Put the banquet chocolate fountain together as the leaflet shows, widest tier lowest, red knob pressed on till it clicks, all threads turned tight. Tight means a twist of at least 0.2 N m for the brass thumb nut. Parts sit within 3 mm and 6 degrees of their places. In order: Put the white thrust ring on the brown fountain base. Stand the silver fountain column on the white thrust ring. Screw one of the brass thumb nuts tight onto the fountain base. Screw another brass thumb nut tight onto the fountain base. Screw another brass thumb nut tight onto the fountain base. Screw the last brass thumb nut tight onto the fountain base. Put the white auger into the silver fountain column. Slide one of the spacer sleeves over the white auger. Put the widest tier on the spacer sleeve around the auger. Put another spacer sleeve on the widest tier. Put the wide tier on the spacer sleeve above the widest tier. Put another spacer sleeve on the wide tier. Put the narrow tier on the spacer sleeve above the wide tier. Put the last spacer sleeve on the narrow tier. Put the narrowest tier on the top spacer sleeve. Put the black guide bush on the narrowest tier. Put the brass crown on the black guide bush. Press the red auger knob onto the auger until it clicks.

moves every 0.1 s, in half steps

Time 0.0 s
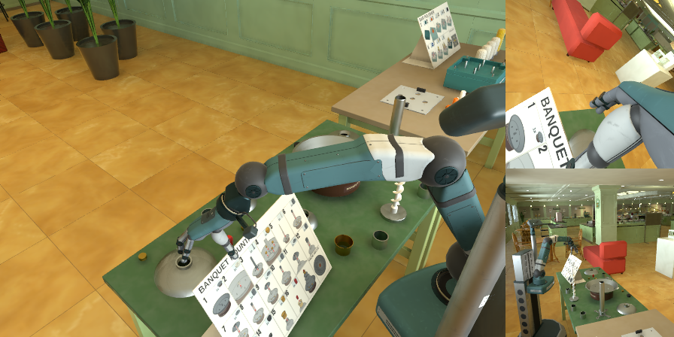C537 R465671397500600500400500501096t515488623i521606624m504606625e582611399

hold
R500498500
R500492500e500492500
R500482500e500482500
R500474500e500474500
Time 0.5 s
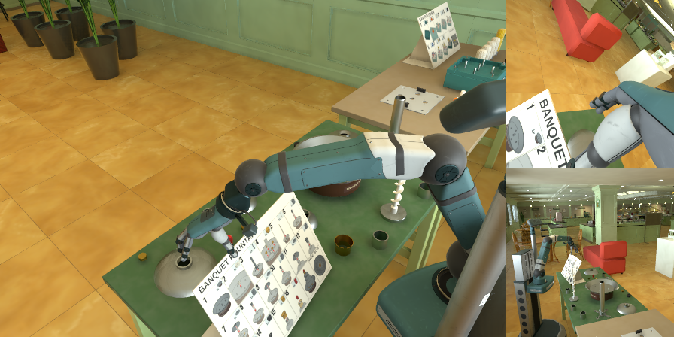C537 R465668397500600500400500501096t515488623i521606624m504606625e582609399

R500468500e500468500
R500462500e500462500
R502454501e500458500
R502448501e502458501
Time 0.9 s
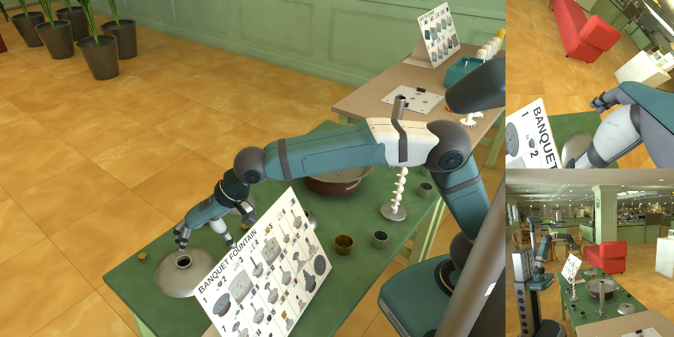C537 R465660397500600500400500501096t515488623i521606624m504606625e582601399

R500452500e500460500
R500460500e500460500
R500460500e500460500
R502460501e500460500
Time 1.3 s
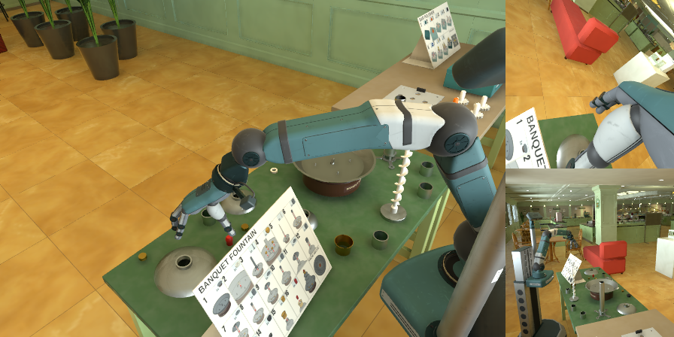C537 R465651397500600500400500501096t515488623i521606624m504606625e582592399

R502460501e500460500
R500462500e500460500
R500460500e500460500
R500462500e500460500
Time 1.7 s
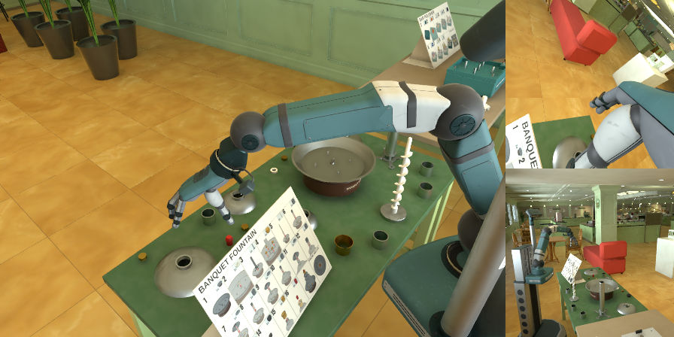C537 R465641397500600500400500501096t515488623i521606624m504606625e582583399

R500458500e500460500
R500460500e500460500
R502460501e500460500
R502462501e500460500
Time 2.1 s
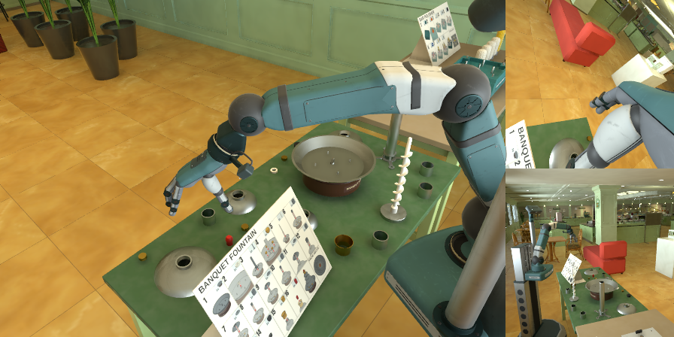C537 R465632397500600500400500501096t515488623i521606624m504606625e583574399

R500460500e500460500
R500460500e500460500
R500462500e500460500
R500460500e500460500
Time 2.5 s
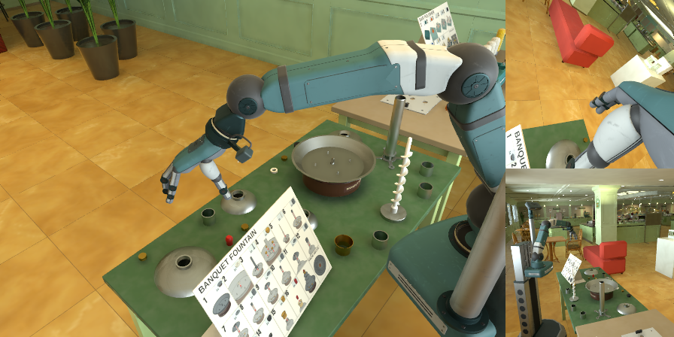C537 R465625397500600500400500501096t515488623i521606624m504606625e582565399

R500458500e500460500
R500460500e500460500
R502462501e500460500
R502458501e500460500
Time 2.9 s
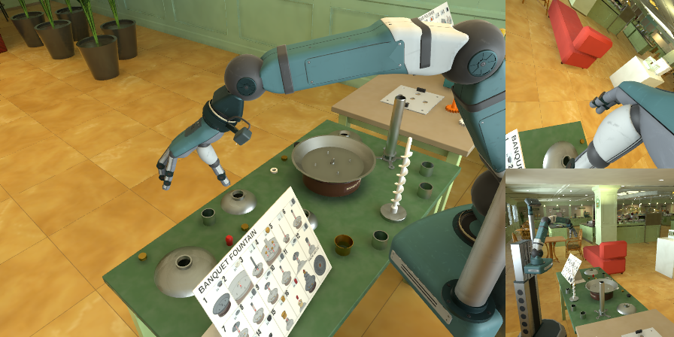C537 R465616397500600500400500501096t515488623i521606624m504606625e582556399

R500458500e500460500
R500460500e500460500
R500462500e500460500
R500460500e500460500
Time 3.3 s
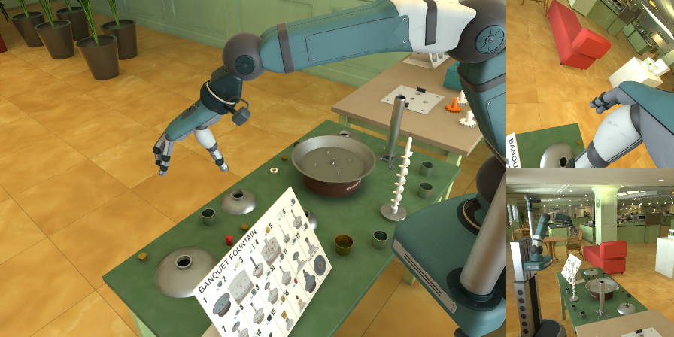C537 R465607397500600500400500501096t515488623i521606624m504606625e582548399

R502460501e500460500
R502462501e500460500
R499468502e500460500
R500476500e498464499
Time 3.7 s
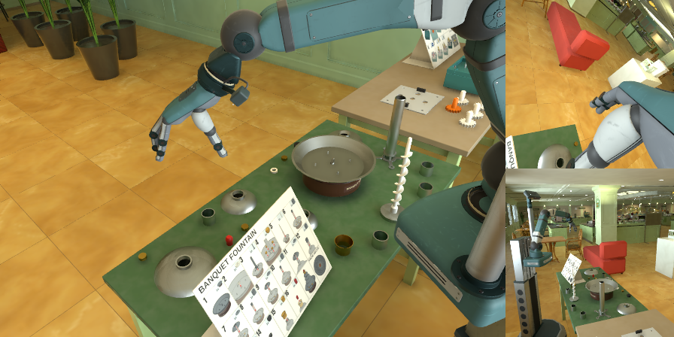C537 R465598397500600500400500501096t515488623i521606624m504606625e582539399

R500484500e500478500
R500490500e500492500
hold
hold
hold
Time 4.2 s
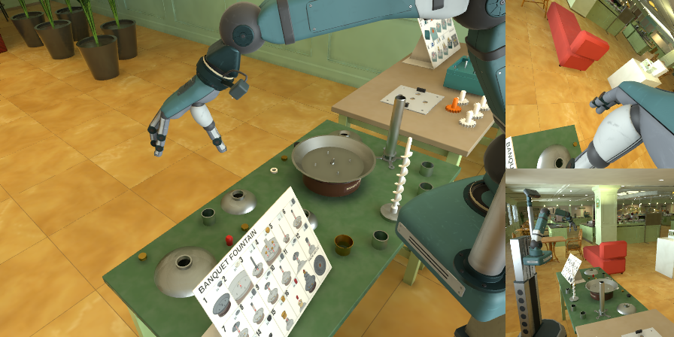C537 R465595397500600500400500501096t515488623i521606624m504606625e582536399

Rm500497500
Ri498500500m500480498
Ri496500500m500453483
Ri495500500m502444459
Rm502460454
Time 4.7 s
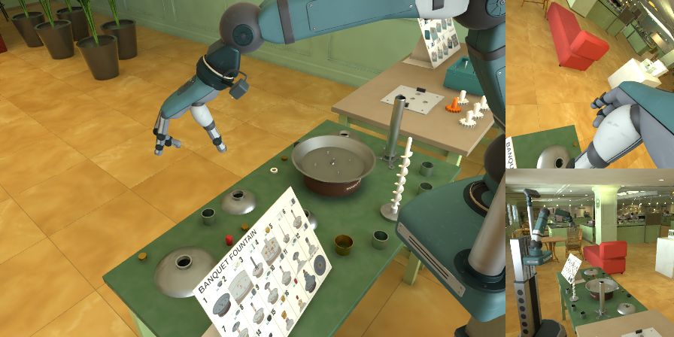C537 R465595397500600500400500501085t515488623i518605624m504571617e582536399

Ri498500500m502484467
hold
Rm500499495
Rt500502501i499498501
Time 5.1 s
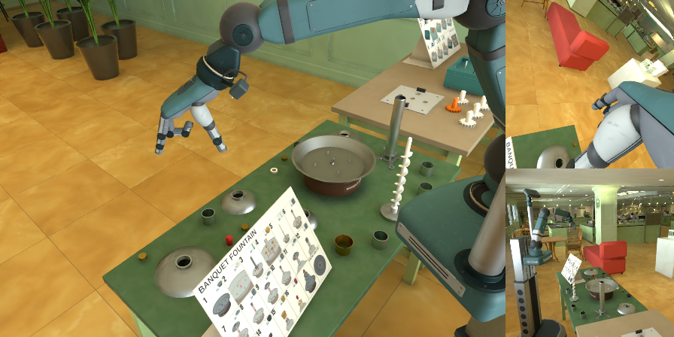C537 R465595397500600500400500501072t515488623i516605624m506544576e582536399

R512506509500502500500t500512501i499489501
R527516524500504500500i500489501
R544524537500508500500t500512501i500486496
R556528546500510500500t500507499i500488489
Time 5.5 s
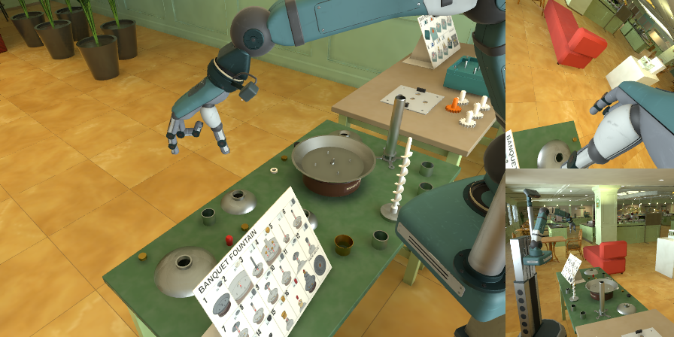C537 R470599401500600500400500505052t515500626i515592625m506543574e587534400

R566534555500512500500t500504498i501486483
R571538560500512500500t500506493i501489486
R572540565501514498500t500511486i500497493
R574540565501516498500t500511483i500498498
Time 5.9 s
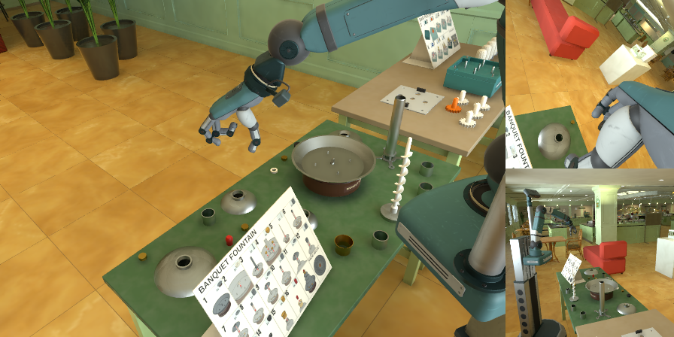C537 R483606412499600500401499513038t516507622i516577608m506543574e598530402

R574540565501516498500t500509489
R574540565501516498500t500504503i501492498m500500499
R575542568500518500500t500500501i500499500m501500500
R575542568500518500500t500503497i500496499m500500499
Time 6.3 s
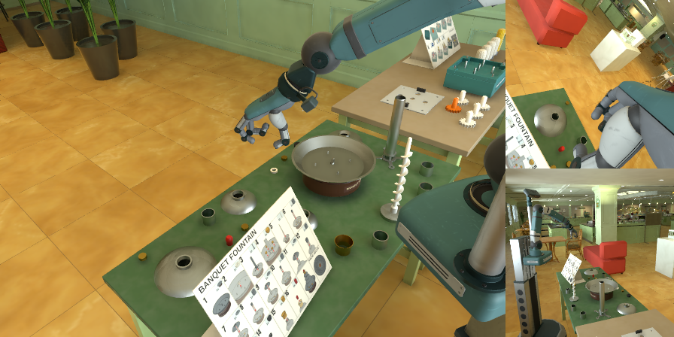C537 R499615426500600500403500525026t516517612i517573607m506543574e608528402

R573540567501518498500t500497496i500503501m500500501
R573540567501520498500t500500496
R575540568501522498500t500499499
R575540568500522500500t500502499
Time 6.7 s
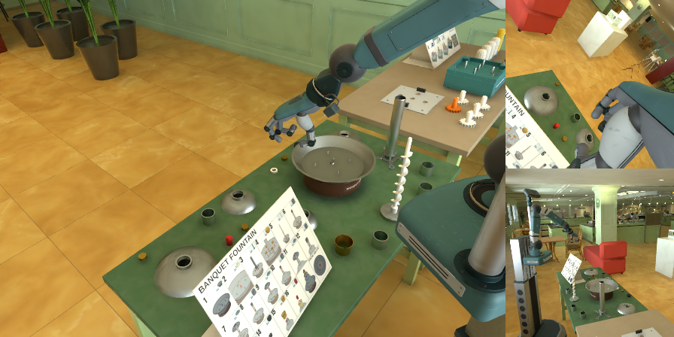C537 R517625441500600499409500542027t516517607i517575607m506543574e614527402

R575540568502522501500
R576540570501524498500
R576540570501526498500
R576542570501526498500
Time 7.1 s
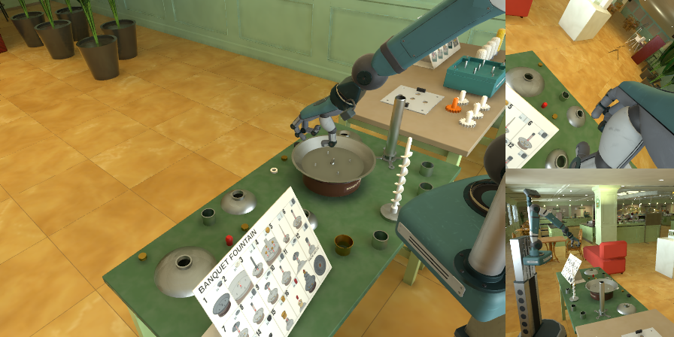C537 R533634455500600499418500558026t516519607i517575607m506543575e616527402

R577542568502526499500
R577540568502526499500
R579540569501528498500
R578542571501528498500
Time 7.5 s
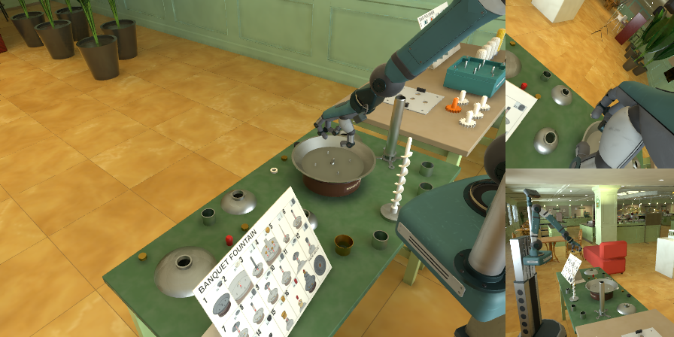C537 R547642467500600499429500571026t516519607i517575607m506543575e614527406

R578542571502528499500
R579542569502528499500
R579540569502528499500
R579540569502526499500
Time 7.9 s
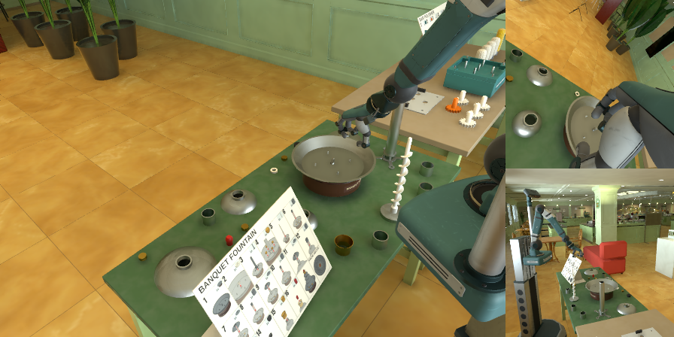C537 R564653482499600499448500585026t516519607i517575608m506543575e610529416

R579542569501526498500
R581542567501526498500
R578540564502524499500
R575538562502522499500
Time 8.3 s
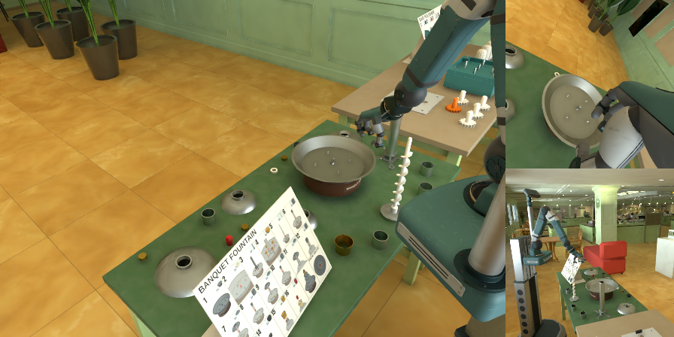C537 R580662496500600500465500594026t516519607i517575608m506543575e609533429

R564532555501520498500
R552526545500516500500
R536516528
R518506511502502499500
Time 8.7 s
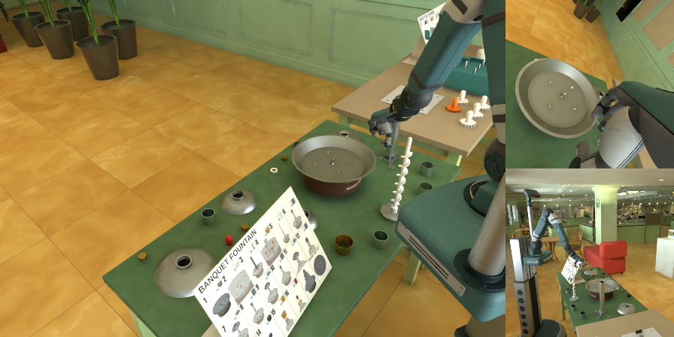C537 R590667505500600499476501597026t516519607i517575608m506543575e611537438

hold
hold
hold
hold
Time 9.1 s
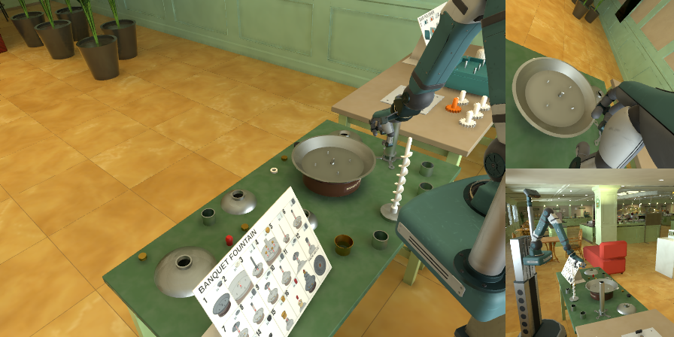C537 R591667505500600500476500597026t516519607i517575608m506543575e611537438

B500500501
B500500508
B500500519
R498500499 B500500532
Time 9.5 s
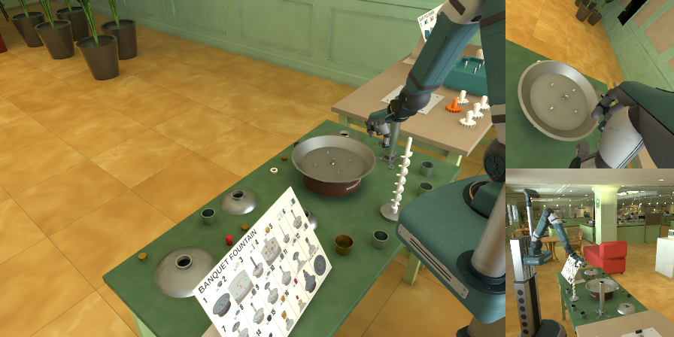C537 R586667504500600500472500596026t516519607i517575608m506543575e610537438

B500500542
B500500552
R500500500 B500500560
B500500567
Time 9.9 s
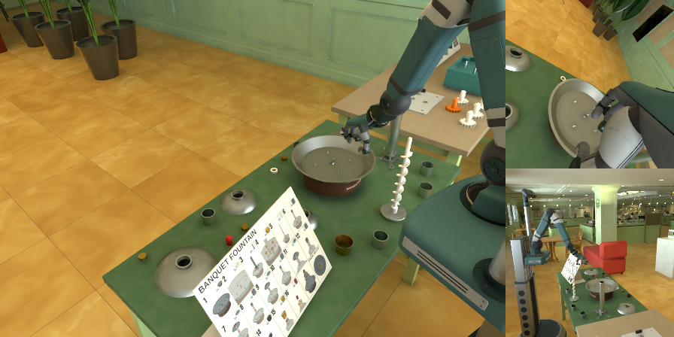C537 R567667496500600500457500590026t516519607i517575608m506543575e602537435

R498500499 B500500572
B500500575
B500500576
B500500576
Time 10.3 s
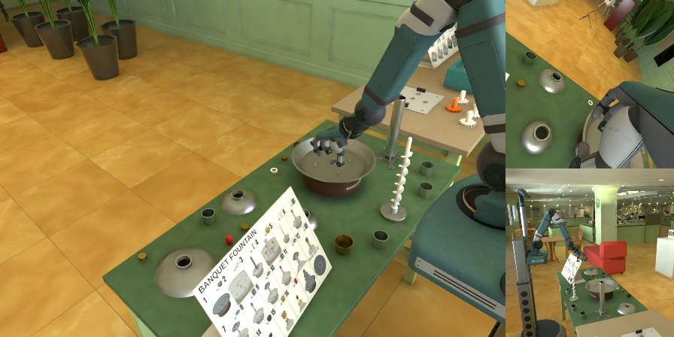C537 R546667481500600500439500579026t516519607i517575608m506543575e591537428

B500500573
B500500568
B500500562
B500500554
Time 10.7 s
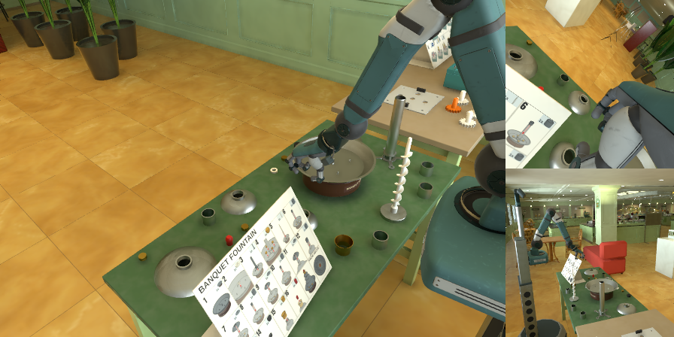C537 R526667460500600500423500563026t516519607i517575608m506543575e583537420

B500500545
B500500534
R501500502 B500500523
B500500510
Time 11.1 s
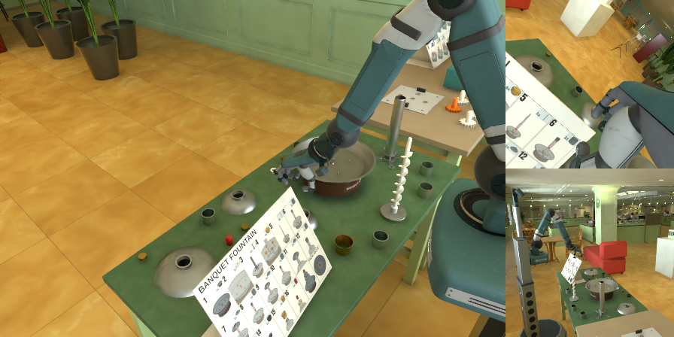C537 R519667450500600500417500556026t516519607i517575608m506543575e579537415

R501500502 B505500502
B516500500
B530500500
B542500500
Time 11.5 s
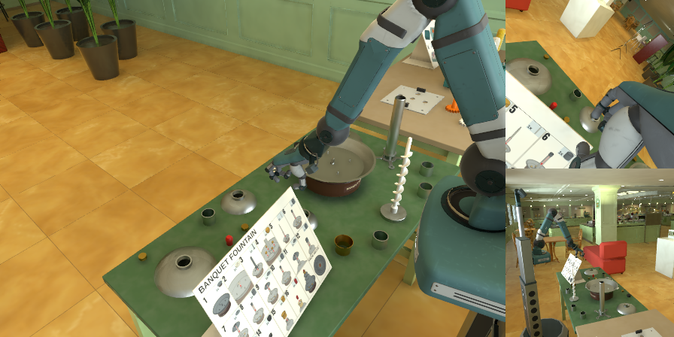C537 R511667455500600501417499556026t516519607i517575608m506543575e573537418

B551500500
B557500500
B559500500
B557500501
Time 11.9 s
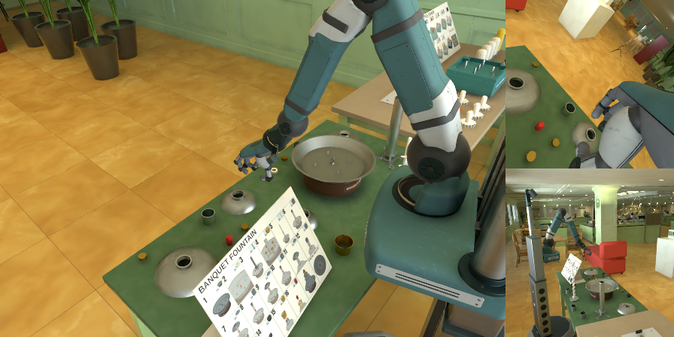C537 R489668466500600500417500556026t516519607i517575608m506543575e552537429

B552500501
B543500501
B530500500
B516500500
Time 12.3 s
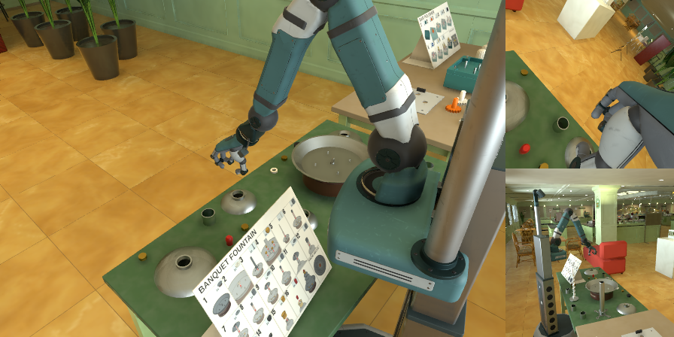C537 R473668474500600500417500556026t516519607i517575608m506543575e535537437

hold
hold
hold
hold
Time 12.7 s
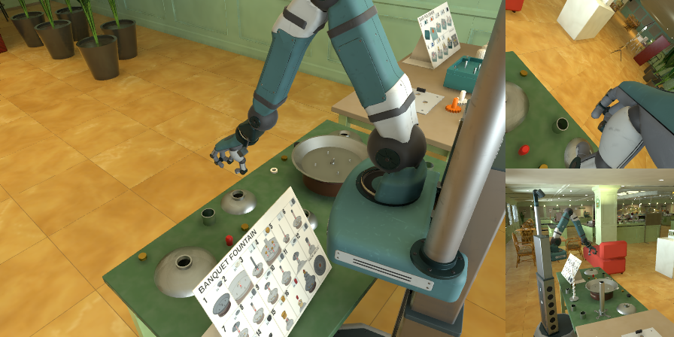C537 R474667474500600500417500556026t516519607i517575608m506543575e533537438

hold
hold
R509508518500506500500
R516516540500510500500
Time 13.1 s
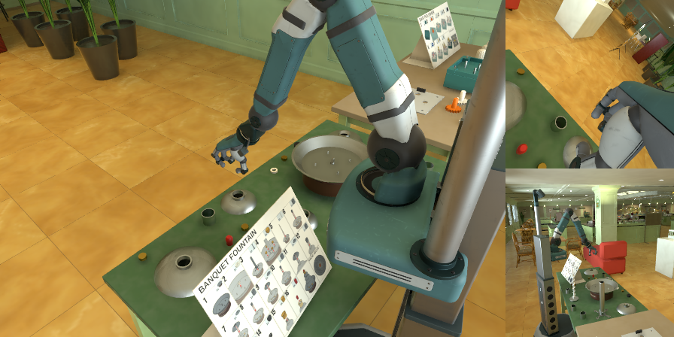C537 R475669476500600500419500558026t516519607i517575608m506543575e533537439

R522524560500514500500
R530528573500518500500
R534532583500522500500
R536536589500522500500
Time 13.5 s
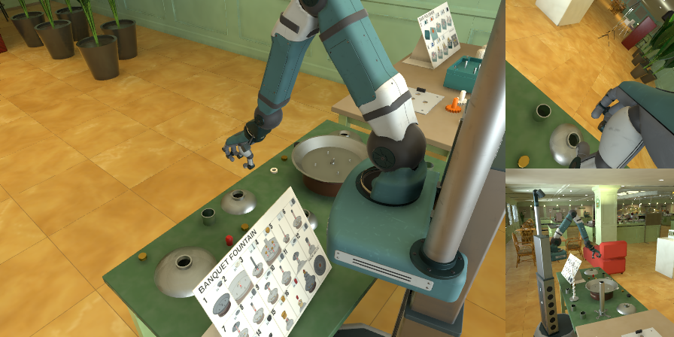C537 R480675492500600500428500569026t516519607i517575608m506543575e531542448

R539538594502522499500
R539536594502520499500
R540536593502520499500
R540536593503520501500
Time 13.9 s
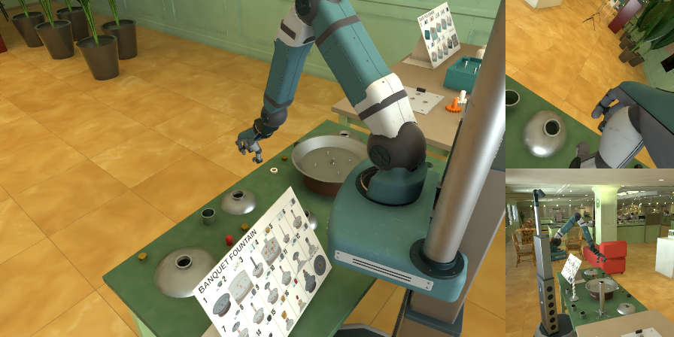C537 R488684512500600500439500579026t516519607i517575608m506543575e531550461

R540536593503518501500
R540536593500518500500
R540536593500518500500
R539538591502516499500
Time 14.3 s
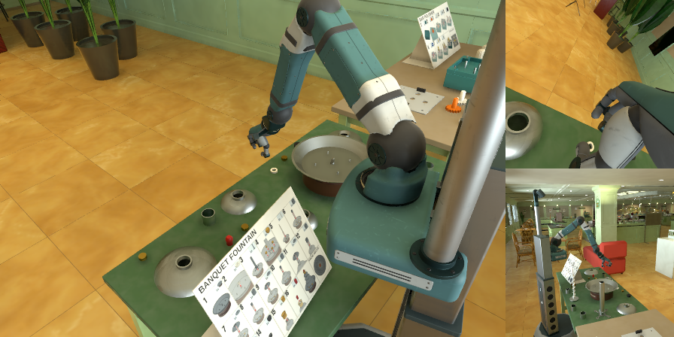C537 R496692532500600499451501587026t516519607i517575608m506543575e533559473

R539540591502514499500
R538540589502514499500
R538542589503514501500
R536542586503512501500
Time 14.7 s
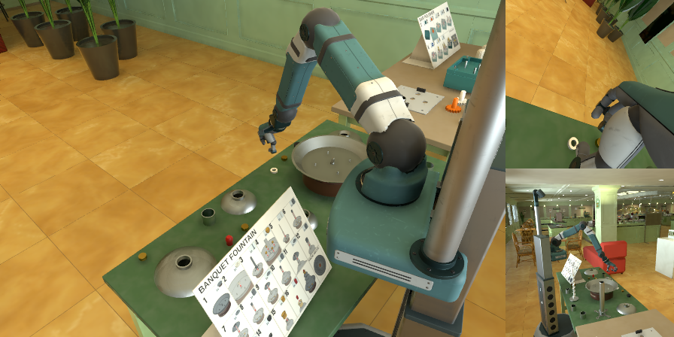C537 R503701552500600500460500592026t516519607i517575608m506543575e536571483

R532546577500510500500
R528548563500510500500
R520548542
R510544522503502501500
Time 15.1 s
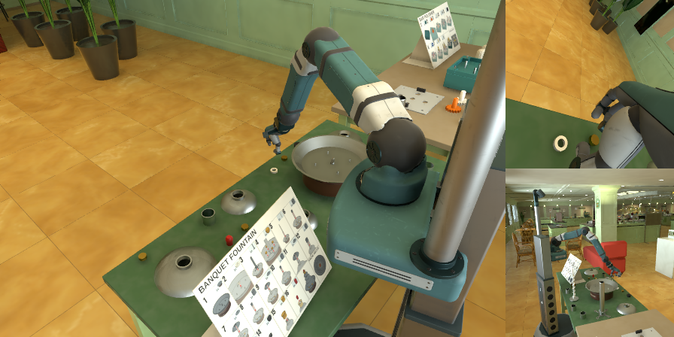C537 R508710563500600499465501594026t516519607i517575608m506543575e539585491

R504526510
hold
R502500499
hold
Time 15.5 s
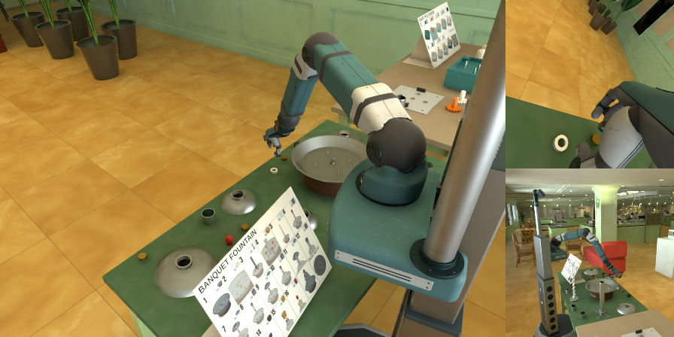C537 R508714564500600500465500594026t516519607i517575608m506543575e539588492

R500504500
R500520504
R501540509
R501560516500502500500
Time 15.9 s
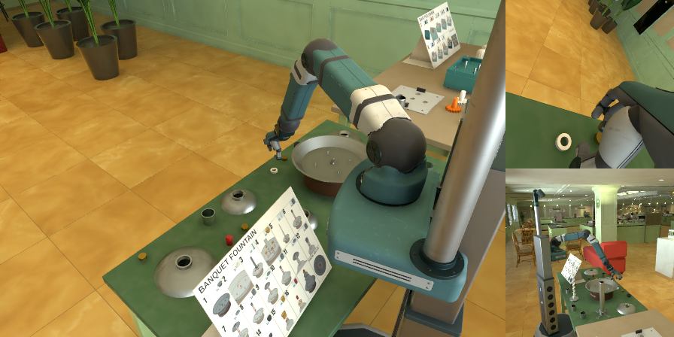C537 R509720565500600500466500594026t516519607i517575608m506543575e539593493

R502572518
R501574513
R500570507
R499558503
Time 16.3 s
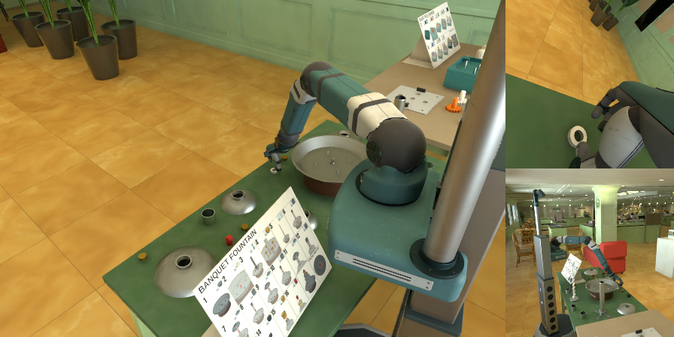C537 R509736568500600499466501594026t516519607i517575608m506543575e539609495

R500542500
R500524500
hold
hold
hold
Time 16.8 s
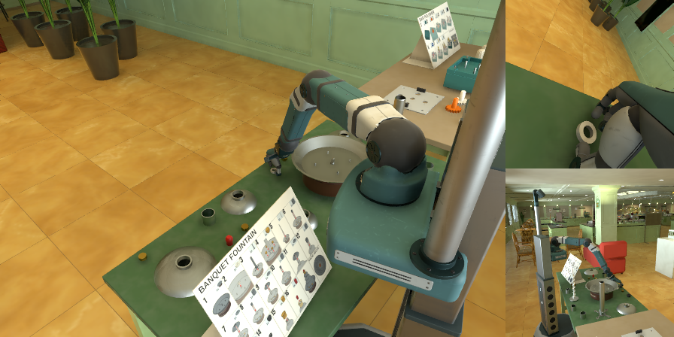C537 R509740568500600500466500594026t516519607i517575608m506543575e539615495

R500502500
R500506500
R500510500
R500510500
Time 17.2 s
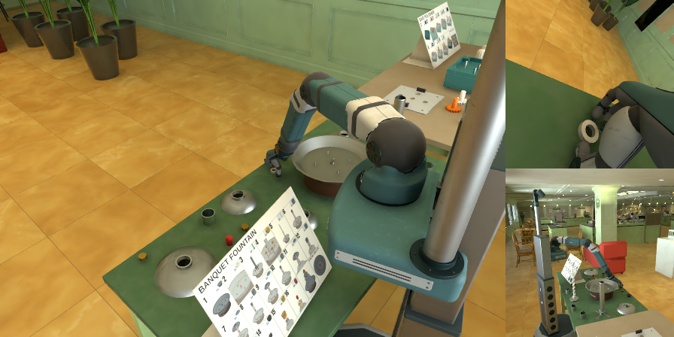C537 R509742568500600500466500594026t516519607i517575608m506543575e539616495

R502510499
R502512499
R502514499i499501501
R500500500i499501501
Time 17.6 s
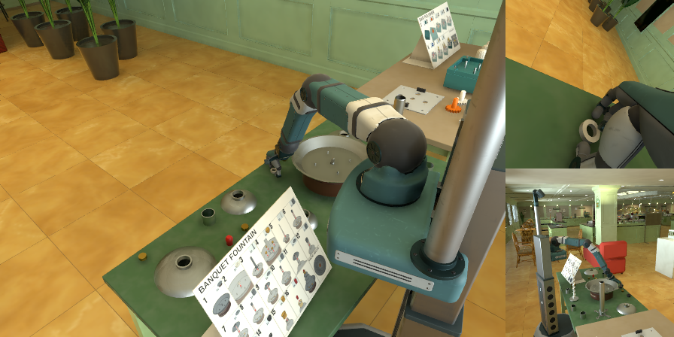C537 R509742568500600500466500594025t516519606i517575607m506543575e539617495

hold
hold
R501500497
hold
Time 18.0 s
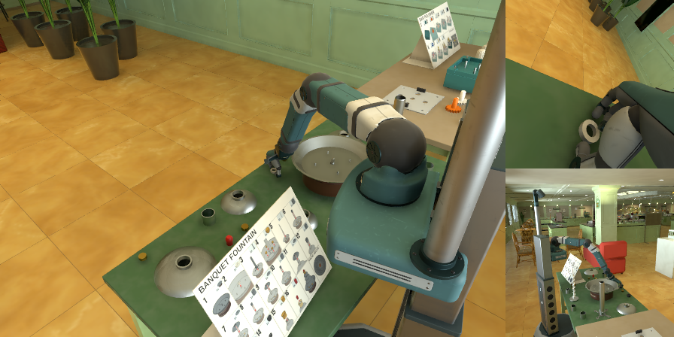C537 R509742568500600500466500594026t516519607i516576607m506543575e539617495

hold
Rt501505500i500495501
Ri501495500
Ri501495500
Ri501495500
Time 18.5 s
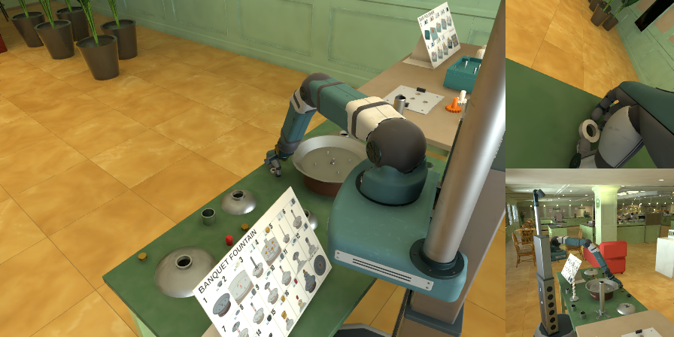C537 R509742568500600500466500594019t517523607i517571608m506543575e539617495

Ri500495500
Rt499496500i500495500
Ri500495500
Rt500496500i501495500
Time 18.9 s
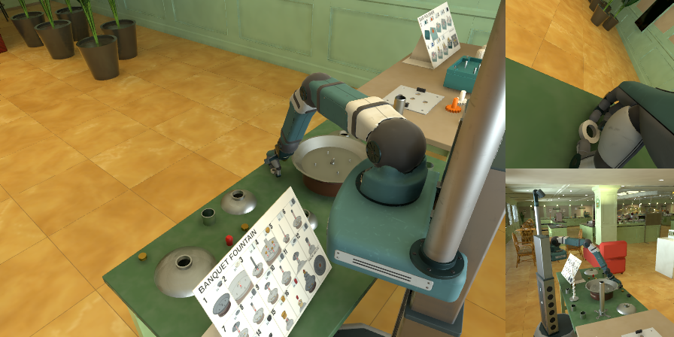C537 R509742568500600500466500594018t516521607i517565608m506543575e539617495

R500502500i500495500
Ri500495500
Ri500495501
Ri500500501
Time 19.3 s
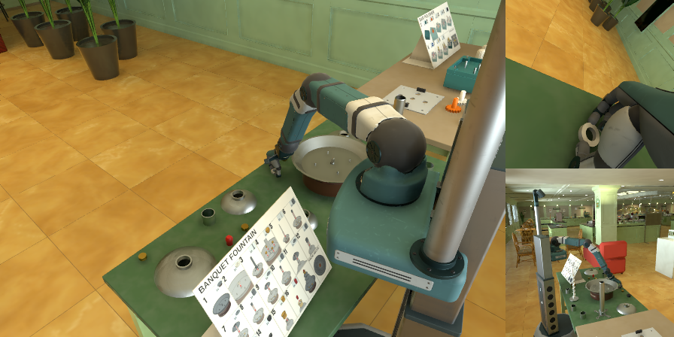C537 R509742568500600500466500594018t516519607i518560608m506543574e539617495

Rt500503499i500499499m500500499
Rt500505499i500498498m500500497
Rt500504499
Rt500503499i501496499m500500497
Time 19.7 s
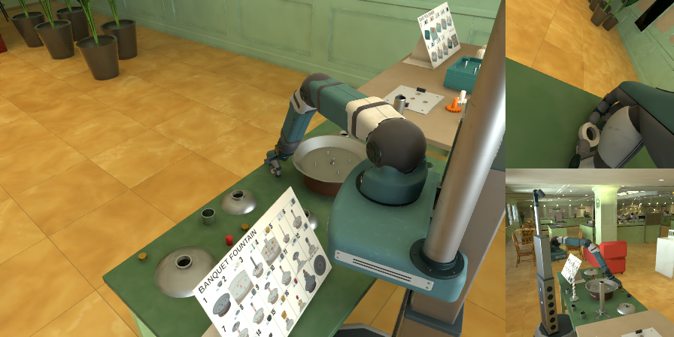C537 R509742568500600500466500594016t517521607i518561608m506543572e539617495

Rm500500497
Rm500500497
Rm500500497
hold
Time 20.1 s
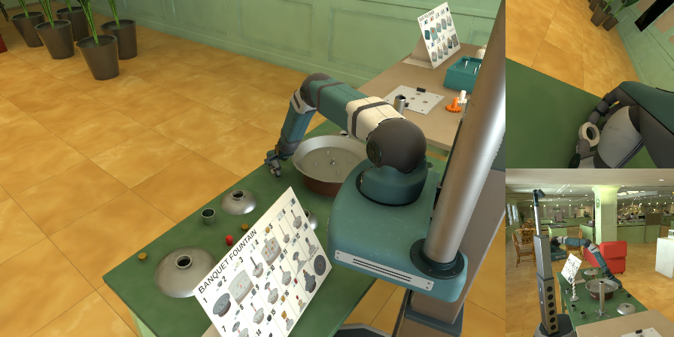C537 R509742568500600500466500594016t517522607i518561608m506543568e539617495

Rm500500497
R500494500
R500482500
R502462499m500501498
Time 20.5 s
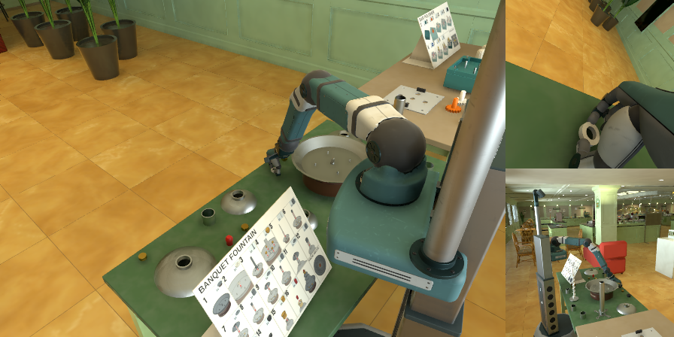C537 R509739568500600500466500594016t517522607i518562609m506543566e539615495

R502442496
R506426494
R511412488500502500500
R523406483
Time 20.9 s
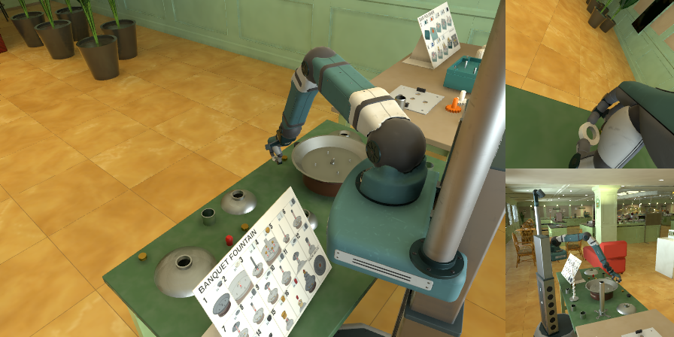C537 R511722566500600501467499594016t517522607i518562609m506544564e539599494

R535406480497504499500
R550420478497508499500
R565438475498510501500
R580458473500514500500
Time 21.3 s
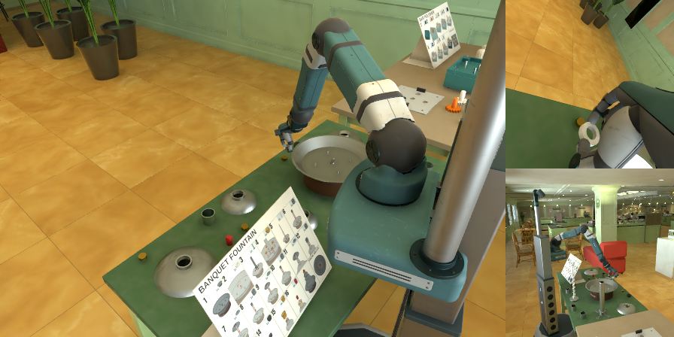C537 R523706561500600501473499596016t517522607i518562609m506544564e545579491

R594474473499516498500
R601486473497518499500
R603494472497518499500
R601498473499518498500
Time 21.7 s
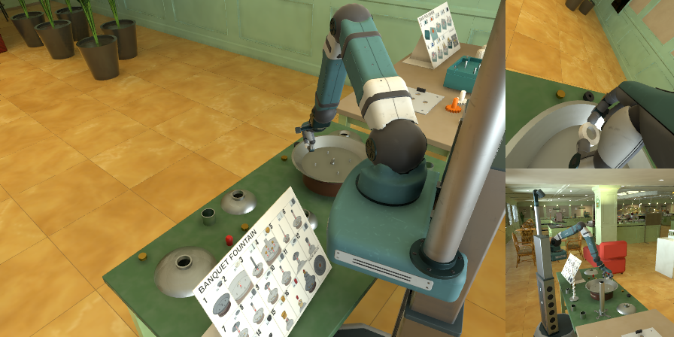C537 R544703554500600500486500599016t517522607i518562609m506544564e556572489

R601500476500518500500
R592508477500518500500
R575516480500516500500
R555524486499510498500
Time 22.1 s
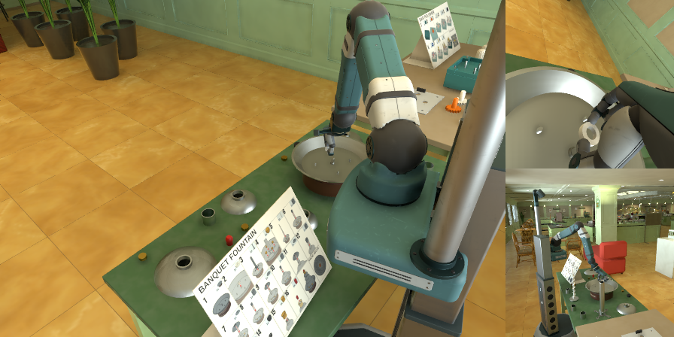C537 R562706550499600500499500600016t517522607i518562609m506544564e565570489

R532532491499506498500
R517528496i500495497
R507514500
hold
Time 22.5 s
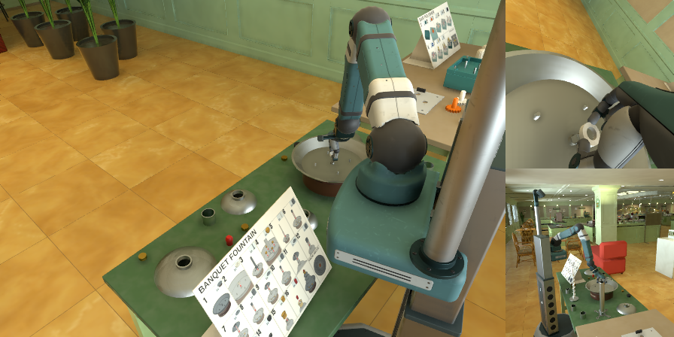C537 R565710549500600500501500600016t517522607i518561608m506544564e568574492

hold
R498514501
R497530502
R497536502
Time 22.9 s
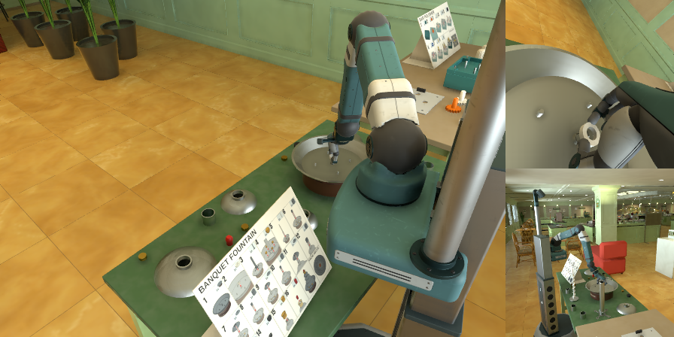C537 R564714549500600500501500600016t517522607i518561608m506544564e568577493

R498534501
R499530498
R499524498
R500514500
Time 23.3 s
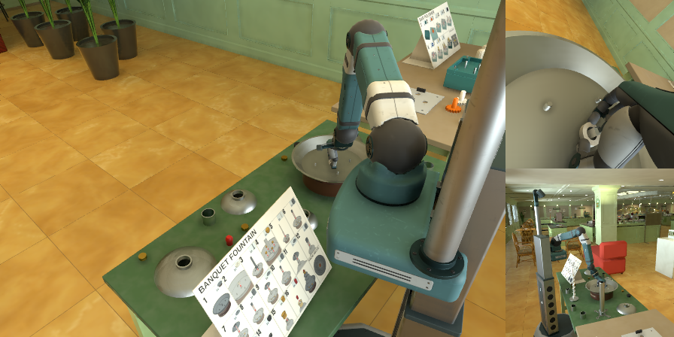C537 R564720550500600500501500600016t517522607i518561608m506544564e568583495

hold
hold
R499500498t499501500i501496498
R499498498i500499499
Rt500499500i500501500
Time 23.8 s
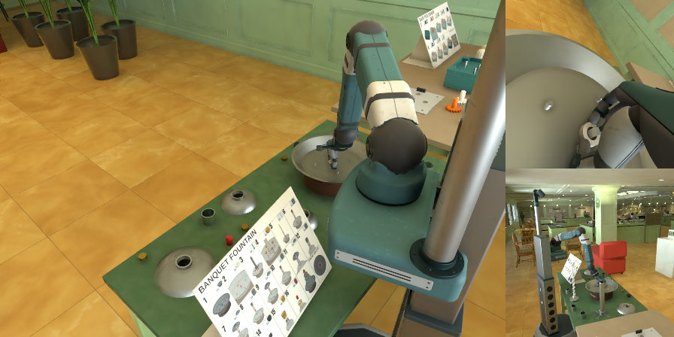C537 R564720550500600500501500600016t517522607i518562608m506545564e568583495

Rt500496500i500503500
Rt499494501i499505500
Rt499496500i498512499m500499505
Rt500501499i499509499m500500506
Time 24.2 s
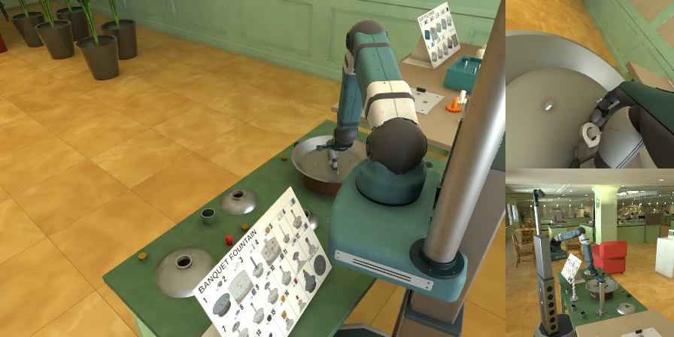C537 R564720549500600500501500600025t516517607i517570608m506544565e568583495

Rt501503499m500500506
R500492500i500501500m500498508
R500478500m500499509
R500464500m500501508
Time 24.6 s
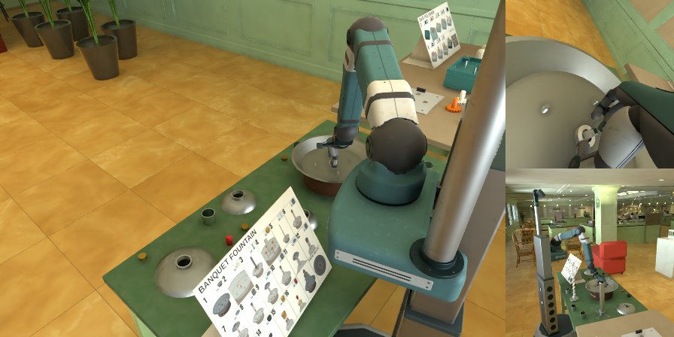C537 R564717550500600500501500600023t517520606i517573607m506542575e568581494

R500456500m500501502
R500458500m500501499
R500464500m500500497
R500478500
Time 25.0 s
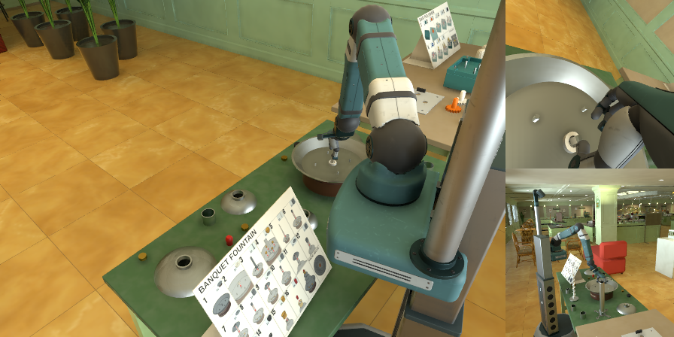C537 R564709549500600500501500600024t517520606i517573607m506544575e568573491

hold
hold
hold
Rt500499502i500502504m500500502
Rt501493511i500511513m499503518
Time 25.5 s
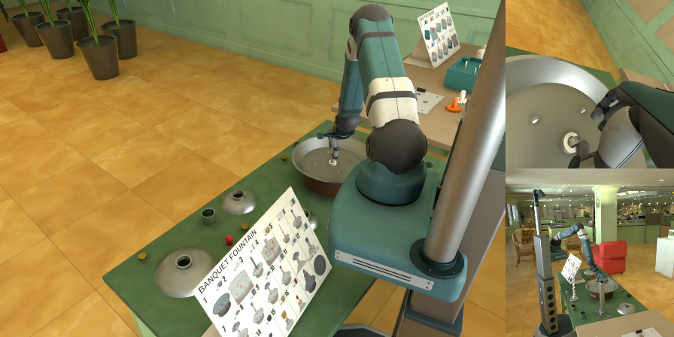C537 R564708549500600500501500600025t517519608i516575610m506543576e568572491

Rt501482517i503523517m498519539
Rt498472514i507528511m500551546
Rt498476507i505517505m501554533
Rt499485500i505505501
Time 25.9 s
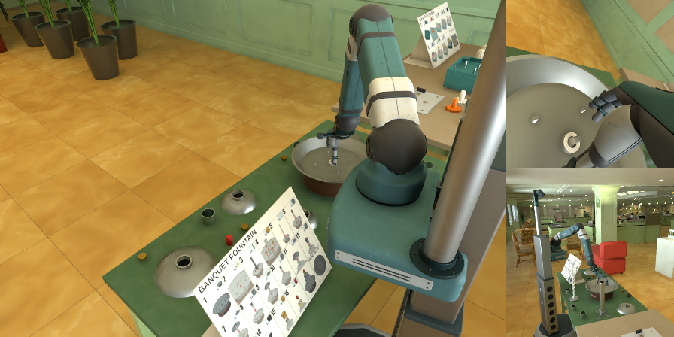C537 R564708549500600500501500600092t516491624i522604625m506592626e568572491

Rt499494499i502502500m501521501
hold
R500498500t499505501i500498500m500499499
R512486507500502500500t500513501i500489500m500490499
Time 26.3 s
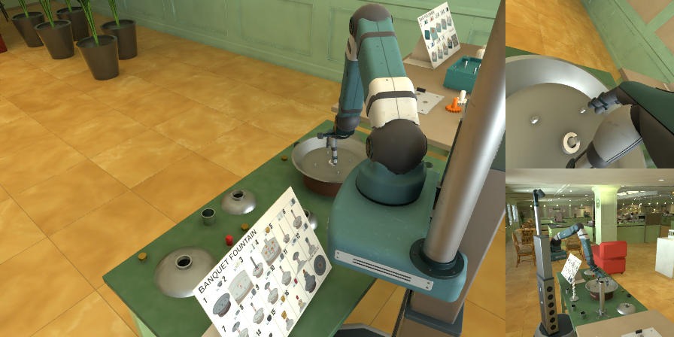C537 R564708550500600500501500600096t515491624i523601626m506602626e568572491

R529472515500506500500t500514501m500489500
R548458524500510500500t500512500i501493499m500488500
R562446529500512500500t500512500i501492499m500488500
R568438535500512500500t500512500i500488500m500488500
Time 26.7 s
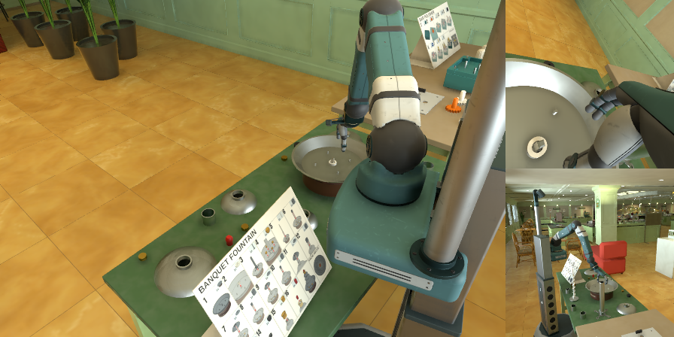C537 R575697555500600500508500600065t515507624i524588625m506587625e572567487

R573434536500514500500t500506500i500489500m500495500
R578432536500514500500t500504500i500495500m500495500
R579432538500514500500t500501500i500499500m500498500
R579430538500512500500t500505500i500499500m500496500
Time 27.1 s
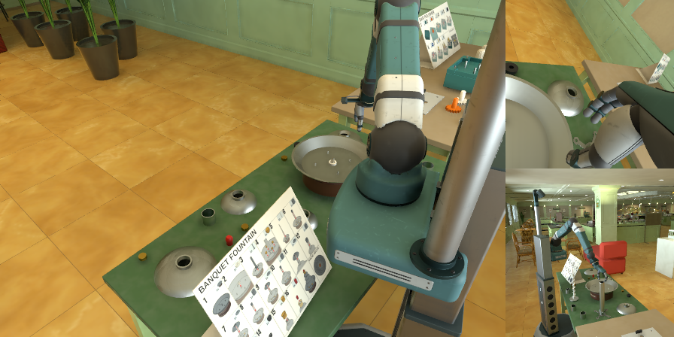C537 R592682564500600500519500598053t515513624i524581625m506581625e579561482

R579432538499512498500t500499500m500499500
R579432538500512500500t500504500i500496500m500497500
R579432538502512499500t500499500i500499500m501500500
R579434538502510499500
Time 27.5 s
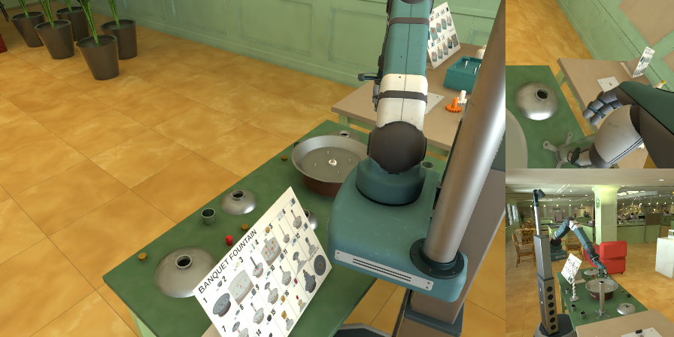C537 R608667572500600500528500596049t515515624i524578625m507579625e585558479

R579436538500510500500t500499500m500501500
R578440536500510500500
R574446534500510500500
R563460528500508500500
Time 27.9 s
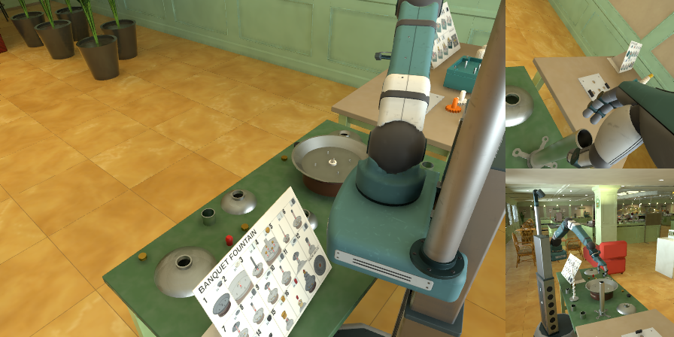C537 R624655580499600500535501594050t515514624i524579625m506580625e590560479

R553474523502506499500
R534498516
R520522509500502500500
R509522504
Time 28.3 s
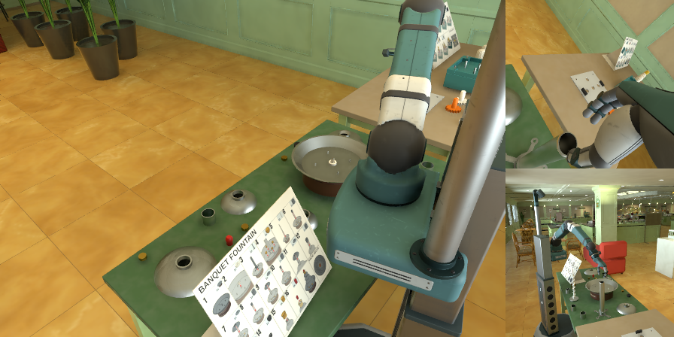C537 R631656583500600499537501593050t515514624i524579625m506580625e594565481

R504510502
R502502499
hold
hold
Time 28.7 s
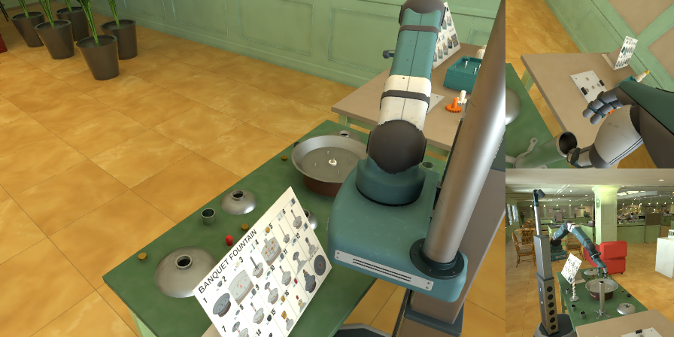C537 R631656584500600500537500593050t515514624i524579625m506580625e594566482

R499508498500496496500
R499516498498490494500
R499520498496486491500
R499522498497482488500
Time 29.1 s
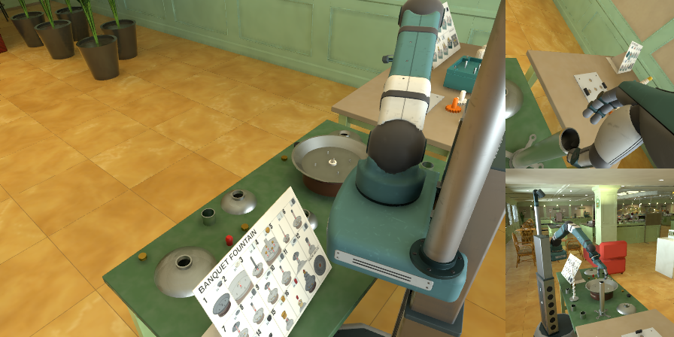C537 R631660583506600498530500596050t515514624i524579625m506580625e594567482

R499528498498484489500
R499536498497490492500
R499550498
R500558500t500504500i500496500m500496500
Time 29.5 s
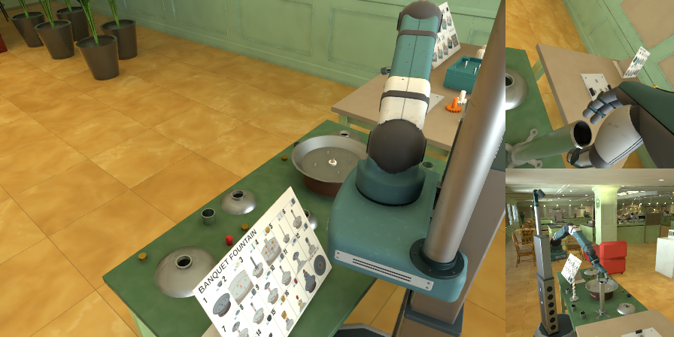C537 R631668583510599497523500597050t515514624i524579625m506580625e595570484

R500550500t500505500i500495500m500495500
R500538500t500505500i500495500m500495500
R500522500t500505500i500495500m500495500
Rt500504500i500495500m500495500
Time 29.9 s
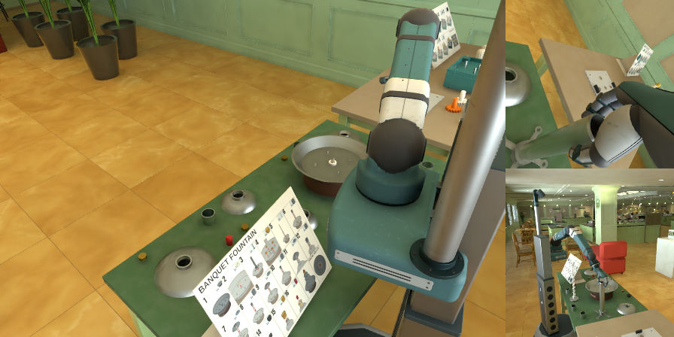C537 R631676583510599497523500597038t515520625i524573625m506573626e596575487

Rt500504500i500495500m500495500
Rt500500499i500499500m500499500
Rt501512498i499495499m500494498
Rt502526493i498488497m500488495
Rt503537486i498481494m499482492
Rt503536487m499482493
Rt503536486i498480494m499481493
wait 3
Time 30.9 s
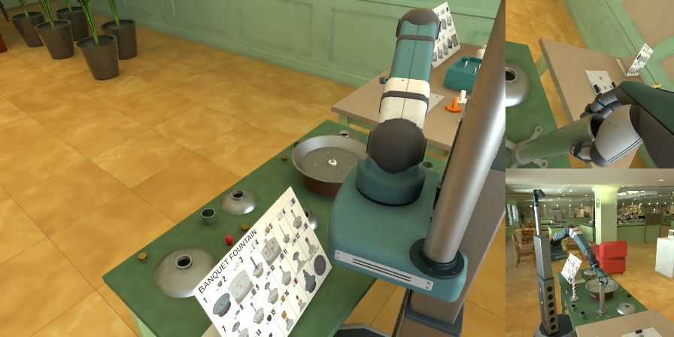C537 R632676583510599497523500597032t516523624i525570625m505570625e596575487

R500496500501504502500
R500492500502510506500
R502492499504514510500
R502492499505516511500
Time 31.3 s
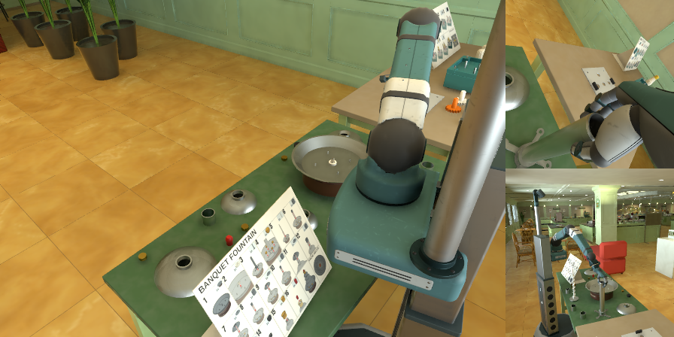C537 R632676583505600498531500595032t515523624i525570625m505571625e596575486

R502492499504514509500
R502492499503512508500
hold
hold
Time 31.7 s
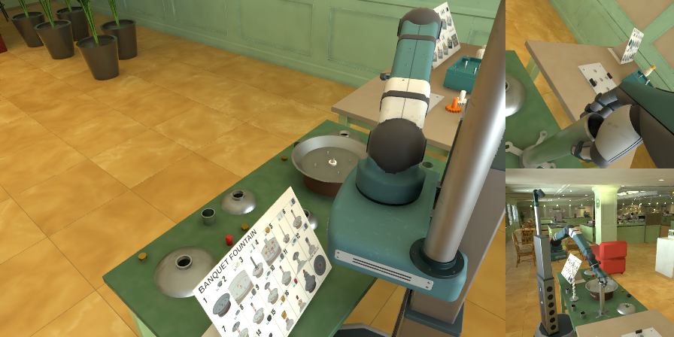C537 R632676583500600500538500593032t515523624i525570625m505570625e596575486

R500490500
R498488501
R497484499
R496478498
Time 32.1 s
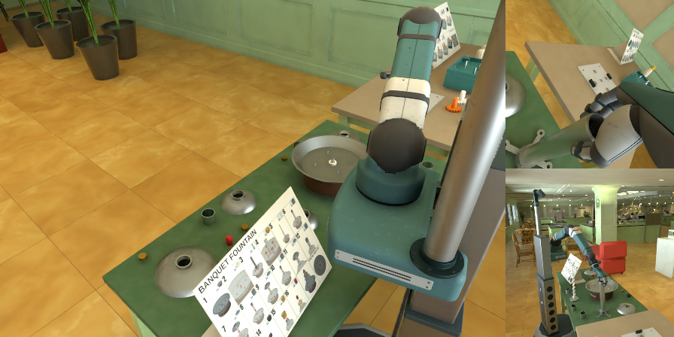C537 R632675583500600500537500593032t515523624i525570625m505571625e596574486

R495468496
R495454496
R491444494
R486438493
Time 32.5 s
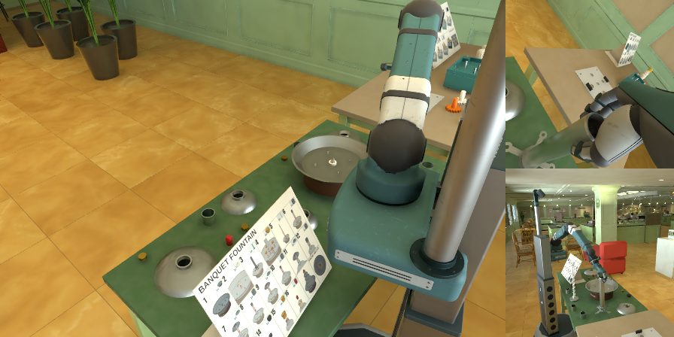C537 R630665582500600500537500593032t515523624i525570625m505571625e595569484

R478432488500498500500
R471428485
R462424482501496502500
R454426477
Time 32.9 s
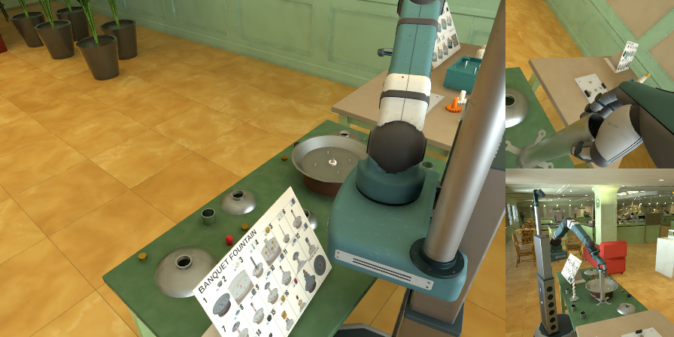C537 R623651579500600501535499594032t515523624i525570625m505571625e591559477

R447432472499494503500
R437438469498494501500
R430448464499492503500
R423460461501490502500
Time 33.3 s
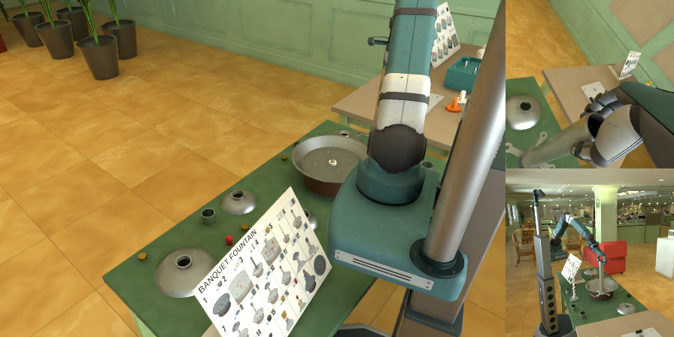C537 R612640573499600501531500595032t515523624i525570625m505571625e584547468

R416470459501490502500
R414478458499488503500
R411486457498488501500t505536486i496480493m501482493
R411492457499488503500
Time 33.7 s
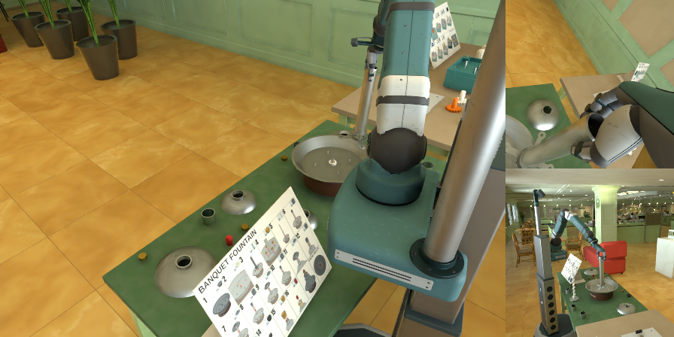C537 R591636562498600501522499598032t515523624i525570625m506571625e576539459

R414498458499488503500
R418502460498486501500
R425508465498486501500
R435510468498488501500
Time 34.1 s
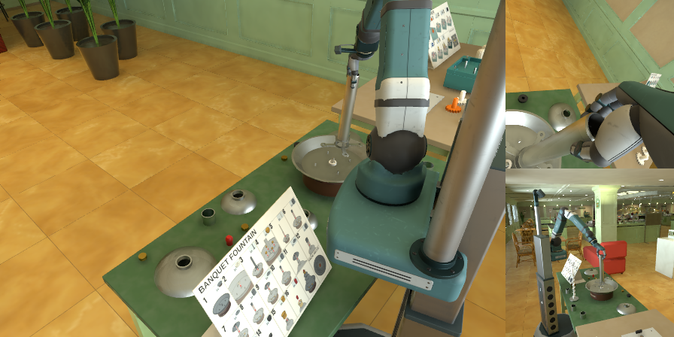C537 R577638554498600501513500599032t516523624i524570625m506571625e571535452

R445512473499490503500
R454512480501492502500
R465514482
R474514488498496501500
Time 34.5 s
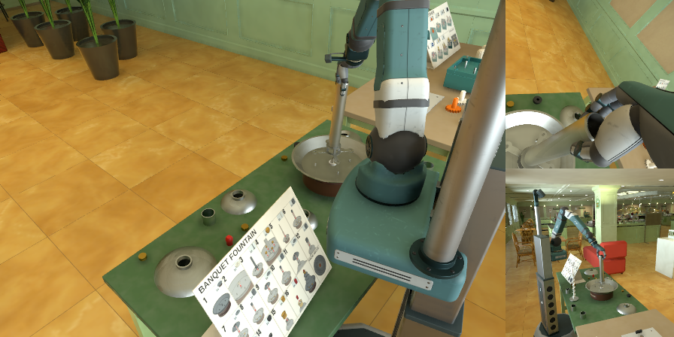C537 R567642549497600500507500600032t516523624i524570625m506570625e568534451

R483510492
R490506495500498500500
R493502497
R496500498
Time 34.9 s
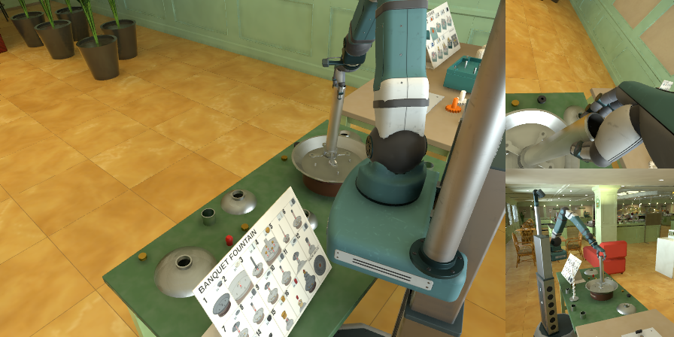C537 R565645548497600500505500600032t516523624i524570625m506571625e568535452

R497498499
hold
hold
hold
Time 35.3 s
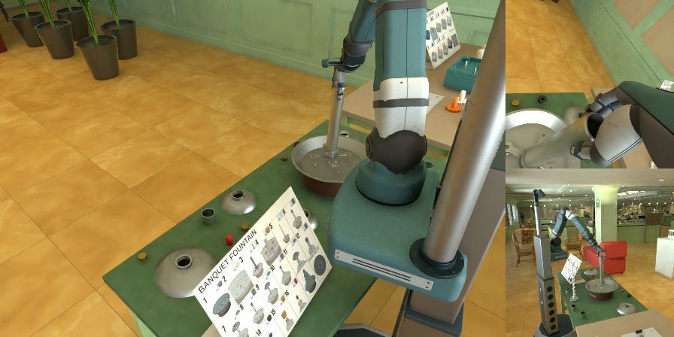C537 R565645548497600500505500600032t516523624i524570625m506571625e568535452

hold
hold
R499494498
hold
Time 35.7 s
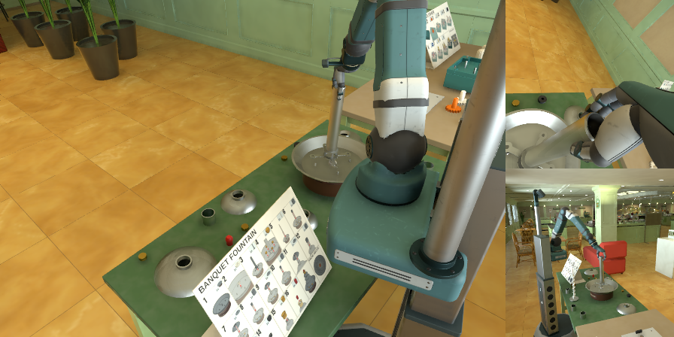C537 R565645548497600500505500600032t516523624i524570625m506571625e568535452

hold
hold
R501494497
R502496499
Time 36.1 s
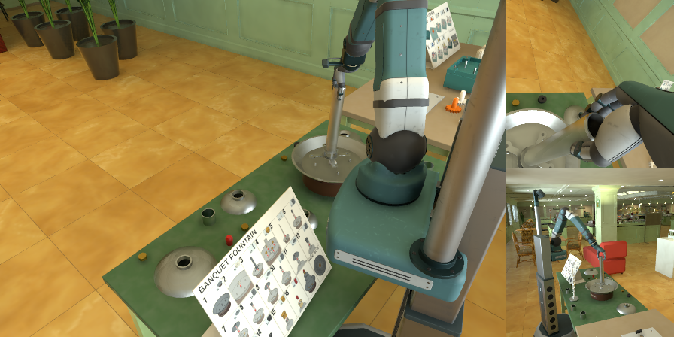C537 R565645548497600500505500600032t516523624i524570625m506571625e568535452

R502498499
R503500501
R504500500
R504500500
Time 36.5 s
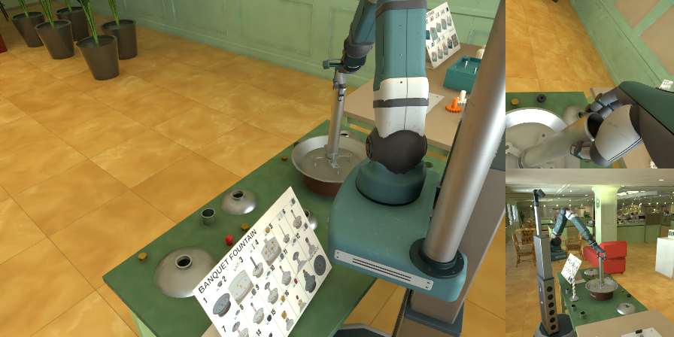C537 R566646548497600500505500600032t516523624i524570625m506571625e568535453

R503498498
R502498499500498500500
R502498499
R502498499500500500500
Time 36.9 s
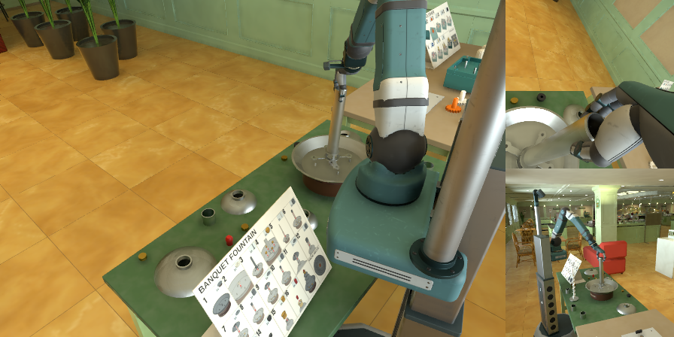C537 R566647549498600500505500600032t516523624i524570625m506571625e568536454

R502500499
R500502500
R499504498
R499502498
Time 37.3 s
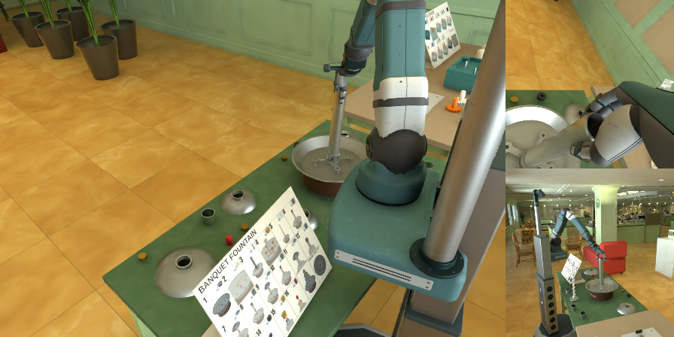C537 R566649548498600500505500600032t516523624i524570625m506570625e568536455

R499502498
hold
R500496500
hold
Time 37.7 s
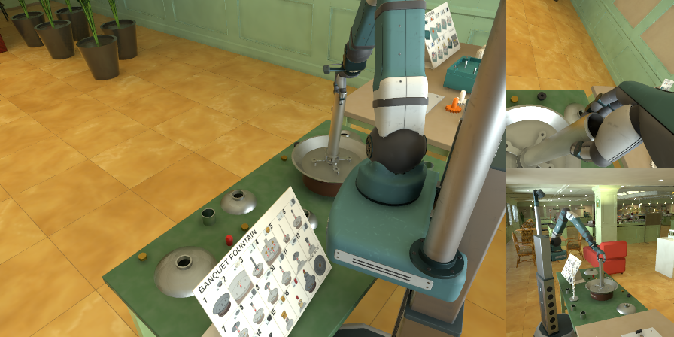C537 R566650549498600500505500600032t516523624i524570625m506571625e568537455

hold
hold
hold
R499494498500498500500
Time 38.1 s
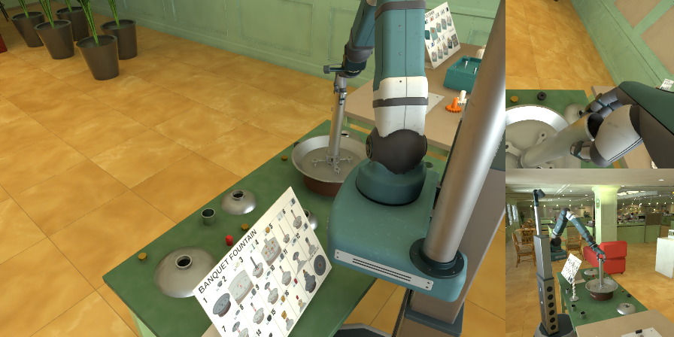C537 R566650549498600500505500600032t516523624i524570625m506571625e568537455

hold
hold
hold
R500494500500498500500
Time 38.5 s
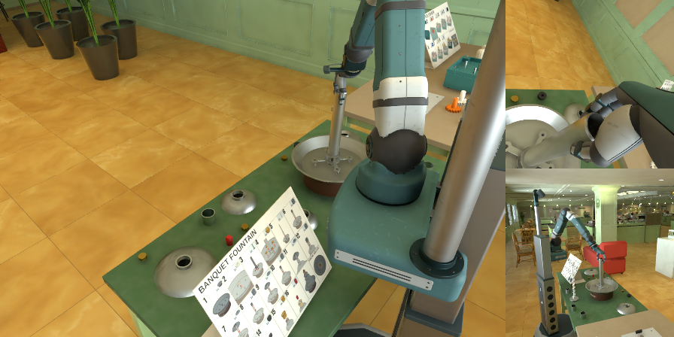C537 R566650549498600500504500600032t516523624i524570625m506570625e568537455

R500496500
R499500498
R499504498
R499504498
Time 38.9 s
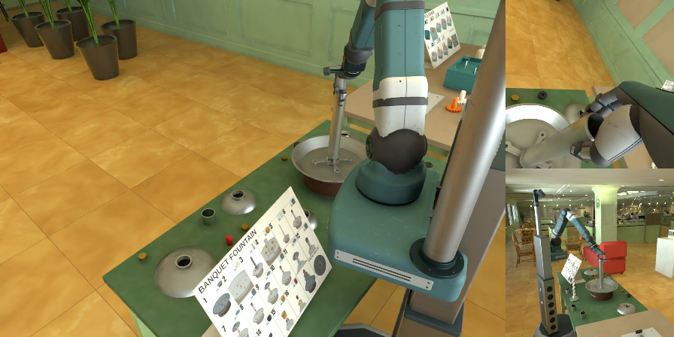C537 R566651549499600500504500600032t516523624i524570625m506570625e568537456

R499504498
R501506497
R502494499500500500500t503536486m500483494
hold
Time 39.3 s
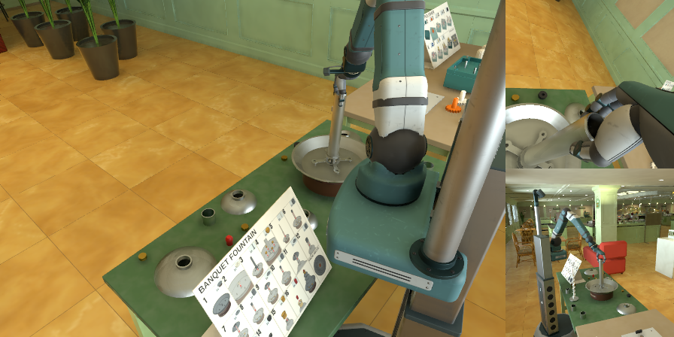C537 R566651548499600500504500600032t516523624i524570625m506570625e568537456

hold
hold
hold
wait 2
R499492498
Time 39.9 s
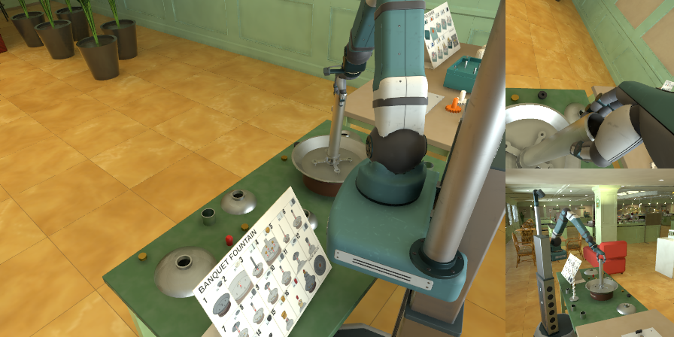C537 R566651549499600500504500600032t516523624i524570625m506571625e568537456

R499488498
R500488500
hold
hold
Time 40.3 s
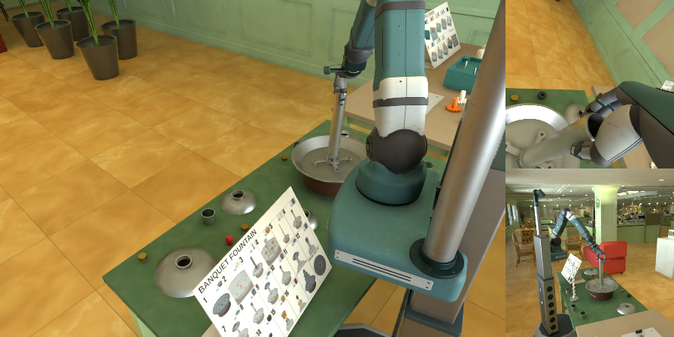C537 R567650549499600500504500600032t515523624i524570625m507571625e568537456

R500494500
hold
R500494500
R500498500
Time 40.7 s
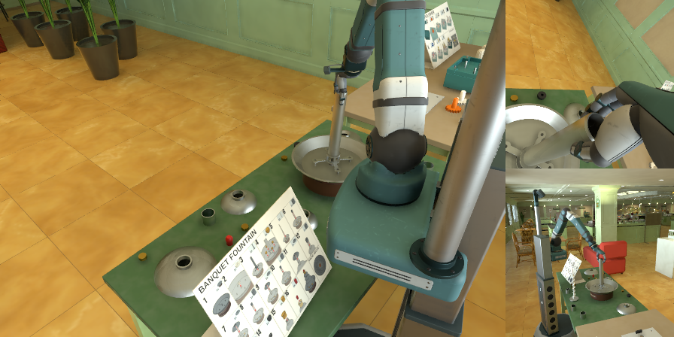C537 R567650549499600500504500600032t515523624i524570625m507571625e568537456

R500502500
R500504500
R499502498
R499502498
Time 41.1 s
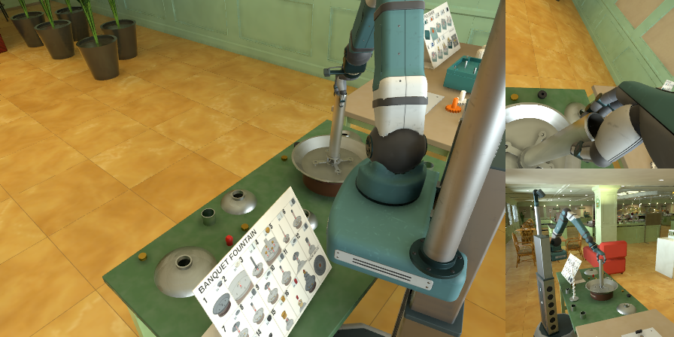C537 R567652549499600500504500600032t515523624i524570625m507571625e568538457

R499502498
R498502501
R500504500
R499504498
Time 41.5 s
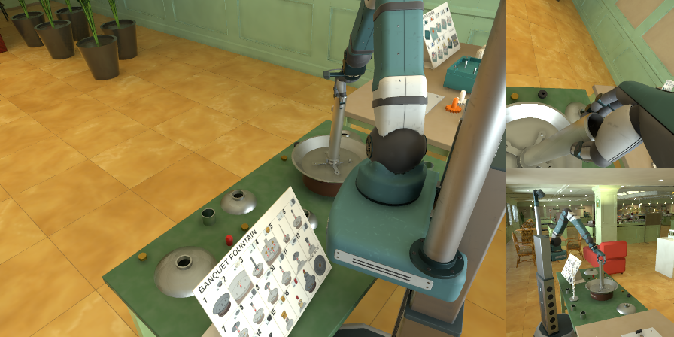C537 R567654549499600500504500600032t515523624i524570625m507571625e568538458

R499504498
R499504498
R501494497
hold
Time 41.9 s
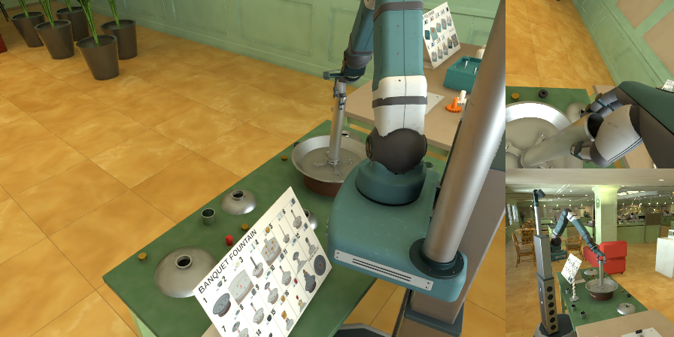C537 R567654549499600500504500600032t515523624i524570625m507571625e568538458

R500494500
hold
hold
hold
R496498498
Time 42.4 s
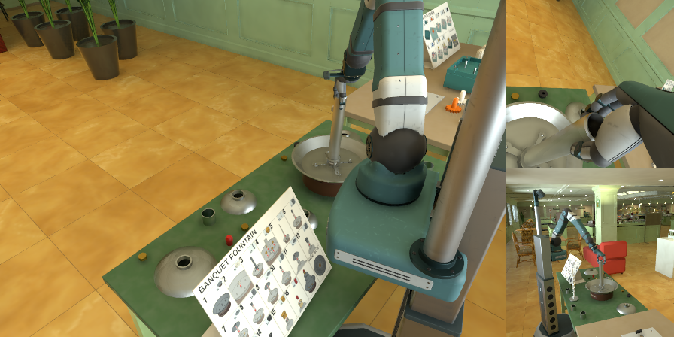C537 R567654549499600500504500600032t515523624i524570625m507571625e568538458

R490500495
R488502493500498500500
R490502495
hold
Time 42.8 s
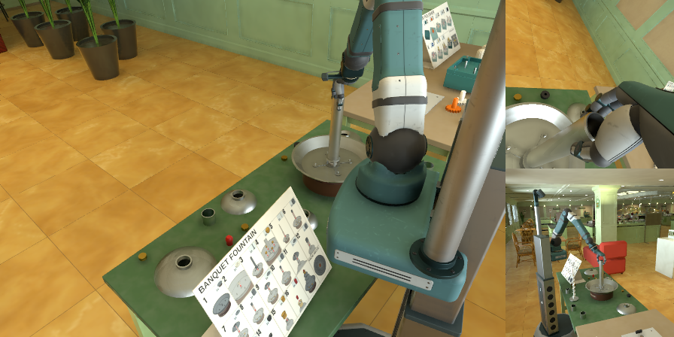C537 R565655548499600500503500600032t515523624i524570625m507571625e568538458

hold
R500494500500500500500
hold
hold
hold
R500494500
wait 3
Rt504535487i497480494m500484494
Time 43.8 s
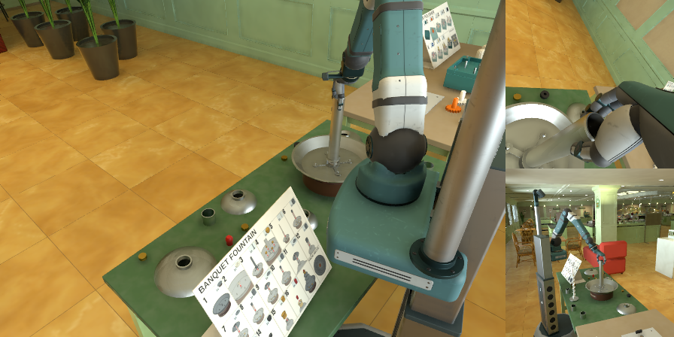C537 R565655548499600500503500600032t515523624i524570625m507571625e568538458

R496502498t502517496i498490498m500492498
R495504496t500499500i500501500m500500501
R495504496t500498500i500502500m500502500
Rt500496500i500504500m500504500
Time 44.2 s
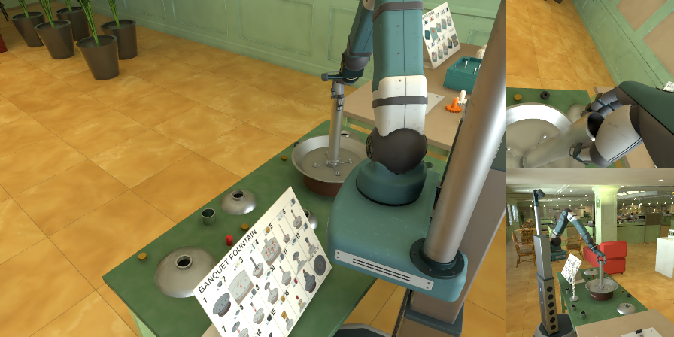C537 R565655548499600501503499600037t515521624i525572625m507573626e568538459

R498504497t500490500i499509500m500509499
Rt500491500i499510500m500509499
Rt500495500i499505500
Ri500500499m499500500
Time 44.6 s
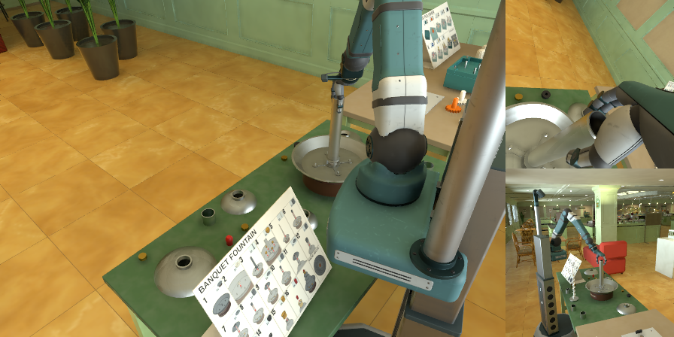C537 R565656548499600500503500600053t515513624i524580625m506582625e568539459

Rt500501500i500498500m500497500
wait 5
R500500500
hold
hold
R500476500
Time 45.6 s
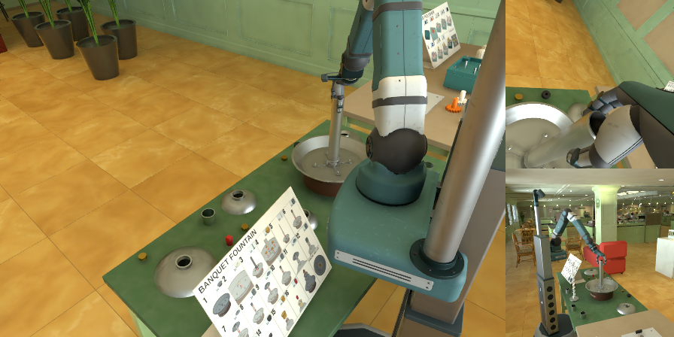C537 R564656548499600500503500600051t515514624i524579625m507579625e568539459

R500452500t500505500i500495500m500495500
R500442500
R496442498500498500500i500495500
R483458492499496498500t499500500i500499500m499500500
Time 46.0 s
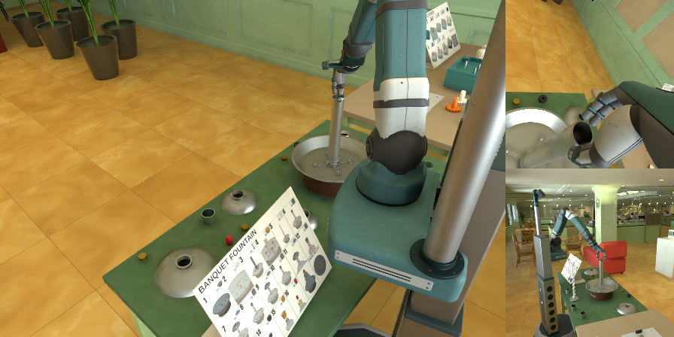C537 R564644548499600500502500600042t515518624i524575626m507575625e568535451

R468476483500492500500t500509499i500495499m500496499
R447494472500488500500t500503500i500499500m500498500
R429508463499484498500t501511498i499494499m500495499
R417520456499480498500t500498500i500501500m500500501
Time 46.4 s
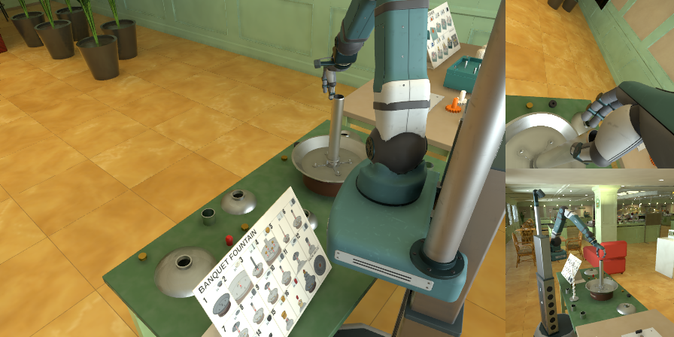C537 R554642542499600500493500600033t515523624i524572625m506572625e565532446

R409526451500478500500
R406530449500476500500
R404532447499474498500
R404534447499474498500
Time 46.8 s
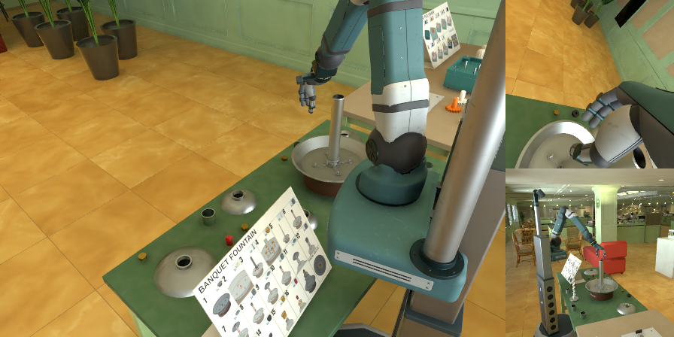C537 R535648531501600500475500597036t515521624i524572625m506572625e560532445

R404536450500474500500
R403538448500474500500
R404538447500474500500
R404538447500472500500
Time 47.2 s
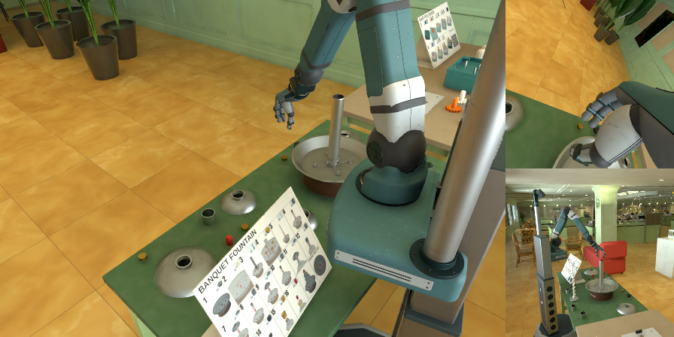C537 R515656520502600501456500590037t515521624i524572625m506572625e553534446

R403538446500472500500
R403538446500472500500
R404538447500474500500
R404538447501474502500
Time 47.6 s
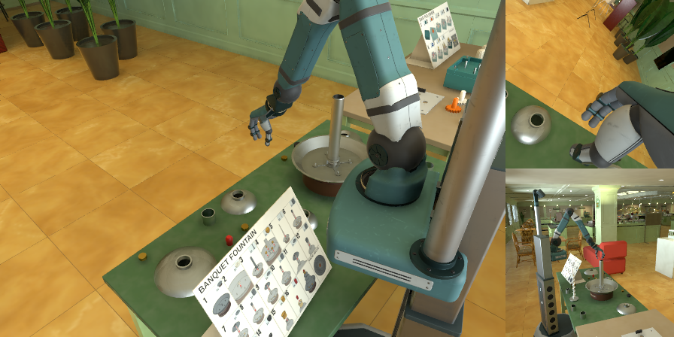C537 R496665509503600501439501579037t515521624i524573625m506572625e543538449

R403540446501474502500
R405540444500474500500
R406540446502474499500
R406540446500474500500
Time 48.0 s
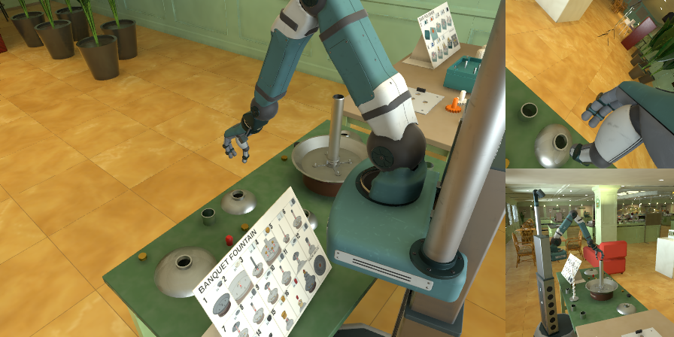C537 R476673498503600503424500565037t515521624i524573625m506572625e530544450

R406540446501476502500
R405540444501476502500
R408540445501478502500
R409540447500478500500
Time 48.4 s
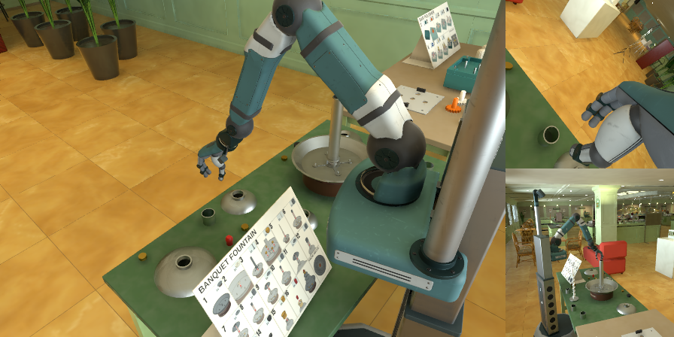C537 R457682487503600504414500551037t515521624i524573625m506572625e517552449

R409542447500480500500
R408542445501480502500
R409542447501480502500
R409542447501482502500
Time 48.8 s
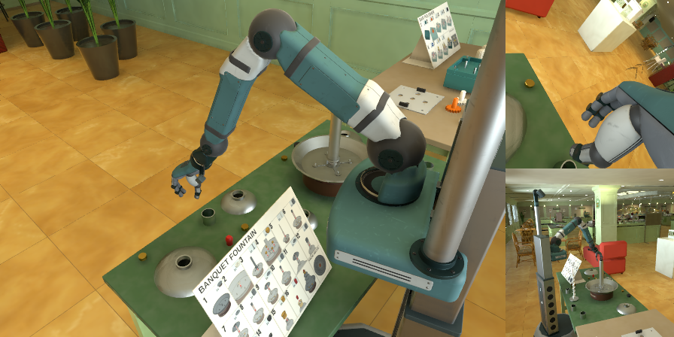C537 R440690477503600505408501538037t515521624i524573625m506572625e505563446

R410542448501482502500
R412542447501484502500
R412544447501484502500
R413546449501486502500
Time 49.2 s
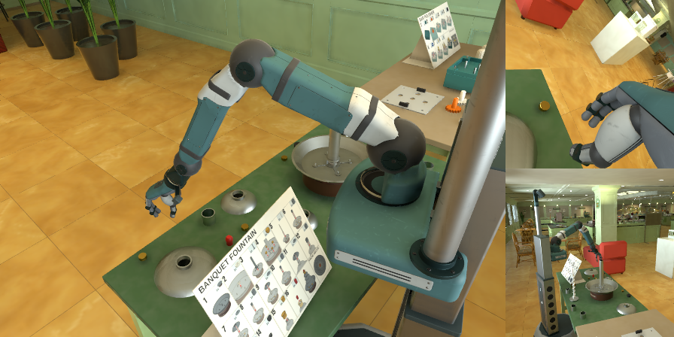C537 R418701464502600507403500524037t515521624i524573625m506572625e494576440

R414546451501486502500
R421548455501488502500
R433550462500492500500
R452550474499494503500
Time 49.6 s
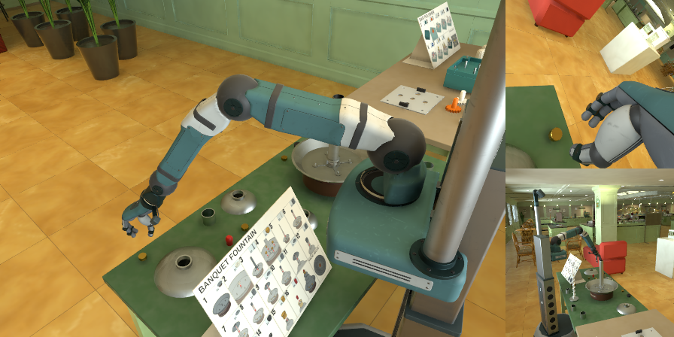C537 R401711455502600507401501516037t515521624i524573625m506572625e487593436

R473546487
R490528495
R497508499500500500500
R500500500
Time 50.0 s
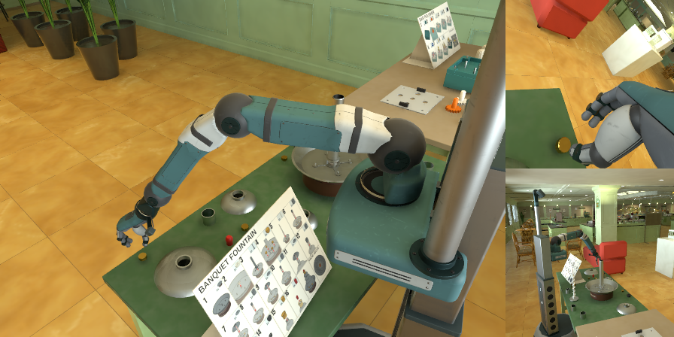C537 R398717453501600507401500514037t515521624i524573625m506573625e485601435

hold
R500504500
R500516507
R500530514500502500500
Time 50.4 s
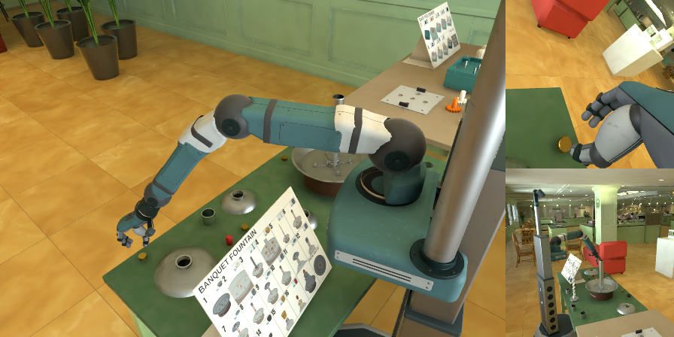C537 R398719453501600507401500514037t515521624i524573625m506573625e485602435

R498544515
R498552511
R499552506
R501548502t500504500i500496500m500495500
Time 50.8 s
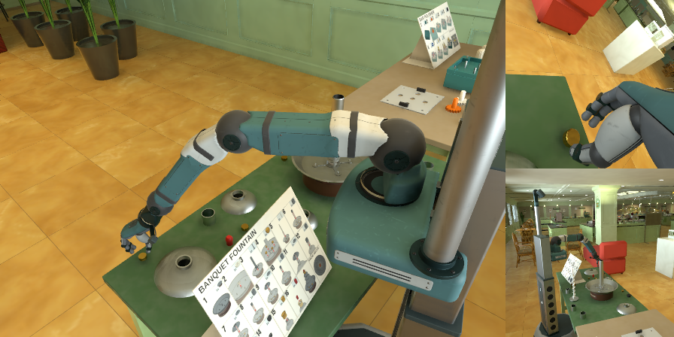C537 R397730456502600507401501515037t515521624i524573625m506573625e485613436

R503540501
R500530500t500504500i500496500m500495499
R500516500t500503500i500496500m500495499
Rt500503500i500496500m500495500
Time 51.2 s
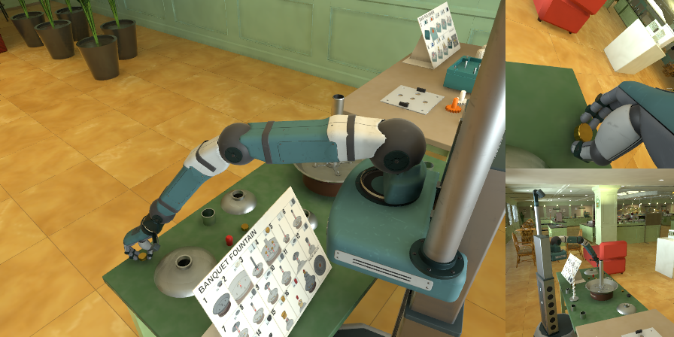C537 R397736456502600507401500515027t515525624i524568625m506567625e485620436

Rt500503500i500496500
Rt500503500i500496500m500496500
Rt500499500i500496500m500501500
Ri500498500
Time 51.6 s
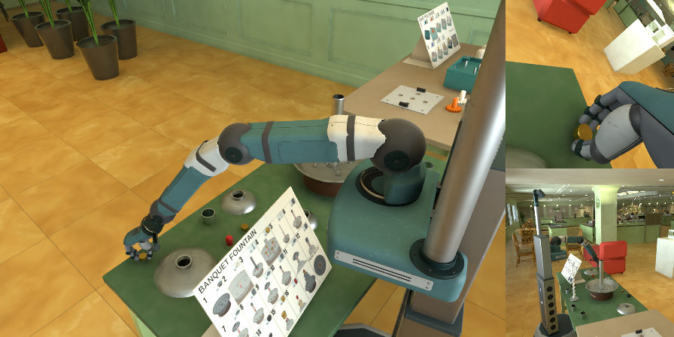C537 R397736456501600507401500515022t515526624i524564625m506564625e485620436

Rt500504499i499500500m500498499
Rt501509498i499499499m500495498
Rt500505499m500497499
Ri500498499m500497499
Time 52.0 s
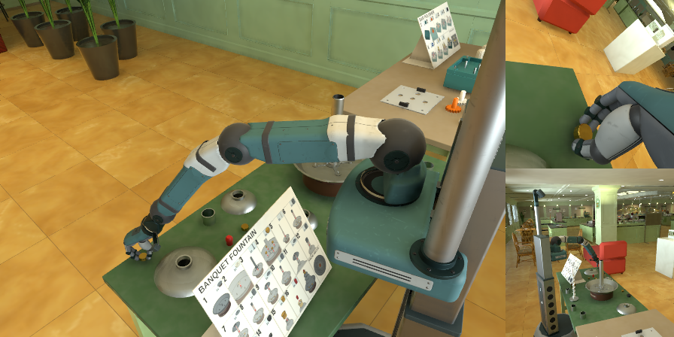C537 R397736456501600507401500515021t516528624i523564625m506563625e485620436

Rt500505499i500497499
Rt500506499m500496499
hold
hold
R501482502500502500500t500507499
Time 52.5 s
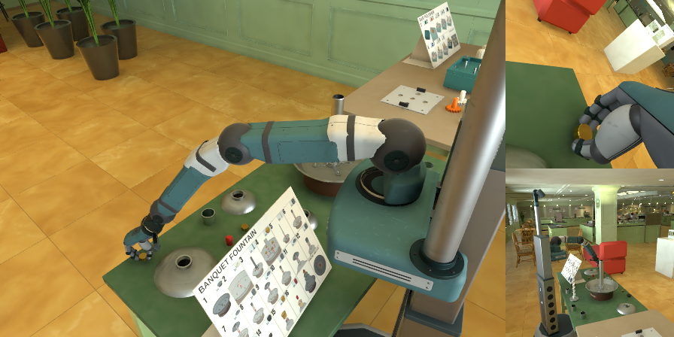C537 R398736456502600507401500516021t516527624i524563625m507563625e485620436

R505466504
R520458513500504500500i500497500m500496499
R541460524500506500500t500507498
R560464535500508500500t500508498i499496499m499495498
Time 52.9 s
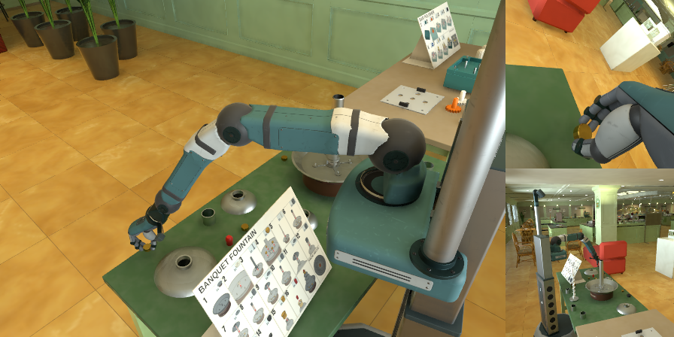C537 R404727459501600507402500519020t516528624i524563625m507563625e485608438

R574468545500510500500t500509498i499495499m499494498
R585472550500514500500t500510498
R589474554499514498500m500494498
R591476556499514498500
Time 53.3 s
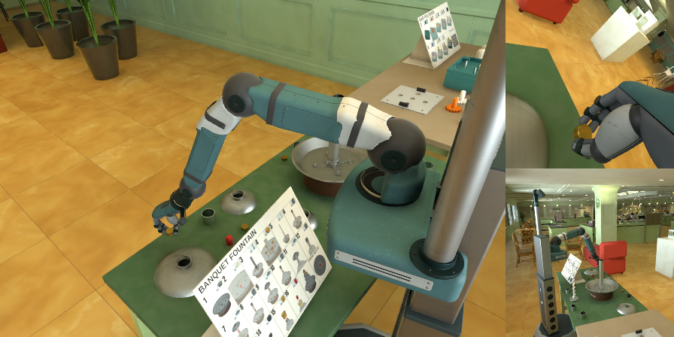C537 R420722469501600507404499527020t516528624i524563625m506563625e490593445

R591478556499516498500
R589480557499516498500
R589480557499516498500
R591478556499518498500
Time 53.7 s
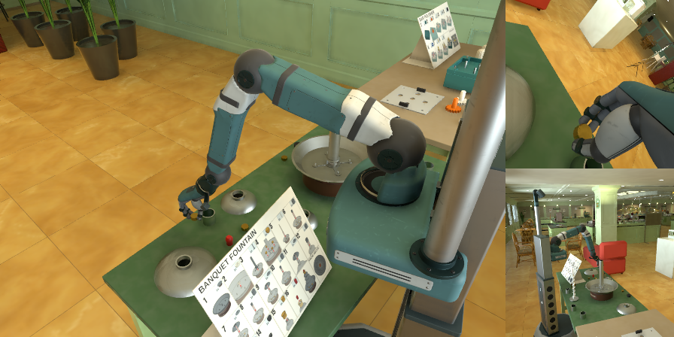C537 R442716482502600506409500541020t516528624i524563625m506563625e496583453

R592478558500518500500
R592480558500520500500
R592482558499520498500
R592482558499520498500
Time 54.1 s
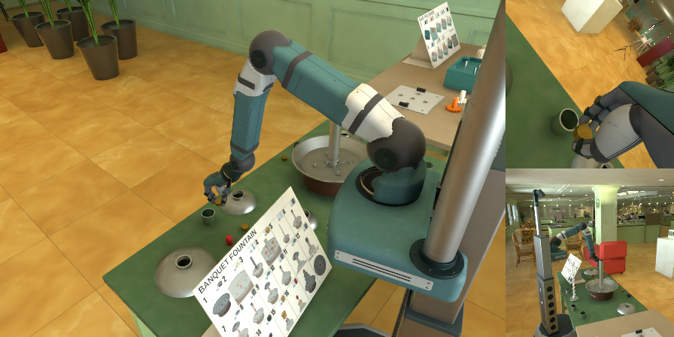C537 R461712494503600506416500554020t516528624i524563625m506563625e505576461

R592482558500520500500
R593482557500522500500
R593482557499522498500
R592482558499522498500
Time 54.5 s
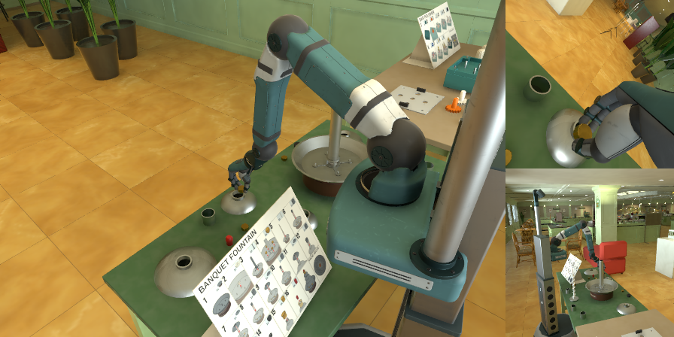C537 R481708506505600505427500568020t516528624i524563625m506563625e516571469

R592482558500524500500
R593482557500524500500t499510498
R593484557502524499500
R594484558502524499500
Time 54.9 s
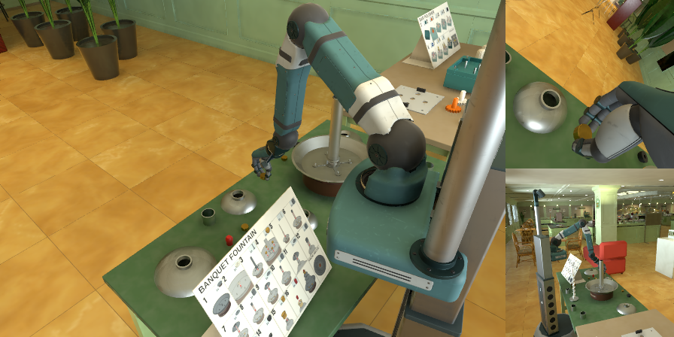C537 R500704518505600504440499580020t515528625i524563625m506563625e528567476

R594484558499524498500
R595484556499524498500
R595484556502524499500
R595486556502524499500
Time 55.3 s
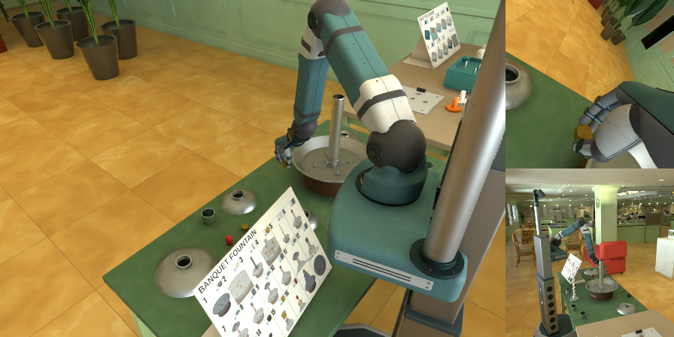C537 R518701528506600503454500589020t515528625i524563625m506563625e541564480

R593488557500524500500
R593488557500522500500
R590492552499520498500
R580500546500518500500
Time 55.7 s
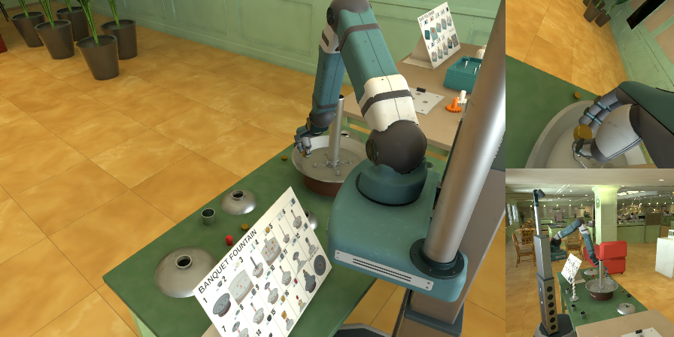C537 R539699542506600501472501596020t515528625i524563625m506563625e552563484

R567510538502514499500
R546524523502510499500
R526534514
R513538506500502500500
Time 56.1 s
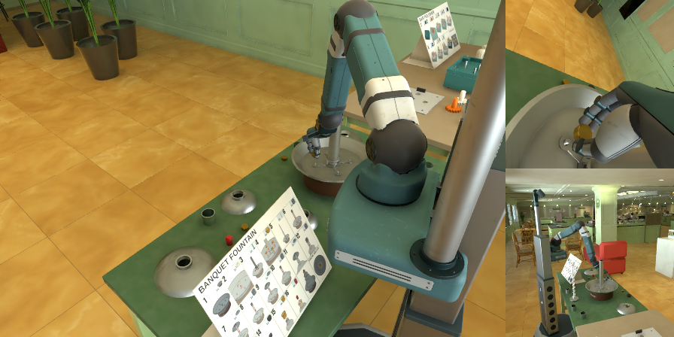C537 R547705547507600501478500598020t515528625i524563625m506563625e557569488

R506536501
R502522499
hold
hold
R500500500t500512496m500493497
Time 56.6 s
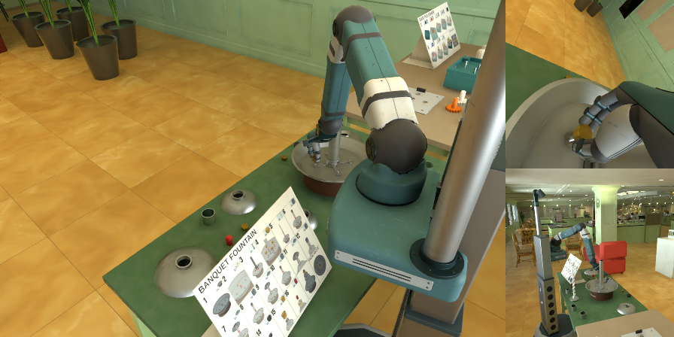C537 R548709546507600501478500598020t515528625i524563625m506563625e558573490

R501504502t501514496i499495498
R501508502i499494498m500492497
R501510502500500500500
R501508502
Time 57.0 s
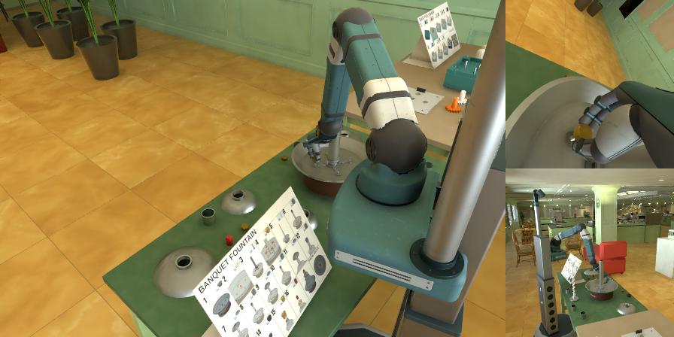C537 R548711547507600501478500598019t515528624i524562625m506563625e558574491

R501508502
R500510500
R500510500
R500510500
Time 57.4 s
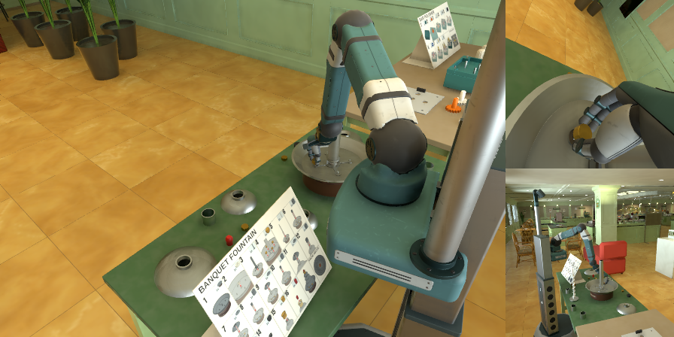C537 R548713547507600501478500598019t515528624i524562625m507562625e558576492

R500500500
R500498500
hold
hold
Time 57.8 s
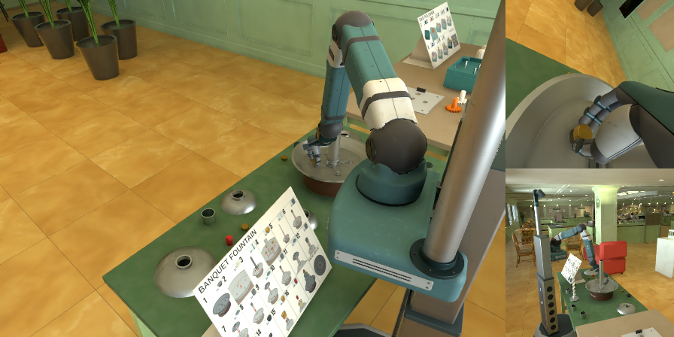C537 R548713547507600502478500598020t515528624i524562625m506562625e558576492

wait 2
Rt500513497i499496499m499494498
Rt500506499i500498500m500497499
R501500502t500499500i500501500m500501500
Rt500497500i500502500m500503500
Ri500503500m500503500
hold
R498500501
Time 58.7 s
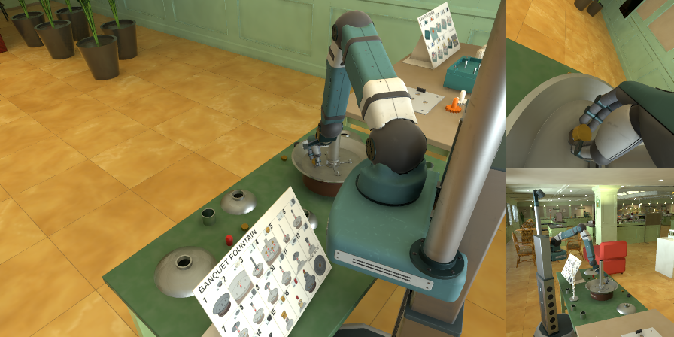C537 R548713547507600501478500598026t515525625i524565625m506565625e558576492

R483500496500496500500
R464502492500492500500
R476502485m500502500
R505502475500500500500t500501500i500501500
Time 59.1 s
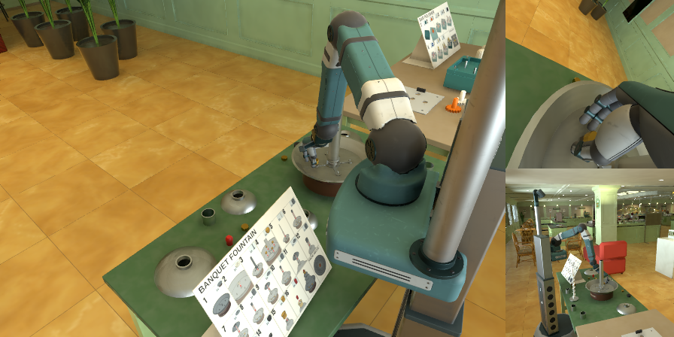C537 R544713545507600502475500597027t515524624i524566625m506567626e555576491

R534500483500506500500t500502500
R551500498500512500500i500501500
R549502514498512501500t500501500m499492498
R533504526i498495499m499492498
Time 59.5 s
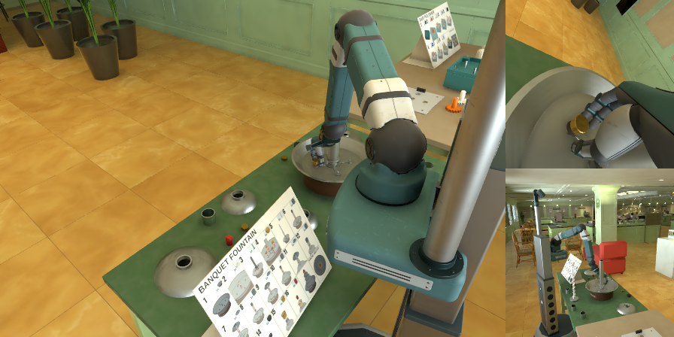C537 R552713546507600501481500598028t515526625i525571626m506568625e559576492

R501502528500500500500i498493499m500498499
R468500520500494500500
R452500500500490500500i500499500m500501500
R452498481500490500500i500501500
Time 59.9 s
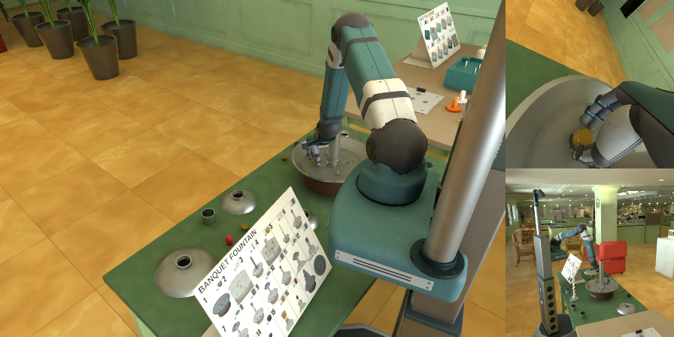C537 R547713548507600501478500597031t511520625i524566625m506566625e557577492

R473498472500494500500t506507499
R504500469500500500500t502504499
R533500481500506500500t500501500
R553502497500512500500
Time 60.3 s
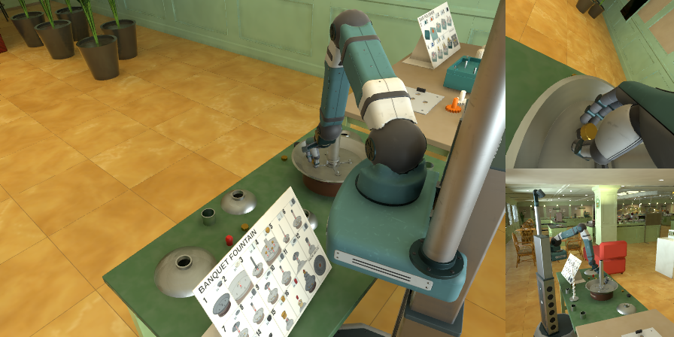C537 R547713544507600502478499597030t515527624i524569626m507574627e556575491

R549504514500512500500
R533504526m500492498
R501502528499500498500i499493499m500498500
R466500522500494500500m501500500
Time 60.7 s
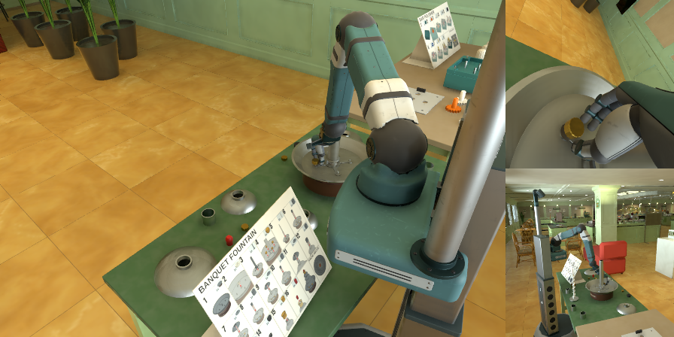C537 R551713549507600501480500598026t514526625i524567625m506566625e560577492

R451500501500490500500i500499500
R452498481500490500500m500501500
R474498471t506507499i500501500
R504500469500500500500
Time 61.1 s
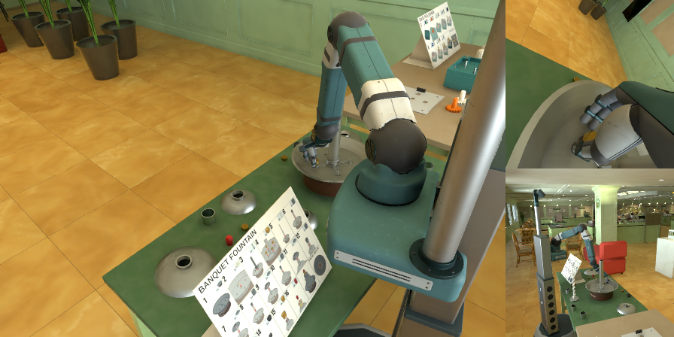C537 R543713545507600502475500597026t514525625i524567625m507567625e555576492

R533500481500506500500t501501500
R553502497500512500500
R549502514498512501500m499492498
R532502527i499495499m499492498
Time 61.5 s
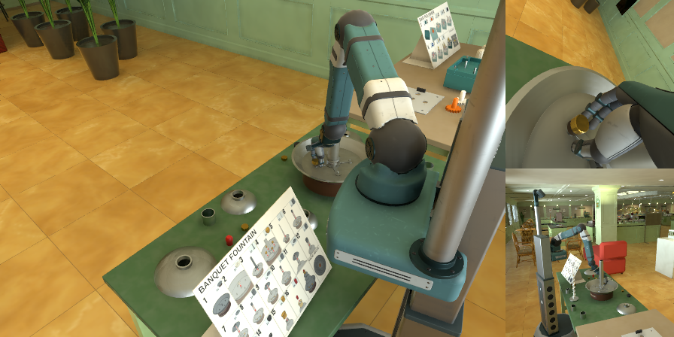C537 R552713546507600501482500598028t515526625i524571626m506567625e559576492

R501502528500500500500i498492499m500498500
R468500520500494500500i499497500
R452500500500490500500i500499500m500502500
R450498482500488500500i500501500m500501500
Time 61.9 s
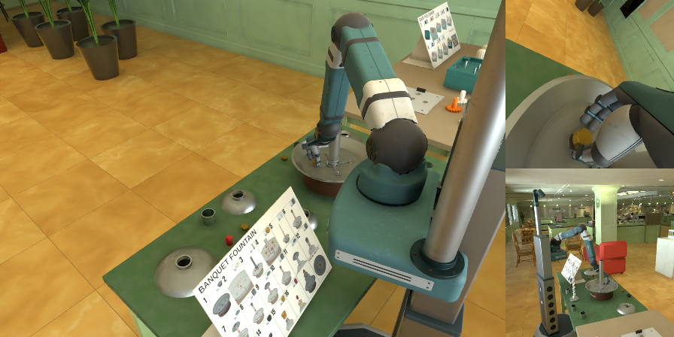C537 R546713548507600501477500597030t512521625i523566625m506567625e557577492

R473498472t505507499
R506500468500500500500i500501500
R535500480500508500500t500501500
R551502498500512500500
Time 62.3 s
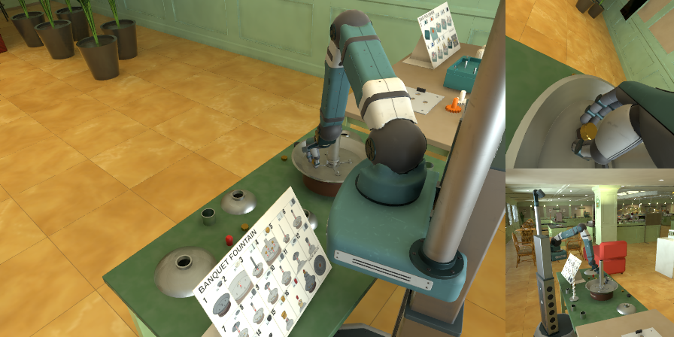C537 R546713544507600502477500597029t515527624i523567625m507575627e556576491

R547504515500510500500m499492498
R533504526497508499500i499495499m499492498
R501502528498500501500i499493499m500498500
R466500522500494500500
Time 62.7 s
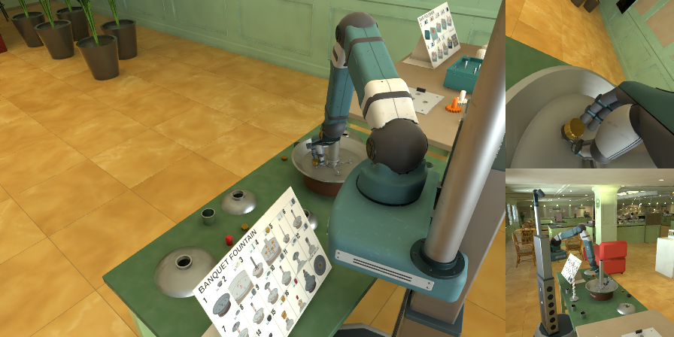C537 R551714549507600501481500598026t514526625i524567625m506566625e560577493

R452500500500490500500i500499500m500501500
R452498481502488499500i500501500m500501500
R473498472t506507499
R504500469500500500500
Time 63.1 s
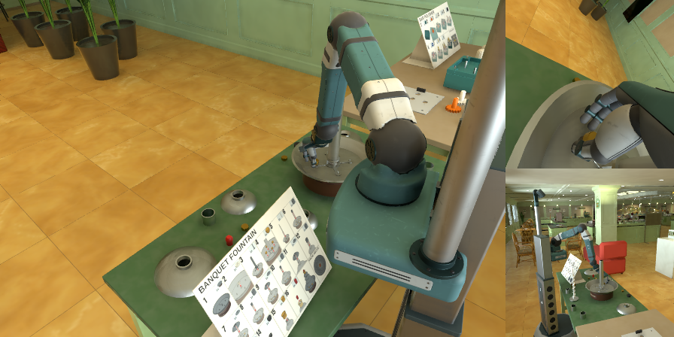C537 R543714546507600502474500597026t515526625i524567625m506567625e555577492

R523500488500506500500t501501500
R526500514498506501500
R519502519498506501500m499495498
R509500511m500495499
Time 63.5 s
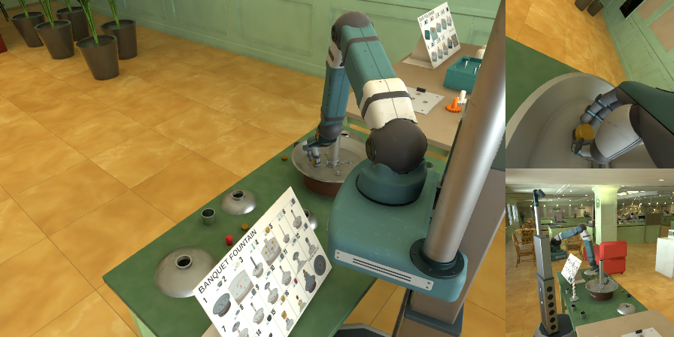C537 R548714546507600501479500598026t516526625i524567625m506568625e557577492

Rm500499500
hold
hold
R485500498500496500500t499500499
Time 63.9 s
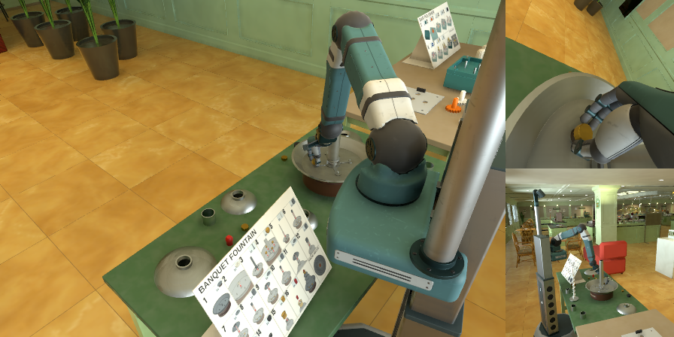C537 R548713547507600501478500598026t516526625i524567625m506567625e558577492

R465500497500492500500
R475500487
R503500475500500500500
R533500481500506500500
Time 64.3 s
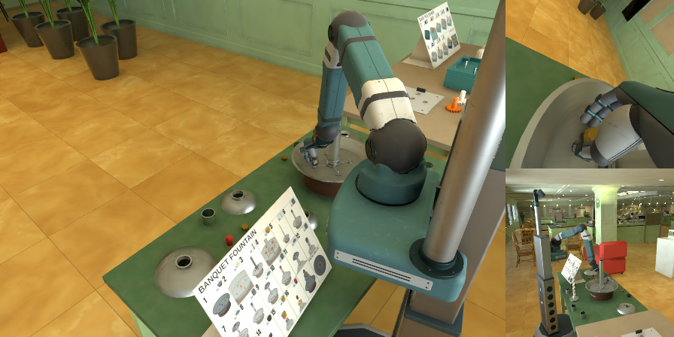C537 R545713544507600502476500597029t515526624i524567625m507572627e555576491

R554502499500510500500
R550504515500510500500t500500501m499492498
R533504526498508501500m499492498
R501500528498500501500i499493499m500498499
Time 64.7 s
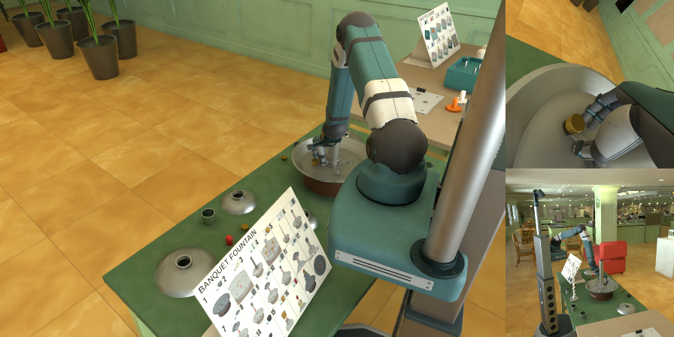C537 R553714547507600501482500598027t515526624i524569625m506567625e560577492

R466500522500492500500m500501500
R452500500500490500500i500499500
R452500481500490500500t504503499
R473500472t506507499i500501500
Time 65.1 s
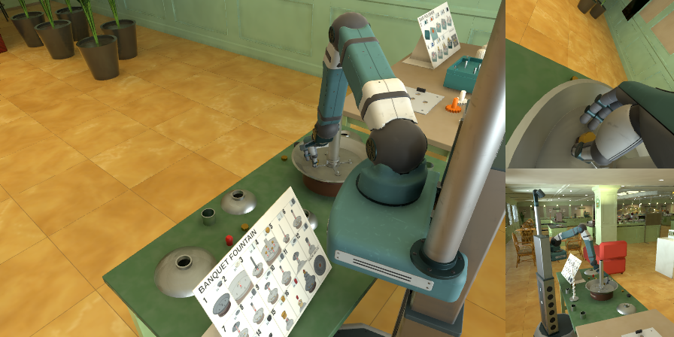C537 R543714546507600501475500597028t514525625i524567625m506568625e556577492

R504500469
R534500478500506500500
R553500497500512500500t499500500
R547502515500512500500m499491498
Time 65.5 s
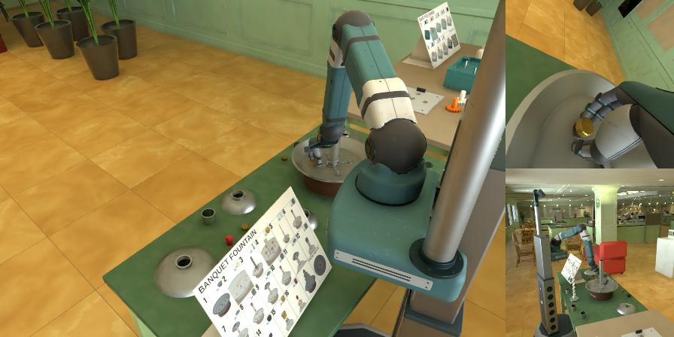C537 R549713544507600502479499598031t516527624i525572626m507573627e558576492

R532502527t500499500i498494499m499491498
R501502528499500498500i498492499m500498499
R468500520500494500500i499497500m500501500
R452500500500490500500i500500501
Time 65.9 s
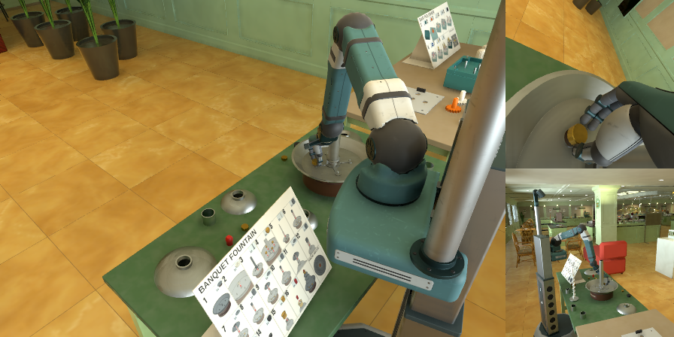C537 R548714549507600501479500598030t511521625i523566625m506567625e558578493

R452498481500490500500t503503500i500501500
R473500472t505507500
R504500469500500500500
R533500481500506500500t500501500
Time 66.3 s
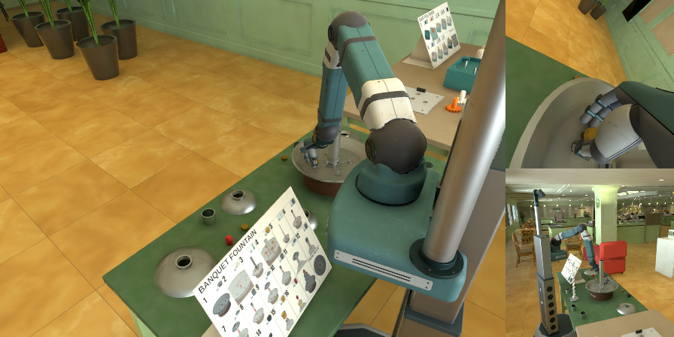C537 R545714544507600502476500597028t516527625i523567625m507573626e555576492

R553500497500512500500
R549502514498512501500m499492498
R532502527m500492498
R501502528500500500500i499492499m500498500
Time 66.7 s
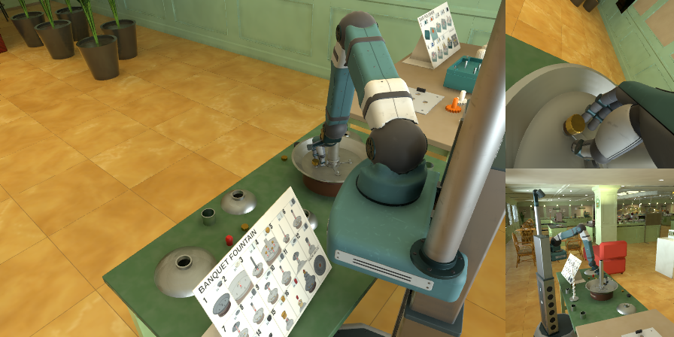C537 R552714548507600501482500598026t515527624i524568625m506566625e560577492

R468500520500494500500i500497500
R452500500500490500500i500499500
R452500481502488499500i500501500m500501500
R473500472t506507499
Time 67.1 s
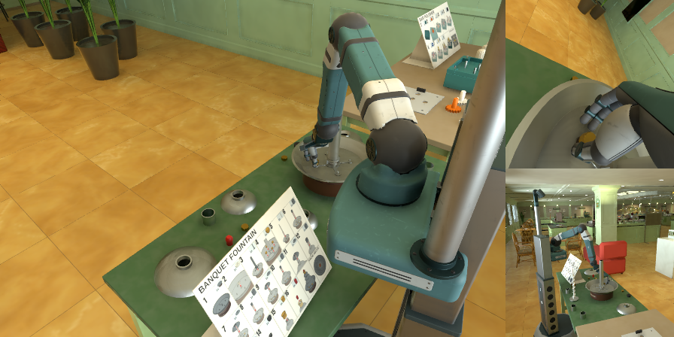C537 R543714546507600502475500597027t514525625i524567625m506567625e555577492

R504500469500500500500
R533500481498508501500t501501500
R553500497498512501500
R549502514500512500500t499499500m499492498
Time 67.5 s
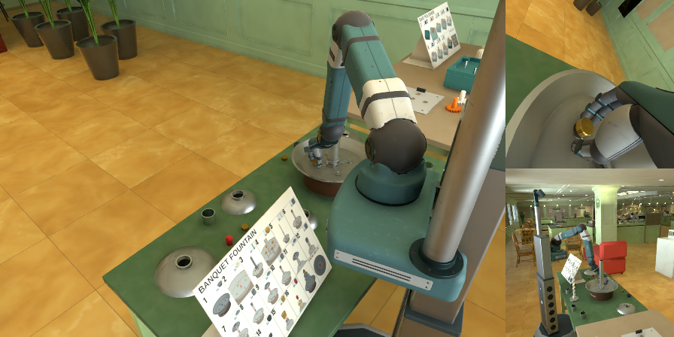C537 R550714545507600502480500598031t516527624i525574626m507571626e558576492

R534502528m499491498
R501500528499500498500i498492499m500498500
R466500522500494500500i500497499
R451502501500490500500i500499500
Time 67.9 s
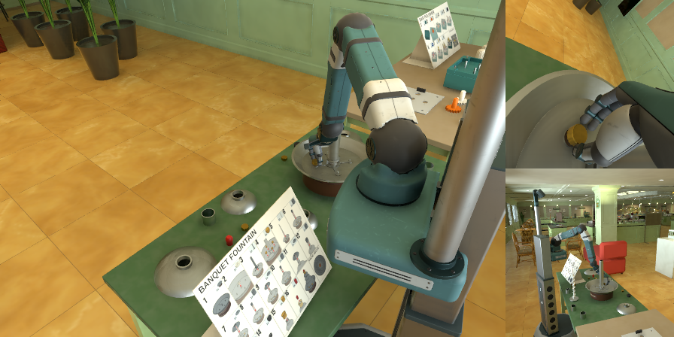C537 R549714549507600501480500598028t512523624i523566625m506566625e558578493

R452500481500490500500i500501500m500501500
R474500471t506508500
R504500469500500500500t503505500i500501500
R533500481500506500500t501501500
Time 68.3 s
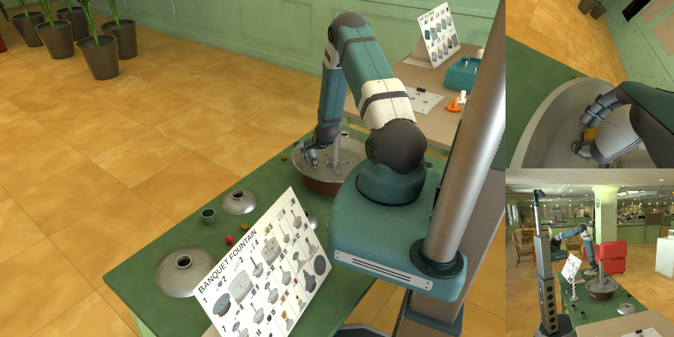C537 R545714544507600502476500597028t516527624i524567625m507572626e555577492

R551500498500512500500
R534502509m499492498
R500502514497500499500i499495499m500492498
R484500512499496498500i499493499m500498499
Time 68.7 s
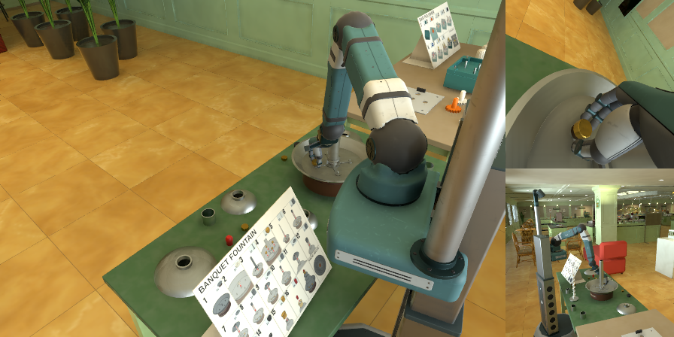C537 R548714546507600501479500598026t515526624i524569625m506566625e558577492

R490500506i499495499
Ri500499500m500501500
hold
hold
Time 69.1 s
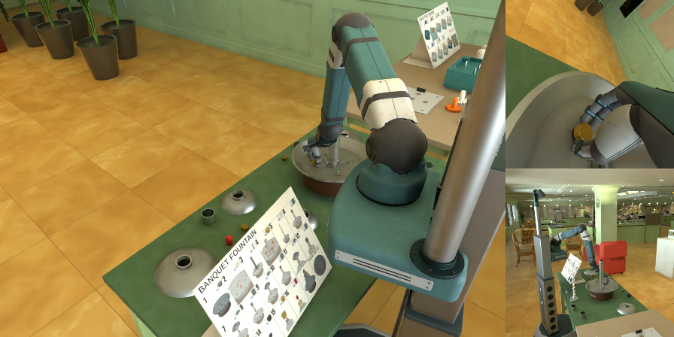C537 R548714547507600501478500598026t515526624i524566625m506567625e558577492

R483500499500498500500
R465500497500492500500i500501500
R475500487
R503500475500500500500
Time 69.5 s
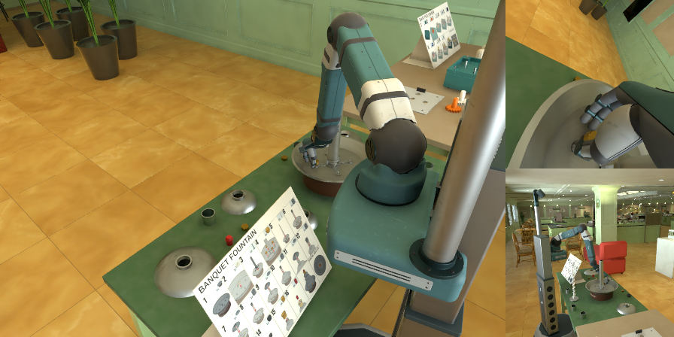C537 R544714544507600502475500597026t515526624i524567625m506567625e555577492

R534498483500508500500
R554500499500512500500
R550502515500510500500m499491498
R532502527498508501500i498494499m499492498
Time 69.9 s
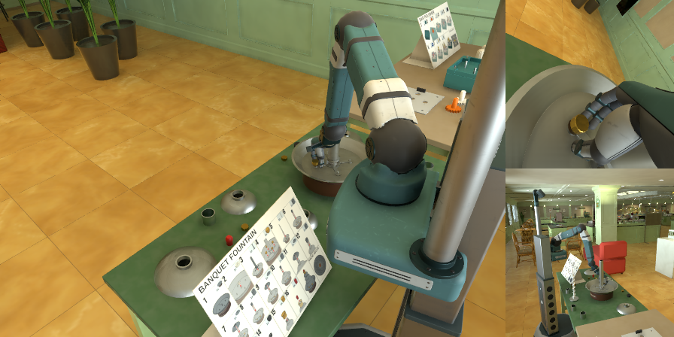C537 R552714546507600502481500598028t515526624i525571626m507567625e559577492

R499500529498500501500i498492499m500498500
R466500522500492500500i500497500m500501500
R452500500500490500500i501500500
R452500481500490500500i500501500
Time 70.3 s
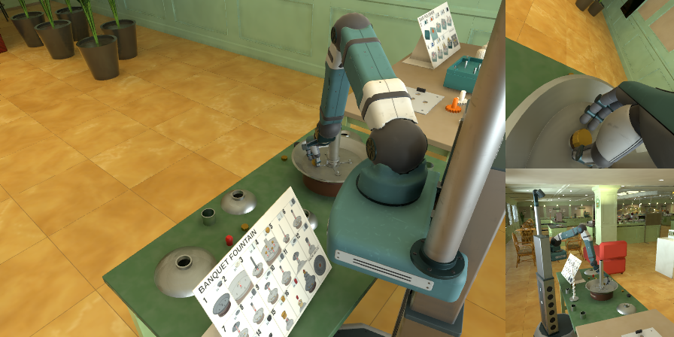C537 R546714548507600501477501597031t512521625i524566625m506567625e557578492

R474500471t506507499i500501500
R506500468
R533500481500506500500t500501500
R551500498500512500500m500497500
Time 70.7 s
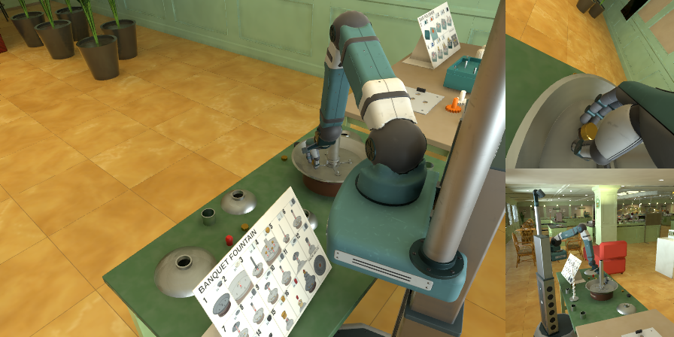C537 R547714544507600502478500597030t516526624i524569625m507575626e556576492

R549502514500512500500
R533502526m499491498
R501500528500500500500i498492499m499498499
R466500522500494500500i499497500
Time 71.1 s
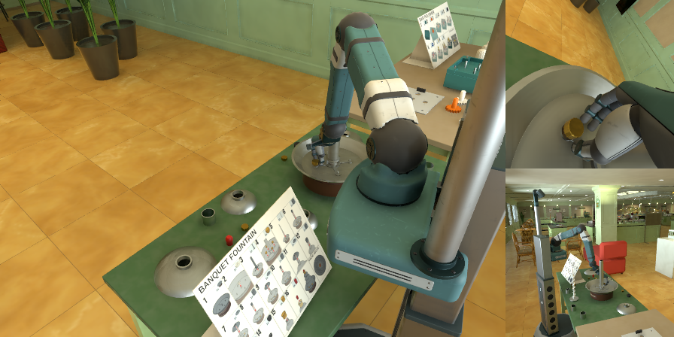C537 R552714548507600502481500598025t515526624i524567625m506566625e560578493

R451502501500490500500i500499500
R452500481500490500500i500501500m500501501
R474498471t506507500
R504500469500500500500
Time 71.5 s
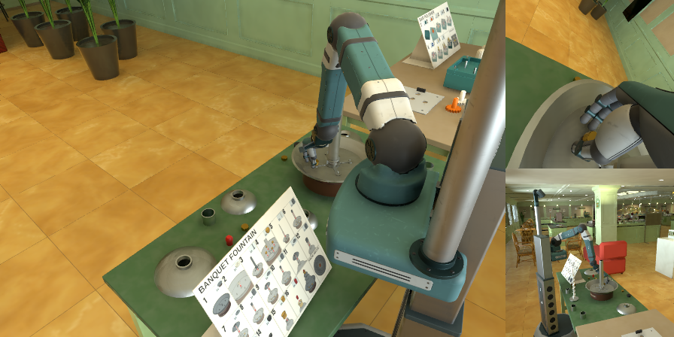C537 R544714545507600502475500597026t515526625i524567625m506568626e555577492

R533500481500506500500t501501500
R553500497500512500500
R549502514498512501500m500492498
R533502529m500492497
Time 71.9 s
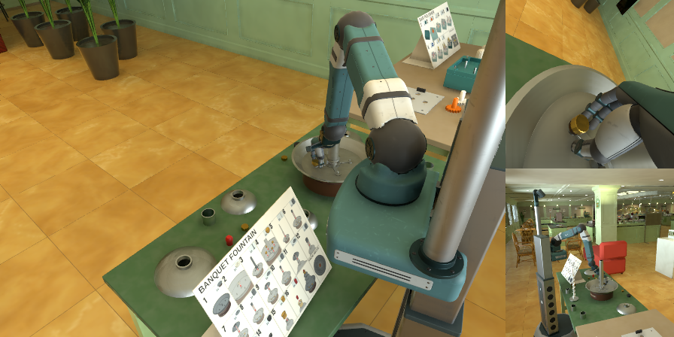C537 R552714546507600501482500598028t516527625i524571626m506568626e559577492

R499502529500500500500i499492499m500498499
R468500520500494500500i500497500
R452500500500490500500i500499500m500501501
R452498481502488499500i500501500
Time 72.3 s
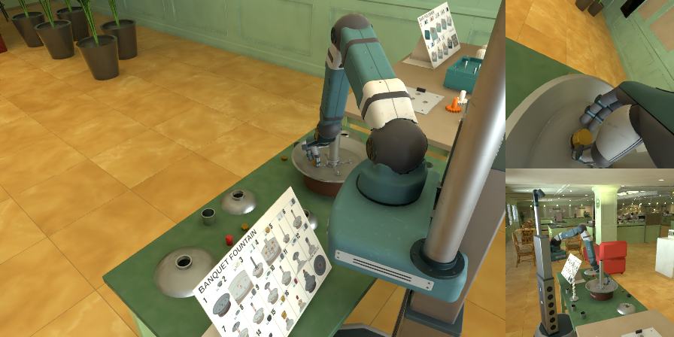C537 R547714548507600501478500597031t511520625i524566625m506566625e557578493

R473500472t505507499m500501500
R504500469500500500500
R535500480498508501500t500501500
R553500497498512501500
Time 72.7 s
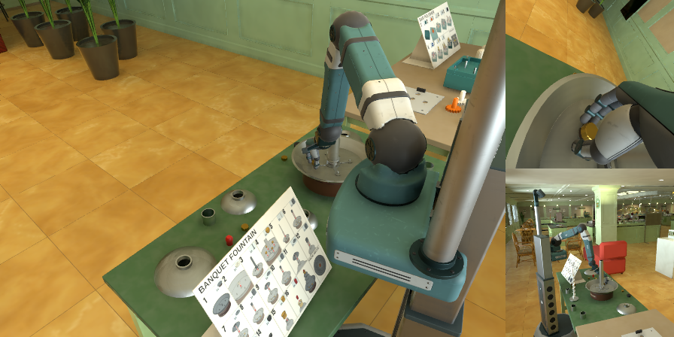C537 R547714544507600502478500598030t515527624i524569626m507575627e556577492

R549502514500510500500m499492498
R534502528500508500500m499491498
R502500529498500501500i498492499m500497500
R466500522500494500500i499497499m500500501
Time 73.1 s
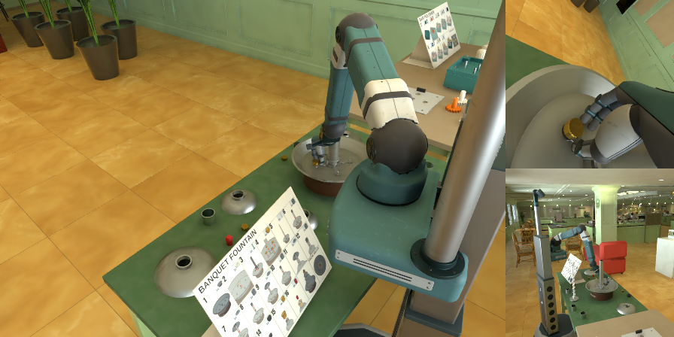C537 R552714549507600501481500598025t515526625i524568625m506566625e560578493

R468500502500494500500i500499500m500501500
R488498484i500501500
R498500482t508505500
Rt505505499
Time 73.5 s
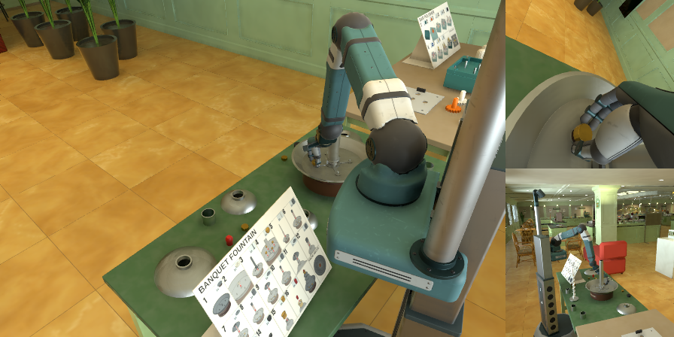C537 R548714547507600501479500598027t514525625i523567625m506567625e558578492

Rt502503499
Rt500500499
R500500500502498499500t499500500
R497496499506476484500
R494494494512448464500t498500500
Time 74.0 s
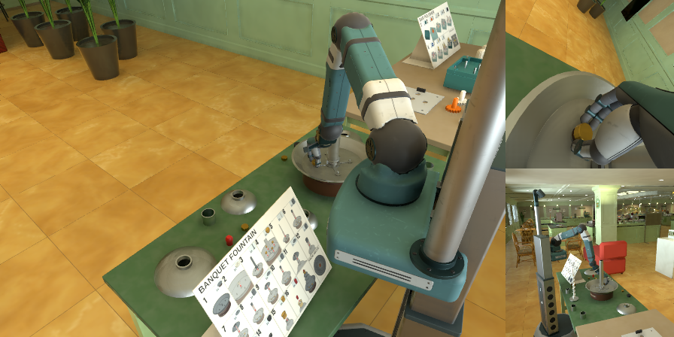C537 R548714547511599504471499596026t516526624i523567625m506567625e557577492

R493498493520436454500t499500500
R495504492527438454500
R497506495522458467500
R499504498t500502500i500498500m500498500
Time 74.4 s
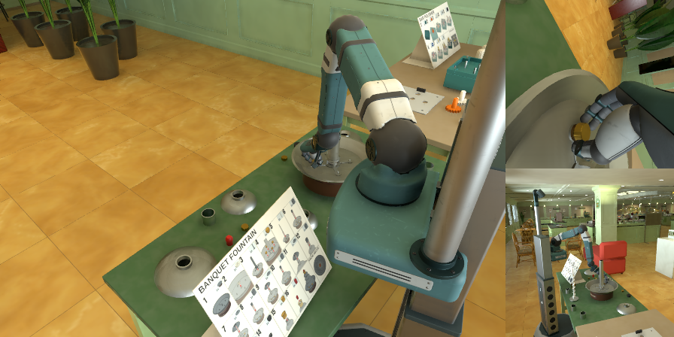C537 R548714546535589530434500575026t515526624i523567625m506567625e554579493

Rt500504500i500495500m500496500
R500500500500500500500t500504500m500496500
Rt500499500i501500500m500498500
Rt501510497i499496498m500496498
Rt502524492i498489496m500490496
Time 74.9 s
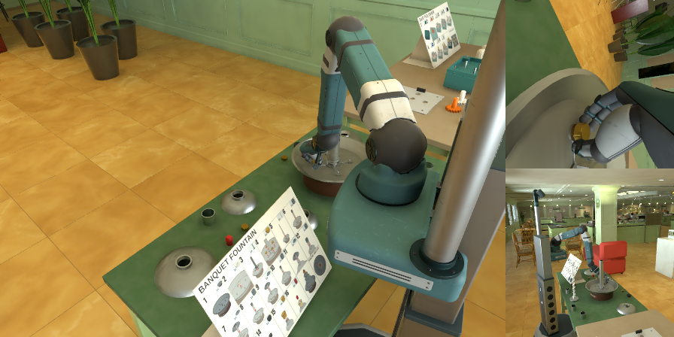C537 R548714546535588531433500575021t515528624i524565625m506564625e554579493

Rt504536485i497482494m499484493
Rt504535485m499484493
Ri498482494
R499498503496510509500
R500498504490526521500
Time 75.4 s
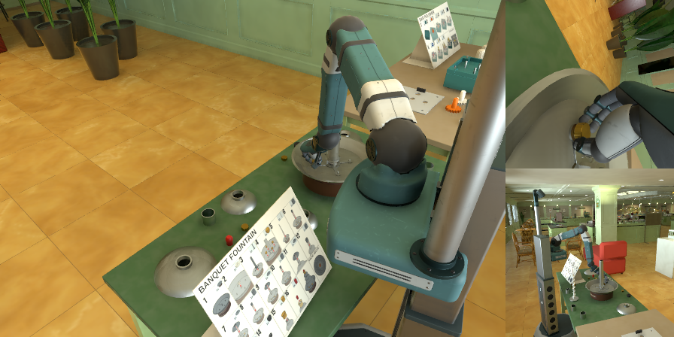C537 R548714546532591527438499579018t515530624i524563625m505563625e554579493

R503498505485534529500t505535484
R504498507486538530500
R504498507489540531500
R503498505492540531500
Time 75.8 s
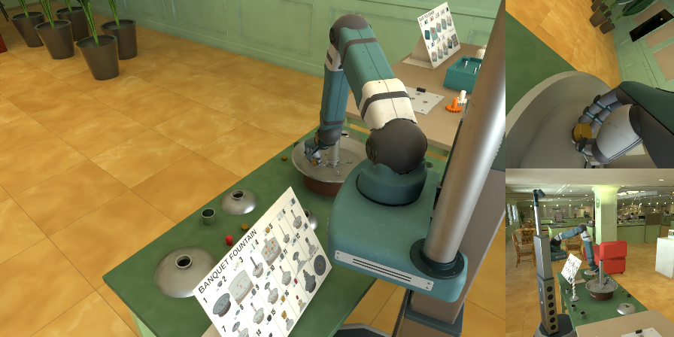C537 R548714546516598510464496593017t511531624i525562625m505563625e556578492

R505498504496540531500
R505500504497536528500t511534485m500484493
R505500504498530523500
R505500504500522519500t514534485
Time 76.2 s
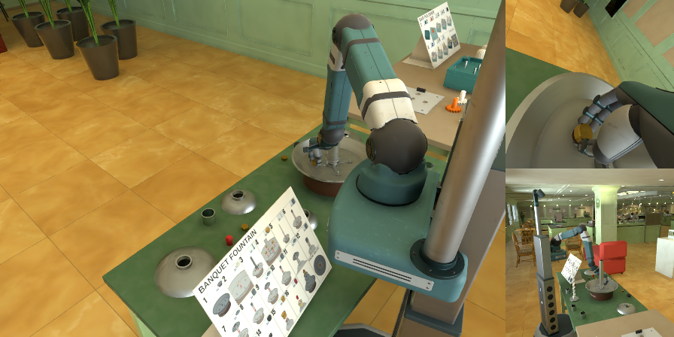C537 R548714546499600506488494599016t508531623i525561625m506562624e558578493

R504500502502518515500
R504500502501516513500t515534485i495484494
R502500503500514512500
R501500502502512511500t516534484i496483493
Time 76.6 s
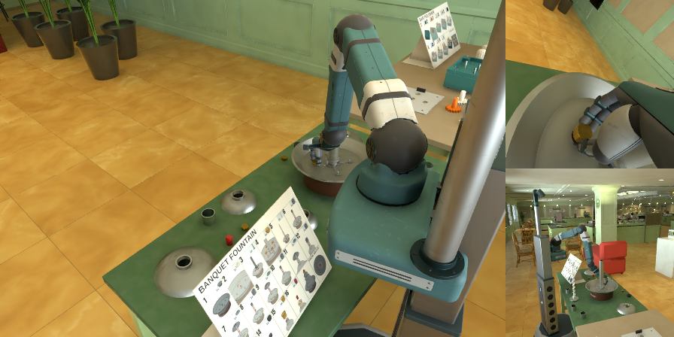C537 R548714546491599507500492600016t508531623i523563625m506562625e559579493

R501502502504512509500
R501502502503510508500
R499500503502506506500t518534484
hold
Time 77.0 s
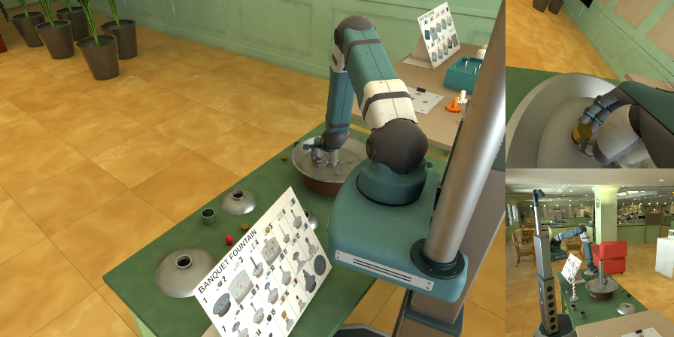C537 R549714546487599509506491599015t509532623i524563625m506562625e559579493

hold
hold
Rt519534483i496481492
hold
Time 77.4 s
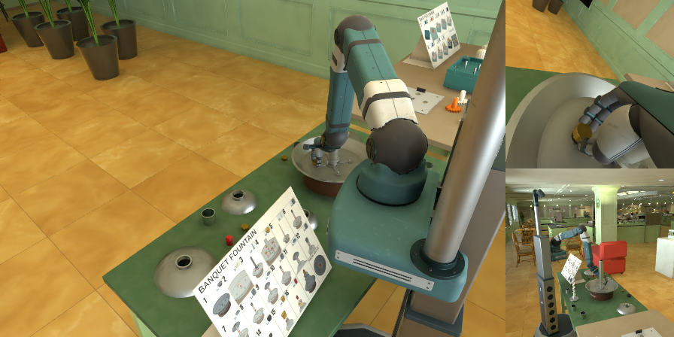C537 R549714546487599509506491599016t510532623i523563625m506562625e559579493

hold
hold
Rt519535483
hold
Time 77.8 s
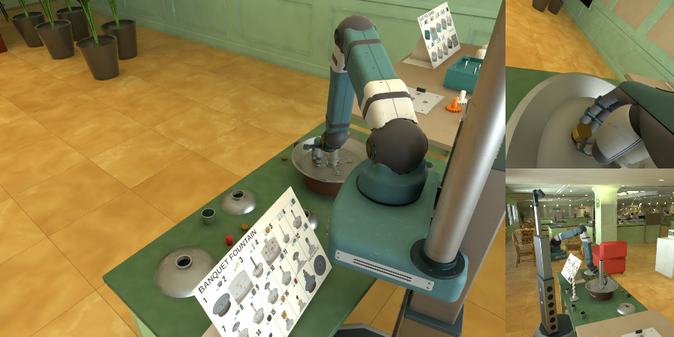C537 R549714546487599509506491599016t511531623i523564625m506561624e559579493

hold
R497500502498492494500t513524491i499487495m500491495
R496498500497482485500t503506499i500497499m500498499
R493498500498478482500t499499500i500501500m500502500
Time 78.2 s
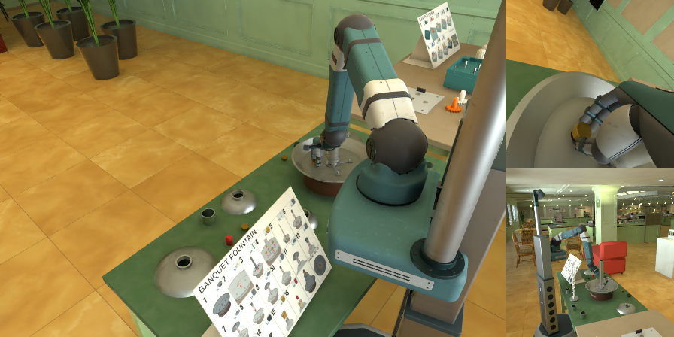C537 R549714546494600507496492600018t512530624i523565625m506562624e559579493

R493498500499480484500t498497500i499503500m500504500
R496498500500484488500t500493500i499506500m500507500
R497500499500484488500t503493500i500506500m500507500
R494498499504462469500t504495501i501502500m500505501
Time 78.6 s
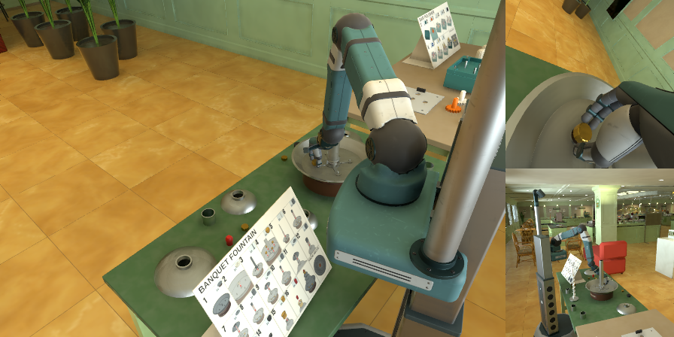C537 R548714546505600507480494598032t512523624i523571625m506570625e558578493

R491496496509436451500t503499501m500501501
R490502495516428443500
R492508495522434448500
R495506496516460469500t501501500
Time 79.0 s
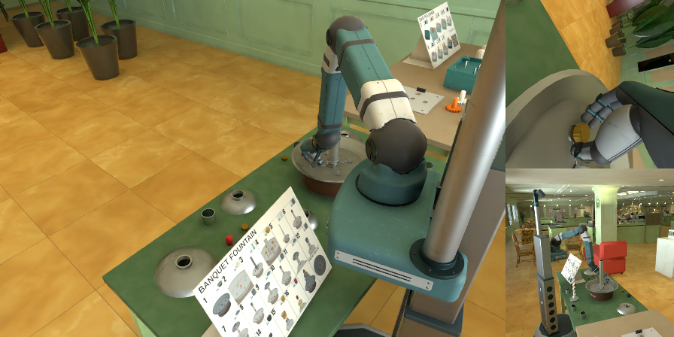C537 R548714546534589530435500576032t514523625i523570625m506570626e554579493

Rt501507500i500495500m500494500
hold
R500500500500500500500i500495500m500494500
Rt500500499i500495500m500494500
Rt500507498i500497499m500497498
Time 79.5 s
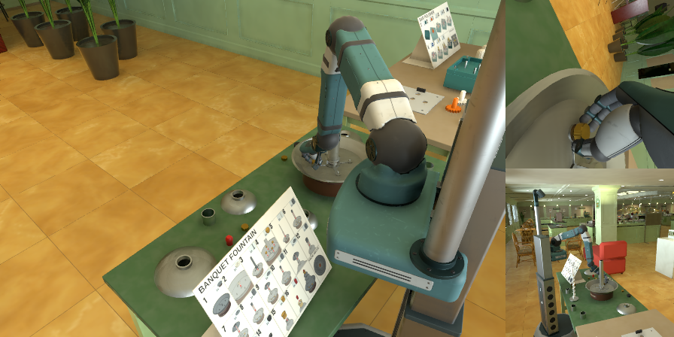C537 R548714546535588531433500575022t515527625i524565626m506563626e554579493

Rt502521493i499491497m500491496
Rt504534486i498485494m500486492
Rt505537484i497483494m499484492
hold
Rm499484492
R501498502499502503500i498483494
R502498503493516512500
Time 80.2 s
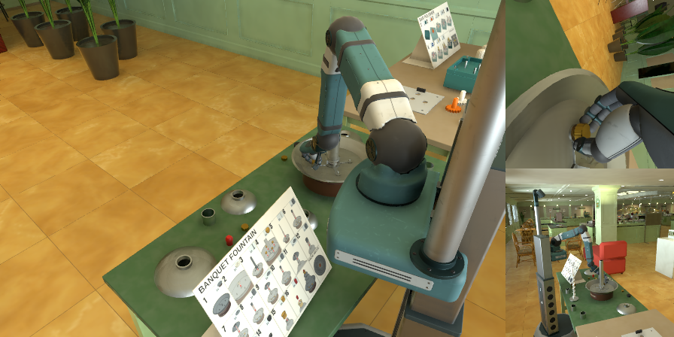C537 R548714546535588531434500575018t514530624i523564625m506563625e554580493

R503498505486528523500
R503498505485536529500
R505498504489540531500
R505498504492542531500
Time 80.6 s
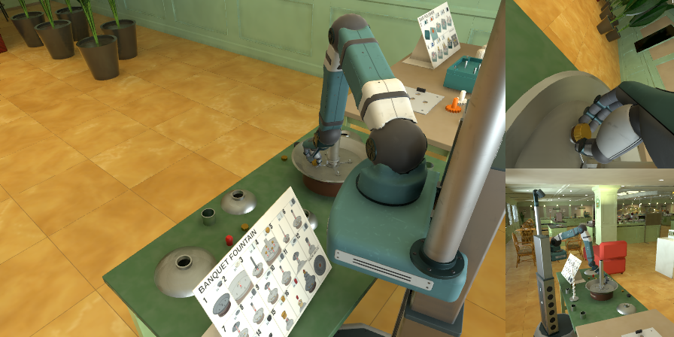C537 R548714546522596515455497589017t511530624i524562625m507562624e556578493

R505498504492540531500t510536484
R505498504495538529500
R504498502498534527500t514535484
R504500502500528522500
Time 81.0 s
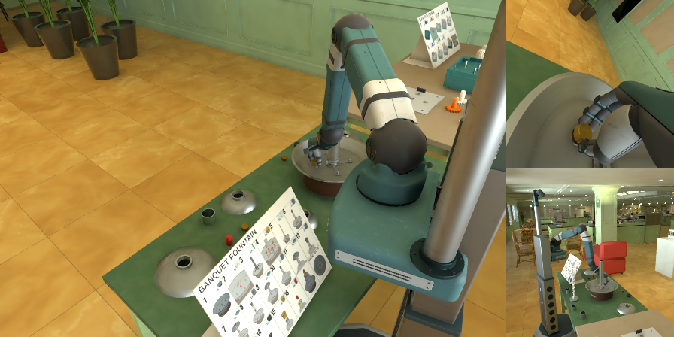C537 R548714547503600507482494598016t507531623i525561625m507562624e558578493

R504500502499522517500t517535484m499484493
R504500502501518513500
R503500501501516513500t519535484i496485494
R501500502500514512500
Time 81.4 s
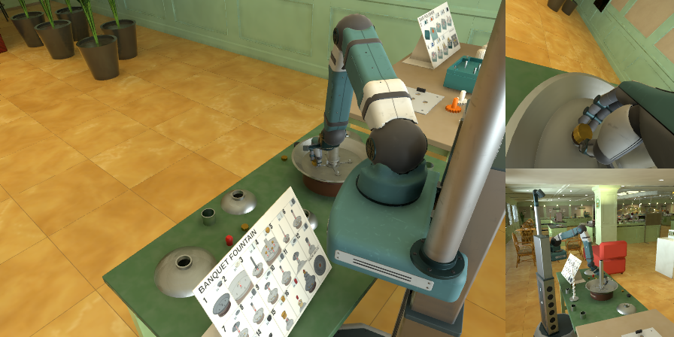C537 R548714546493599507497492600015t507532623i525562625m507563625e559579493

R501500502502512511500t520535484m498483492
R501500502504512509500
R501502502503510508500t522535483i497483493
R501502502500506504500
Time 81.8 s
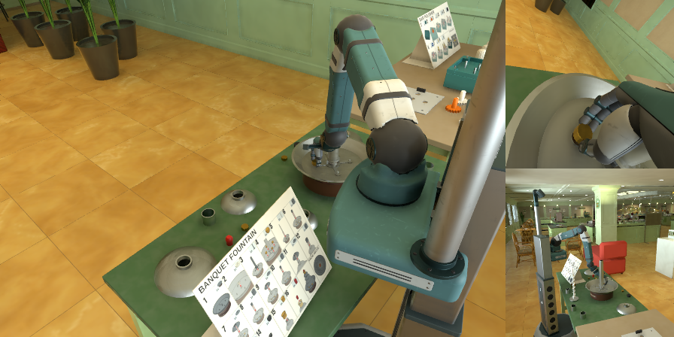C537 R548714546488599509504491600016t507532623i524562625m507563625e559579493

hold
hold
hold
hold
Rt517537482
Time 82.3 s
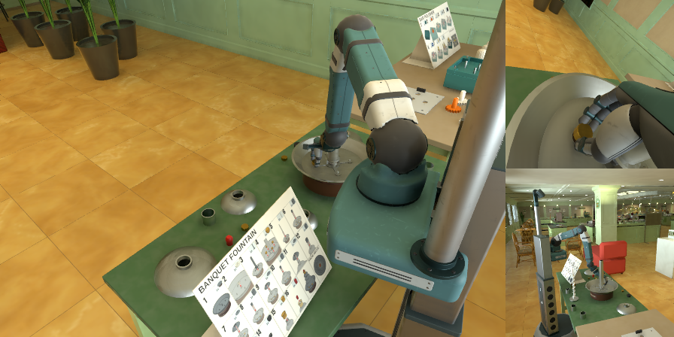C537 R548714546487599509505492600017t513530624i524563625m507563625e559579493

hold
hold
hold
R498498501500492493500t509520494i498491497m499491497
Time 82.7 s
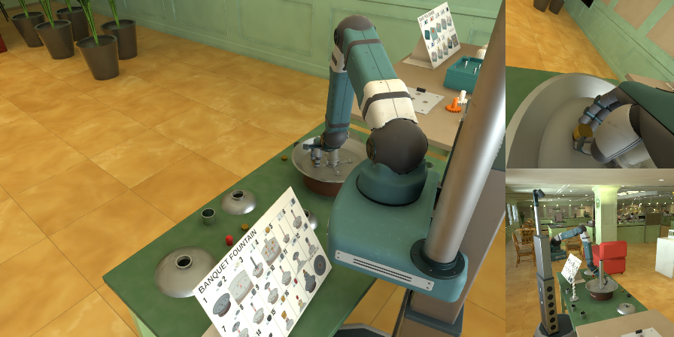C537 R548714546487599509505492600018t515530624i524563625m507563625e559579493

R497498499498482485500t499500500i500499500m500499500
R497498499498480482500t499498500i500502500m500502500
R497498499499482484500t499496500i500504500m501504500
R499500498500486488500t500493500i500507500m500507500
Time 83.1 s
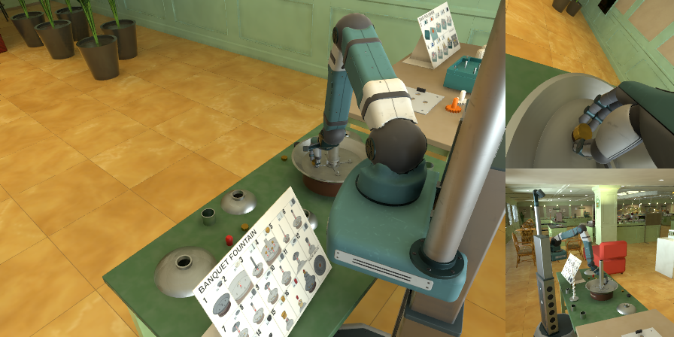C537 R548714546498600507490493599023t514527624i525565625m506565625e558578493

R497500499500484488500t501494500m500507500
R494498499504462469500t501497500i499503500m500503500
R492496498509436451500t501500500
R492502495517430444500t501501500
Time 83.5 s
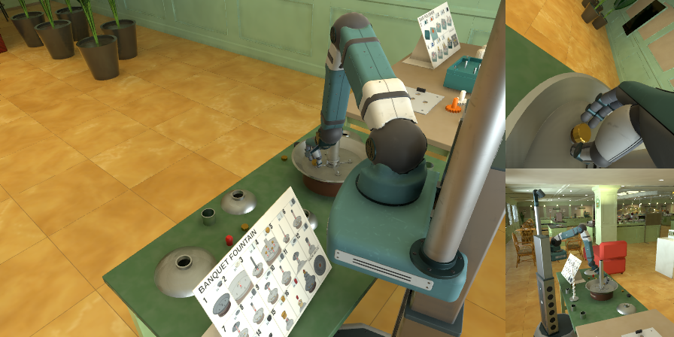C537 R548713546518597513460495592033t515522624i524570625m507571625e556577492

R494508494522436448500
R495506496514460467500t500501500
Rt500505500i500496500m500495500
R499500498
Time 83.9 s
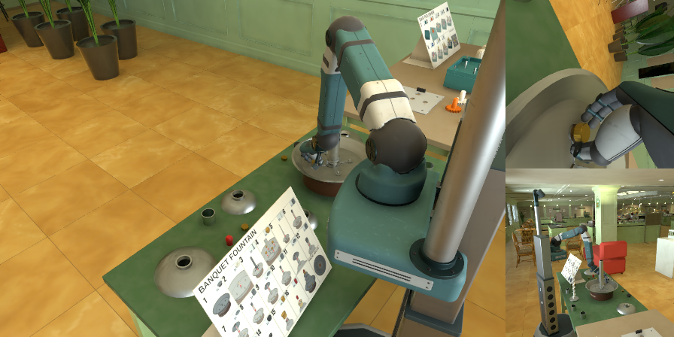C537 R548714546535588531433500575030t515524624i524570625m507569625e554579493

R500500500500500500500t500505500i500496500m500495500
R500500500t500504500i500495500m500495500
Rt500499500m500495500
Rt500501500i501500500m500499500
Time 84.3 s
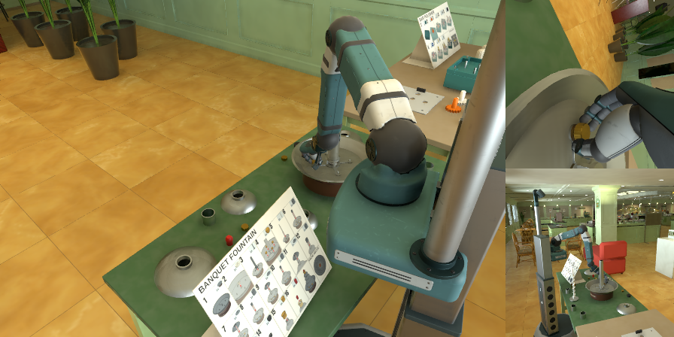C537 R548714546535588531433500575023t515527625i524565626m507564626e554579493

Rt501514496i499494498m499494497
Rt503528490i498488496m499488494
Rt503532487i498486495m499486493
Ri498485494m499485493
R500500500499502503500t503531487
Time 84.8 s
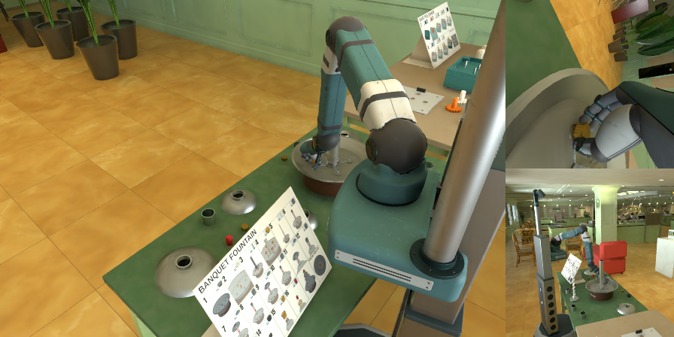C537 R548714546535588531434500575018t515530624i524563625m506563625e554580493

R499498503494514513500i497485495m499484493
R502496506486528523500t504532486i497485495
R504496507485536529500t505534485i497484495m500483493
R504498507489540531500t507535484m500483492
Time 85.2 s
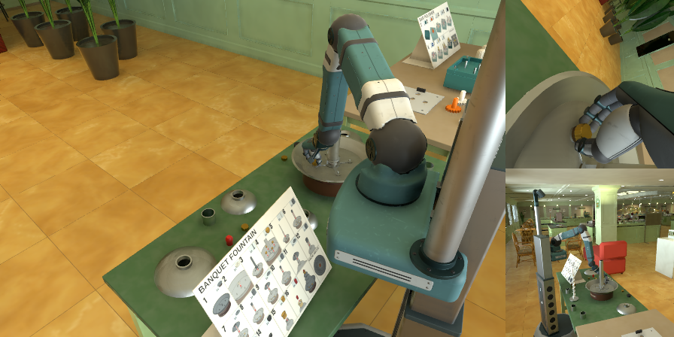C537 R547714546524596516451497587017t512530624i524562625m506563625e555578492

R506498506492540531500
R506498506493540530500
R508498505495538529500
R508498505498536527500t514536484
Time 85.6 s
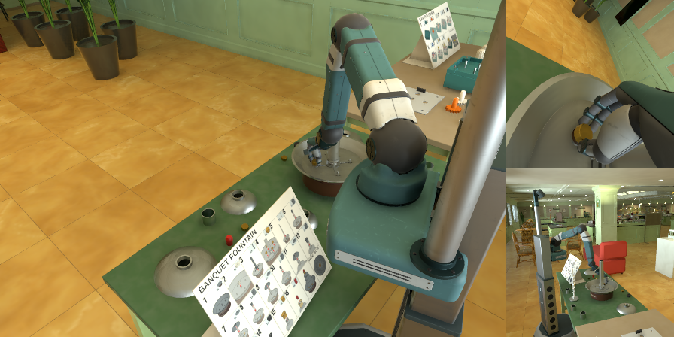C537 R548714547505600507480494598016t508531623i524561625m505562624e557578493

R505500504500528522500
R504500502501520516500
R503500501501516513500t516535484i497485494m500485493
R501500502500516512500
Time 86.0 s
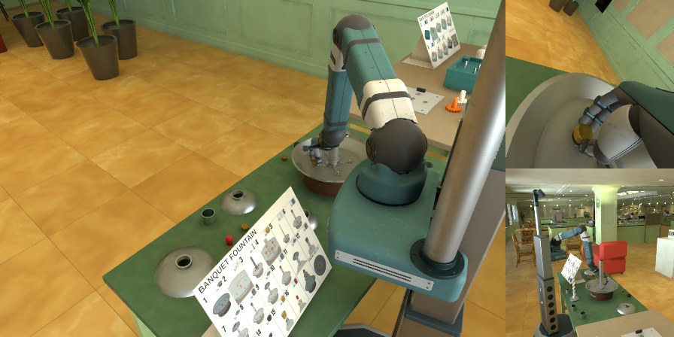C537 R548714547494600507495492600015t507532623i524561625m506562624e558579493

R501500502500514512500t518535484
R501500502502512511500
R501502502503510508500t520535484i497484493
R501502502502508506500
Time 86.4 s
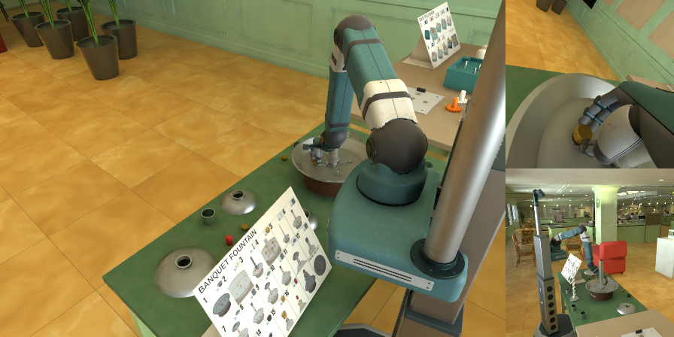C537 R548714547488599509504492600015t506532623i525561625m506562624e559579493

R501502502500506504500t522535483m499484492
hold
hold
Rt523534483i495482492
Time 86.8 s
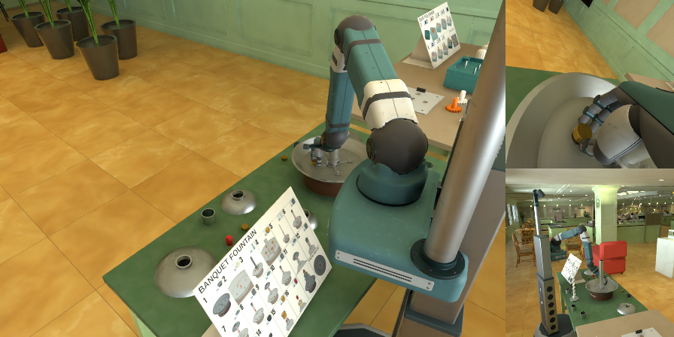C537 R549714546487599509506492600014t507533622i525562625m505561624e559579493

hold
hold
hold
Rt510533485i499483493m500486493
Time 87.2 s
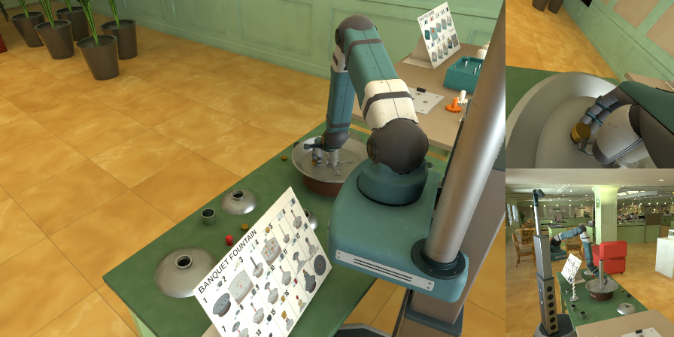C537 R549714546487599509506492599014t509533623i522564625m505560624e559579493

hold
hold
R493498500500490493500t507516495i498492498m500494497
R491496497499480484500t503498501i499501501m500501501
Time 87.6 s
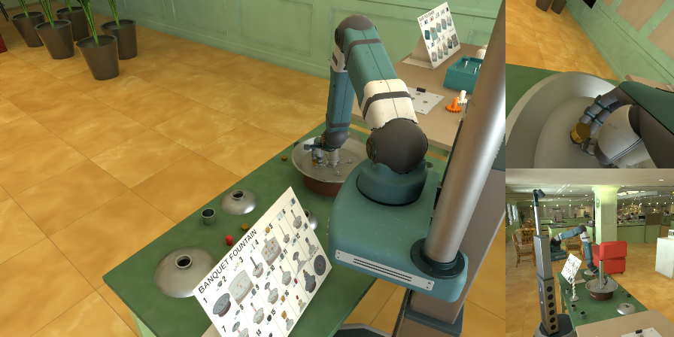C537 R549714547491599508501492600012t506534622i523564625m506559624e559579493

R489496498498478482500t503496501i499503500m500503500
R489498498498478482500t502494501i499504500m500505500
R492500498499482487500t504492501i500507500m500507500
R494500499500484488500t507492501m500507500
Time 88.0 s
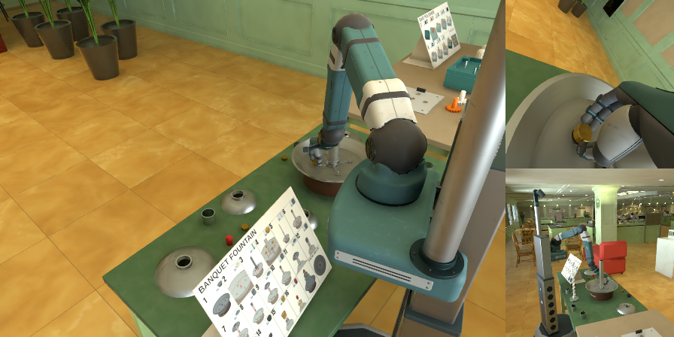C537 R548714546501600507486493599027t509526623i523570625m506566624e558578493

R493498497504462469500t507494501i501501500m501507501
R491496496508436450500t505498501m501503501
R491502494516428443500
R493508493522434448500t501501500m500499500
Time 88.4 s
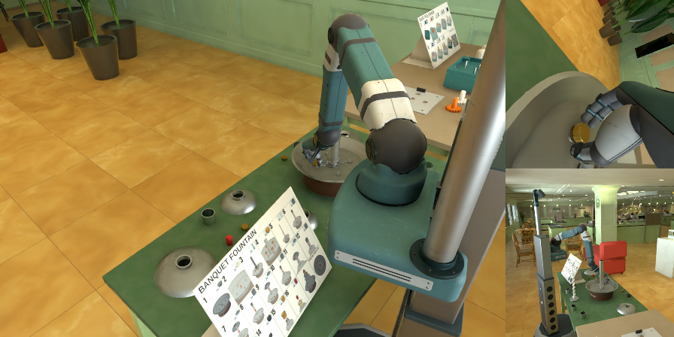C537 R548714546530593523442498582032t515523624i524570625m507571625e555578492

R494506494516460469500t500501500
Rt500506500i500495500m500495500
R500500500502498499500t500505500
Rt500505500i500495500m500495500
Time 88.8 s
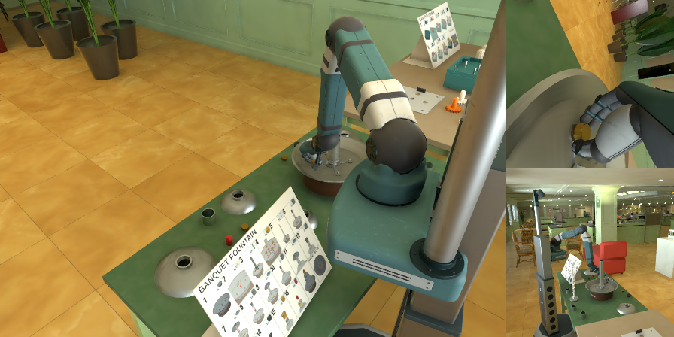C537 R547714546535588532433500574024t515527624i524566625m507566625e554580493

Rt500505500i500495500m500495500
Rt500499500i501500500m500497500
Rt501513496i499494498m500494497
Rt503526490i498487495m499488494
Rt504536484i497482493m499483492
hold
Ri497482494
R498498501498502501500m499483492
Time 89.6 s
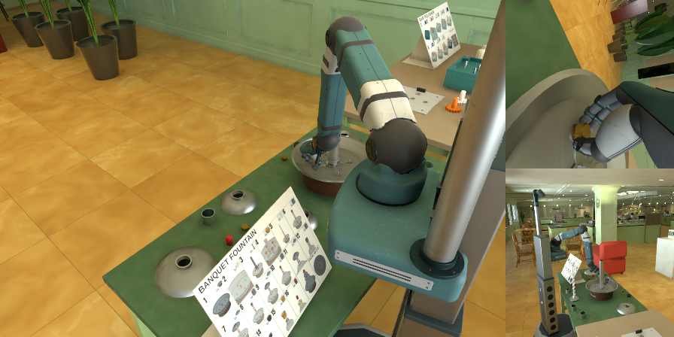C537 R548714546535588532433500575018t515531624i524563625m506564625e554580493

R499498503493514512500
R502498506486528523500
R504498507485536529500
R504498507489540531500
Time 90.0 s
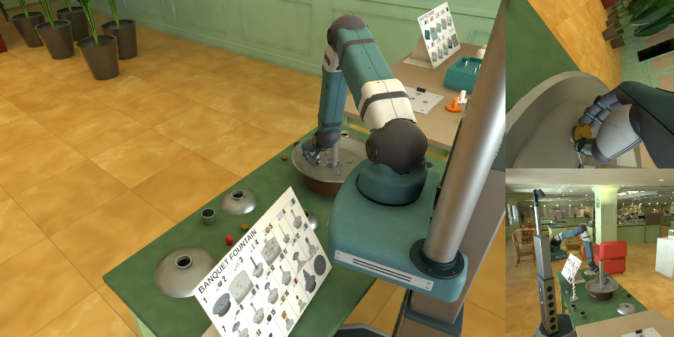C537 R547714546526595518448498585017t512530624i524562625m506563625e555578492

R504498507492542531500t508535484i497484494
R506498506492540531500
R508498505495538529500t513535484i497486494
R508498505498536527500
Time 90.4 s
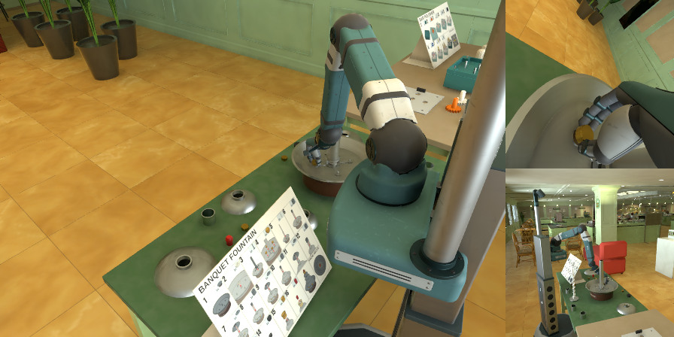C537 R547714546507599508476494597016t506531623i524560625m506564625e557578493

R508500505500528522500
R507500503501522516500t518535484
R504500502501518513500
R504500502500516512500t519534484i497484493
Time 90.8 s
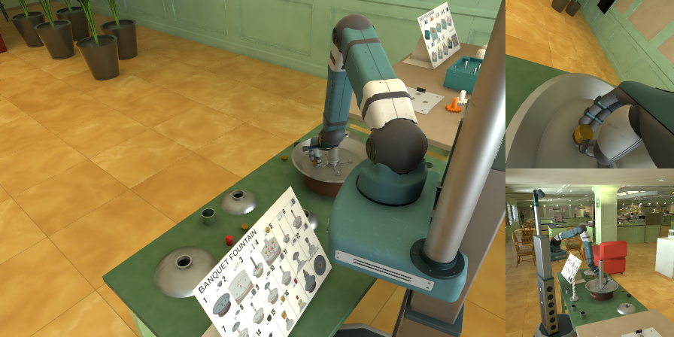C537 R548714546495600507494492600016t506532623i523561625m506563624e558579493

R502500503502514511500
R502500503502512511500
R502500503501512509500t521534484
R501500502503510508500
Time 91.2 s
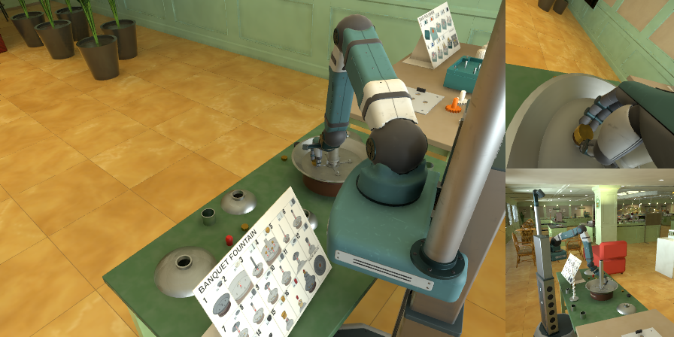C537 R548714546489599508503492600015t506532622i523562625m506563624e559579493

hold
Rt523534484i497482493
hold
Rt524535483
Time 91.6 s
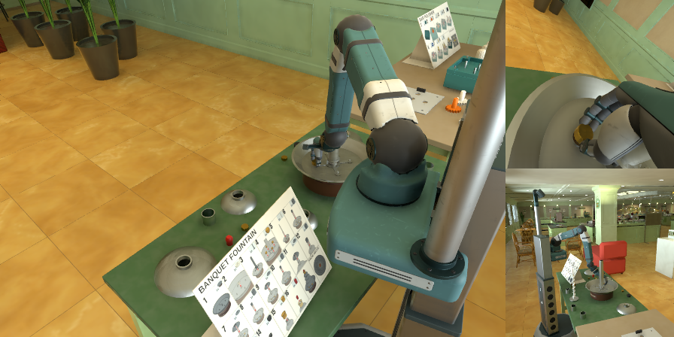C537 R548714546487599509505491600016t506532622i523562625m506563625e559579493

hold
hold
hold
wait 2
R498500501498492494500t513519495i499490497m499491497
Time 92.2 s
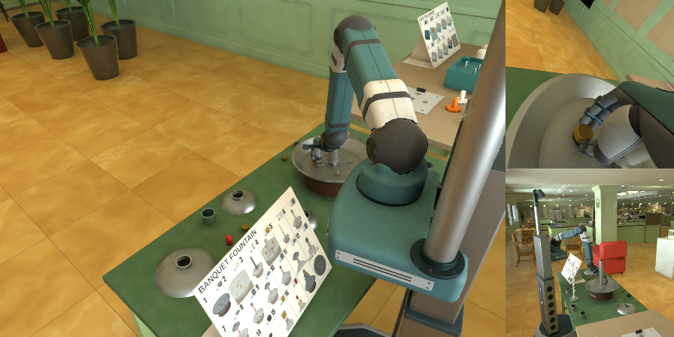C537 R548714546487599509505491600016t506532623i523562625m506563625e559579493

R497498499498482485500t501500500i500499500m500499500
R497498499498480482500t500498500i500502500m500502500
R497498499499480484500t500496500i499504500m501504500
R497500499500484488500t503493500i500507500m500507500
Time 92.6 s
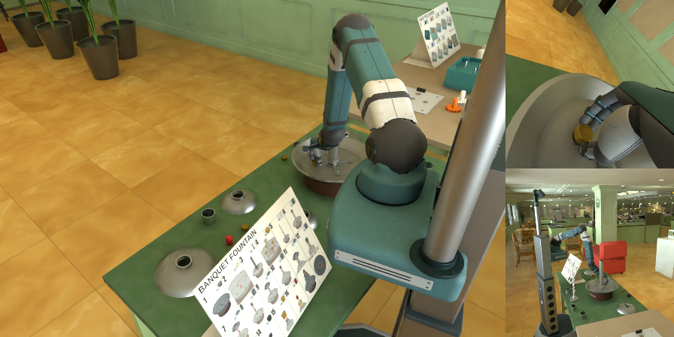C537 R548714546498600507489493599021t506529623i523565625m506566625e558578493

R499500498500490493500t507493501i500507500m500507500
Rt507496501i501503500m500503500
R500500500t505499501
Rt503501501m500498500
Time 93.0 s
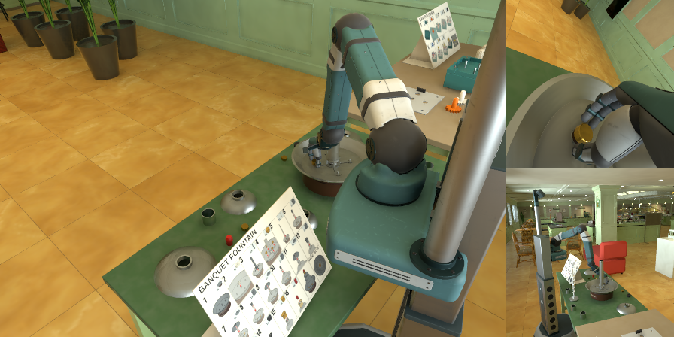C537 R548714546501600507485493599033t513523624i524570625m506571625e558578493

hold
R500498500
R500486500t501500500
R500474500
R500468500
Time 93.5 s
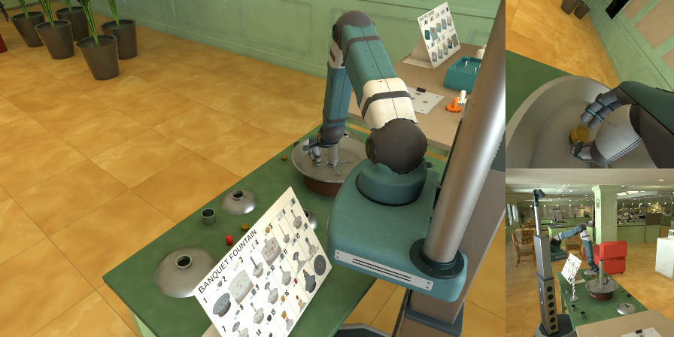C537 R548711546501600507485493599031t515524625i524570625m506570625e558575492

R500470500
R500482500
hold
hold
hold
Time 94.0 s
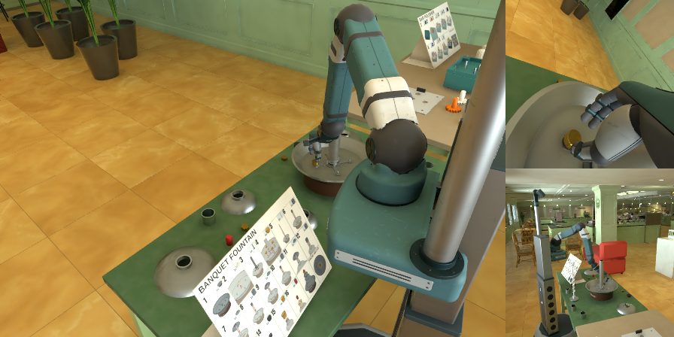C537 R548707546501600507485493599031t515524624i524570625m506570625e558572490

Rt500496501i499505502m500496498
Rt500486502i497517502m499483487
Rt500473500i495527500m499477470
Rt501470498i494527497m500481460
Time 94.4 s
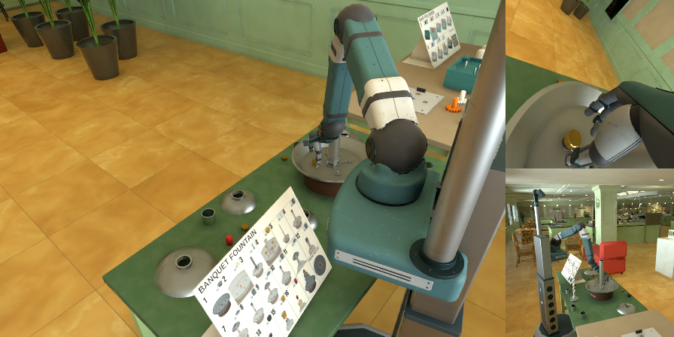C537 R548707546501600507485493599044t515511626i521586628m505553611e558572490

Rt500477497i494520496m501491465
Rm501497483
Rm500498493
Rm500499496
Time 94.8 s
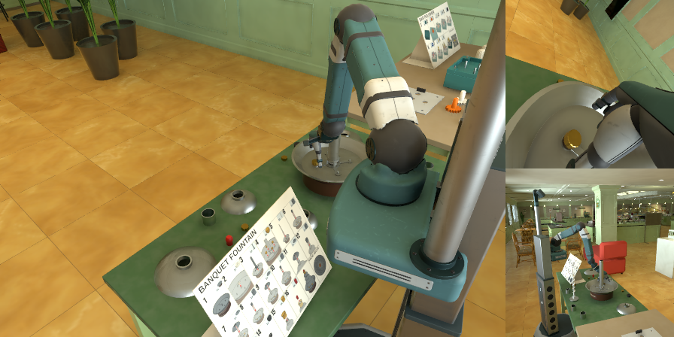C537 R548707546501600507485493599071t515489623i515606624m506543578e558572490

Rm500500496
hold
hold
hold
R489490483500496500500t501512501i500486502
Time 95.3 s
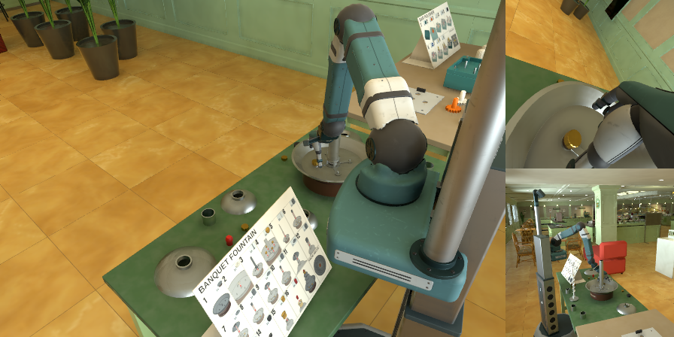C537 R548707546501600507485493599071t515488623i515606624m506543574e558572490

R476482466497494499500t501516501i500483502
R464476452496492500500t500514501i500485501
R455474441493488500500t500512500i500489500
R449476431489486498500t500513500i500489500
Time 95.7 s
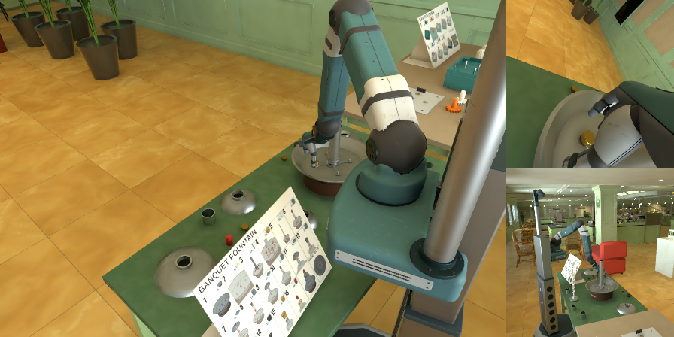C537 R541702536501600504479496598046t515505625i515588625m506543574e554565485

R441482423486484497500t500513500i500488500
R438490421483482496500t500511500i500489500
R437498419482480495500t500509500i500489500
R437502419482480495500t500508500i500495500
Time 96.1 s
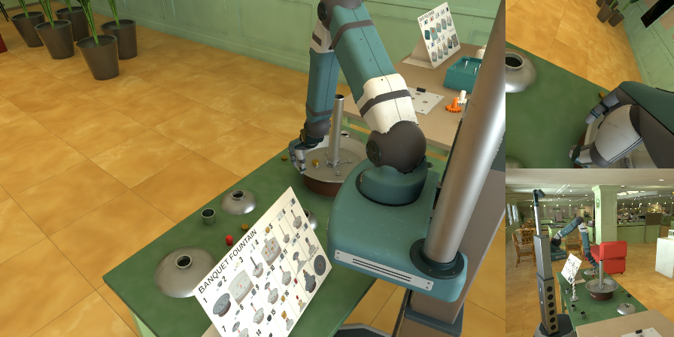C537 R527700516505600492463509593023t515520625i515572626m506543574e546559478

R434506419482480495500t500502500i500496500
R434506419481478493500t500503500
R434506419480476491500t500506498i500491498m500500499
R433508417482474490500t500501500i500498500m500501500
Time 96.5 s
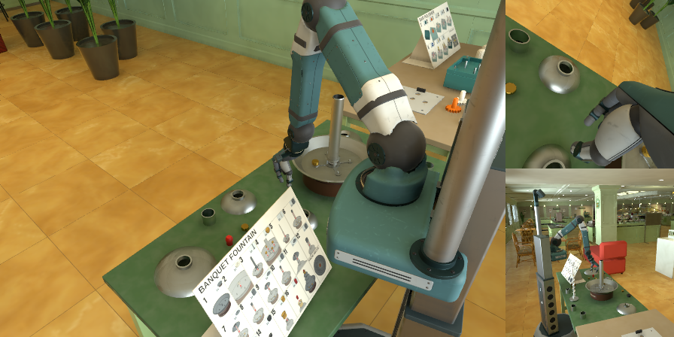C537 R514701498513597480449524583014t515525624i516566625m506543574e536557472

R434510416482474490500t500501500i500501500m500500501
R436512415484474489500t500498501m500500501
R437514412486472490500
R441516412489472490500
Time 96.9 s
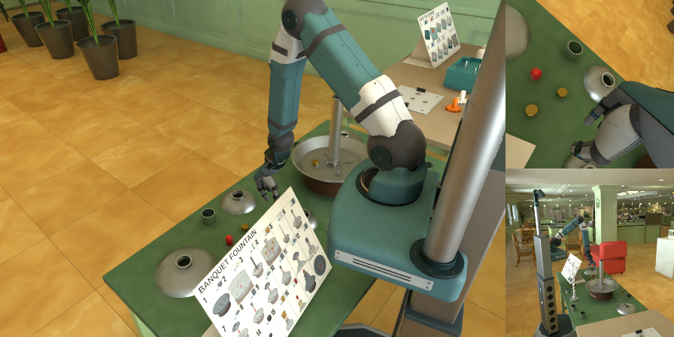C537 R503703482524593474437536569017t515524625i516569625m506543574e524558464

R447518413490472492500
R457522421494476494500
R465528434496482498500
R477536457499488498500
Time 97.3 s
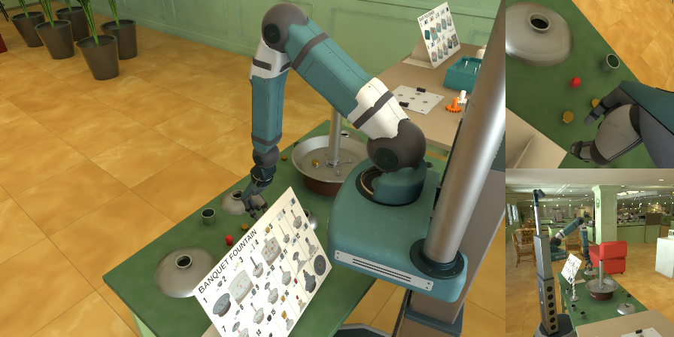C537 R494709465534591475427542554018t515524625i516569625m506543574e513561457

R488538477500492500500
R495526489
R497508495500500500500
R499500498
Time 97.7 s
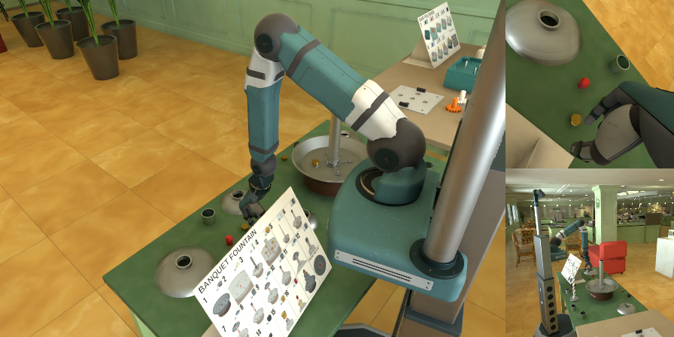C537 R494713463535591476426542552018t515524625i516569625m506543574e509566457

hold
R500504500
R497520499
R494540499
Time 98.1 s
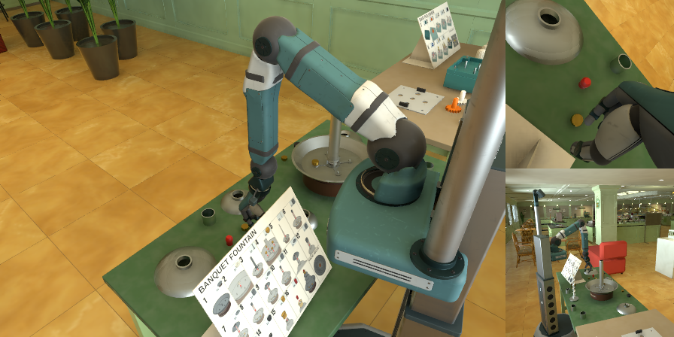C537 R493716463534591476426542552018t515524625i516569625m506543574e508568457

R493554500
R496560500500498500500
R498552501
R500538500
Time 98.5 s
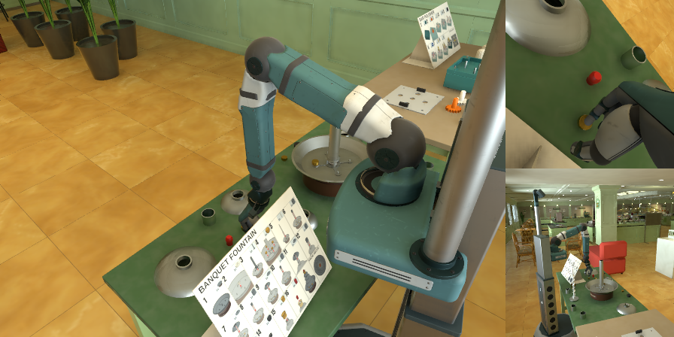C537 R492728463535590476426543552018t515524625i516569625m506543574e503579460

R500520500
hold
hold
R502500499
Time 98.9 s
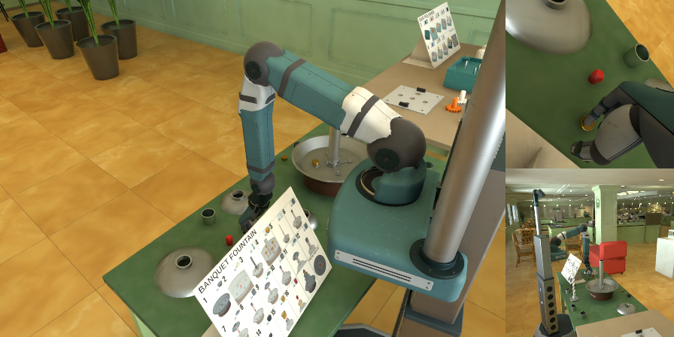C537 R492730463535591476426542552018t515524625i516569625m506543574e502582461

hold
R500504500
R500508500
R500510500
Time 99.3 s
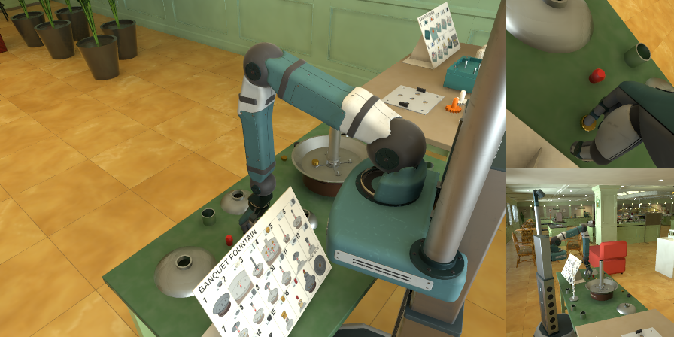C537 R492731463535591476426542552017t515524625i516568625m506543574e502583461

R500510500
R502512499i499502501
R500498500
Ri498507502
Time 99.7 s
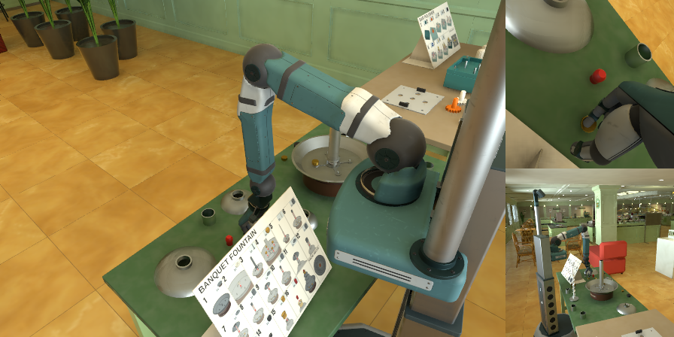C537 R492731463535591476425542552016t515524625i516567625m506543574e501583461

R501500502i498506501
R503502501
Ri499506501
hold
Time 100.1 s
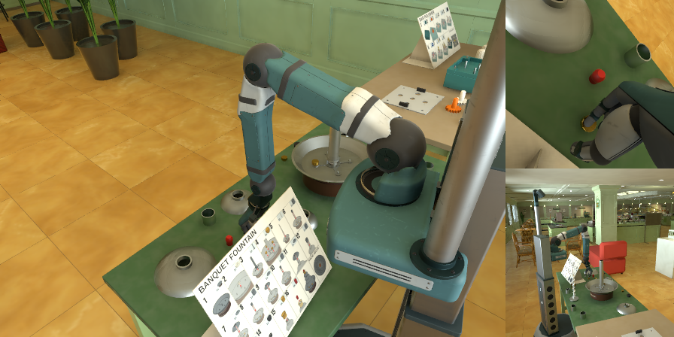C537 R492731463535591476426542552016t515524625i515567625m506543574e501583461

Ri499507501
hold
Ri499507500
R503502508500502500500i499507500
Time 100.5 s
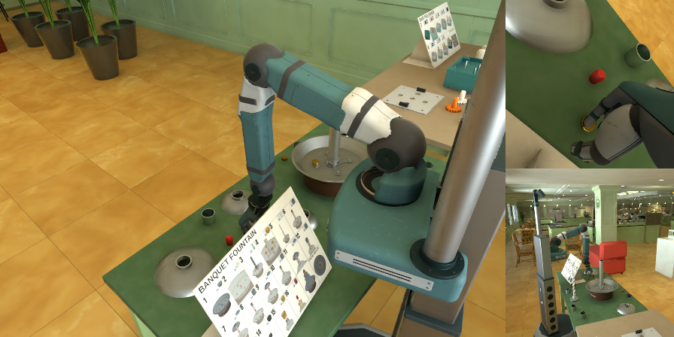C537 R492731463535591476426542552017t515524625i515568625m506543574e501583461

R505502516500506500500
R506502525500508500500i499507501
R505502530500508500500
R507502536499508498500
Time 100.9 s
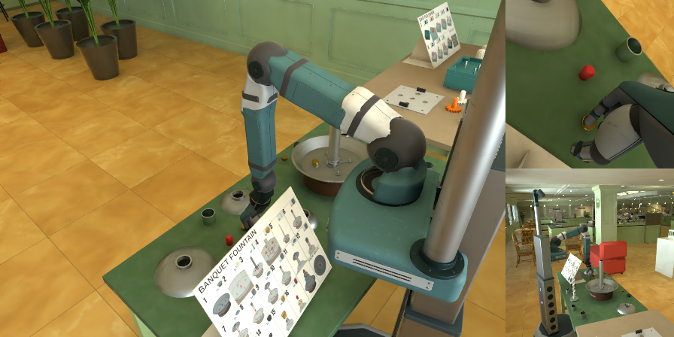C537 R493731467533591474428542555018t515524625i515570625m506543574e503583464

R508502542499510498500
R509502544500512500500i499504501
R509502547500512500500
R509502547500510500500
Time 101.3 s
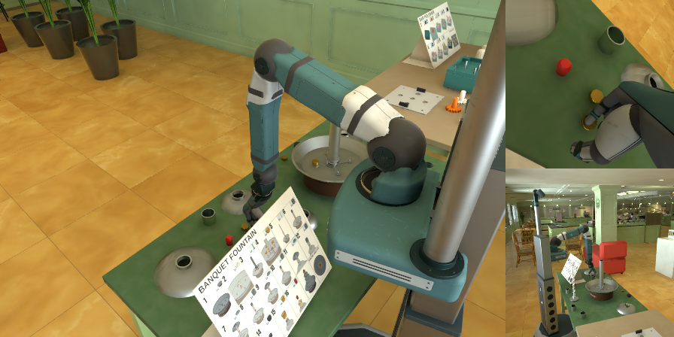C537 R494731476531591471433542561019t515524625i515572626m506543574e508583469

R509502547500510500500i499502500
R510502548500510500500i499502500
R510502548500510500500
R509502544500510500500
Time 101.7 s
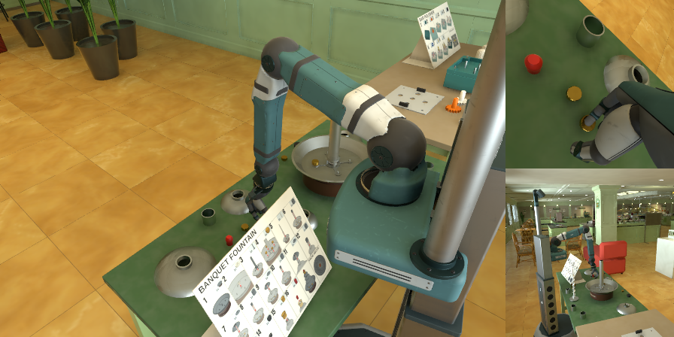C537 R496731487528591469438542567018t515524625i515569625m506543574e512584474

R509502540500508500500
R508502535500506500500
R507502529500506500500
R505502518
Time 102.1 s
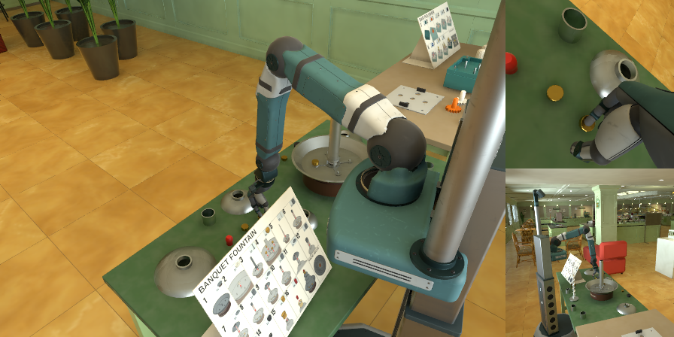C537 R497731493527591468442542570017t515524625i515569625m506543574e515585477

hold
hold
hold
R501486502i500504501
R501470502
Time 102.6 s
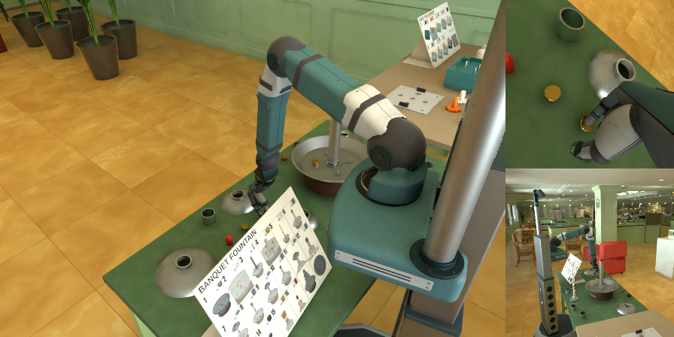C537 R497730494527591468442542570019t515524625i515572626m506543574e516584477

R500456500i500499500
R502452499i500497499
R500454500
R500464500
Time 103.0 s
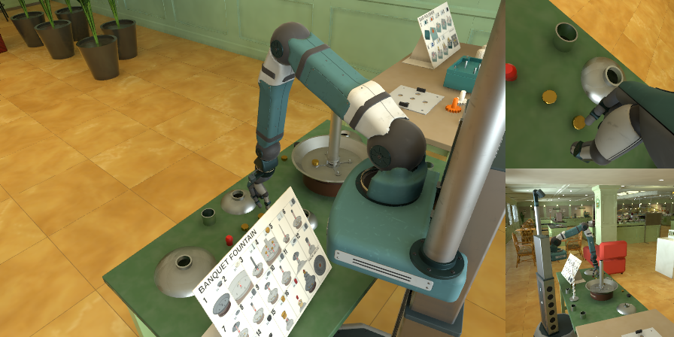C537 R497720494527591468442542570018t515524625i515570625m506543574e518575474

R500480500i500499500
hold
R500500500
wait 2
Rt500497500i500505501m500500504
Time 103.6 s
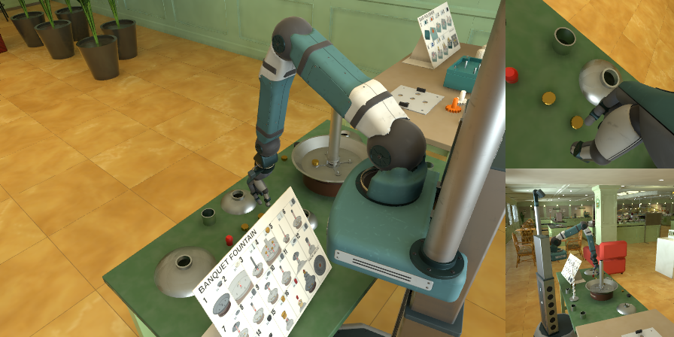C537 R497717494527591468442542570018t515524625i515570625m506543574e519573473

Rt499486502i502516502m499501519
Rt500473501i504527501m498529544
Rt500469498i505526499m499553545
Rt501477496i503518497m499554529
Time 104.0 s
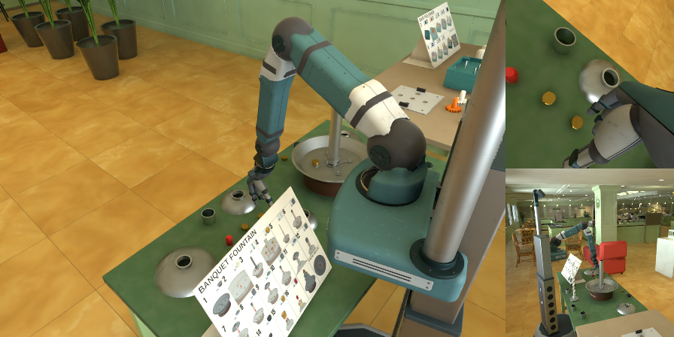C537 R497717494527591468442542570066t515500626i519595627m504566617e519573473

Rt500488497i505510497m502538508
Rm502519500
hold
hold
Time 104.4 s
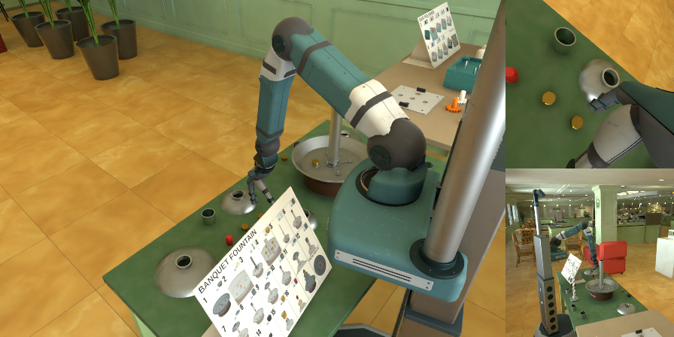C537 R497717494527591468442542570096t515488623i523601626m506606625e519573473

R498498504505502504500t500505502i501497500m500494500
R497494507511502510500t500512502i501491500m500488500
R497494507516500514500t500511501m500488500
R499494506521500518500t500512500m500488500
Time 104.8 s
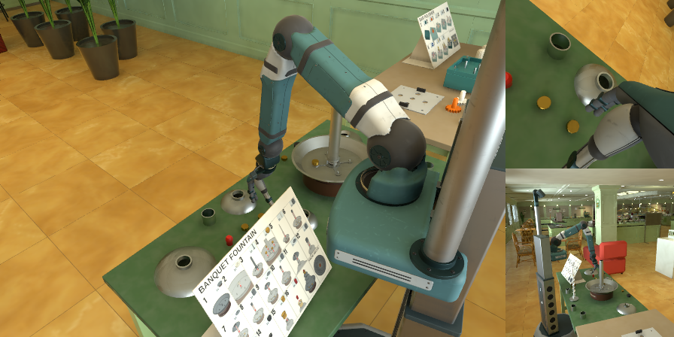C537 R496717495521594474440533573083t515496625i524592627m506596625e519572473

R499494506525500520500i500494499m500488500
R498496504525500520500i500491499m500488500
R499496503524500518500t500503498i500490499m500488500
R499498503520500516500t500509500i500489500m500488500
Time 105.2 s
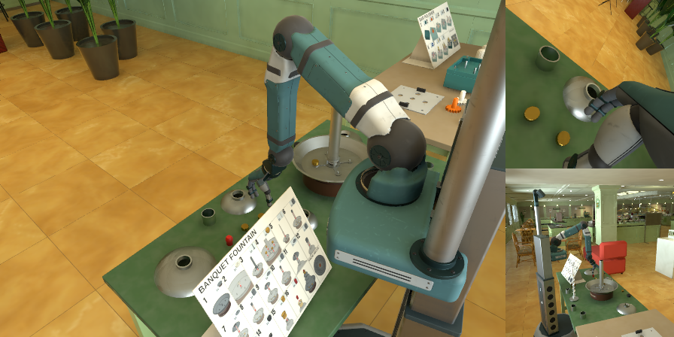C537 R495715497507599492437510577063t515505624i524584625m506582625e519573473

R498508504515500512500t500511500i500489500m500495500
R498514504510500508500t500511500i500495500m500495500
R499510503t500505500m500499500
Rt500507499i499496500m500493499
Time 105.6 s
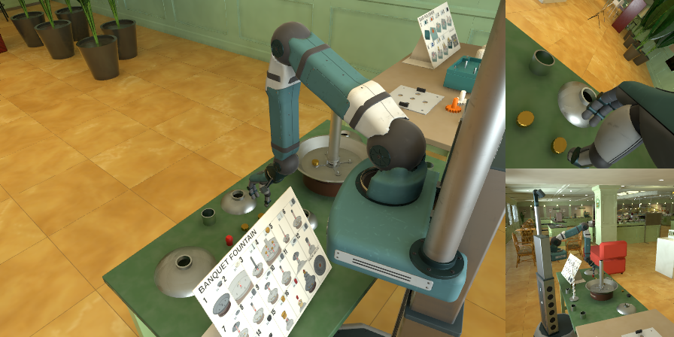C537 R495717498500600500437500577043t515516625i524575625m506574625e518576475

Rt500503500i500498500m500499500
Rt500505500i500498500m500497500
R500504500t500502500m500502500
R500518500t500501500
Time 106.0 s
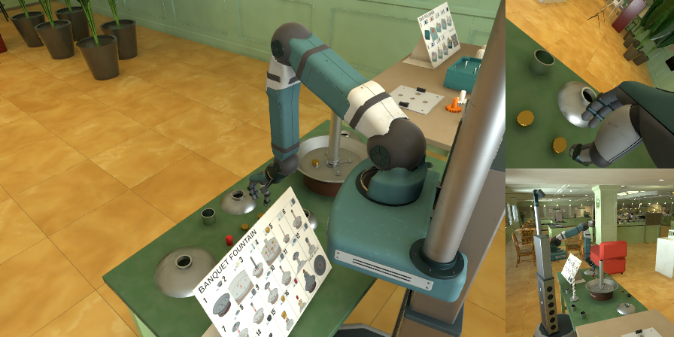C537 R495718498500600500437500577036t515521624i524573625m506571625e518577475

R501532497
R500546496
R501554497
R502554499
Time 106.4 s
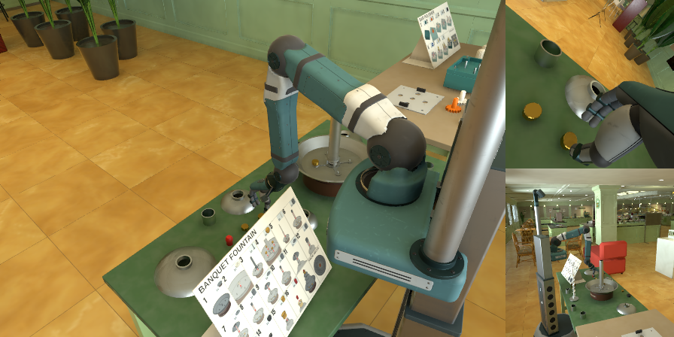C537 R495727497500600500436501577037t515521624i524573625m506573625e516586478

R502548499t500505500i500496500m500496500
R500536500
R500526500i500496500m500496500
R500514500t500504500i500496500m500496500
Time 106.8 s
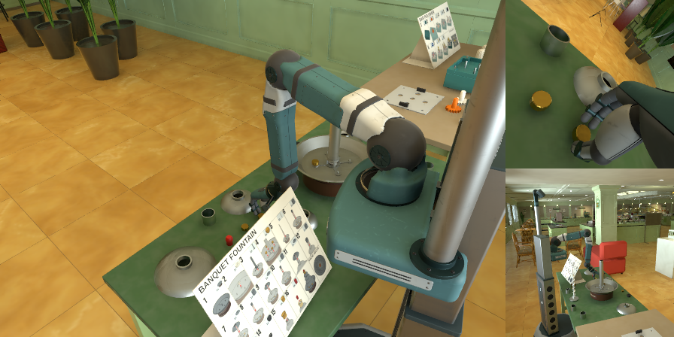C537 R495736497500600500436501577029t515525624i524569625m506569625e514595479

Rt500504500i500496500m500496500
Rt500504500i500496500m500496500
Rt500504500i500496500m500496500
Rt500499500i500495500m500501500
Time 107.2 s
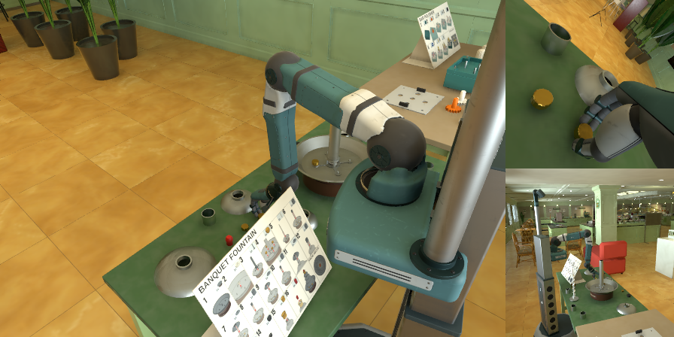C537 R495736498500600500436500577022t515528625i524565626m506565625e514595480

Rt500502500i500499500m500499500
Rt500507498i499499499m500498499
Rt501509498i499499499m500497499
Rt501507498
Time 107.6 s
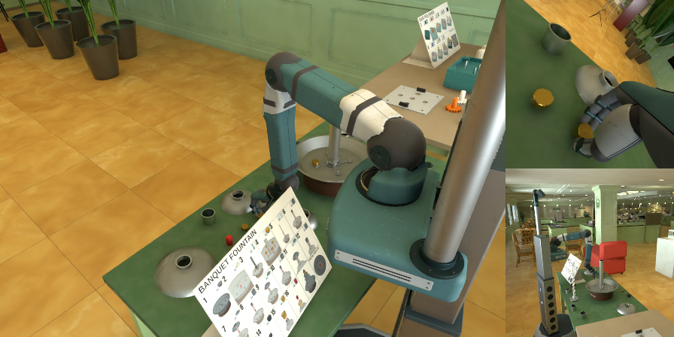C537 R495736497500600500436500577021t515529624i523565625m506565625e514595480

Ri500497499m500497499
hold
Ri500496499
Rt500507498m500496498
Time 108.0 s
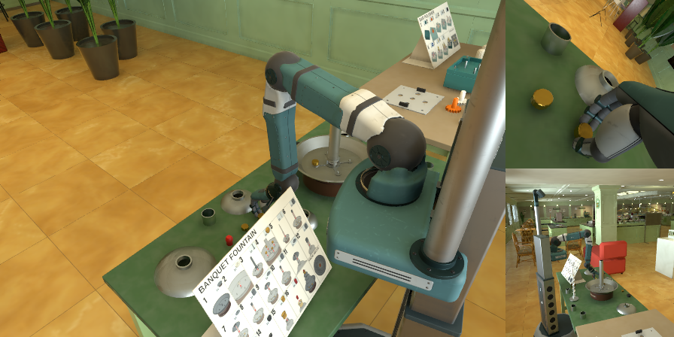C537 R495736498500600500436500577020t516529624i524564625m506565625e514595480

hold
R500498500
R502484499m500496499
R506466501500502500500t500508498i499496499
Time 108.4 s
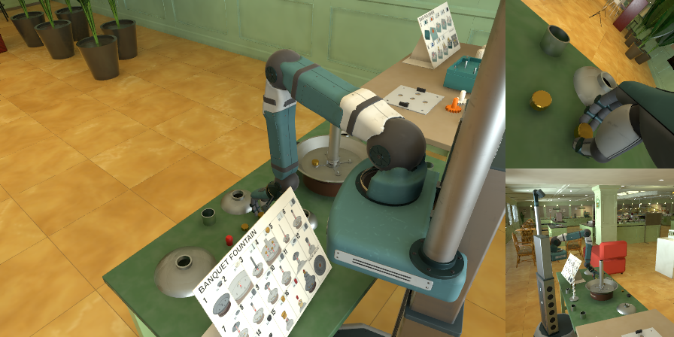C537 R495734497500600500437500577020t516530624i524564625m506565625e514594479

R519450507500506500500
R535442513500510500500
R555436522500514500500
R568434528500518500500t500509498i499495499
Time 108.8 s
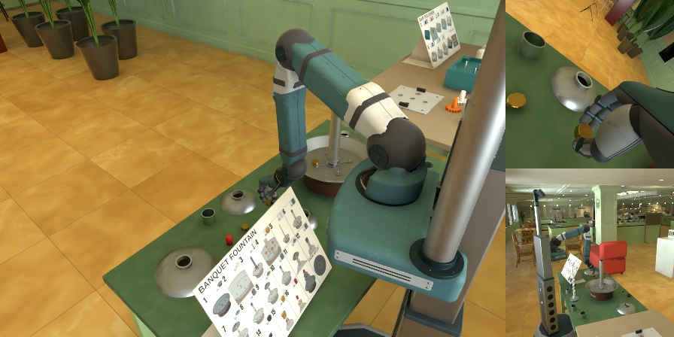C537 R502722500500600500442500582020t516530624i524564625m506565625e521582480

R576436530500522500500
R580438529500522500500
R583440530500522500500
R585442533499524498500
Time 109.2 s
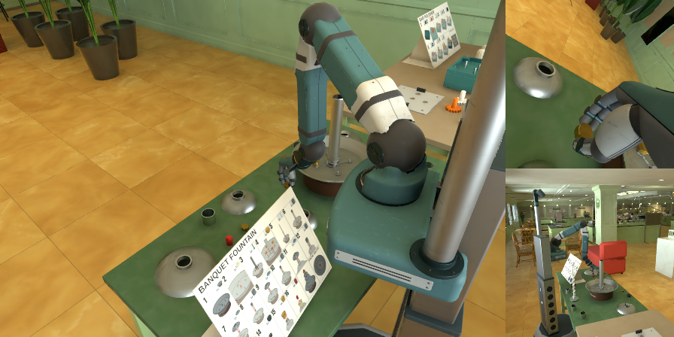C537 R521707507500600500459500591020t515530624i524564625m506565625e535568481

R587446532499524498500
R590448530500526500500
R593452531500526500500
R594456532501526497500
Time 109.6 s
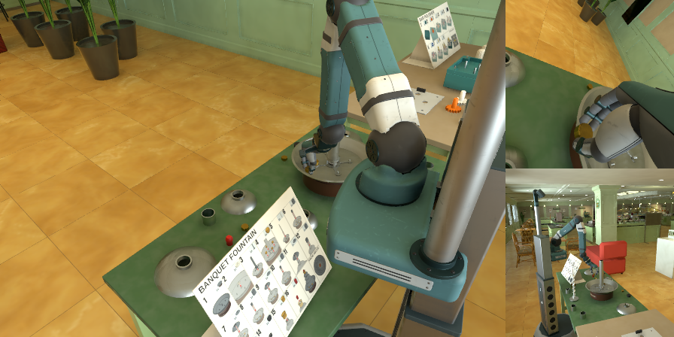C537 R540696514499600500477500597020t515530624i524564625m506565625e551557478

R596460536501526497500
R598466535499526498500
R600472538500526500500
R599480543502526499500
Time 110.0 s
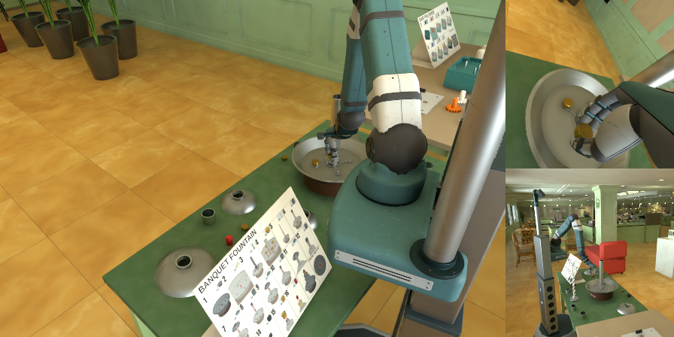C537 R560689522500600500497500600020t515530624i524564625m506565625e564551474

R596492553500524500500
R589504562499520498500
R575518573501514497500
R559530581502510499500
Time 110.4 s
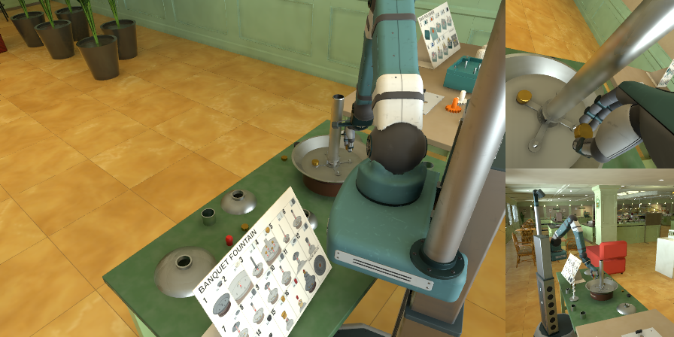C537 R577691536500600500511500599020t515530624i524564625m506565625e573554477

R539540580502506499500
R524548570
R512556549
R505558526
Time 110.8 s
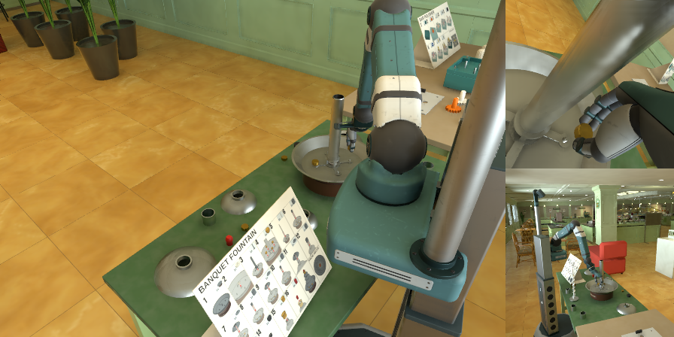C537 R581702549500600500513500599020t515530624i524564625m506565625e577566486

R502550511
R499538503
R499522498
hold
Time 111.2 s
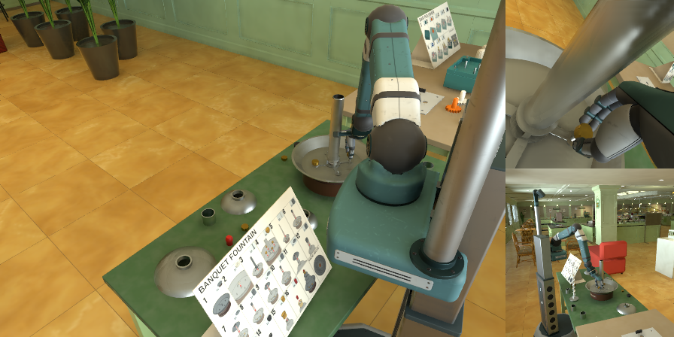C537 R581709550500600500513500599020t515530624i524564625m506565625e577574491

R500500500
hold
Rt501511497i499494498m500494498
R500504500t501513497
R500508500t501514496i499493498m500493498
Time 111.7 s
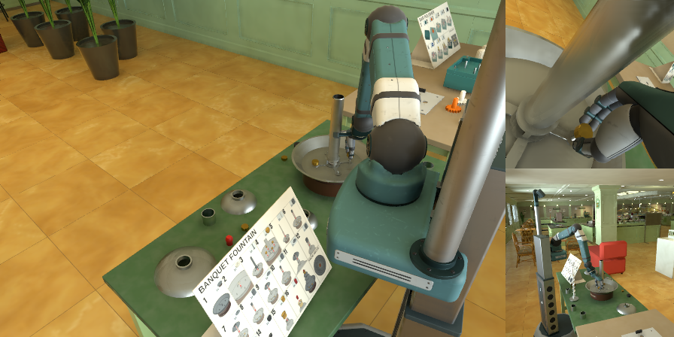C537 R581710550500600500513500599019t515530624i524564625m506565625e577574491

R501510502
R501508502
R500508500
R500510500
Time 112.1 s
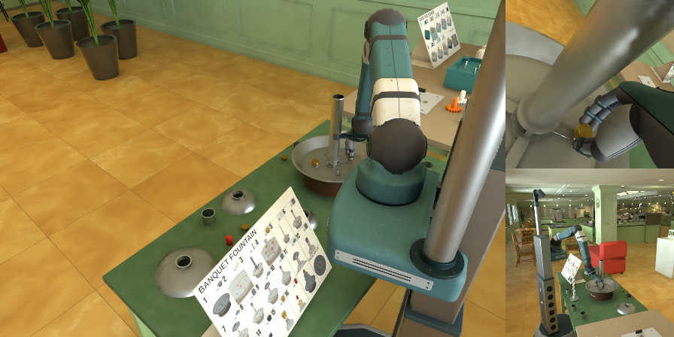C537 R582712550500600500513500599019t515530624i524564625m507565625e577576492

R500510500
R500508500
R500504500
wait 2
R500500500
hold
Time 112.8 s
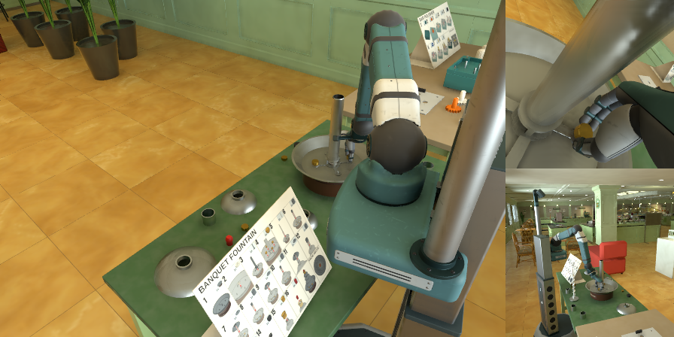C537 R582713550500600500513499599019t515530624i524564625m507564625e578577492

hold
hold
R500500500
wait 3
Rt501510498i499495499m499495498
Rt500503500i500499500m500499500
Rt500499500i500501500m500501500
Rt500498500i500503500m501503500
Ri500502500m500502500
hold
R496500500
R478500507500496500500
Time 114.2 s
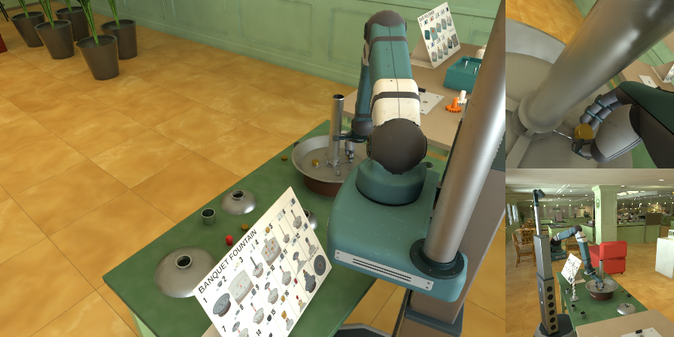C537 R581713550500600500513500599024t515527625i524566625m506567625e577577492

R467502507500494500500
R481502489
R506500472500502500500t500499500
R536500475500508500500i500501500
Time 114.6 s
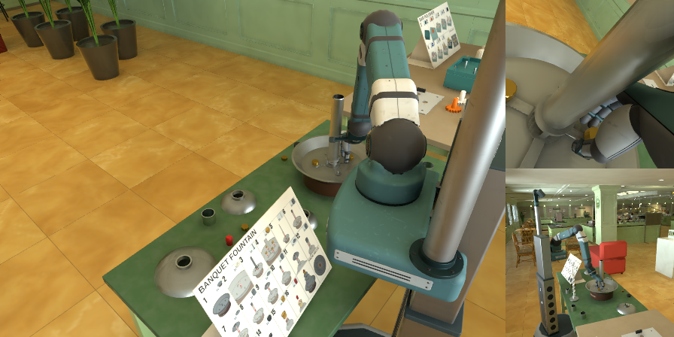C537 R577713549500600500510500600026t515527625i524566625m507569626e576577492

R553502487498512501500
R548502505498510501500m499490497
R532502520i498492499m500494498
R497500528500498500500i498493499m500499500
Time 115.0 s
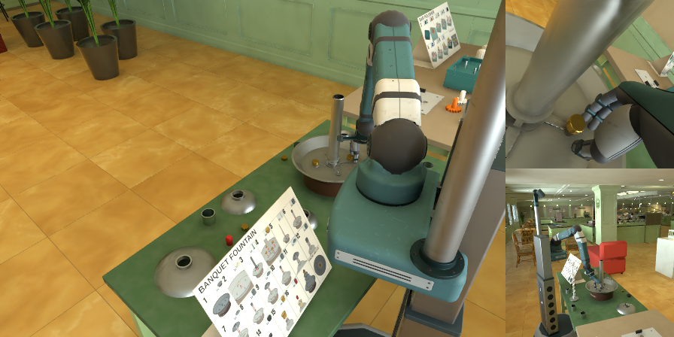C537 R586713549500600500516500599027t515527624i524570626m506567625e580578492

R467500526500492500500i500498500
R452500510500490500500i500501500
R452498492500490500500m500501500
R476500477500496500500t505507499
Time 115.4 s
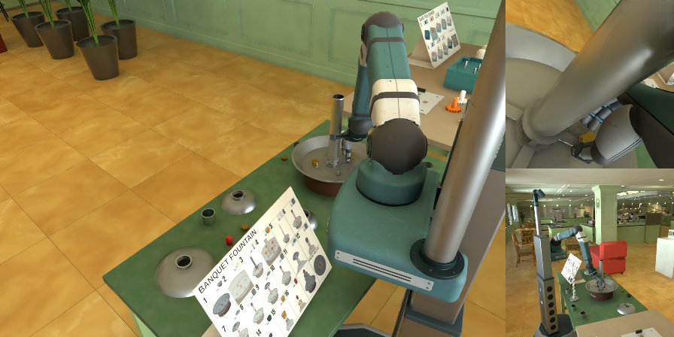C537 R578713552500600500510500600028t514524625i524567625m506567625e575578493

R507500467500502500500t501503500
R535500473500508500500t500501500
R552502485500512500500m499495499
R548502505498510501500m499490498
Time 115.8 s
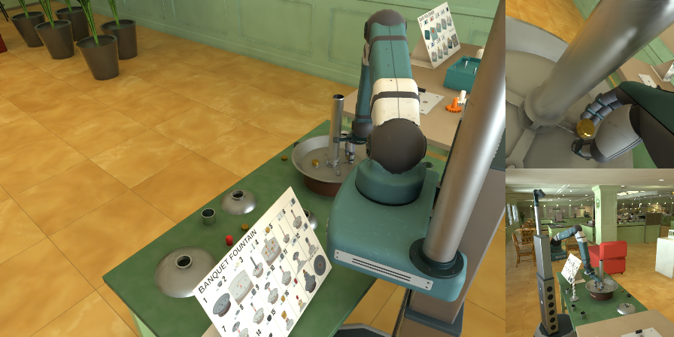C537 R581713548500600500513499599031t515527625i525572626m507574627e579577492

R530502521498506501500t500499500i498492499
R497500528500498500500i499493499m500499500
R467500526500492500500i500498500
R452500510500490500500i500501500m500501500
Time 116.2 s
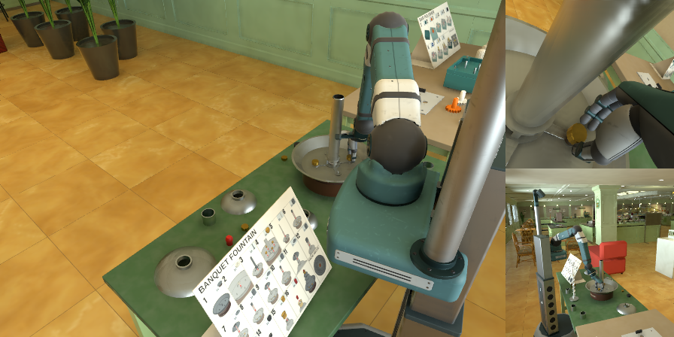C537 R583713553500600499514501599030t511522625i523566625m506567625e578578493

R452498492502490499500t504505499
R476498477502496499500t504507499
R504500466500502500500t501503500
R535500473500508500500t500501500
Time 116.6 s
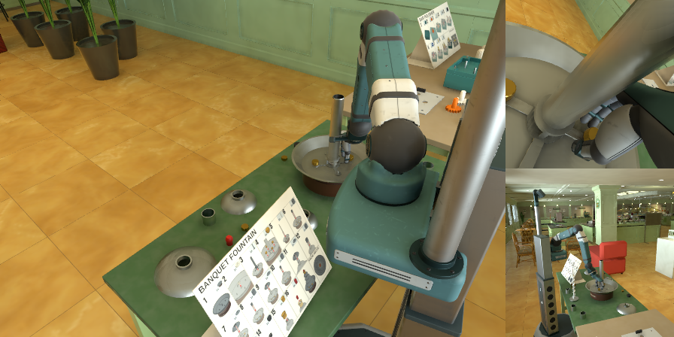C537 R578713549500600500510500599028t516527624i523567625m507572627e576577492

R552502485498512501500t500499500
R548504505498510501500m499490498
R532502520i499492499
R497500528500498500500i499493499m500499500
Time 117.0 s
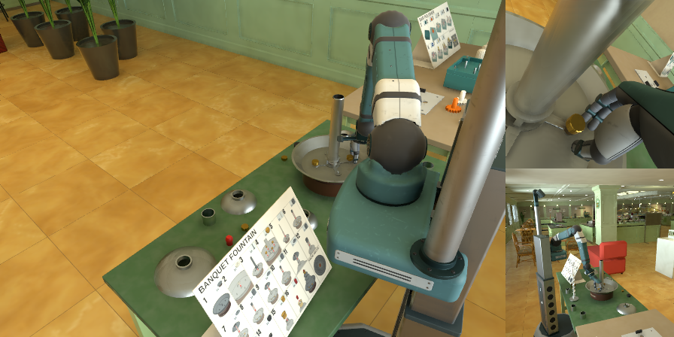C537 R586713549500600500516500599027t515526624i524570626m506567625e580578492

R465500527500492500500i500498500m500501500
R452500510500490500500i500501500
R452500492500492500500t504505500
R476500477t504507500
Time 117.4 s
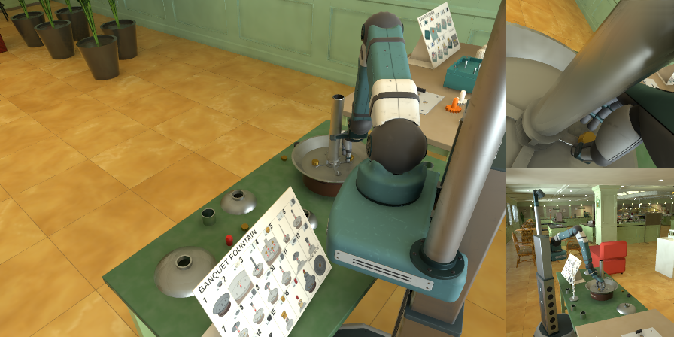C537 R578713552500600500510500599028t515524624i524567625m506567625e575578493

R507500467500502500500t501503500
R535500473500508500500t500501500
R552502485500512500500
R547502503498510501500m499490498
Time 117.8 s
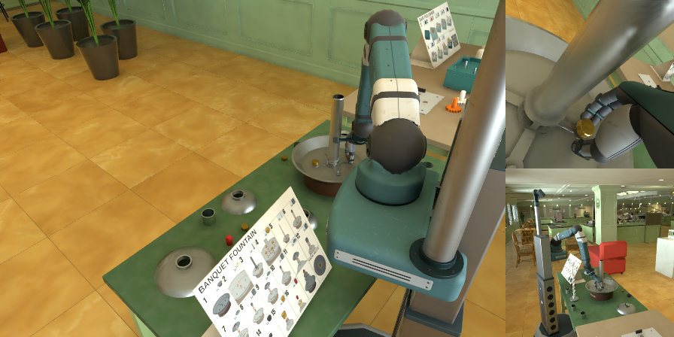C537 R583713548500600501514499599030t515527625i525574626m507571626e579577492

R529502519t500499500i498492499
R497500528500498500500i499493499m500499500
R467500526500492500500i500498500m500501500
R452500510500490500500
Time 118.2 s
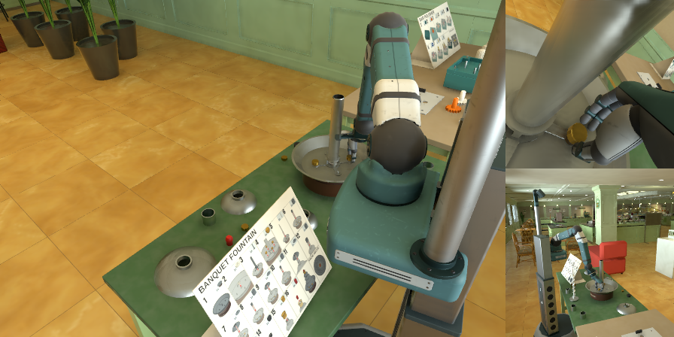C537 R583714553500600499514501599029t512522625i524566625m506566625e578579493

R452498492500490500500t504505499i500501500
R476498477500496500500t504507499i500501500
R503500472501502502500t501502500
R522500490501506502500
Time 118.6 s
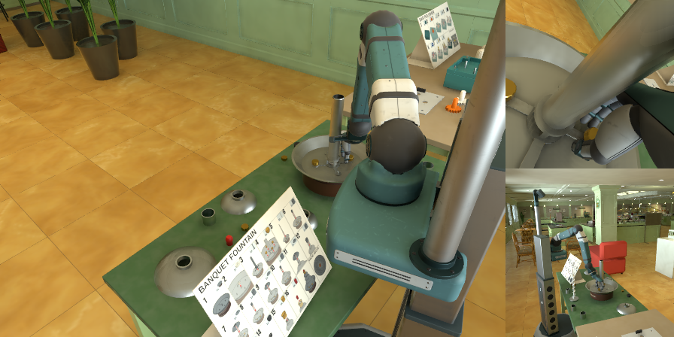C537 R577713550500600500510500599026t516527624i524567625m507569626e575577492

R530502509500506500500
R523502509m499494498
hold
Rm500499500
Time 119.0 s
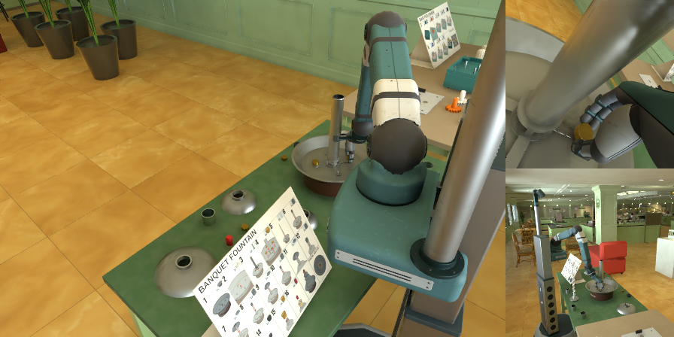C537 R582714551500600500513500599026t516526625i524567625m506567625e578578493

Rm500501501
R497500502
R478500507500496500500
R463500505500492500500
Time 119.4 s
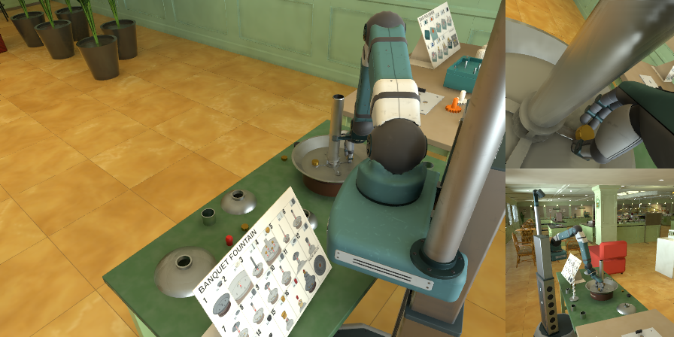C537 R580714551500600500512500599026t516526625i524567625m506567626e577578493

R478500488
R508500471500502500500
R536500475500508500500
R552502485498512501500m500494498
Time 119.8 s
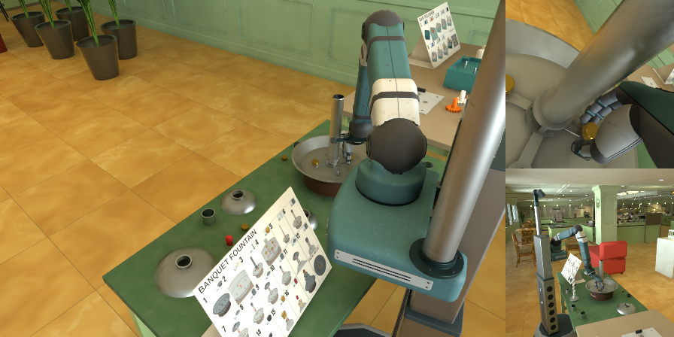C537 R580713548500600501512499599031t516526625i524568626m507576628e577577492

R548502505498510501500m499489497
R532500520i498492499
R498500530500498500500i499493499m500499500
R465500527500492500500i500498500
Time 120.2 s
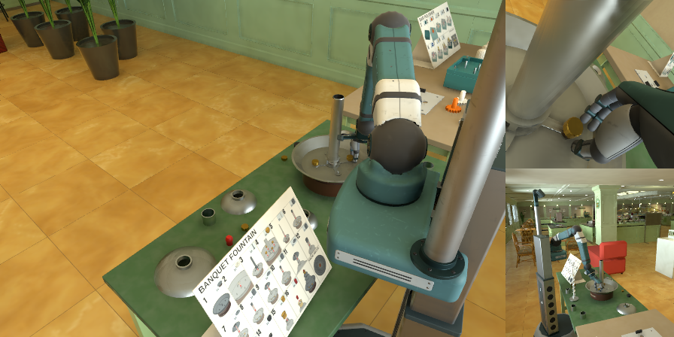C537 R586713551500600500516500599025t516526625i524567626m506566625e580578493

R452500510500490500500m500502501
R452498492502490499500i500501500m500501500
R476498477502496499500t504507499m500501500
R506500468500504500500t501502500
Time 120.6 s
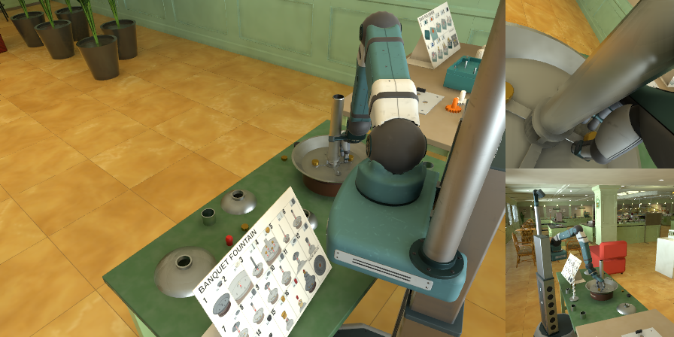C537 R577714550500600500509500600026t515526625i524567626m506567625e575578493

R535500473500510500500
R552502485498512501500m499495499
R550504504498510501500m499490498
R531502518i498493499
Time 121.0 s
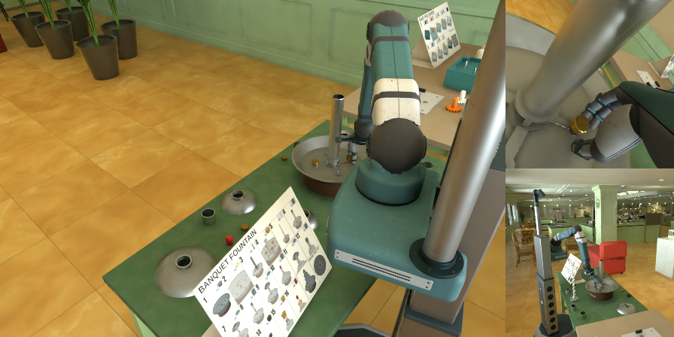C537 R584714548500600500516500599030t516527625i525574627m506569626e580577492

R497500528500498500500i499493499m500499500
R465500527500492500500i500498500m500501500
R452500510500490500500i500501500
R452498492500490500500t504505499i500501500
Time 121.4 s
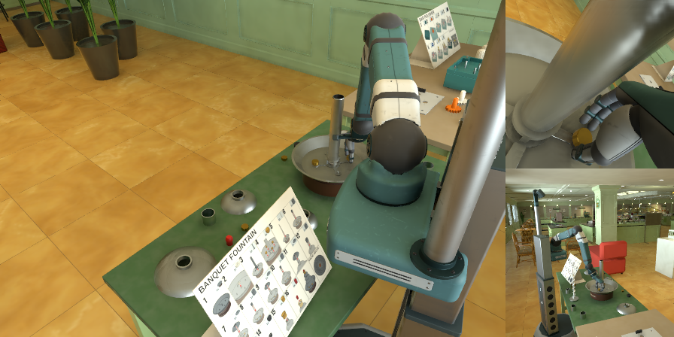C537 R582714553500600500513500599031t511521625i524566626m506567625e577579493

R476500477t504507499i500501500
R506500468500502500500t501502499
R536500475500508500500
R552502485500512500500t499499500
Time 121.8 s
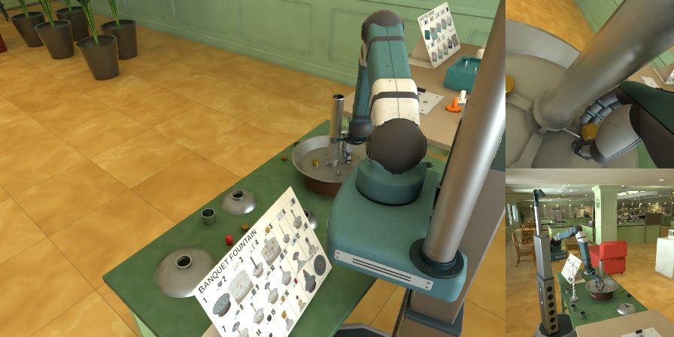C537 R580713548500600500512500599029t516527624i524568626m507575627e577577492

R549502502498510501500m499490498
R531502518i498493498
R497500528500498500500i499493498m500499499
R465500527500492500500i500498500m500501500
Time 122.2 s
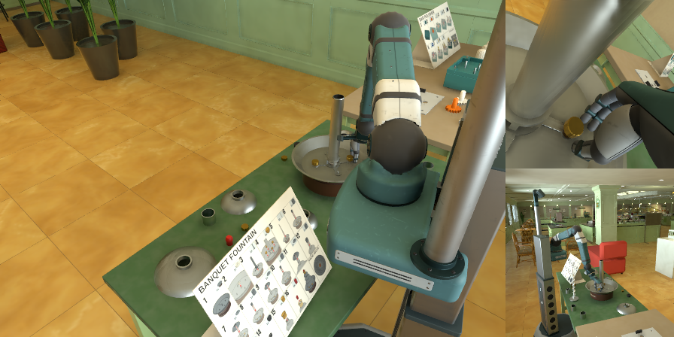C537 R586714551500600500516500599025t515526624i524567625m506566625e580579493

R452500510500490500500i500500501
R452498492502492499500t505505500i500501501
R476500477t505507499i500501500
R506500468500502500500t501502500
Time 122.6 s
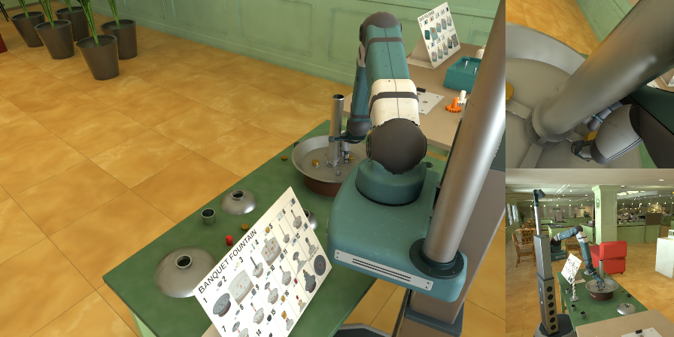C537 R577714550500600500510500600026t515526624i524567626m506567625e575578493

R536500475500508500500
R552502485498512501500
R549502502498510501500m499491498
R531502518i498493499m500494498
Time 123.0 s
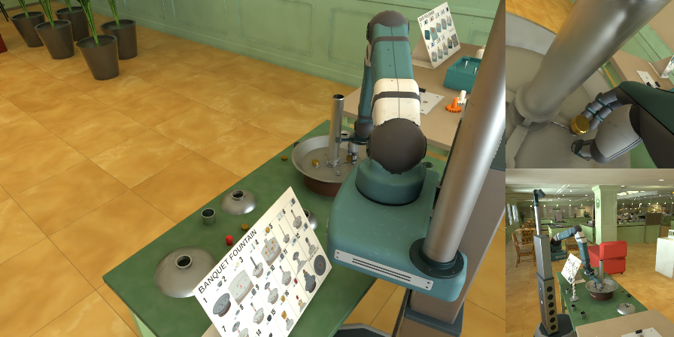C537 R585714549500600500516500599028t515526625i525572626m506568626e580578492

R495502529500498500500i499493499m500499500
R465500527500492500500i500498500m500501500
R452498510500490500500
R452498492500492500500i500501500
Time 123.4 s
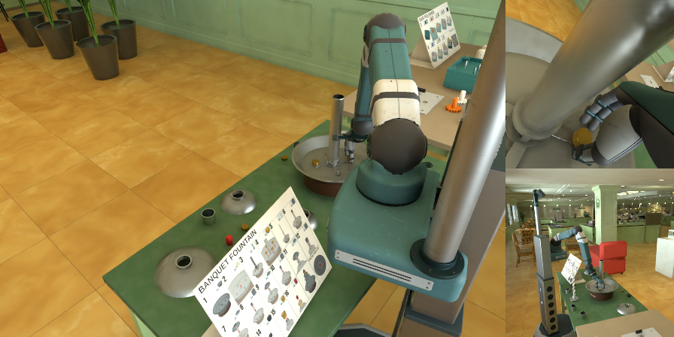C537 R580714553500600500512500599031t512521625i524566626m506567625e577579493

R476500477t504507499
R507500467500502500500t501502499
R536500475500508500500
R548502486500510500500t500499500
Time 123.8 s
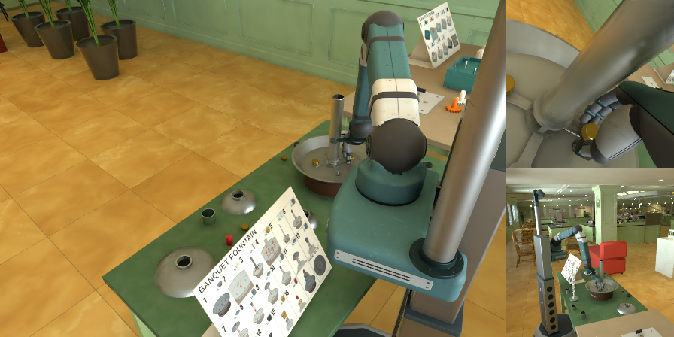C537 R580714548500600500512499599029t515527624i524568625m507575627e577577492

R524502504m499490498
R496502517498498501500m499493498
R491502515i498493499m500499500
Ri499496499
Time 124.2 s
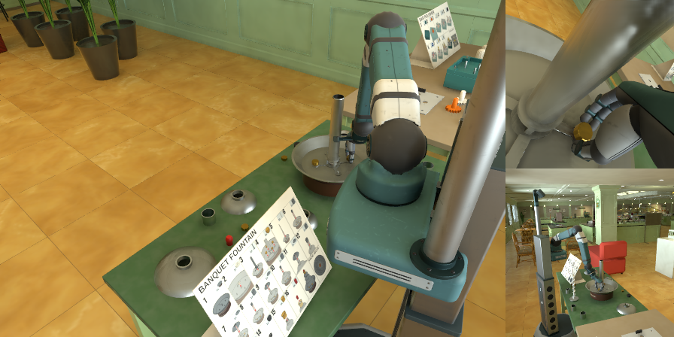C537 R582714551500600500513500599025t515526624i524567625m506566625e578578493

Ri500499500
Ri501501500
R494498502
R475500506500494500500i500501500
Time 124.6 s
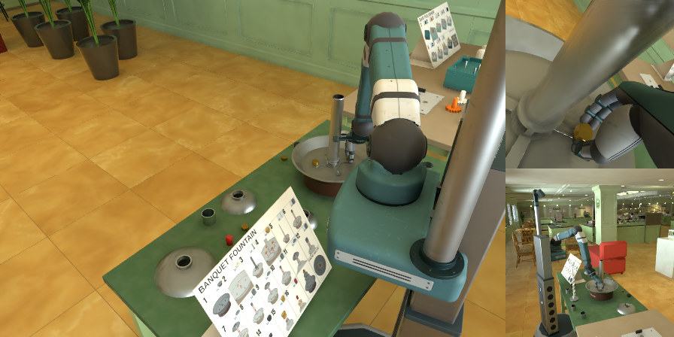C537 R581714551500600500513500599026t515526624i524567625m506567625e578578493

R466500505500492500500
R481500489
R506498472500502500500
R535500473500508500500
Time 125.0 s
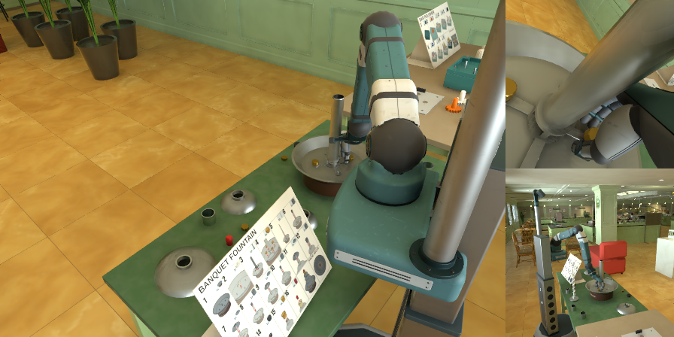C537 R578714549500600500511500599028t515526624i524567625m507572627e576577493

R552502485500512500500
R550502504498510501500m499490497
R531502518i498493499m499494498
R497502528500498500500i499494499m500499500
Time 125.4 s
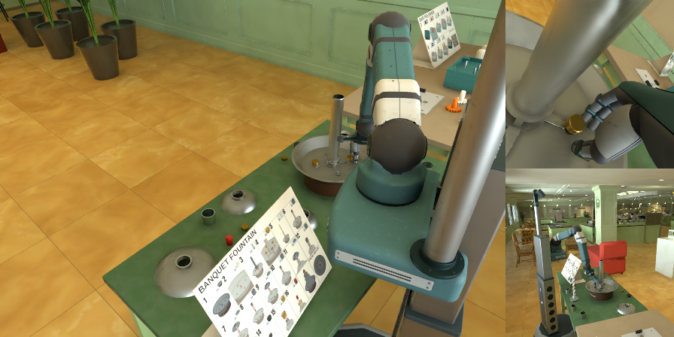C537 R586714550500600500517500599026t515526624i524568625m506566625e580578492

R467502526500492500500i500498500
R452500510500490500500i501500500m500502501
R452498492502490499500t504505500i500501500m500501500
R476498477502496499500t504507499
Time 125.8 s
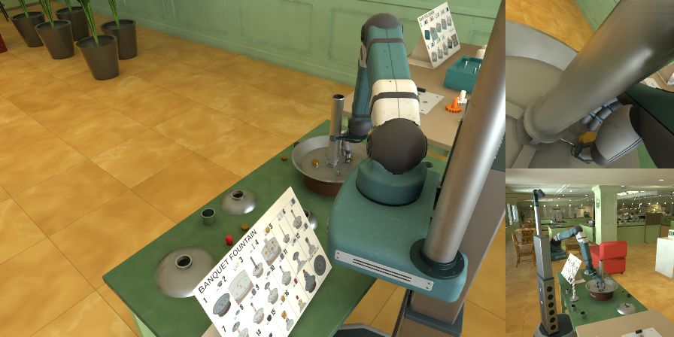C537 R578714552500600500510500600027t514525625i524567625m506567625e575579493

R506498468500502500500t501502500
R536500475500508500500
R552502485498512501500
R547502503498510501500m499491498
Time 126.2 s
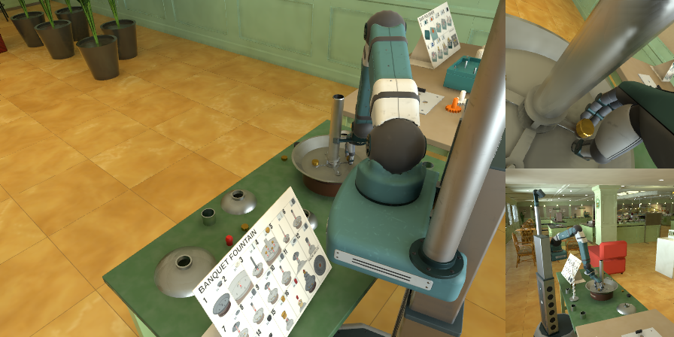C537 R583714548500600501514499599031t515527624i525574626m507571626e579577492

R531502518i499493499m500494499
R497502528500498500500i499493499m500499500
R465502527500492500500i500498500
R452500510500490500500i500501500
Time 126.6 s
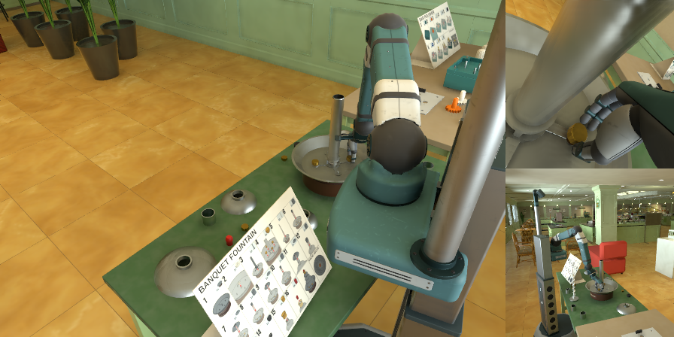C537 R583714553500600500514500599029t511522625i524566625m506566625e578579493

R452498492500492500500i500501500m500501500
R476498477t504507499i500501500
R507500467500502500500t501502499
R536500475500508500500
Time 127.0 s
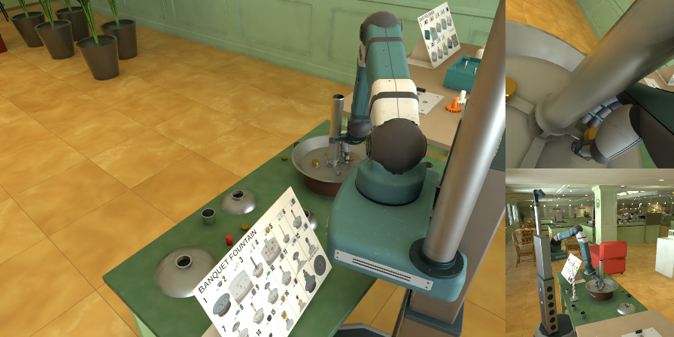C537 R578714549500600500510500599028t516527624i524567625m507572626e576578493

R552502485500512500500t499499500
R547502503498510501500m499490498
R531502518i498493499
R497502528500498500500i499493499m500499500
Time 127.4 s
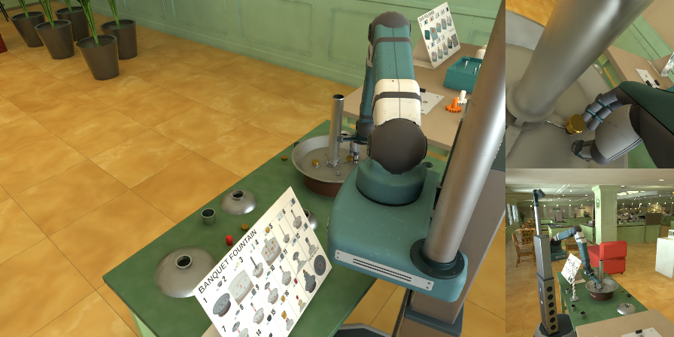C537 R586714550500600500517500599026t515526624i524568625m506566625e580578492

R465500527500492500500i500498500m500501500
R452498510500490500500
R452498492502490499500t505505500i500501500
R476500477500496500500t505507499i500501500
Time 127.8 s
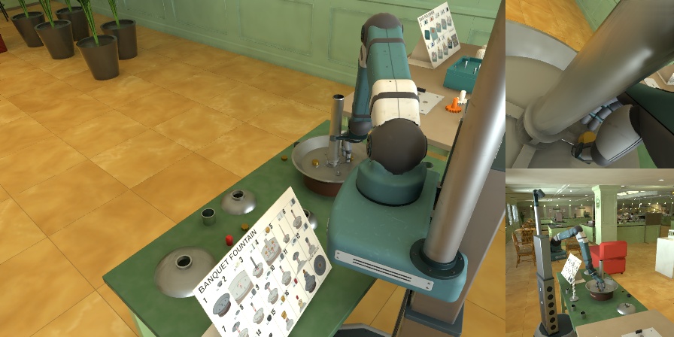C537 R578714552500600500510500600027t514524624i524566625m507567625e575579493

R506500468500504500500t502502500
R536500475500508500500t500501500
R552502485500512500500t499499500
R549502502498510501500m499491498
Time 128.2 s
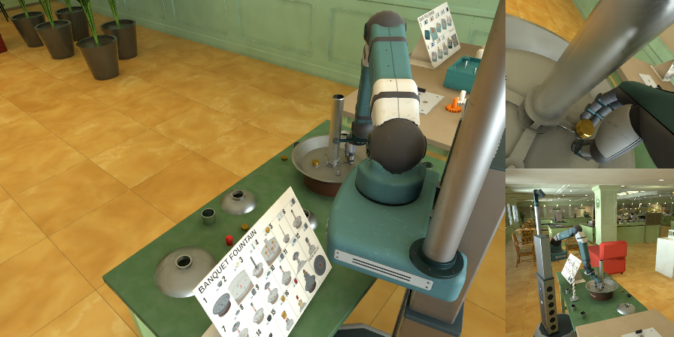C537 R581714548500600501513499599031t516527624i525571626m507574627e578577492

R531502518i498493499m499493498
R497502528500498500500i498493499m500499500
R467500526500492500500i500498500
R452498510500490500500i500501500
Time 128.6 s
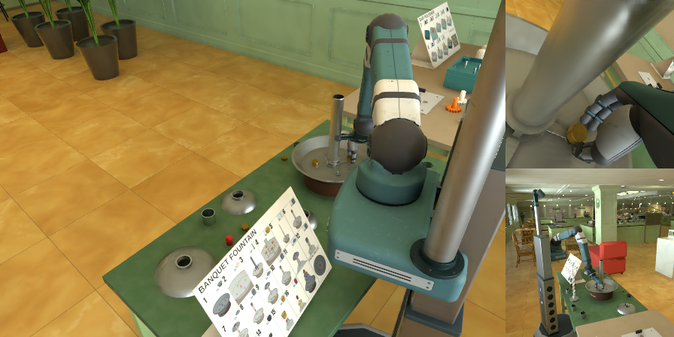C537 R584715552500600500515500599027t513524624i523566625m506566625e578579493

R456498495500492500500t504505500m500501500
R494500490500500500500t504507500i500501500
R526500488500506500500t501503500
R525500494t500501500
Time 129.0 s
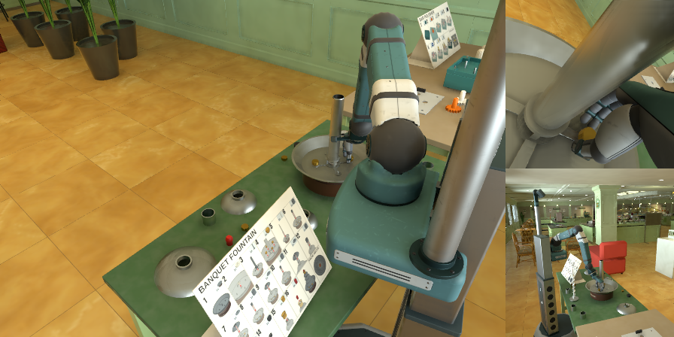C537 R581714551500600500513500599025t516527625i524567625m506567625e577579493

Rt500499500
R500500500
hold
R502498499501496497500
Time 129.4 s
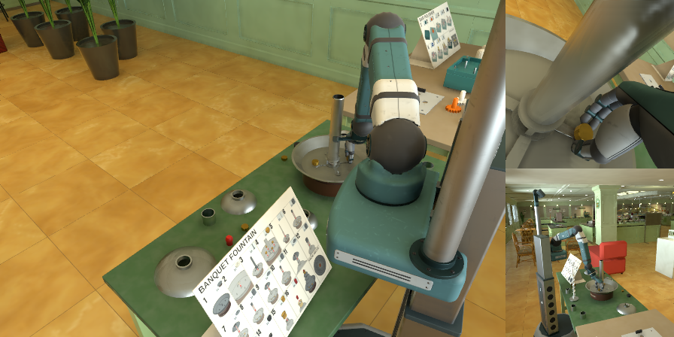C537 R582714551500600500513500599026t515526625i524567625m506567625e578578493

R496496498500482488500
R492496498499468477500
R493500497500462474500
R496504498501466476500
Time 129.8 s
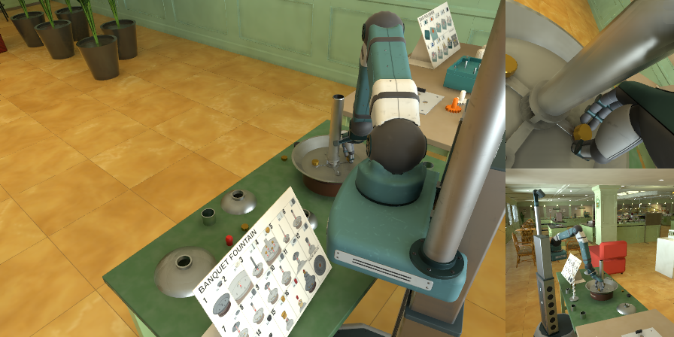C537 R581714550514599501493500600026t515526625i524567625m506567625e576578493

R497504499500480486500
Rt500506500i500495500m500495500
hold
Ri500495500m500495500
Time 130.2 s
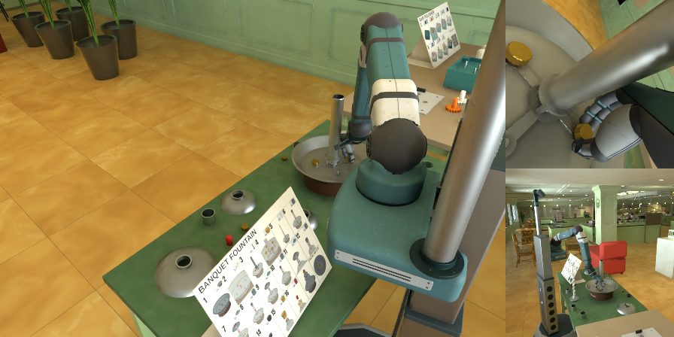C537 R581714550521598503484500599022t515528625i524565626m506565626e576578493

Rt500508498i499496499m500496499
Rt502522492i498490496m499490495
Rt504534485i497484494m499484492
Rt504536483i498483493m499483491
Rt503532486i498484494m499483492
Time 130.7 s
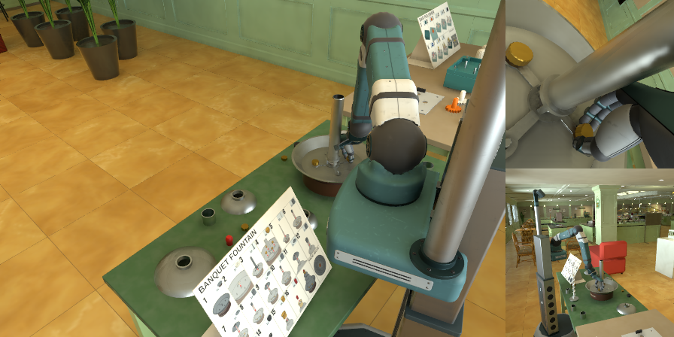C537 R581714550520598503484501599017t516531624i524562625m506565625e576578493

R501498502502504503500t503533485i498484494m499482492
R504498502500520514500t503535484i497484494m500481491
R507498503498538527500
R508498502502546532500i496486495
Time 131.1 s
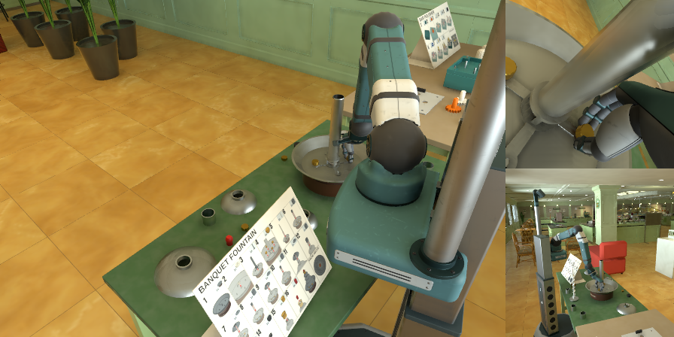C537 R581714550507600500503500600017t514531624i525560624m508565625e576578493

R509500499504548533500
R509500499506546532500
R508500497508544531500
R510500496508540528500t508535484
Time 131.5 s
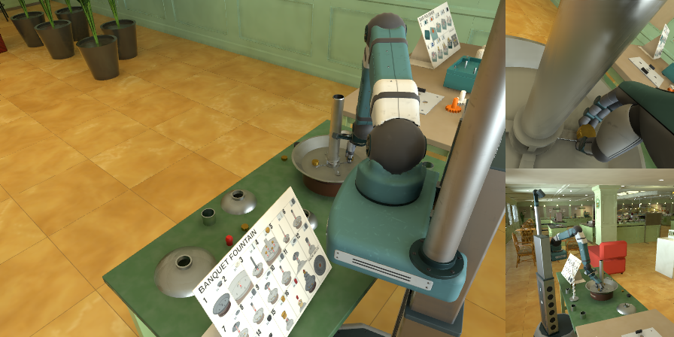C537 R581714551484599506536500593017t511532624i524561625m508566625e578579493

R508502495511534524500
R508502495509526518500
R508502495507520515500t510535483m497478490
R507502496506516513500
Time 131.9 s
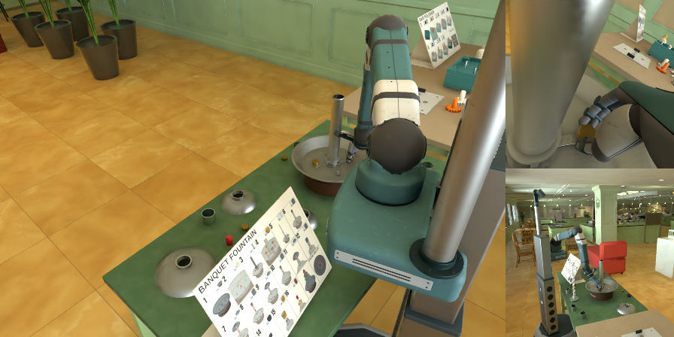C537 R581714551474595517552500585017t512531624i524561625m508566625e579580493

R506502494506514510500
R506502494505512508500
R506502494505512508500t511535484i498484494
R506502494504510507500
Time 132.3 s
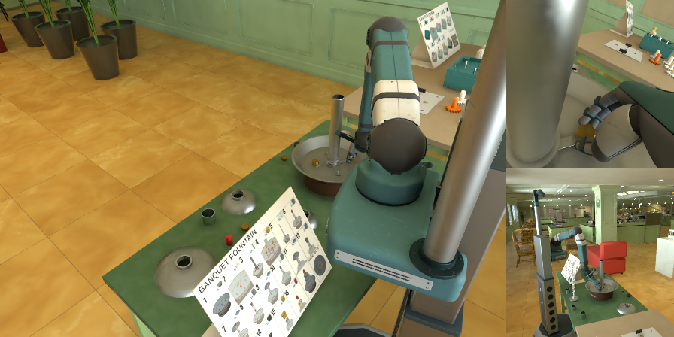C537 R581714550469592523559499581017t512532624i525562625m507566625e580581494

R504502495503508505500
hold
Rt511535483
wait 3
Rt511535484i495483493
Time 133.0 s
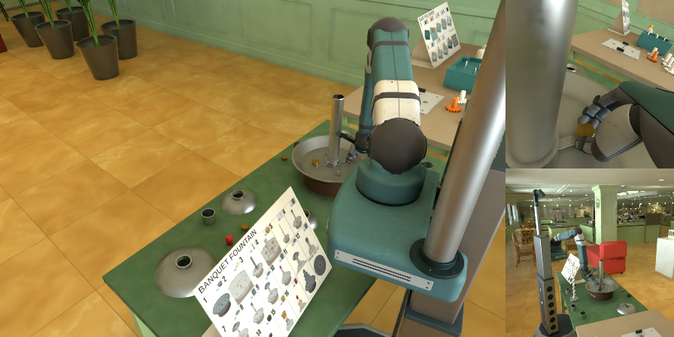C537 R582714550468592525561499580017t514532624i526562626m507566625e580582494

hold
hold
hold
R500500500494494494500t509525490i497487495m498485494
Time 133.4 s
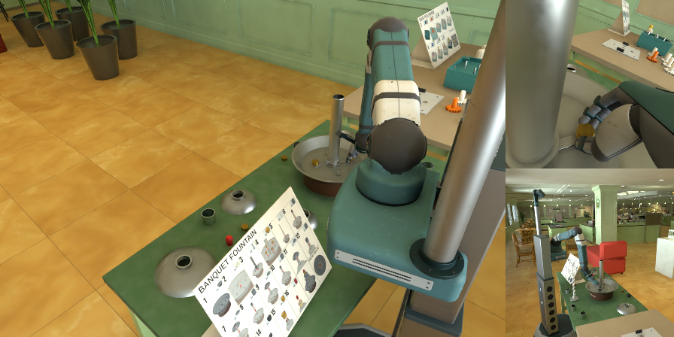C537 R582714550469592524560499580017t514532624i524563626m507566625e580582494

R501498502490484488500t503508498i499496499m499495499
R501498502489482486500t500499500i500501500m501501500
R498498501491484487500t499497500i500503500m501504500
R500500500494486490500t499494500i500505500m501505500
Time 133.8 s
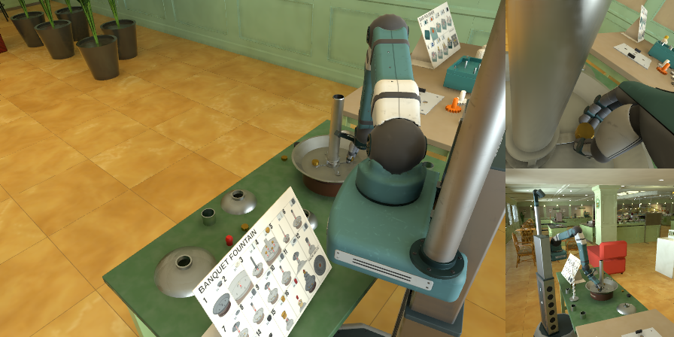C537 R582714550476596514549500587023t514529624i525566626m507568625e580580493

R498498501495486489500t500492500i499506500m500507500
R496494505490462473500t501495500i499506499m500504500
R492494505484434453500i500502500m499499500
R491498504489420443500t501500500
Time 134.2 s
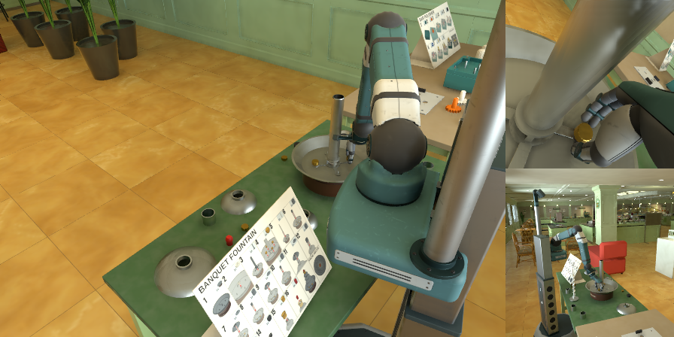C537 R582714550499600501514499599033t515523624i524571625m507572626e578578493

R491504501497422443500
R493504500499450465500i500499500
Rt500505500i500494500m500494500
Ri500494500
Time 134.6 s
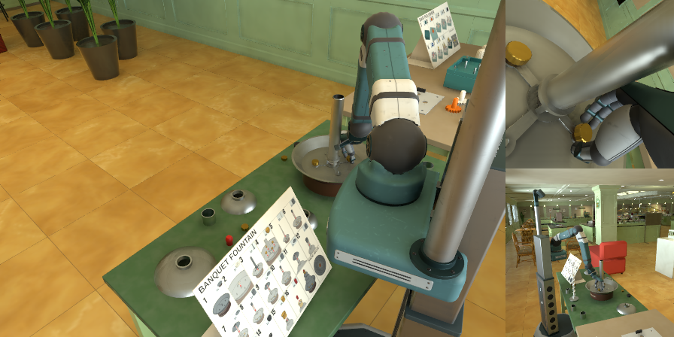C537 R581714550520598503484500599027t515525624i524568626m506567626e576578493

R499500498500500500500i500494499m500494499
Rt500504500i500493499m500494499
Rt500504500i499498500m500499500
Rt501505499i499497500m500497499
Rt502519494i498491497m500491496
R500500500t504531487i497483494m499483492
Rt503531487i497483493
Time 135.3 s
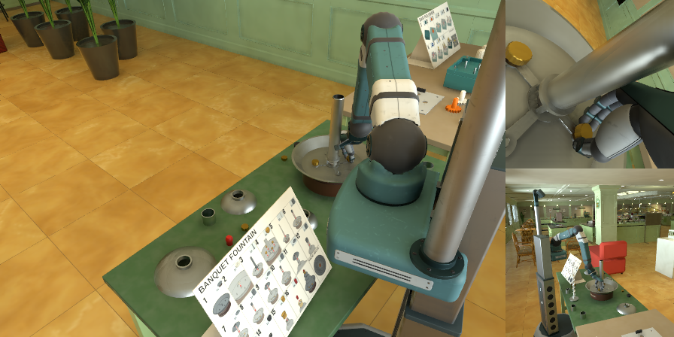C537 R581714550520598503484500599019t515530624i524564626m506565625e576578493

Rt502523491i498487495m500488494
R500500500499502503500t502522492m500488495
R503498501500518514500i498488496
R504498500500536526500t502525491i498487496
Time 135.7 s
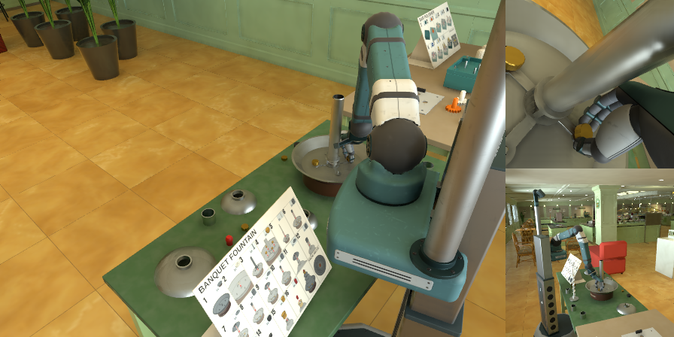C537 R581714550514599501494500600018t514530624i524563625m506564625e576578493

R507500500502544532500t502523492i498488496
R507500500502546532500t504524491
R506500498504546533500t507528489i497487495m500485494
R507500496508544531500t509531487i497485494m500483492
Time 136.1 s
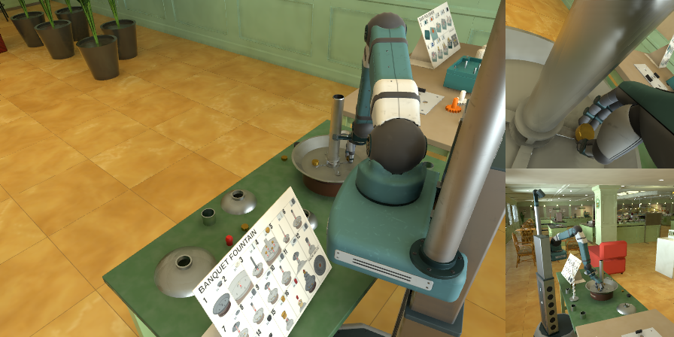C537 R581714550489599503528500596017t509531623i524561625m507565625e578579493

R507500496510540527500t511532486i497485494m499482492
R507502496511534524500m498481491
R506502494507526519500t514531486
R504502495507520515500
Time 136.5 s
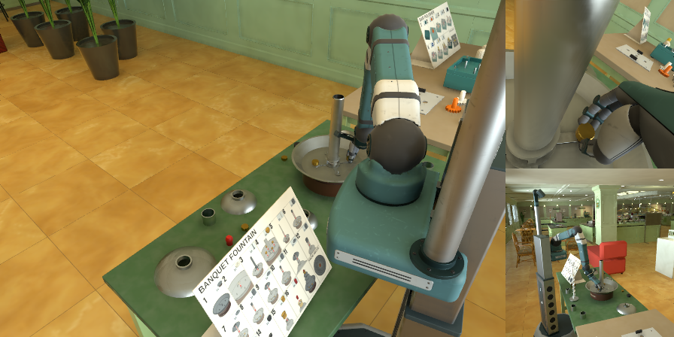C537 R581714550475596514549500587015t507533622i526562625m505565625e580580493

R503500498508516512500t516530487i496484493
R503500498506514510500
R502502499506512510500t516529487i495481492
R500502500505512508500
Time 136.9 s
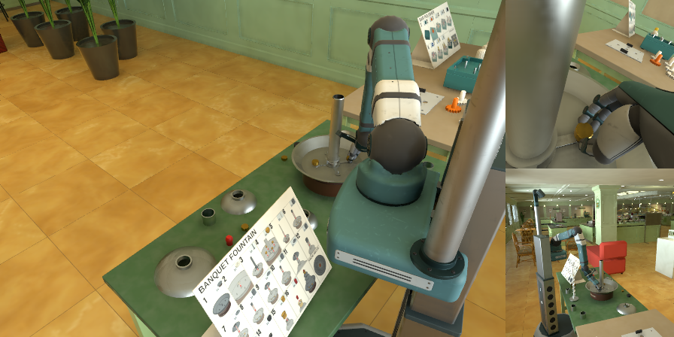C537 R582714550470593521558500581015t508533622i526563625m505563625e580581493

R499500498504510507500
R499502498504506507500t517530486i495480492m500483492
R498502501504504502500
hold
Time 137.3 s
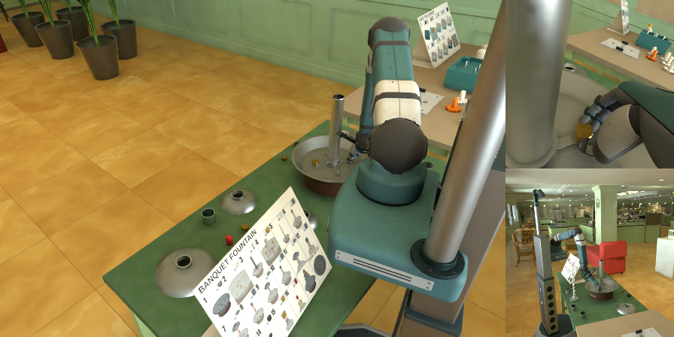C537 R582714550468591525561500579015t508533622i524564626m505563625e581582494

Rt518530486
hold
hold
Rt519530486i497478491
hold
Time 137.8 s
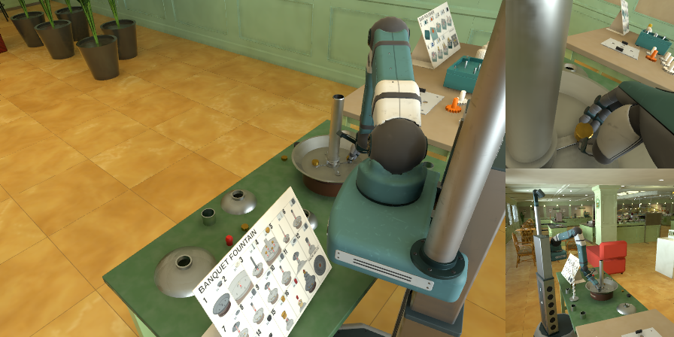C537 R582714550468591525561500579016t509533622i524564626m505563625e581582494

R498500501
R497500502
Rt519530486i494478491
hold
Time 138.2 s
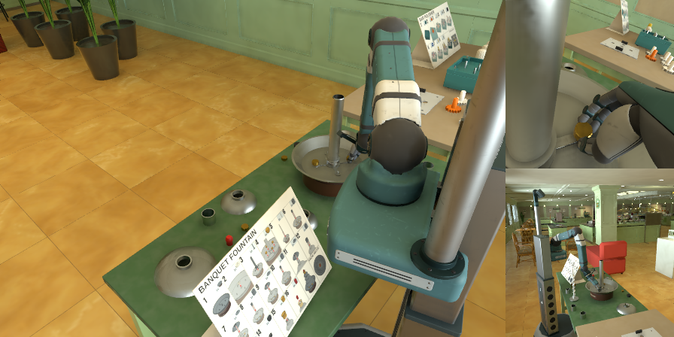C537 R582714550468591525561500579015t511533623i526564626m505563624e581582494

Ri494477490m500484493
R498500501
hold
Rt520531485
hold
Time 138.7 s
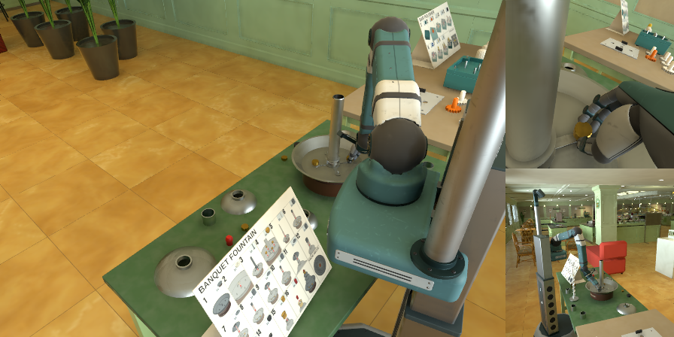C537 R582714549468591525561500579015t512533623i526564626m505563624e581582494

R497500502500500500500t516527488i494479491m500487494
R495498503497494495500t507511497i497491497m500494498
R494498506491484489500t499499500i501500500m500501500
R494498506489480486500t500497500i502502500m500503500
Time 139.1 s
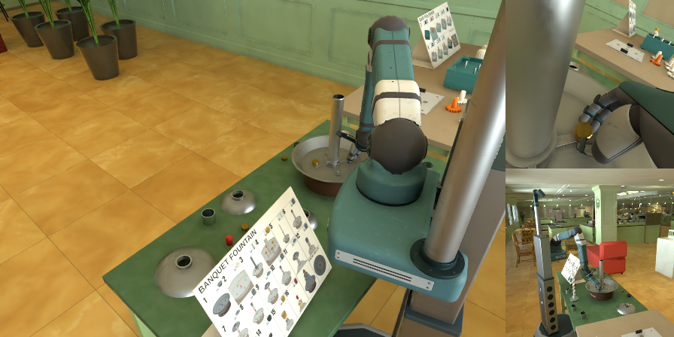C537 R582714550472594519555500583019t510531623i526565626m505564625e580581493

R494498506491480487500t500496500i501504500m500504500
R495500503494484490500t503493500i499506499m501506500
R497498502496486490500t504493501i498504499m501506500
R495496503491466475500t504495501i498501500m502506500
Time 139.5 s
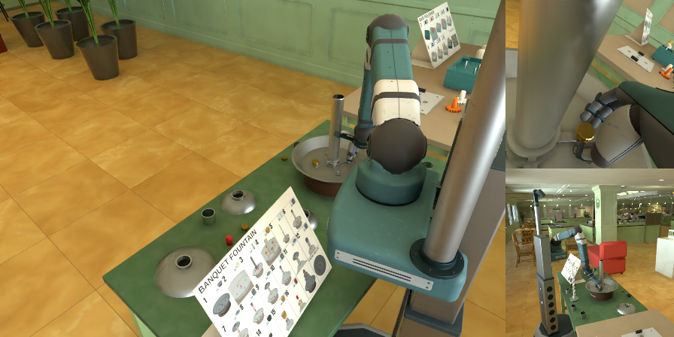C537 R581714550479597511543499590032t514524623i525571625m505571625e579580493

R494494506485436455500t502499501m501500500
R492496505488420444500m501498501
R489502502494420442500
R492504498499444461500
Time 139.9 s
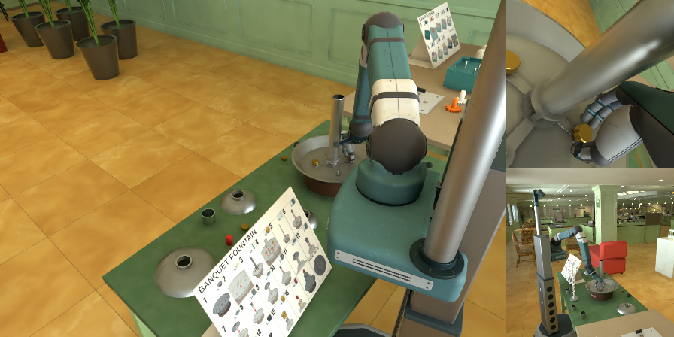C537 R581714551517598503488499599031t515524624i524570625m507570626e576578493

R496502498499478484500t500503500i500496500m500496500
Rt500504500i500495500m500494500
Rt500504500i500494500
Rt500504500i500494500m500494500
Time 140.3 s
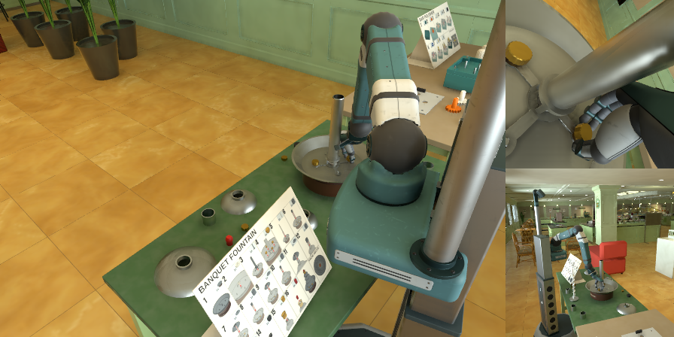C537 R581714550521598503484500599023t515527624i524565626m507565626e576578493

Rt500504500i500497500m500499499
Rt501510497i499495498m499494497
Rt502523492i498489496m499488494
Rt503528488i497485494m499485493
Rt502523492i498488496m500487495
Rt502523492i497488496m500486495
hold
R503500501500516512500
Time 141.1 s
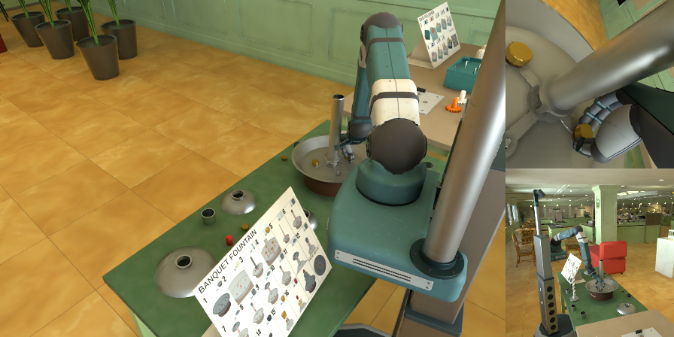C537 R581714550521598503484500599018t515530624i524563625m507564625e576578493

R506498501499534524500
R506498501499544532500t503525491i498488496m499485494
R507500500502546532500t505529488i498486495m499483492
R508500497506546532500t507533486i498486495m498481492
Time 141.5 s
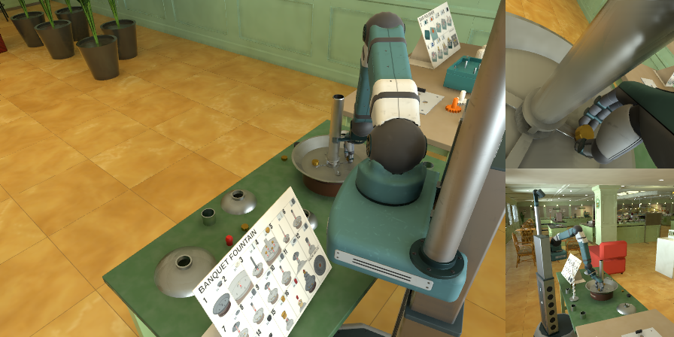C537 R581714551500600500514500599018t512530624i524561625m507564625e577578493

R507500496508544531500t508534485i498485495m498481491
R507502496508540528500i497485494
R507502496509536525500t511533486m500480491
R504502495508528521500
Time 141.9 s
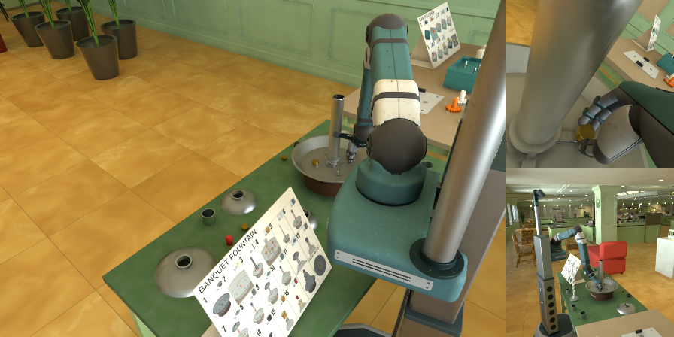C537 R581714551480597510543500590016t508532623i525560625m506565626e579579493

R504502495507522515500
R504502495508516512500t515532486m498479490
R502502496506514510500
R502502496505512508500t517532486i496485494
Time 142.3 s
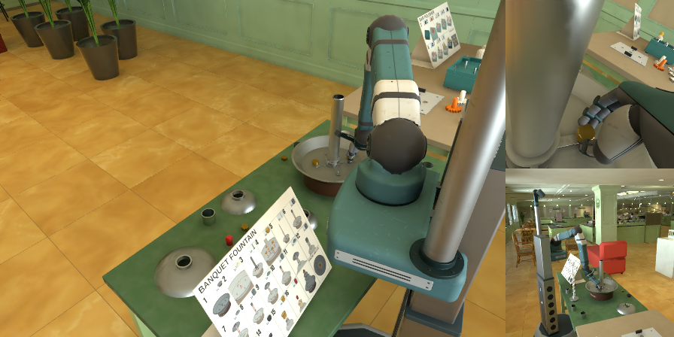C537 R581714550472594519554500584016t507532623i525561625m508566626e580580493

R504502495505512508500
R504504495505512508500t519532485i496484493m497478489
R502504496504508507500
R502502496502506503500
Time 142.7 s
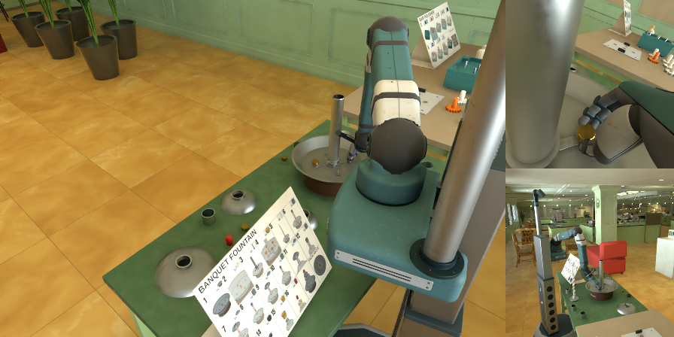C537 R581714550469592524560500580016t507532622i525561625m506566626e580581494

Rt519532485
R502502499
Rt518531485i496479491m501480491
Rt516531485i496478491m501483492
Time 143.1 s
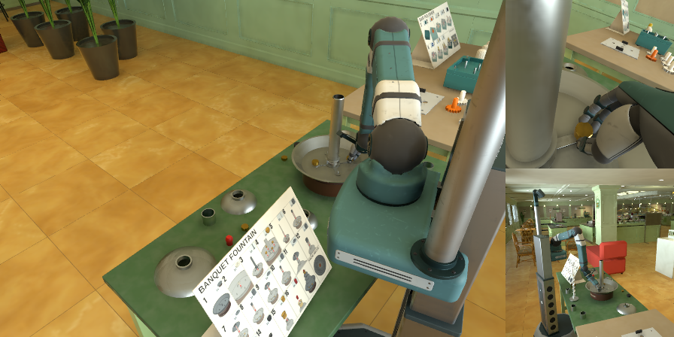C537 R582714550468591525561500579015t512533623i526564626m504562624e581582494

hold
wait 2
Rt516531485i494477490m501484493
hold
hold
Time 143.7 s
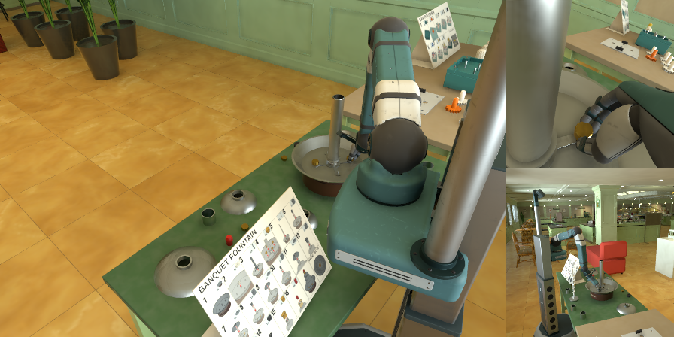C537 R582714550468591525561500579016t512532623i521565626m504562624e581582494

R498500501
hold
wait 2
R495500503496492493500t512523492i500483495m501489496
R494498506490482488500t504507498i500495499m501497499
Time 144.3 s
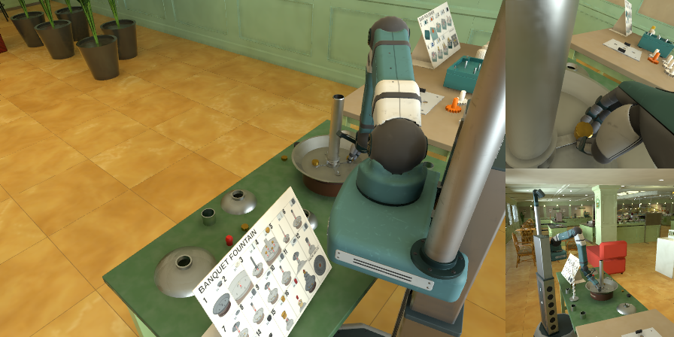C537 R582714550470593521558500582017t512532623i522566626m504562624e580581494

R494498506489480486500t500499500i499501500m500501500
R494498506491482487500t500497500i499504500m500503500
R495498503494484490500t500494500i499505500m499505500
R495498503495484489500t502493500i501505499m501506500
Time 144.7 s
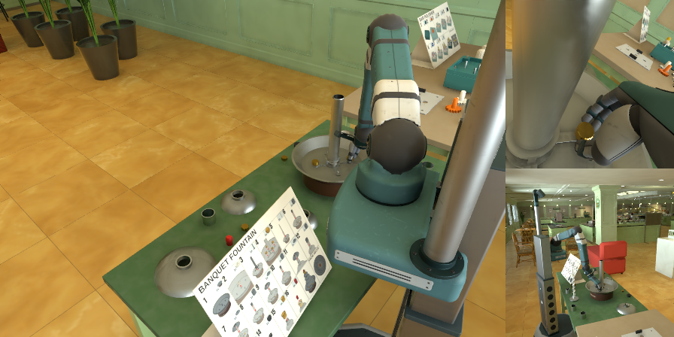C537 R582714550476596513548500588024t512529623i521569626m503566625e580580493

R493496504491460470500t503494501i502501499m502506500
R492494505485432450500t503497501m503504500
R490498504488420441500m502500500
R491502501495422444500i501499500
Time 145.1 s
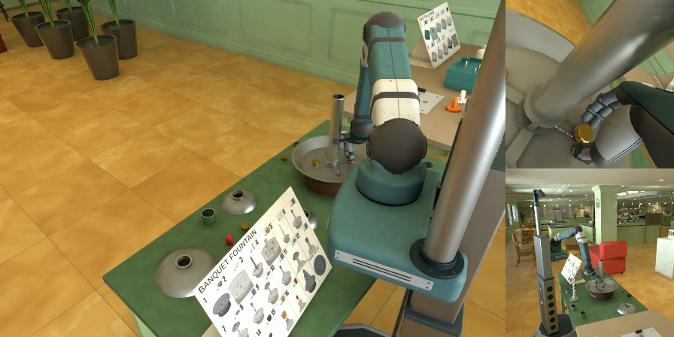C537 R581714550506600501505499600033t515523624i523571625m506571625e577578493

R493504500499452465500t500501500
R497502499500484488500t500504500i500496500m500496500
hold
R497500499500500500500t500504500i500496500m500496500
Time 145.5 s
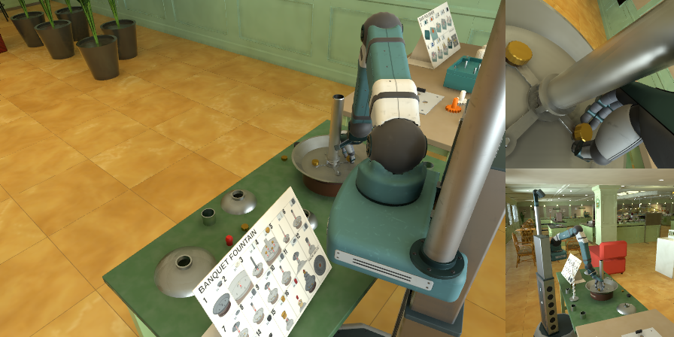C537 R581714550521598503484500599026t515526624i523567625m506567625e576578493

Rt500503500i500496500m500496500
Rt500503500i500496500
Rt500499500i500496500m500501500
Rt501500500i500501500m501500500
Rt501514496i499495498m500494498
Rt503525492i498489497m499488496
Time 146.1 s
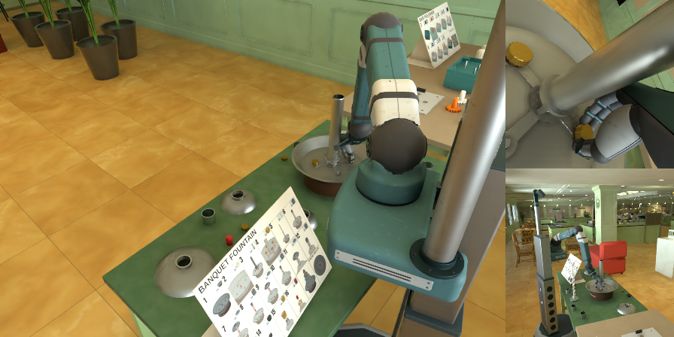C537 R581714550521598503484500599020t515529624i523564625m507565625e576578493

Rt502522493i499490497m499489496
Rt502523492i499489496m499488495
Rm500488495
R501498502499502503500t502524491i498489496m500487495
R504498502500518514500
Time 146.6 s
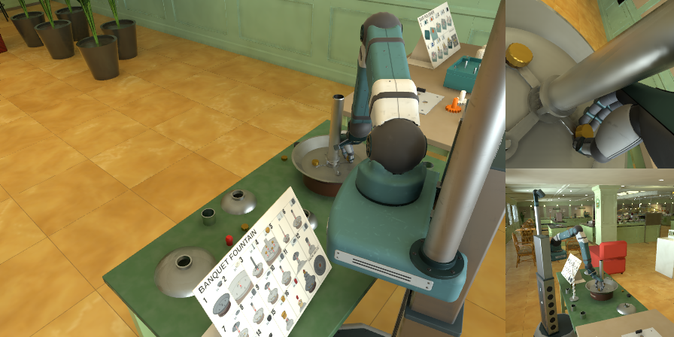C537 R581714550519598503486500599018t516530624i524562624m506565625e576578493

R506498501500536526500
R506498501499544532500t502526490m499486494
R507500500503548534500t503529488i498488496m499484493
R509500499506548532500t505532486i498487496m499482492
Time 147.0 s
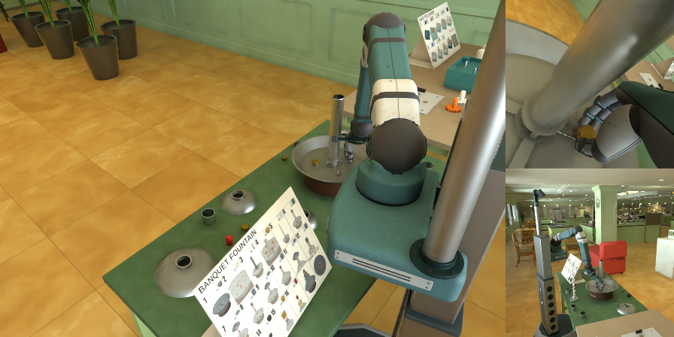C537 R581714551495600501519499598016t512531623i524559624m506566625e577578493

R510500496508544531500t507534485m499481492
R510500496508540528500m499480491
R510502496509536525500t510533485i497488495
R508502497510528520500
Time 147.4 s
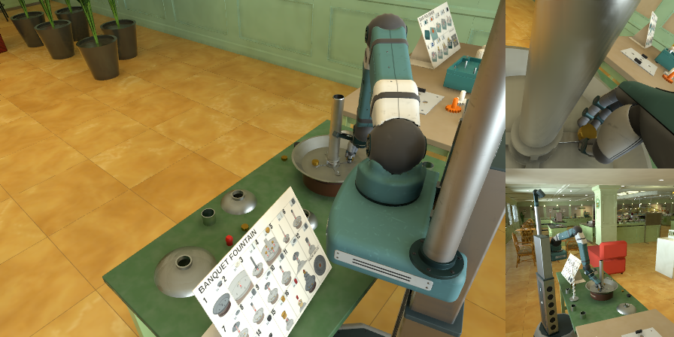C537 R581714550478597512545500589015t508533623i525559625m504566625e579579493

R508500497508522516500
R507502496506518513500t514532486m501478490
R507502496506514510500
R505502497506514510500t515532486i496486494
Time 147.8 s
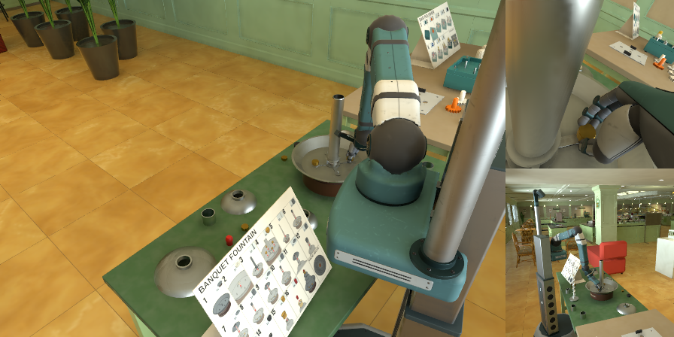C537 R581714550472594519554500584016t508532623i525560625m506566625e580580493

R505502497505512508500
R505502497504510507500t516532485
R503502498504508507500
R503502498503506505500t517533485i495485493
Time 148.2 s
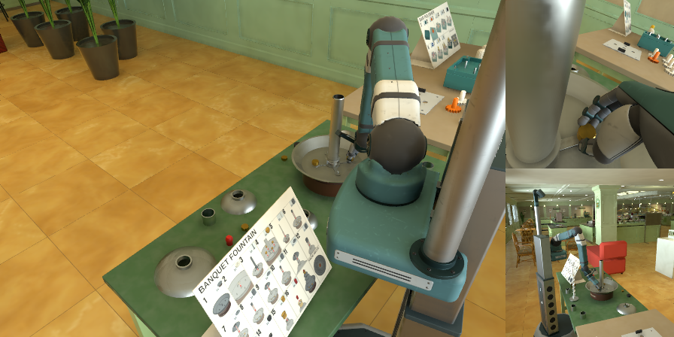C537 R581714550468592524560500580016t510532623i525560625m507567625e580581494

hold
hold
Rt495524488i498489496m499483493
Ri499487495m499483493
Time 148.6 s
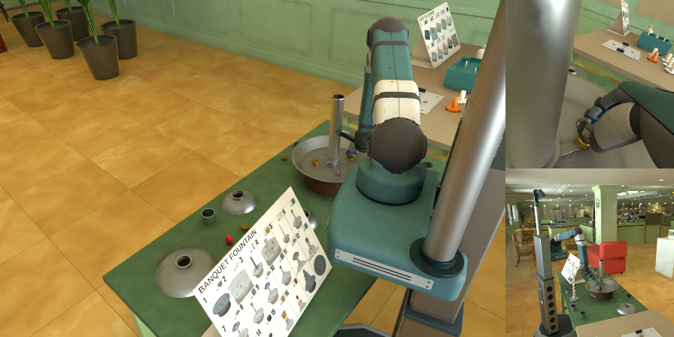C537 R582714552468591526561499579000t527552616i522558624m507561624e580582494

Rt493513494i499486495
hold
Rt493514493i498484494m498482492
Ri497483494
Rt493514492m498481491
Rt493515492i497482493
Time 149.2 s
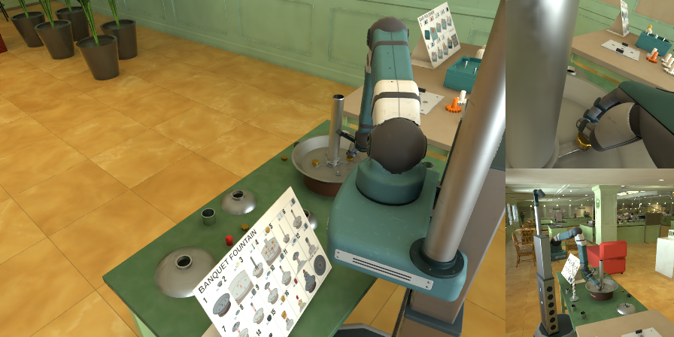C537 R582714552468591526561499579000t526552617i521558625m507560625e580582494

Rm498481491
R497504485496498498500t494516491
R497500488492490491500i498481492m499480490
R498494489487484487500t494515491i498482492
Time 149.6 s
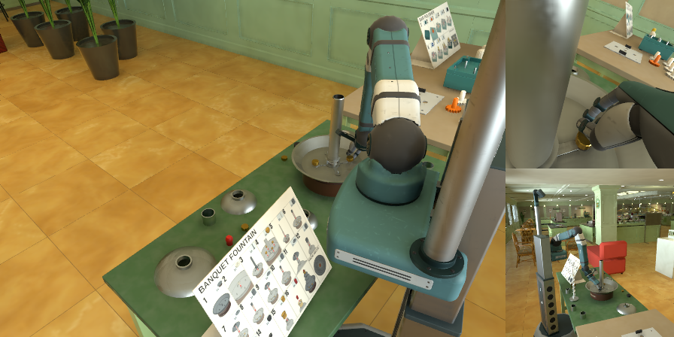C537 R582714552470592523558499581000t526553618i523558625m501559625e580581493

R498490489489488490500t495505497i498488495m504487493
R497490492t491485505i499501499m506502498
R497488492t489471507i499511500m506512500
Rt490472506i501512500m504512500
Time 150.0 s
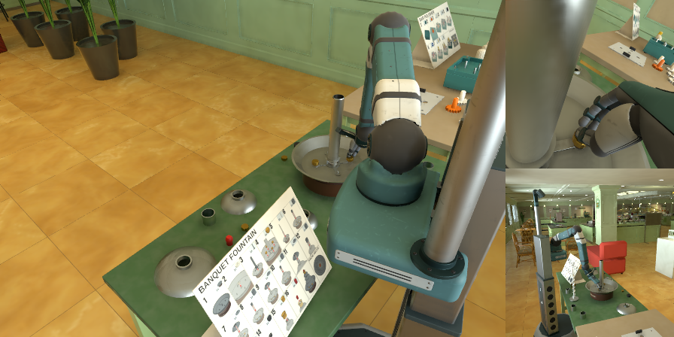C537 R582711551472594518554500584012t519538622i524564625m505565625e580578492

R496498498t494477504i500510501m502511500
Rt497486501m501505500
R500498500t499496500m500501500
Rt500501500m500498500
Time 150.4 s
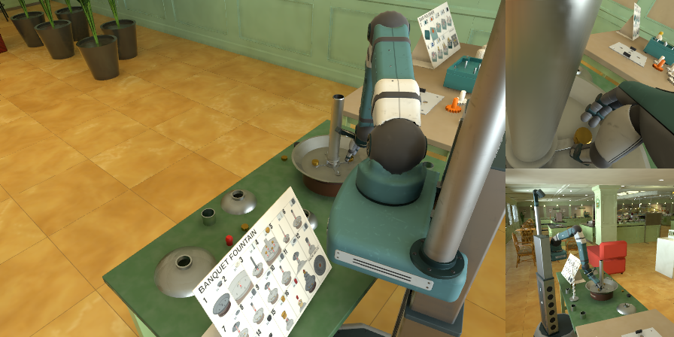C537 R582711550472595517554500584036t515521624i524570626m507572625e580578492

R500498500
hold
hold
hold
R496508500491474482500
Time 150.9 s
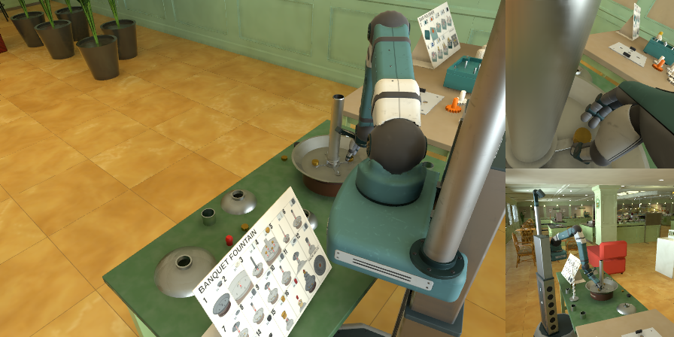C537 R582711551472595517554500584033t515522625i524570626m507571625e580578492

R494516502483450463500
R493510504484438456500
R492502503488436455500
R493502500494436454500
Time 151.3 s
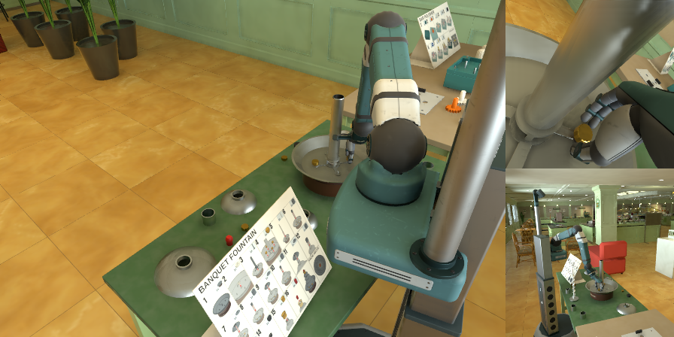C537 R581714550500600500513500599033t515522625i524570626m507571625e578578493

R492506498500438455500
R494504499502462473500
R497502499499488491500t500506500i500494500m500495500
hold
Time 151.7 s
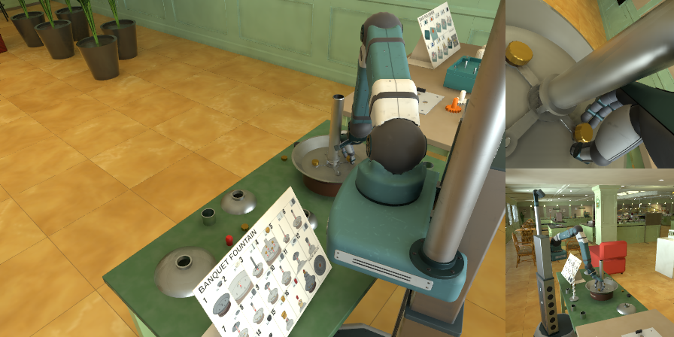C537 R581714550521598503484500599031t515523625i524569626m507570625e576578493

Ri500494500m500495500
Rt500505500i500493500m500495500
Rt500500499i500498500m500498500
Rt501513496i499493498m499495498
Rt503527490i498487495m499489495
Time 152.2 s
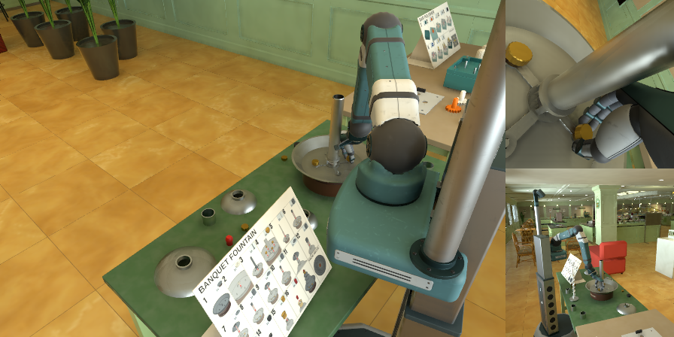C537 R581714550520598503484500599020t515529624i524563626m506565625e576578493

Rt505536484i497482492m499483492
R500498500
Rt505535484i496482493m499483492
R501498502501504502500
R504498502500520514500t504532487i497484495m499484493
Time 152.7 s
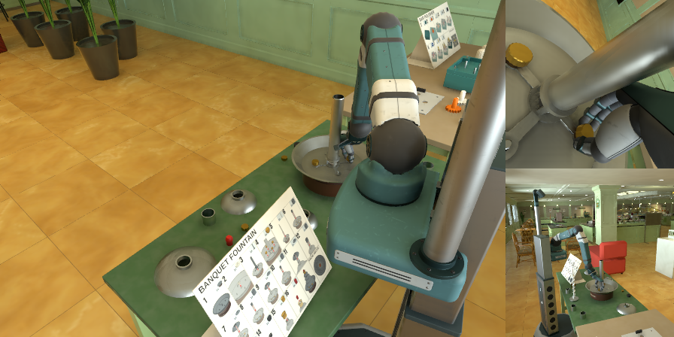C537 R581714550518598503487500599017t516532624i523562625m505565625e576579493

R507498503498536527500t504533486i498483494
R508498502501544531500t502533485i497483493m500482492
R510498501504548533500
R511500498506548532500i497486494
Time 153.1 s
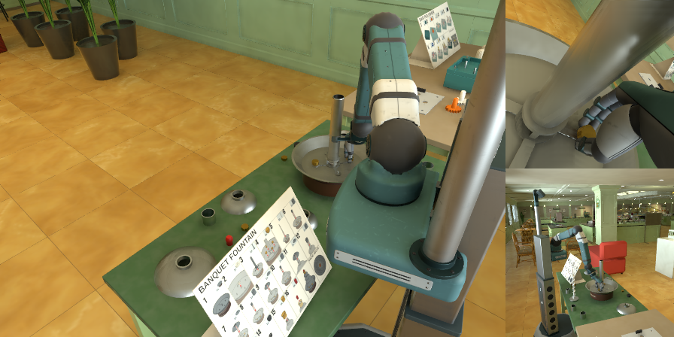C537 R580714551495600502519499598016t512531623i523559624m506566625e577579493

R512500497508544531500
R514500496508542528500t509534485i498487495m499480491
R514500496509538525500
R511500495508530521500
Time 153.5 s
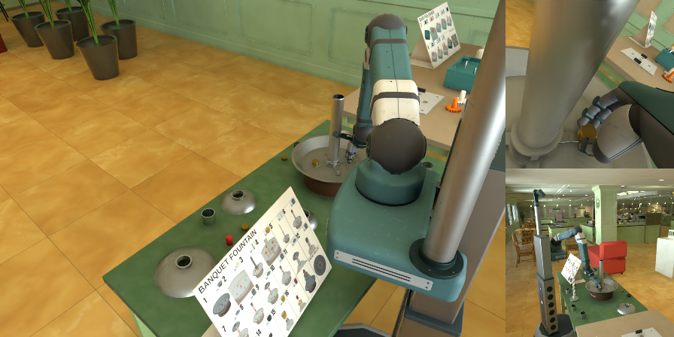C537 R581714550478597512546500589015t508533623i525558625m505567625e579579493

R510500496507522515500t512533485m500478490
R510500496508518512500
R511502495506516510500t515532485i496487494
R510502496506514510500
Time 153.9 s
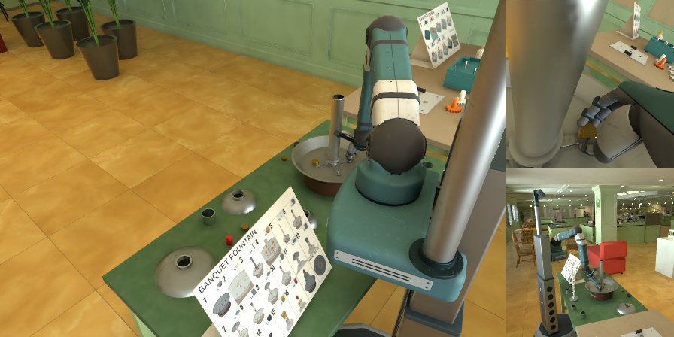C537 R580714551471594519555500583014t511533623i525557625m507567625e579581493

R510500496506514510500
R510500494505512508500t503532485m499480492
R508500490503510508500t498530486i497490496m499480492
hold
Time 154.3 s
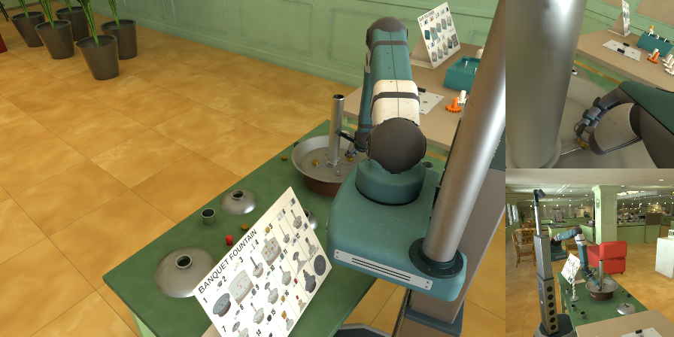C537 R581714552468591525561499580000t526546619i523555623m507563625e580582494

Rt494519490i497487495m498482492
Rt494519490i498486494m498481492
Ri498485494
hold
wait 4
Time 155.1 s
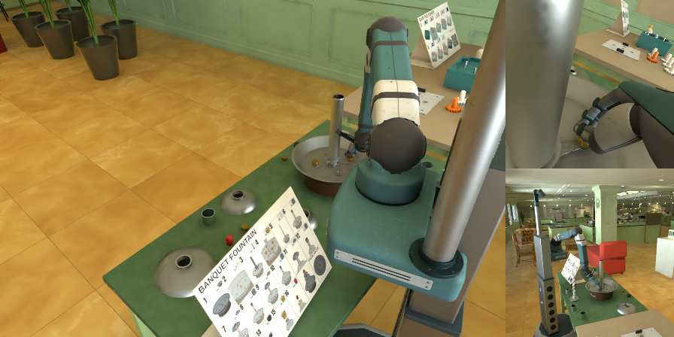C537 R581714552468591526561499579000t526546620i524555624m507563625e580582494

R502498489493490493500
R502492492489482486500t496519491i497487494
R502488492489488490500t495509496i498493496m498488494
R502486489495496496500t492491502i499506500m499500498
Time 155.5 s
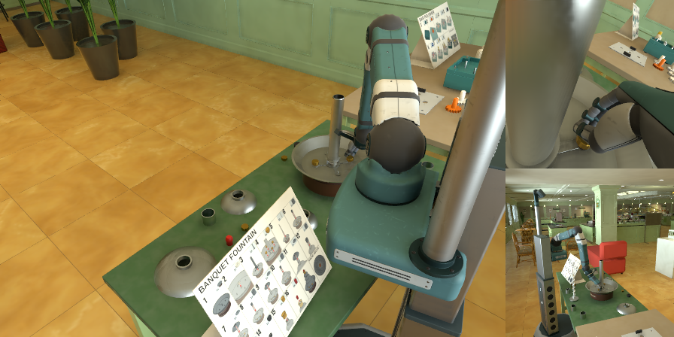C537 R581713552472594518554500584000t527546620i524555624m507562625e580580493

R502486489t490478504i501514501m500508500
Rt489475504i501515501m500509500
R501496494t488477503i500511501m500508500
R500498500t495492501m500504500
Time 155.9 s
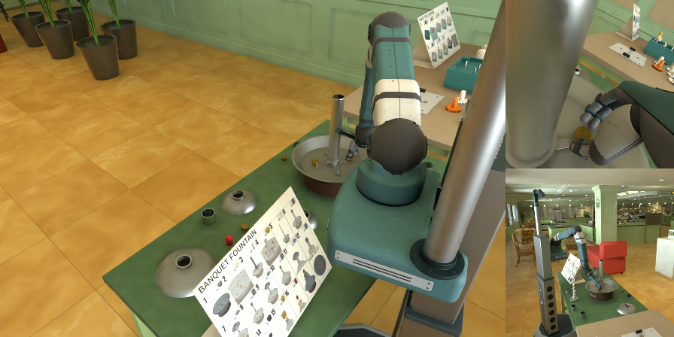C537 R582711550473594518554500584032t516523624i524570625m506571625e580578492

Rt498500500m500501500
R500498500t501503500m500499500
Rt501502500
hold
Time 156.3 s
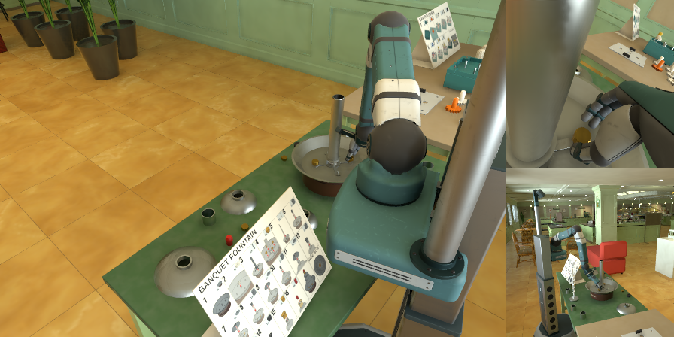C537 R582711550473595518554500584034t515522624i523571625m506571625e580578492

hold
R497508502491476482500
R495514503482450464500
R492510503484438456500
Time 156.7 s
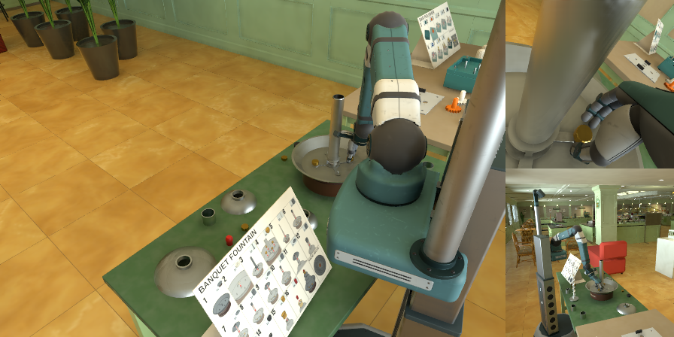C537 R582713550487599505532500595034t515522624i524571625m506571625e579578492

R494504502488436455500
R493502500494434454500
R493504500498438456500
R494504499500462474500
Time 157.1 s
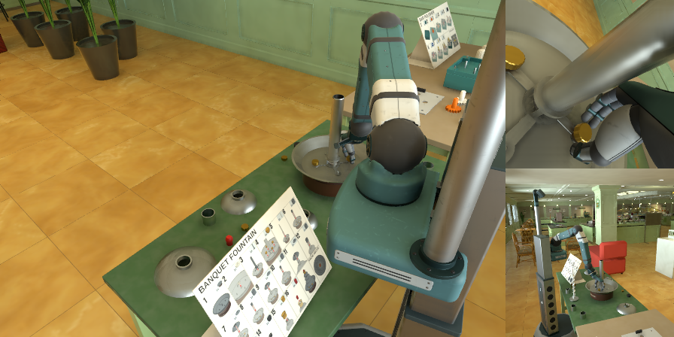C537 R582714551519598503486500599034t515522624i523571625m506571625e576578493

R497502499t500505500i500496500m500496500
R500500500502498499500
R500500500t500505500i500496500m500496500
Rt500505500i500496500m500496500
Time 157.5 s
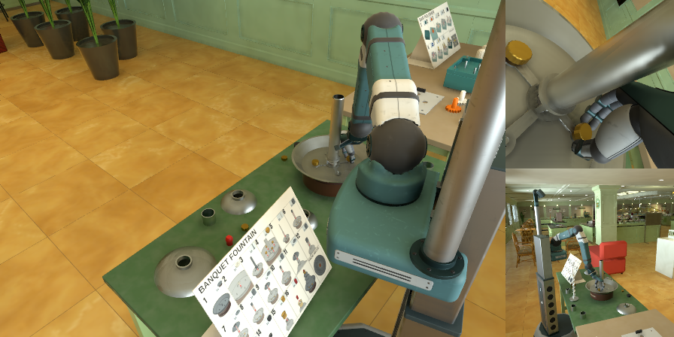C537 R582714550521598504484500599025t515527624i523567625m506567625e576578493

Rt500504500i500496500m500496500
Rt500499500i500496500m500496500
Rt500506498i500498499m500498499
Rt502521493i499491497m500492496
Rt504534486i498486495m499486493
Rt505536484i497484494m499484493
Ri497483494m499484493
hold
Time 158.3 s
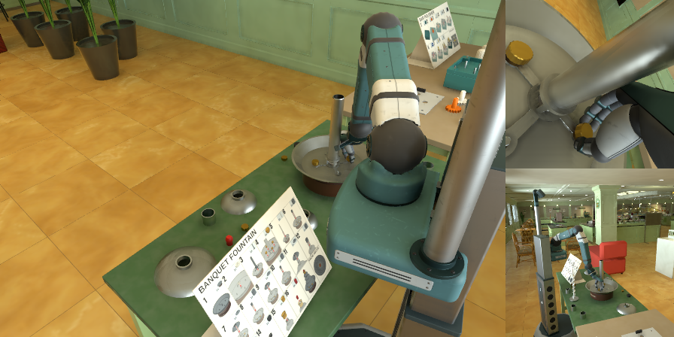C537 R581714550521598504484500599018t514531624i523563625m505564625e576579493

R501498502499504503500
R504498502498520515500
R507498503498536527500
R507498503501544531500
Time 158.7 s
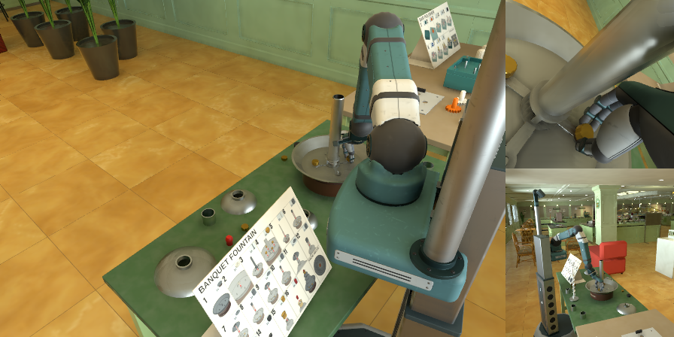C537 R581714550508600500502500600018t511531624i524562624m505564625e577578493

R507498500503548534500
R509500499506548532500t511535484i498486495m500483493
R508500497508544531500
R508500497510540527500
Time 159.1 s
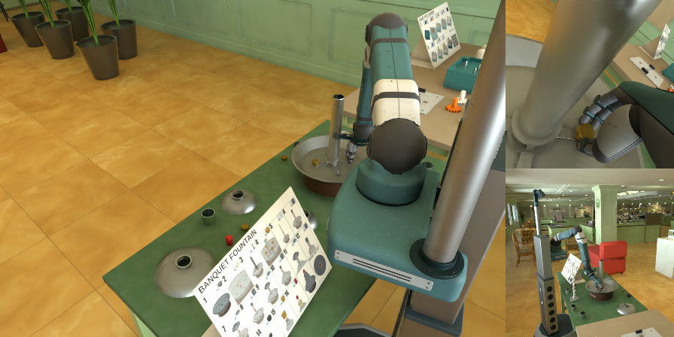C537 R581714550485599506535500593016t510532623i525562625m506565625e579579493

R506502498511534524500t512534484i496485494m500482492
R503502498509526518500
R503502498507520515500
R503502498506516513500t516534484m498481491
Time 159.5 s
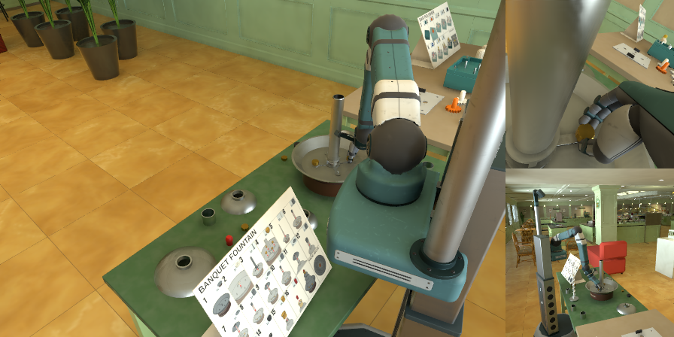C537 R581714550474595516552500585016t508532623i524562625m507565625e580580493

R503502498506514510500
R503502498505512508500
R505502497505512508500t518534484i497484494
R505502497505510508500
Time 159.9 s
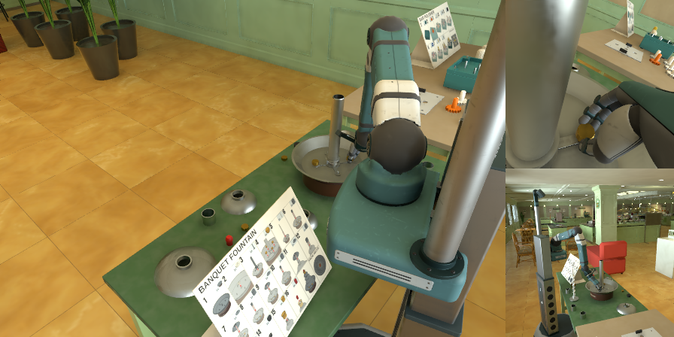C537 R582714550469593522559500581016t509533623i525564625m504564624e580581493

R503502498504508507500t519533484i496483493
Rt517532485i496480492m501485493
R498500504501502502500
hold
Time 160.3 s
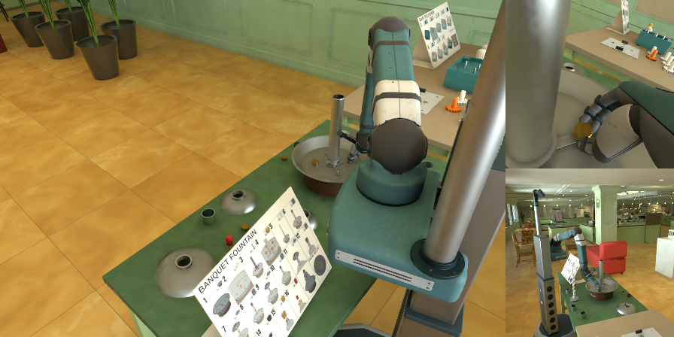C537 R582714550468592524561500579016t511533623i524565626m505562624e581582494

R498500504
Rt517533484i496479491
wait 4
R498500501500500500500
Rt518533484
hold
hold
R496498505496492493500t512521493i498486496m500491497
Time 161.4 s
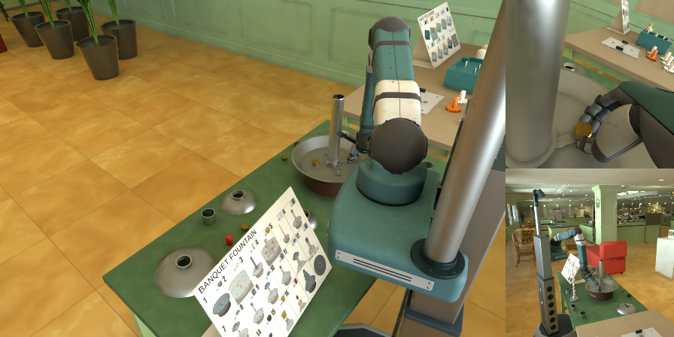C537 R582714549468592524561500579016t512533623i524565625m506562624e581581494

R494498506492484488500t502504499i500497499m500498499
R494498509491482487500t499498500i500502500m500502500
R494498506491482487500t500497500i500504500m500504500
R496498505492484488500t501493500i500506500m500506500
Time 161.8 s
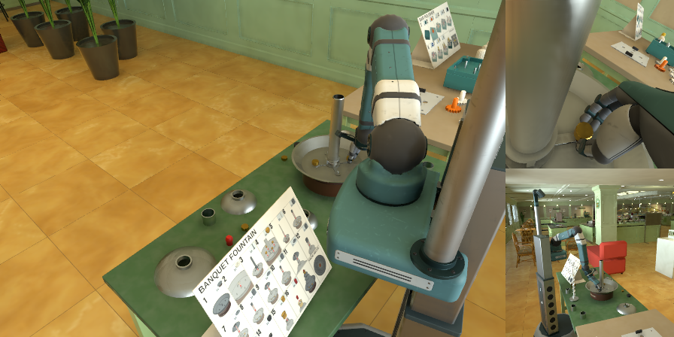C537 R582714550474595516552500585020t511530623i524567625m505564624e580580493

R498500504495488492500t503493501m501506501
R498500501t504494501i500501500m501506501
Rt503498501m501501501
Ri500498500
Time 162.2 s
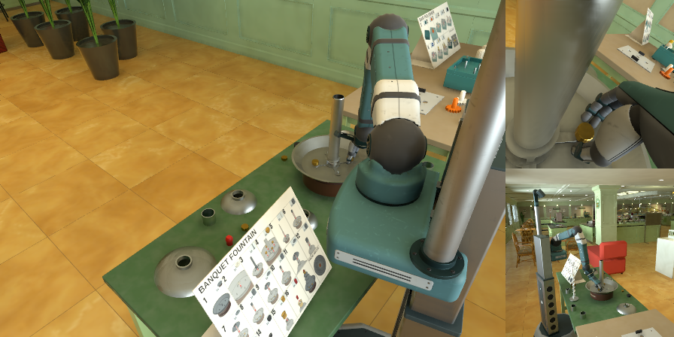C537 R582714550478597511546500589033t515523624i524571625m506571625e580580493

hold
R502496499t500498500i500502500m500502500
R502476499
R498452501
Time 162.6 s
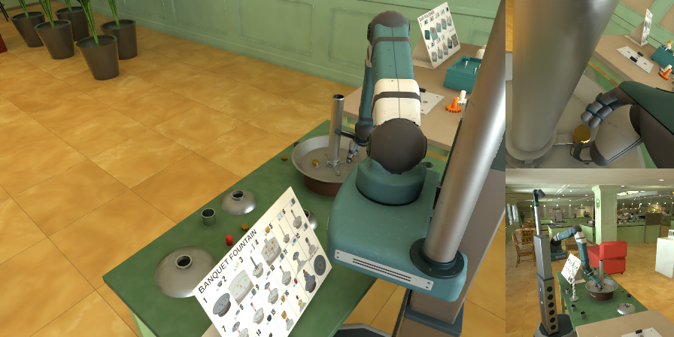C537 R582711550478597511546500589035t515522625i524572625m506572625e580578492

R500430500
R502414499499498498500
R502402506500494496500
R500398514498490494500
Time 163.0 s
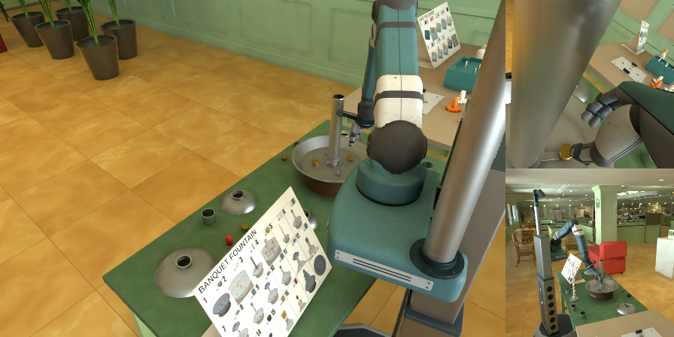C537 R582691551480597511544499590036t515521625i524572625m506573625e578563484

R496406531496486491500
R492418550496482491500
R483434570497478488500
R470450583497474488500
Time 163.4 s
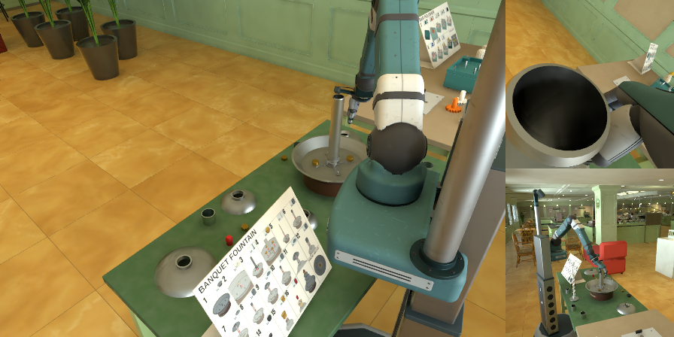C537 R580674563487599506530498595036t515521625i524572625m506573625e576554477

R452470585498472485500
R437488580498468485500
R425508569499466487500
R415524557501468487500
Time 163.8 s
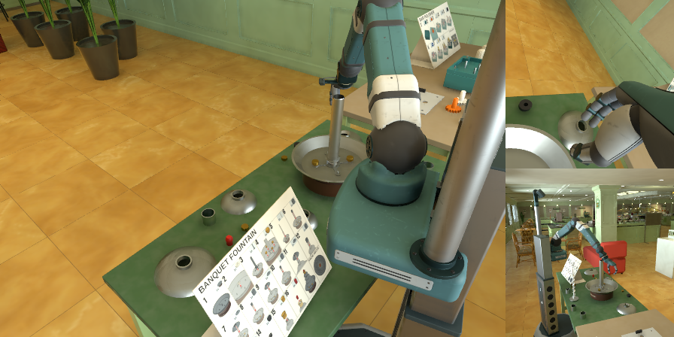C537 R569673578496600502509498600036t515521625i524572625m506573625e570561483

R408538542501468487500
R408548530501468487500
R409558518502470489500
R409566511501472490500
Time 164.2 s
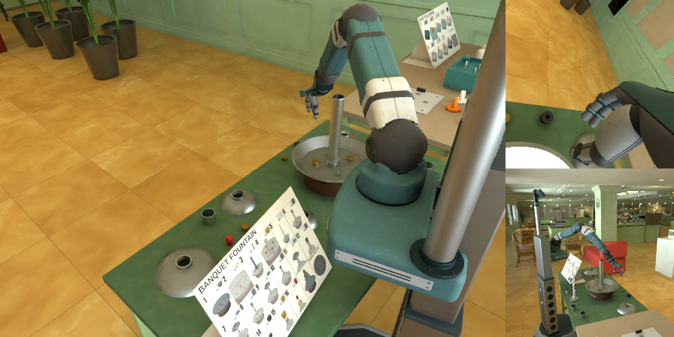C537 R547685585506600502481499598036t515521625i524572625m506573625e561572490

R412570504502474492500
R415572500502476492500
R418574498503478493500
R420574497501480494500
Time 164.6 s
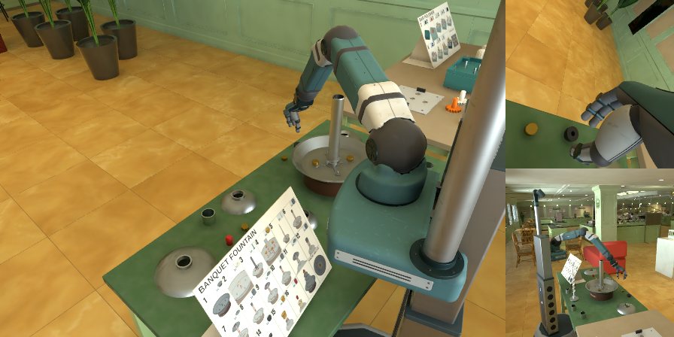C537 R529700586511599505464500593036t515521625i524572625m506573625e552586495

R429574496501484497500
R441572497502488499500
R461564499502492499500
R481552500
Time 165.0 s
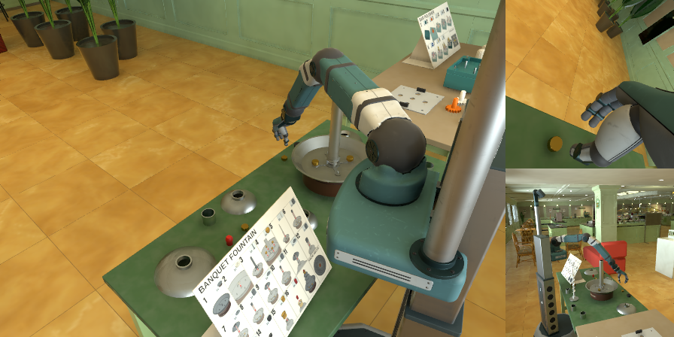C537 R519715586513599506456501590036t515521625i524572625m506573625e545600496

R493530500
hold
hold
hold
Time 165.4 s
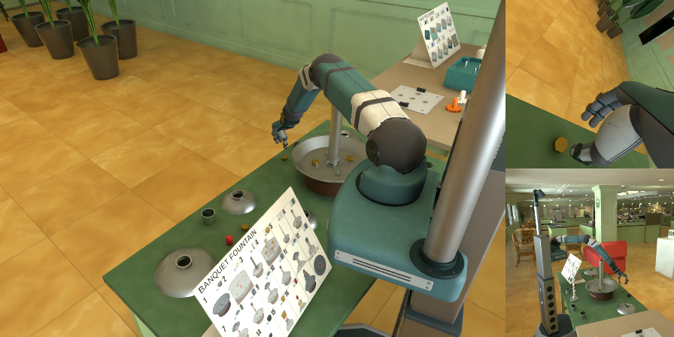C537 R518718586513599506456500590036t515521625i524572625m506573625e545604497

R507516503
R510532505500502500500
R510546505
R508552502
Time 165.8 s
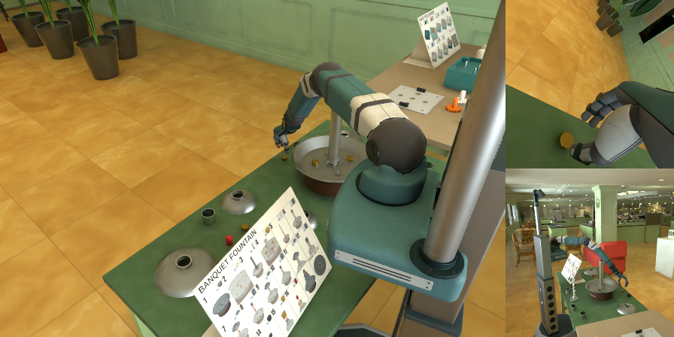C537 R520724586513599506457500590036t515521625i524572625m506573625e545610497

R504552500
R503548501t500506500i500495500m500495500
R502540499
R500528500t500506500i500495500m500495500
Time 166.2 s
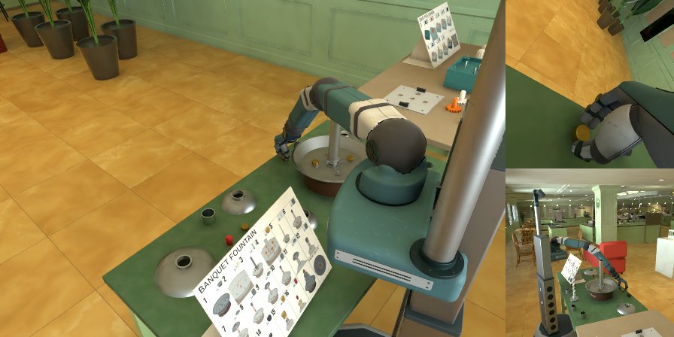C537 R521735586513599505457501590027t515526625i524568625m506569625e546621497

R500514500t500505500i500495500m500495500
Rt500505500i500495500m500495500
Rt500505500i500495500m500498500
Rt500501500i500499500
Rt500505498i499498499m500497499
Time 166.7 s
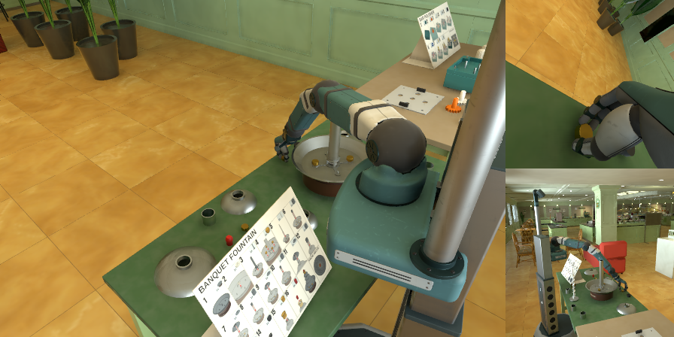C537 R521736586513599506457500590021t515529625i524564626m506566626e546623497

Rt501509497i499496498m500495498
Rt501508498i499496499
Rt501508498
R500496500
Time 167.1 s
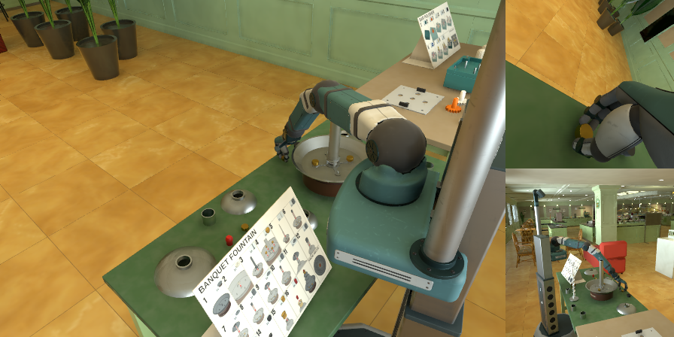C537 R521736586513599506457500590020t515529624i524564625m507565625e546623497

R500484500t500508498
R498468501
R496450500
R489436502
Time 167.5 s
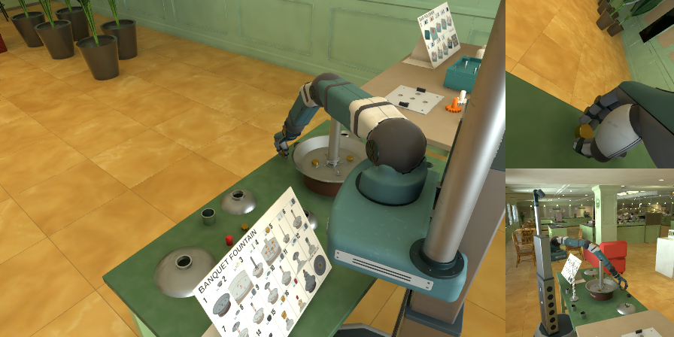C537 R520731587513599506457500590020t515529624i524564626m507565625e545616497

R482422502500498500500
R476414503500496500500t500509498i499495499
R470408505500496500500t500510497m500494498
R467408504497496499500t501511497
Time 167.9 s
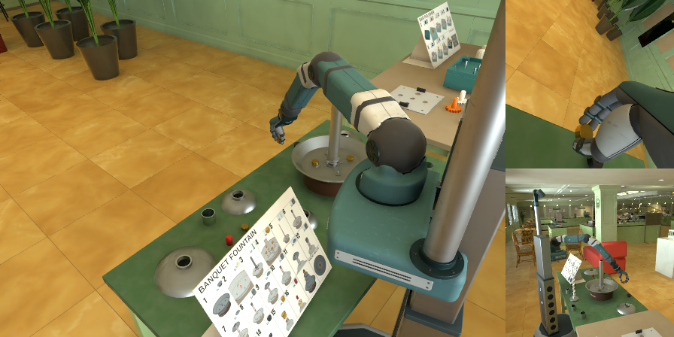C537 R515711587512599507455499589020t515529624i524563626m507565625e544601496

R467408504499496498500
R467408504500494500500m499494498
R466406505
R466408505500496500500
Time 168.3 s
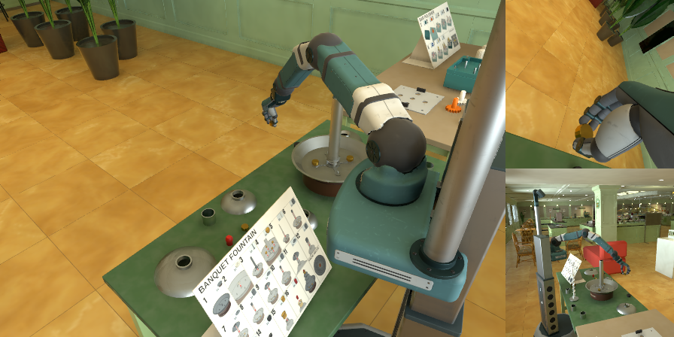C537 R508691588512599507452500588020t515530624i524564626m506565625e541588493

R466408505500496500500
R466408505499496498500
R467414504499496498500
R470420505500496500500
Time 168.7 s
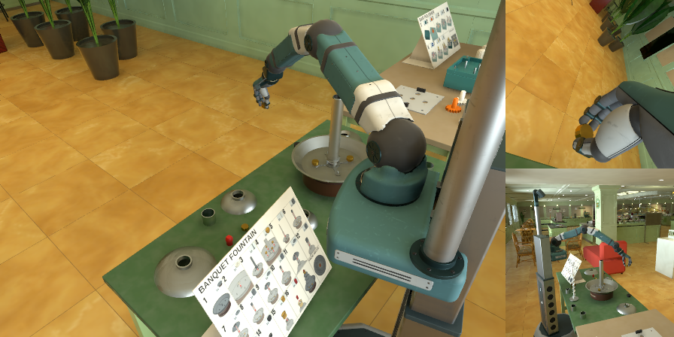C537 R500671590512599507449500586020t515530624i524564626m506565625e540579489

R476434503500496500500
R481448503
R488470500
R496490500
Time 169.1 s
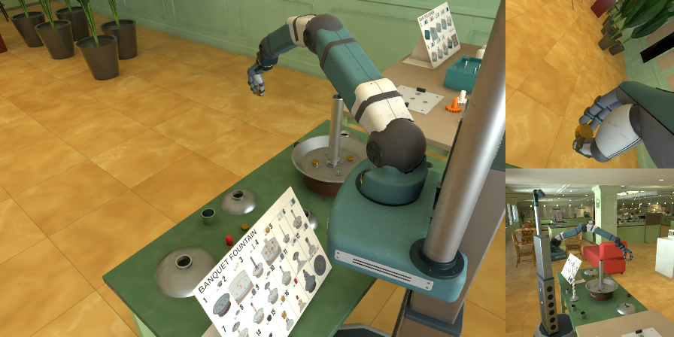C537 R496660590512599508447500585020t515530624i524564626m506565625e539576487

hold
hold
Rt500510497i500495498 B499500500
B490500500
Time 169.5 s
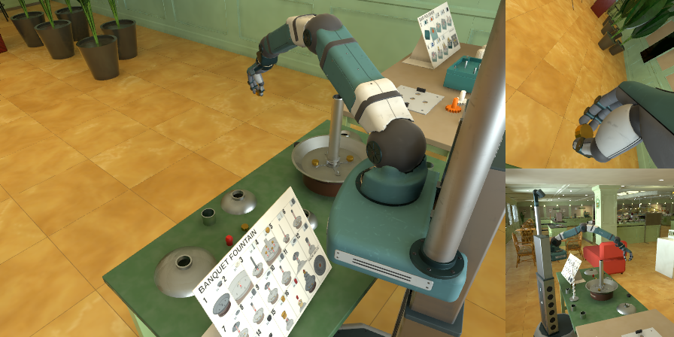C537 R496660590512599507447500585020t515530624i524563626m506565625e539576487

B475500500
B461500500
B454500500
B456500500
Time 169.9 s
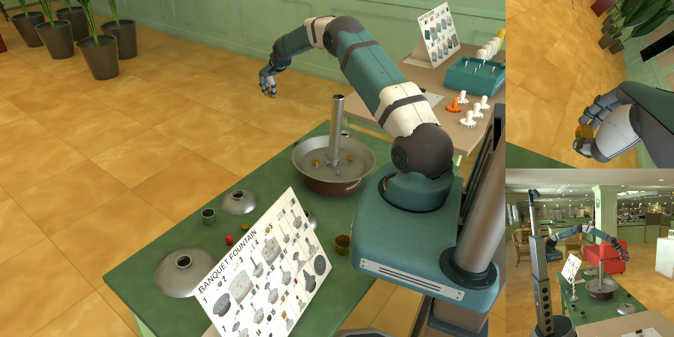C537 R510660583512599507447500585019t515530624i524563625m506565625e552576480

Rt500508498i499497499m500495498 B465500500
Rt499507499i499498500m500496499 B481500500
B494500502
B500500509
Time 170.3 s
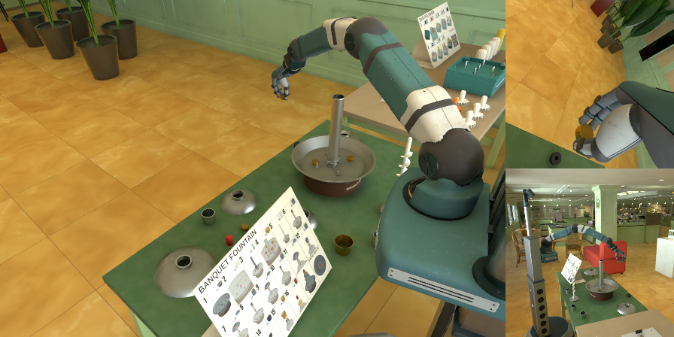C537 R519660579511599508447500585020t514529624i524563625m506566626e561576475

Rt500507498 B501500520
R501498497 B501500531
Rt501508498i499496499m500495498 B500500539
Rt501509498m500494498 B500500547
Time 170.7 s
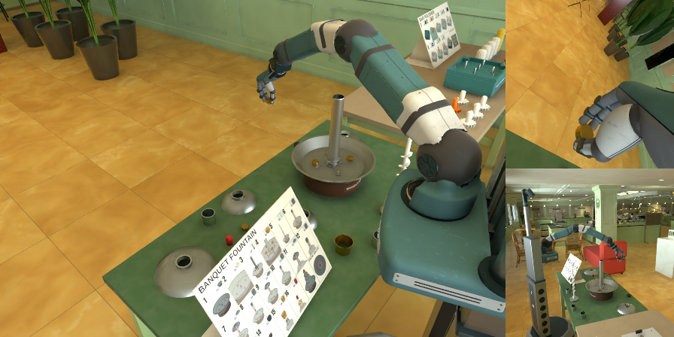C537 R502660571511599508440500580020t514530624i524563626m506566626e554576472

R500500500t501507498i499497499m500495498 B500500555
R499498498 B500500563
B500500569
Ri500497499 B500500573
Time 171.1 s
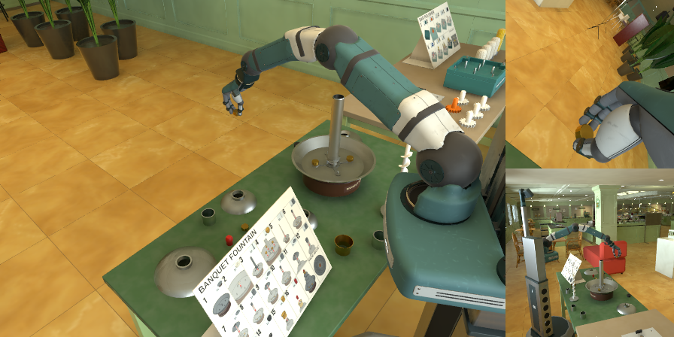C537 R476660552509599510428500569020t514529624i524563625m506565625e541576461

R500500500 B500500576
B500500578
B500500579
B500500579
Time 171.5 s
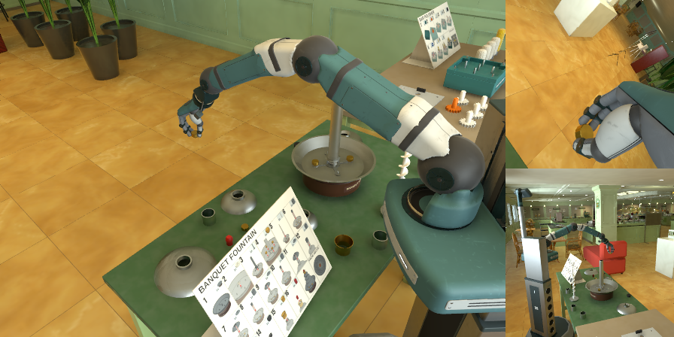C537 R439660513506599512412500548020t515529624i524563625m506565625e527576445

B500500577
B500500574
B500500571
B500500566
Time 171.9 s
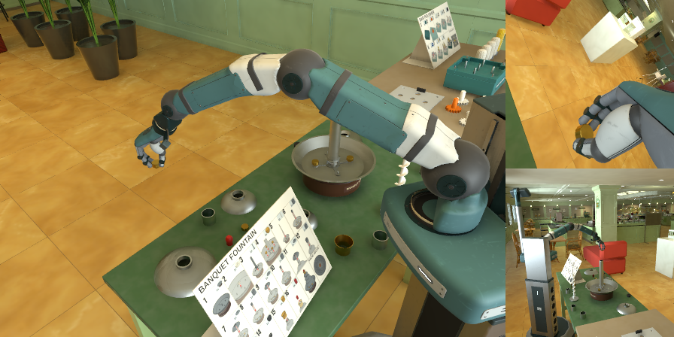C537 R417660473504599513404500526020t515529624i524563625m506565625e518576426

B500500559
R500500500500500500500 B500500552
B500500544
R500498500 B500500535
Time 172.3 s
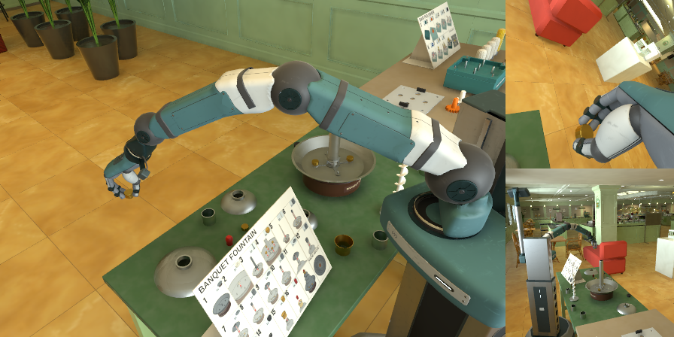C537 R407660441501599514401500510020t515529624i524563625m506565625e515576412

R501498503 B500500525
B500500516
R501500503
Rt500509498i499496499m500495498 B496500501
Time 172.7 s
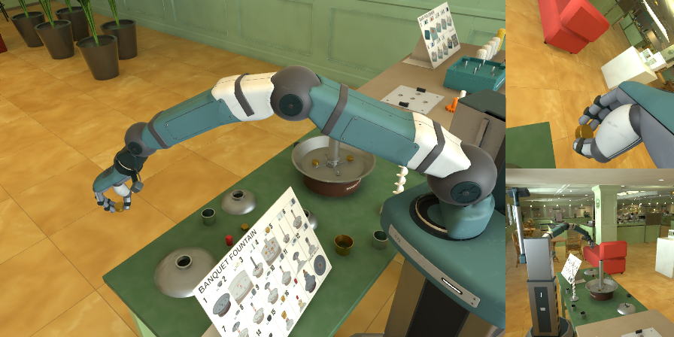C537 R405660431501599514400500505020t515529624i524563625m506565625e514576407

Rt501510498m500494498 B490500499
B483500499
B475500499
B468500500
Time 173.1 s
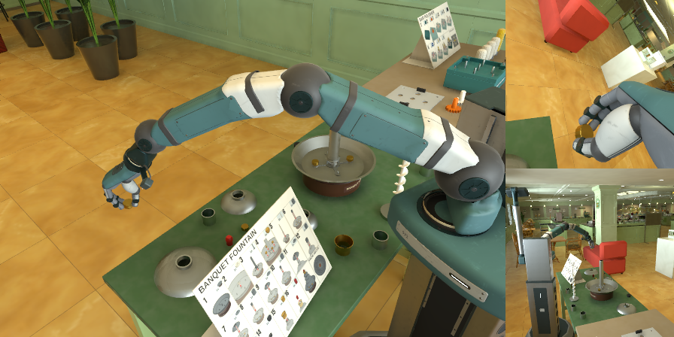C537 R411660435501599514400500505019t515530624i524563625m506565625e521576411

B462500500
B456500500
Rt500508498m500495498 B451500500
Rt500507498i499497499 B446500501
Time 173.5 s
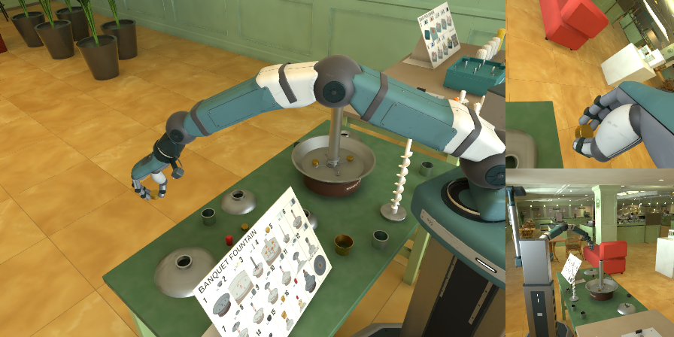C537 R428660444501599514400500505019t515530624i524563625m506565625e537576420

B441500501
B437500500
Rm500496499 B434500500
B432500500
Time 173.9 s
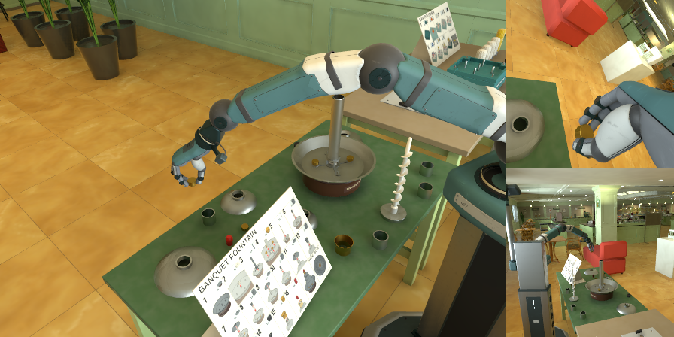C537 R452660457501599514400500505020t515529624i524563625m506565625e561576433

B430500500
B429500500
B429500501
B430500501
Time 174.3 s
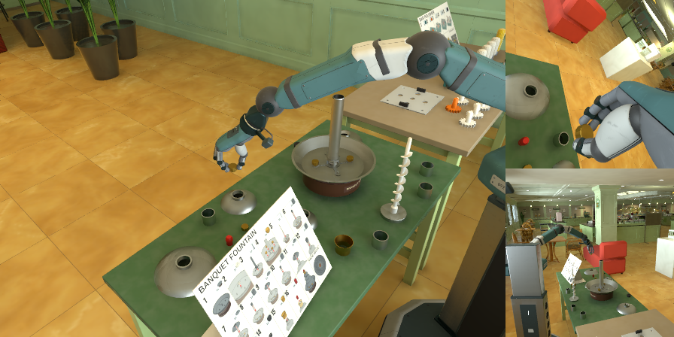C537 R476660469501599514400500505020t515529624i524563625m506565625e589576447

B431500500
B433500500
B436500500
B440500500
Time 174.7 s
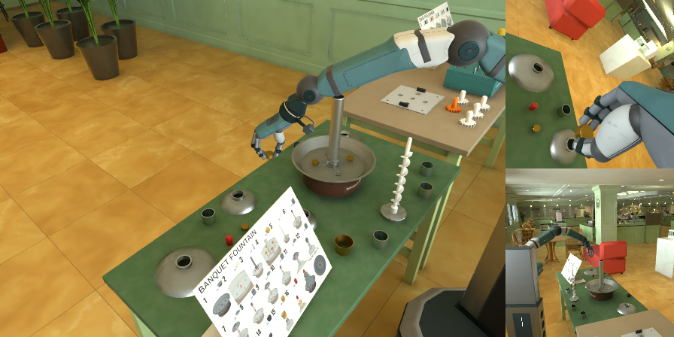C537 R506660485501599514400500505020t515529624i524563625m506565625e615576461

B444500500
B449500501
B454500501
B460500500
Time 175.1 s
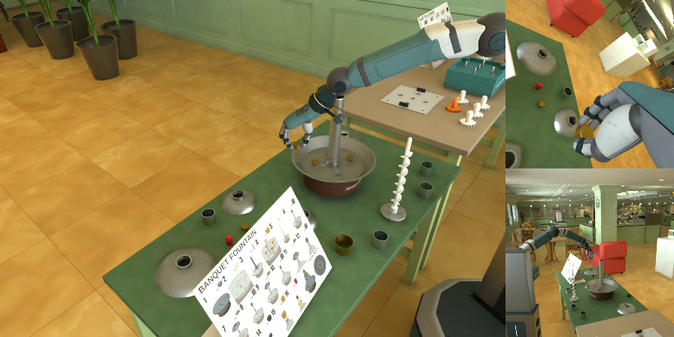C537 R526660496500599514400500505020t515529624i524563625m506565625e635576472

B466500500
B473500500
B480500500
B487500500
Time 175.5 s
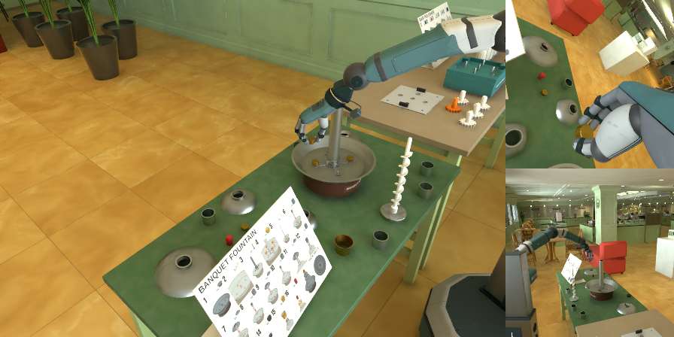C537 R537660502500599514400500505020t515529624i524563625m506565625e646576478

B494500500
B499500492
B500500475
R498500504 B500500457
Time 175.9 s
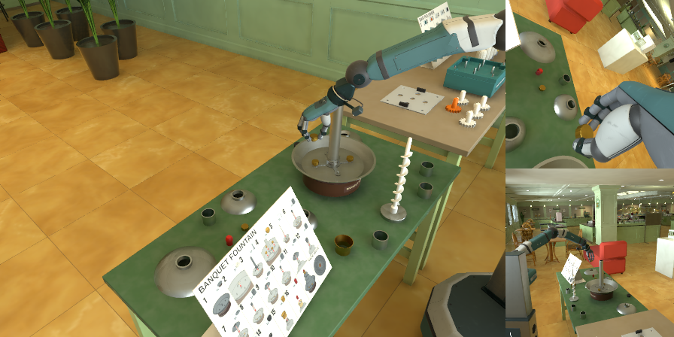C537 R540660508501599514400500508020t515529624i524563625m506565625e648576481

B500500447
R501500503t499508498m500495498 B500500447
R501500498t500509498m500494498 B500500457
Rt500510498i499496499 B500500474
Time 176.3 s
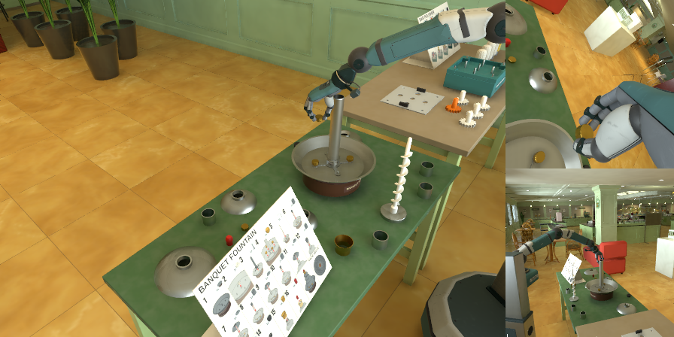C537 R548660538503599514403500523020t514529624i524563625m506565625e651576495

R500498498t500509498
R499498496t500507498i500497499m500495498
hold
hold
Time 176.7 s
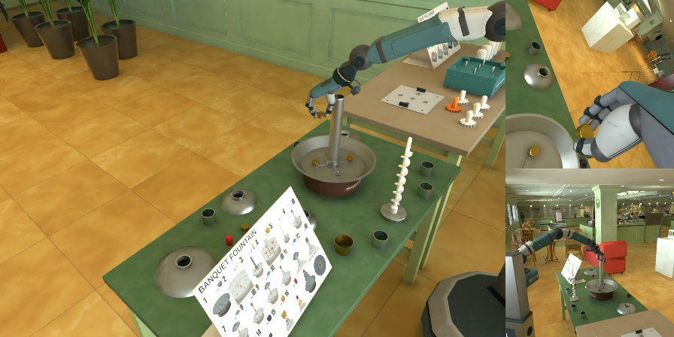C537 R549660540503599513403500524020t514529624i524562625m506565625e651576496

hold
R507516495
R516536489
R524550484
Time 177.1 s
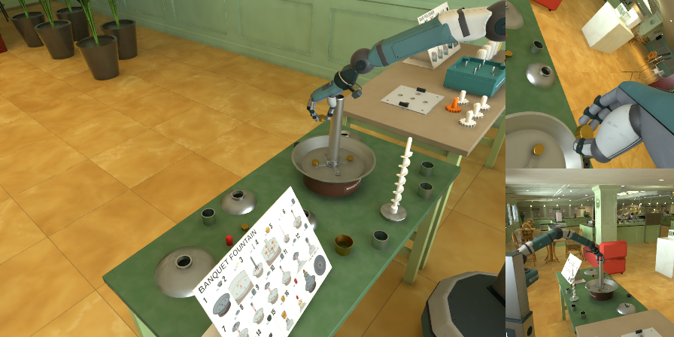C537 R551664539503599513403500524020t514529624i524562625m506565625e652576496

R530560484
R535572480
R537580479
R538582481
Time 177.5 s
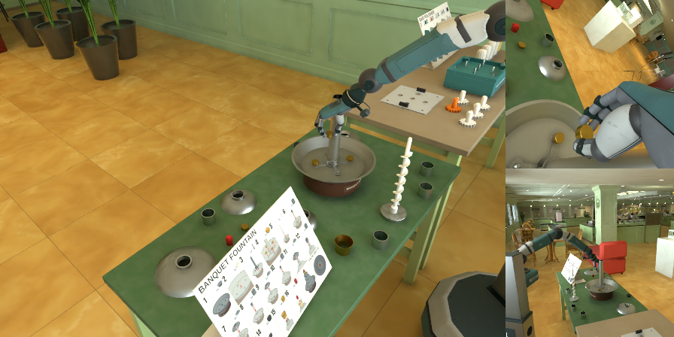C537 R558679535503599513403500524020t514529624i524562625m506565625e651576495

R538582483
R536582485
R529580486
R518570491
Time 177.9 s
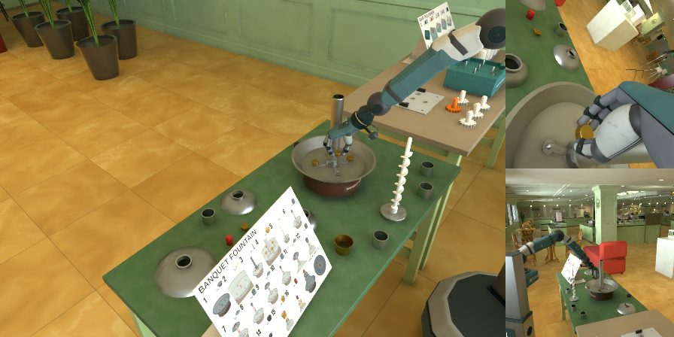C537 R566697532503599513403500524020t514529624i524562625m506565625e649582496

R507560495
R502548498
R502534500
R500518500
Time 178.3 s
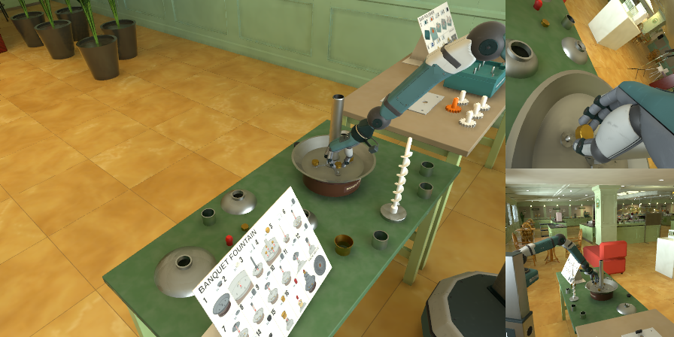C537 R567708531503599513403500524020t514529624i524562625m506565625e647589497

hold
Rt501508498
hold
R502500500t502509498
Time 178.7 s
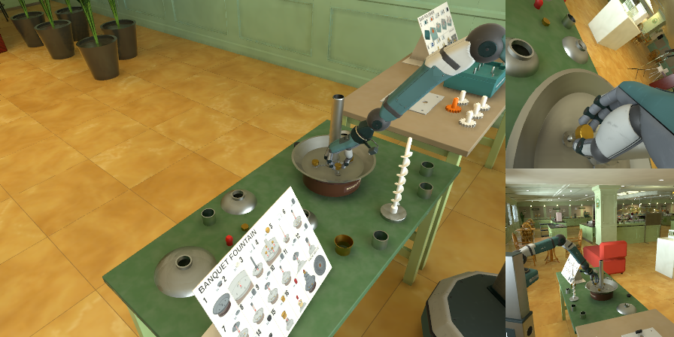C537 R566709531503599513403500524020t514529624i524562625m506565625e647590497

R502504498t501510498i499497499m500494498
R500508498500498500500
R500510498i499496499
R500510500500500500500
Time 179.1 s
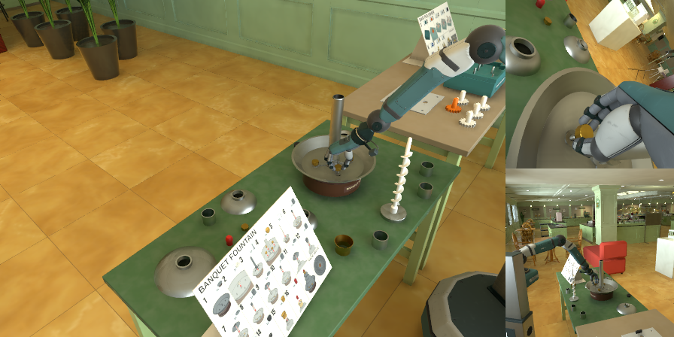C537 R567711531503599514403500523019t515530624i524563625m506565625e646591497

R500510500
R500510500
R500508500
R500508500
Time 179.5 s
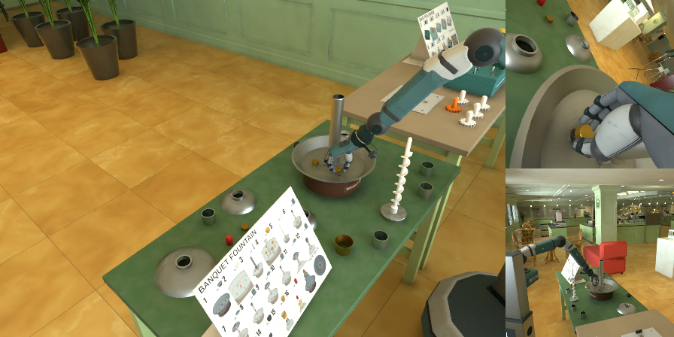C537 R567713531503599513403500524019t515529625i524562625m506565625e646593498

R500506500
Rt500512497
Rt500513496i499495499m500493497
Rt501515496
R500500500
hold
Rt500514496i499495498
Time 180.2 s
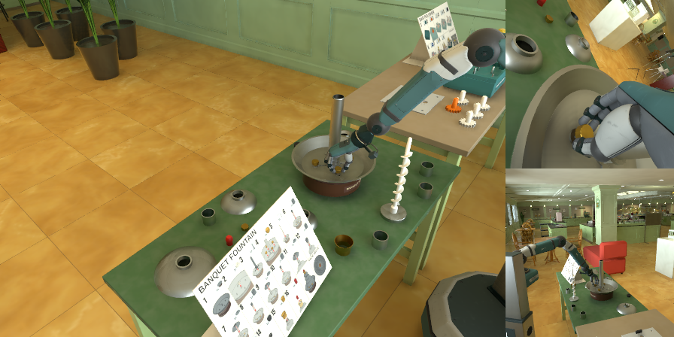C537 R567713531503599513403500524020t515529625i524562625m506565625e646593498

hold
Rt500512497i499496499m500494498
Rt500505499i500498500m500497499
Rt500499500i500501500m500501500
Rt500497500i500503500m500503500
Rt500497500i500503500m500503500
hold
R498500500i500502500m500499500
R495500487500498500500i500502500m500499500
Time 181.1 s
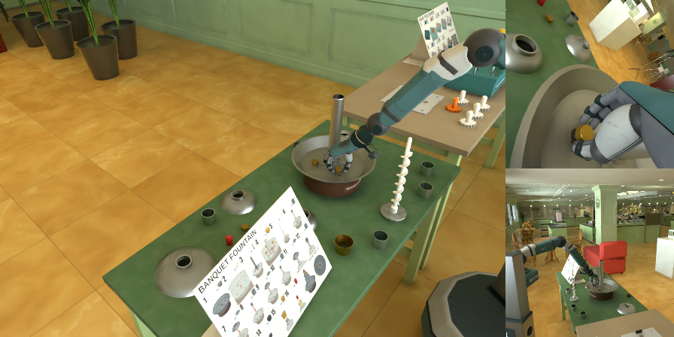C537 R567713531503599513403500524026t515526625i524565625m506568625e646593498

R489500471500494500500
R504500478
R527500497500502500500
R532500525500506500500
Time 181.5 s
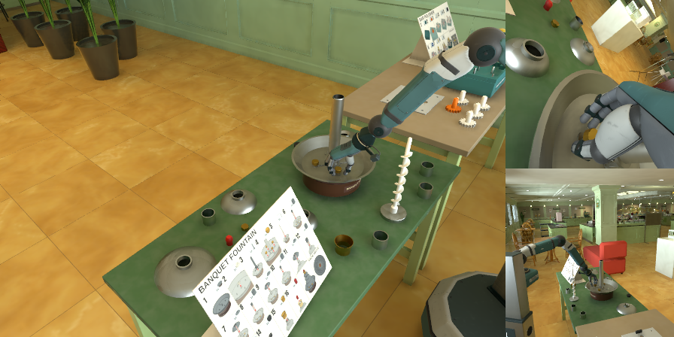C537 R568713527503599514402500522028t515526625i524567625m507571626e646591496

R523502547500508500500
R506502552498508500500m499490498
R489502543498506498500i498494499m500492498
R473500511500500500500i498493499m500498500
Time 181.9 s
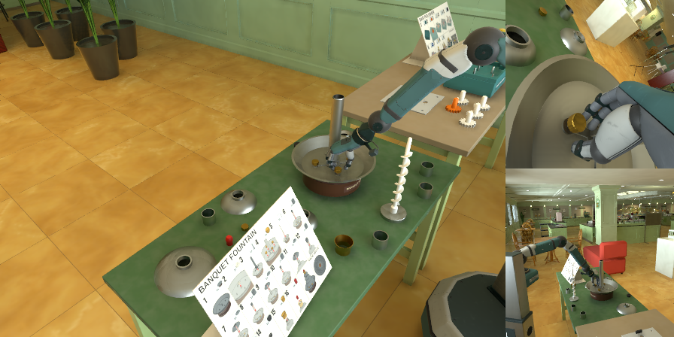C537 R568713536504599513404500527027t515526625i524569626m506566625e647594500

R468500475500494500500t500501500i499498500m500501500
R480500455500492500500
R498498449500492500500i500501500
R515498466t506507499
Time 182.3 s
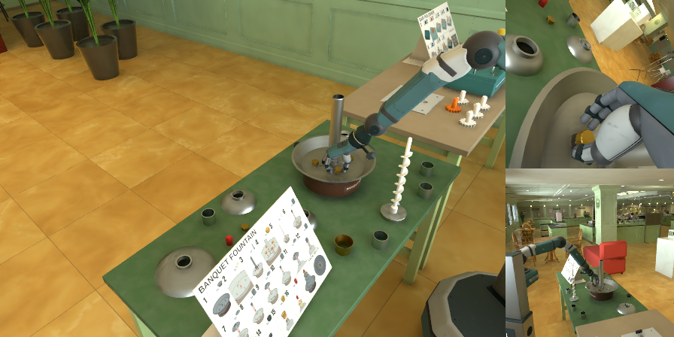C537 R565713529504599513402501522028t513523625i523567625m506567625e645594496

R530500492500502500500t503504499
R532500525500506502500t501501500
R525502550500508500500
R508504551500508498500t499499500m499491498
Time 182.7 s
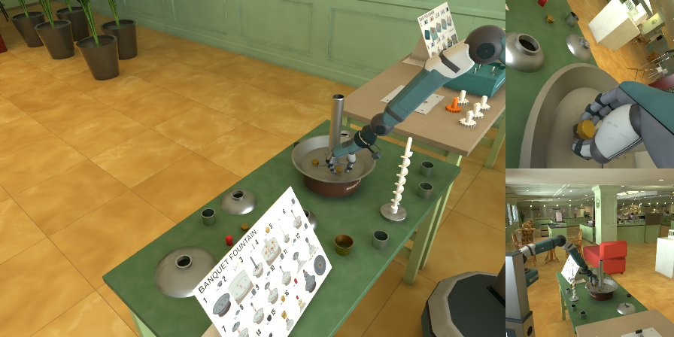C537 R569713532503599514403499524031t516527625i525573626m507572626e647591498

R488502538i499493499m499493498
R472500509500500500500i499492499m500499500
R468500477500494500500i500498500
R480500457500492500500
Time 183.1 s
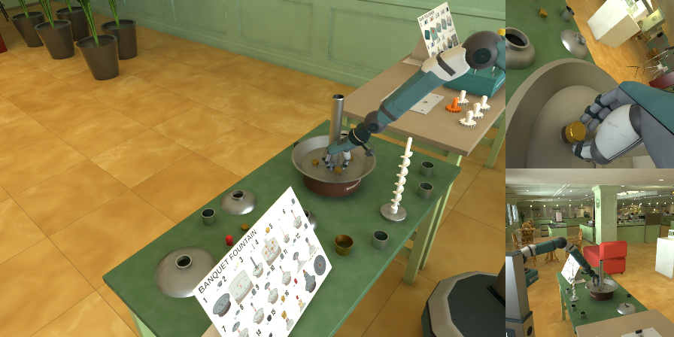C537 R565713534504599513403501524028t512524625i524566625m506566625e646596499

R498500449500492502500t503503500i500501500
R515498464t506507500
R530500492500502500500
R532500525500506500500t501501500
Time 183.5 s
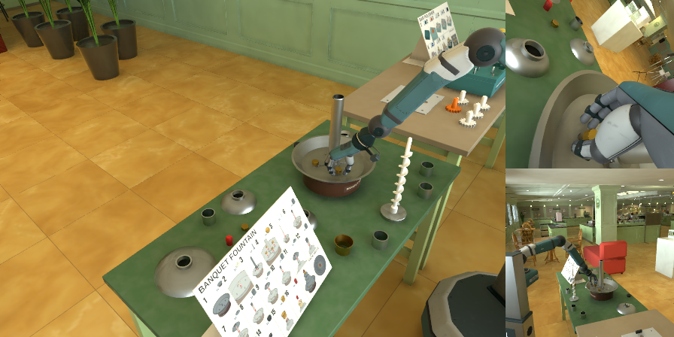C537 R568713527503599514402499522027t516527625i524567625m507570626e646592496

R525502548500510500500
R508504551498508498500m499492498
R490502541498504498500m499493498
R473500511500500500500i499492499m500498500
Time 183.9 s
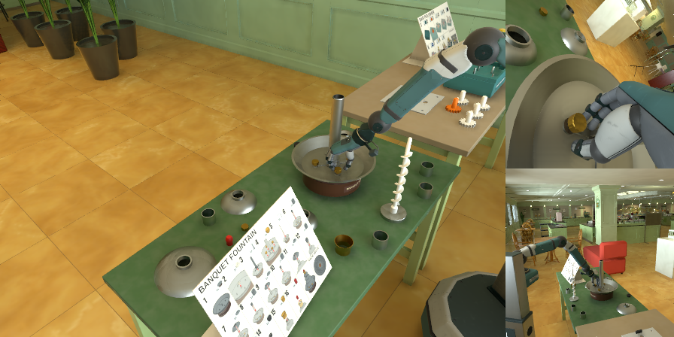C537 R569713535504599513403500526027t516527625i524571626m506567625e647594500

R468500477500494500500i500498500m500501500
R480500455500492500500m500501500
R497500446500492502500i500501500m500501500
R515498464t505506499
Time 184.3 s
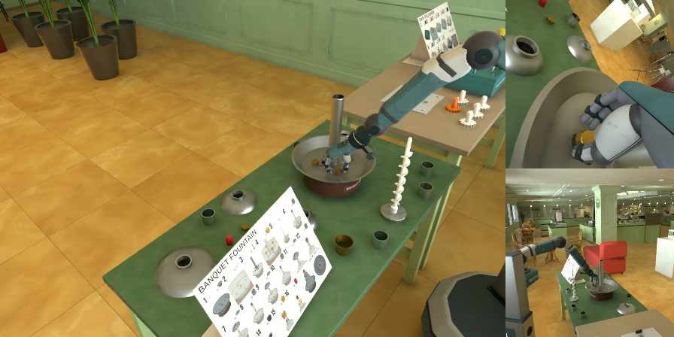C537 R565714529503599514402500522029t514523625i524567625m506567625e645594496

R532500494500502500500t502504499
R531500527500506500500t500501500
R523502549500508498500
R506504550498508498500m499491498
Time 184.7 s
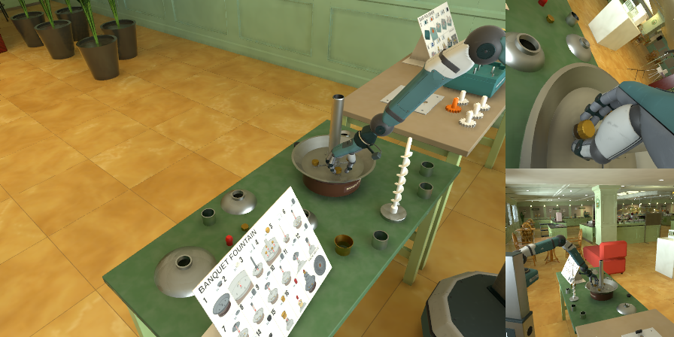C537 R569713532503599514403499524031t515527624i525573626m507572626e647592498

R490502539m500493498
R474500509500500500500i498493499m500499500
R468500477500494500500i499498500
R480500455500492500500
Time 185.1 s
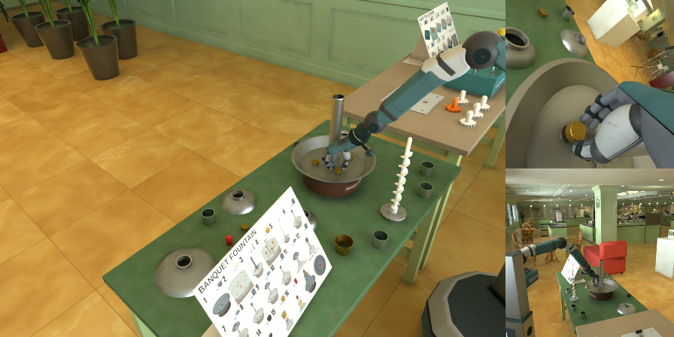C537 R565714534504599513403501525028t512524625i523567625m506567625e646596499

R498500449500492502500i500501500
R515498466t506507499
R530500492500500500500t503504499
R519500516500504500500t501501500
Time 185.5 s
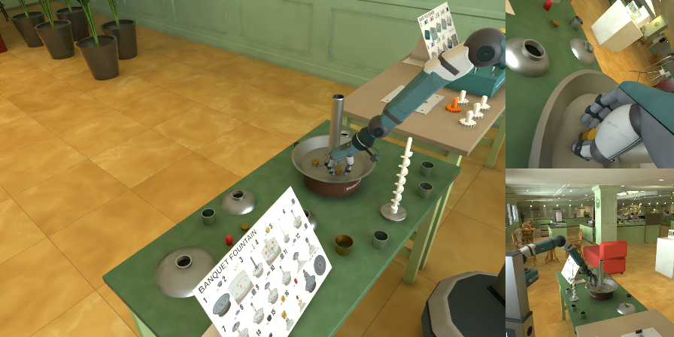C537 R568713527503599514402500522027t516527624i523567625m507571626e646592496

R498502530
R491502527500504500500t499499500m499494498
R495500513
Rm500499500
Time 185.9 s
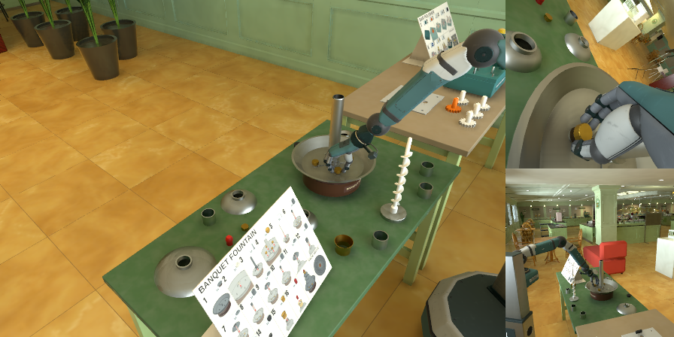C537 R567714532503599514403500524026t515526624i523567625m506567625e646594498

hold
R500500500m500501500
R493500484500496498500
R487500465500494498500
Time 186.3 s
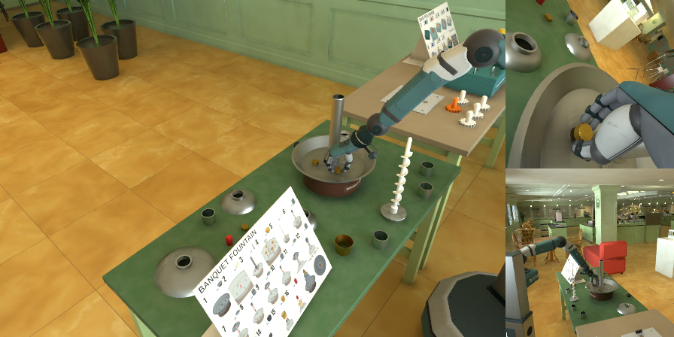C537 R566714531503599514403500523026t515526624i523567625m506567625e646594497

R504500472
R526500495500502500500
R530500524500506500500
R523502547500510500500m500496499
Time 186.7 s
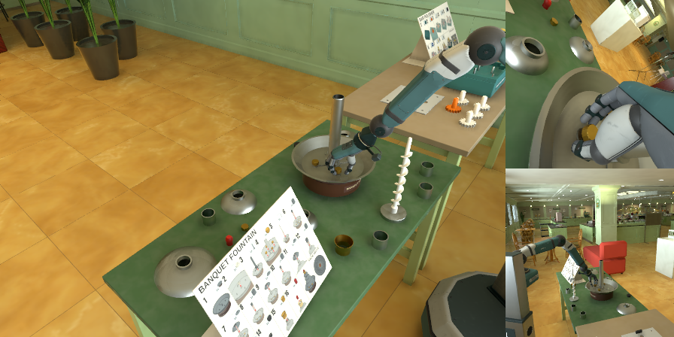C537 R569713529503599514403500523030t515526624i523568625m507575627e646591497

R506502552m499491498
R490502541i499494499m500492498
R474500509i499493499m500498500
R468500477500496500500i500498499m500501500
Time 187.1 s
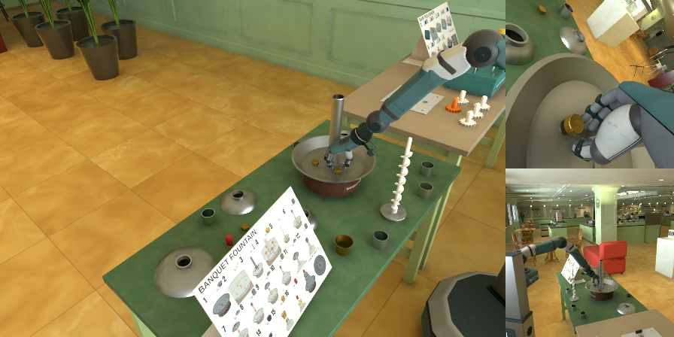C537 R567714536504599513403500526025t515526624i524567625m506566625e646595500

R480500455500492500500i500499500m500502501
R498500447500492500500t503503500i500501500
R515498464t506507500
R530500494500502500500
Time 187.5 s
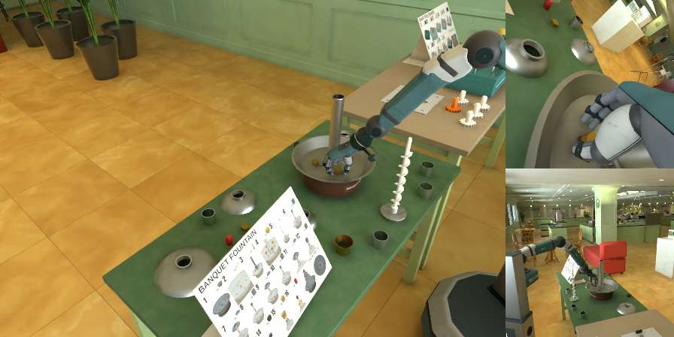C537 R566714527503599514402500521027t515526625i523567625m506568625e645593496

R531500527500506500500t501501500
R525502550500510500500t499499500
R506504550t499499500m499491498
R488502538i499493500m499493498
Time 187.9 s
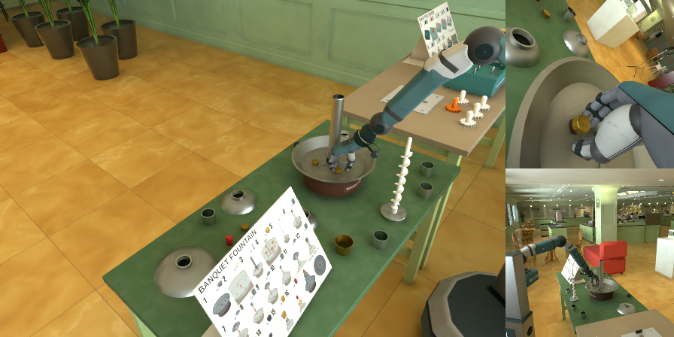C537 R569714534503599514403500526029t515526625i524573626m507568626e647593499

R474500509i499493499m500498499
R468500477500496500500i500498500m500501500
R480500455500492500500
R498500447500492500500i500501500
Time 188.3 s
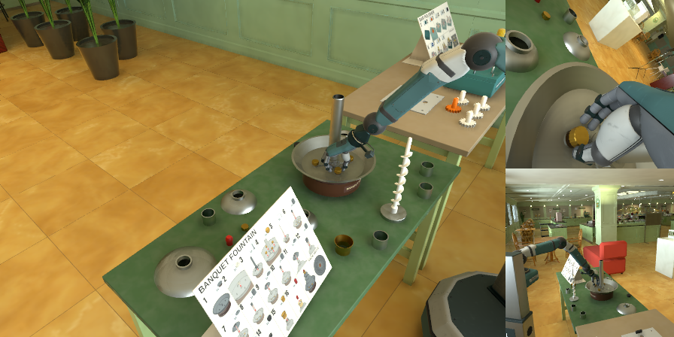C537 R565714532504599513403500523031t510521625i524566625m506567625e645596498

R515498464t506507499
R530500494500502500500
R532500525500506500500t501501500
R525502548500508500500
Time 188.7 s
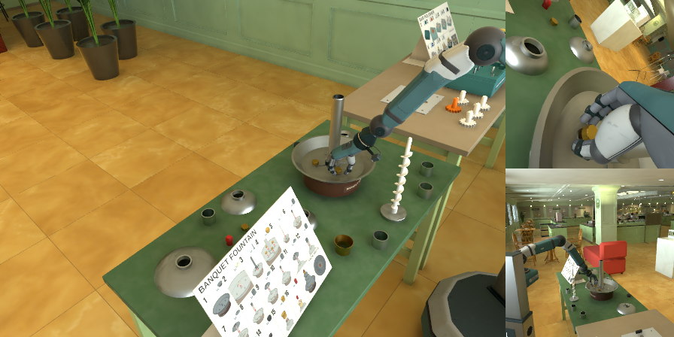C537 R569713529503599514403500523029t516527624i524567625m507575627e646592497

R508504551500508500500t499499500m499491498
R488502540i499494499m499492498
R473500511500500498500i499492499m500498500
R468500477500494500500i500498500m500501500
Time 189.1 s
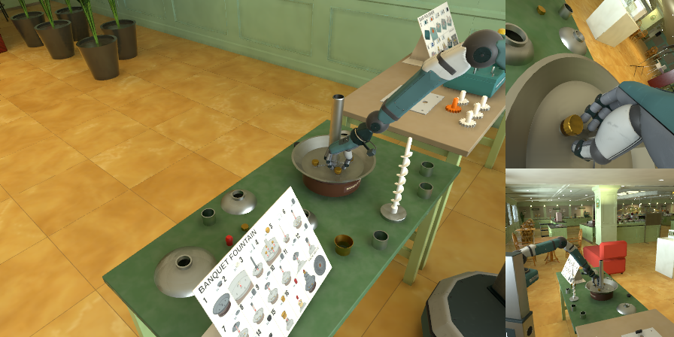C537 R567714536504599513403500526025t515526624i524567625m506565625e646595500

R480500455500492500500
R498500447500492500500t503503500i500501500
R515500464t506507500
R532500492500502500500
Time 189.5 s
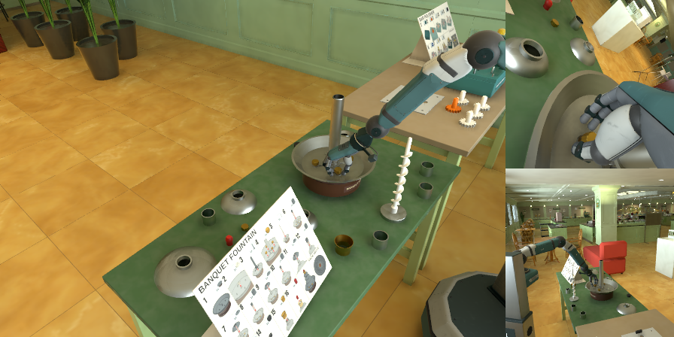C537 R566714527503599514402500521027t515525625i524567625m506567625e645593496

R532500525500506500500t501501500
R523502549500510500500
R506502550m499491498
R490502541498506498500m500493498
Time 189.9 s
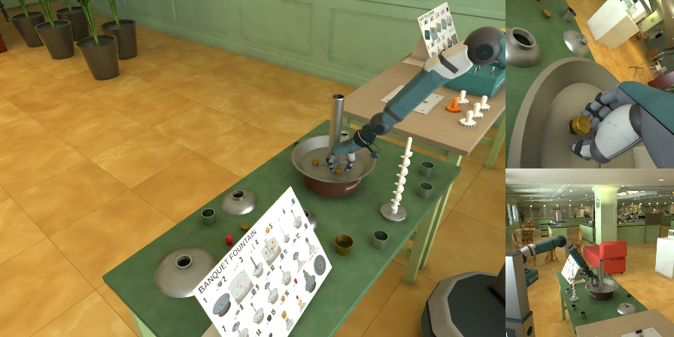C537 R569714533503599514403499525030t516527625i525574626m506570626e647593499

R473502511498500500500i498493499m500498500
R468500475500494500500i499498500m500501501
R480500455500492500500
R498498449500492502500i500501500m500501500
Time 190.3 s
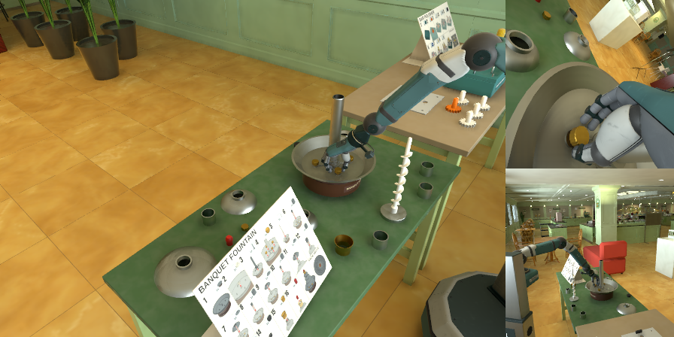C537 R565714532504599513403501523031t511520625i523567625m506567626e645596498

R515498464t505507499
R532500492500500500500
R532500525500506500500t500501500
R523502547500510500500
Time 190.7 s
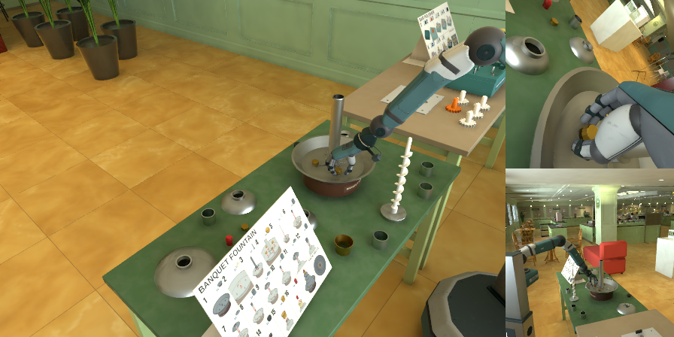C537 R568714528503599514402499522029t516527624i523567625m507573627e646592497

R503504533498506498500m499491498
R485502505498498498500i499494499m499492498
R481500492i499492499m500498500
Rm500501500
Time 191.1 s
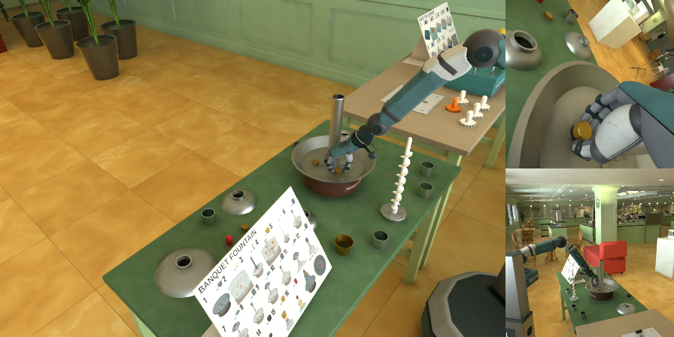C537 R567714532504599513403500524025t515526625i524567625m506566625e646594498

Ri500499500
Ri500501500
R500500498
R493500482500496500500i500501500
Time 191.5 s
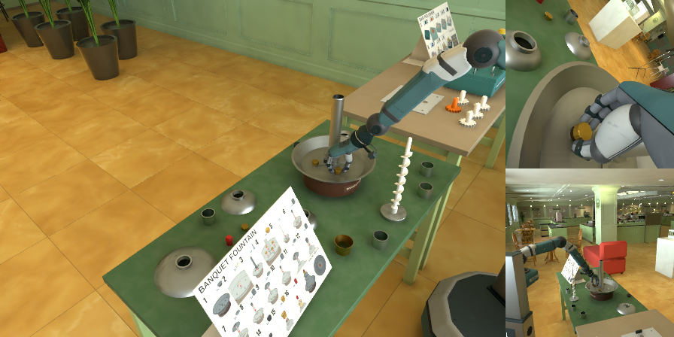C537 R567714532504599513403500524026t515526625i524567625m506567625e646594498

R489500465500494500500
R503500474
R526500495500500500500
R530500524500506500500
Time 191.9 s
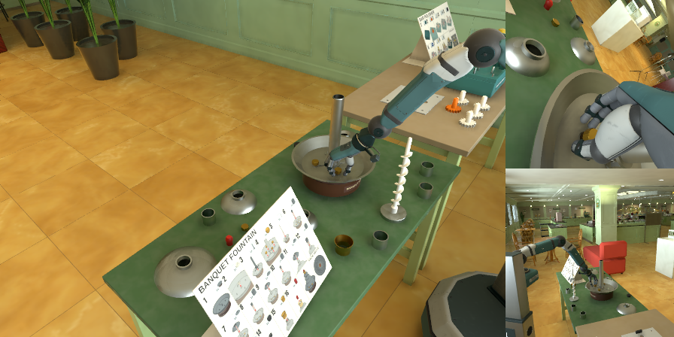C537 R568714527503599514402500522028t515526625i524567625m507571626e646592496

R523502549500510500500
R506502552m499491498
R490502541500504498500i499494499m500492499
R474502509500500500500i499493499m500498500
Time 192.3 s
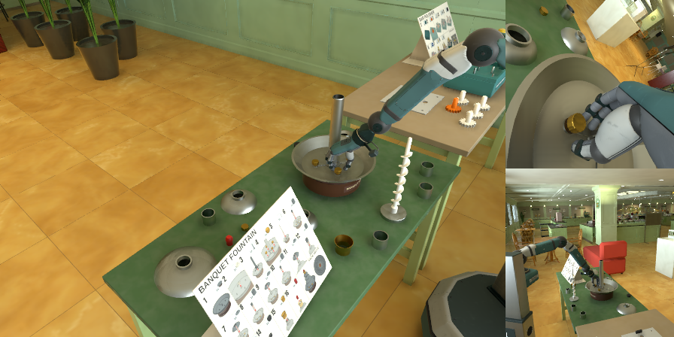C537 R568714536504599514403500526026t515526625i524569625m506567625e647594500

R468500475500496500500i500498500m500501500
R480500455500492500500
R498498449500492500500i500501500m500501500
R515498466t506507499
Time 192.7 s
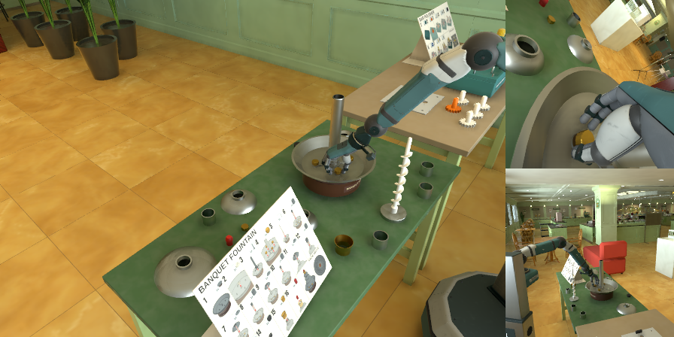C537 R565714529503599514402500522029t513523625i524567625m506567625e645595496

R530500492500502500500
R532500525500506500500t501501500
R525502550500510500500
R508504551t499499500m499491498
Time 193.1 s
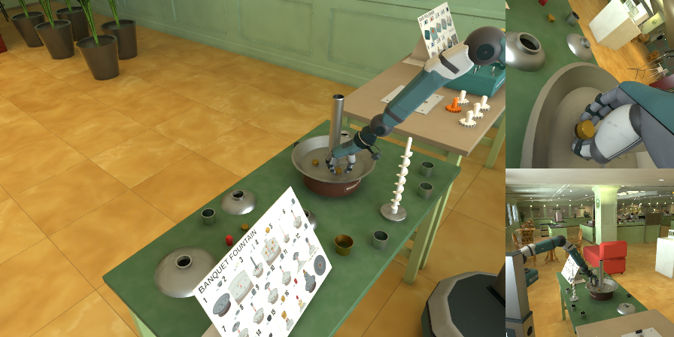C537 R569714532503599514403499525031t516527624i525573626m507572626e646592498

R488504540i498494499m499493498
R474500509i499492499m500499500
R468500475500496500500i500498500
R480500455500492500500
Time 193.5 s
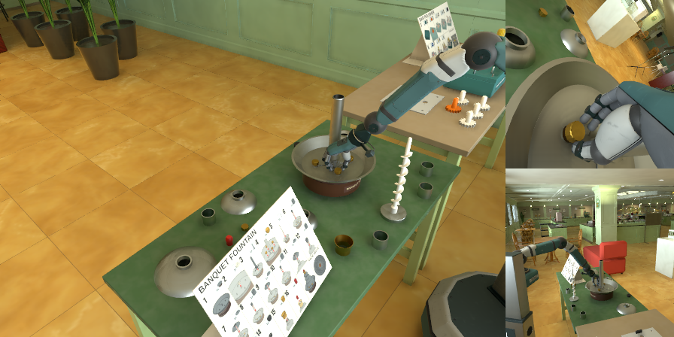C537 R565714534504599513403500525028t512523624i524566625m506566625e646596499

R498498449500492500500t503503500i500501500
R515498466t506507500
R532500492500502500500
R532500525500506500500t501501500
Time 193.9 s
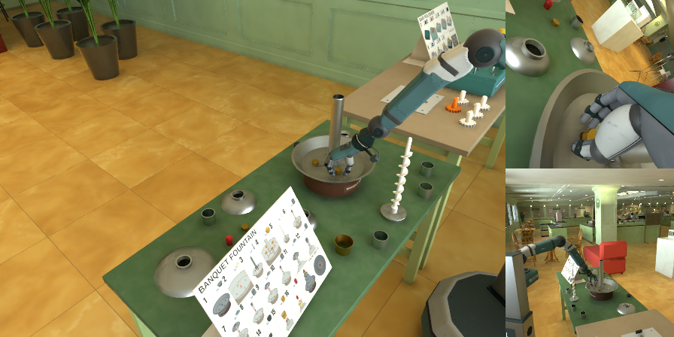C537 R568714527503599514402500522027t516527625i524567625m507571626e646592496

R523502548500508500500t499500500
R506504550500508500500t499499500m499491498
R490504541m499493498
R475502511500500498500i499493499m500499500
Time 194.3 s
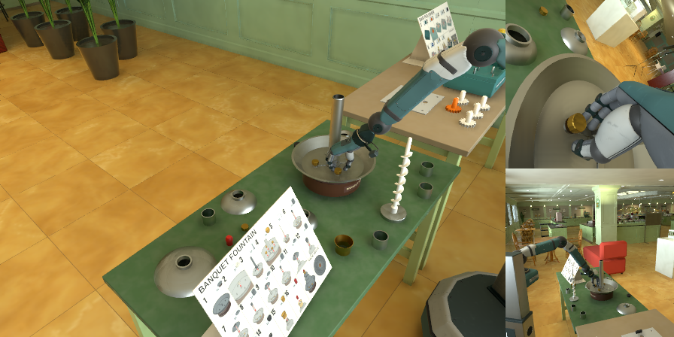C537 R568714536503599514404500526026t515527625i524569625m506566625e647595500

R468500477500494500500i500498500
R480500455500492500500
R498498447500492500500i500501500
R515498464t506507499
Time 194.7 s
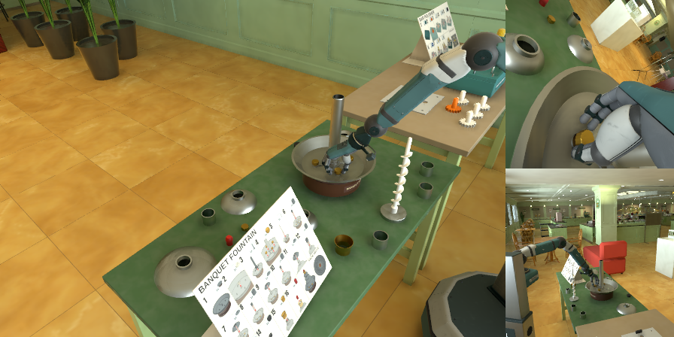C537 R565714529503599514402500521029t513523625i524567625m506567626e645595496

R530500492500502500500t503504499
R532500525500506500500t501501500
R525502550500510500500t499500500
R506502552m499491497
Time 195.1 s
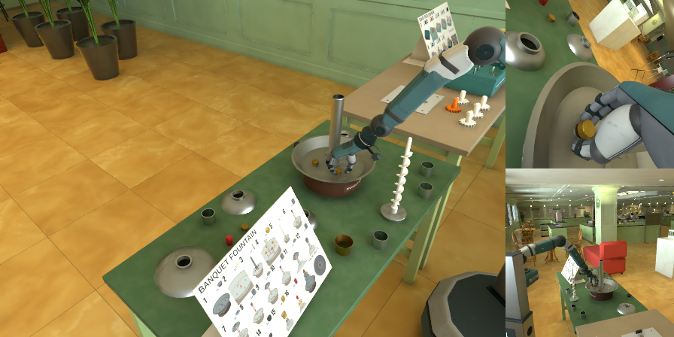C537 R569714532503599514403499524031t516527624i525573626m507572627e646592498

R488502540498506498500i498494499m499493497
R474502509498500500500i498493499m500499499
R468500475500494500500i500498500m500501501
R482500456500492500500
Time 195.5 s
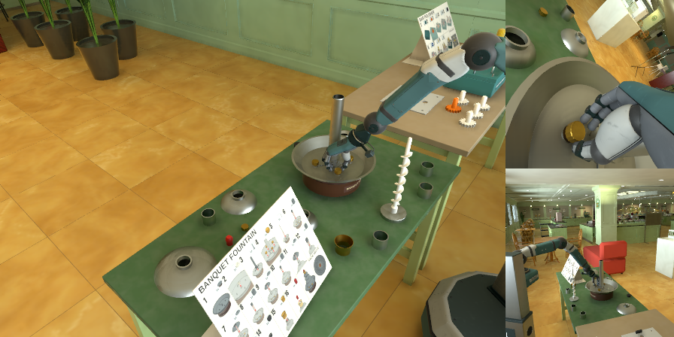C537 R566714535504599513403500526025t514526624i523567625m506566624e646596499

R498498447500492500500t504502500i500501500
R515498464t507506500
R530500492500500500500
R519500518500504502500t501501500
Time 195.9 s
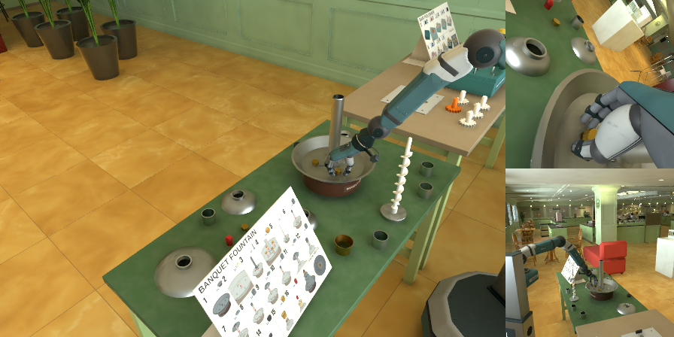C537 R568714527503599514402500522028t515526625i523567625m507571626e645592496

R496502532500506500500
R491502527t499500500m499494498
hold
hold
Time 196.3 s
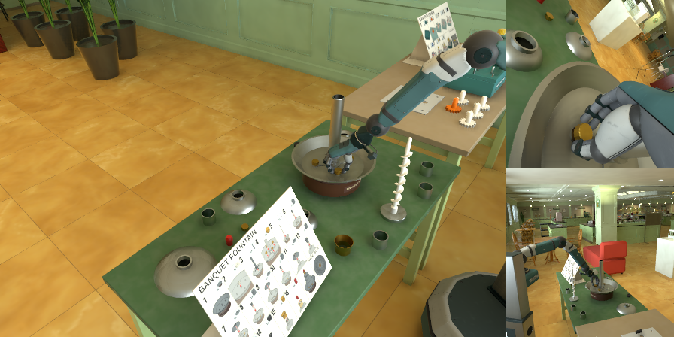C537 R567714532504599513403500524026t515526625i523567625m506567625e646594498

hold
R503498496523470498500m500501500
R504496491546442495500
R504500489553440498500
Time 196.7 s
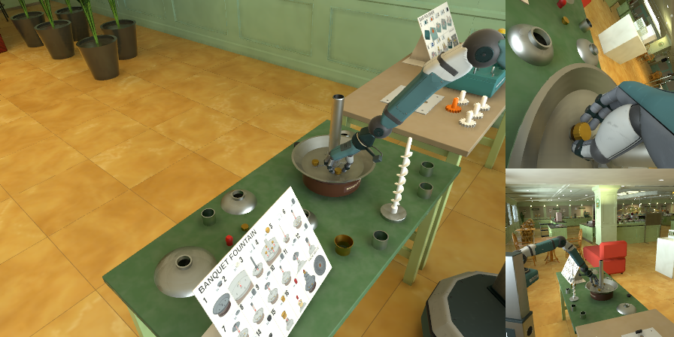C537 R567714532500595531400500502026t515526625i523567625m506567625e646593497

R504506491550448504500
R503506495532470504500
R502504498512490502500t500506500i500496500m500496500
hold
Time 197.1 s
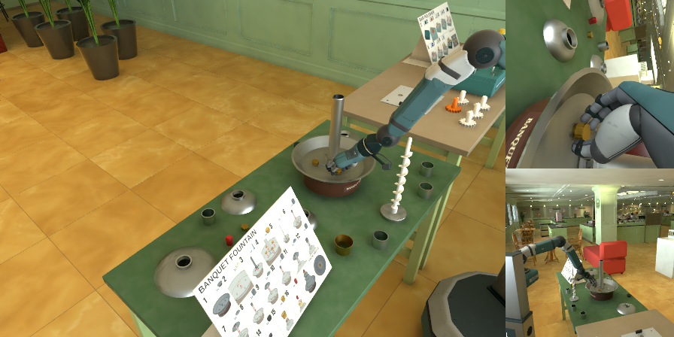C537 R567714531488585552402500478025t515527625i523567625m506567625e645593495

Ri500501500m500496500
Rt501507498i500497499m500498499
R500500502t502521493i499490497m500491496
Rt504533485i498483494m499485493
Rt504535483i497482493m499483492
Rt505535484i497481494
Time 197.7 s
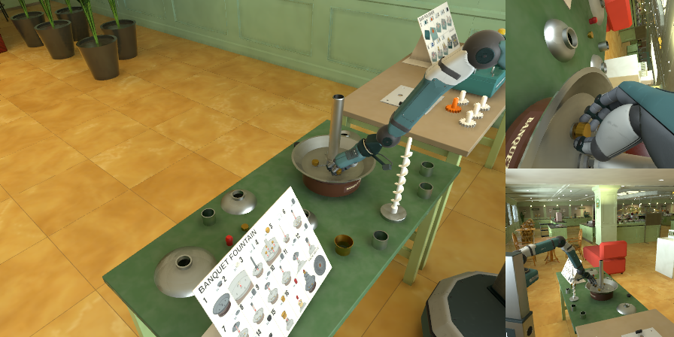C537 R567714531488585552402500478018t515532624i524565625m506565625e645594495

R498498500498502500500i497482494m499483493
R497496504484516501500
R497496505469530504500t505535483
R496496507464538507500
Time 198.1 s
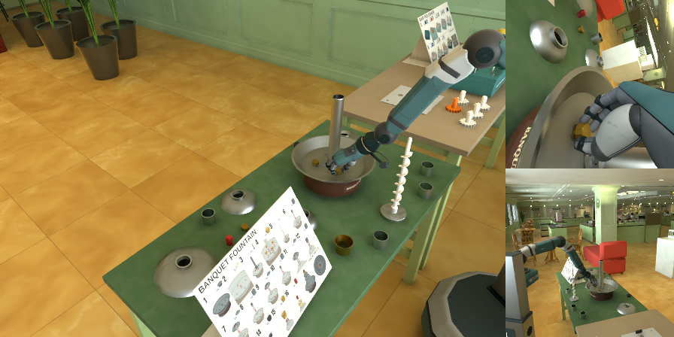C537 R567714531494592540400496493018t513531624i524564625m505564625e645593496

R496496507464540509500
R496498507465542511500
R498498510466542516500
R498498510470538516500
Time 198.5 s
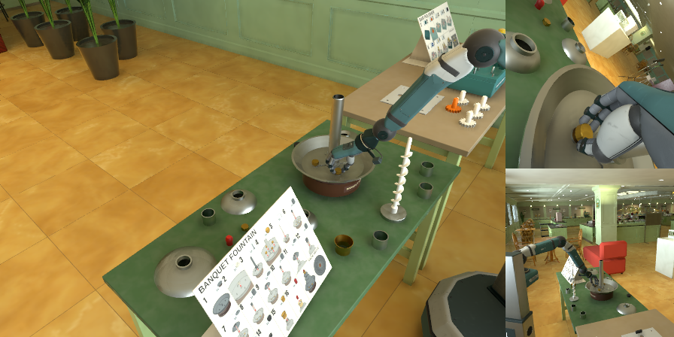C537 R567714531494598516404490525017t509532623i524562625m505564625e646593498

R498498510474534517500t511535483m500483492
R498498508481528514500
R499500504485520511500t513535484m501486493
R499500504488516510500
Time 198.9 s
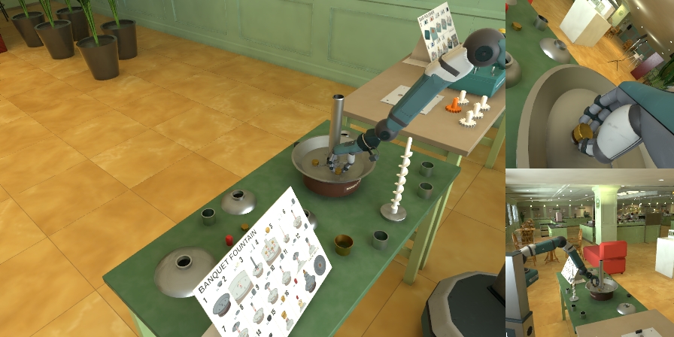C537 R567714532487599505411486544016t508532623i524563625m506563624e646594499

R499500504490514510500t515535484
R499500504492514511500
R497500504492512511500
R498500502492510509500t517535484i497483494
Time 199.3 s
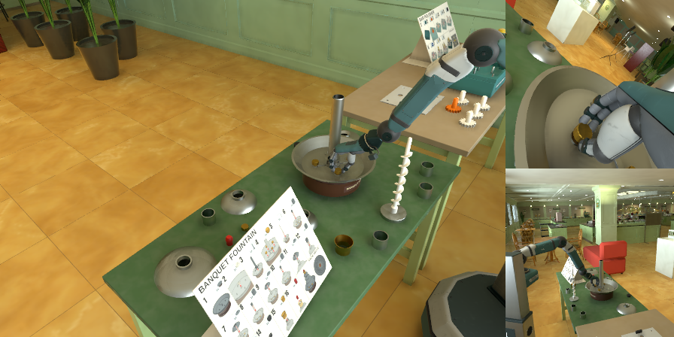C537 R567714532481598500416484552016t508532623i524563625m507563624e647594500

R498500502495508507500
hold
Rt518535484i496482493m498485493
R498500502500502502500
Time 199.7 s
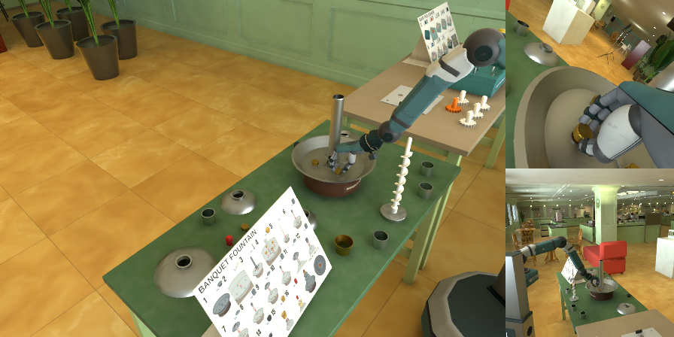C537 R567714532479598498418483555016t508532623i524564625m506563624e647594500

Rt519535483
hold
hold
Rt519536483
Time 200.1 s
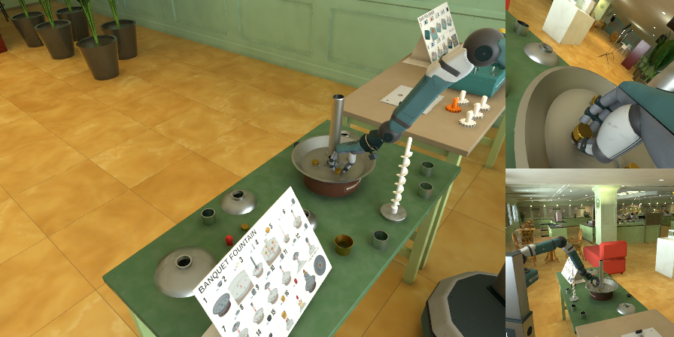C537 R567714532479598498418483555016t509532623i523564625m505562624e647594500

hold
hold
R496500499507492495500t511519494i499490497m500493497
R496498497513484488500t499500500i500499500m500500501
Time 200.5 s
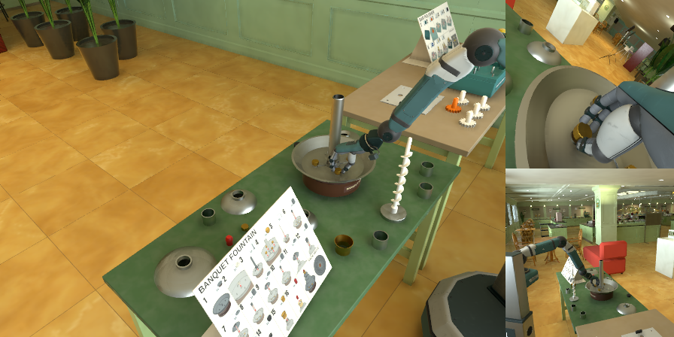C537 R568714532482598501415484550017t511532623i523565626m505562624e647594499

R496498497515482487500t499498500i500502500m500502500
R496500497515482489500t499496500i499504500m500504500
R498500498510486492500t502493500i500506500m500507500
R500500498509488494500t504493500i500504500m501508500
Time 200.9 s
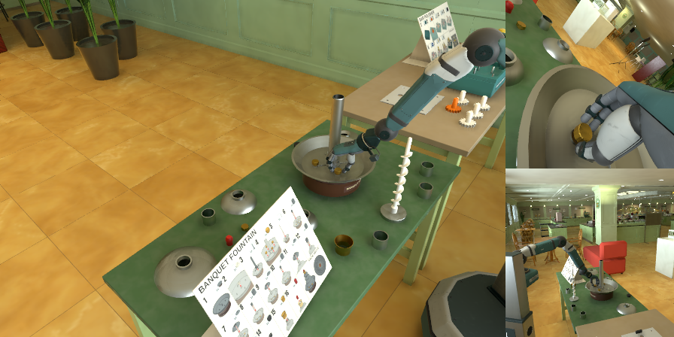C537 R567714532489599508409487538028t510526624i523570626m505568625e646593499

R499496496521474488500t505496500m501504500
R497496493535456480500i501499499m501500500
R497498493541450480500t502501501i501499500
R499502494542450484500
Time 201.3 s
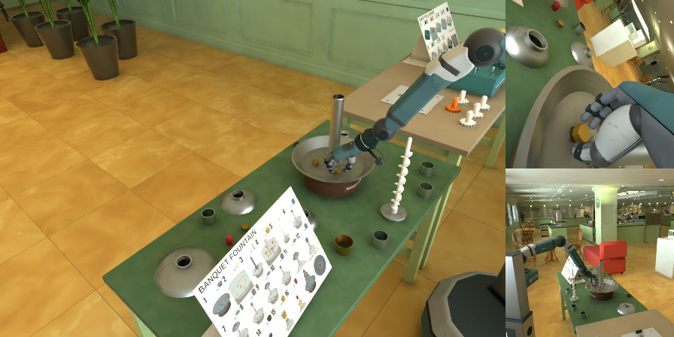C537 R567713531495595531400493504032t514523624i524570625m506570625e646593497

R501506494545452489500m501500500
R504508493542456492500
R503506495527474497500
Rt501506500i500494500m500496501
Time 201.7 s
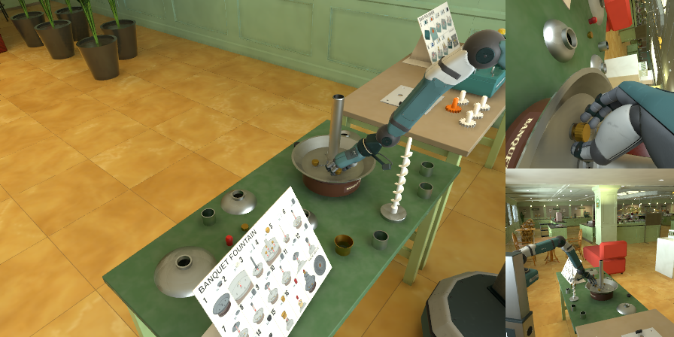C537 R567714531488585552402500478031t515524625i524569626m507570625e645593495

hold
Rt500506500i500493500m500495500
Rt500502500i499499500m500494500
Ri499497499m500498499
Rt501515495i498490497m499493497
Rt503528489i498484495m499487494
Rt505537483i497479492m499482492
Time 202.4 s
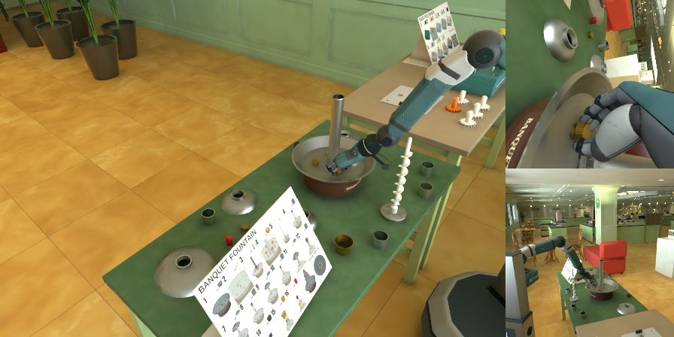C537 R567714531488585552402500478019t515530624i524565626m506564625e645594495

hold
Ri497479492
R500498500498502500500m499483492
R500498502484516501500
R497496504469530502500
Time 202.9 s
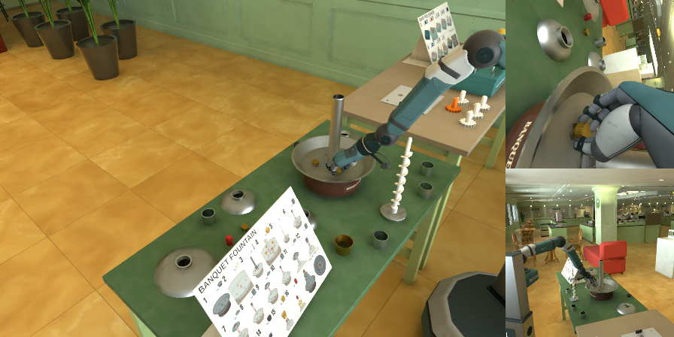C537 R567714531490587548401498483018t514531624i526564626m506564625e645593496

R497496505464538505500
R497496505464540509500
R497498505465540513500
R499498506468540516500
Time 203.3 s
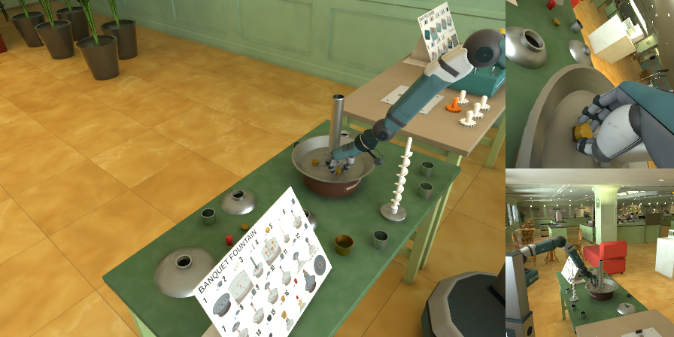C537 R567714531495597522402491517016t510531624i526561625m506563625e646593497

R499498506470538516500
R499498506473534515500t512535483i495483493
R499498506479526514500
R499500506485520511500t516535484
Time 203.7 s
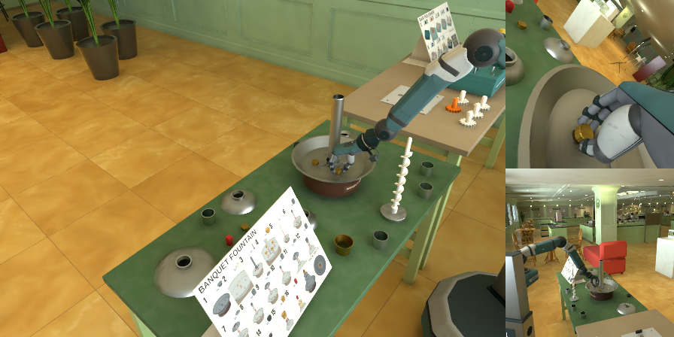C537 R567714531488599506410487541015t507533623i526561625m506564625e646594499

R499500504490516510500
R499498504490514510500
R499500506492514511500t518534484i495482493m500483492
R499500506492512511500
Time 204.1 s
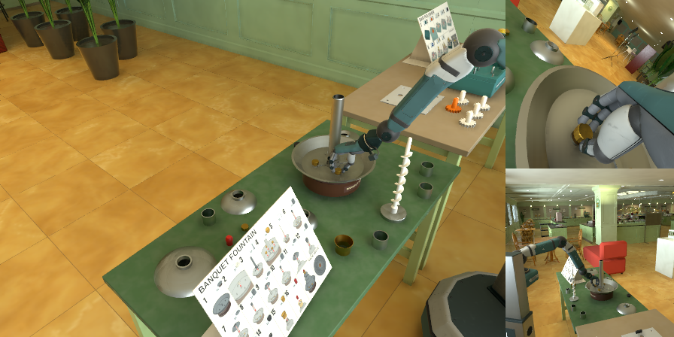C537 R567714532482598501415484551014t507533623i526562626m507562624e647594499

R500500502492510509500t520535484i495481492
R498500500495508507500
hold
Rt520535483i495479491m498485493
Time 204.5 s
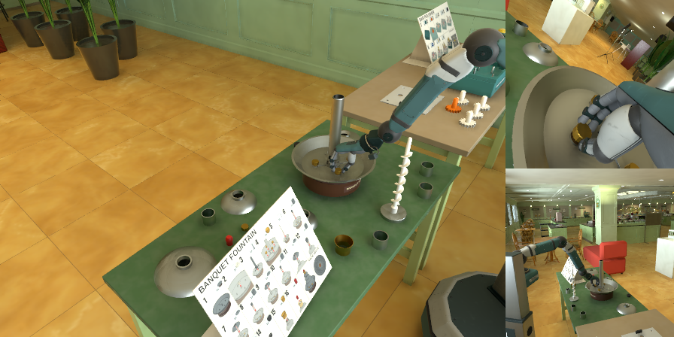C537 R567714532479598498418483555014t508533623i526562626m507562624e647594500

hold
R496500499t521535483
hold
Rt522535482i493478490
hold
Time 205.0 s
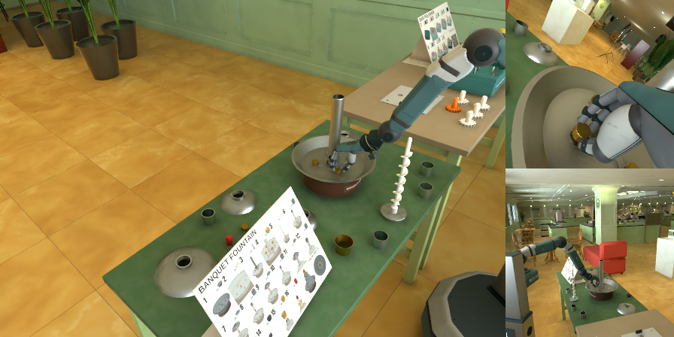C537 R568714532479598498418483555014t509533623i526563626m506561624e647594500

hold
Ri497477490m500487494
hold
Rt508533485i500479492m500488494
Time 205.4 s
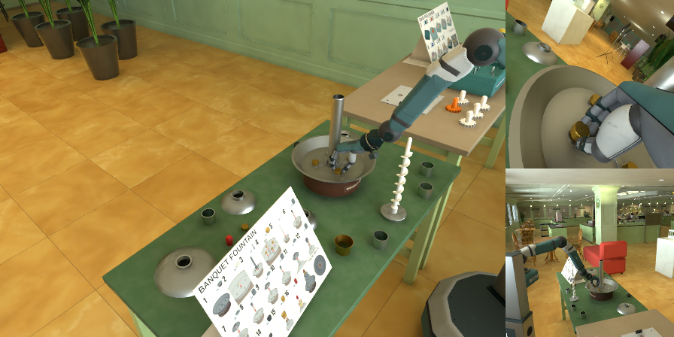C537 R568714533479598498418483555014t512532623i521564626m506559624e647594500

hold
R491500492500498500500t506526490i499484494m499491495
R494498489507490495500t504509498i498495499m499497499
R495498487513482488500t503498500i499501500m500501500
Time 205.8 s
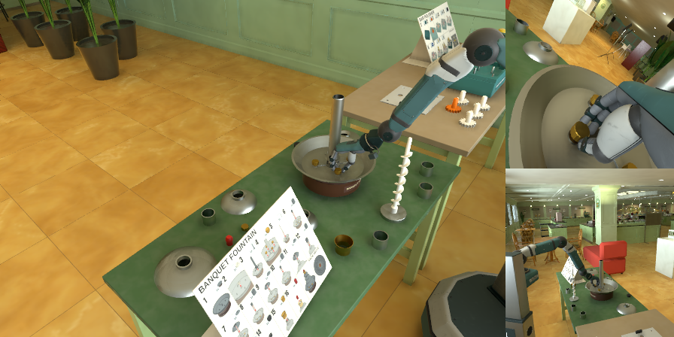C537 R568714533480598500417483553014t509533623i522565626m506559624e647594500

R494498489515480487500t503496500i499503500m501504500
R496498491515480489500t503495500i499504500m501505500
R498500491510484490500t504493500i500507499m500508500
R497500493510486492500t504493501i502504499m500508500
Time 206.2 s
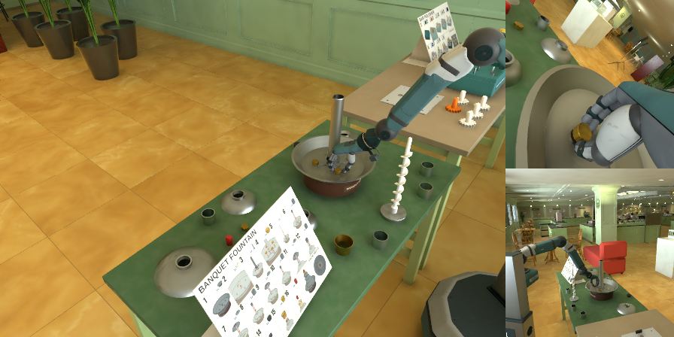C537 R567714532488599507409486539026t512527623i521570626m507566624e646593499

R499498496521472488500t503496501i502500500m500507501
R497494493535456481500t501500501i502498500m500502501
R498496491541450480500
R500502492542450484500t500501500m500498500
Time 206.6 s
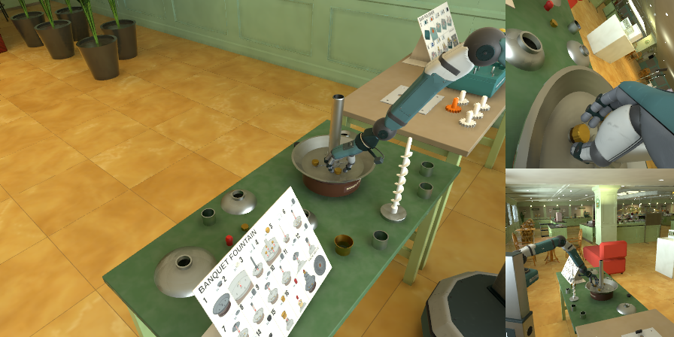C537 R567713531495596528401492509032t515523624i523570625m507571625e646592497

R502506492545452489500
R504508493542456494500
R501506494527474497500
R500504498t500504500i500495500m500495500
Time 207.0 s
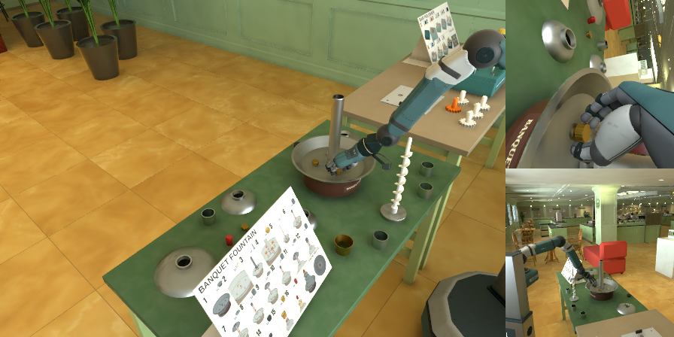C537 R567714531488585551402500478031t515524624i524570625m507570625e645593495

hold
R500500500500500500500t500504500i500495500m500495500
Rt500504500i500499500m500495500
Rt500504500m499500500
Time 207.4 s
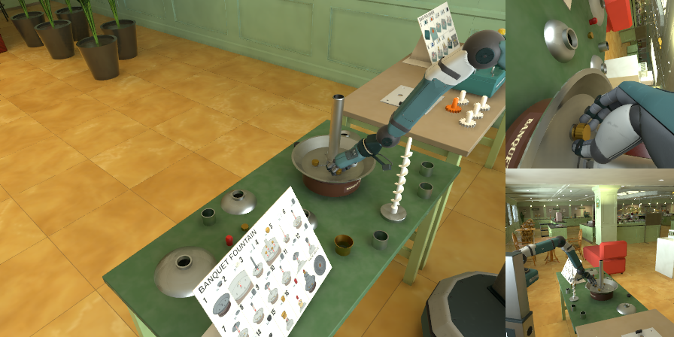C537 R567714531488585552403500478024t515527624i524566626m507566625e645593495

Rt501506499i500496499m500497499
Rt502520493i499488496m499490495
Rt504532487i498482494m499483493
Rt504534485i497481494m499482492
Rt504534485i496481494m500482492
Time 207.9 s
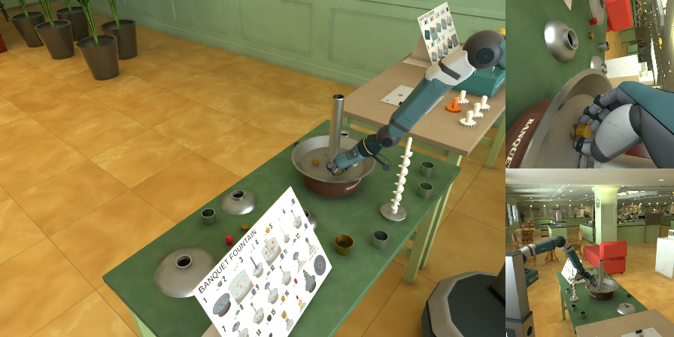C537 R567714531488585552403500478018t515531624i524562625m505564625e645593495

R500498502498502500500t503530487i497485494m500483492
R499498506484516501500t502527489i497486495m500485493
R496496507471530504500t502526490i498487496m499485494
R496496507464538507500m499486494
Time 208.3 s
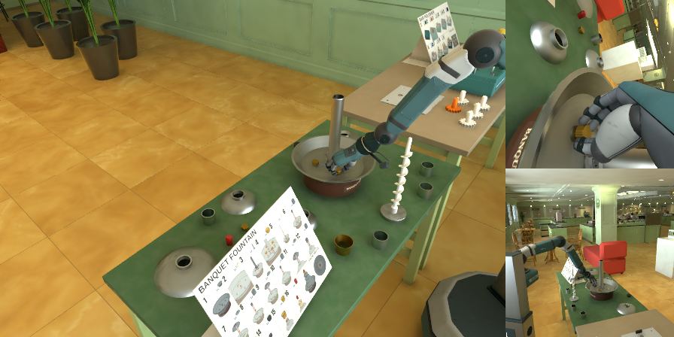C537 R567714531493592540400496493018t514530624i524561625m506565625e645593496

R496498509464540509500t504529488i497487495m499484493
R498498510465542511500t506533486i497486495m499482492
R500498510467542514500t508535484i497485494m499481491
R500498510470538516500
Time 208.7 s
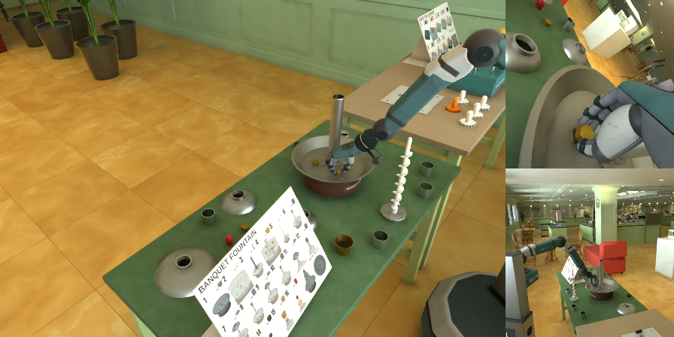C537 R567714531494598516404490525017t510531623i524560625m506564625e646593497

R500498508474534517500
R500500508481528514500
R500500508485520511500t514534485
R501500506488516510500
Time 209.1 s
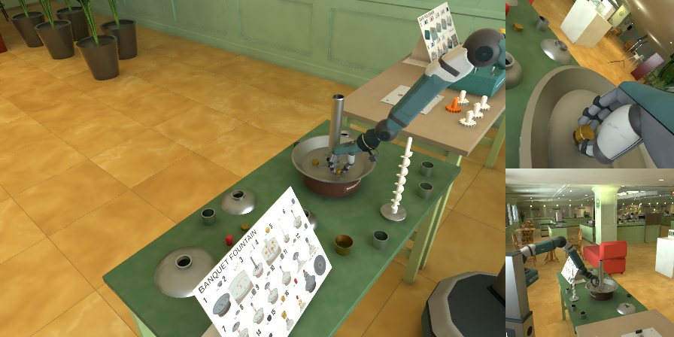C537 R567714531487599505411486543016t507531623i525560625m506564625e646594499

R501500506490514510500
R501500506492514511500t516534485
R501500506492512511500
R499500506492510509500t518534485i496485494
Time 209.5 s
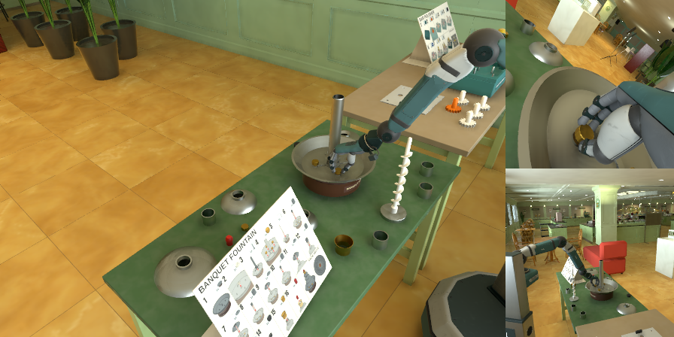C537 R567714531481598500416483552016t507532623i525560625m506564625e646594499

R499502506494510507500
Rt519534484i495484493
hold
R498502502500502502500
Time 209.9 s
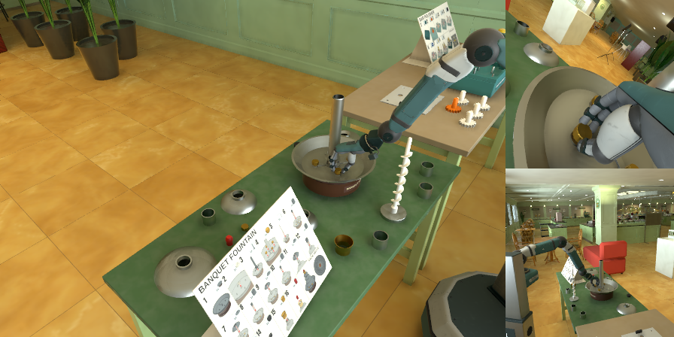C537 R567714532479598498418483555016t509532623i523563626m506562624e647594500

Rt518534484i497480492m500485493
hold
R496502499
Rt519534483m498484492
hold
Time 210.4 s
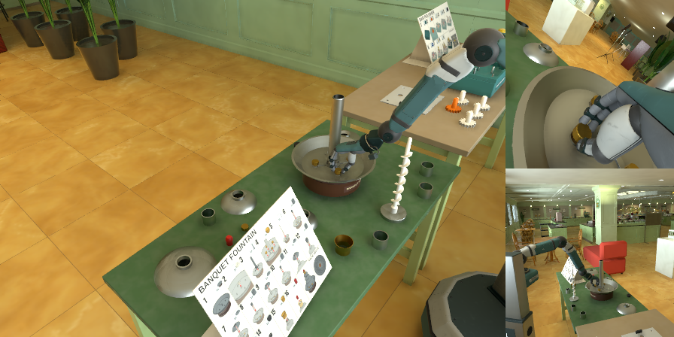C537 R567714532479598498418483555016t510531623i523563626m507562625e647594500

hold
hold
R496500497505492495500t511518495i498489497m501493497
R497498495513484488500t500500501i500499500m501500500
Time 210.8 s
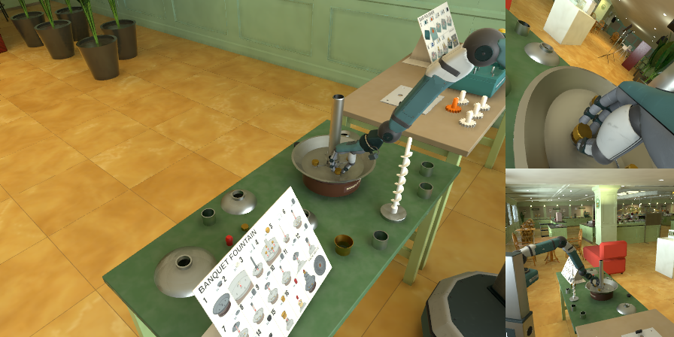C537 R567714532479598499418483554016t510531623i523563626m504561624e647594499

R497498495515480487500t500498500i500502500m500502500
R497500493515480489500t500496500i500504500m500504500
R499500496510486492500t502494500i500507500m500507500
R501500496510488492500t505494500i500505499m501507500
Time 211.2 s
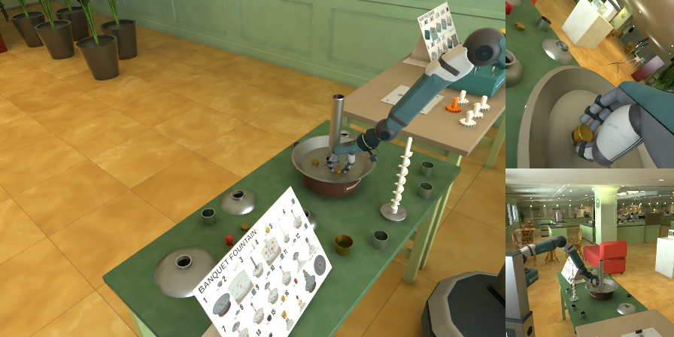C537 R567714531488599507409486540023t509527623i524566626m505565625e646593499

R499498494521472486500t504497500m502506500
R498496491535456480500t503499501m501502501
R499498494540450482500m501499500
R501502494542450484500i500499500
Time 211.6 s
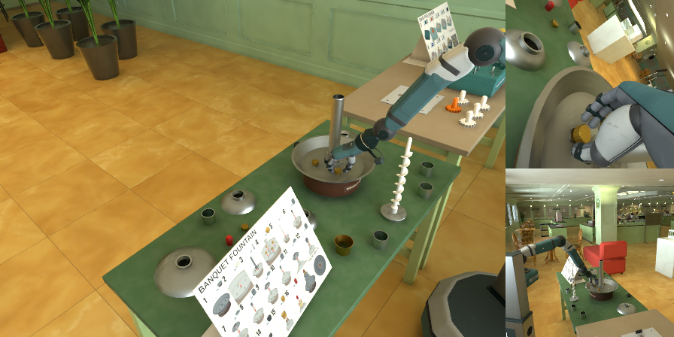C537 R567713531495596528401492509033t514523624i524570625m506571625e646592497

R502506492543452488500t501501500m500499500
R502508492542456494500
R503506496527474497500
Rt501505500i500497500m500495500
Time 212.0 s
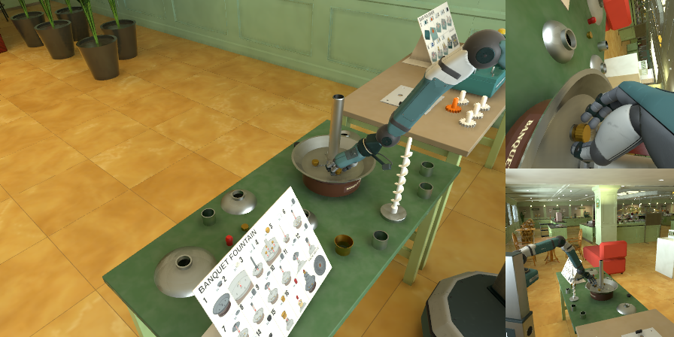C537 R567714531488585551402500478031t515524624i524569625m506570625e645593495

hold
R500500500500500500500t500505500i500496500m500495500
Rt500504500i500496501m500499500
Rt500499500
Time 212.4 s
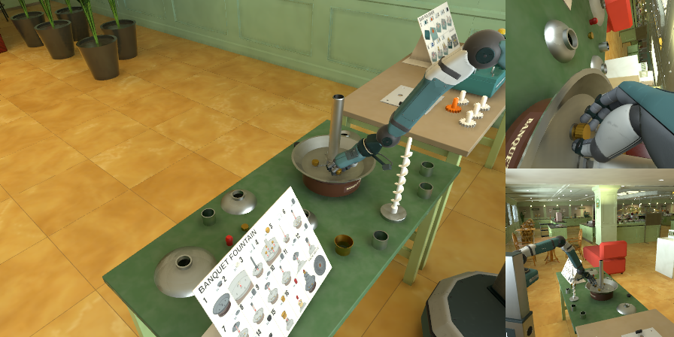C537 R567714531488585552403500478023t515528625i524566625m506566626e645593495

Rt501507498i500498499m500495498
Rt502521493i499492496m500488495
Rt504533486i498485494m499483492
Rt504535484i498484494m499482491
Rt503531487i498486496m499483493
R498498500498502502500t502523491i498490497m500486494
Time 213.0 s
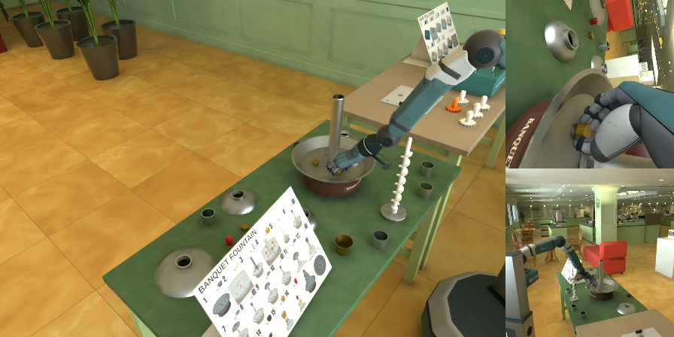C537 R568714531488585552403500478018t516532623i524564624m506565625e645593495

R497498504483516503500
R495498505469530504500t502523491
R494498507464538505500t503527489i498489496m499484493
R496498507464540509500t504531487i498488496m498483493
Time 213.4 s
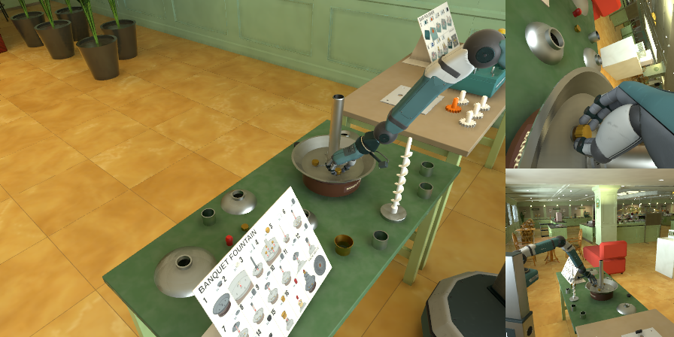C537 R567714531495593536400495497018t514530624i524562624m507565625e645593496

R498498508465542511500t506534485i498488496m498482492
R498498510467540514500m498481492
R498498508470538516500t509534485
R498498508474534517500t511534485
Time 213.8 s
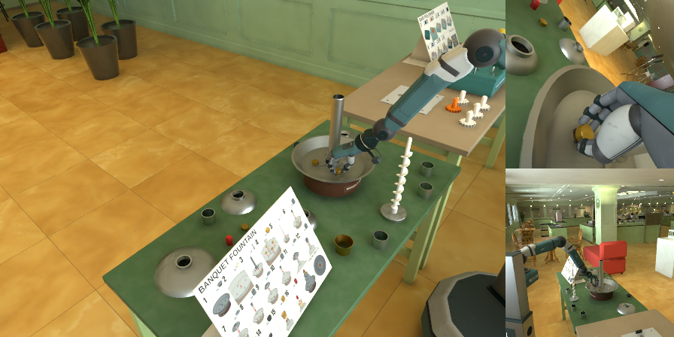C537 R567714531493599514405489528016t509531623i524561624m505564625e646593498

R498498508481528514500
R499500506485520511500
R499500506489516512500t515534485i497489496
R499500506490516510500
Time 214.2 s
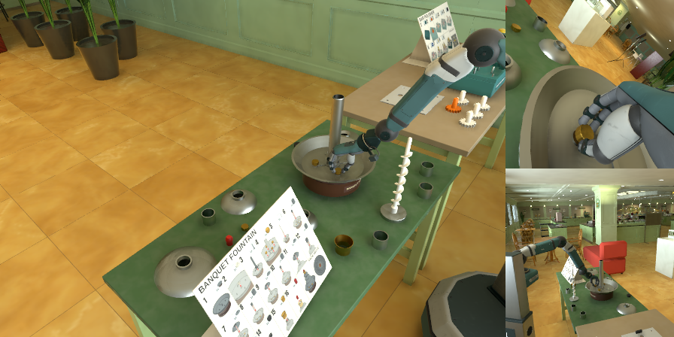C537 R567714531486599504412485545016t508532623i525561624m504564625e646594499

R497500505490514510500
R497500504492512511500t516534485i496487495
R497502504494510509500
R497502504495508507500t518534484i497485494m501484492
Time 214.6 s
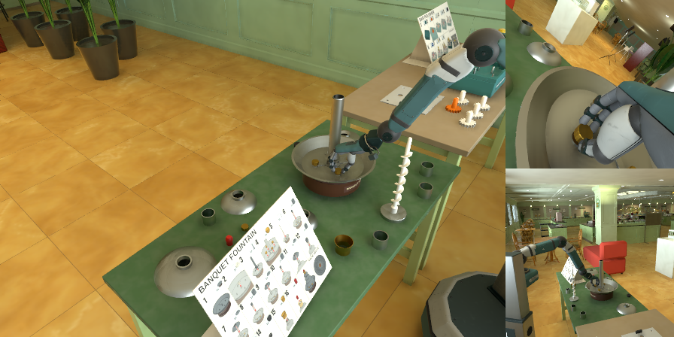C537 R567714532480598499417483553016t508531623i523563625m504562625e647594499

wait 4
Rt518534484
hold
hold
Rt519535483i497483493
hold
hold
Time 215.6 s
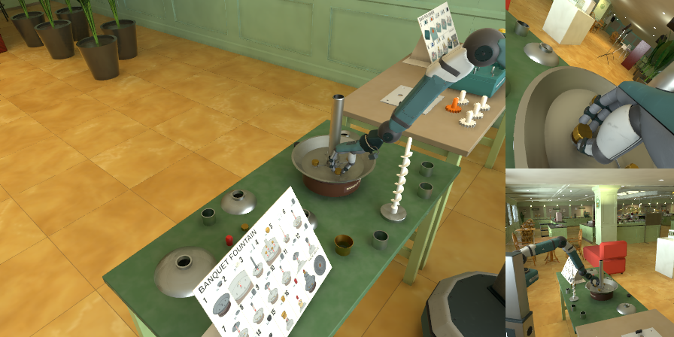C537 R567714532479598498418483555016t510532623i524563625m506562625e647594500

R495500497507492495500t511519494i498491497m500492497
R495498493513484488500t499500500i499500500m500499500
R495498493515480487500t499498500i500502500m500502500
R497500495515482489500t500496500i500504500m500504500
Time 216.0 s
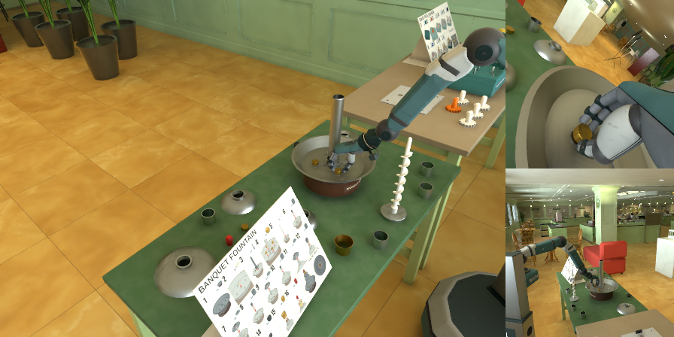C537 R567714532485599503413485547019t509530623i524564625m506563625e646593499

R499500496510486492500t503494500i500506500m500506499
R499500496507490495500t505494500m500506499
Rt505496501i500502501m500504500
R500500500500498498500t503499501m500501501
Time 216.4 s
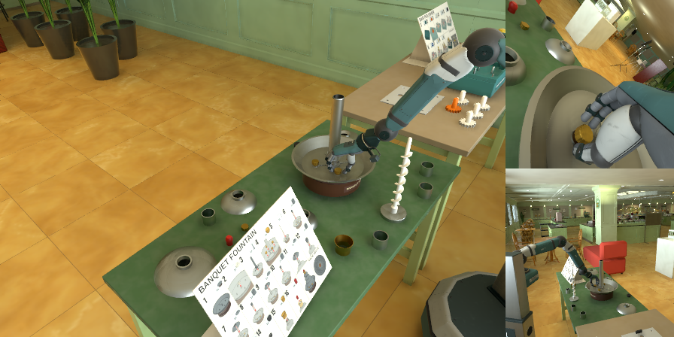C537 R567714531489599509408487537031t512524623i524570625m506570625e646593498

R502500500i500499500
R500500500500500500500t501501500
R500496500t501498500i500503500m500502500
R500478500
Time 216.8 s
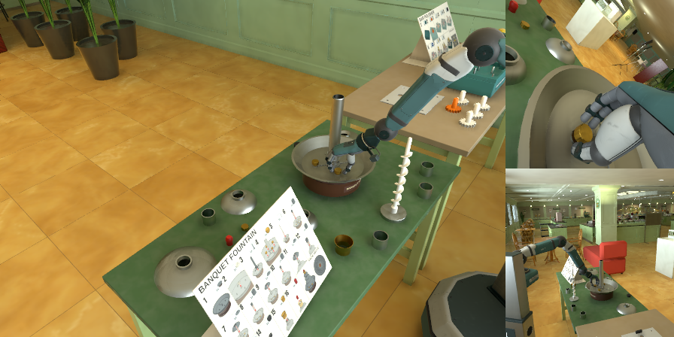C537 R567714531490599509408487537032t515523624i524570625m506570626e646593498

R500458498i500503500
R497452493
R490456488496502499500t500499500
R478464475490504498500
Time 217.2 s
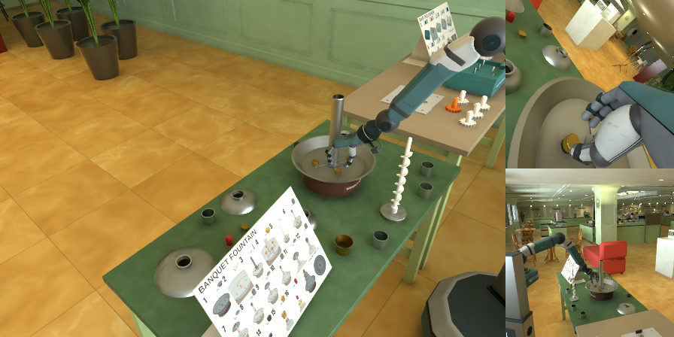C537 R566704530490599507408488537036t515521624i524573625m506572626e648585497

R469470461484506497500
R466476456486504497500
R469480461490502498500
R482488476
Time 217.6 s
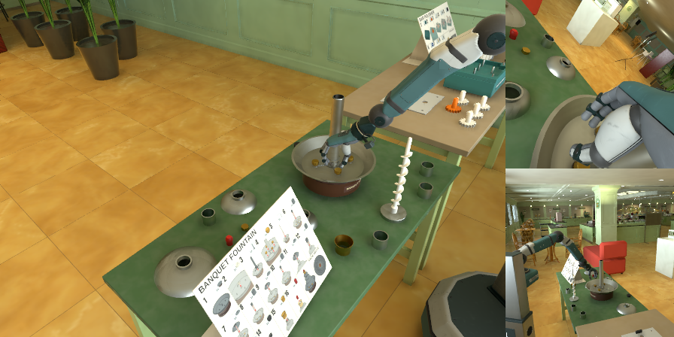C537 R560699521492600498409493541037t515521624i524573625m506572626e647583492

R492496490
R498500498
hold
hold
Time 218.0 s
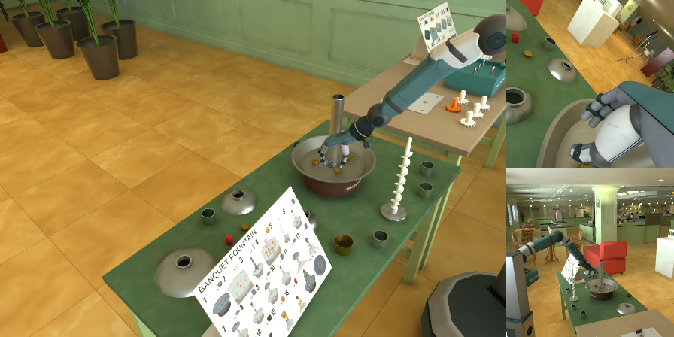C537 R559698520492600498409493541037t515521624i524573625m506572626e647583492

B506500500
B517500500
R496502499500500500500 B529500500
B540500500
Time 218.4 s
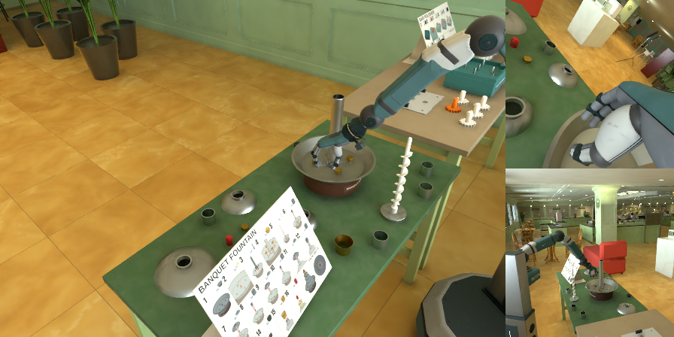C537 R552698518491600498409493541037t515521624i524573625m506572626e640583490

R498502500 B549500499
B556500499
B561500499
B564500499
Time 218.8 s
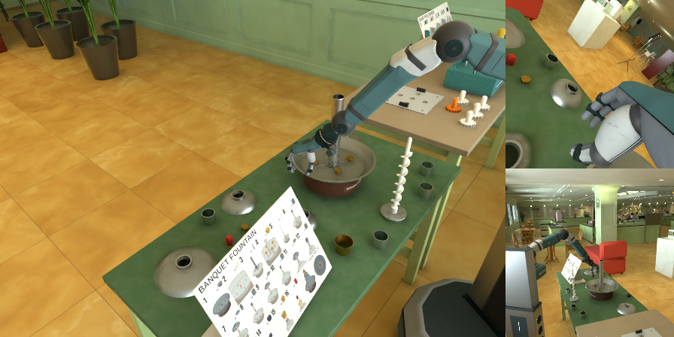C537 R526698510491600498409493541037t515521624i524573625m506572626e617583483

B563500499
B561500499
B556500499
B550500499
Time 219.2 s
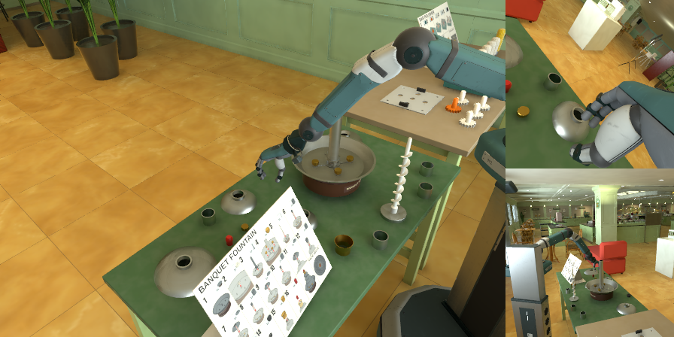C537 R501698503492600498409493542037t515521624i524573625m506572626e592583476

B541500500
B530500500
B518500500
hold
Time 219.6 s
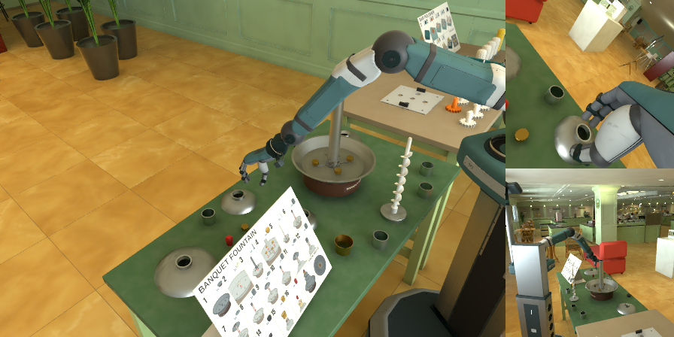C537 R490698500492600498409493542037t515521624i524573625m506572626e578583472

hold
R500500498 B500500500
R492512488498500500500
R482528476496500499500
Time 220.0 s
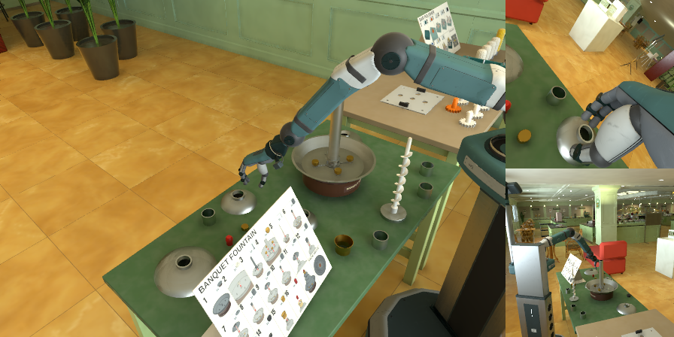C537 R489700499492600497409494542037t515521624i524573625m506572626e577584471

R478538465492502498500
R475546459488504498500
R474550458488506498500
R475552460490504498500
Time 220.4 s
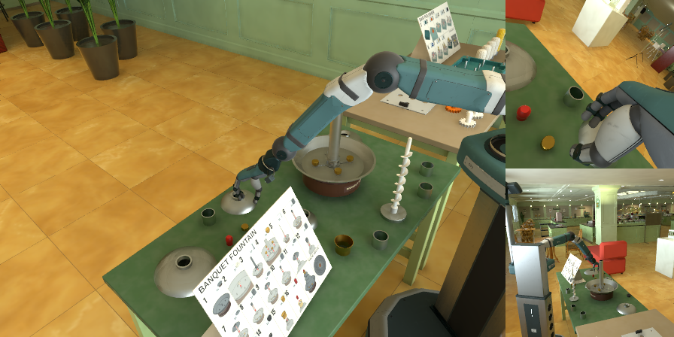C537 R484711490494599489411499545037t515521624i524573625m506572626e573594468

R483548472
R492540486
R497524493
R499508496500500500500
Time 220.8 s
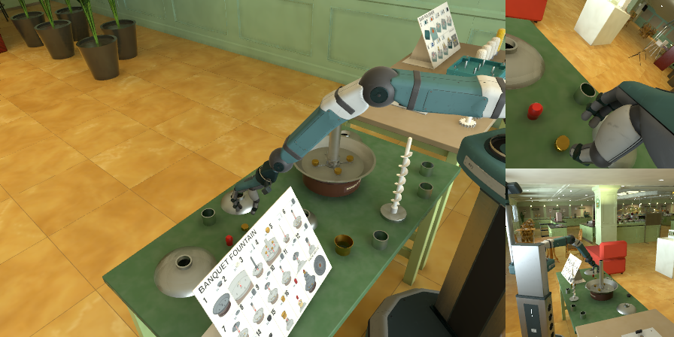C537 R482718487494599487411500545037t515521624i524573625m506572626e572603467

hold
hold
R496514497
R493532495500498500500
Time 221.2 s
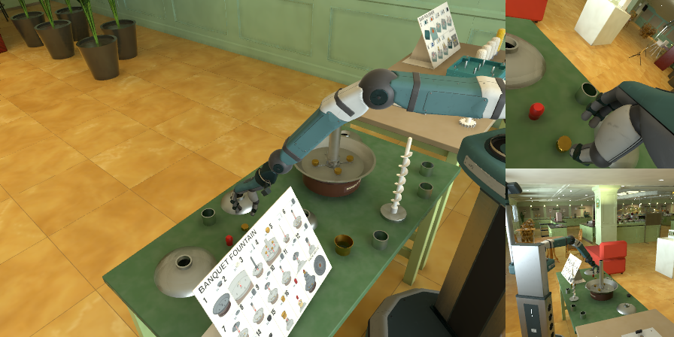C537 R481720486494599487411500545037t515521624i524573625m506572626e571604466

R493548493
R495554495
R498552498
R500548500t500505500i500495500m500495500
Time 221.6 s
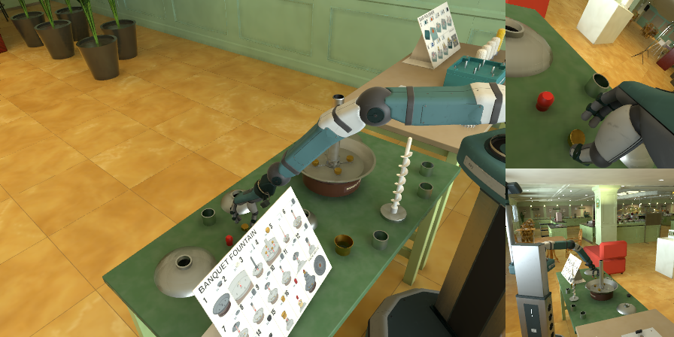C537 R480731485494599487410501544037t515521624i524573625m506572626e571616466

R500538500
R500528500t500505500i500495500m500495500
R500514500t500504500i500495500m500494500
Rt500504500i500495500m500495500
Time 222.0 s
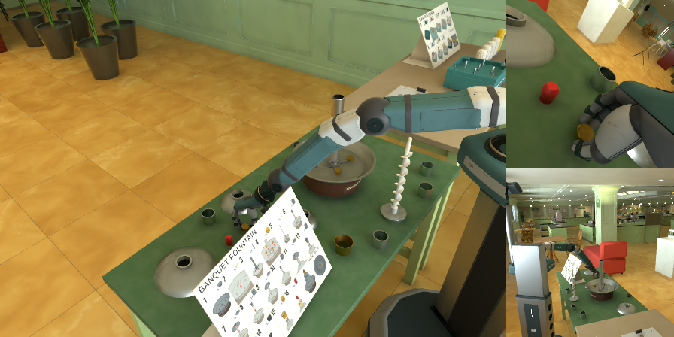C537 R480736485494599487410500544024t515527624i524566625m506565626e571623466

Rt500504500i500495500m500494500
Rt500499500i500495500m500499499
Ri500494500
Rt500505499i499499500m500497499
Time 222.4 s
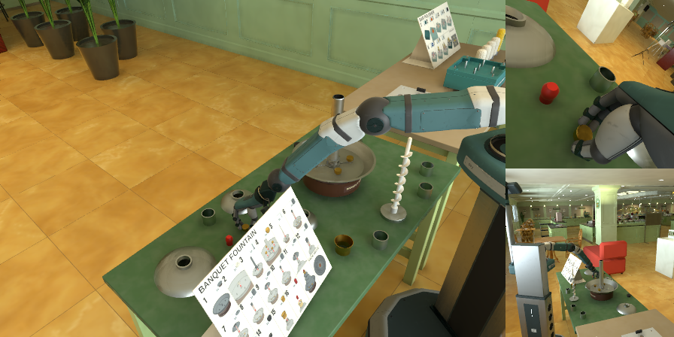C537 R480736485494599487410500544022t515525625i524561626m506564625e571623466

Rt501511498i499499499m500495499
Rt501509498i499500499m500496499
Rt501509498i500497499
Rm500496498
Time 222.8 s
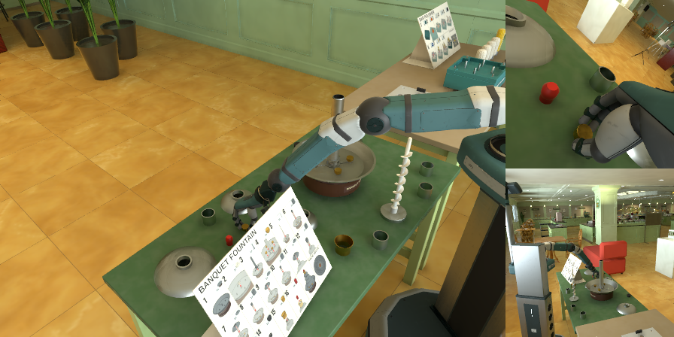C537 R480736485494599487410500544020t515528624i524563626m506563626e571623466

Rm500495498
hold
hold
hold
R500482500
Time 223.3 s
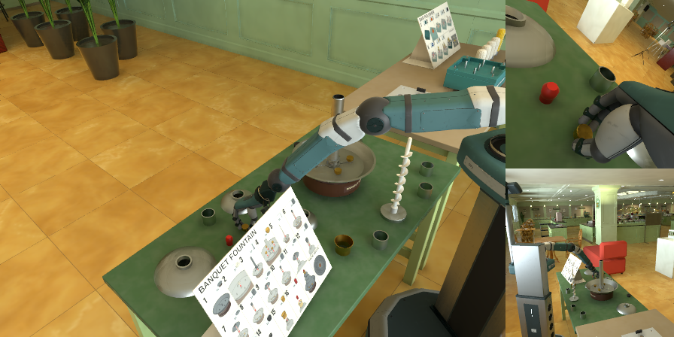C537 R480736485494599487410500544020t515528624i524563626m506563625e571623466

R500462498
R498442491500498500500
R495428483500496500500
R494414470500494500500t500509498i499496498
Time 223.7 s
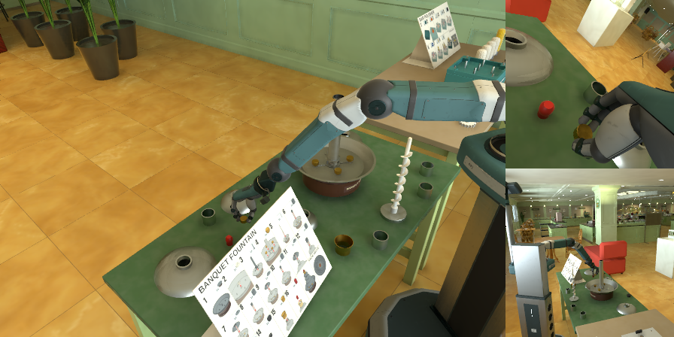C537 R480724483494599487410500543020t515528624i524563626m506563625e571610465

R494408458500492500500t500510497m500494498
R496406448500492498500
R499408443500492498500t501511497i499496499
R500412437500490500500
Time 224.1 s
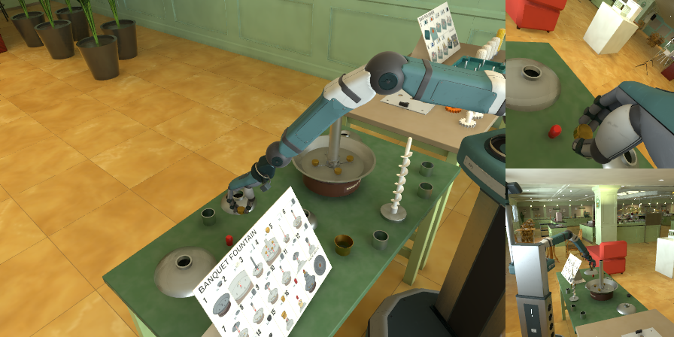C537 R479702471494599487407499537019t515528624i524563625m506563625e572591460

R503414431500490498500
R504418427500488498500
R504420427500488500500
R507420424498488498500
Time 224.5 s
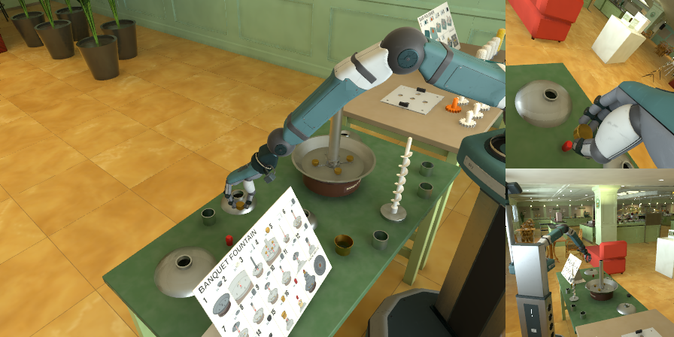C537 R480684456495599487404499528019t515528624i524563625m506563625e576575452

R509422422498488498500
R512428419500488500500
R516432416500486500500
R521438412500486498500
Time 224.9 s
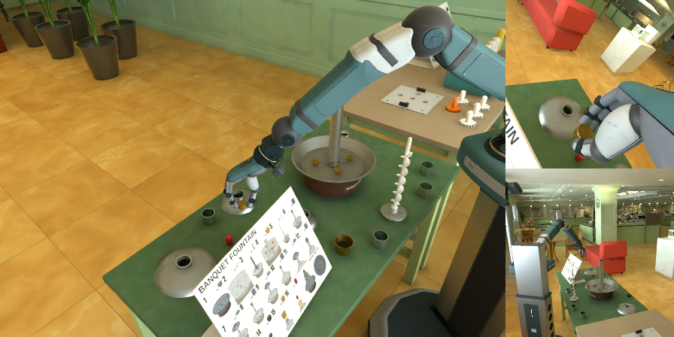C537 R484668439497599487402499518019t515528624i524563625m506563625e583563444

R526446407500486498500
R529460404500484500500
R532476400500482500500
R532500398500482500500
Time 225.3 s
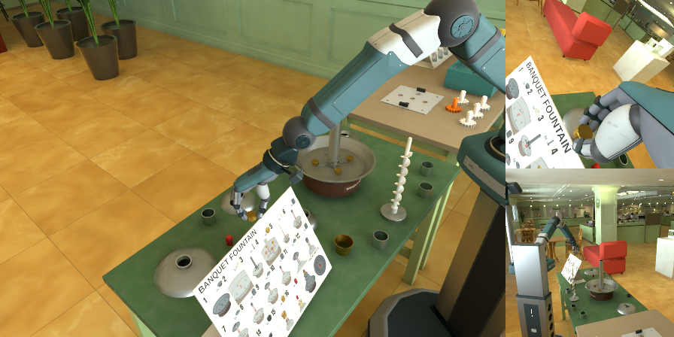C537 R491661418499599487400499506019t515528624i524563625m506563625e589556436

R530522400498484500500
R524540407498484498500
R520548418500486498500
R515546434500488500500
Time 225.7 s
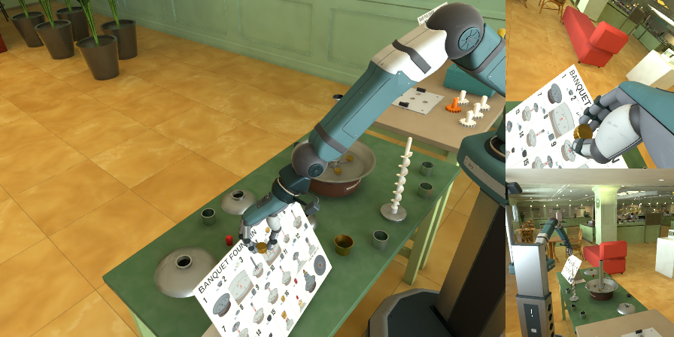C537 R496670400501599487400500494019t515528624i524563625m506563625e588558428

R512538449500492500500
R508520471t500507499i499497500
hold
R502500498500500502500
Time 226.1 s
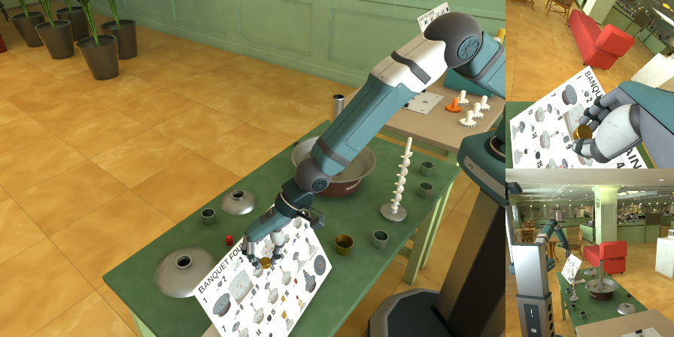C537 R497674395501599486400500492020t515528625i524562626m506563625e587561425

R500500500i500497499m500495498
R500500500500500500500
hold
B495500500
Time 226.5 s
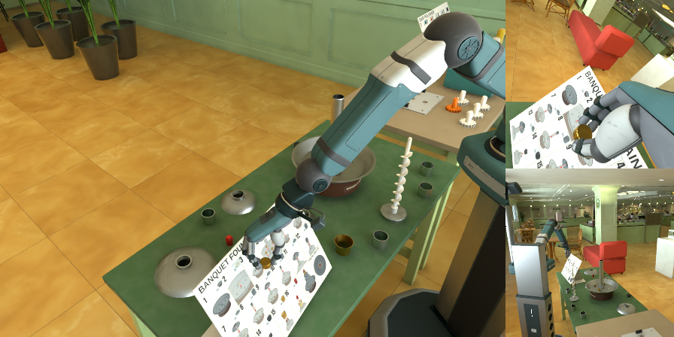C537 R497674394501599486400500491020t515528625i524562626m506563625e587561425

B486500500
B476500500
B467500500
B459500500
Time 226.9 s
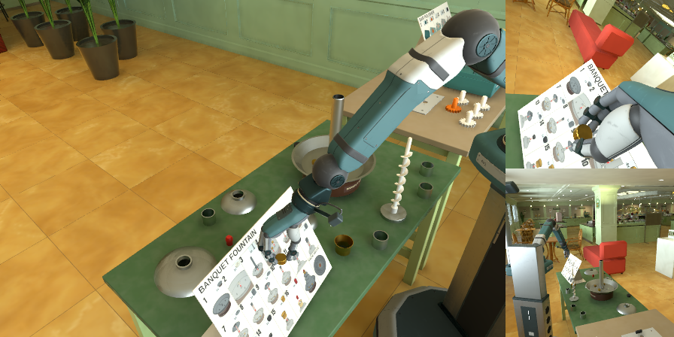C537 R509674398501599486400500491020t515528625i524562626m506563625e596561428

B452500500
B445500500
B439500500
B436500500
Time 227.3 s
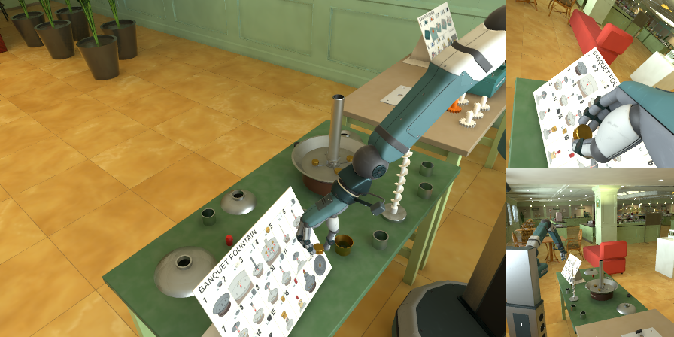C537 R529674404501599486400500491020t515528625i524562626m506563625e619561434

B434500500
B433500500
B433500500
B434500500
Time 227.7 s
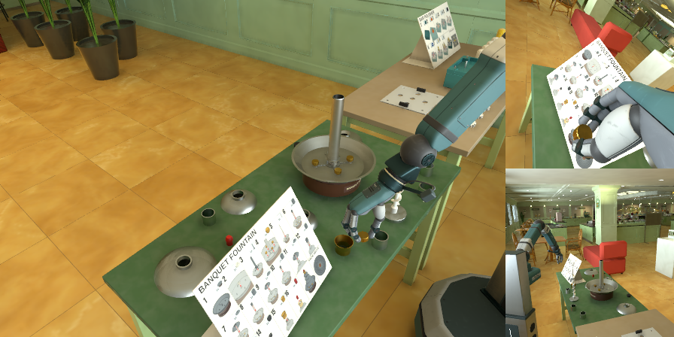C537 R561674413501599486400500491020t515528625i524562626m506563625e647561443

B438500500
R498500500 B443500500
B450500500
B457500500
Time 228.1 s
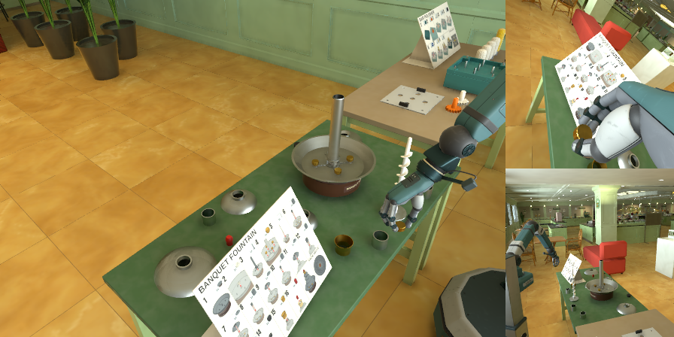C537 R584673420501599486400500491020t515528625i524562626m506563625e671561450

B465500500
B474500500
B483500500
hold
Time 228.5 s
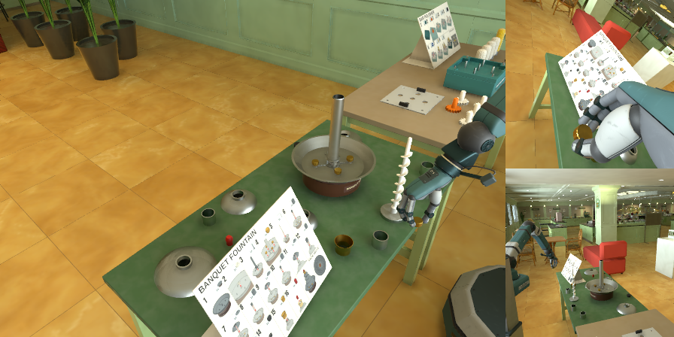C537 R594673423501599486400500491020t515528625i524562626m506563625e683561453

B499500496
B501500488
B500500478
R502498502 B500500469
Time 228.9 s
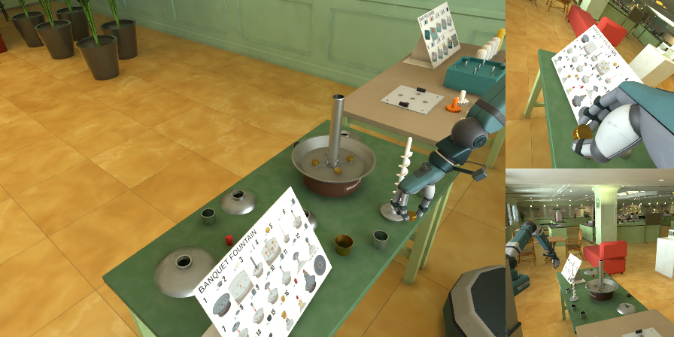C537 R591674431500599486400500496020t515528625i524562626m506563625e683561456

R500500502 B500500460
R498500502 B500500452
Rt501510497m500494497 B500500444
R502498502 B500500438
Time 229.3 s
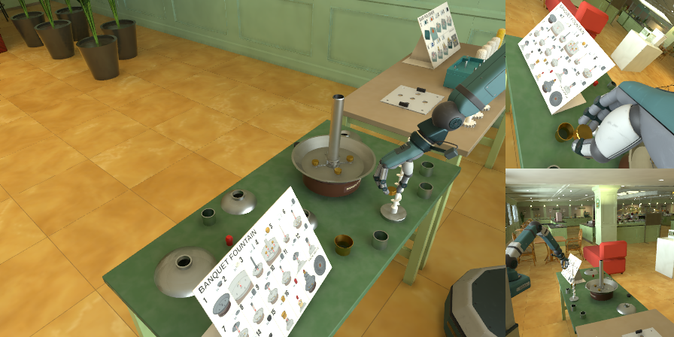C537 R586674459498599486401500512020t515528624i524562626m506563625e681561468

B500500433
R500500502t500509498 B500500428
B500500424
B500500422
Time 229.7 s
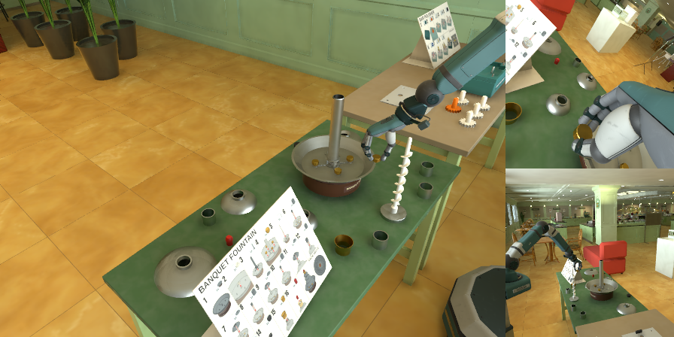C537 R587674499495599487406500534020t516528624i524562626m507563625e681561487

B500500421
Rt501510498i499496499 B500500420
Rt501511498m499493498 B500500421
B500500422
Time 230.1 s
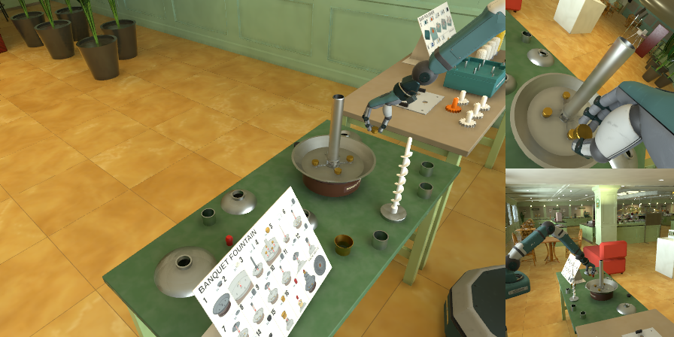C537 R598674541492599489417500555019t516528625i524562626m506563625e686561507

Rt500511497 B500500425
B500500430
B500500436
B500500442
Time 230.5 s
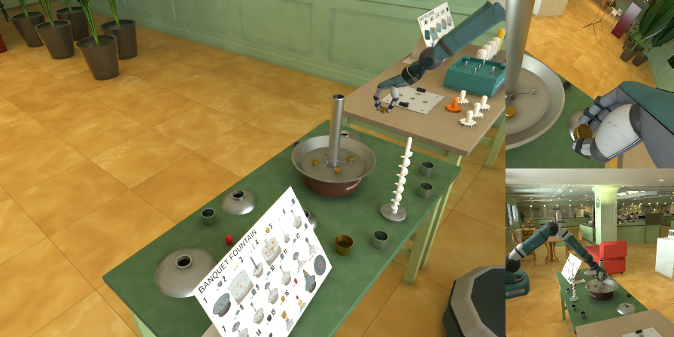C537 R615674575490599490430500572019t516528624i524562626m506562625e694561523

R500500500 B500500448
B500500455
B500500464
R499498499 B500500473
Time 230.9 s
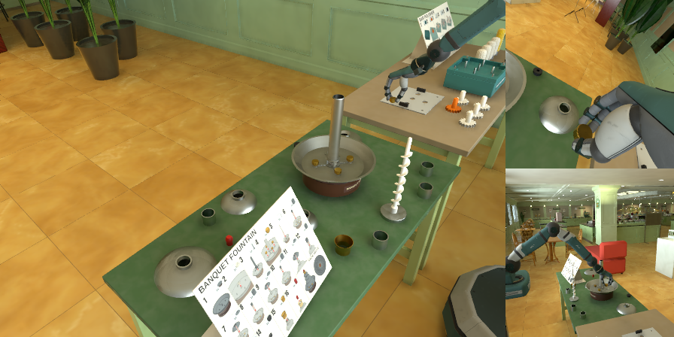C537 R628674592489599492439500579019t516528624i524562626m506562625e702562532

B500500482
R500500497 B500500491
B507500498
B520500501
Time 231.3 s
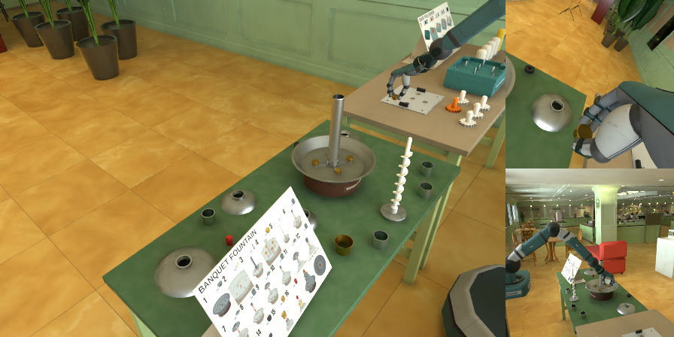C537 R631673596488599492442500581019t516528624i524562626m506562625e703561535

B534500501
R495504506 B540500501
B536500501
B523500500
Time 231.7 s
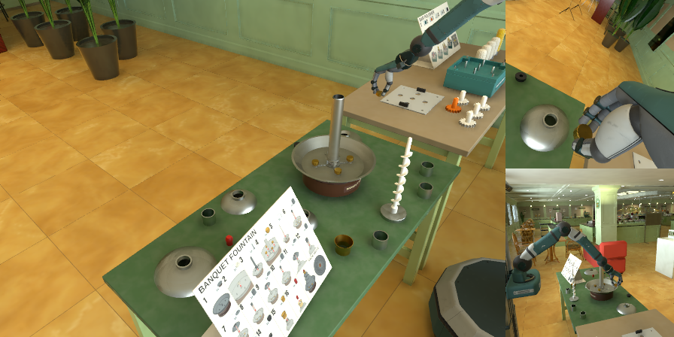C537 R618674608489599492442500581019t516528624i524562626m506563625e691561545

hold
Rt499510498m500493497
hold
hold
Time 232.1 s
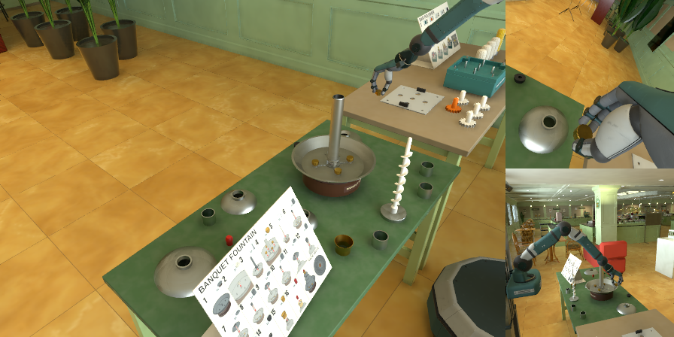C537 R618673608489599492442500581019t515528625i524562626m506562625e690561547

hold
hold
hold
R482506487500496500500
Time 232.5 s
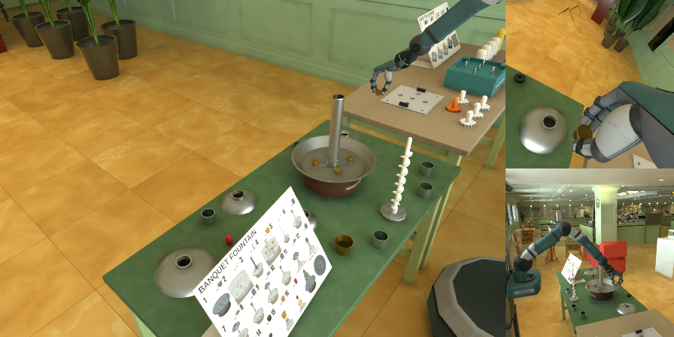C537 R618674608489599492442500581019t515528625i524562626m506562625e690561547

R463514472500492500500
R445520459500488500500
R433524449500486500500
R426530442500484500500
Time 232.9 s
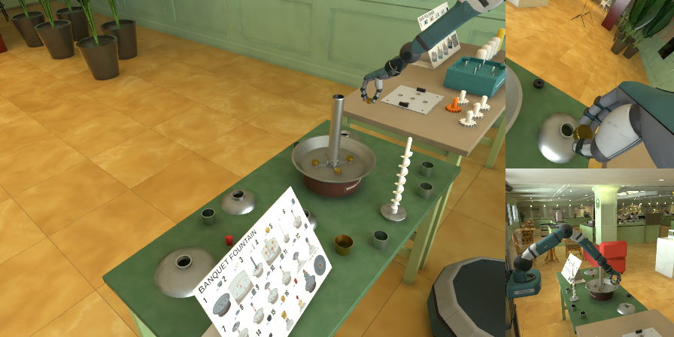C537 R605679598490599491434500575019t515528625i524562626m506562625e684566544

R420530439500484500500
R417530437500484500500
R418530435501484501500
R418530435500484503500
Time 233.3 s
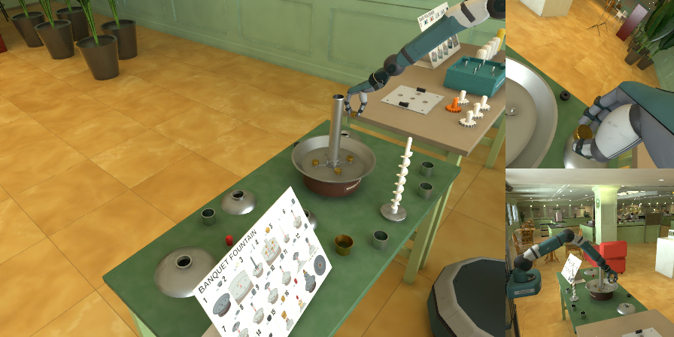C537 R587686585491599490425500566019t515528625i524562626m506562625e674575540

R417532437499486501500
R419536438500486500500
R423538439501486501500
R432540444500488503500
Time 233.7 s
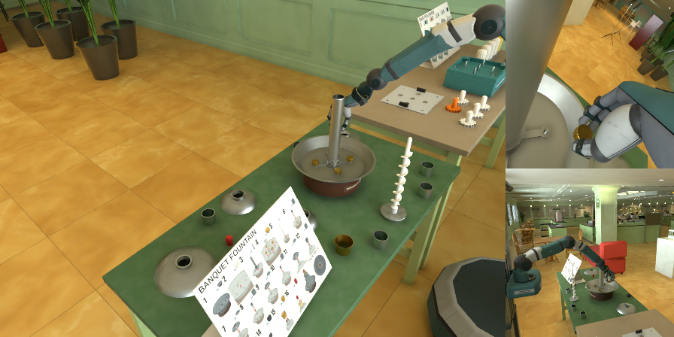C537 R572693573493599489419501559019t515528625i524562626m506562625e665588534

R444542455500490503500
R462548471
R479554484500498500500
R493550493500498500500
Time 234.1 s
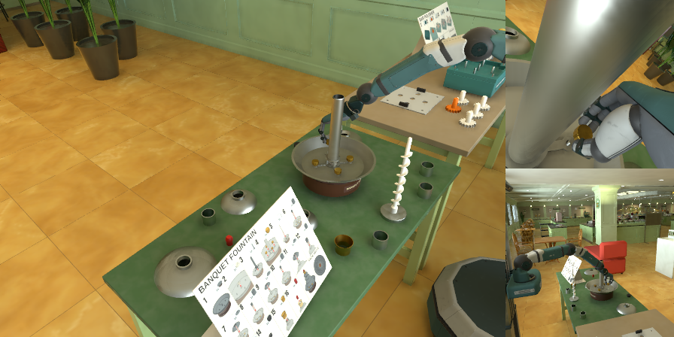C537 R563705565493599488416501554019t515528625i524562626m506562625e661603531

R499538499
R500520500
hold
R501500501
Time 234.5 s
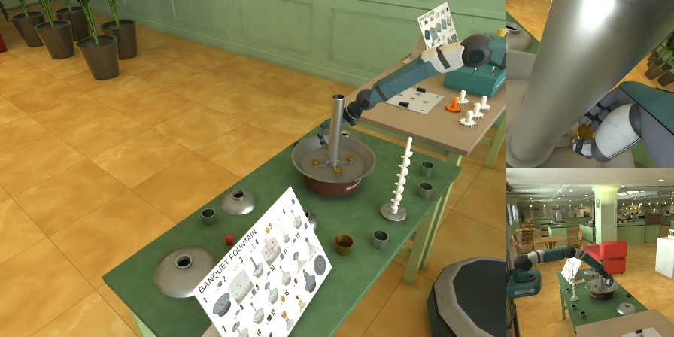C537 R563709565493599488416500554019t515528625i524562626m506562625e661608531

hold
hold
hold
R500500500t501514496i499495498m500492496
R499504501t501515496
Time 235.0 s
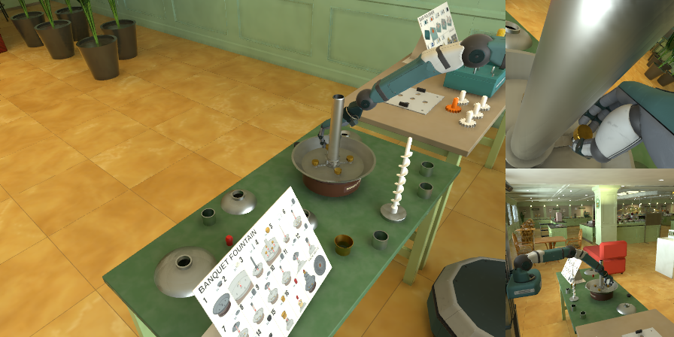C537 R563709565493599488416500554019t515528625i524562625m506562625e661608531

R499508501
R500510500
R500510500
R500510500
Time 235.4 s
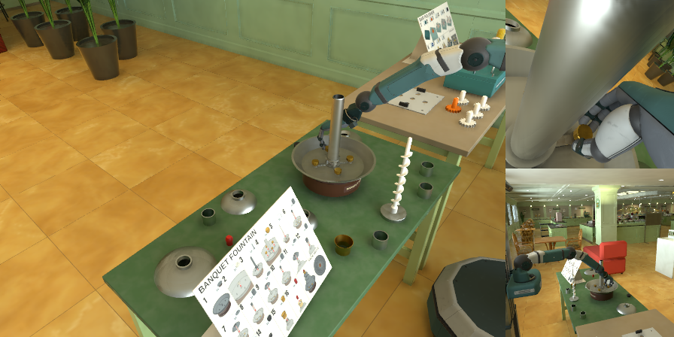C537 R563711566493599488416500554019t515528625i524562625m506562625e661610531

R500508500
R500508500
R500508500
hold
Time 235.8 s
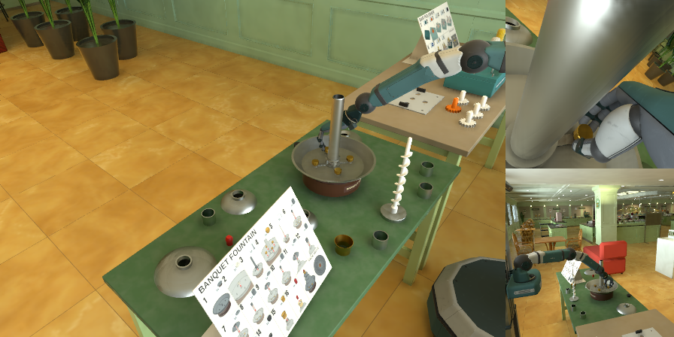C537 R563713566493599488416500554019t515529625i524562625m506563625e661612531

R500500500
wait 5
Rt501509498i500497499m500494498
Rt500502500i500499500m500499500
Rt500498500i500502500m500502500
Rt500497500i500503500m500503500
hold
Ri500502500
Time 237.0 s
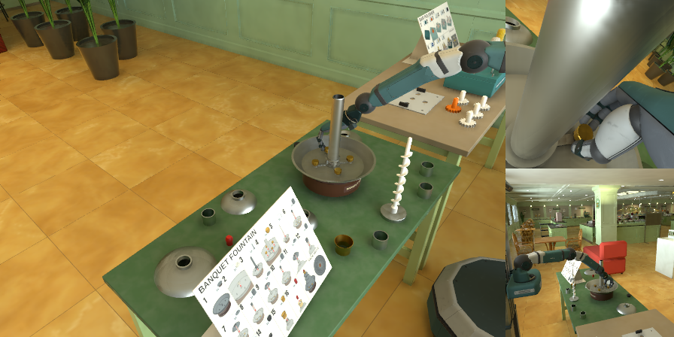C537 R563713566493599488416500554025t515525625i524565625m506566625e661612531

hold
Ri500502500m500501500
R498500496t500501500
R485500481500496500500m500501500
R481502470
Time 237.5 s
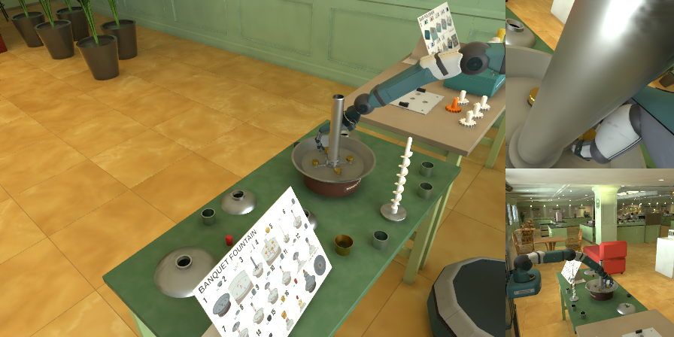C537 R561713563493599488415500553026t515526625i524567625m506567625e660613530

R506502478
R531500498
R540498525500506500500
R534502543500508500500
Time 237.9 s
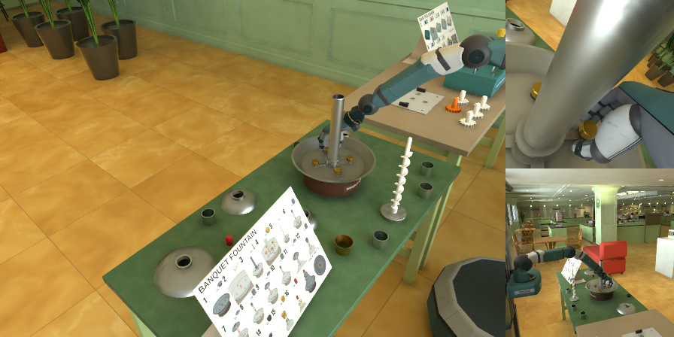C537 R565713564492599489416499554032t515526625i526572626m507575627e660608531

R515502546499508499500i499499500m499489498
R495502536i497493499m500493498
R469502507500498500500i498493499m500499500
R461502478500494500500i500498500
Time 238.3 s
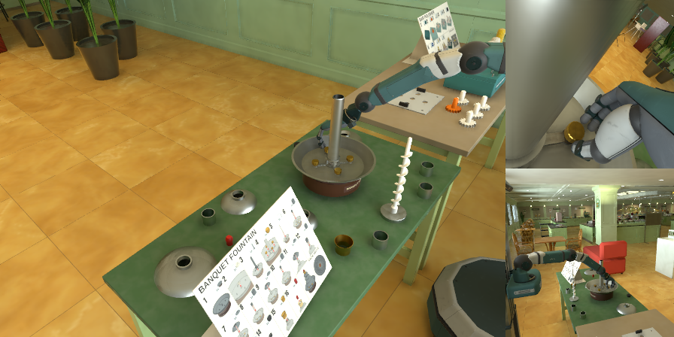C537 R562713569493599488417500555027t512524625i523566625m506566625e661614533

R471500458500492500500m500502501
R487498454501494501500t505505499i500501500
R514500472t505507499i500501500m500501500
R534498495t501502500
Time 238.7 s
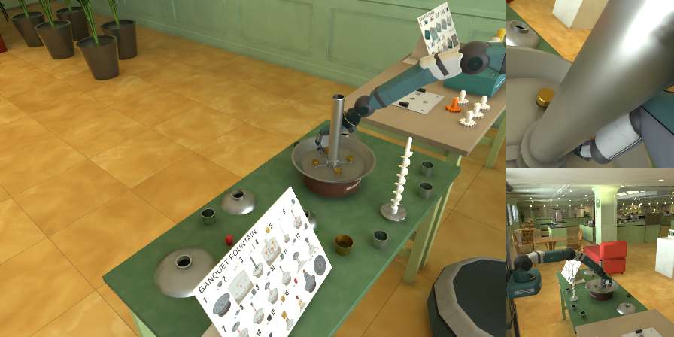C537 R562713561493599488415500552026t516527624i524567625m506570626e660612529

R541498523500506500500
R534502543499508499500t499499500m500494498
R515502546499508499500m499489497
R494502537i498493499m500493498
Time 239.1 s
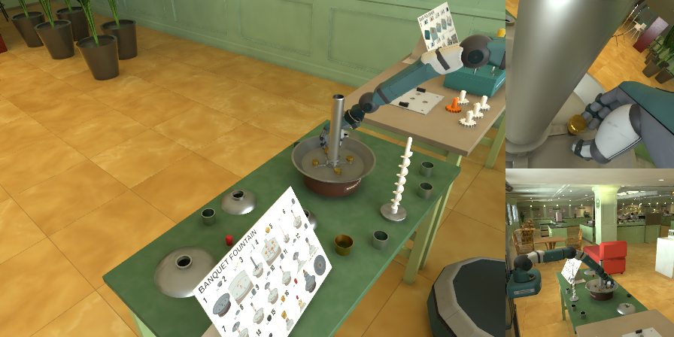C537 R566713569492599488417500556027t515526624i524569626m506567625e661609533

R469500507500498500500i499493499m500499500
R461502478500494500500i500498500
R474500458500492500500i501500500m500502501
R489498452t505505500i500501500
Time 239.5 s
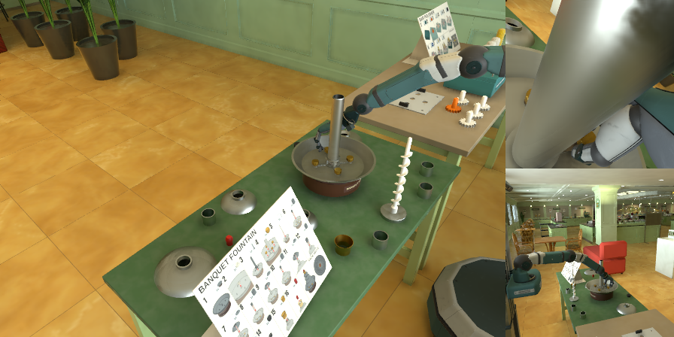C537 R560713564493599488415500553028t513523625i524566625m507567625e660616530

R514500472t504507499i500501500m500501500
R534500495t501502500
R540498525500504500500
R534500543500508500500m499494498
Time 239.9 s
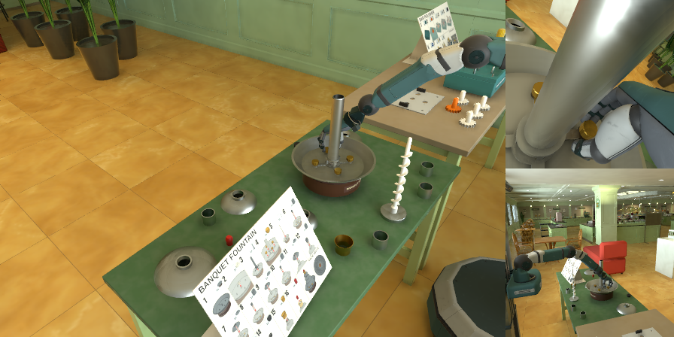C537 R565713564492599489416499554032t515527624i525572626m507575627e660608531

R515502546499508499500m499489497
R494502537i498493499m499493498
R469502507500498500500i498493499m500499500
R461502478500494500500i500498500
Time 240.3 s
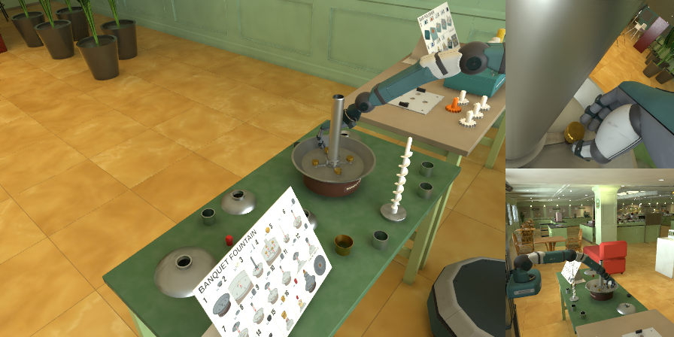C537 R562714569493599488417500555027t512524625i523566625m506566625e661614533

R474500458500492500500i500500499m500502501
R487498454i500501500
R514500472t504506499i500501500
R534500495t501502500
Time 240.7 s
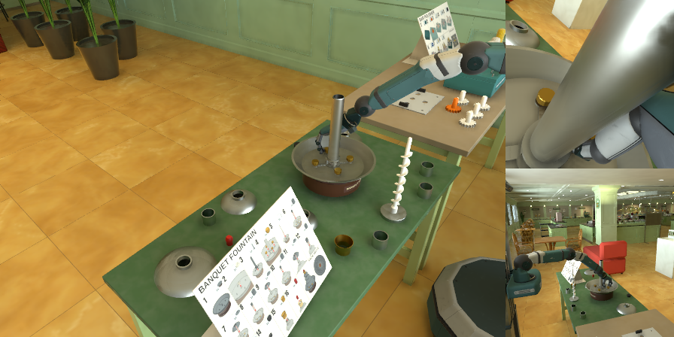C537 R562713561492599488415500553027t515527624i524567625m506570626e660612529

R540498525500504500500
R534500543499508499500t500499500m500494498
R515502546499508499500m499490497
R495502536i498493499m500493498
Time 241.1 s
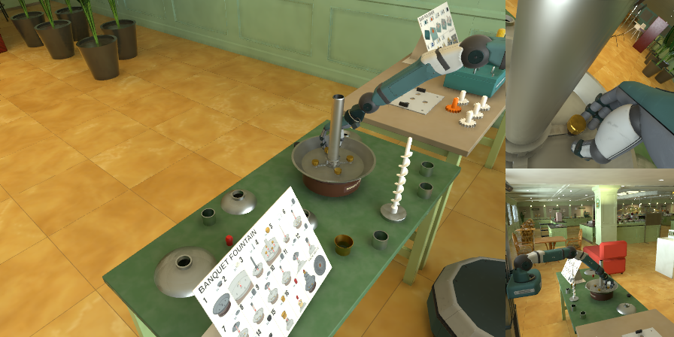C537 R566713569492599488417500556027t515526624i524569626m506567625e661609533

R471502506500498500500i499494499m500499500
R461502478500494500500i500499500
R472500459500492500500
R487498454500494500500t504505499m500501500
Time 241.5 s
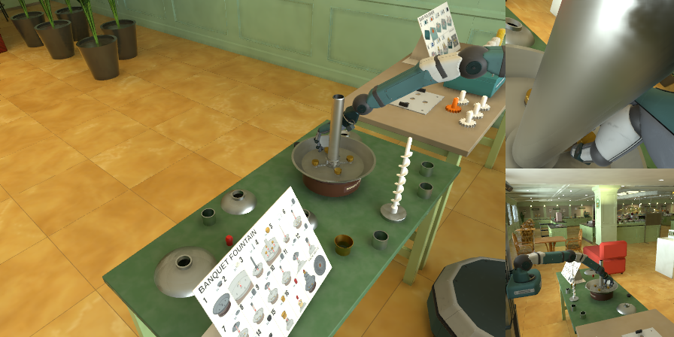C537 R560713564493599488415500553028t514523625i524567625m507567625e660616530

R514500472t503506499
R529500494t500502500
R517498520500504500500
R503500532500504500500
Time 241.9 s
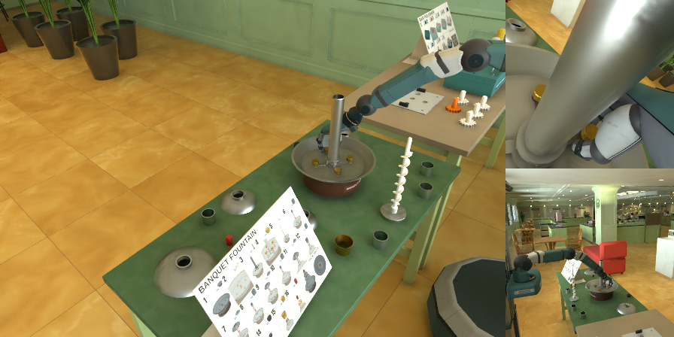C537 R563713563493599488415500553028t515527624i524567625m507572626e660611530

R501500523m499494498
R500500508500502500500
Rm500499500
Rm500501501
hold
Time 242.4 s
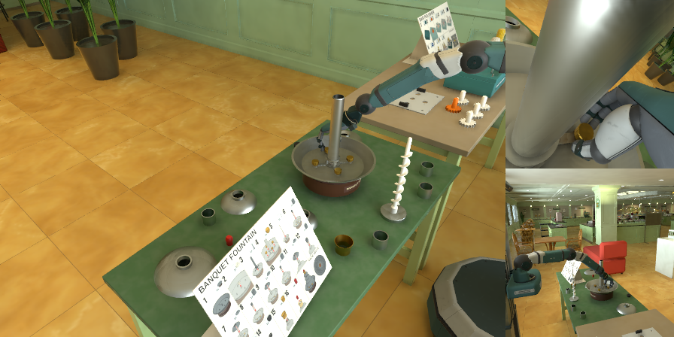C537 R563714566493599488416500554026t515526624i524567625m506567625e661613531

hold
R489500488500498500500
R477500472500494500500
R491500474
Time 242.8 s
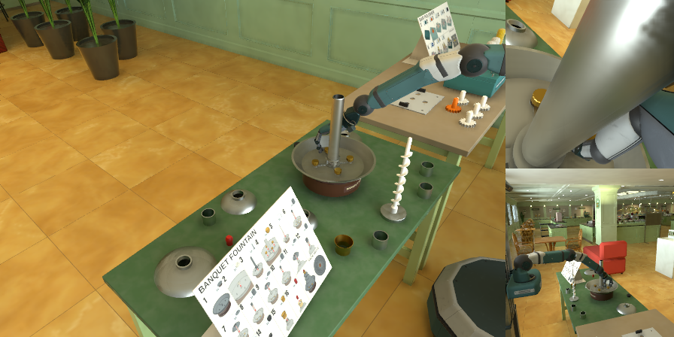C537 R560714562493599488415500552026t515526624i524567625m506568626e660614530

R520500486
R536498511500504500500
R540500536500508500500m500497499
R525502547499508499500m499491497
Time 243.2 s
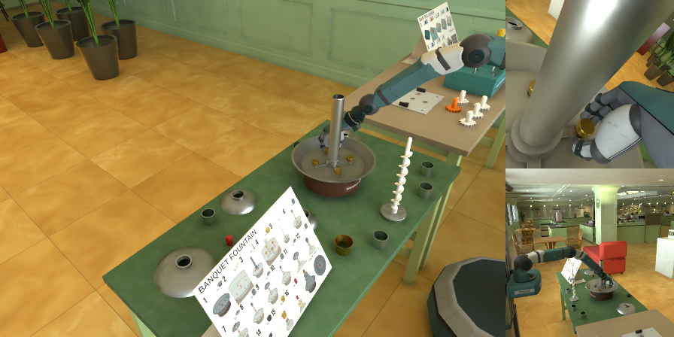C537 R566713566492599489416499555032t515526624i526574627m507572627e661608531

R505504545499506499500m499490497
R481502521i498492498m500497499
R460500491500496500500i499497499m500500501
R464500468500492500500
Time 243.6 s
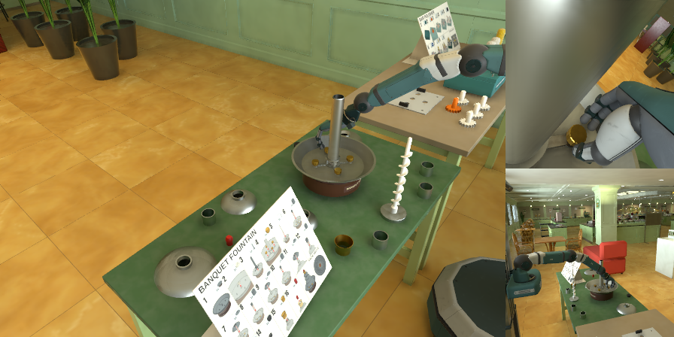C537 R561714568493599488416501555030t510522625i523566625m506566625e661616532

R479500452500492500500i500501501
R501500460t506507500m500501500
R527500481
R539498511500504500500t501501500
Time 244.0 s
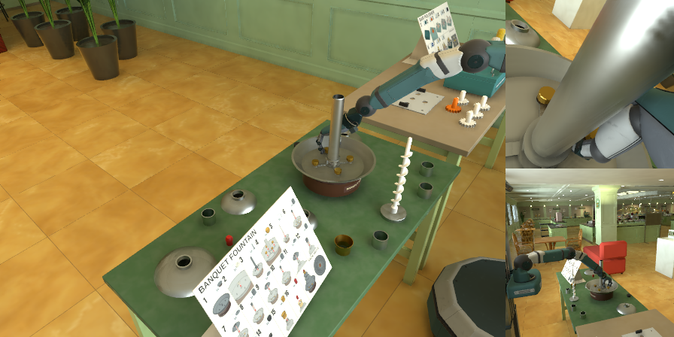C537 R563713561493599488415500552028t516527625i524567626m507573627e660611529

R539500537500508500500
R525502547500508500500m499491497
R505502545499506499500i499495499m499490497
R480502522499502499500i498492498m500497499
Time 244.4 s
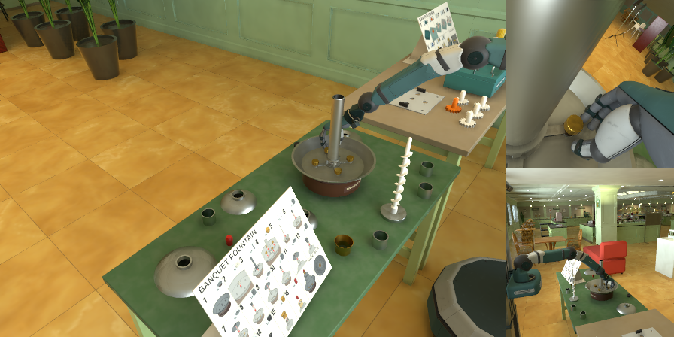C537 R565713570492599488418500557025t516527625i524568626m506566625e661610533

R461502492500496500500
R466502467500492500500i500499500m500501501
R479498452501492501500i500501500
R501498460t505507499
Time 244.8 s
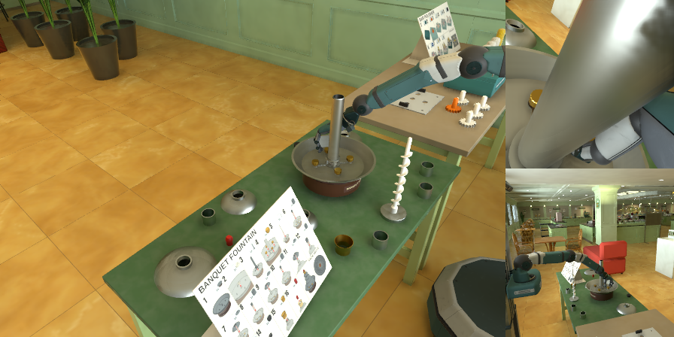C537 R560714562493599488415500552027t515525625i523567625m506567625e660616530

R526500480i500501500
R539498511500504500500t500501500
R539500537499508499500m500498499
R525504547499508499500m499491497
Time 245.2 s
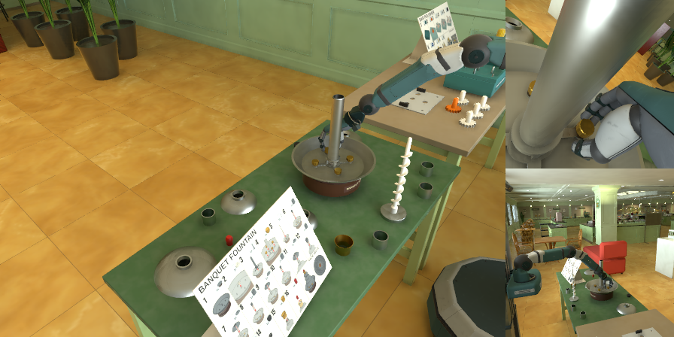C537 R566713566492599489416499555031t515527625i525574626m507571627e661608531

R505504545499506499500i499495499m499490497
R481502521i499492499m500497499
R461500492500496500500m500500501
R466500467500492500500i500499500m500502501
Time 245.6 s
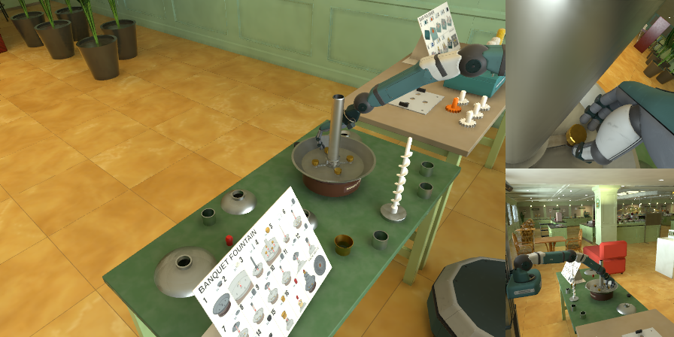C537 R561714568493599488416501555029t510522625i524566625m506566625e661616532

R479498452500492500500i500501500
R499498462t506506499
R524502482
R539500511500504500500t501501500
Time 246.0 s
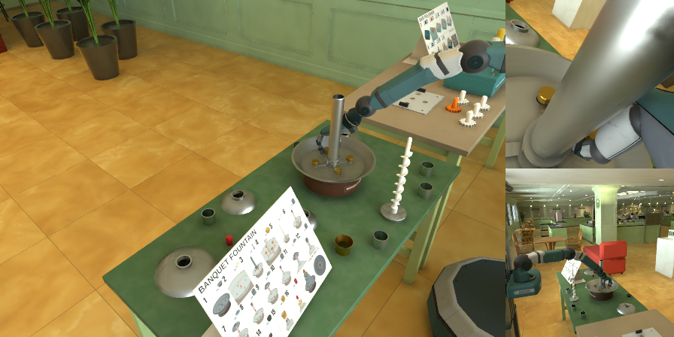C537 R562714561493599488415500552027t516527624i524567625m507569626e660611529

R540500536500508500500m500498499
R525502547500508500500m499491497
R505502545t499500500m499490497
R481502521i498492499m500497499
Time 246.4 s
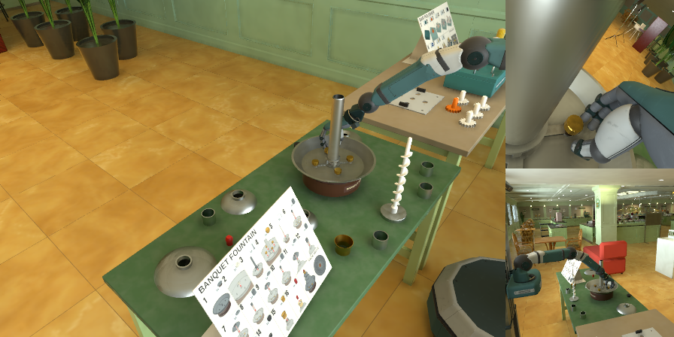C537 R565714570492599489417500556026t515527625i524568625m506566625e661610533

R461502492500496500500m500500501
R466500467500494500500i500499500
R479498452500492500500i500501500m500501500
R499498462t506506499
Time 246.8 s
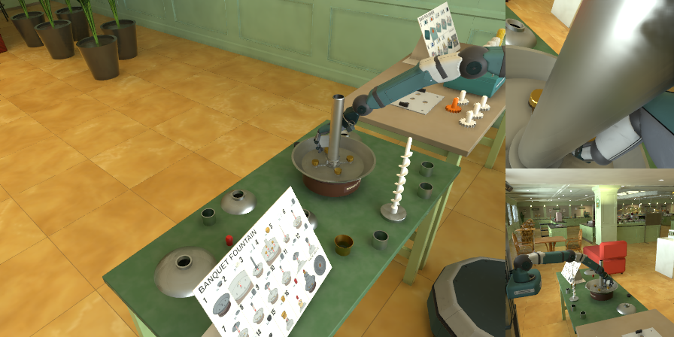C537 R560714562493599488415500552027t514525625i524567625m506567625e660616530

R524500482
R539498511500504500500t501501500
R540500536500508500500
R517504532m499491498
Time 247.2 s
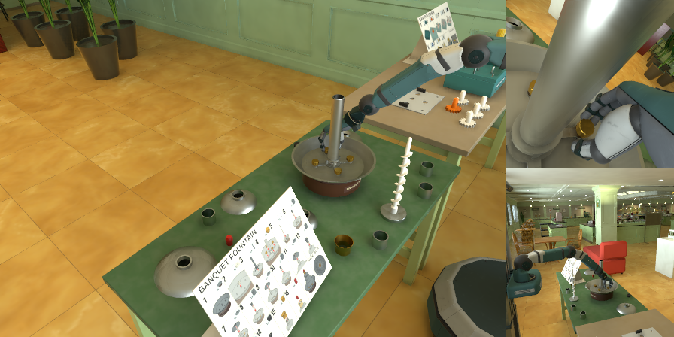C537 R565713565492599489416499555031t516527624i525574626m507572626e661608531

R489504512i499495499m499490498
R480502501499498499500i499492499m499494499
Ri499494499
R497500500500500500500i500499500
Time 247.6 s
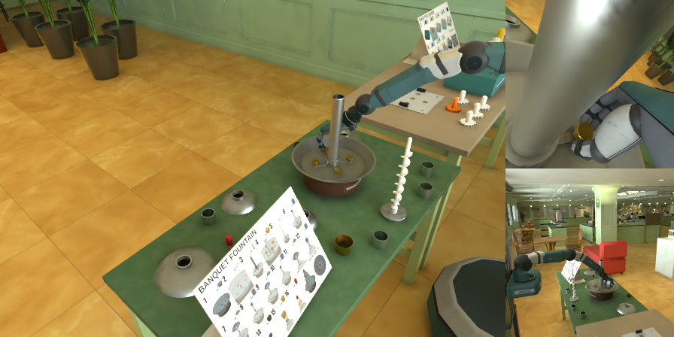C537 R563714566493599488416500554024t516526625i524566625m506565625e661613531

Rm501500500
Rt499500500
R491500486500498500500i500501500m501501500
R477500472500494500500m500501500
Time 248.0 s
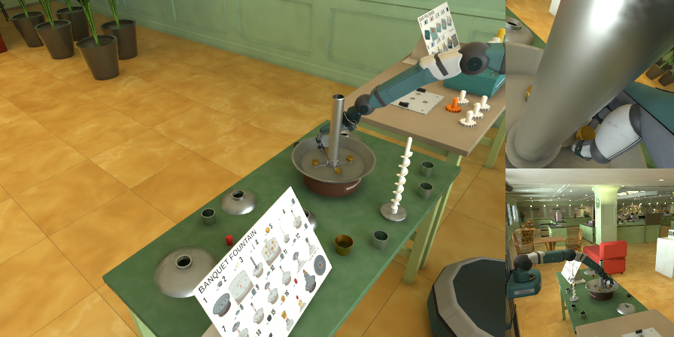C537 R562714565493599488416500554025t515526625i524567625m507565625e660614531

R491502474m500501500
R520502486m500501500
R538498512500504500500
R540500536500508500500m499498499
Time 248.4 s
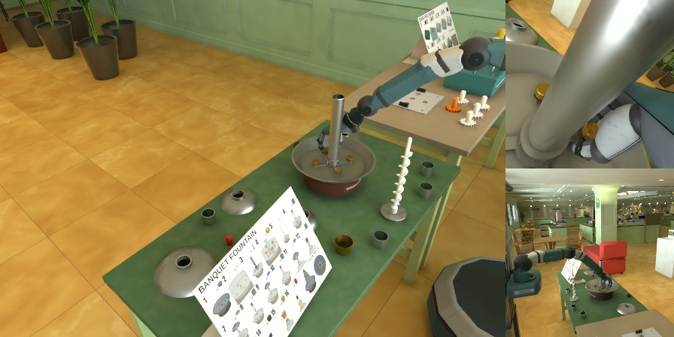C537 R564714562492599488415500553030t515526625i524567625m508575627e660610530

R525502547500508500500m498491498
R505504545499506499500m499490497
R481502521499502499500i498492499m500497499
R461500492500496500500m500501500
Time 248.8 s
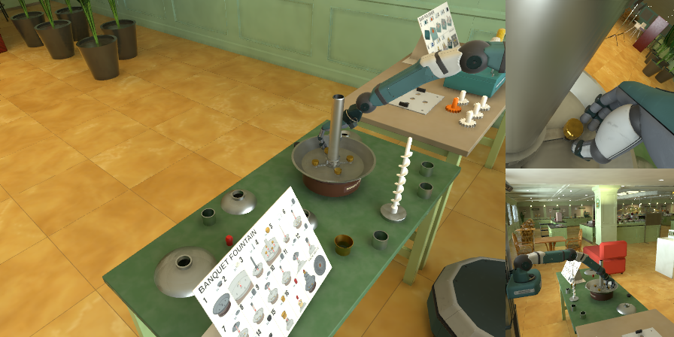C537 R563714569492599488417500556025t515526625i524567625m506566624e661613533

R466500467500494500500i500499500
R479498452500492500500t503503500i500501500
R499500462t506507499
R526502483t503504499
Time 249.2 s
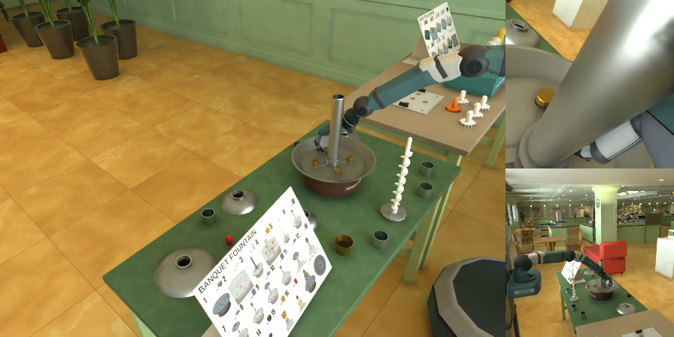C537 R560714562493599488415500552026t515526625i524567625m506567625e660615529

R539498511500504500500t501501499
R540498536500508500500t500499500
R525502547500508500500m499491498
R505504545499506499500m500490497
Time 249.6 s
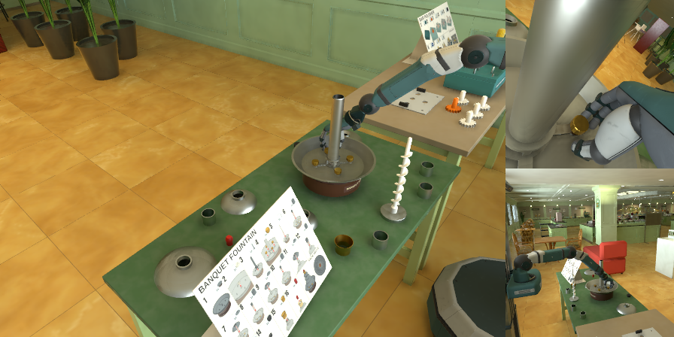C537 R566714567492599489417499555030t516526624i525574626m506569625e661609532

R481502521i499492498m500497499
R461500492500496500500i500497499
R464500468500492500500i500499500m500501501
R479498452501492501500i500501501
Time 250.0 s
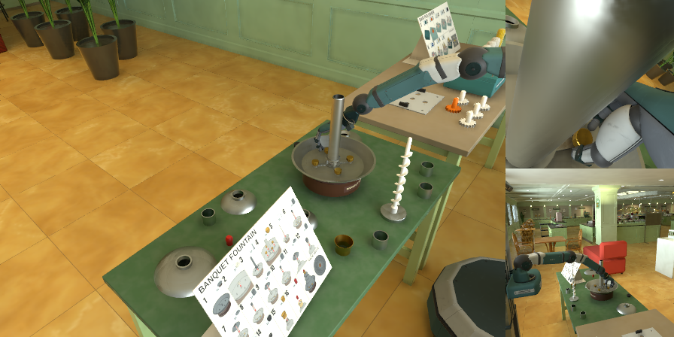C537 R561714566493599488416501554031t511520625i524567625m506566625e661617531

R501500460t505507500m500501501
R527502481t502504500
R539498511500504500500t500501500
R540500536499508499500
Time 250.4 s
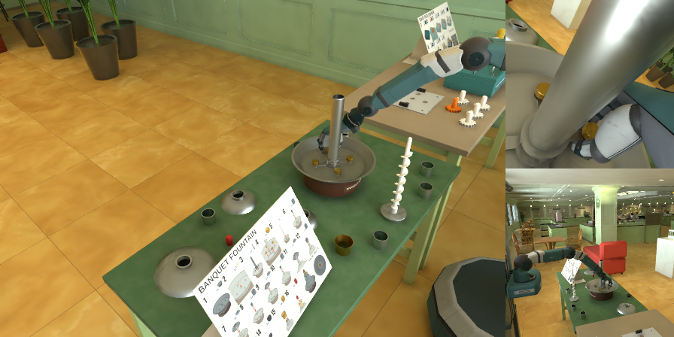C537 R564714563492599489416499553031t516527625i524569626m507576628e660609530

R525502547499508499500m499491497
R505504545499506499500m499490497
R480502522i498491498m500497499
R461500492500496500500i499496499
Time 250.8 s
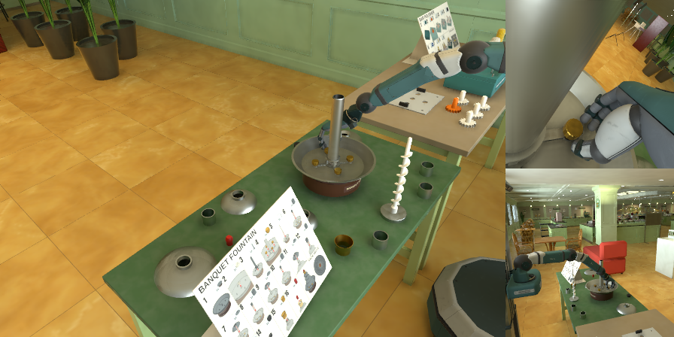C537 R563714569492599488417500556025t515526624i524567625m506566625e661614533

R466500467500492500500i500499500m500501501
R479498452500492500500
R499500462t505507499i500501500m500501500
R527502481
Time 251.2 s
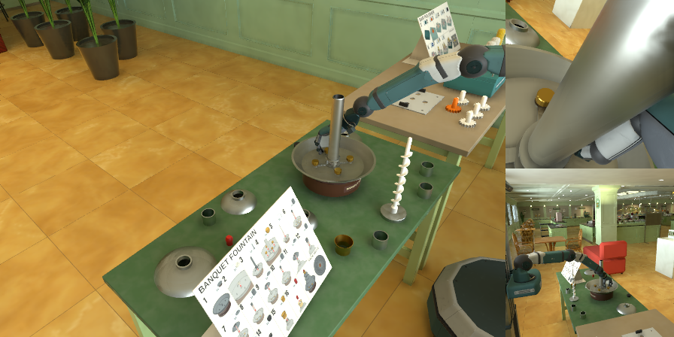C537 R561715561493599488415500552026t515526624i524567625m506567625e660615529

R539498511501504501500t501501500
R540500536500508500500
R525502547499508499500t500499500m499491497
R505502545499506499500m499490497
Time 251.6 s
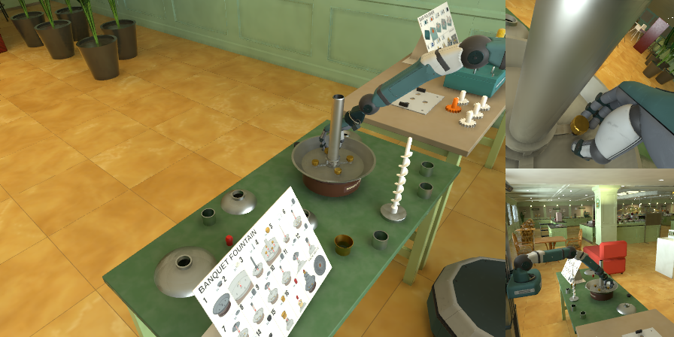C537 R566714568492599488417500556028t516526624i524572626m506568625e661609532

R480502522i498492499m500497499
R461500492500496500500m500500501
R476502479i500499500
R502498480i500501500
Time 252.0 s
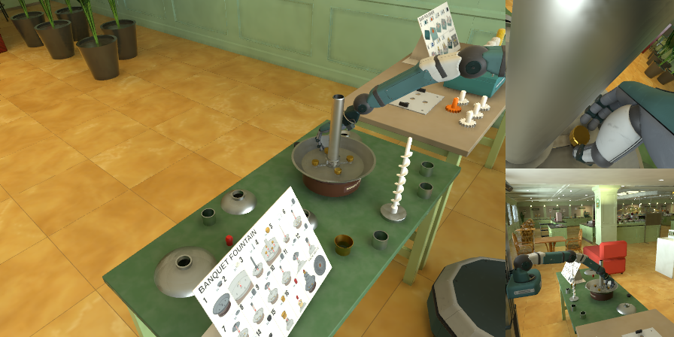C537 R562714567493599488416500555029t512522624i523566625m506567625e661617532

R511498488t506505500
R507500495500500500500t503504500
Rt501502500
Rt499500500
R500498500500498500500
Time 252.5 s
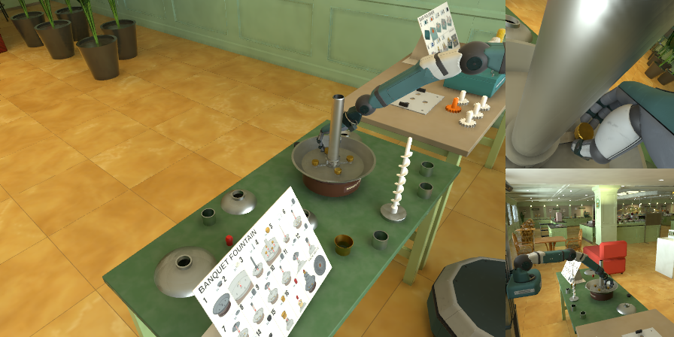C537 R563714566492599488416500555025t516527624i523567625m506567625e661613531

R499496499510484495500
R498492496523464489500
R498496493532452485500
R498502493535450488500
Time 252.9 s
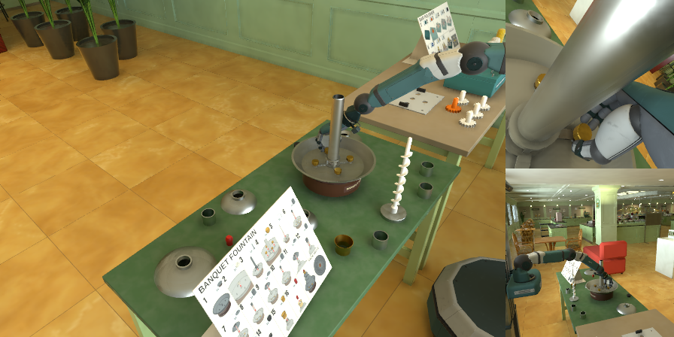C537 R563714565500600503406500534026t515526624i523567625m506567625e660613530

R500504494524464492500
R500502497t500502500i500498500m500497500
Rt500504500i500496500m500495500
R500500500500500500500t500504500m500494500
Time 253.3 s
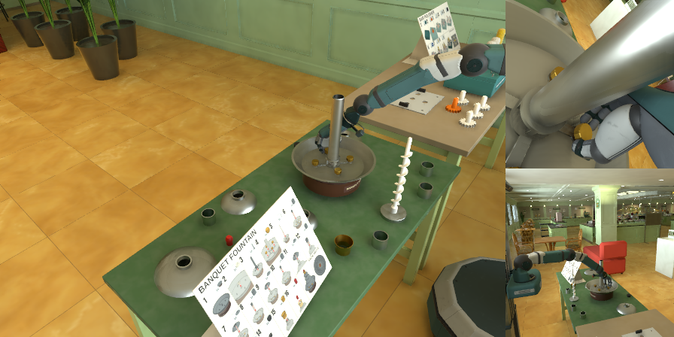C537 R563714565503599514402500518022t515528624i523565625m506565626e660614530

Rt500499500i500496500m500500499
Rt501509498i500497499m500495498
Rt502523493i499490497m499488495
Rt504533487i498485495m499483493
Rt502526490i498488496m499486494
Ri498488496
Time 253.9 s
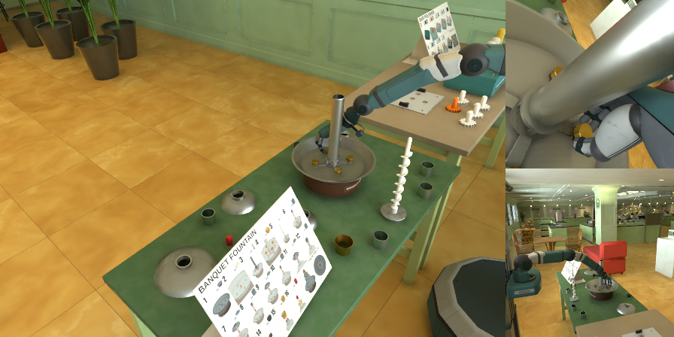C537 R563714565503599514402500518018t516530624i524563625m506563625e660614530

R500500500492514503500
R502500504478532507500
R502500507469544510500
R503500505470546513500
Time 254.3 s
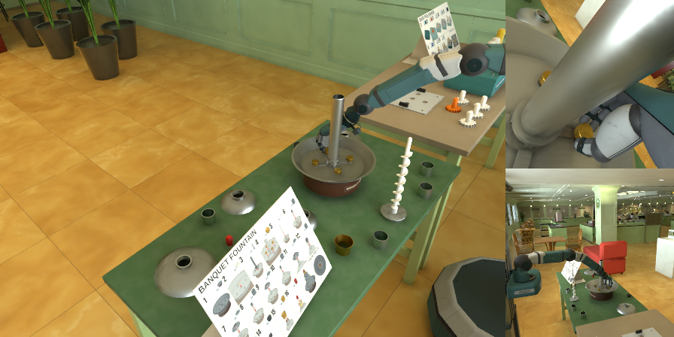C537 R563714565500600499408500538018t513531624i524563625m506563625e660614530

R503500505473544516500t505526490i498488496m500486494
R503500505474542517500t506529488i498486495m500484493
R504500504476538518500t508532486i497484494m500482492
R504502504478534518500t509534484i497484493m499480491
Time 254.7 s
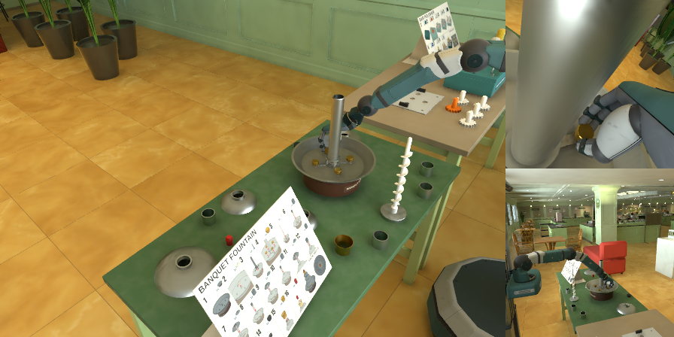C537 R563714565484597482424500565017t511531623i525562625m506564625e661611532

R506502503484526515500t510534485
R504502501489518512500t511534485
R503502503491514510500i496483494
R504502501492514509500
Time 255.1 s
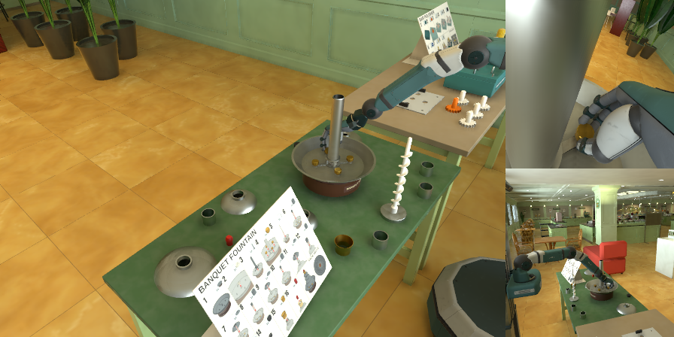C537 R563714565471593476435500576017t511532623i525562625m504564625e661609532

R504502501492512509500
R504502501493510507500t512534485i496482493
R504502501493510507500
R503502503495508506500
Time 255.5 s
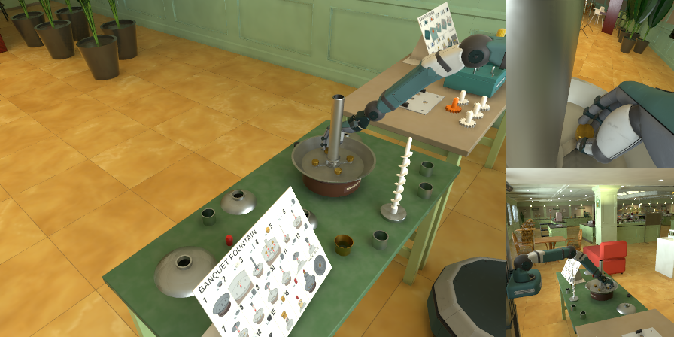C537 R563714565464590474440500580017t511532623i525563625m504564625e661608532

R501502501
R501502501499502501500t513534484i496482492
hold
hold
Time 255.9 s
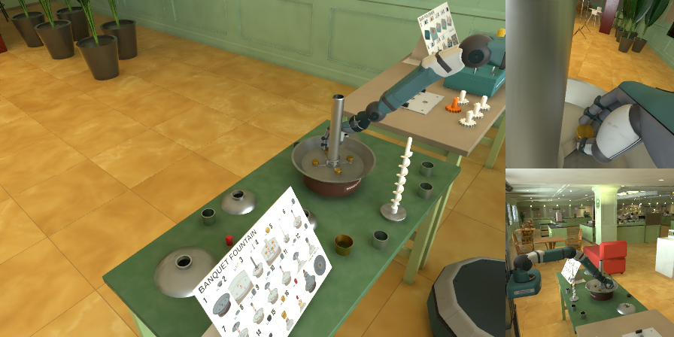C537 R563714565462589474442499582017t511531623i524563625m504564625e661609532

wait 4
Rt514534484i497480492
hold
hold
hold
R500500500503494494500t509523491i497487495m501487495
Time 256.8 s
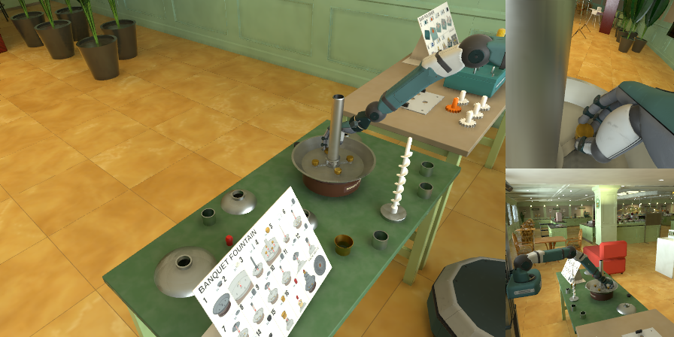C537 R563714566463589474442499581017t513531624i525563625m504564625e661609532

R497498500508488488500t502506499i499497499m500497499
R497498500509484487500t500498500i500502500m500501500
R497498500509484487500t499497500i500504500m499504500
R497500500508488491500t500494500i500506500m500506500
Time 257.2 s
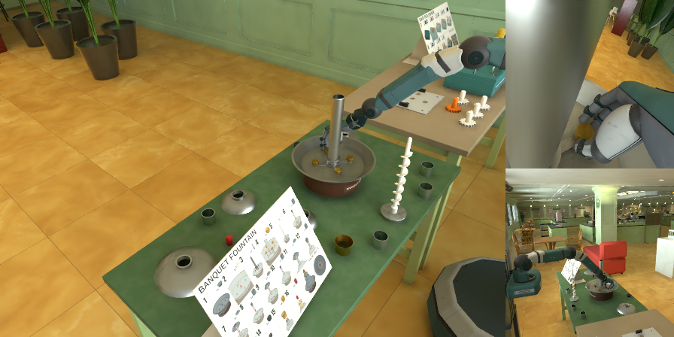C537 R563714566475594477432500574023t513528624i525566625m504567625e661610532

R499498499508486491500t501493500i499506500m501507500
R494494497523464480500t502495500i499503500m502502500
R493492496539438471500t502498500
R494498495551424470500
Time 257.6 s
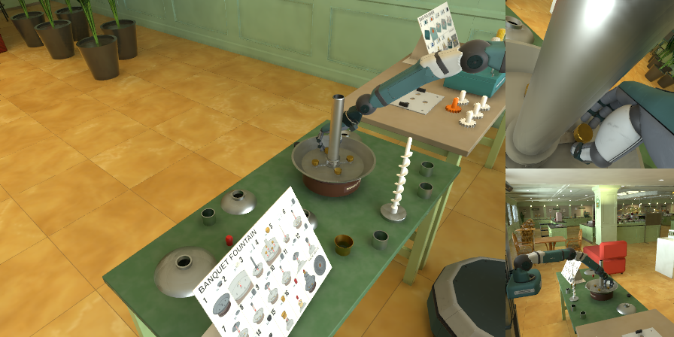C537 R563714565496600494411499546032t515523624i524570625m506570625e660612531

R497504492553424477500
R498502493532452488500
R500500497511484497500t500504501i499495500m500495500
R500500500
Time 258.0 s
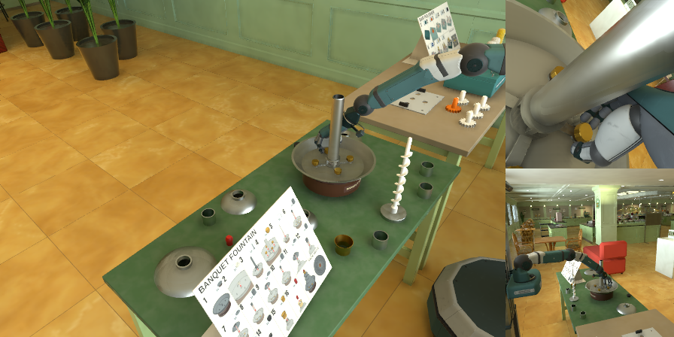C537 R563714565503599514402500518028t515525624i524568626m506568625e660614530

R500500500500500500500t500504500i500495500m500495500
Rt500506500i500495500m500495500
Ri500494500m500495500
Rt500502500i500499500m501500500
Rt501513496i499493498m500493497
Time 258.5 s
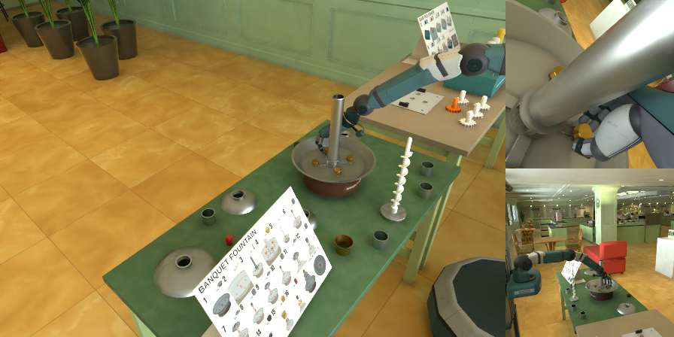C537 R563714565503599514402500518021t515528625i524564626m506565626e660614530

Rt503526490i498487495m499487494
R500500500t504535484i497481493m499481491
Rm499482491
R500498500497504500500t504535484i496480492m500481491
R500498503486520504500
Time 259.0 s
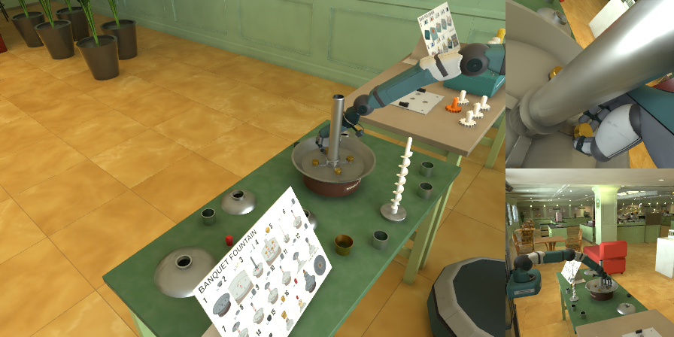C537 R563714565503599511402500522017t515531624i524563625m507563625e660614530

R500500506475536507500m499481491
R502500504471544512500
R504500504471546514500
R505500507473544516500t510535484i497483493
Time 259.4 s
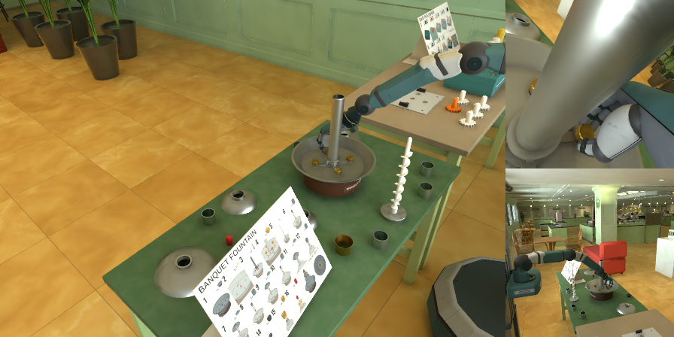C537 R563714565495600492412499548016t509531624i524561625m505564625e660613531

R507500507474542517500
R507502507477538517500
R506502505480532517500t515533485i496482493m500479490
R504502501485524516500
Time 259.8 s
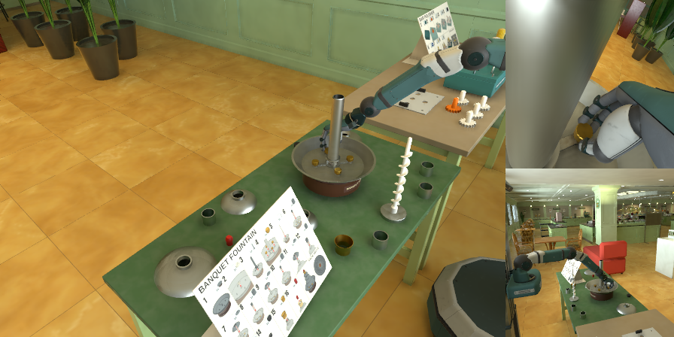C537 R563714566479595478429500571015t508533623i525563625m504562625e661610532

R503502500489516512500t516533485i495480492m501482491
R500500500492514509500i494478491m502485493
R499500499492512509500
R497500495494510510500
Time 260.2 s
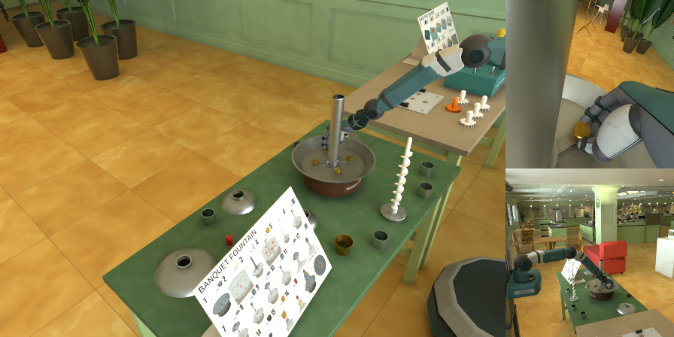C537 R564714567467591474439501579013t510534623i522565626m505559624e661609533

R495500493495508509500
R495500493496506507500t515532485i498476490m500487494
R495500493498504506500
R495500493499502504500
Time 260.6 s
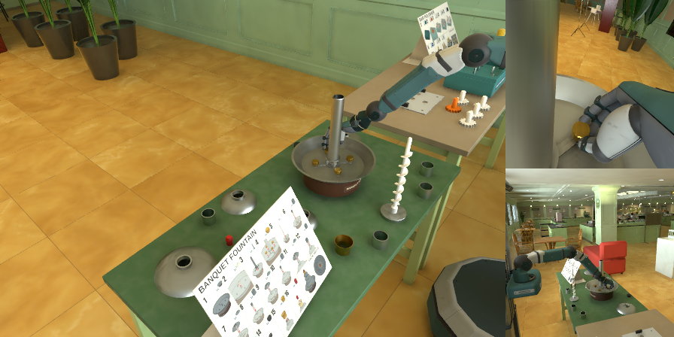C537 R564714567462589473443500582012t510534623i524565626m505558624e661608533

hold
Rt516531485i496475489m500488494
hold
R493498493
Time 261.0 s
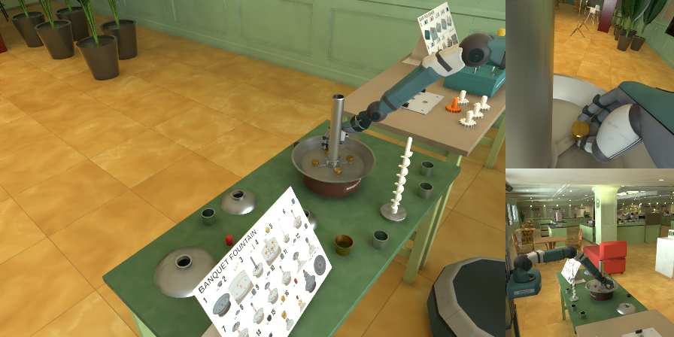C537 R565715567462588473443500582012t512535623i527565626m506558623e661608533

Rt516531485i493474489
hold
Rt507531485i493479492m499489494
hold
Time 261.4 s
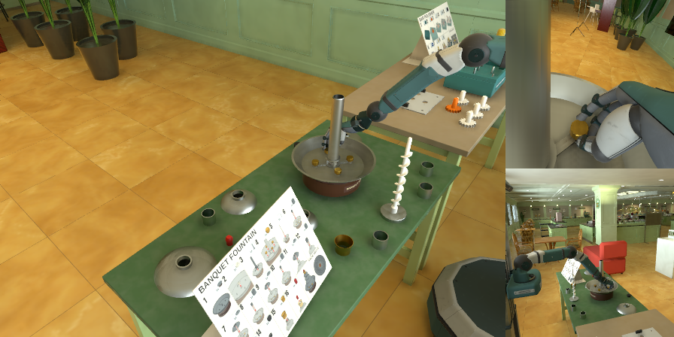C537 R565715567462588473444501583008t511536622i529565626m505554622e661608533

hold
Rt511527488m500491496
hold
hold
R487490491507490493500
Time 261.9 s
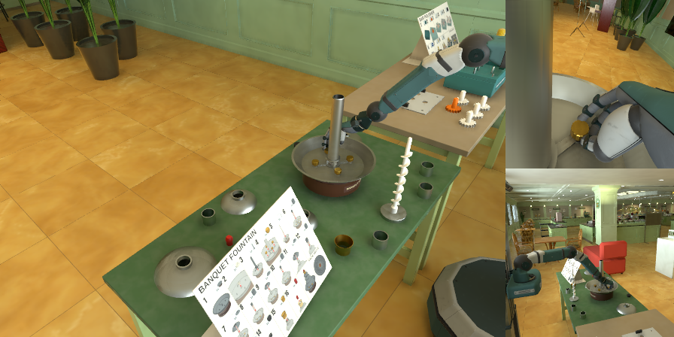C537 R565715567463589473443501582006t508539621i527565626m505553622e661608533

R484484491512482487500t510520492i495483494m500494496
R482480490509484492500t504503500i498494499m500498499
R485476490t502493502i500501500m500502500
R487476491t502491502i501503500m500504500
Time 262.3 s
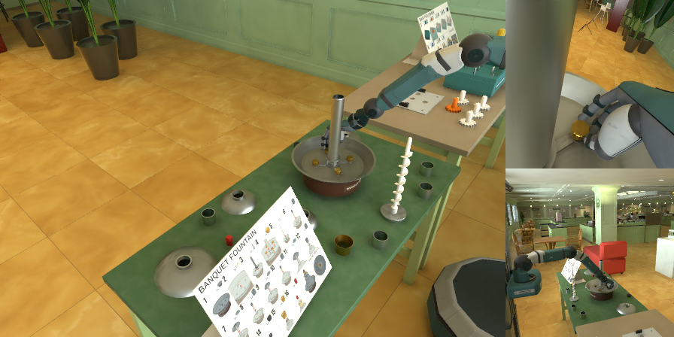C537 R565714567471592475437502578005t506541620i527567627m504554623e661608533

Rt502490501i501504499m500506499
R486476495503498503500t506484503i499506499m501514501
Rt507486503i497505499m502517501
Rt506491503i496503499m503518502
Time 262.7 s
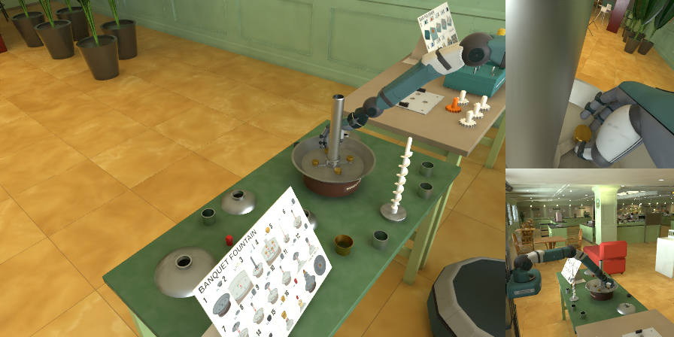C537 R563712566470592475437501577032t512525623i526574625m505570624e661607532

R496488496i497499500m503508501
R500500500i499497500m501500501
Rt501500500m500496500
R501500501
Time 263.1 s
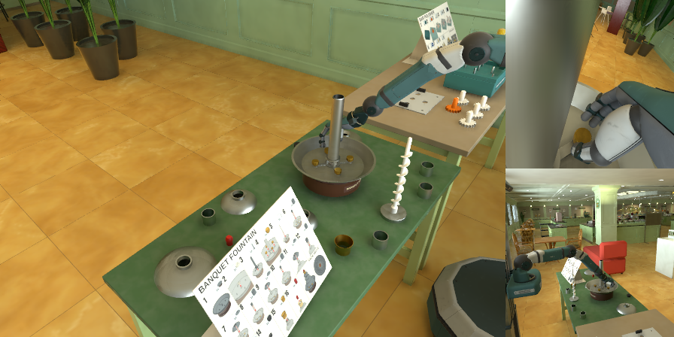C537 R563711566470592475436500577033t514523624i524571625m506572625e661607532

Rm500498500
R499500499503496497500
R495508493515478486500
R494514492528456474500
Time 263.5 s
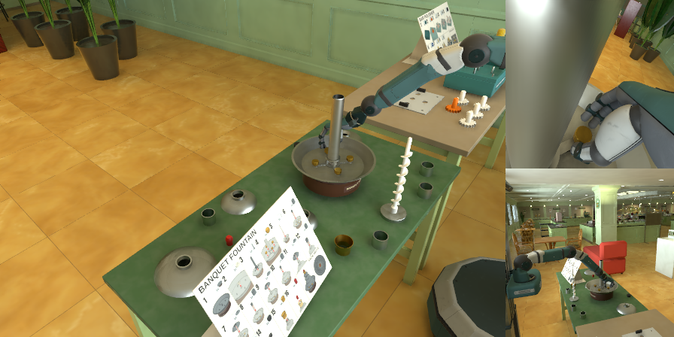C537 R563713565479596480428499569033t515523624i524571625m506571625e661608532

R494508495535444470500
R496502496538440472500
R497502495541438481500
R498504493540440485500
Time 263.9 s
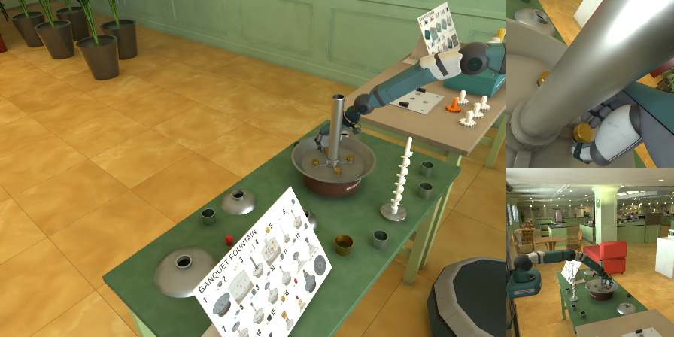C537 R563714565501600506404499529033t515523624i524571625m506571625e660614530

R500502494526462491500
Rt500504500i500495500m500495500
hold
Rt500504500i500495500m500495500
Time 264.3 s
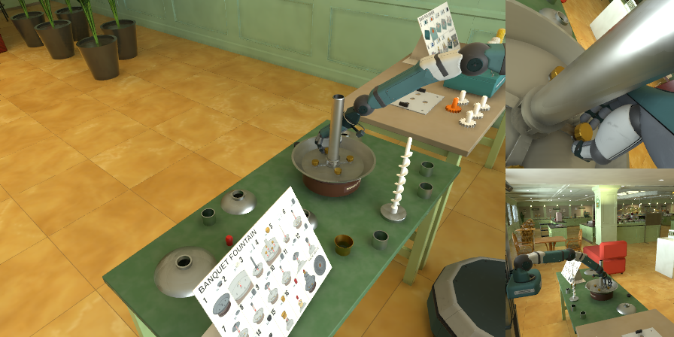C537 R563714565503599514402500518026t515526624i524567625m506567625e660614530

R499500499500500500500t500504500i500495500m500495500
Rt500504500i500495500m501500500
R500500500t500504500i500495500m500501500
Rt501506499i499497499m500496499
Rt502518494i498491497m499489496
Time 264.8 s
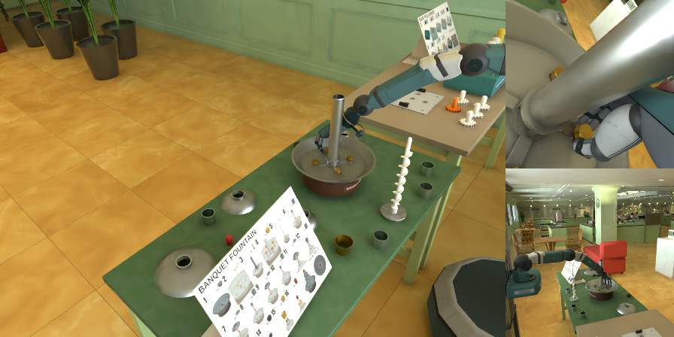C537 R563714565503599514402500518020t515529625i524563626m506565625e660614529

Rt503526490i497487495m499486494
Rm499488495
R500498500497504500500t503525490i498486495m500487495
R500498503486520504500
R500498506475536507500t503525491
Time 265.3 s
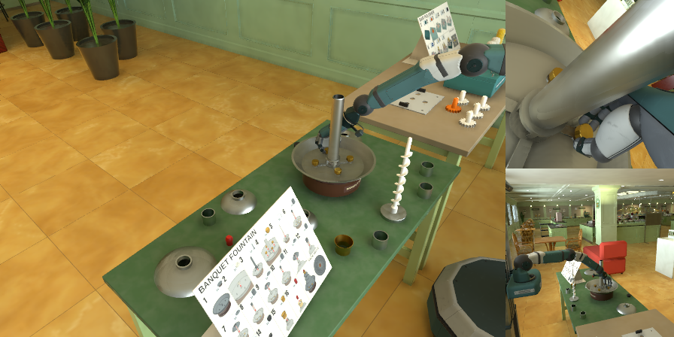C537 R563714565502600509403500525018t514530624i524562625m506564625e660614530

R503500505471544512500
R505500507471546514500t506529489i497487495m499485494
R505500507473544516500t508532487i497485495m499483493
R505500507474542517500t511535484i496484493m498481491
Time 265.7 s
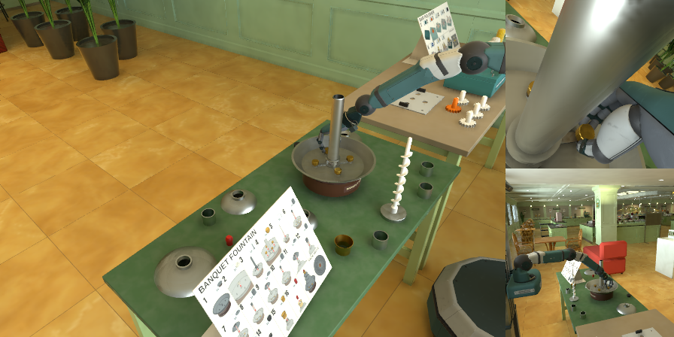C537 R563714565491599488417500555017t509531623i524561625m507565626e660613531

R506500505477538517500m498480491
R507502507480532517500t515534485
R507502507485524514500t517534485
R506502505489518512500
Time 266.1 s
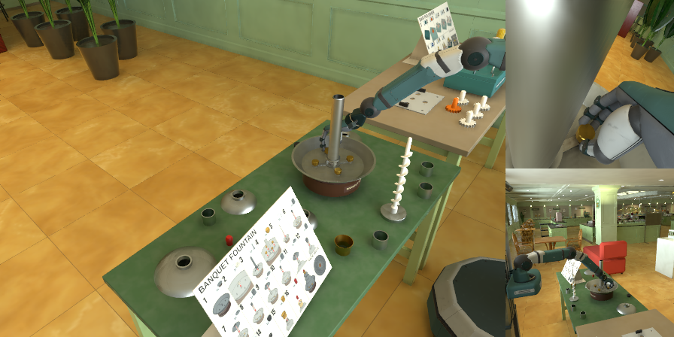C537 R563714565477595478430500572016t506532623i524562625m505565625e661610532

R503502500491514510500t516533485i497480492
R503502500492512509500
R501502501492510509500t517533485
R501502501495510509500
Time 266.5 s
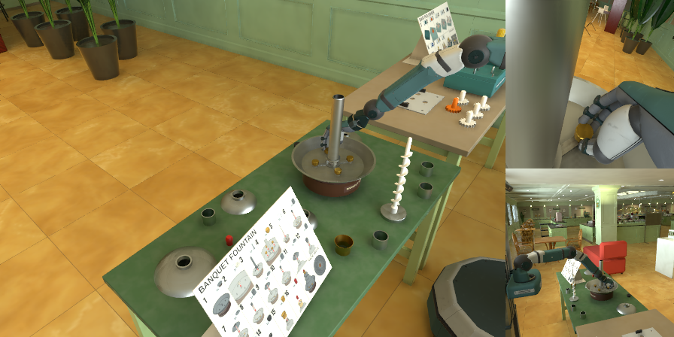C537 R563714566467591474439500579015t508533623i525563625m505563625e661609532

R500502500495508509500
R500502500495506506500t518533485i495479492
R500502500497504503500
hold
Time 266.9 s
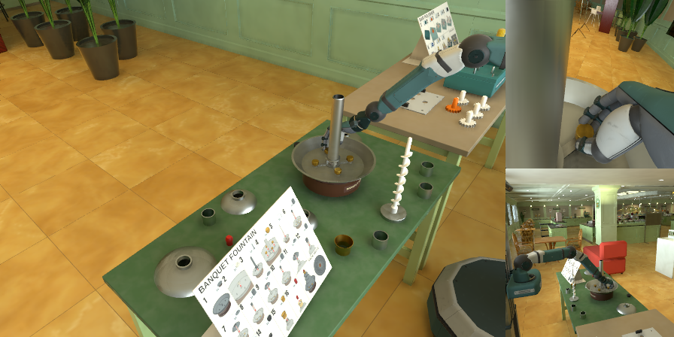C537 R563714566462588473443500582017t513531624i524563626m504564625e661609532

hold
hold
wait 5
R500500500504494493500t507518494i499489496m501490496
R497500500509486487500t499500500i500499500m500499500
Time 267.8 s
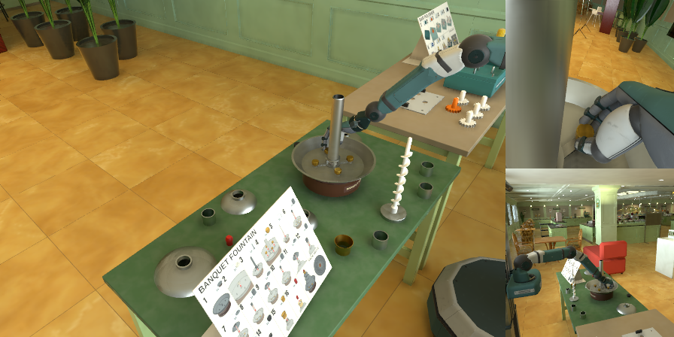C537 R563714565464589474441500581018t513531624i523563626m504564625e661609532

R497500500510482485500t500498500i500502500m500502500
R499500499509484487500t500497500i499505500m499504500
R499500499507488490500t501494500i499507500m500507500
R499498499505490494500t502494500i500506499m501507500
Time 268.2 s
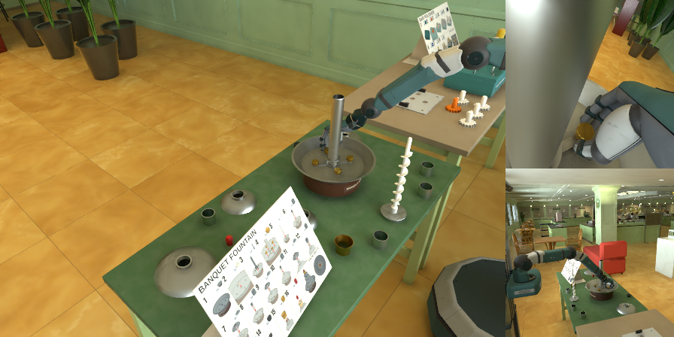C537 R563714565474594477433500574024t513528624i523567626m504567625e661610532

Rt502496500i500503499m502502500
Rt501499500i501500500
R500500500500500500500
hold
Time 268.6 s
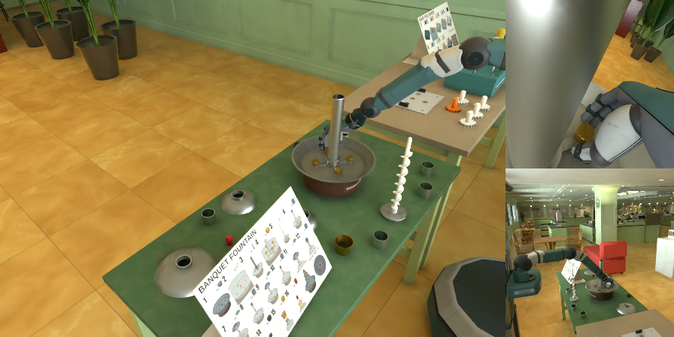C537 R563714565477595478430500572032t515523624i524570626m506570625e661610532

R501496501t500504501i500495500m500495500
R501476501
R503454500t500504500
R511440499t501508498i499495499m500496499
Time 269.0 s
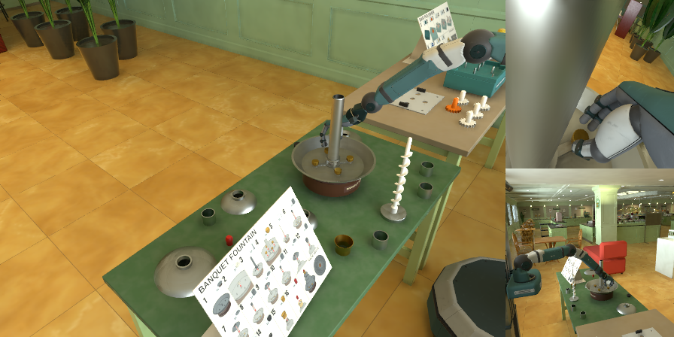C537 R564707565477595478431500572023t515527625i524566626m506566625e661605532

R525434496501498499500t500502500i500499500m500499500
R546430487504494496500
R562430475505492494500
R564430458507488493500t500499500i500501500
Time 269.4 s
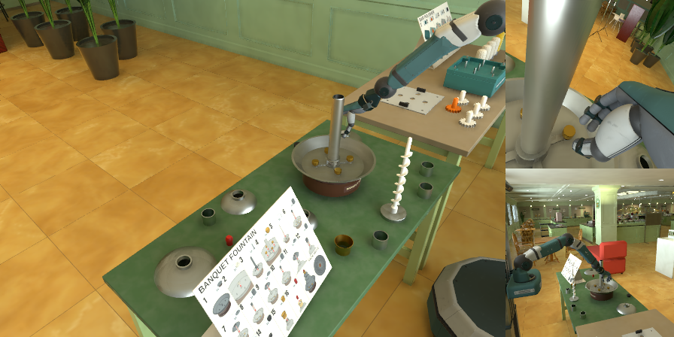C537 R575692562480596480427499569021t515529625i524565626m506565625e665584531

R559432443508484494500
R553434432509480492500
R548436425508478491500
R544436421508476491500
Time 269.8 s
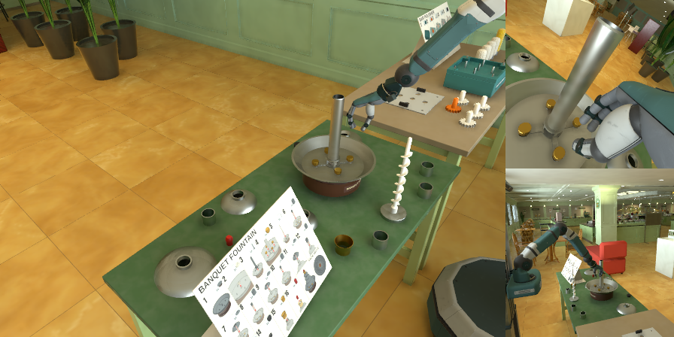C537 R586678548487598485418498557021t515529624i524565625m506565625e673564523

R541434418509474492500
R539434417509474492500
R541434418509472492500
R539436417509472492500
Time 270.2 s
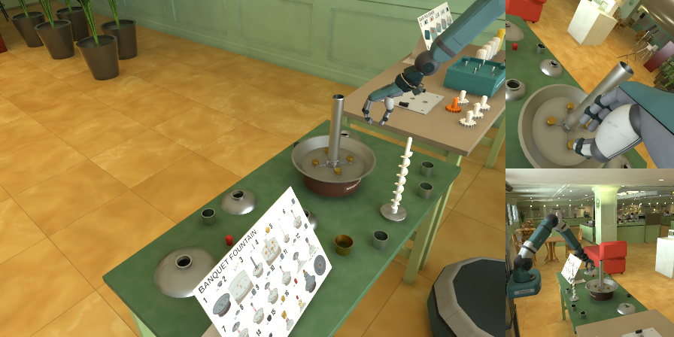C537 R596663531493599491408497539021t515529624i524565625m506565625e684549514

R538436416509472492500
R538436416508470494500
R539438414510470495500
R536442417507472495500
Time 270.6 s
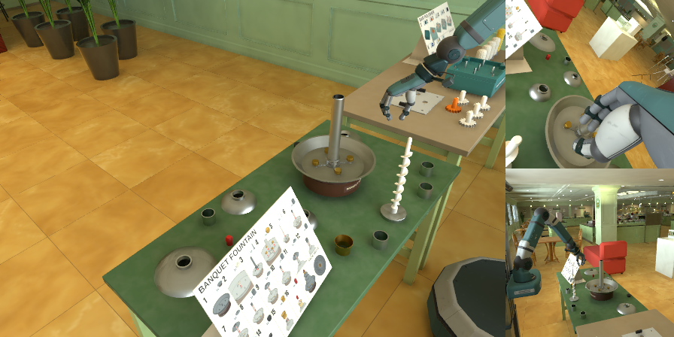C537 R605650514498600497402498518021t515529624i524565625m506565625e697538506

R534448423507476495500
R529462432504480496500
R524476443501486499500
R516502461501490499500
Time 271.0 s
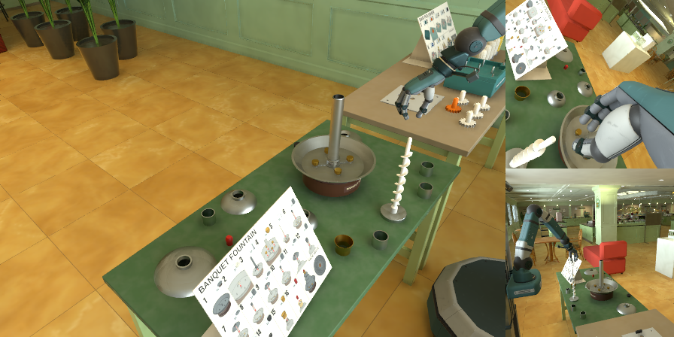C537 R611643501499600500400499505021t515529624i524565625m506565625e707533501

R509520475
R502518489
hold
R500500497500500500500
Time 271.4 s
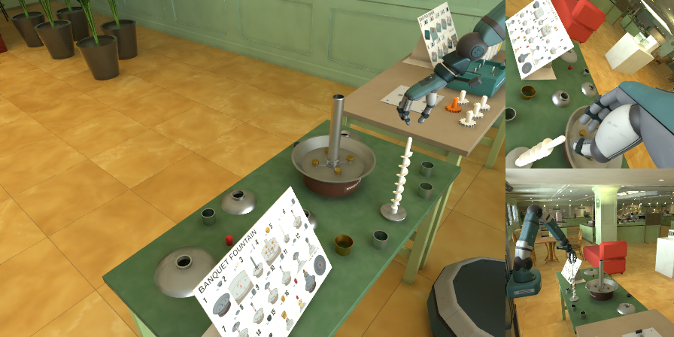C537 R612646499500600500400500503021t515529624i524565625m506565625e706533500

hold
hold
hold
R500522494503496500500
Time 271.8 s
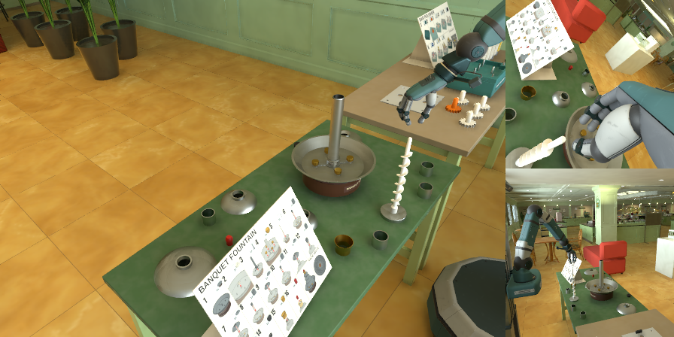C537 R612646499500600500400500503021t515529624i524565625m506565625e706533500

R498544490504492501500
R495556493503494500500
R497560497t500505500i500495500m500495500
R501550499500498500500
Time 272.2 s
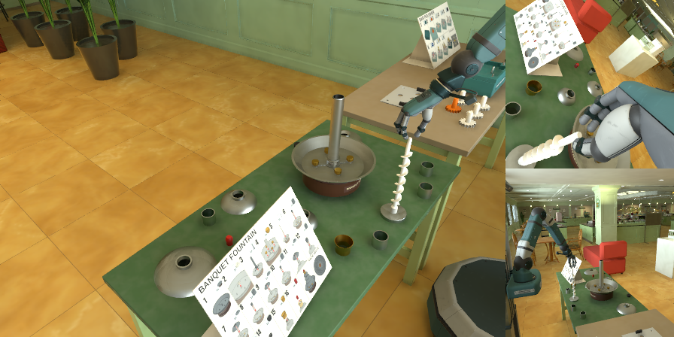C537 R611659498501600502400501499017t515531624i524563626m506563625e698538500

R501536499t500505500i500495500m500495500
R500518500t500504500i500495500m500495500
R501506501t500504500i500495500m500495500
R501500501t500504500i500494500m500495500
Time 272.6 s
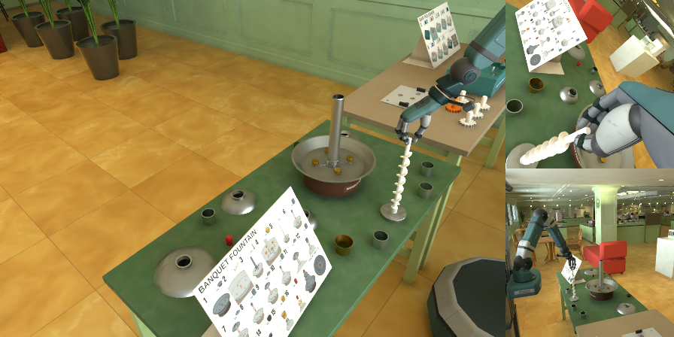C537 R611662498500600502400500499007t515535625i524557626m506557626e694540500

Ri500494500m500495500
Rt500502499i500499499m500499499
Rt500508497i499497498m500497498
Rt501514495i499496498m500495497
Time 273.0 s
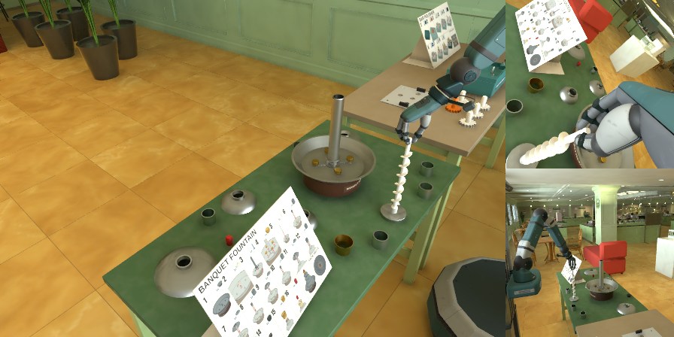C537 R611662498500600502400500499004t515536624i524555625m506556625e694540500

Rt501517494i498493497m500493496
Rt501515495
R500490500i498492497m499492496
R500480500
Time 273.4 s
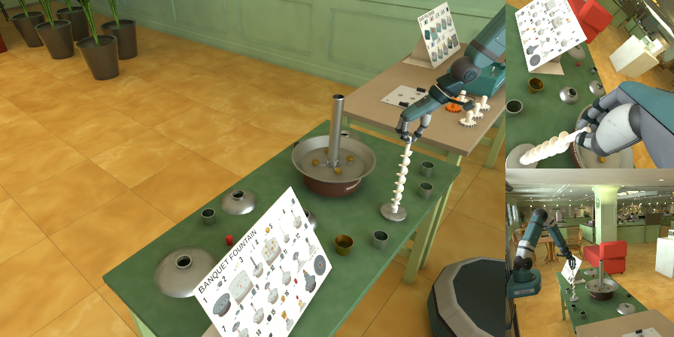C537 R611661498500600502400500499002t515538624i524555625m506555625e695539500

R501474501
R504470504500502500500
R508464512
R514458520500504500500
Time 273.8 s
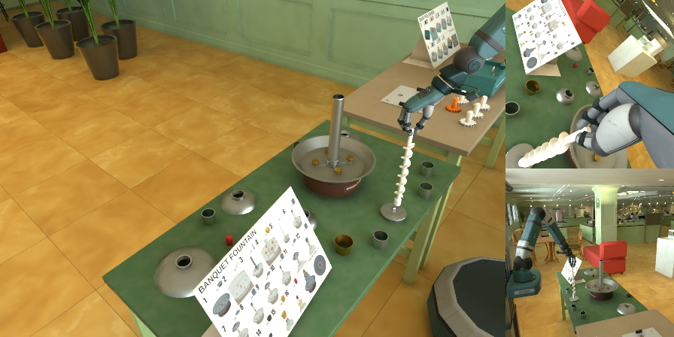C537 R612653500500600503400500500002t515538624i524555625m506555625e700536500

R522452530500508500500
R526446540500510500500
R531448549500512500500
R539452559500514500500
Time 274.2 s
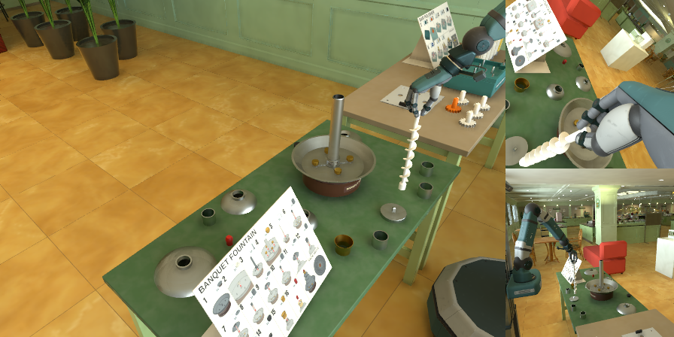C537 R619642509500600502400500508002t515538624i524555625m506555625e711531502

R546454568501516499500
R551454575501518499500
R553454579500522500500
R554456581500522500500
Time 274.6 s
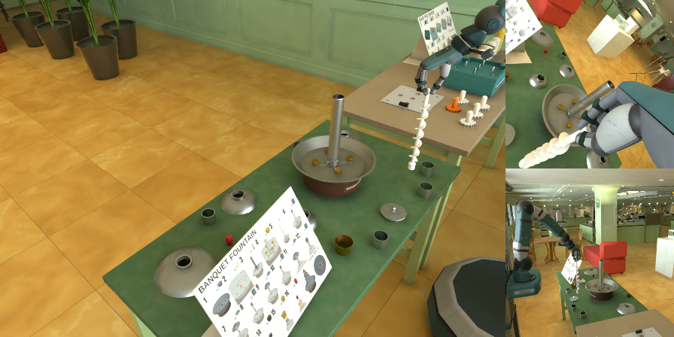C537 R630632524500600502403499523002t515538624i524555625m506555625e726528502

R558460582501522499500
R557460583501524499500
R557458583500524497500
R560458583501524499500
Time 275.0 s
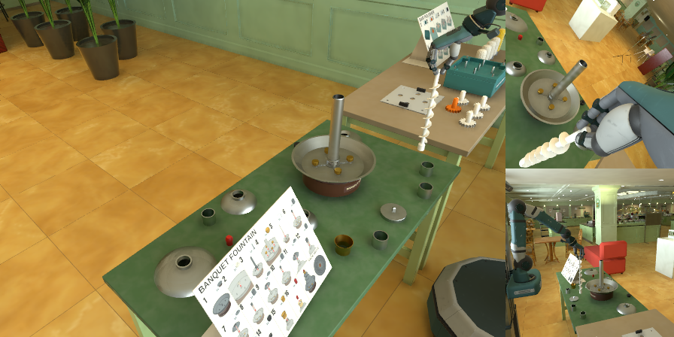C537 R641623541501600502408500540002t515538624i524555625m506555625e737527500

R561460584501526499500
R563460583501526499500
R563460583501526499500
R564460581501526499500
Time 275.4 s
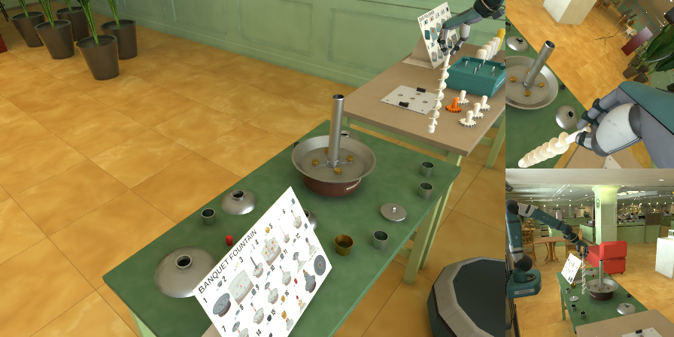C537 R654615557501600501418500557002t515538624i524555625m506555625e744527495

R564460581501526499500
R567460581501528499500
R568460580501528499500
R568460580501526499500
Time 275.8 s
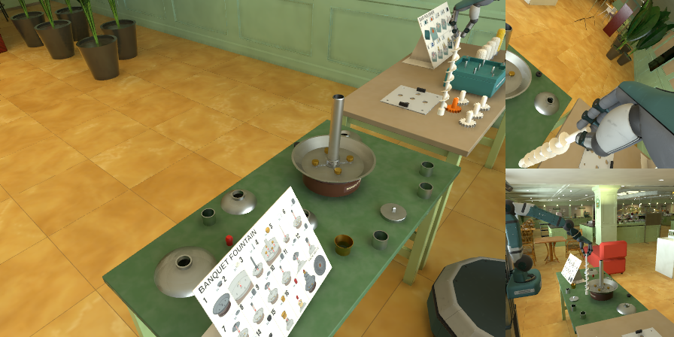C537 R668606573501600501431500573002t515538624i524555625m506555625e746527492

R568460580501526499500
R570460578501526499500
R569460575501524499500
R566462573501522499500m500494497
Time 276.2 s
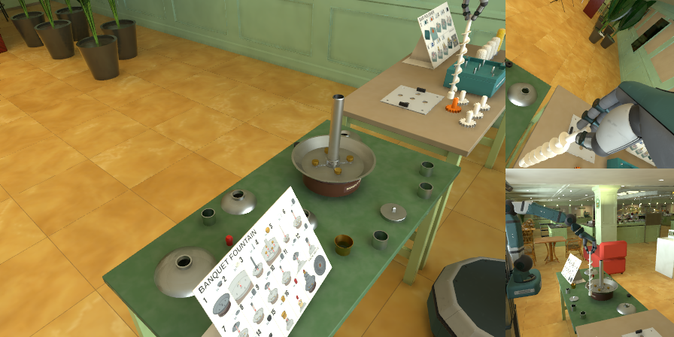C537 R681597589502600501446500584002t515538624i524555625m506555625e744527491

R562466566501520499500
R557470559501518499500
R547474550501514499500
R538480539501512499500
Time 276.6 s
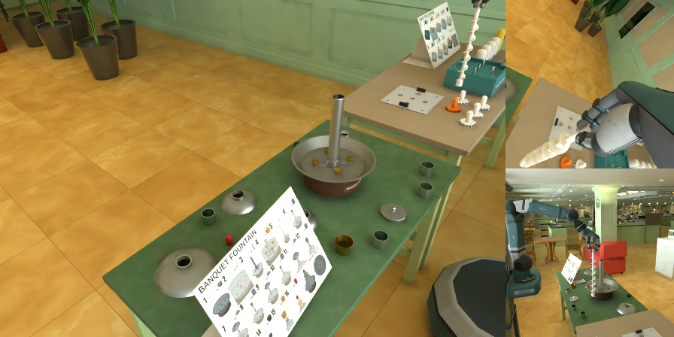C537 R691591600502600501457500590002t515538624i524555625m506555625e742527494

R531484531500510500500
R524488524500506500500
R515494513501504499500
R506498505
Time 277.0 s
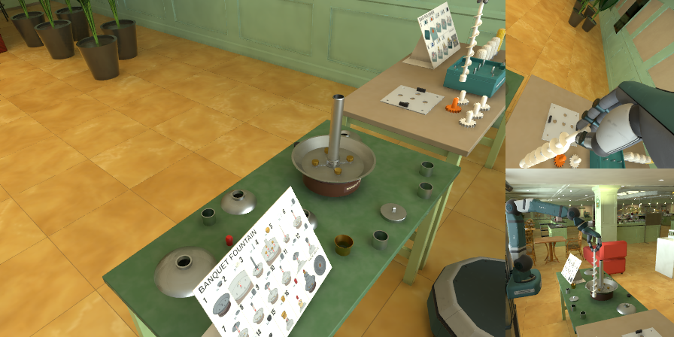C537 R695589604502600501461500592002t515538624i524555625m506555625e741527496

hold
hold
hold
B500500505
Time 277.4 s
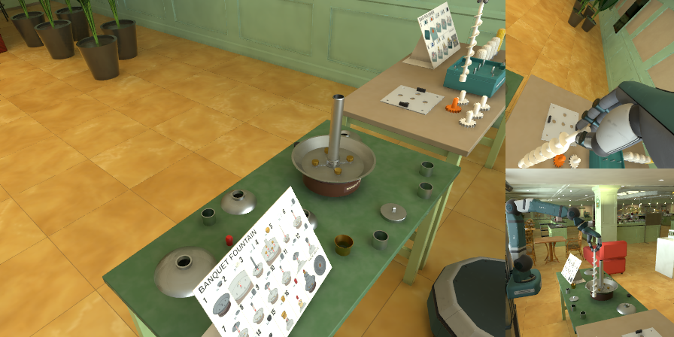C537 R695589604502600501461500592002t515538624i524555625m506555625e741527496

B500500513
B500500523
R499500499500500500500 B500500531
B500500540
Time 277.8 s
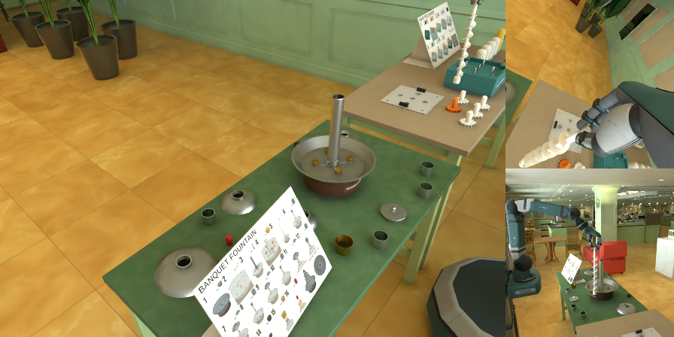C537 R686589599502600501454500589002t515538624i524555625m506555625e740527496

B500500548
B500500555
R499498498 B500500560
B500500567
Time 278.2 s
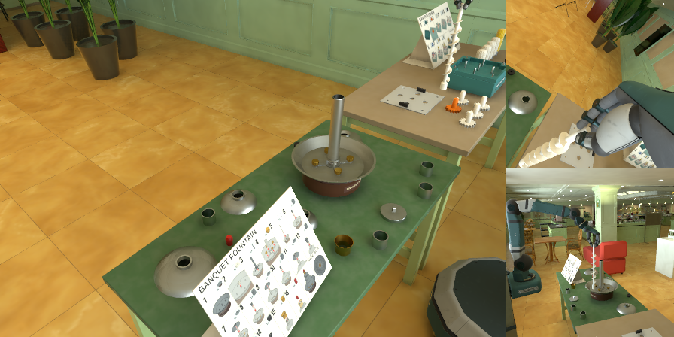C537 R668589586502600501439500579002t515538624i524555625m506555625e739527494

B500500572
B500500575
B500500578
B500500580
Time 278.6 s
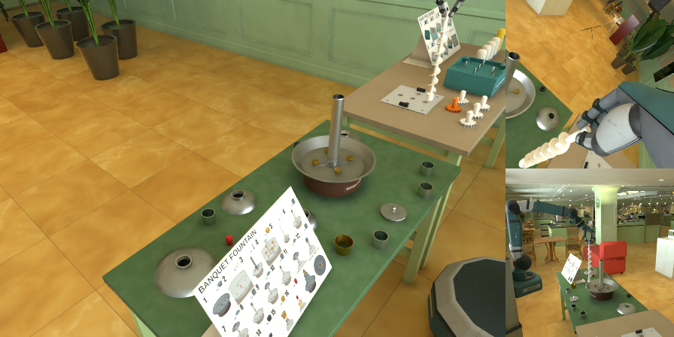C537 R647589564501600502422500563002t515538624i524555625m506555625e738527491

B500500581
R499500498 B500500580
B500500579
B500500576
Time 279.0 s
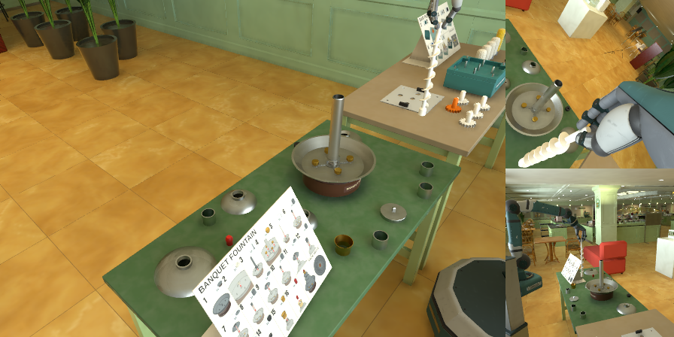C537 R632589537501600502409500542002t515538624i524555625m506555625e738527488

B500500573
B500500568
B500500562
B500500556
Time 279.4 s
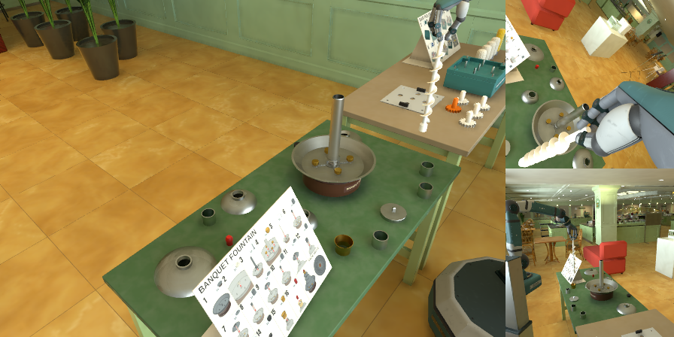C537 R625589512501600502403500523002t515538624i524555625m506555625e739527485

R500500502 B500500549
B500500542
B500500534
B500500525
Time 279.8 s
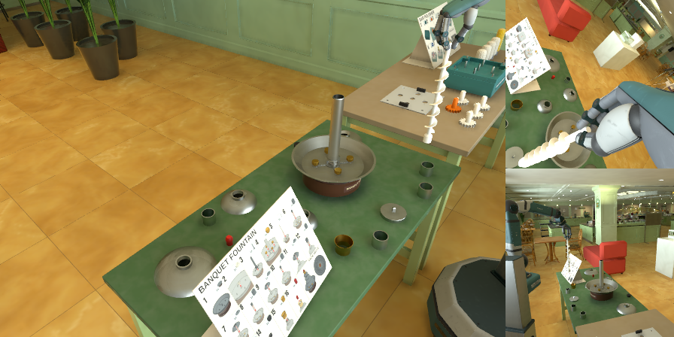C537 R623589497500600502401500511002t515538624i524555625m506555625e739527484

B500500515
R500498502 B501500506
B509500501
R500500500 B522500500
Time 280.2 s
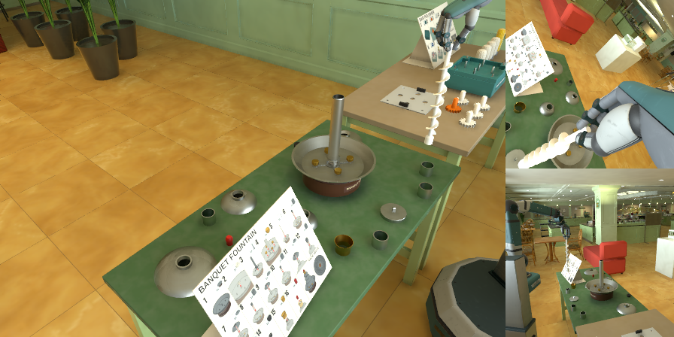C537 R621589494500600502400500509002t515538624i524555625m506555625e738527483

B533500500
Ri498491496 B534500500
B525500500
B512500500
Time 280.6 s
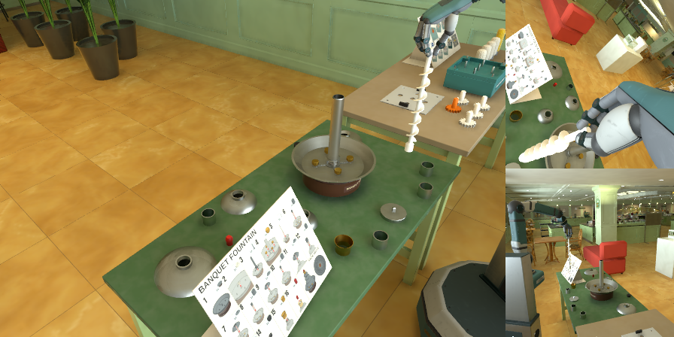C537 R608590489501600502400501509002t515538624i524554625m506555625e725527479

B512500500
B525500500
B540500500
B550500500
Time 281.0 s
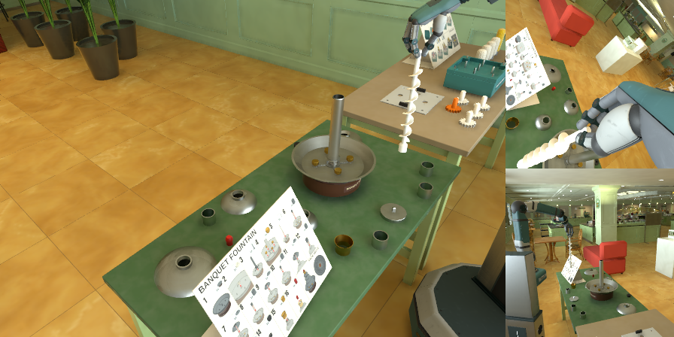C537 R600589486500600502400500509002t515538624i524554625m506555625e716527475

B555500500
B555500500
B550500501
B540500501
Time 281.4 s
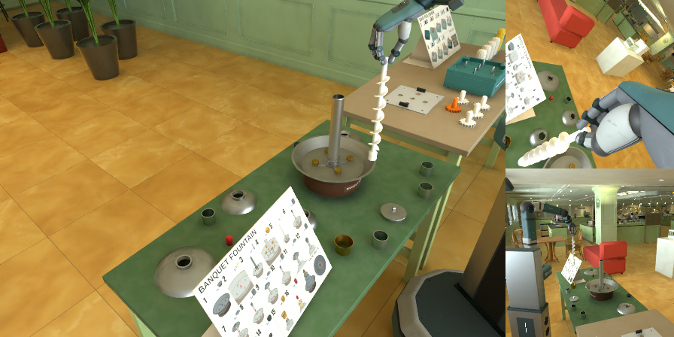C537 R574589477501600502400500509002t515538624i524554625m506555625e693527468

B527500500
B512500500
hold
hold
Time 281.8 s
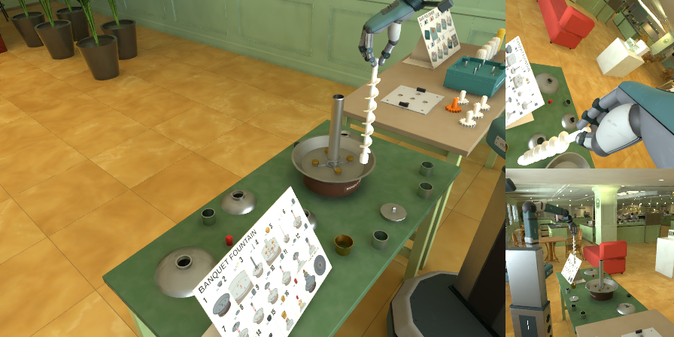C537 R571589476500600502400500509002t515538624i524554625m506555625e686527465

hold
hold
hold
hold
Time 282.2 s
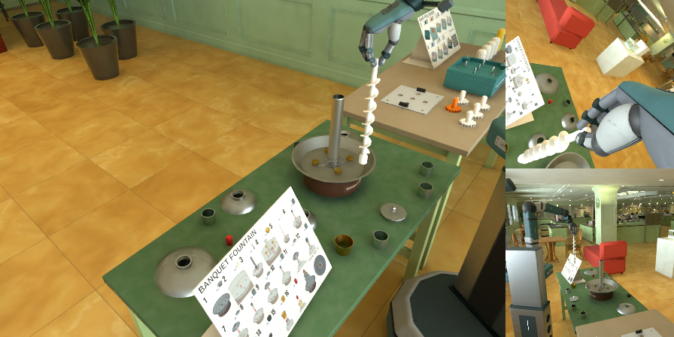C537 R570589476500600502400500509002t515538624i524554625m506555625e687527465

hold
hold
R499496512500502500500
R498490524500506500500
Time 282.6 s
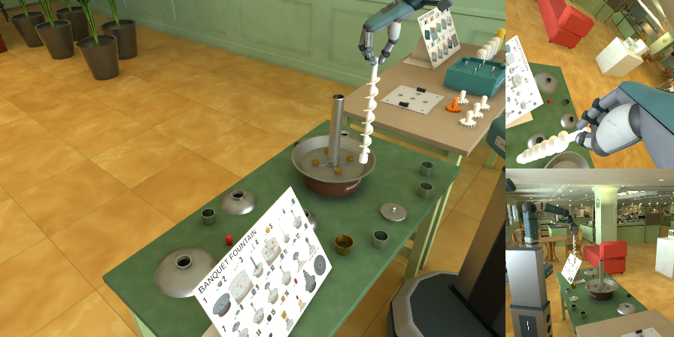C537 R570589478500600502401500510002t515538624i524554625m506555625e687527465

R498486534500508500500
R498484543500510500500
R497478555500514500500
R496472569500516500500
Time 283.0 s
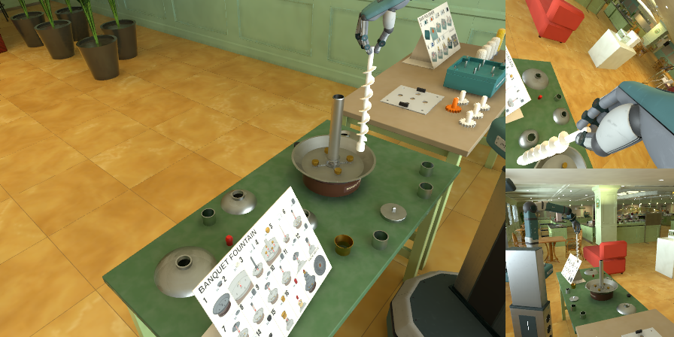C537 R569584488500600502402500520002t515538624i524554625m506555625e685526465

R494468583500518500500
R494466593502520500500
R495464598502520500500
R494462601502520500500
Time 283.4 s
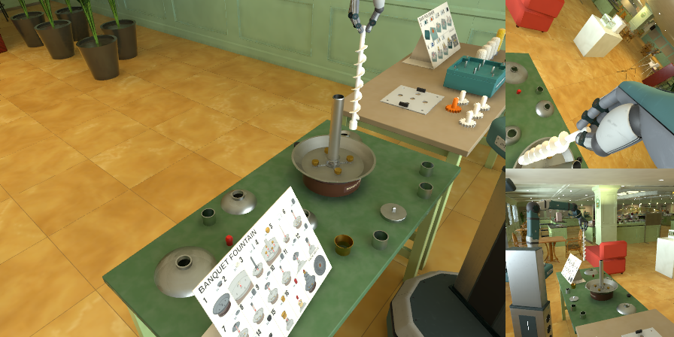C537 R568577507501600502406500534002t515538624i524554625m506555625e679527467

R495462604500520500500
R495464604500520500500
R496468602502518500500
R497472596502516500500
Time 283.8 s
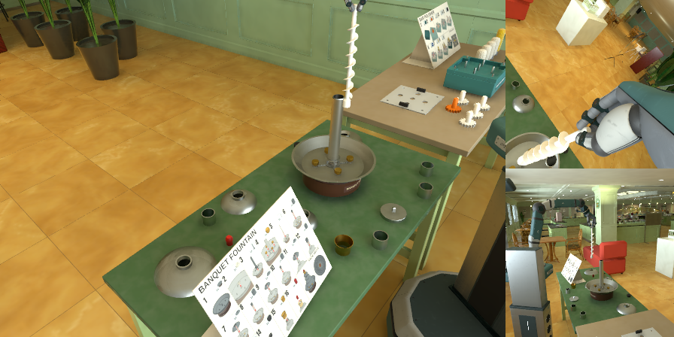C537 R566569528501600502412500547002t515538624i524554625m506555625e670528473

R498478586502514500500
R496488575502512500500
R498496561502508500500
R500502549502506500500
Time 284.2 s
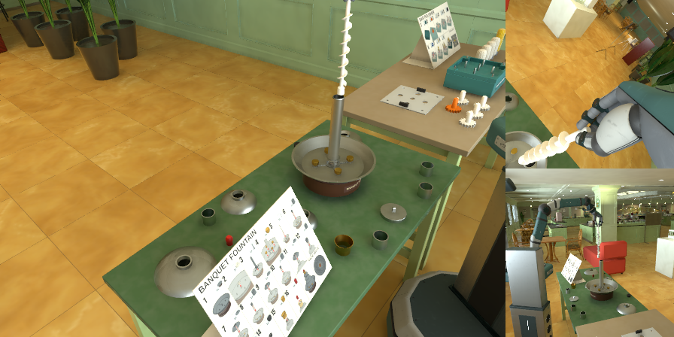C537 R565567543501600502416500554002t515538624i524554625m506555625e663530480

R501502537500506500500
R500504527500504500500
R500510516
R500512508
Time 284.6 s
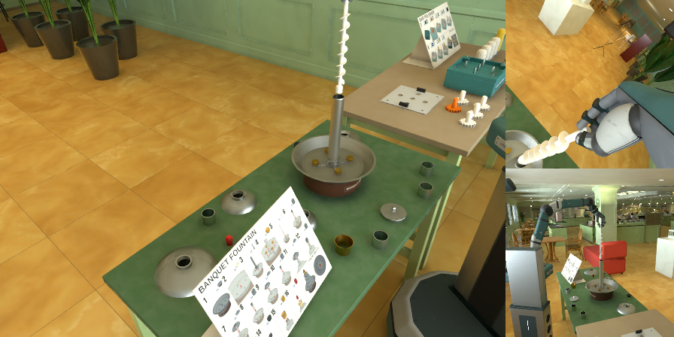C537 R564568548502600502417500556002t515538624i524554625m506555625e661531482

R501508502
hold
hold
hold
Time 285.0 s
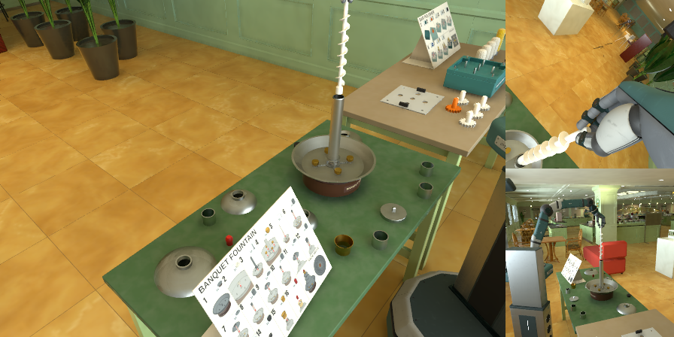C537 R565569548501600502417500556002t515538624i524554625m506555625e661531482

R500504502500502500500
R499508504
R499508506
R499508506
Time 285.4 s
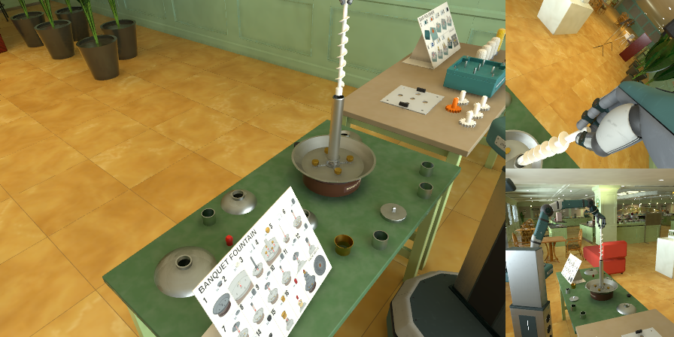C537 R564571549501600502418500557002t515538624i524554625m506555625e660532483

R499510504
R499510504
R500508502
R500508502
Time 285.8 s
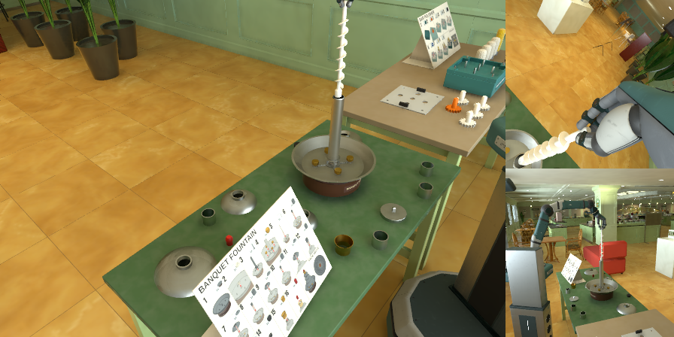C537 R564573550501600502418500557002t515538624i524554625m506555625e660532483

R500510500
R500512500
R500510500
R500508500
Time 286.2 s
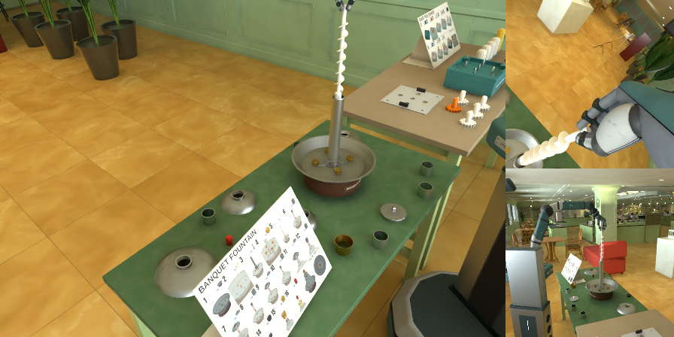C537 R564576550501600502418500557002t515538624i524554625m506555625e660532483

R500510498
R500510498
R500510500
R500510500
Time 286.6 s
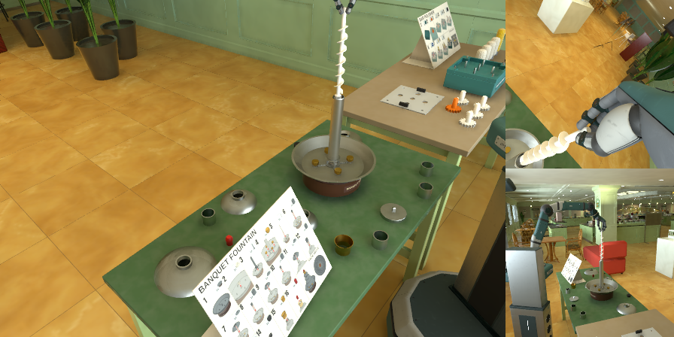C537 R564578550501600502418500557002t515538624i524554625m506555625e660532483

R500512500
R500510500
R500510500
R500510500
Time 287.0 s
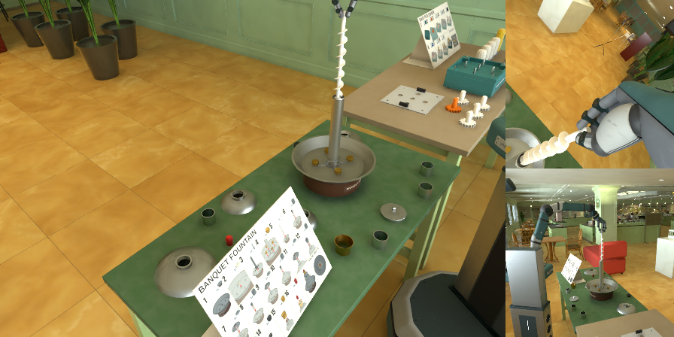C537 R564581550501600502418500557002t515538624i524554625m506555625e660532483

R500510500
R500510498
R502510499
R500510500
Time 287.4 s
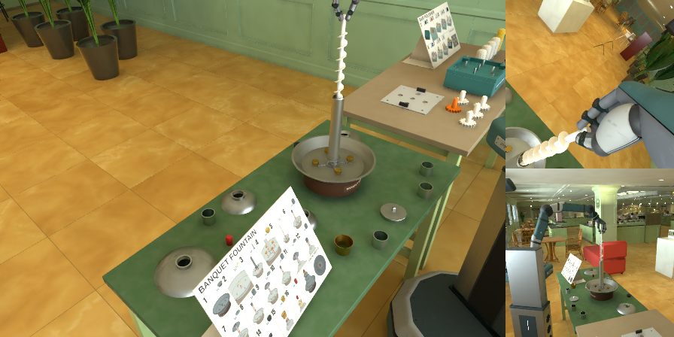C537 R564583550501600502418500557002t515538624i524554625m506555625e661531483

R500510500
R500512500
R500510500
R500510500
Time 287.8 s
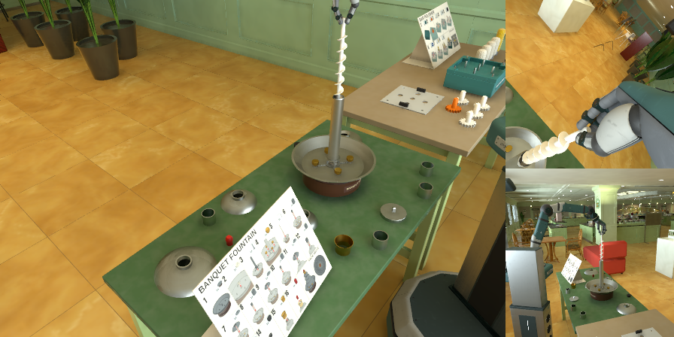C537 R564585550501600502418500557002t515538624i524554625m506555625e661532483

hold
hold
hold
hold
R500518498
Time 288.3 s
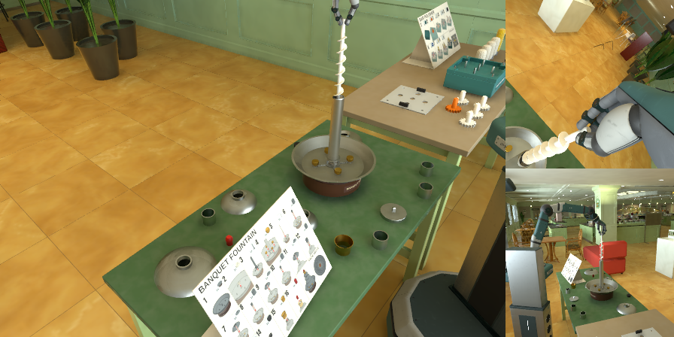C537 R564586550501600502418500557002t515538624i524554625m506555625e661532483

R500538498
R500554498502496499500
R503566497507490498500
R501576494509484496500
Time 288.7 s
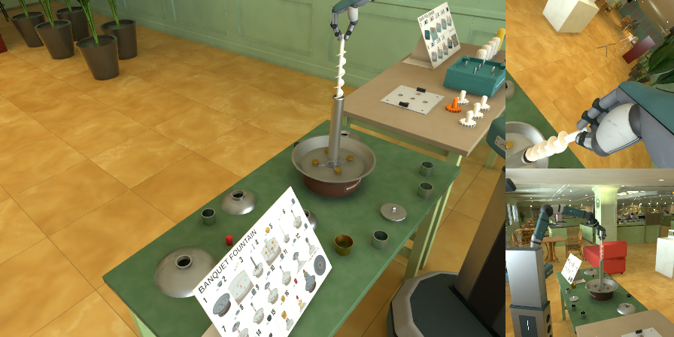C537 R564597550502600505416500554002t515538624i524554625m506555625e660532483

R501580494512482495500
R501582496514480493500
R501584496514478493500
R501582496514480493500
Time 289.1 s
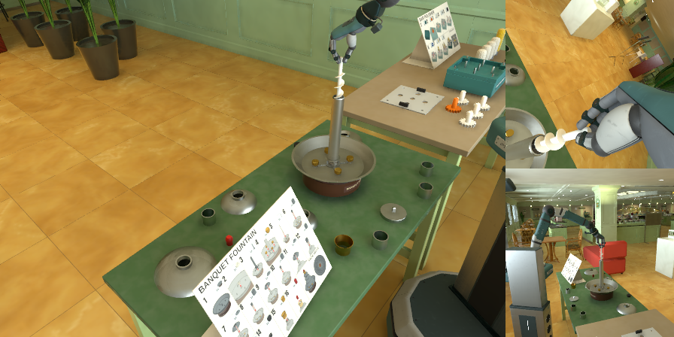C537 R565618549506598516408499538002t515538624i524554625m506555625e657533485

R501580494514480495500t501510497i498495498m500496498
R501572494512484495500t501511496i498494498m500495498
R500562498509488496500t501513495m500494497
R500548500t502515494i498492497
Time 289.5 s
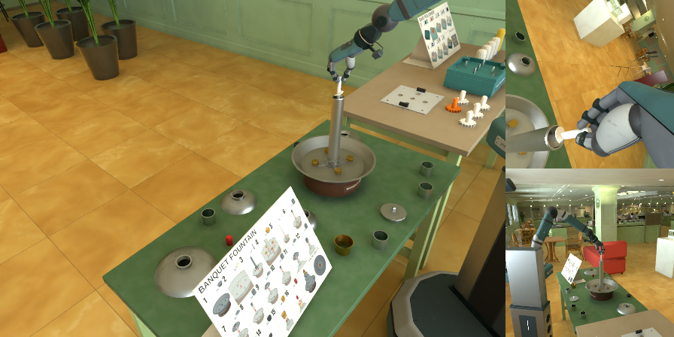C537 R565633548507597524404500528002t515538624i524555625m506555625e652535487

R500532500502498499500t502514495m500493496
R500518500
R500504500500500500500t501512496i498493498m500494497
R502498500t501510497i498494498m500495498
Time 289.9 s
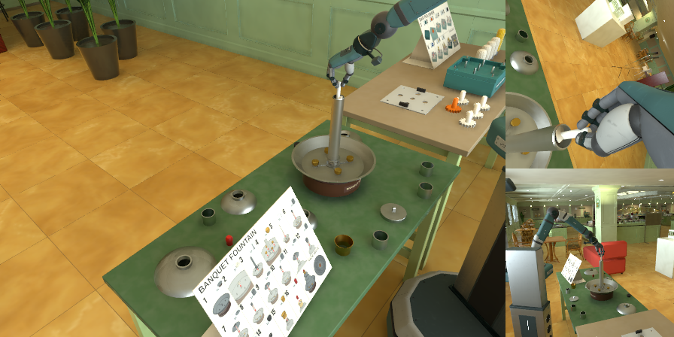C537 R565636548507597525404500528002t515538624i524555625m506555625e651537489

hold
Ri499494498
Rm500495497
hold
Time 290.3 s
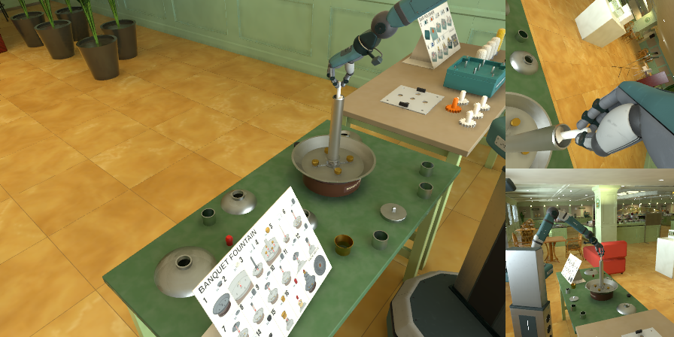C537 R565636548507597525404500528003t515537624i524554625m506555626e651537488

hold
R501500502
hold
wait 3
R500506502
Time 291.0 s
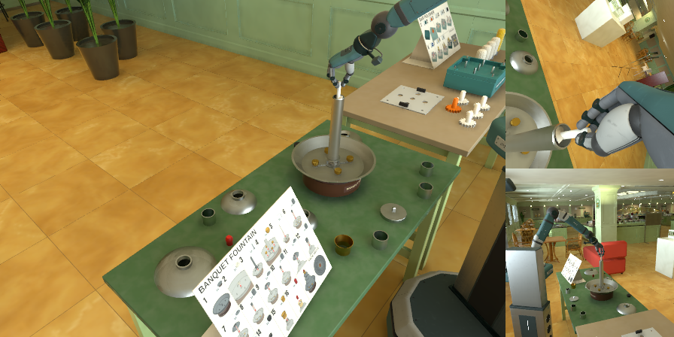C537 R565636548507597525404500528003t515537624i524554625m506555626e651537489

R501510502
R502512500
R502512500m500494497
R500510500t502513496i498493498
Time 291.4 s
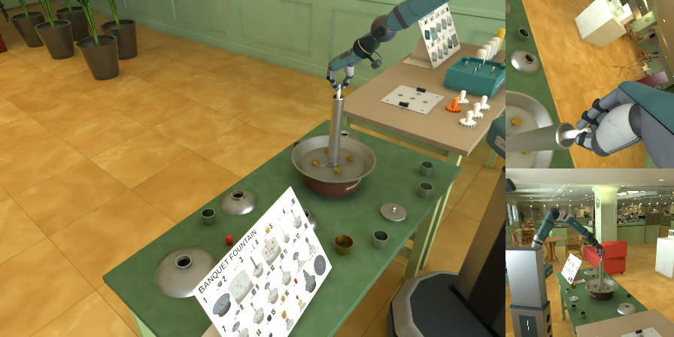C537 R565639548507597525404500528003t515537624i524554625m506555626e650537489

R500510502t502514495i498493497m499493496
R502514500t502513496m499494497
R500500500t502514495m500493497
Rt502515494
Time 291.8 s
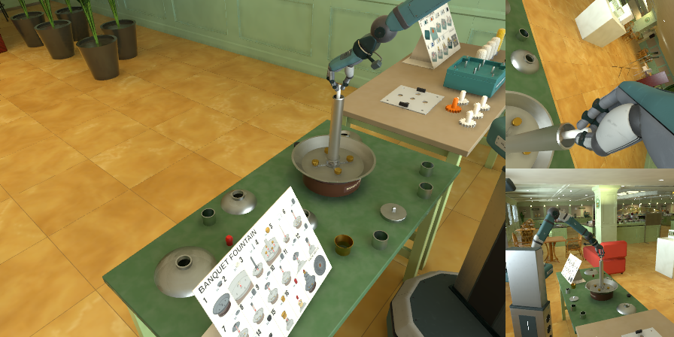C537 R565639548507597525404500528002t516537624i524554625m506555625e649537489

R500500502m500493496
hold
Ri498492497
hold
R501498502502498500500t501512496i498493498m499494497
R502498500504494499500
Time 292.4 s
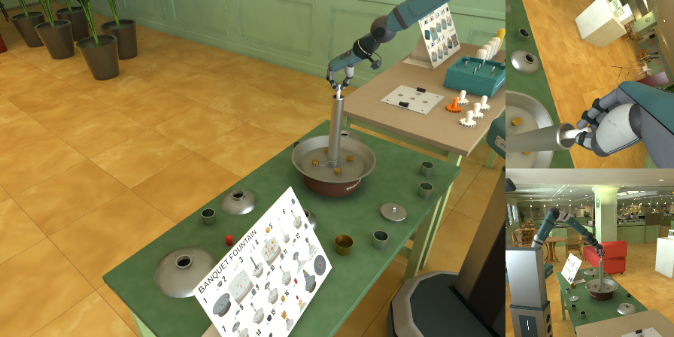C537 R565639548507597525404500527002t516538624i524554625m506555625e650537489

R502498500509490498500
R502498500511488497500t501510497i498495498m500495498
R502498500513486497500
R502498500515484497500m500495497
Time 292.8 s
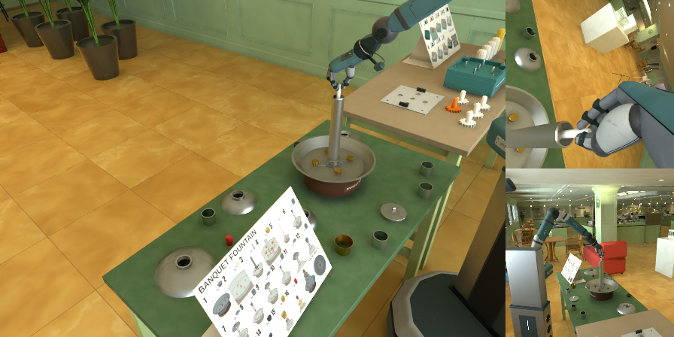C537 R565639548506594533402500518003t515537624i523555625m506555626e650537489

R502498500513486497500i499495498
R500498500511488498500t501511496i499494498
R500498500509492498500i499495498
R502498500504496499500
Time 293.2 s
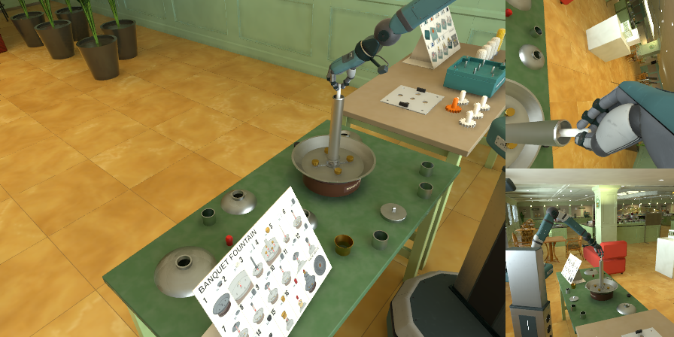C537 R565638548504591541400500509003t516537624i524555625m506555626e651536488

hold
hold
hold
R501504502
R501510502
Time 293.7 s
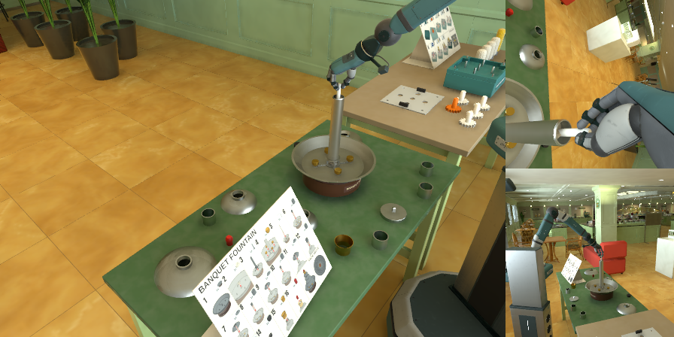C537 R565638548504591541400500509003t516537624i524555625m506555626e651536488

R501512502
R501512502
R501516502t501512496i499494498m500494496
R500500502t501513496m500493497
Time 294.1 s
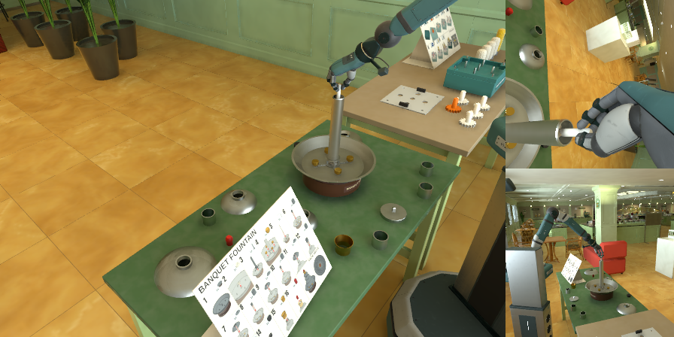C537 R565639548503591542400499509003t516537624i524555625m506555625e650537488

hold
Ri498493498m500493497
hold
hold
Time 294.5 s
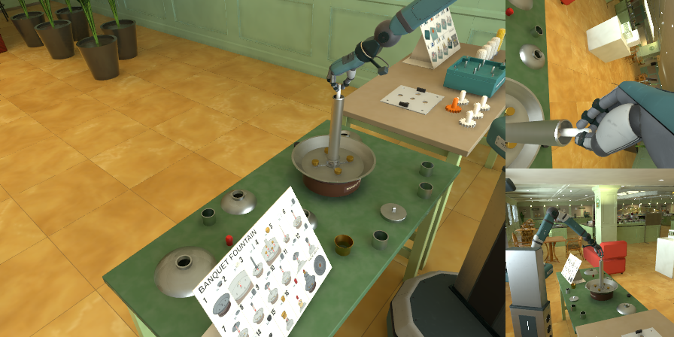C537 R565639548504591541400500509003t516537624i524554625m506555625e650537488

hold
R501500502496506501500t501516494i498493497m499493496
R501498504491512502500
R501498504486518505500
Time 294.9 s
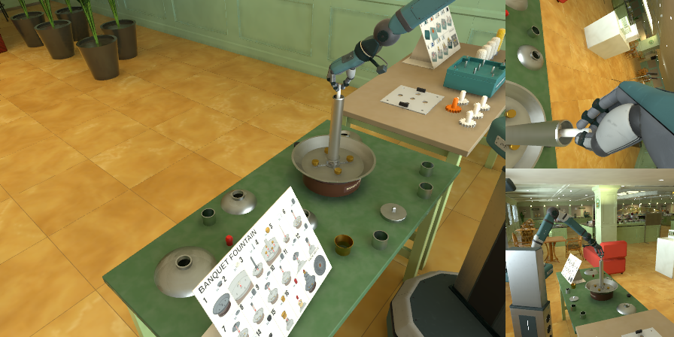C537 R565639548505593536401499515002t516537624i524555625m506554625e650537488

R501496504482522506500t501515495m500493496
R501496504480526505500t500512496i498494498m500494497
R501496504480526505500
R499496504480526505500
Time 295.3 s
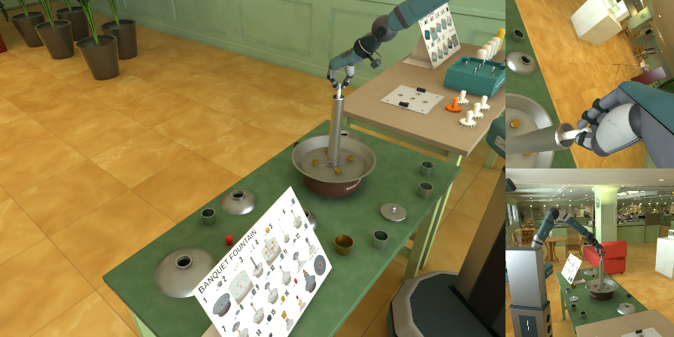C537 R565638549506597523405498531002t516537624i524555625m506554625e650537489

R499498504483522504500i498493497
R501498502487518503500
R501498502491514504500t500513495m500494497
hold
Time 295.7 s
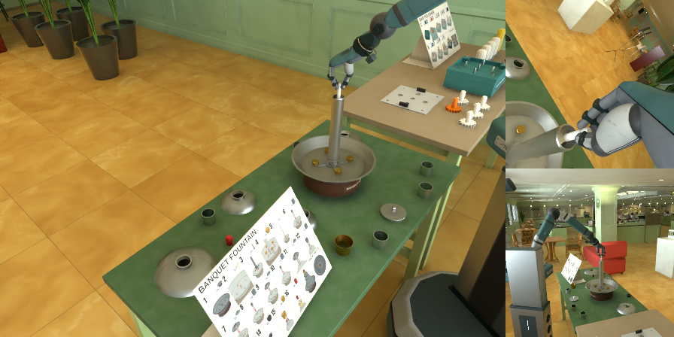C537 R565638549505599511411500545002t516537624i523555625m506554625e650537490

Rt500514495
Ri498492497
hold
Rt500515495m500494497
hold
R499500498498500500500
hold
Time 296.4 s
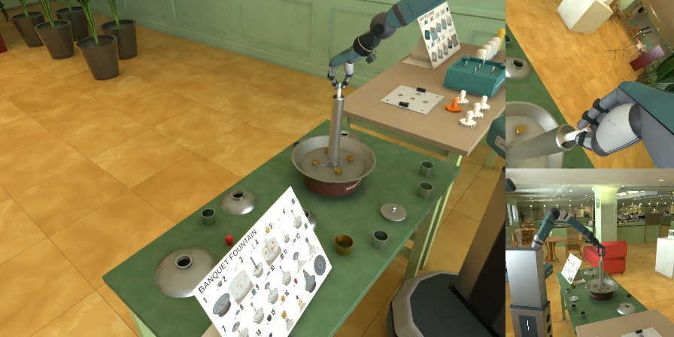C537 R565638549505599510411500545002t516538624i523555625m506554625e650538490

hold
hold
R500502498
R500506498
R500510500
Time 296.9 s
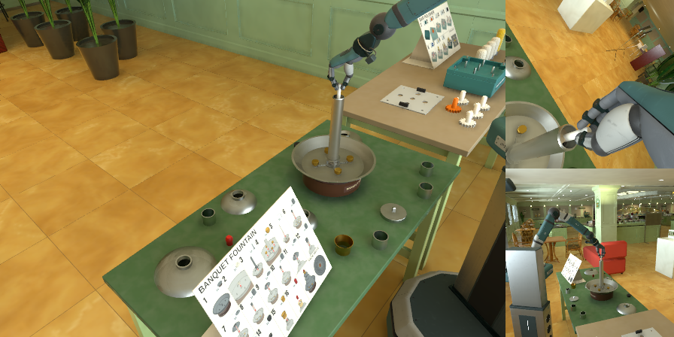C537 R565639549505599510411500545002t516538624i523555625m506554625e649538490

R500510500
R500510500
R500512498
R500512498
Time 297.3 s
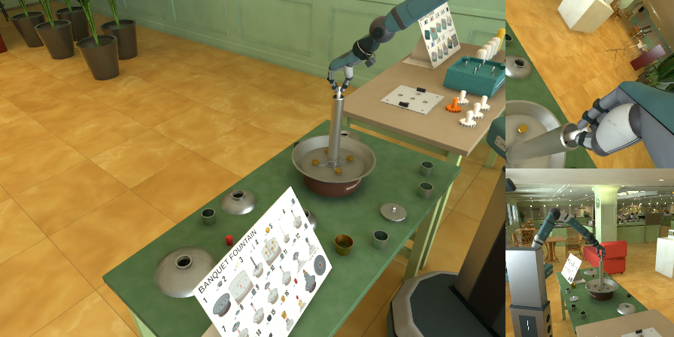C537 R565641549505599510411500545002t516538624i523555625m506554625e648538491

R498510500
R498508500
R500506498
hold
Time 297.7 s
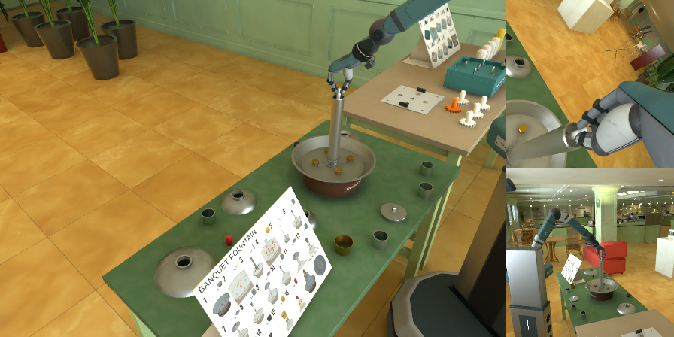C537 R565643549505599510411500545002t516538624i523555625m506554624e648539491

R500506500
hold
R500500500500500500500
hold
hold
hold
R500500500
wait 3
Rt499513495i499493497m500495498
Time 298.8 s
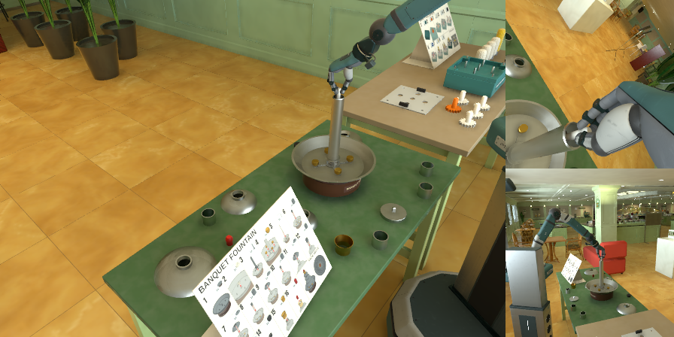C537 R565642549505599511411500545002t516538624i523555625m506554624e648539491

R500502500t499506498i499497499m500498499
R499506498t500499500i500501500m500501500
Rt500497500i500503500m500503500
Rt500496500i500505500m500505500
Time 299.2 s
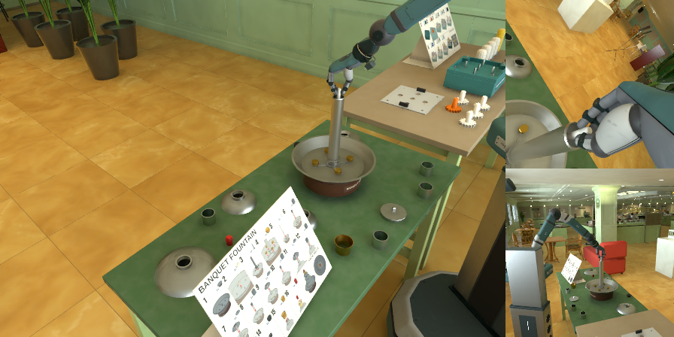C537 R565643548505599510411500545007t515535624i524557625m506556624e648539491

Rt500490500i501511500m500512500
R500500500t500490500i500511500
Rt500494500i500507500m500507501
hold
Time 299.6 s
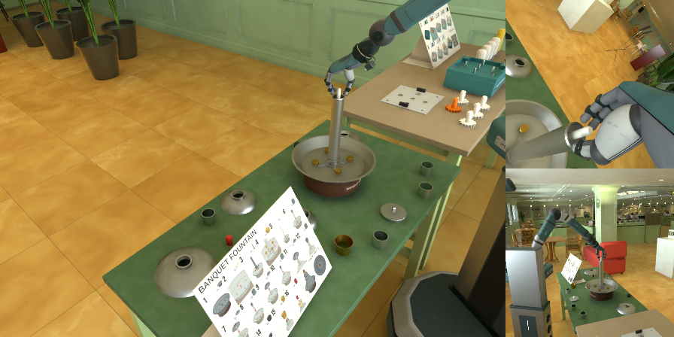C537 R565643548505599510411500545027t515526624i524568625m506567625e648539491

hold
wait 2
R500478500
R500456500t500497500i500503500m500503500
R502448500
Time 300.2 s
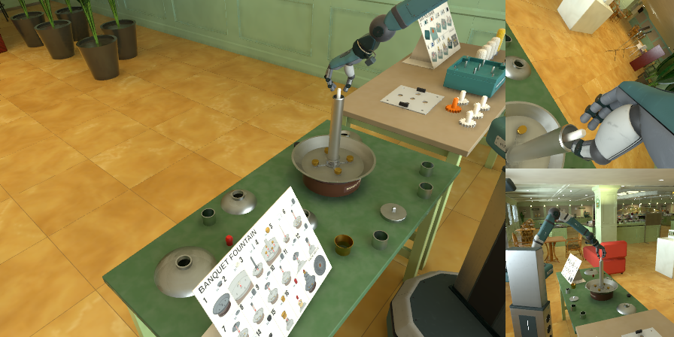C537 R565639548505599511411500545027t515526624i524568625m506568625e650538490

R503454505500502500500m500503500
R506476516498506500500
R512502526498508501500
R517528533499512504500
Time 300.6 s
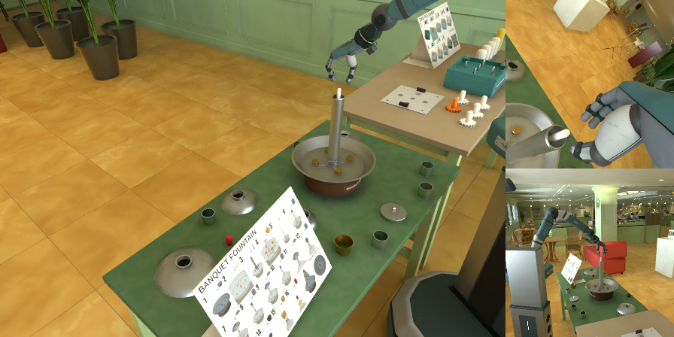C537 R566633551505599509413500549032t515523624i524571625m506571625e652536490

R522550536499514506500
R527570533496518507500
R531586526496520509500
R532594514496518509500
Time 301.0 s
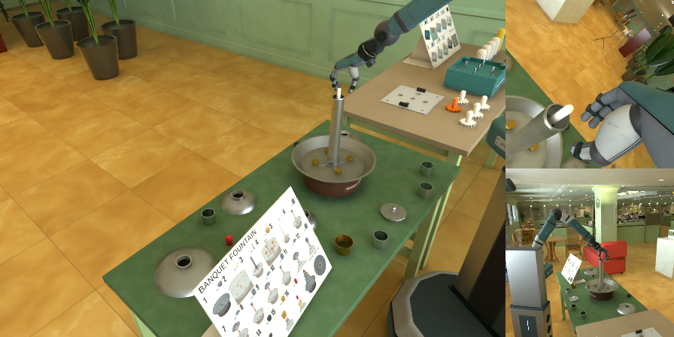C537 R572648558501600506420497560032t515523624i524571625m506571625e648540496

R531598499496514509500
R529600491496512509500
R526600486496512509500
R523600483496510507500
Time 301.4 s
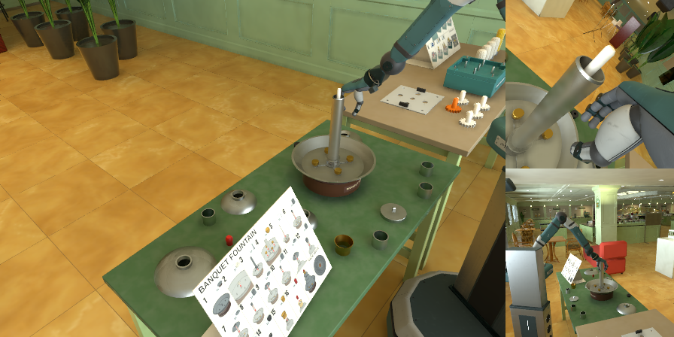C537 R577670556495600503427494568033t515523624i524571625m506571625e642548503

R521600480498508508500
R517598480498506508500
R513596479499506506500
R508590483
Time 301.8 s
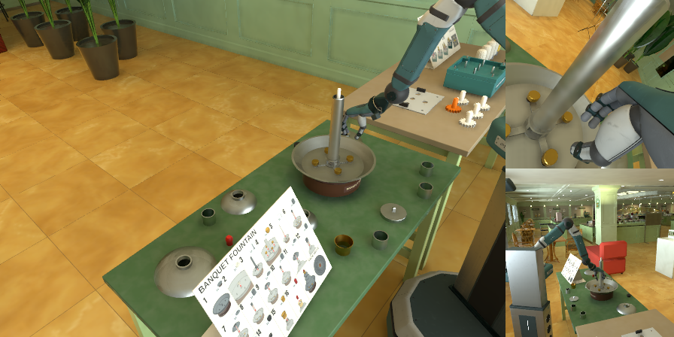C537 R581691552489599502431491572033t515523624i524571625m506571625e633560511

R505580487500500502500
R504562491
R501544496500500500500
R500524500
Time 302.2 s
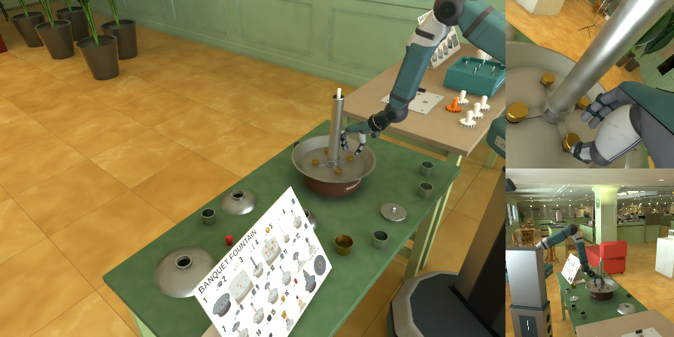C537 R582705550489599502431491572033t515523624i524571625m506571625e628571515

hold
hold
hold
R500510500
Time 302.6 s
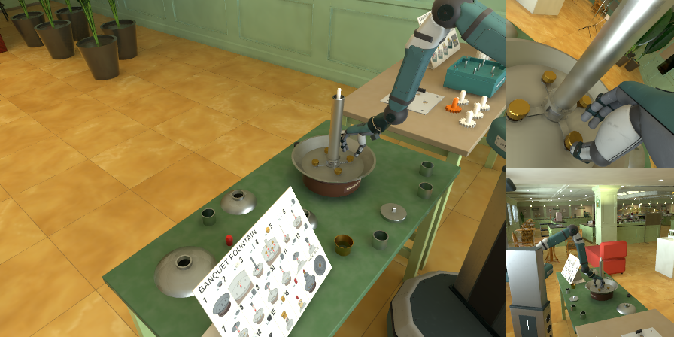C537 R582707550489599502431491572033t515523624i524571625m506571625e627572516

R500520500
R500524500
R500524502
R501522502
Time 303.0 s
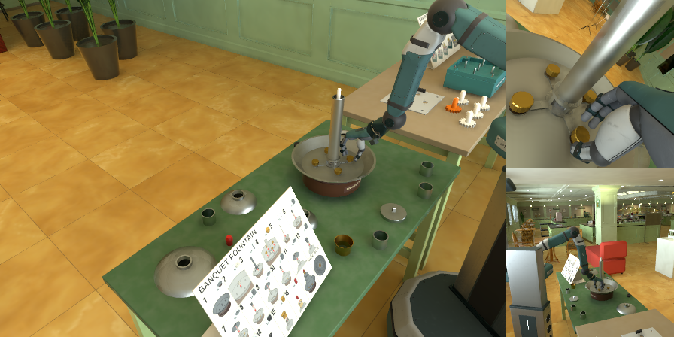C537 R582712550489599501431491572033t515523624i524571625m506571625e626577517

R502518500
R500512500
hold
hold
hold
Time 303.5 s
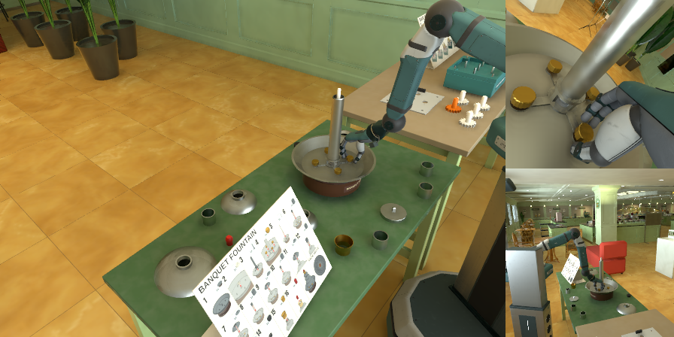C537 R582714551489599502431491572033t515523624i524571625m506571625e625579518

R500494498502490492500
R499492498504482483500
R496496499505476479500
R496504499507476481500
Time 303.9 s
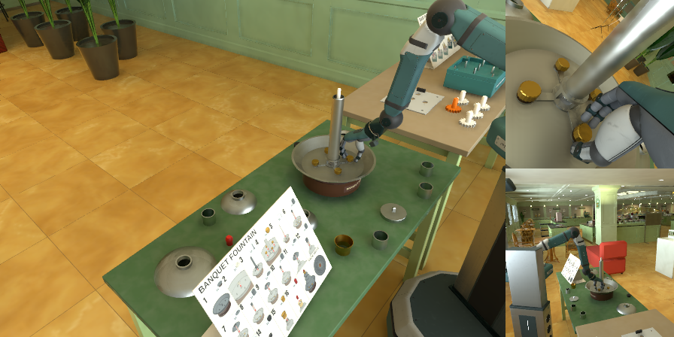C537 R582714550499600504423497563033t515523624i524571625m506571625e625577517

R498504500505486489500
R500500500501496496500t500505500i500495500m500495500
hold
Rt500505500i500495500m500495500
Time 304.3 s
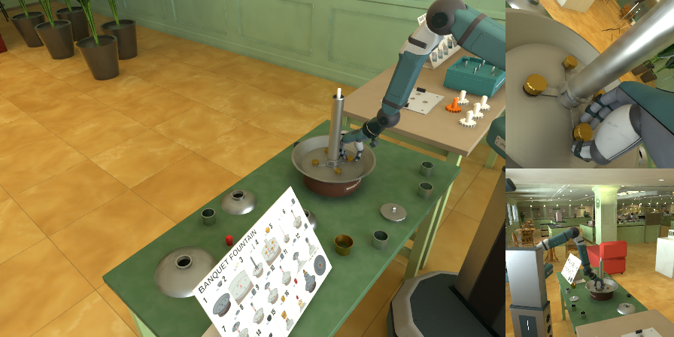C537 R582714550504600506419500558026t515526624i524567625m506567625e625577517

Rt500504500i500495500m500495500
Rt500504500i500495500m500495500
Rt500505499i500498499m500497499
Rt501519494i498492497m500491496
Rt503531487i497485495m499485493
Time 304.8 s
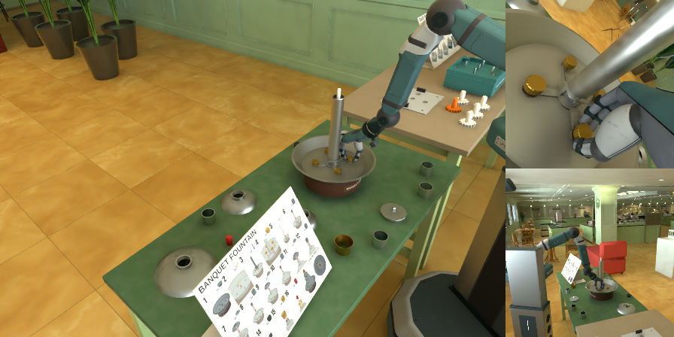C537 R582714550504600506419500558019t515530624i524564625m506564625e625577517

Rt504534485i497483494m499483492
Rt504534484i498481493m499482491
R500500500498502501500
R500500502490518508500
R501500502482534514500m500483492
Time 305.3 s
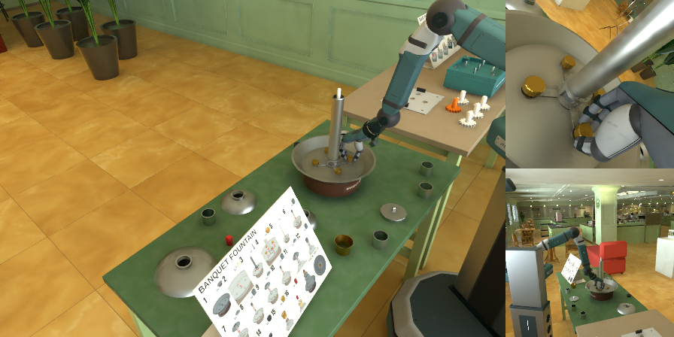C537 R582714550502600502422500563017t515531624i525563625m505563625e625577517

R503500503481540520500
R505500503480540522500
R505502503482540522500
R505502503484536523500
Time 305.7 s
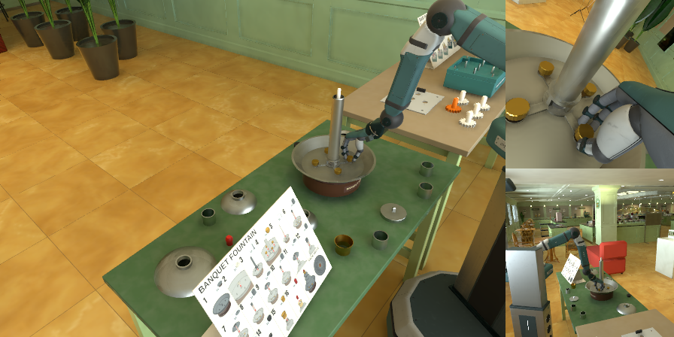C537 R582714550484598490444500583016t510532623i526561625m505564625e626578518

R506502501486532523500t511533485m501481492
R504502501490528522500
R504502501492522517500t514532485i494483493m500481491
R502502500495516513500
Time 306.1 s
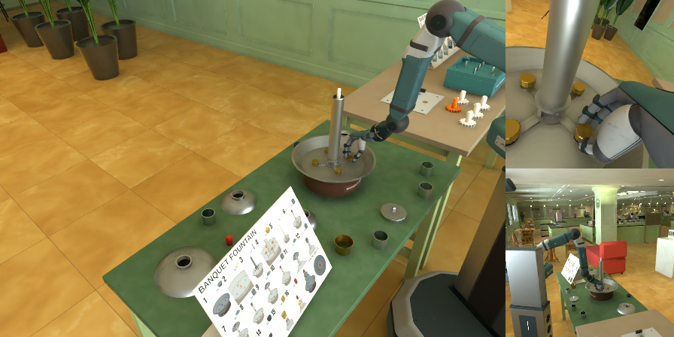C537 R582714551469594487461500592016t509533623i527563625m507565625e626580520

R500502498497512512500
R500502498498510510500t515532485i496480492m500482492
R502504500496510509500
R502504500496510509500t517532485
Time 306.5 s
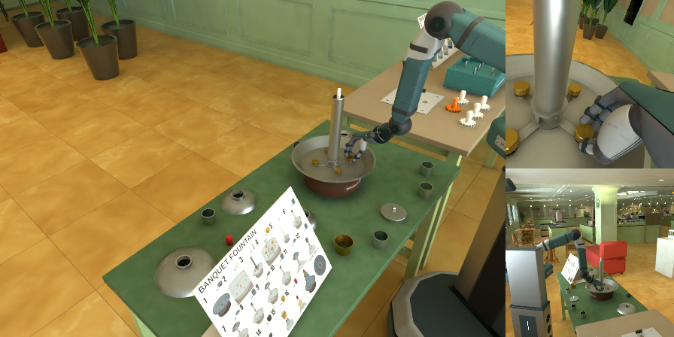C537 R582714551459590488471500596016t508533623i523564625m504563625e626581520

R500504500498508508500
R500504500499506506500
hold
Rt518532485i497478491
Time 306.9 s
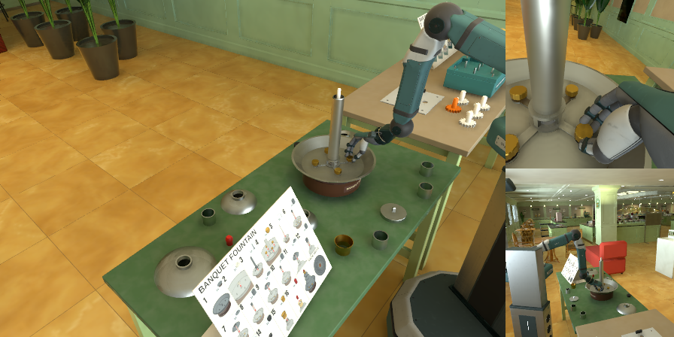C537 R583714551455588488475500597016t508533623i523564626m504563625e626582521

hold
Rt519533485
hold
hold
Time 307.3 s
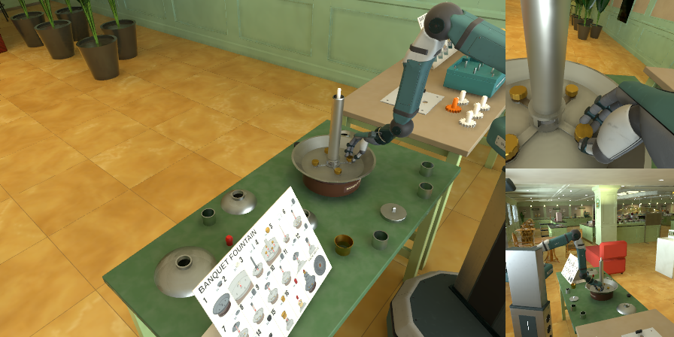C537 R583714551455588488475500597016t509533623i523565626m504563625e626582521

Rt520533484
hold
hold
R498500500500500500500
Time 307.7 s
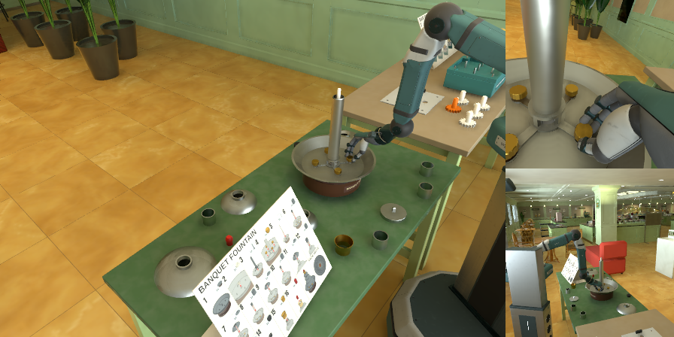C537 R583714551455588488475500597016t510533623i523565626m504563625e626582521

hold
Rt520533484i497477490m501483492
hold
R498500500500498498500t513521493i498485495m501489496
R494500499502492492500t502504499i499497499m499498499
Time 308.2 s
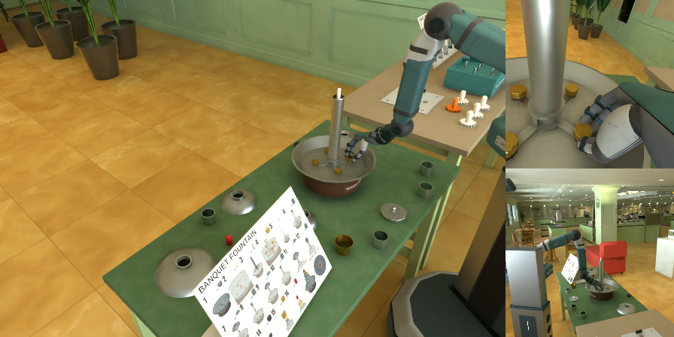C537 R583714551456589488474500596017t511533623i524565626m505563625e626582521

R494500501505488487500t499498500i499502500m499502500
R494500501505486487500t500497500i499504500m499503500
R496500499503486486500t502493500i500506500m500506500
R498500500502488490500t504492501m501506500
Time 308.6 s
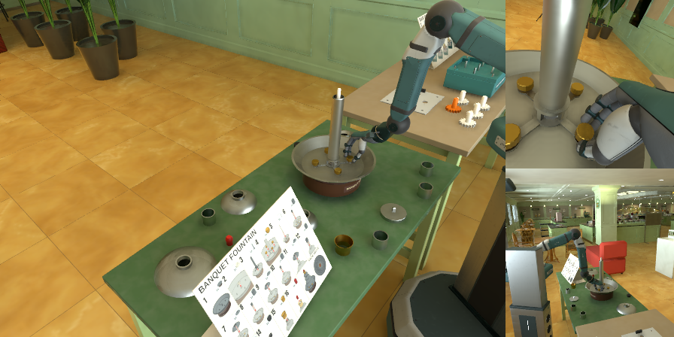C537 R582714550466593487464500593025t510529623i523569626m504567625e626580520

R498500500503492495500t505494501i501501500m502506500
R500500502t503498501m502501500
Rm501499500
Rt501501500
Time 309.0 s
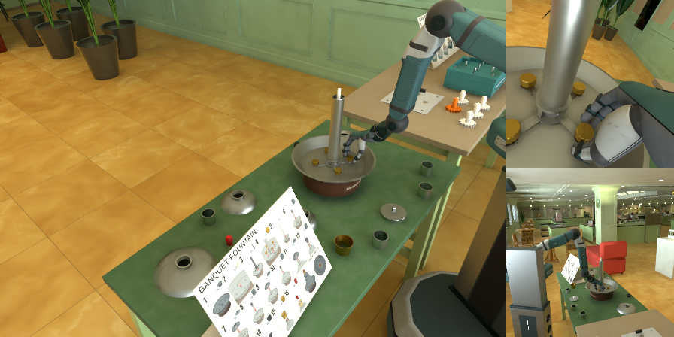C537 R582714551469594487461500592032t514523624i524570626m506571625e626580520

R500500498
R500494498m500499500
R500482500
R500472500
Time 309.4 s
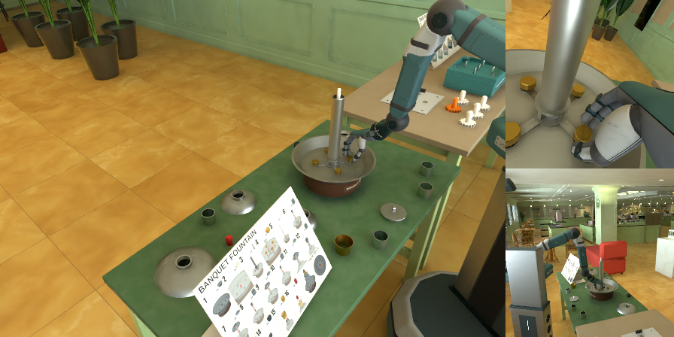C537 R582712551469594487461499592031t515524624i524570626m506570625e627578519

R500468500
R500474500
R500486500
hold
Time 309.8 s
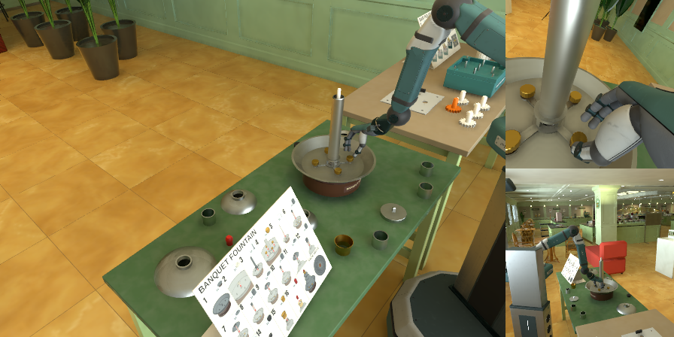C537 R582707551469594487461500592031t515524624i524570626m506570625e628573518

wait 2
Rt500497501i500503501m500498499
Rt500488502i498514502m499486490
Rt500475501i495526500m499478474
Rt501469498i495527498m500477457
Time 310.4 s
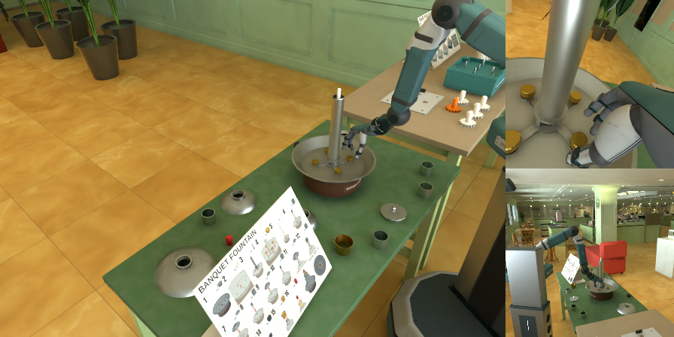C537 R582707551469594487461500592048t515507626i521590627m505551607e628573518

Rt500475497i494522496m501488462
Ri495512497m501498479
Rt500494499m500500492
Rm500500497
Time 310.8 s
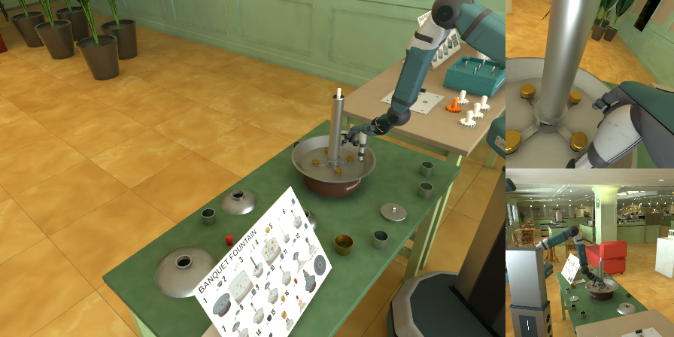C537 R582707551469594487461500592073t515488623i515606623m506544576e628573518

R500500498t501503501i500496501
R502492484t500514502i500488502
R505480464500496502500
R510474443499496504500t500512500i500486500
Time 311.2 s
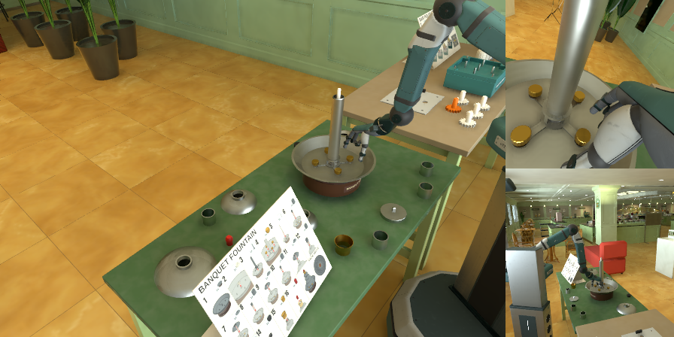C537 R583705547468594487460499592056t515499625i515596625m506544575e628571516

R514472427498498508500t500508499i500488500
R517478414497500514500t500504500i500498500
R522488402494500515500t500514500i500487500m500500498
R525496397494500517500t500503500i500497500m500500499
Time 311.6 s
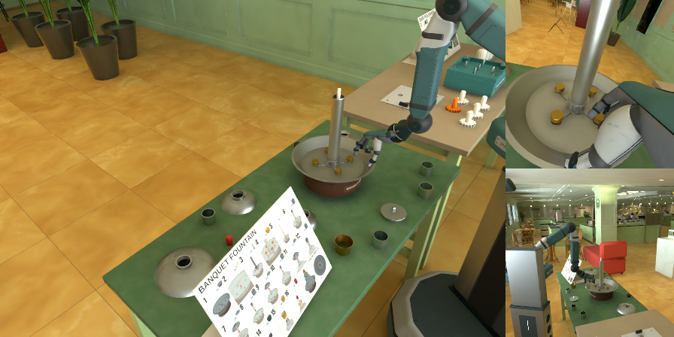C537 R588700526459590484459498591037t515511625i515582626m506544574e626567509

R525502397493498519500t500516499i501483499m500500498
R527508397491498520500t500498500i500503500m500500501
R527514397489496520500t500497500
R526524399489494520500
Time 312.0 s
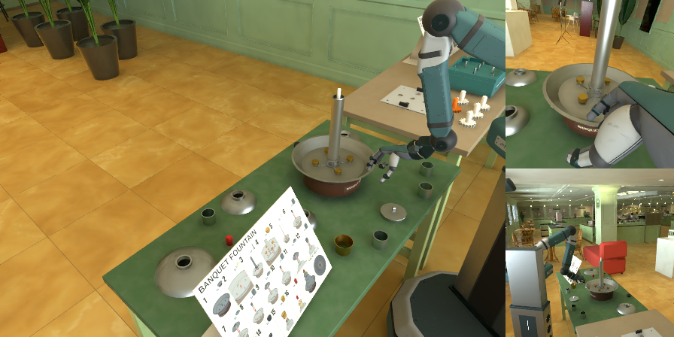C537 R594702504447582477458498591036t515512625i515582626m506544574e617574503

R528534402489492520500
R531542405488490518500
R532546409488488514500
R526548418491486510500
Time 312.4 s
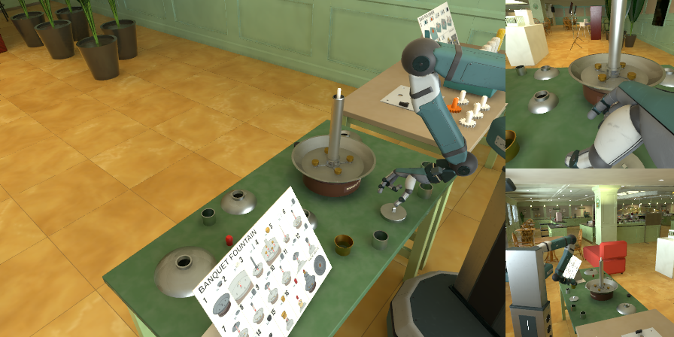C537 R601710484440573467451499587038t515510625i515583626m506544575e605596494

R520548425494482507500
R506544440497484505500
R491536459498486501500
R489522477
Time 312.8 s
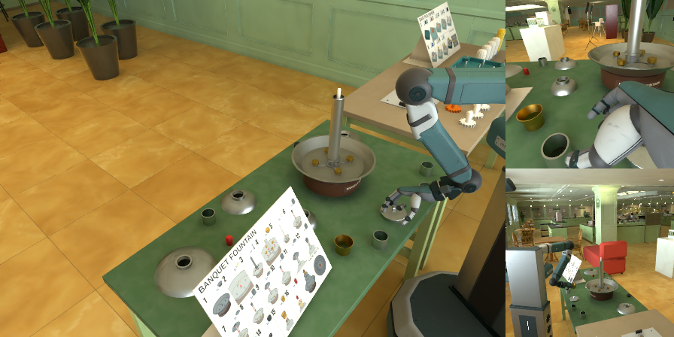C537 R601718473442571459443500582038t515510625i515583626m506544575e600611483

R496508491
R500502498
R500500500500500500500
R498502500
R488512491500496500500
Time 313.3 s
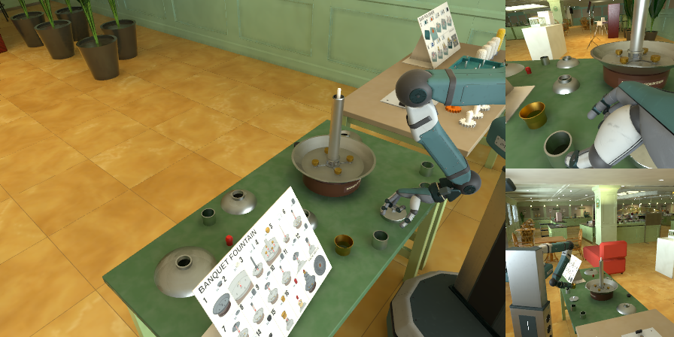C537 R601720472443571458441500581038t515510625i515583626m506544575e600612482

R474526481500492500500
R465538475500490500500
R461546472500488500500t500504500i500497500
R467540474500490500500t500505500i500495500
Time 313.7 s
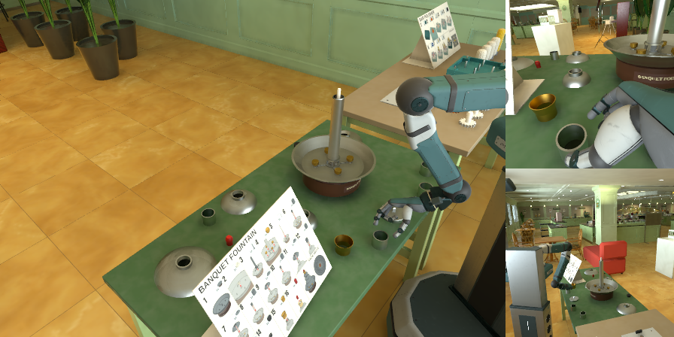C537 R594728467446570454436500577038t515511625i515583626m506544575e599616475

R476530480500492500500t500505500
R488518489t500504500i500495500
Rt500503500i500495500
Rt500504500i500495500
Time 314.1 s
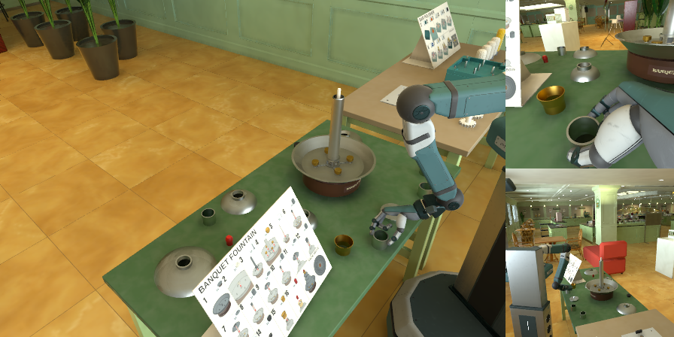C537 R591732464447570452433500574030t515516625i515577626m506544575e599619472

Rt500499500i500499500
Rt500503499i500496499m500500499
Rt501507499i501492499m500500497
Rt501511498i501489498
Rm500500497
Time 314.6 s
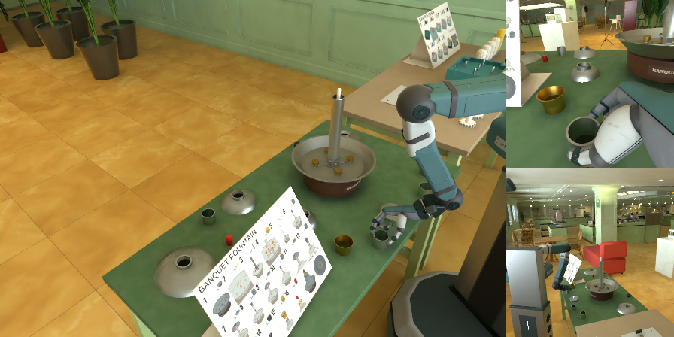C537 R591732464447570452433500574028t515517624i515575625m506544572e599619472

R498498500t501512498i501489498m500500497
R498486500m500500497
R500470502m500500497
R496452509500502500500m500500497
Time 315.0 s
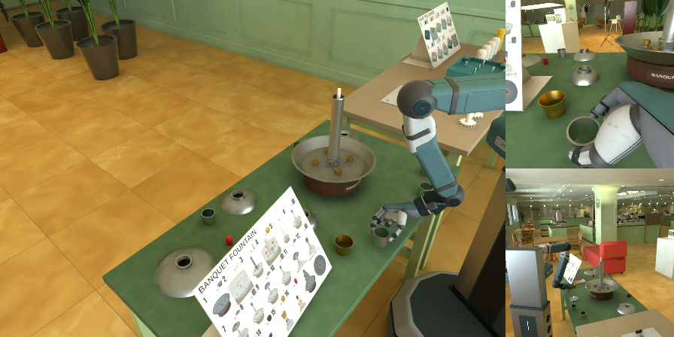C537 R591728464447571453433500574027t515517624i515575625m506544568e599615473

R491438520500506500500
R483428535500510500500m500500497
R478424548500514500500
R475422554500514500500t501511499m500500497
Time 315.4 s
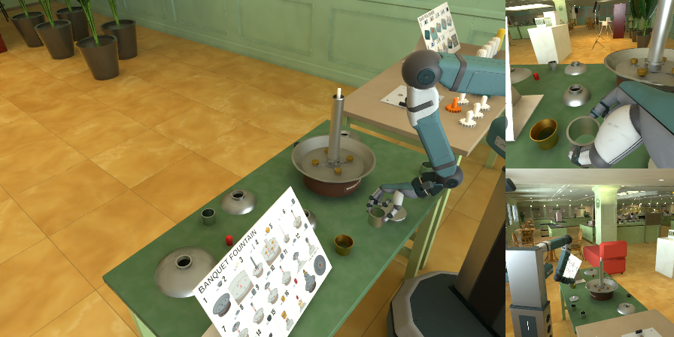C537 R587714472444571456439500579027t515517624i515575625m506544565e601598479

R474420555500514500500
R474420557500514500500
R473420559500514500500
R473420559500514500500
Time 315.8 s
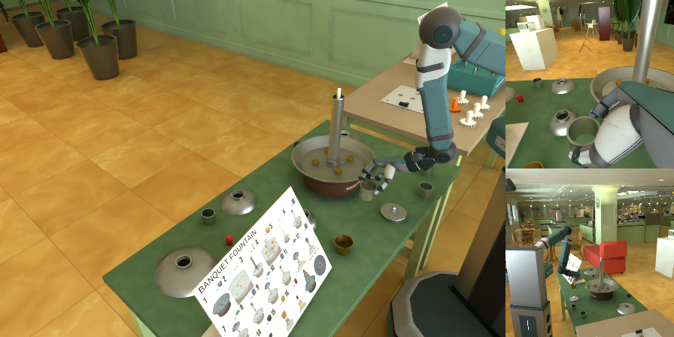C537 R580694486440571464449500586027t515517624i515575625m506544563e609575486

R475420560500514500500
R477420560502514500500
R481420561502512500500
R482418559500512500500
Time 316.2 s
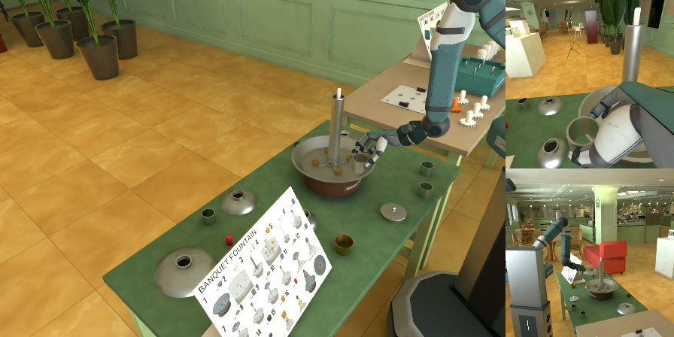C537 R575676499436571470457500590027t515517624i515575625m506544563e624556488

R484416558500512500500
R488416559500512500500
R488416559500512500500
R488416559500512500500
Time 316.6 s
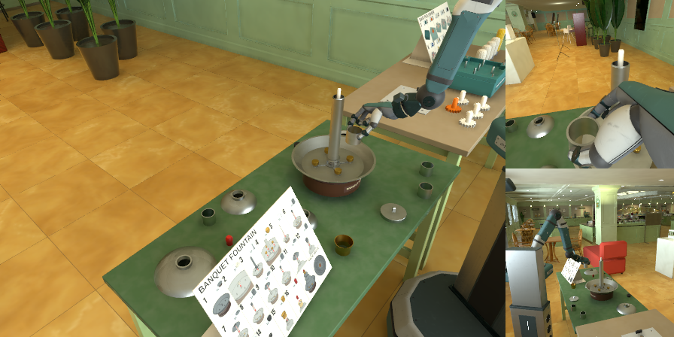C537 R571658512434571475466501594028t515517624i515575625m506544563e641541486

R490416559502510500500
R492416560502510500500
R494416560500512500500
R492418566500512500500
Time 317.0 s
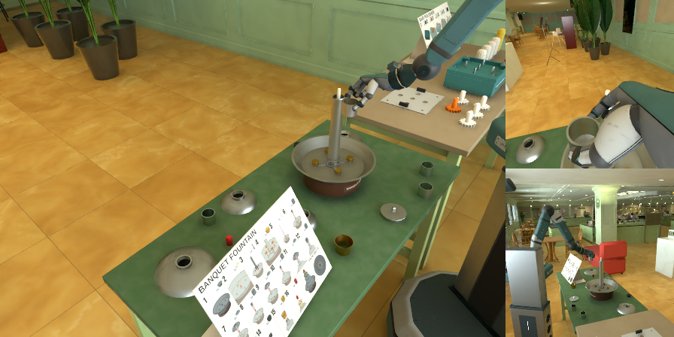C537 R569639525432571481474500596028t515517624i515575625m506544563e656533482

R491424570500512500500
R490436574500512500500
R490446576502512500500
R491464570502510500500
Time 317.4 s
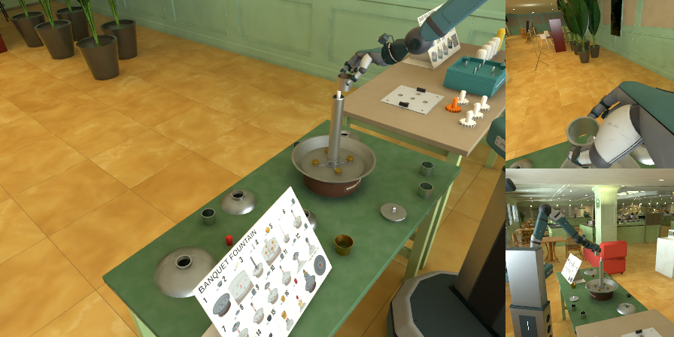C537 R567626540430571487482500598027t515517624i515575625m506544563e662531481

R494482558500508500500
R496504542500506500500
R498520526
R501518515502502500500
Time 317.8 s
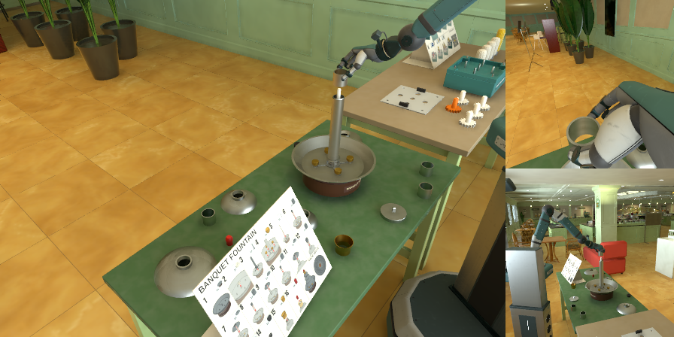C537 R565628548430571490486500599027t515517624i515575625m506544563e659532485

hold
R502500500
hold
R500502500
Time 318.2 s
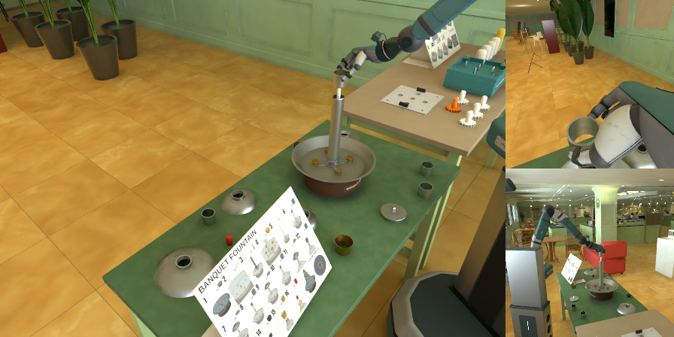C537 R565628549430571490486500599027t515517624i515575625m506544563e659533486

R502516500
R502536500
R502544500
R502542500
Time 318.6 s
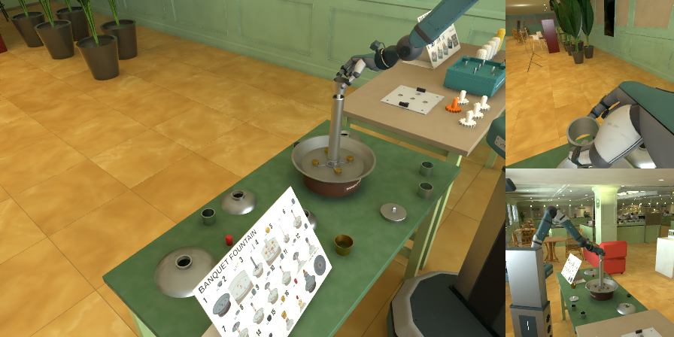C537 R566636549430571490486500599027t515517624i515575625m506544563e655535489

R502534499
R500526498
R500524500
R500526502
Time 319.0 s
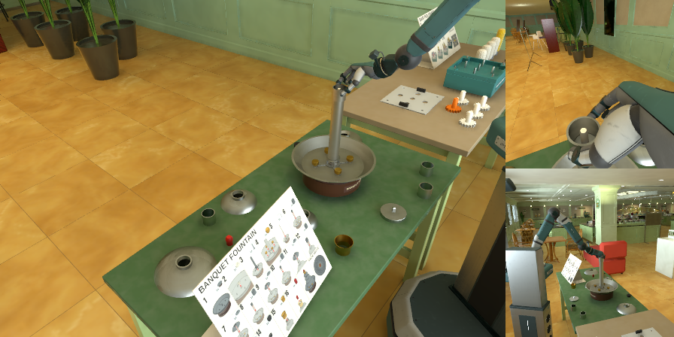C537 R566642549430571490486500599027t515517624i515575625m506544563e651537492

R500538500
R498552500
R500570500
R500582500
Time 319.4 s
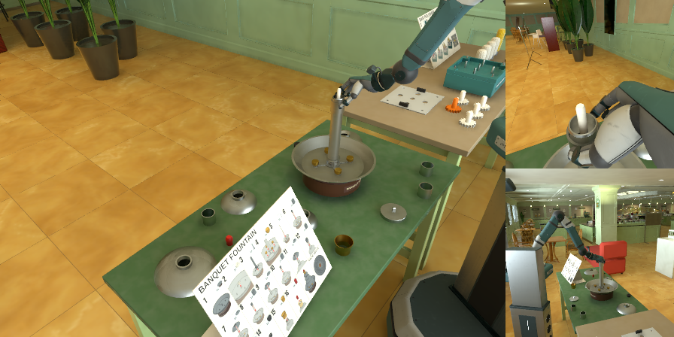C537 R566656549430571490486500599027t515517624i515575625m506544563e644543497

R500590500
R502594500
R502594500
R502592500
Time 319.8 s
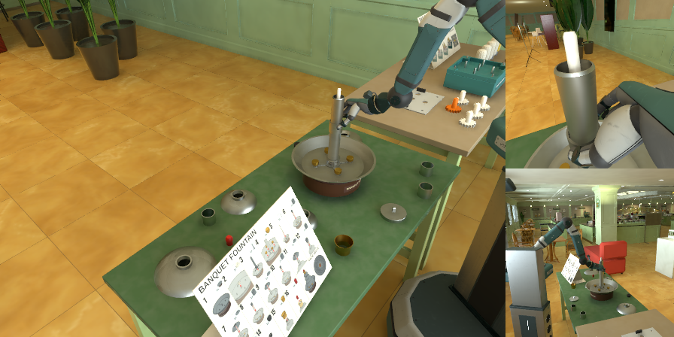C537 R566676549430571490486500599027t515517624i515575625m506544563e633557506

R502592500
R502592500
R502584500
R502572500
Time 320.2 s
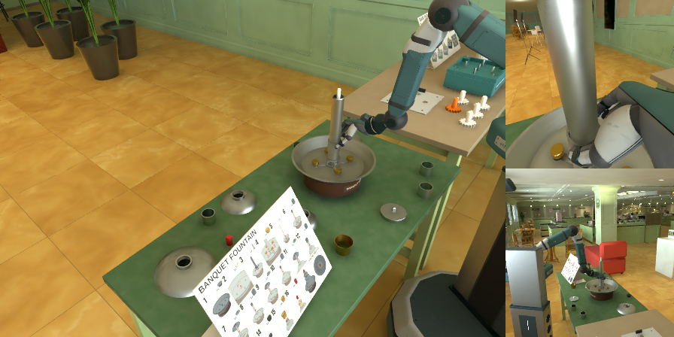C537 R565696549430571490486500599027t515517624i515575625m506544563e624573513

R502554500
R502538500
R502520500
hold
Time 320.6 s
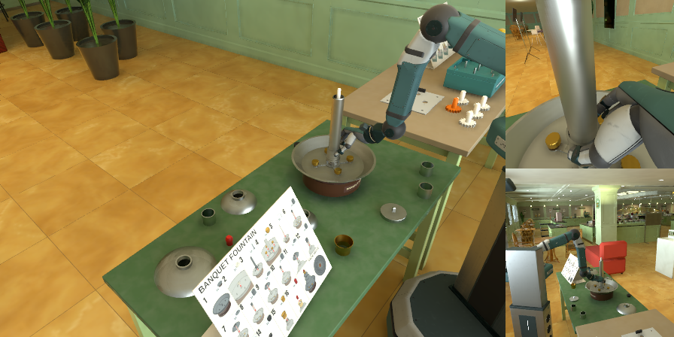C537 R566703549430571490486500599027t516517624i515575625m506544563e621582516

hold
R500502500
Rt500510499i501491499m500501499
Rt500504500i500496500
R500500500t500499500i500501500m500499500
Rt500497500i500503500m500499501
Rt500495500i500504500
Rt500493500i500508500m500500504
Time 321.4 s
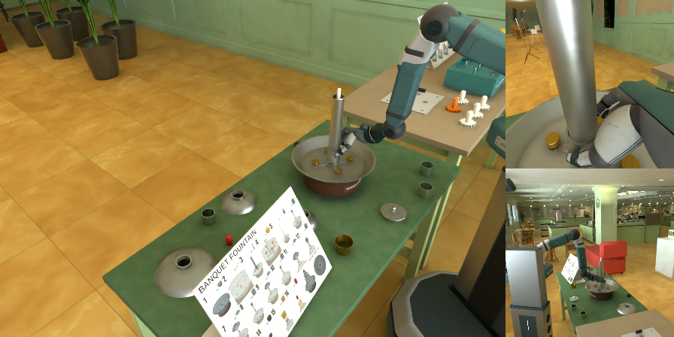C537 R566703549430571490486500599033t516513625i515579626m506544564e622582516

Rt500495500i500506500m500500506
Rt499498500m500500506
Rm500500506
Rm500500505
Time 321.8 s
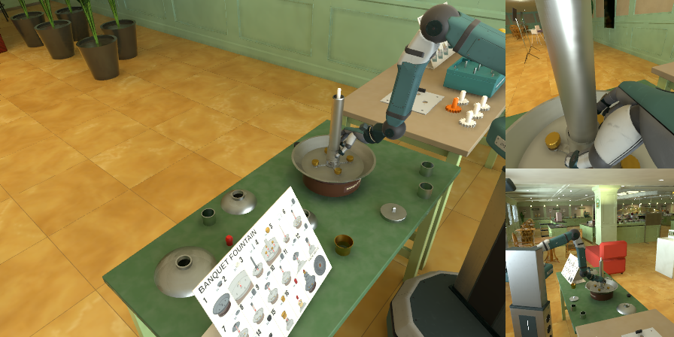C537 R566703549430571490486500599039t515510625i515584625m506544571e622582516

hold
Rm500500502
hold
R500498500
R508484500500502500500
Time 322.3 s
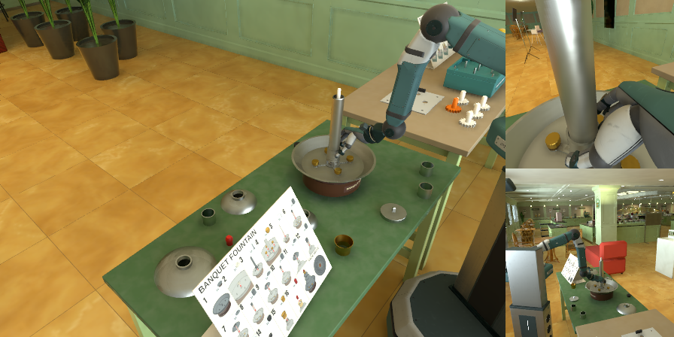C537 R566703549430571490486500599039t515510625i515584625m506544574e622581516

R518466502t500499500i500501500
R532454504500506500500
R544450505500508500500
R547454501500506500500
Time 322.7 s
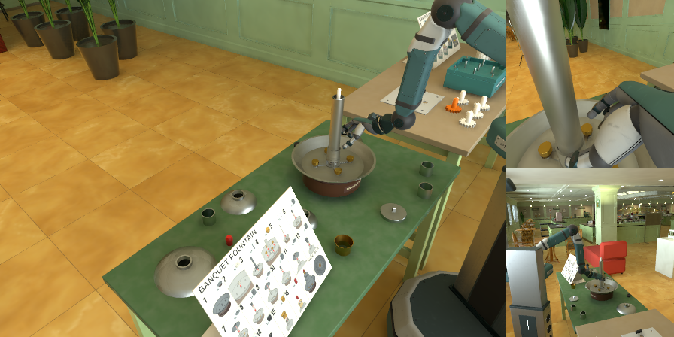C537 R574692550430571493490500600040t515509625i515584625m506544574e627572515

R541462491500504500500
R531474475
R521486456500496500500
R507492438500490500500
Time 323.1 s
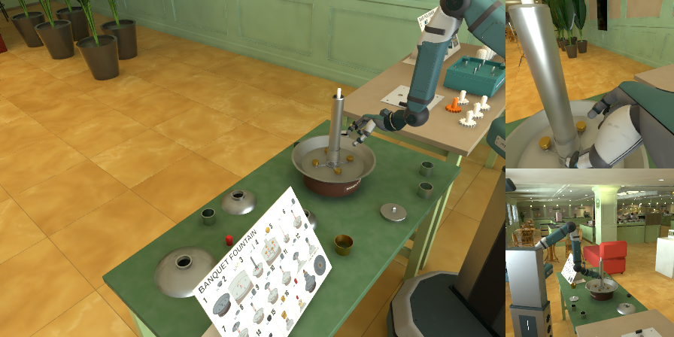C537 R580687544429571493490500600040t515509625i515584625m506544574e630565513

R494496424500486500500
R472498419500482500500
R449500420498478500500
R434502424498478500500
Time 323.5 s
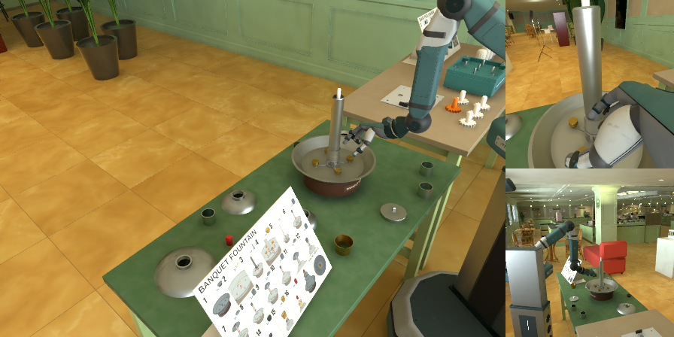C537 R575687528431571484477500597040t515509625i515584625m506544574e625564505

R426502431500478500500
R427502437500480500500
R430500442500482500500
R440500450500484500500
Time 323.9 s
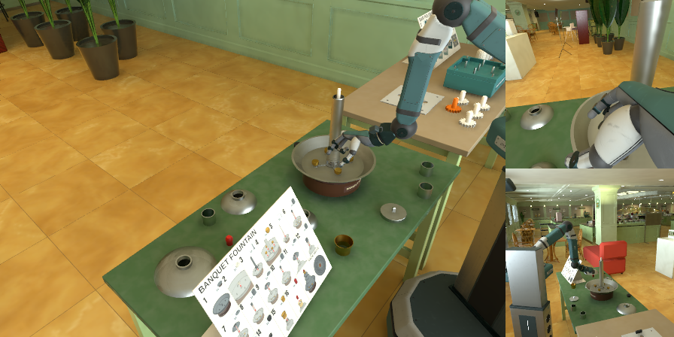C537 R558687512435571473461500592040t515509625i515584625m506544574e619565496

R452500460500488500500
R471500475
hold
hold
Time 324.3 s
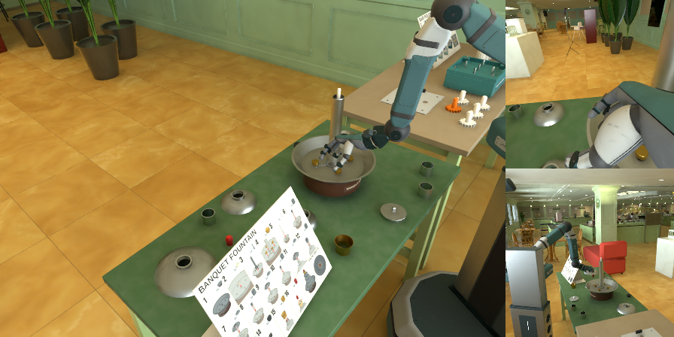C537 R553688508436571470457500591040t515509625i515584625m506544574e617566492

R500500498500500500500
hold
R500500500 B506500500
B518500500
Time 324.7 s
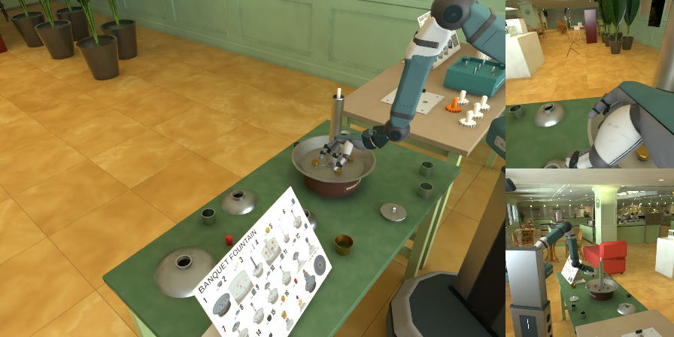C537 R552687507436571470457500590040t515509625i515584625m506544574e616566492

B532500500
B544500500
B553500500
B558500500
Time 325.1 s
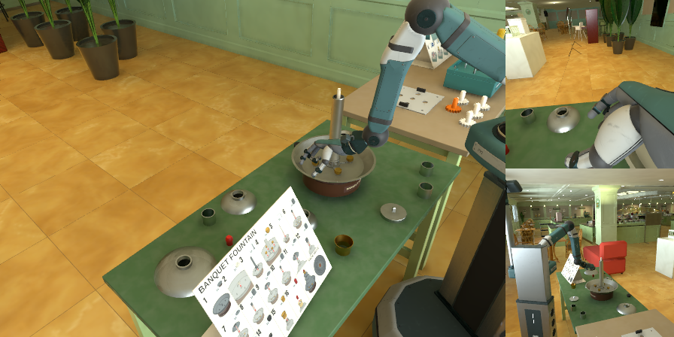C537 R532687500436571470457500590040t515509625i515584625m506544574e599566486

B558500500
B554500500
B547500500
B536500500
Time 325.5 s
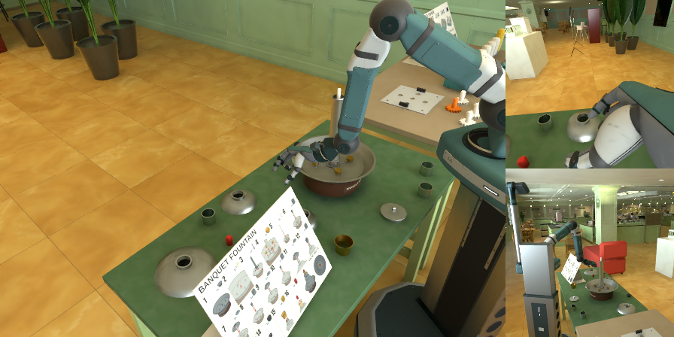C537 R510688493436571470457500590040t515509625i515584625m506544574e576566478

B523500500
hold
B502500500
hold
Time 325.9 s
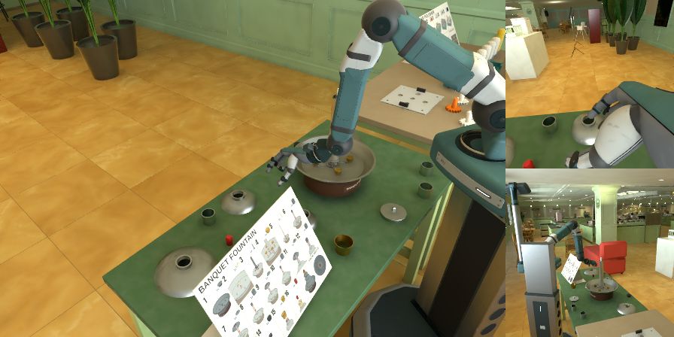C537 R507687492436571470457500590040t515509625i515584625m506544574e571566476

B502500500
B503500501
B504500501
B505500500
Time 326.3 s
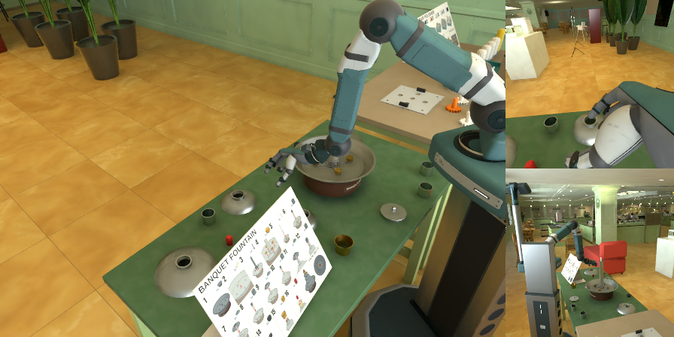C537 R505687491436571470457500590040t515509625i515584625m506544574e570566476

B506500500
B507500500
B507500500
B508500500
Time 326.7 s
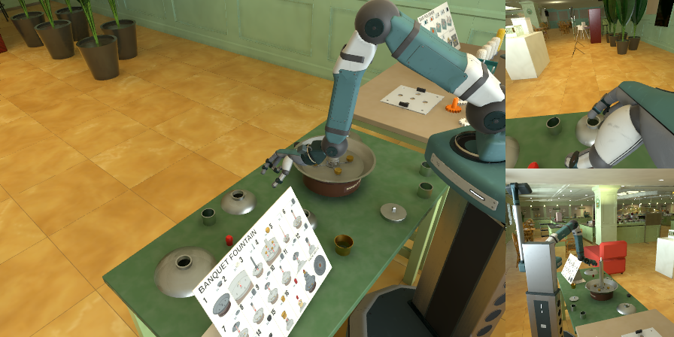C537 R502688490436571470457500590040t515509625i515584625m506544574e567566475

B509500500
B509500500
B509500500
B510500500
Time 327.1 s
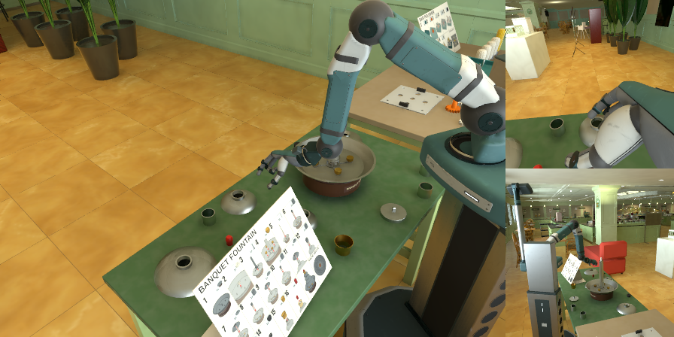C537 R499687489436571470457500590040t515509625i515584625m506544574e563566473

B510500500
B510500500
B511500500
B511500500
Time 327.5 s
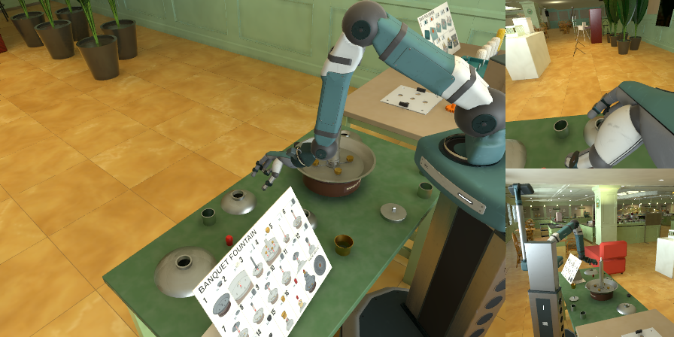C537 R494687487436571470457500590040t515509625i515584625m506544574e559566472

B511500500
B510500500
B510500500
B510500500
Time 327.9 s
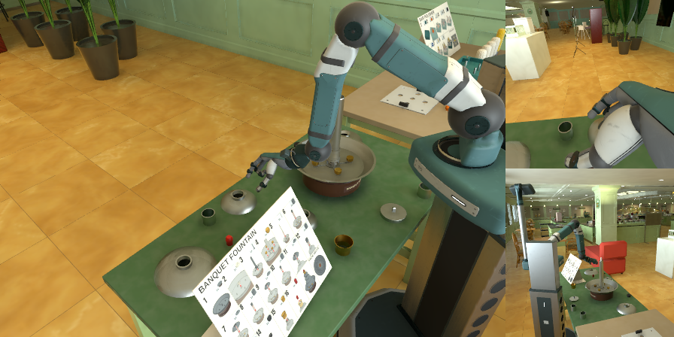C537 R490687486436571470457500590040t515509625i515584625m506544574e554566470

B510500500
B509500500
B509500500
B509500500
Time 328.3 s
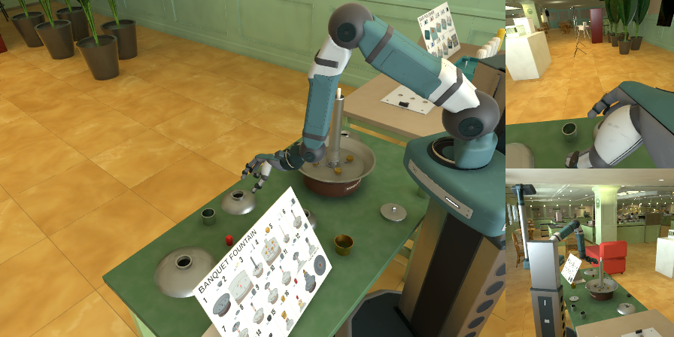C537 R487687485436571470457500590040t515509625i515584625m506544574e550566469

B508500500
B507500500
B506500500
B505500500
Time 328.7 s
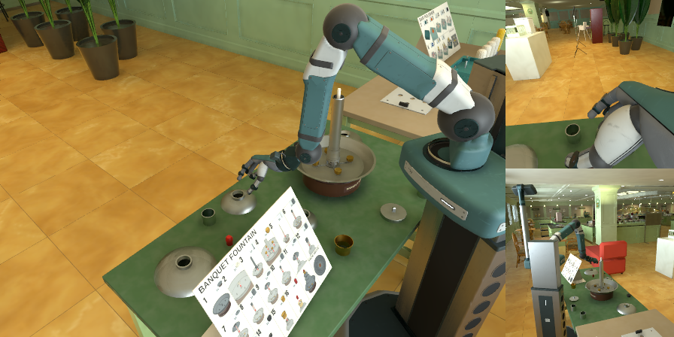C537 R483688483436571470457500590040t515509625i515584625m506544574e547566468

B504500500
B504500500
hold
B502500500
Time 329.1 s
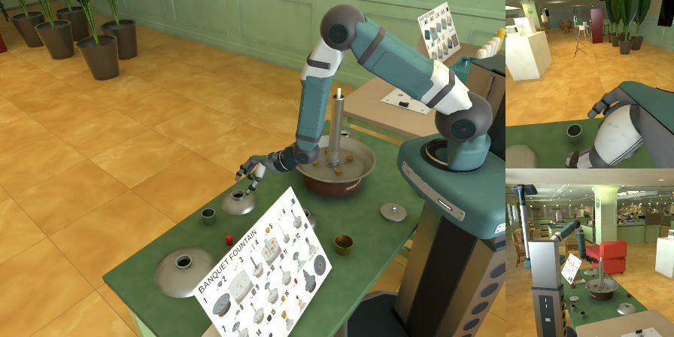C537 R482688483436571470457500590040t515509625i515584625m506544574e546566467

hold
hold
hold
hold
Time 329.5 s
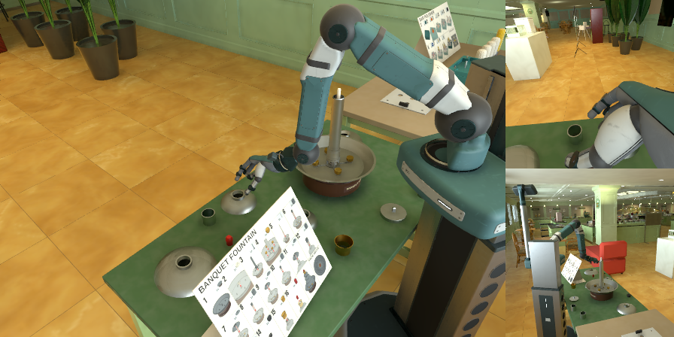C537 R482688483436571470457500590040t515509625i515584625m506544574e546566467

hold
hold
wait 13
R484506490500496500500
R466512477500492498500
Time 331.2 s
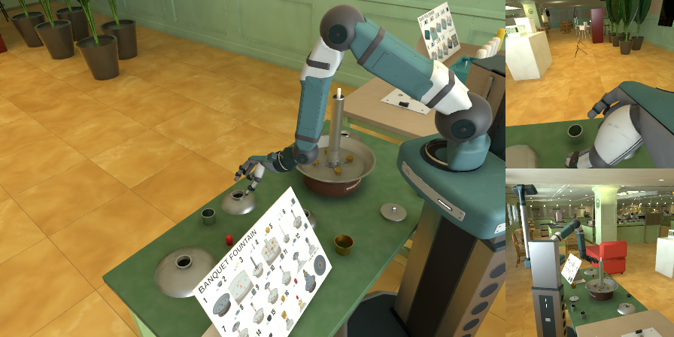C537 R480688482437571469456500590040t515509625i515584625m506544574e545567467

R450518467503488497500
R440524461503484495500
R433530453506480491500
R430532448507478487500
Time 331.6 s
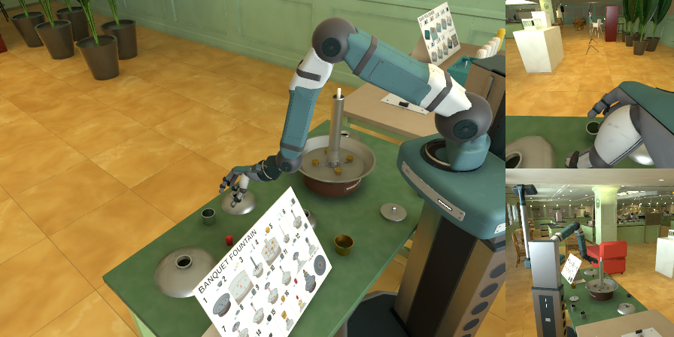C537 R468694473444575464446500584040t515509625i515584625m506544574e540572462

R429536446509478488500
R431538444509478490500
R431542444509480490500
R435544447506480491500
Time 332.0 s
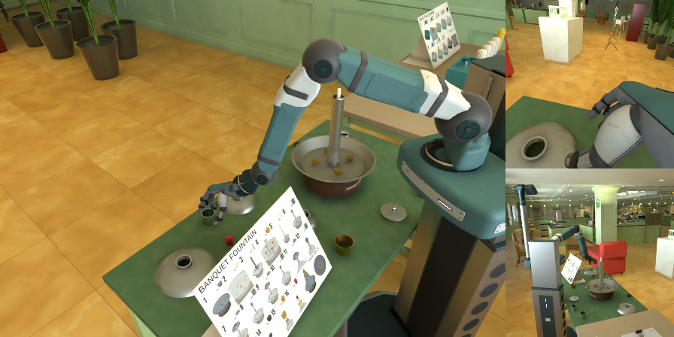C537 R453703461457581461433500574040t515509625i515584625m506544574e534582455

R442544451506484493500
R451544457503488497500
R465542467502492500500
R479536478
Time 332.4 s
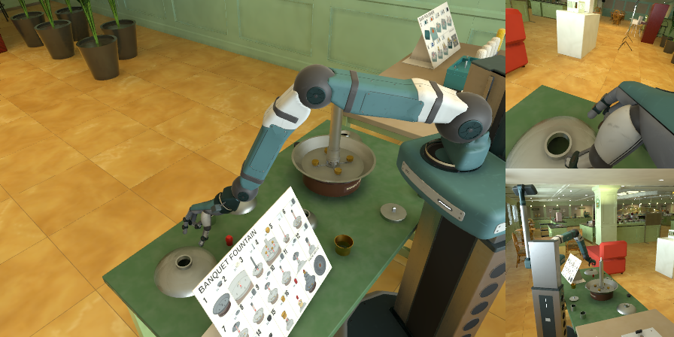C537 R442712451464584460426500567040t515509625i515584625m506544574e530594450

R490520489500498500500
hold
hold
R500500500
hold
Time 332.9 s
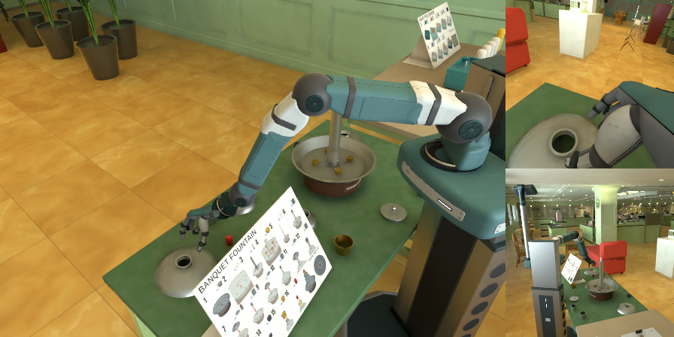C537 R441715450464584459425500566040t515509625i515584625m506544574e529597449

R495510497
R483528494
R477544486500498500500
R474552479500496500500
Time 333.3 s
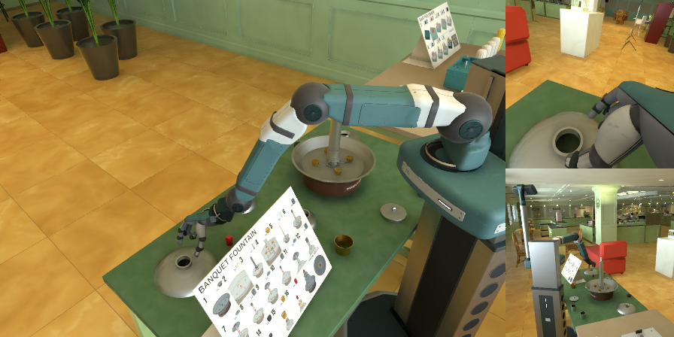C537 R438721448465584459425501566040t515509625i515584625m506544574e528604448

R479550478500496502500t500504500i500495500
R484540482
R490524489500498500500i500495500
R497510497t500503500i500495500
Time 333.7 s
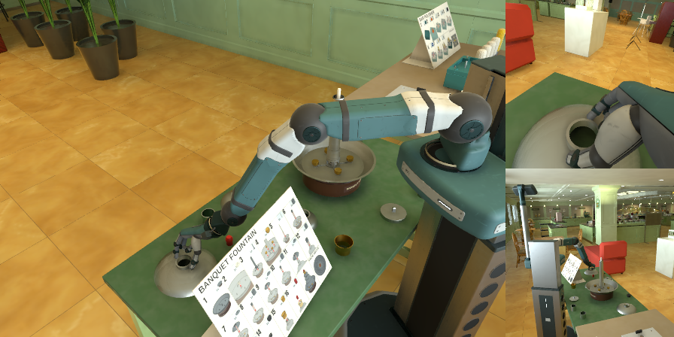C537 R434729444466584458423501564034t515512625i515580625m506544574e528615446

R500502500t500503500i500495500
Rt500503500i500495500
Rt500504500i499500500
Rt500503499i500496499
Rt501509499i501490499m500500498
R500500500t501514498i502483497m500500497
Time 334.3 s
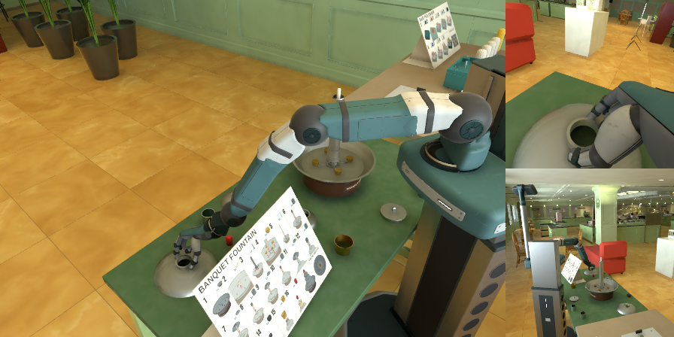C537 R434730444466584458423500564030t515515624i515577625m506544573e528616446

Rt501515498m500500497
R500490500t501516498i501483497m500500497
R502474500m500500497
R508456508m500500497
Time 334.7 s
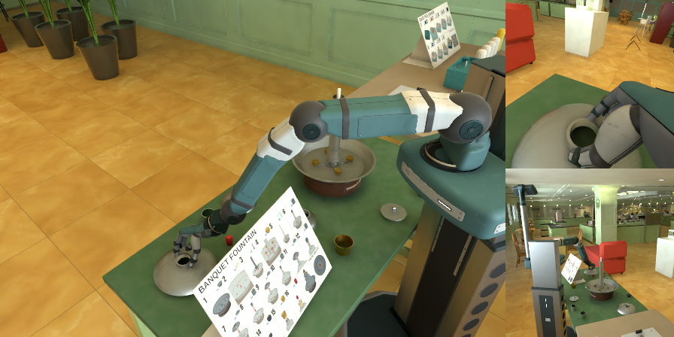C537 R435726444466584458423500564029t514516624i515575625m506544569e528613446

R524442518500504502500t502517497m500500497
R538434530500506502500
R550430539500506500500m500500497
R557430543500508498500
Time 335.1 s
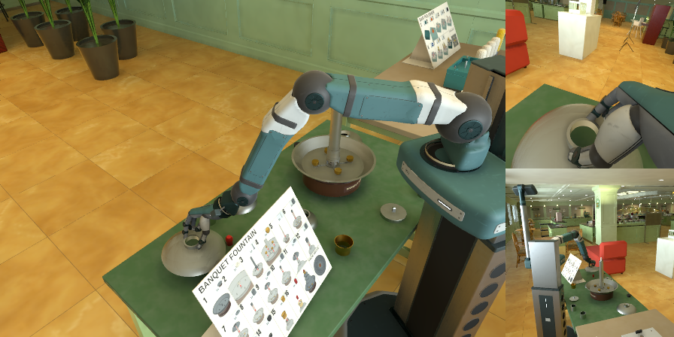C537 R442714450463584460426500567029t515516624i515576625m506544566e529596450

R563430546500510498500m500500497
R564432549500510500500
R564434549500510500500
R564434551500512498500m500501499
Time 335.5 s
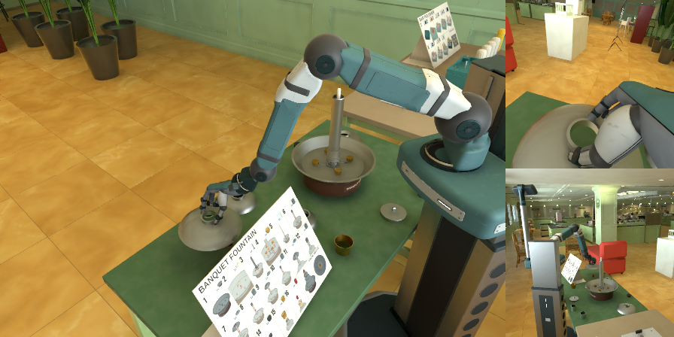C537 R456699461460584463431499572029t515516624i515576625m506544564e536578455

R566434551500512498500
R566434551500512500500
R566436551500514500500
R566436551500514498500
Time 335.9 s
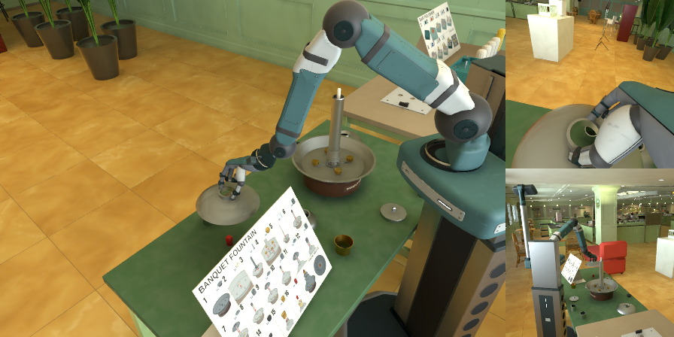C537 R472684474456584467439500579029t515516624i515576625m506545563e546562460

R566436551500514498500
R568436552500514500500
R568436552500516500500
R567438553500516498500
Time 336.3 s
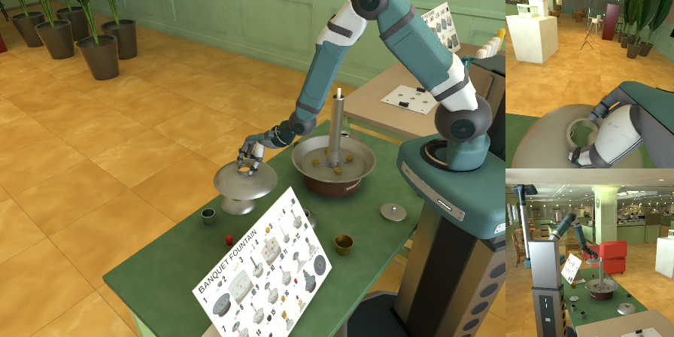C537 R486670485453584472449500586029t515516624i515576625m506545563e559549463

R567438553500516498500
R569438554500518500500
R569438554500518500500t501516497
R569438554500518498500
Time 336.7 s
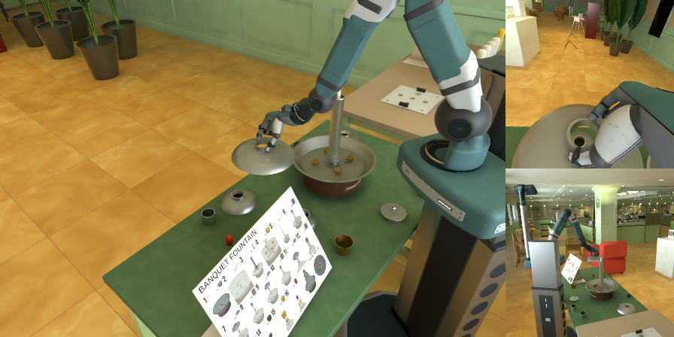C537 R501657497450584478460500592029t515516624i515576625m506545563e575538462

R569438556500518498500
R569438556500520500500
R569438554500520500500
R571438556500520498500
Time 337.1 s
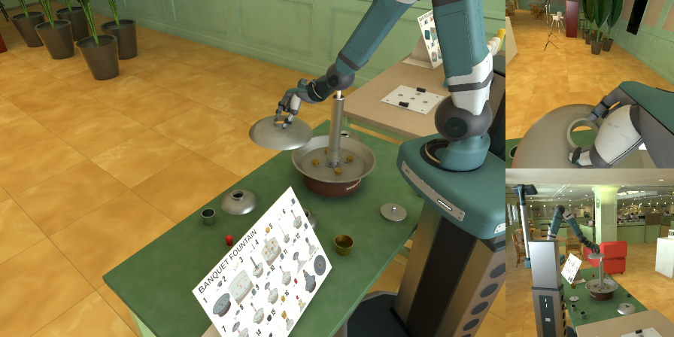C537 R515643508447584486474500597029t514516624i515576625m506545563e592531457

R573440557500522498500
R573440557500522500500
R573442557500522500500
R574446559500524498500
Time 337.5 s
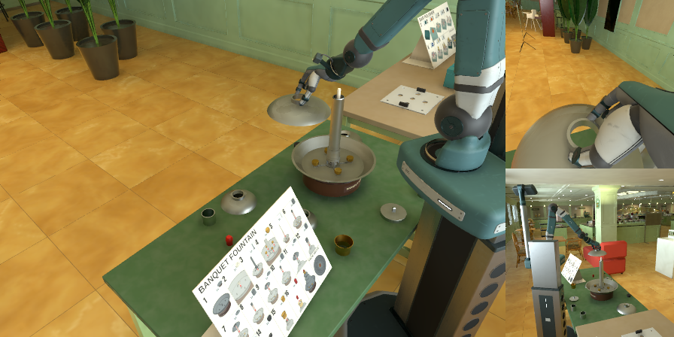C537 R530631520445584495490500600029t514516624i515576625m506545563e605527449

R577450562500524498500
R579456563500524500500
R581462563500526500500
R585472564500526498500
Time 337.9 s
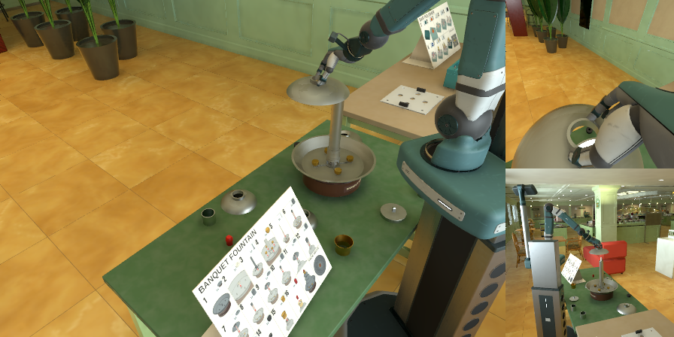C537 R547622534445584504509501600029t514516624i515576625m506545563e612527443

R585482564502526499500
R580492561502524500500
R571502554500520498500
R556514542500516498500
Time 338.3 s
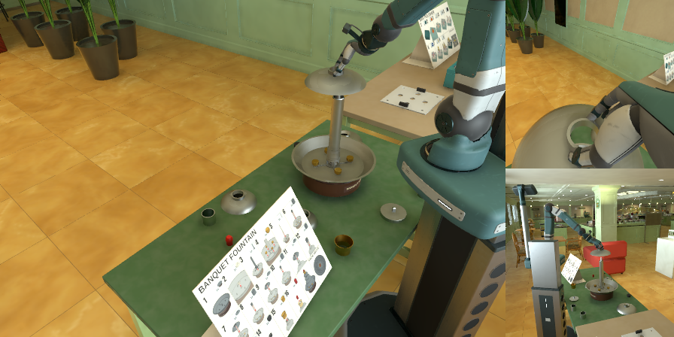C537 R562622545447584513525500597029t514516624i515576625m506545563e611527444

R537524527500510500500
R521522513
R511510505
hold
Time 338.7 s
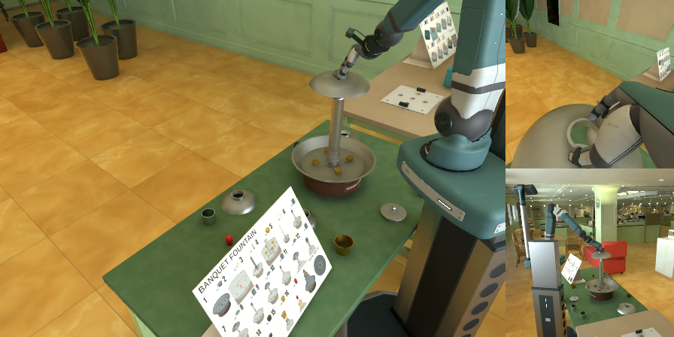C537 R565626548448584515528500596029t514516624i515576625m506545563e610527448

R502498500500500500500
hold
hold
R502520500
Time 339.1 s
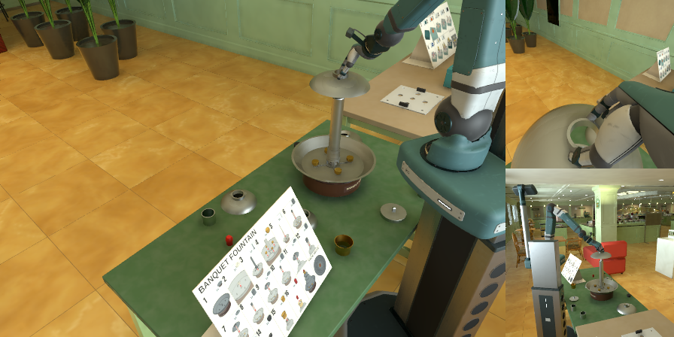C537 R565626548448584515528500596029t514516624i515576625m506545563e610527448

R502544500
R500558502
R500562502
R500552500
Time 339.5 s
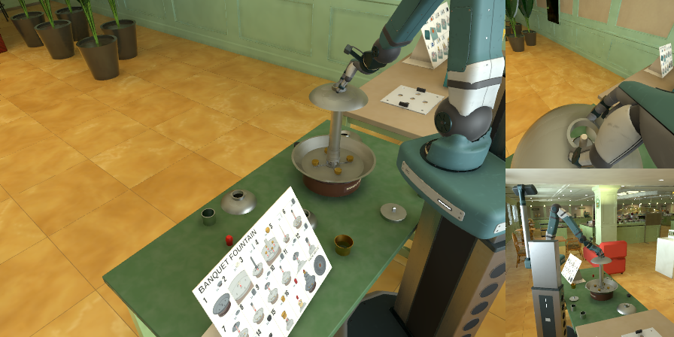C537 R565640548448584515528500596029t514516624i515576625m506545563e607528458

R502538499
R502528499
R500522500
R500524500
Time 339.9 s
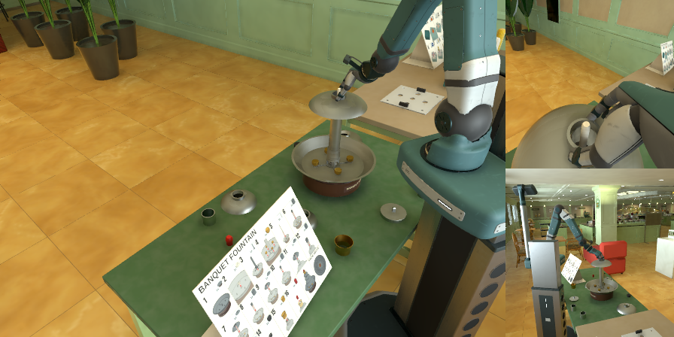C537 R565645548448584515528500596029t514516624i515576625m506545563e604530465

R500526500
R502524499503504505500
R502516499504506509500
R503510497505510514500
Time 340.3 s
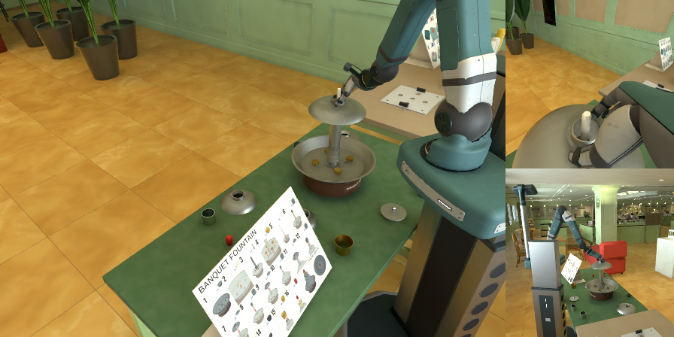C537 R565651549445581519531500595029t514516624i515576625m506545563e602533471

R503506497508514518500
R503504497507514520500
R502506499506512518500
R500520498503506511500
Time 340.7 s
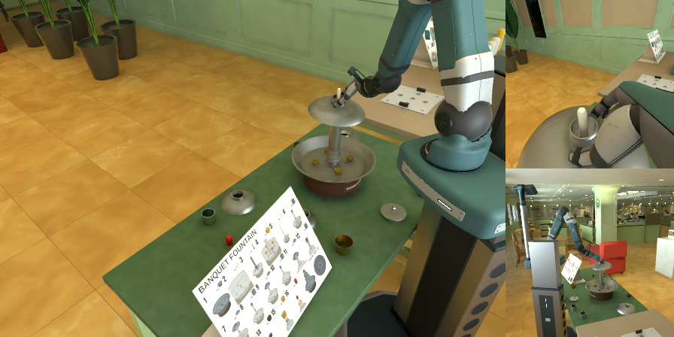C537 R566652548436572528540500592029t514516624i515576625m506545563e601535475

R500538498503502505500
R500558500501502502500
R500574500
R500586500
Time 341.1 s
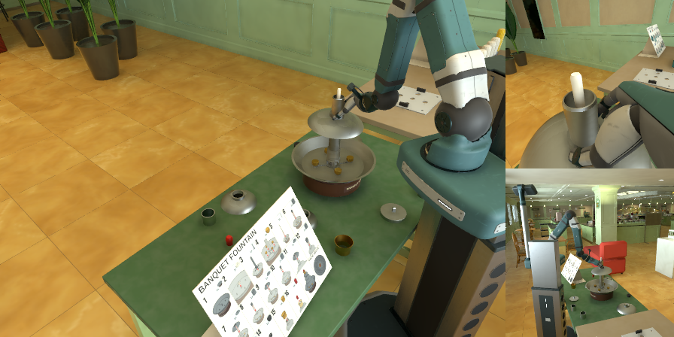C537 R566667548435571529541500591029t514516624i514576625m506545563e596543489

R500592500
R500592500
R500590498
R500580498
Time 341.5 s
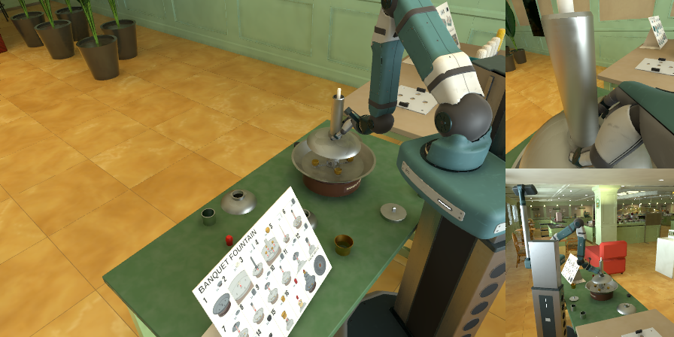C537 R565687548435571529541500591029t513516624i514576625m506545563e590562506

R502568499
R502550499
R500534500
R500518500
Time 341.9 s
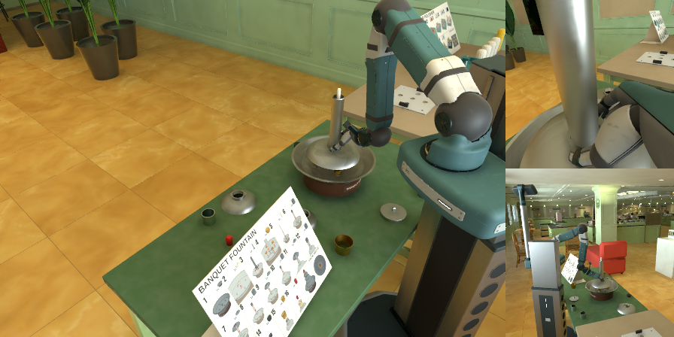C537 R565697548435570529541500591029t514516624i515576625m506545563e587574513

hold
hold
R500498500500500500500
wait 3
R500500500t500510499i502490499
Rt500502500i500498500
Rt500498500i500502500
Rt500496500i499504500
Rt500493500i500508500m500500502
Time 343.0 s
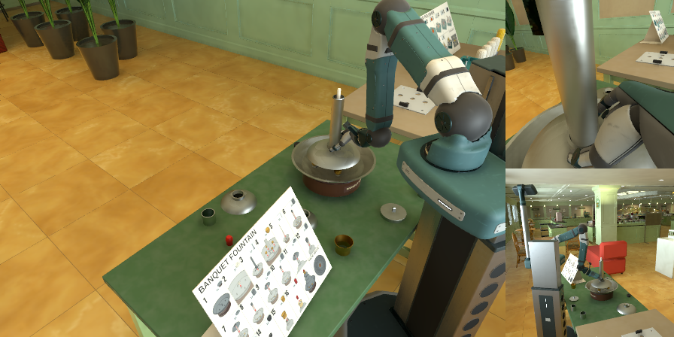C537 R565697548435570529541500591033t514513624i515578626m506545563e587575513

Rt500493500i500508500m500499506
Rt501496500i501505500m500500506
Rt501499500m500500506
Rm500500506
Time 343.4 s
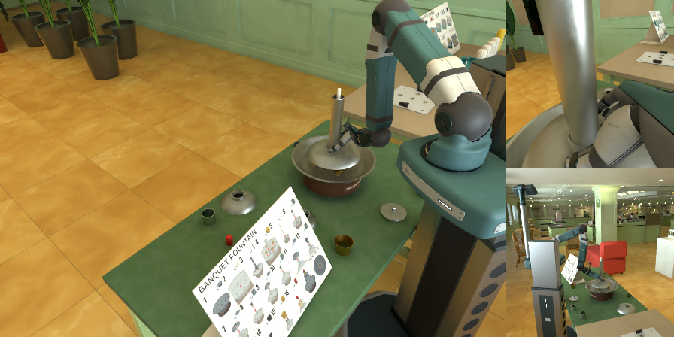C537 R565697548435570529541500591042t515508624i515585626m506544569e587575513

Rt500501500
Ri500499500
Rm500500501
hold
R505494497
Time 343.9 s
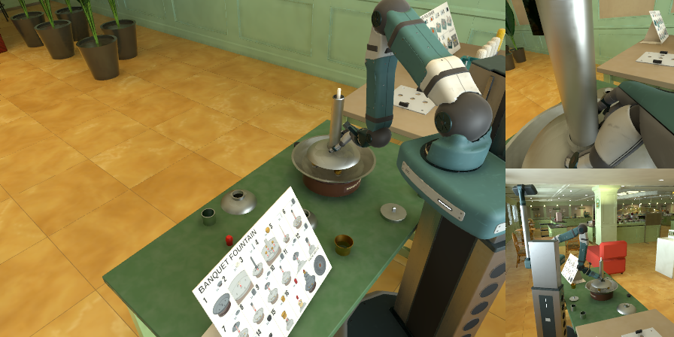C537 R565697548435570529541500591041t515508624i515585626m506544574e587575513

R514474493500502500500
R526456488500506500500t500502500i500499500
R538450480500508500500t500507500i500494500m500500499
R544454480500510500500t500502500i500498500m500500501
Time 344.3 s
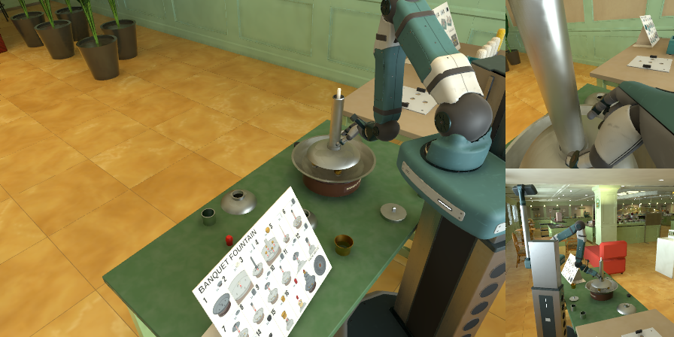C537 R572688545437571532545500589036t515512624i515581626m506544573e591567510

R545468486500510500500t500499500i500501500
R542490490500510500500m500500501
R535512490500508500500t500498500
R523526489500506500500
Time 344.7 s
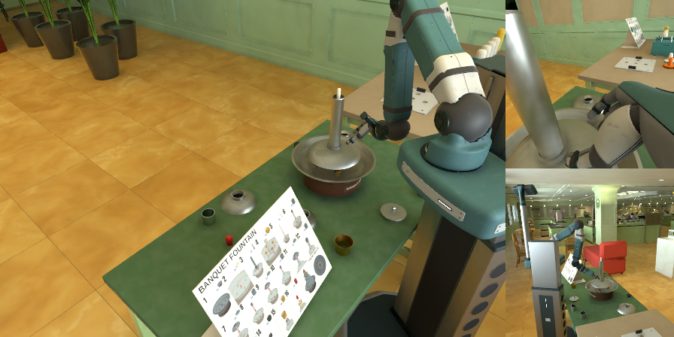C537 R581687543439571536551500586039t515510624i515584626m506544575e597564510

R499530479500498500500
R473528469500490500500
R451520457500484500500
R432514450500478500500
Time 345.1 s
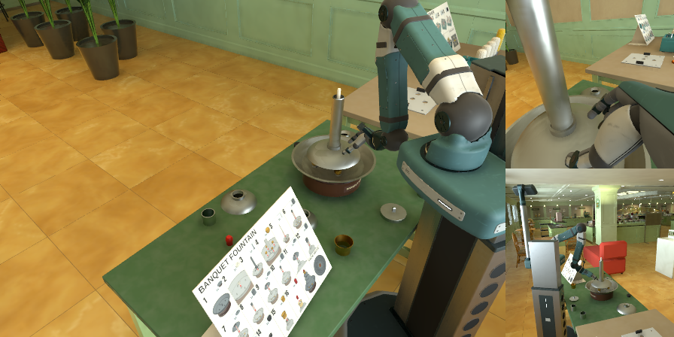C537 R573692535436571531543500590039t515510624i515584626m506544575e592571513

R419508445500472500500
R411506443500470500500
R407504444500470500500
R404502448500468500500
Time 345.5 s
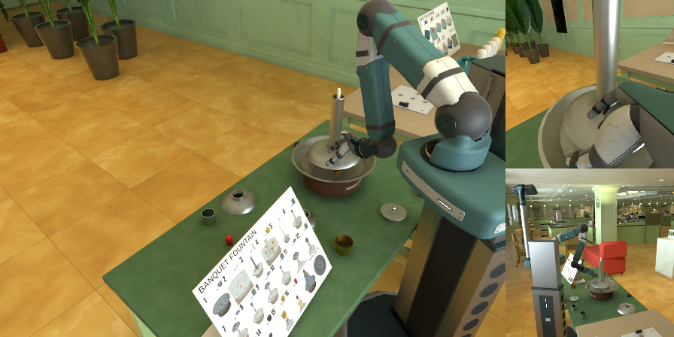C537 R557694524432571518525500597039t515510624i515584626m506544575e576574508

R401502449500468500500
R401504451500470502500
R400506455498472501500
R399508459498472500500
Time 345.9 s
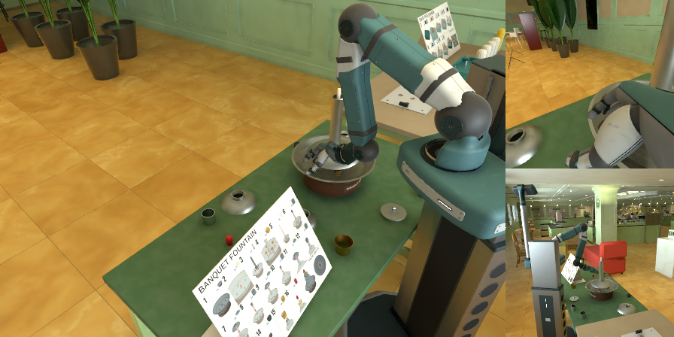C537 R533695512429571500500500600039t515510624i515584626m506544575e562574498

R397512467500474500500
R395520476500478500500
R393528490500482500500
R395532499500484500500
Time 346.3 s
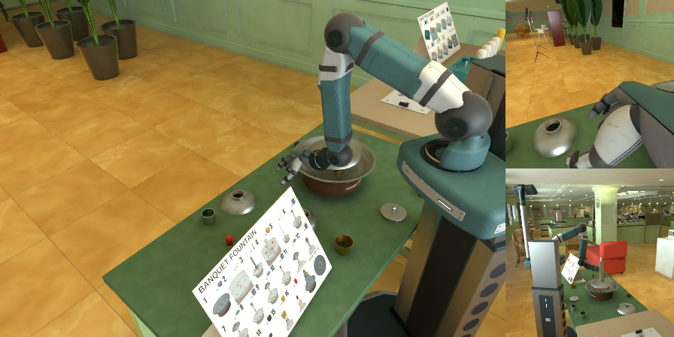C537 R513699508430571490485500599039t515510624i515584626m506544575e552576489

R398536504500486500500
R400536504500488500500
R400532498500488500500
R400530490500488500500
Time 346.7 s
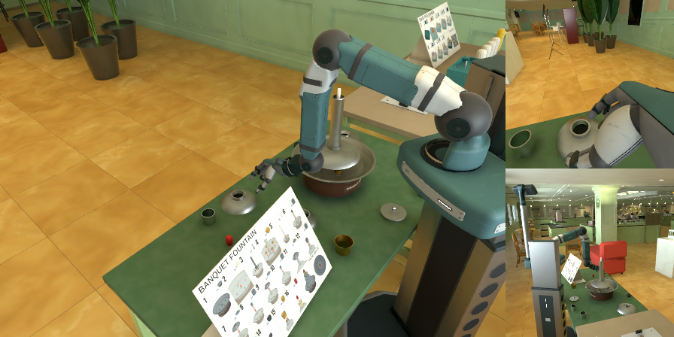C537 R488708507432571481474500596039t515510624i515584626m506544575e544584484

R399528486500488500500
R401528484500488500500
R409532486500490500500
R422534489500492500500
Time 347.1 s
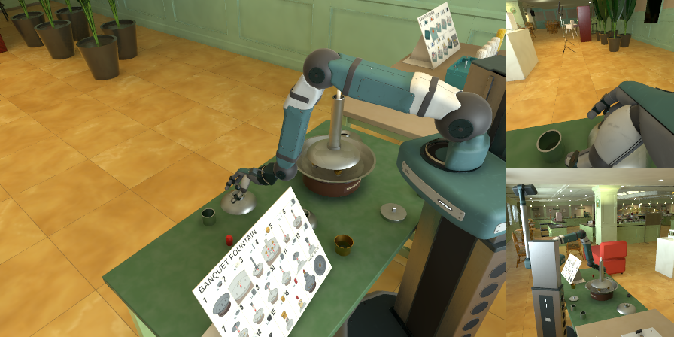C537 R467715503434571475465501594039t515510624i515584626m506544575e538594479

R441534490502494500500
R463528493502496500500
R484516498500498500500
hold
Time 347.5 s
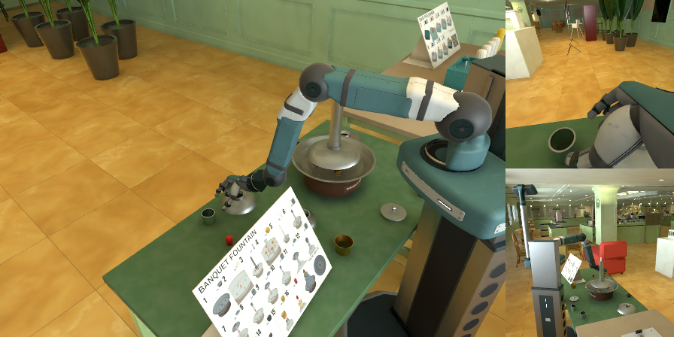C537 R460720501435571473462500593039t515510624i515584626m506544575e536602476

hold
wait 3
R500498502
hold
hold
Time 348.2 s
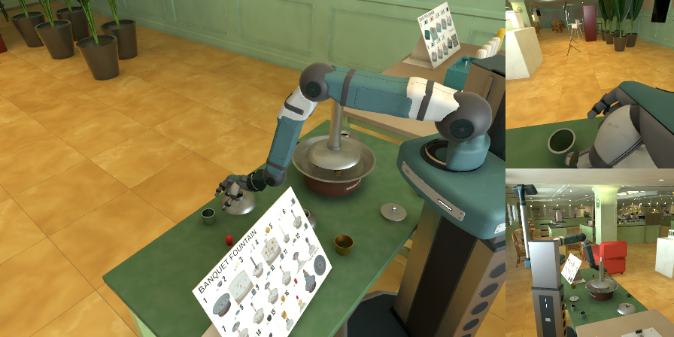C537 R460719502435571473463500593039t515510624i515584626m506544575e536602476

R484516498
R468532496500498500500
R459544490500496500500
R459546484500494500500t500505500i500496500
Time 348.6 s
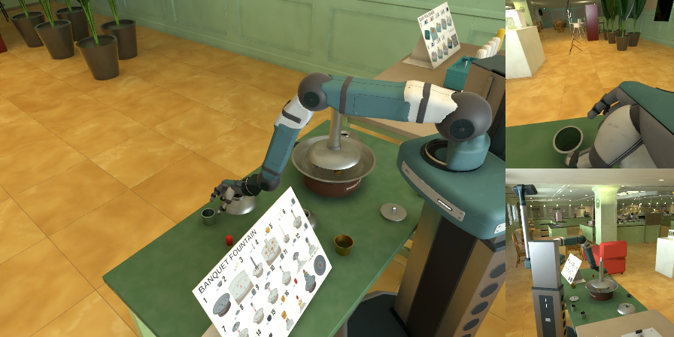C537 R454725500435571472461500592039t515510624i515584626m506544575e534610475

R466538486
R476528490500496500500t500505500i500496500
R487514495t500504500i500495500
Rt500503500i500495500
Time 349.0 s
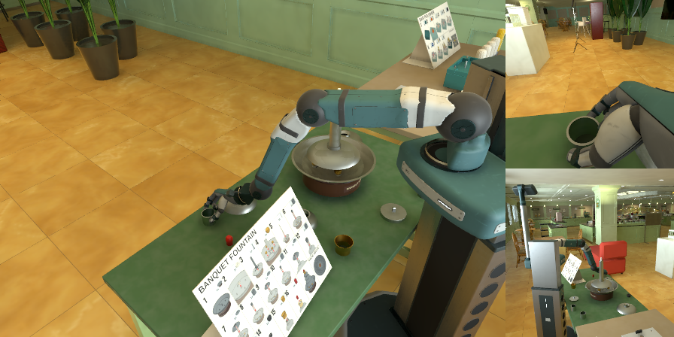C537 R448732498436571470458500591031t515515624i515579626m506544575e534619473

Rt500503500i500495500
Rt500498500i500498500
Rt500503499i500496499m500500499
Rt501508499i501492499m500500497
Rt501511499i501489498
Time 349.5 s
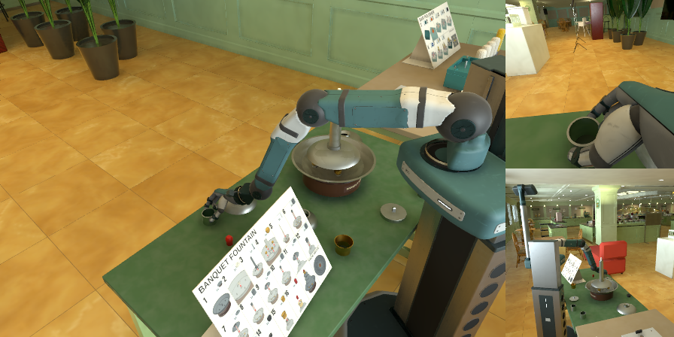C537 R448732498436571470458500591028t515516624i516575625m506544573e534619473

Rm500500497
R500498500t501511499i501489498m500500497
R500484500m500500497
R502466499m500500497
R507448496m500500497
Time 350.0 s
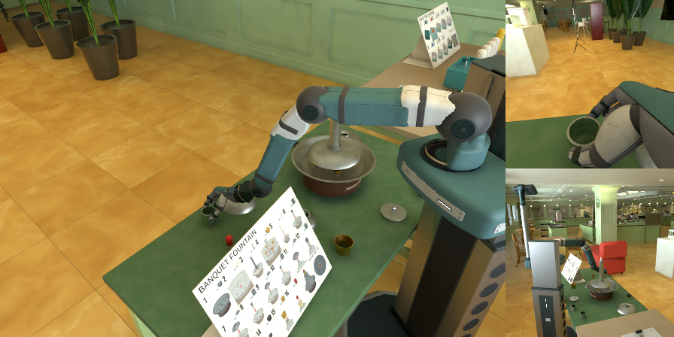C537 R448728498436571470458500591028t515517624i516574625m506544569e534615473

R511436488
R517424480500498500500m500500497
R523414473
R528410470500496500500m500500497
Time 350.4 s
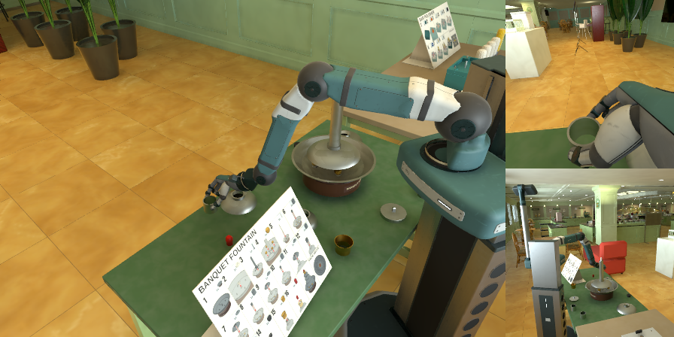C537 R452712494436571470457500590028t515517624i516574625m506544565e534597472

R531410466
R529410464500496500500
R529410464500496500500m500501499
R529410464500496500500
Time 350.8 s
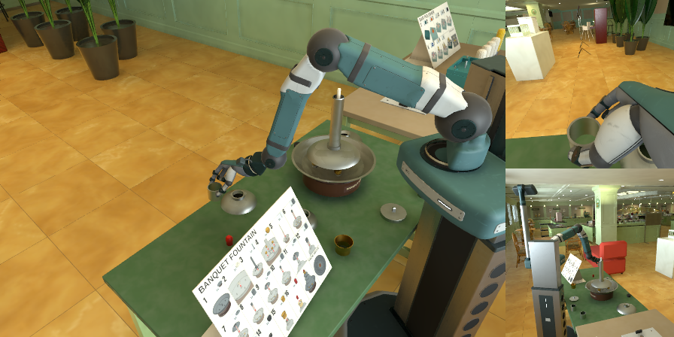C537 R460692488437571468455500589028t515517624i516574625m506544563e540576468

R531410464500496500500
R532410462500496500500
R532412462499496498500
R530412462499496498500
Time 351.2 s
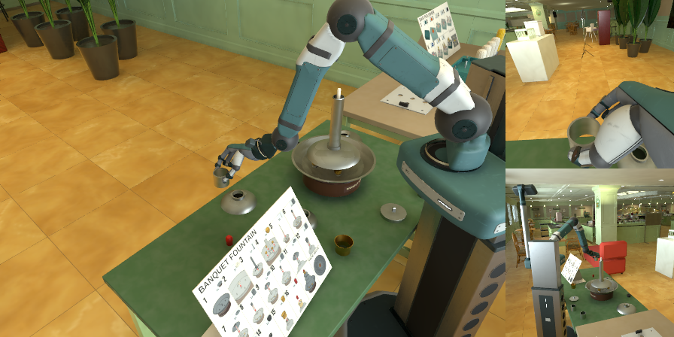C537 R467673480438571467453500588028t515517624i516574625m506545563e550558462

R530410462500494500500
R532410462
R531410464500496500500
R531410464500494500500
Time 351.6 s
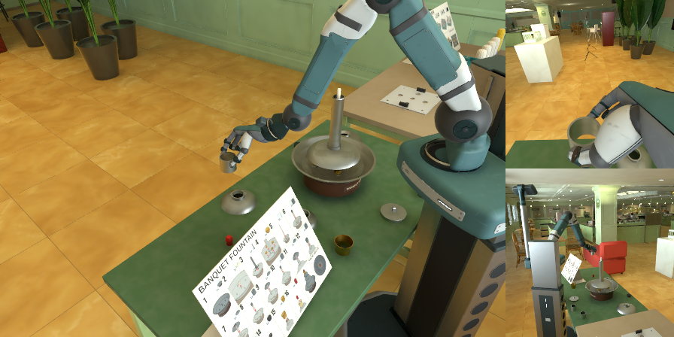C537 R474653473439571465450500587028t515517624i516574625m506545563e565542455

R532412462
R529416464498494500500
R526422467
R523436473500496498500
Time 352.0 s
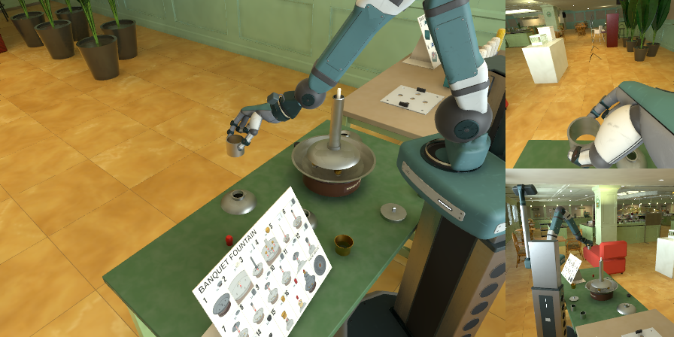C537 R481635466440570462447500585028t515517624i516574625m506545563e584532449

R517450480500496498500
R507472487500498500500
R501490494
hold
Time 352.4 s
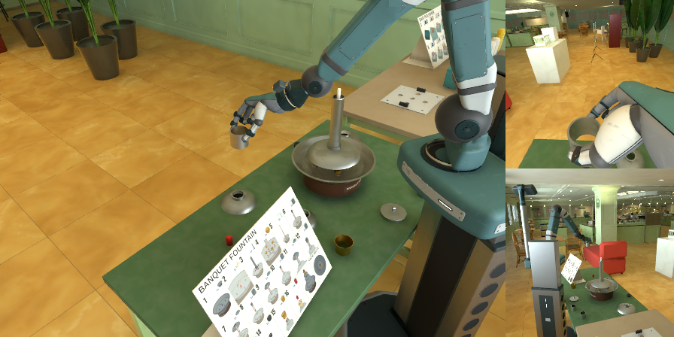C537 R484628463441571462446500584028t515517624i516574625m506545563e591529446

hold
hold
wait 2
R499500498
hold
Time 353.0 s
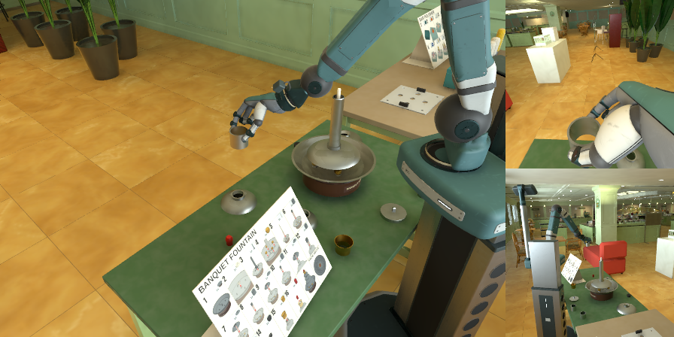C537 R484628463441571461445500584028t515517624i516574625m506545563e591529446

R500498500500500500500
hold
hold
B500500498
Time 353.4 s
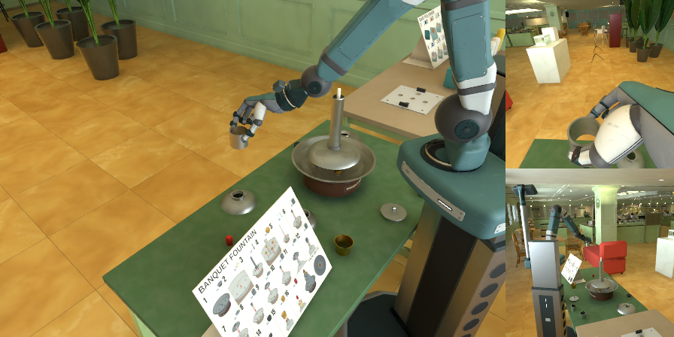C537 R483628463441571461445500584028t515517624i516574625m506545563e591529446

B500500490
R500500500 B500500479
B500500468
R500500502 B500500458
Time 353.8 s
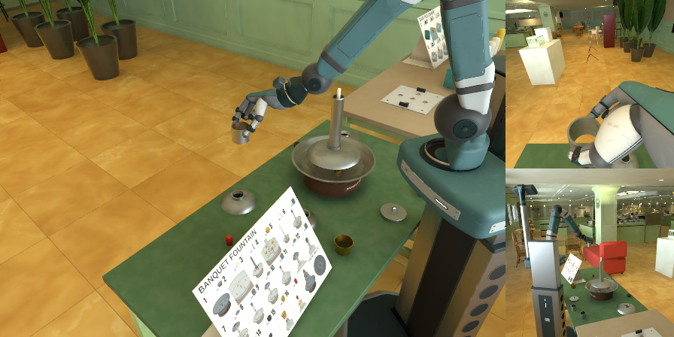C537 R484628469439571464449500586028t515517624i516574625m506545563e591529448

B500500449
B500500441
B500500434
R502498502 B500500429
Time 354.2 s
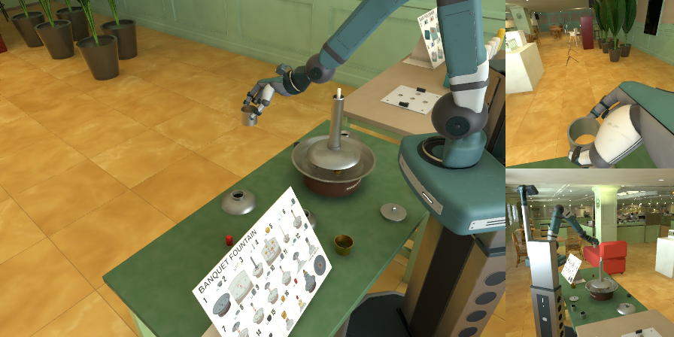C537 R490628492434571474464500593028t515517624i516574625m506545563e592529455

B500500425
B500500423
B500500422
B500500423
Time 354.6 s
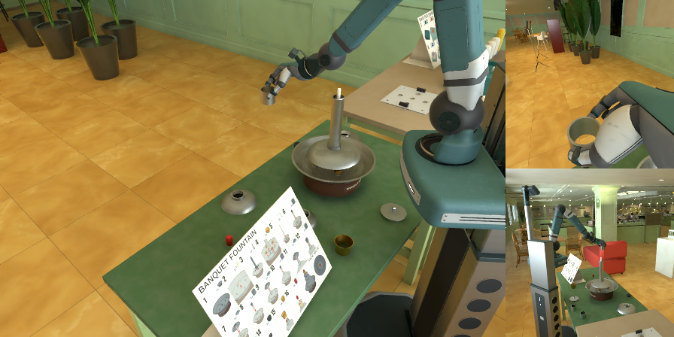C537 R507628526430571493489500599028t515517624i516574625m506545563e595529462

B500500425
B500500429
B500500434
B500500441
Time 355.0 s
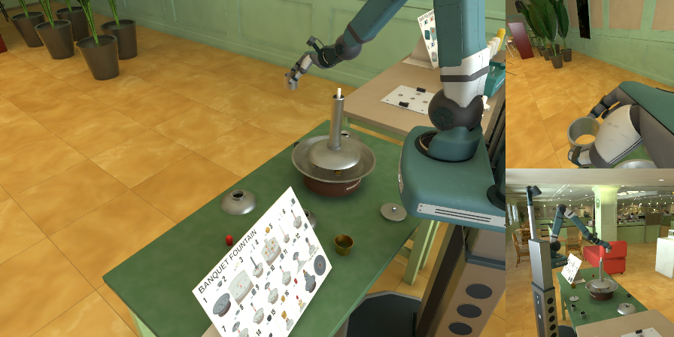C537 R527628551430571508511500599028t515517624i516574625m506545563e600529469

R500500500 B500500449
B500500458
B500500467
B500500478
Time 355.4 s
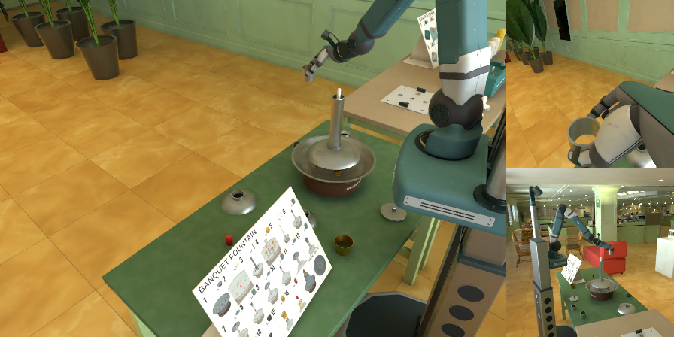C537 R542628563431571517525500597028t515517624i516574625m506545563e603529472

R501498497 B500500489
R498498497 B495500497
R499500498 B482500501
B466500502
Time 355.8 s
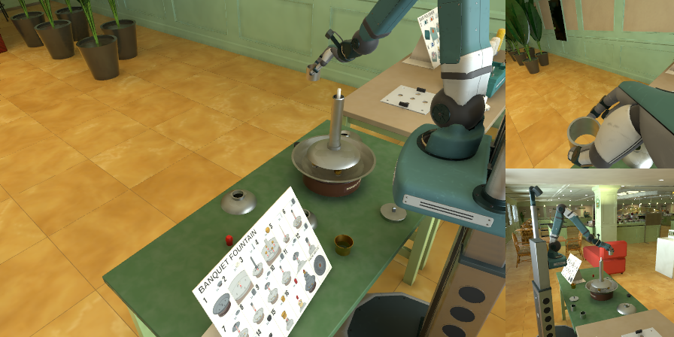C537 R545629564432571519526500596028t515517624i516574625m506545563e606529471

B455500501
B451500501
B454500501
B464500501
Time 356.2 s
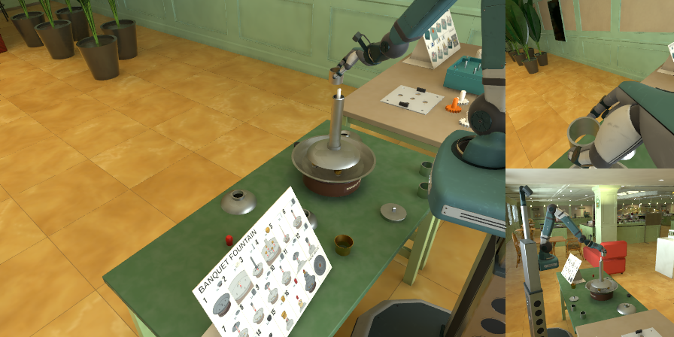C537 R565628553432571519526500597028t515517624i516574625m506545563e624529461

B480500500
hold
hold
hold
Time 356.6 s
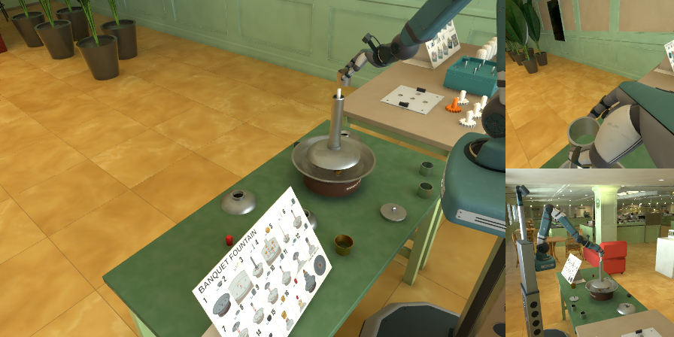C537 R569629550432571518526500597028t515517624i516574625m506545563e628529459

hold
hold
hold
hold
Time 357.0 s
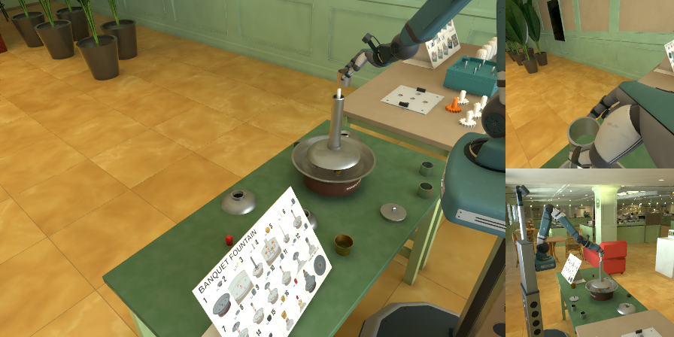C537 R569628550432571518526500597028t515517624i516574625m506545563e628529459

hold
hold
R491518494500498500500
R480536489500496500500
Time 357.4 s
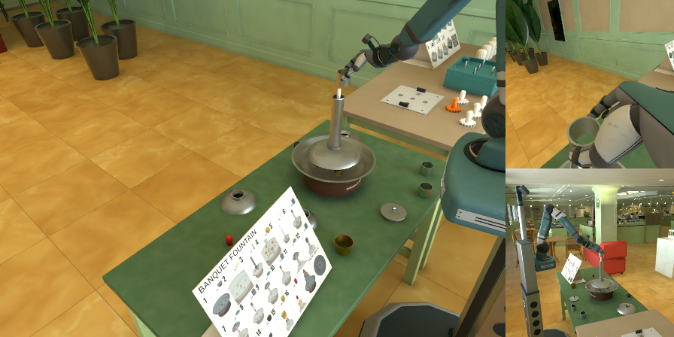C537 R569629550432571518526500597028t515517624i516574625m506545563e627530460

R483542492500496500500
R489540495
R495532496500498500500
R499524498
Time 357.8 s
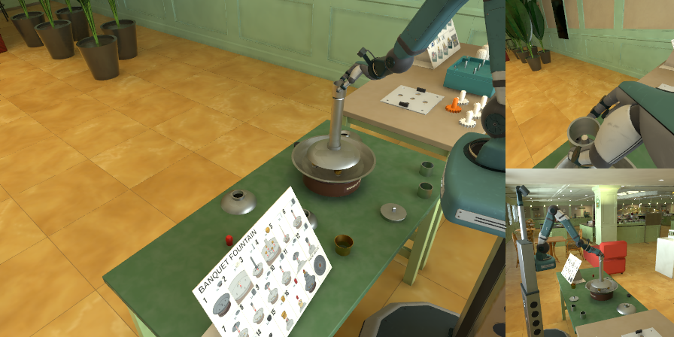C537 R566638549431571516523500597028t515517624i516574625m506545563e623532466

R500522500
R500524500
R500534500
R500546500
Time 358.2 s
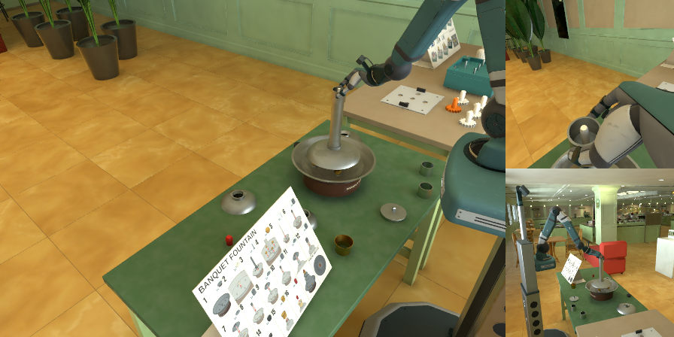C537 R565645548431571516523500597028t515517624i516574625m506545563e620535471

R500562500
R500576500
R500586500
R500590500
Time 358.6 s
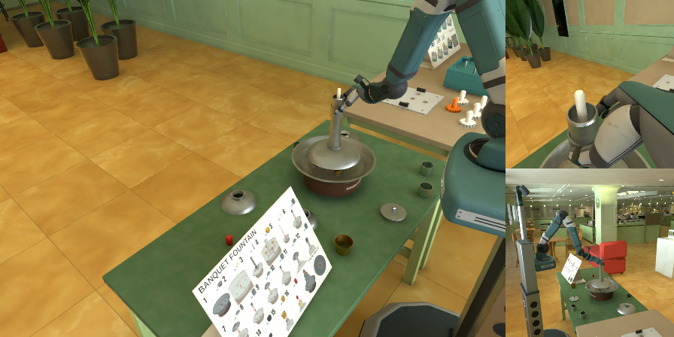C537 R565658548431571516523500597028t515517624i516574625m506545563e613544484

R502592499
R502588499
R503578501
R503566501
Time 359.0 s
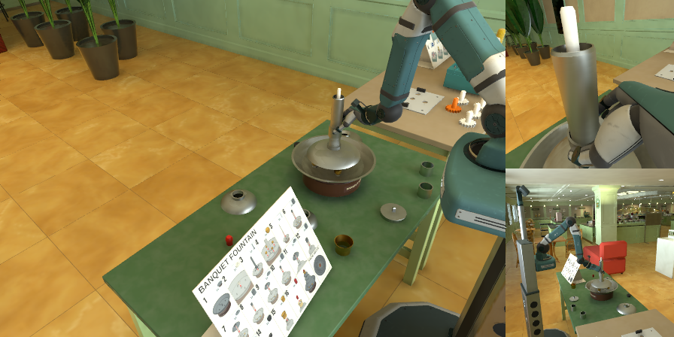C537 R565678548431571516523500597028t515517624i516574625m506545563e605559497

R502550499
R500536500
R502518499
R503504501
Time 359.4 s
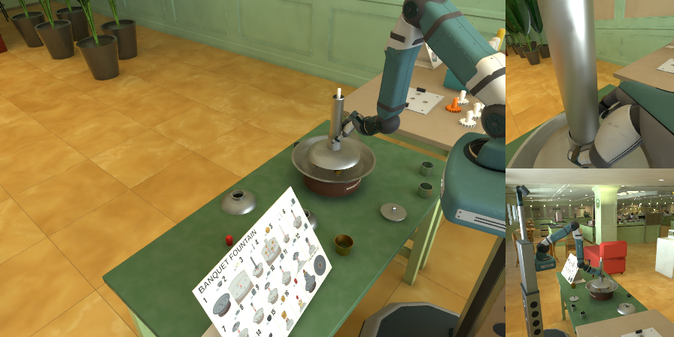C537 R565688548431571516523500597028t516517624i516574625m506545563e603566502

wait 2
R500502500t499509499i500492499
R500500500t500503500i500497500
Rt500499500i500501500
Rt500497500i500503500
Rt500495500i500505500
Rt500493500i500508500m500499505
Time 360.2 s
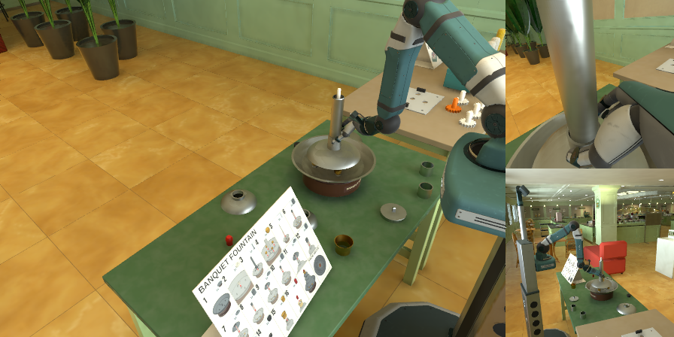C537 R566688548431571516523500597033t516514625i516578625m506545563e603566502

Rt500496500m500499506
Rt499498500m500500506
Rm500500506
Rm500500505
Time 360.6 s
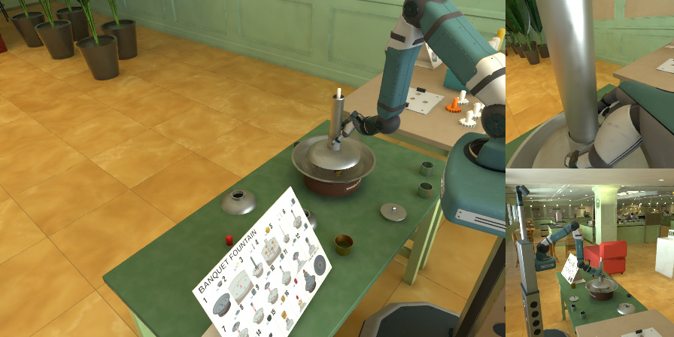C537 R565688548431571516523500597040t515509625i516584625m506544570e603566502

Rm500499504
hold
Rm500500501
R502496499
R511480498500502500500
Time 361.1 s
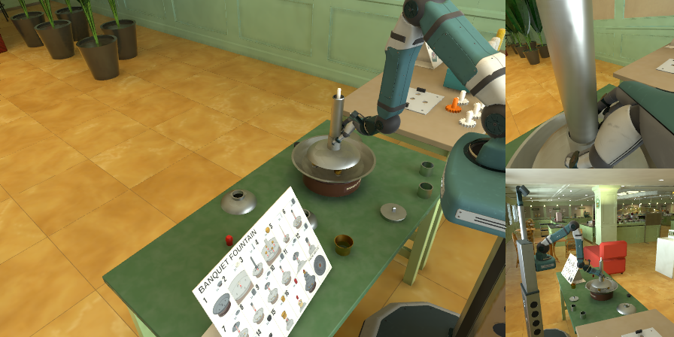C537 R566688548431571516523500597039t515509625i516584625m506543574e603566502

R521464495500504500500t500499500
R535452491500506500500
R544450489500508500500
R543458492500508500500
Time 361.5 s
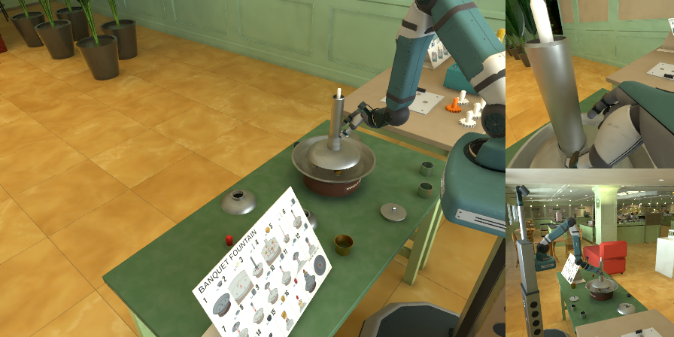C537 R573679547432571519527500596040t515509625i516584625m506544574e609557497

R540472502500508500500
R537490518500510500500
R535508537500510500500
R535524554500512500500
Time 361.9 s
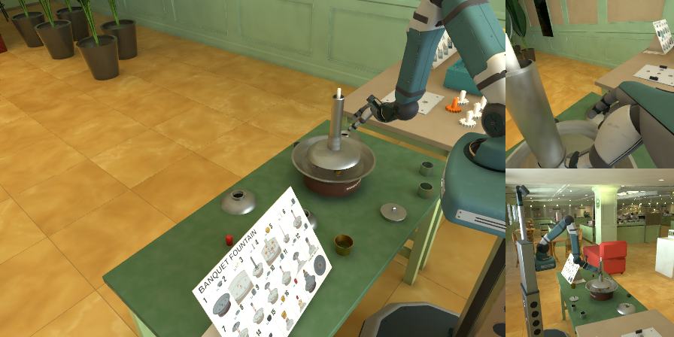C537 R581676551433571524534500594040t515509625i516584625m506544574e614554497

R536536567500514500500
R539542575500514500500
R540546579500514500500
R541548581500512500500
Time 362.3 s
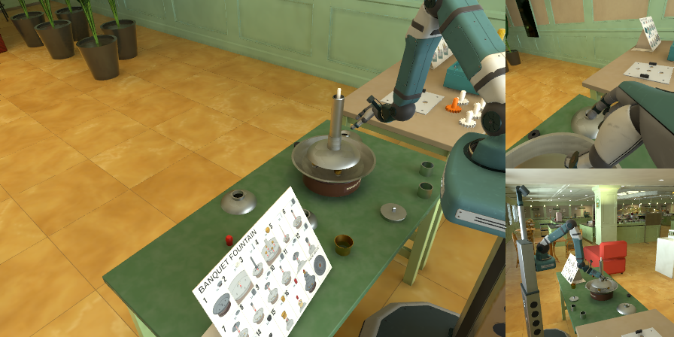C537 R588685567436570530543501590040t515509625i516584625m506544574e617564506

R541548581502512499500
R538548580502510499500
R537550582500510500500
R537552582500510500500
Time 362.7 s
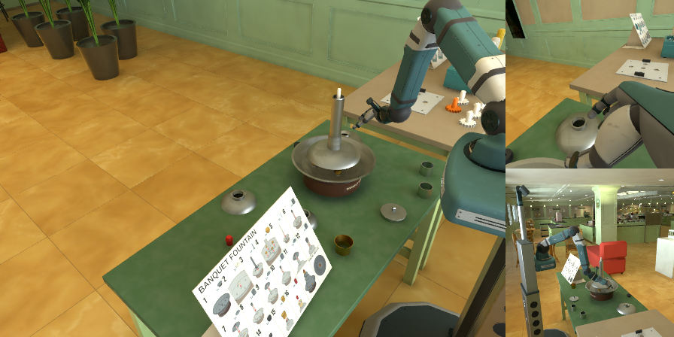C537 R596696585439570536551500586040t515509625i516584625m506544574e621577515

R537552582500508500500
R534552581502508499500
R533552579502508499500
R524552573
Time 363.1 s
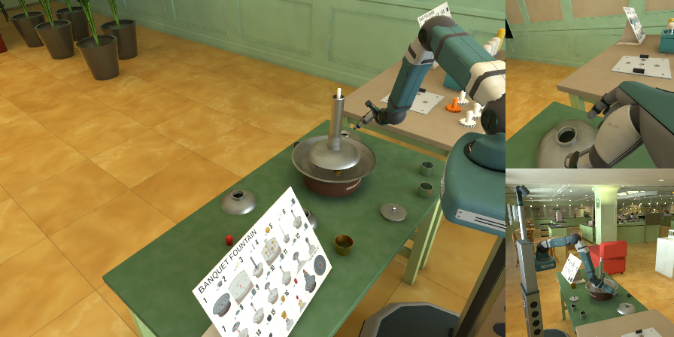C537 R601706600441570539555500583040t515509625i516584625m506544574e625592521

R515550565500504500500
R501544548500502500500
R490536531500498500500
R491520516
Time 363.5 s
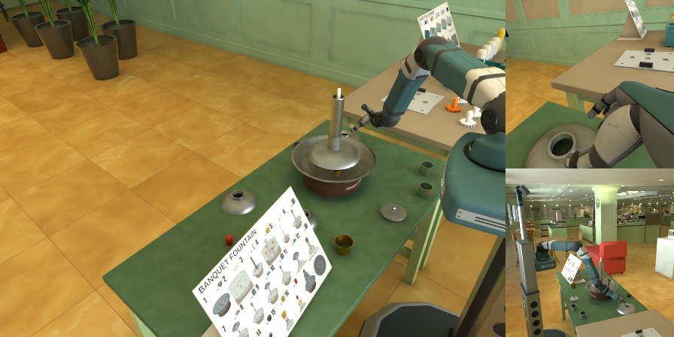C537 R602717613441571540557501582040t515509625i516584625m506544574e625607523

hold
hold
hold
hold
hold
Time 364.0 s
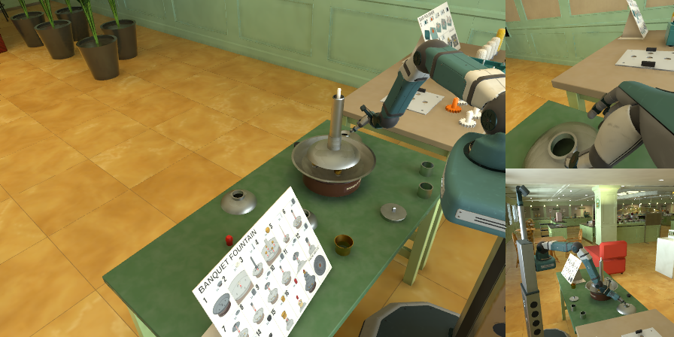C537 R602718614441571540556500583040t515509625i516584625m506544574e625608523

R488516508500498500500
R475534517500496500500
R467544523500496500500
R465544524500496500500t500504500i499495500
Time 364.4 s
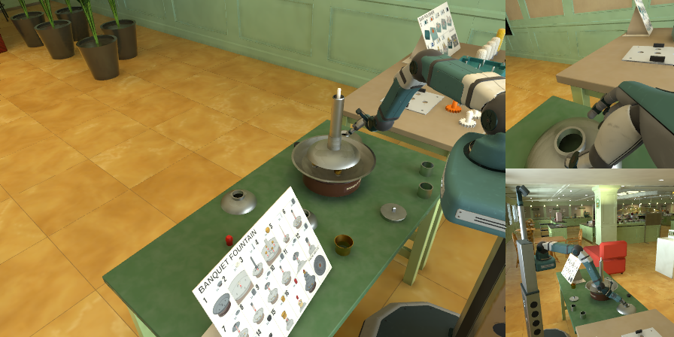C537 R597724617441571538554501584040t515509625i516584625m506544574e623616523

R470536520502496499500
R479526515502496499500t500504500i500495500
R488514508t500504500i500495500
Ri500495500
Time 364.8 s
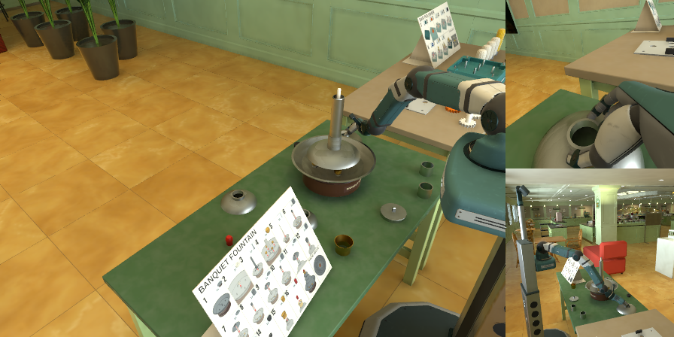C537 R592730621440571537552500585033t515513625i515578625m506544574e622627522

Rt500503500i500495500
Rt500504500i500501500
Ri501496500
Rt501509499i501490499m500500498
R500500500t501514498i502483497m500500497
Rt501515498m500500497
R499498498t501517497i502482496m500500497
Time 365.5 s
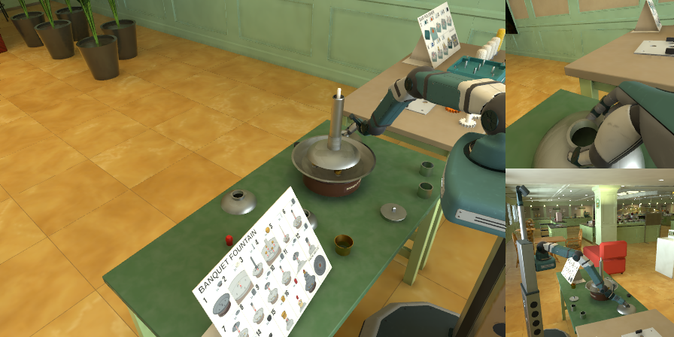C537 R592730621440571537552500585029t515516625i515575626m506544572e622627522

R499484498m500500497
R499464498m500500497
R498444494m500500497
R494430485
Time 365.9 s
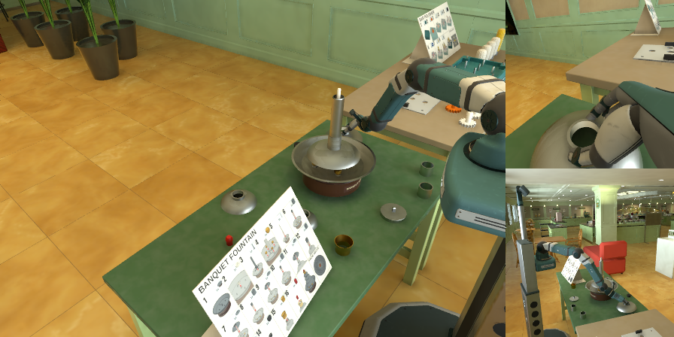C537 R592724620440571537552500585029t514516624i515575625m506544568e621619523

R489418476500498500500m500500497
R484410470500496500500
R482404466t502517497m500500497
R481404465498496501500
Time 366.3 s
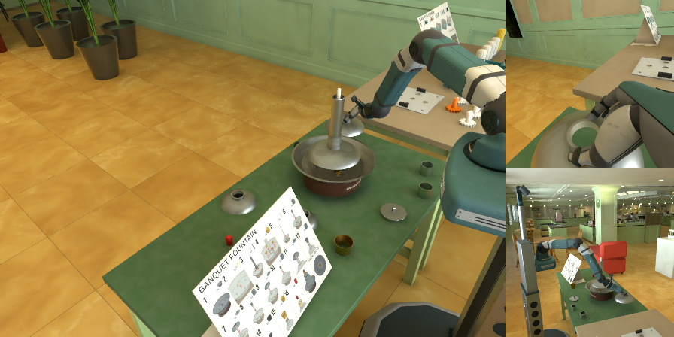C537 R589705614439570536550500586029t514516624i515575625m506544565e620597521

R479404463500496500500
R480404460500494500500m500501499
R480404460
R478404461497496499500
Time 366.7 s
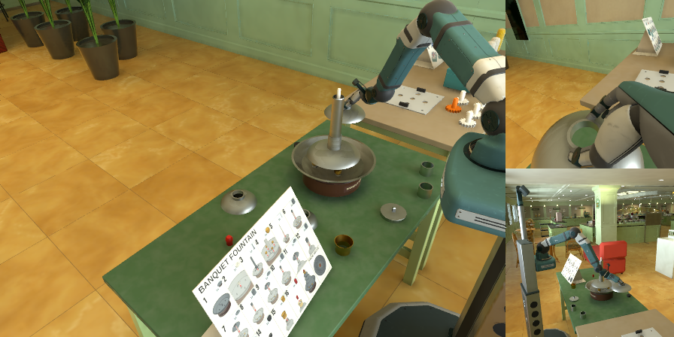C537 R586687607438570535548499588029t514516624i515575625m506544563e619576514

R478404461499494498500
R479406459500494500500
R479406459
R479404459500494500500
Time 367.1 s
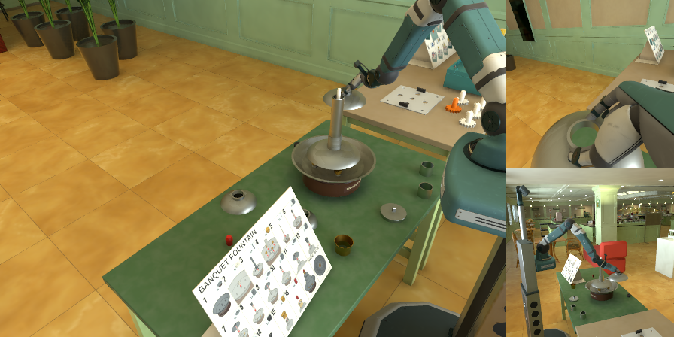C537 R582663597437570532545500589029t514516624i515575625m506545563e620558503

R479406456499494498500t503517498
R478408454498494501500
R477408453500494500500
R476410448500492500500
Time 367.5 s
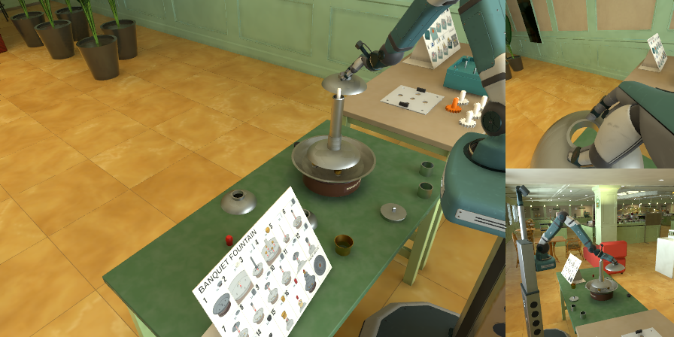C537 R578643587435571529541500591029t515515625i515575625m506545563e622544488

R475416442500492500500
R474420438498492501500
R473430429497490499500
R470442421499488498500
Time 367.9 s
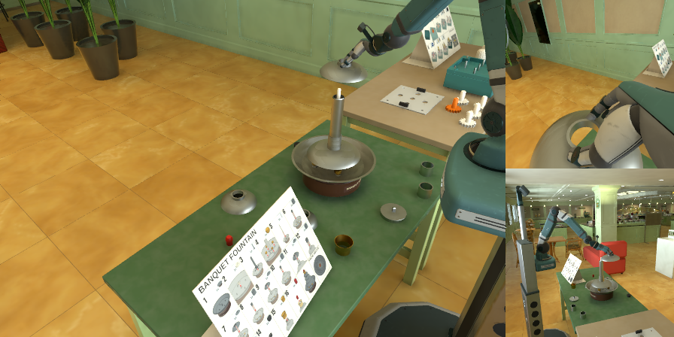C537 R574626573434571525535500594029t515515625i515575625m506545563e626534471

R468460415500488500500
R468478411500486500500
R470498418500488500500
R475512435498490501500
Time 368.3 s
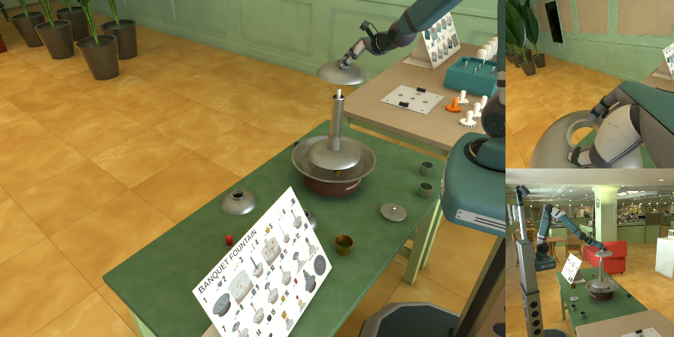C537 R568621555432571519527499596029t515515625i515575625m506545563e629529457

R481526458498492501500
R489530476
R495520489
hold
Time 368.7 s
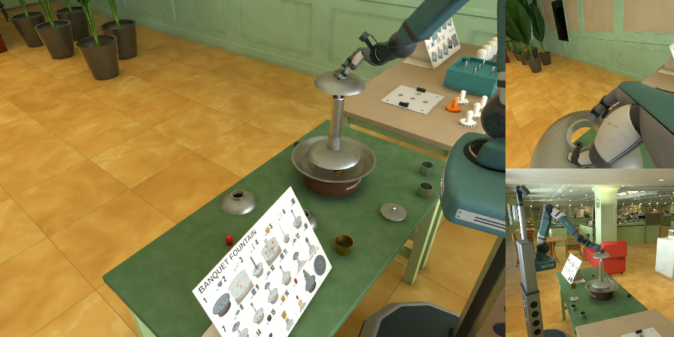C537 R566627549431570517524500597029t515515625i515575625m506545563e628529458

hold
hold
R498520501
R500542500
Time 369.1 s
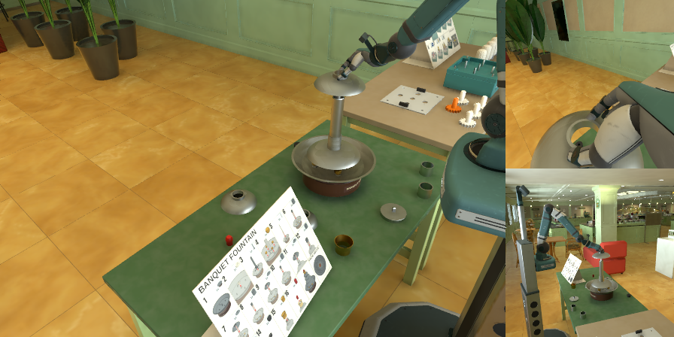C537 R566629548431570517523500597029t515515625i515575625m506545563e627530459

R500554500
R500558500
R500550500
R500538500
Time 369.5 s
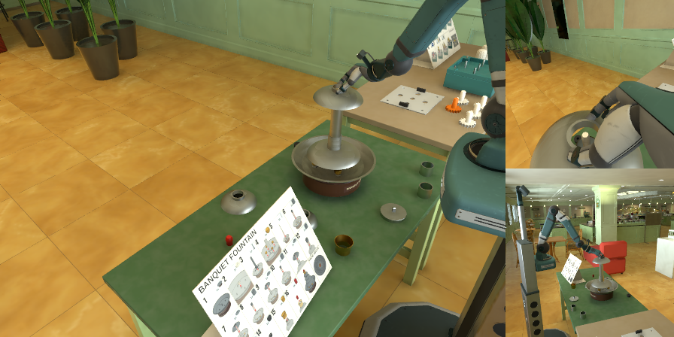C537 R565641549431570516523500597029t515515625i515575625m506545563e622533468

R502528499
R502522499
R500522500
R500524500
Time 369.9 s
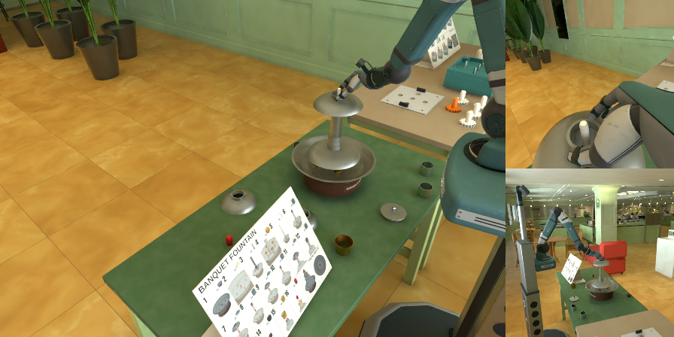C537 R565646549431570517523500597029t515515625i515575625m506545563e619536473

R499536498
R499548498
R500566500
R500578500
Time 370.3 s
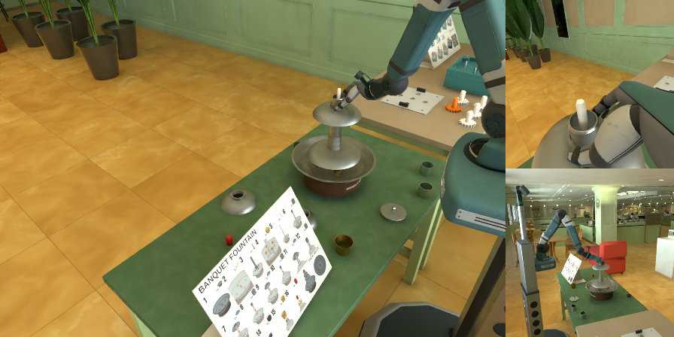C537 R565655549431570516523500597029t515516625i515575625m506545563e614542481

R500582500
R500582500
R501574497
R501562497
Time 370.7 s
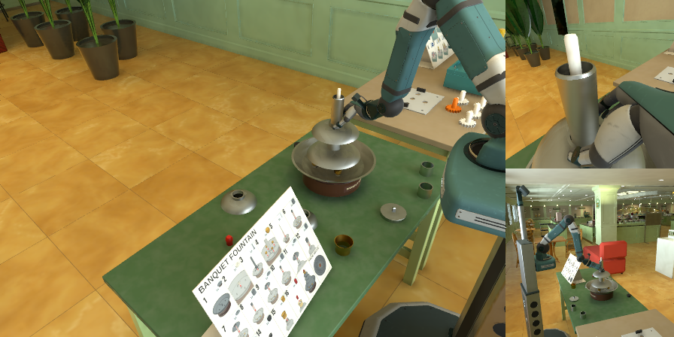C537 R565675549431570516523500597029t515516625i515575625m506545563e607555494

R500548500
R500532500
R502516499
hold
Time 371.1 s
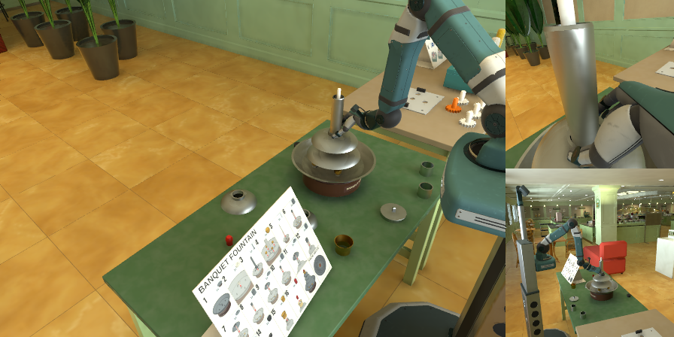C537 R565683549431570517523500597029t516516625i515575625m506545563e604561499

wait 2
Rt501509499i501491499
Rt499500500i499500500
Rt500498500i500502500
Rt500496500i500504500
Rt500492500i500508500m500499503
Rt500494500i500509500m500500506
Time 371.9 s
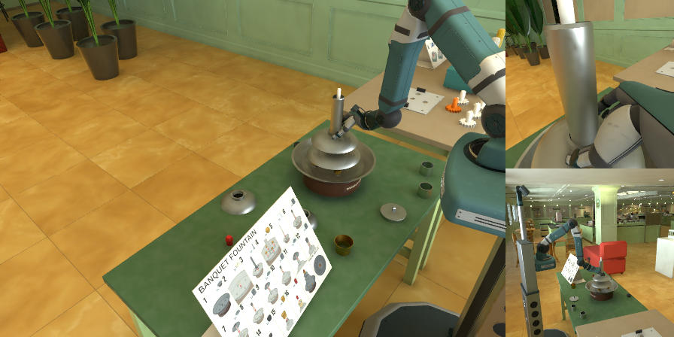C537 R565683548431570516523500597038t516510625i515582626m506544564e604561499

Rt500497500i500505500m500500506
Rm500500506
Ri500499500m500499505
Rm500499504
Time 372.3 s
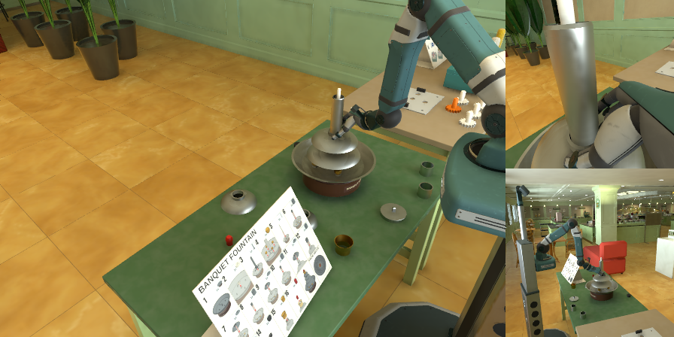C537 R565683548431570516523500597041t516508625i515585626m506544572e604561499

Rm500500503
hold
hold
R511480498
R523458494500504500500t500498500
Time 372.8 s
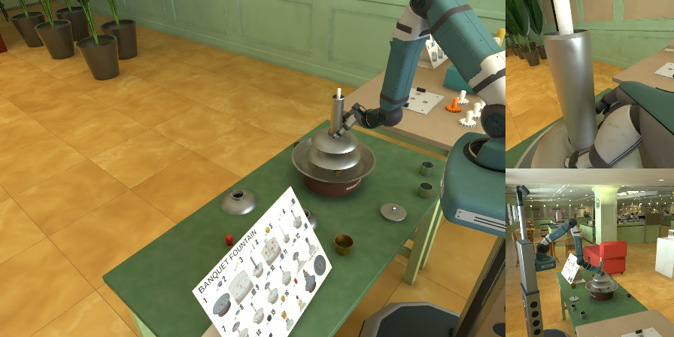C537 R567680548431571517524500597041t516508625i515585626m506544574e605560498

R538448488500506500500t500503500i500496500m500500499
R550448488500508500500t500502500i500499500m500500501
R554460490500510500500t500505500i500495500m500500499
R558478492500512500500t499500500i500501500m500500501
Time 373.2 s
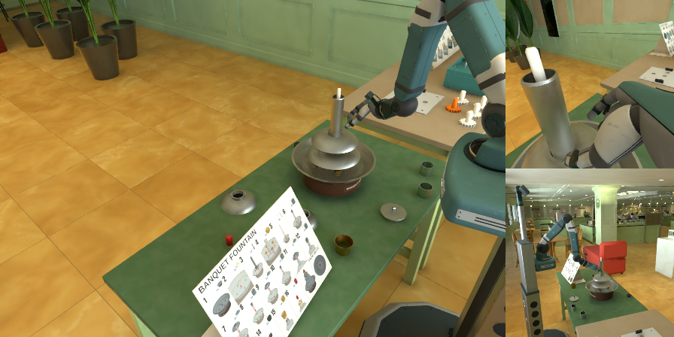C537 R578670546432570522531500595037t516511625i515581626m506544574e613550492

R568500497499514498500
R580520500499518498500
R590534504500522500500
R594542503500524500500
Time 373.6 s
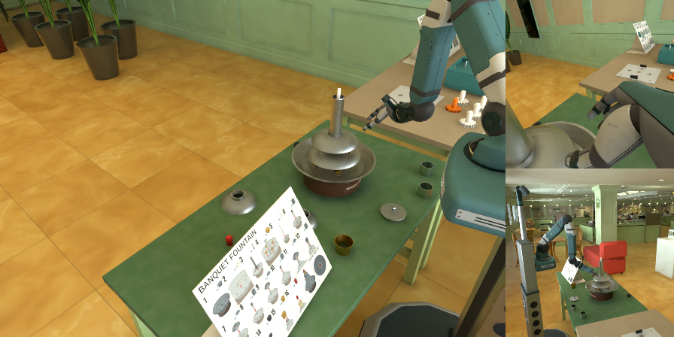C537 R596675546436571531544500590039t515510625i515583626m506544575e619551496

R598546501500524500500
R598548501502524499500
R597548499502524499500
R597548496500526500500
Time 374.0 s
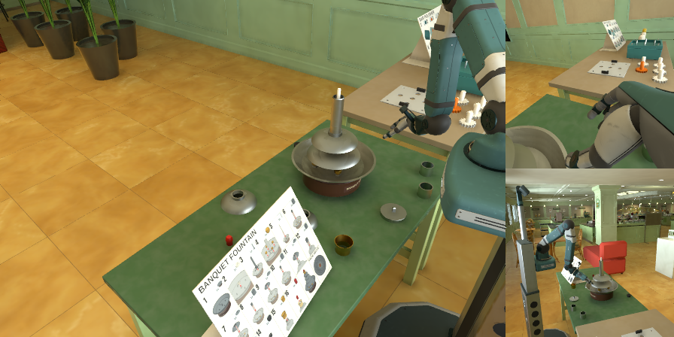C537 R616685547443570542559500580039t515510625i515583626m506544575e629562507

R598548494500526500500
R596550492499526498500
R595550490499526498500
R597550489502526499500
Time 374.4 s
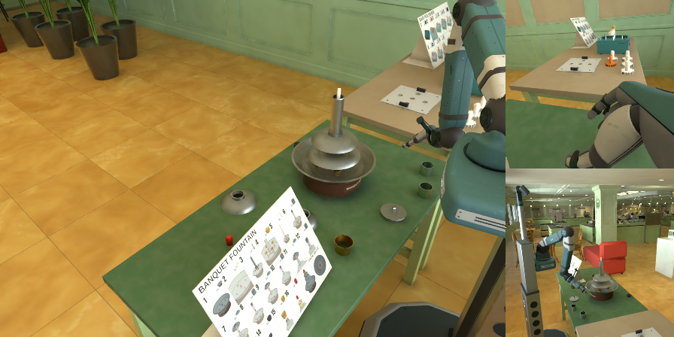C537 R637696545452571552574501568039t515510625i515583626m506544575e642574516

R595552486502526499500
R594552484500526500500
R591552484499526498500
R587550486499524498500
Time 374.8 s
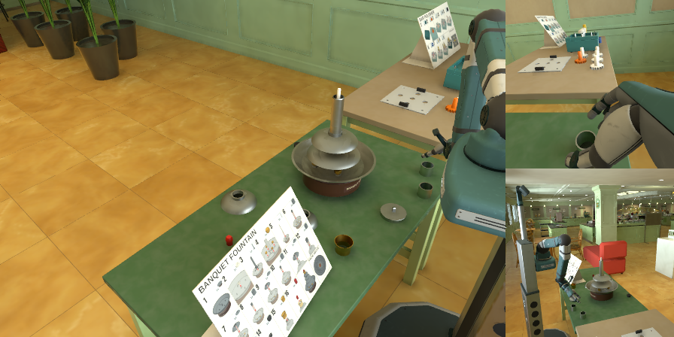C537 R655707543461570560584500554039t515510625i515583626m506544575e658587519

R574548491500520500500
R557546495500516500500
R533542506
R513536515499500498500
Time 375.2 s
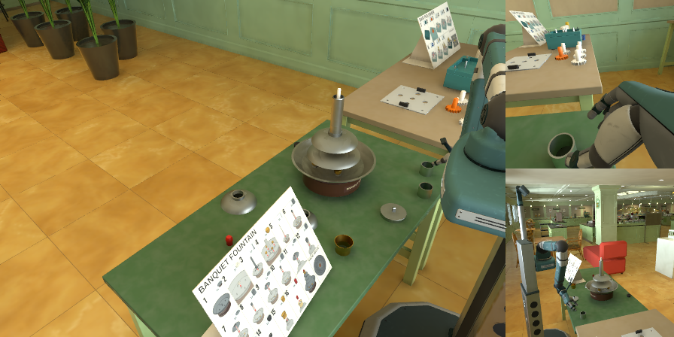C537 R667718543468570563589500545039t515510625i515583626m506544575e667597518

R504520512
hold
R502500499
hold
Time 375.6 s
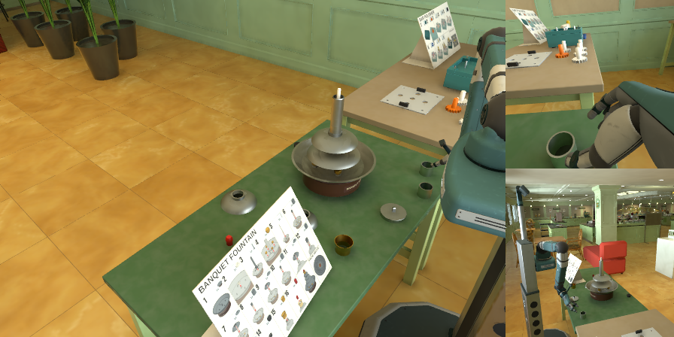C537 R667720544468571563589500545039t515510625i515583626m506544575e667600519

R499502503
R492516513500498500500
R484532523500494500500
R479542534500492500500
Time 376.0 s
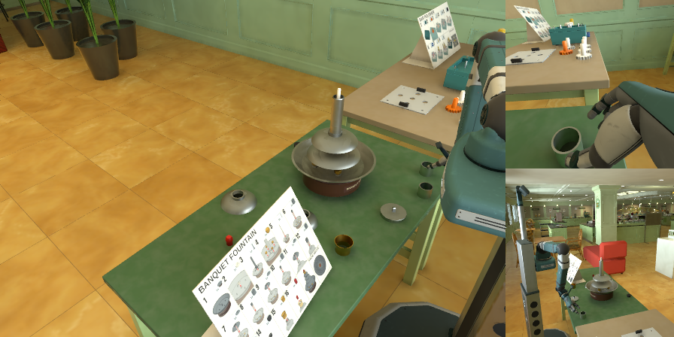C537 R665723547467571562588500547039t515510625i515583626m506544575e666603520

R477544538500492500500t500503500i500495500
R481536532500492500500
R486526522
R494514512500498500500t500503500i500495500
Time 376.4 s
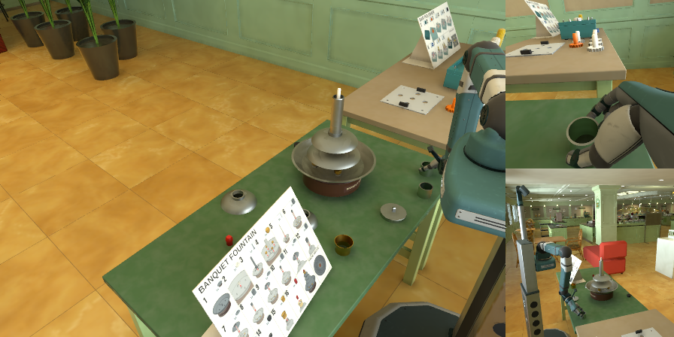C537 R661732554463571560585500552034t515512625i515579626m506544575e661610521

Rt500503500i500495500
Ri500495500
Rt500504500i500501500
Rt500505500i500501500
Rt500503499i500496499m500500499
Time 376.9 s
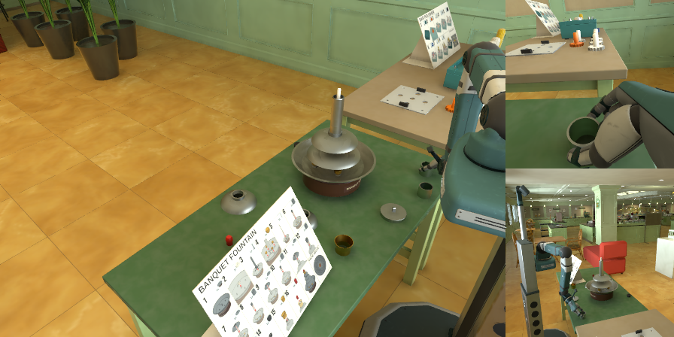C537 R661732554463571560585500552030t515515625i515576626m506544575e661610522

Rt501506499i501491499m500500497
Rt501509498i501487498
R500496500m500500497
R499482498t501511498i501489498m500500497
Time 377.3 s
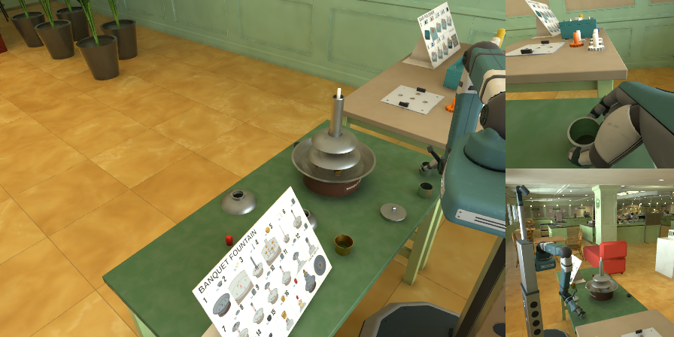C537 R661731554463571560585500552028t515516624i515574625m506544571e661610522

R496464501500498500500m500500497
R484448501500496500500t501511499m500500497
R471436500500494500500m500500497
R456426503500490500500
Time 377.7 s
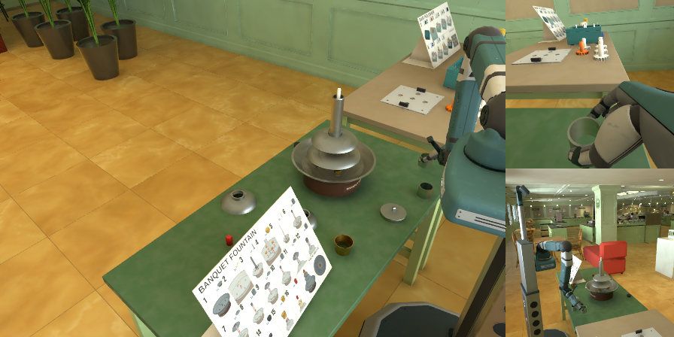C537 R657719554461571559583500555027t515516624i515574625m506544567e659599521

R443420505500486500500m500500497
R435418504500484500500
R432418503500484500500m500500497
R430418504500482500500
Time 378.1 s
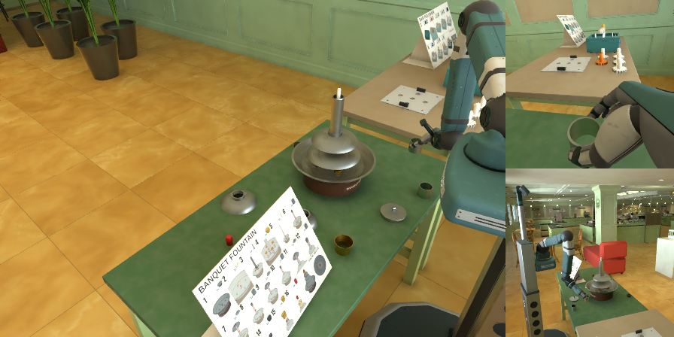C537 R643701555454571554576500565027t515516624i515574625m506544564e649581518

R429420505500482500500
R429420505501482502500m500501499
R430420504501484502500
R431418502501482502500
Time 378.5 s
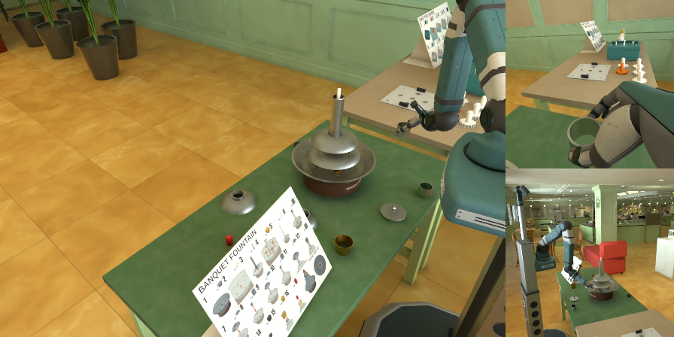C537 R628683556448571548567500574028t515516624i515574625m506545563e639563509

R430418500500482500500
R428420498500482500500
R430420497500484500500
R431416499501484502500
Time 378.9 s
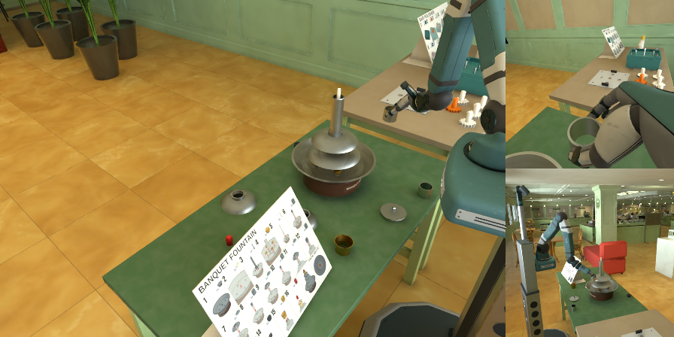C537 R613666555442571541557500582028t515516624i515574625m506545563e632546493

R433416498500484500500
R433416498500484500500
R433416498500484500500
R432416496498484501500
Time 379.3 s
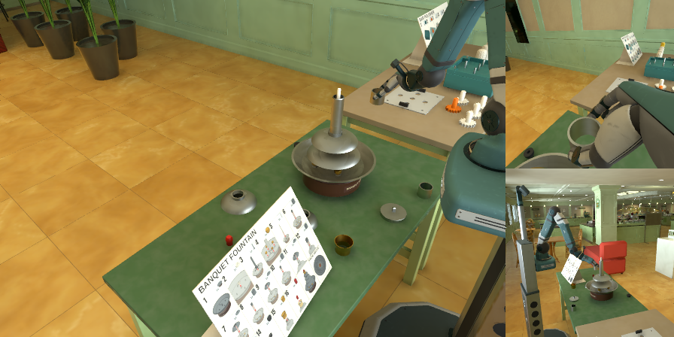C537 R599647554438571533547500588028t515516624i515574625m506545563e630534474

R431420494498484501500
R426424491501484502500
R420430490501482502500
R416440487500480500500
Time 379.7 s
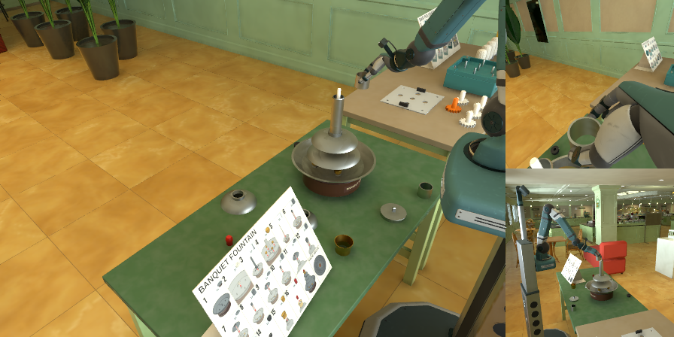C537 R583631552434571525536500593028t515516624i515574625m506545563e631529459

R416452487500480500500
R423468487500484500500
R435486487498486501500
R454506490501490502500
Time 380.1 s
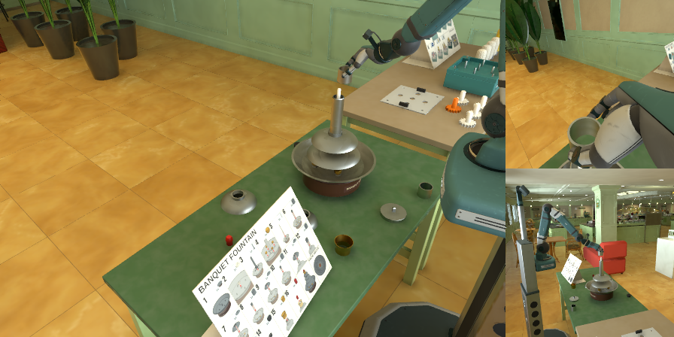C537 R568626549432571517525500597028t515516624i515574625m506545563e630529456

R472518495501494502500
R488516496
hold
hold
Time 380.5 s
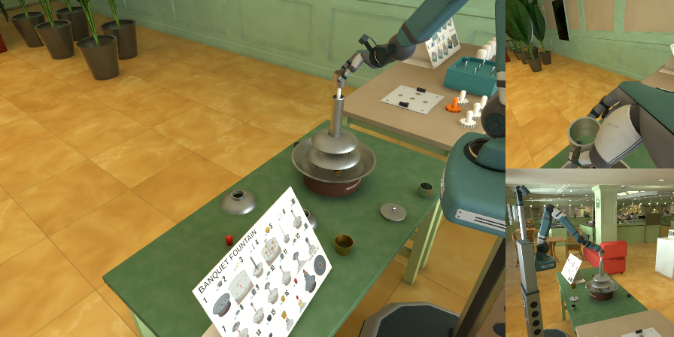C537 R566628548431571516523500597028t515516624i515574625m506545563e627530459

R499498498
R497502499
R498522501
R500542500
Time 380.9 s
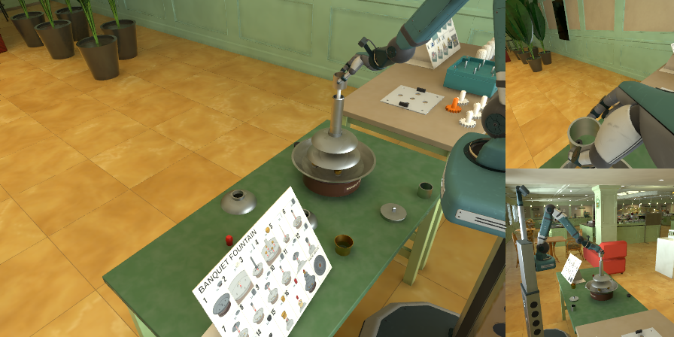C537 R565632548431571516523500597028t515516624i515574625m506545563e626530460

R500546500
R500540500
R500530500
R500524500
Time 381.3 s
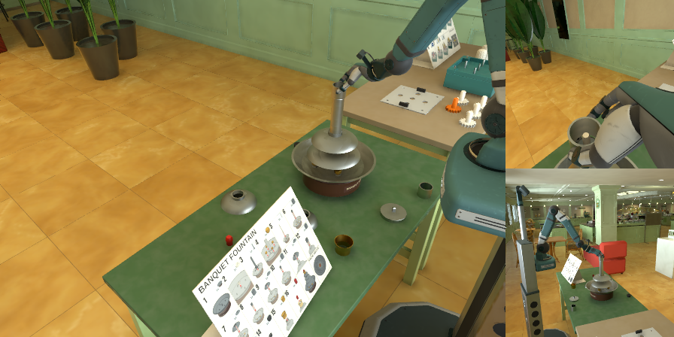C537 R565640548431571516523500597028t515516624i515574625m506545563e623533467

R500526500
R500532500
R498546501
R500562500
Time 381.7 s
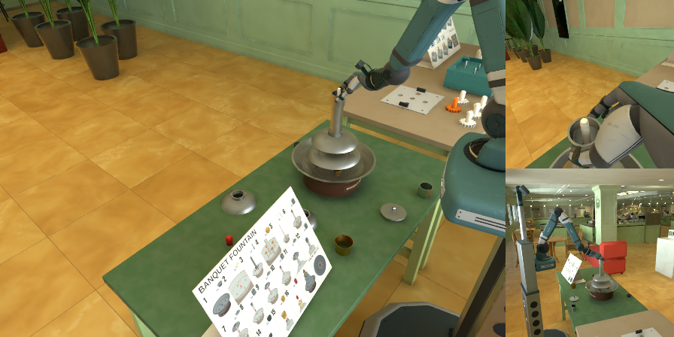C537 R565649549431571516523500597028t515517624i515574625m506545563e619536473

R500578500
R500588500
R500584500
R500572500
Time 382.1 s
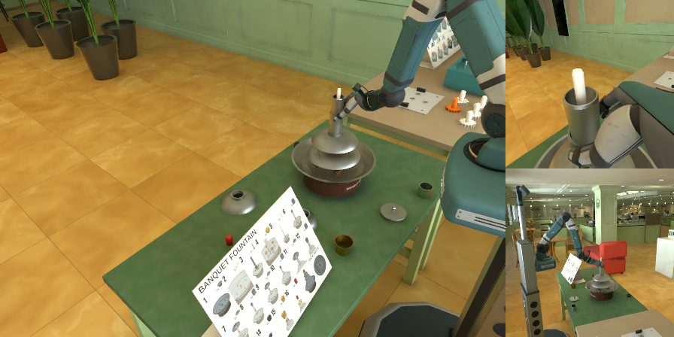C537 R565667549431571516523500597028t515517624i515574625m506545563e611547487

R501554497
R502538499
R500520500
hold
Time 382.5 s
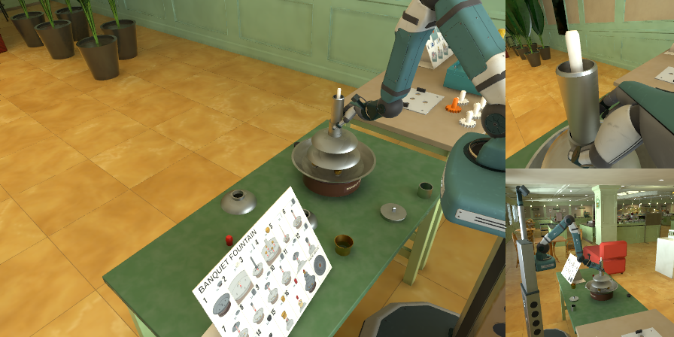C537 R565674549431571516523500597028t515517624i515574625m506545563e607554493

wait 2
Rt501508499i500491499
Rt500503500i500497500
R500500500t500499500i500501500
Rt500497500i501503500
R500500500t500495500i500505500
Rt500492500i500509500m500499505
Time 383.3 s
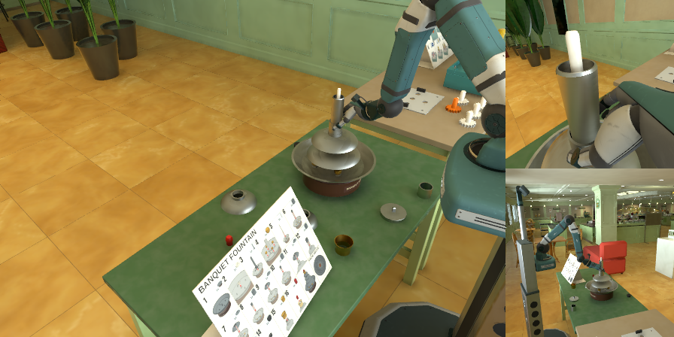C537 R565674549431571516523500597034t515513624i515578626m506545563e607554493

Rt500495500i500507500m500498507
Rt500498500i500504500m500498508
Rm500500506
Rm500501504
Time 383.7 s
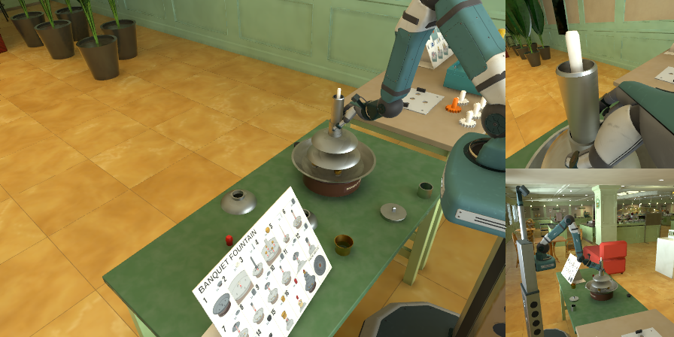C537 R565674549431571516523500597039t515509624i515584626m506543572e607554493

hold
Rm500500502
Rm500500501
R502496499
R511480498
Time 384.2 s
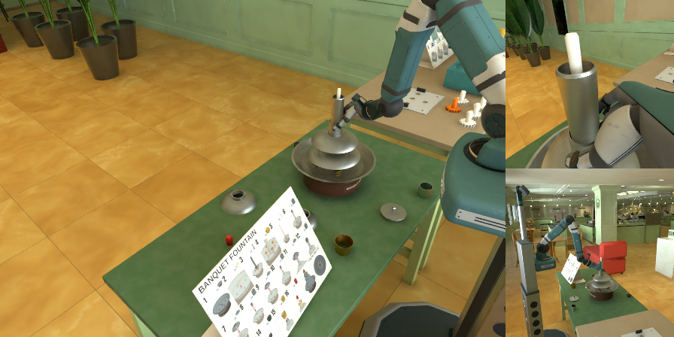C537 R565673548431571516523500597039t515509624i515584626m506544574e608553493

R521464495500504500500t500499500i500501500
R536452489500506500500
R547446487500508500500
R539442490500508500500
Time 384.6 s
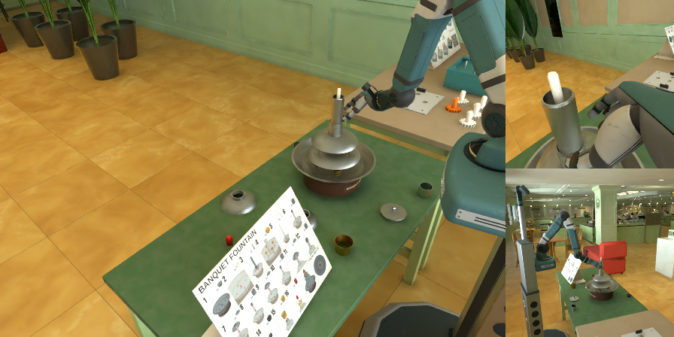C537 R574662546432571520528500596040t515509624i515585626m506544574e614545486

R526438492
R506426498
R488416504500498500500
R467418505500494500500
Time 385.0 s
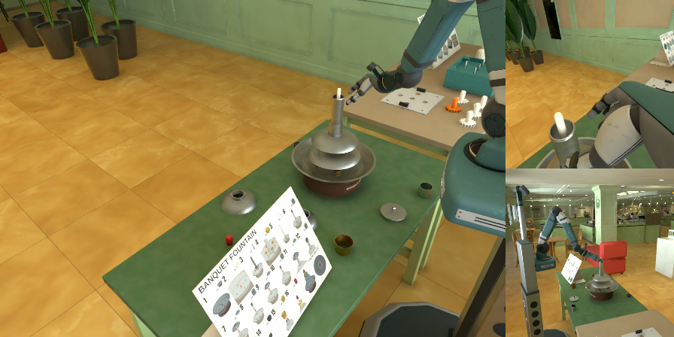C537 R574645546432570520528500596041t515509624i515585626m506544574e622535472

R452428508500490500500
R437448511500488500500
R425470511500486500500
R414496508500486500500
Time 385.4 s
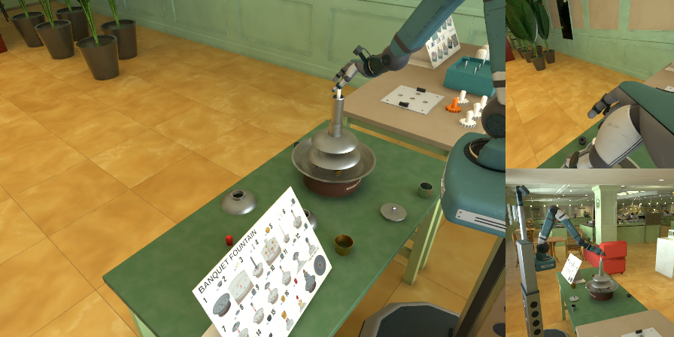C537 R559636548431571514519500598041t515509624i515585626m506544574e623532465

R407518503500484500500
R410540496500484500500
R416556487500486500500
R423566483501486502500
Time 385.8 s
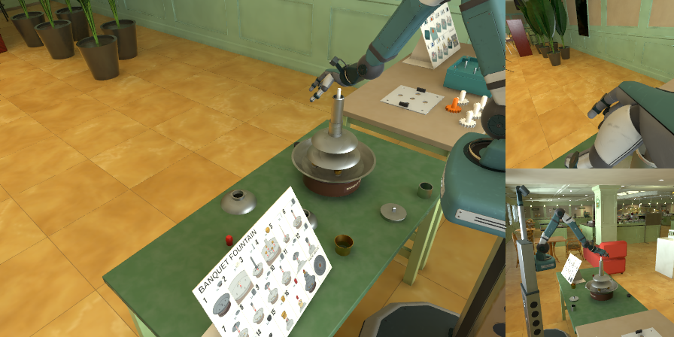C537 R540645547430571505507500600041t515509624i515585626m506544574e612538473

R429572478501486502500
R433578476500488500500
R437582475498488501500
R439582474501490502500
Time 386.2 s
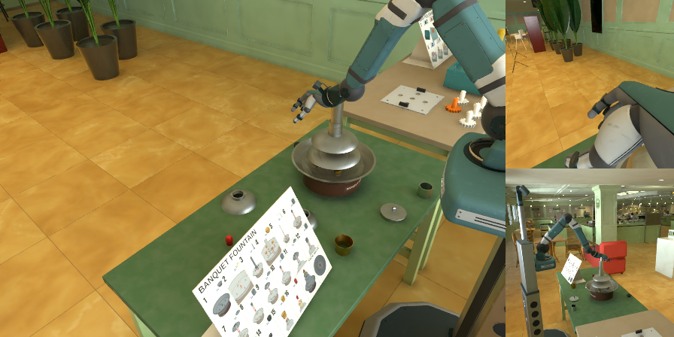C537 R526662542430571498498500600041t515509624i515585626m506544574e598549481

R441582475501490502500
R441582475500490500500
R443582476500490500500
R444582475500490500500
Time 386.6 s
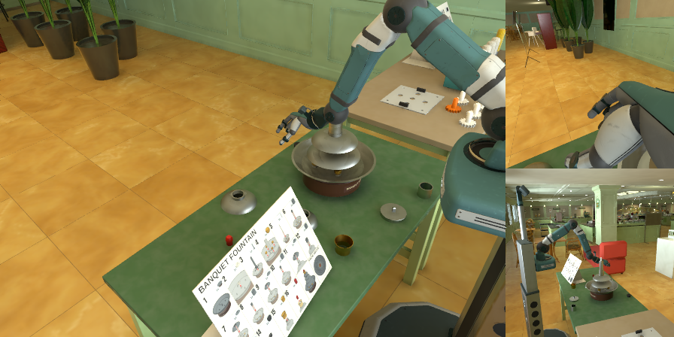C537 R513680536430571492490500599041t515509624i515585626m506544574e586564486

R444582475501490502500
R445582477501490502500
R445582477500490500500
R445582477500492500500
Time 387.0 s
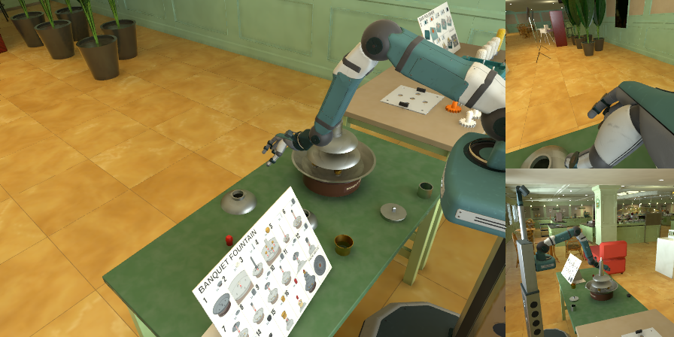C537 R500698531431571487482500598041t515509624i515585626m506544574e575581487

R445582477500492500500
R448576477500492500500
R453568481500494500500
R461556486501494502500
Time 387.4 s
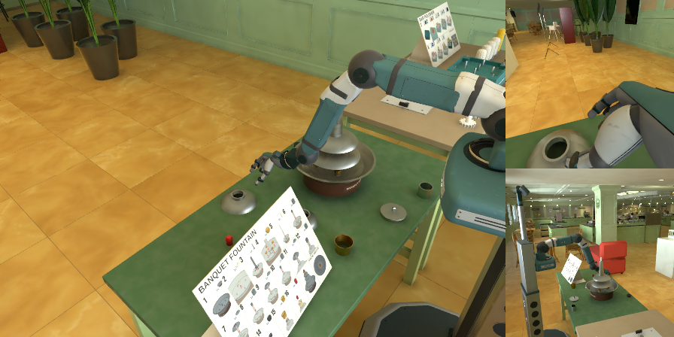C537 R489715526432571483476500597041t515509624i515585626m506544574e568599486

R469542490501496502500
R484522494
hold
R501498502500500500500
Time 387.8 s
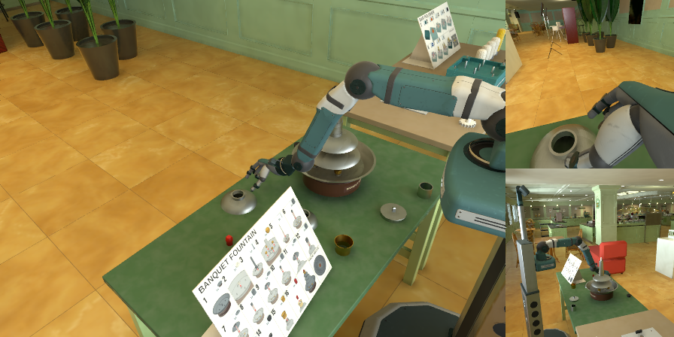C537 R486719524431571482475500597041t515509624i515585626m506544574e566606484

hold
R497502502
R484516501
R470532499500498500500
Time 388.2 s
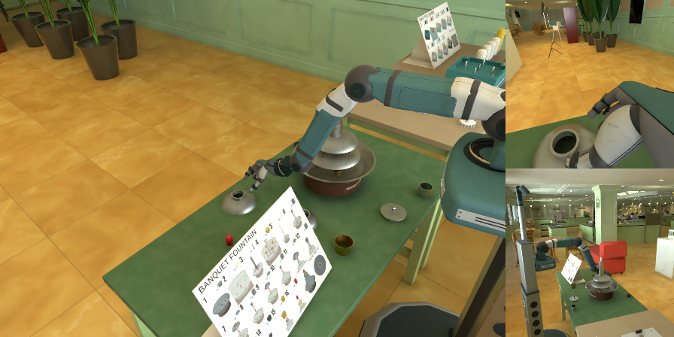C537 R483721525432571482474500597041t515509624i515585626m506544574e566608484

R461542496500496500500
R455544492500494500500t500504500i500496500
R463538492
R475528493500496500500t500504500i500496500
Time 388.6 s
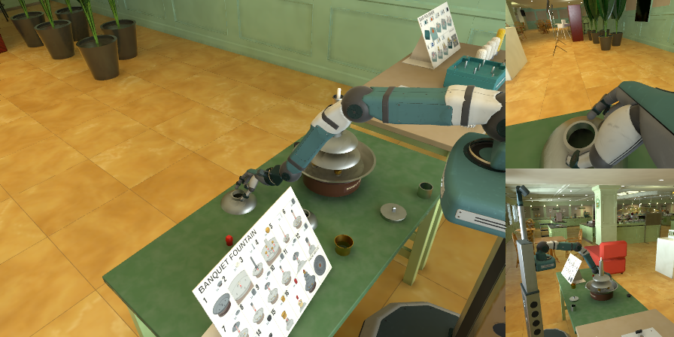C537 R475730523433571479471500596036t515512625i515582626m506544574e565622482

R488514496t500504500i500495500
Ri500495500
Rt500503500i500495500
Rt501504500i500498500
Rt501500500
Rt500506499i500493499m500500499
Rt500512498i501487498m500500497
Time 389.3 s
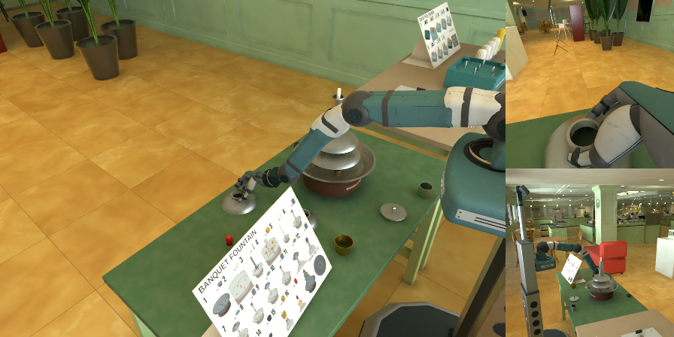C537 R474731522433571479470500596030t515515624i515577625m506544574e565625481

Rt501516498i502484497
R500496500t501515498m500500497
R501482502t501516498i502483497m500500497
R504464502i501483497m500500497
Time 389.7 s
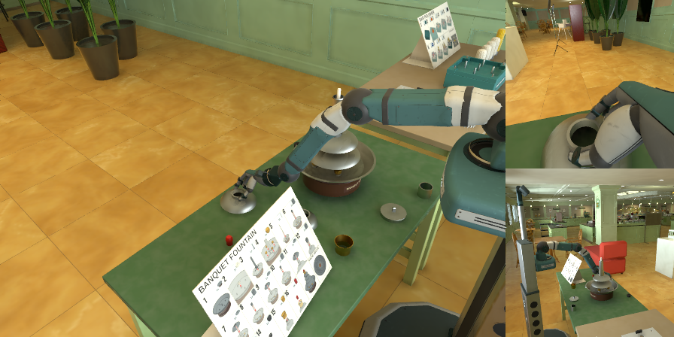C537 R474729523433571479470500596029t514516624i516576625m506544570e565623481

R512444504501502502500m500500497
R523428506t502517497m500500497
R536416509500504500500
R547410512499506498500m500500497
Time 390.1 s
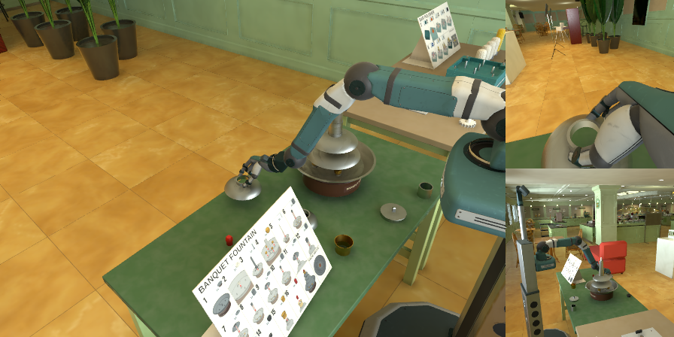C537 R479715524432571481472499596029t515516624i515575625m506544566e566606483

R552408513499506498500
R555408513500506500500
R556408515500508500500m500501498
R556408515500508500500
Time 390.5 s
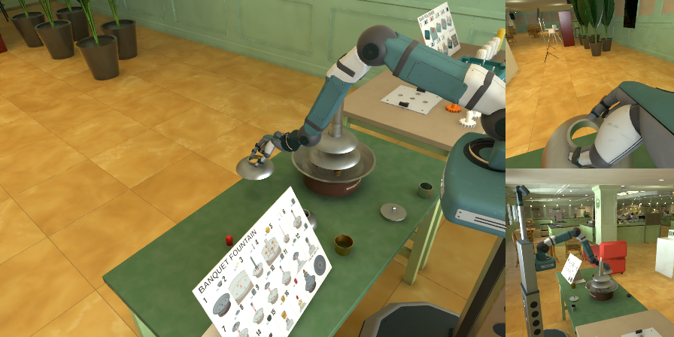C537 R491695527431571484478500597029t515516624i515575625m506544564e572583484

R556408515500508500500
R556410515499508498500
R557410516499508498500
R558410514500508500500
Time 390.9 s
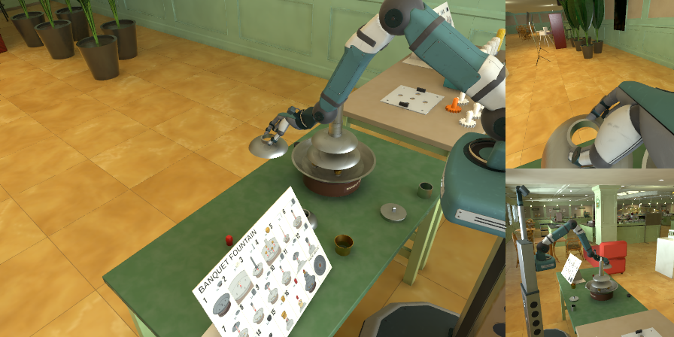C537 R504675531430571489484500599029t515516624i515575625m506545563e582564482

R559410515500508500500
R559412515500510500500
R560412517500510500500
R562412516499510498500
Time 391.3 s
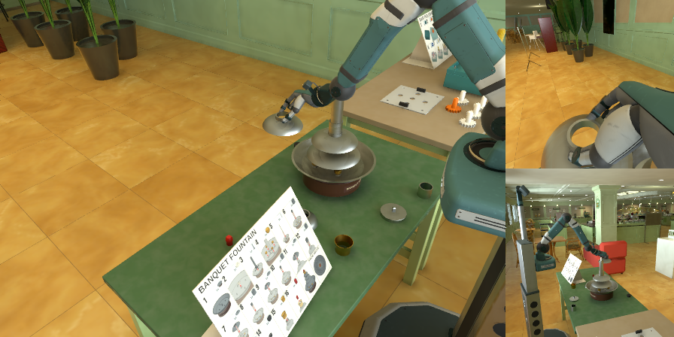C537 R517656535429570494491500600029t515516624i515575625m506545563e596548477

R563412517499510498500
R566414518500512500500
R570418520500512500500
R572422521500514500500
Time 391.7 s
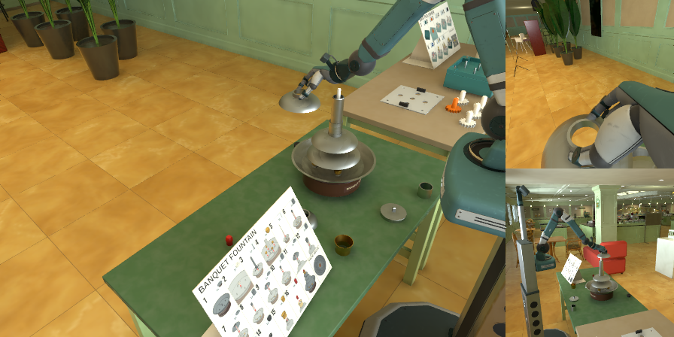C537 R533636539429570500501500600029t515516624i515575625m506545563e611536468

R578428522500514500500
R584436523500516500500
R590450525499518498500
R593466526499518498500
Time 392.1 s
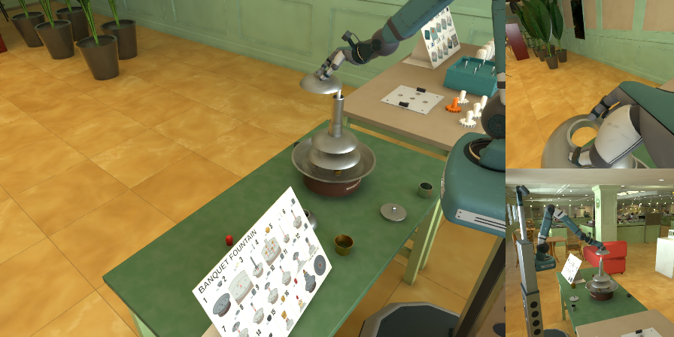C537 R549624544429570508511500599029t515516624i515576625m506545563e624530459

R585486524500518500500
R570504520502514499500
R549520515502510499500
R528530510500506500500
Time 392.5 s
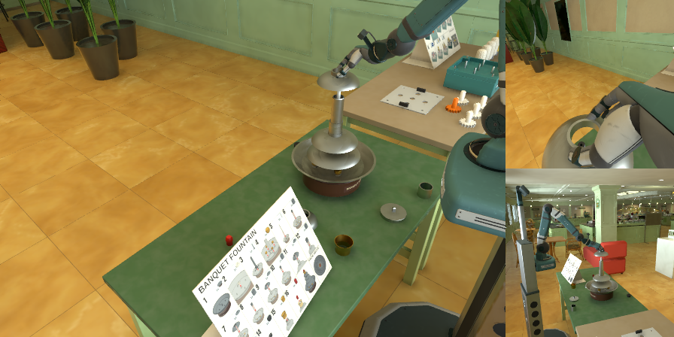C537 R564625548431570516522500598029t515516624i515575625m506545563e629529456

R513520505
hold
hold
hold
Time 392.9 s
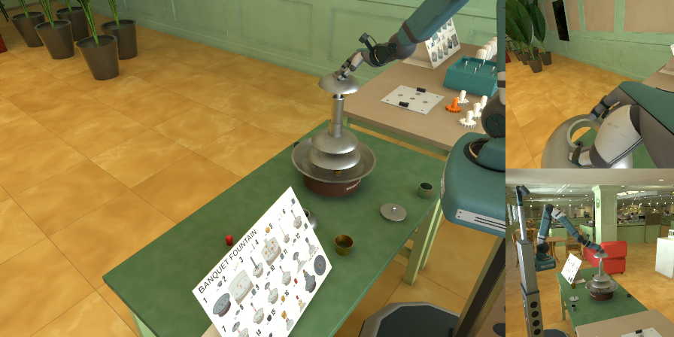C537 R565627548431570516523500597029t515516624i515575625m506545563e628529458

R501522502
R501544502
R501556502500500500500
R501558502
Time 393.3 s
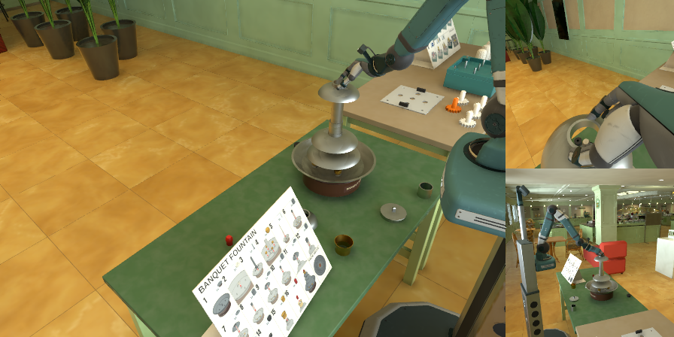C537 R565637549431571516523500597029t515516624i515575625m506545563e624531464

R500550500
R500538500
R502528499
R502522499
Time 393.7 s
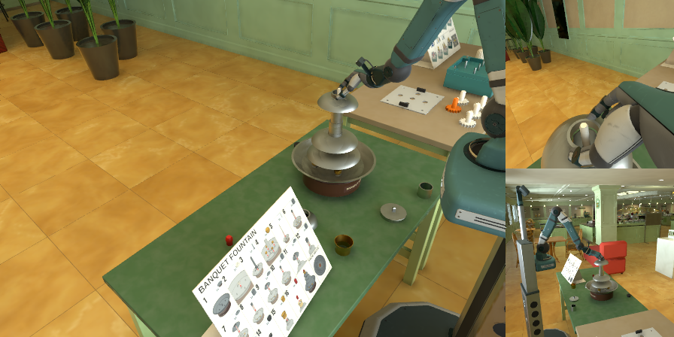C537 R565645549431571517523500597029t515516624i515575625m506545563e620535471

R500524500
R500532500
R500548500
R500562500t501516498
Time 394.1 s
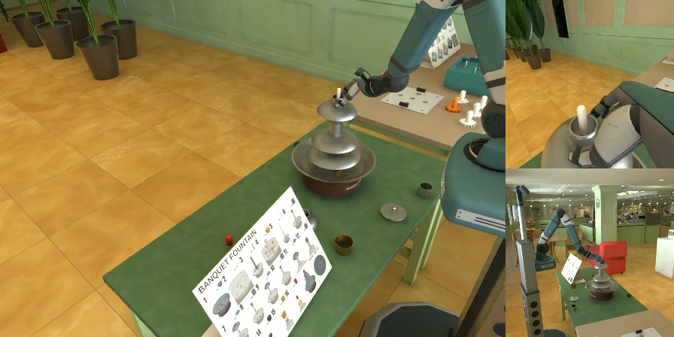C537 R565654549431571516523500597029t515516624i515575625m506545563e617539478

R500566500
R500564500
R502550499
R502534499
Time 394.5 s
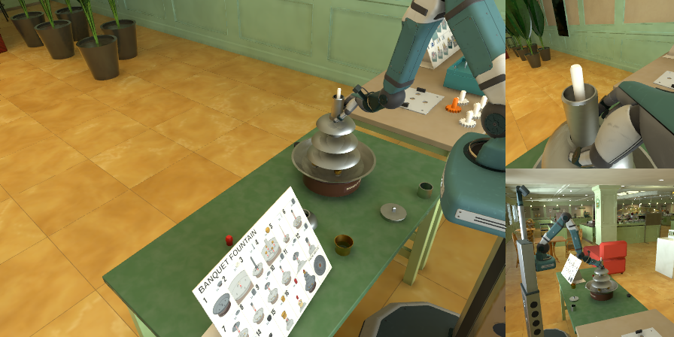C537 R565667549431571516523500597029t514516625i515575625m506545563e611548488

R503518501
hold
hold
R500502500
R500500500
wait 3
Rt500514498i502486498
Rt500506499i501494499
Rt500499500i500501500
Rt500497500i500503500
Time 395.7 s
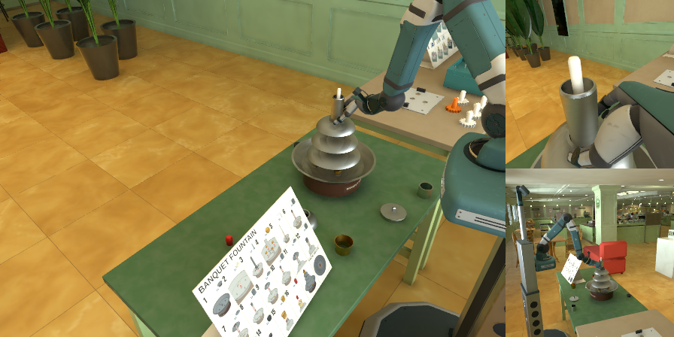C537 R565668549431571516523500597031t515514625i515577626m506545563e610549489

Rt500495500i500504500
Rt500492500i500509500m500499504
Rt500495500i500507500m500498507
Rt500498500m500498508
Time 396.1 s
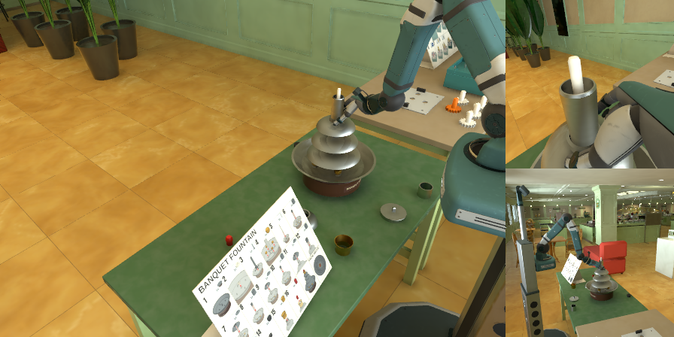C537 R565668549431571516523500597041t515508625i515585626m506543568e610549489

Rm500500506
Rm500501504
Rm500501503
hold
hold
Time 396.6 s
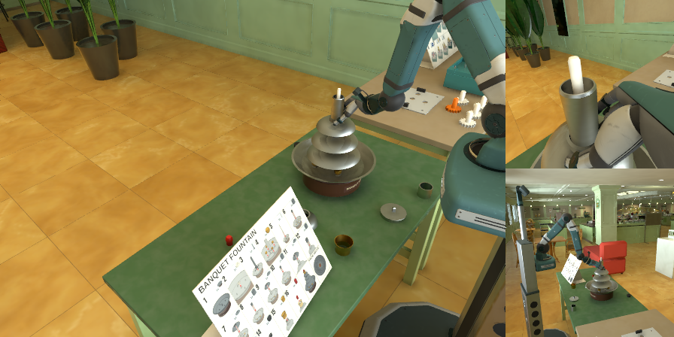C537 R565668549431571516523500597041t515508625i515585626m506544574e610549489

R511480498500502500500
R524460493500504500500t500499500
R538450488500506500500t500504500i500496500
R547450487500508500500t500502500i500499500
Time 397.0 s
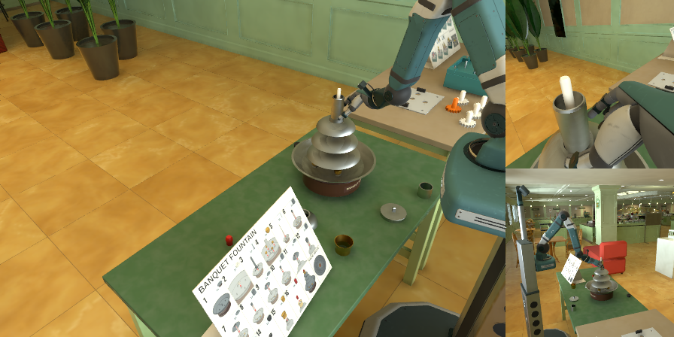C537 R570661547432571518526500597041t515508625i515584626m506544574e615543484

R548464492500508500500t500505500i500495500
R547484494500510500500t500499500i500501500
R549514498500510500500t500499500
R557538502499512498500
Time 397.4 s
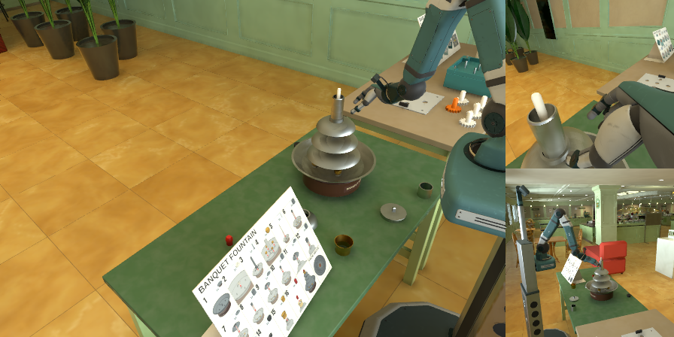C537 R581658546433570524533500594038t515510625i515583626m506544574e620539481

R564558505499514498500
R570572503500516500500
R572578499500518500500
R574578495500518500500
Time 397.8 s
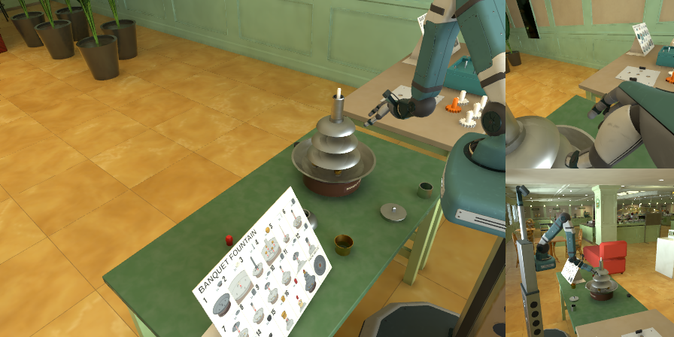C537 R594670547436571530542500591039t515510625i515584626m506544574e621550495

R577576488500518500500
R578574480500518500500
R579570470500520500500
R580566464500520500500
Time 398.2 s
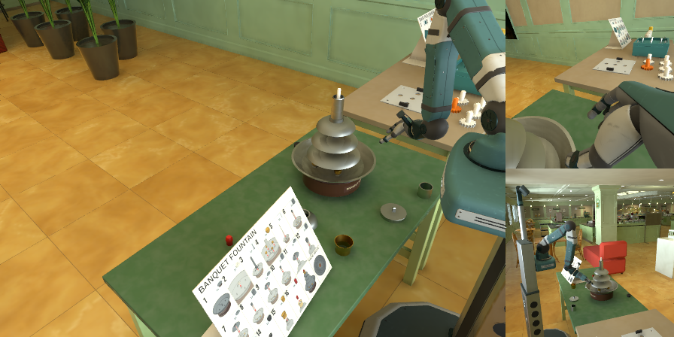C537 R612689542441571539556501583039t515510625i515584626m506544574e627567511

R579562460502520499500
R579560456502522499500
R579556448500524500500
R578550444500524500500
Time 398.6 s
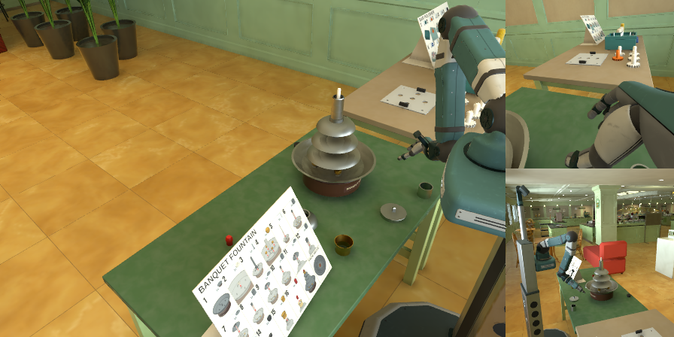C537 R629702533448570549569500573039t515510625i515584626m506544574e638586521

R577544439500526500500
R577540435500528500500
R571534434500528500500
R565530436500528500500
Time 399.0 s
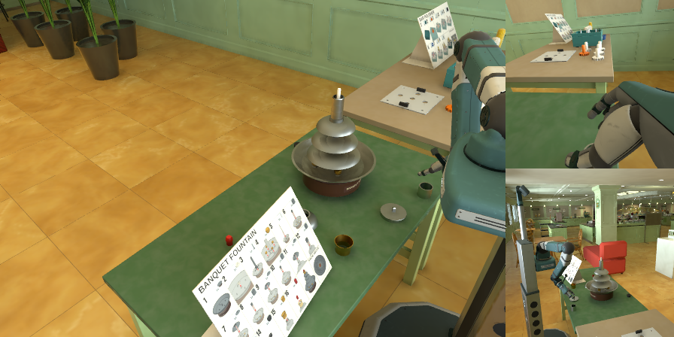C537 R646711519459570558582500557039t515510625i515584626m506544574e656605523

R553528447499524498500
R538528459499518498500
R521530481500510500500
R506530501
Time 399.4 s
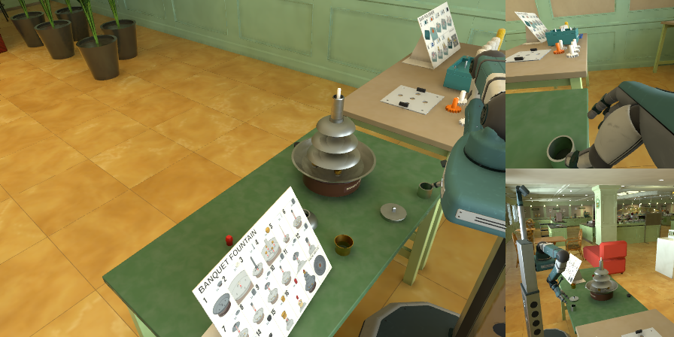C537 R655717511468571563589500546039t515510625i515584626m506544574e667617519

R501520504
hold
hold
hold
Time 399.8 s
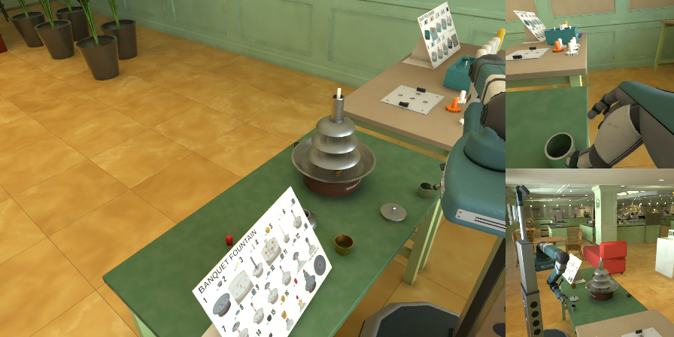C537 R655720512468570563589500546039t515510625i515584626m506544574e667619519

R490516514500494500500
R480532528500490500500
R476542536500488500500
R476544536500486500500t500504500i500495500
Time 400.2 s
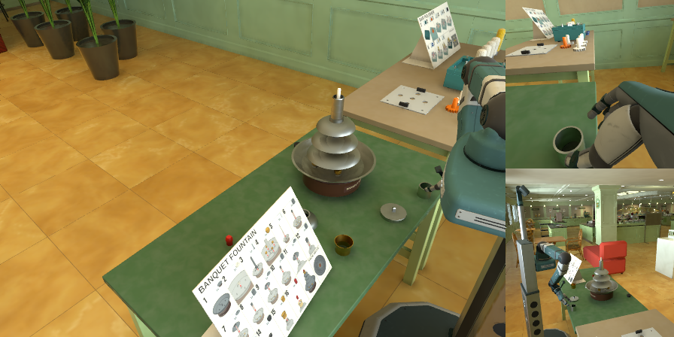C537 R651726517464570561586500551039t515510625i515584626m506544574e662622521

R480538531499488498500
R484526523498492501500t500504500
R492514513t500504500i500495500
R498504504500498500500i500495500
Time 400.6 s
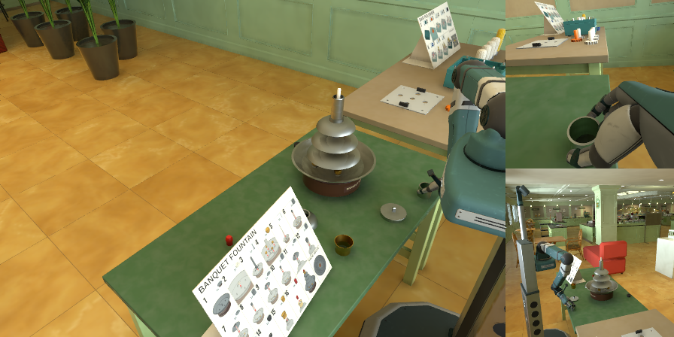C537 R648732522460570559583500556032t515514625i515578626m506544574e657624522

Rt500503500i500495500
Rt500504500i500501500
Rt500501500i500498500
Rt500505499i500493499m500500499
Rt501508499i501488498m500500497
Rt501510498i501488498
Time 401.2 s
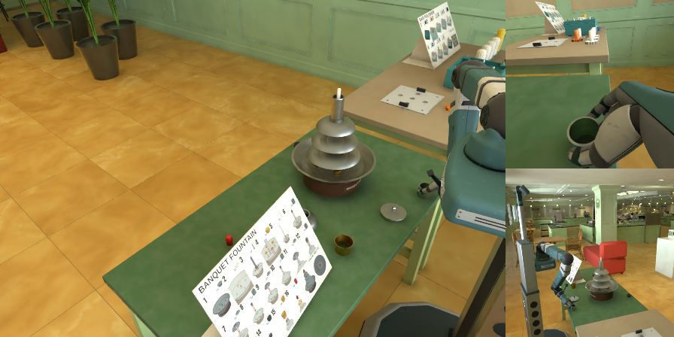C537 R648732522460571558583500556028t515516624i515575626m506544573e657624522

R500496500t501512498i501488498m500500497
R500482500i501489498m500500497
R497466502m500500497
R490450510500496500500m500500497
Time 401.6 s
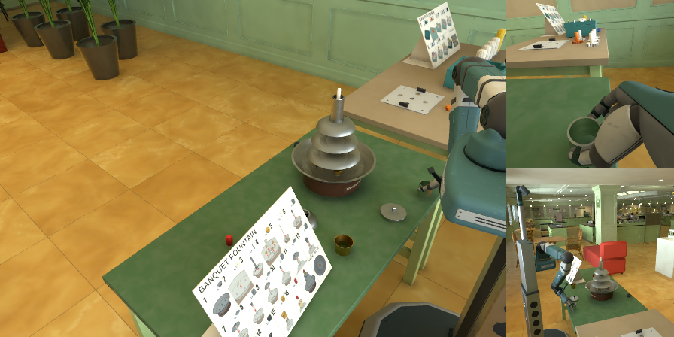C537 R647728522460571558582500557027t515517624i515574625m506544569e657620522

R478436518500490500500
R463428528500486500500t501511499m500500497
R453424537500482500500
R446424545500480500500m500500497
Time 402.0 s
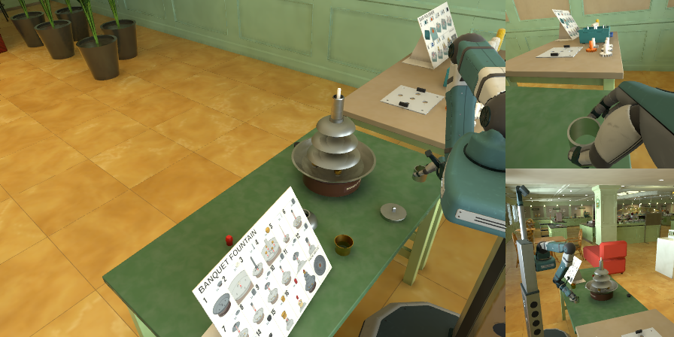C537 R640713528455571554577500564027t515517624i515574625m506544566e649601523

R444426549501480502500
R442428550501482502500
R441430552500482500500m500501498
R439430552500482500500
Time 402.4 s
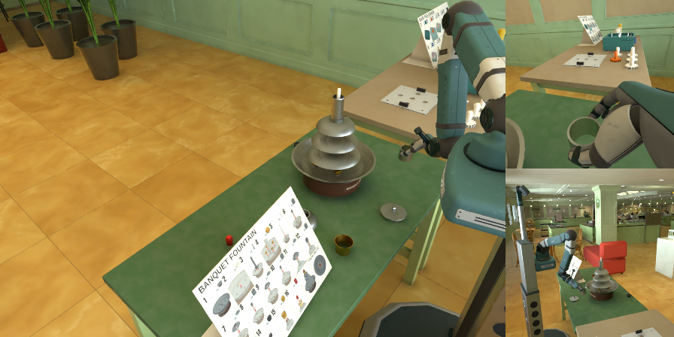C537 R629699537448571548568500573027t515517624i515574625m506544564e637578518

R439428549500484500500
R440426544501484502500
R440424539501486502500
R439420532500486500500
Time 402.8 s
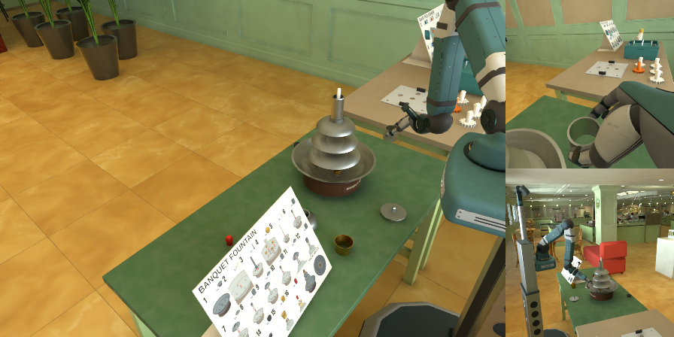C537 R614681548442571541558500582028t515517624i515574625m506545562e629558505

R442416525500486500500
R445412519500488500500
R447410512500488500500
R450408505500488500500
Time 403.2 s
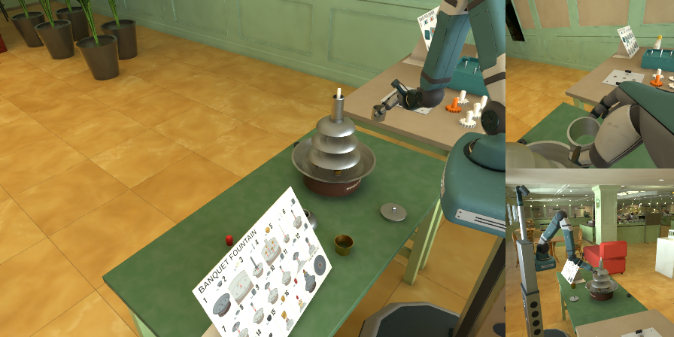C537 R602662552439571535549500587028t515517624i515574625m506545562e627542487

R452406501500488500500
R451406495501488502500
R448408492501488502500
R442416489500486500500
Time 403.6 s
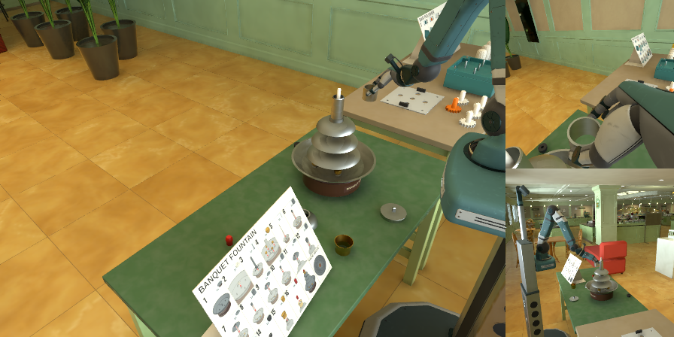C537 R592642551436571530542500591028t515517624i515574625m506545562e630531466

R432424489500484500500
R424434492500482500500
R421448494500482500500
R424466496500484500500
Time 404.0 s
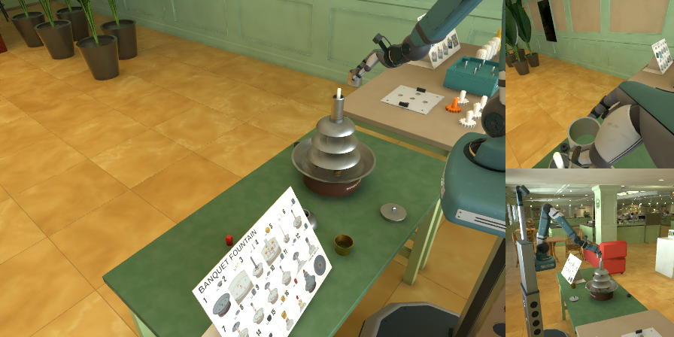C537 R576627549433571521530500595028t515517624i515574625m506545562e631528455

R434484497499488503500
R454506497499492503500
R473520497500494500500
R486514497t500511498
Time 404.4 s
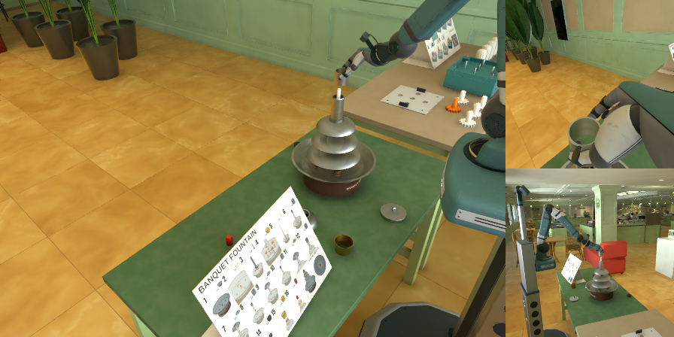C537 R566628549432571516523500597028t515517624i515574625m506545562e628529458

hold
hold
hold
R502520499
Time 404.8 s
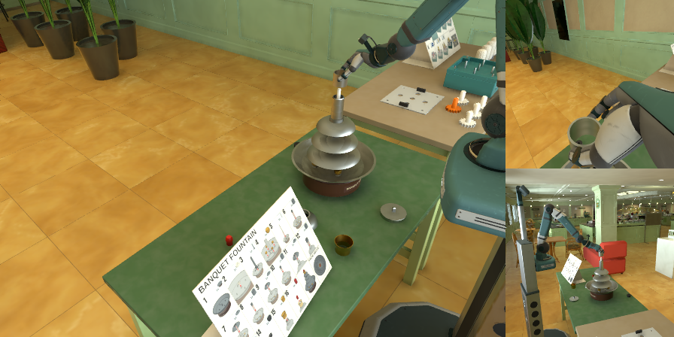C537 R565628548431571516523500597028t514517624i515574625m506545562e627529459

R502542499
R501546502
R499540503
R500530500
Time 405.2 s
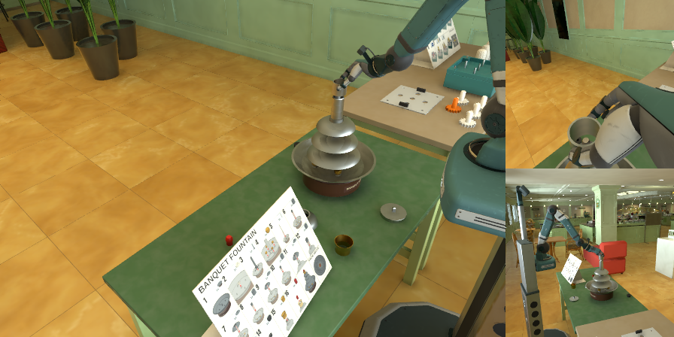C537 R565637549431571516523500597028t514517624i515574625m506545562e624532465

R502524499
R502522499
R500524500
R500536500
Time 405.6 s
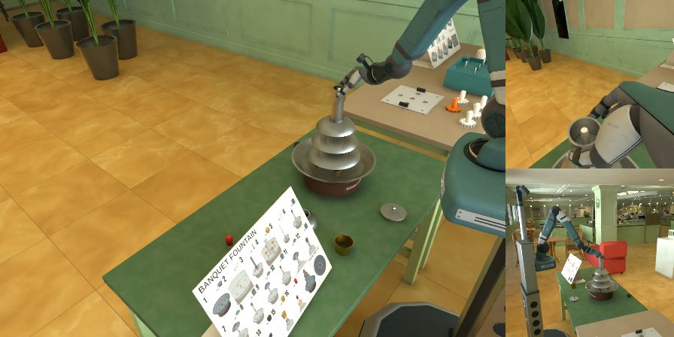C537 R565643548431571516523500597028t514517624i515574625m506545562e621534470

R498548501
R498558501
R500558500
R502548499
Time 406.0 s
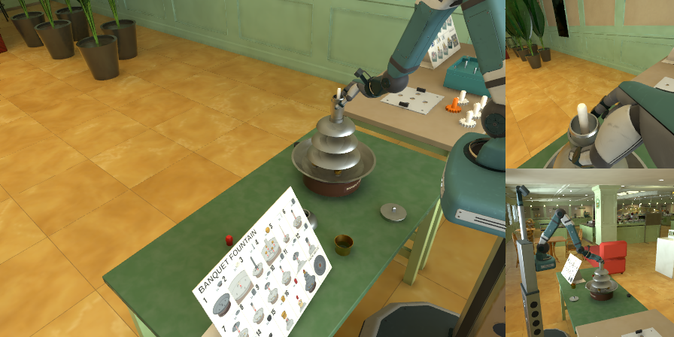C537 R565655549431571516523500597028t514517624i515574625m506545562e616540479

R502534499
R500516500
R500504500
hold
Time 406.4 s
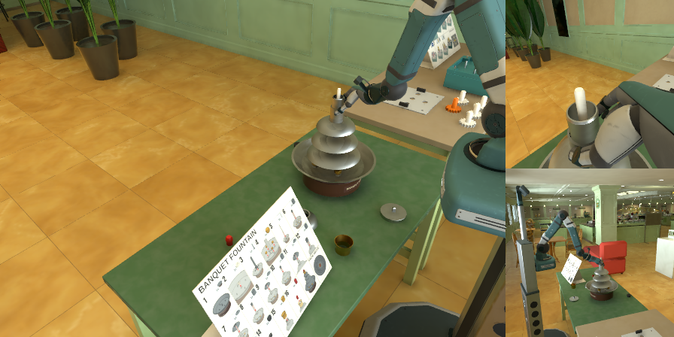C537 R565659549431571516523500597028t514517624i515574625m506545562e614543483

hold
Rt501508499i501492499
Rt500503500i500497500
R500500500t500499500i500501500
Rt500497500i500503500
Rt500495500i500505500
Rt500492500i500509500m500499505
Rt500495500i500507500m500499506
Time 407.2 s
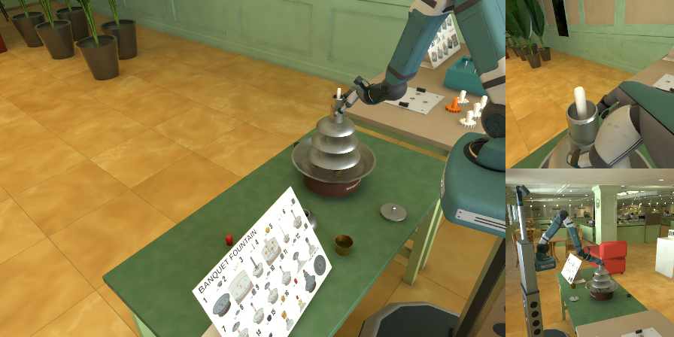C537 R565659548431571516523500597034t515513624i515579625m506545562e614543483

Rt500498500i500504500m500500506
Rm500500506
Rm500500506
hold
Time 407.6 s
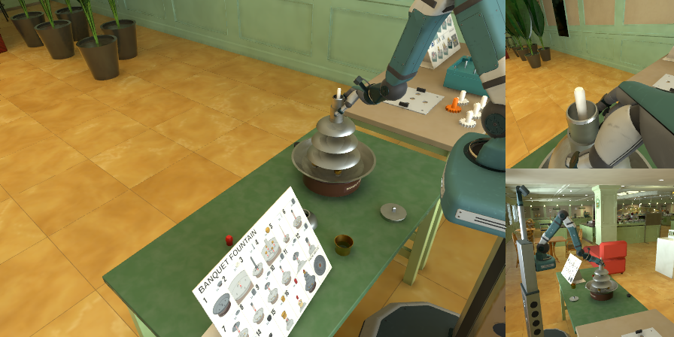C537 R565659549431571516523500597040t515509624i515584626m506544572e614543483

hold
R512480496500502500500m500500501
R524460493500504500500t500499500
R538448488500506500500
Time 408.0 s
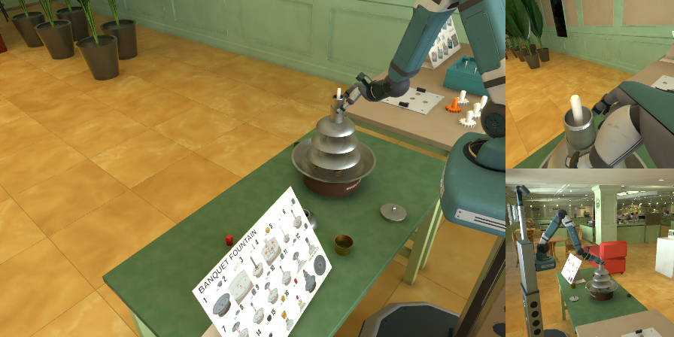C537 R568655548431571517524500597040t515509624i515584626m506544574e616540479

R547446487500508500500
R537446484500506500500
R520446479
R493442468500496500500
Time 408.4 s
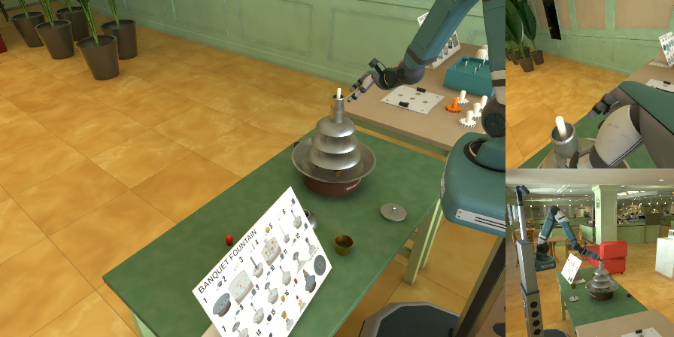C537 R575645545432571520528500596040t515509624i515584626m506544574e625532466

R470440460500490500500
R456456457500486500500
R446478457500482500500
R437508458500482500500
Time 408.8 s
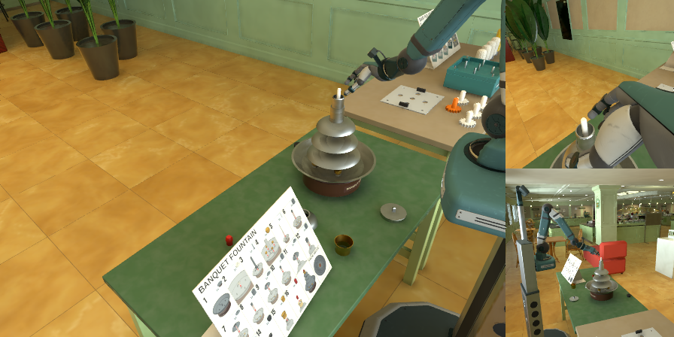C537 R569634536431570515521500598040t515509624i515584626m506544574e629528455

R433534456500480500500
R435558455500482500500
R441574453498482501500
R450584452498484501500
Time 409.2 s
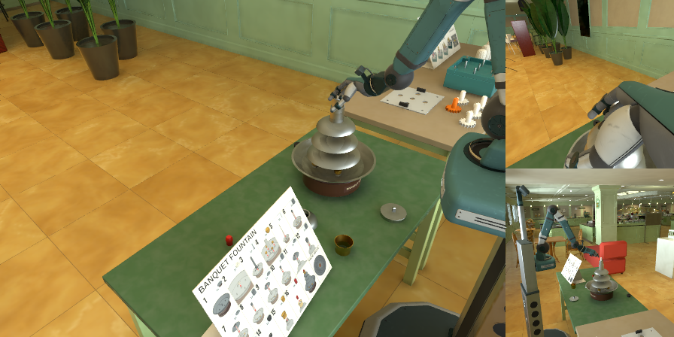C537 R554645525430571504505500600040t515509624i515584626m506544574e619532463

R457586452500484500500
R464588447500486500500
R469588444498486501500
R474586440500486500500
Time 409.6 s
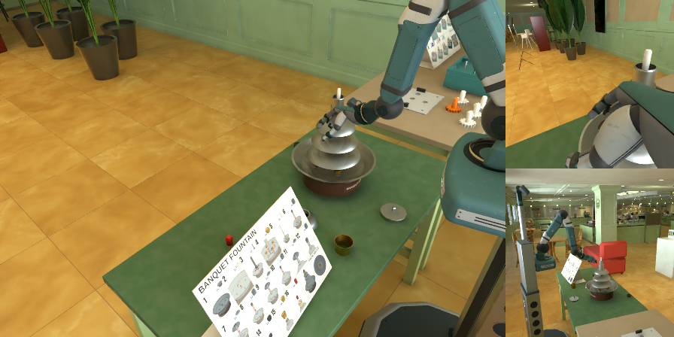C537 R546664514430571496494500600040t515509624i515584626m506544574e602543474

R480586439500486500500
R481586438500486500500
R483584436500486500500
R489586442501486502500
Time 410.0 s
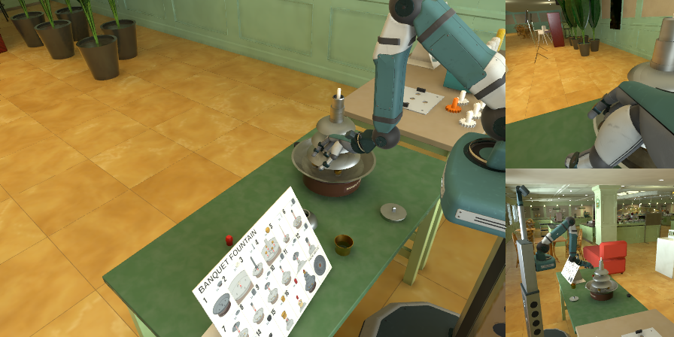C537 R543681502431571489484500599040t515509624i515584626m506544574e584560480

R495590450500490500500
R506594469
R515592487
R518586505500504500500
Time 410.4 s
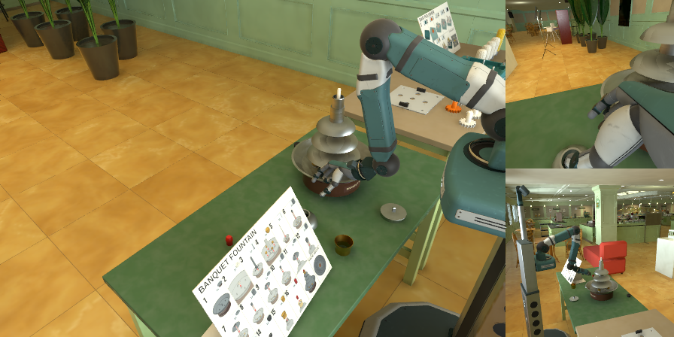C537 R544704493431571485478500598040t515509624i515584626m506544574e572583485

R516578516500506500500
R503562515
R491546508
R492526503500500500500
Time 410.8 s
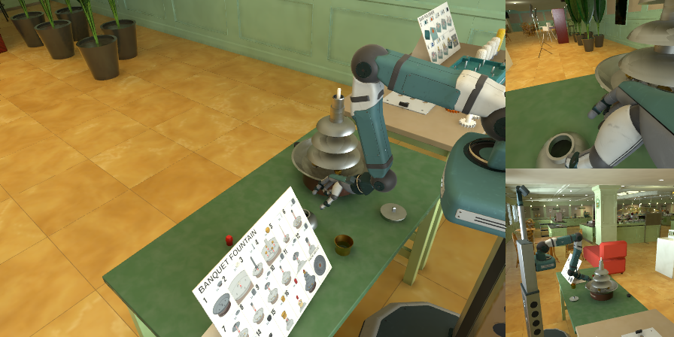C537 R544718496431571486481500598040t515509624i515584626m506544574e570598488

hold
hold
hold
R487510495500496500500
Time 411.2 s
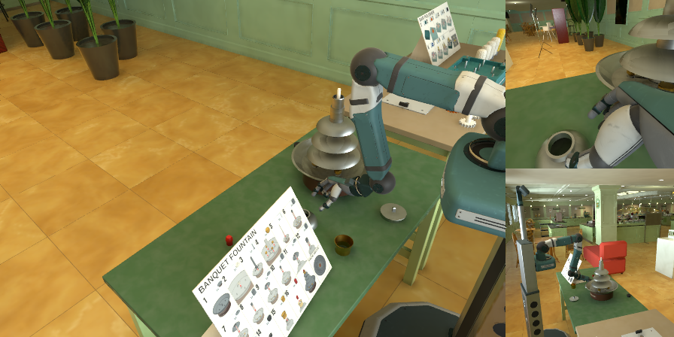C537 R544719496431571486481500598040t515509624i515584626m506544574e570599488

R473522489500494500500
R469528494500494500500
R470528502
R471530500500496500500
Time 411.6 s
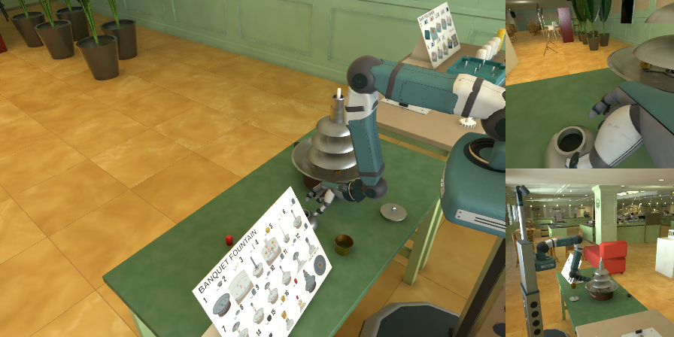C537 R538725495431571483477500597040t515509624i515584626m506544574e568603486

R468532495500494500500t500505500i500495500
R471528493500494500500
R479522495i500495500
R489512498500498500500t500504500i500495500
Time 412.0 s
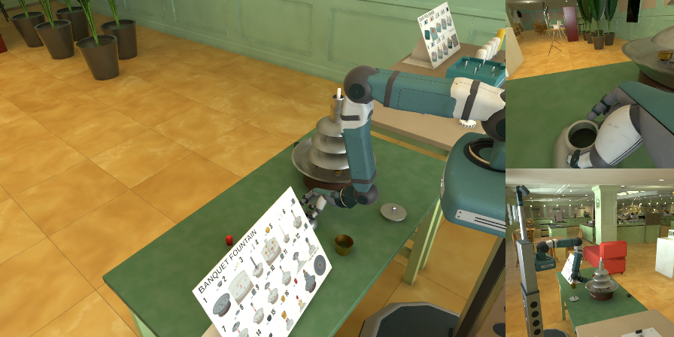C537 R532731493432571481473500596034t515513624i515580626m506544574e566609483

Ri500495500
Rt500499500i500494500
Rt501502500i501497500
Rt501508499i501492498m500500498
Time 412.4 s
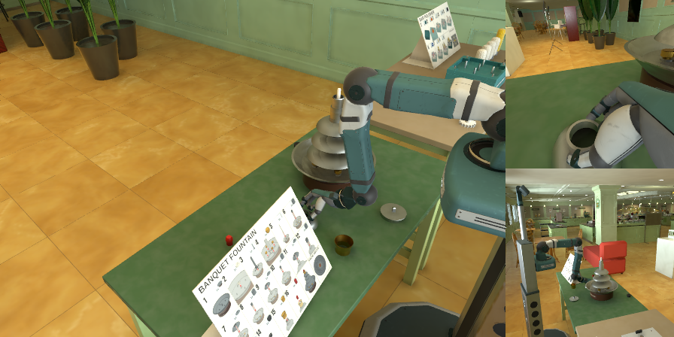C537 R531731493432571481473500596032t515513624i515576626m506544574e566609483

Rt501516498i501487497m500500497
Rt501517498i501486497m500500497
Rt501518498i502485498m500500497
R500496500m500500497
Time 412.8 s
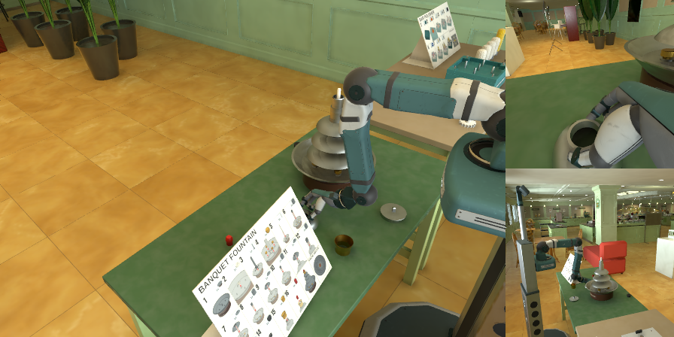C537 R531732493432571481473500596029t515515624i515575625m506544571e566609483

R500482500i502484497m500500497
R502464499t501516498m500500497
R501444497
R501428497m500500497
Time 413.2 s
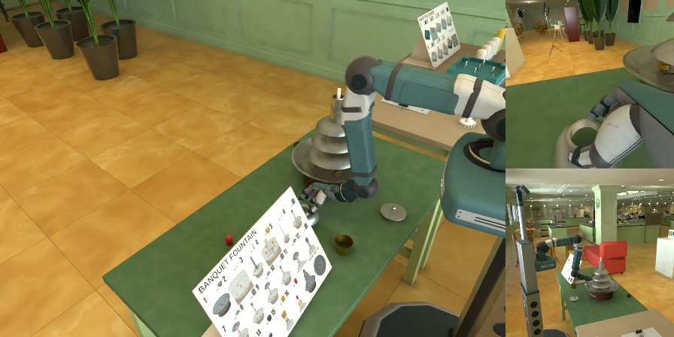C537 R531722493432571481473500596029t514516625i515575625m506544567e566602483

R499410498
R502400503t502516497m500500497
R508398512500504500500
R510400522500506500500
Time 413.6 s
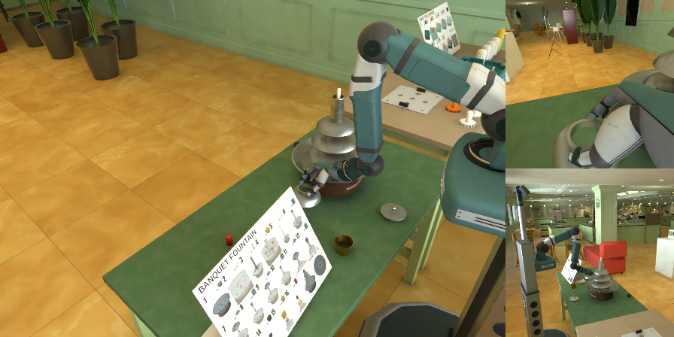C537 R532703494432571482474500597029t515516624i515575625m506544564e571580481

R514402531500508500500m500501499
R519404538500510500500
R522408543500512500500
R522408546500512500500
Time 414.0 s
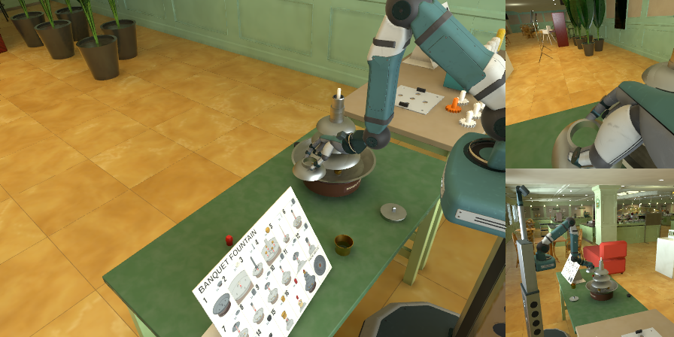C537 R537680504431571488483500598029t515516624i515575625m506545563e584559479

R522408546500512500500
R525408546500512500500
R525408546500512500500
R525408546500512500500
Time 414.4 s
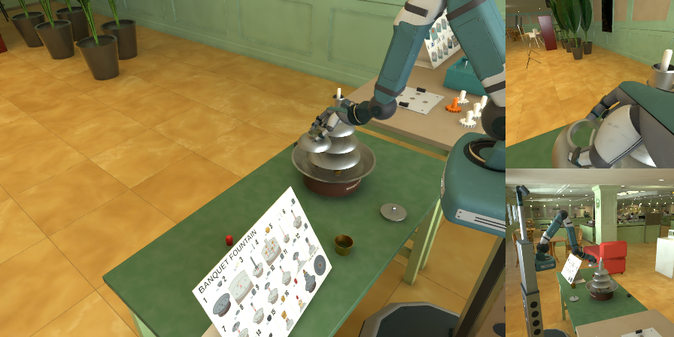C537 R542659514430571494492500600029t515516624i515575625m506545563e602542472

R525408546500512500500
R526408548500512500500
R528410548500512500500
R531412552500512500500
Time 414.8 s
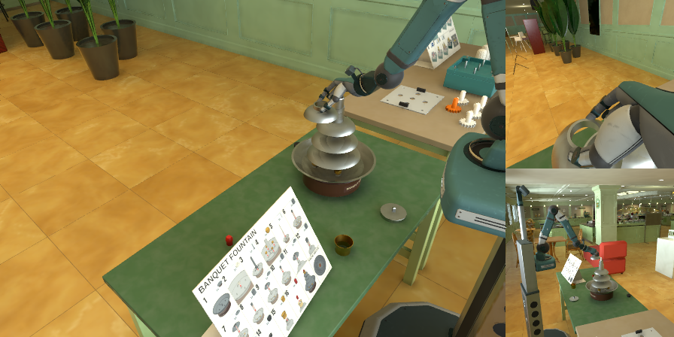C537 R547642523429571499500501600029t515516624i515575625m506545563e618532461

R534418557502514499500
R539426560502516499500
R550440565500518500500
R556458568500520500500
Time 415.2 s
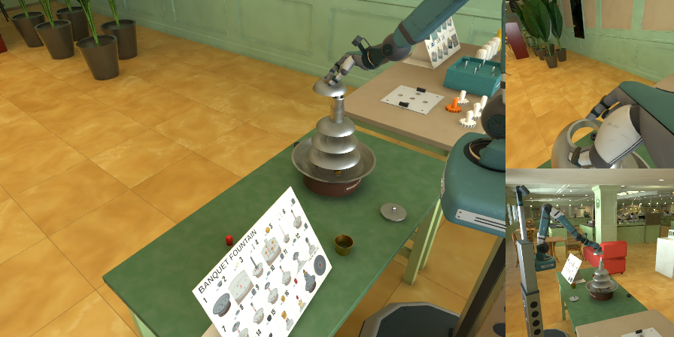C537 R555626536430571508512501599029t515516624i515575625m506545563e628528453

R555482562500518500500
R547502550502514499500
R533520533502510499500
R521530520
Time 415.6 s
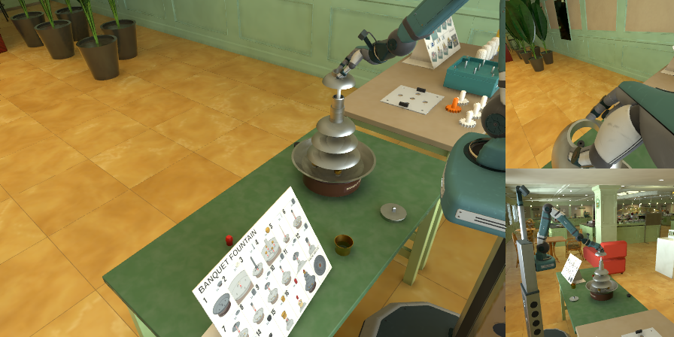C537 R565626548431571515522500597029t515516624i515575625m506545563e629529456

R511520509
hold
R503500501
hold
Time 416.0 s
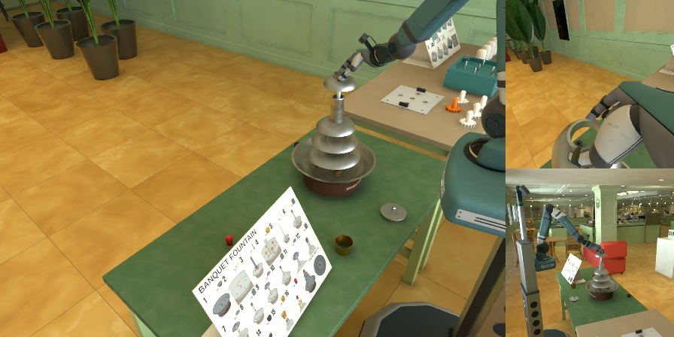C537 R566628548431571516523500597029t515516624i515575625m506545563e628529458

hold
hold
R500522500
R499544498
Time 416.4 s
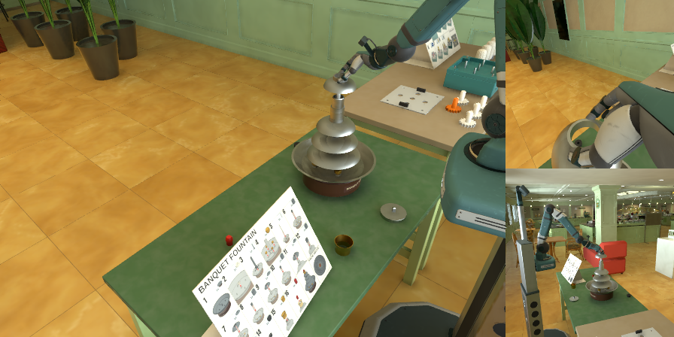C537 R566631548432571516523500597029t515516624i515575625m506545563e627530460

R498558501
R498558501
R500546500
R502534499
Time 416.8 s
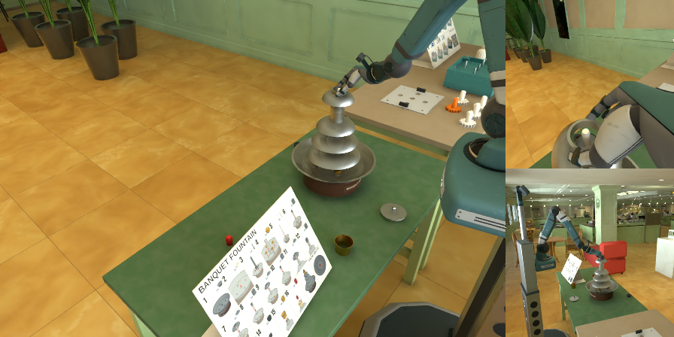C537 R565643548431571516523500597029t515516624i515575625m506545563e622534469

R502528499
R500524500
R500528500
R500532500
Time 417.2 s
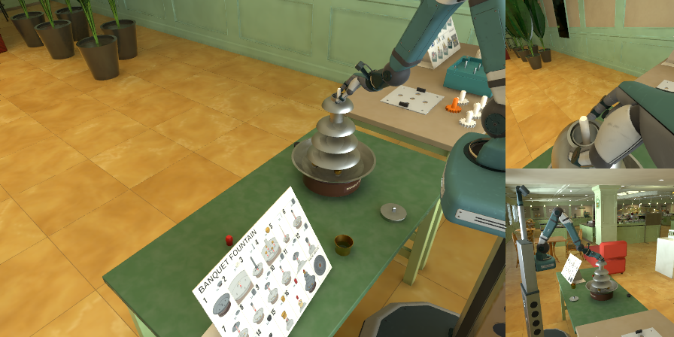C537 R565649549431571516523500597029t515516624i515575625m506545563e619536474

R500534500
R500530500
R500518500
hold
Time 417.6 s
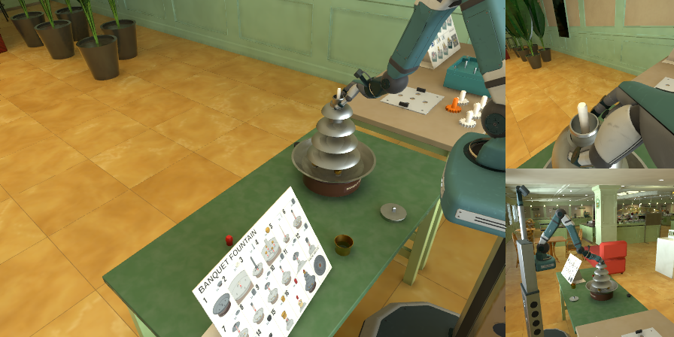C537 R565654549431571516523500597029t515516624i515575625m506545563e616540479

hold
Rt500508499i500492499
R500500500t499500500i500499500
Rt500498500i500502500
Rt500496500i500504500
R500500500t500493500i500509500m500499503
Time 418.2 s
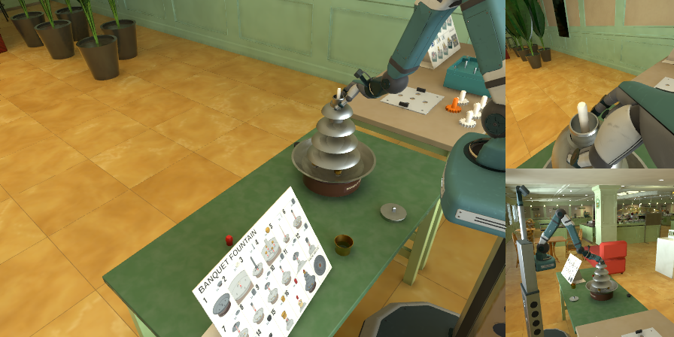C537 R565654549431571516523500597034t515512624i515579625m506545563e616540479

Rt500493500m500500506
Rt500497500i500505500m500500506
Rm500500506
Rt500501500m500499505
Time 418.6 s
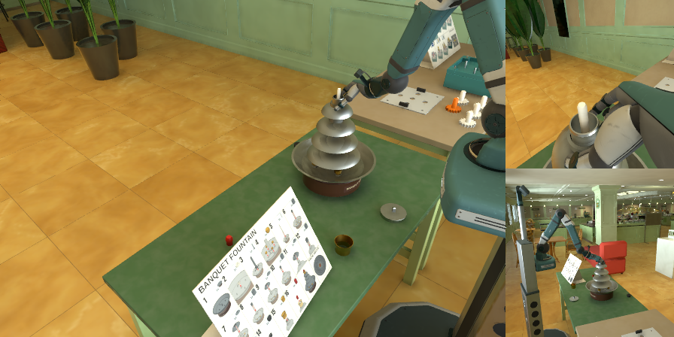C537 R565654549431571516523500597042t515508624i515585625m506544570e616540479

Rm500499504
Rm500500503
hold
hold
R508484497500502500500
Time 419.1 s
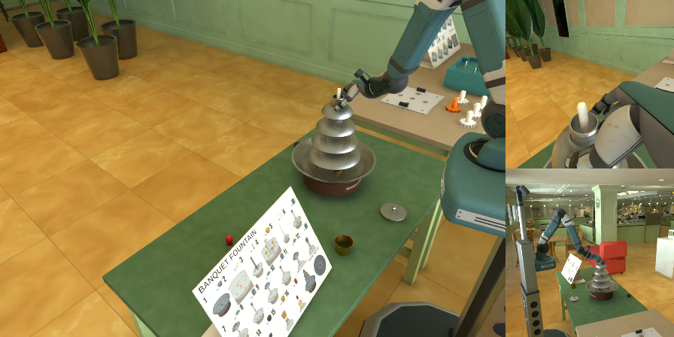C537 R565654548431571516523500597041t515508624i515585625m506544574e616540478

R517468496
R529460492500504500500
R535460491500506500500
R533464492500506500500
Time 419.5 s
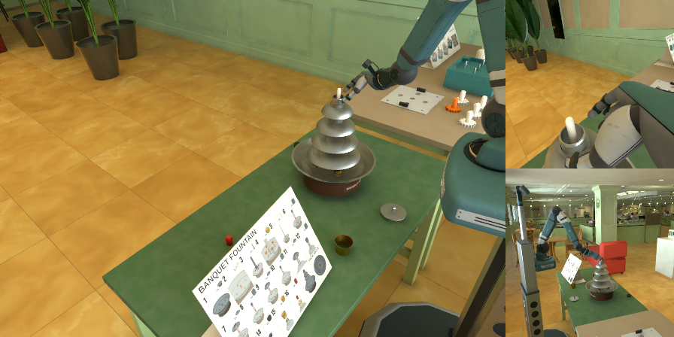C537 R572645547432571519526500596041t515508624i515585625m506544574e622534471

R527472493500506500500
R517484496
hold
hold
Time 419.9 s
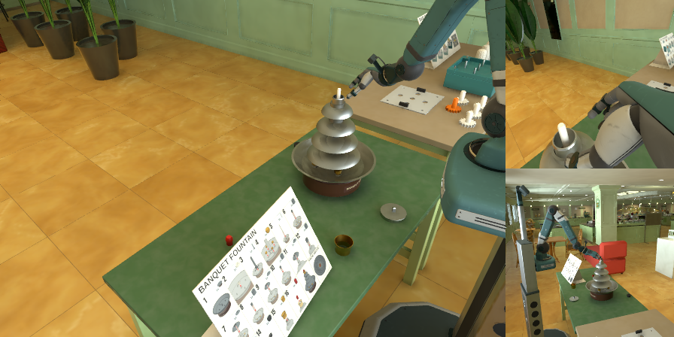C537 R574642546432571520528500596041t515508624i515585625m506544574e625532466

hold
hold
Rt500498500i501503500m500500504
Rt500492501i503510501m499505523
Rt500485500i505514501m498528544
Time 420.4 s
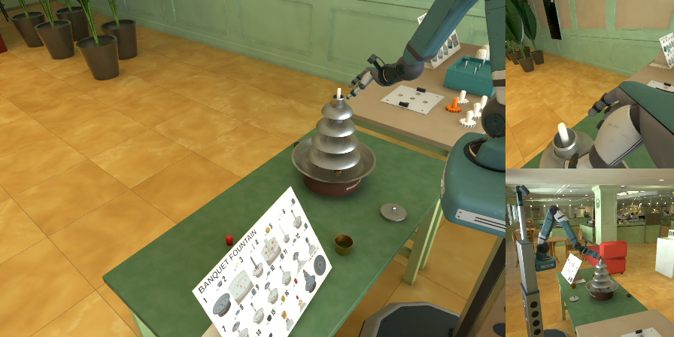C537 R574642546432571520528500596050t515504625i517592626m507545589e625532466

Rt500482498i506517498m497551544
Rt500487498i506511498m500551527
Rm503535507
Rm503519500
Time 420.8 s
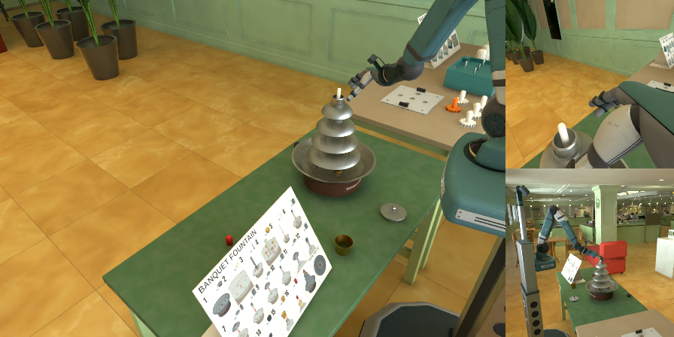C537 R574642546432571520528500596096t515488623i523606624m505599625e625532466

hold
hold
B500500499
B501500492
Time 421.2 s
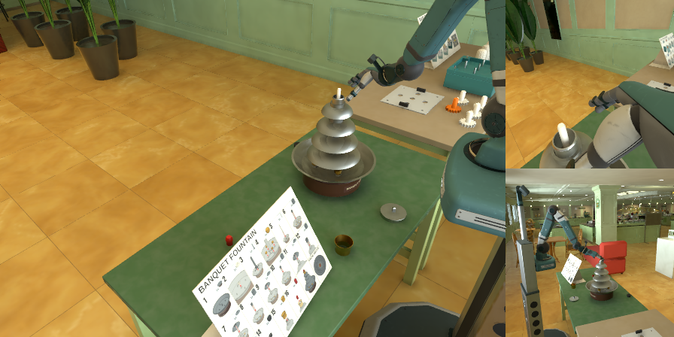C537 R575642546432571520528500596096t515488623i524606624m507606625e625532466

B502500480
B503500465
R501500502 B503500452
B504500442
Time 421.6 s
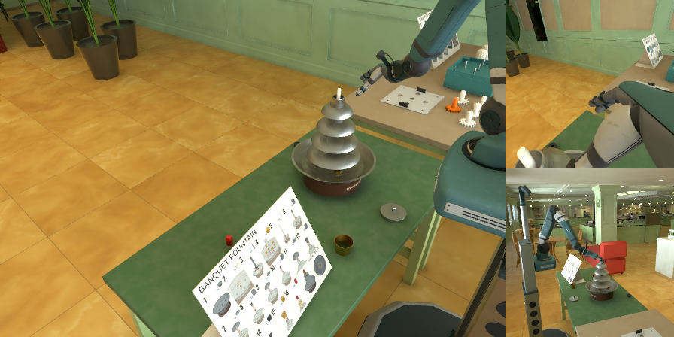C537 R588642555435571528540500592096t515488623i524606624m507606625e628532469

R501500502 B505500434
B506500429
B506500428
B506500430
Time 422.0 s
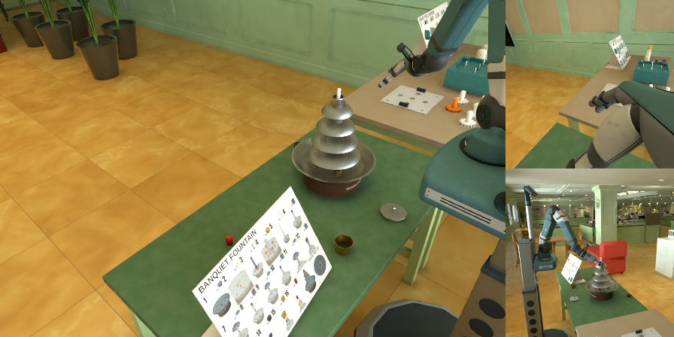C537 R614642568443571541558500581096t515488623i524606624m507606625e634532475

B506500435
B505500442
B504500452
B503500465
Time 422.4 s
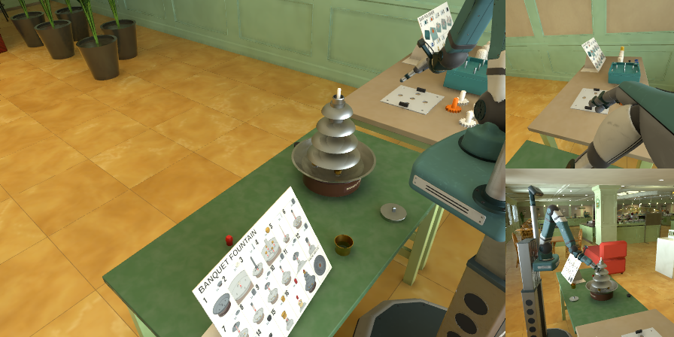C537 R635642574450571550571500570096t515488623i524606624m507606625e640532479

B502500480
R498500499 B502500493
B512500500
B527500501
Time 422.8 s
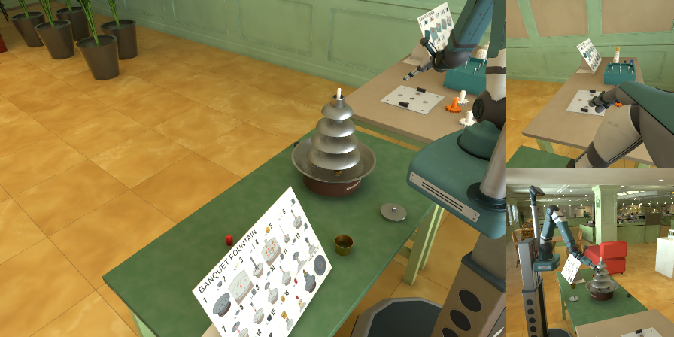C537 R636642576451570551572500569096t515488623i524606624m507606625e640532481

B541500500
B548500500
R499500502 B549500500
B542500500
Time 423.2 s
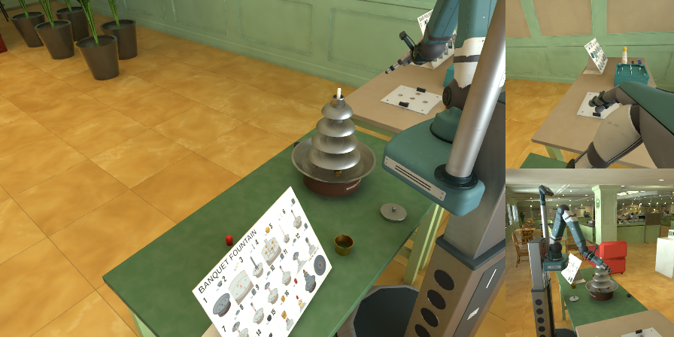C537 R625642595451571551572500569096t515488623i524606624m507606625e630532498

B528500500
B513500501
B509500507
B514500516
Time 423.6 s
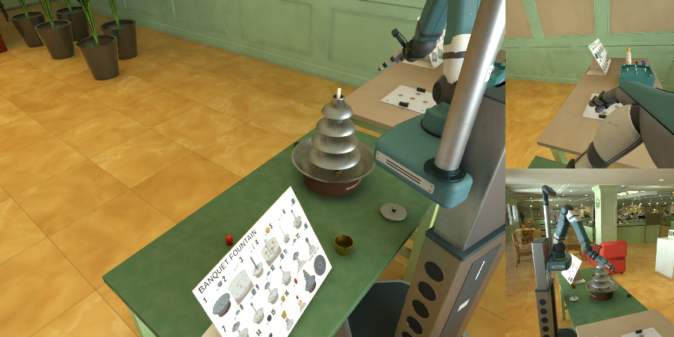C537 R622642599451571551572500569096t515488623i524606624m507606625e626532505

B517500518
B511500511
hold
hold
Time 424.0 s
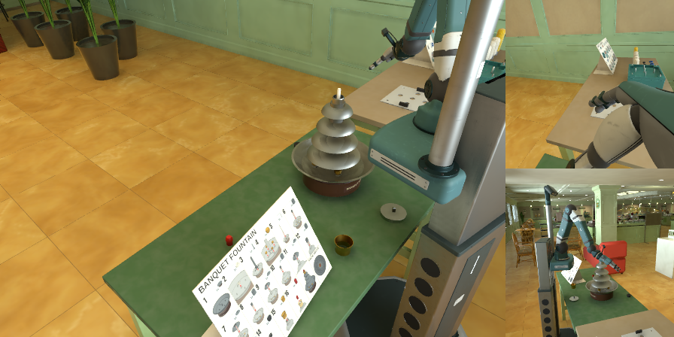C537 R614642604449571549569500572096t515488623i524606624m507606625e621532509

hold
hold
hold
hold
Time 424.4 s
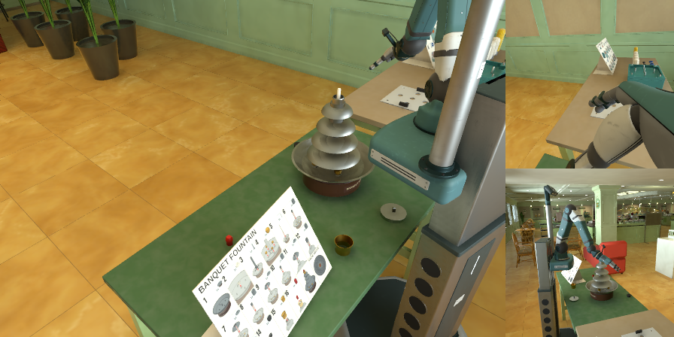C537 R614642603449571549569500572096t515488623i524606624m507606625e622532509

R484514501500496500500t500504501i500496501m500494500
R461532505498490499500t500512501i500488501m500487500
R446548508497484494500t500516501i500487501m500487500
R435554507497478489500t500513500i500488500m500487500
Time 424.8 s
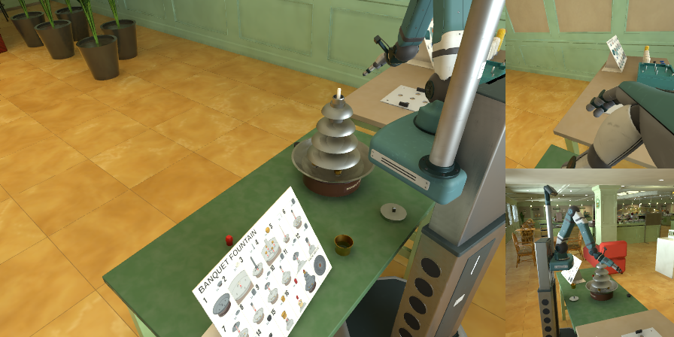C537 R607648604447572545564499577082t515498624i524595626m507595625e620535516

R432556505495472484500t500512500i500489500m500487501
R431554507495470479500t500511500i500489500m500488500
R433552507495470479500t500507500i500491500m500495500
R435548507495470479500t500505500i500496500m500496500
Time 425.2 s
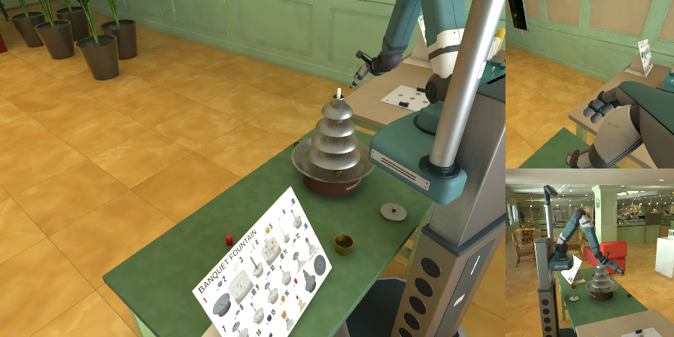C537 R591662605451582529543494590054t515512624i524581626m506582625e614541526

R438544506495470479500t500501500i500500499
R441542505495470479500t500506500i500498500m500495500
R444542504498470478500t500502500m500499500
R444542504498470478500t500508499i500494500m500496499
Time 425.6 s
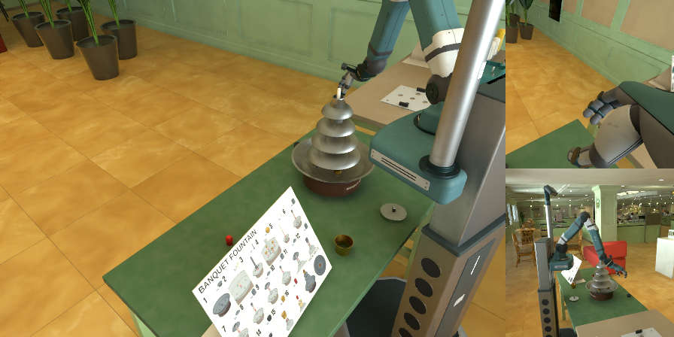C537 R580671606459590517523492597048t515516624i524580625m506578625e607548533

R443540506497470480500t500499500i500499500m500501500
R444542504497470480500t500498500i500501500
R445542505499470481500
R445542505500470479500
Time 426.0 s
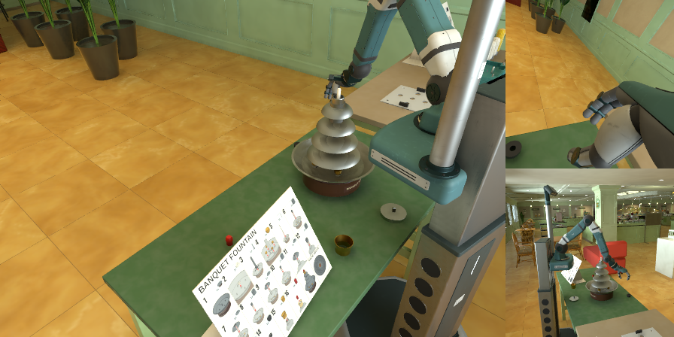C537 R567682607473596507496492600049t515515624i524579625m506579625e600554538

R444544504500470479500
R442544503499470481500
R440548502499468481500
R439550504499468481500
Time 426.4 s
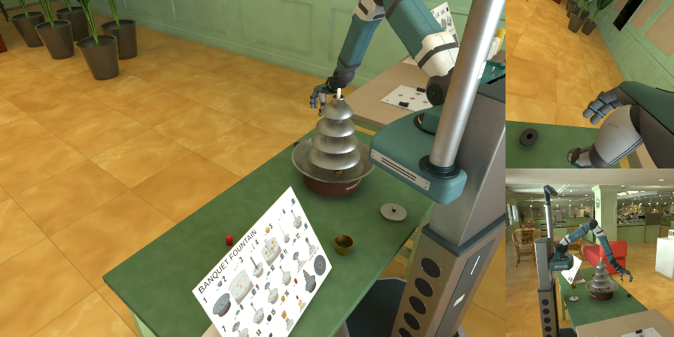C537 R555693607488599501471495596049t515515624i524579625m506579625e592563542

R435556504500468482500
R430562504501468485500
R433566503502474488500
R443568501500480491500
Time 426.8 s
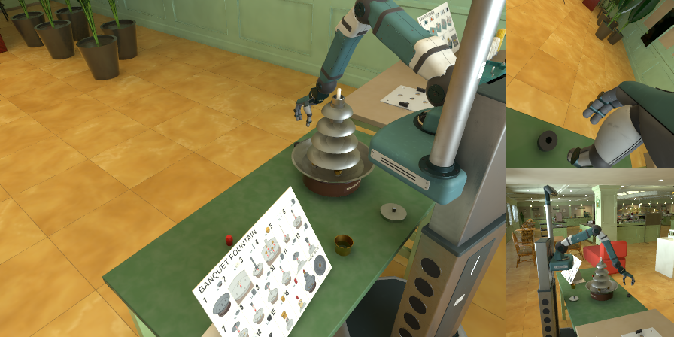C537 R541707608499600500451500587049t515515624i524579625m506579625e583576546

R462564500500490496500
R480552499502496501500
R492530498
hold
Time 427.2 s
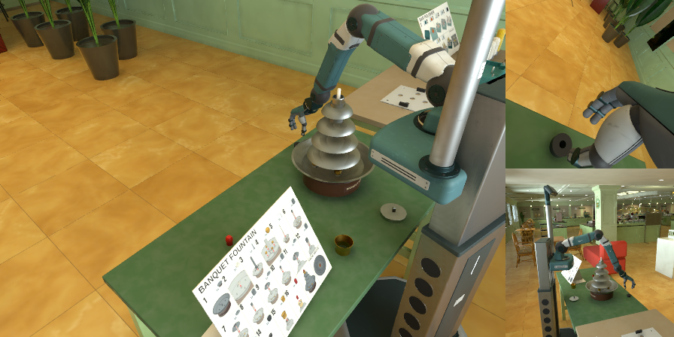C537 R537716608500600500448500585049t515515624i524579625m506579625e578587548

hold
R500498500500500500500
hold
R499502502
R502516501
R504532502
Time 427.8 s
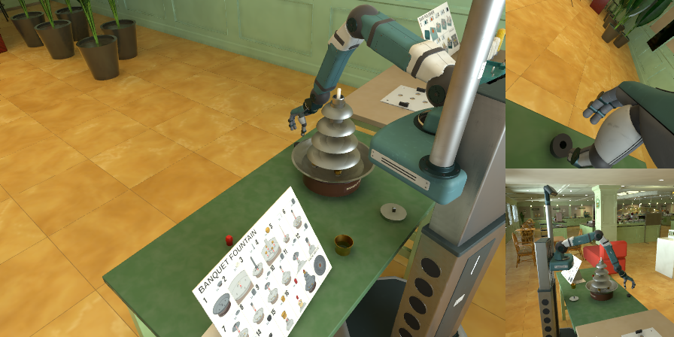C537 R537717608500600500448500585049t515515624i524579625m506579625e578588548

R504548502
R502554501
R500552500
R500548500t500505500i500495500m500495500
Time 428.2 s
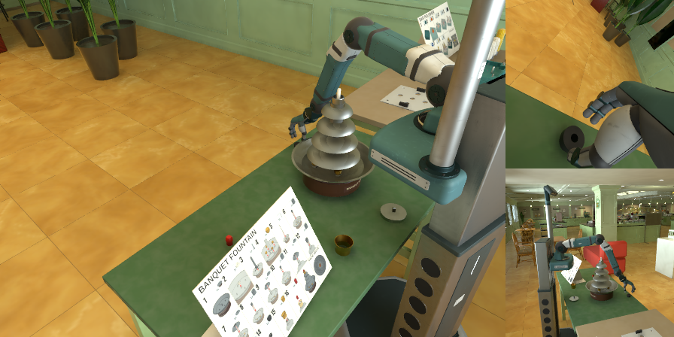C537 R538728608500600500448500585049t515515624i524579625m506579625e577598550

R500538500
R500526500t500505500i500495500m500495500
R501514498t500504500i500495500m500495500
Rt500504500i500495500m500495500
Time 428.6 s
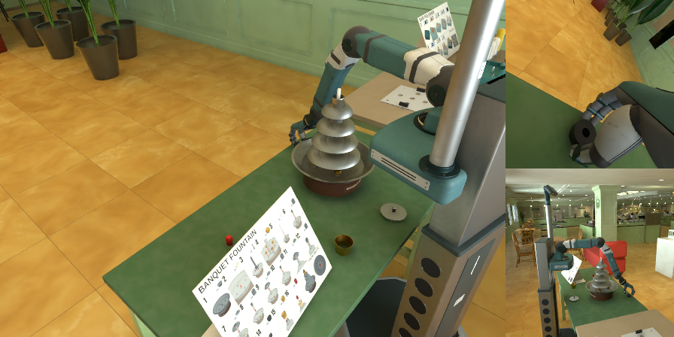C537 R538735608500600500448500585039t515520624i524574625m506574625e577604551

Ri500495500m500495500
Rt500499500i500495500m500499500
Ri500497500m500501500
Rt500505499i500499499m500498499
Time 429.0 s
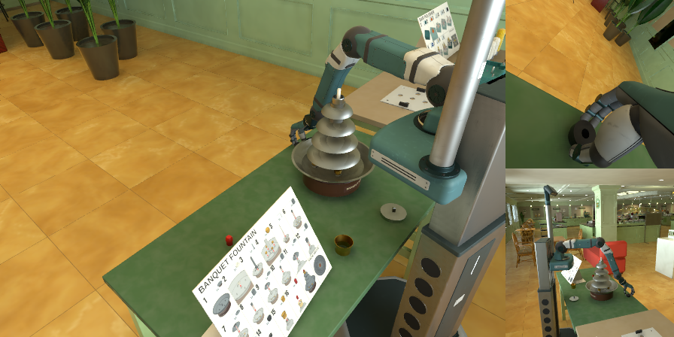C537 R538735608500600500448500585035t515520624i524569626m506571626e577604551

Rt501510498i500498499m500496498
Rt501508499i500499499m500496499
Ri500498500
Ri499497499
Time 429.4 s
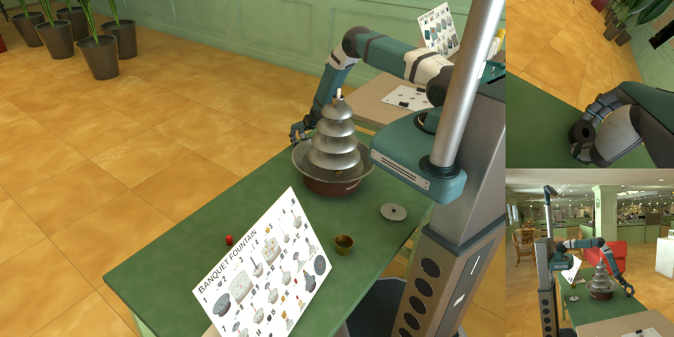C537 R538735608500600500448500585033t515522624i524569625m506570625e577604551

Rt500507499i499496499
Rm500496499
hold
hold
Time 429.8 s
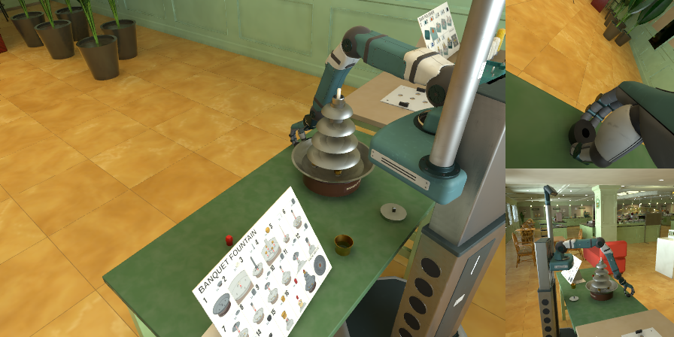C537 R538735608500600500448500585033t515522624i524569625m506570625e577604551

R500484500
R500466500
R501448498
R499434497
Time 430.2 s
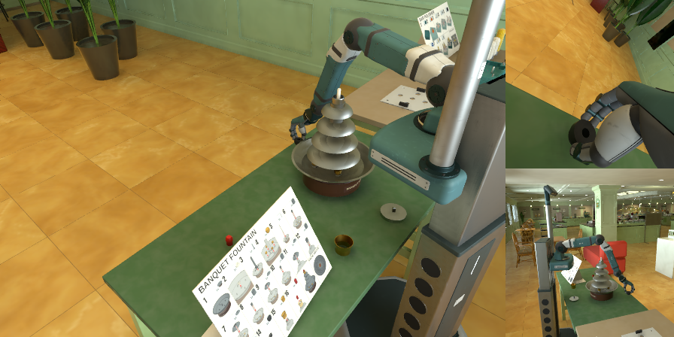C537 R538728608500600500448500585033t515522624i524569625m506570625e577597550

R497420494
R497408489t500509499i500496500m500496499
R496404486498498499500i500495499m500495498
R496402486t501510498
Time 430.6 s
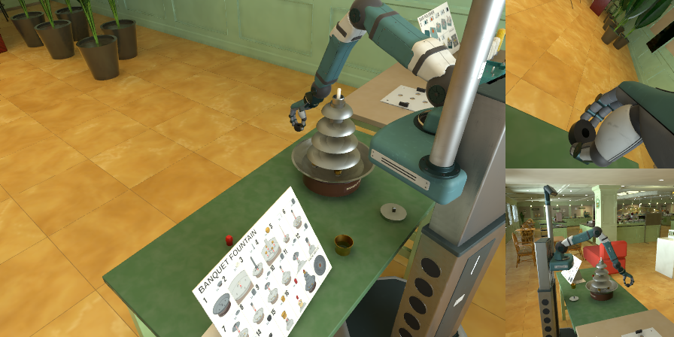C537 R537709606500600500447500585032t515522624i524569625m507570625e579580546

R496400486500498500500
R496400486500498500500m500495499
R496402486498498499500
R495402488498498499500
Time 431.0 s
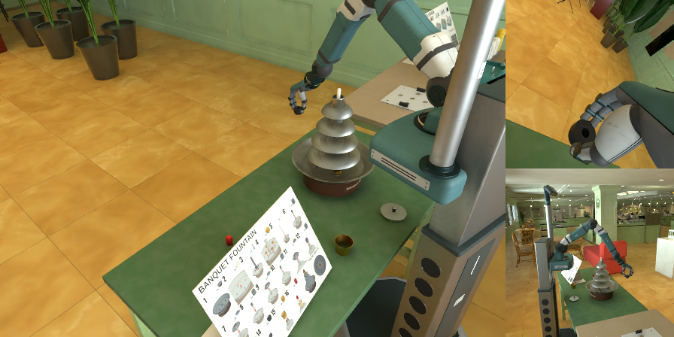C537 R536684603500600500446499584032t515522624i524569625m507570625e583563537

R494402486498498499500
R494400486498498499500
R496400486500498500500
R496402486500498500500
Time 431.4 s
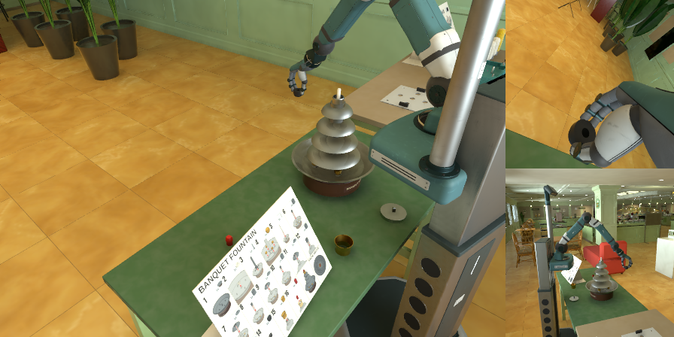C537 R535662600499600501444499583032t515522624i524569625m507570625e589549527

R496402486498496499500
R494404486
R493408487
R495414488500498500500
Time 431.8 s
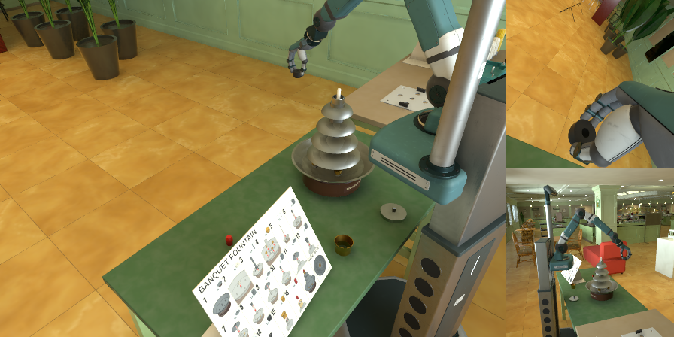C537 R534641597500600500443500582032t515522624i524569625m507570625e595540516

R496428491
R497444494
R497470496
hold
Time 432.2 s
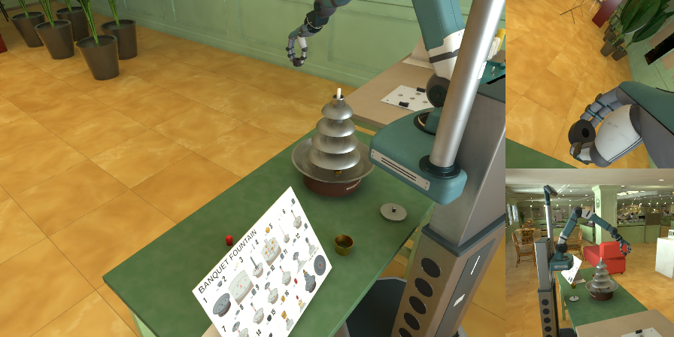C537 R534632595500600500442500582032t515522624i524569625m507570625e598536511

R500500500
hold
hold
B493500500
B480500500
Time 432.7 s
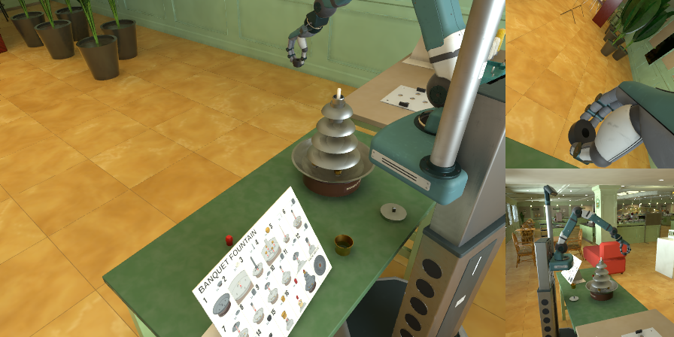C537 R534632594500600500442500582032t515522624i524569625m507570625e599536510

B467500499
B456500498
B447500498
B441500498
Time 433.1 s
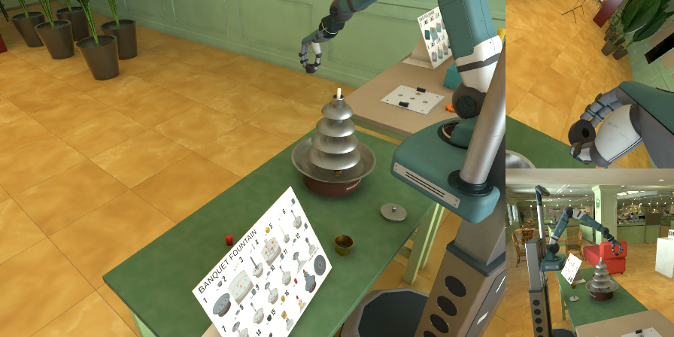C537 R546632577500600500442500582032t515522624i524569625m507570625e609536495

R501498498 B439500499
B441500499
B447500499
B455500499
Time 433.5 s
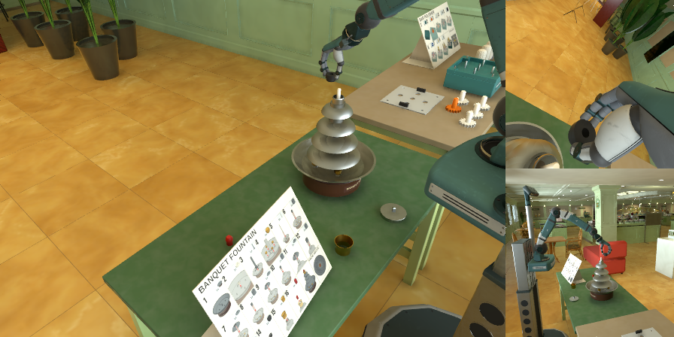C537 R559631557500600500443500582032t515522624i524569625m507570625e623536473

B466500500
B479500500
B492500500
hold
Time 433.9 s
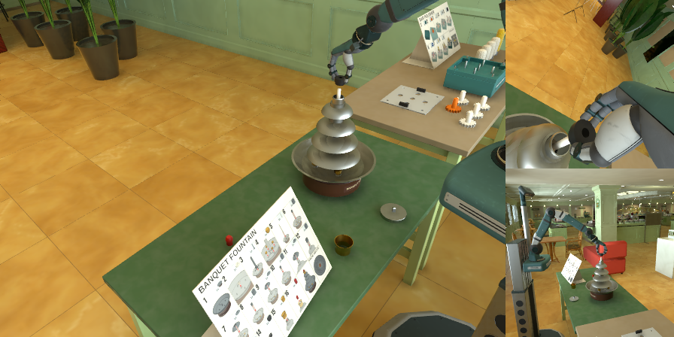C537 R565631549500600500443500582032t515522624i524569625m507570625e629536465

hold
hold
hold
hold
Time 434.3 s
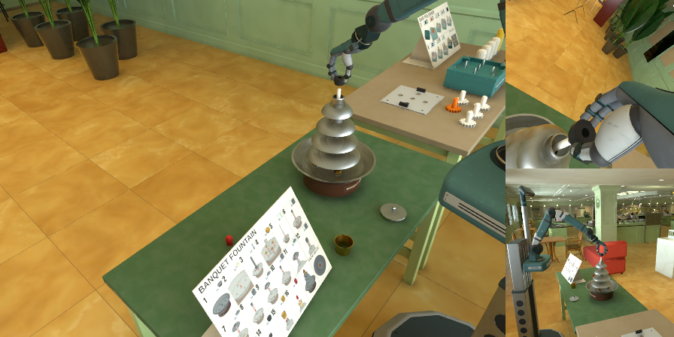C537 R564632549500600500443500582032t515522624i524569625m507570625e629536465

hold
hold
hold
R502510496
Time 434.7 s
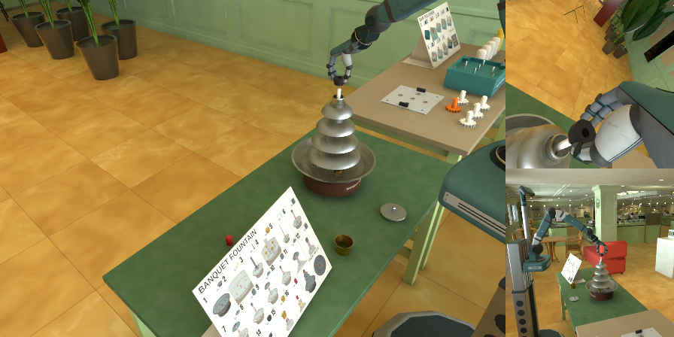C537 R564632549500600500443500582032t515522624i524569625m507570625e629536465

R504520493t502510498i499495499
R503520495
R502516496
R500518500500500500500
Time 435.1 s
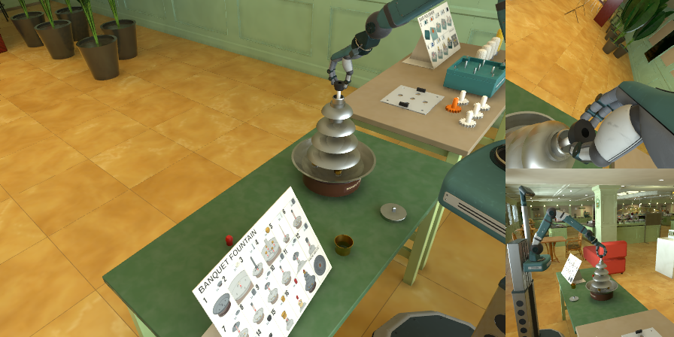C537 R565636548500600500443500582032t516522624i524569625m507570625e628537466

R500524500
R500530500
R500534500
R501532498
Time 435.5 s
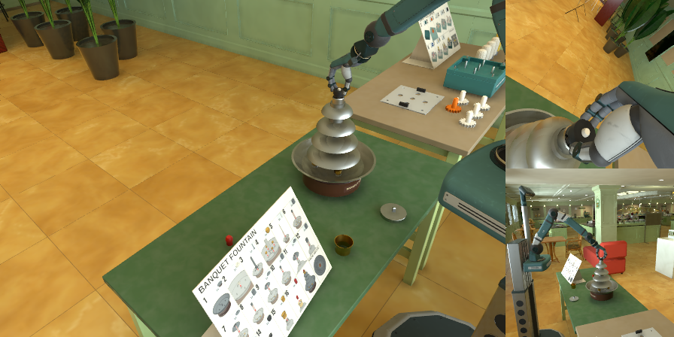C537 R565643548500600500443500582032t516522624i524569625m507570625e626538468

R501528498
R500514500
R500504500
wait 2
R500500500t500505499i499497499m500498499
Rt500500501i500500501m500499500
Rt500498500i500502500m500502500
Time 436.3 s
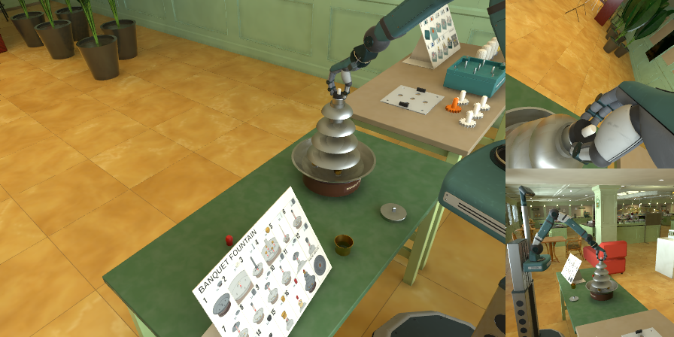C537 R565645548500600500443500582034t516521625i524570626m507570625e625540470

Rt500496500i500504500m500504500
R500500500t500492499i500510499m500510500
Rt499493500i500509500
Rt499496500i500506500m500505500
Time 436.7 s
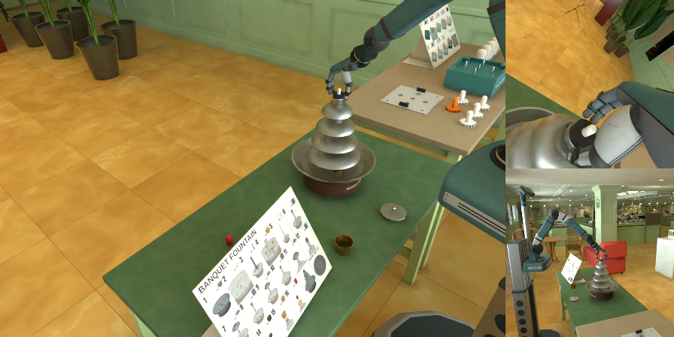C537 R565645548500600500443500582050t516514624i524579625m507579625e625540470

R500494500
R500476500t500501500
R500456500t500495500i500505500m500505500
R499448497t500491500i500509500m500509500
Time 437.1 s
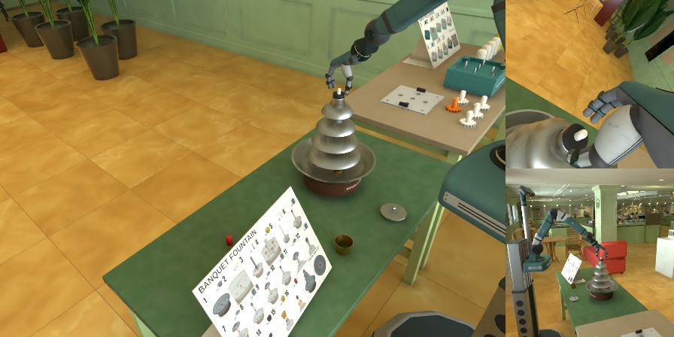C537 R565640548500600500443500582052t515513624i524580625m507580625e627538468

R497450492500498500500
R491468479500496500500
R485490465500494500500
R479512446500490500500
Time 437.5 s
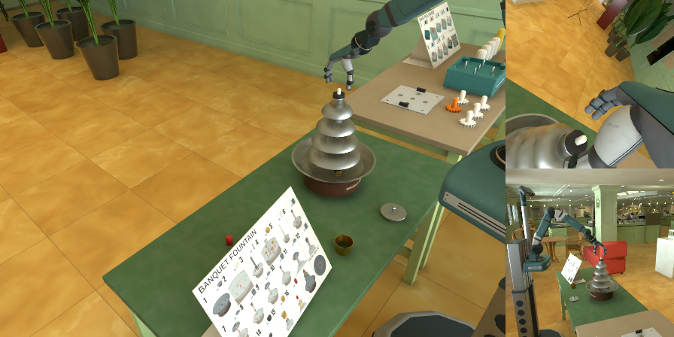C537 R563634544500600500440500580068t515505624i524588625m507588625e629535463

R476528433500488500500
R481546424498486499500
R486558416498486499500
R491562414500486500500
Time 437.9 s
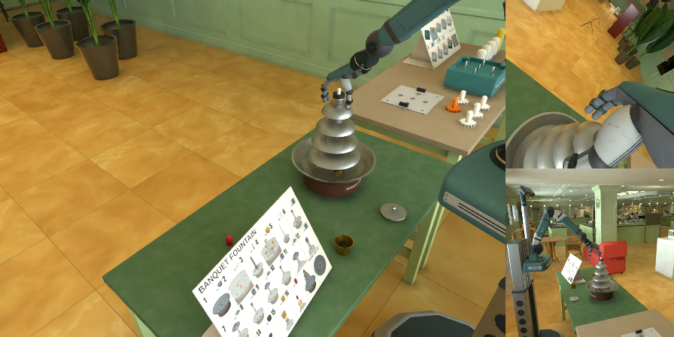C537 R559645526500600500432500573068t515505624i524588625m507588625e627534459

R496564417500488500500
R499566416500488500500
R499568416500486500500
R498568418498486499500
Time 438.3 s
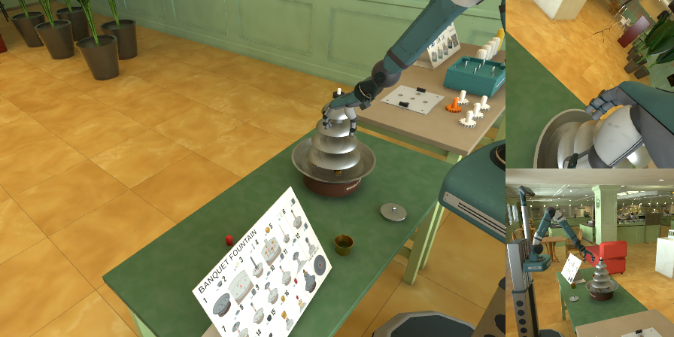C537 R559659508500600500424500565068t515505624i524588625m507588625e624535457

R498568418498486499500
R498570418500484500500
R498570418500484500500
R497570419499484502500
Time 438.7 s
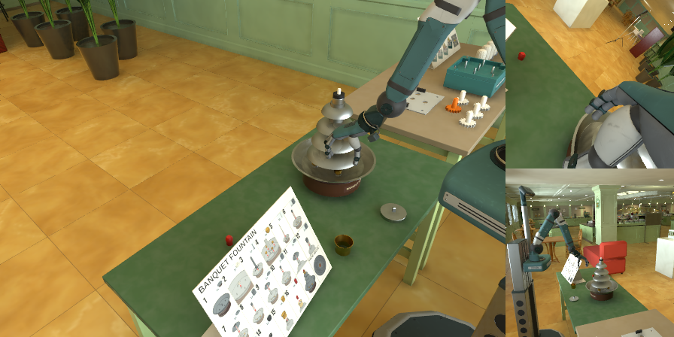C537 R560675490500600500417500556068t515505624i524588625m507588625e614539459

R499570420499484502500
R500570419500482500500
R500572419498480499500
R501572421500482500500
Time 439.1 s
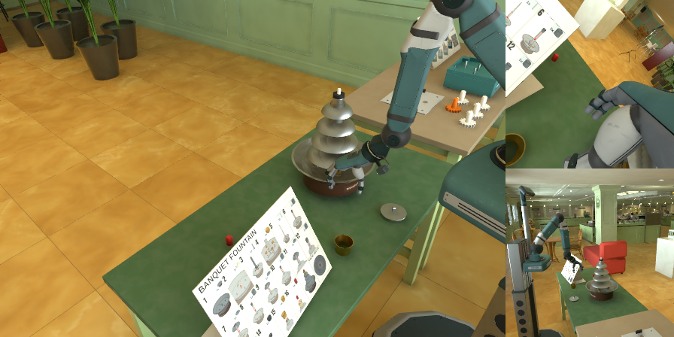C537 R560689475500600500411500545068t515505624i524588625m507588625e600549459

R502572424499482502500
R500572430500482500500
R499570441498484499500
R499562459500490500500
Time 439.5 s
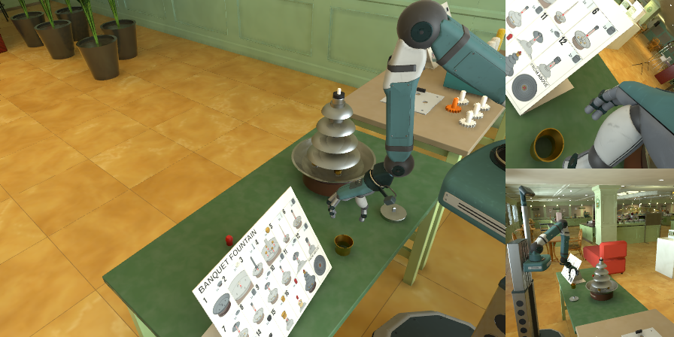C537 R561706460501600500405500532068t515505624i524588625m507588625e585564456

R500550478499496502500
R500528491
R499508497500500500500
R501500498
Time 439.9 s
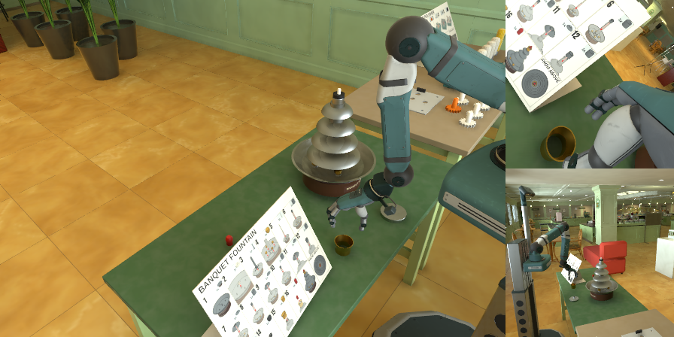C537 R561711458500600500405500531068t515505624i524588625m507588625e580571456

hold
R500502500
R498518499500500500500
R496534500
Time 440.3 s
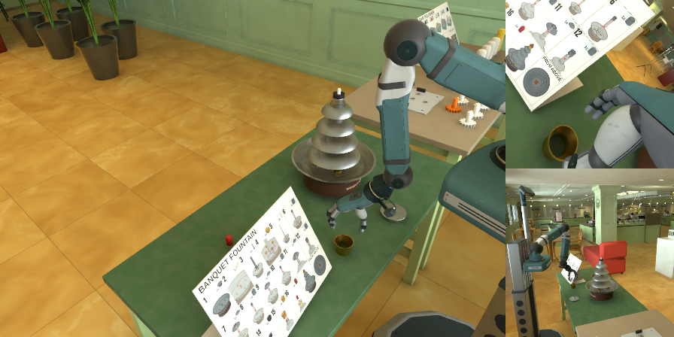C537 R560714458500600500405500531068t515505624i524588625m507588625e579573456

R496548500
R497558501
R500558500
R500550500t500506500i500495500m500495500
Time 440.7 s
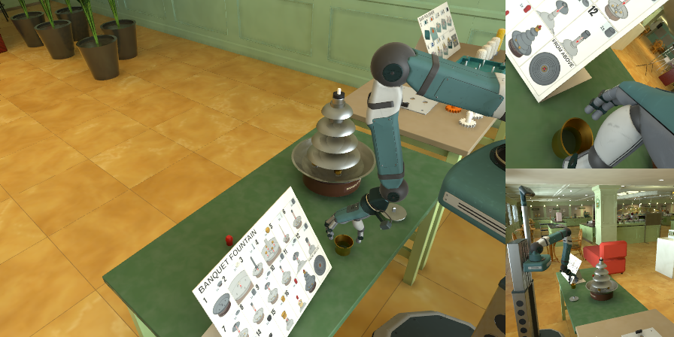C537 R560726458500600500405500531068t515505624i524588625m507588625e574585457

R500540500
R500528500t500506500i500495500m500495500
R502514501t500505500i500495500m500495500
Rt500504500i500495500m500495500
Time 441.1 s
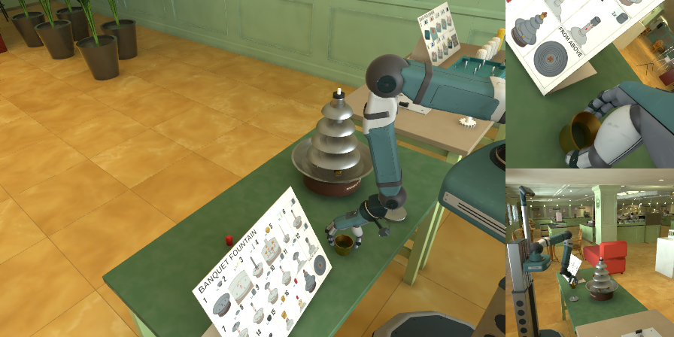C537 R560732458500600500405500531054t516512624i524581625m507582625e572592458

R500500500t500504500i500495500m500495500
Rt500504500i500495500m499500500
Rt500501500i500499500m500499500
Rt500505500i500499500m500498500
Rt500509499i499497500m500495499
Rt500511499i499495500
R500496500t500511499i499494500m500494499
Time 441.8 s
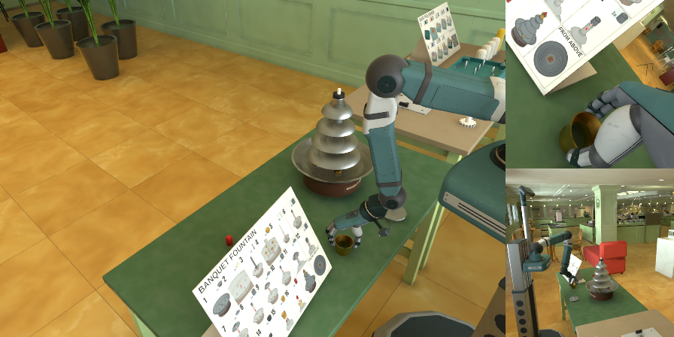C537 R560732458500600500405500531050t515514624i524579626m506579625e572592458

R500482500i500494499
R501466503t501511499i500494499m500494499
R500448513500504500500
R502436526500508500500
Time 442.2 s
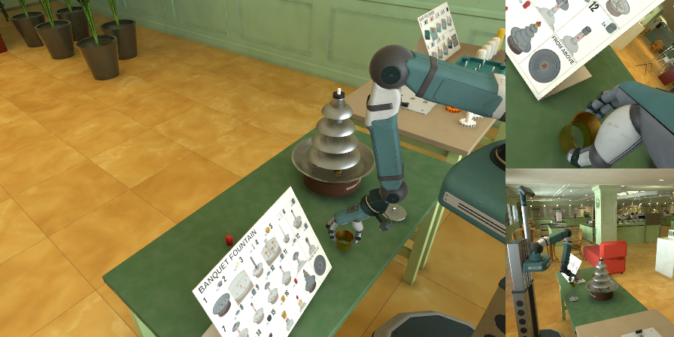C537 R560725459500600500405500532049t515514624i524578625m506579625e575585458

R504426540500510500500
R503418551500514500500
R503414558500516500500
R504416561500516500500
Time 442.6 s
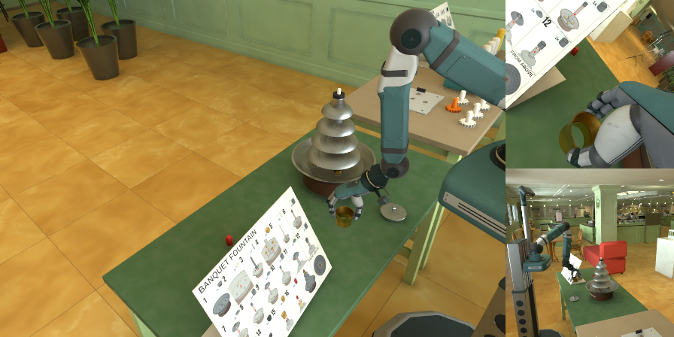C537 R560707470500600500409500541049t515514624i524578625m506579625e585566462

R506418562500516500500
R505418564501516498500
R504418565501516498500
R506416566500516500500
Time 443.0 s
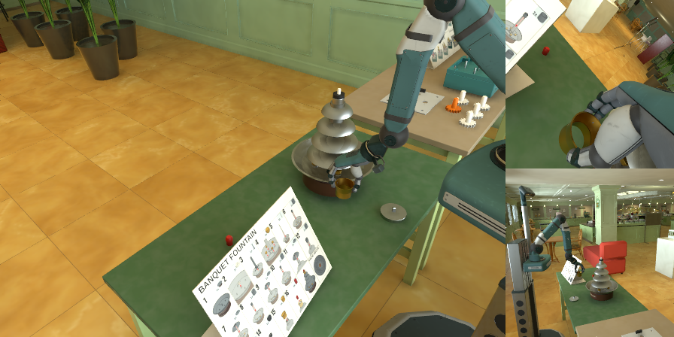C537 R561689483500600500415500552049t515514624i524578625m506579625e601550463

R506418566500514500500
R506418566501514498500
R506418566500514500500
R506420566500514500500
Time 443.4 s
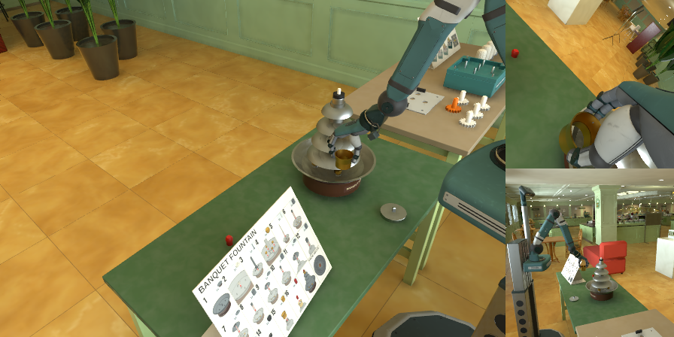C537 R562671497500600500421500562049t515514624i524578625m506579625e617539459

R505420568500512500500
R505420568500512500500
R507420569500512500500
R507420569500512500500
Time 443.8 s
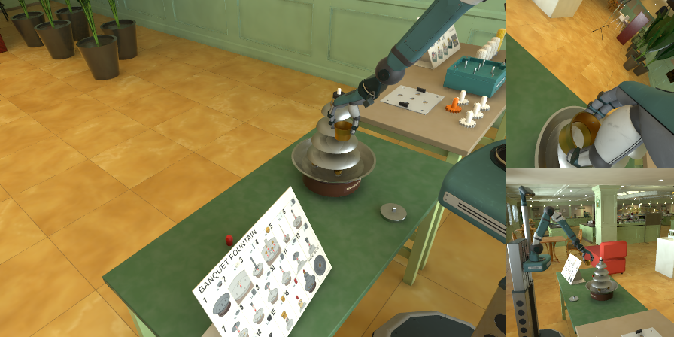C537 R562653511500600499428500569049t515514624i524578625m506579625e627533455

R507420569500512500500
R507422569502510501500
R507426573502510501500t502511499
R507430576500512500500
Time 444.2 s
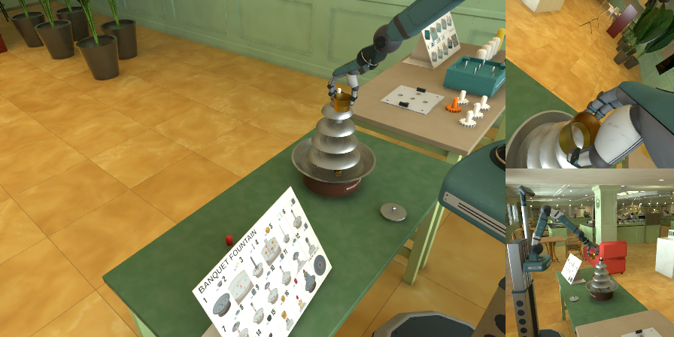C537 R563636526500600500434500575049t515514624i524578625m506579625e632531454

R506440578500512500500
R507452576500510500500
R507468569501508498500
R506486557502506501500
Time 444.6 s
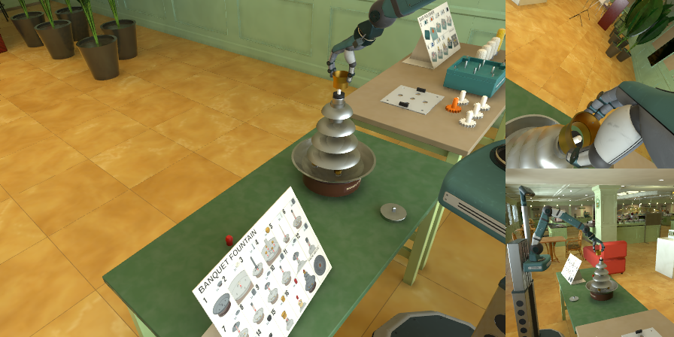C537 R564626541500600499440500580049t516514625i524578625m506579625e632533459

R505506539502506501500
R504520522
R503516511
hold
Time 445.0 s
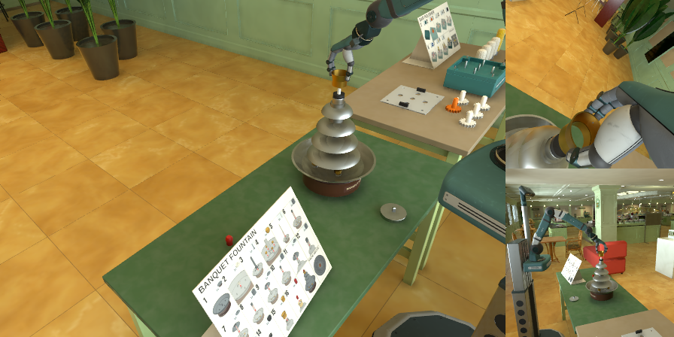C537 R564628548500600500442500582049t516514625i524578625m506579625e630535463

hold
hold
hold
hold
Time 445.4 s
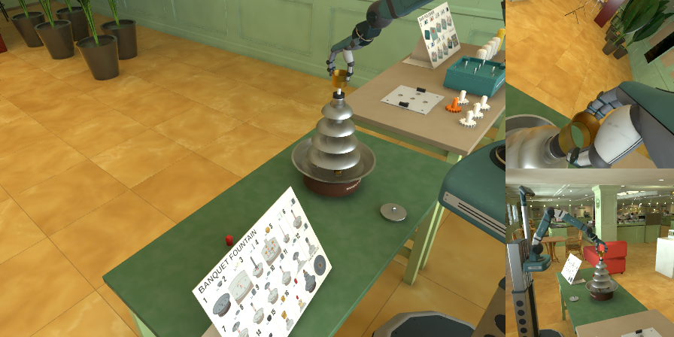C537 R565628548500600500442500582049t516514625i524578625m506579625e630535463

R500514500
R500530500
R502534501
R502530501
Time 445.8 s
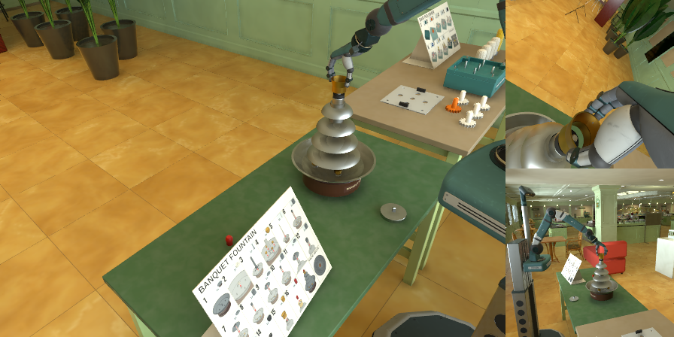C537 R565634548500600500442500582049t516514625i524578625m506579625e628536465

R502524501
R500520500
R500524500
R501530498
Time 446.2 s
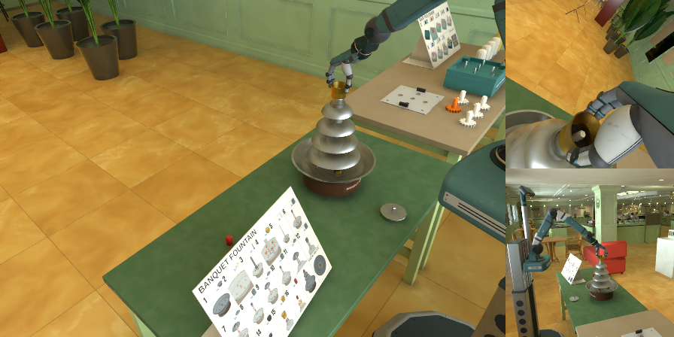C537 R565640548500600500442500582049t516514625i524578625m506579625e627538467

R500530500
R500526500
R500516500
hold
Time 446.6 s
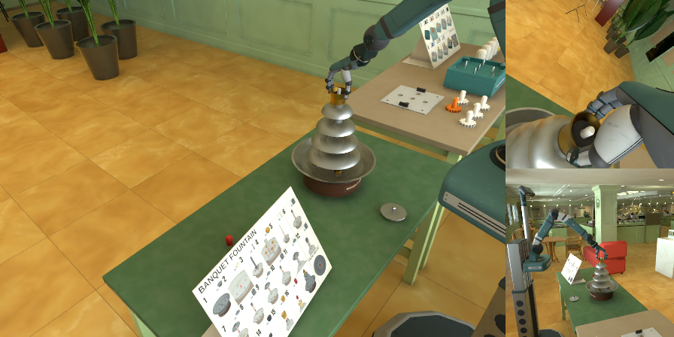C537 R565645548500600500442500582049t516514625i524578625m506578625e625539469

Rt499511498
hold
Rt500508499i499496499m500496499
Rt500503500i500499500m500499500
R500498500t501499500i500501500m500501500
Rt501497500i500503500m500503500
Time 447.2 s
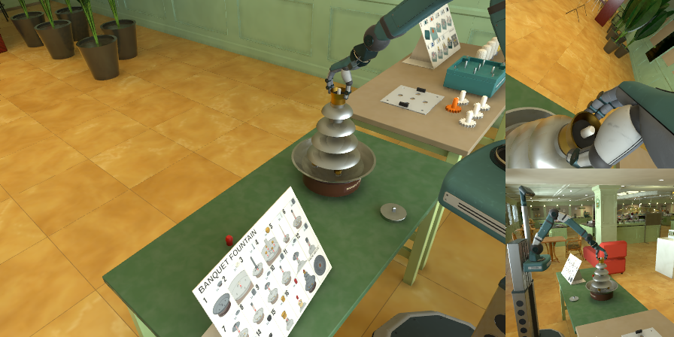C537 R565645548500600500442500582050t516514624i524578625m506579625e625539469

Rt501495500i500505500m500505500
Rt500490500i500511500m500510500
Rt499493500i500508500m500508500
hold
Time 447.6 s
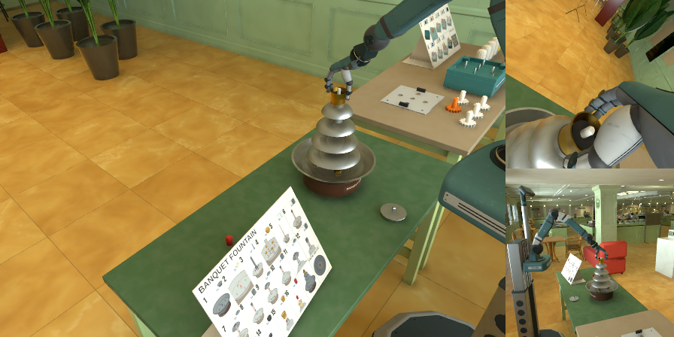C537 R565644548500600500442500582068t516505624i524588625m507588625e625539469

R500496500m500501500
R500478500t499500500
R501458498t499508500i500493500m500494500
R499446497t499513500i500487500m500488500
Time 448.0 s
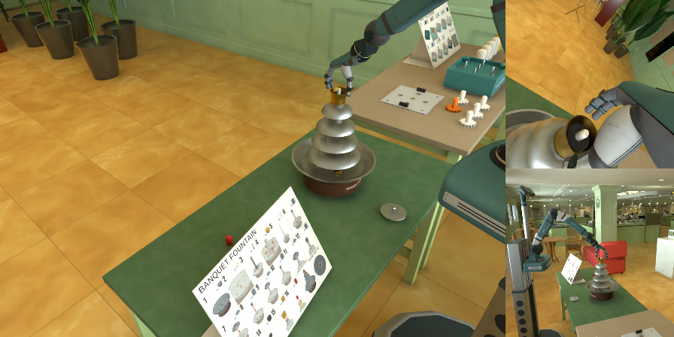C537 R565640548500600500442500582067t515506624i524587625m507588625e627538467

R497448494t500512500i500487500m500488500
R486466484500496500500t500511500i500489500m500488500
R476486472500492500500t500503500i500495500m500495500
R466508457498488499500t500502500i500497500m500496500
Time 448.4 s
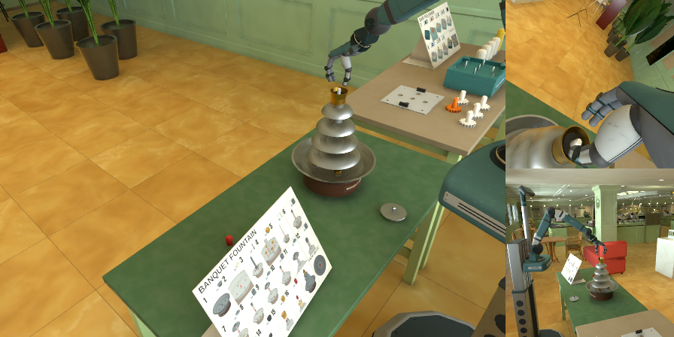C537 R562632545500600500440500580039t515519624i524573625m507574625e628535463

R457524444500486500500t500503500
R453538435500484500500t500503500i499498500m500497500
R451548429500484500500i499500500m500499500
R450556427500484500500
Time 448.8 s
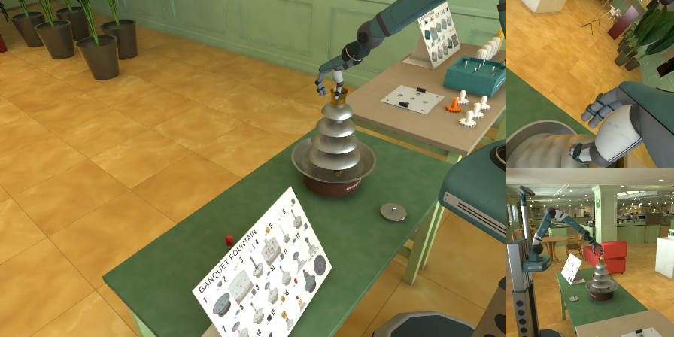C537 R552640531500600500431500572035t515521624i523571625m506571625e625536461

R452562427500484500500i500501500
R453564426500484500500
R455564427500484500500
R457564428500484500500
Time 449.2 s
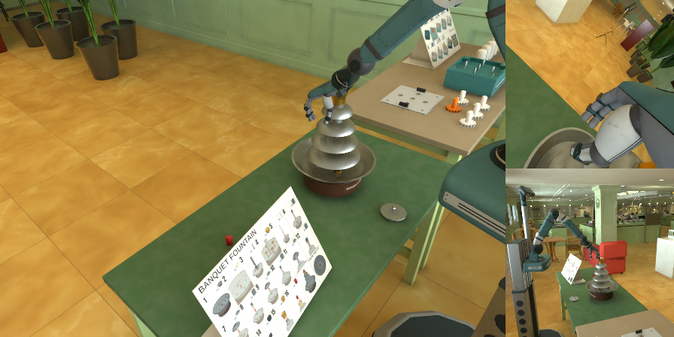C537 R543654516500600500422500563035t515522624i523572625m506572625e616539461

R456564429500484500500
R455566427499484502500
R455566427499484502500
R457564428500482500500
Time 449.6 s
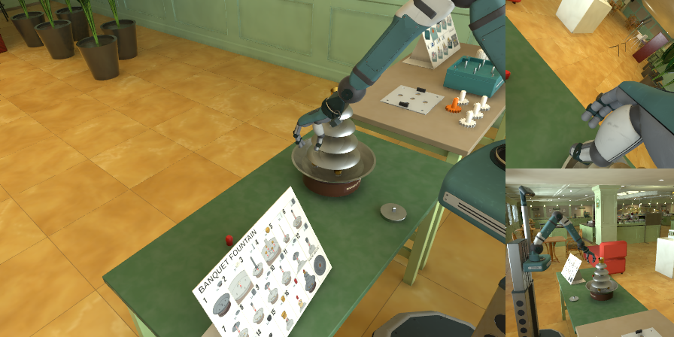C537 R534668501500600500415500552035t515522624i523572625m506572625e606545461

R458564430500482500500
R459562431499484502500
R462558435499486502500
R468548445499488502500
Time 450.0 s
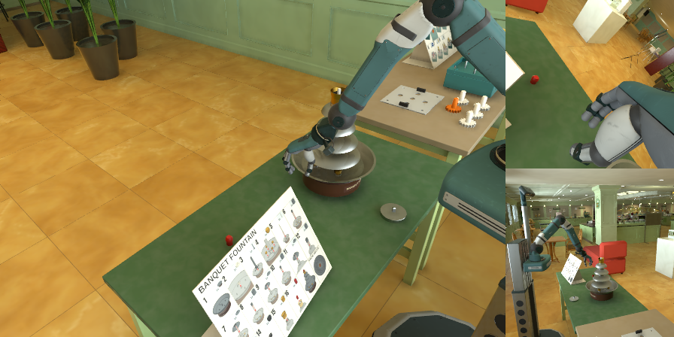C537 R525682486500600500409500541035t515522624i523572625m506572625e594554459

R477536458500490500500
R487520477
R496506491
hold
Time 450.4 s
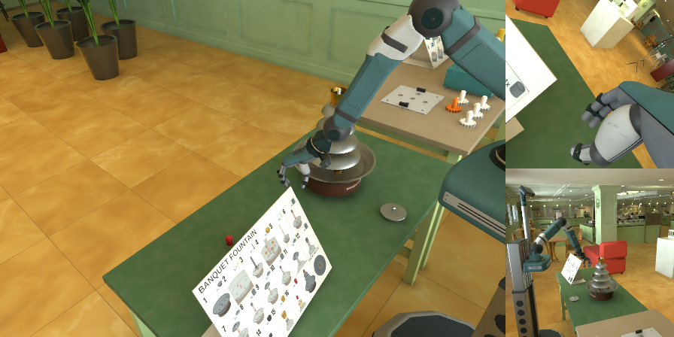C537 R522687481500600500407500537035t515522624i523572625m506572625e590558457

hold
B501500500
B508500500
B522500500
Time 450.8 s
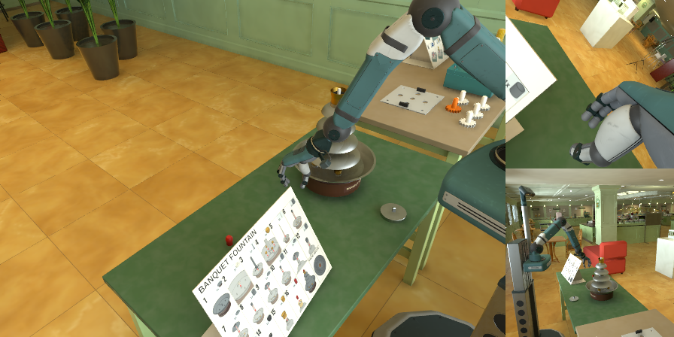C537 R521687481500600500407500537035t515522624i523572625m506572625e589558458

B537500501
B548500501
B555500501
B556500501
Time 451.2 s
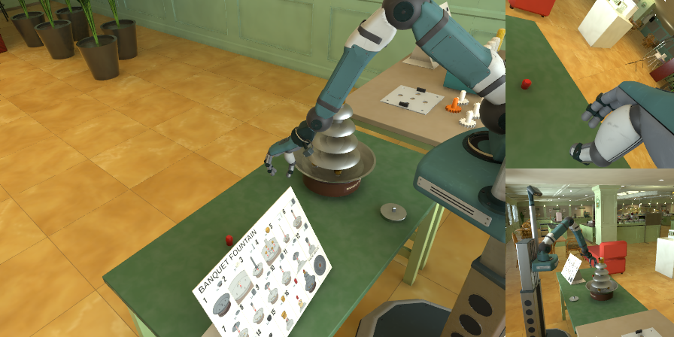C537 R510687498500600500407500537035t515522624i523572625m506572625e579558475

B551500501
B543500501
B531500501
B515500501
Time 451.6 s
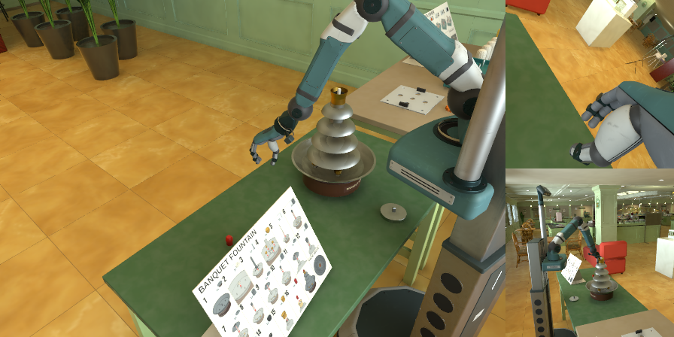C537 R499687514500600500407501537035t515522624i523572625m506572625e568558490

hold
hold
hold
hold
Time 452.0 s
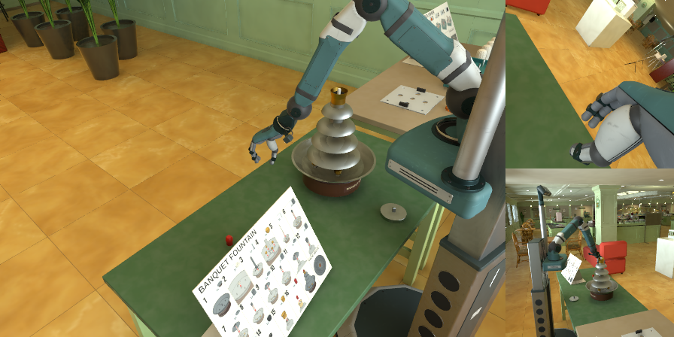C537 R499687514500600500407500537035t515522624i523572625m506572625e568558491

hold
hold
hold
hold
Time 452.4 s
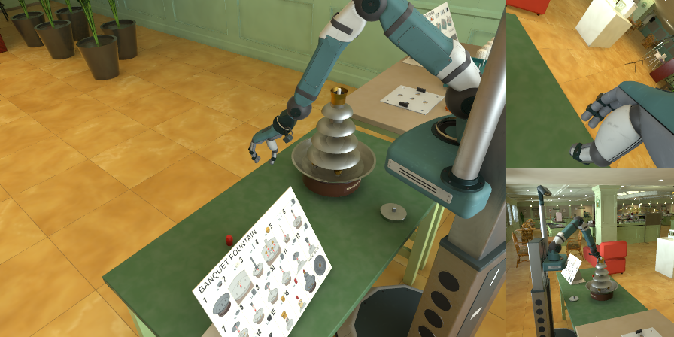C537 R499687514500600500407500537035t515522624i523572625m506572625e568558491

R489508483500496500500
R475516462500492500500
R461522445500488500500
R452526436500484500500
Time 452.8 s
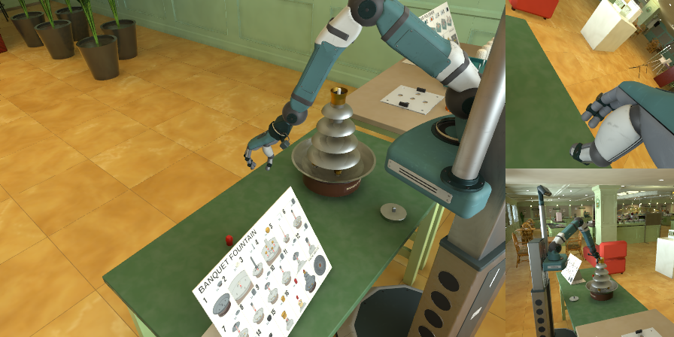C537 R495689508500600500405500533035t515522624i523572625m506572625e564561488

R449530425500482500500
R447532417500482500500
R443534415499482502500
R442536417499482502500
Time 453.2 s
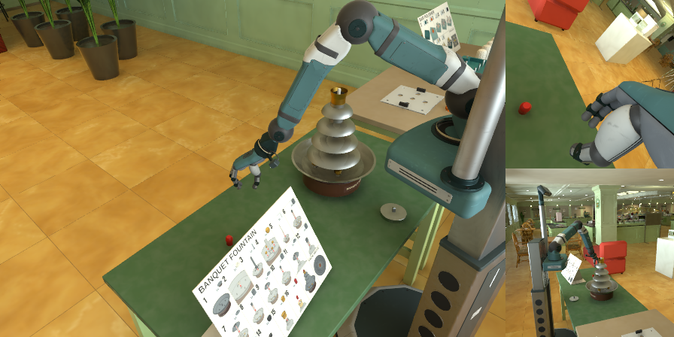C537 R482697490501600500402501518035t515522624i523572625m506572625e556569480

R444538418499484502500
R447540420499486502500
R455542431499488502500
R464544444499490502500
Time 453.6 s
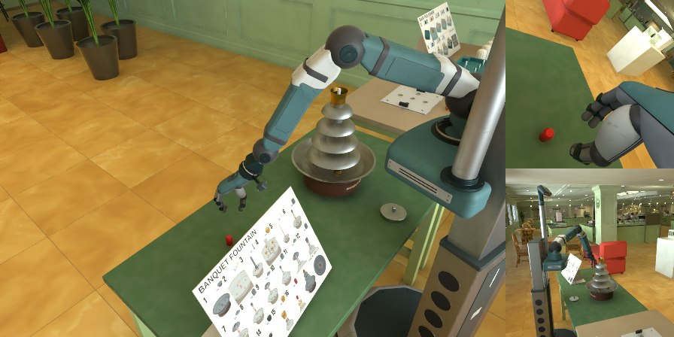C537 R471706474501600500400501507035t515522624i523572625m506572625e550581472

R478546465499494502500
R491544484
R497526494500498500500
R499508497
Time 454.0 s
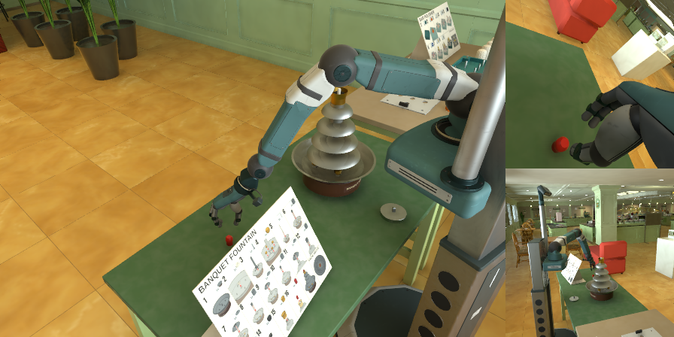C537 R468715469501600500400501504035t515522624i523572625m506572625e547589470

hold
hold
R498516504
R497534505
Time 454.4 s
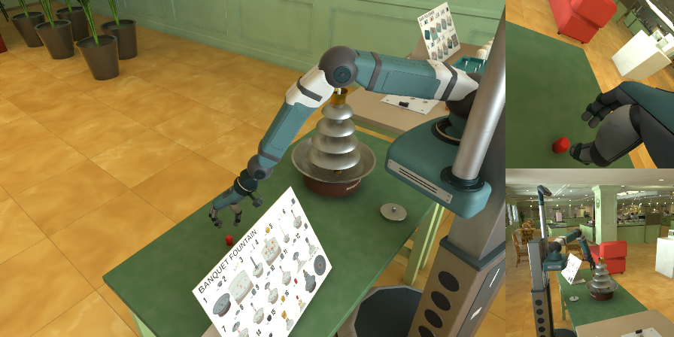C537 R468716469501600500400501504035t515522624i523572625m506572625e546591470

R500548504
R500552504499502502500
R499552502
R500548500t500505500i500495500m500495500
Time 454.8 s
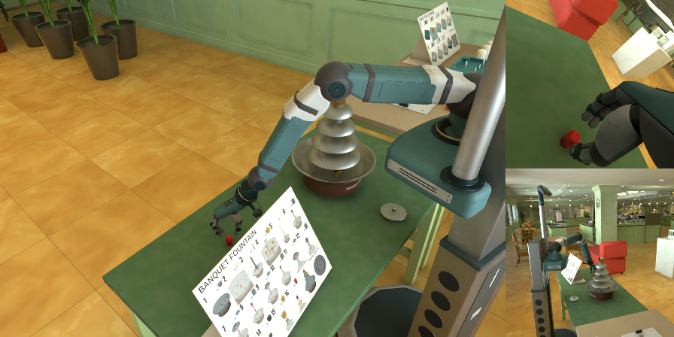C537 R467727469500600500400500505035t515522624i523572625m506572625e544601470

R500538500
R502526501t500505500m500495500
R502514501t500504500i500495500m500494500
Rt500504500i500495500m500495500
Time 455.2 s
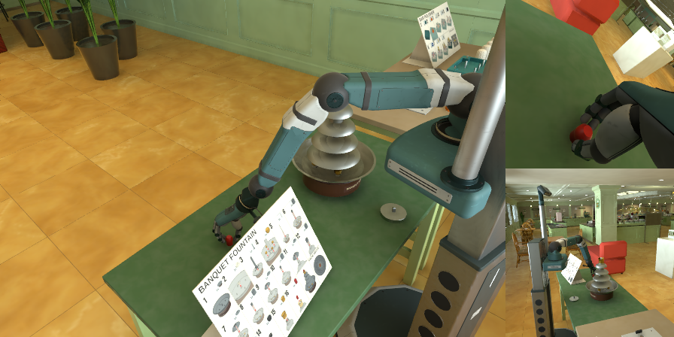C537 R468734469500600500400500505024t515527624i523567625m506566626e544607470

Rt500504500i500495500m500494500
Rt500499500i500495500m500500499
Ri500497500m500500499
Rt500507498i500498499m500496498
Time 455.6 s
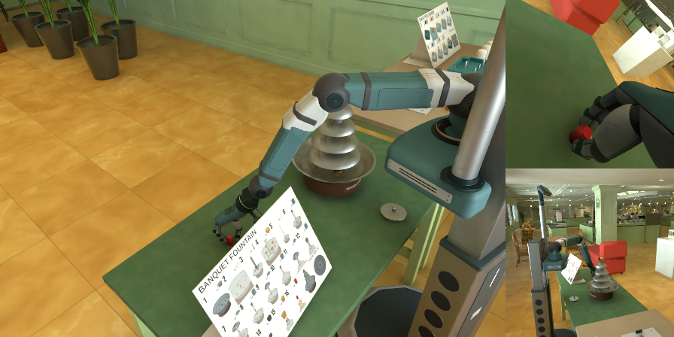C537 R467734469500600500400500505021t515526625i524562626m507563625e544607470

Rt501515496i499497498m500493498
Rt501512498i500498499m500495499
Rt501512497i499496499m499494498
hold
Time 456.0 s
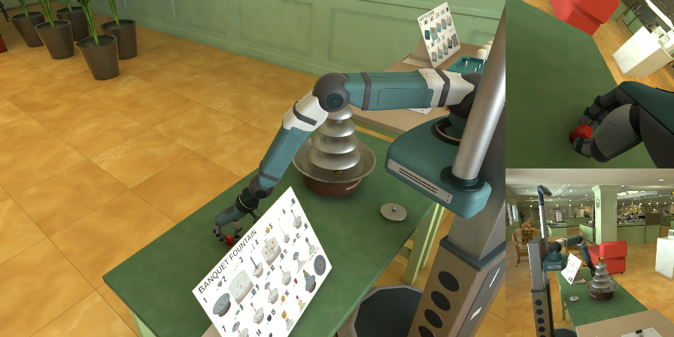C537 R468734469500600500400500505018t516530624i524563625m507563626e544607470

hold
Rm500493497
hold
hold
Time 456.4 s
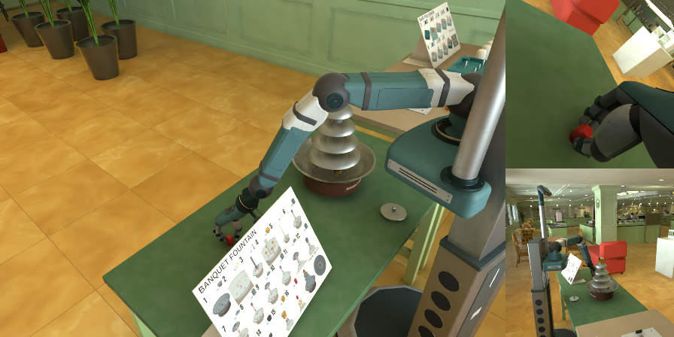C537 R468734469500600500400500505018t516530624i523563625m506563625e544607470

R500482500
R503464504
R511450513500502500500
R522440523500504500500
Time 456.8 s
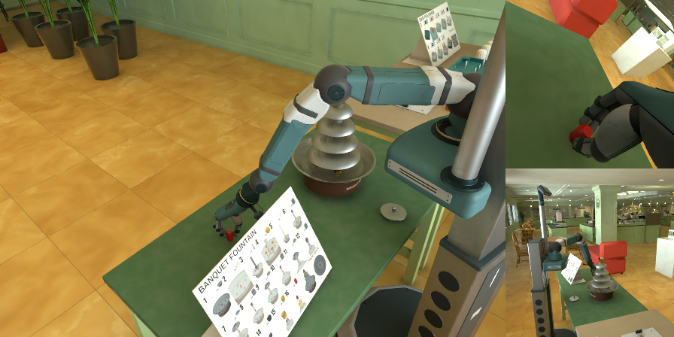C537 R468727471500600500400500505018t516530624i523563625m506563625e544600471

R533430536500506500500t500511497i500495498
R542426545501508498500t500513496i499494498m500492497
R548426550501510498500t500514496i499493498m500491497
R551426552500512500500t500515496
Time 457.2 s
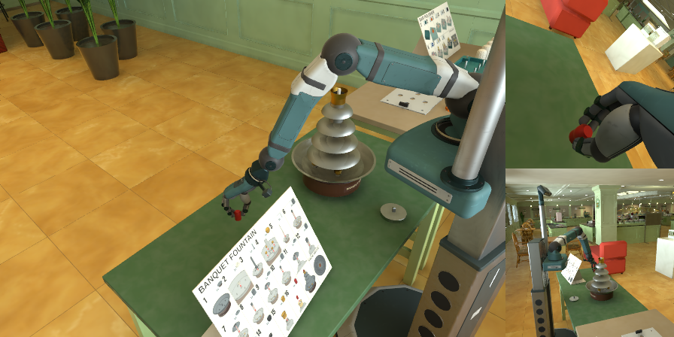C537 R477711480499600500401499511018t516530624i524562625m507562625e549582475

R553426553500512500500
R556428552499512497500
R559430552499512497500
R559430552501512498500
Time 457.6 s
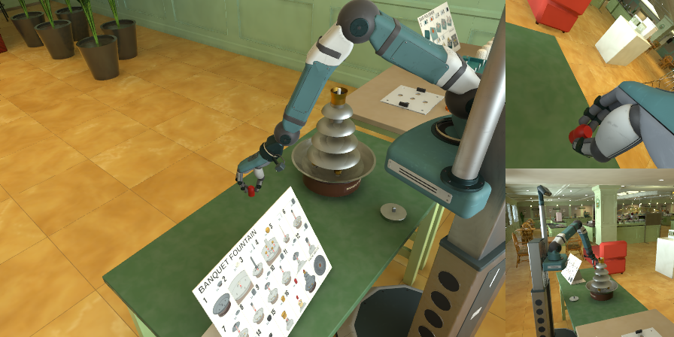C537 R487697489499600500402499519018t515529624i524562625m507562625e559565480

R559430554501512498500
R560432553501512498500
R561432551501514498500
R563432552499514497500
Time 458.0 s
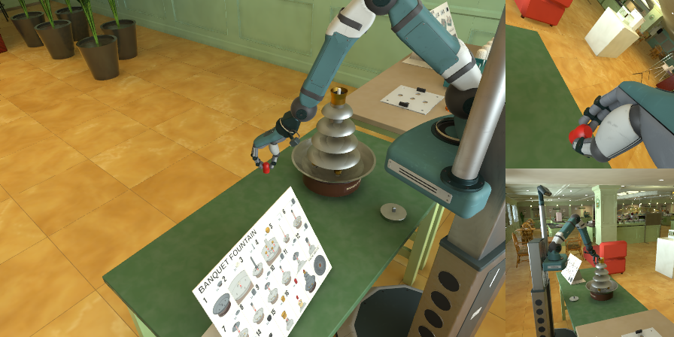C537 R502680501499600500404499529018t515529624i524562625m507562625e572551484

R565432553499516497500
R565432553500516500500
R565434553500516500500
R565434553501516498500
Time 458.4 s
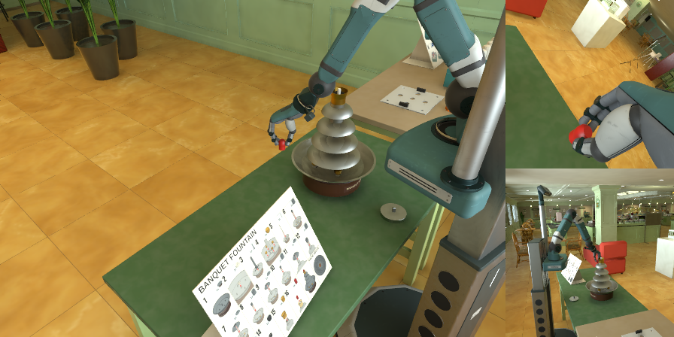C537 R516665512499600500409499541018t515529624i524562625m507562626e588539484

R565434553499516497500
R565432553499518497500
R567434554500518500500
R568436555501520498500
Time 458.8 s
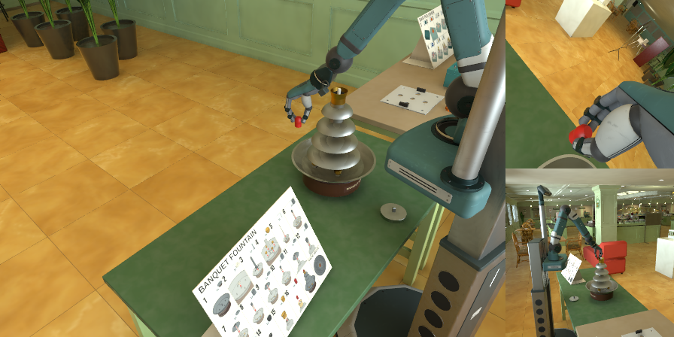C537 R530651522499600500415499552018t515529624i524562625m507562626e605531481

R568436555499520497500
R570438555501522498500
R572442556500522500500
R575444556501522498500
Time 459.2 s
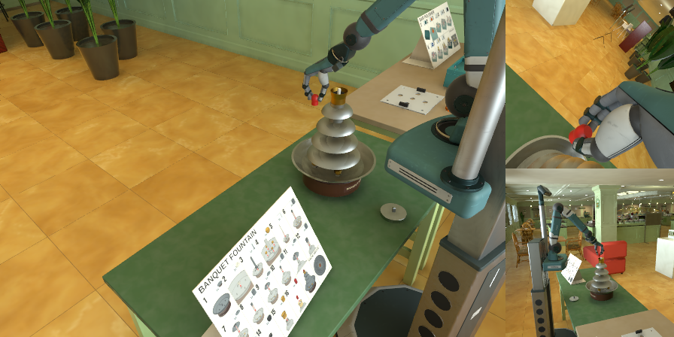C537 R542639532499600500423499564018t515529624i524562625m507562626e620527474

R576450557501524498500
R575458556501524498500i499494498m499491495
R566470551499520497500
R554484543501516498500
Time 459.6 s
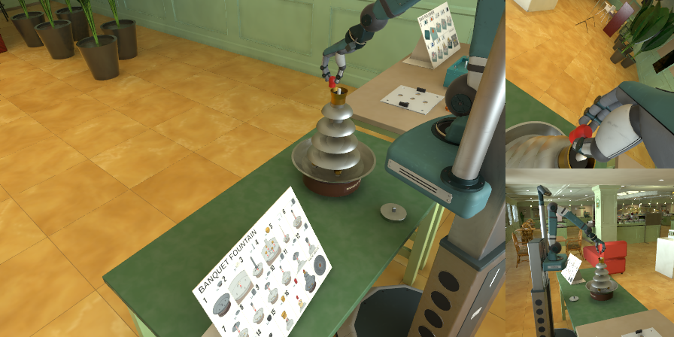C537 R559628544499600500436500577017t515529624i524562625m506562625e628527468

R540504531501512498500
R527518521500508500500
R514514512
hold
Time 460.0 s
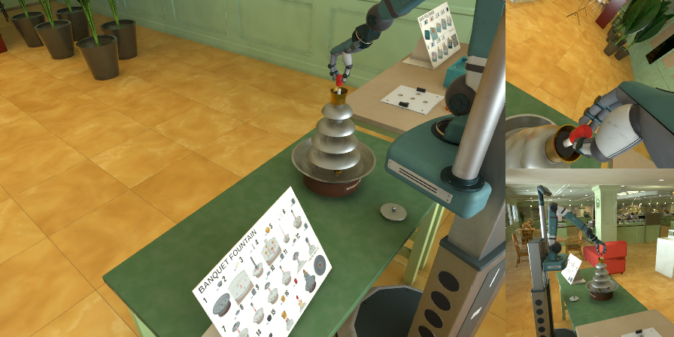C537 R564630548500600500441500581017t515529624i524562625m506562624e627527469

R504500502
R502500501500500500500
hold
hold
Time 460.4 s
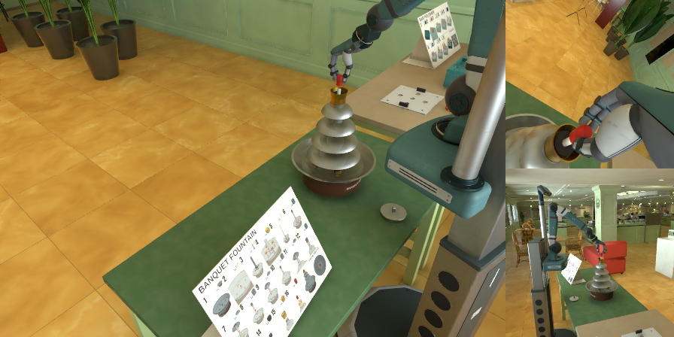C537 R564631548500600500441500581017t515529624i524562625m506562624e627527469

R502510501t502523492i499491497m500488495
R504518502t502525491i498490497m499487495
R502520501t502526491i498489497
R500518500500500500500i498489496m499486494
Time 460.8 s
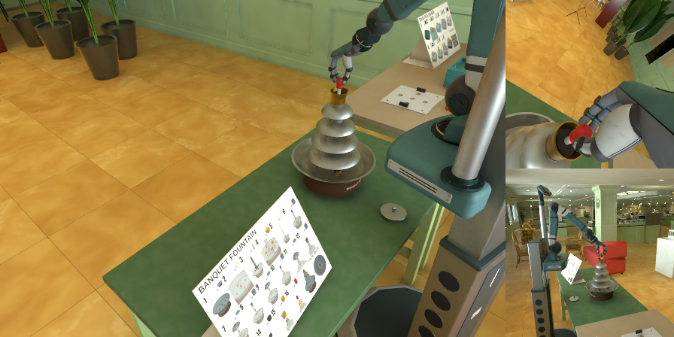C537 R565633548500600500441500581017t516530624i524562625m506562625e626527471

R500518500
R500514500
R500508500
hold
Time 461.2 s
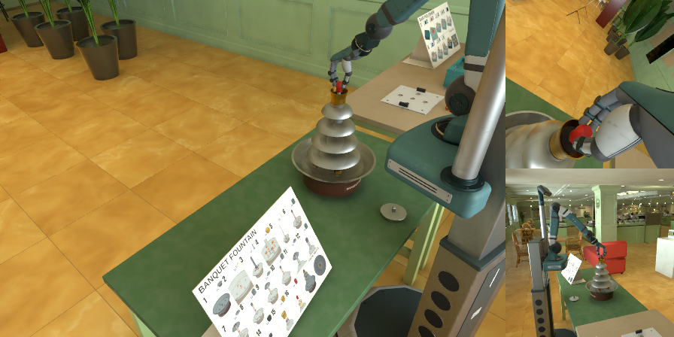C537 R565637548500600500441500581016t516530624i524561625m506562625e624527473

hold
R500502500t502526490m499487495
R500506500
R502510501
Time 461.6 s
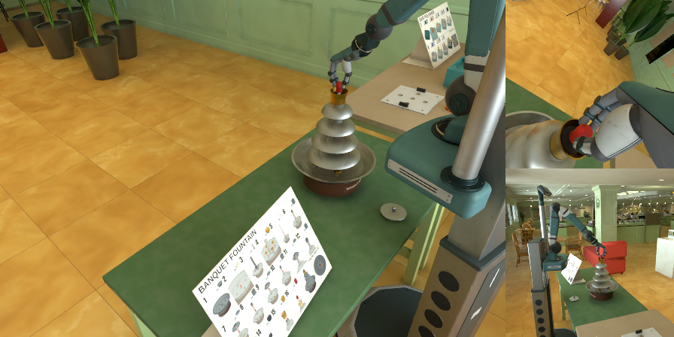C537 R565637548500600500441500581016t515531624i524562625m505562625e624527473

R502514501
R500516500
hold
R501516498
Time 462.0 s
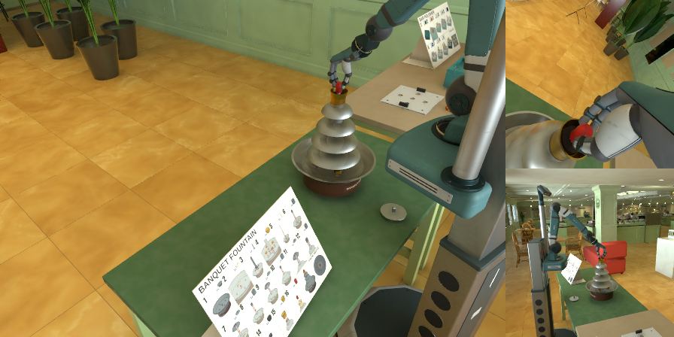C537 R565637549500600501441499581016t516531624i524562625m505562625e624527474

R501516498
R501518498
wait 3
R503510499t501513496i499494498m501493497
R503502499t500499500i500499500m500499500
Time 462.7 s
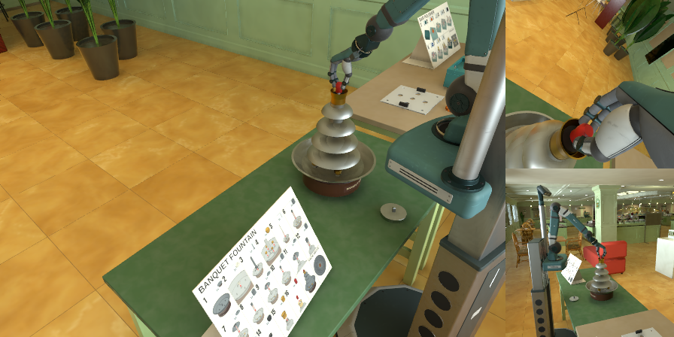C537 R565637548500600501441499581016t516531624i524562625m505562625e624527474

R500502500t500498500i500502500m500502500
R500502500t500497500i500504500m499504500
Rt500493500i500509500m500510500
Rt500492500i500510500m501510500
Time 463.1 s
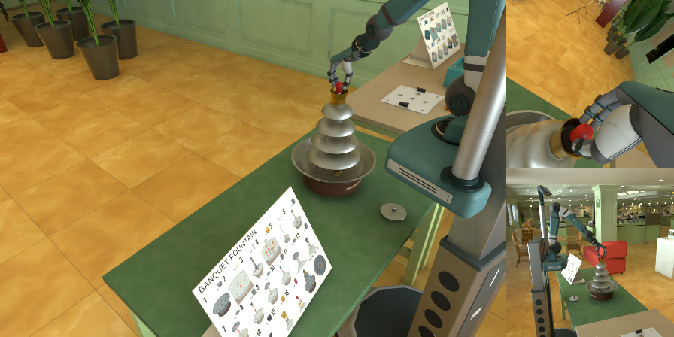C537 R565637548500600500441500581025t516526624i524567625m505566625e624527473

Rt500495500i500505500m501506500
Ri500502500m501502500
R500484500t500488500i500512500m501512500
R500462500
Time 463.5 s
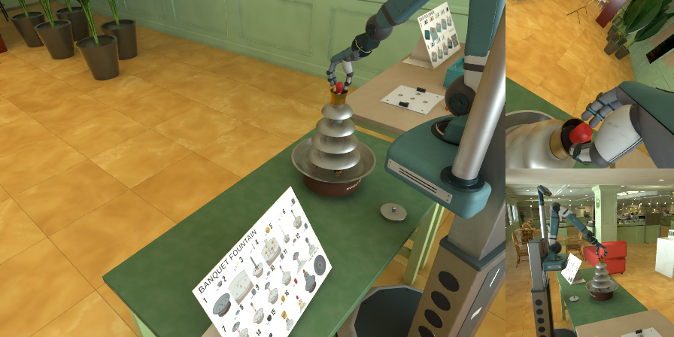C537 R565637548500600500441500581037t516521624i524573625m506573625e625527473

R500444500
R500434500
R500438500
R500448500
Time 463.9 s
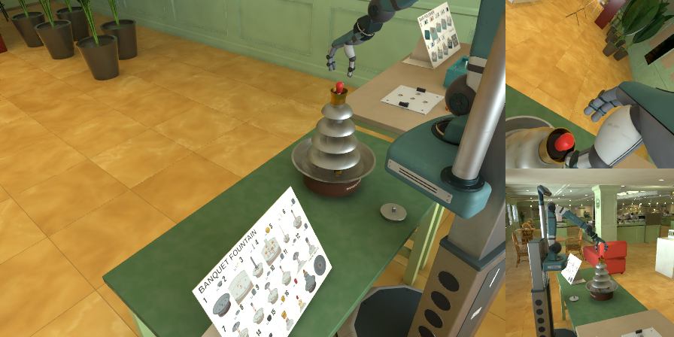C537 R565623548500600500441500581060t516510624i524584625m507584625e630526465

R500466500
hold
hold
hold
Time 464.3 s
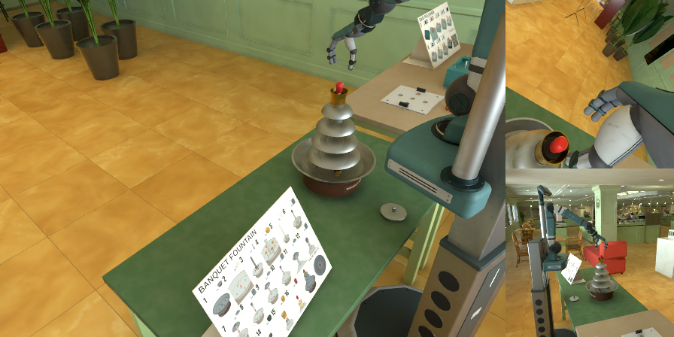C537 R565619548500600500441500581060t516510624i524584625m507584625e631527463

R500500500
hold
hold
hold
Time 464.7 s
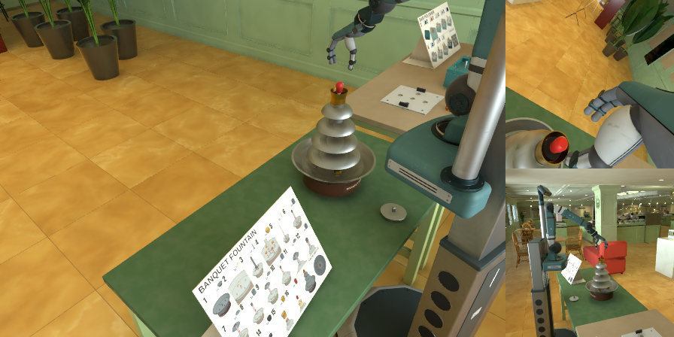C537 R565619548500600500441500581060t516510624i524584625m507584625e631527463

hold
hold
hold
hold
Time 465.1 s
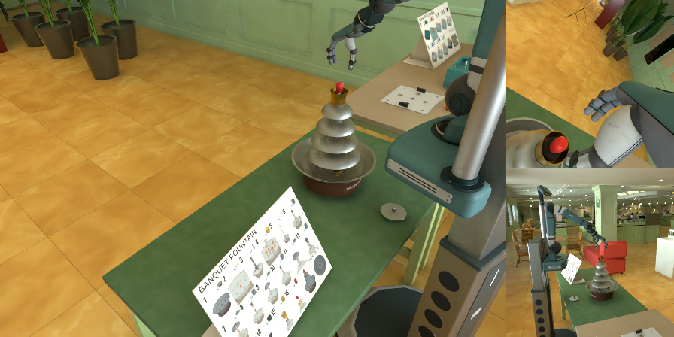C537 R565619548500600500441500581060t516510624i524584625m507584625e631527463

done
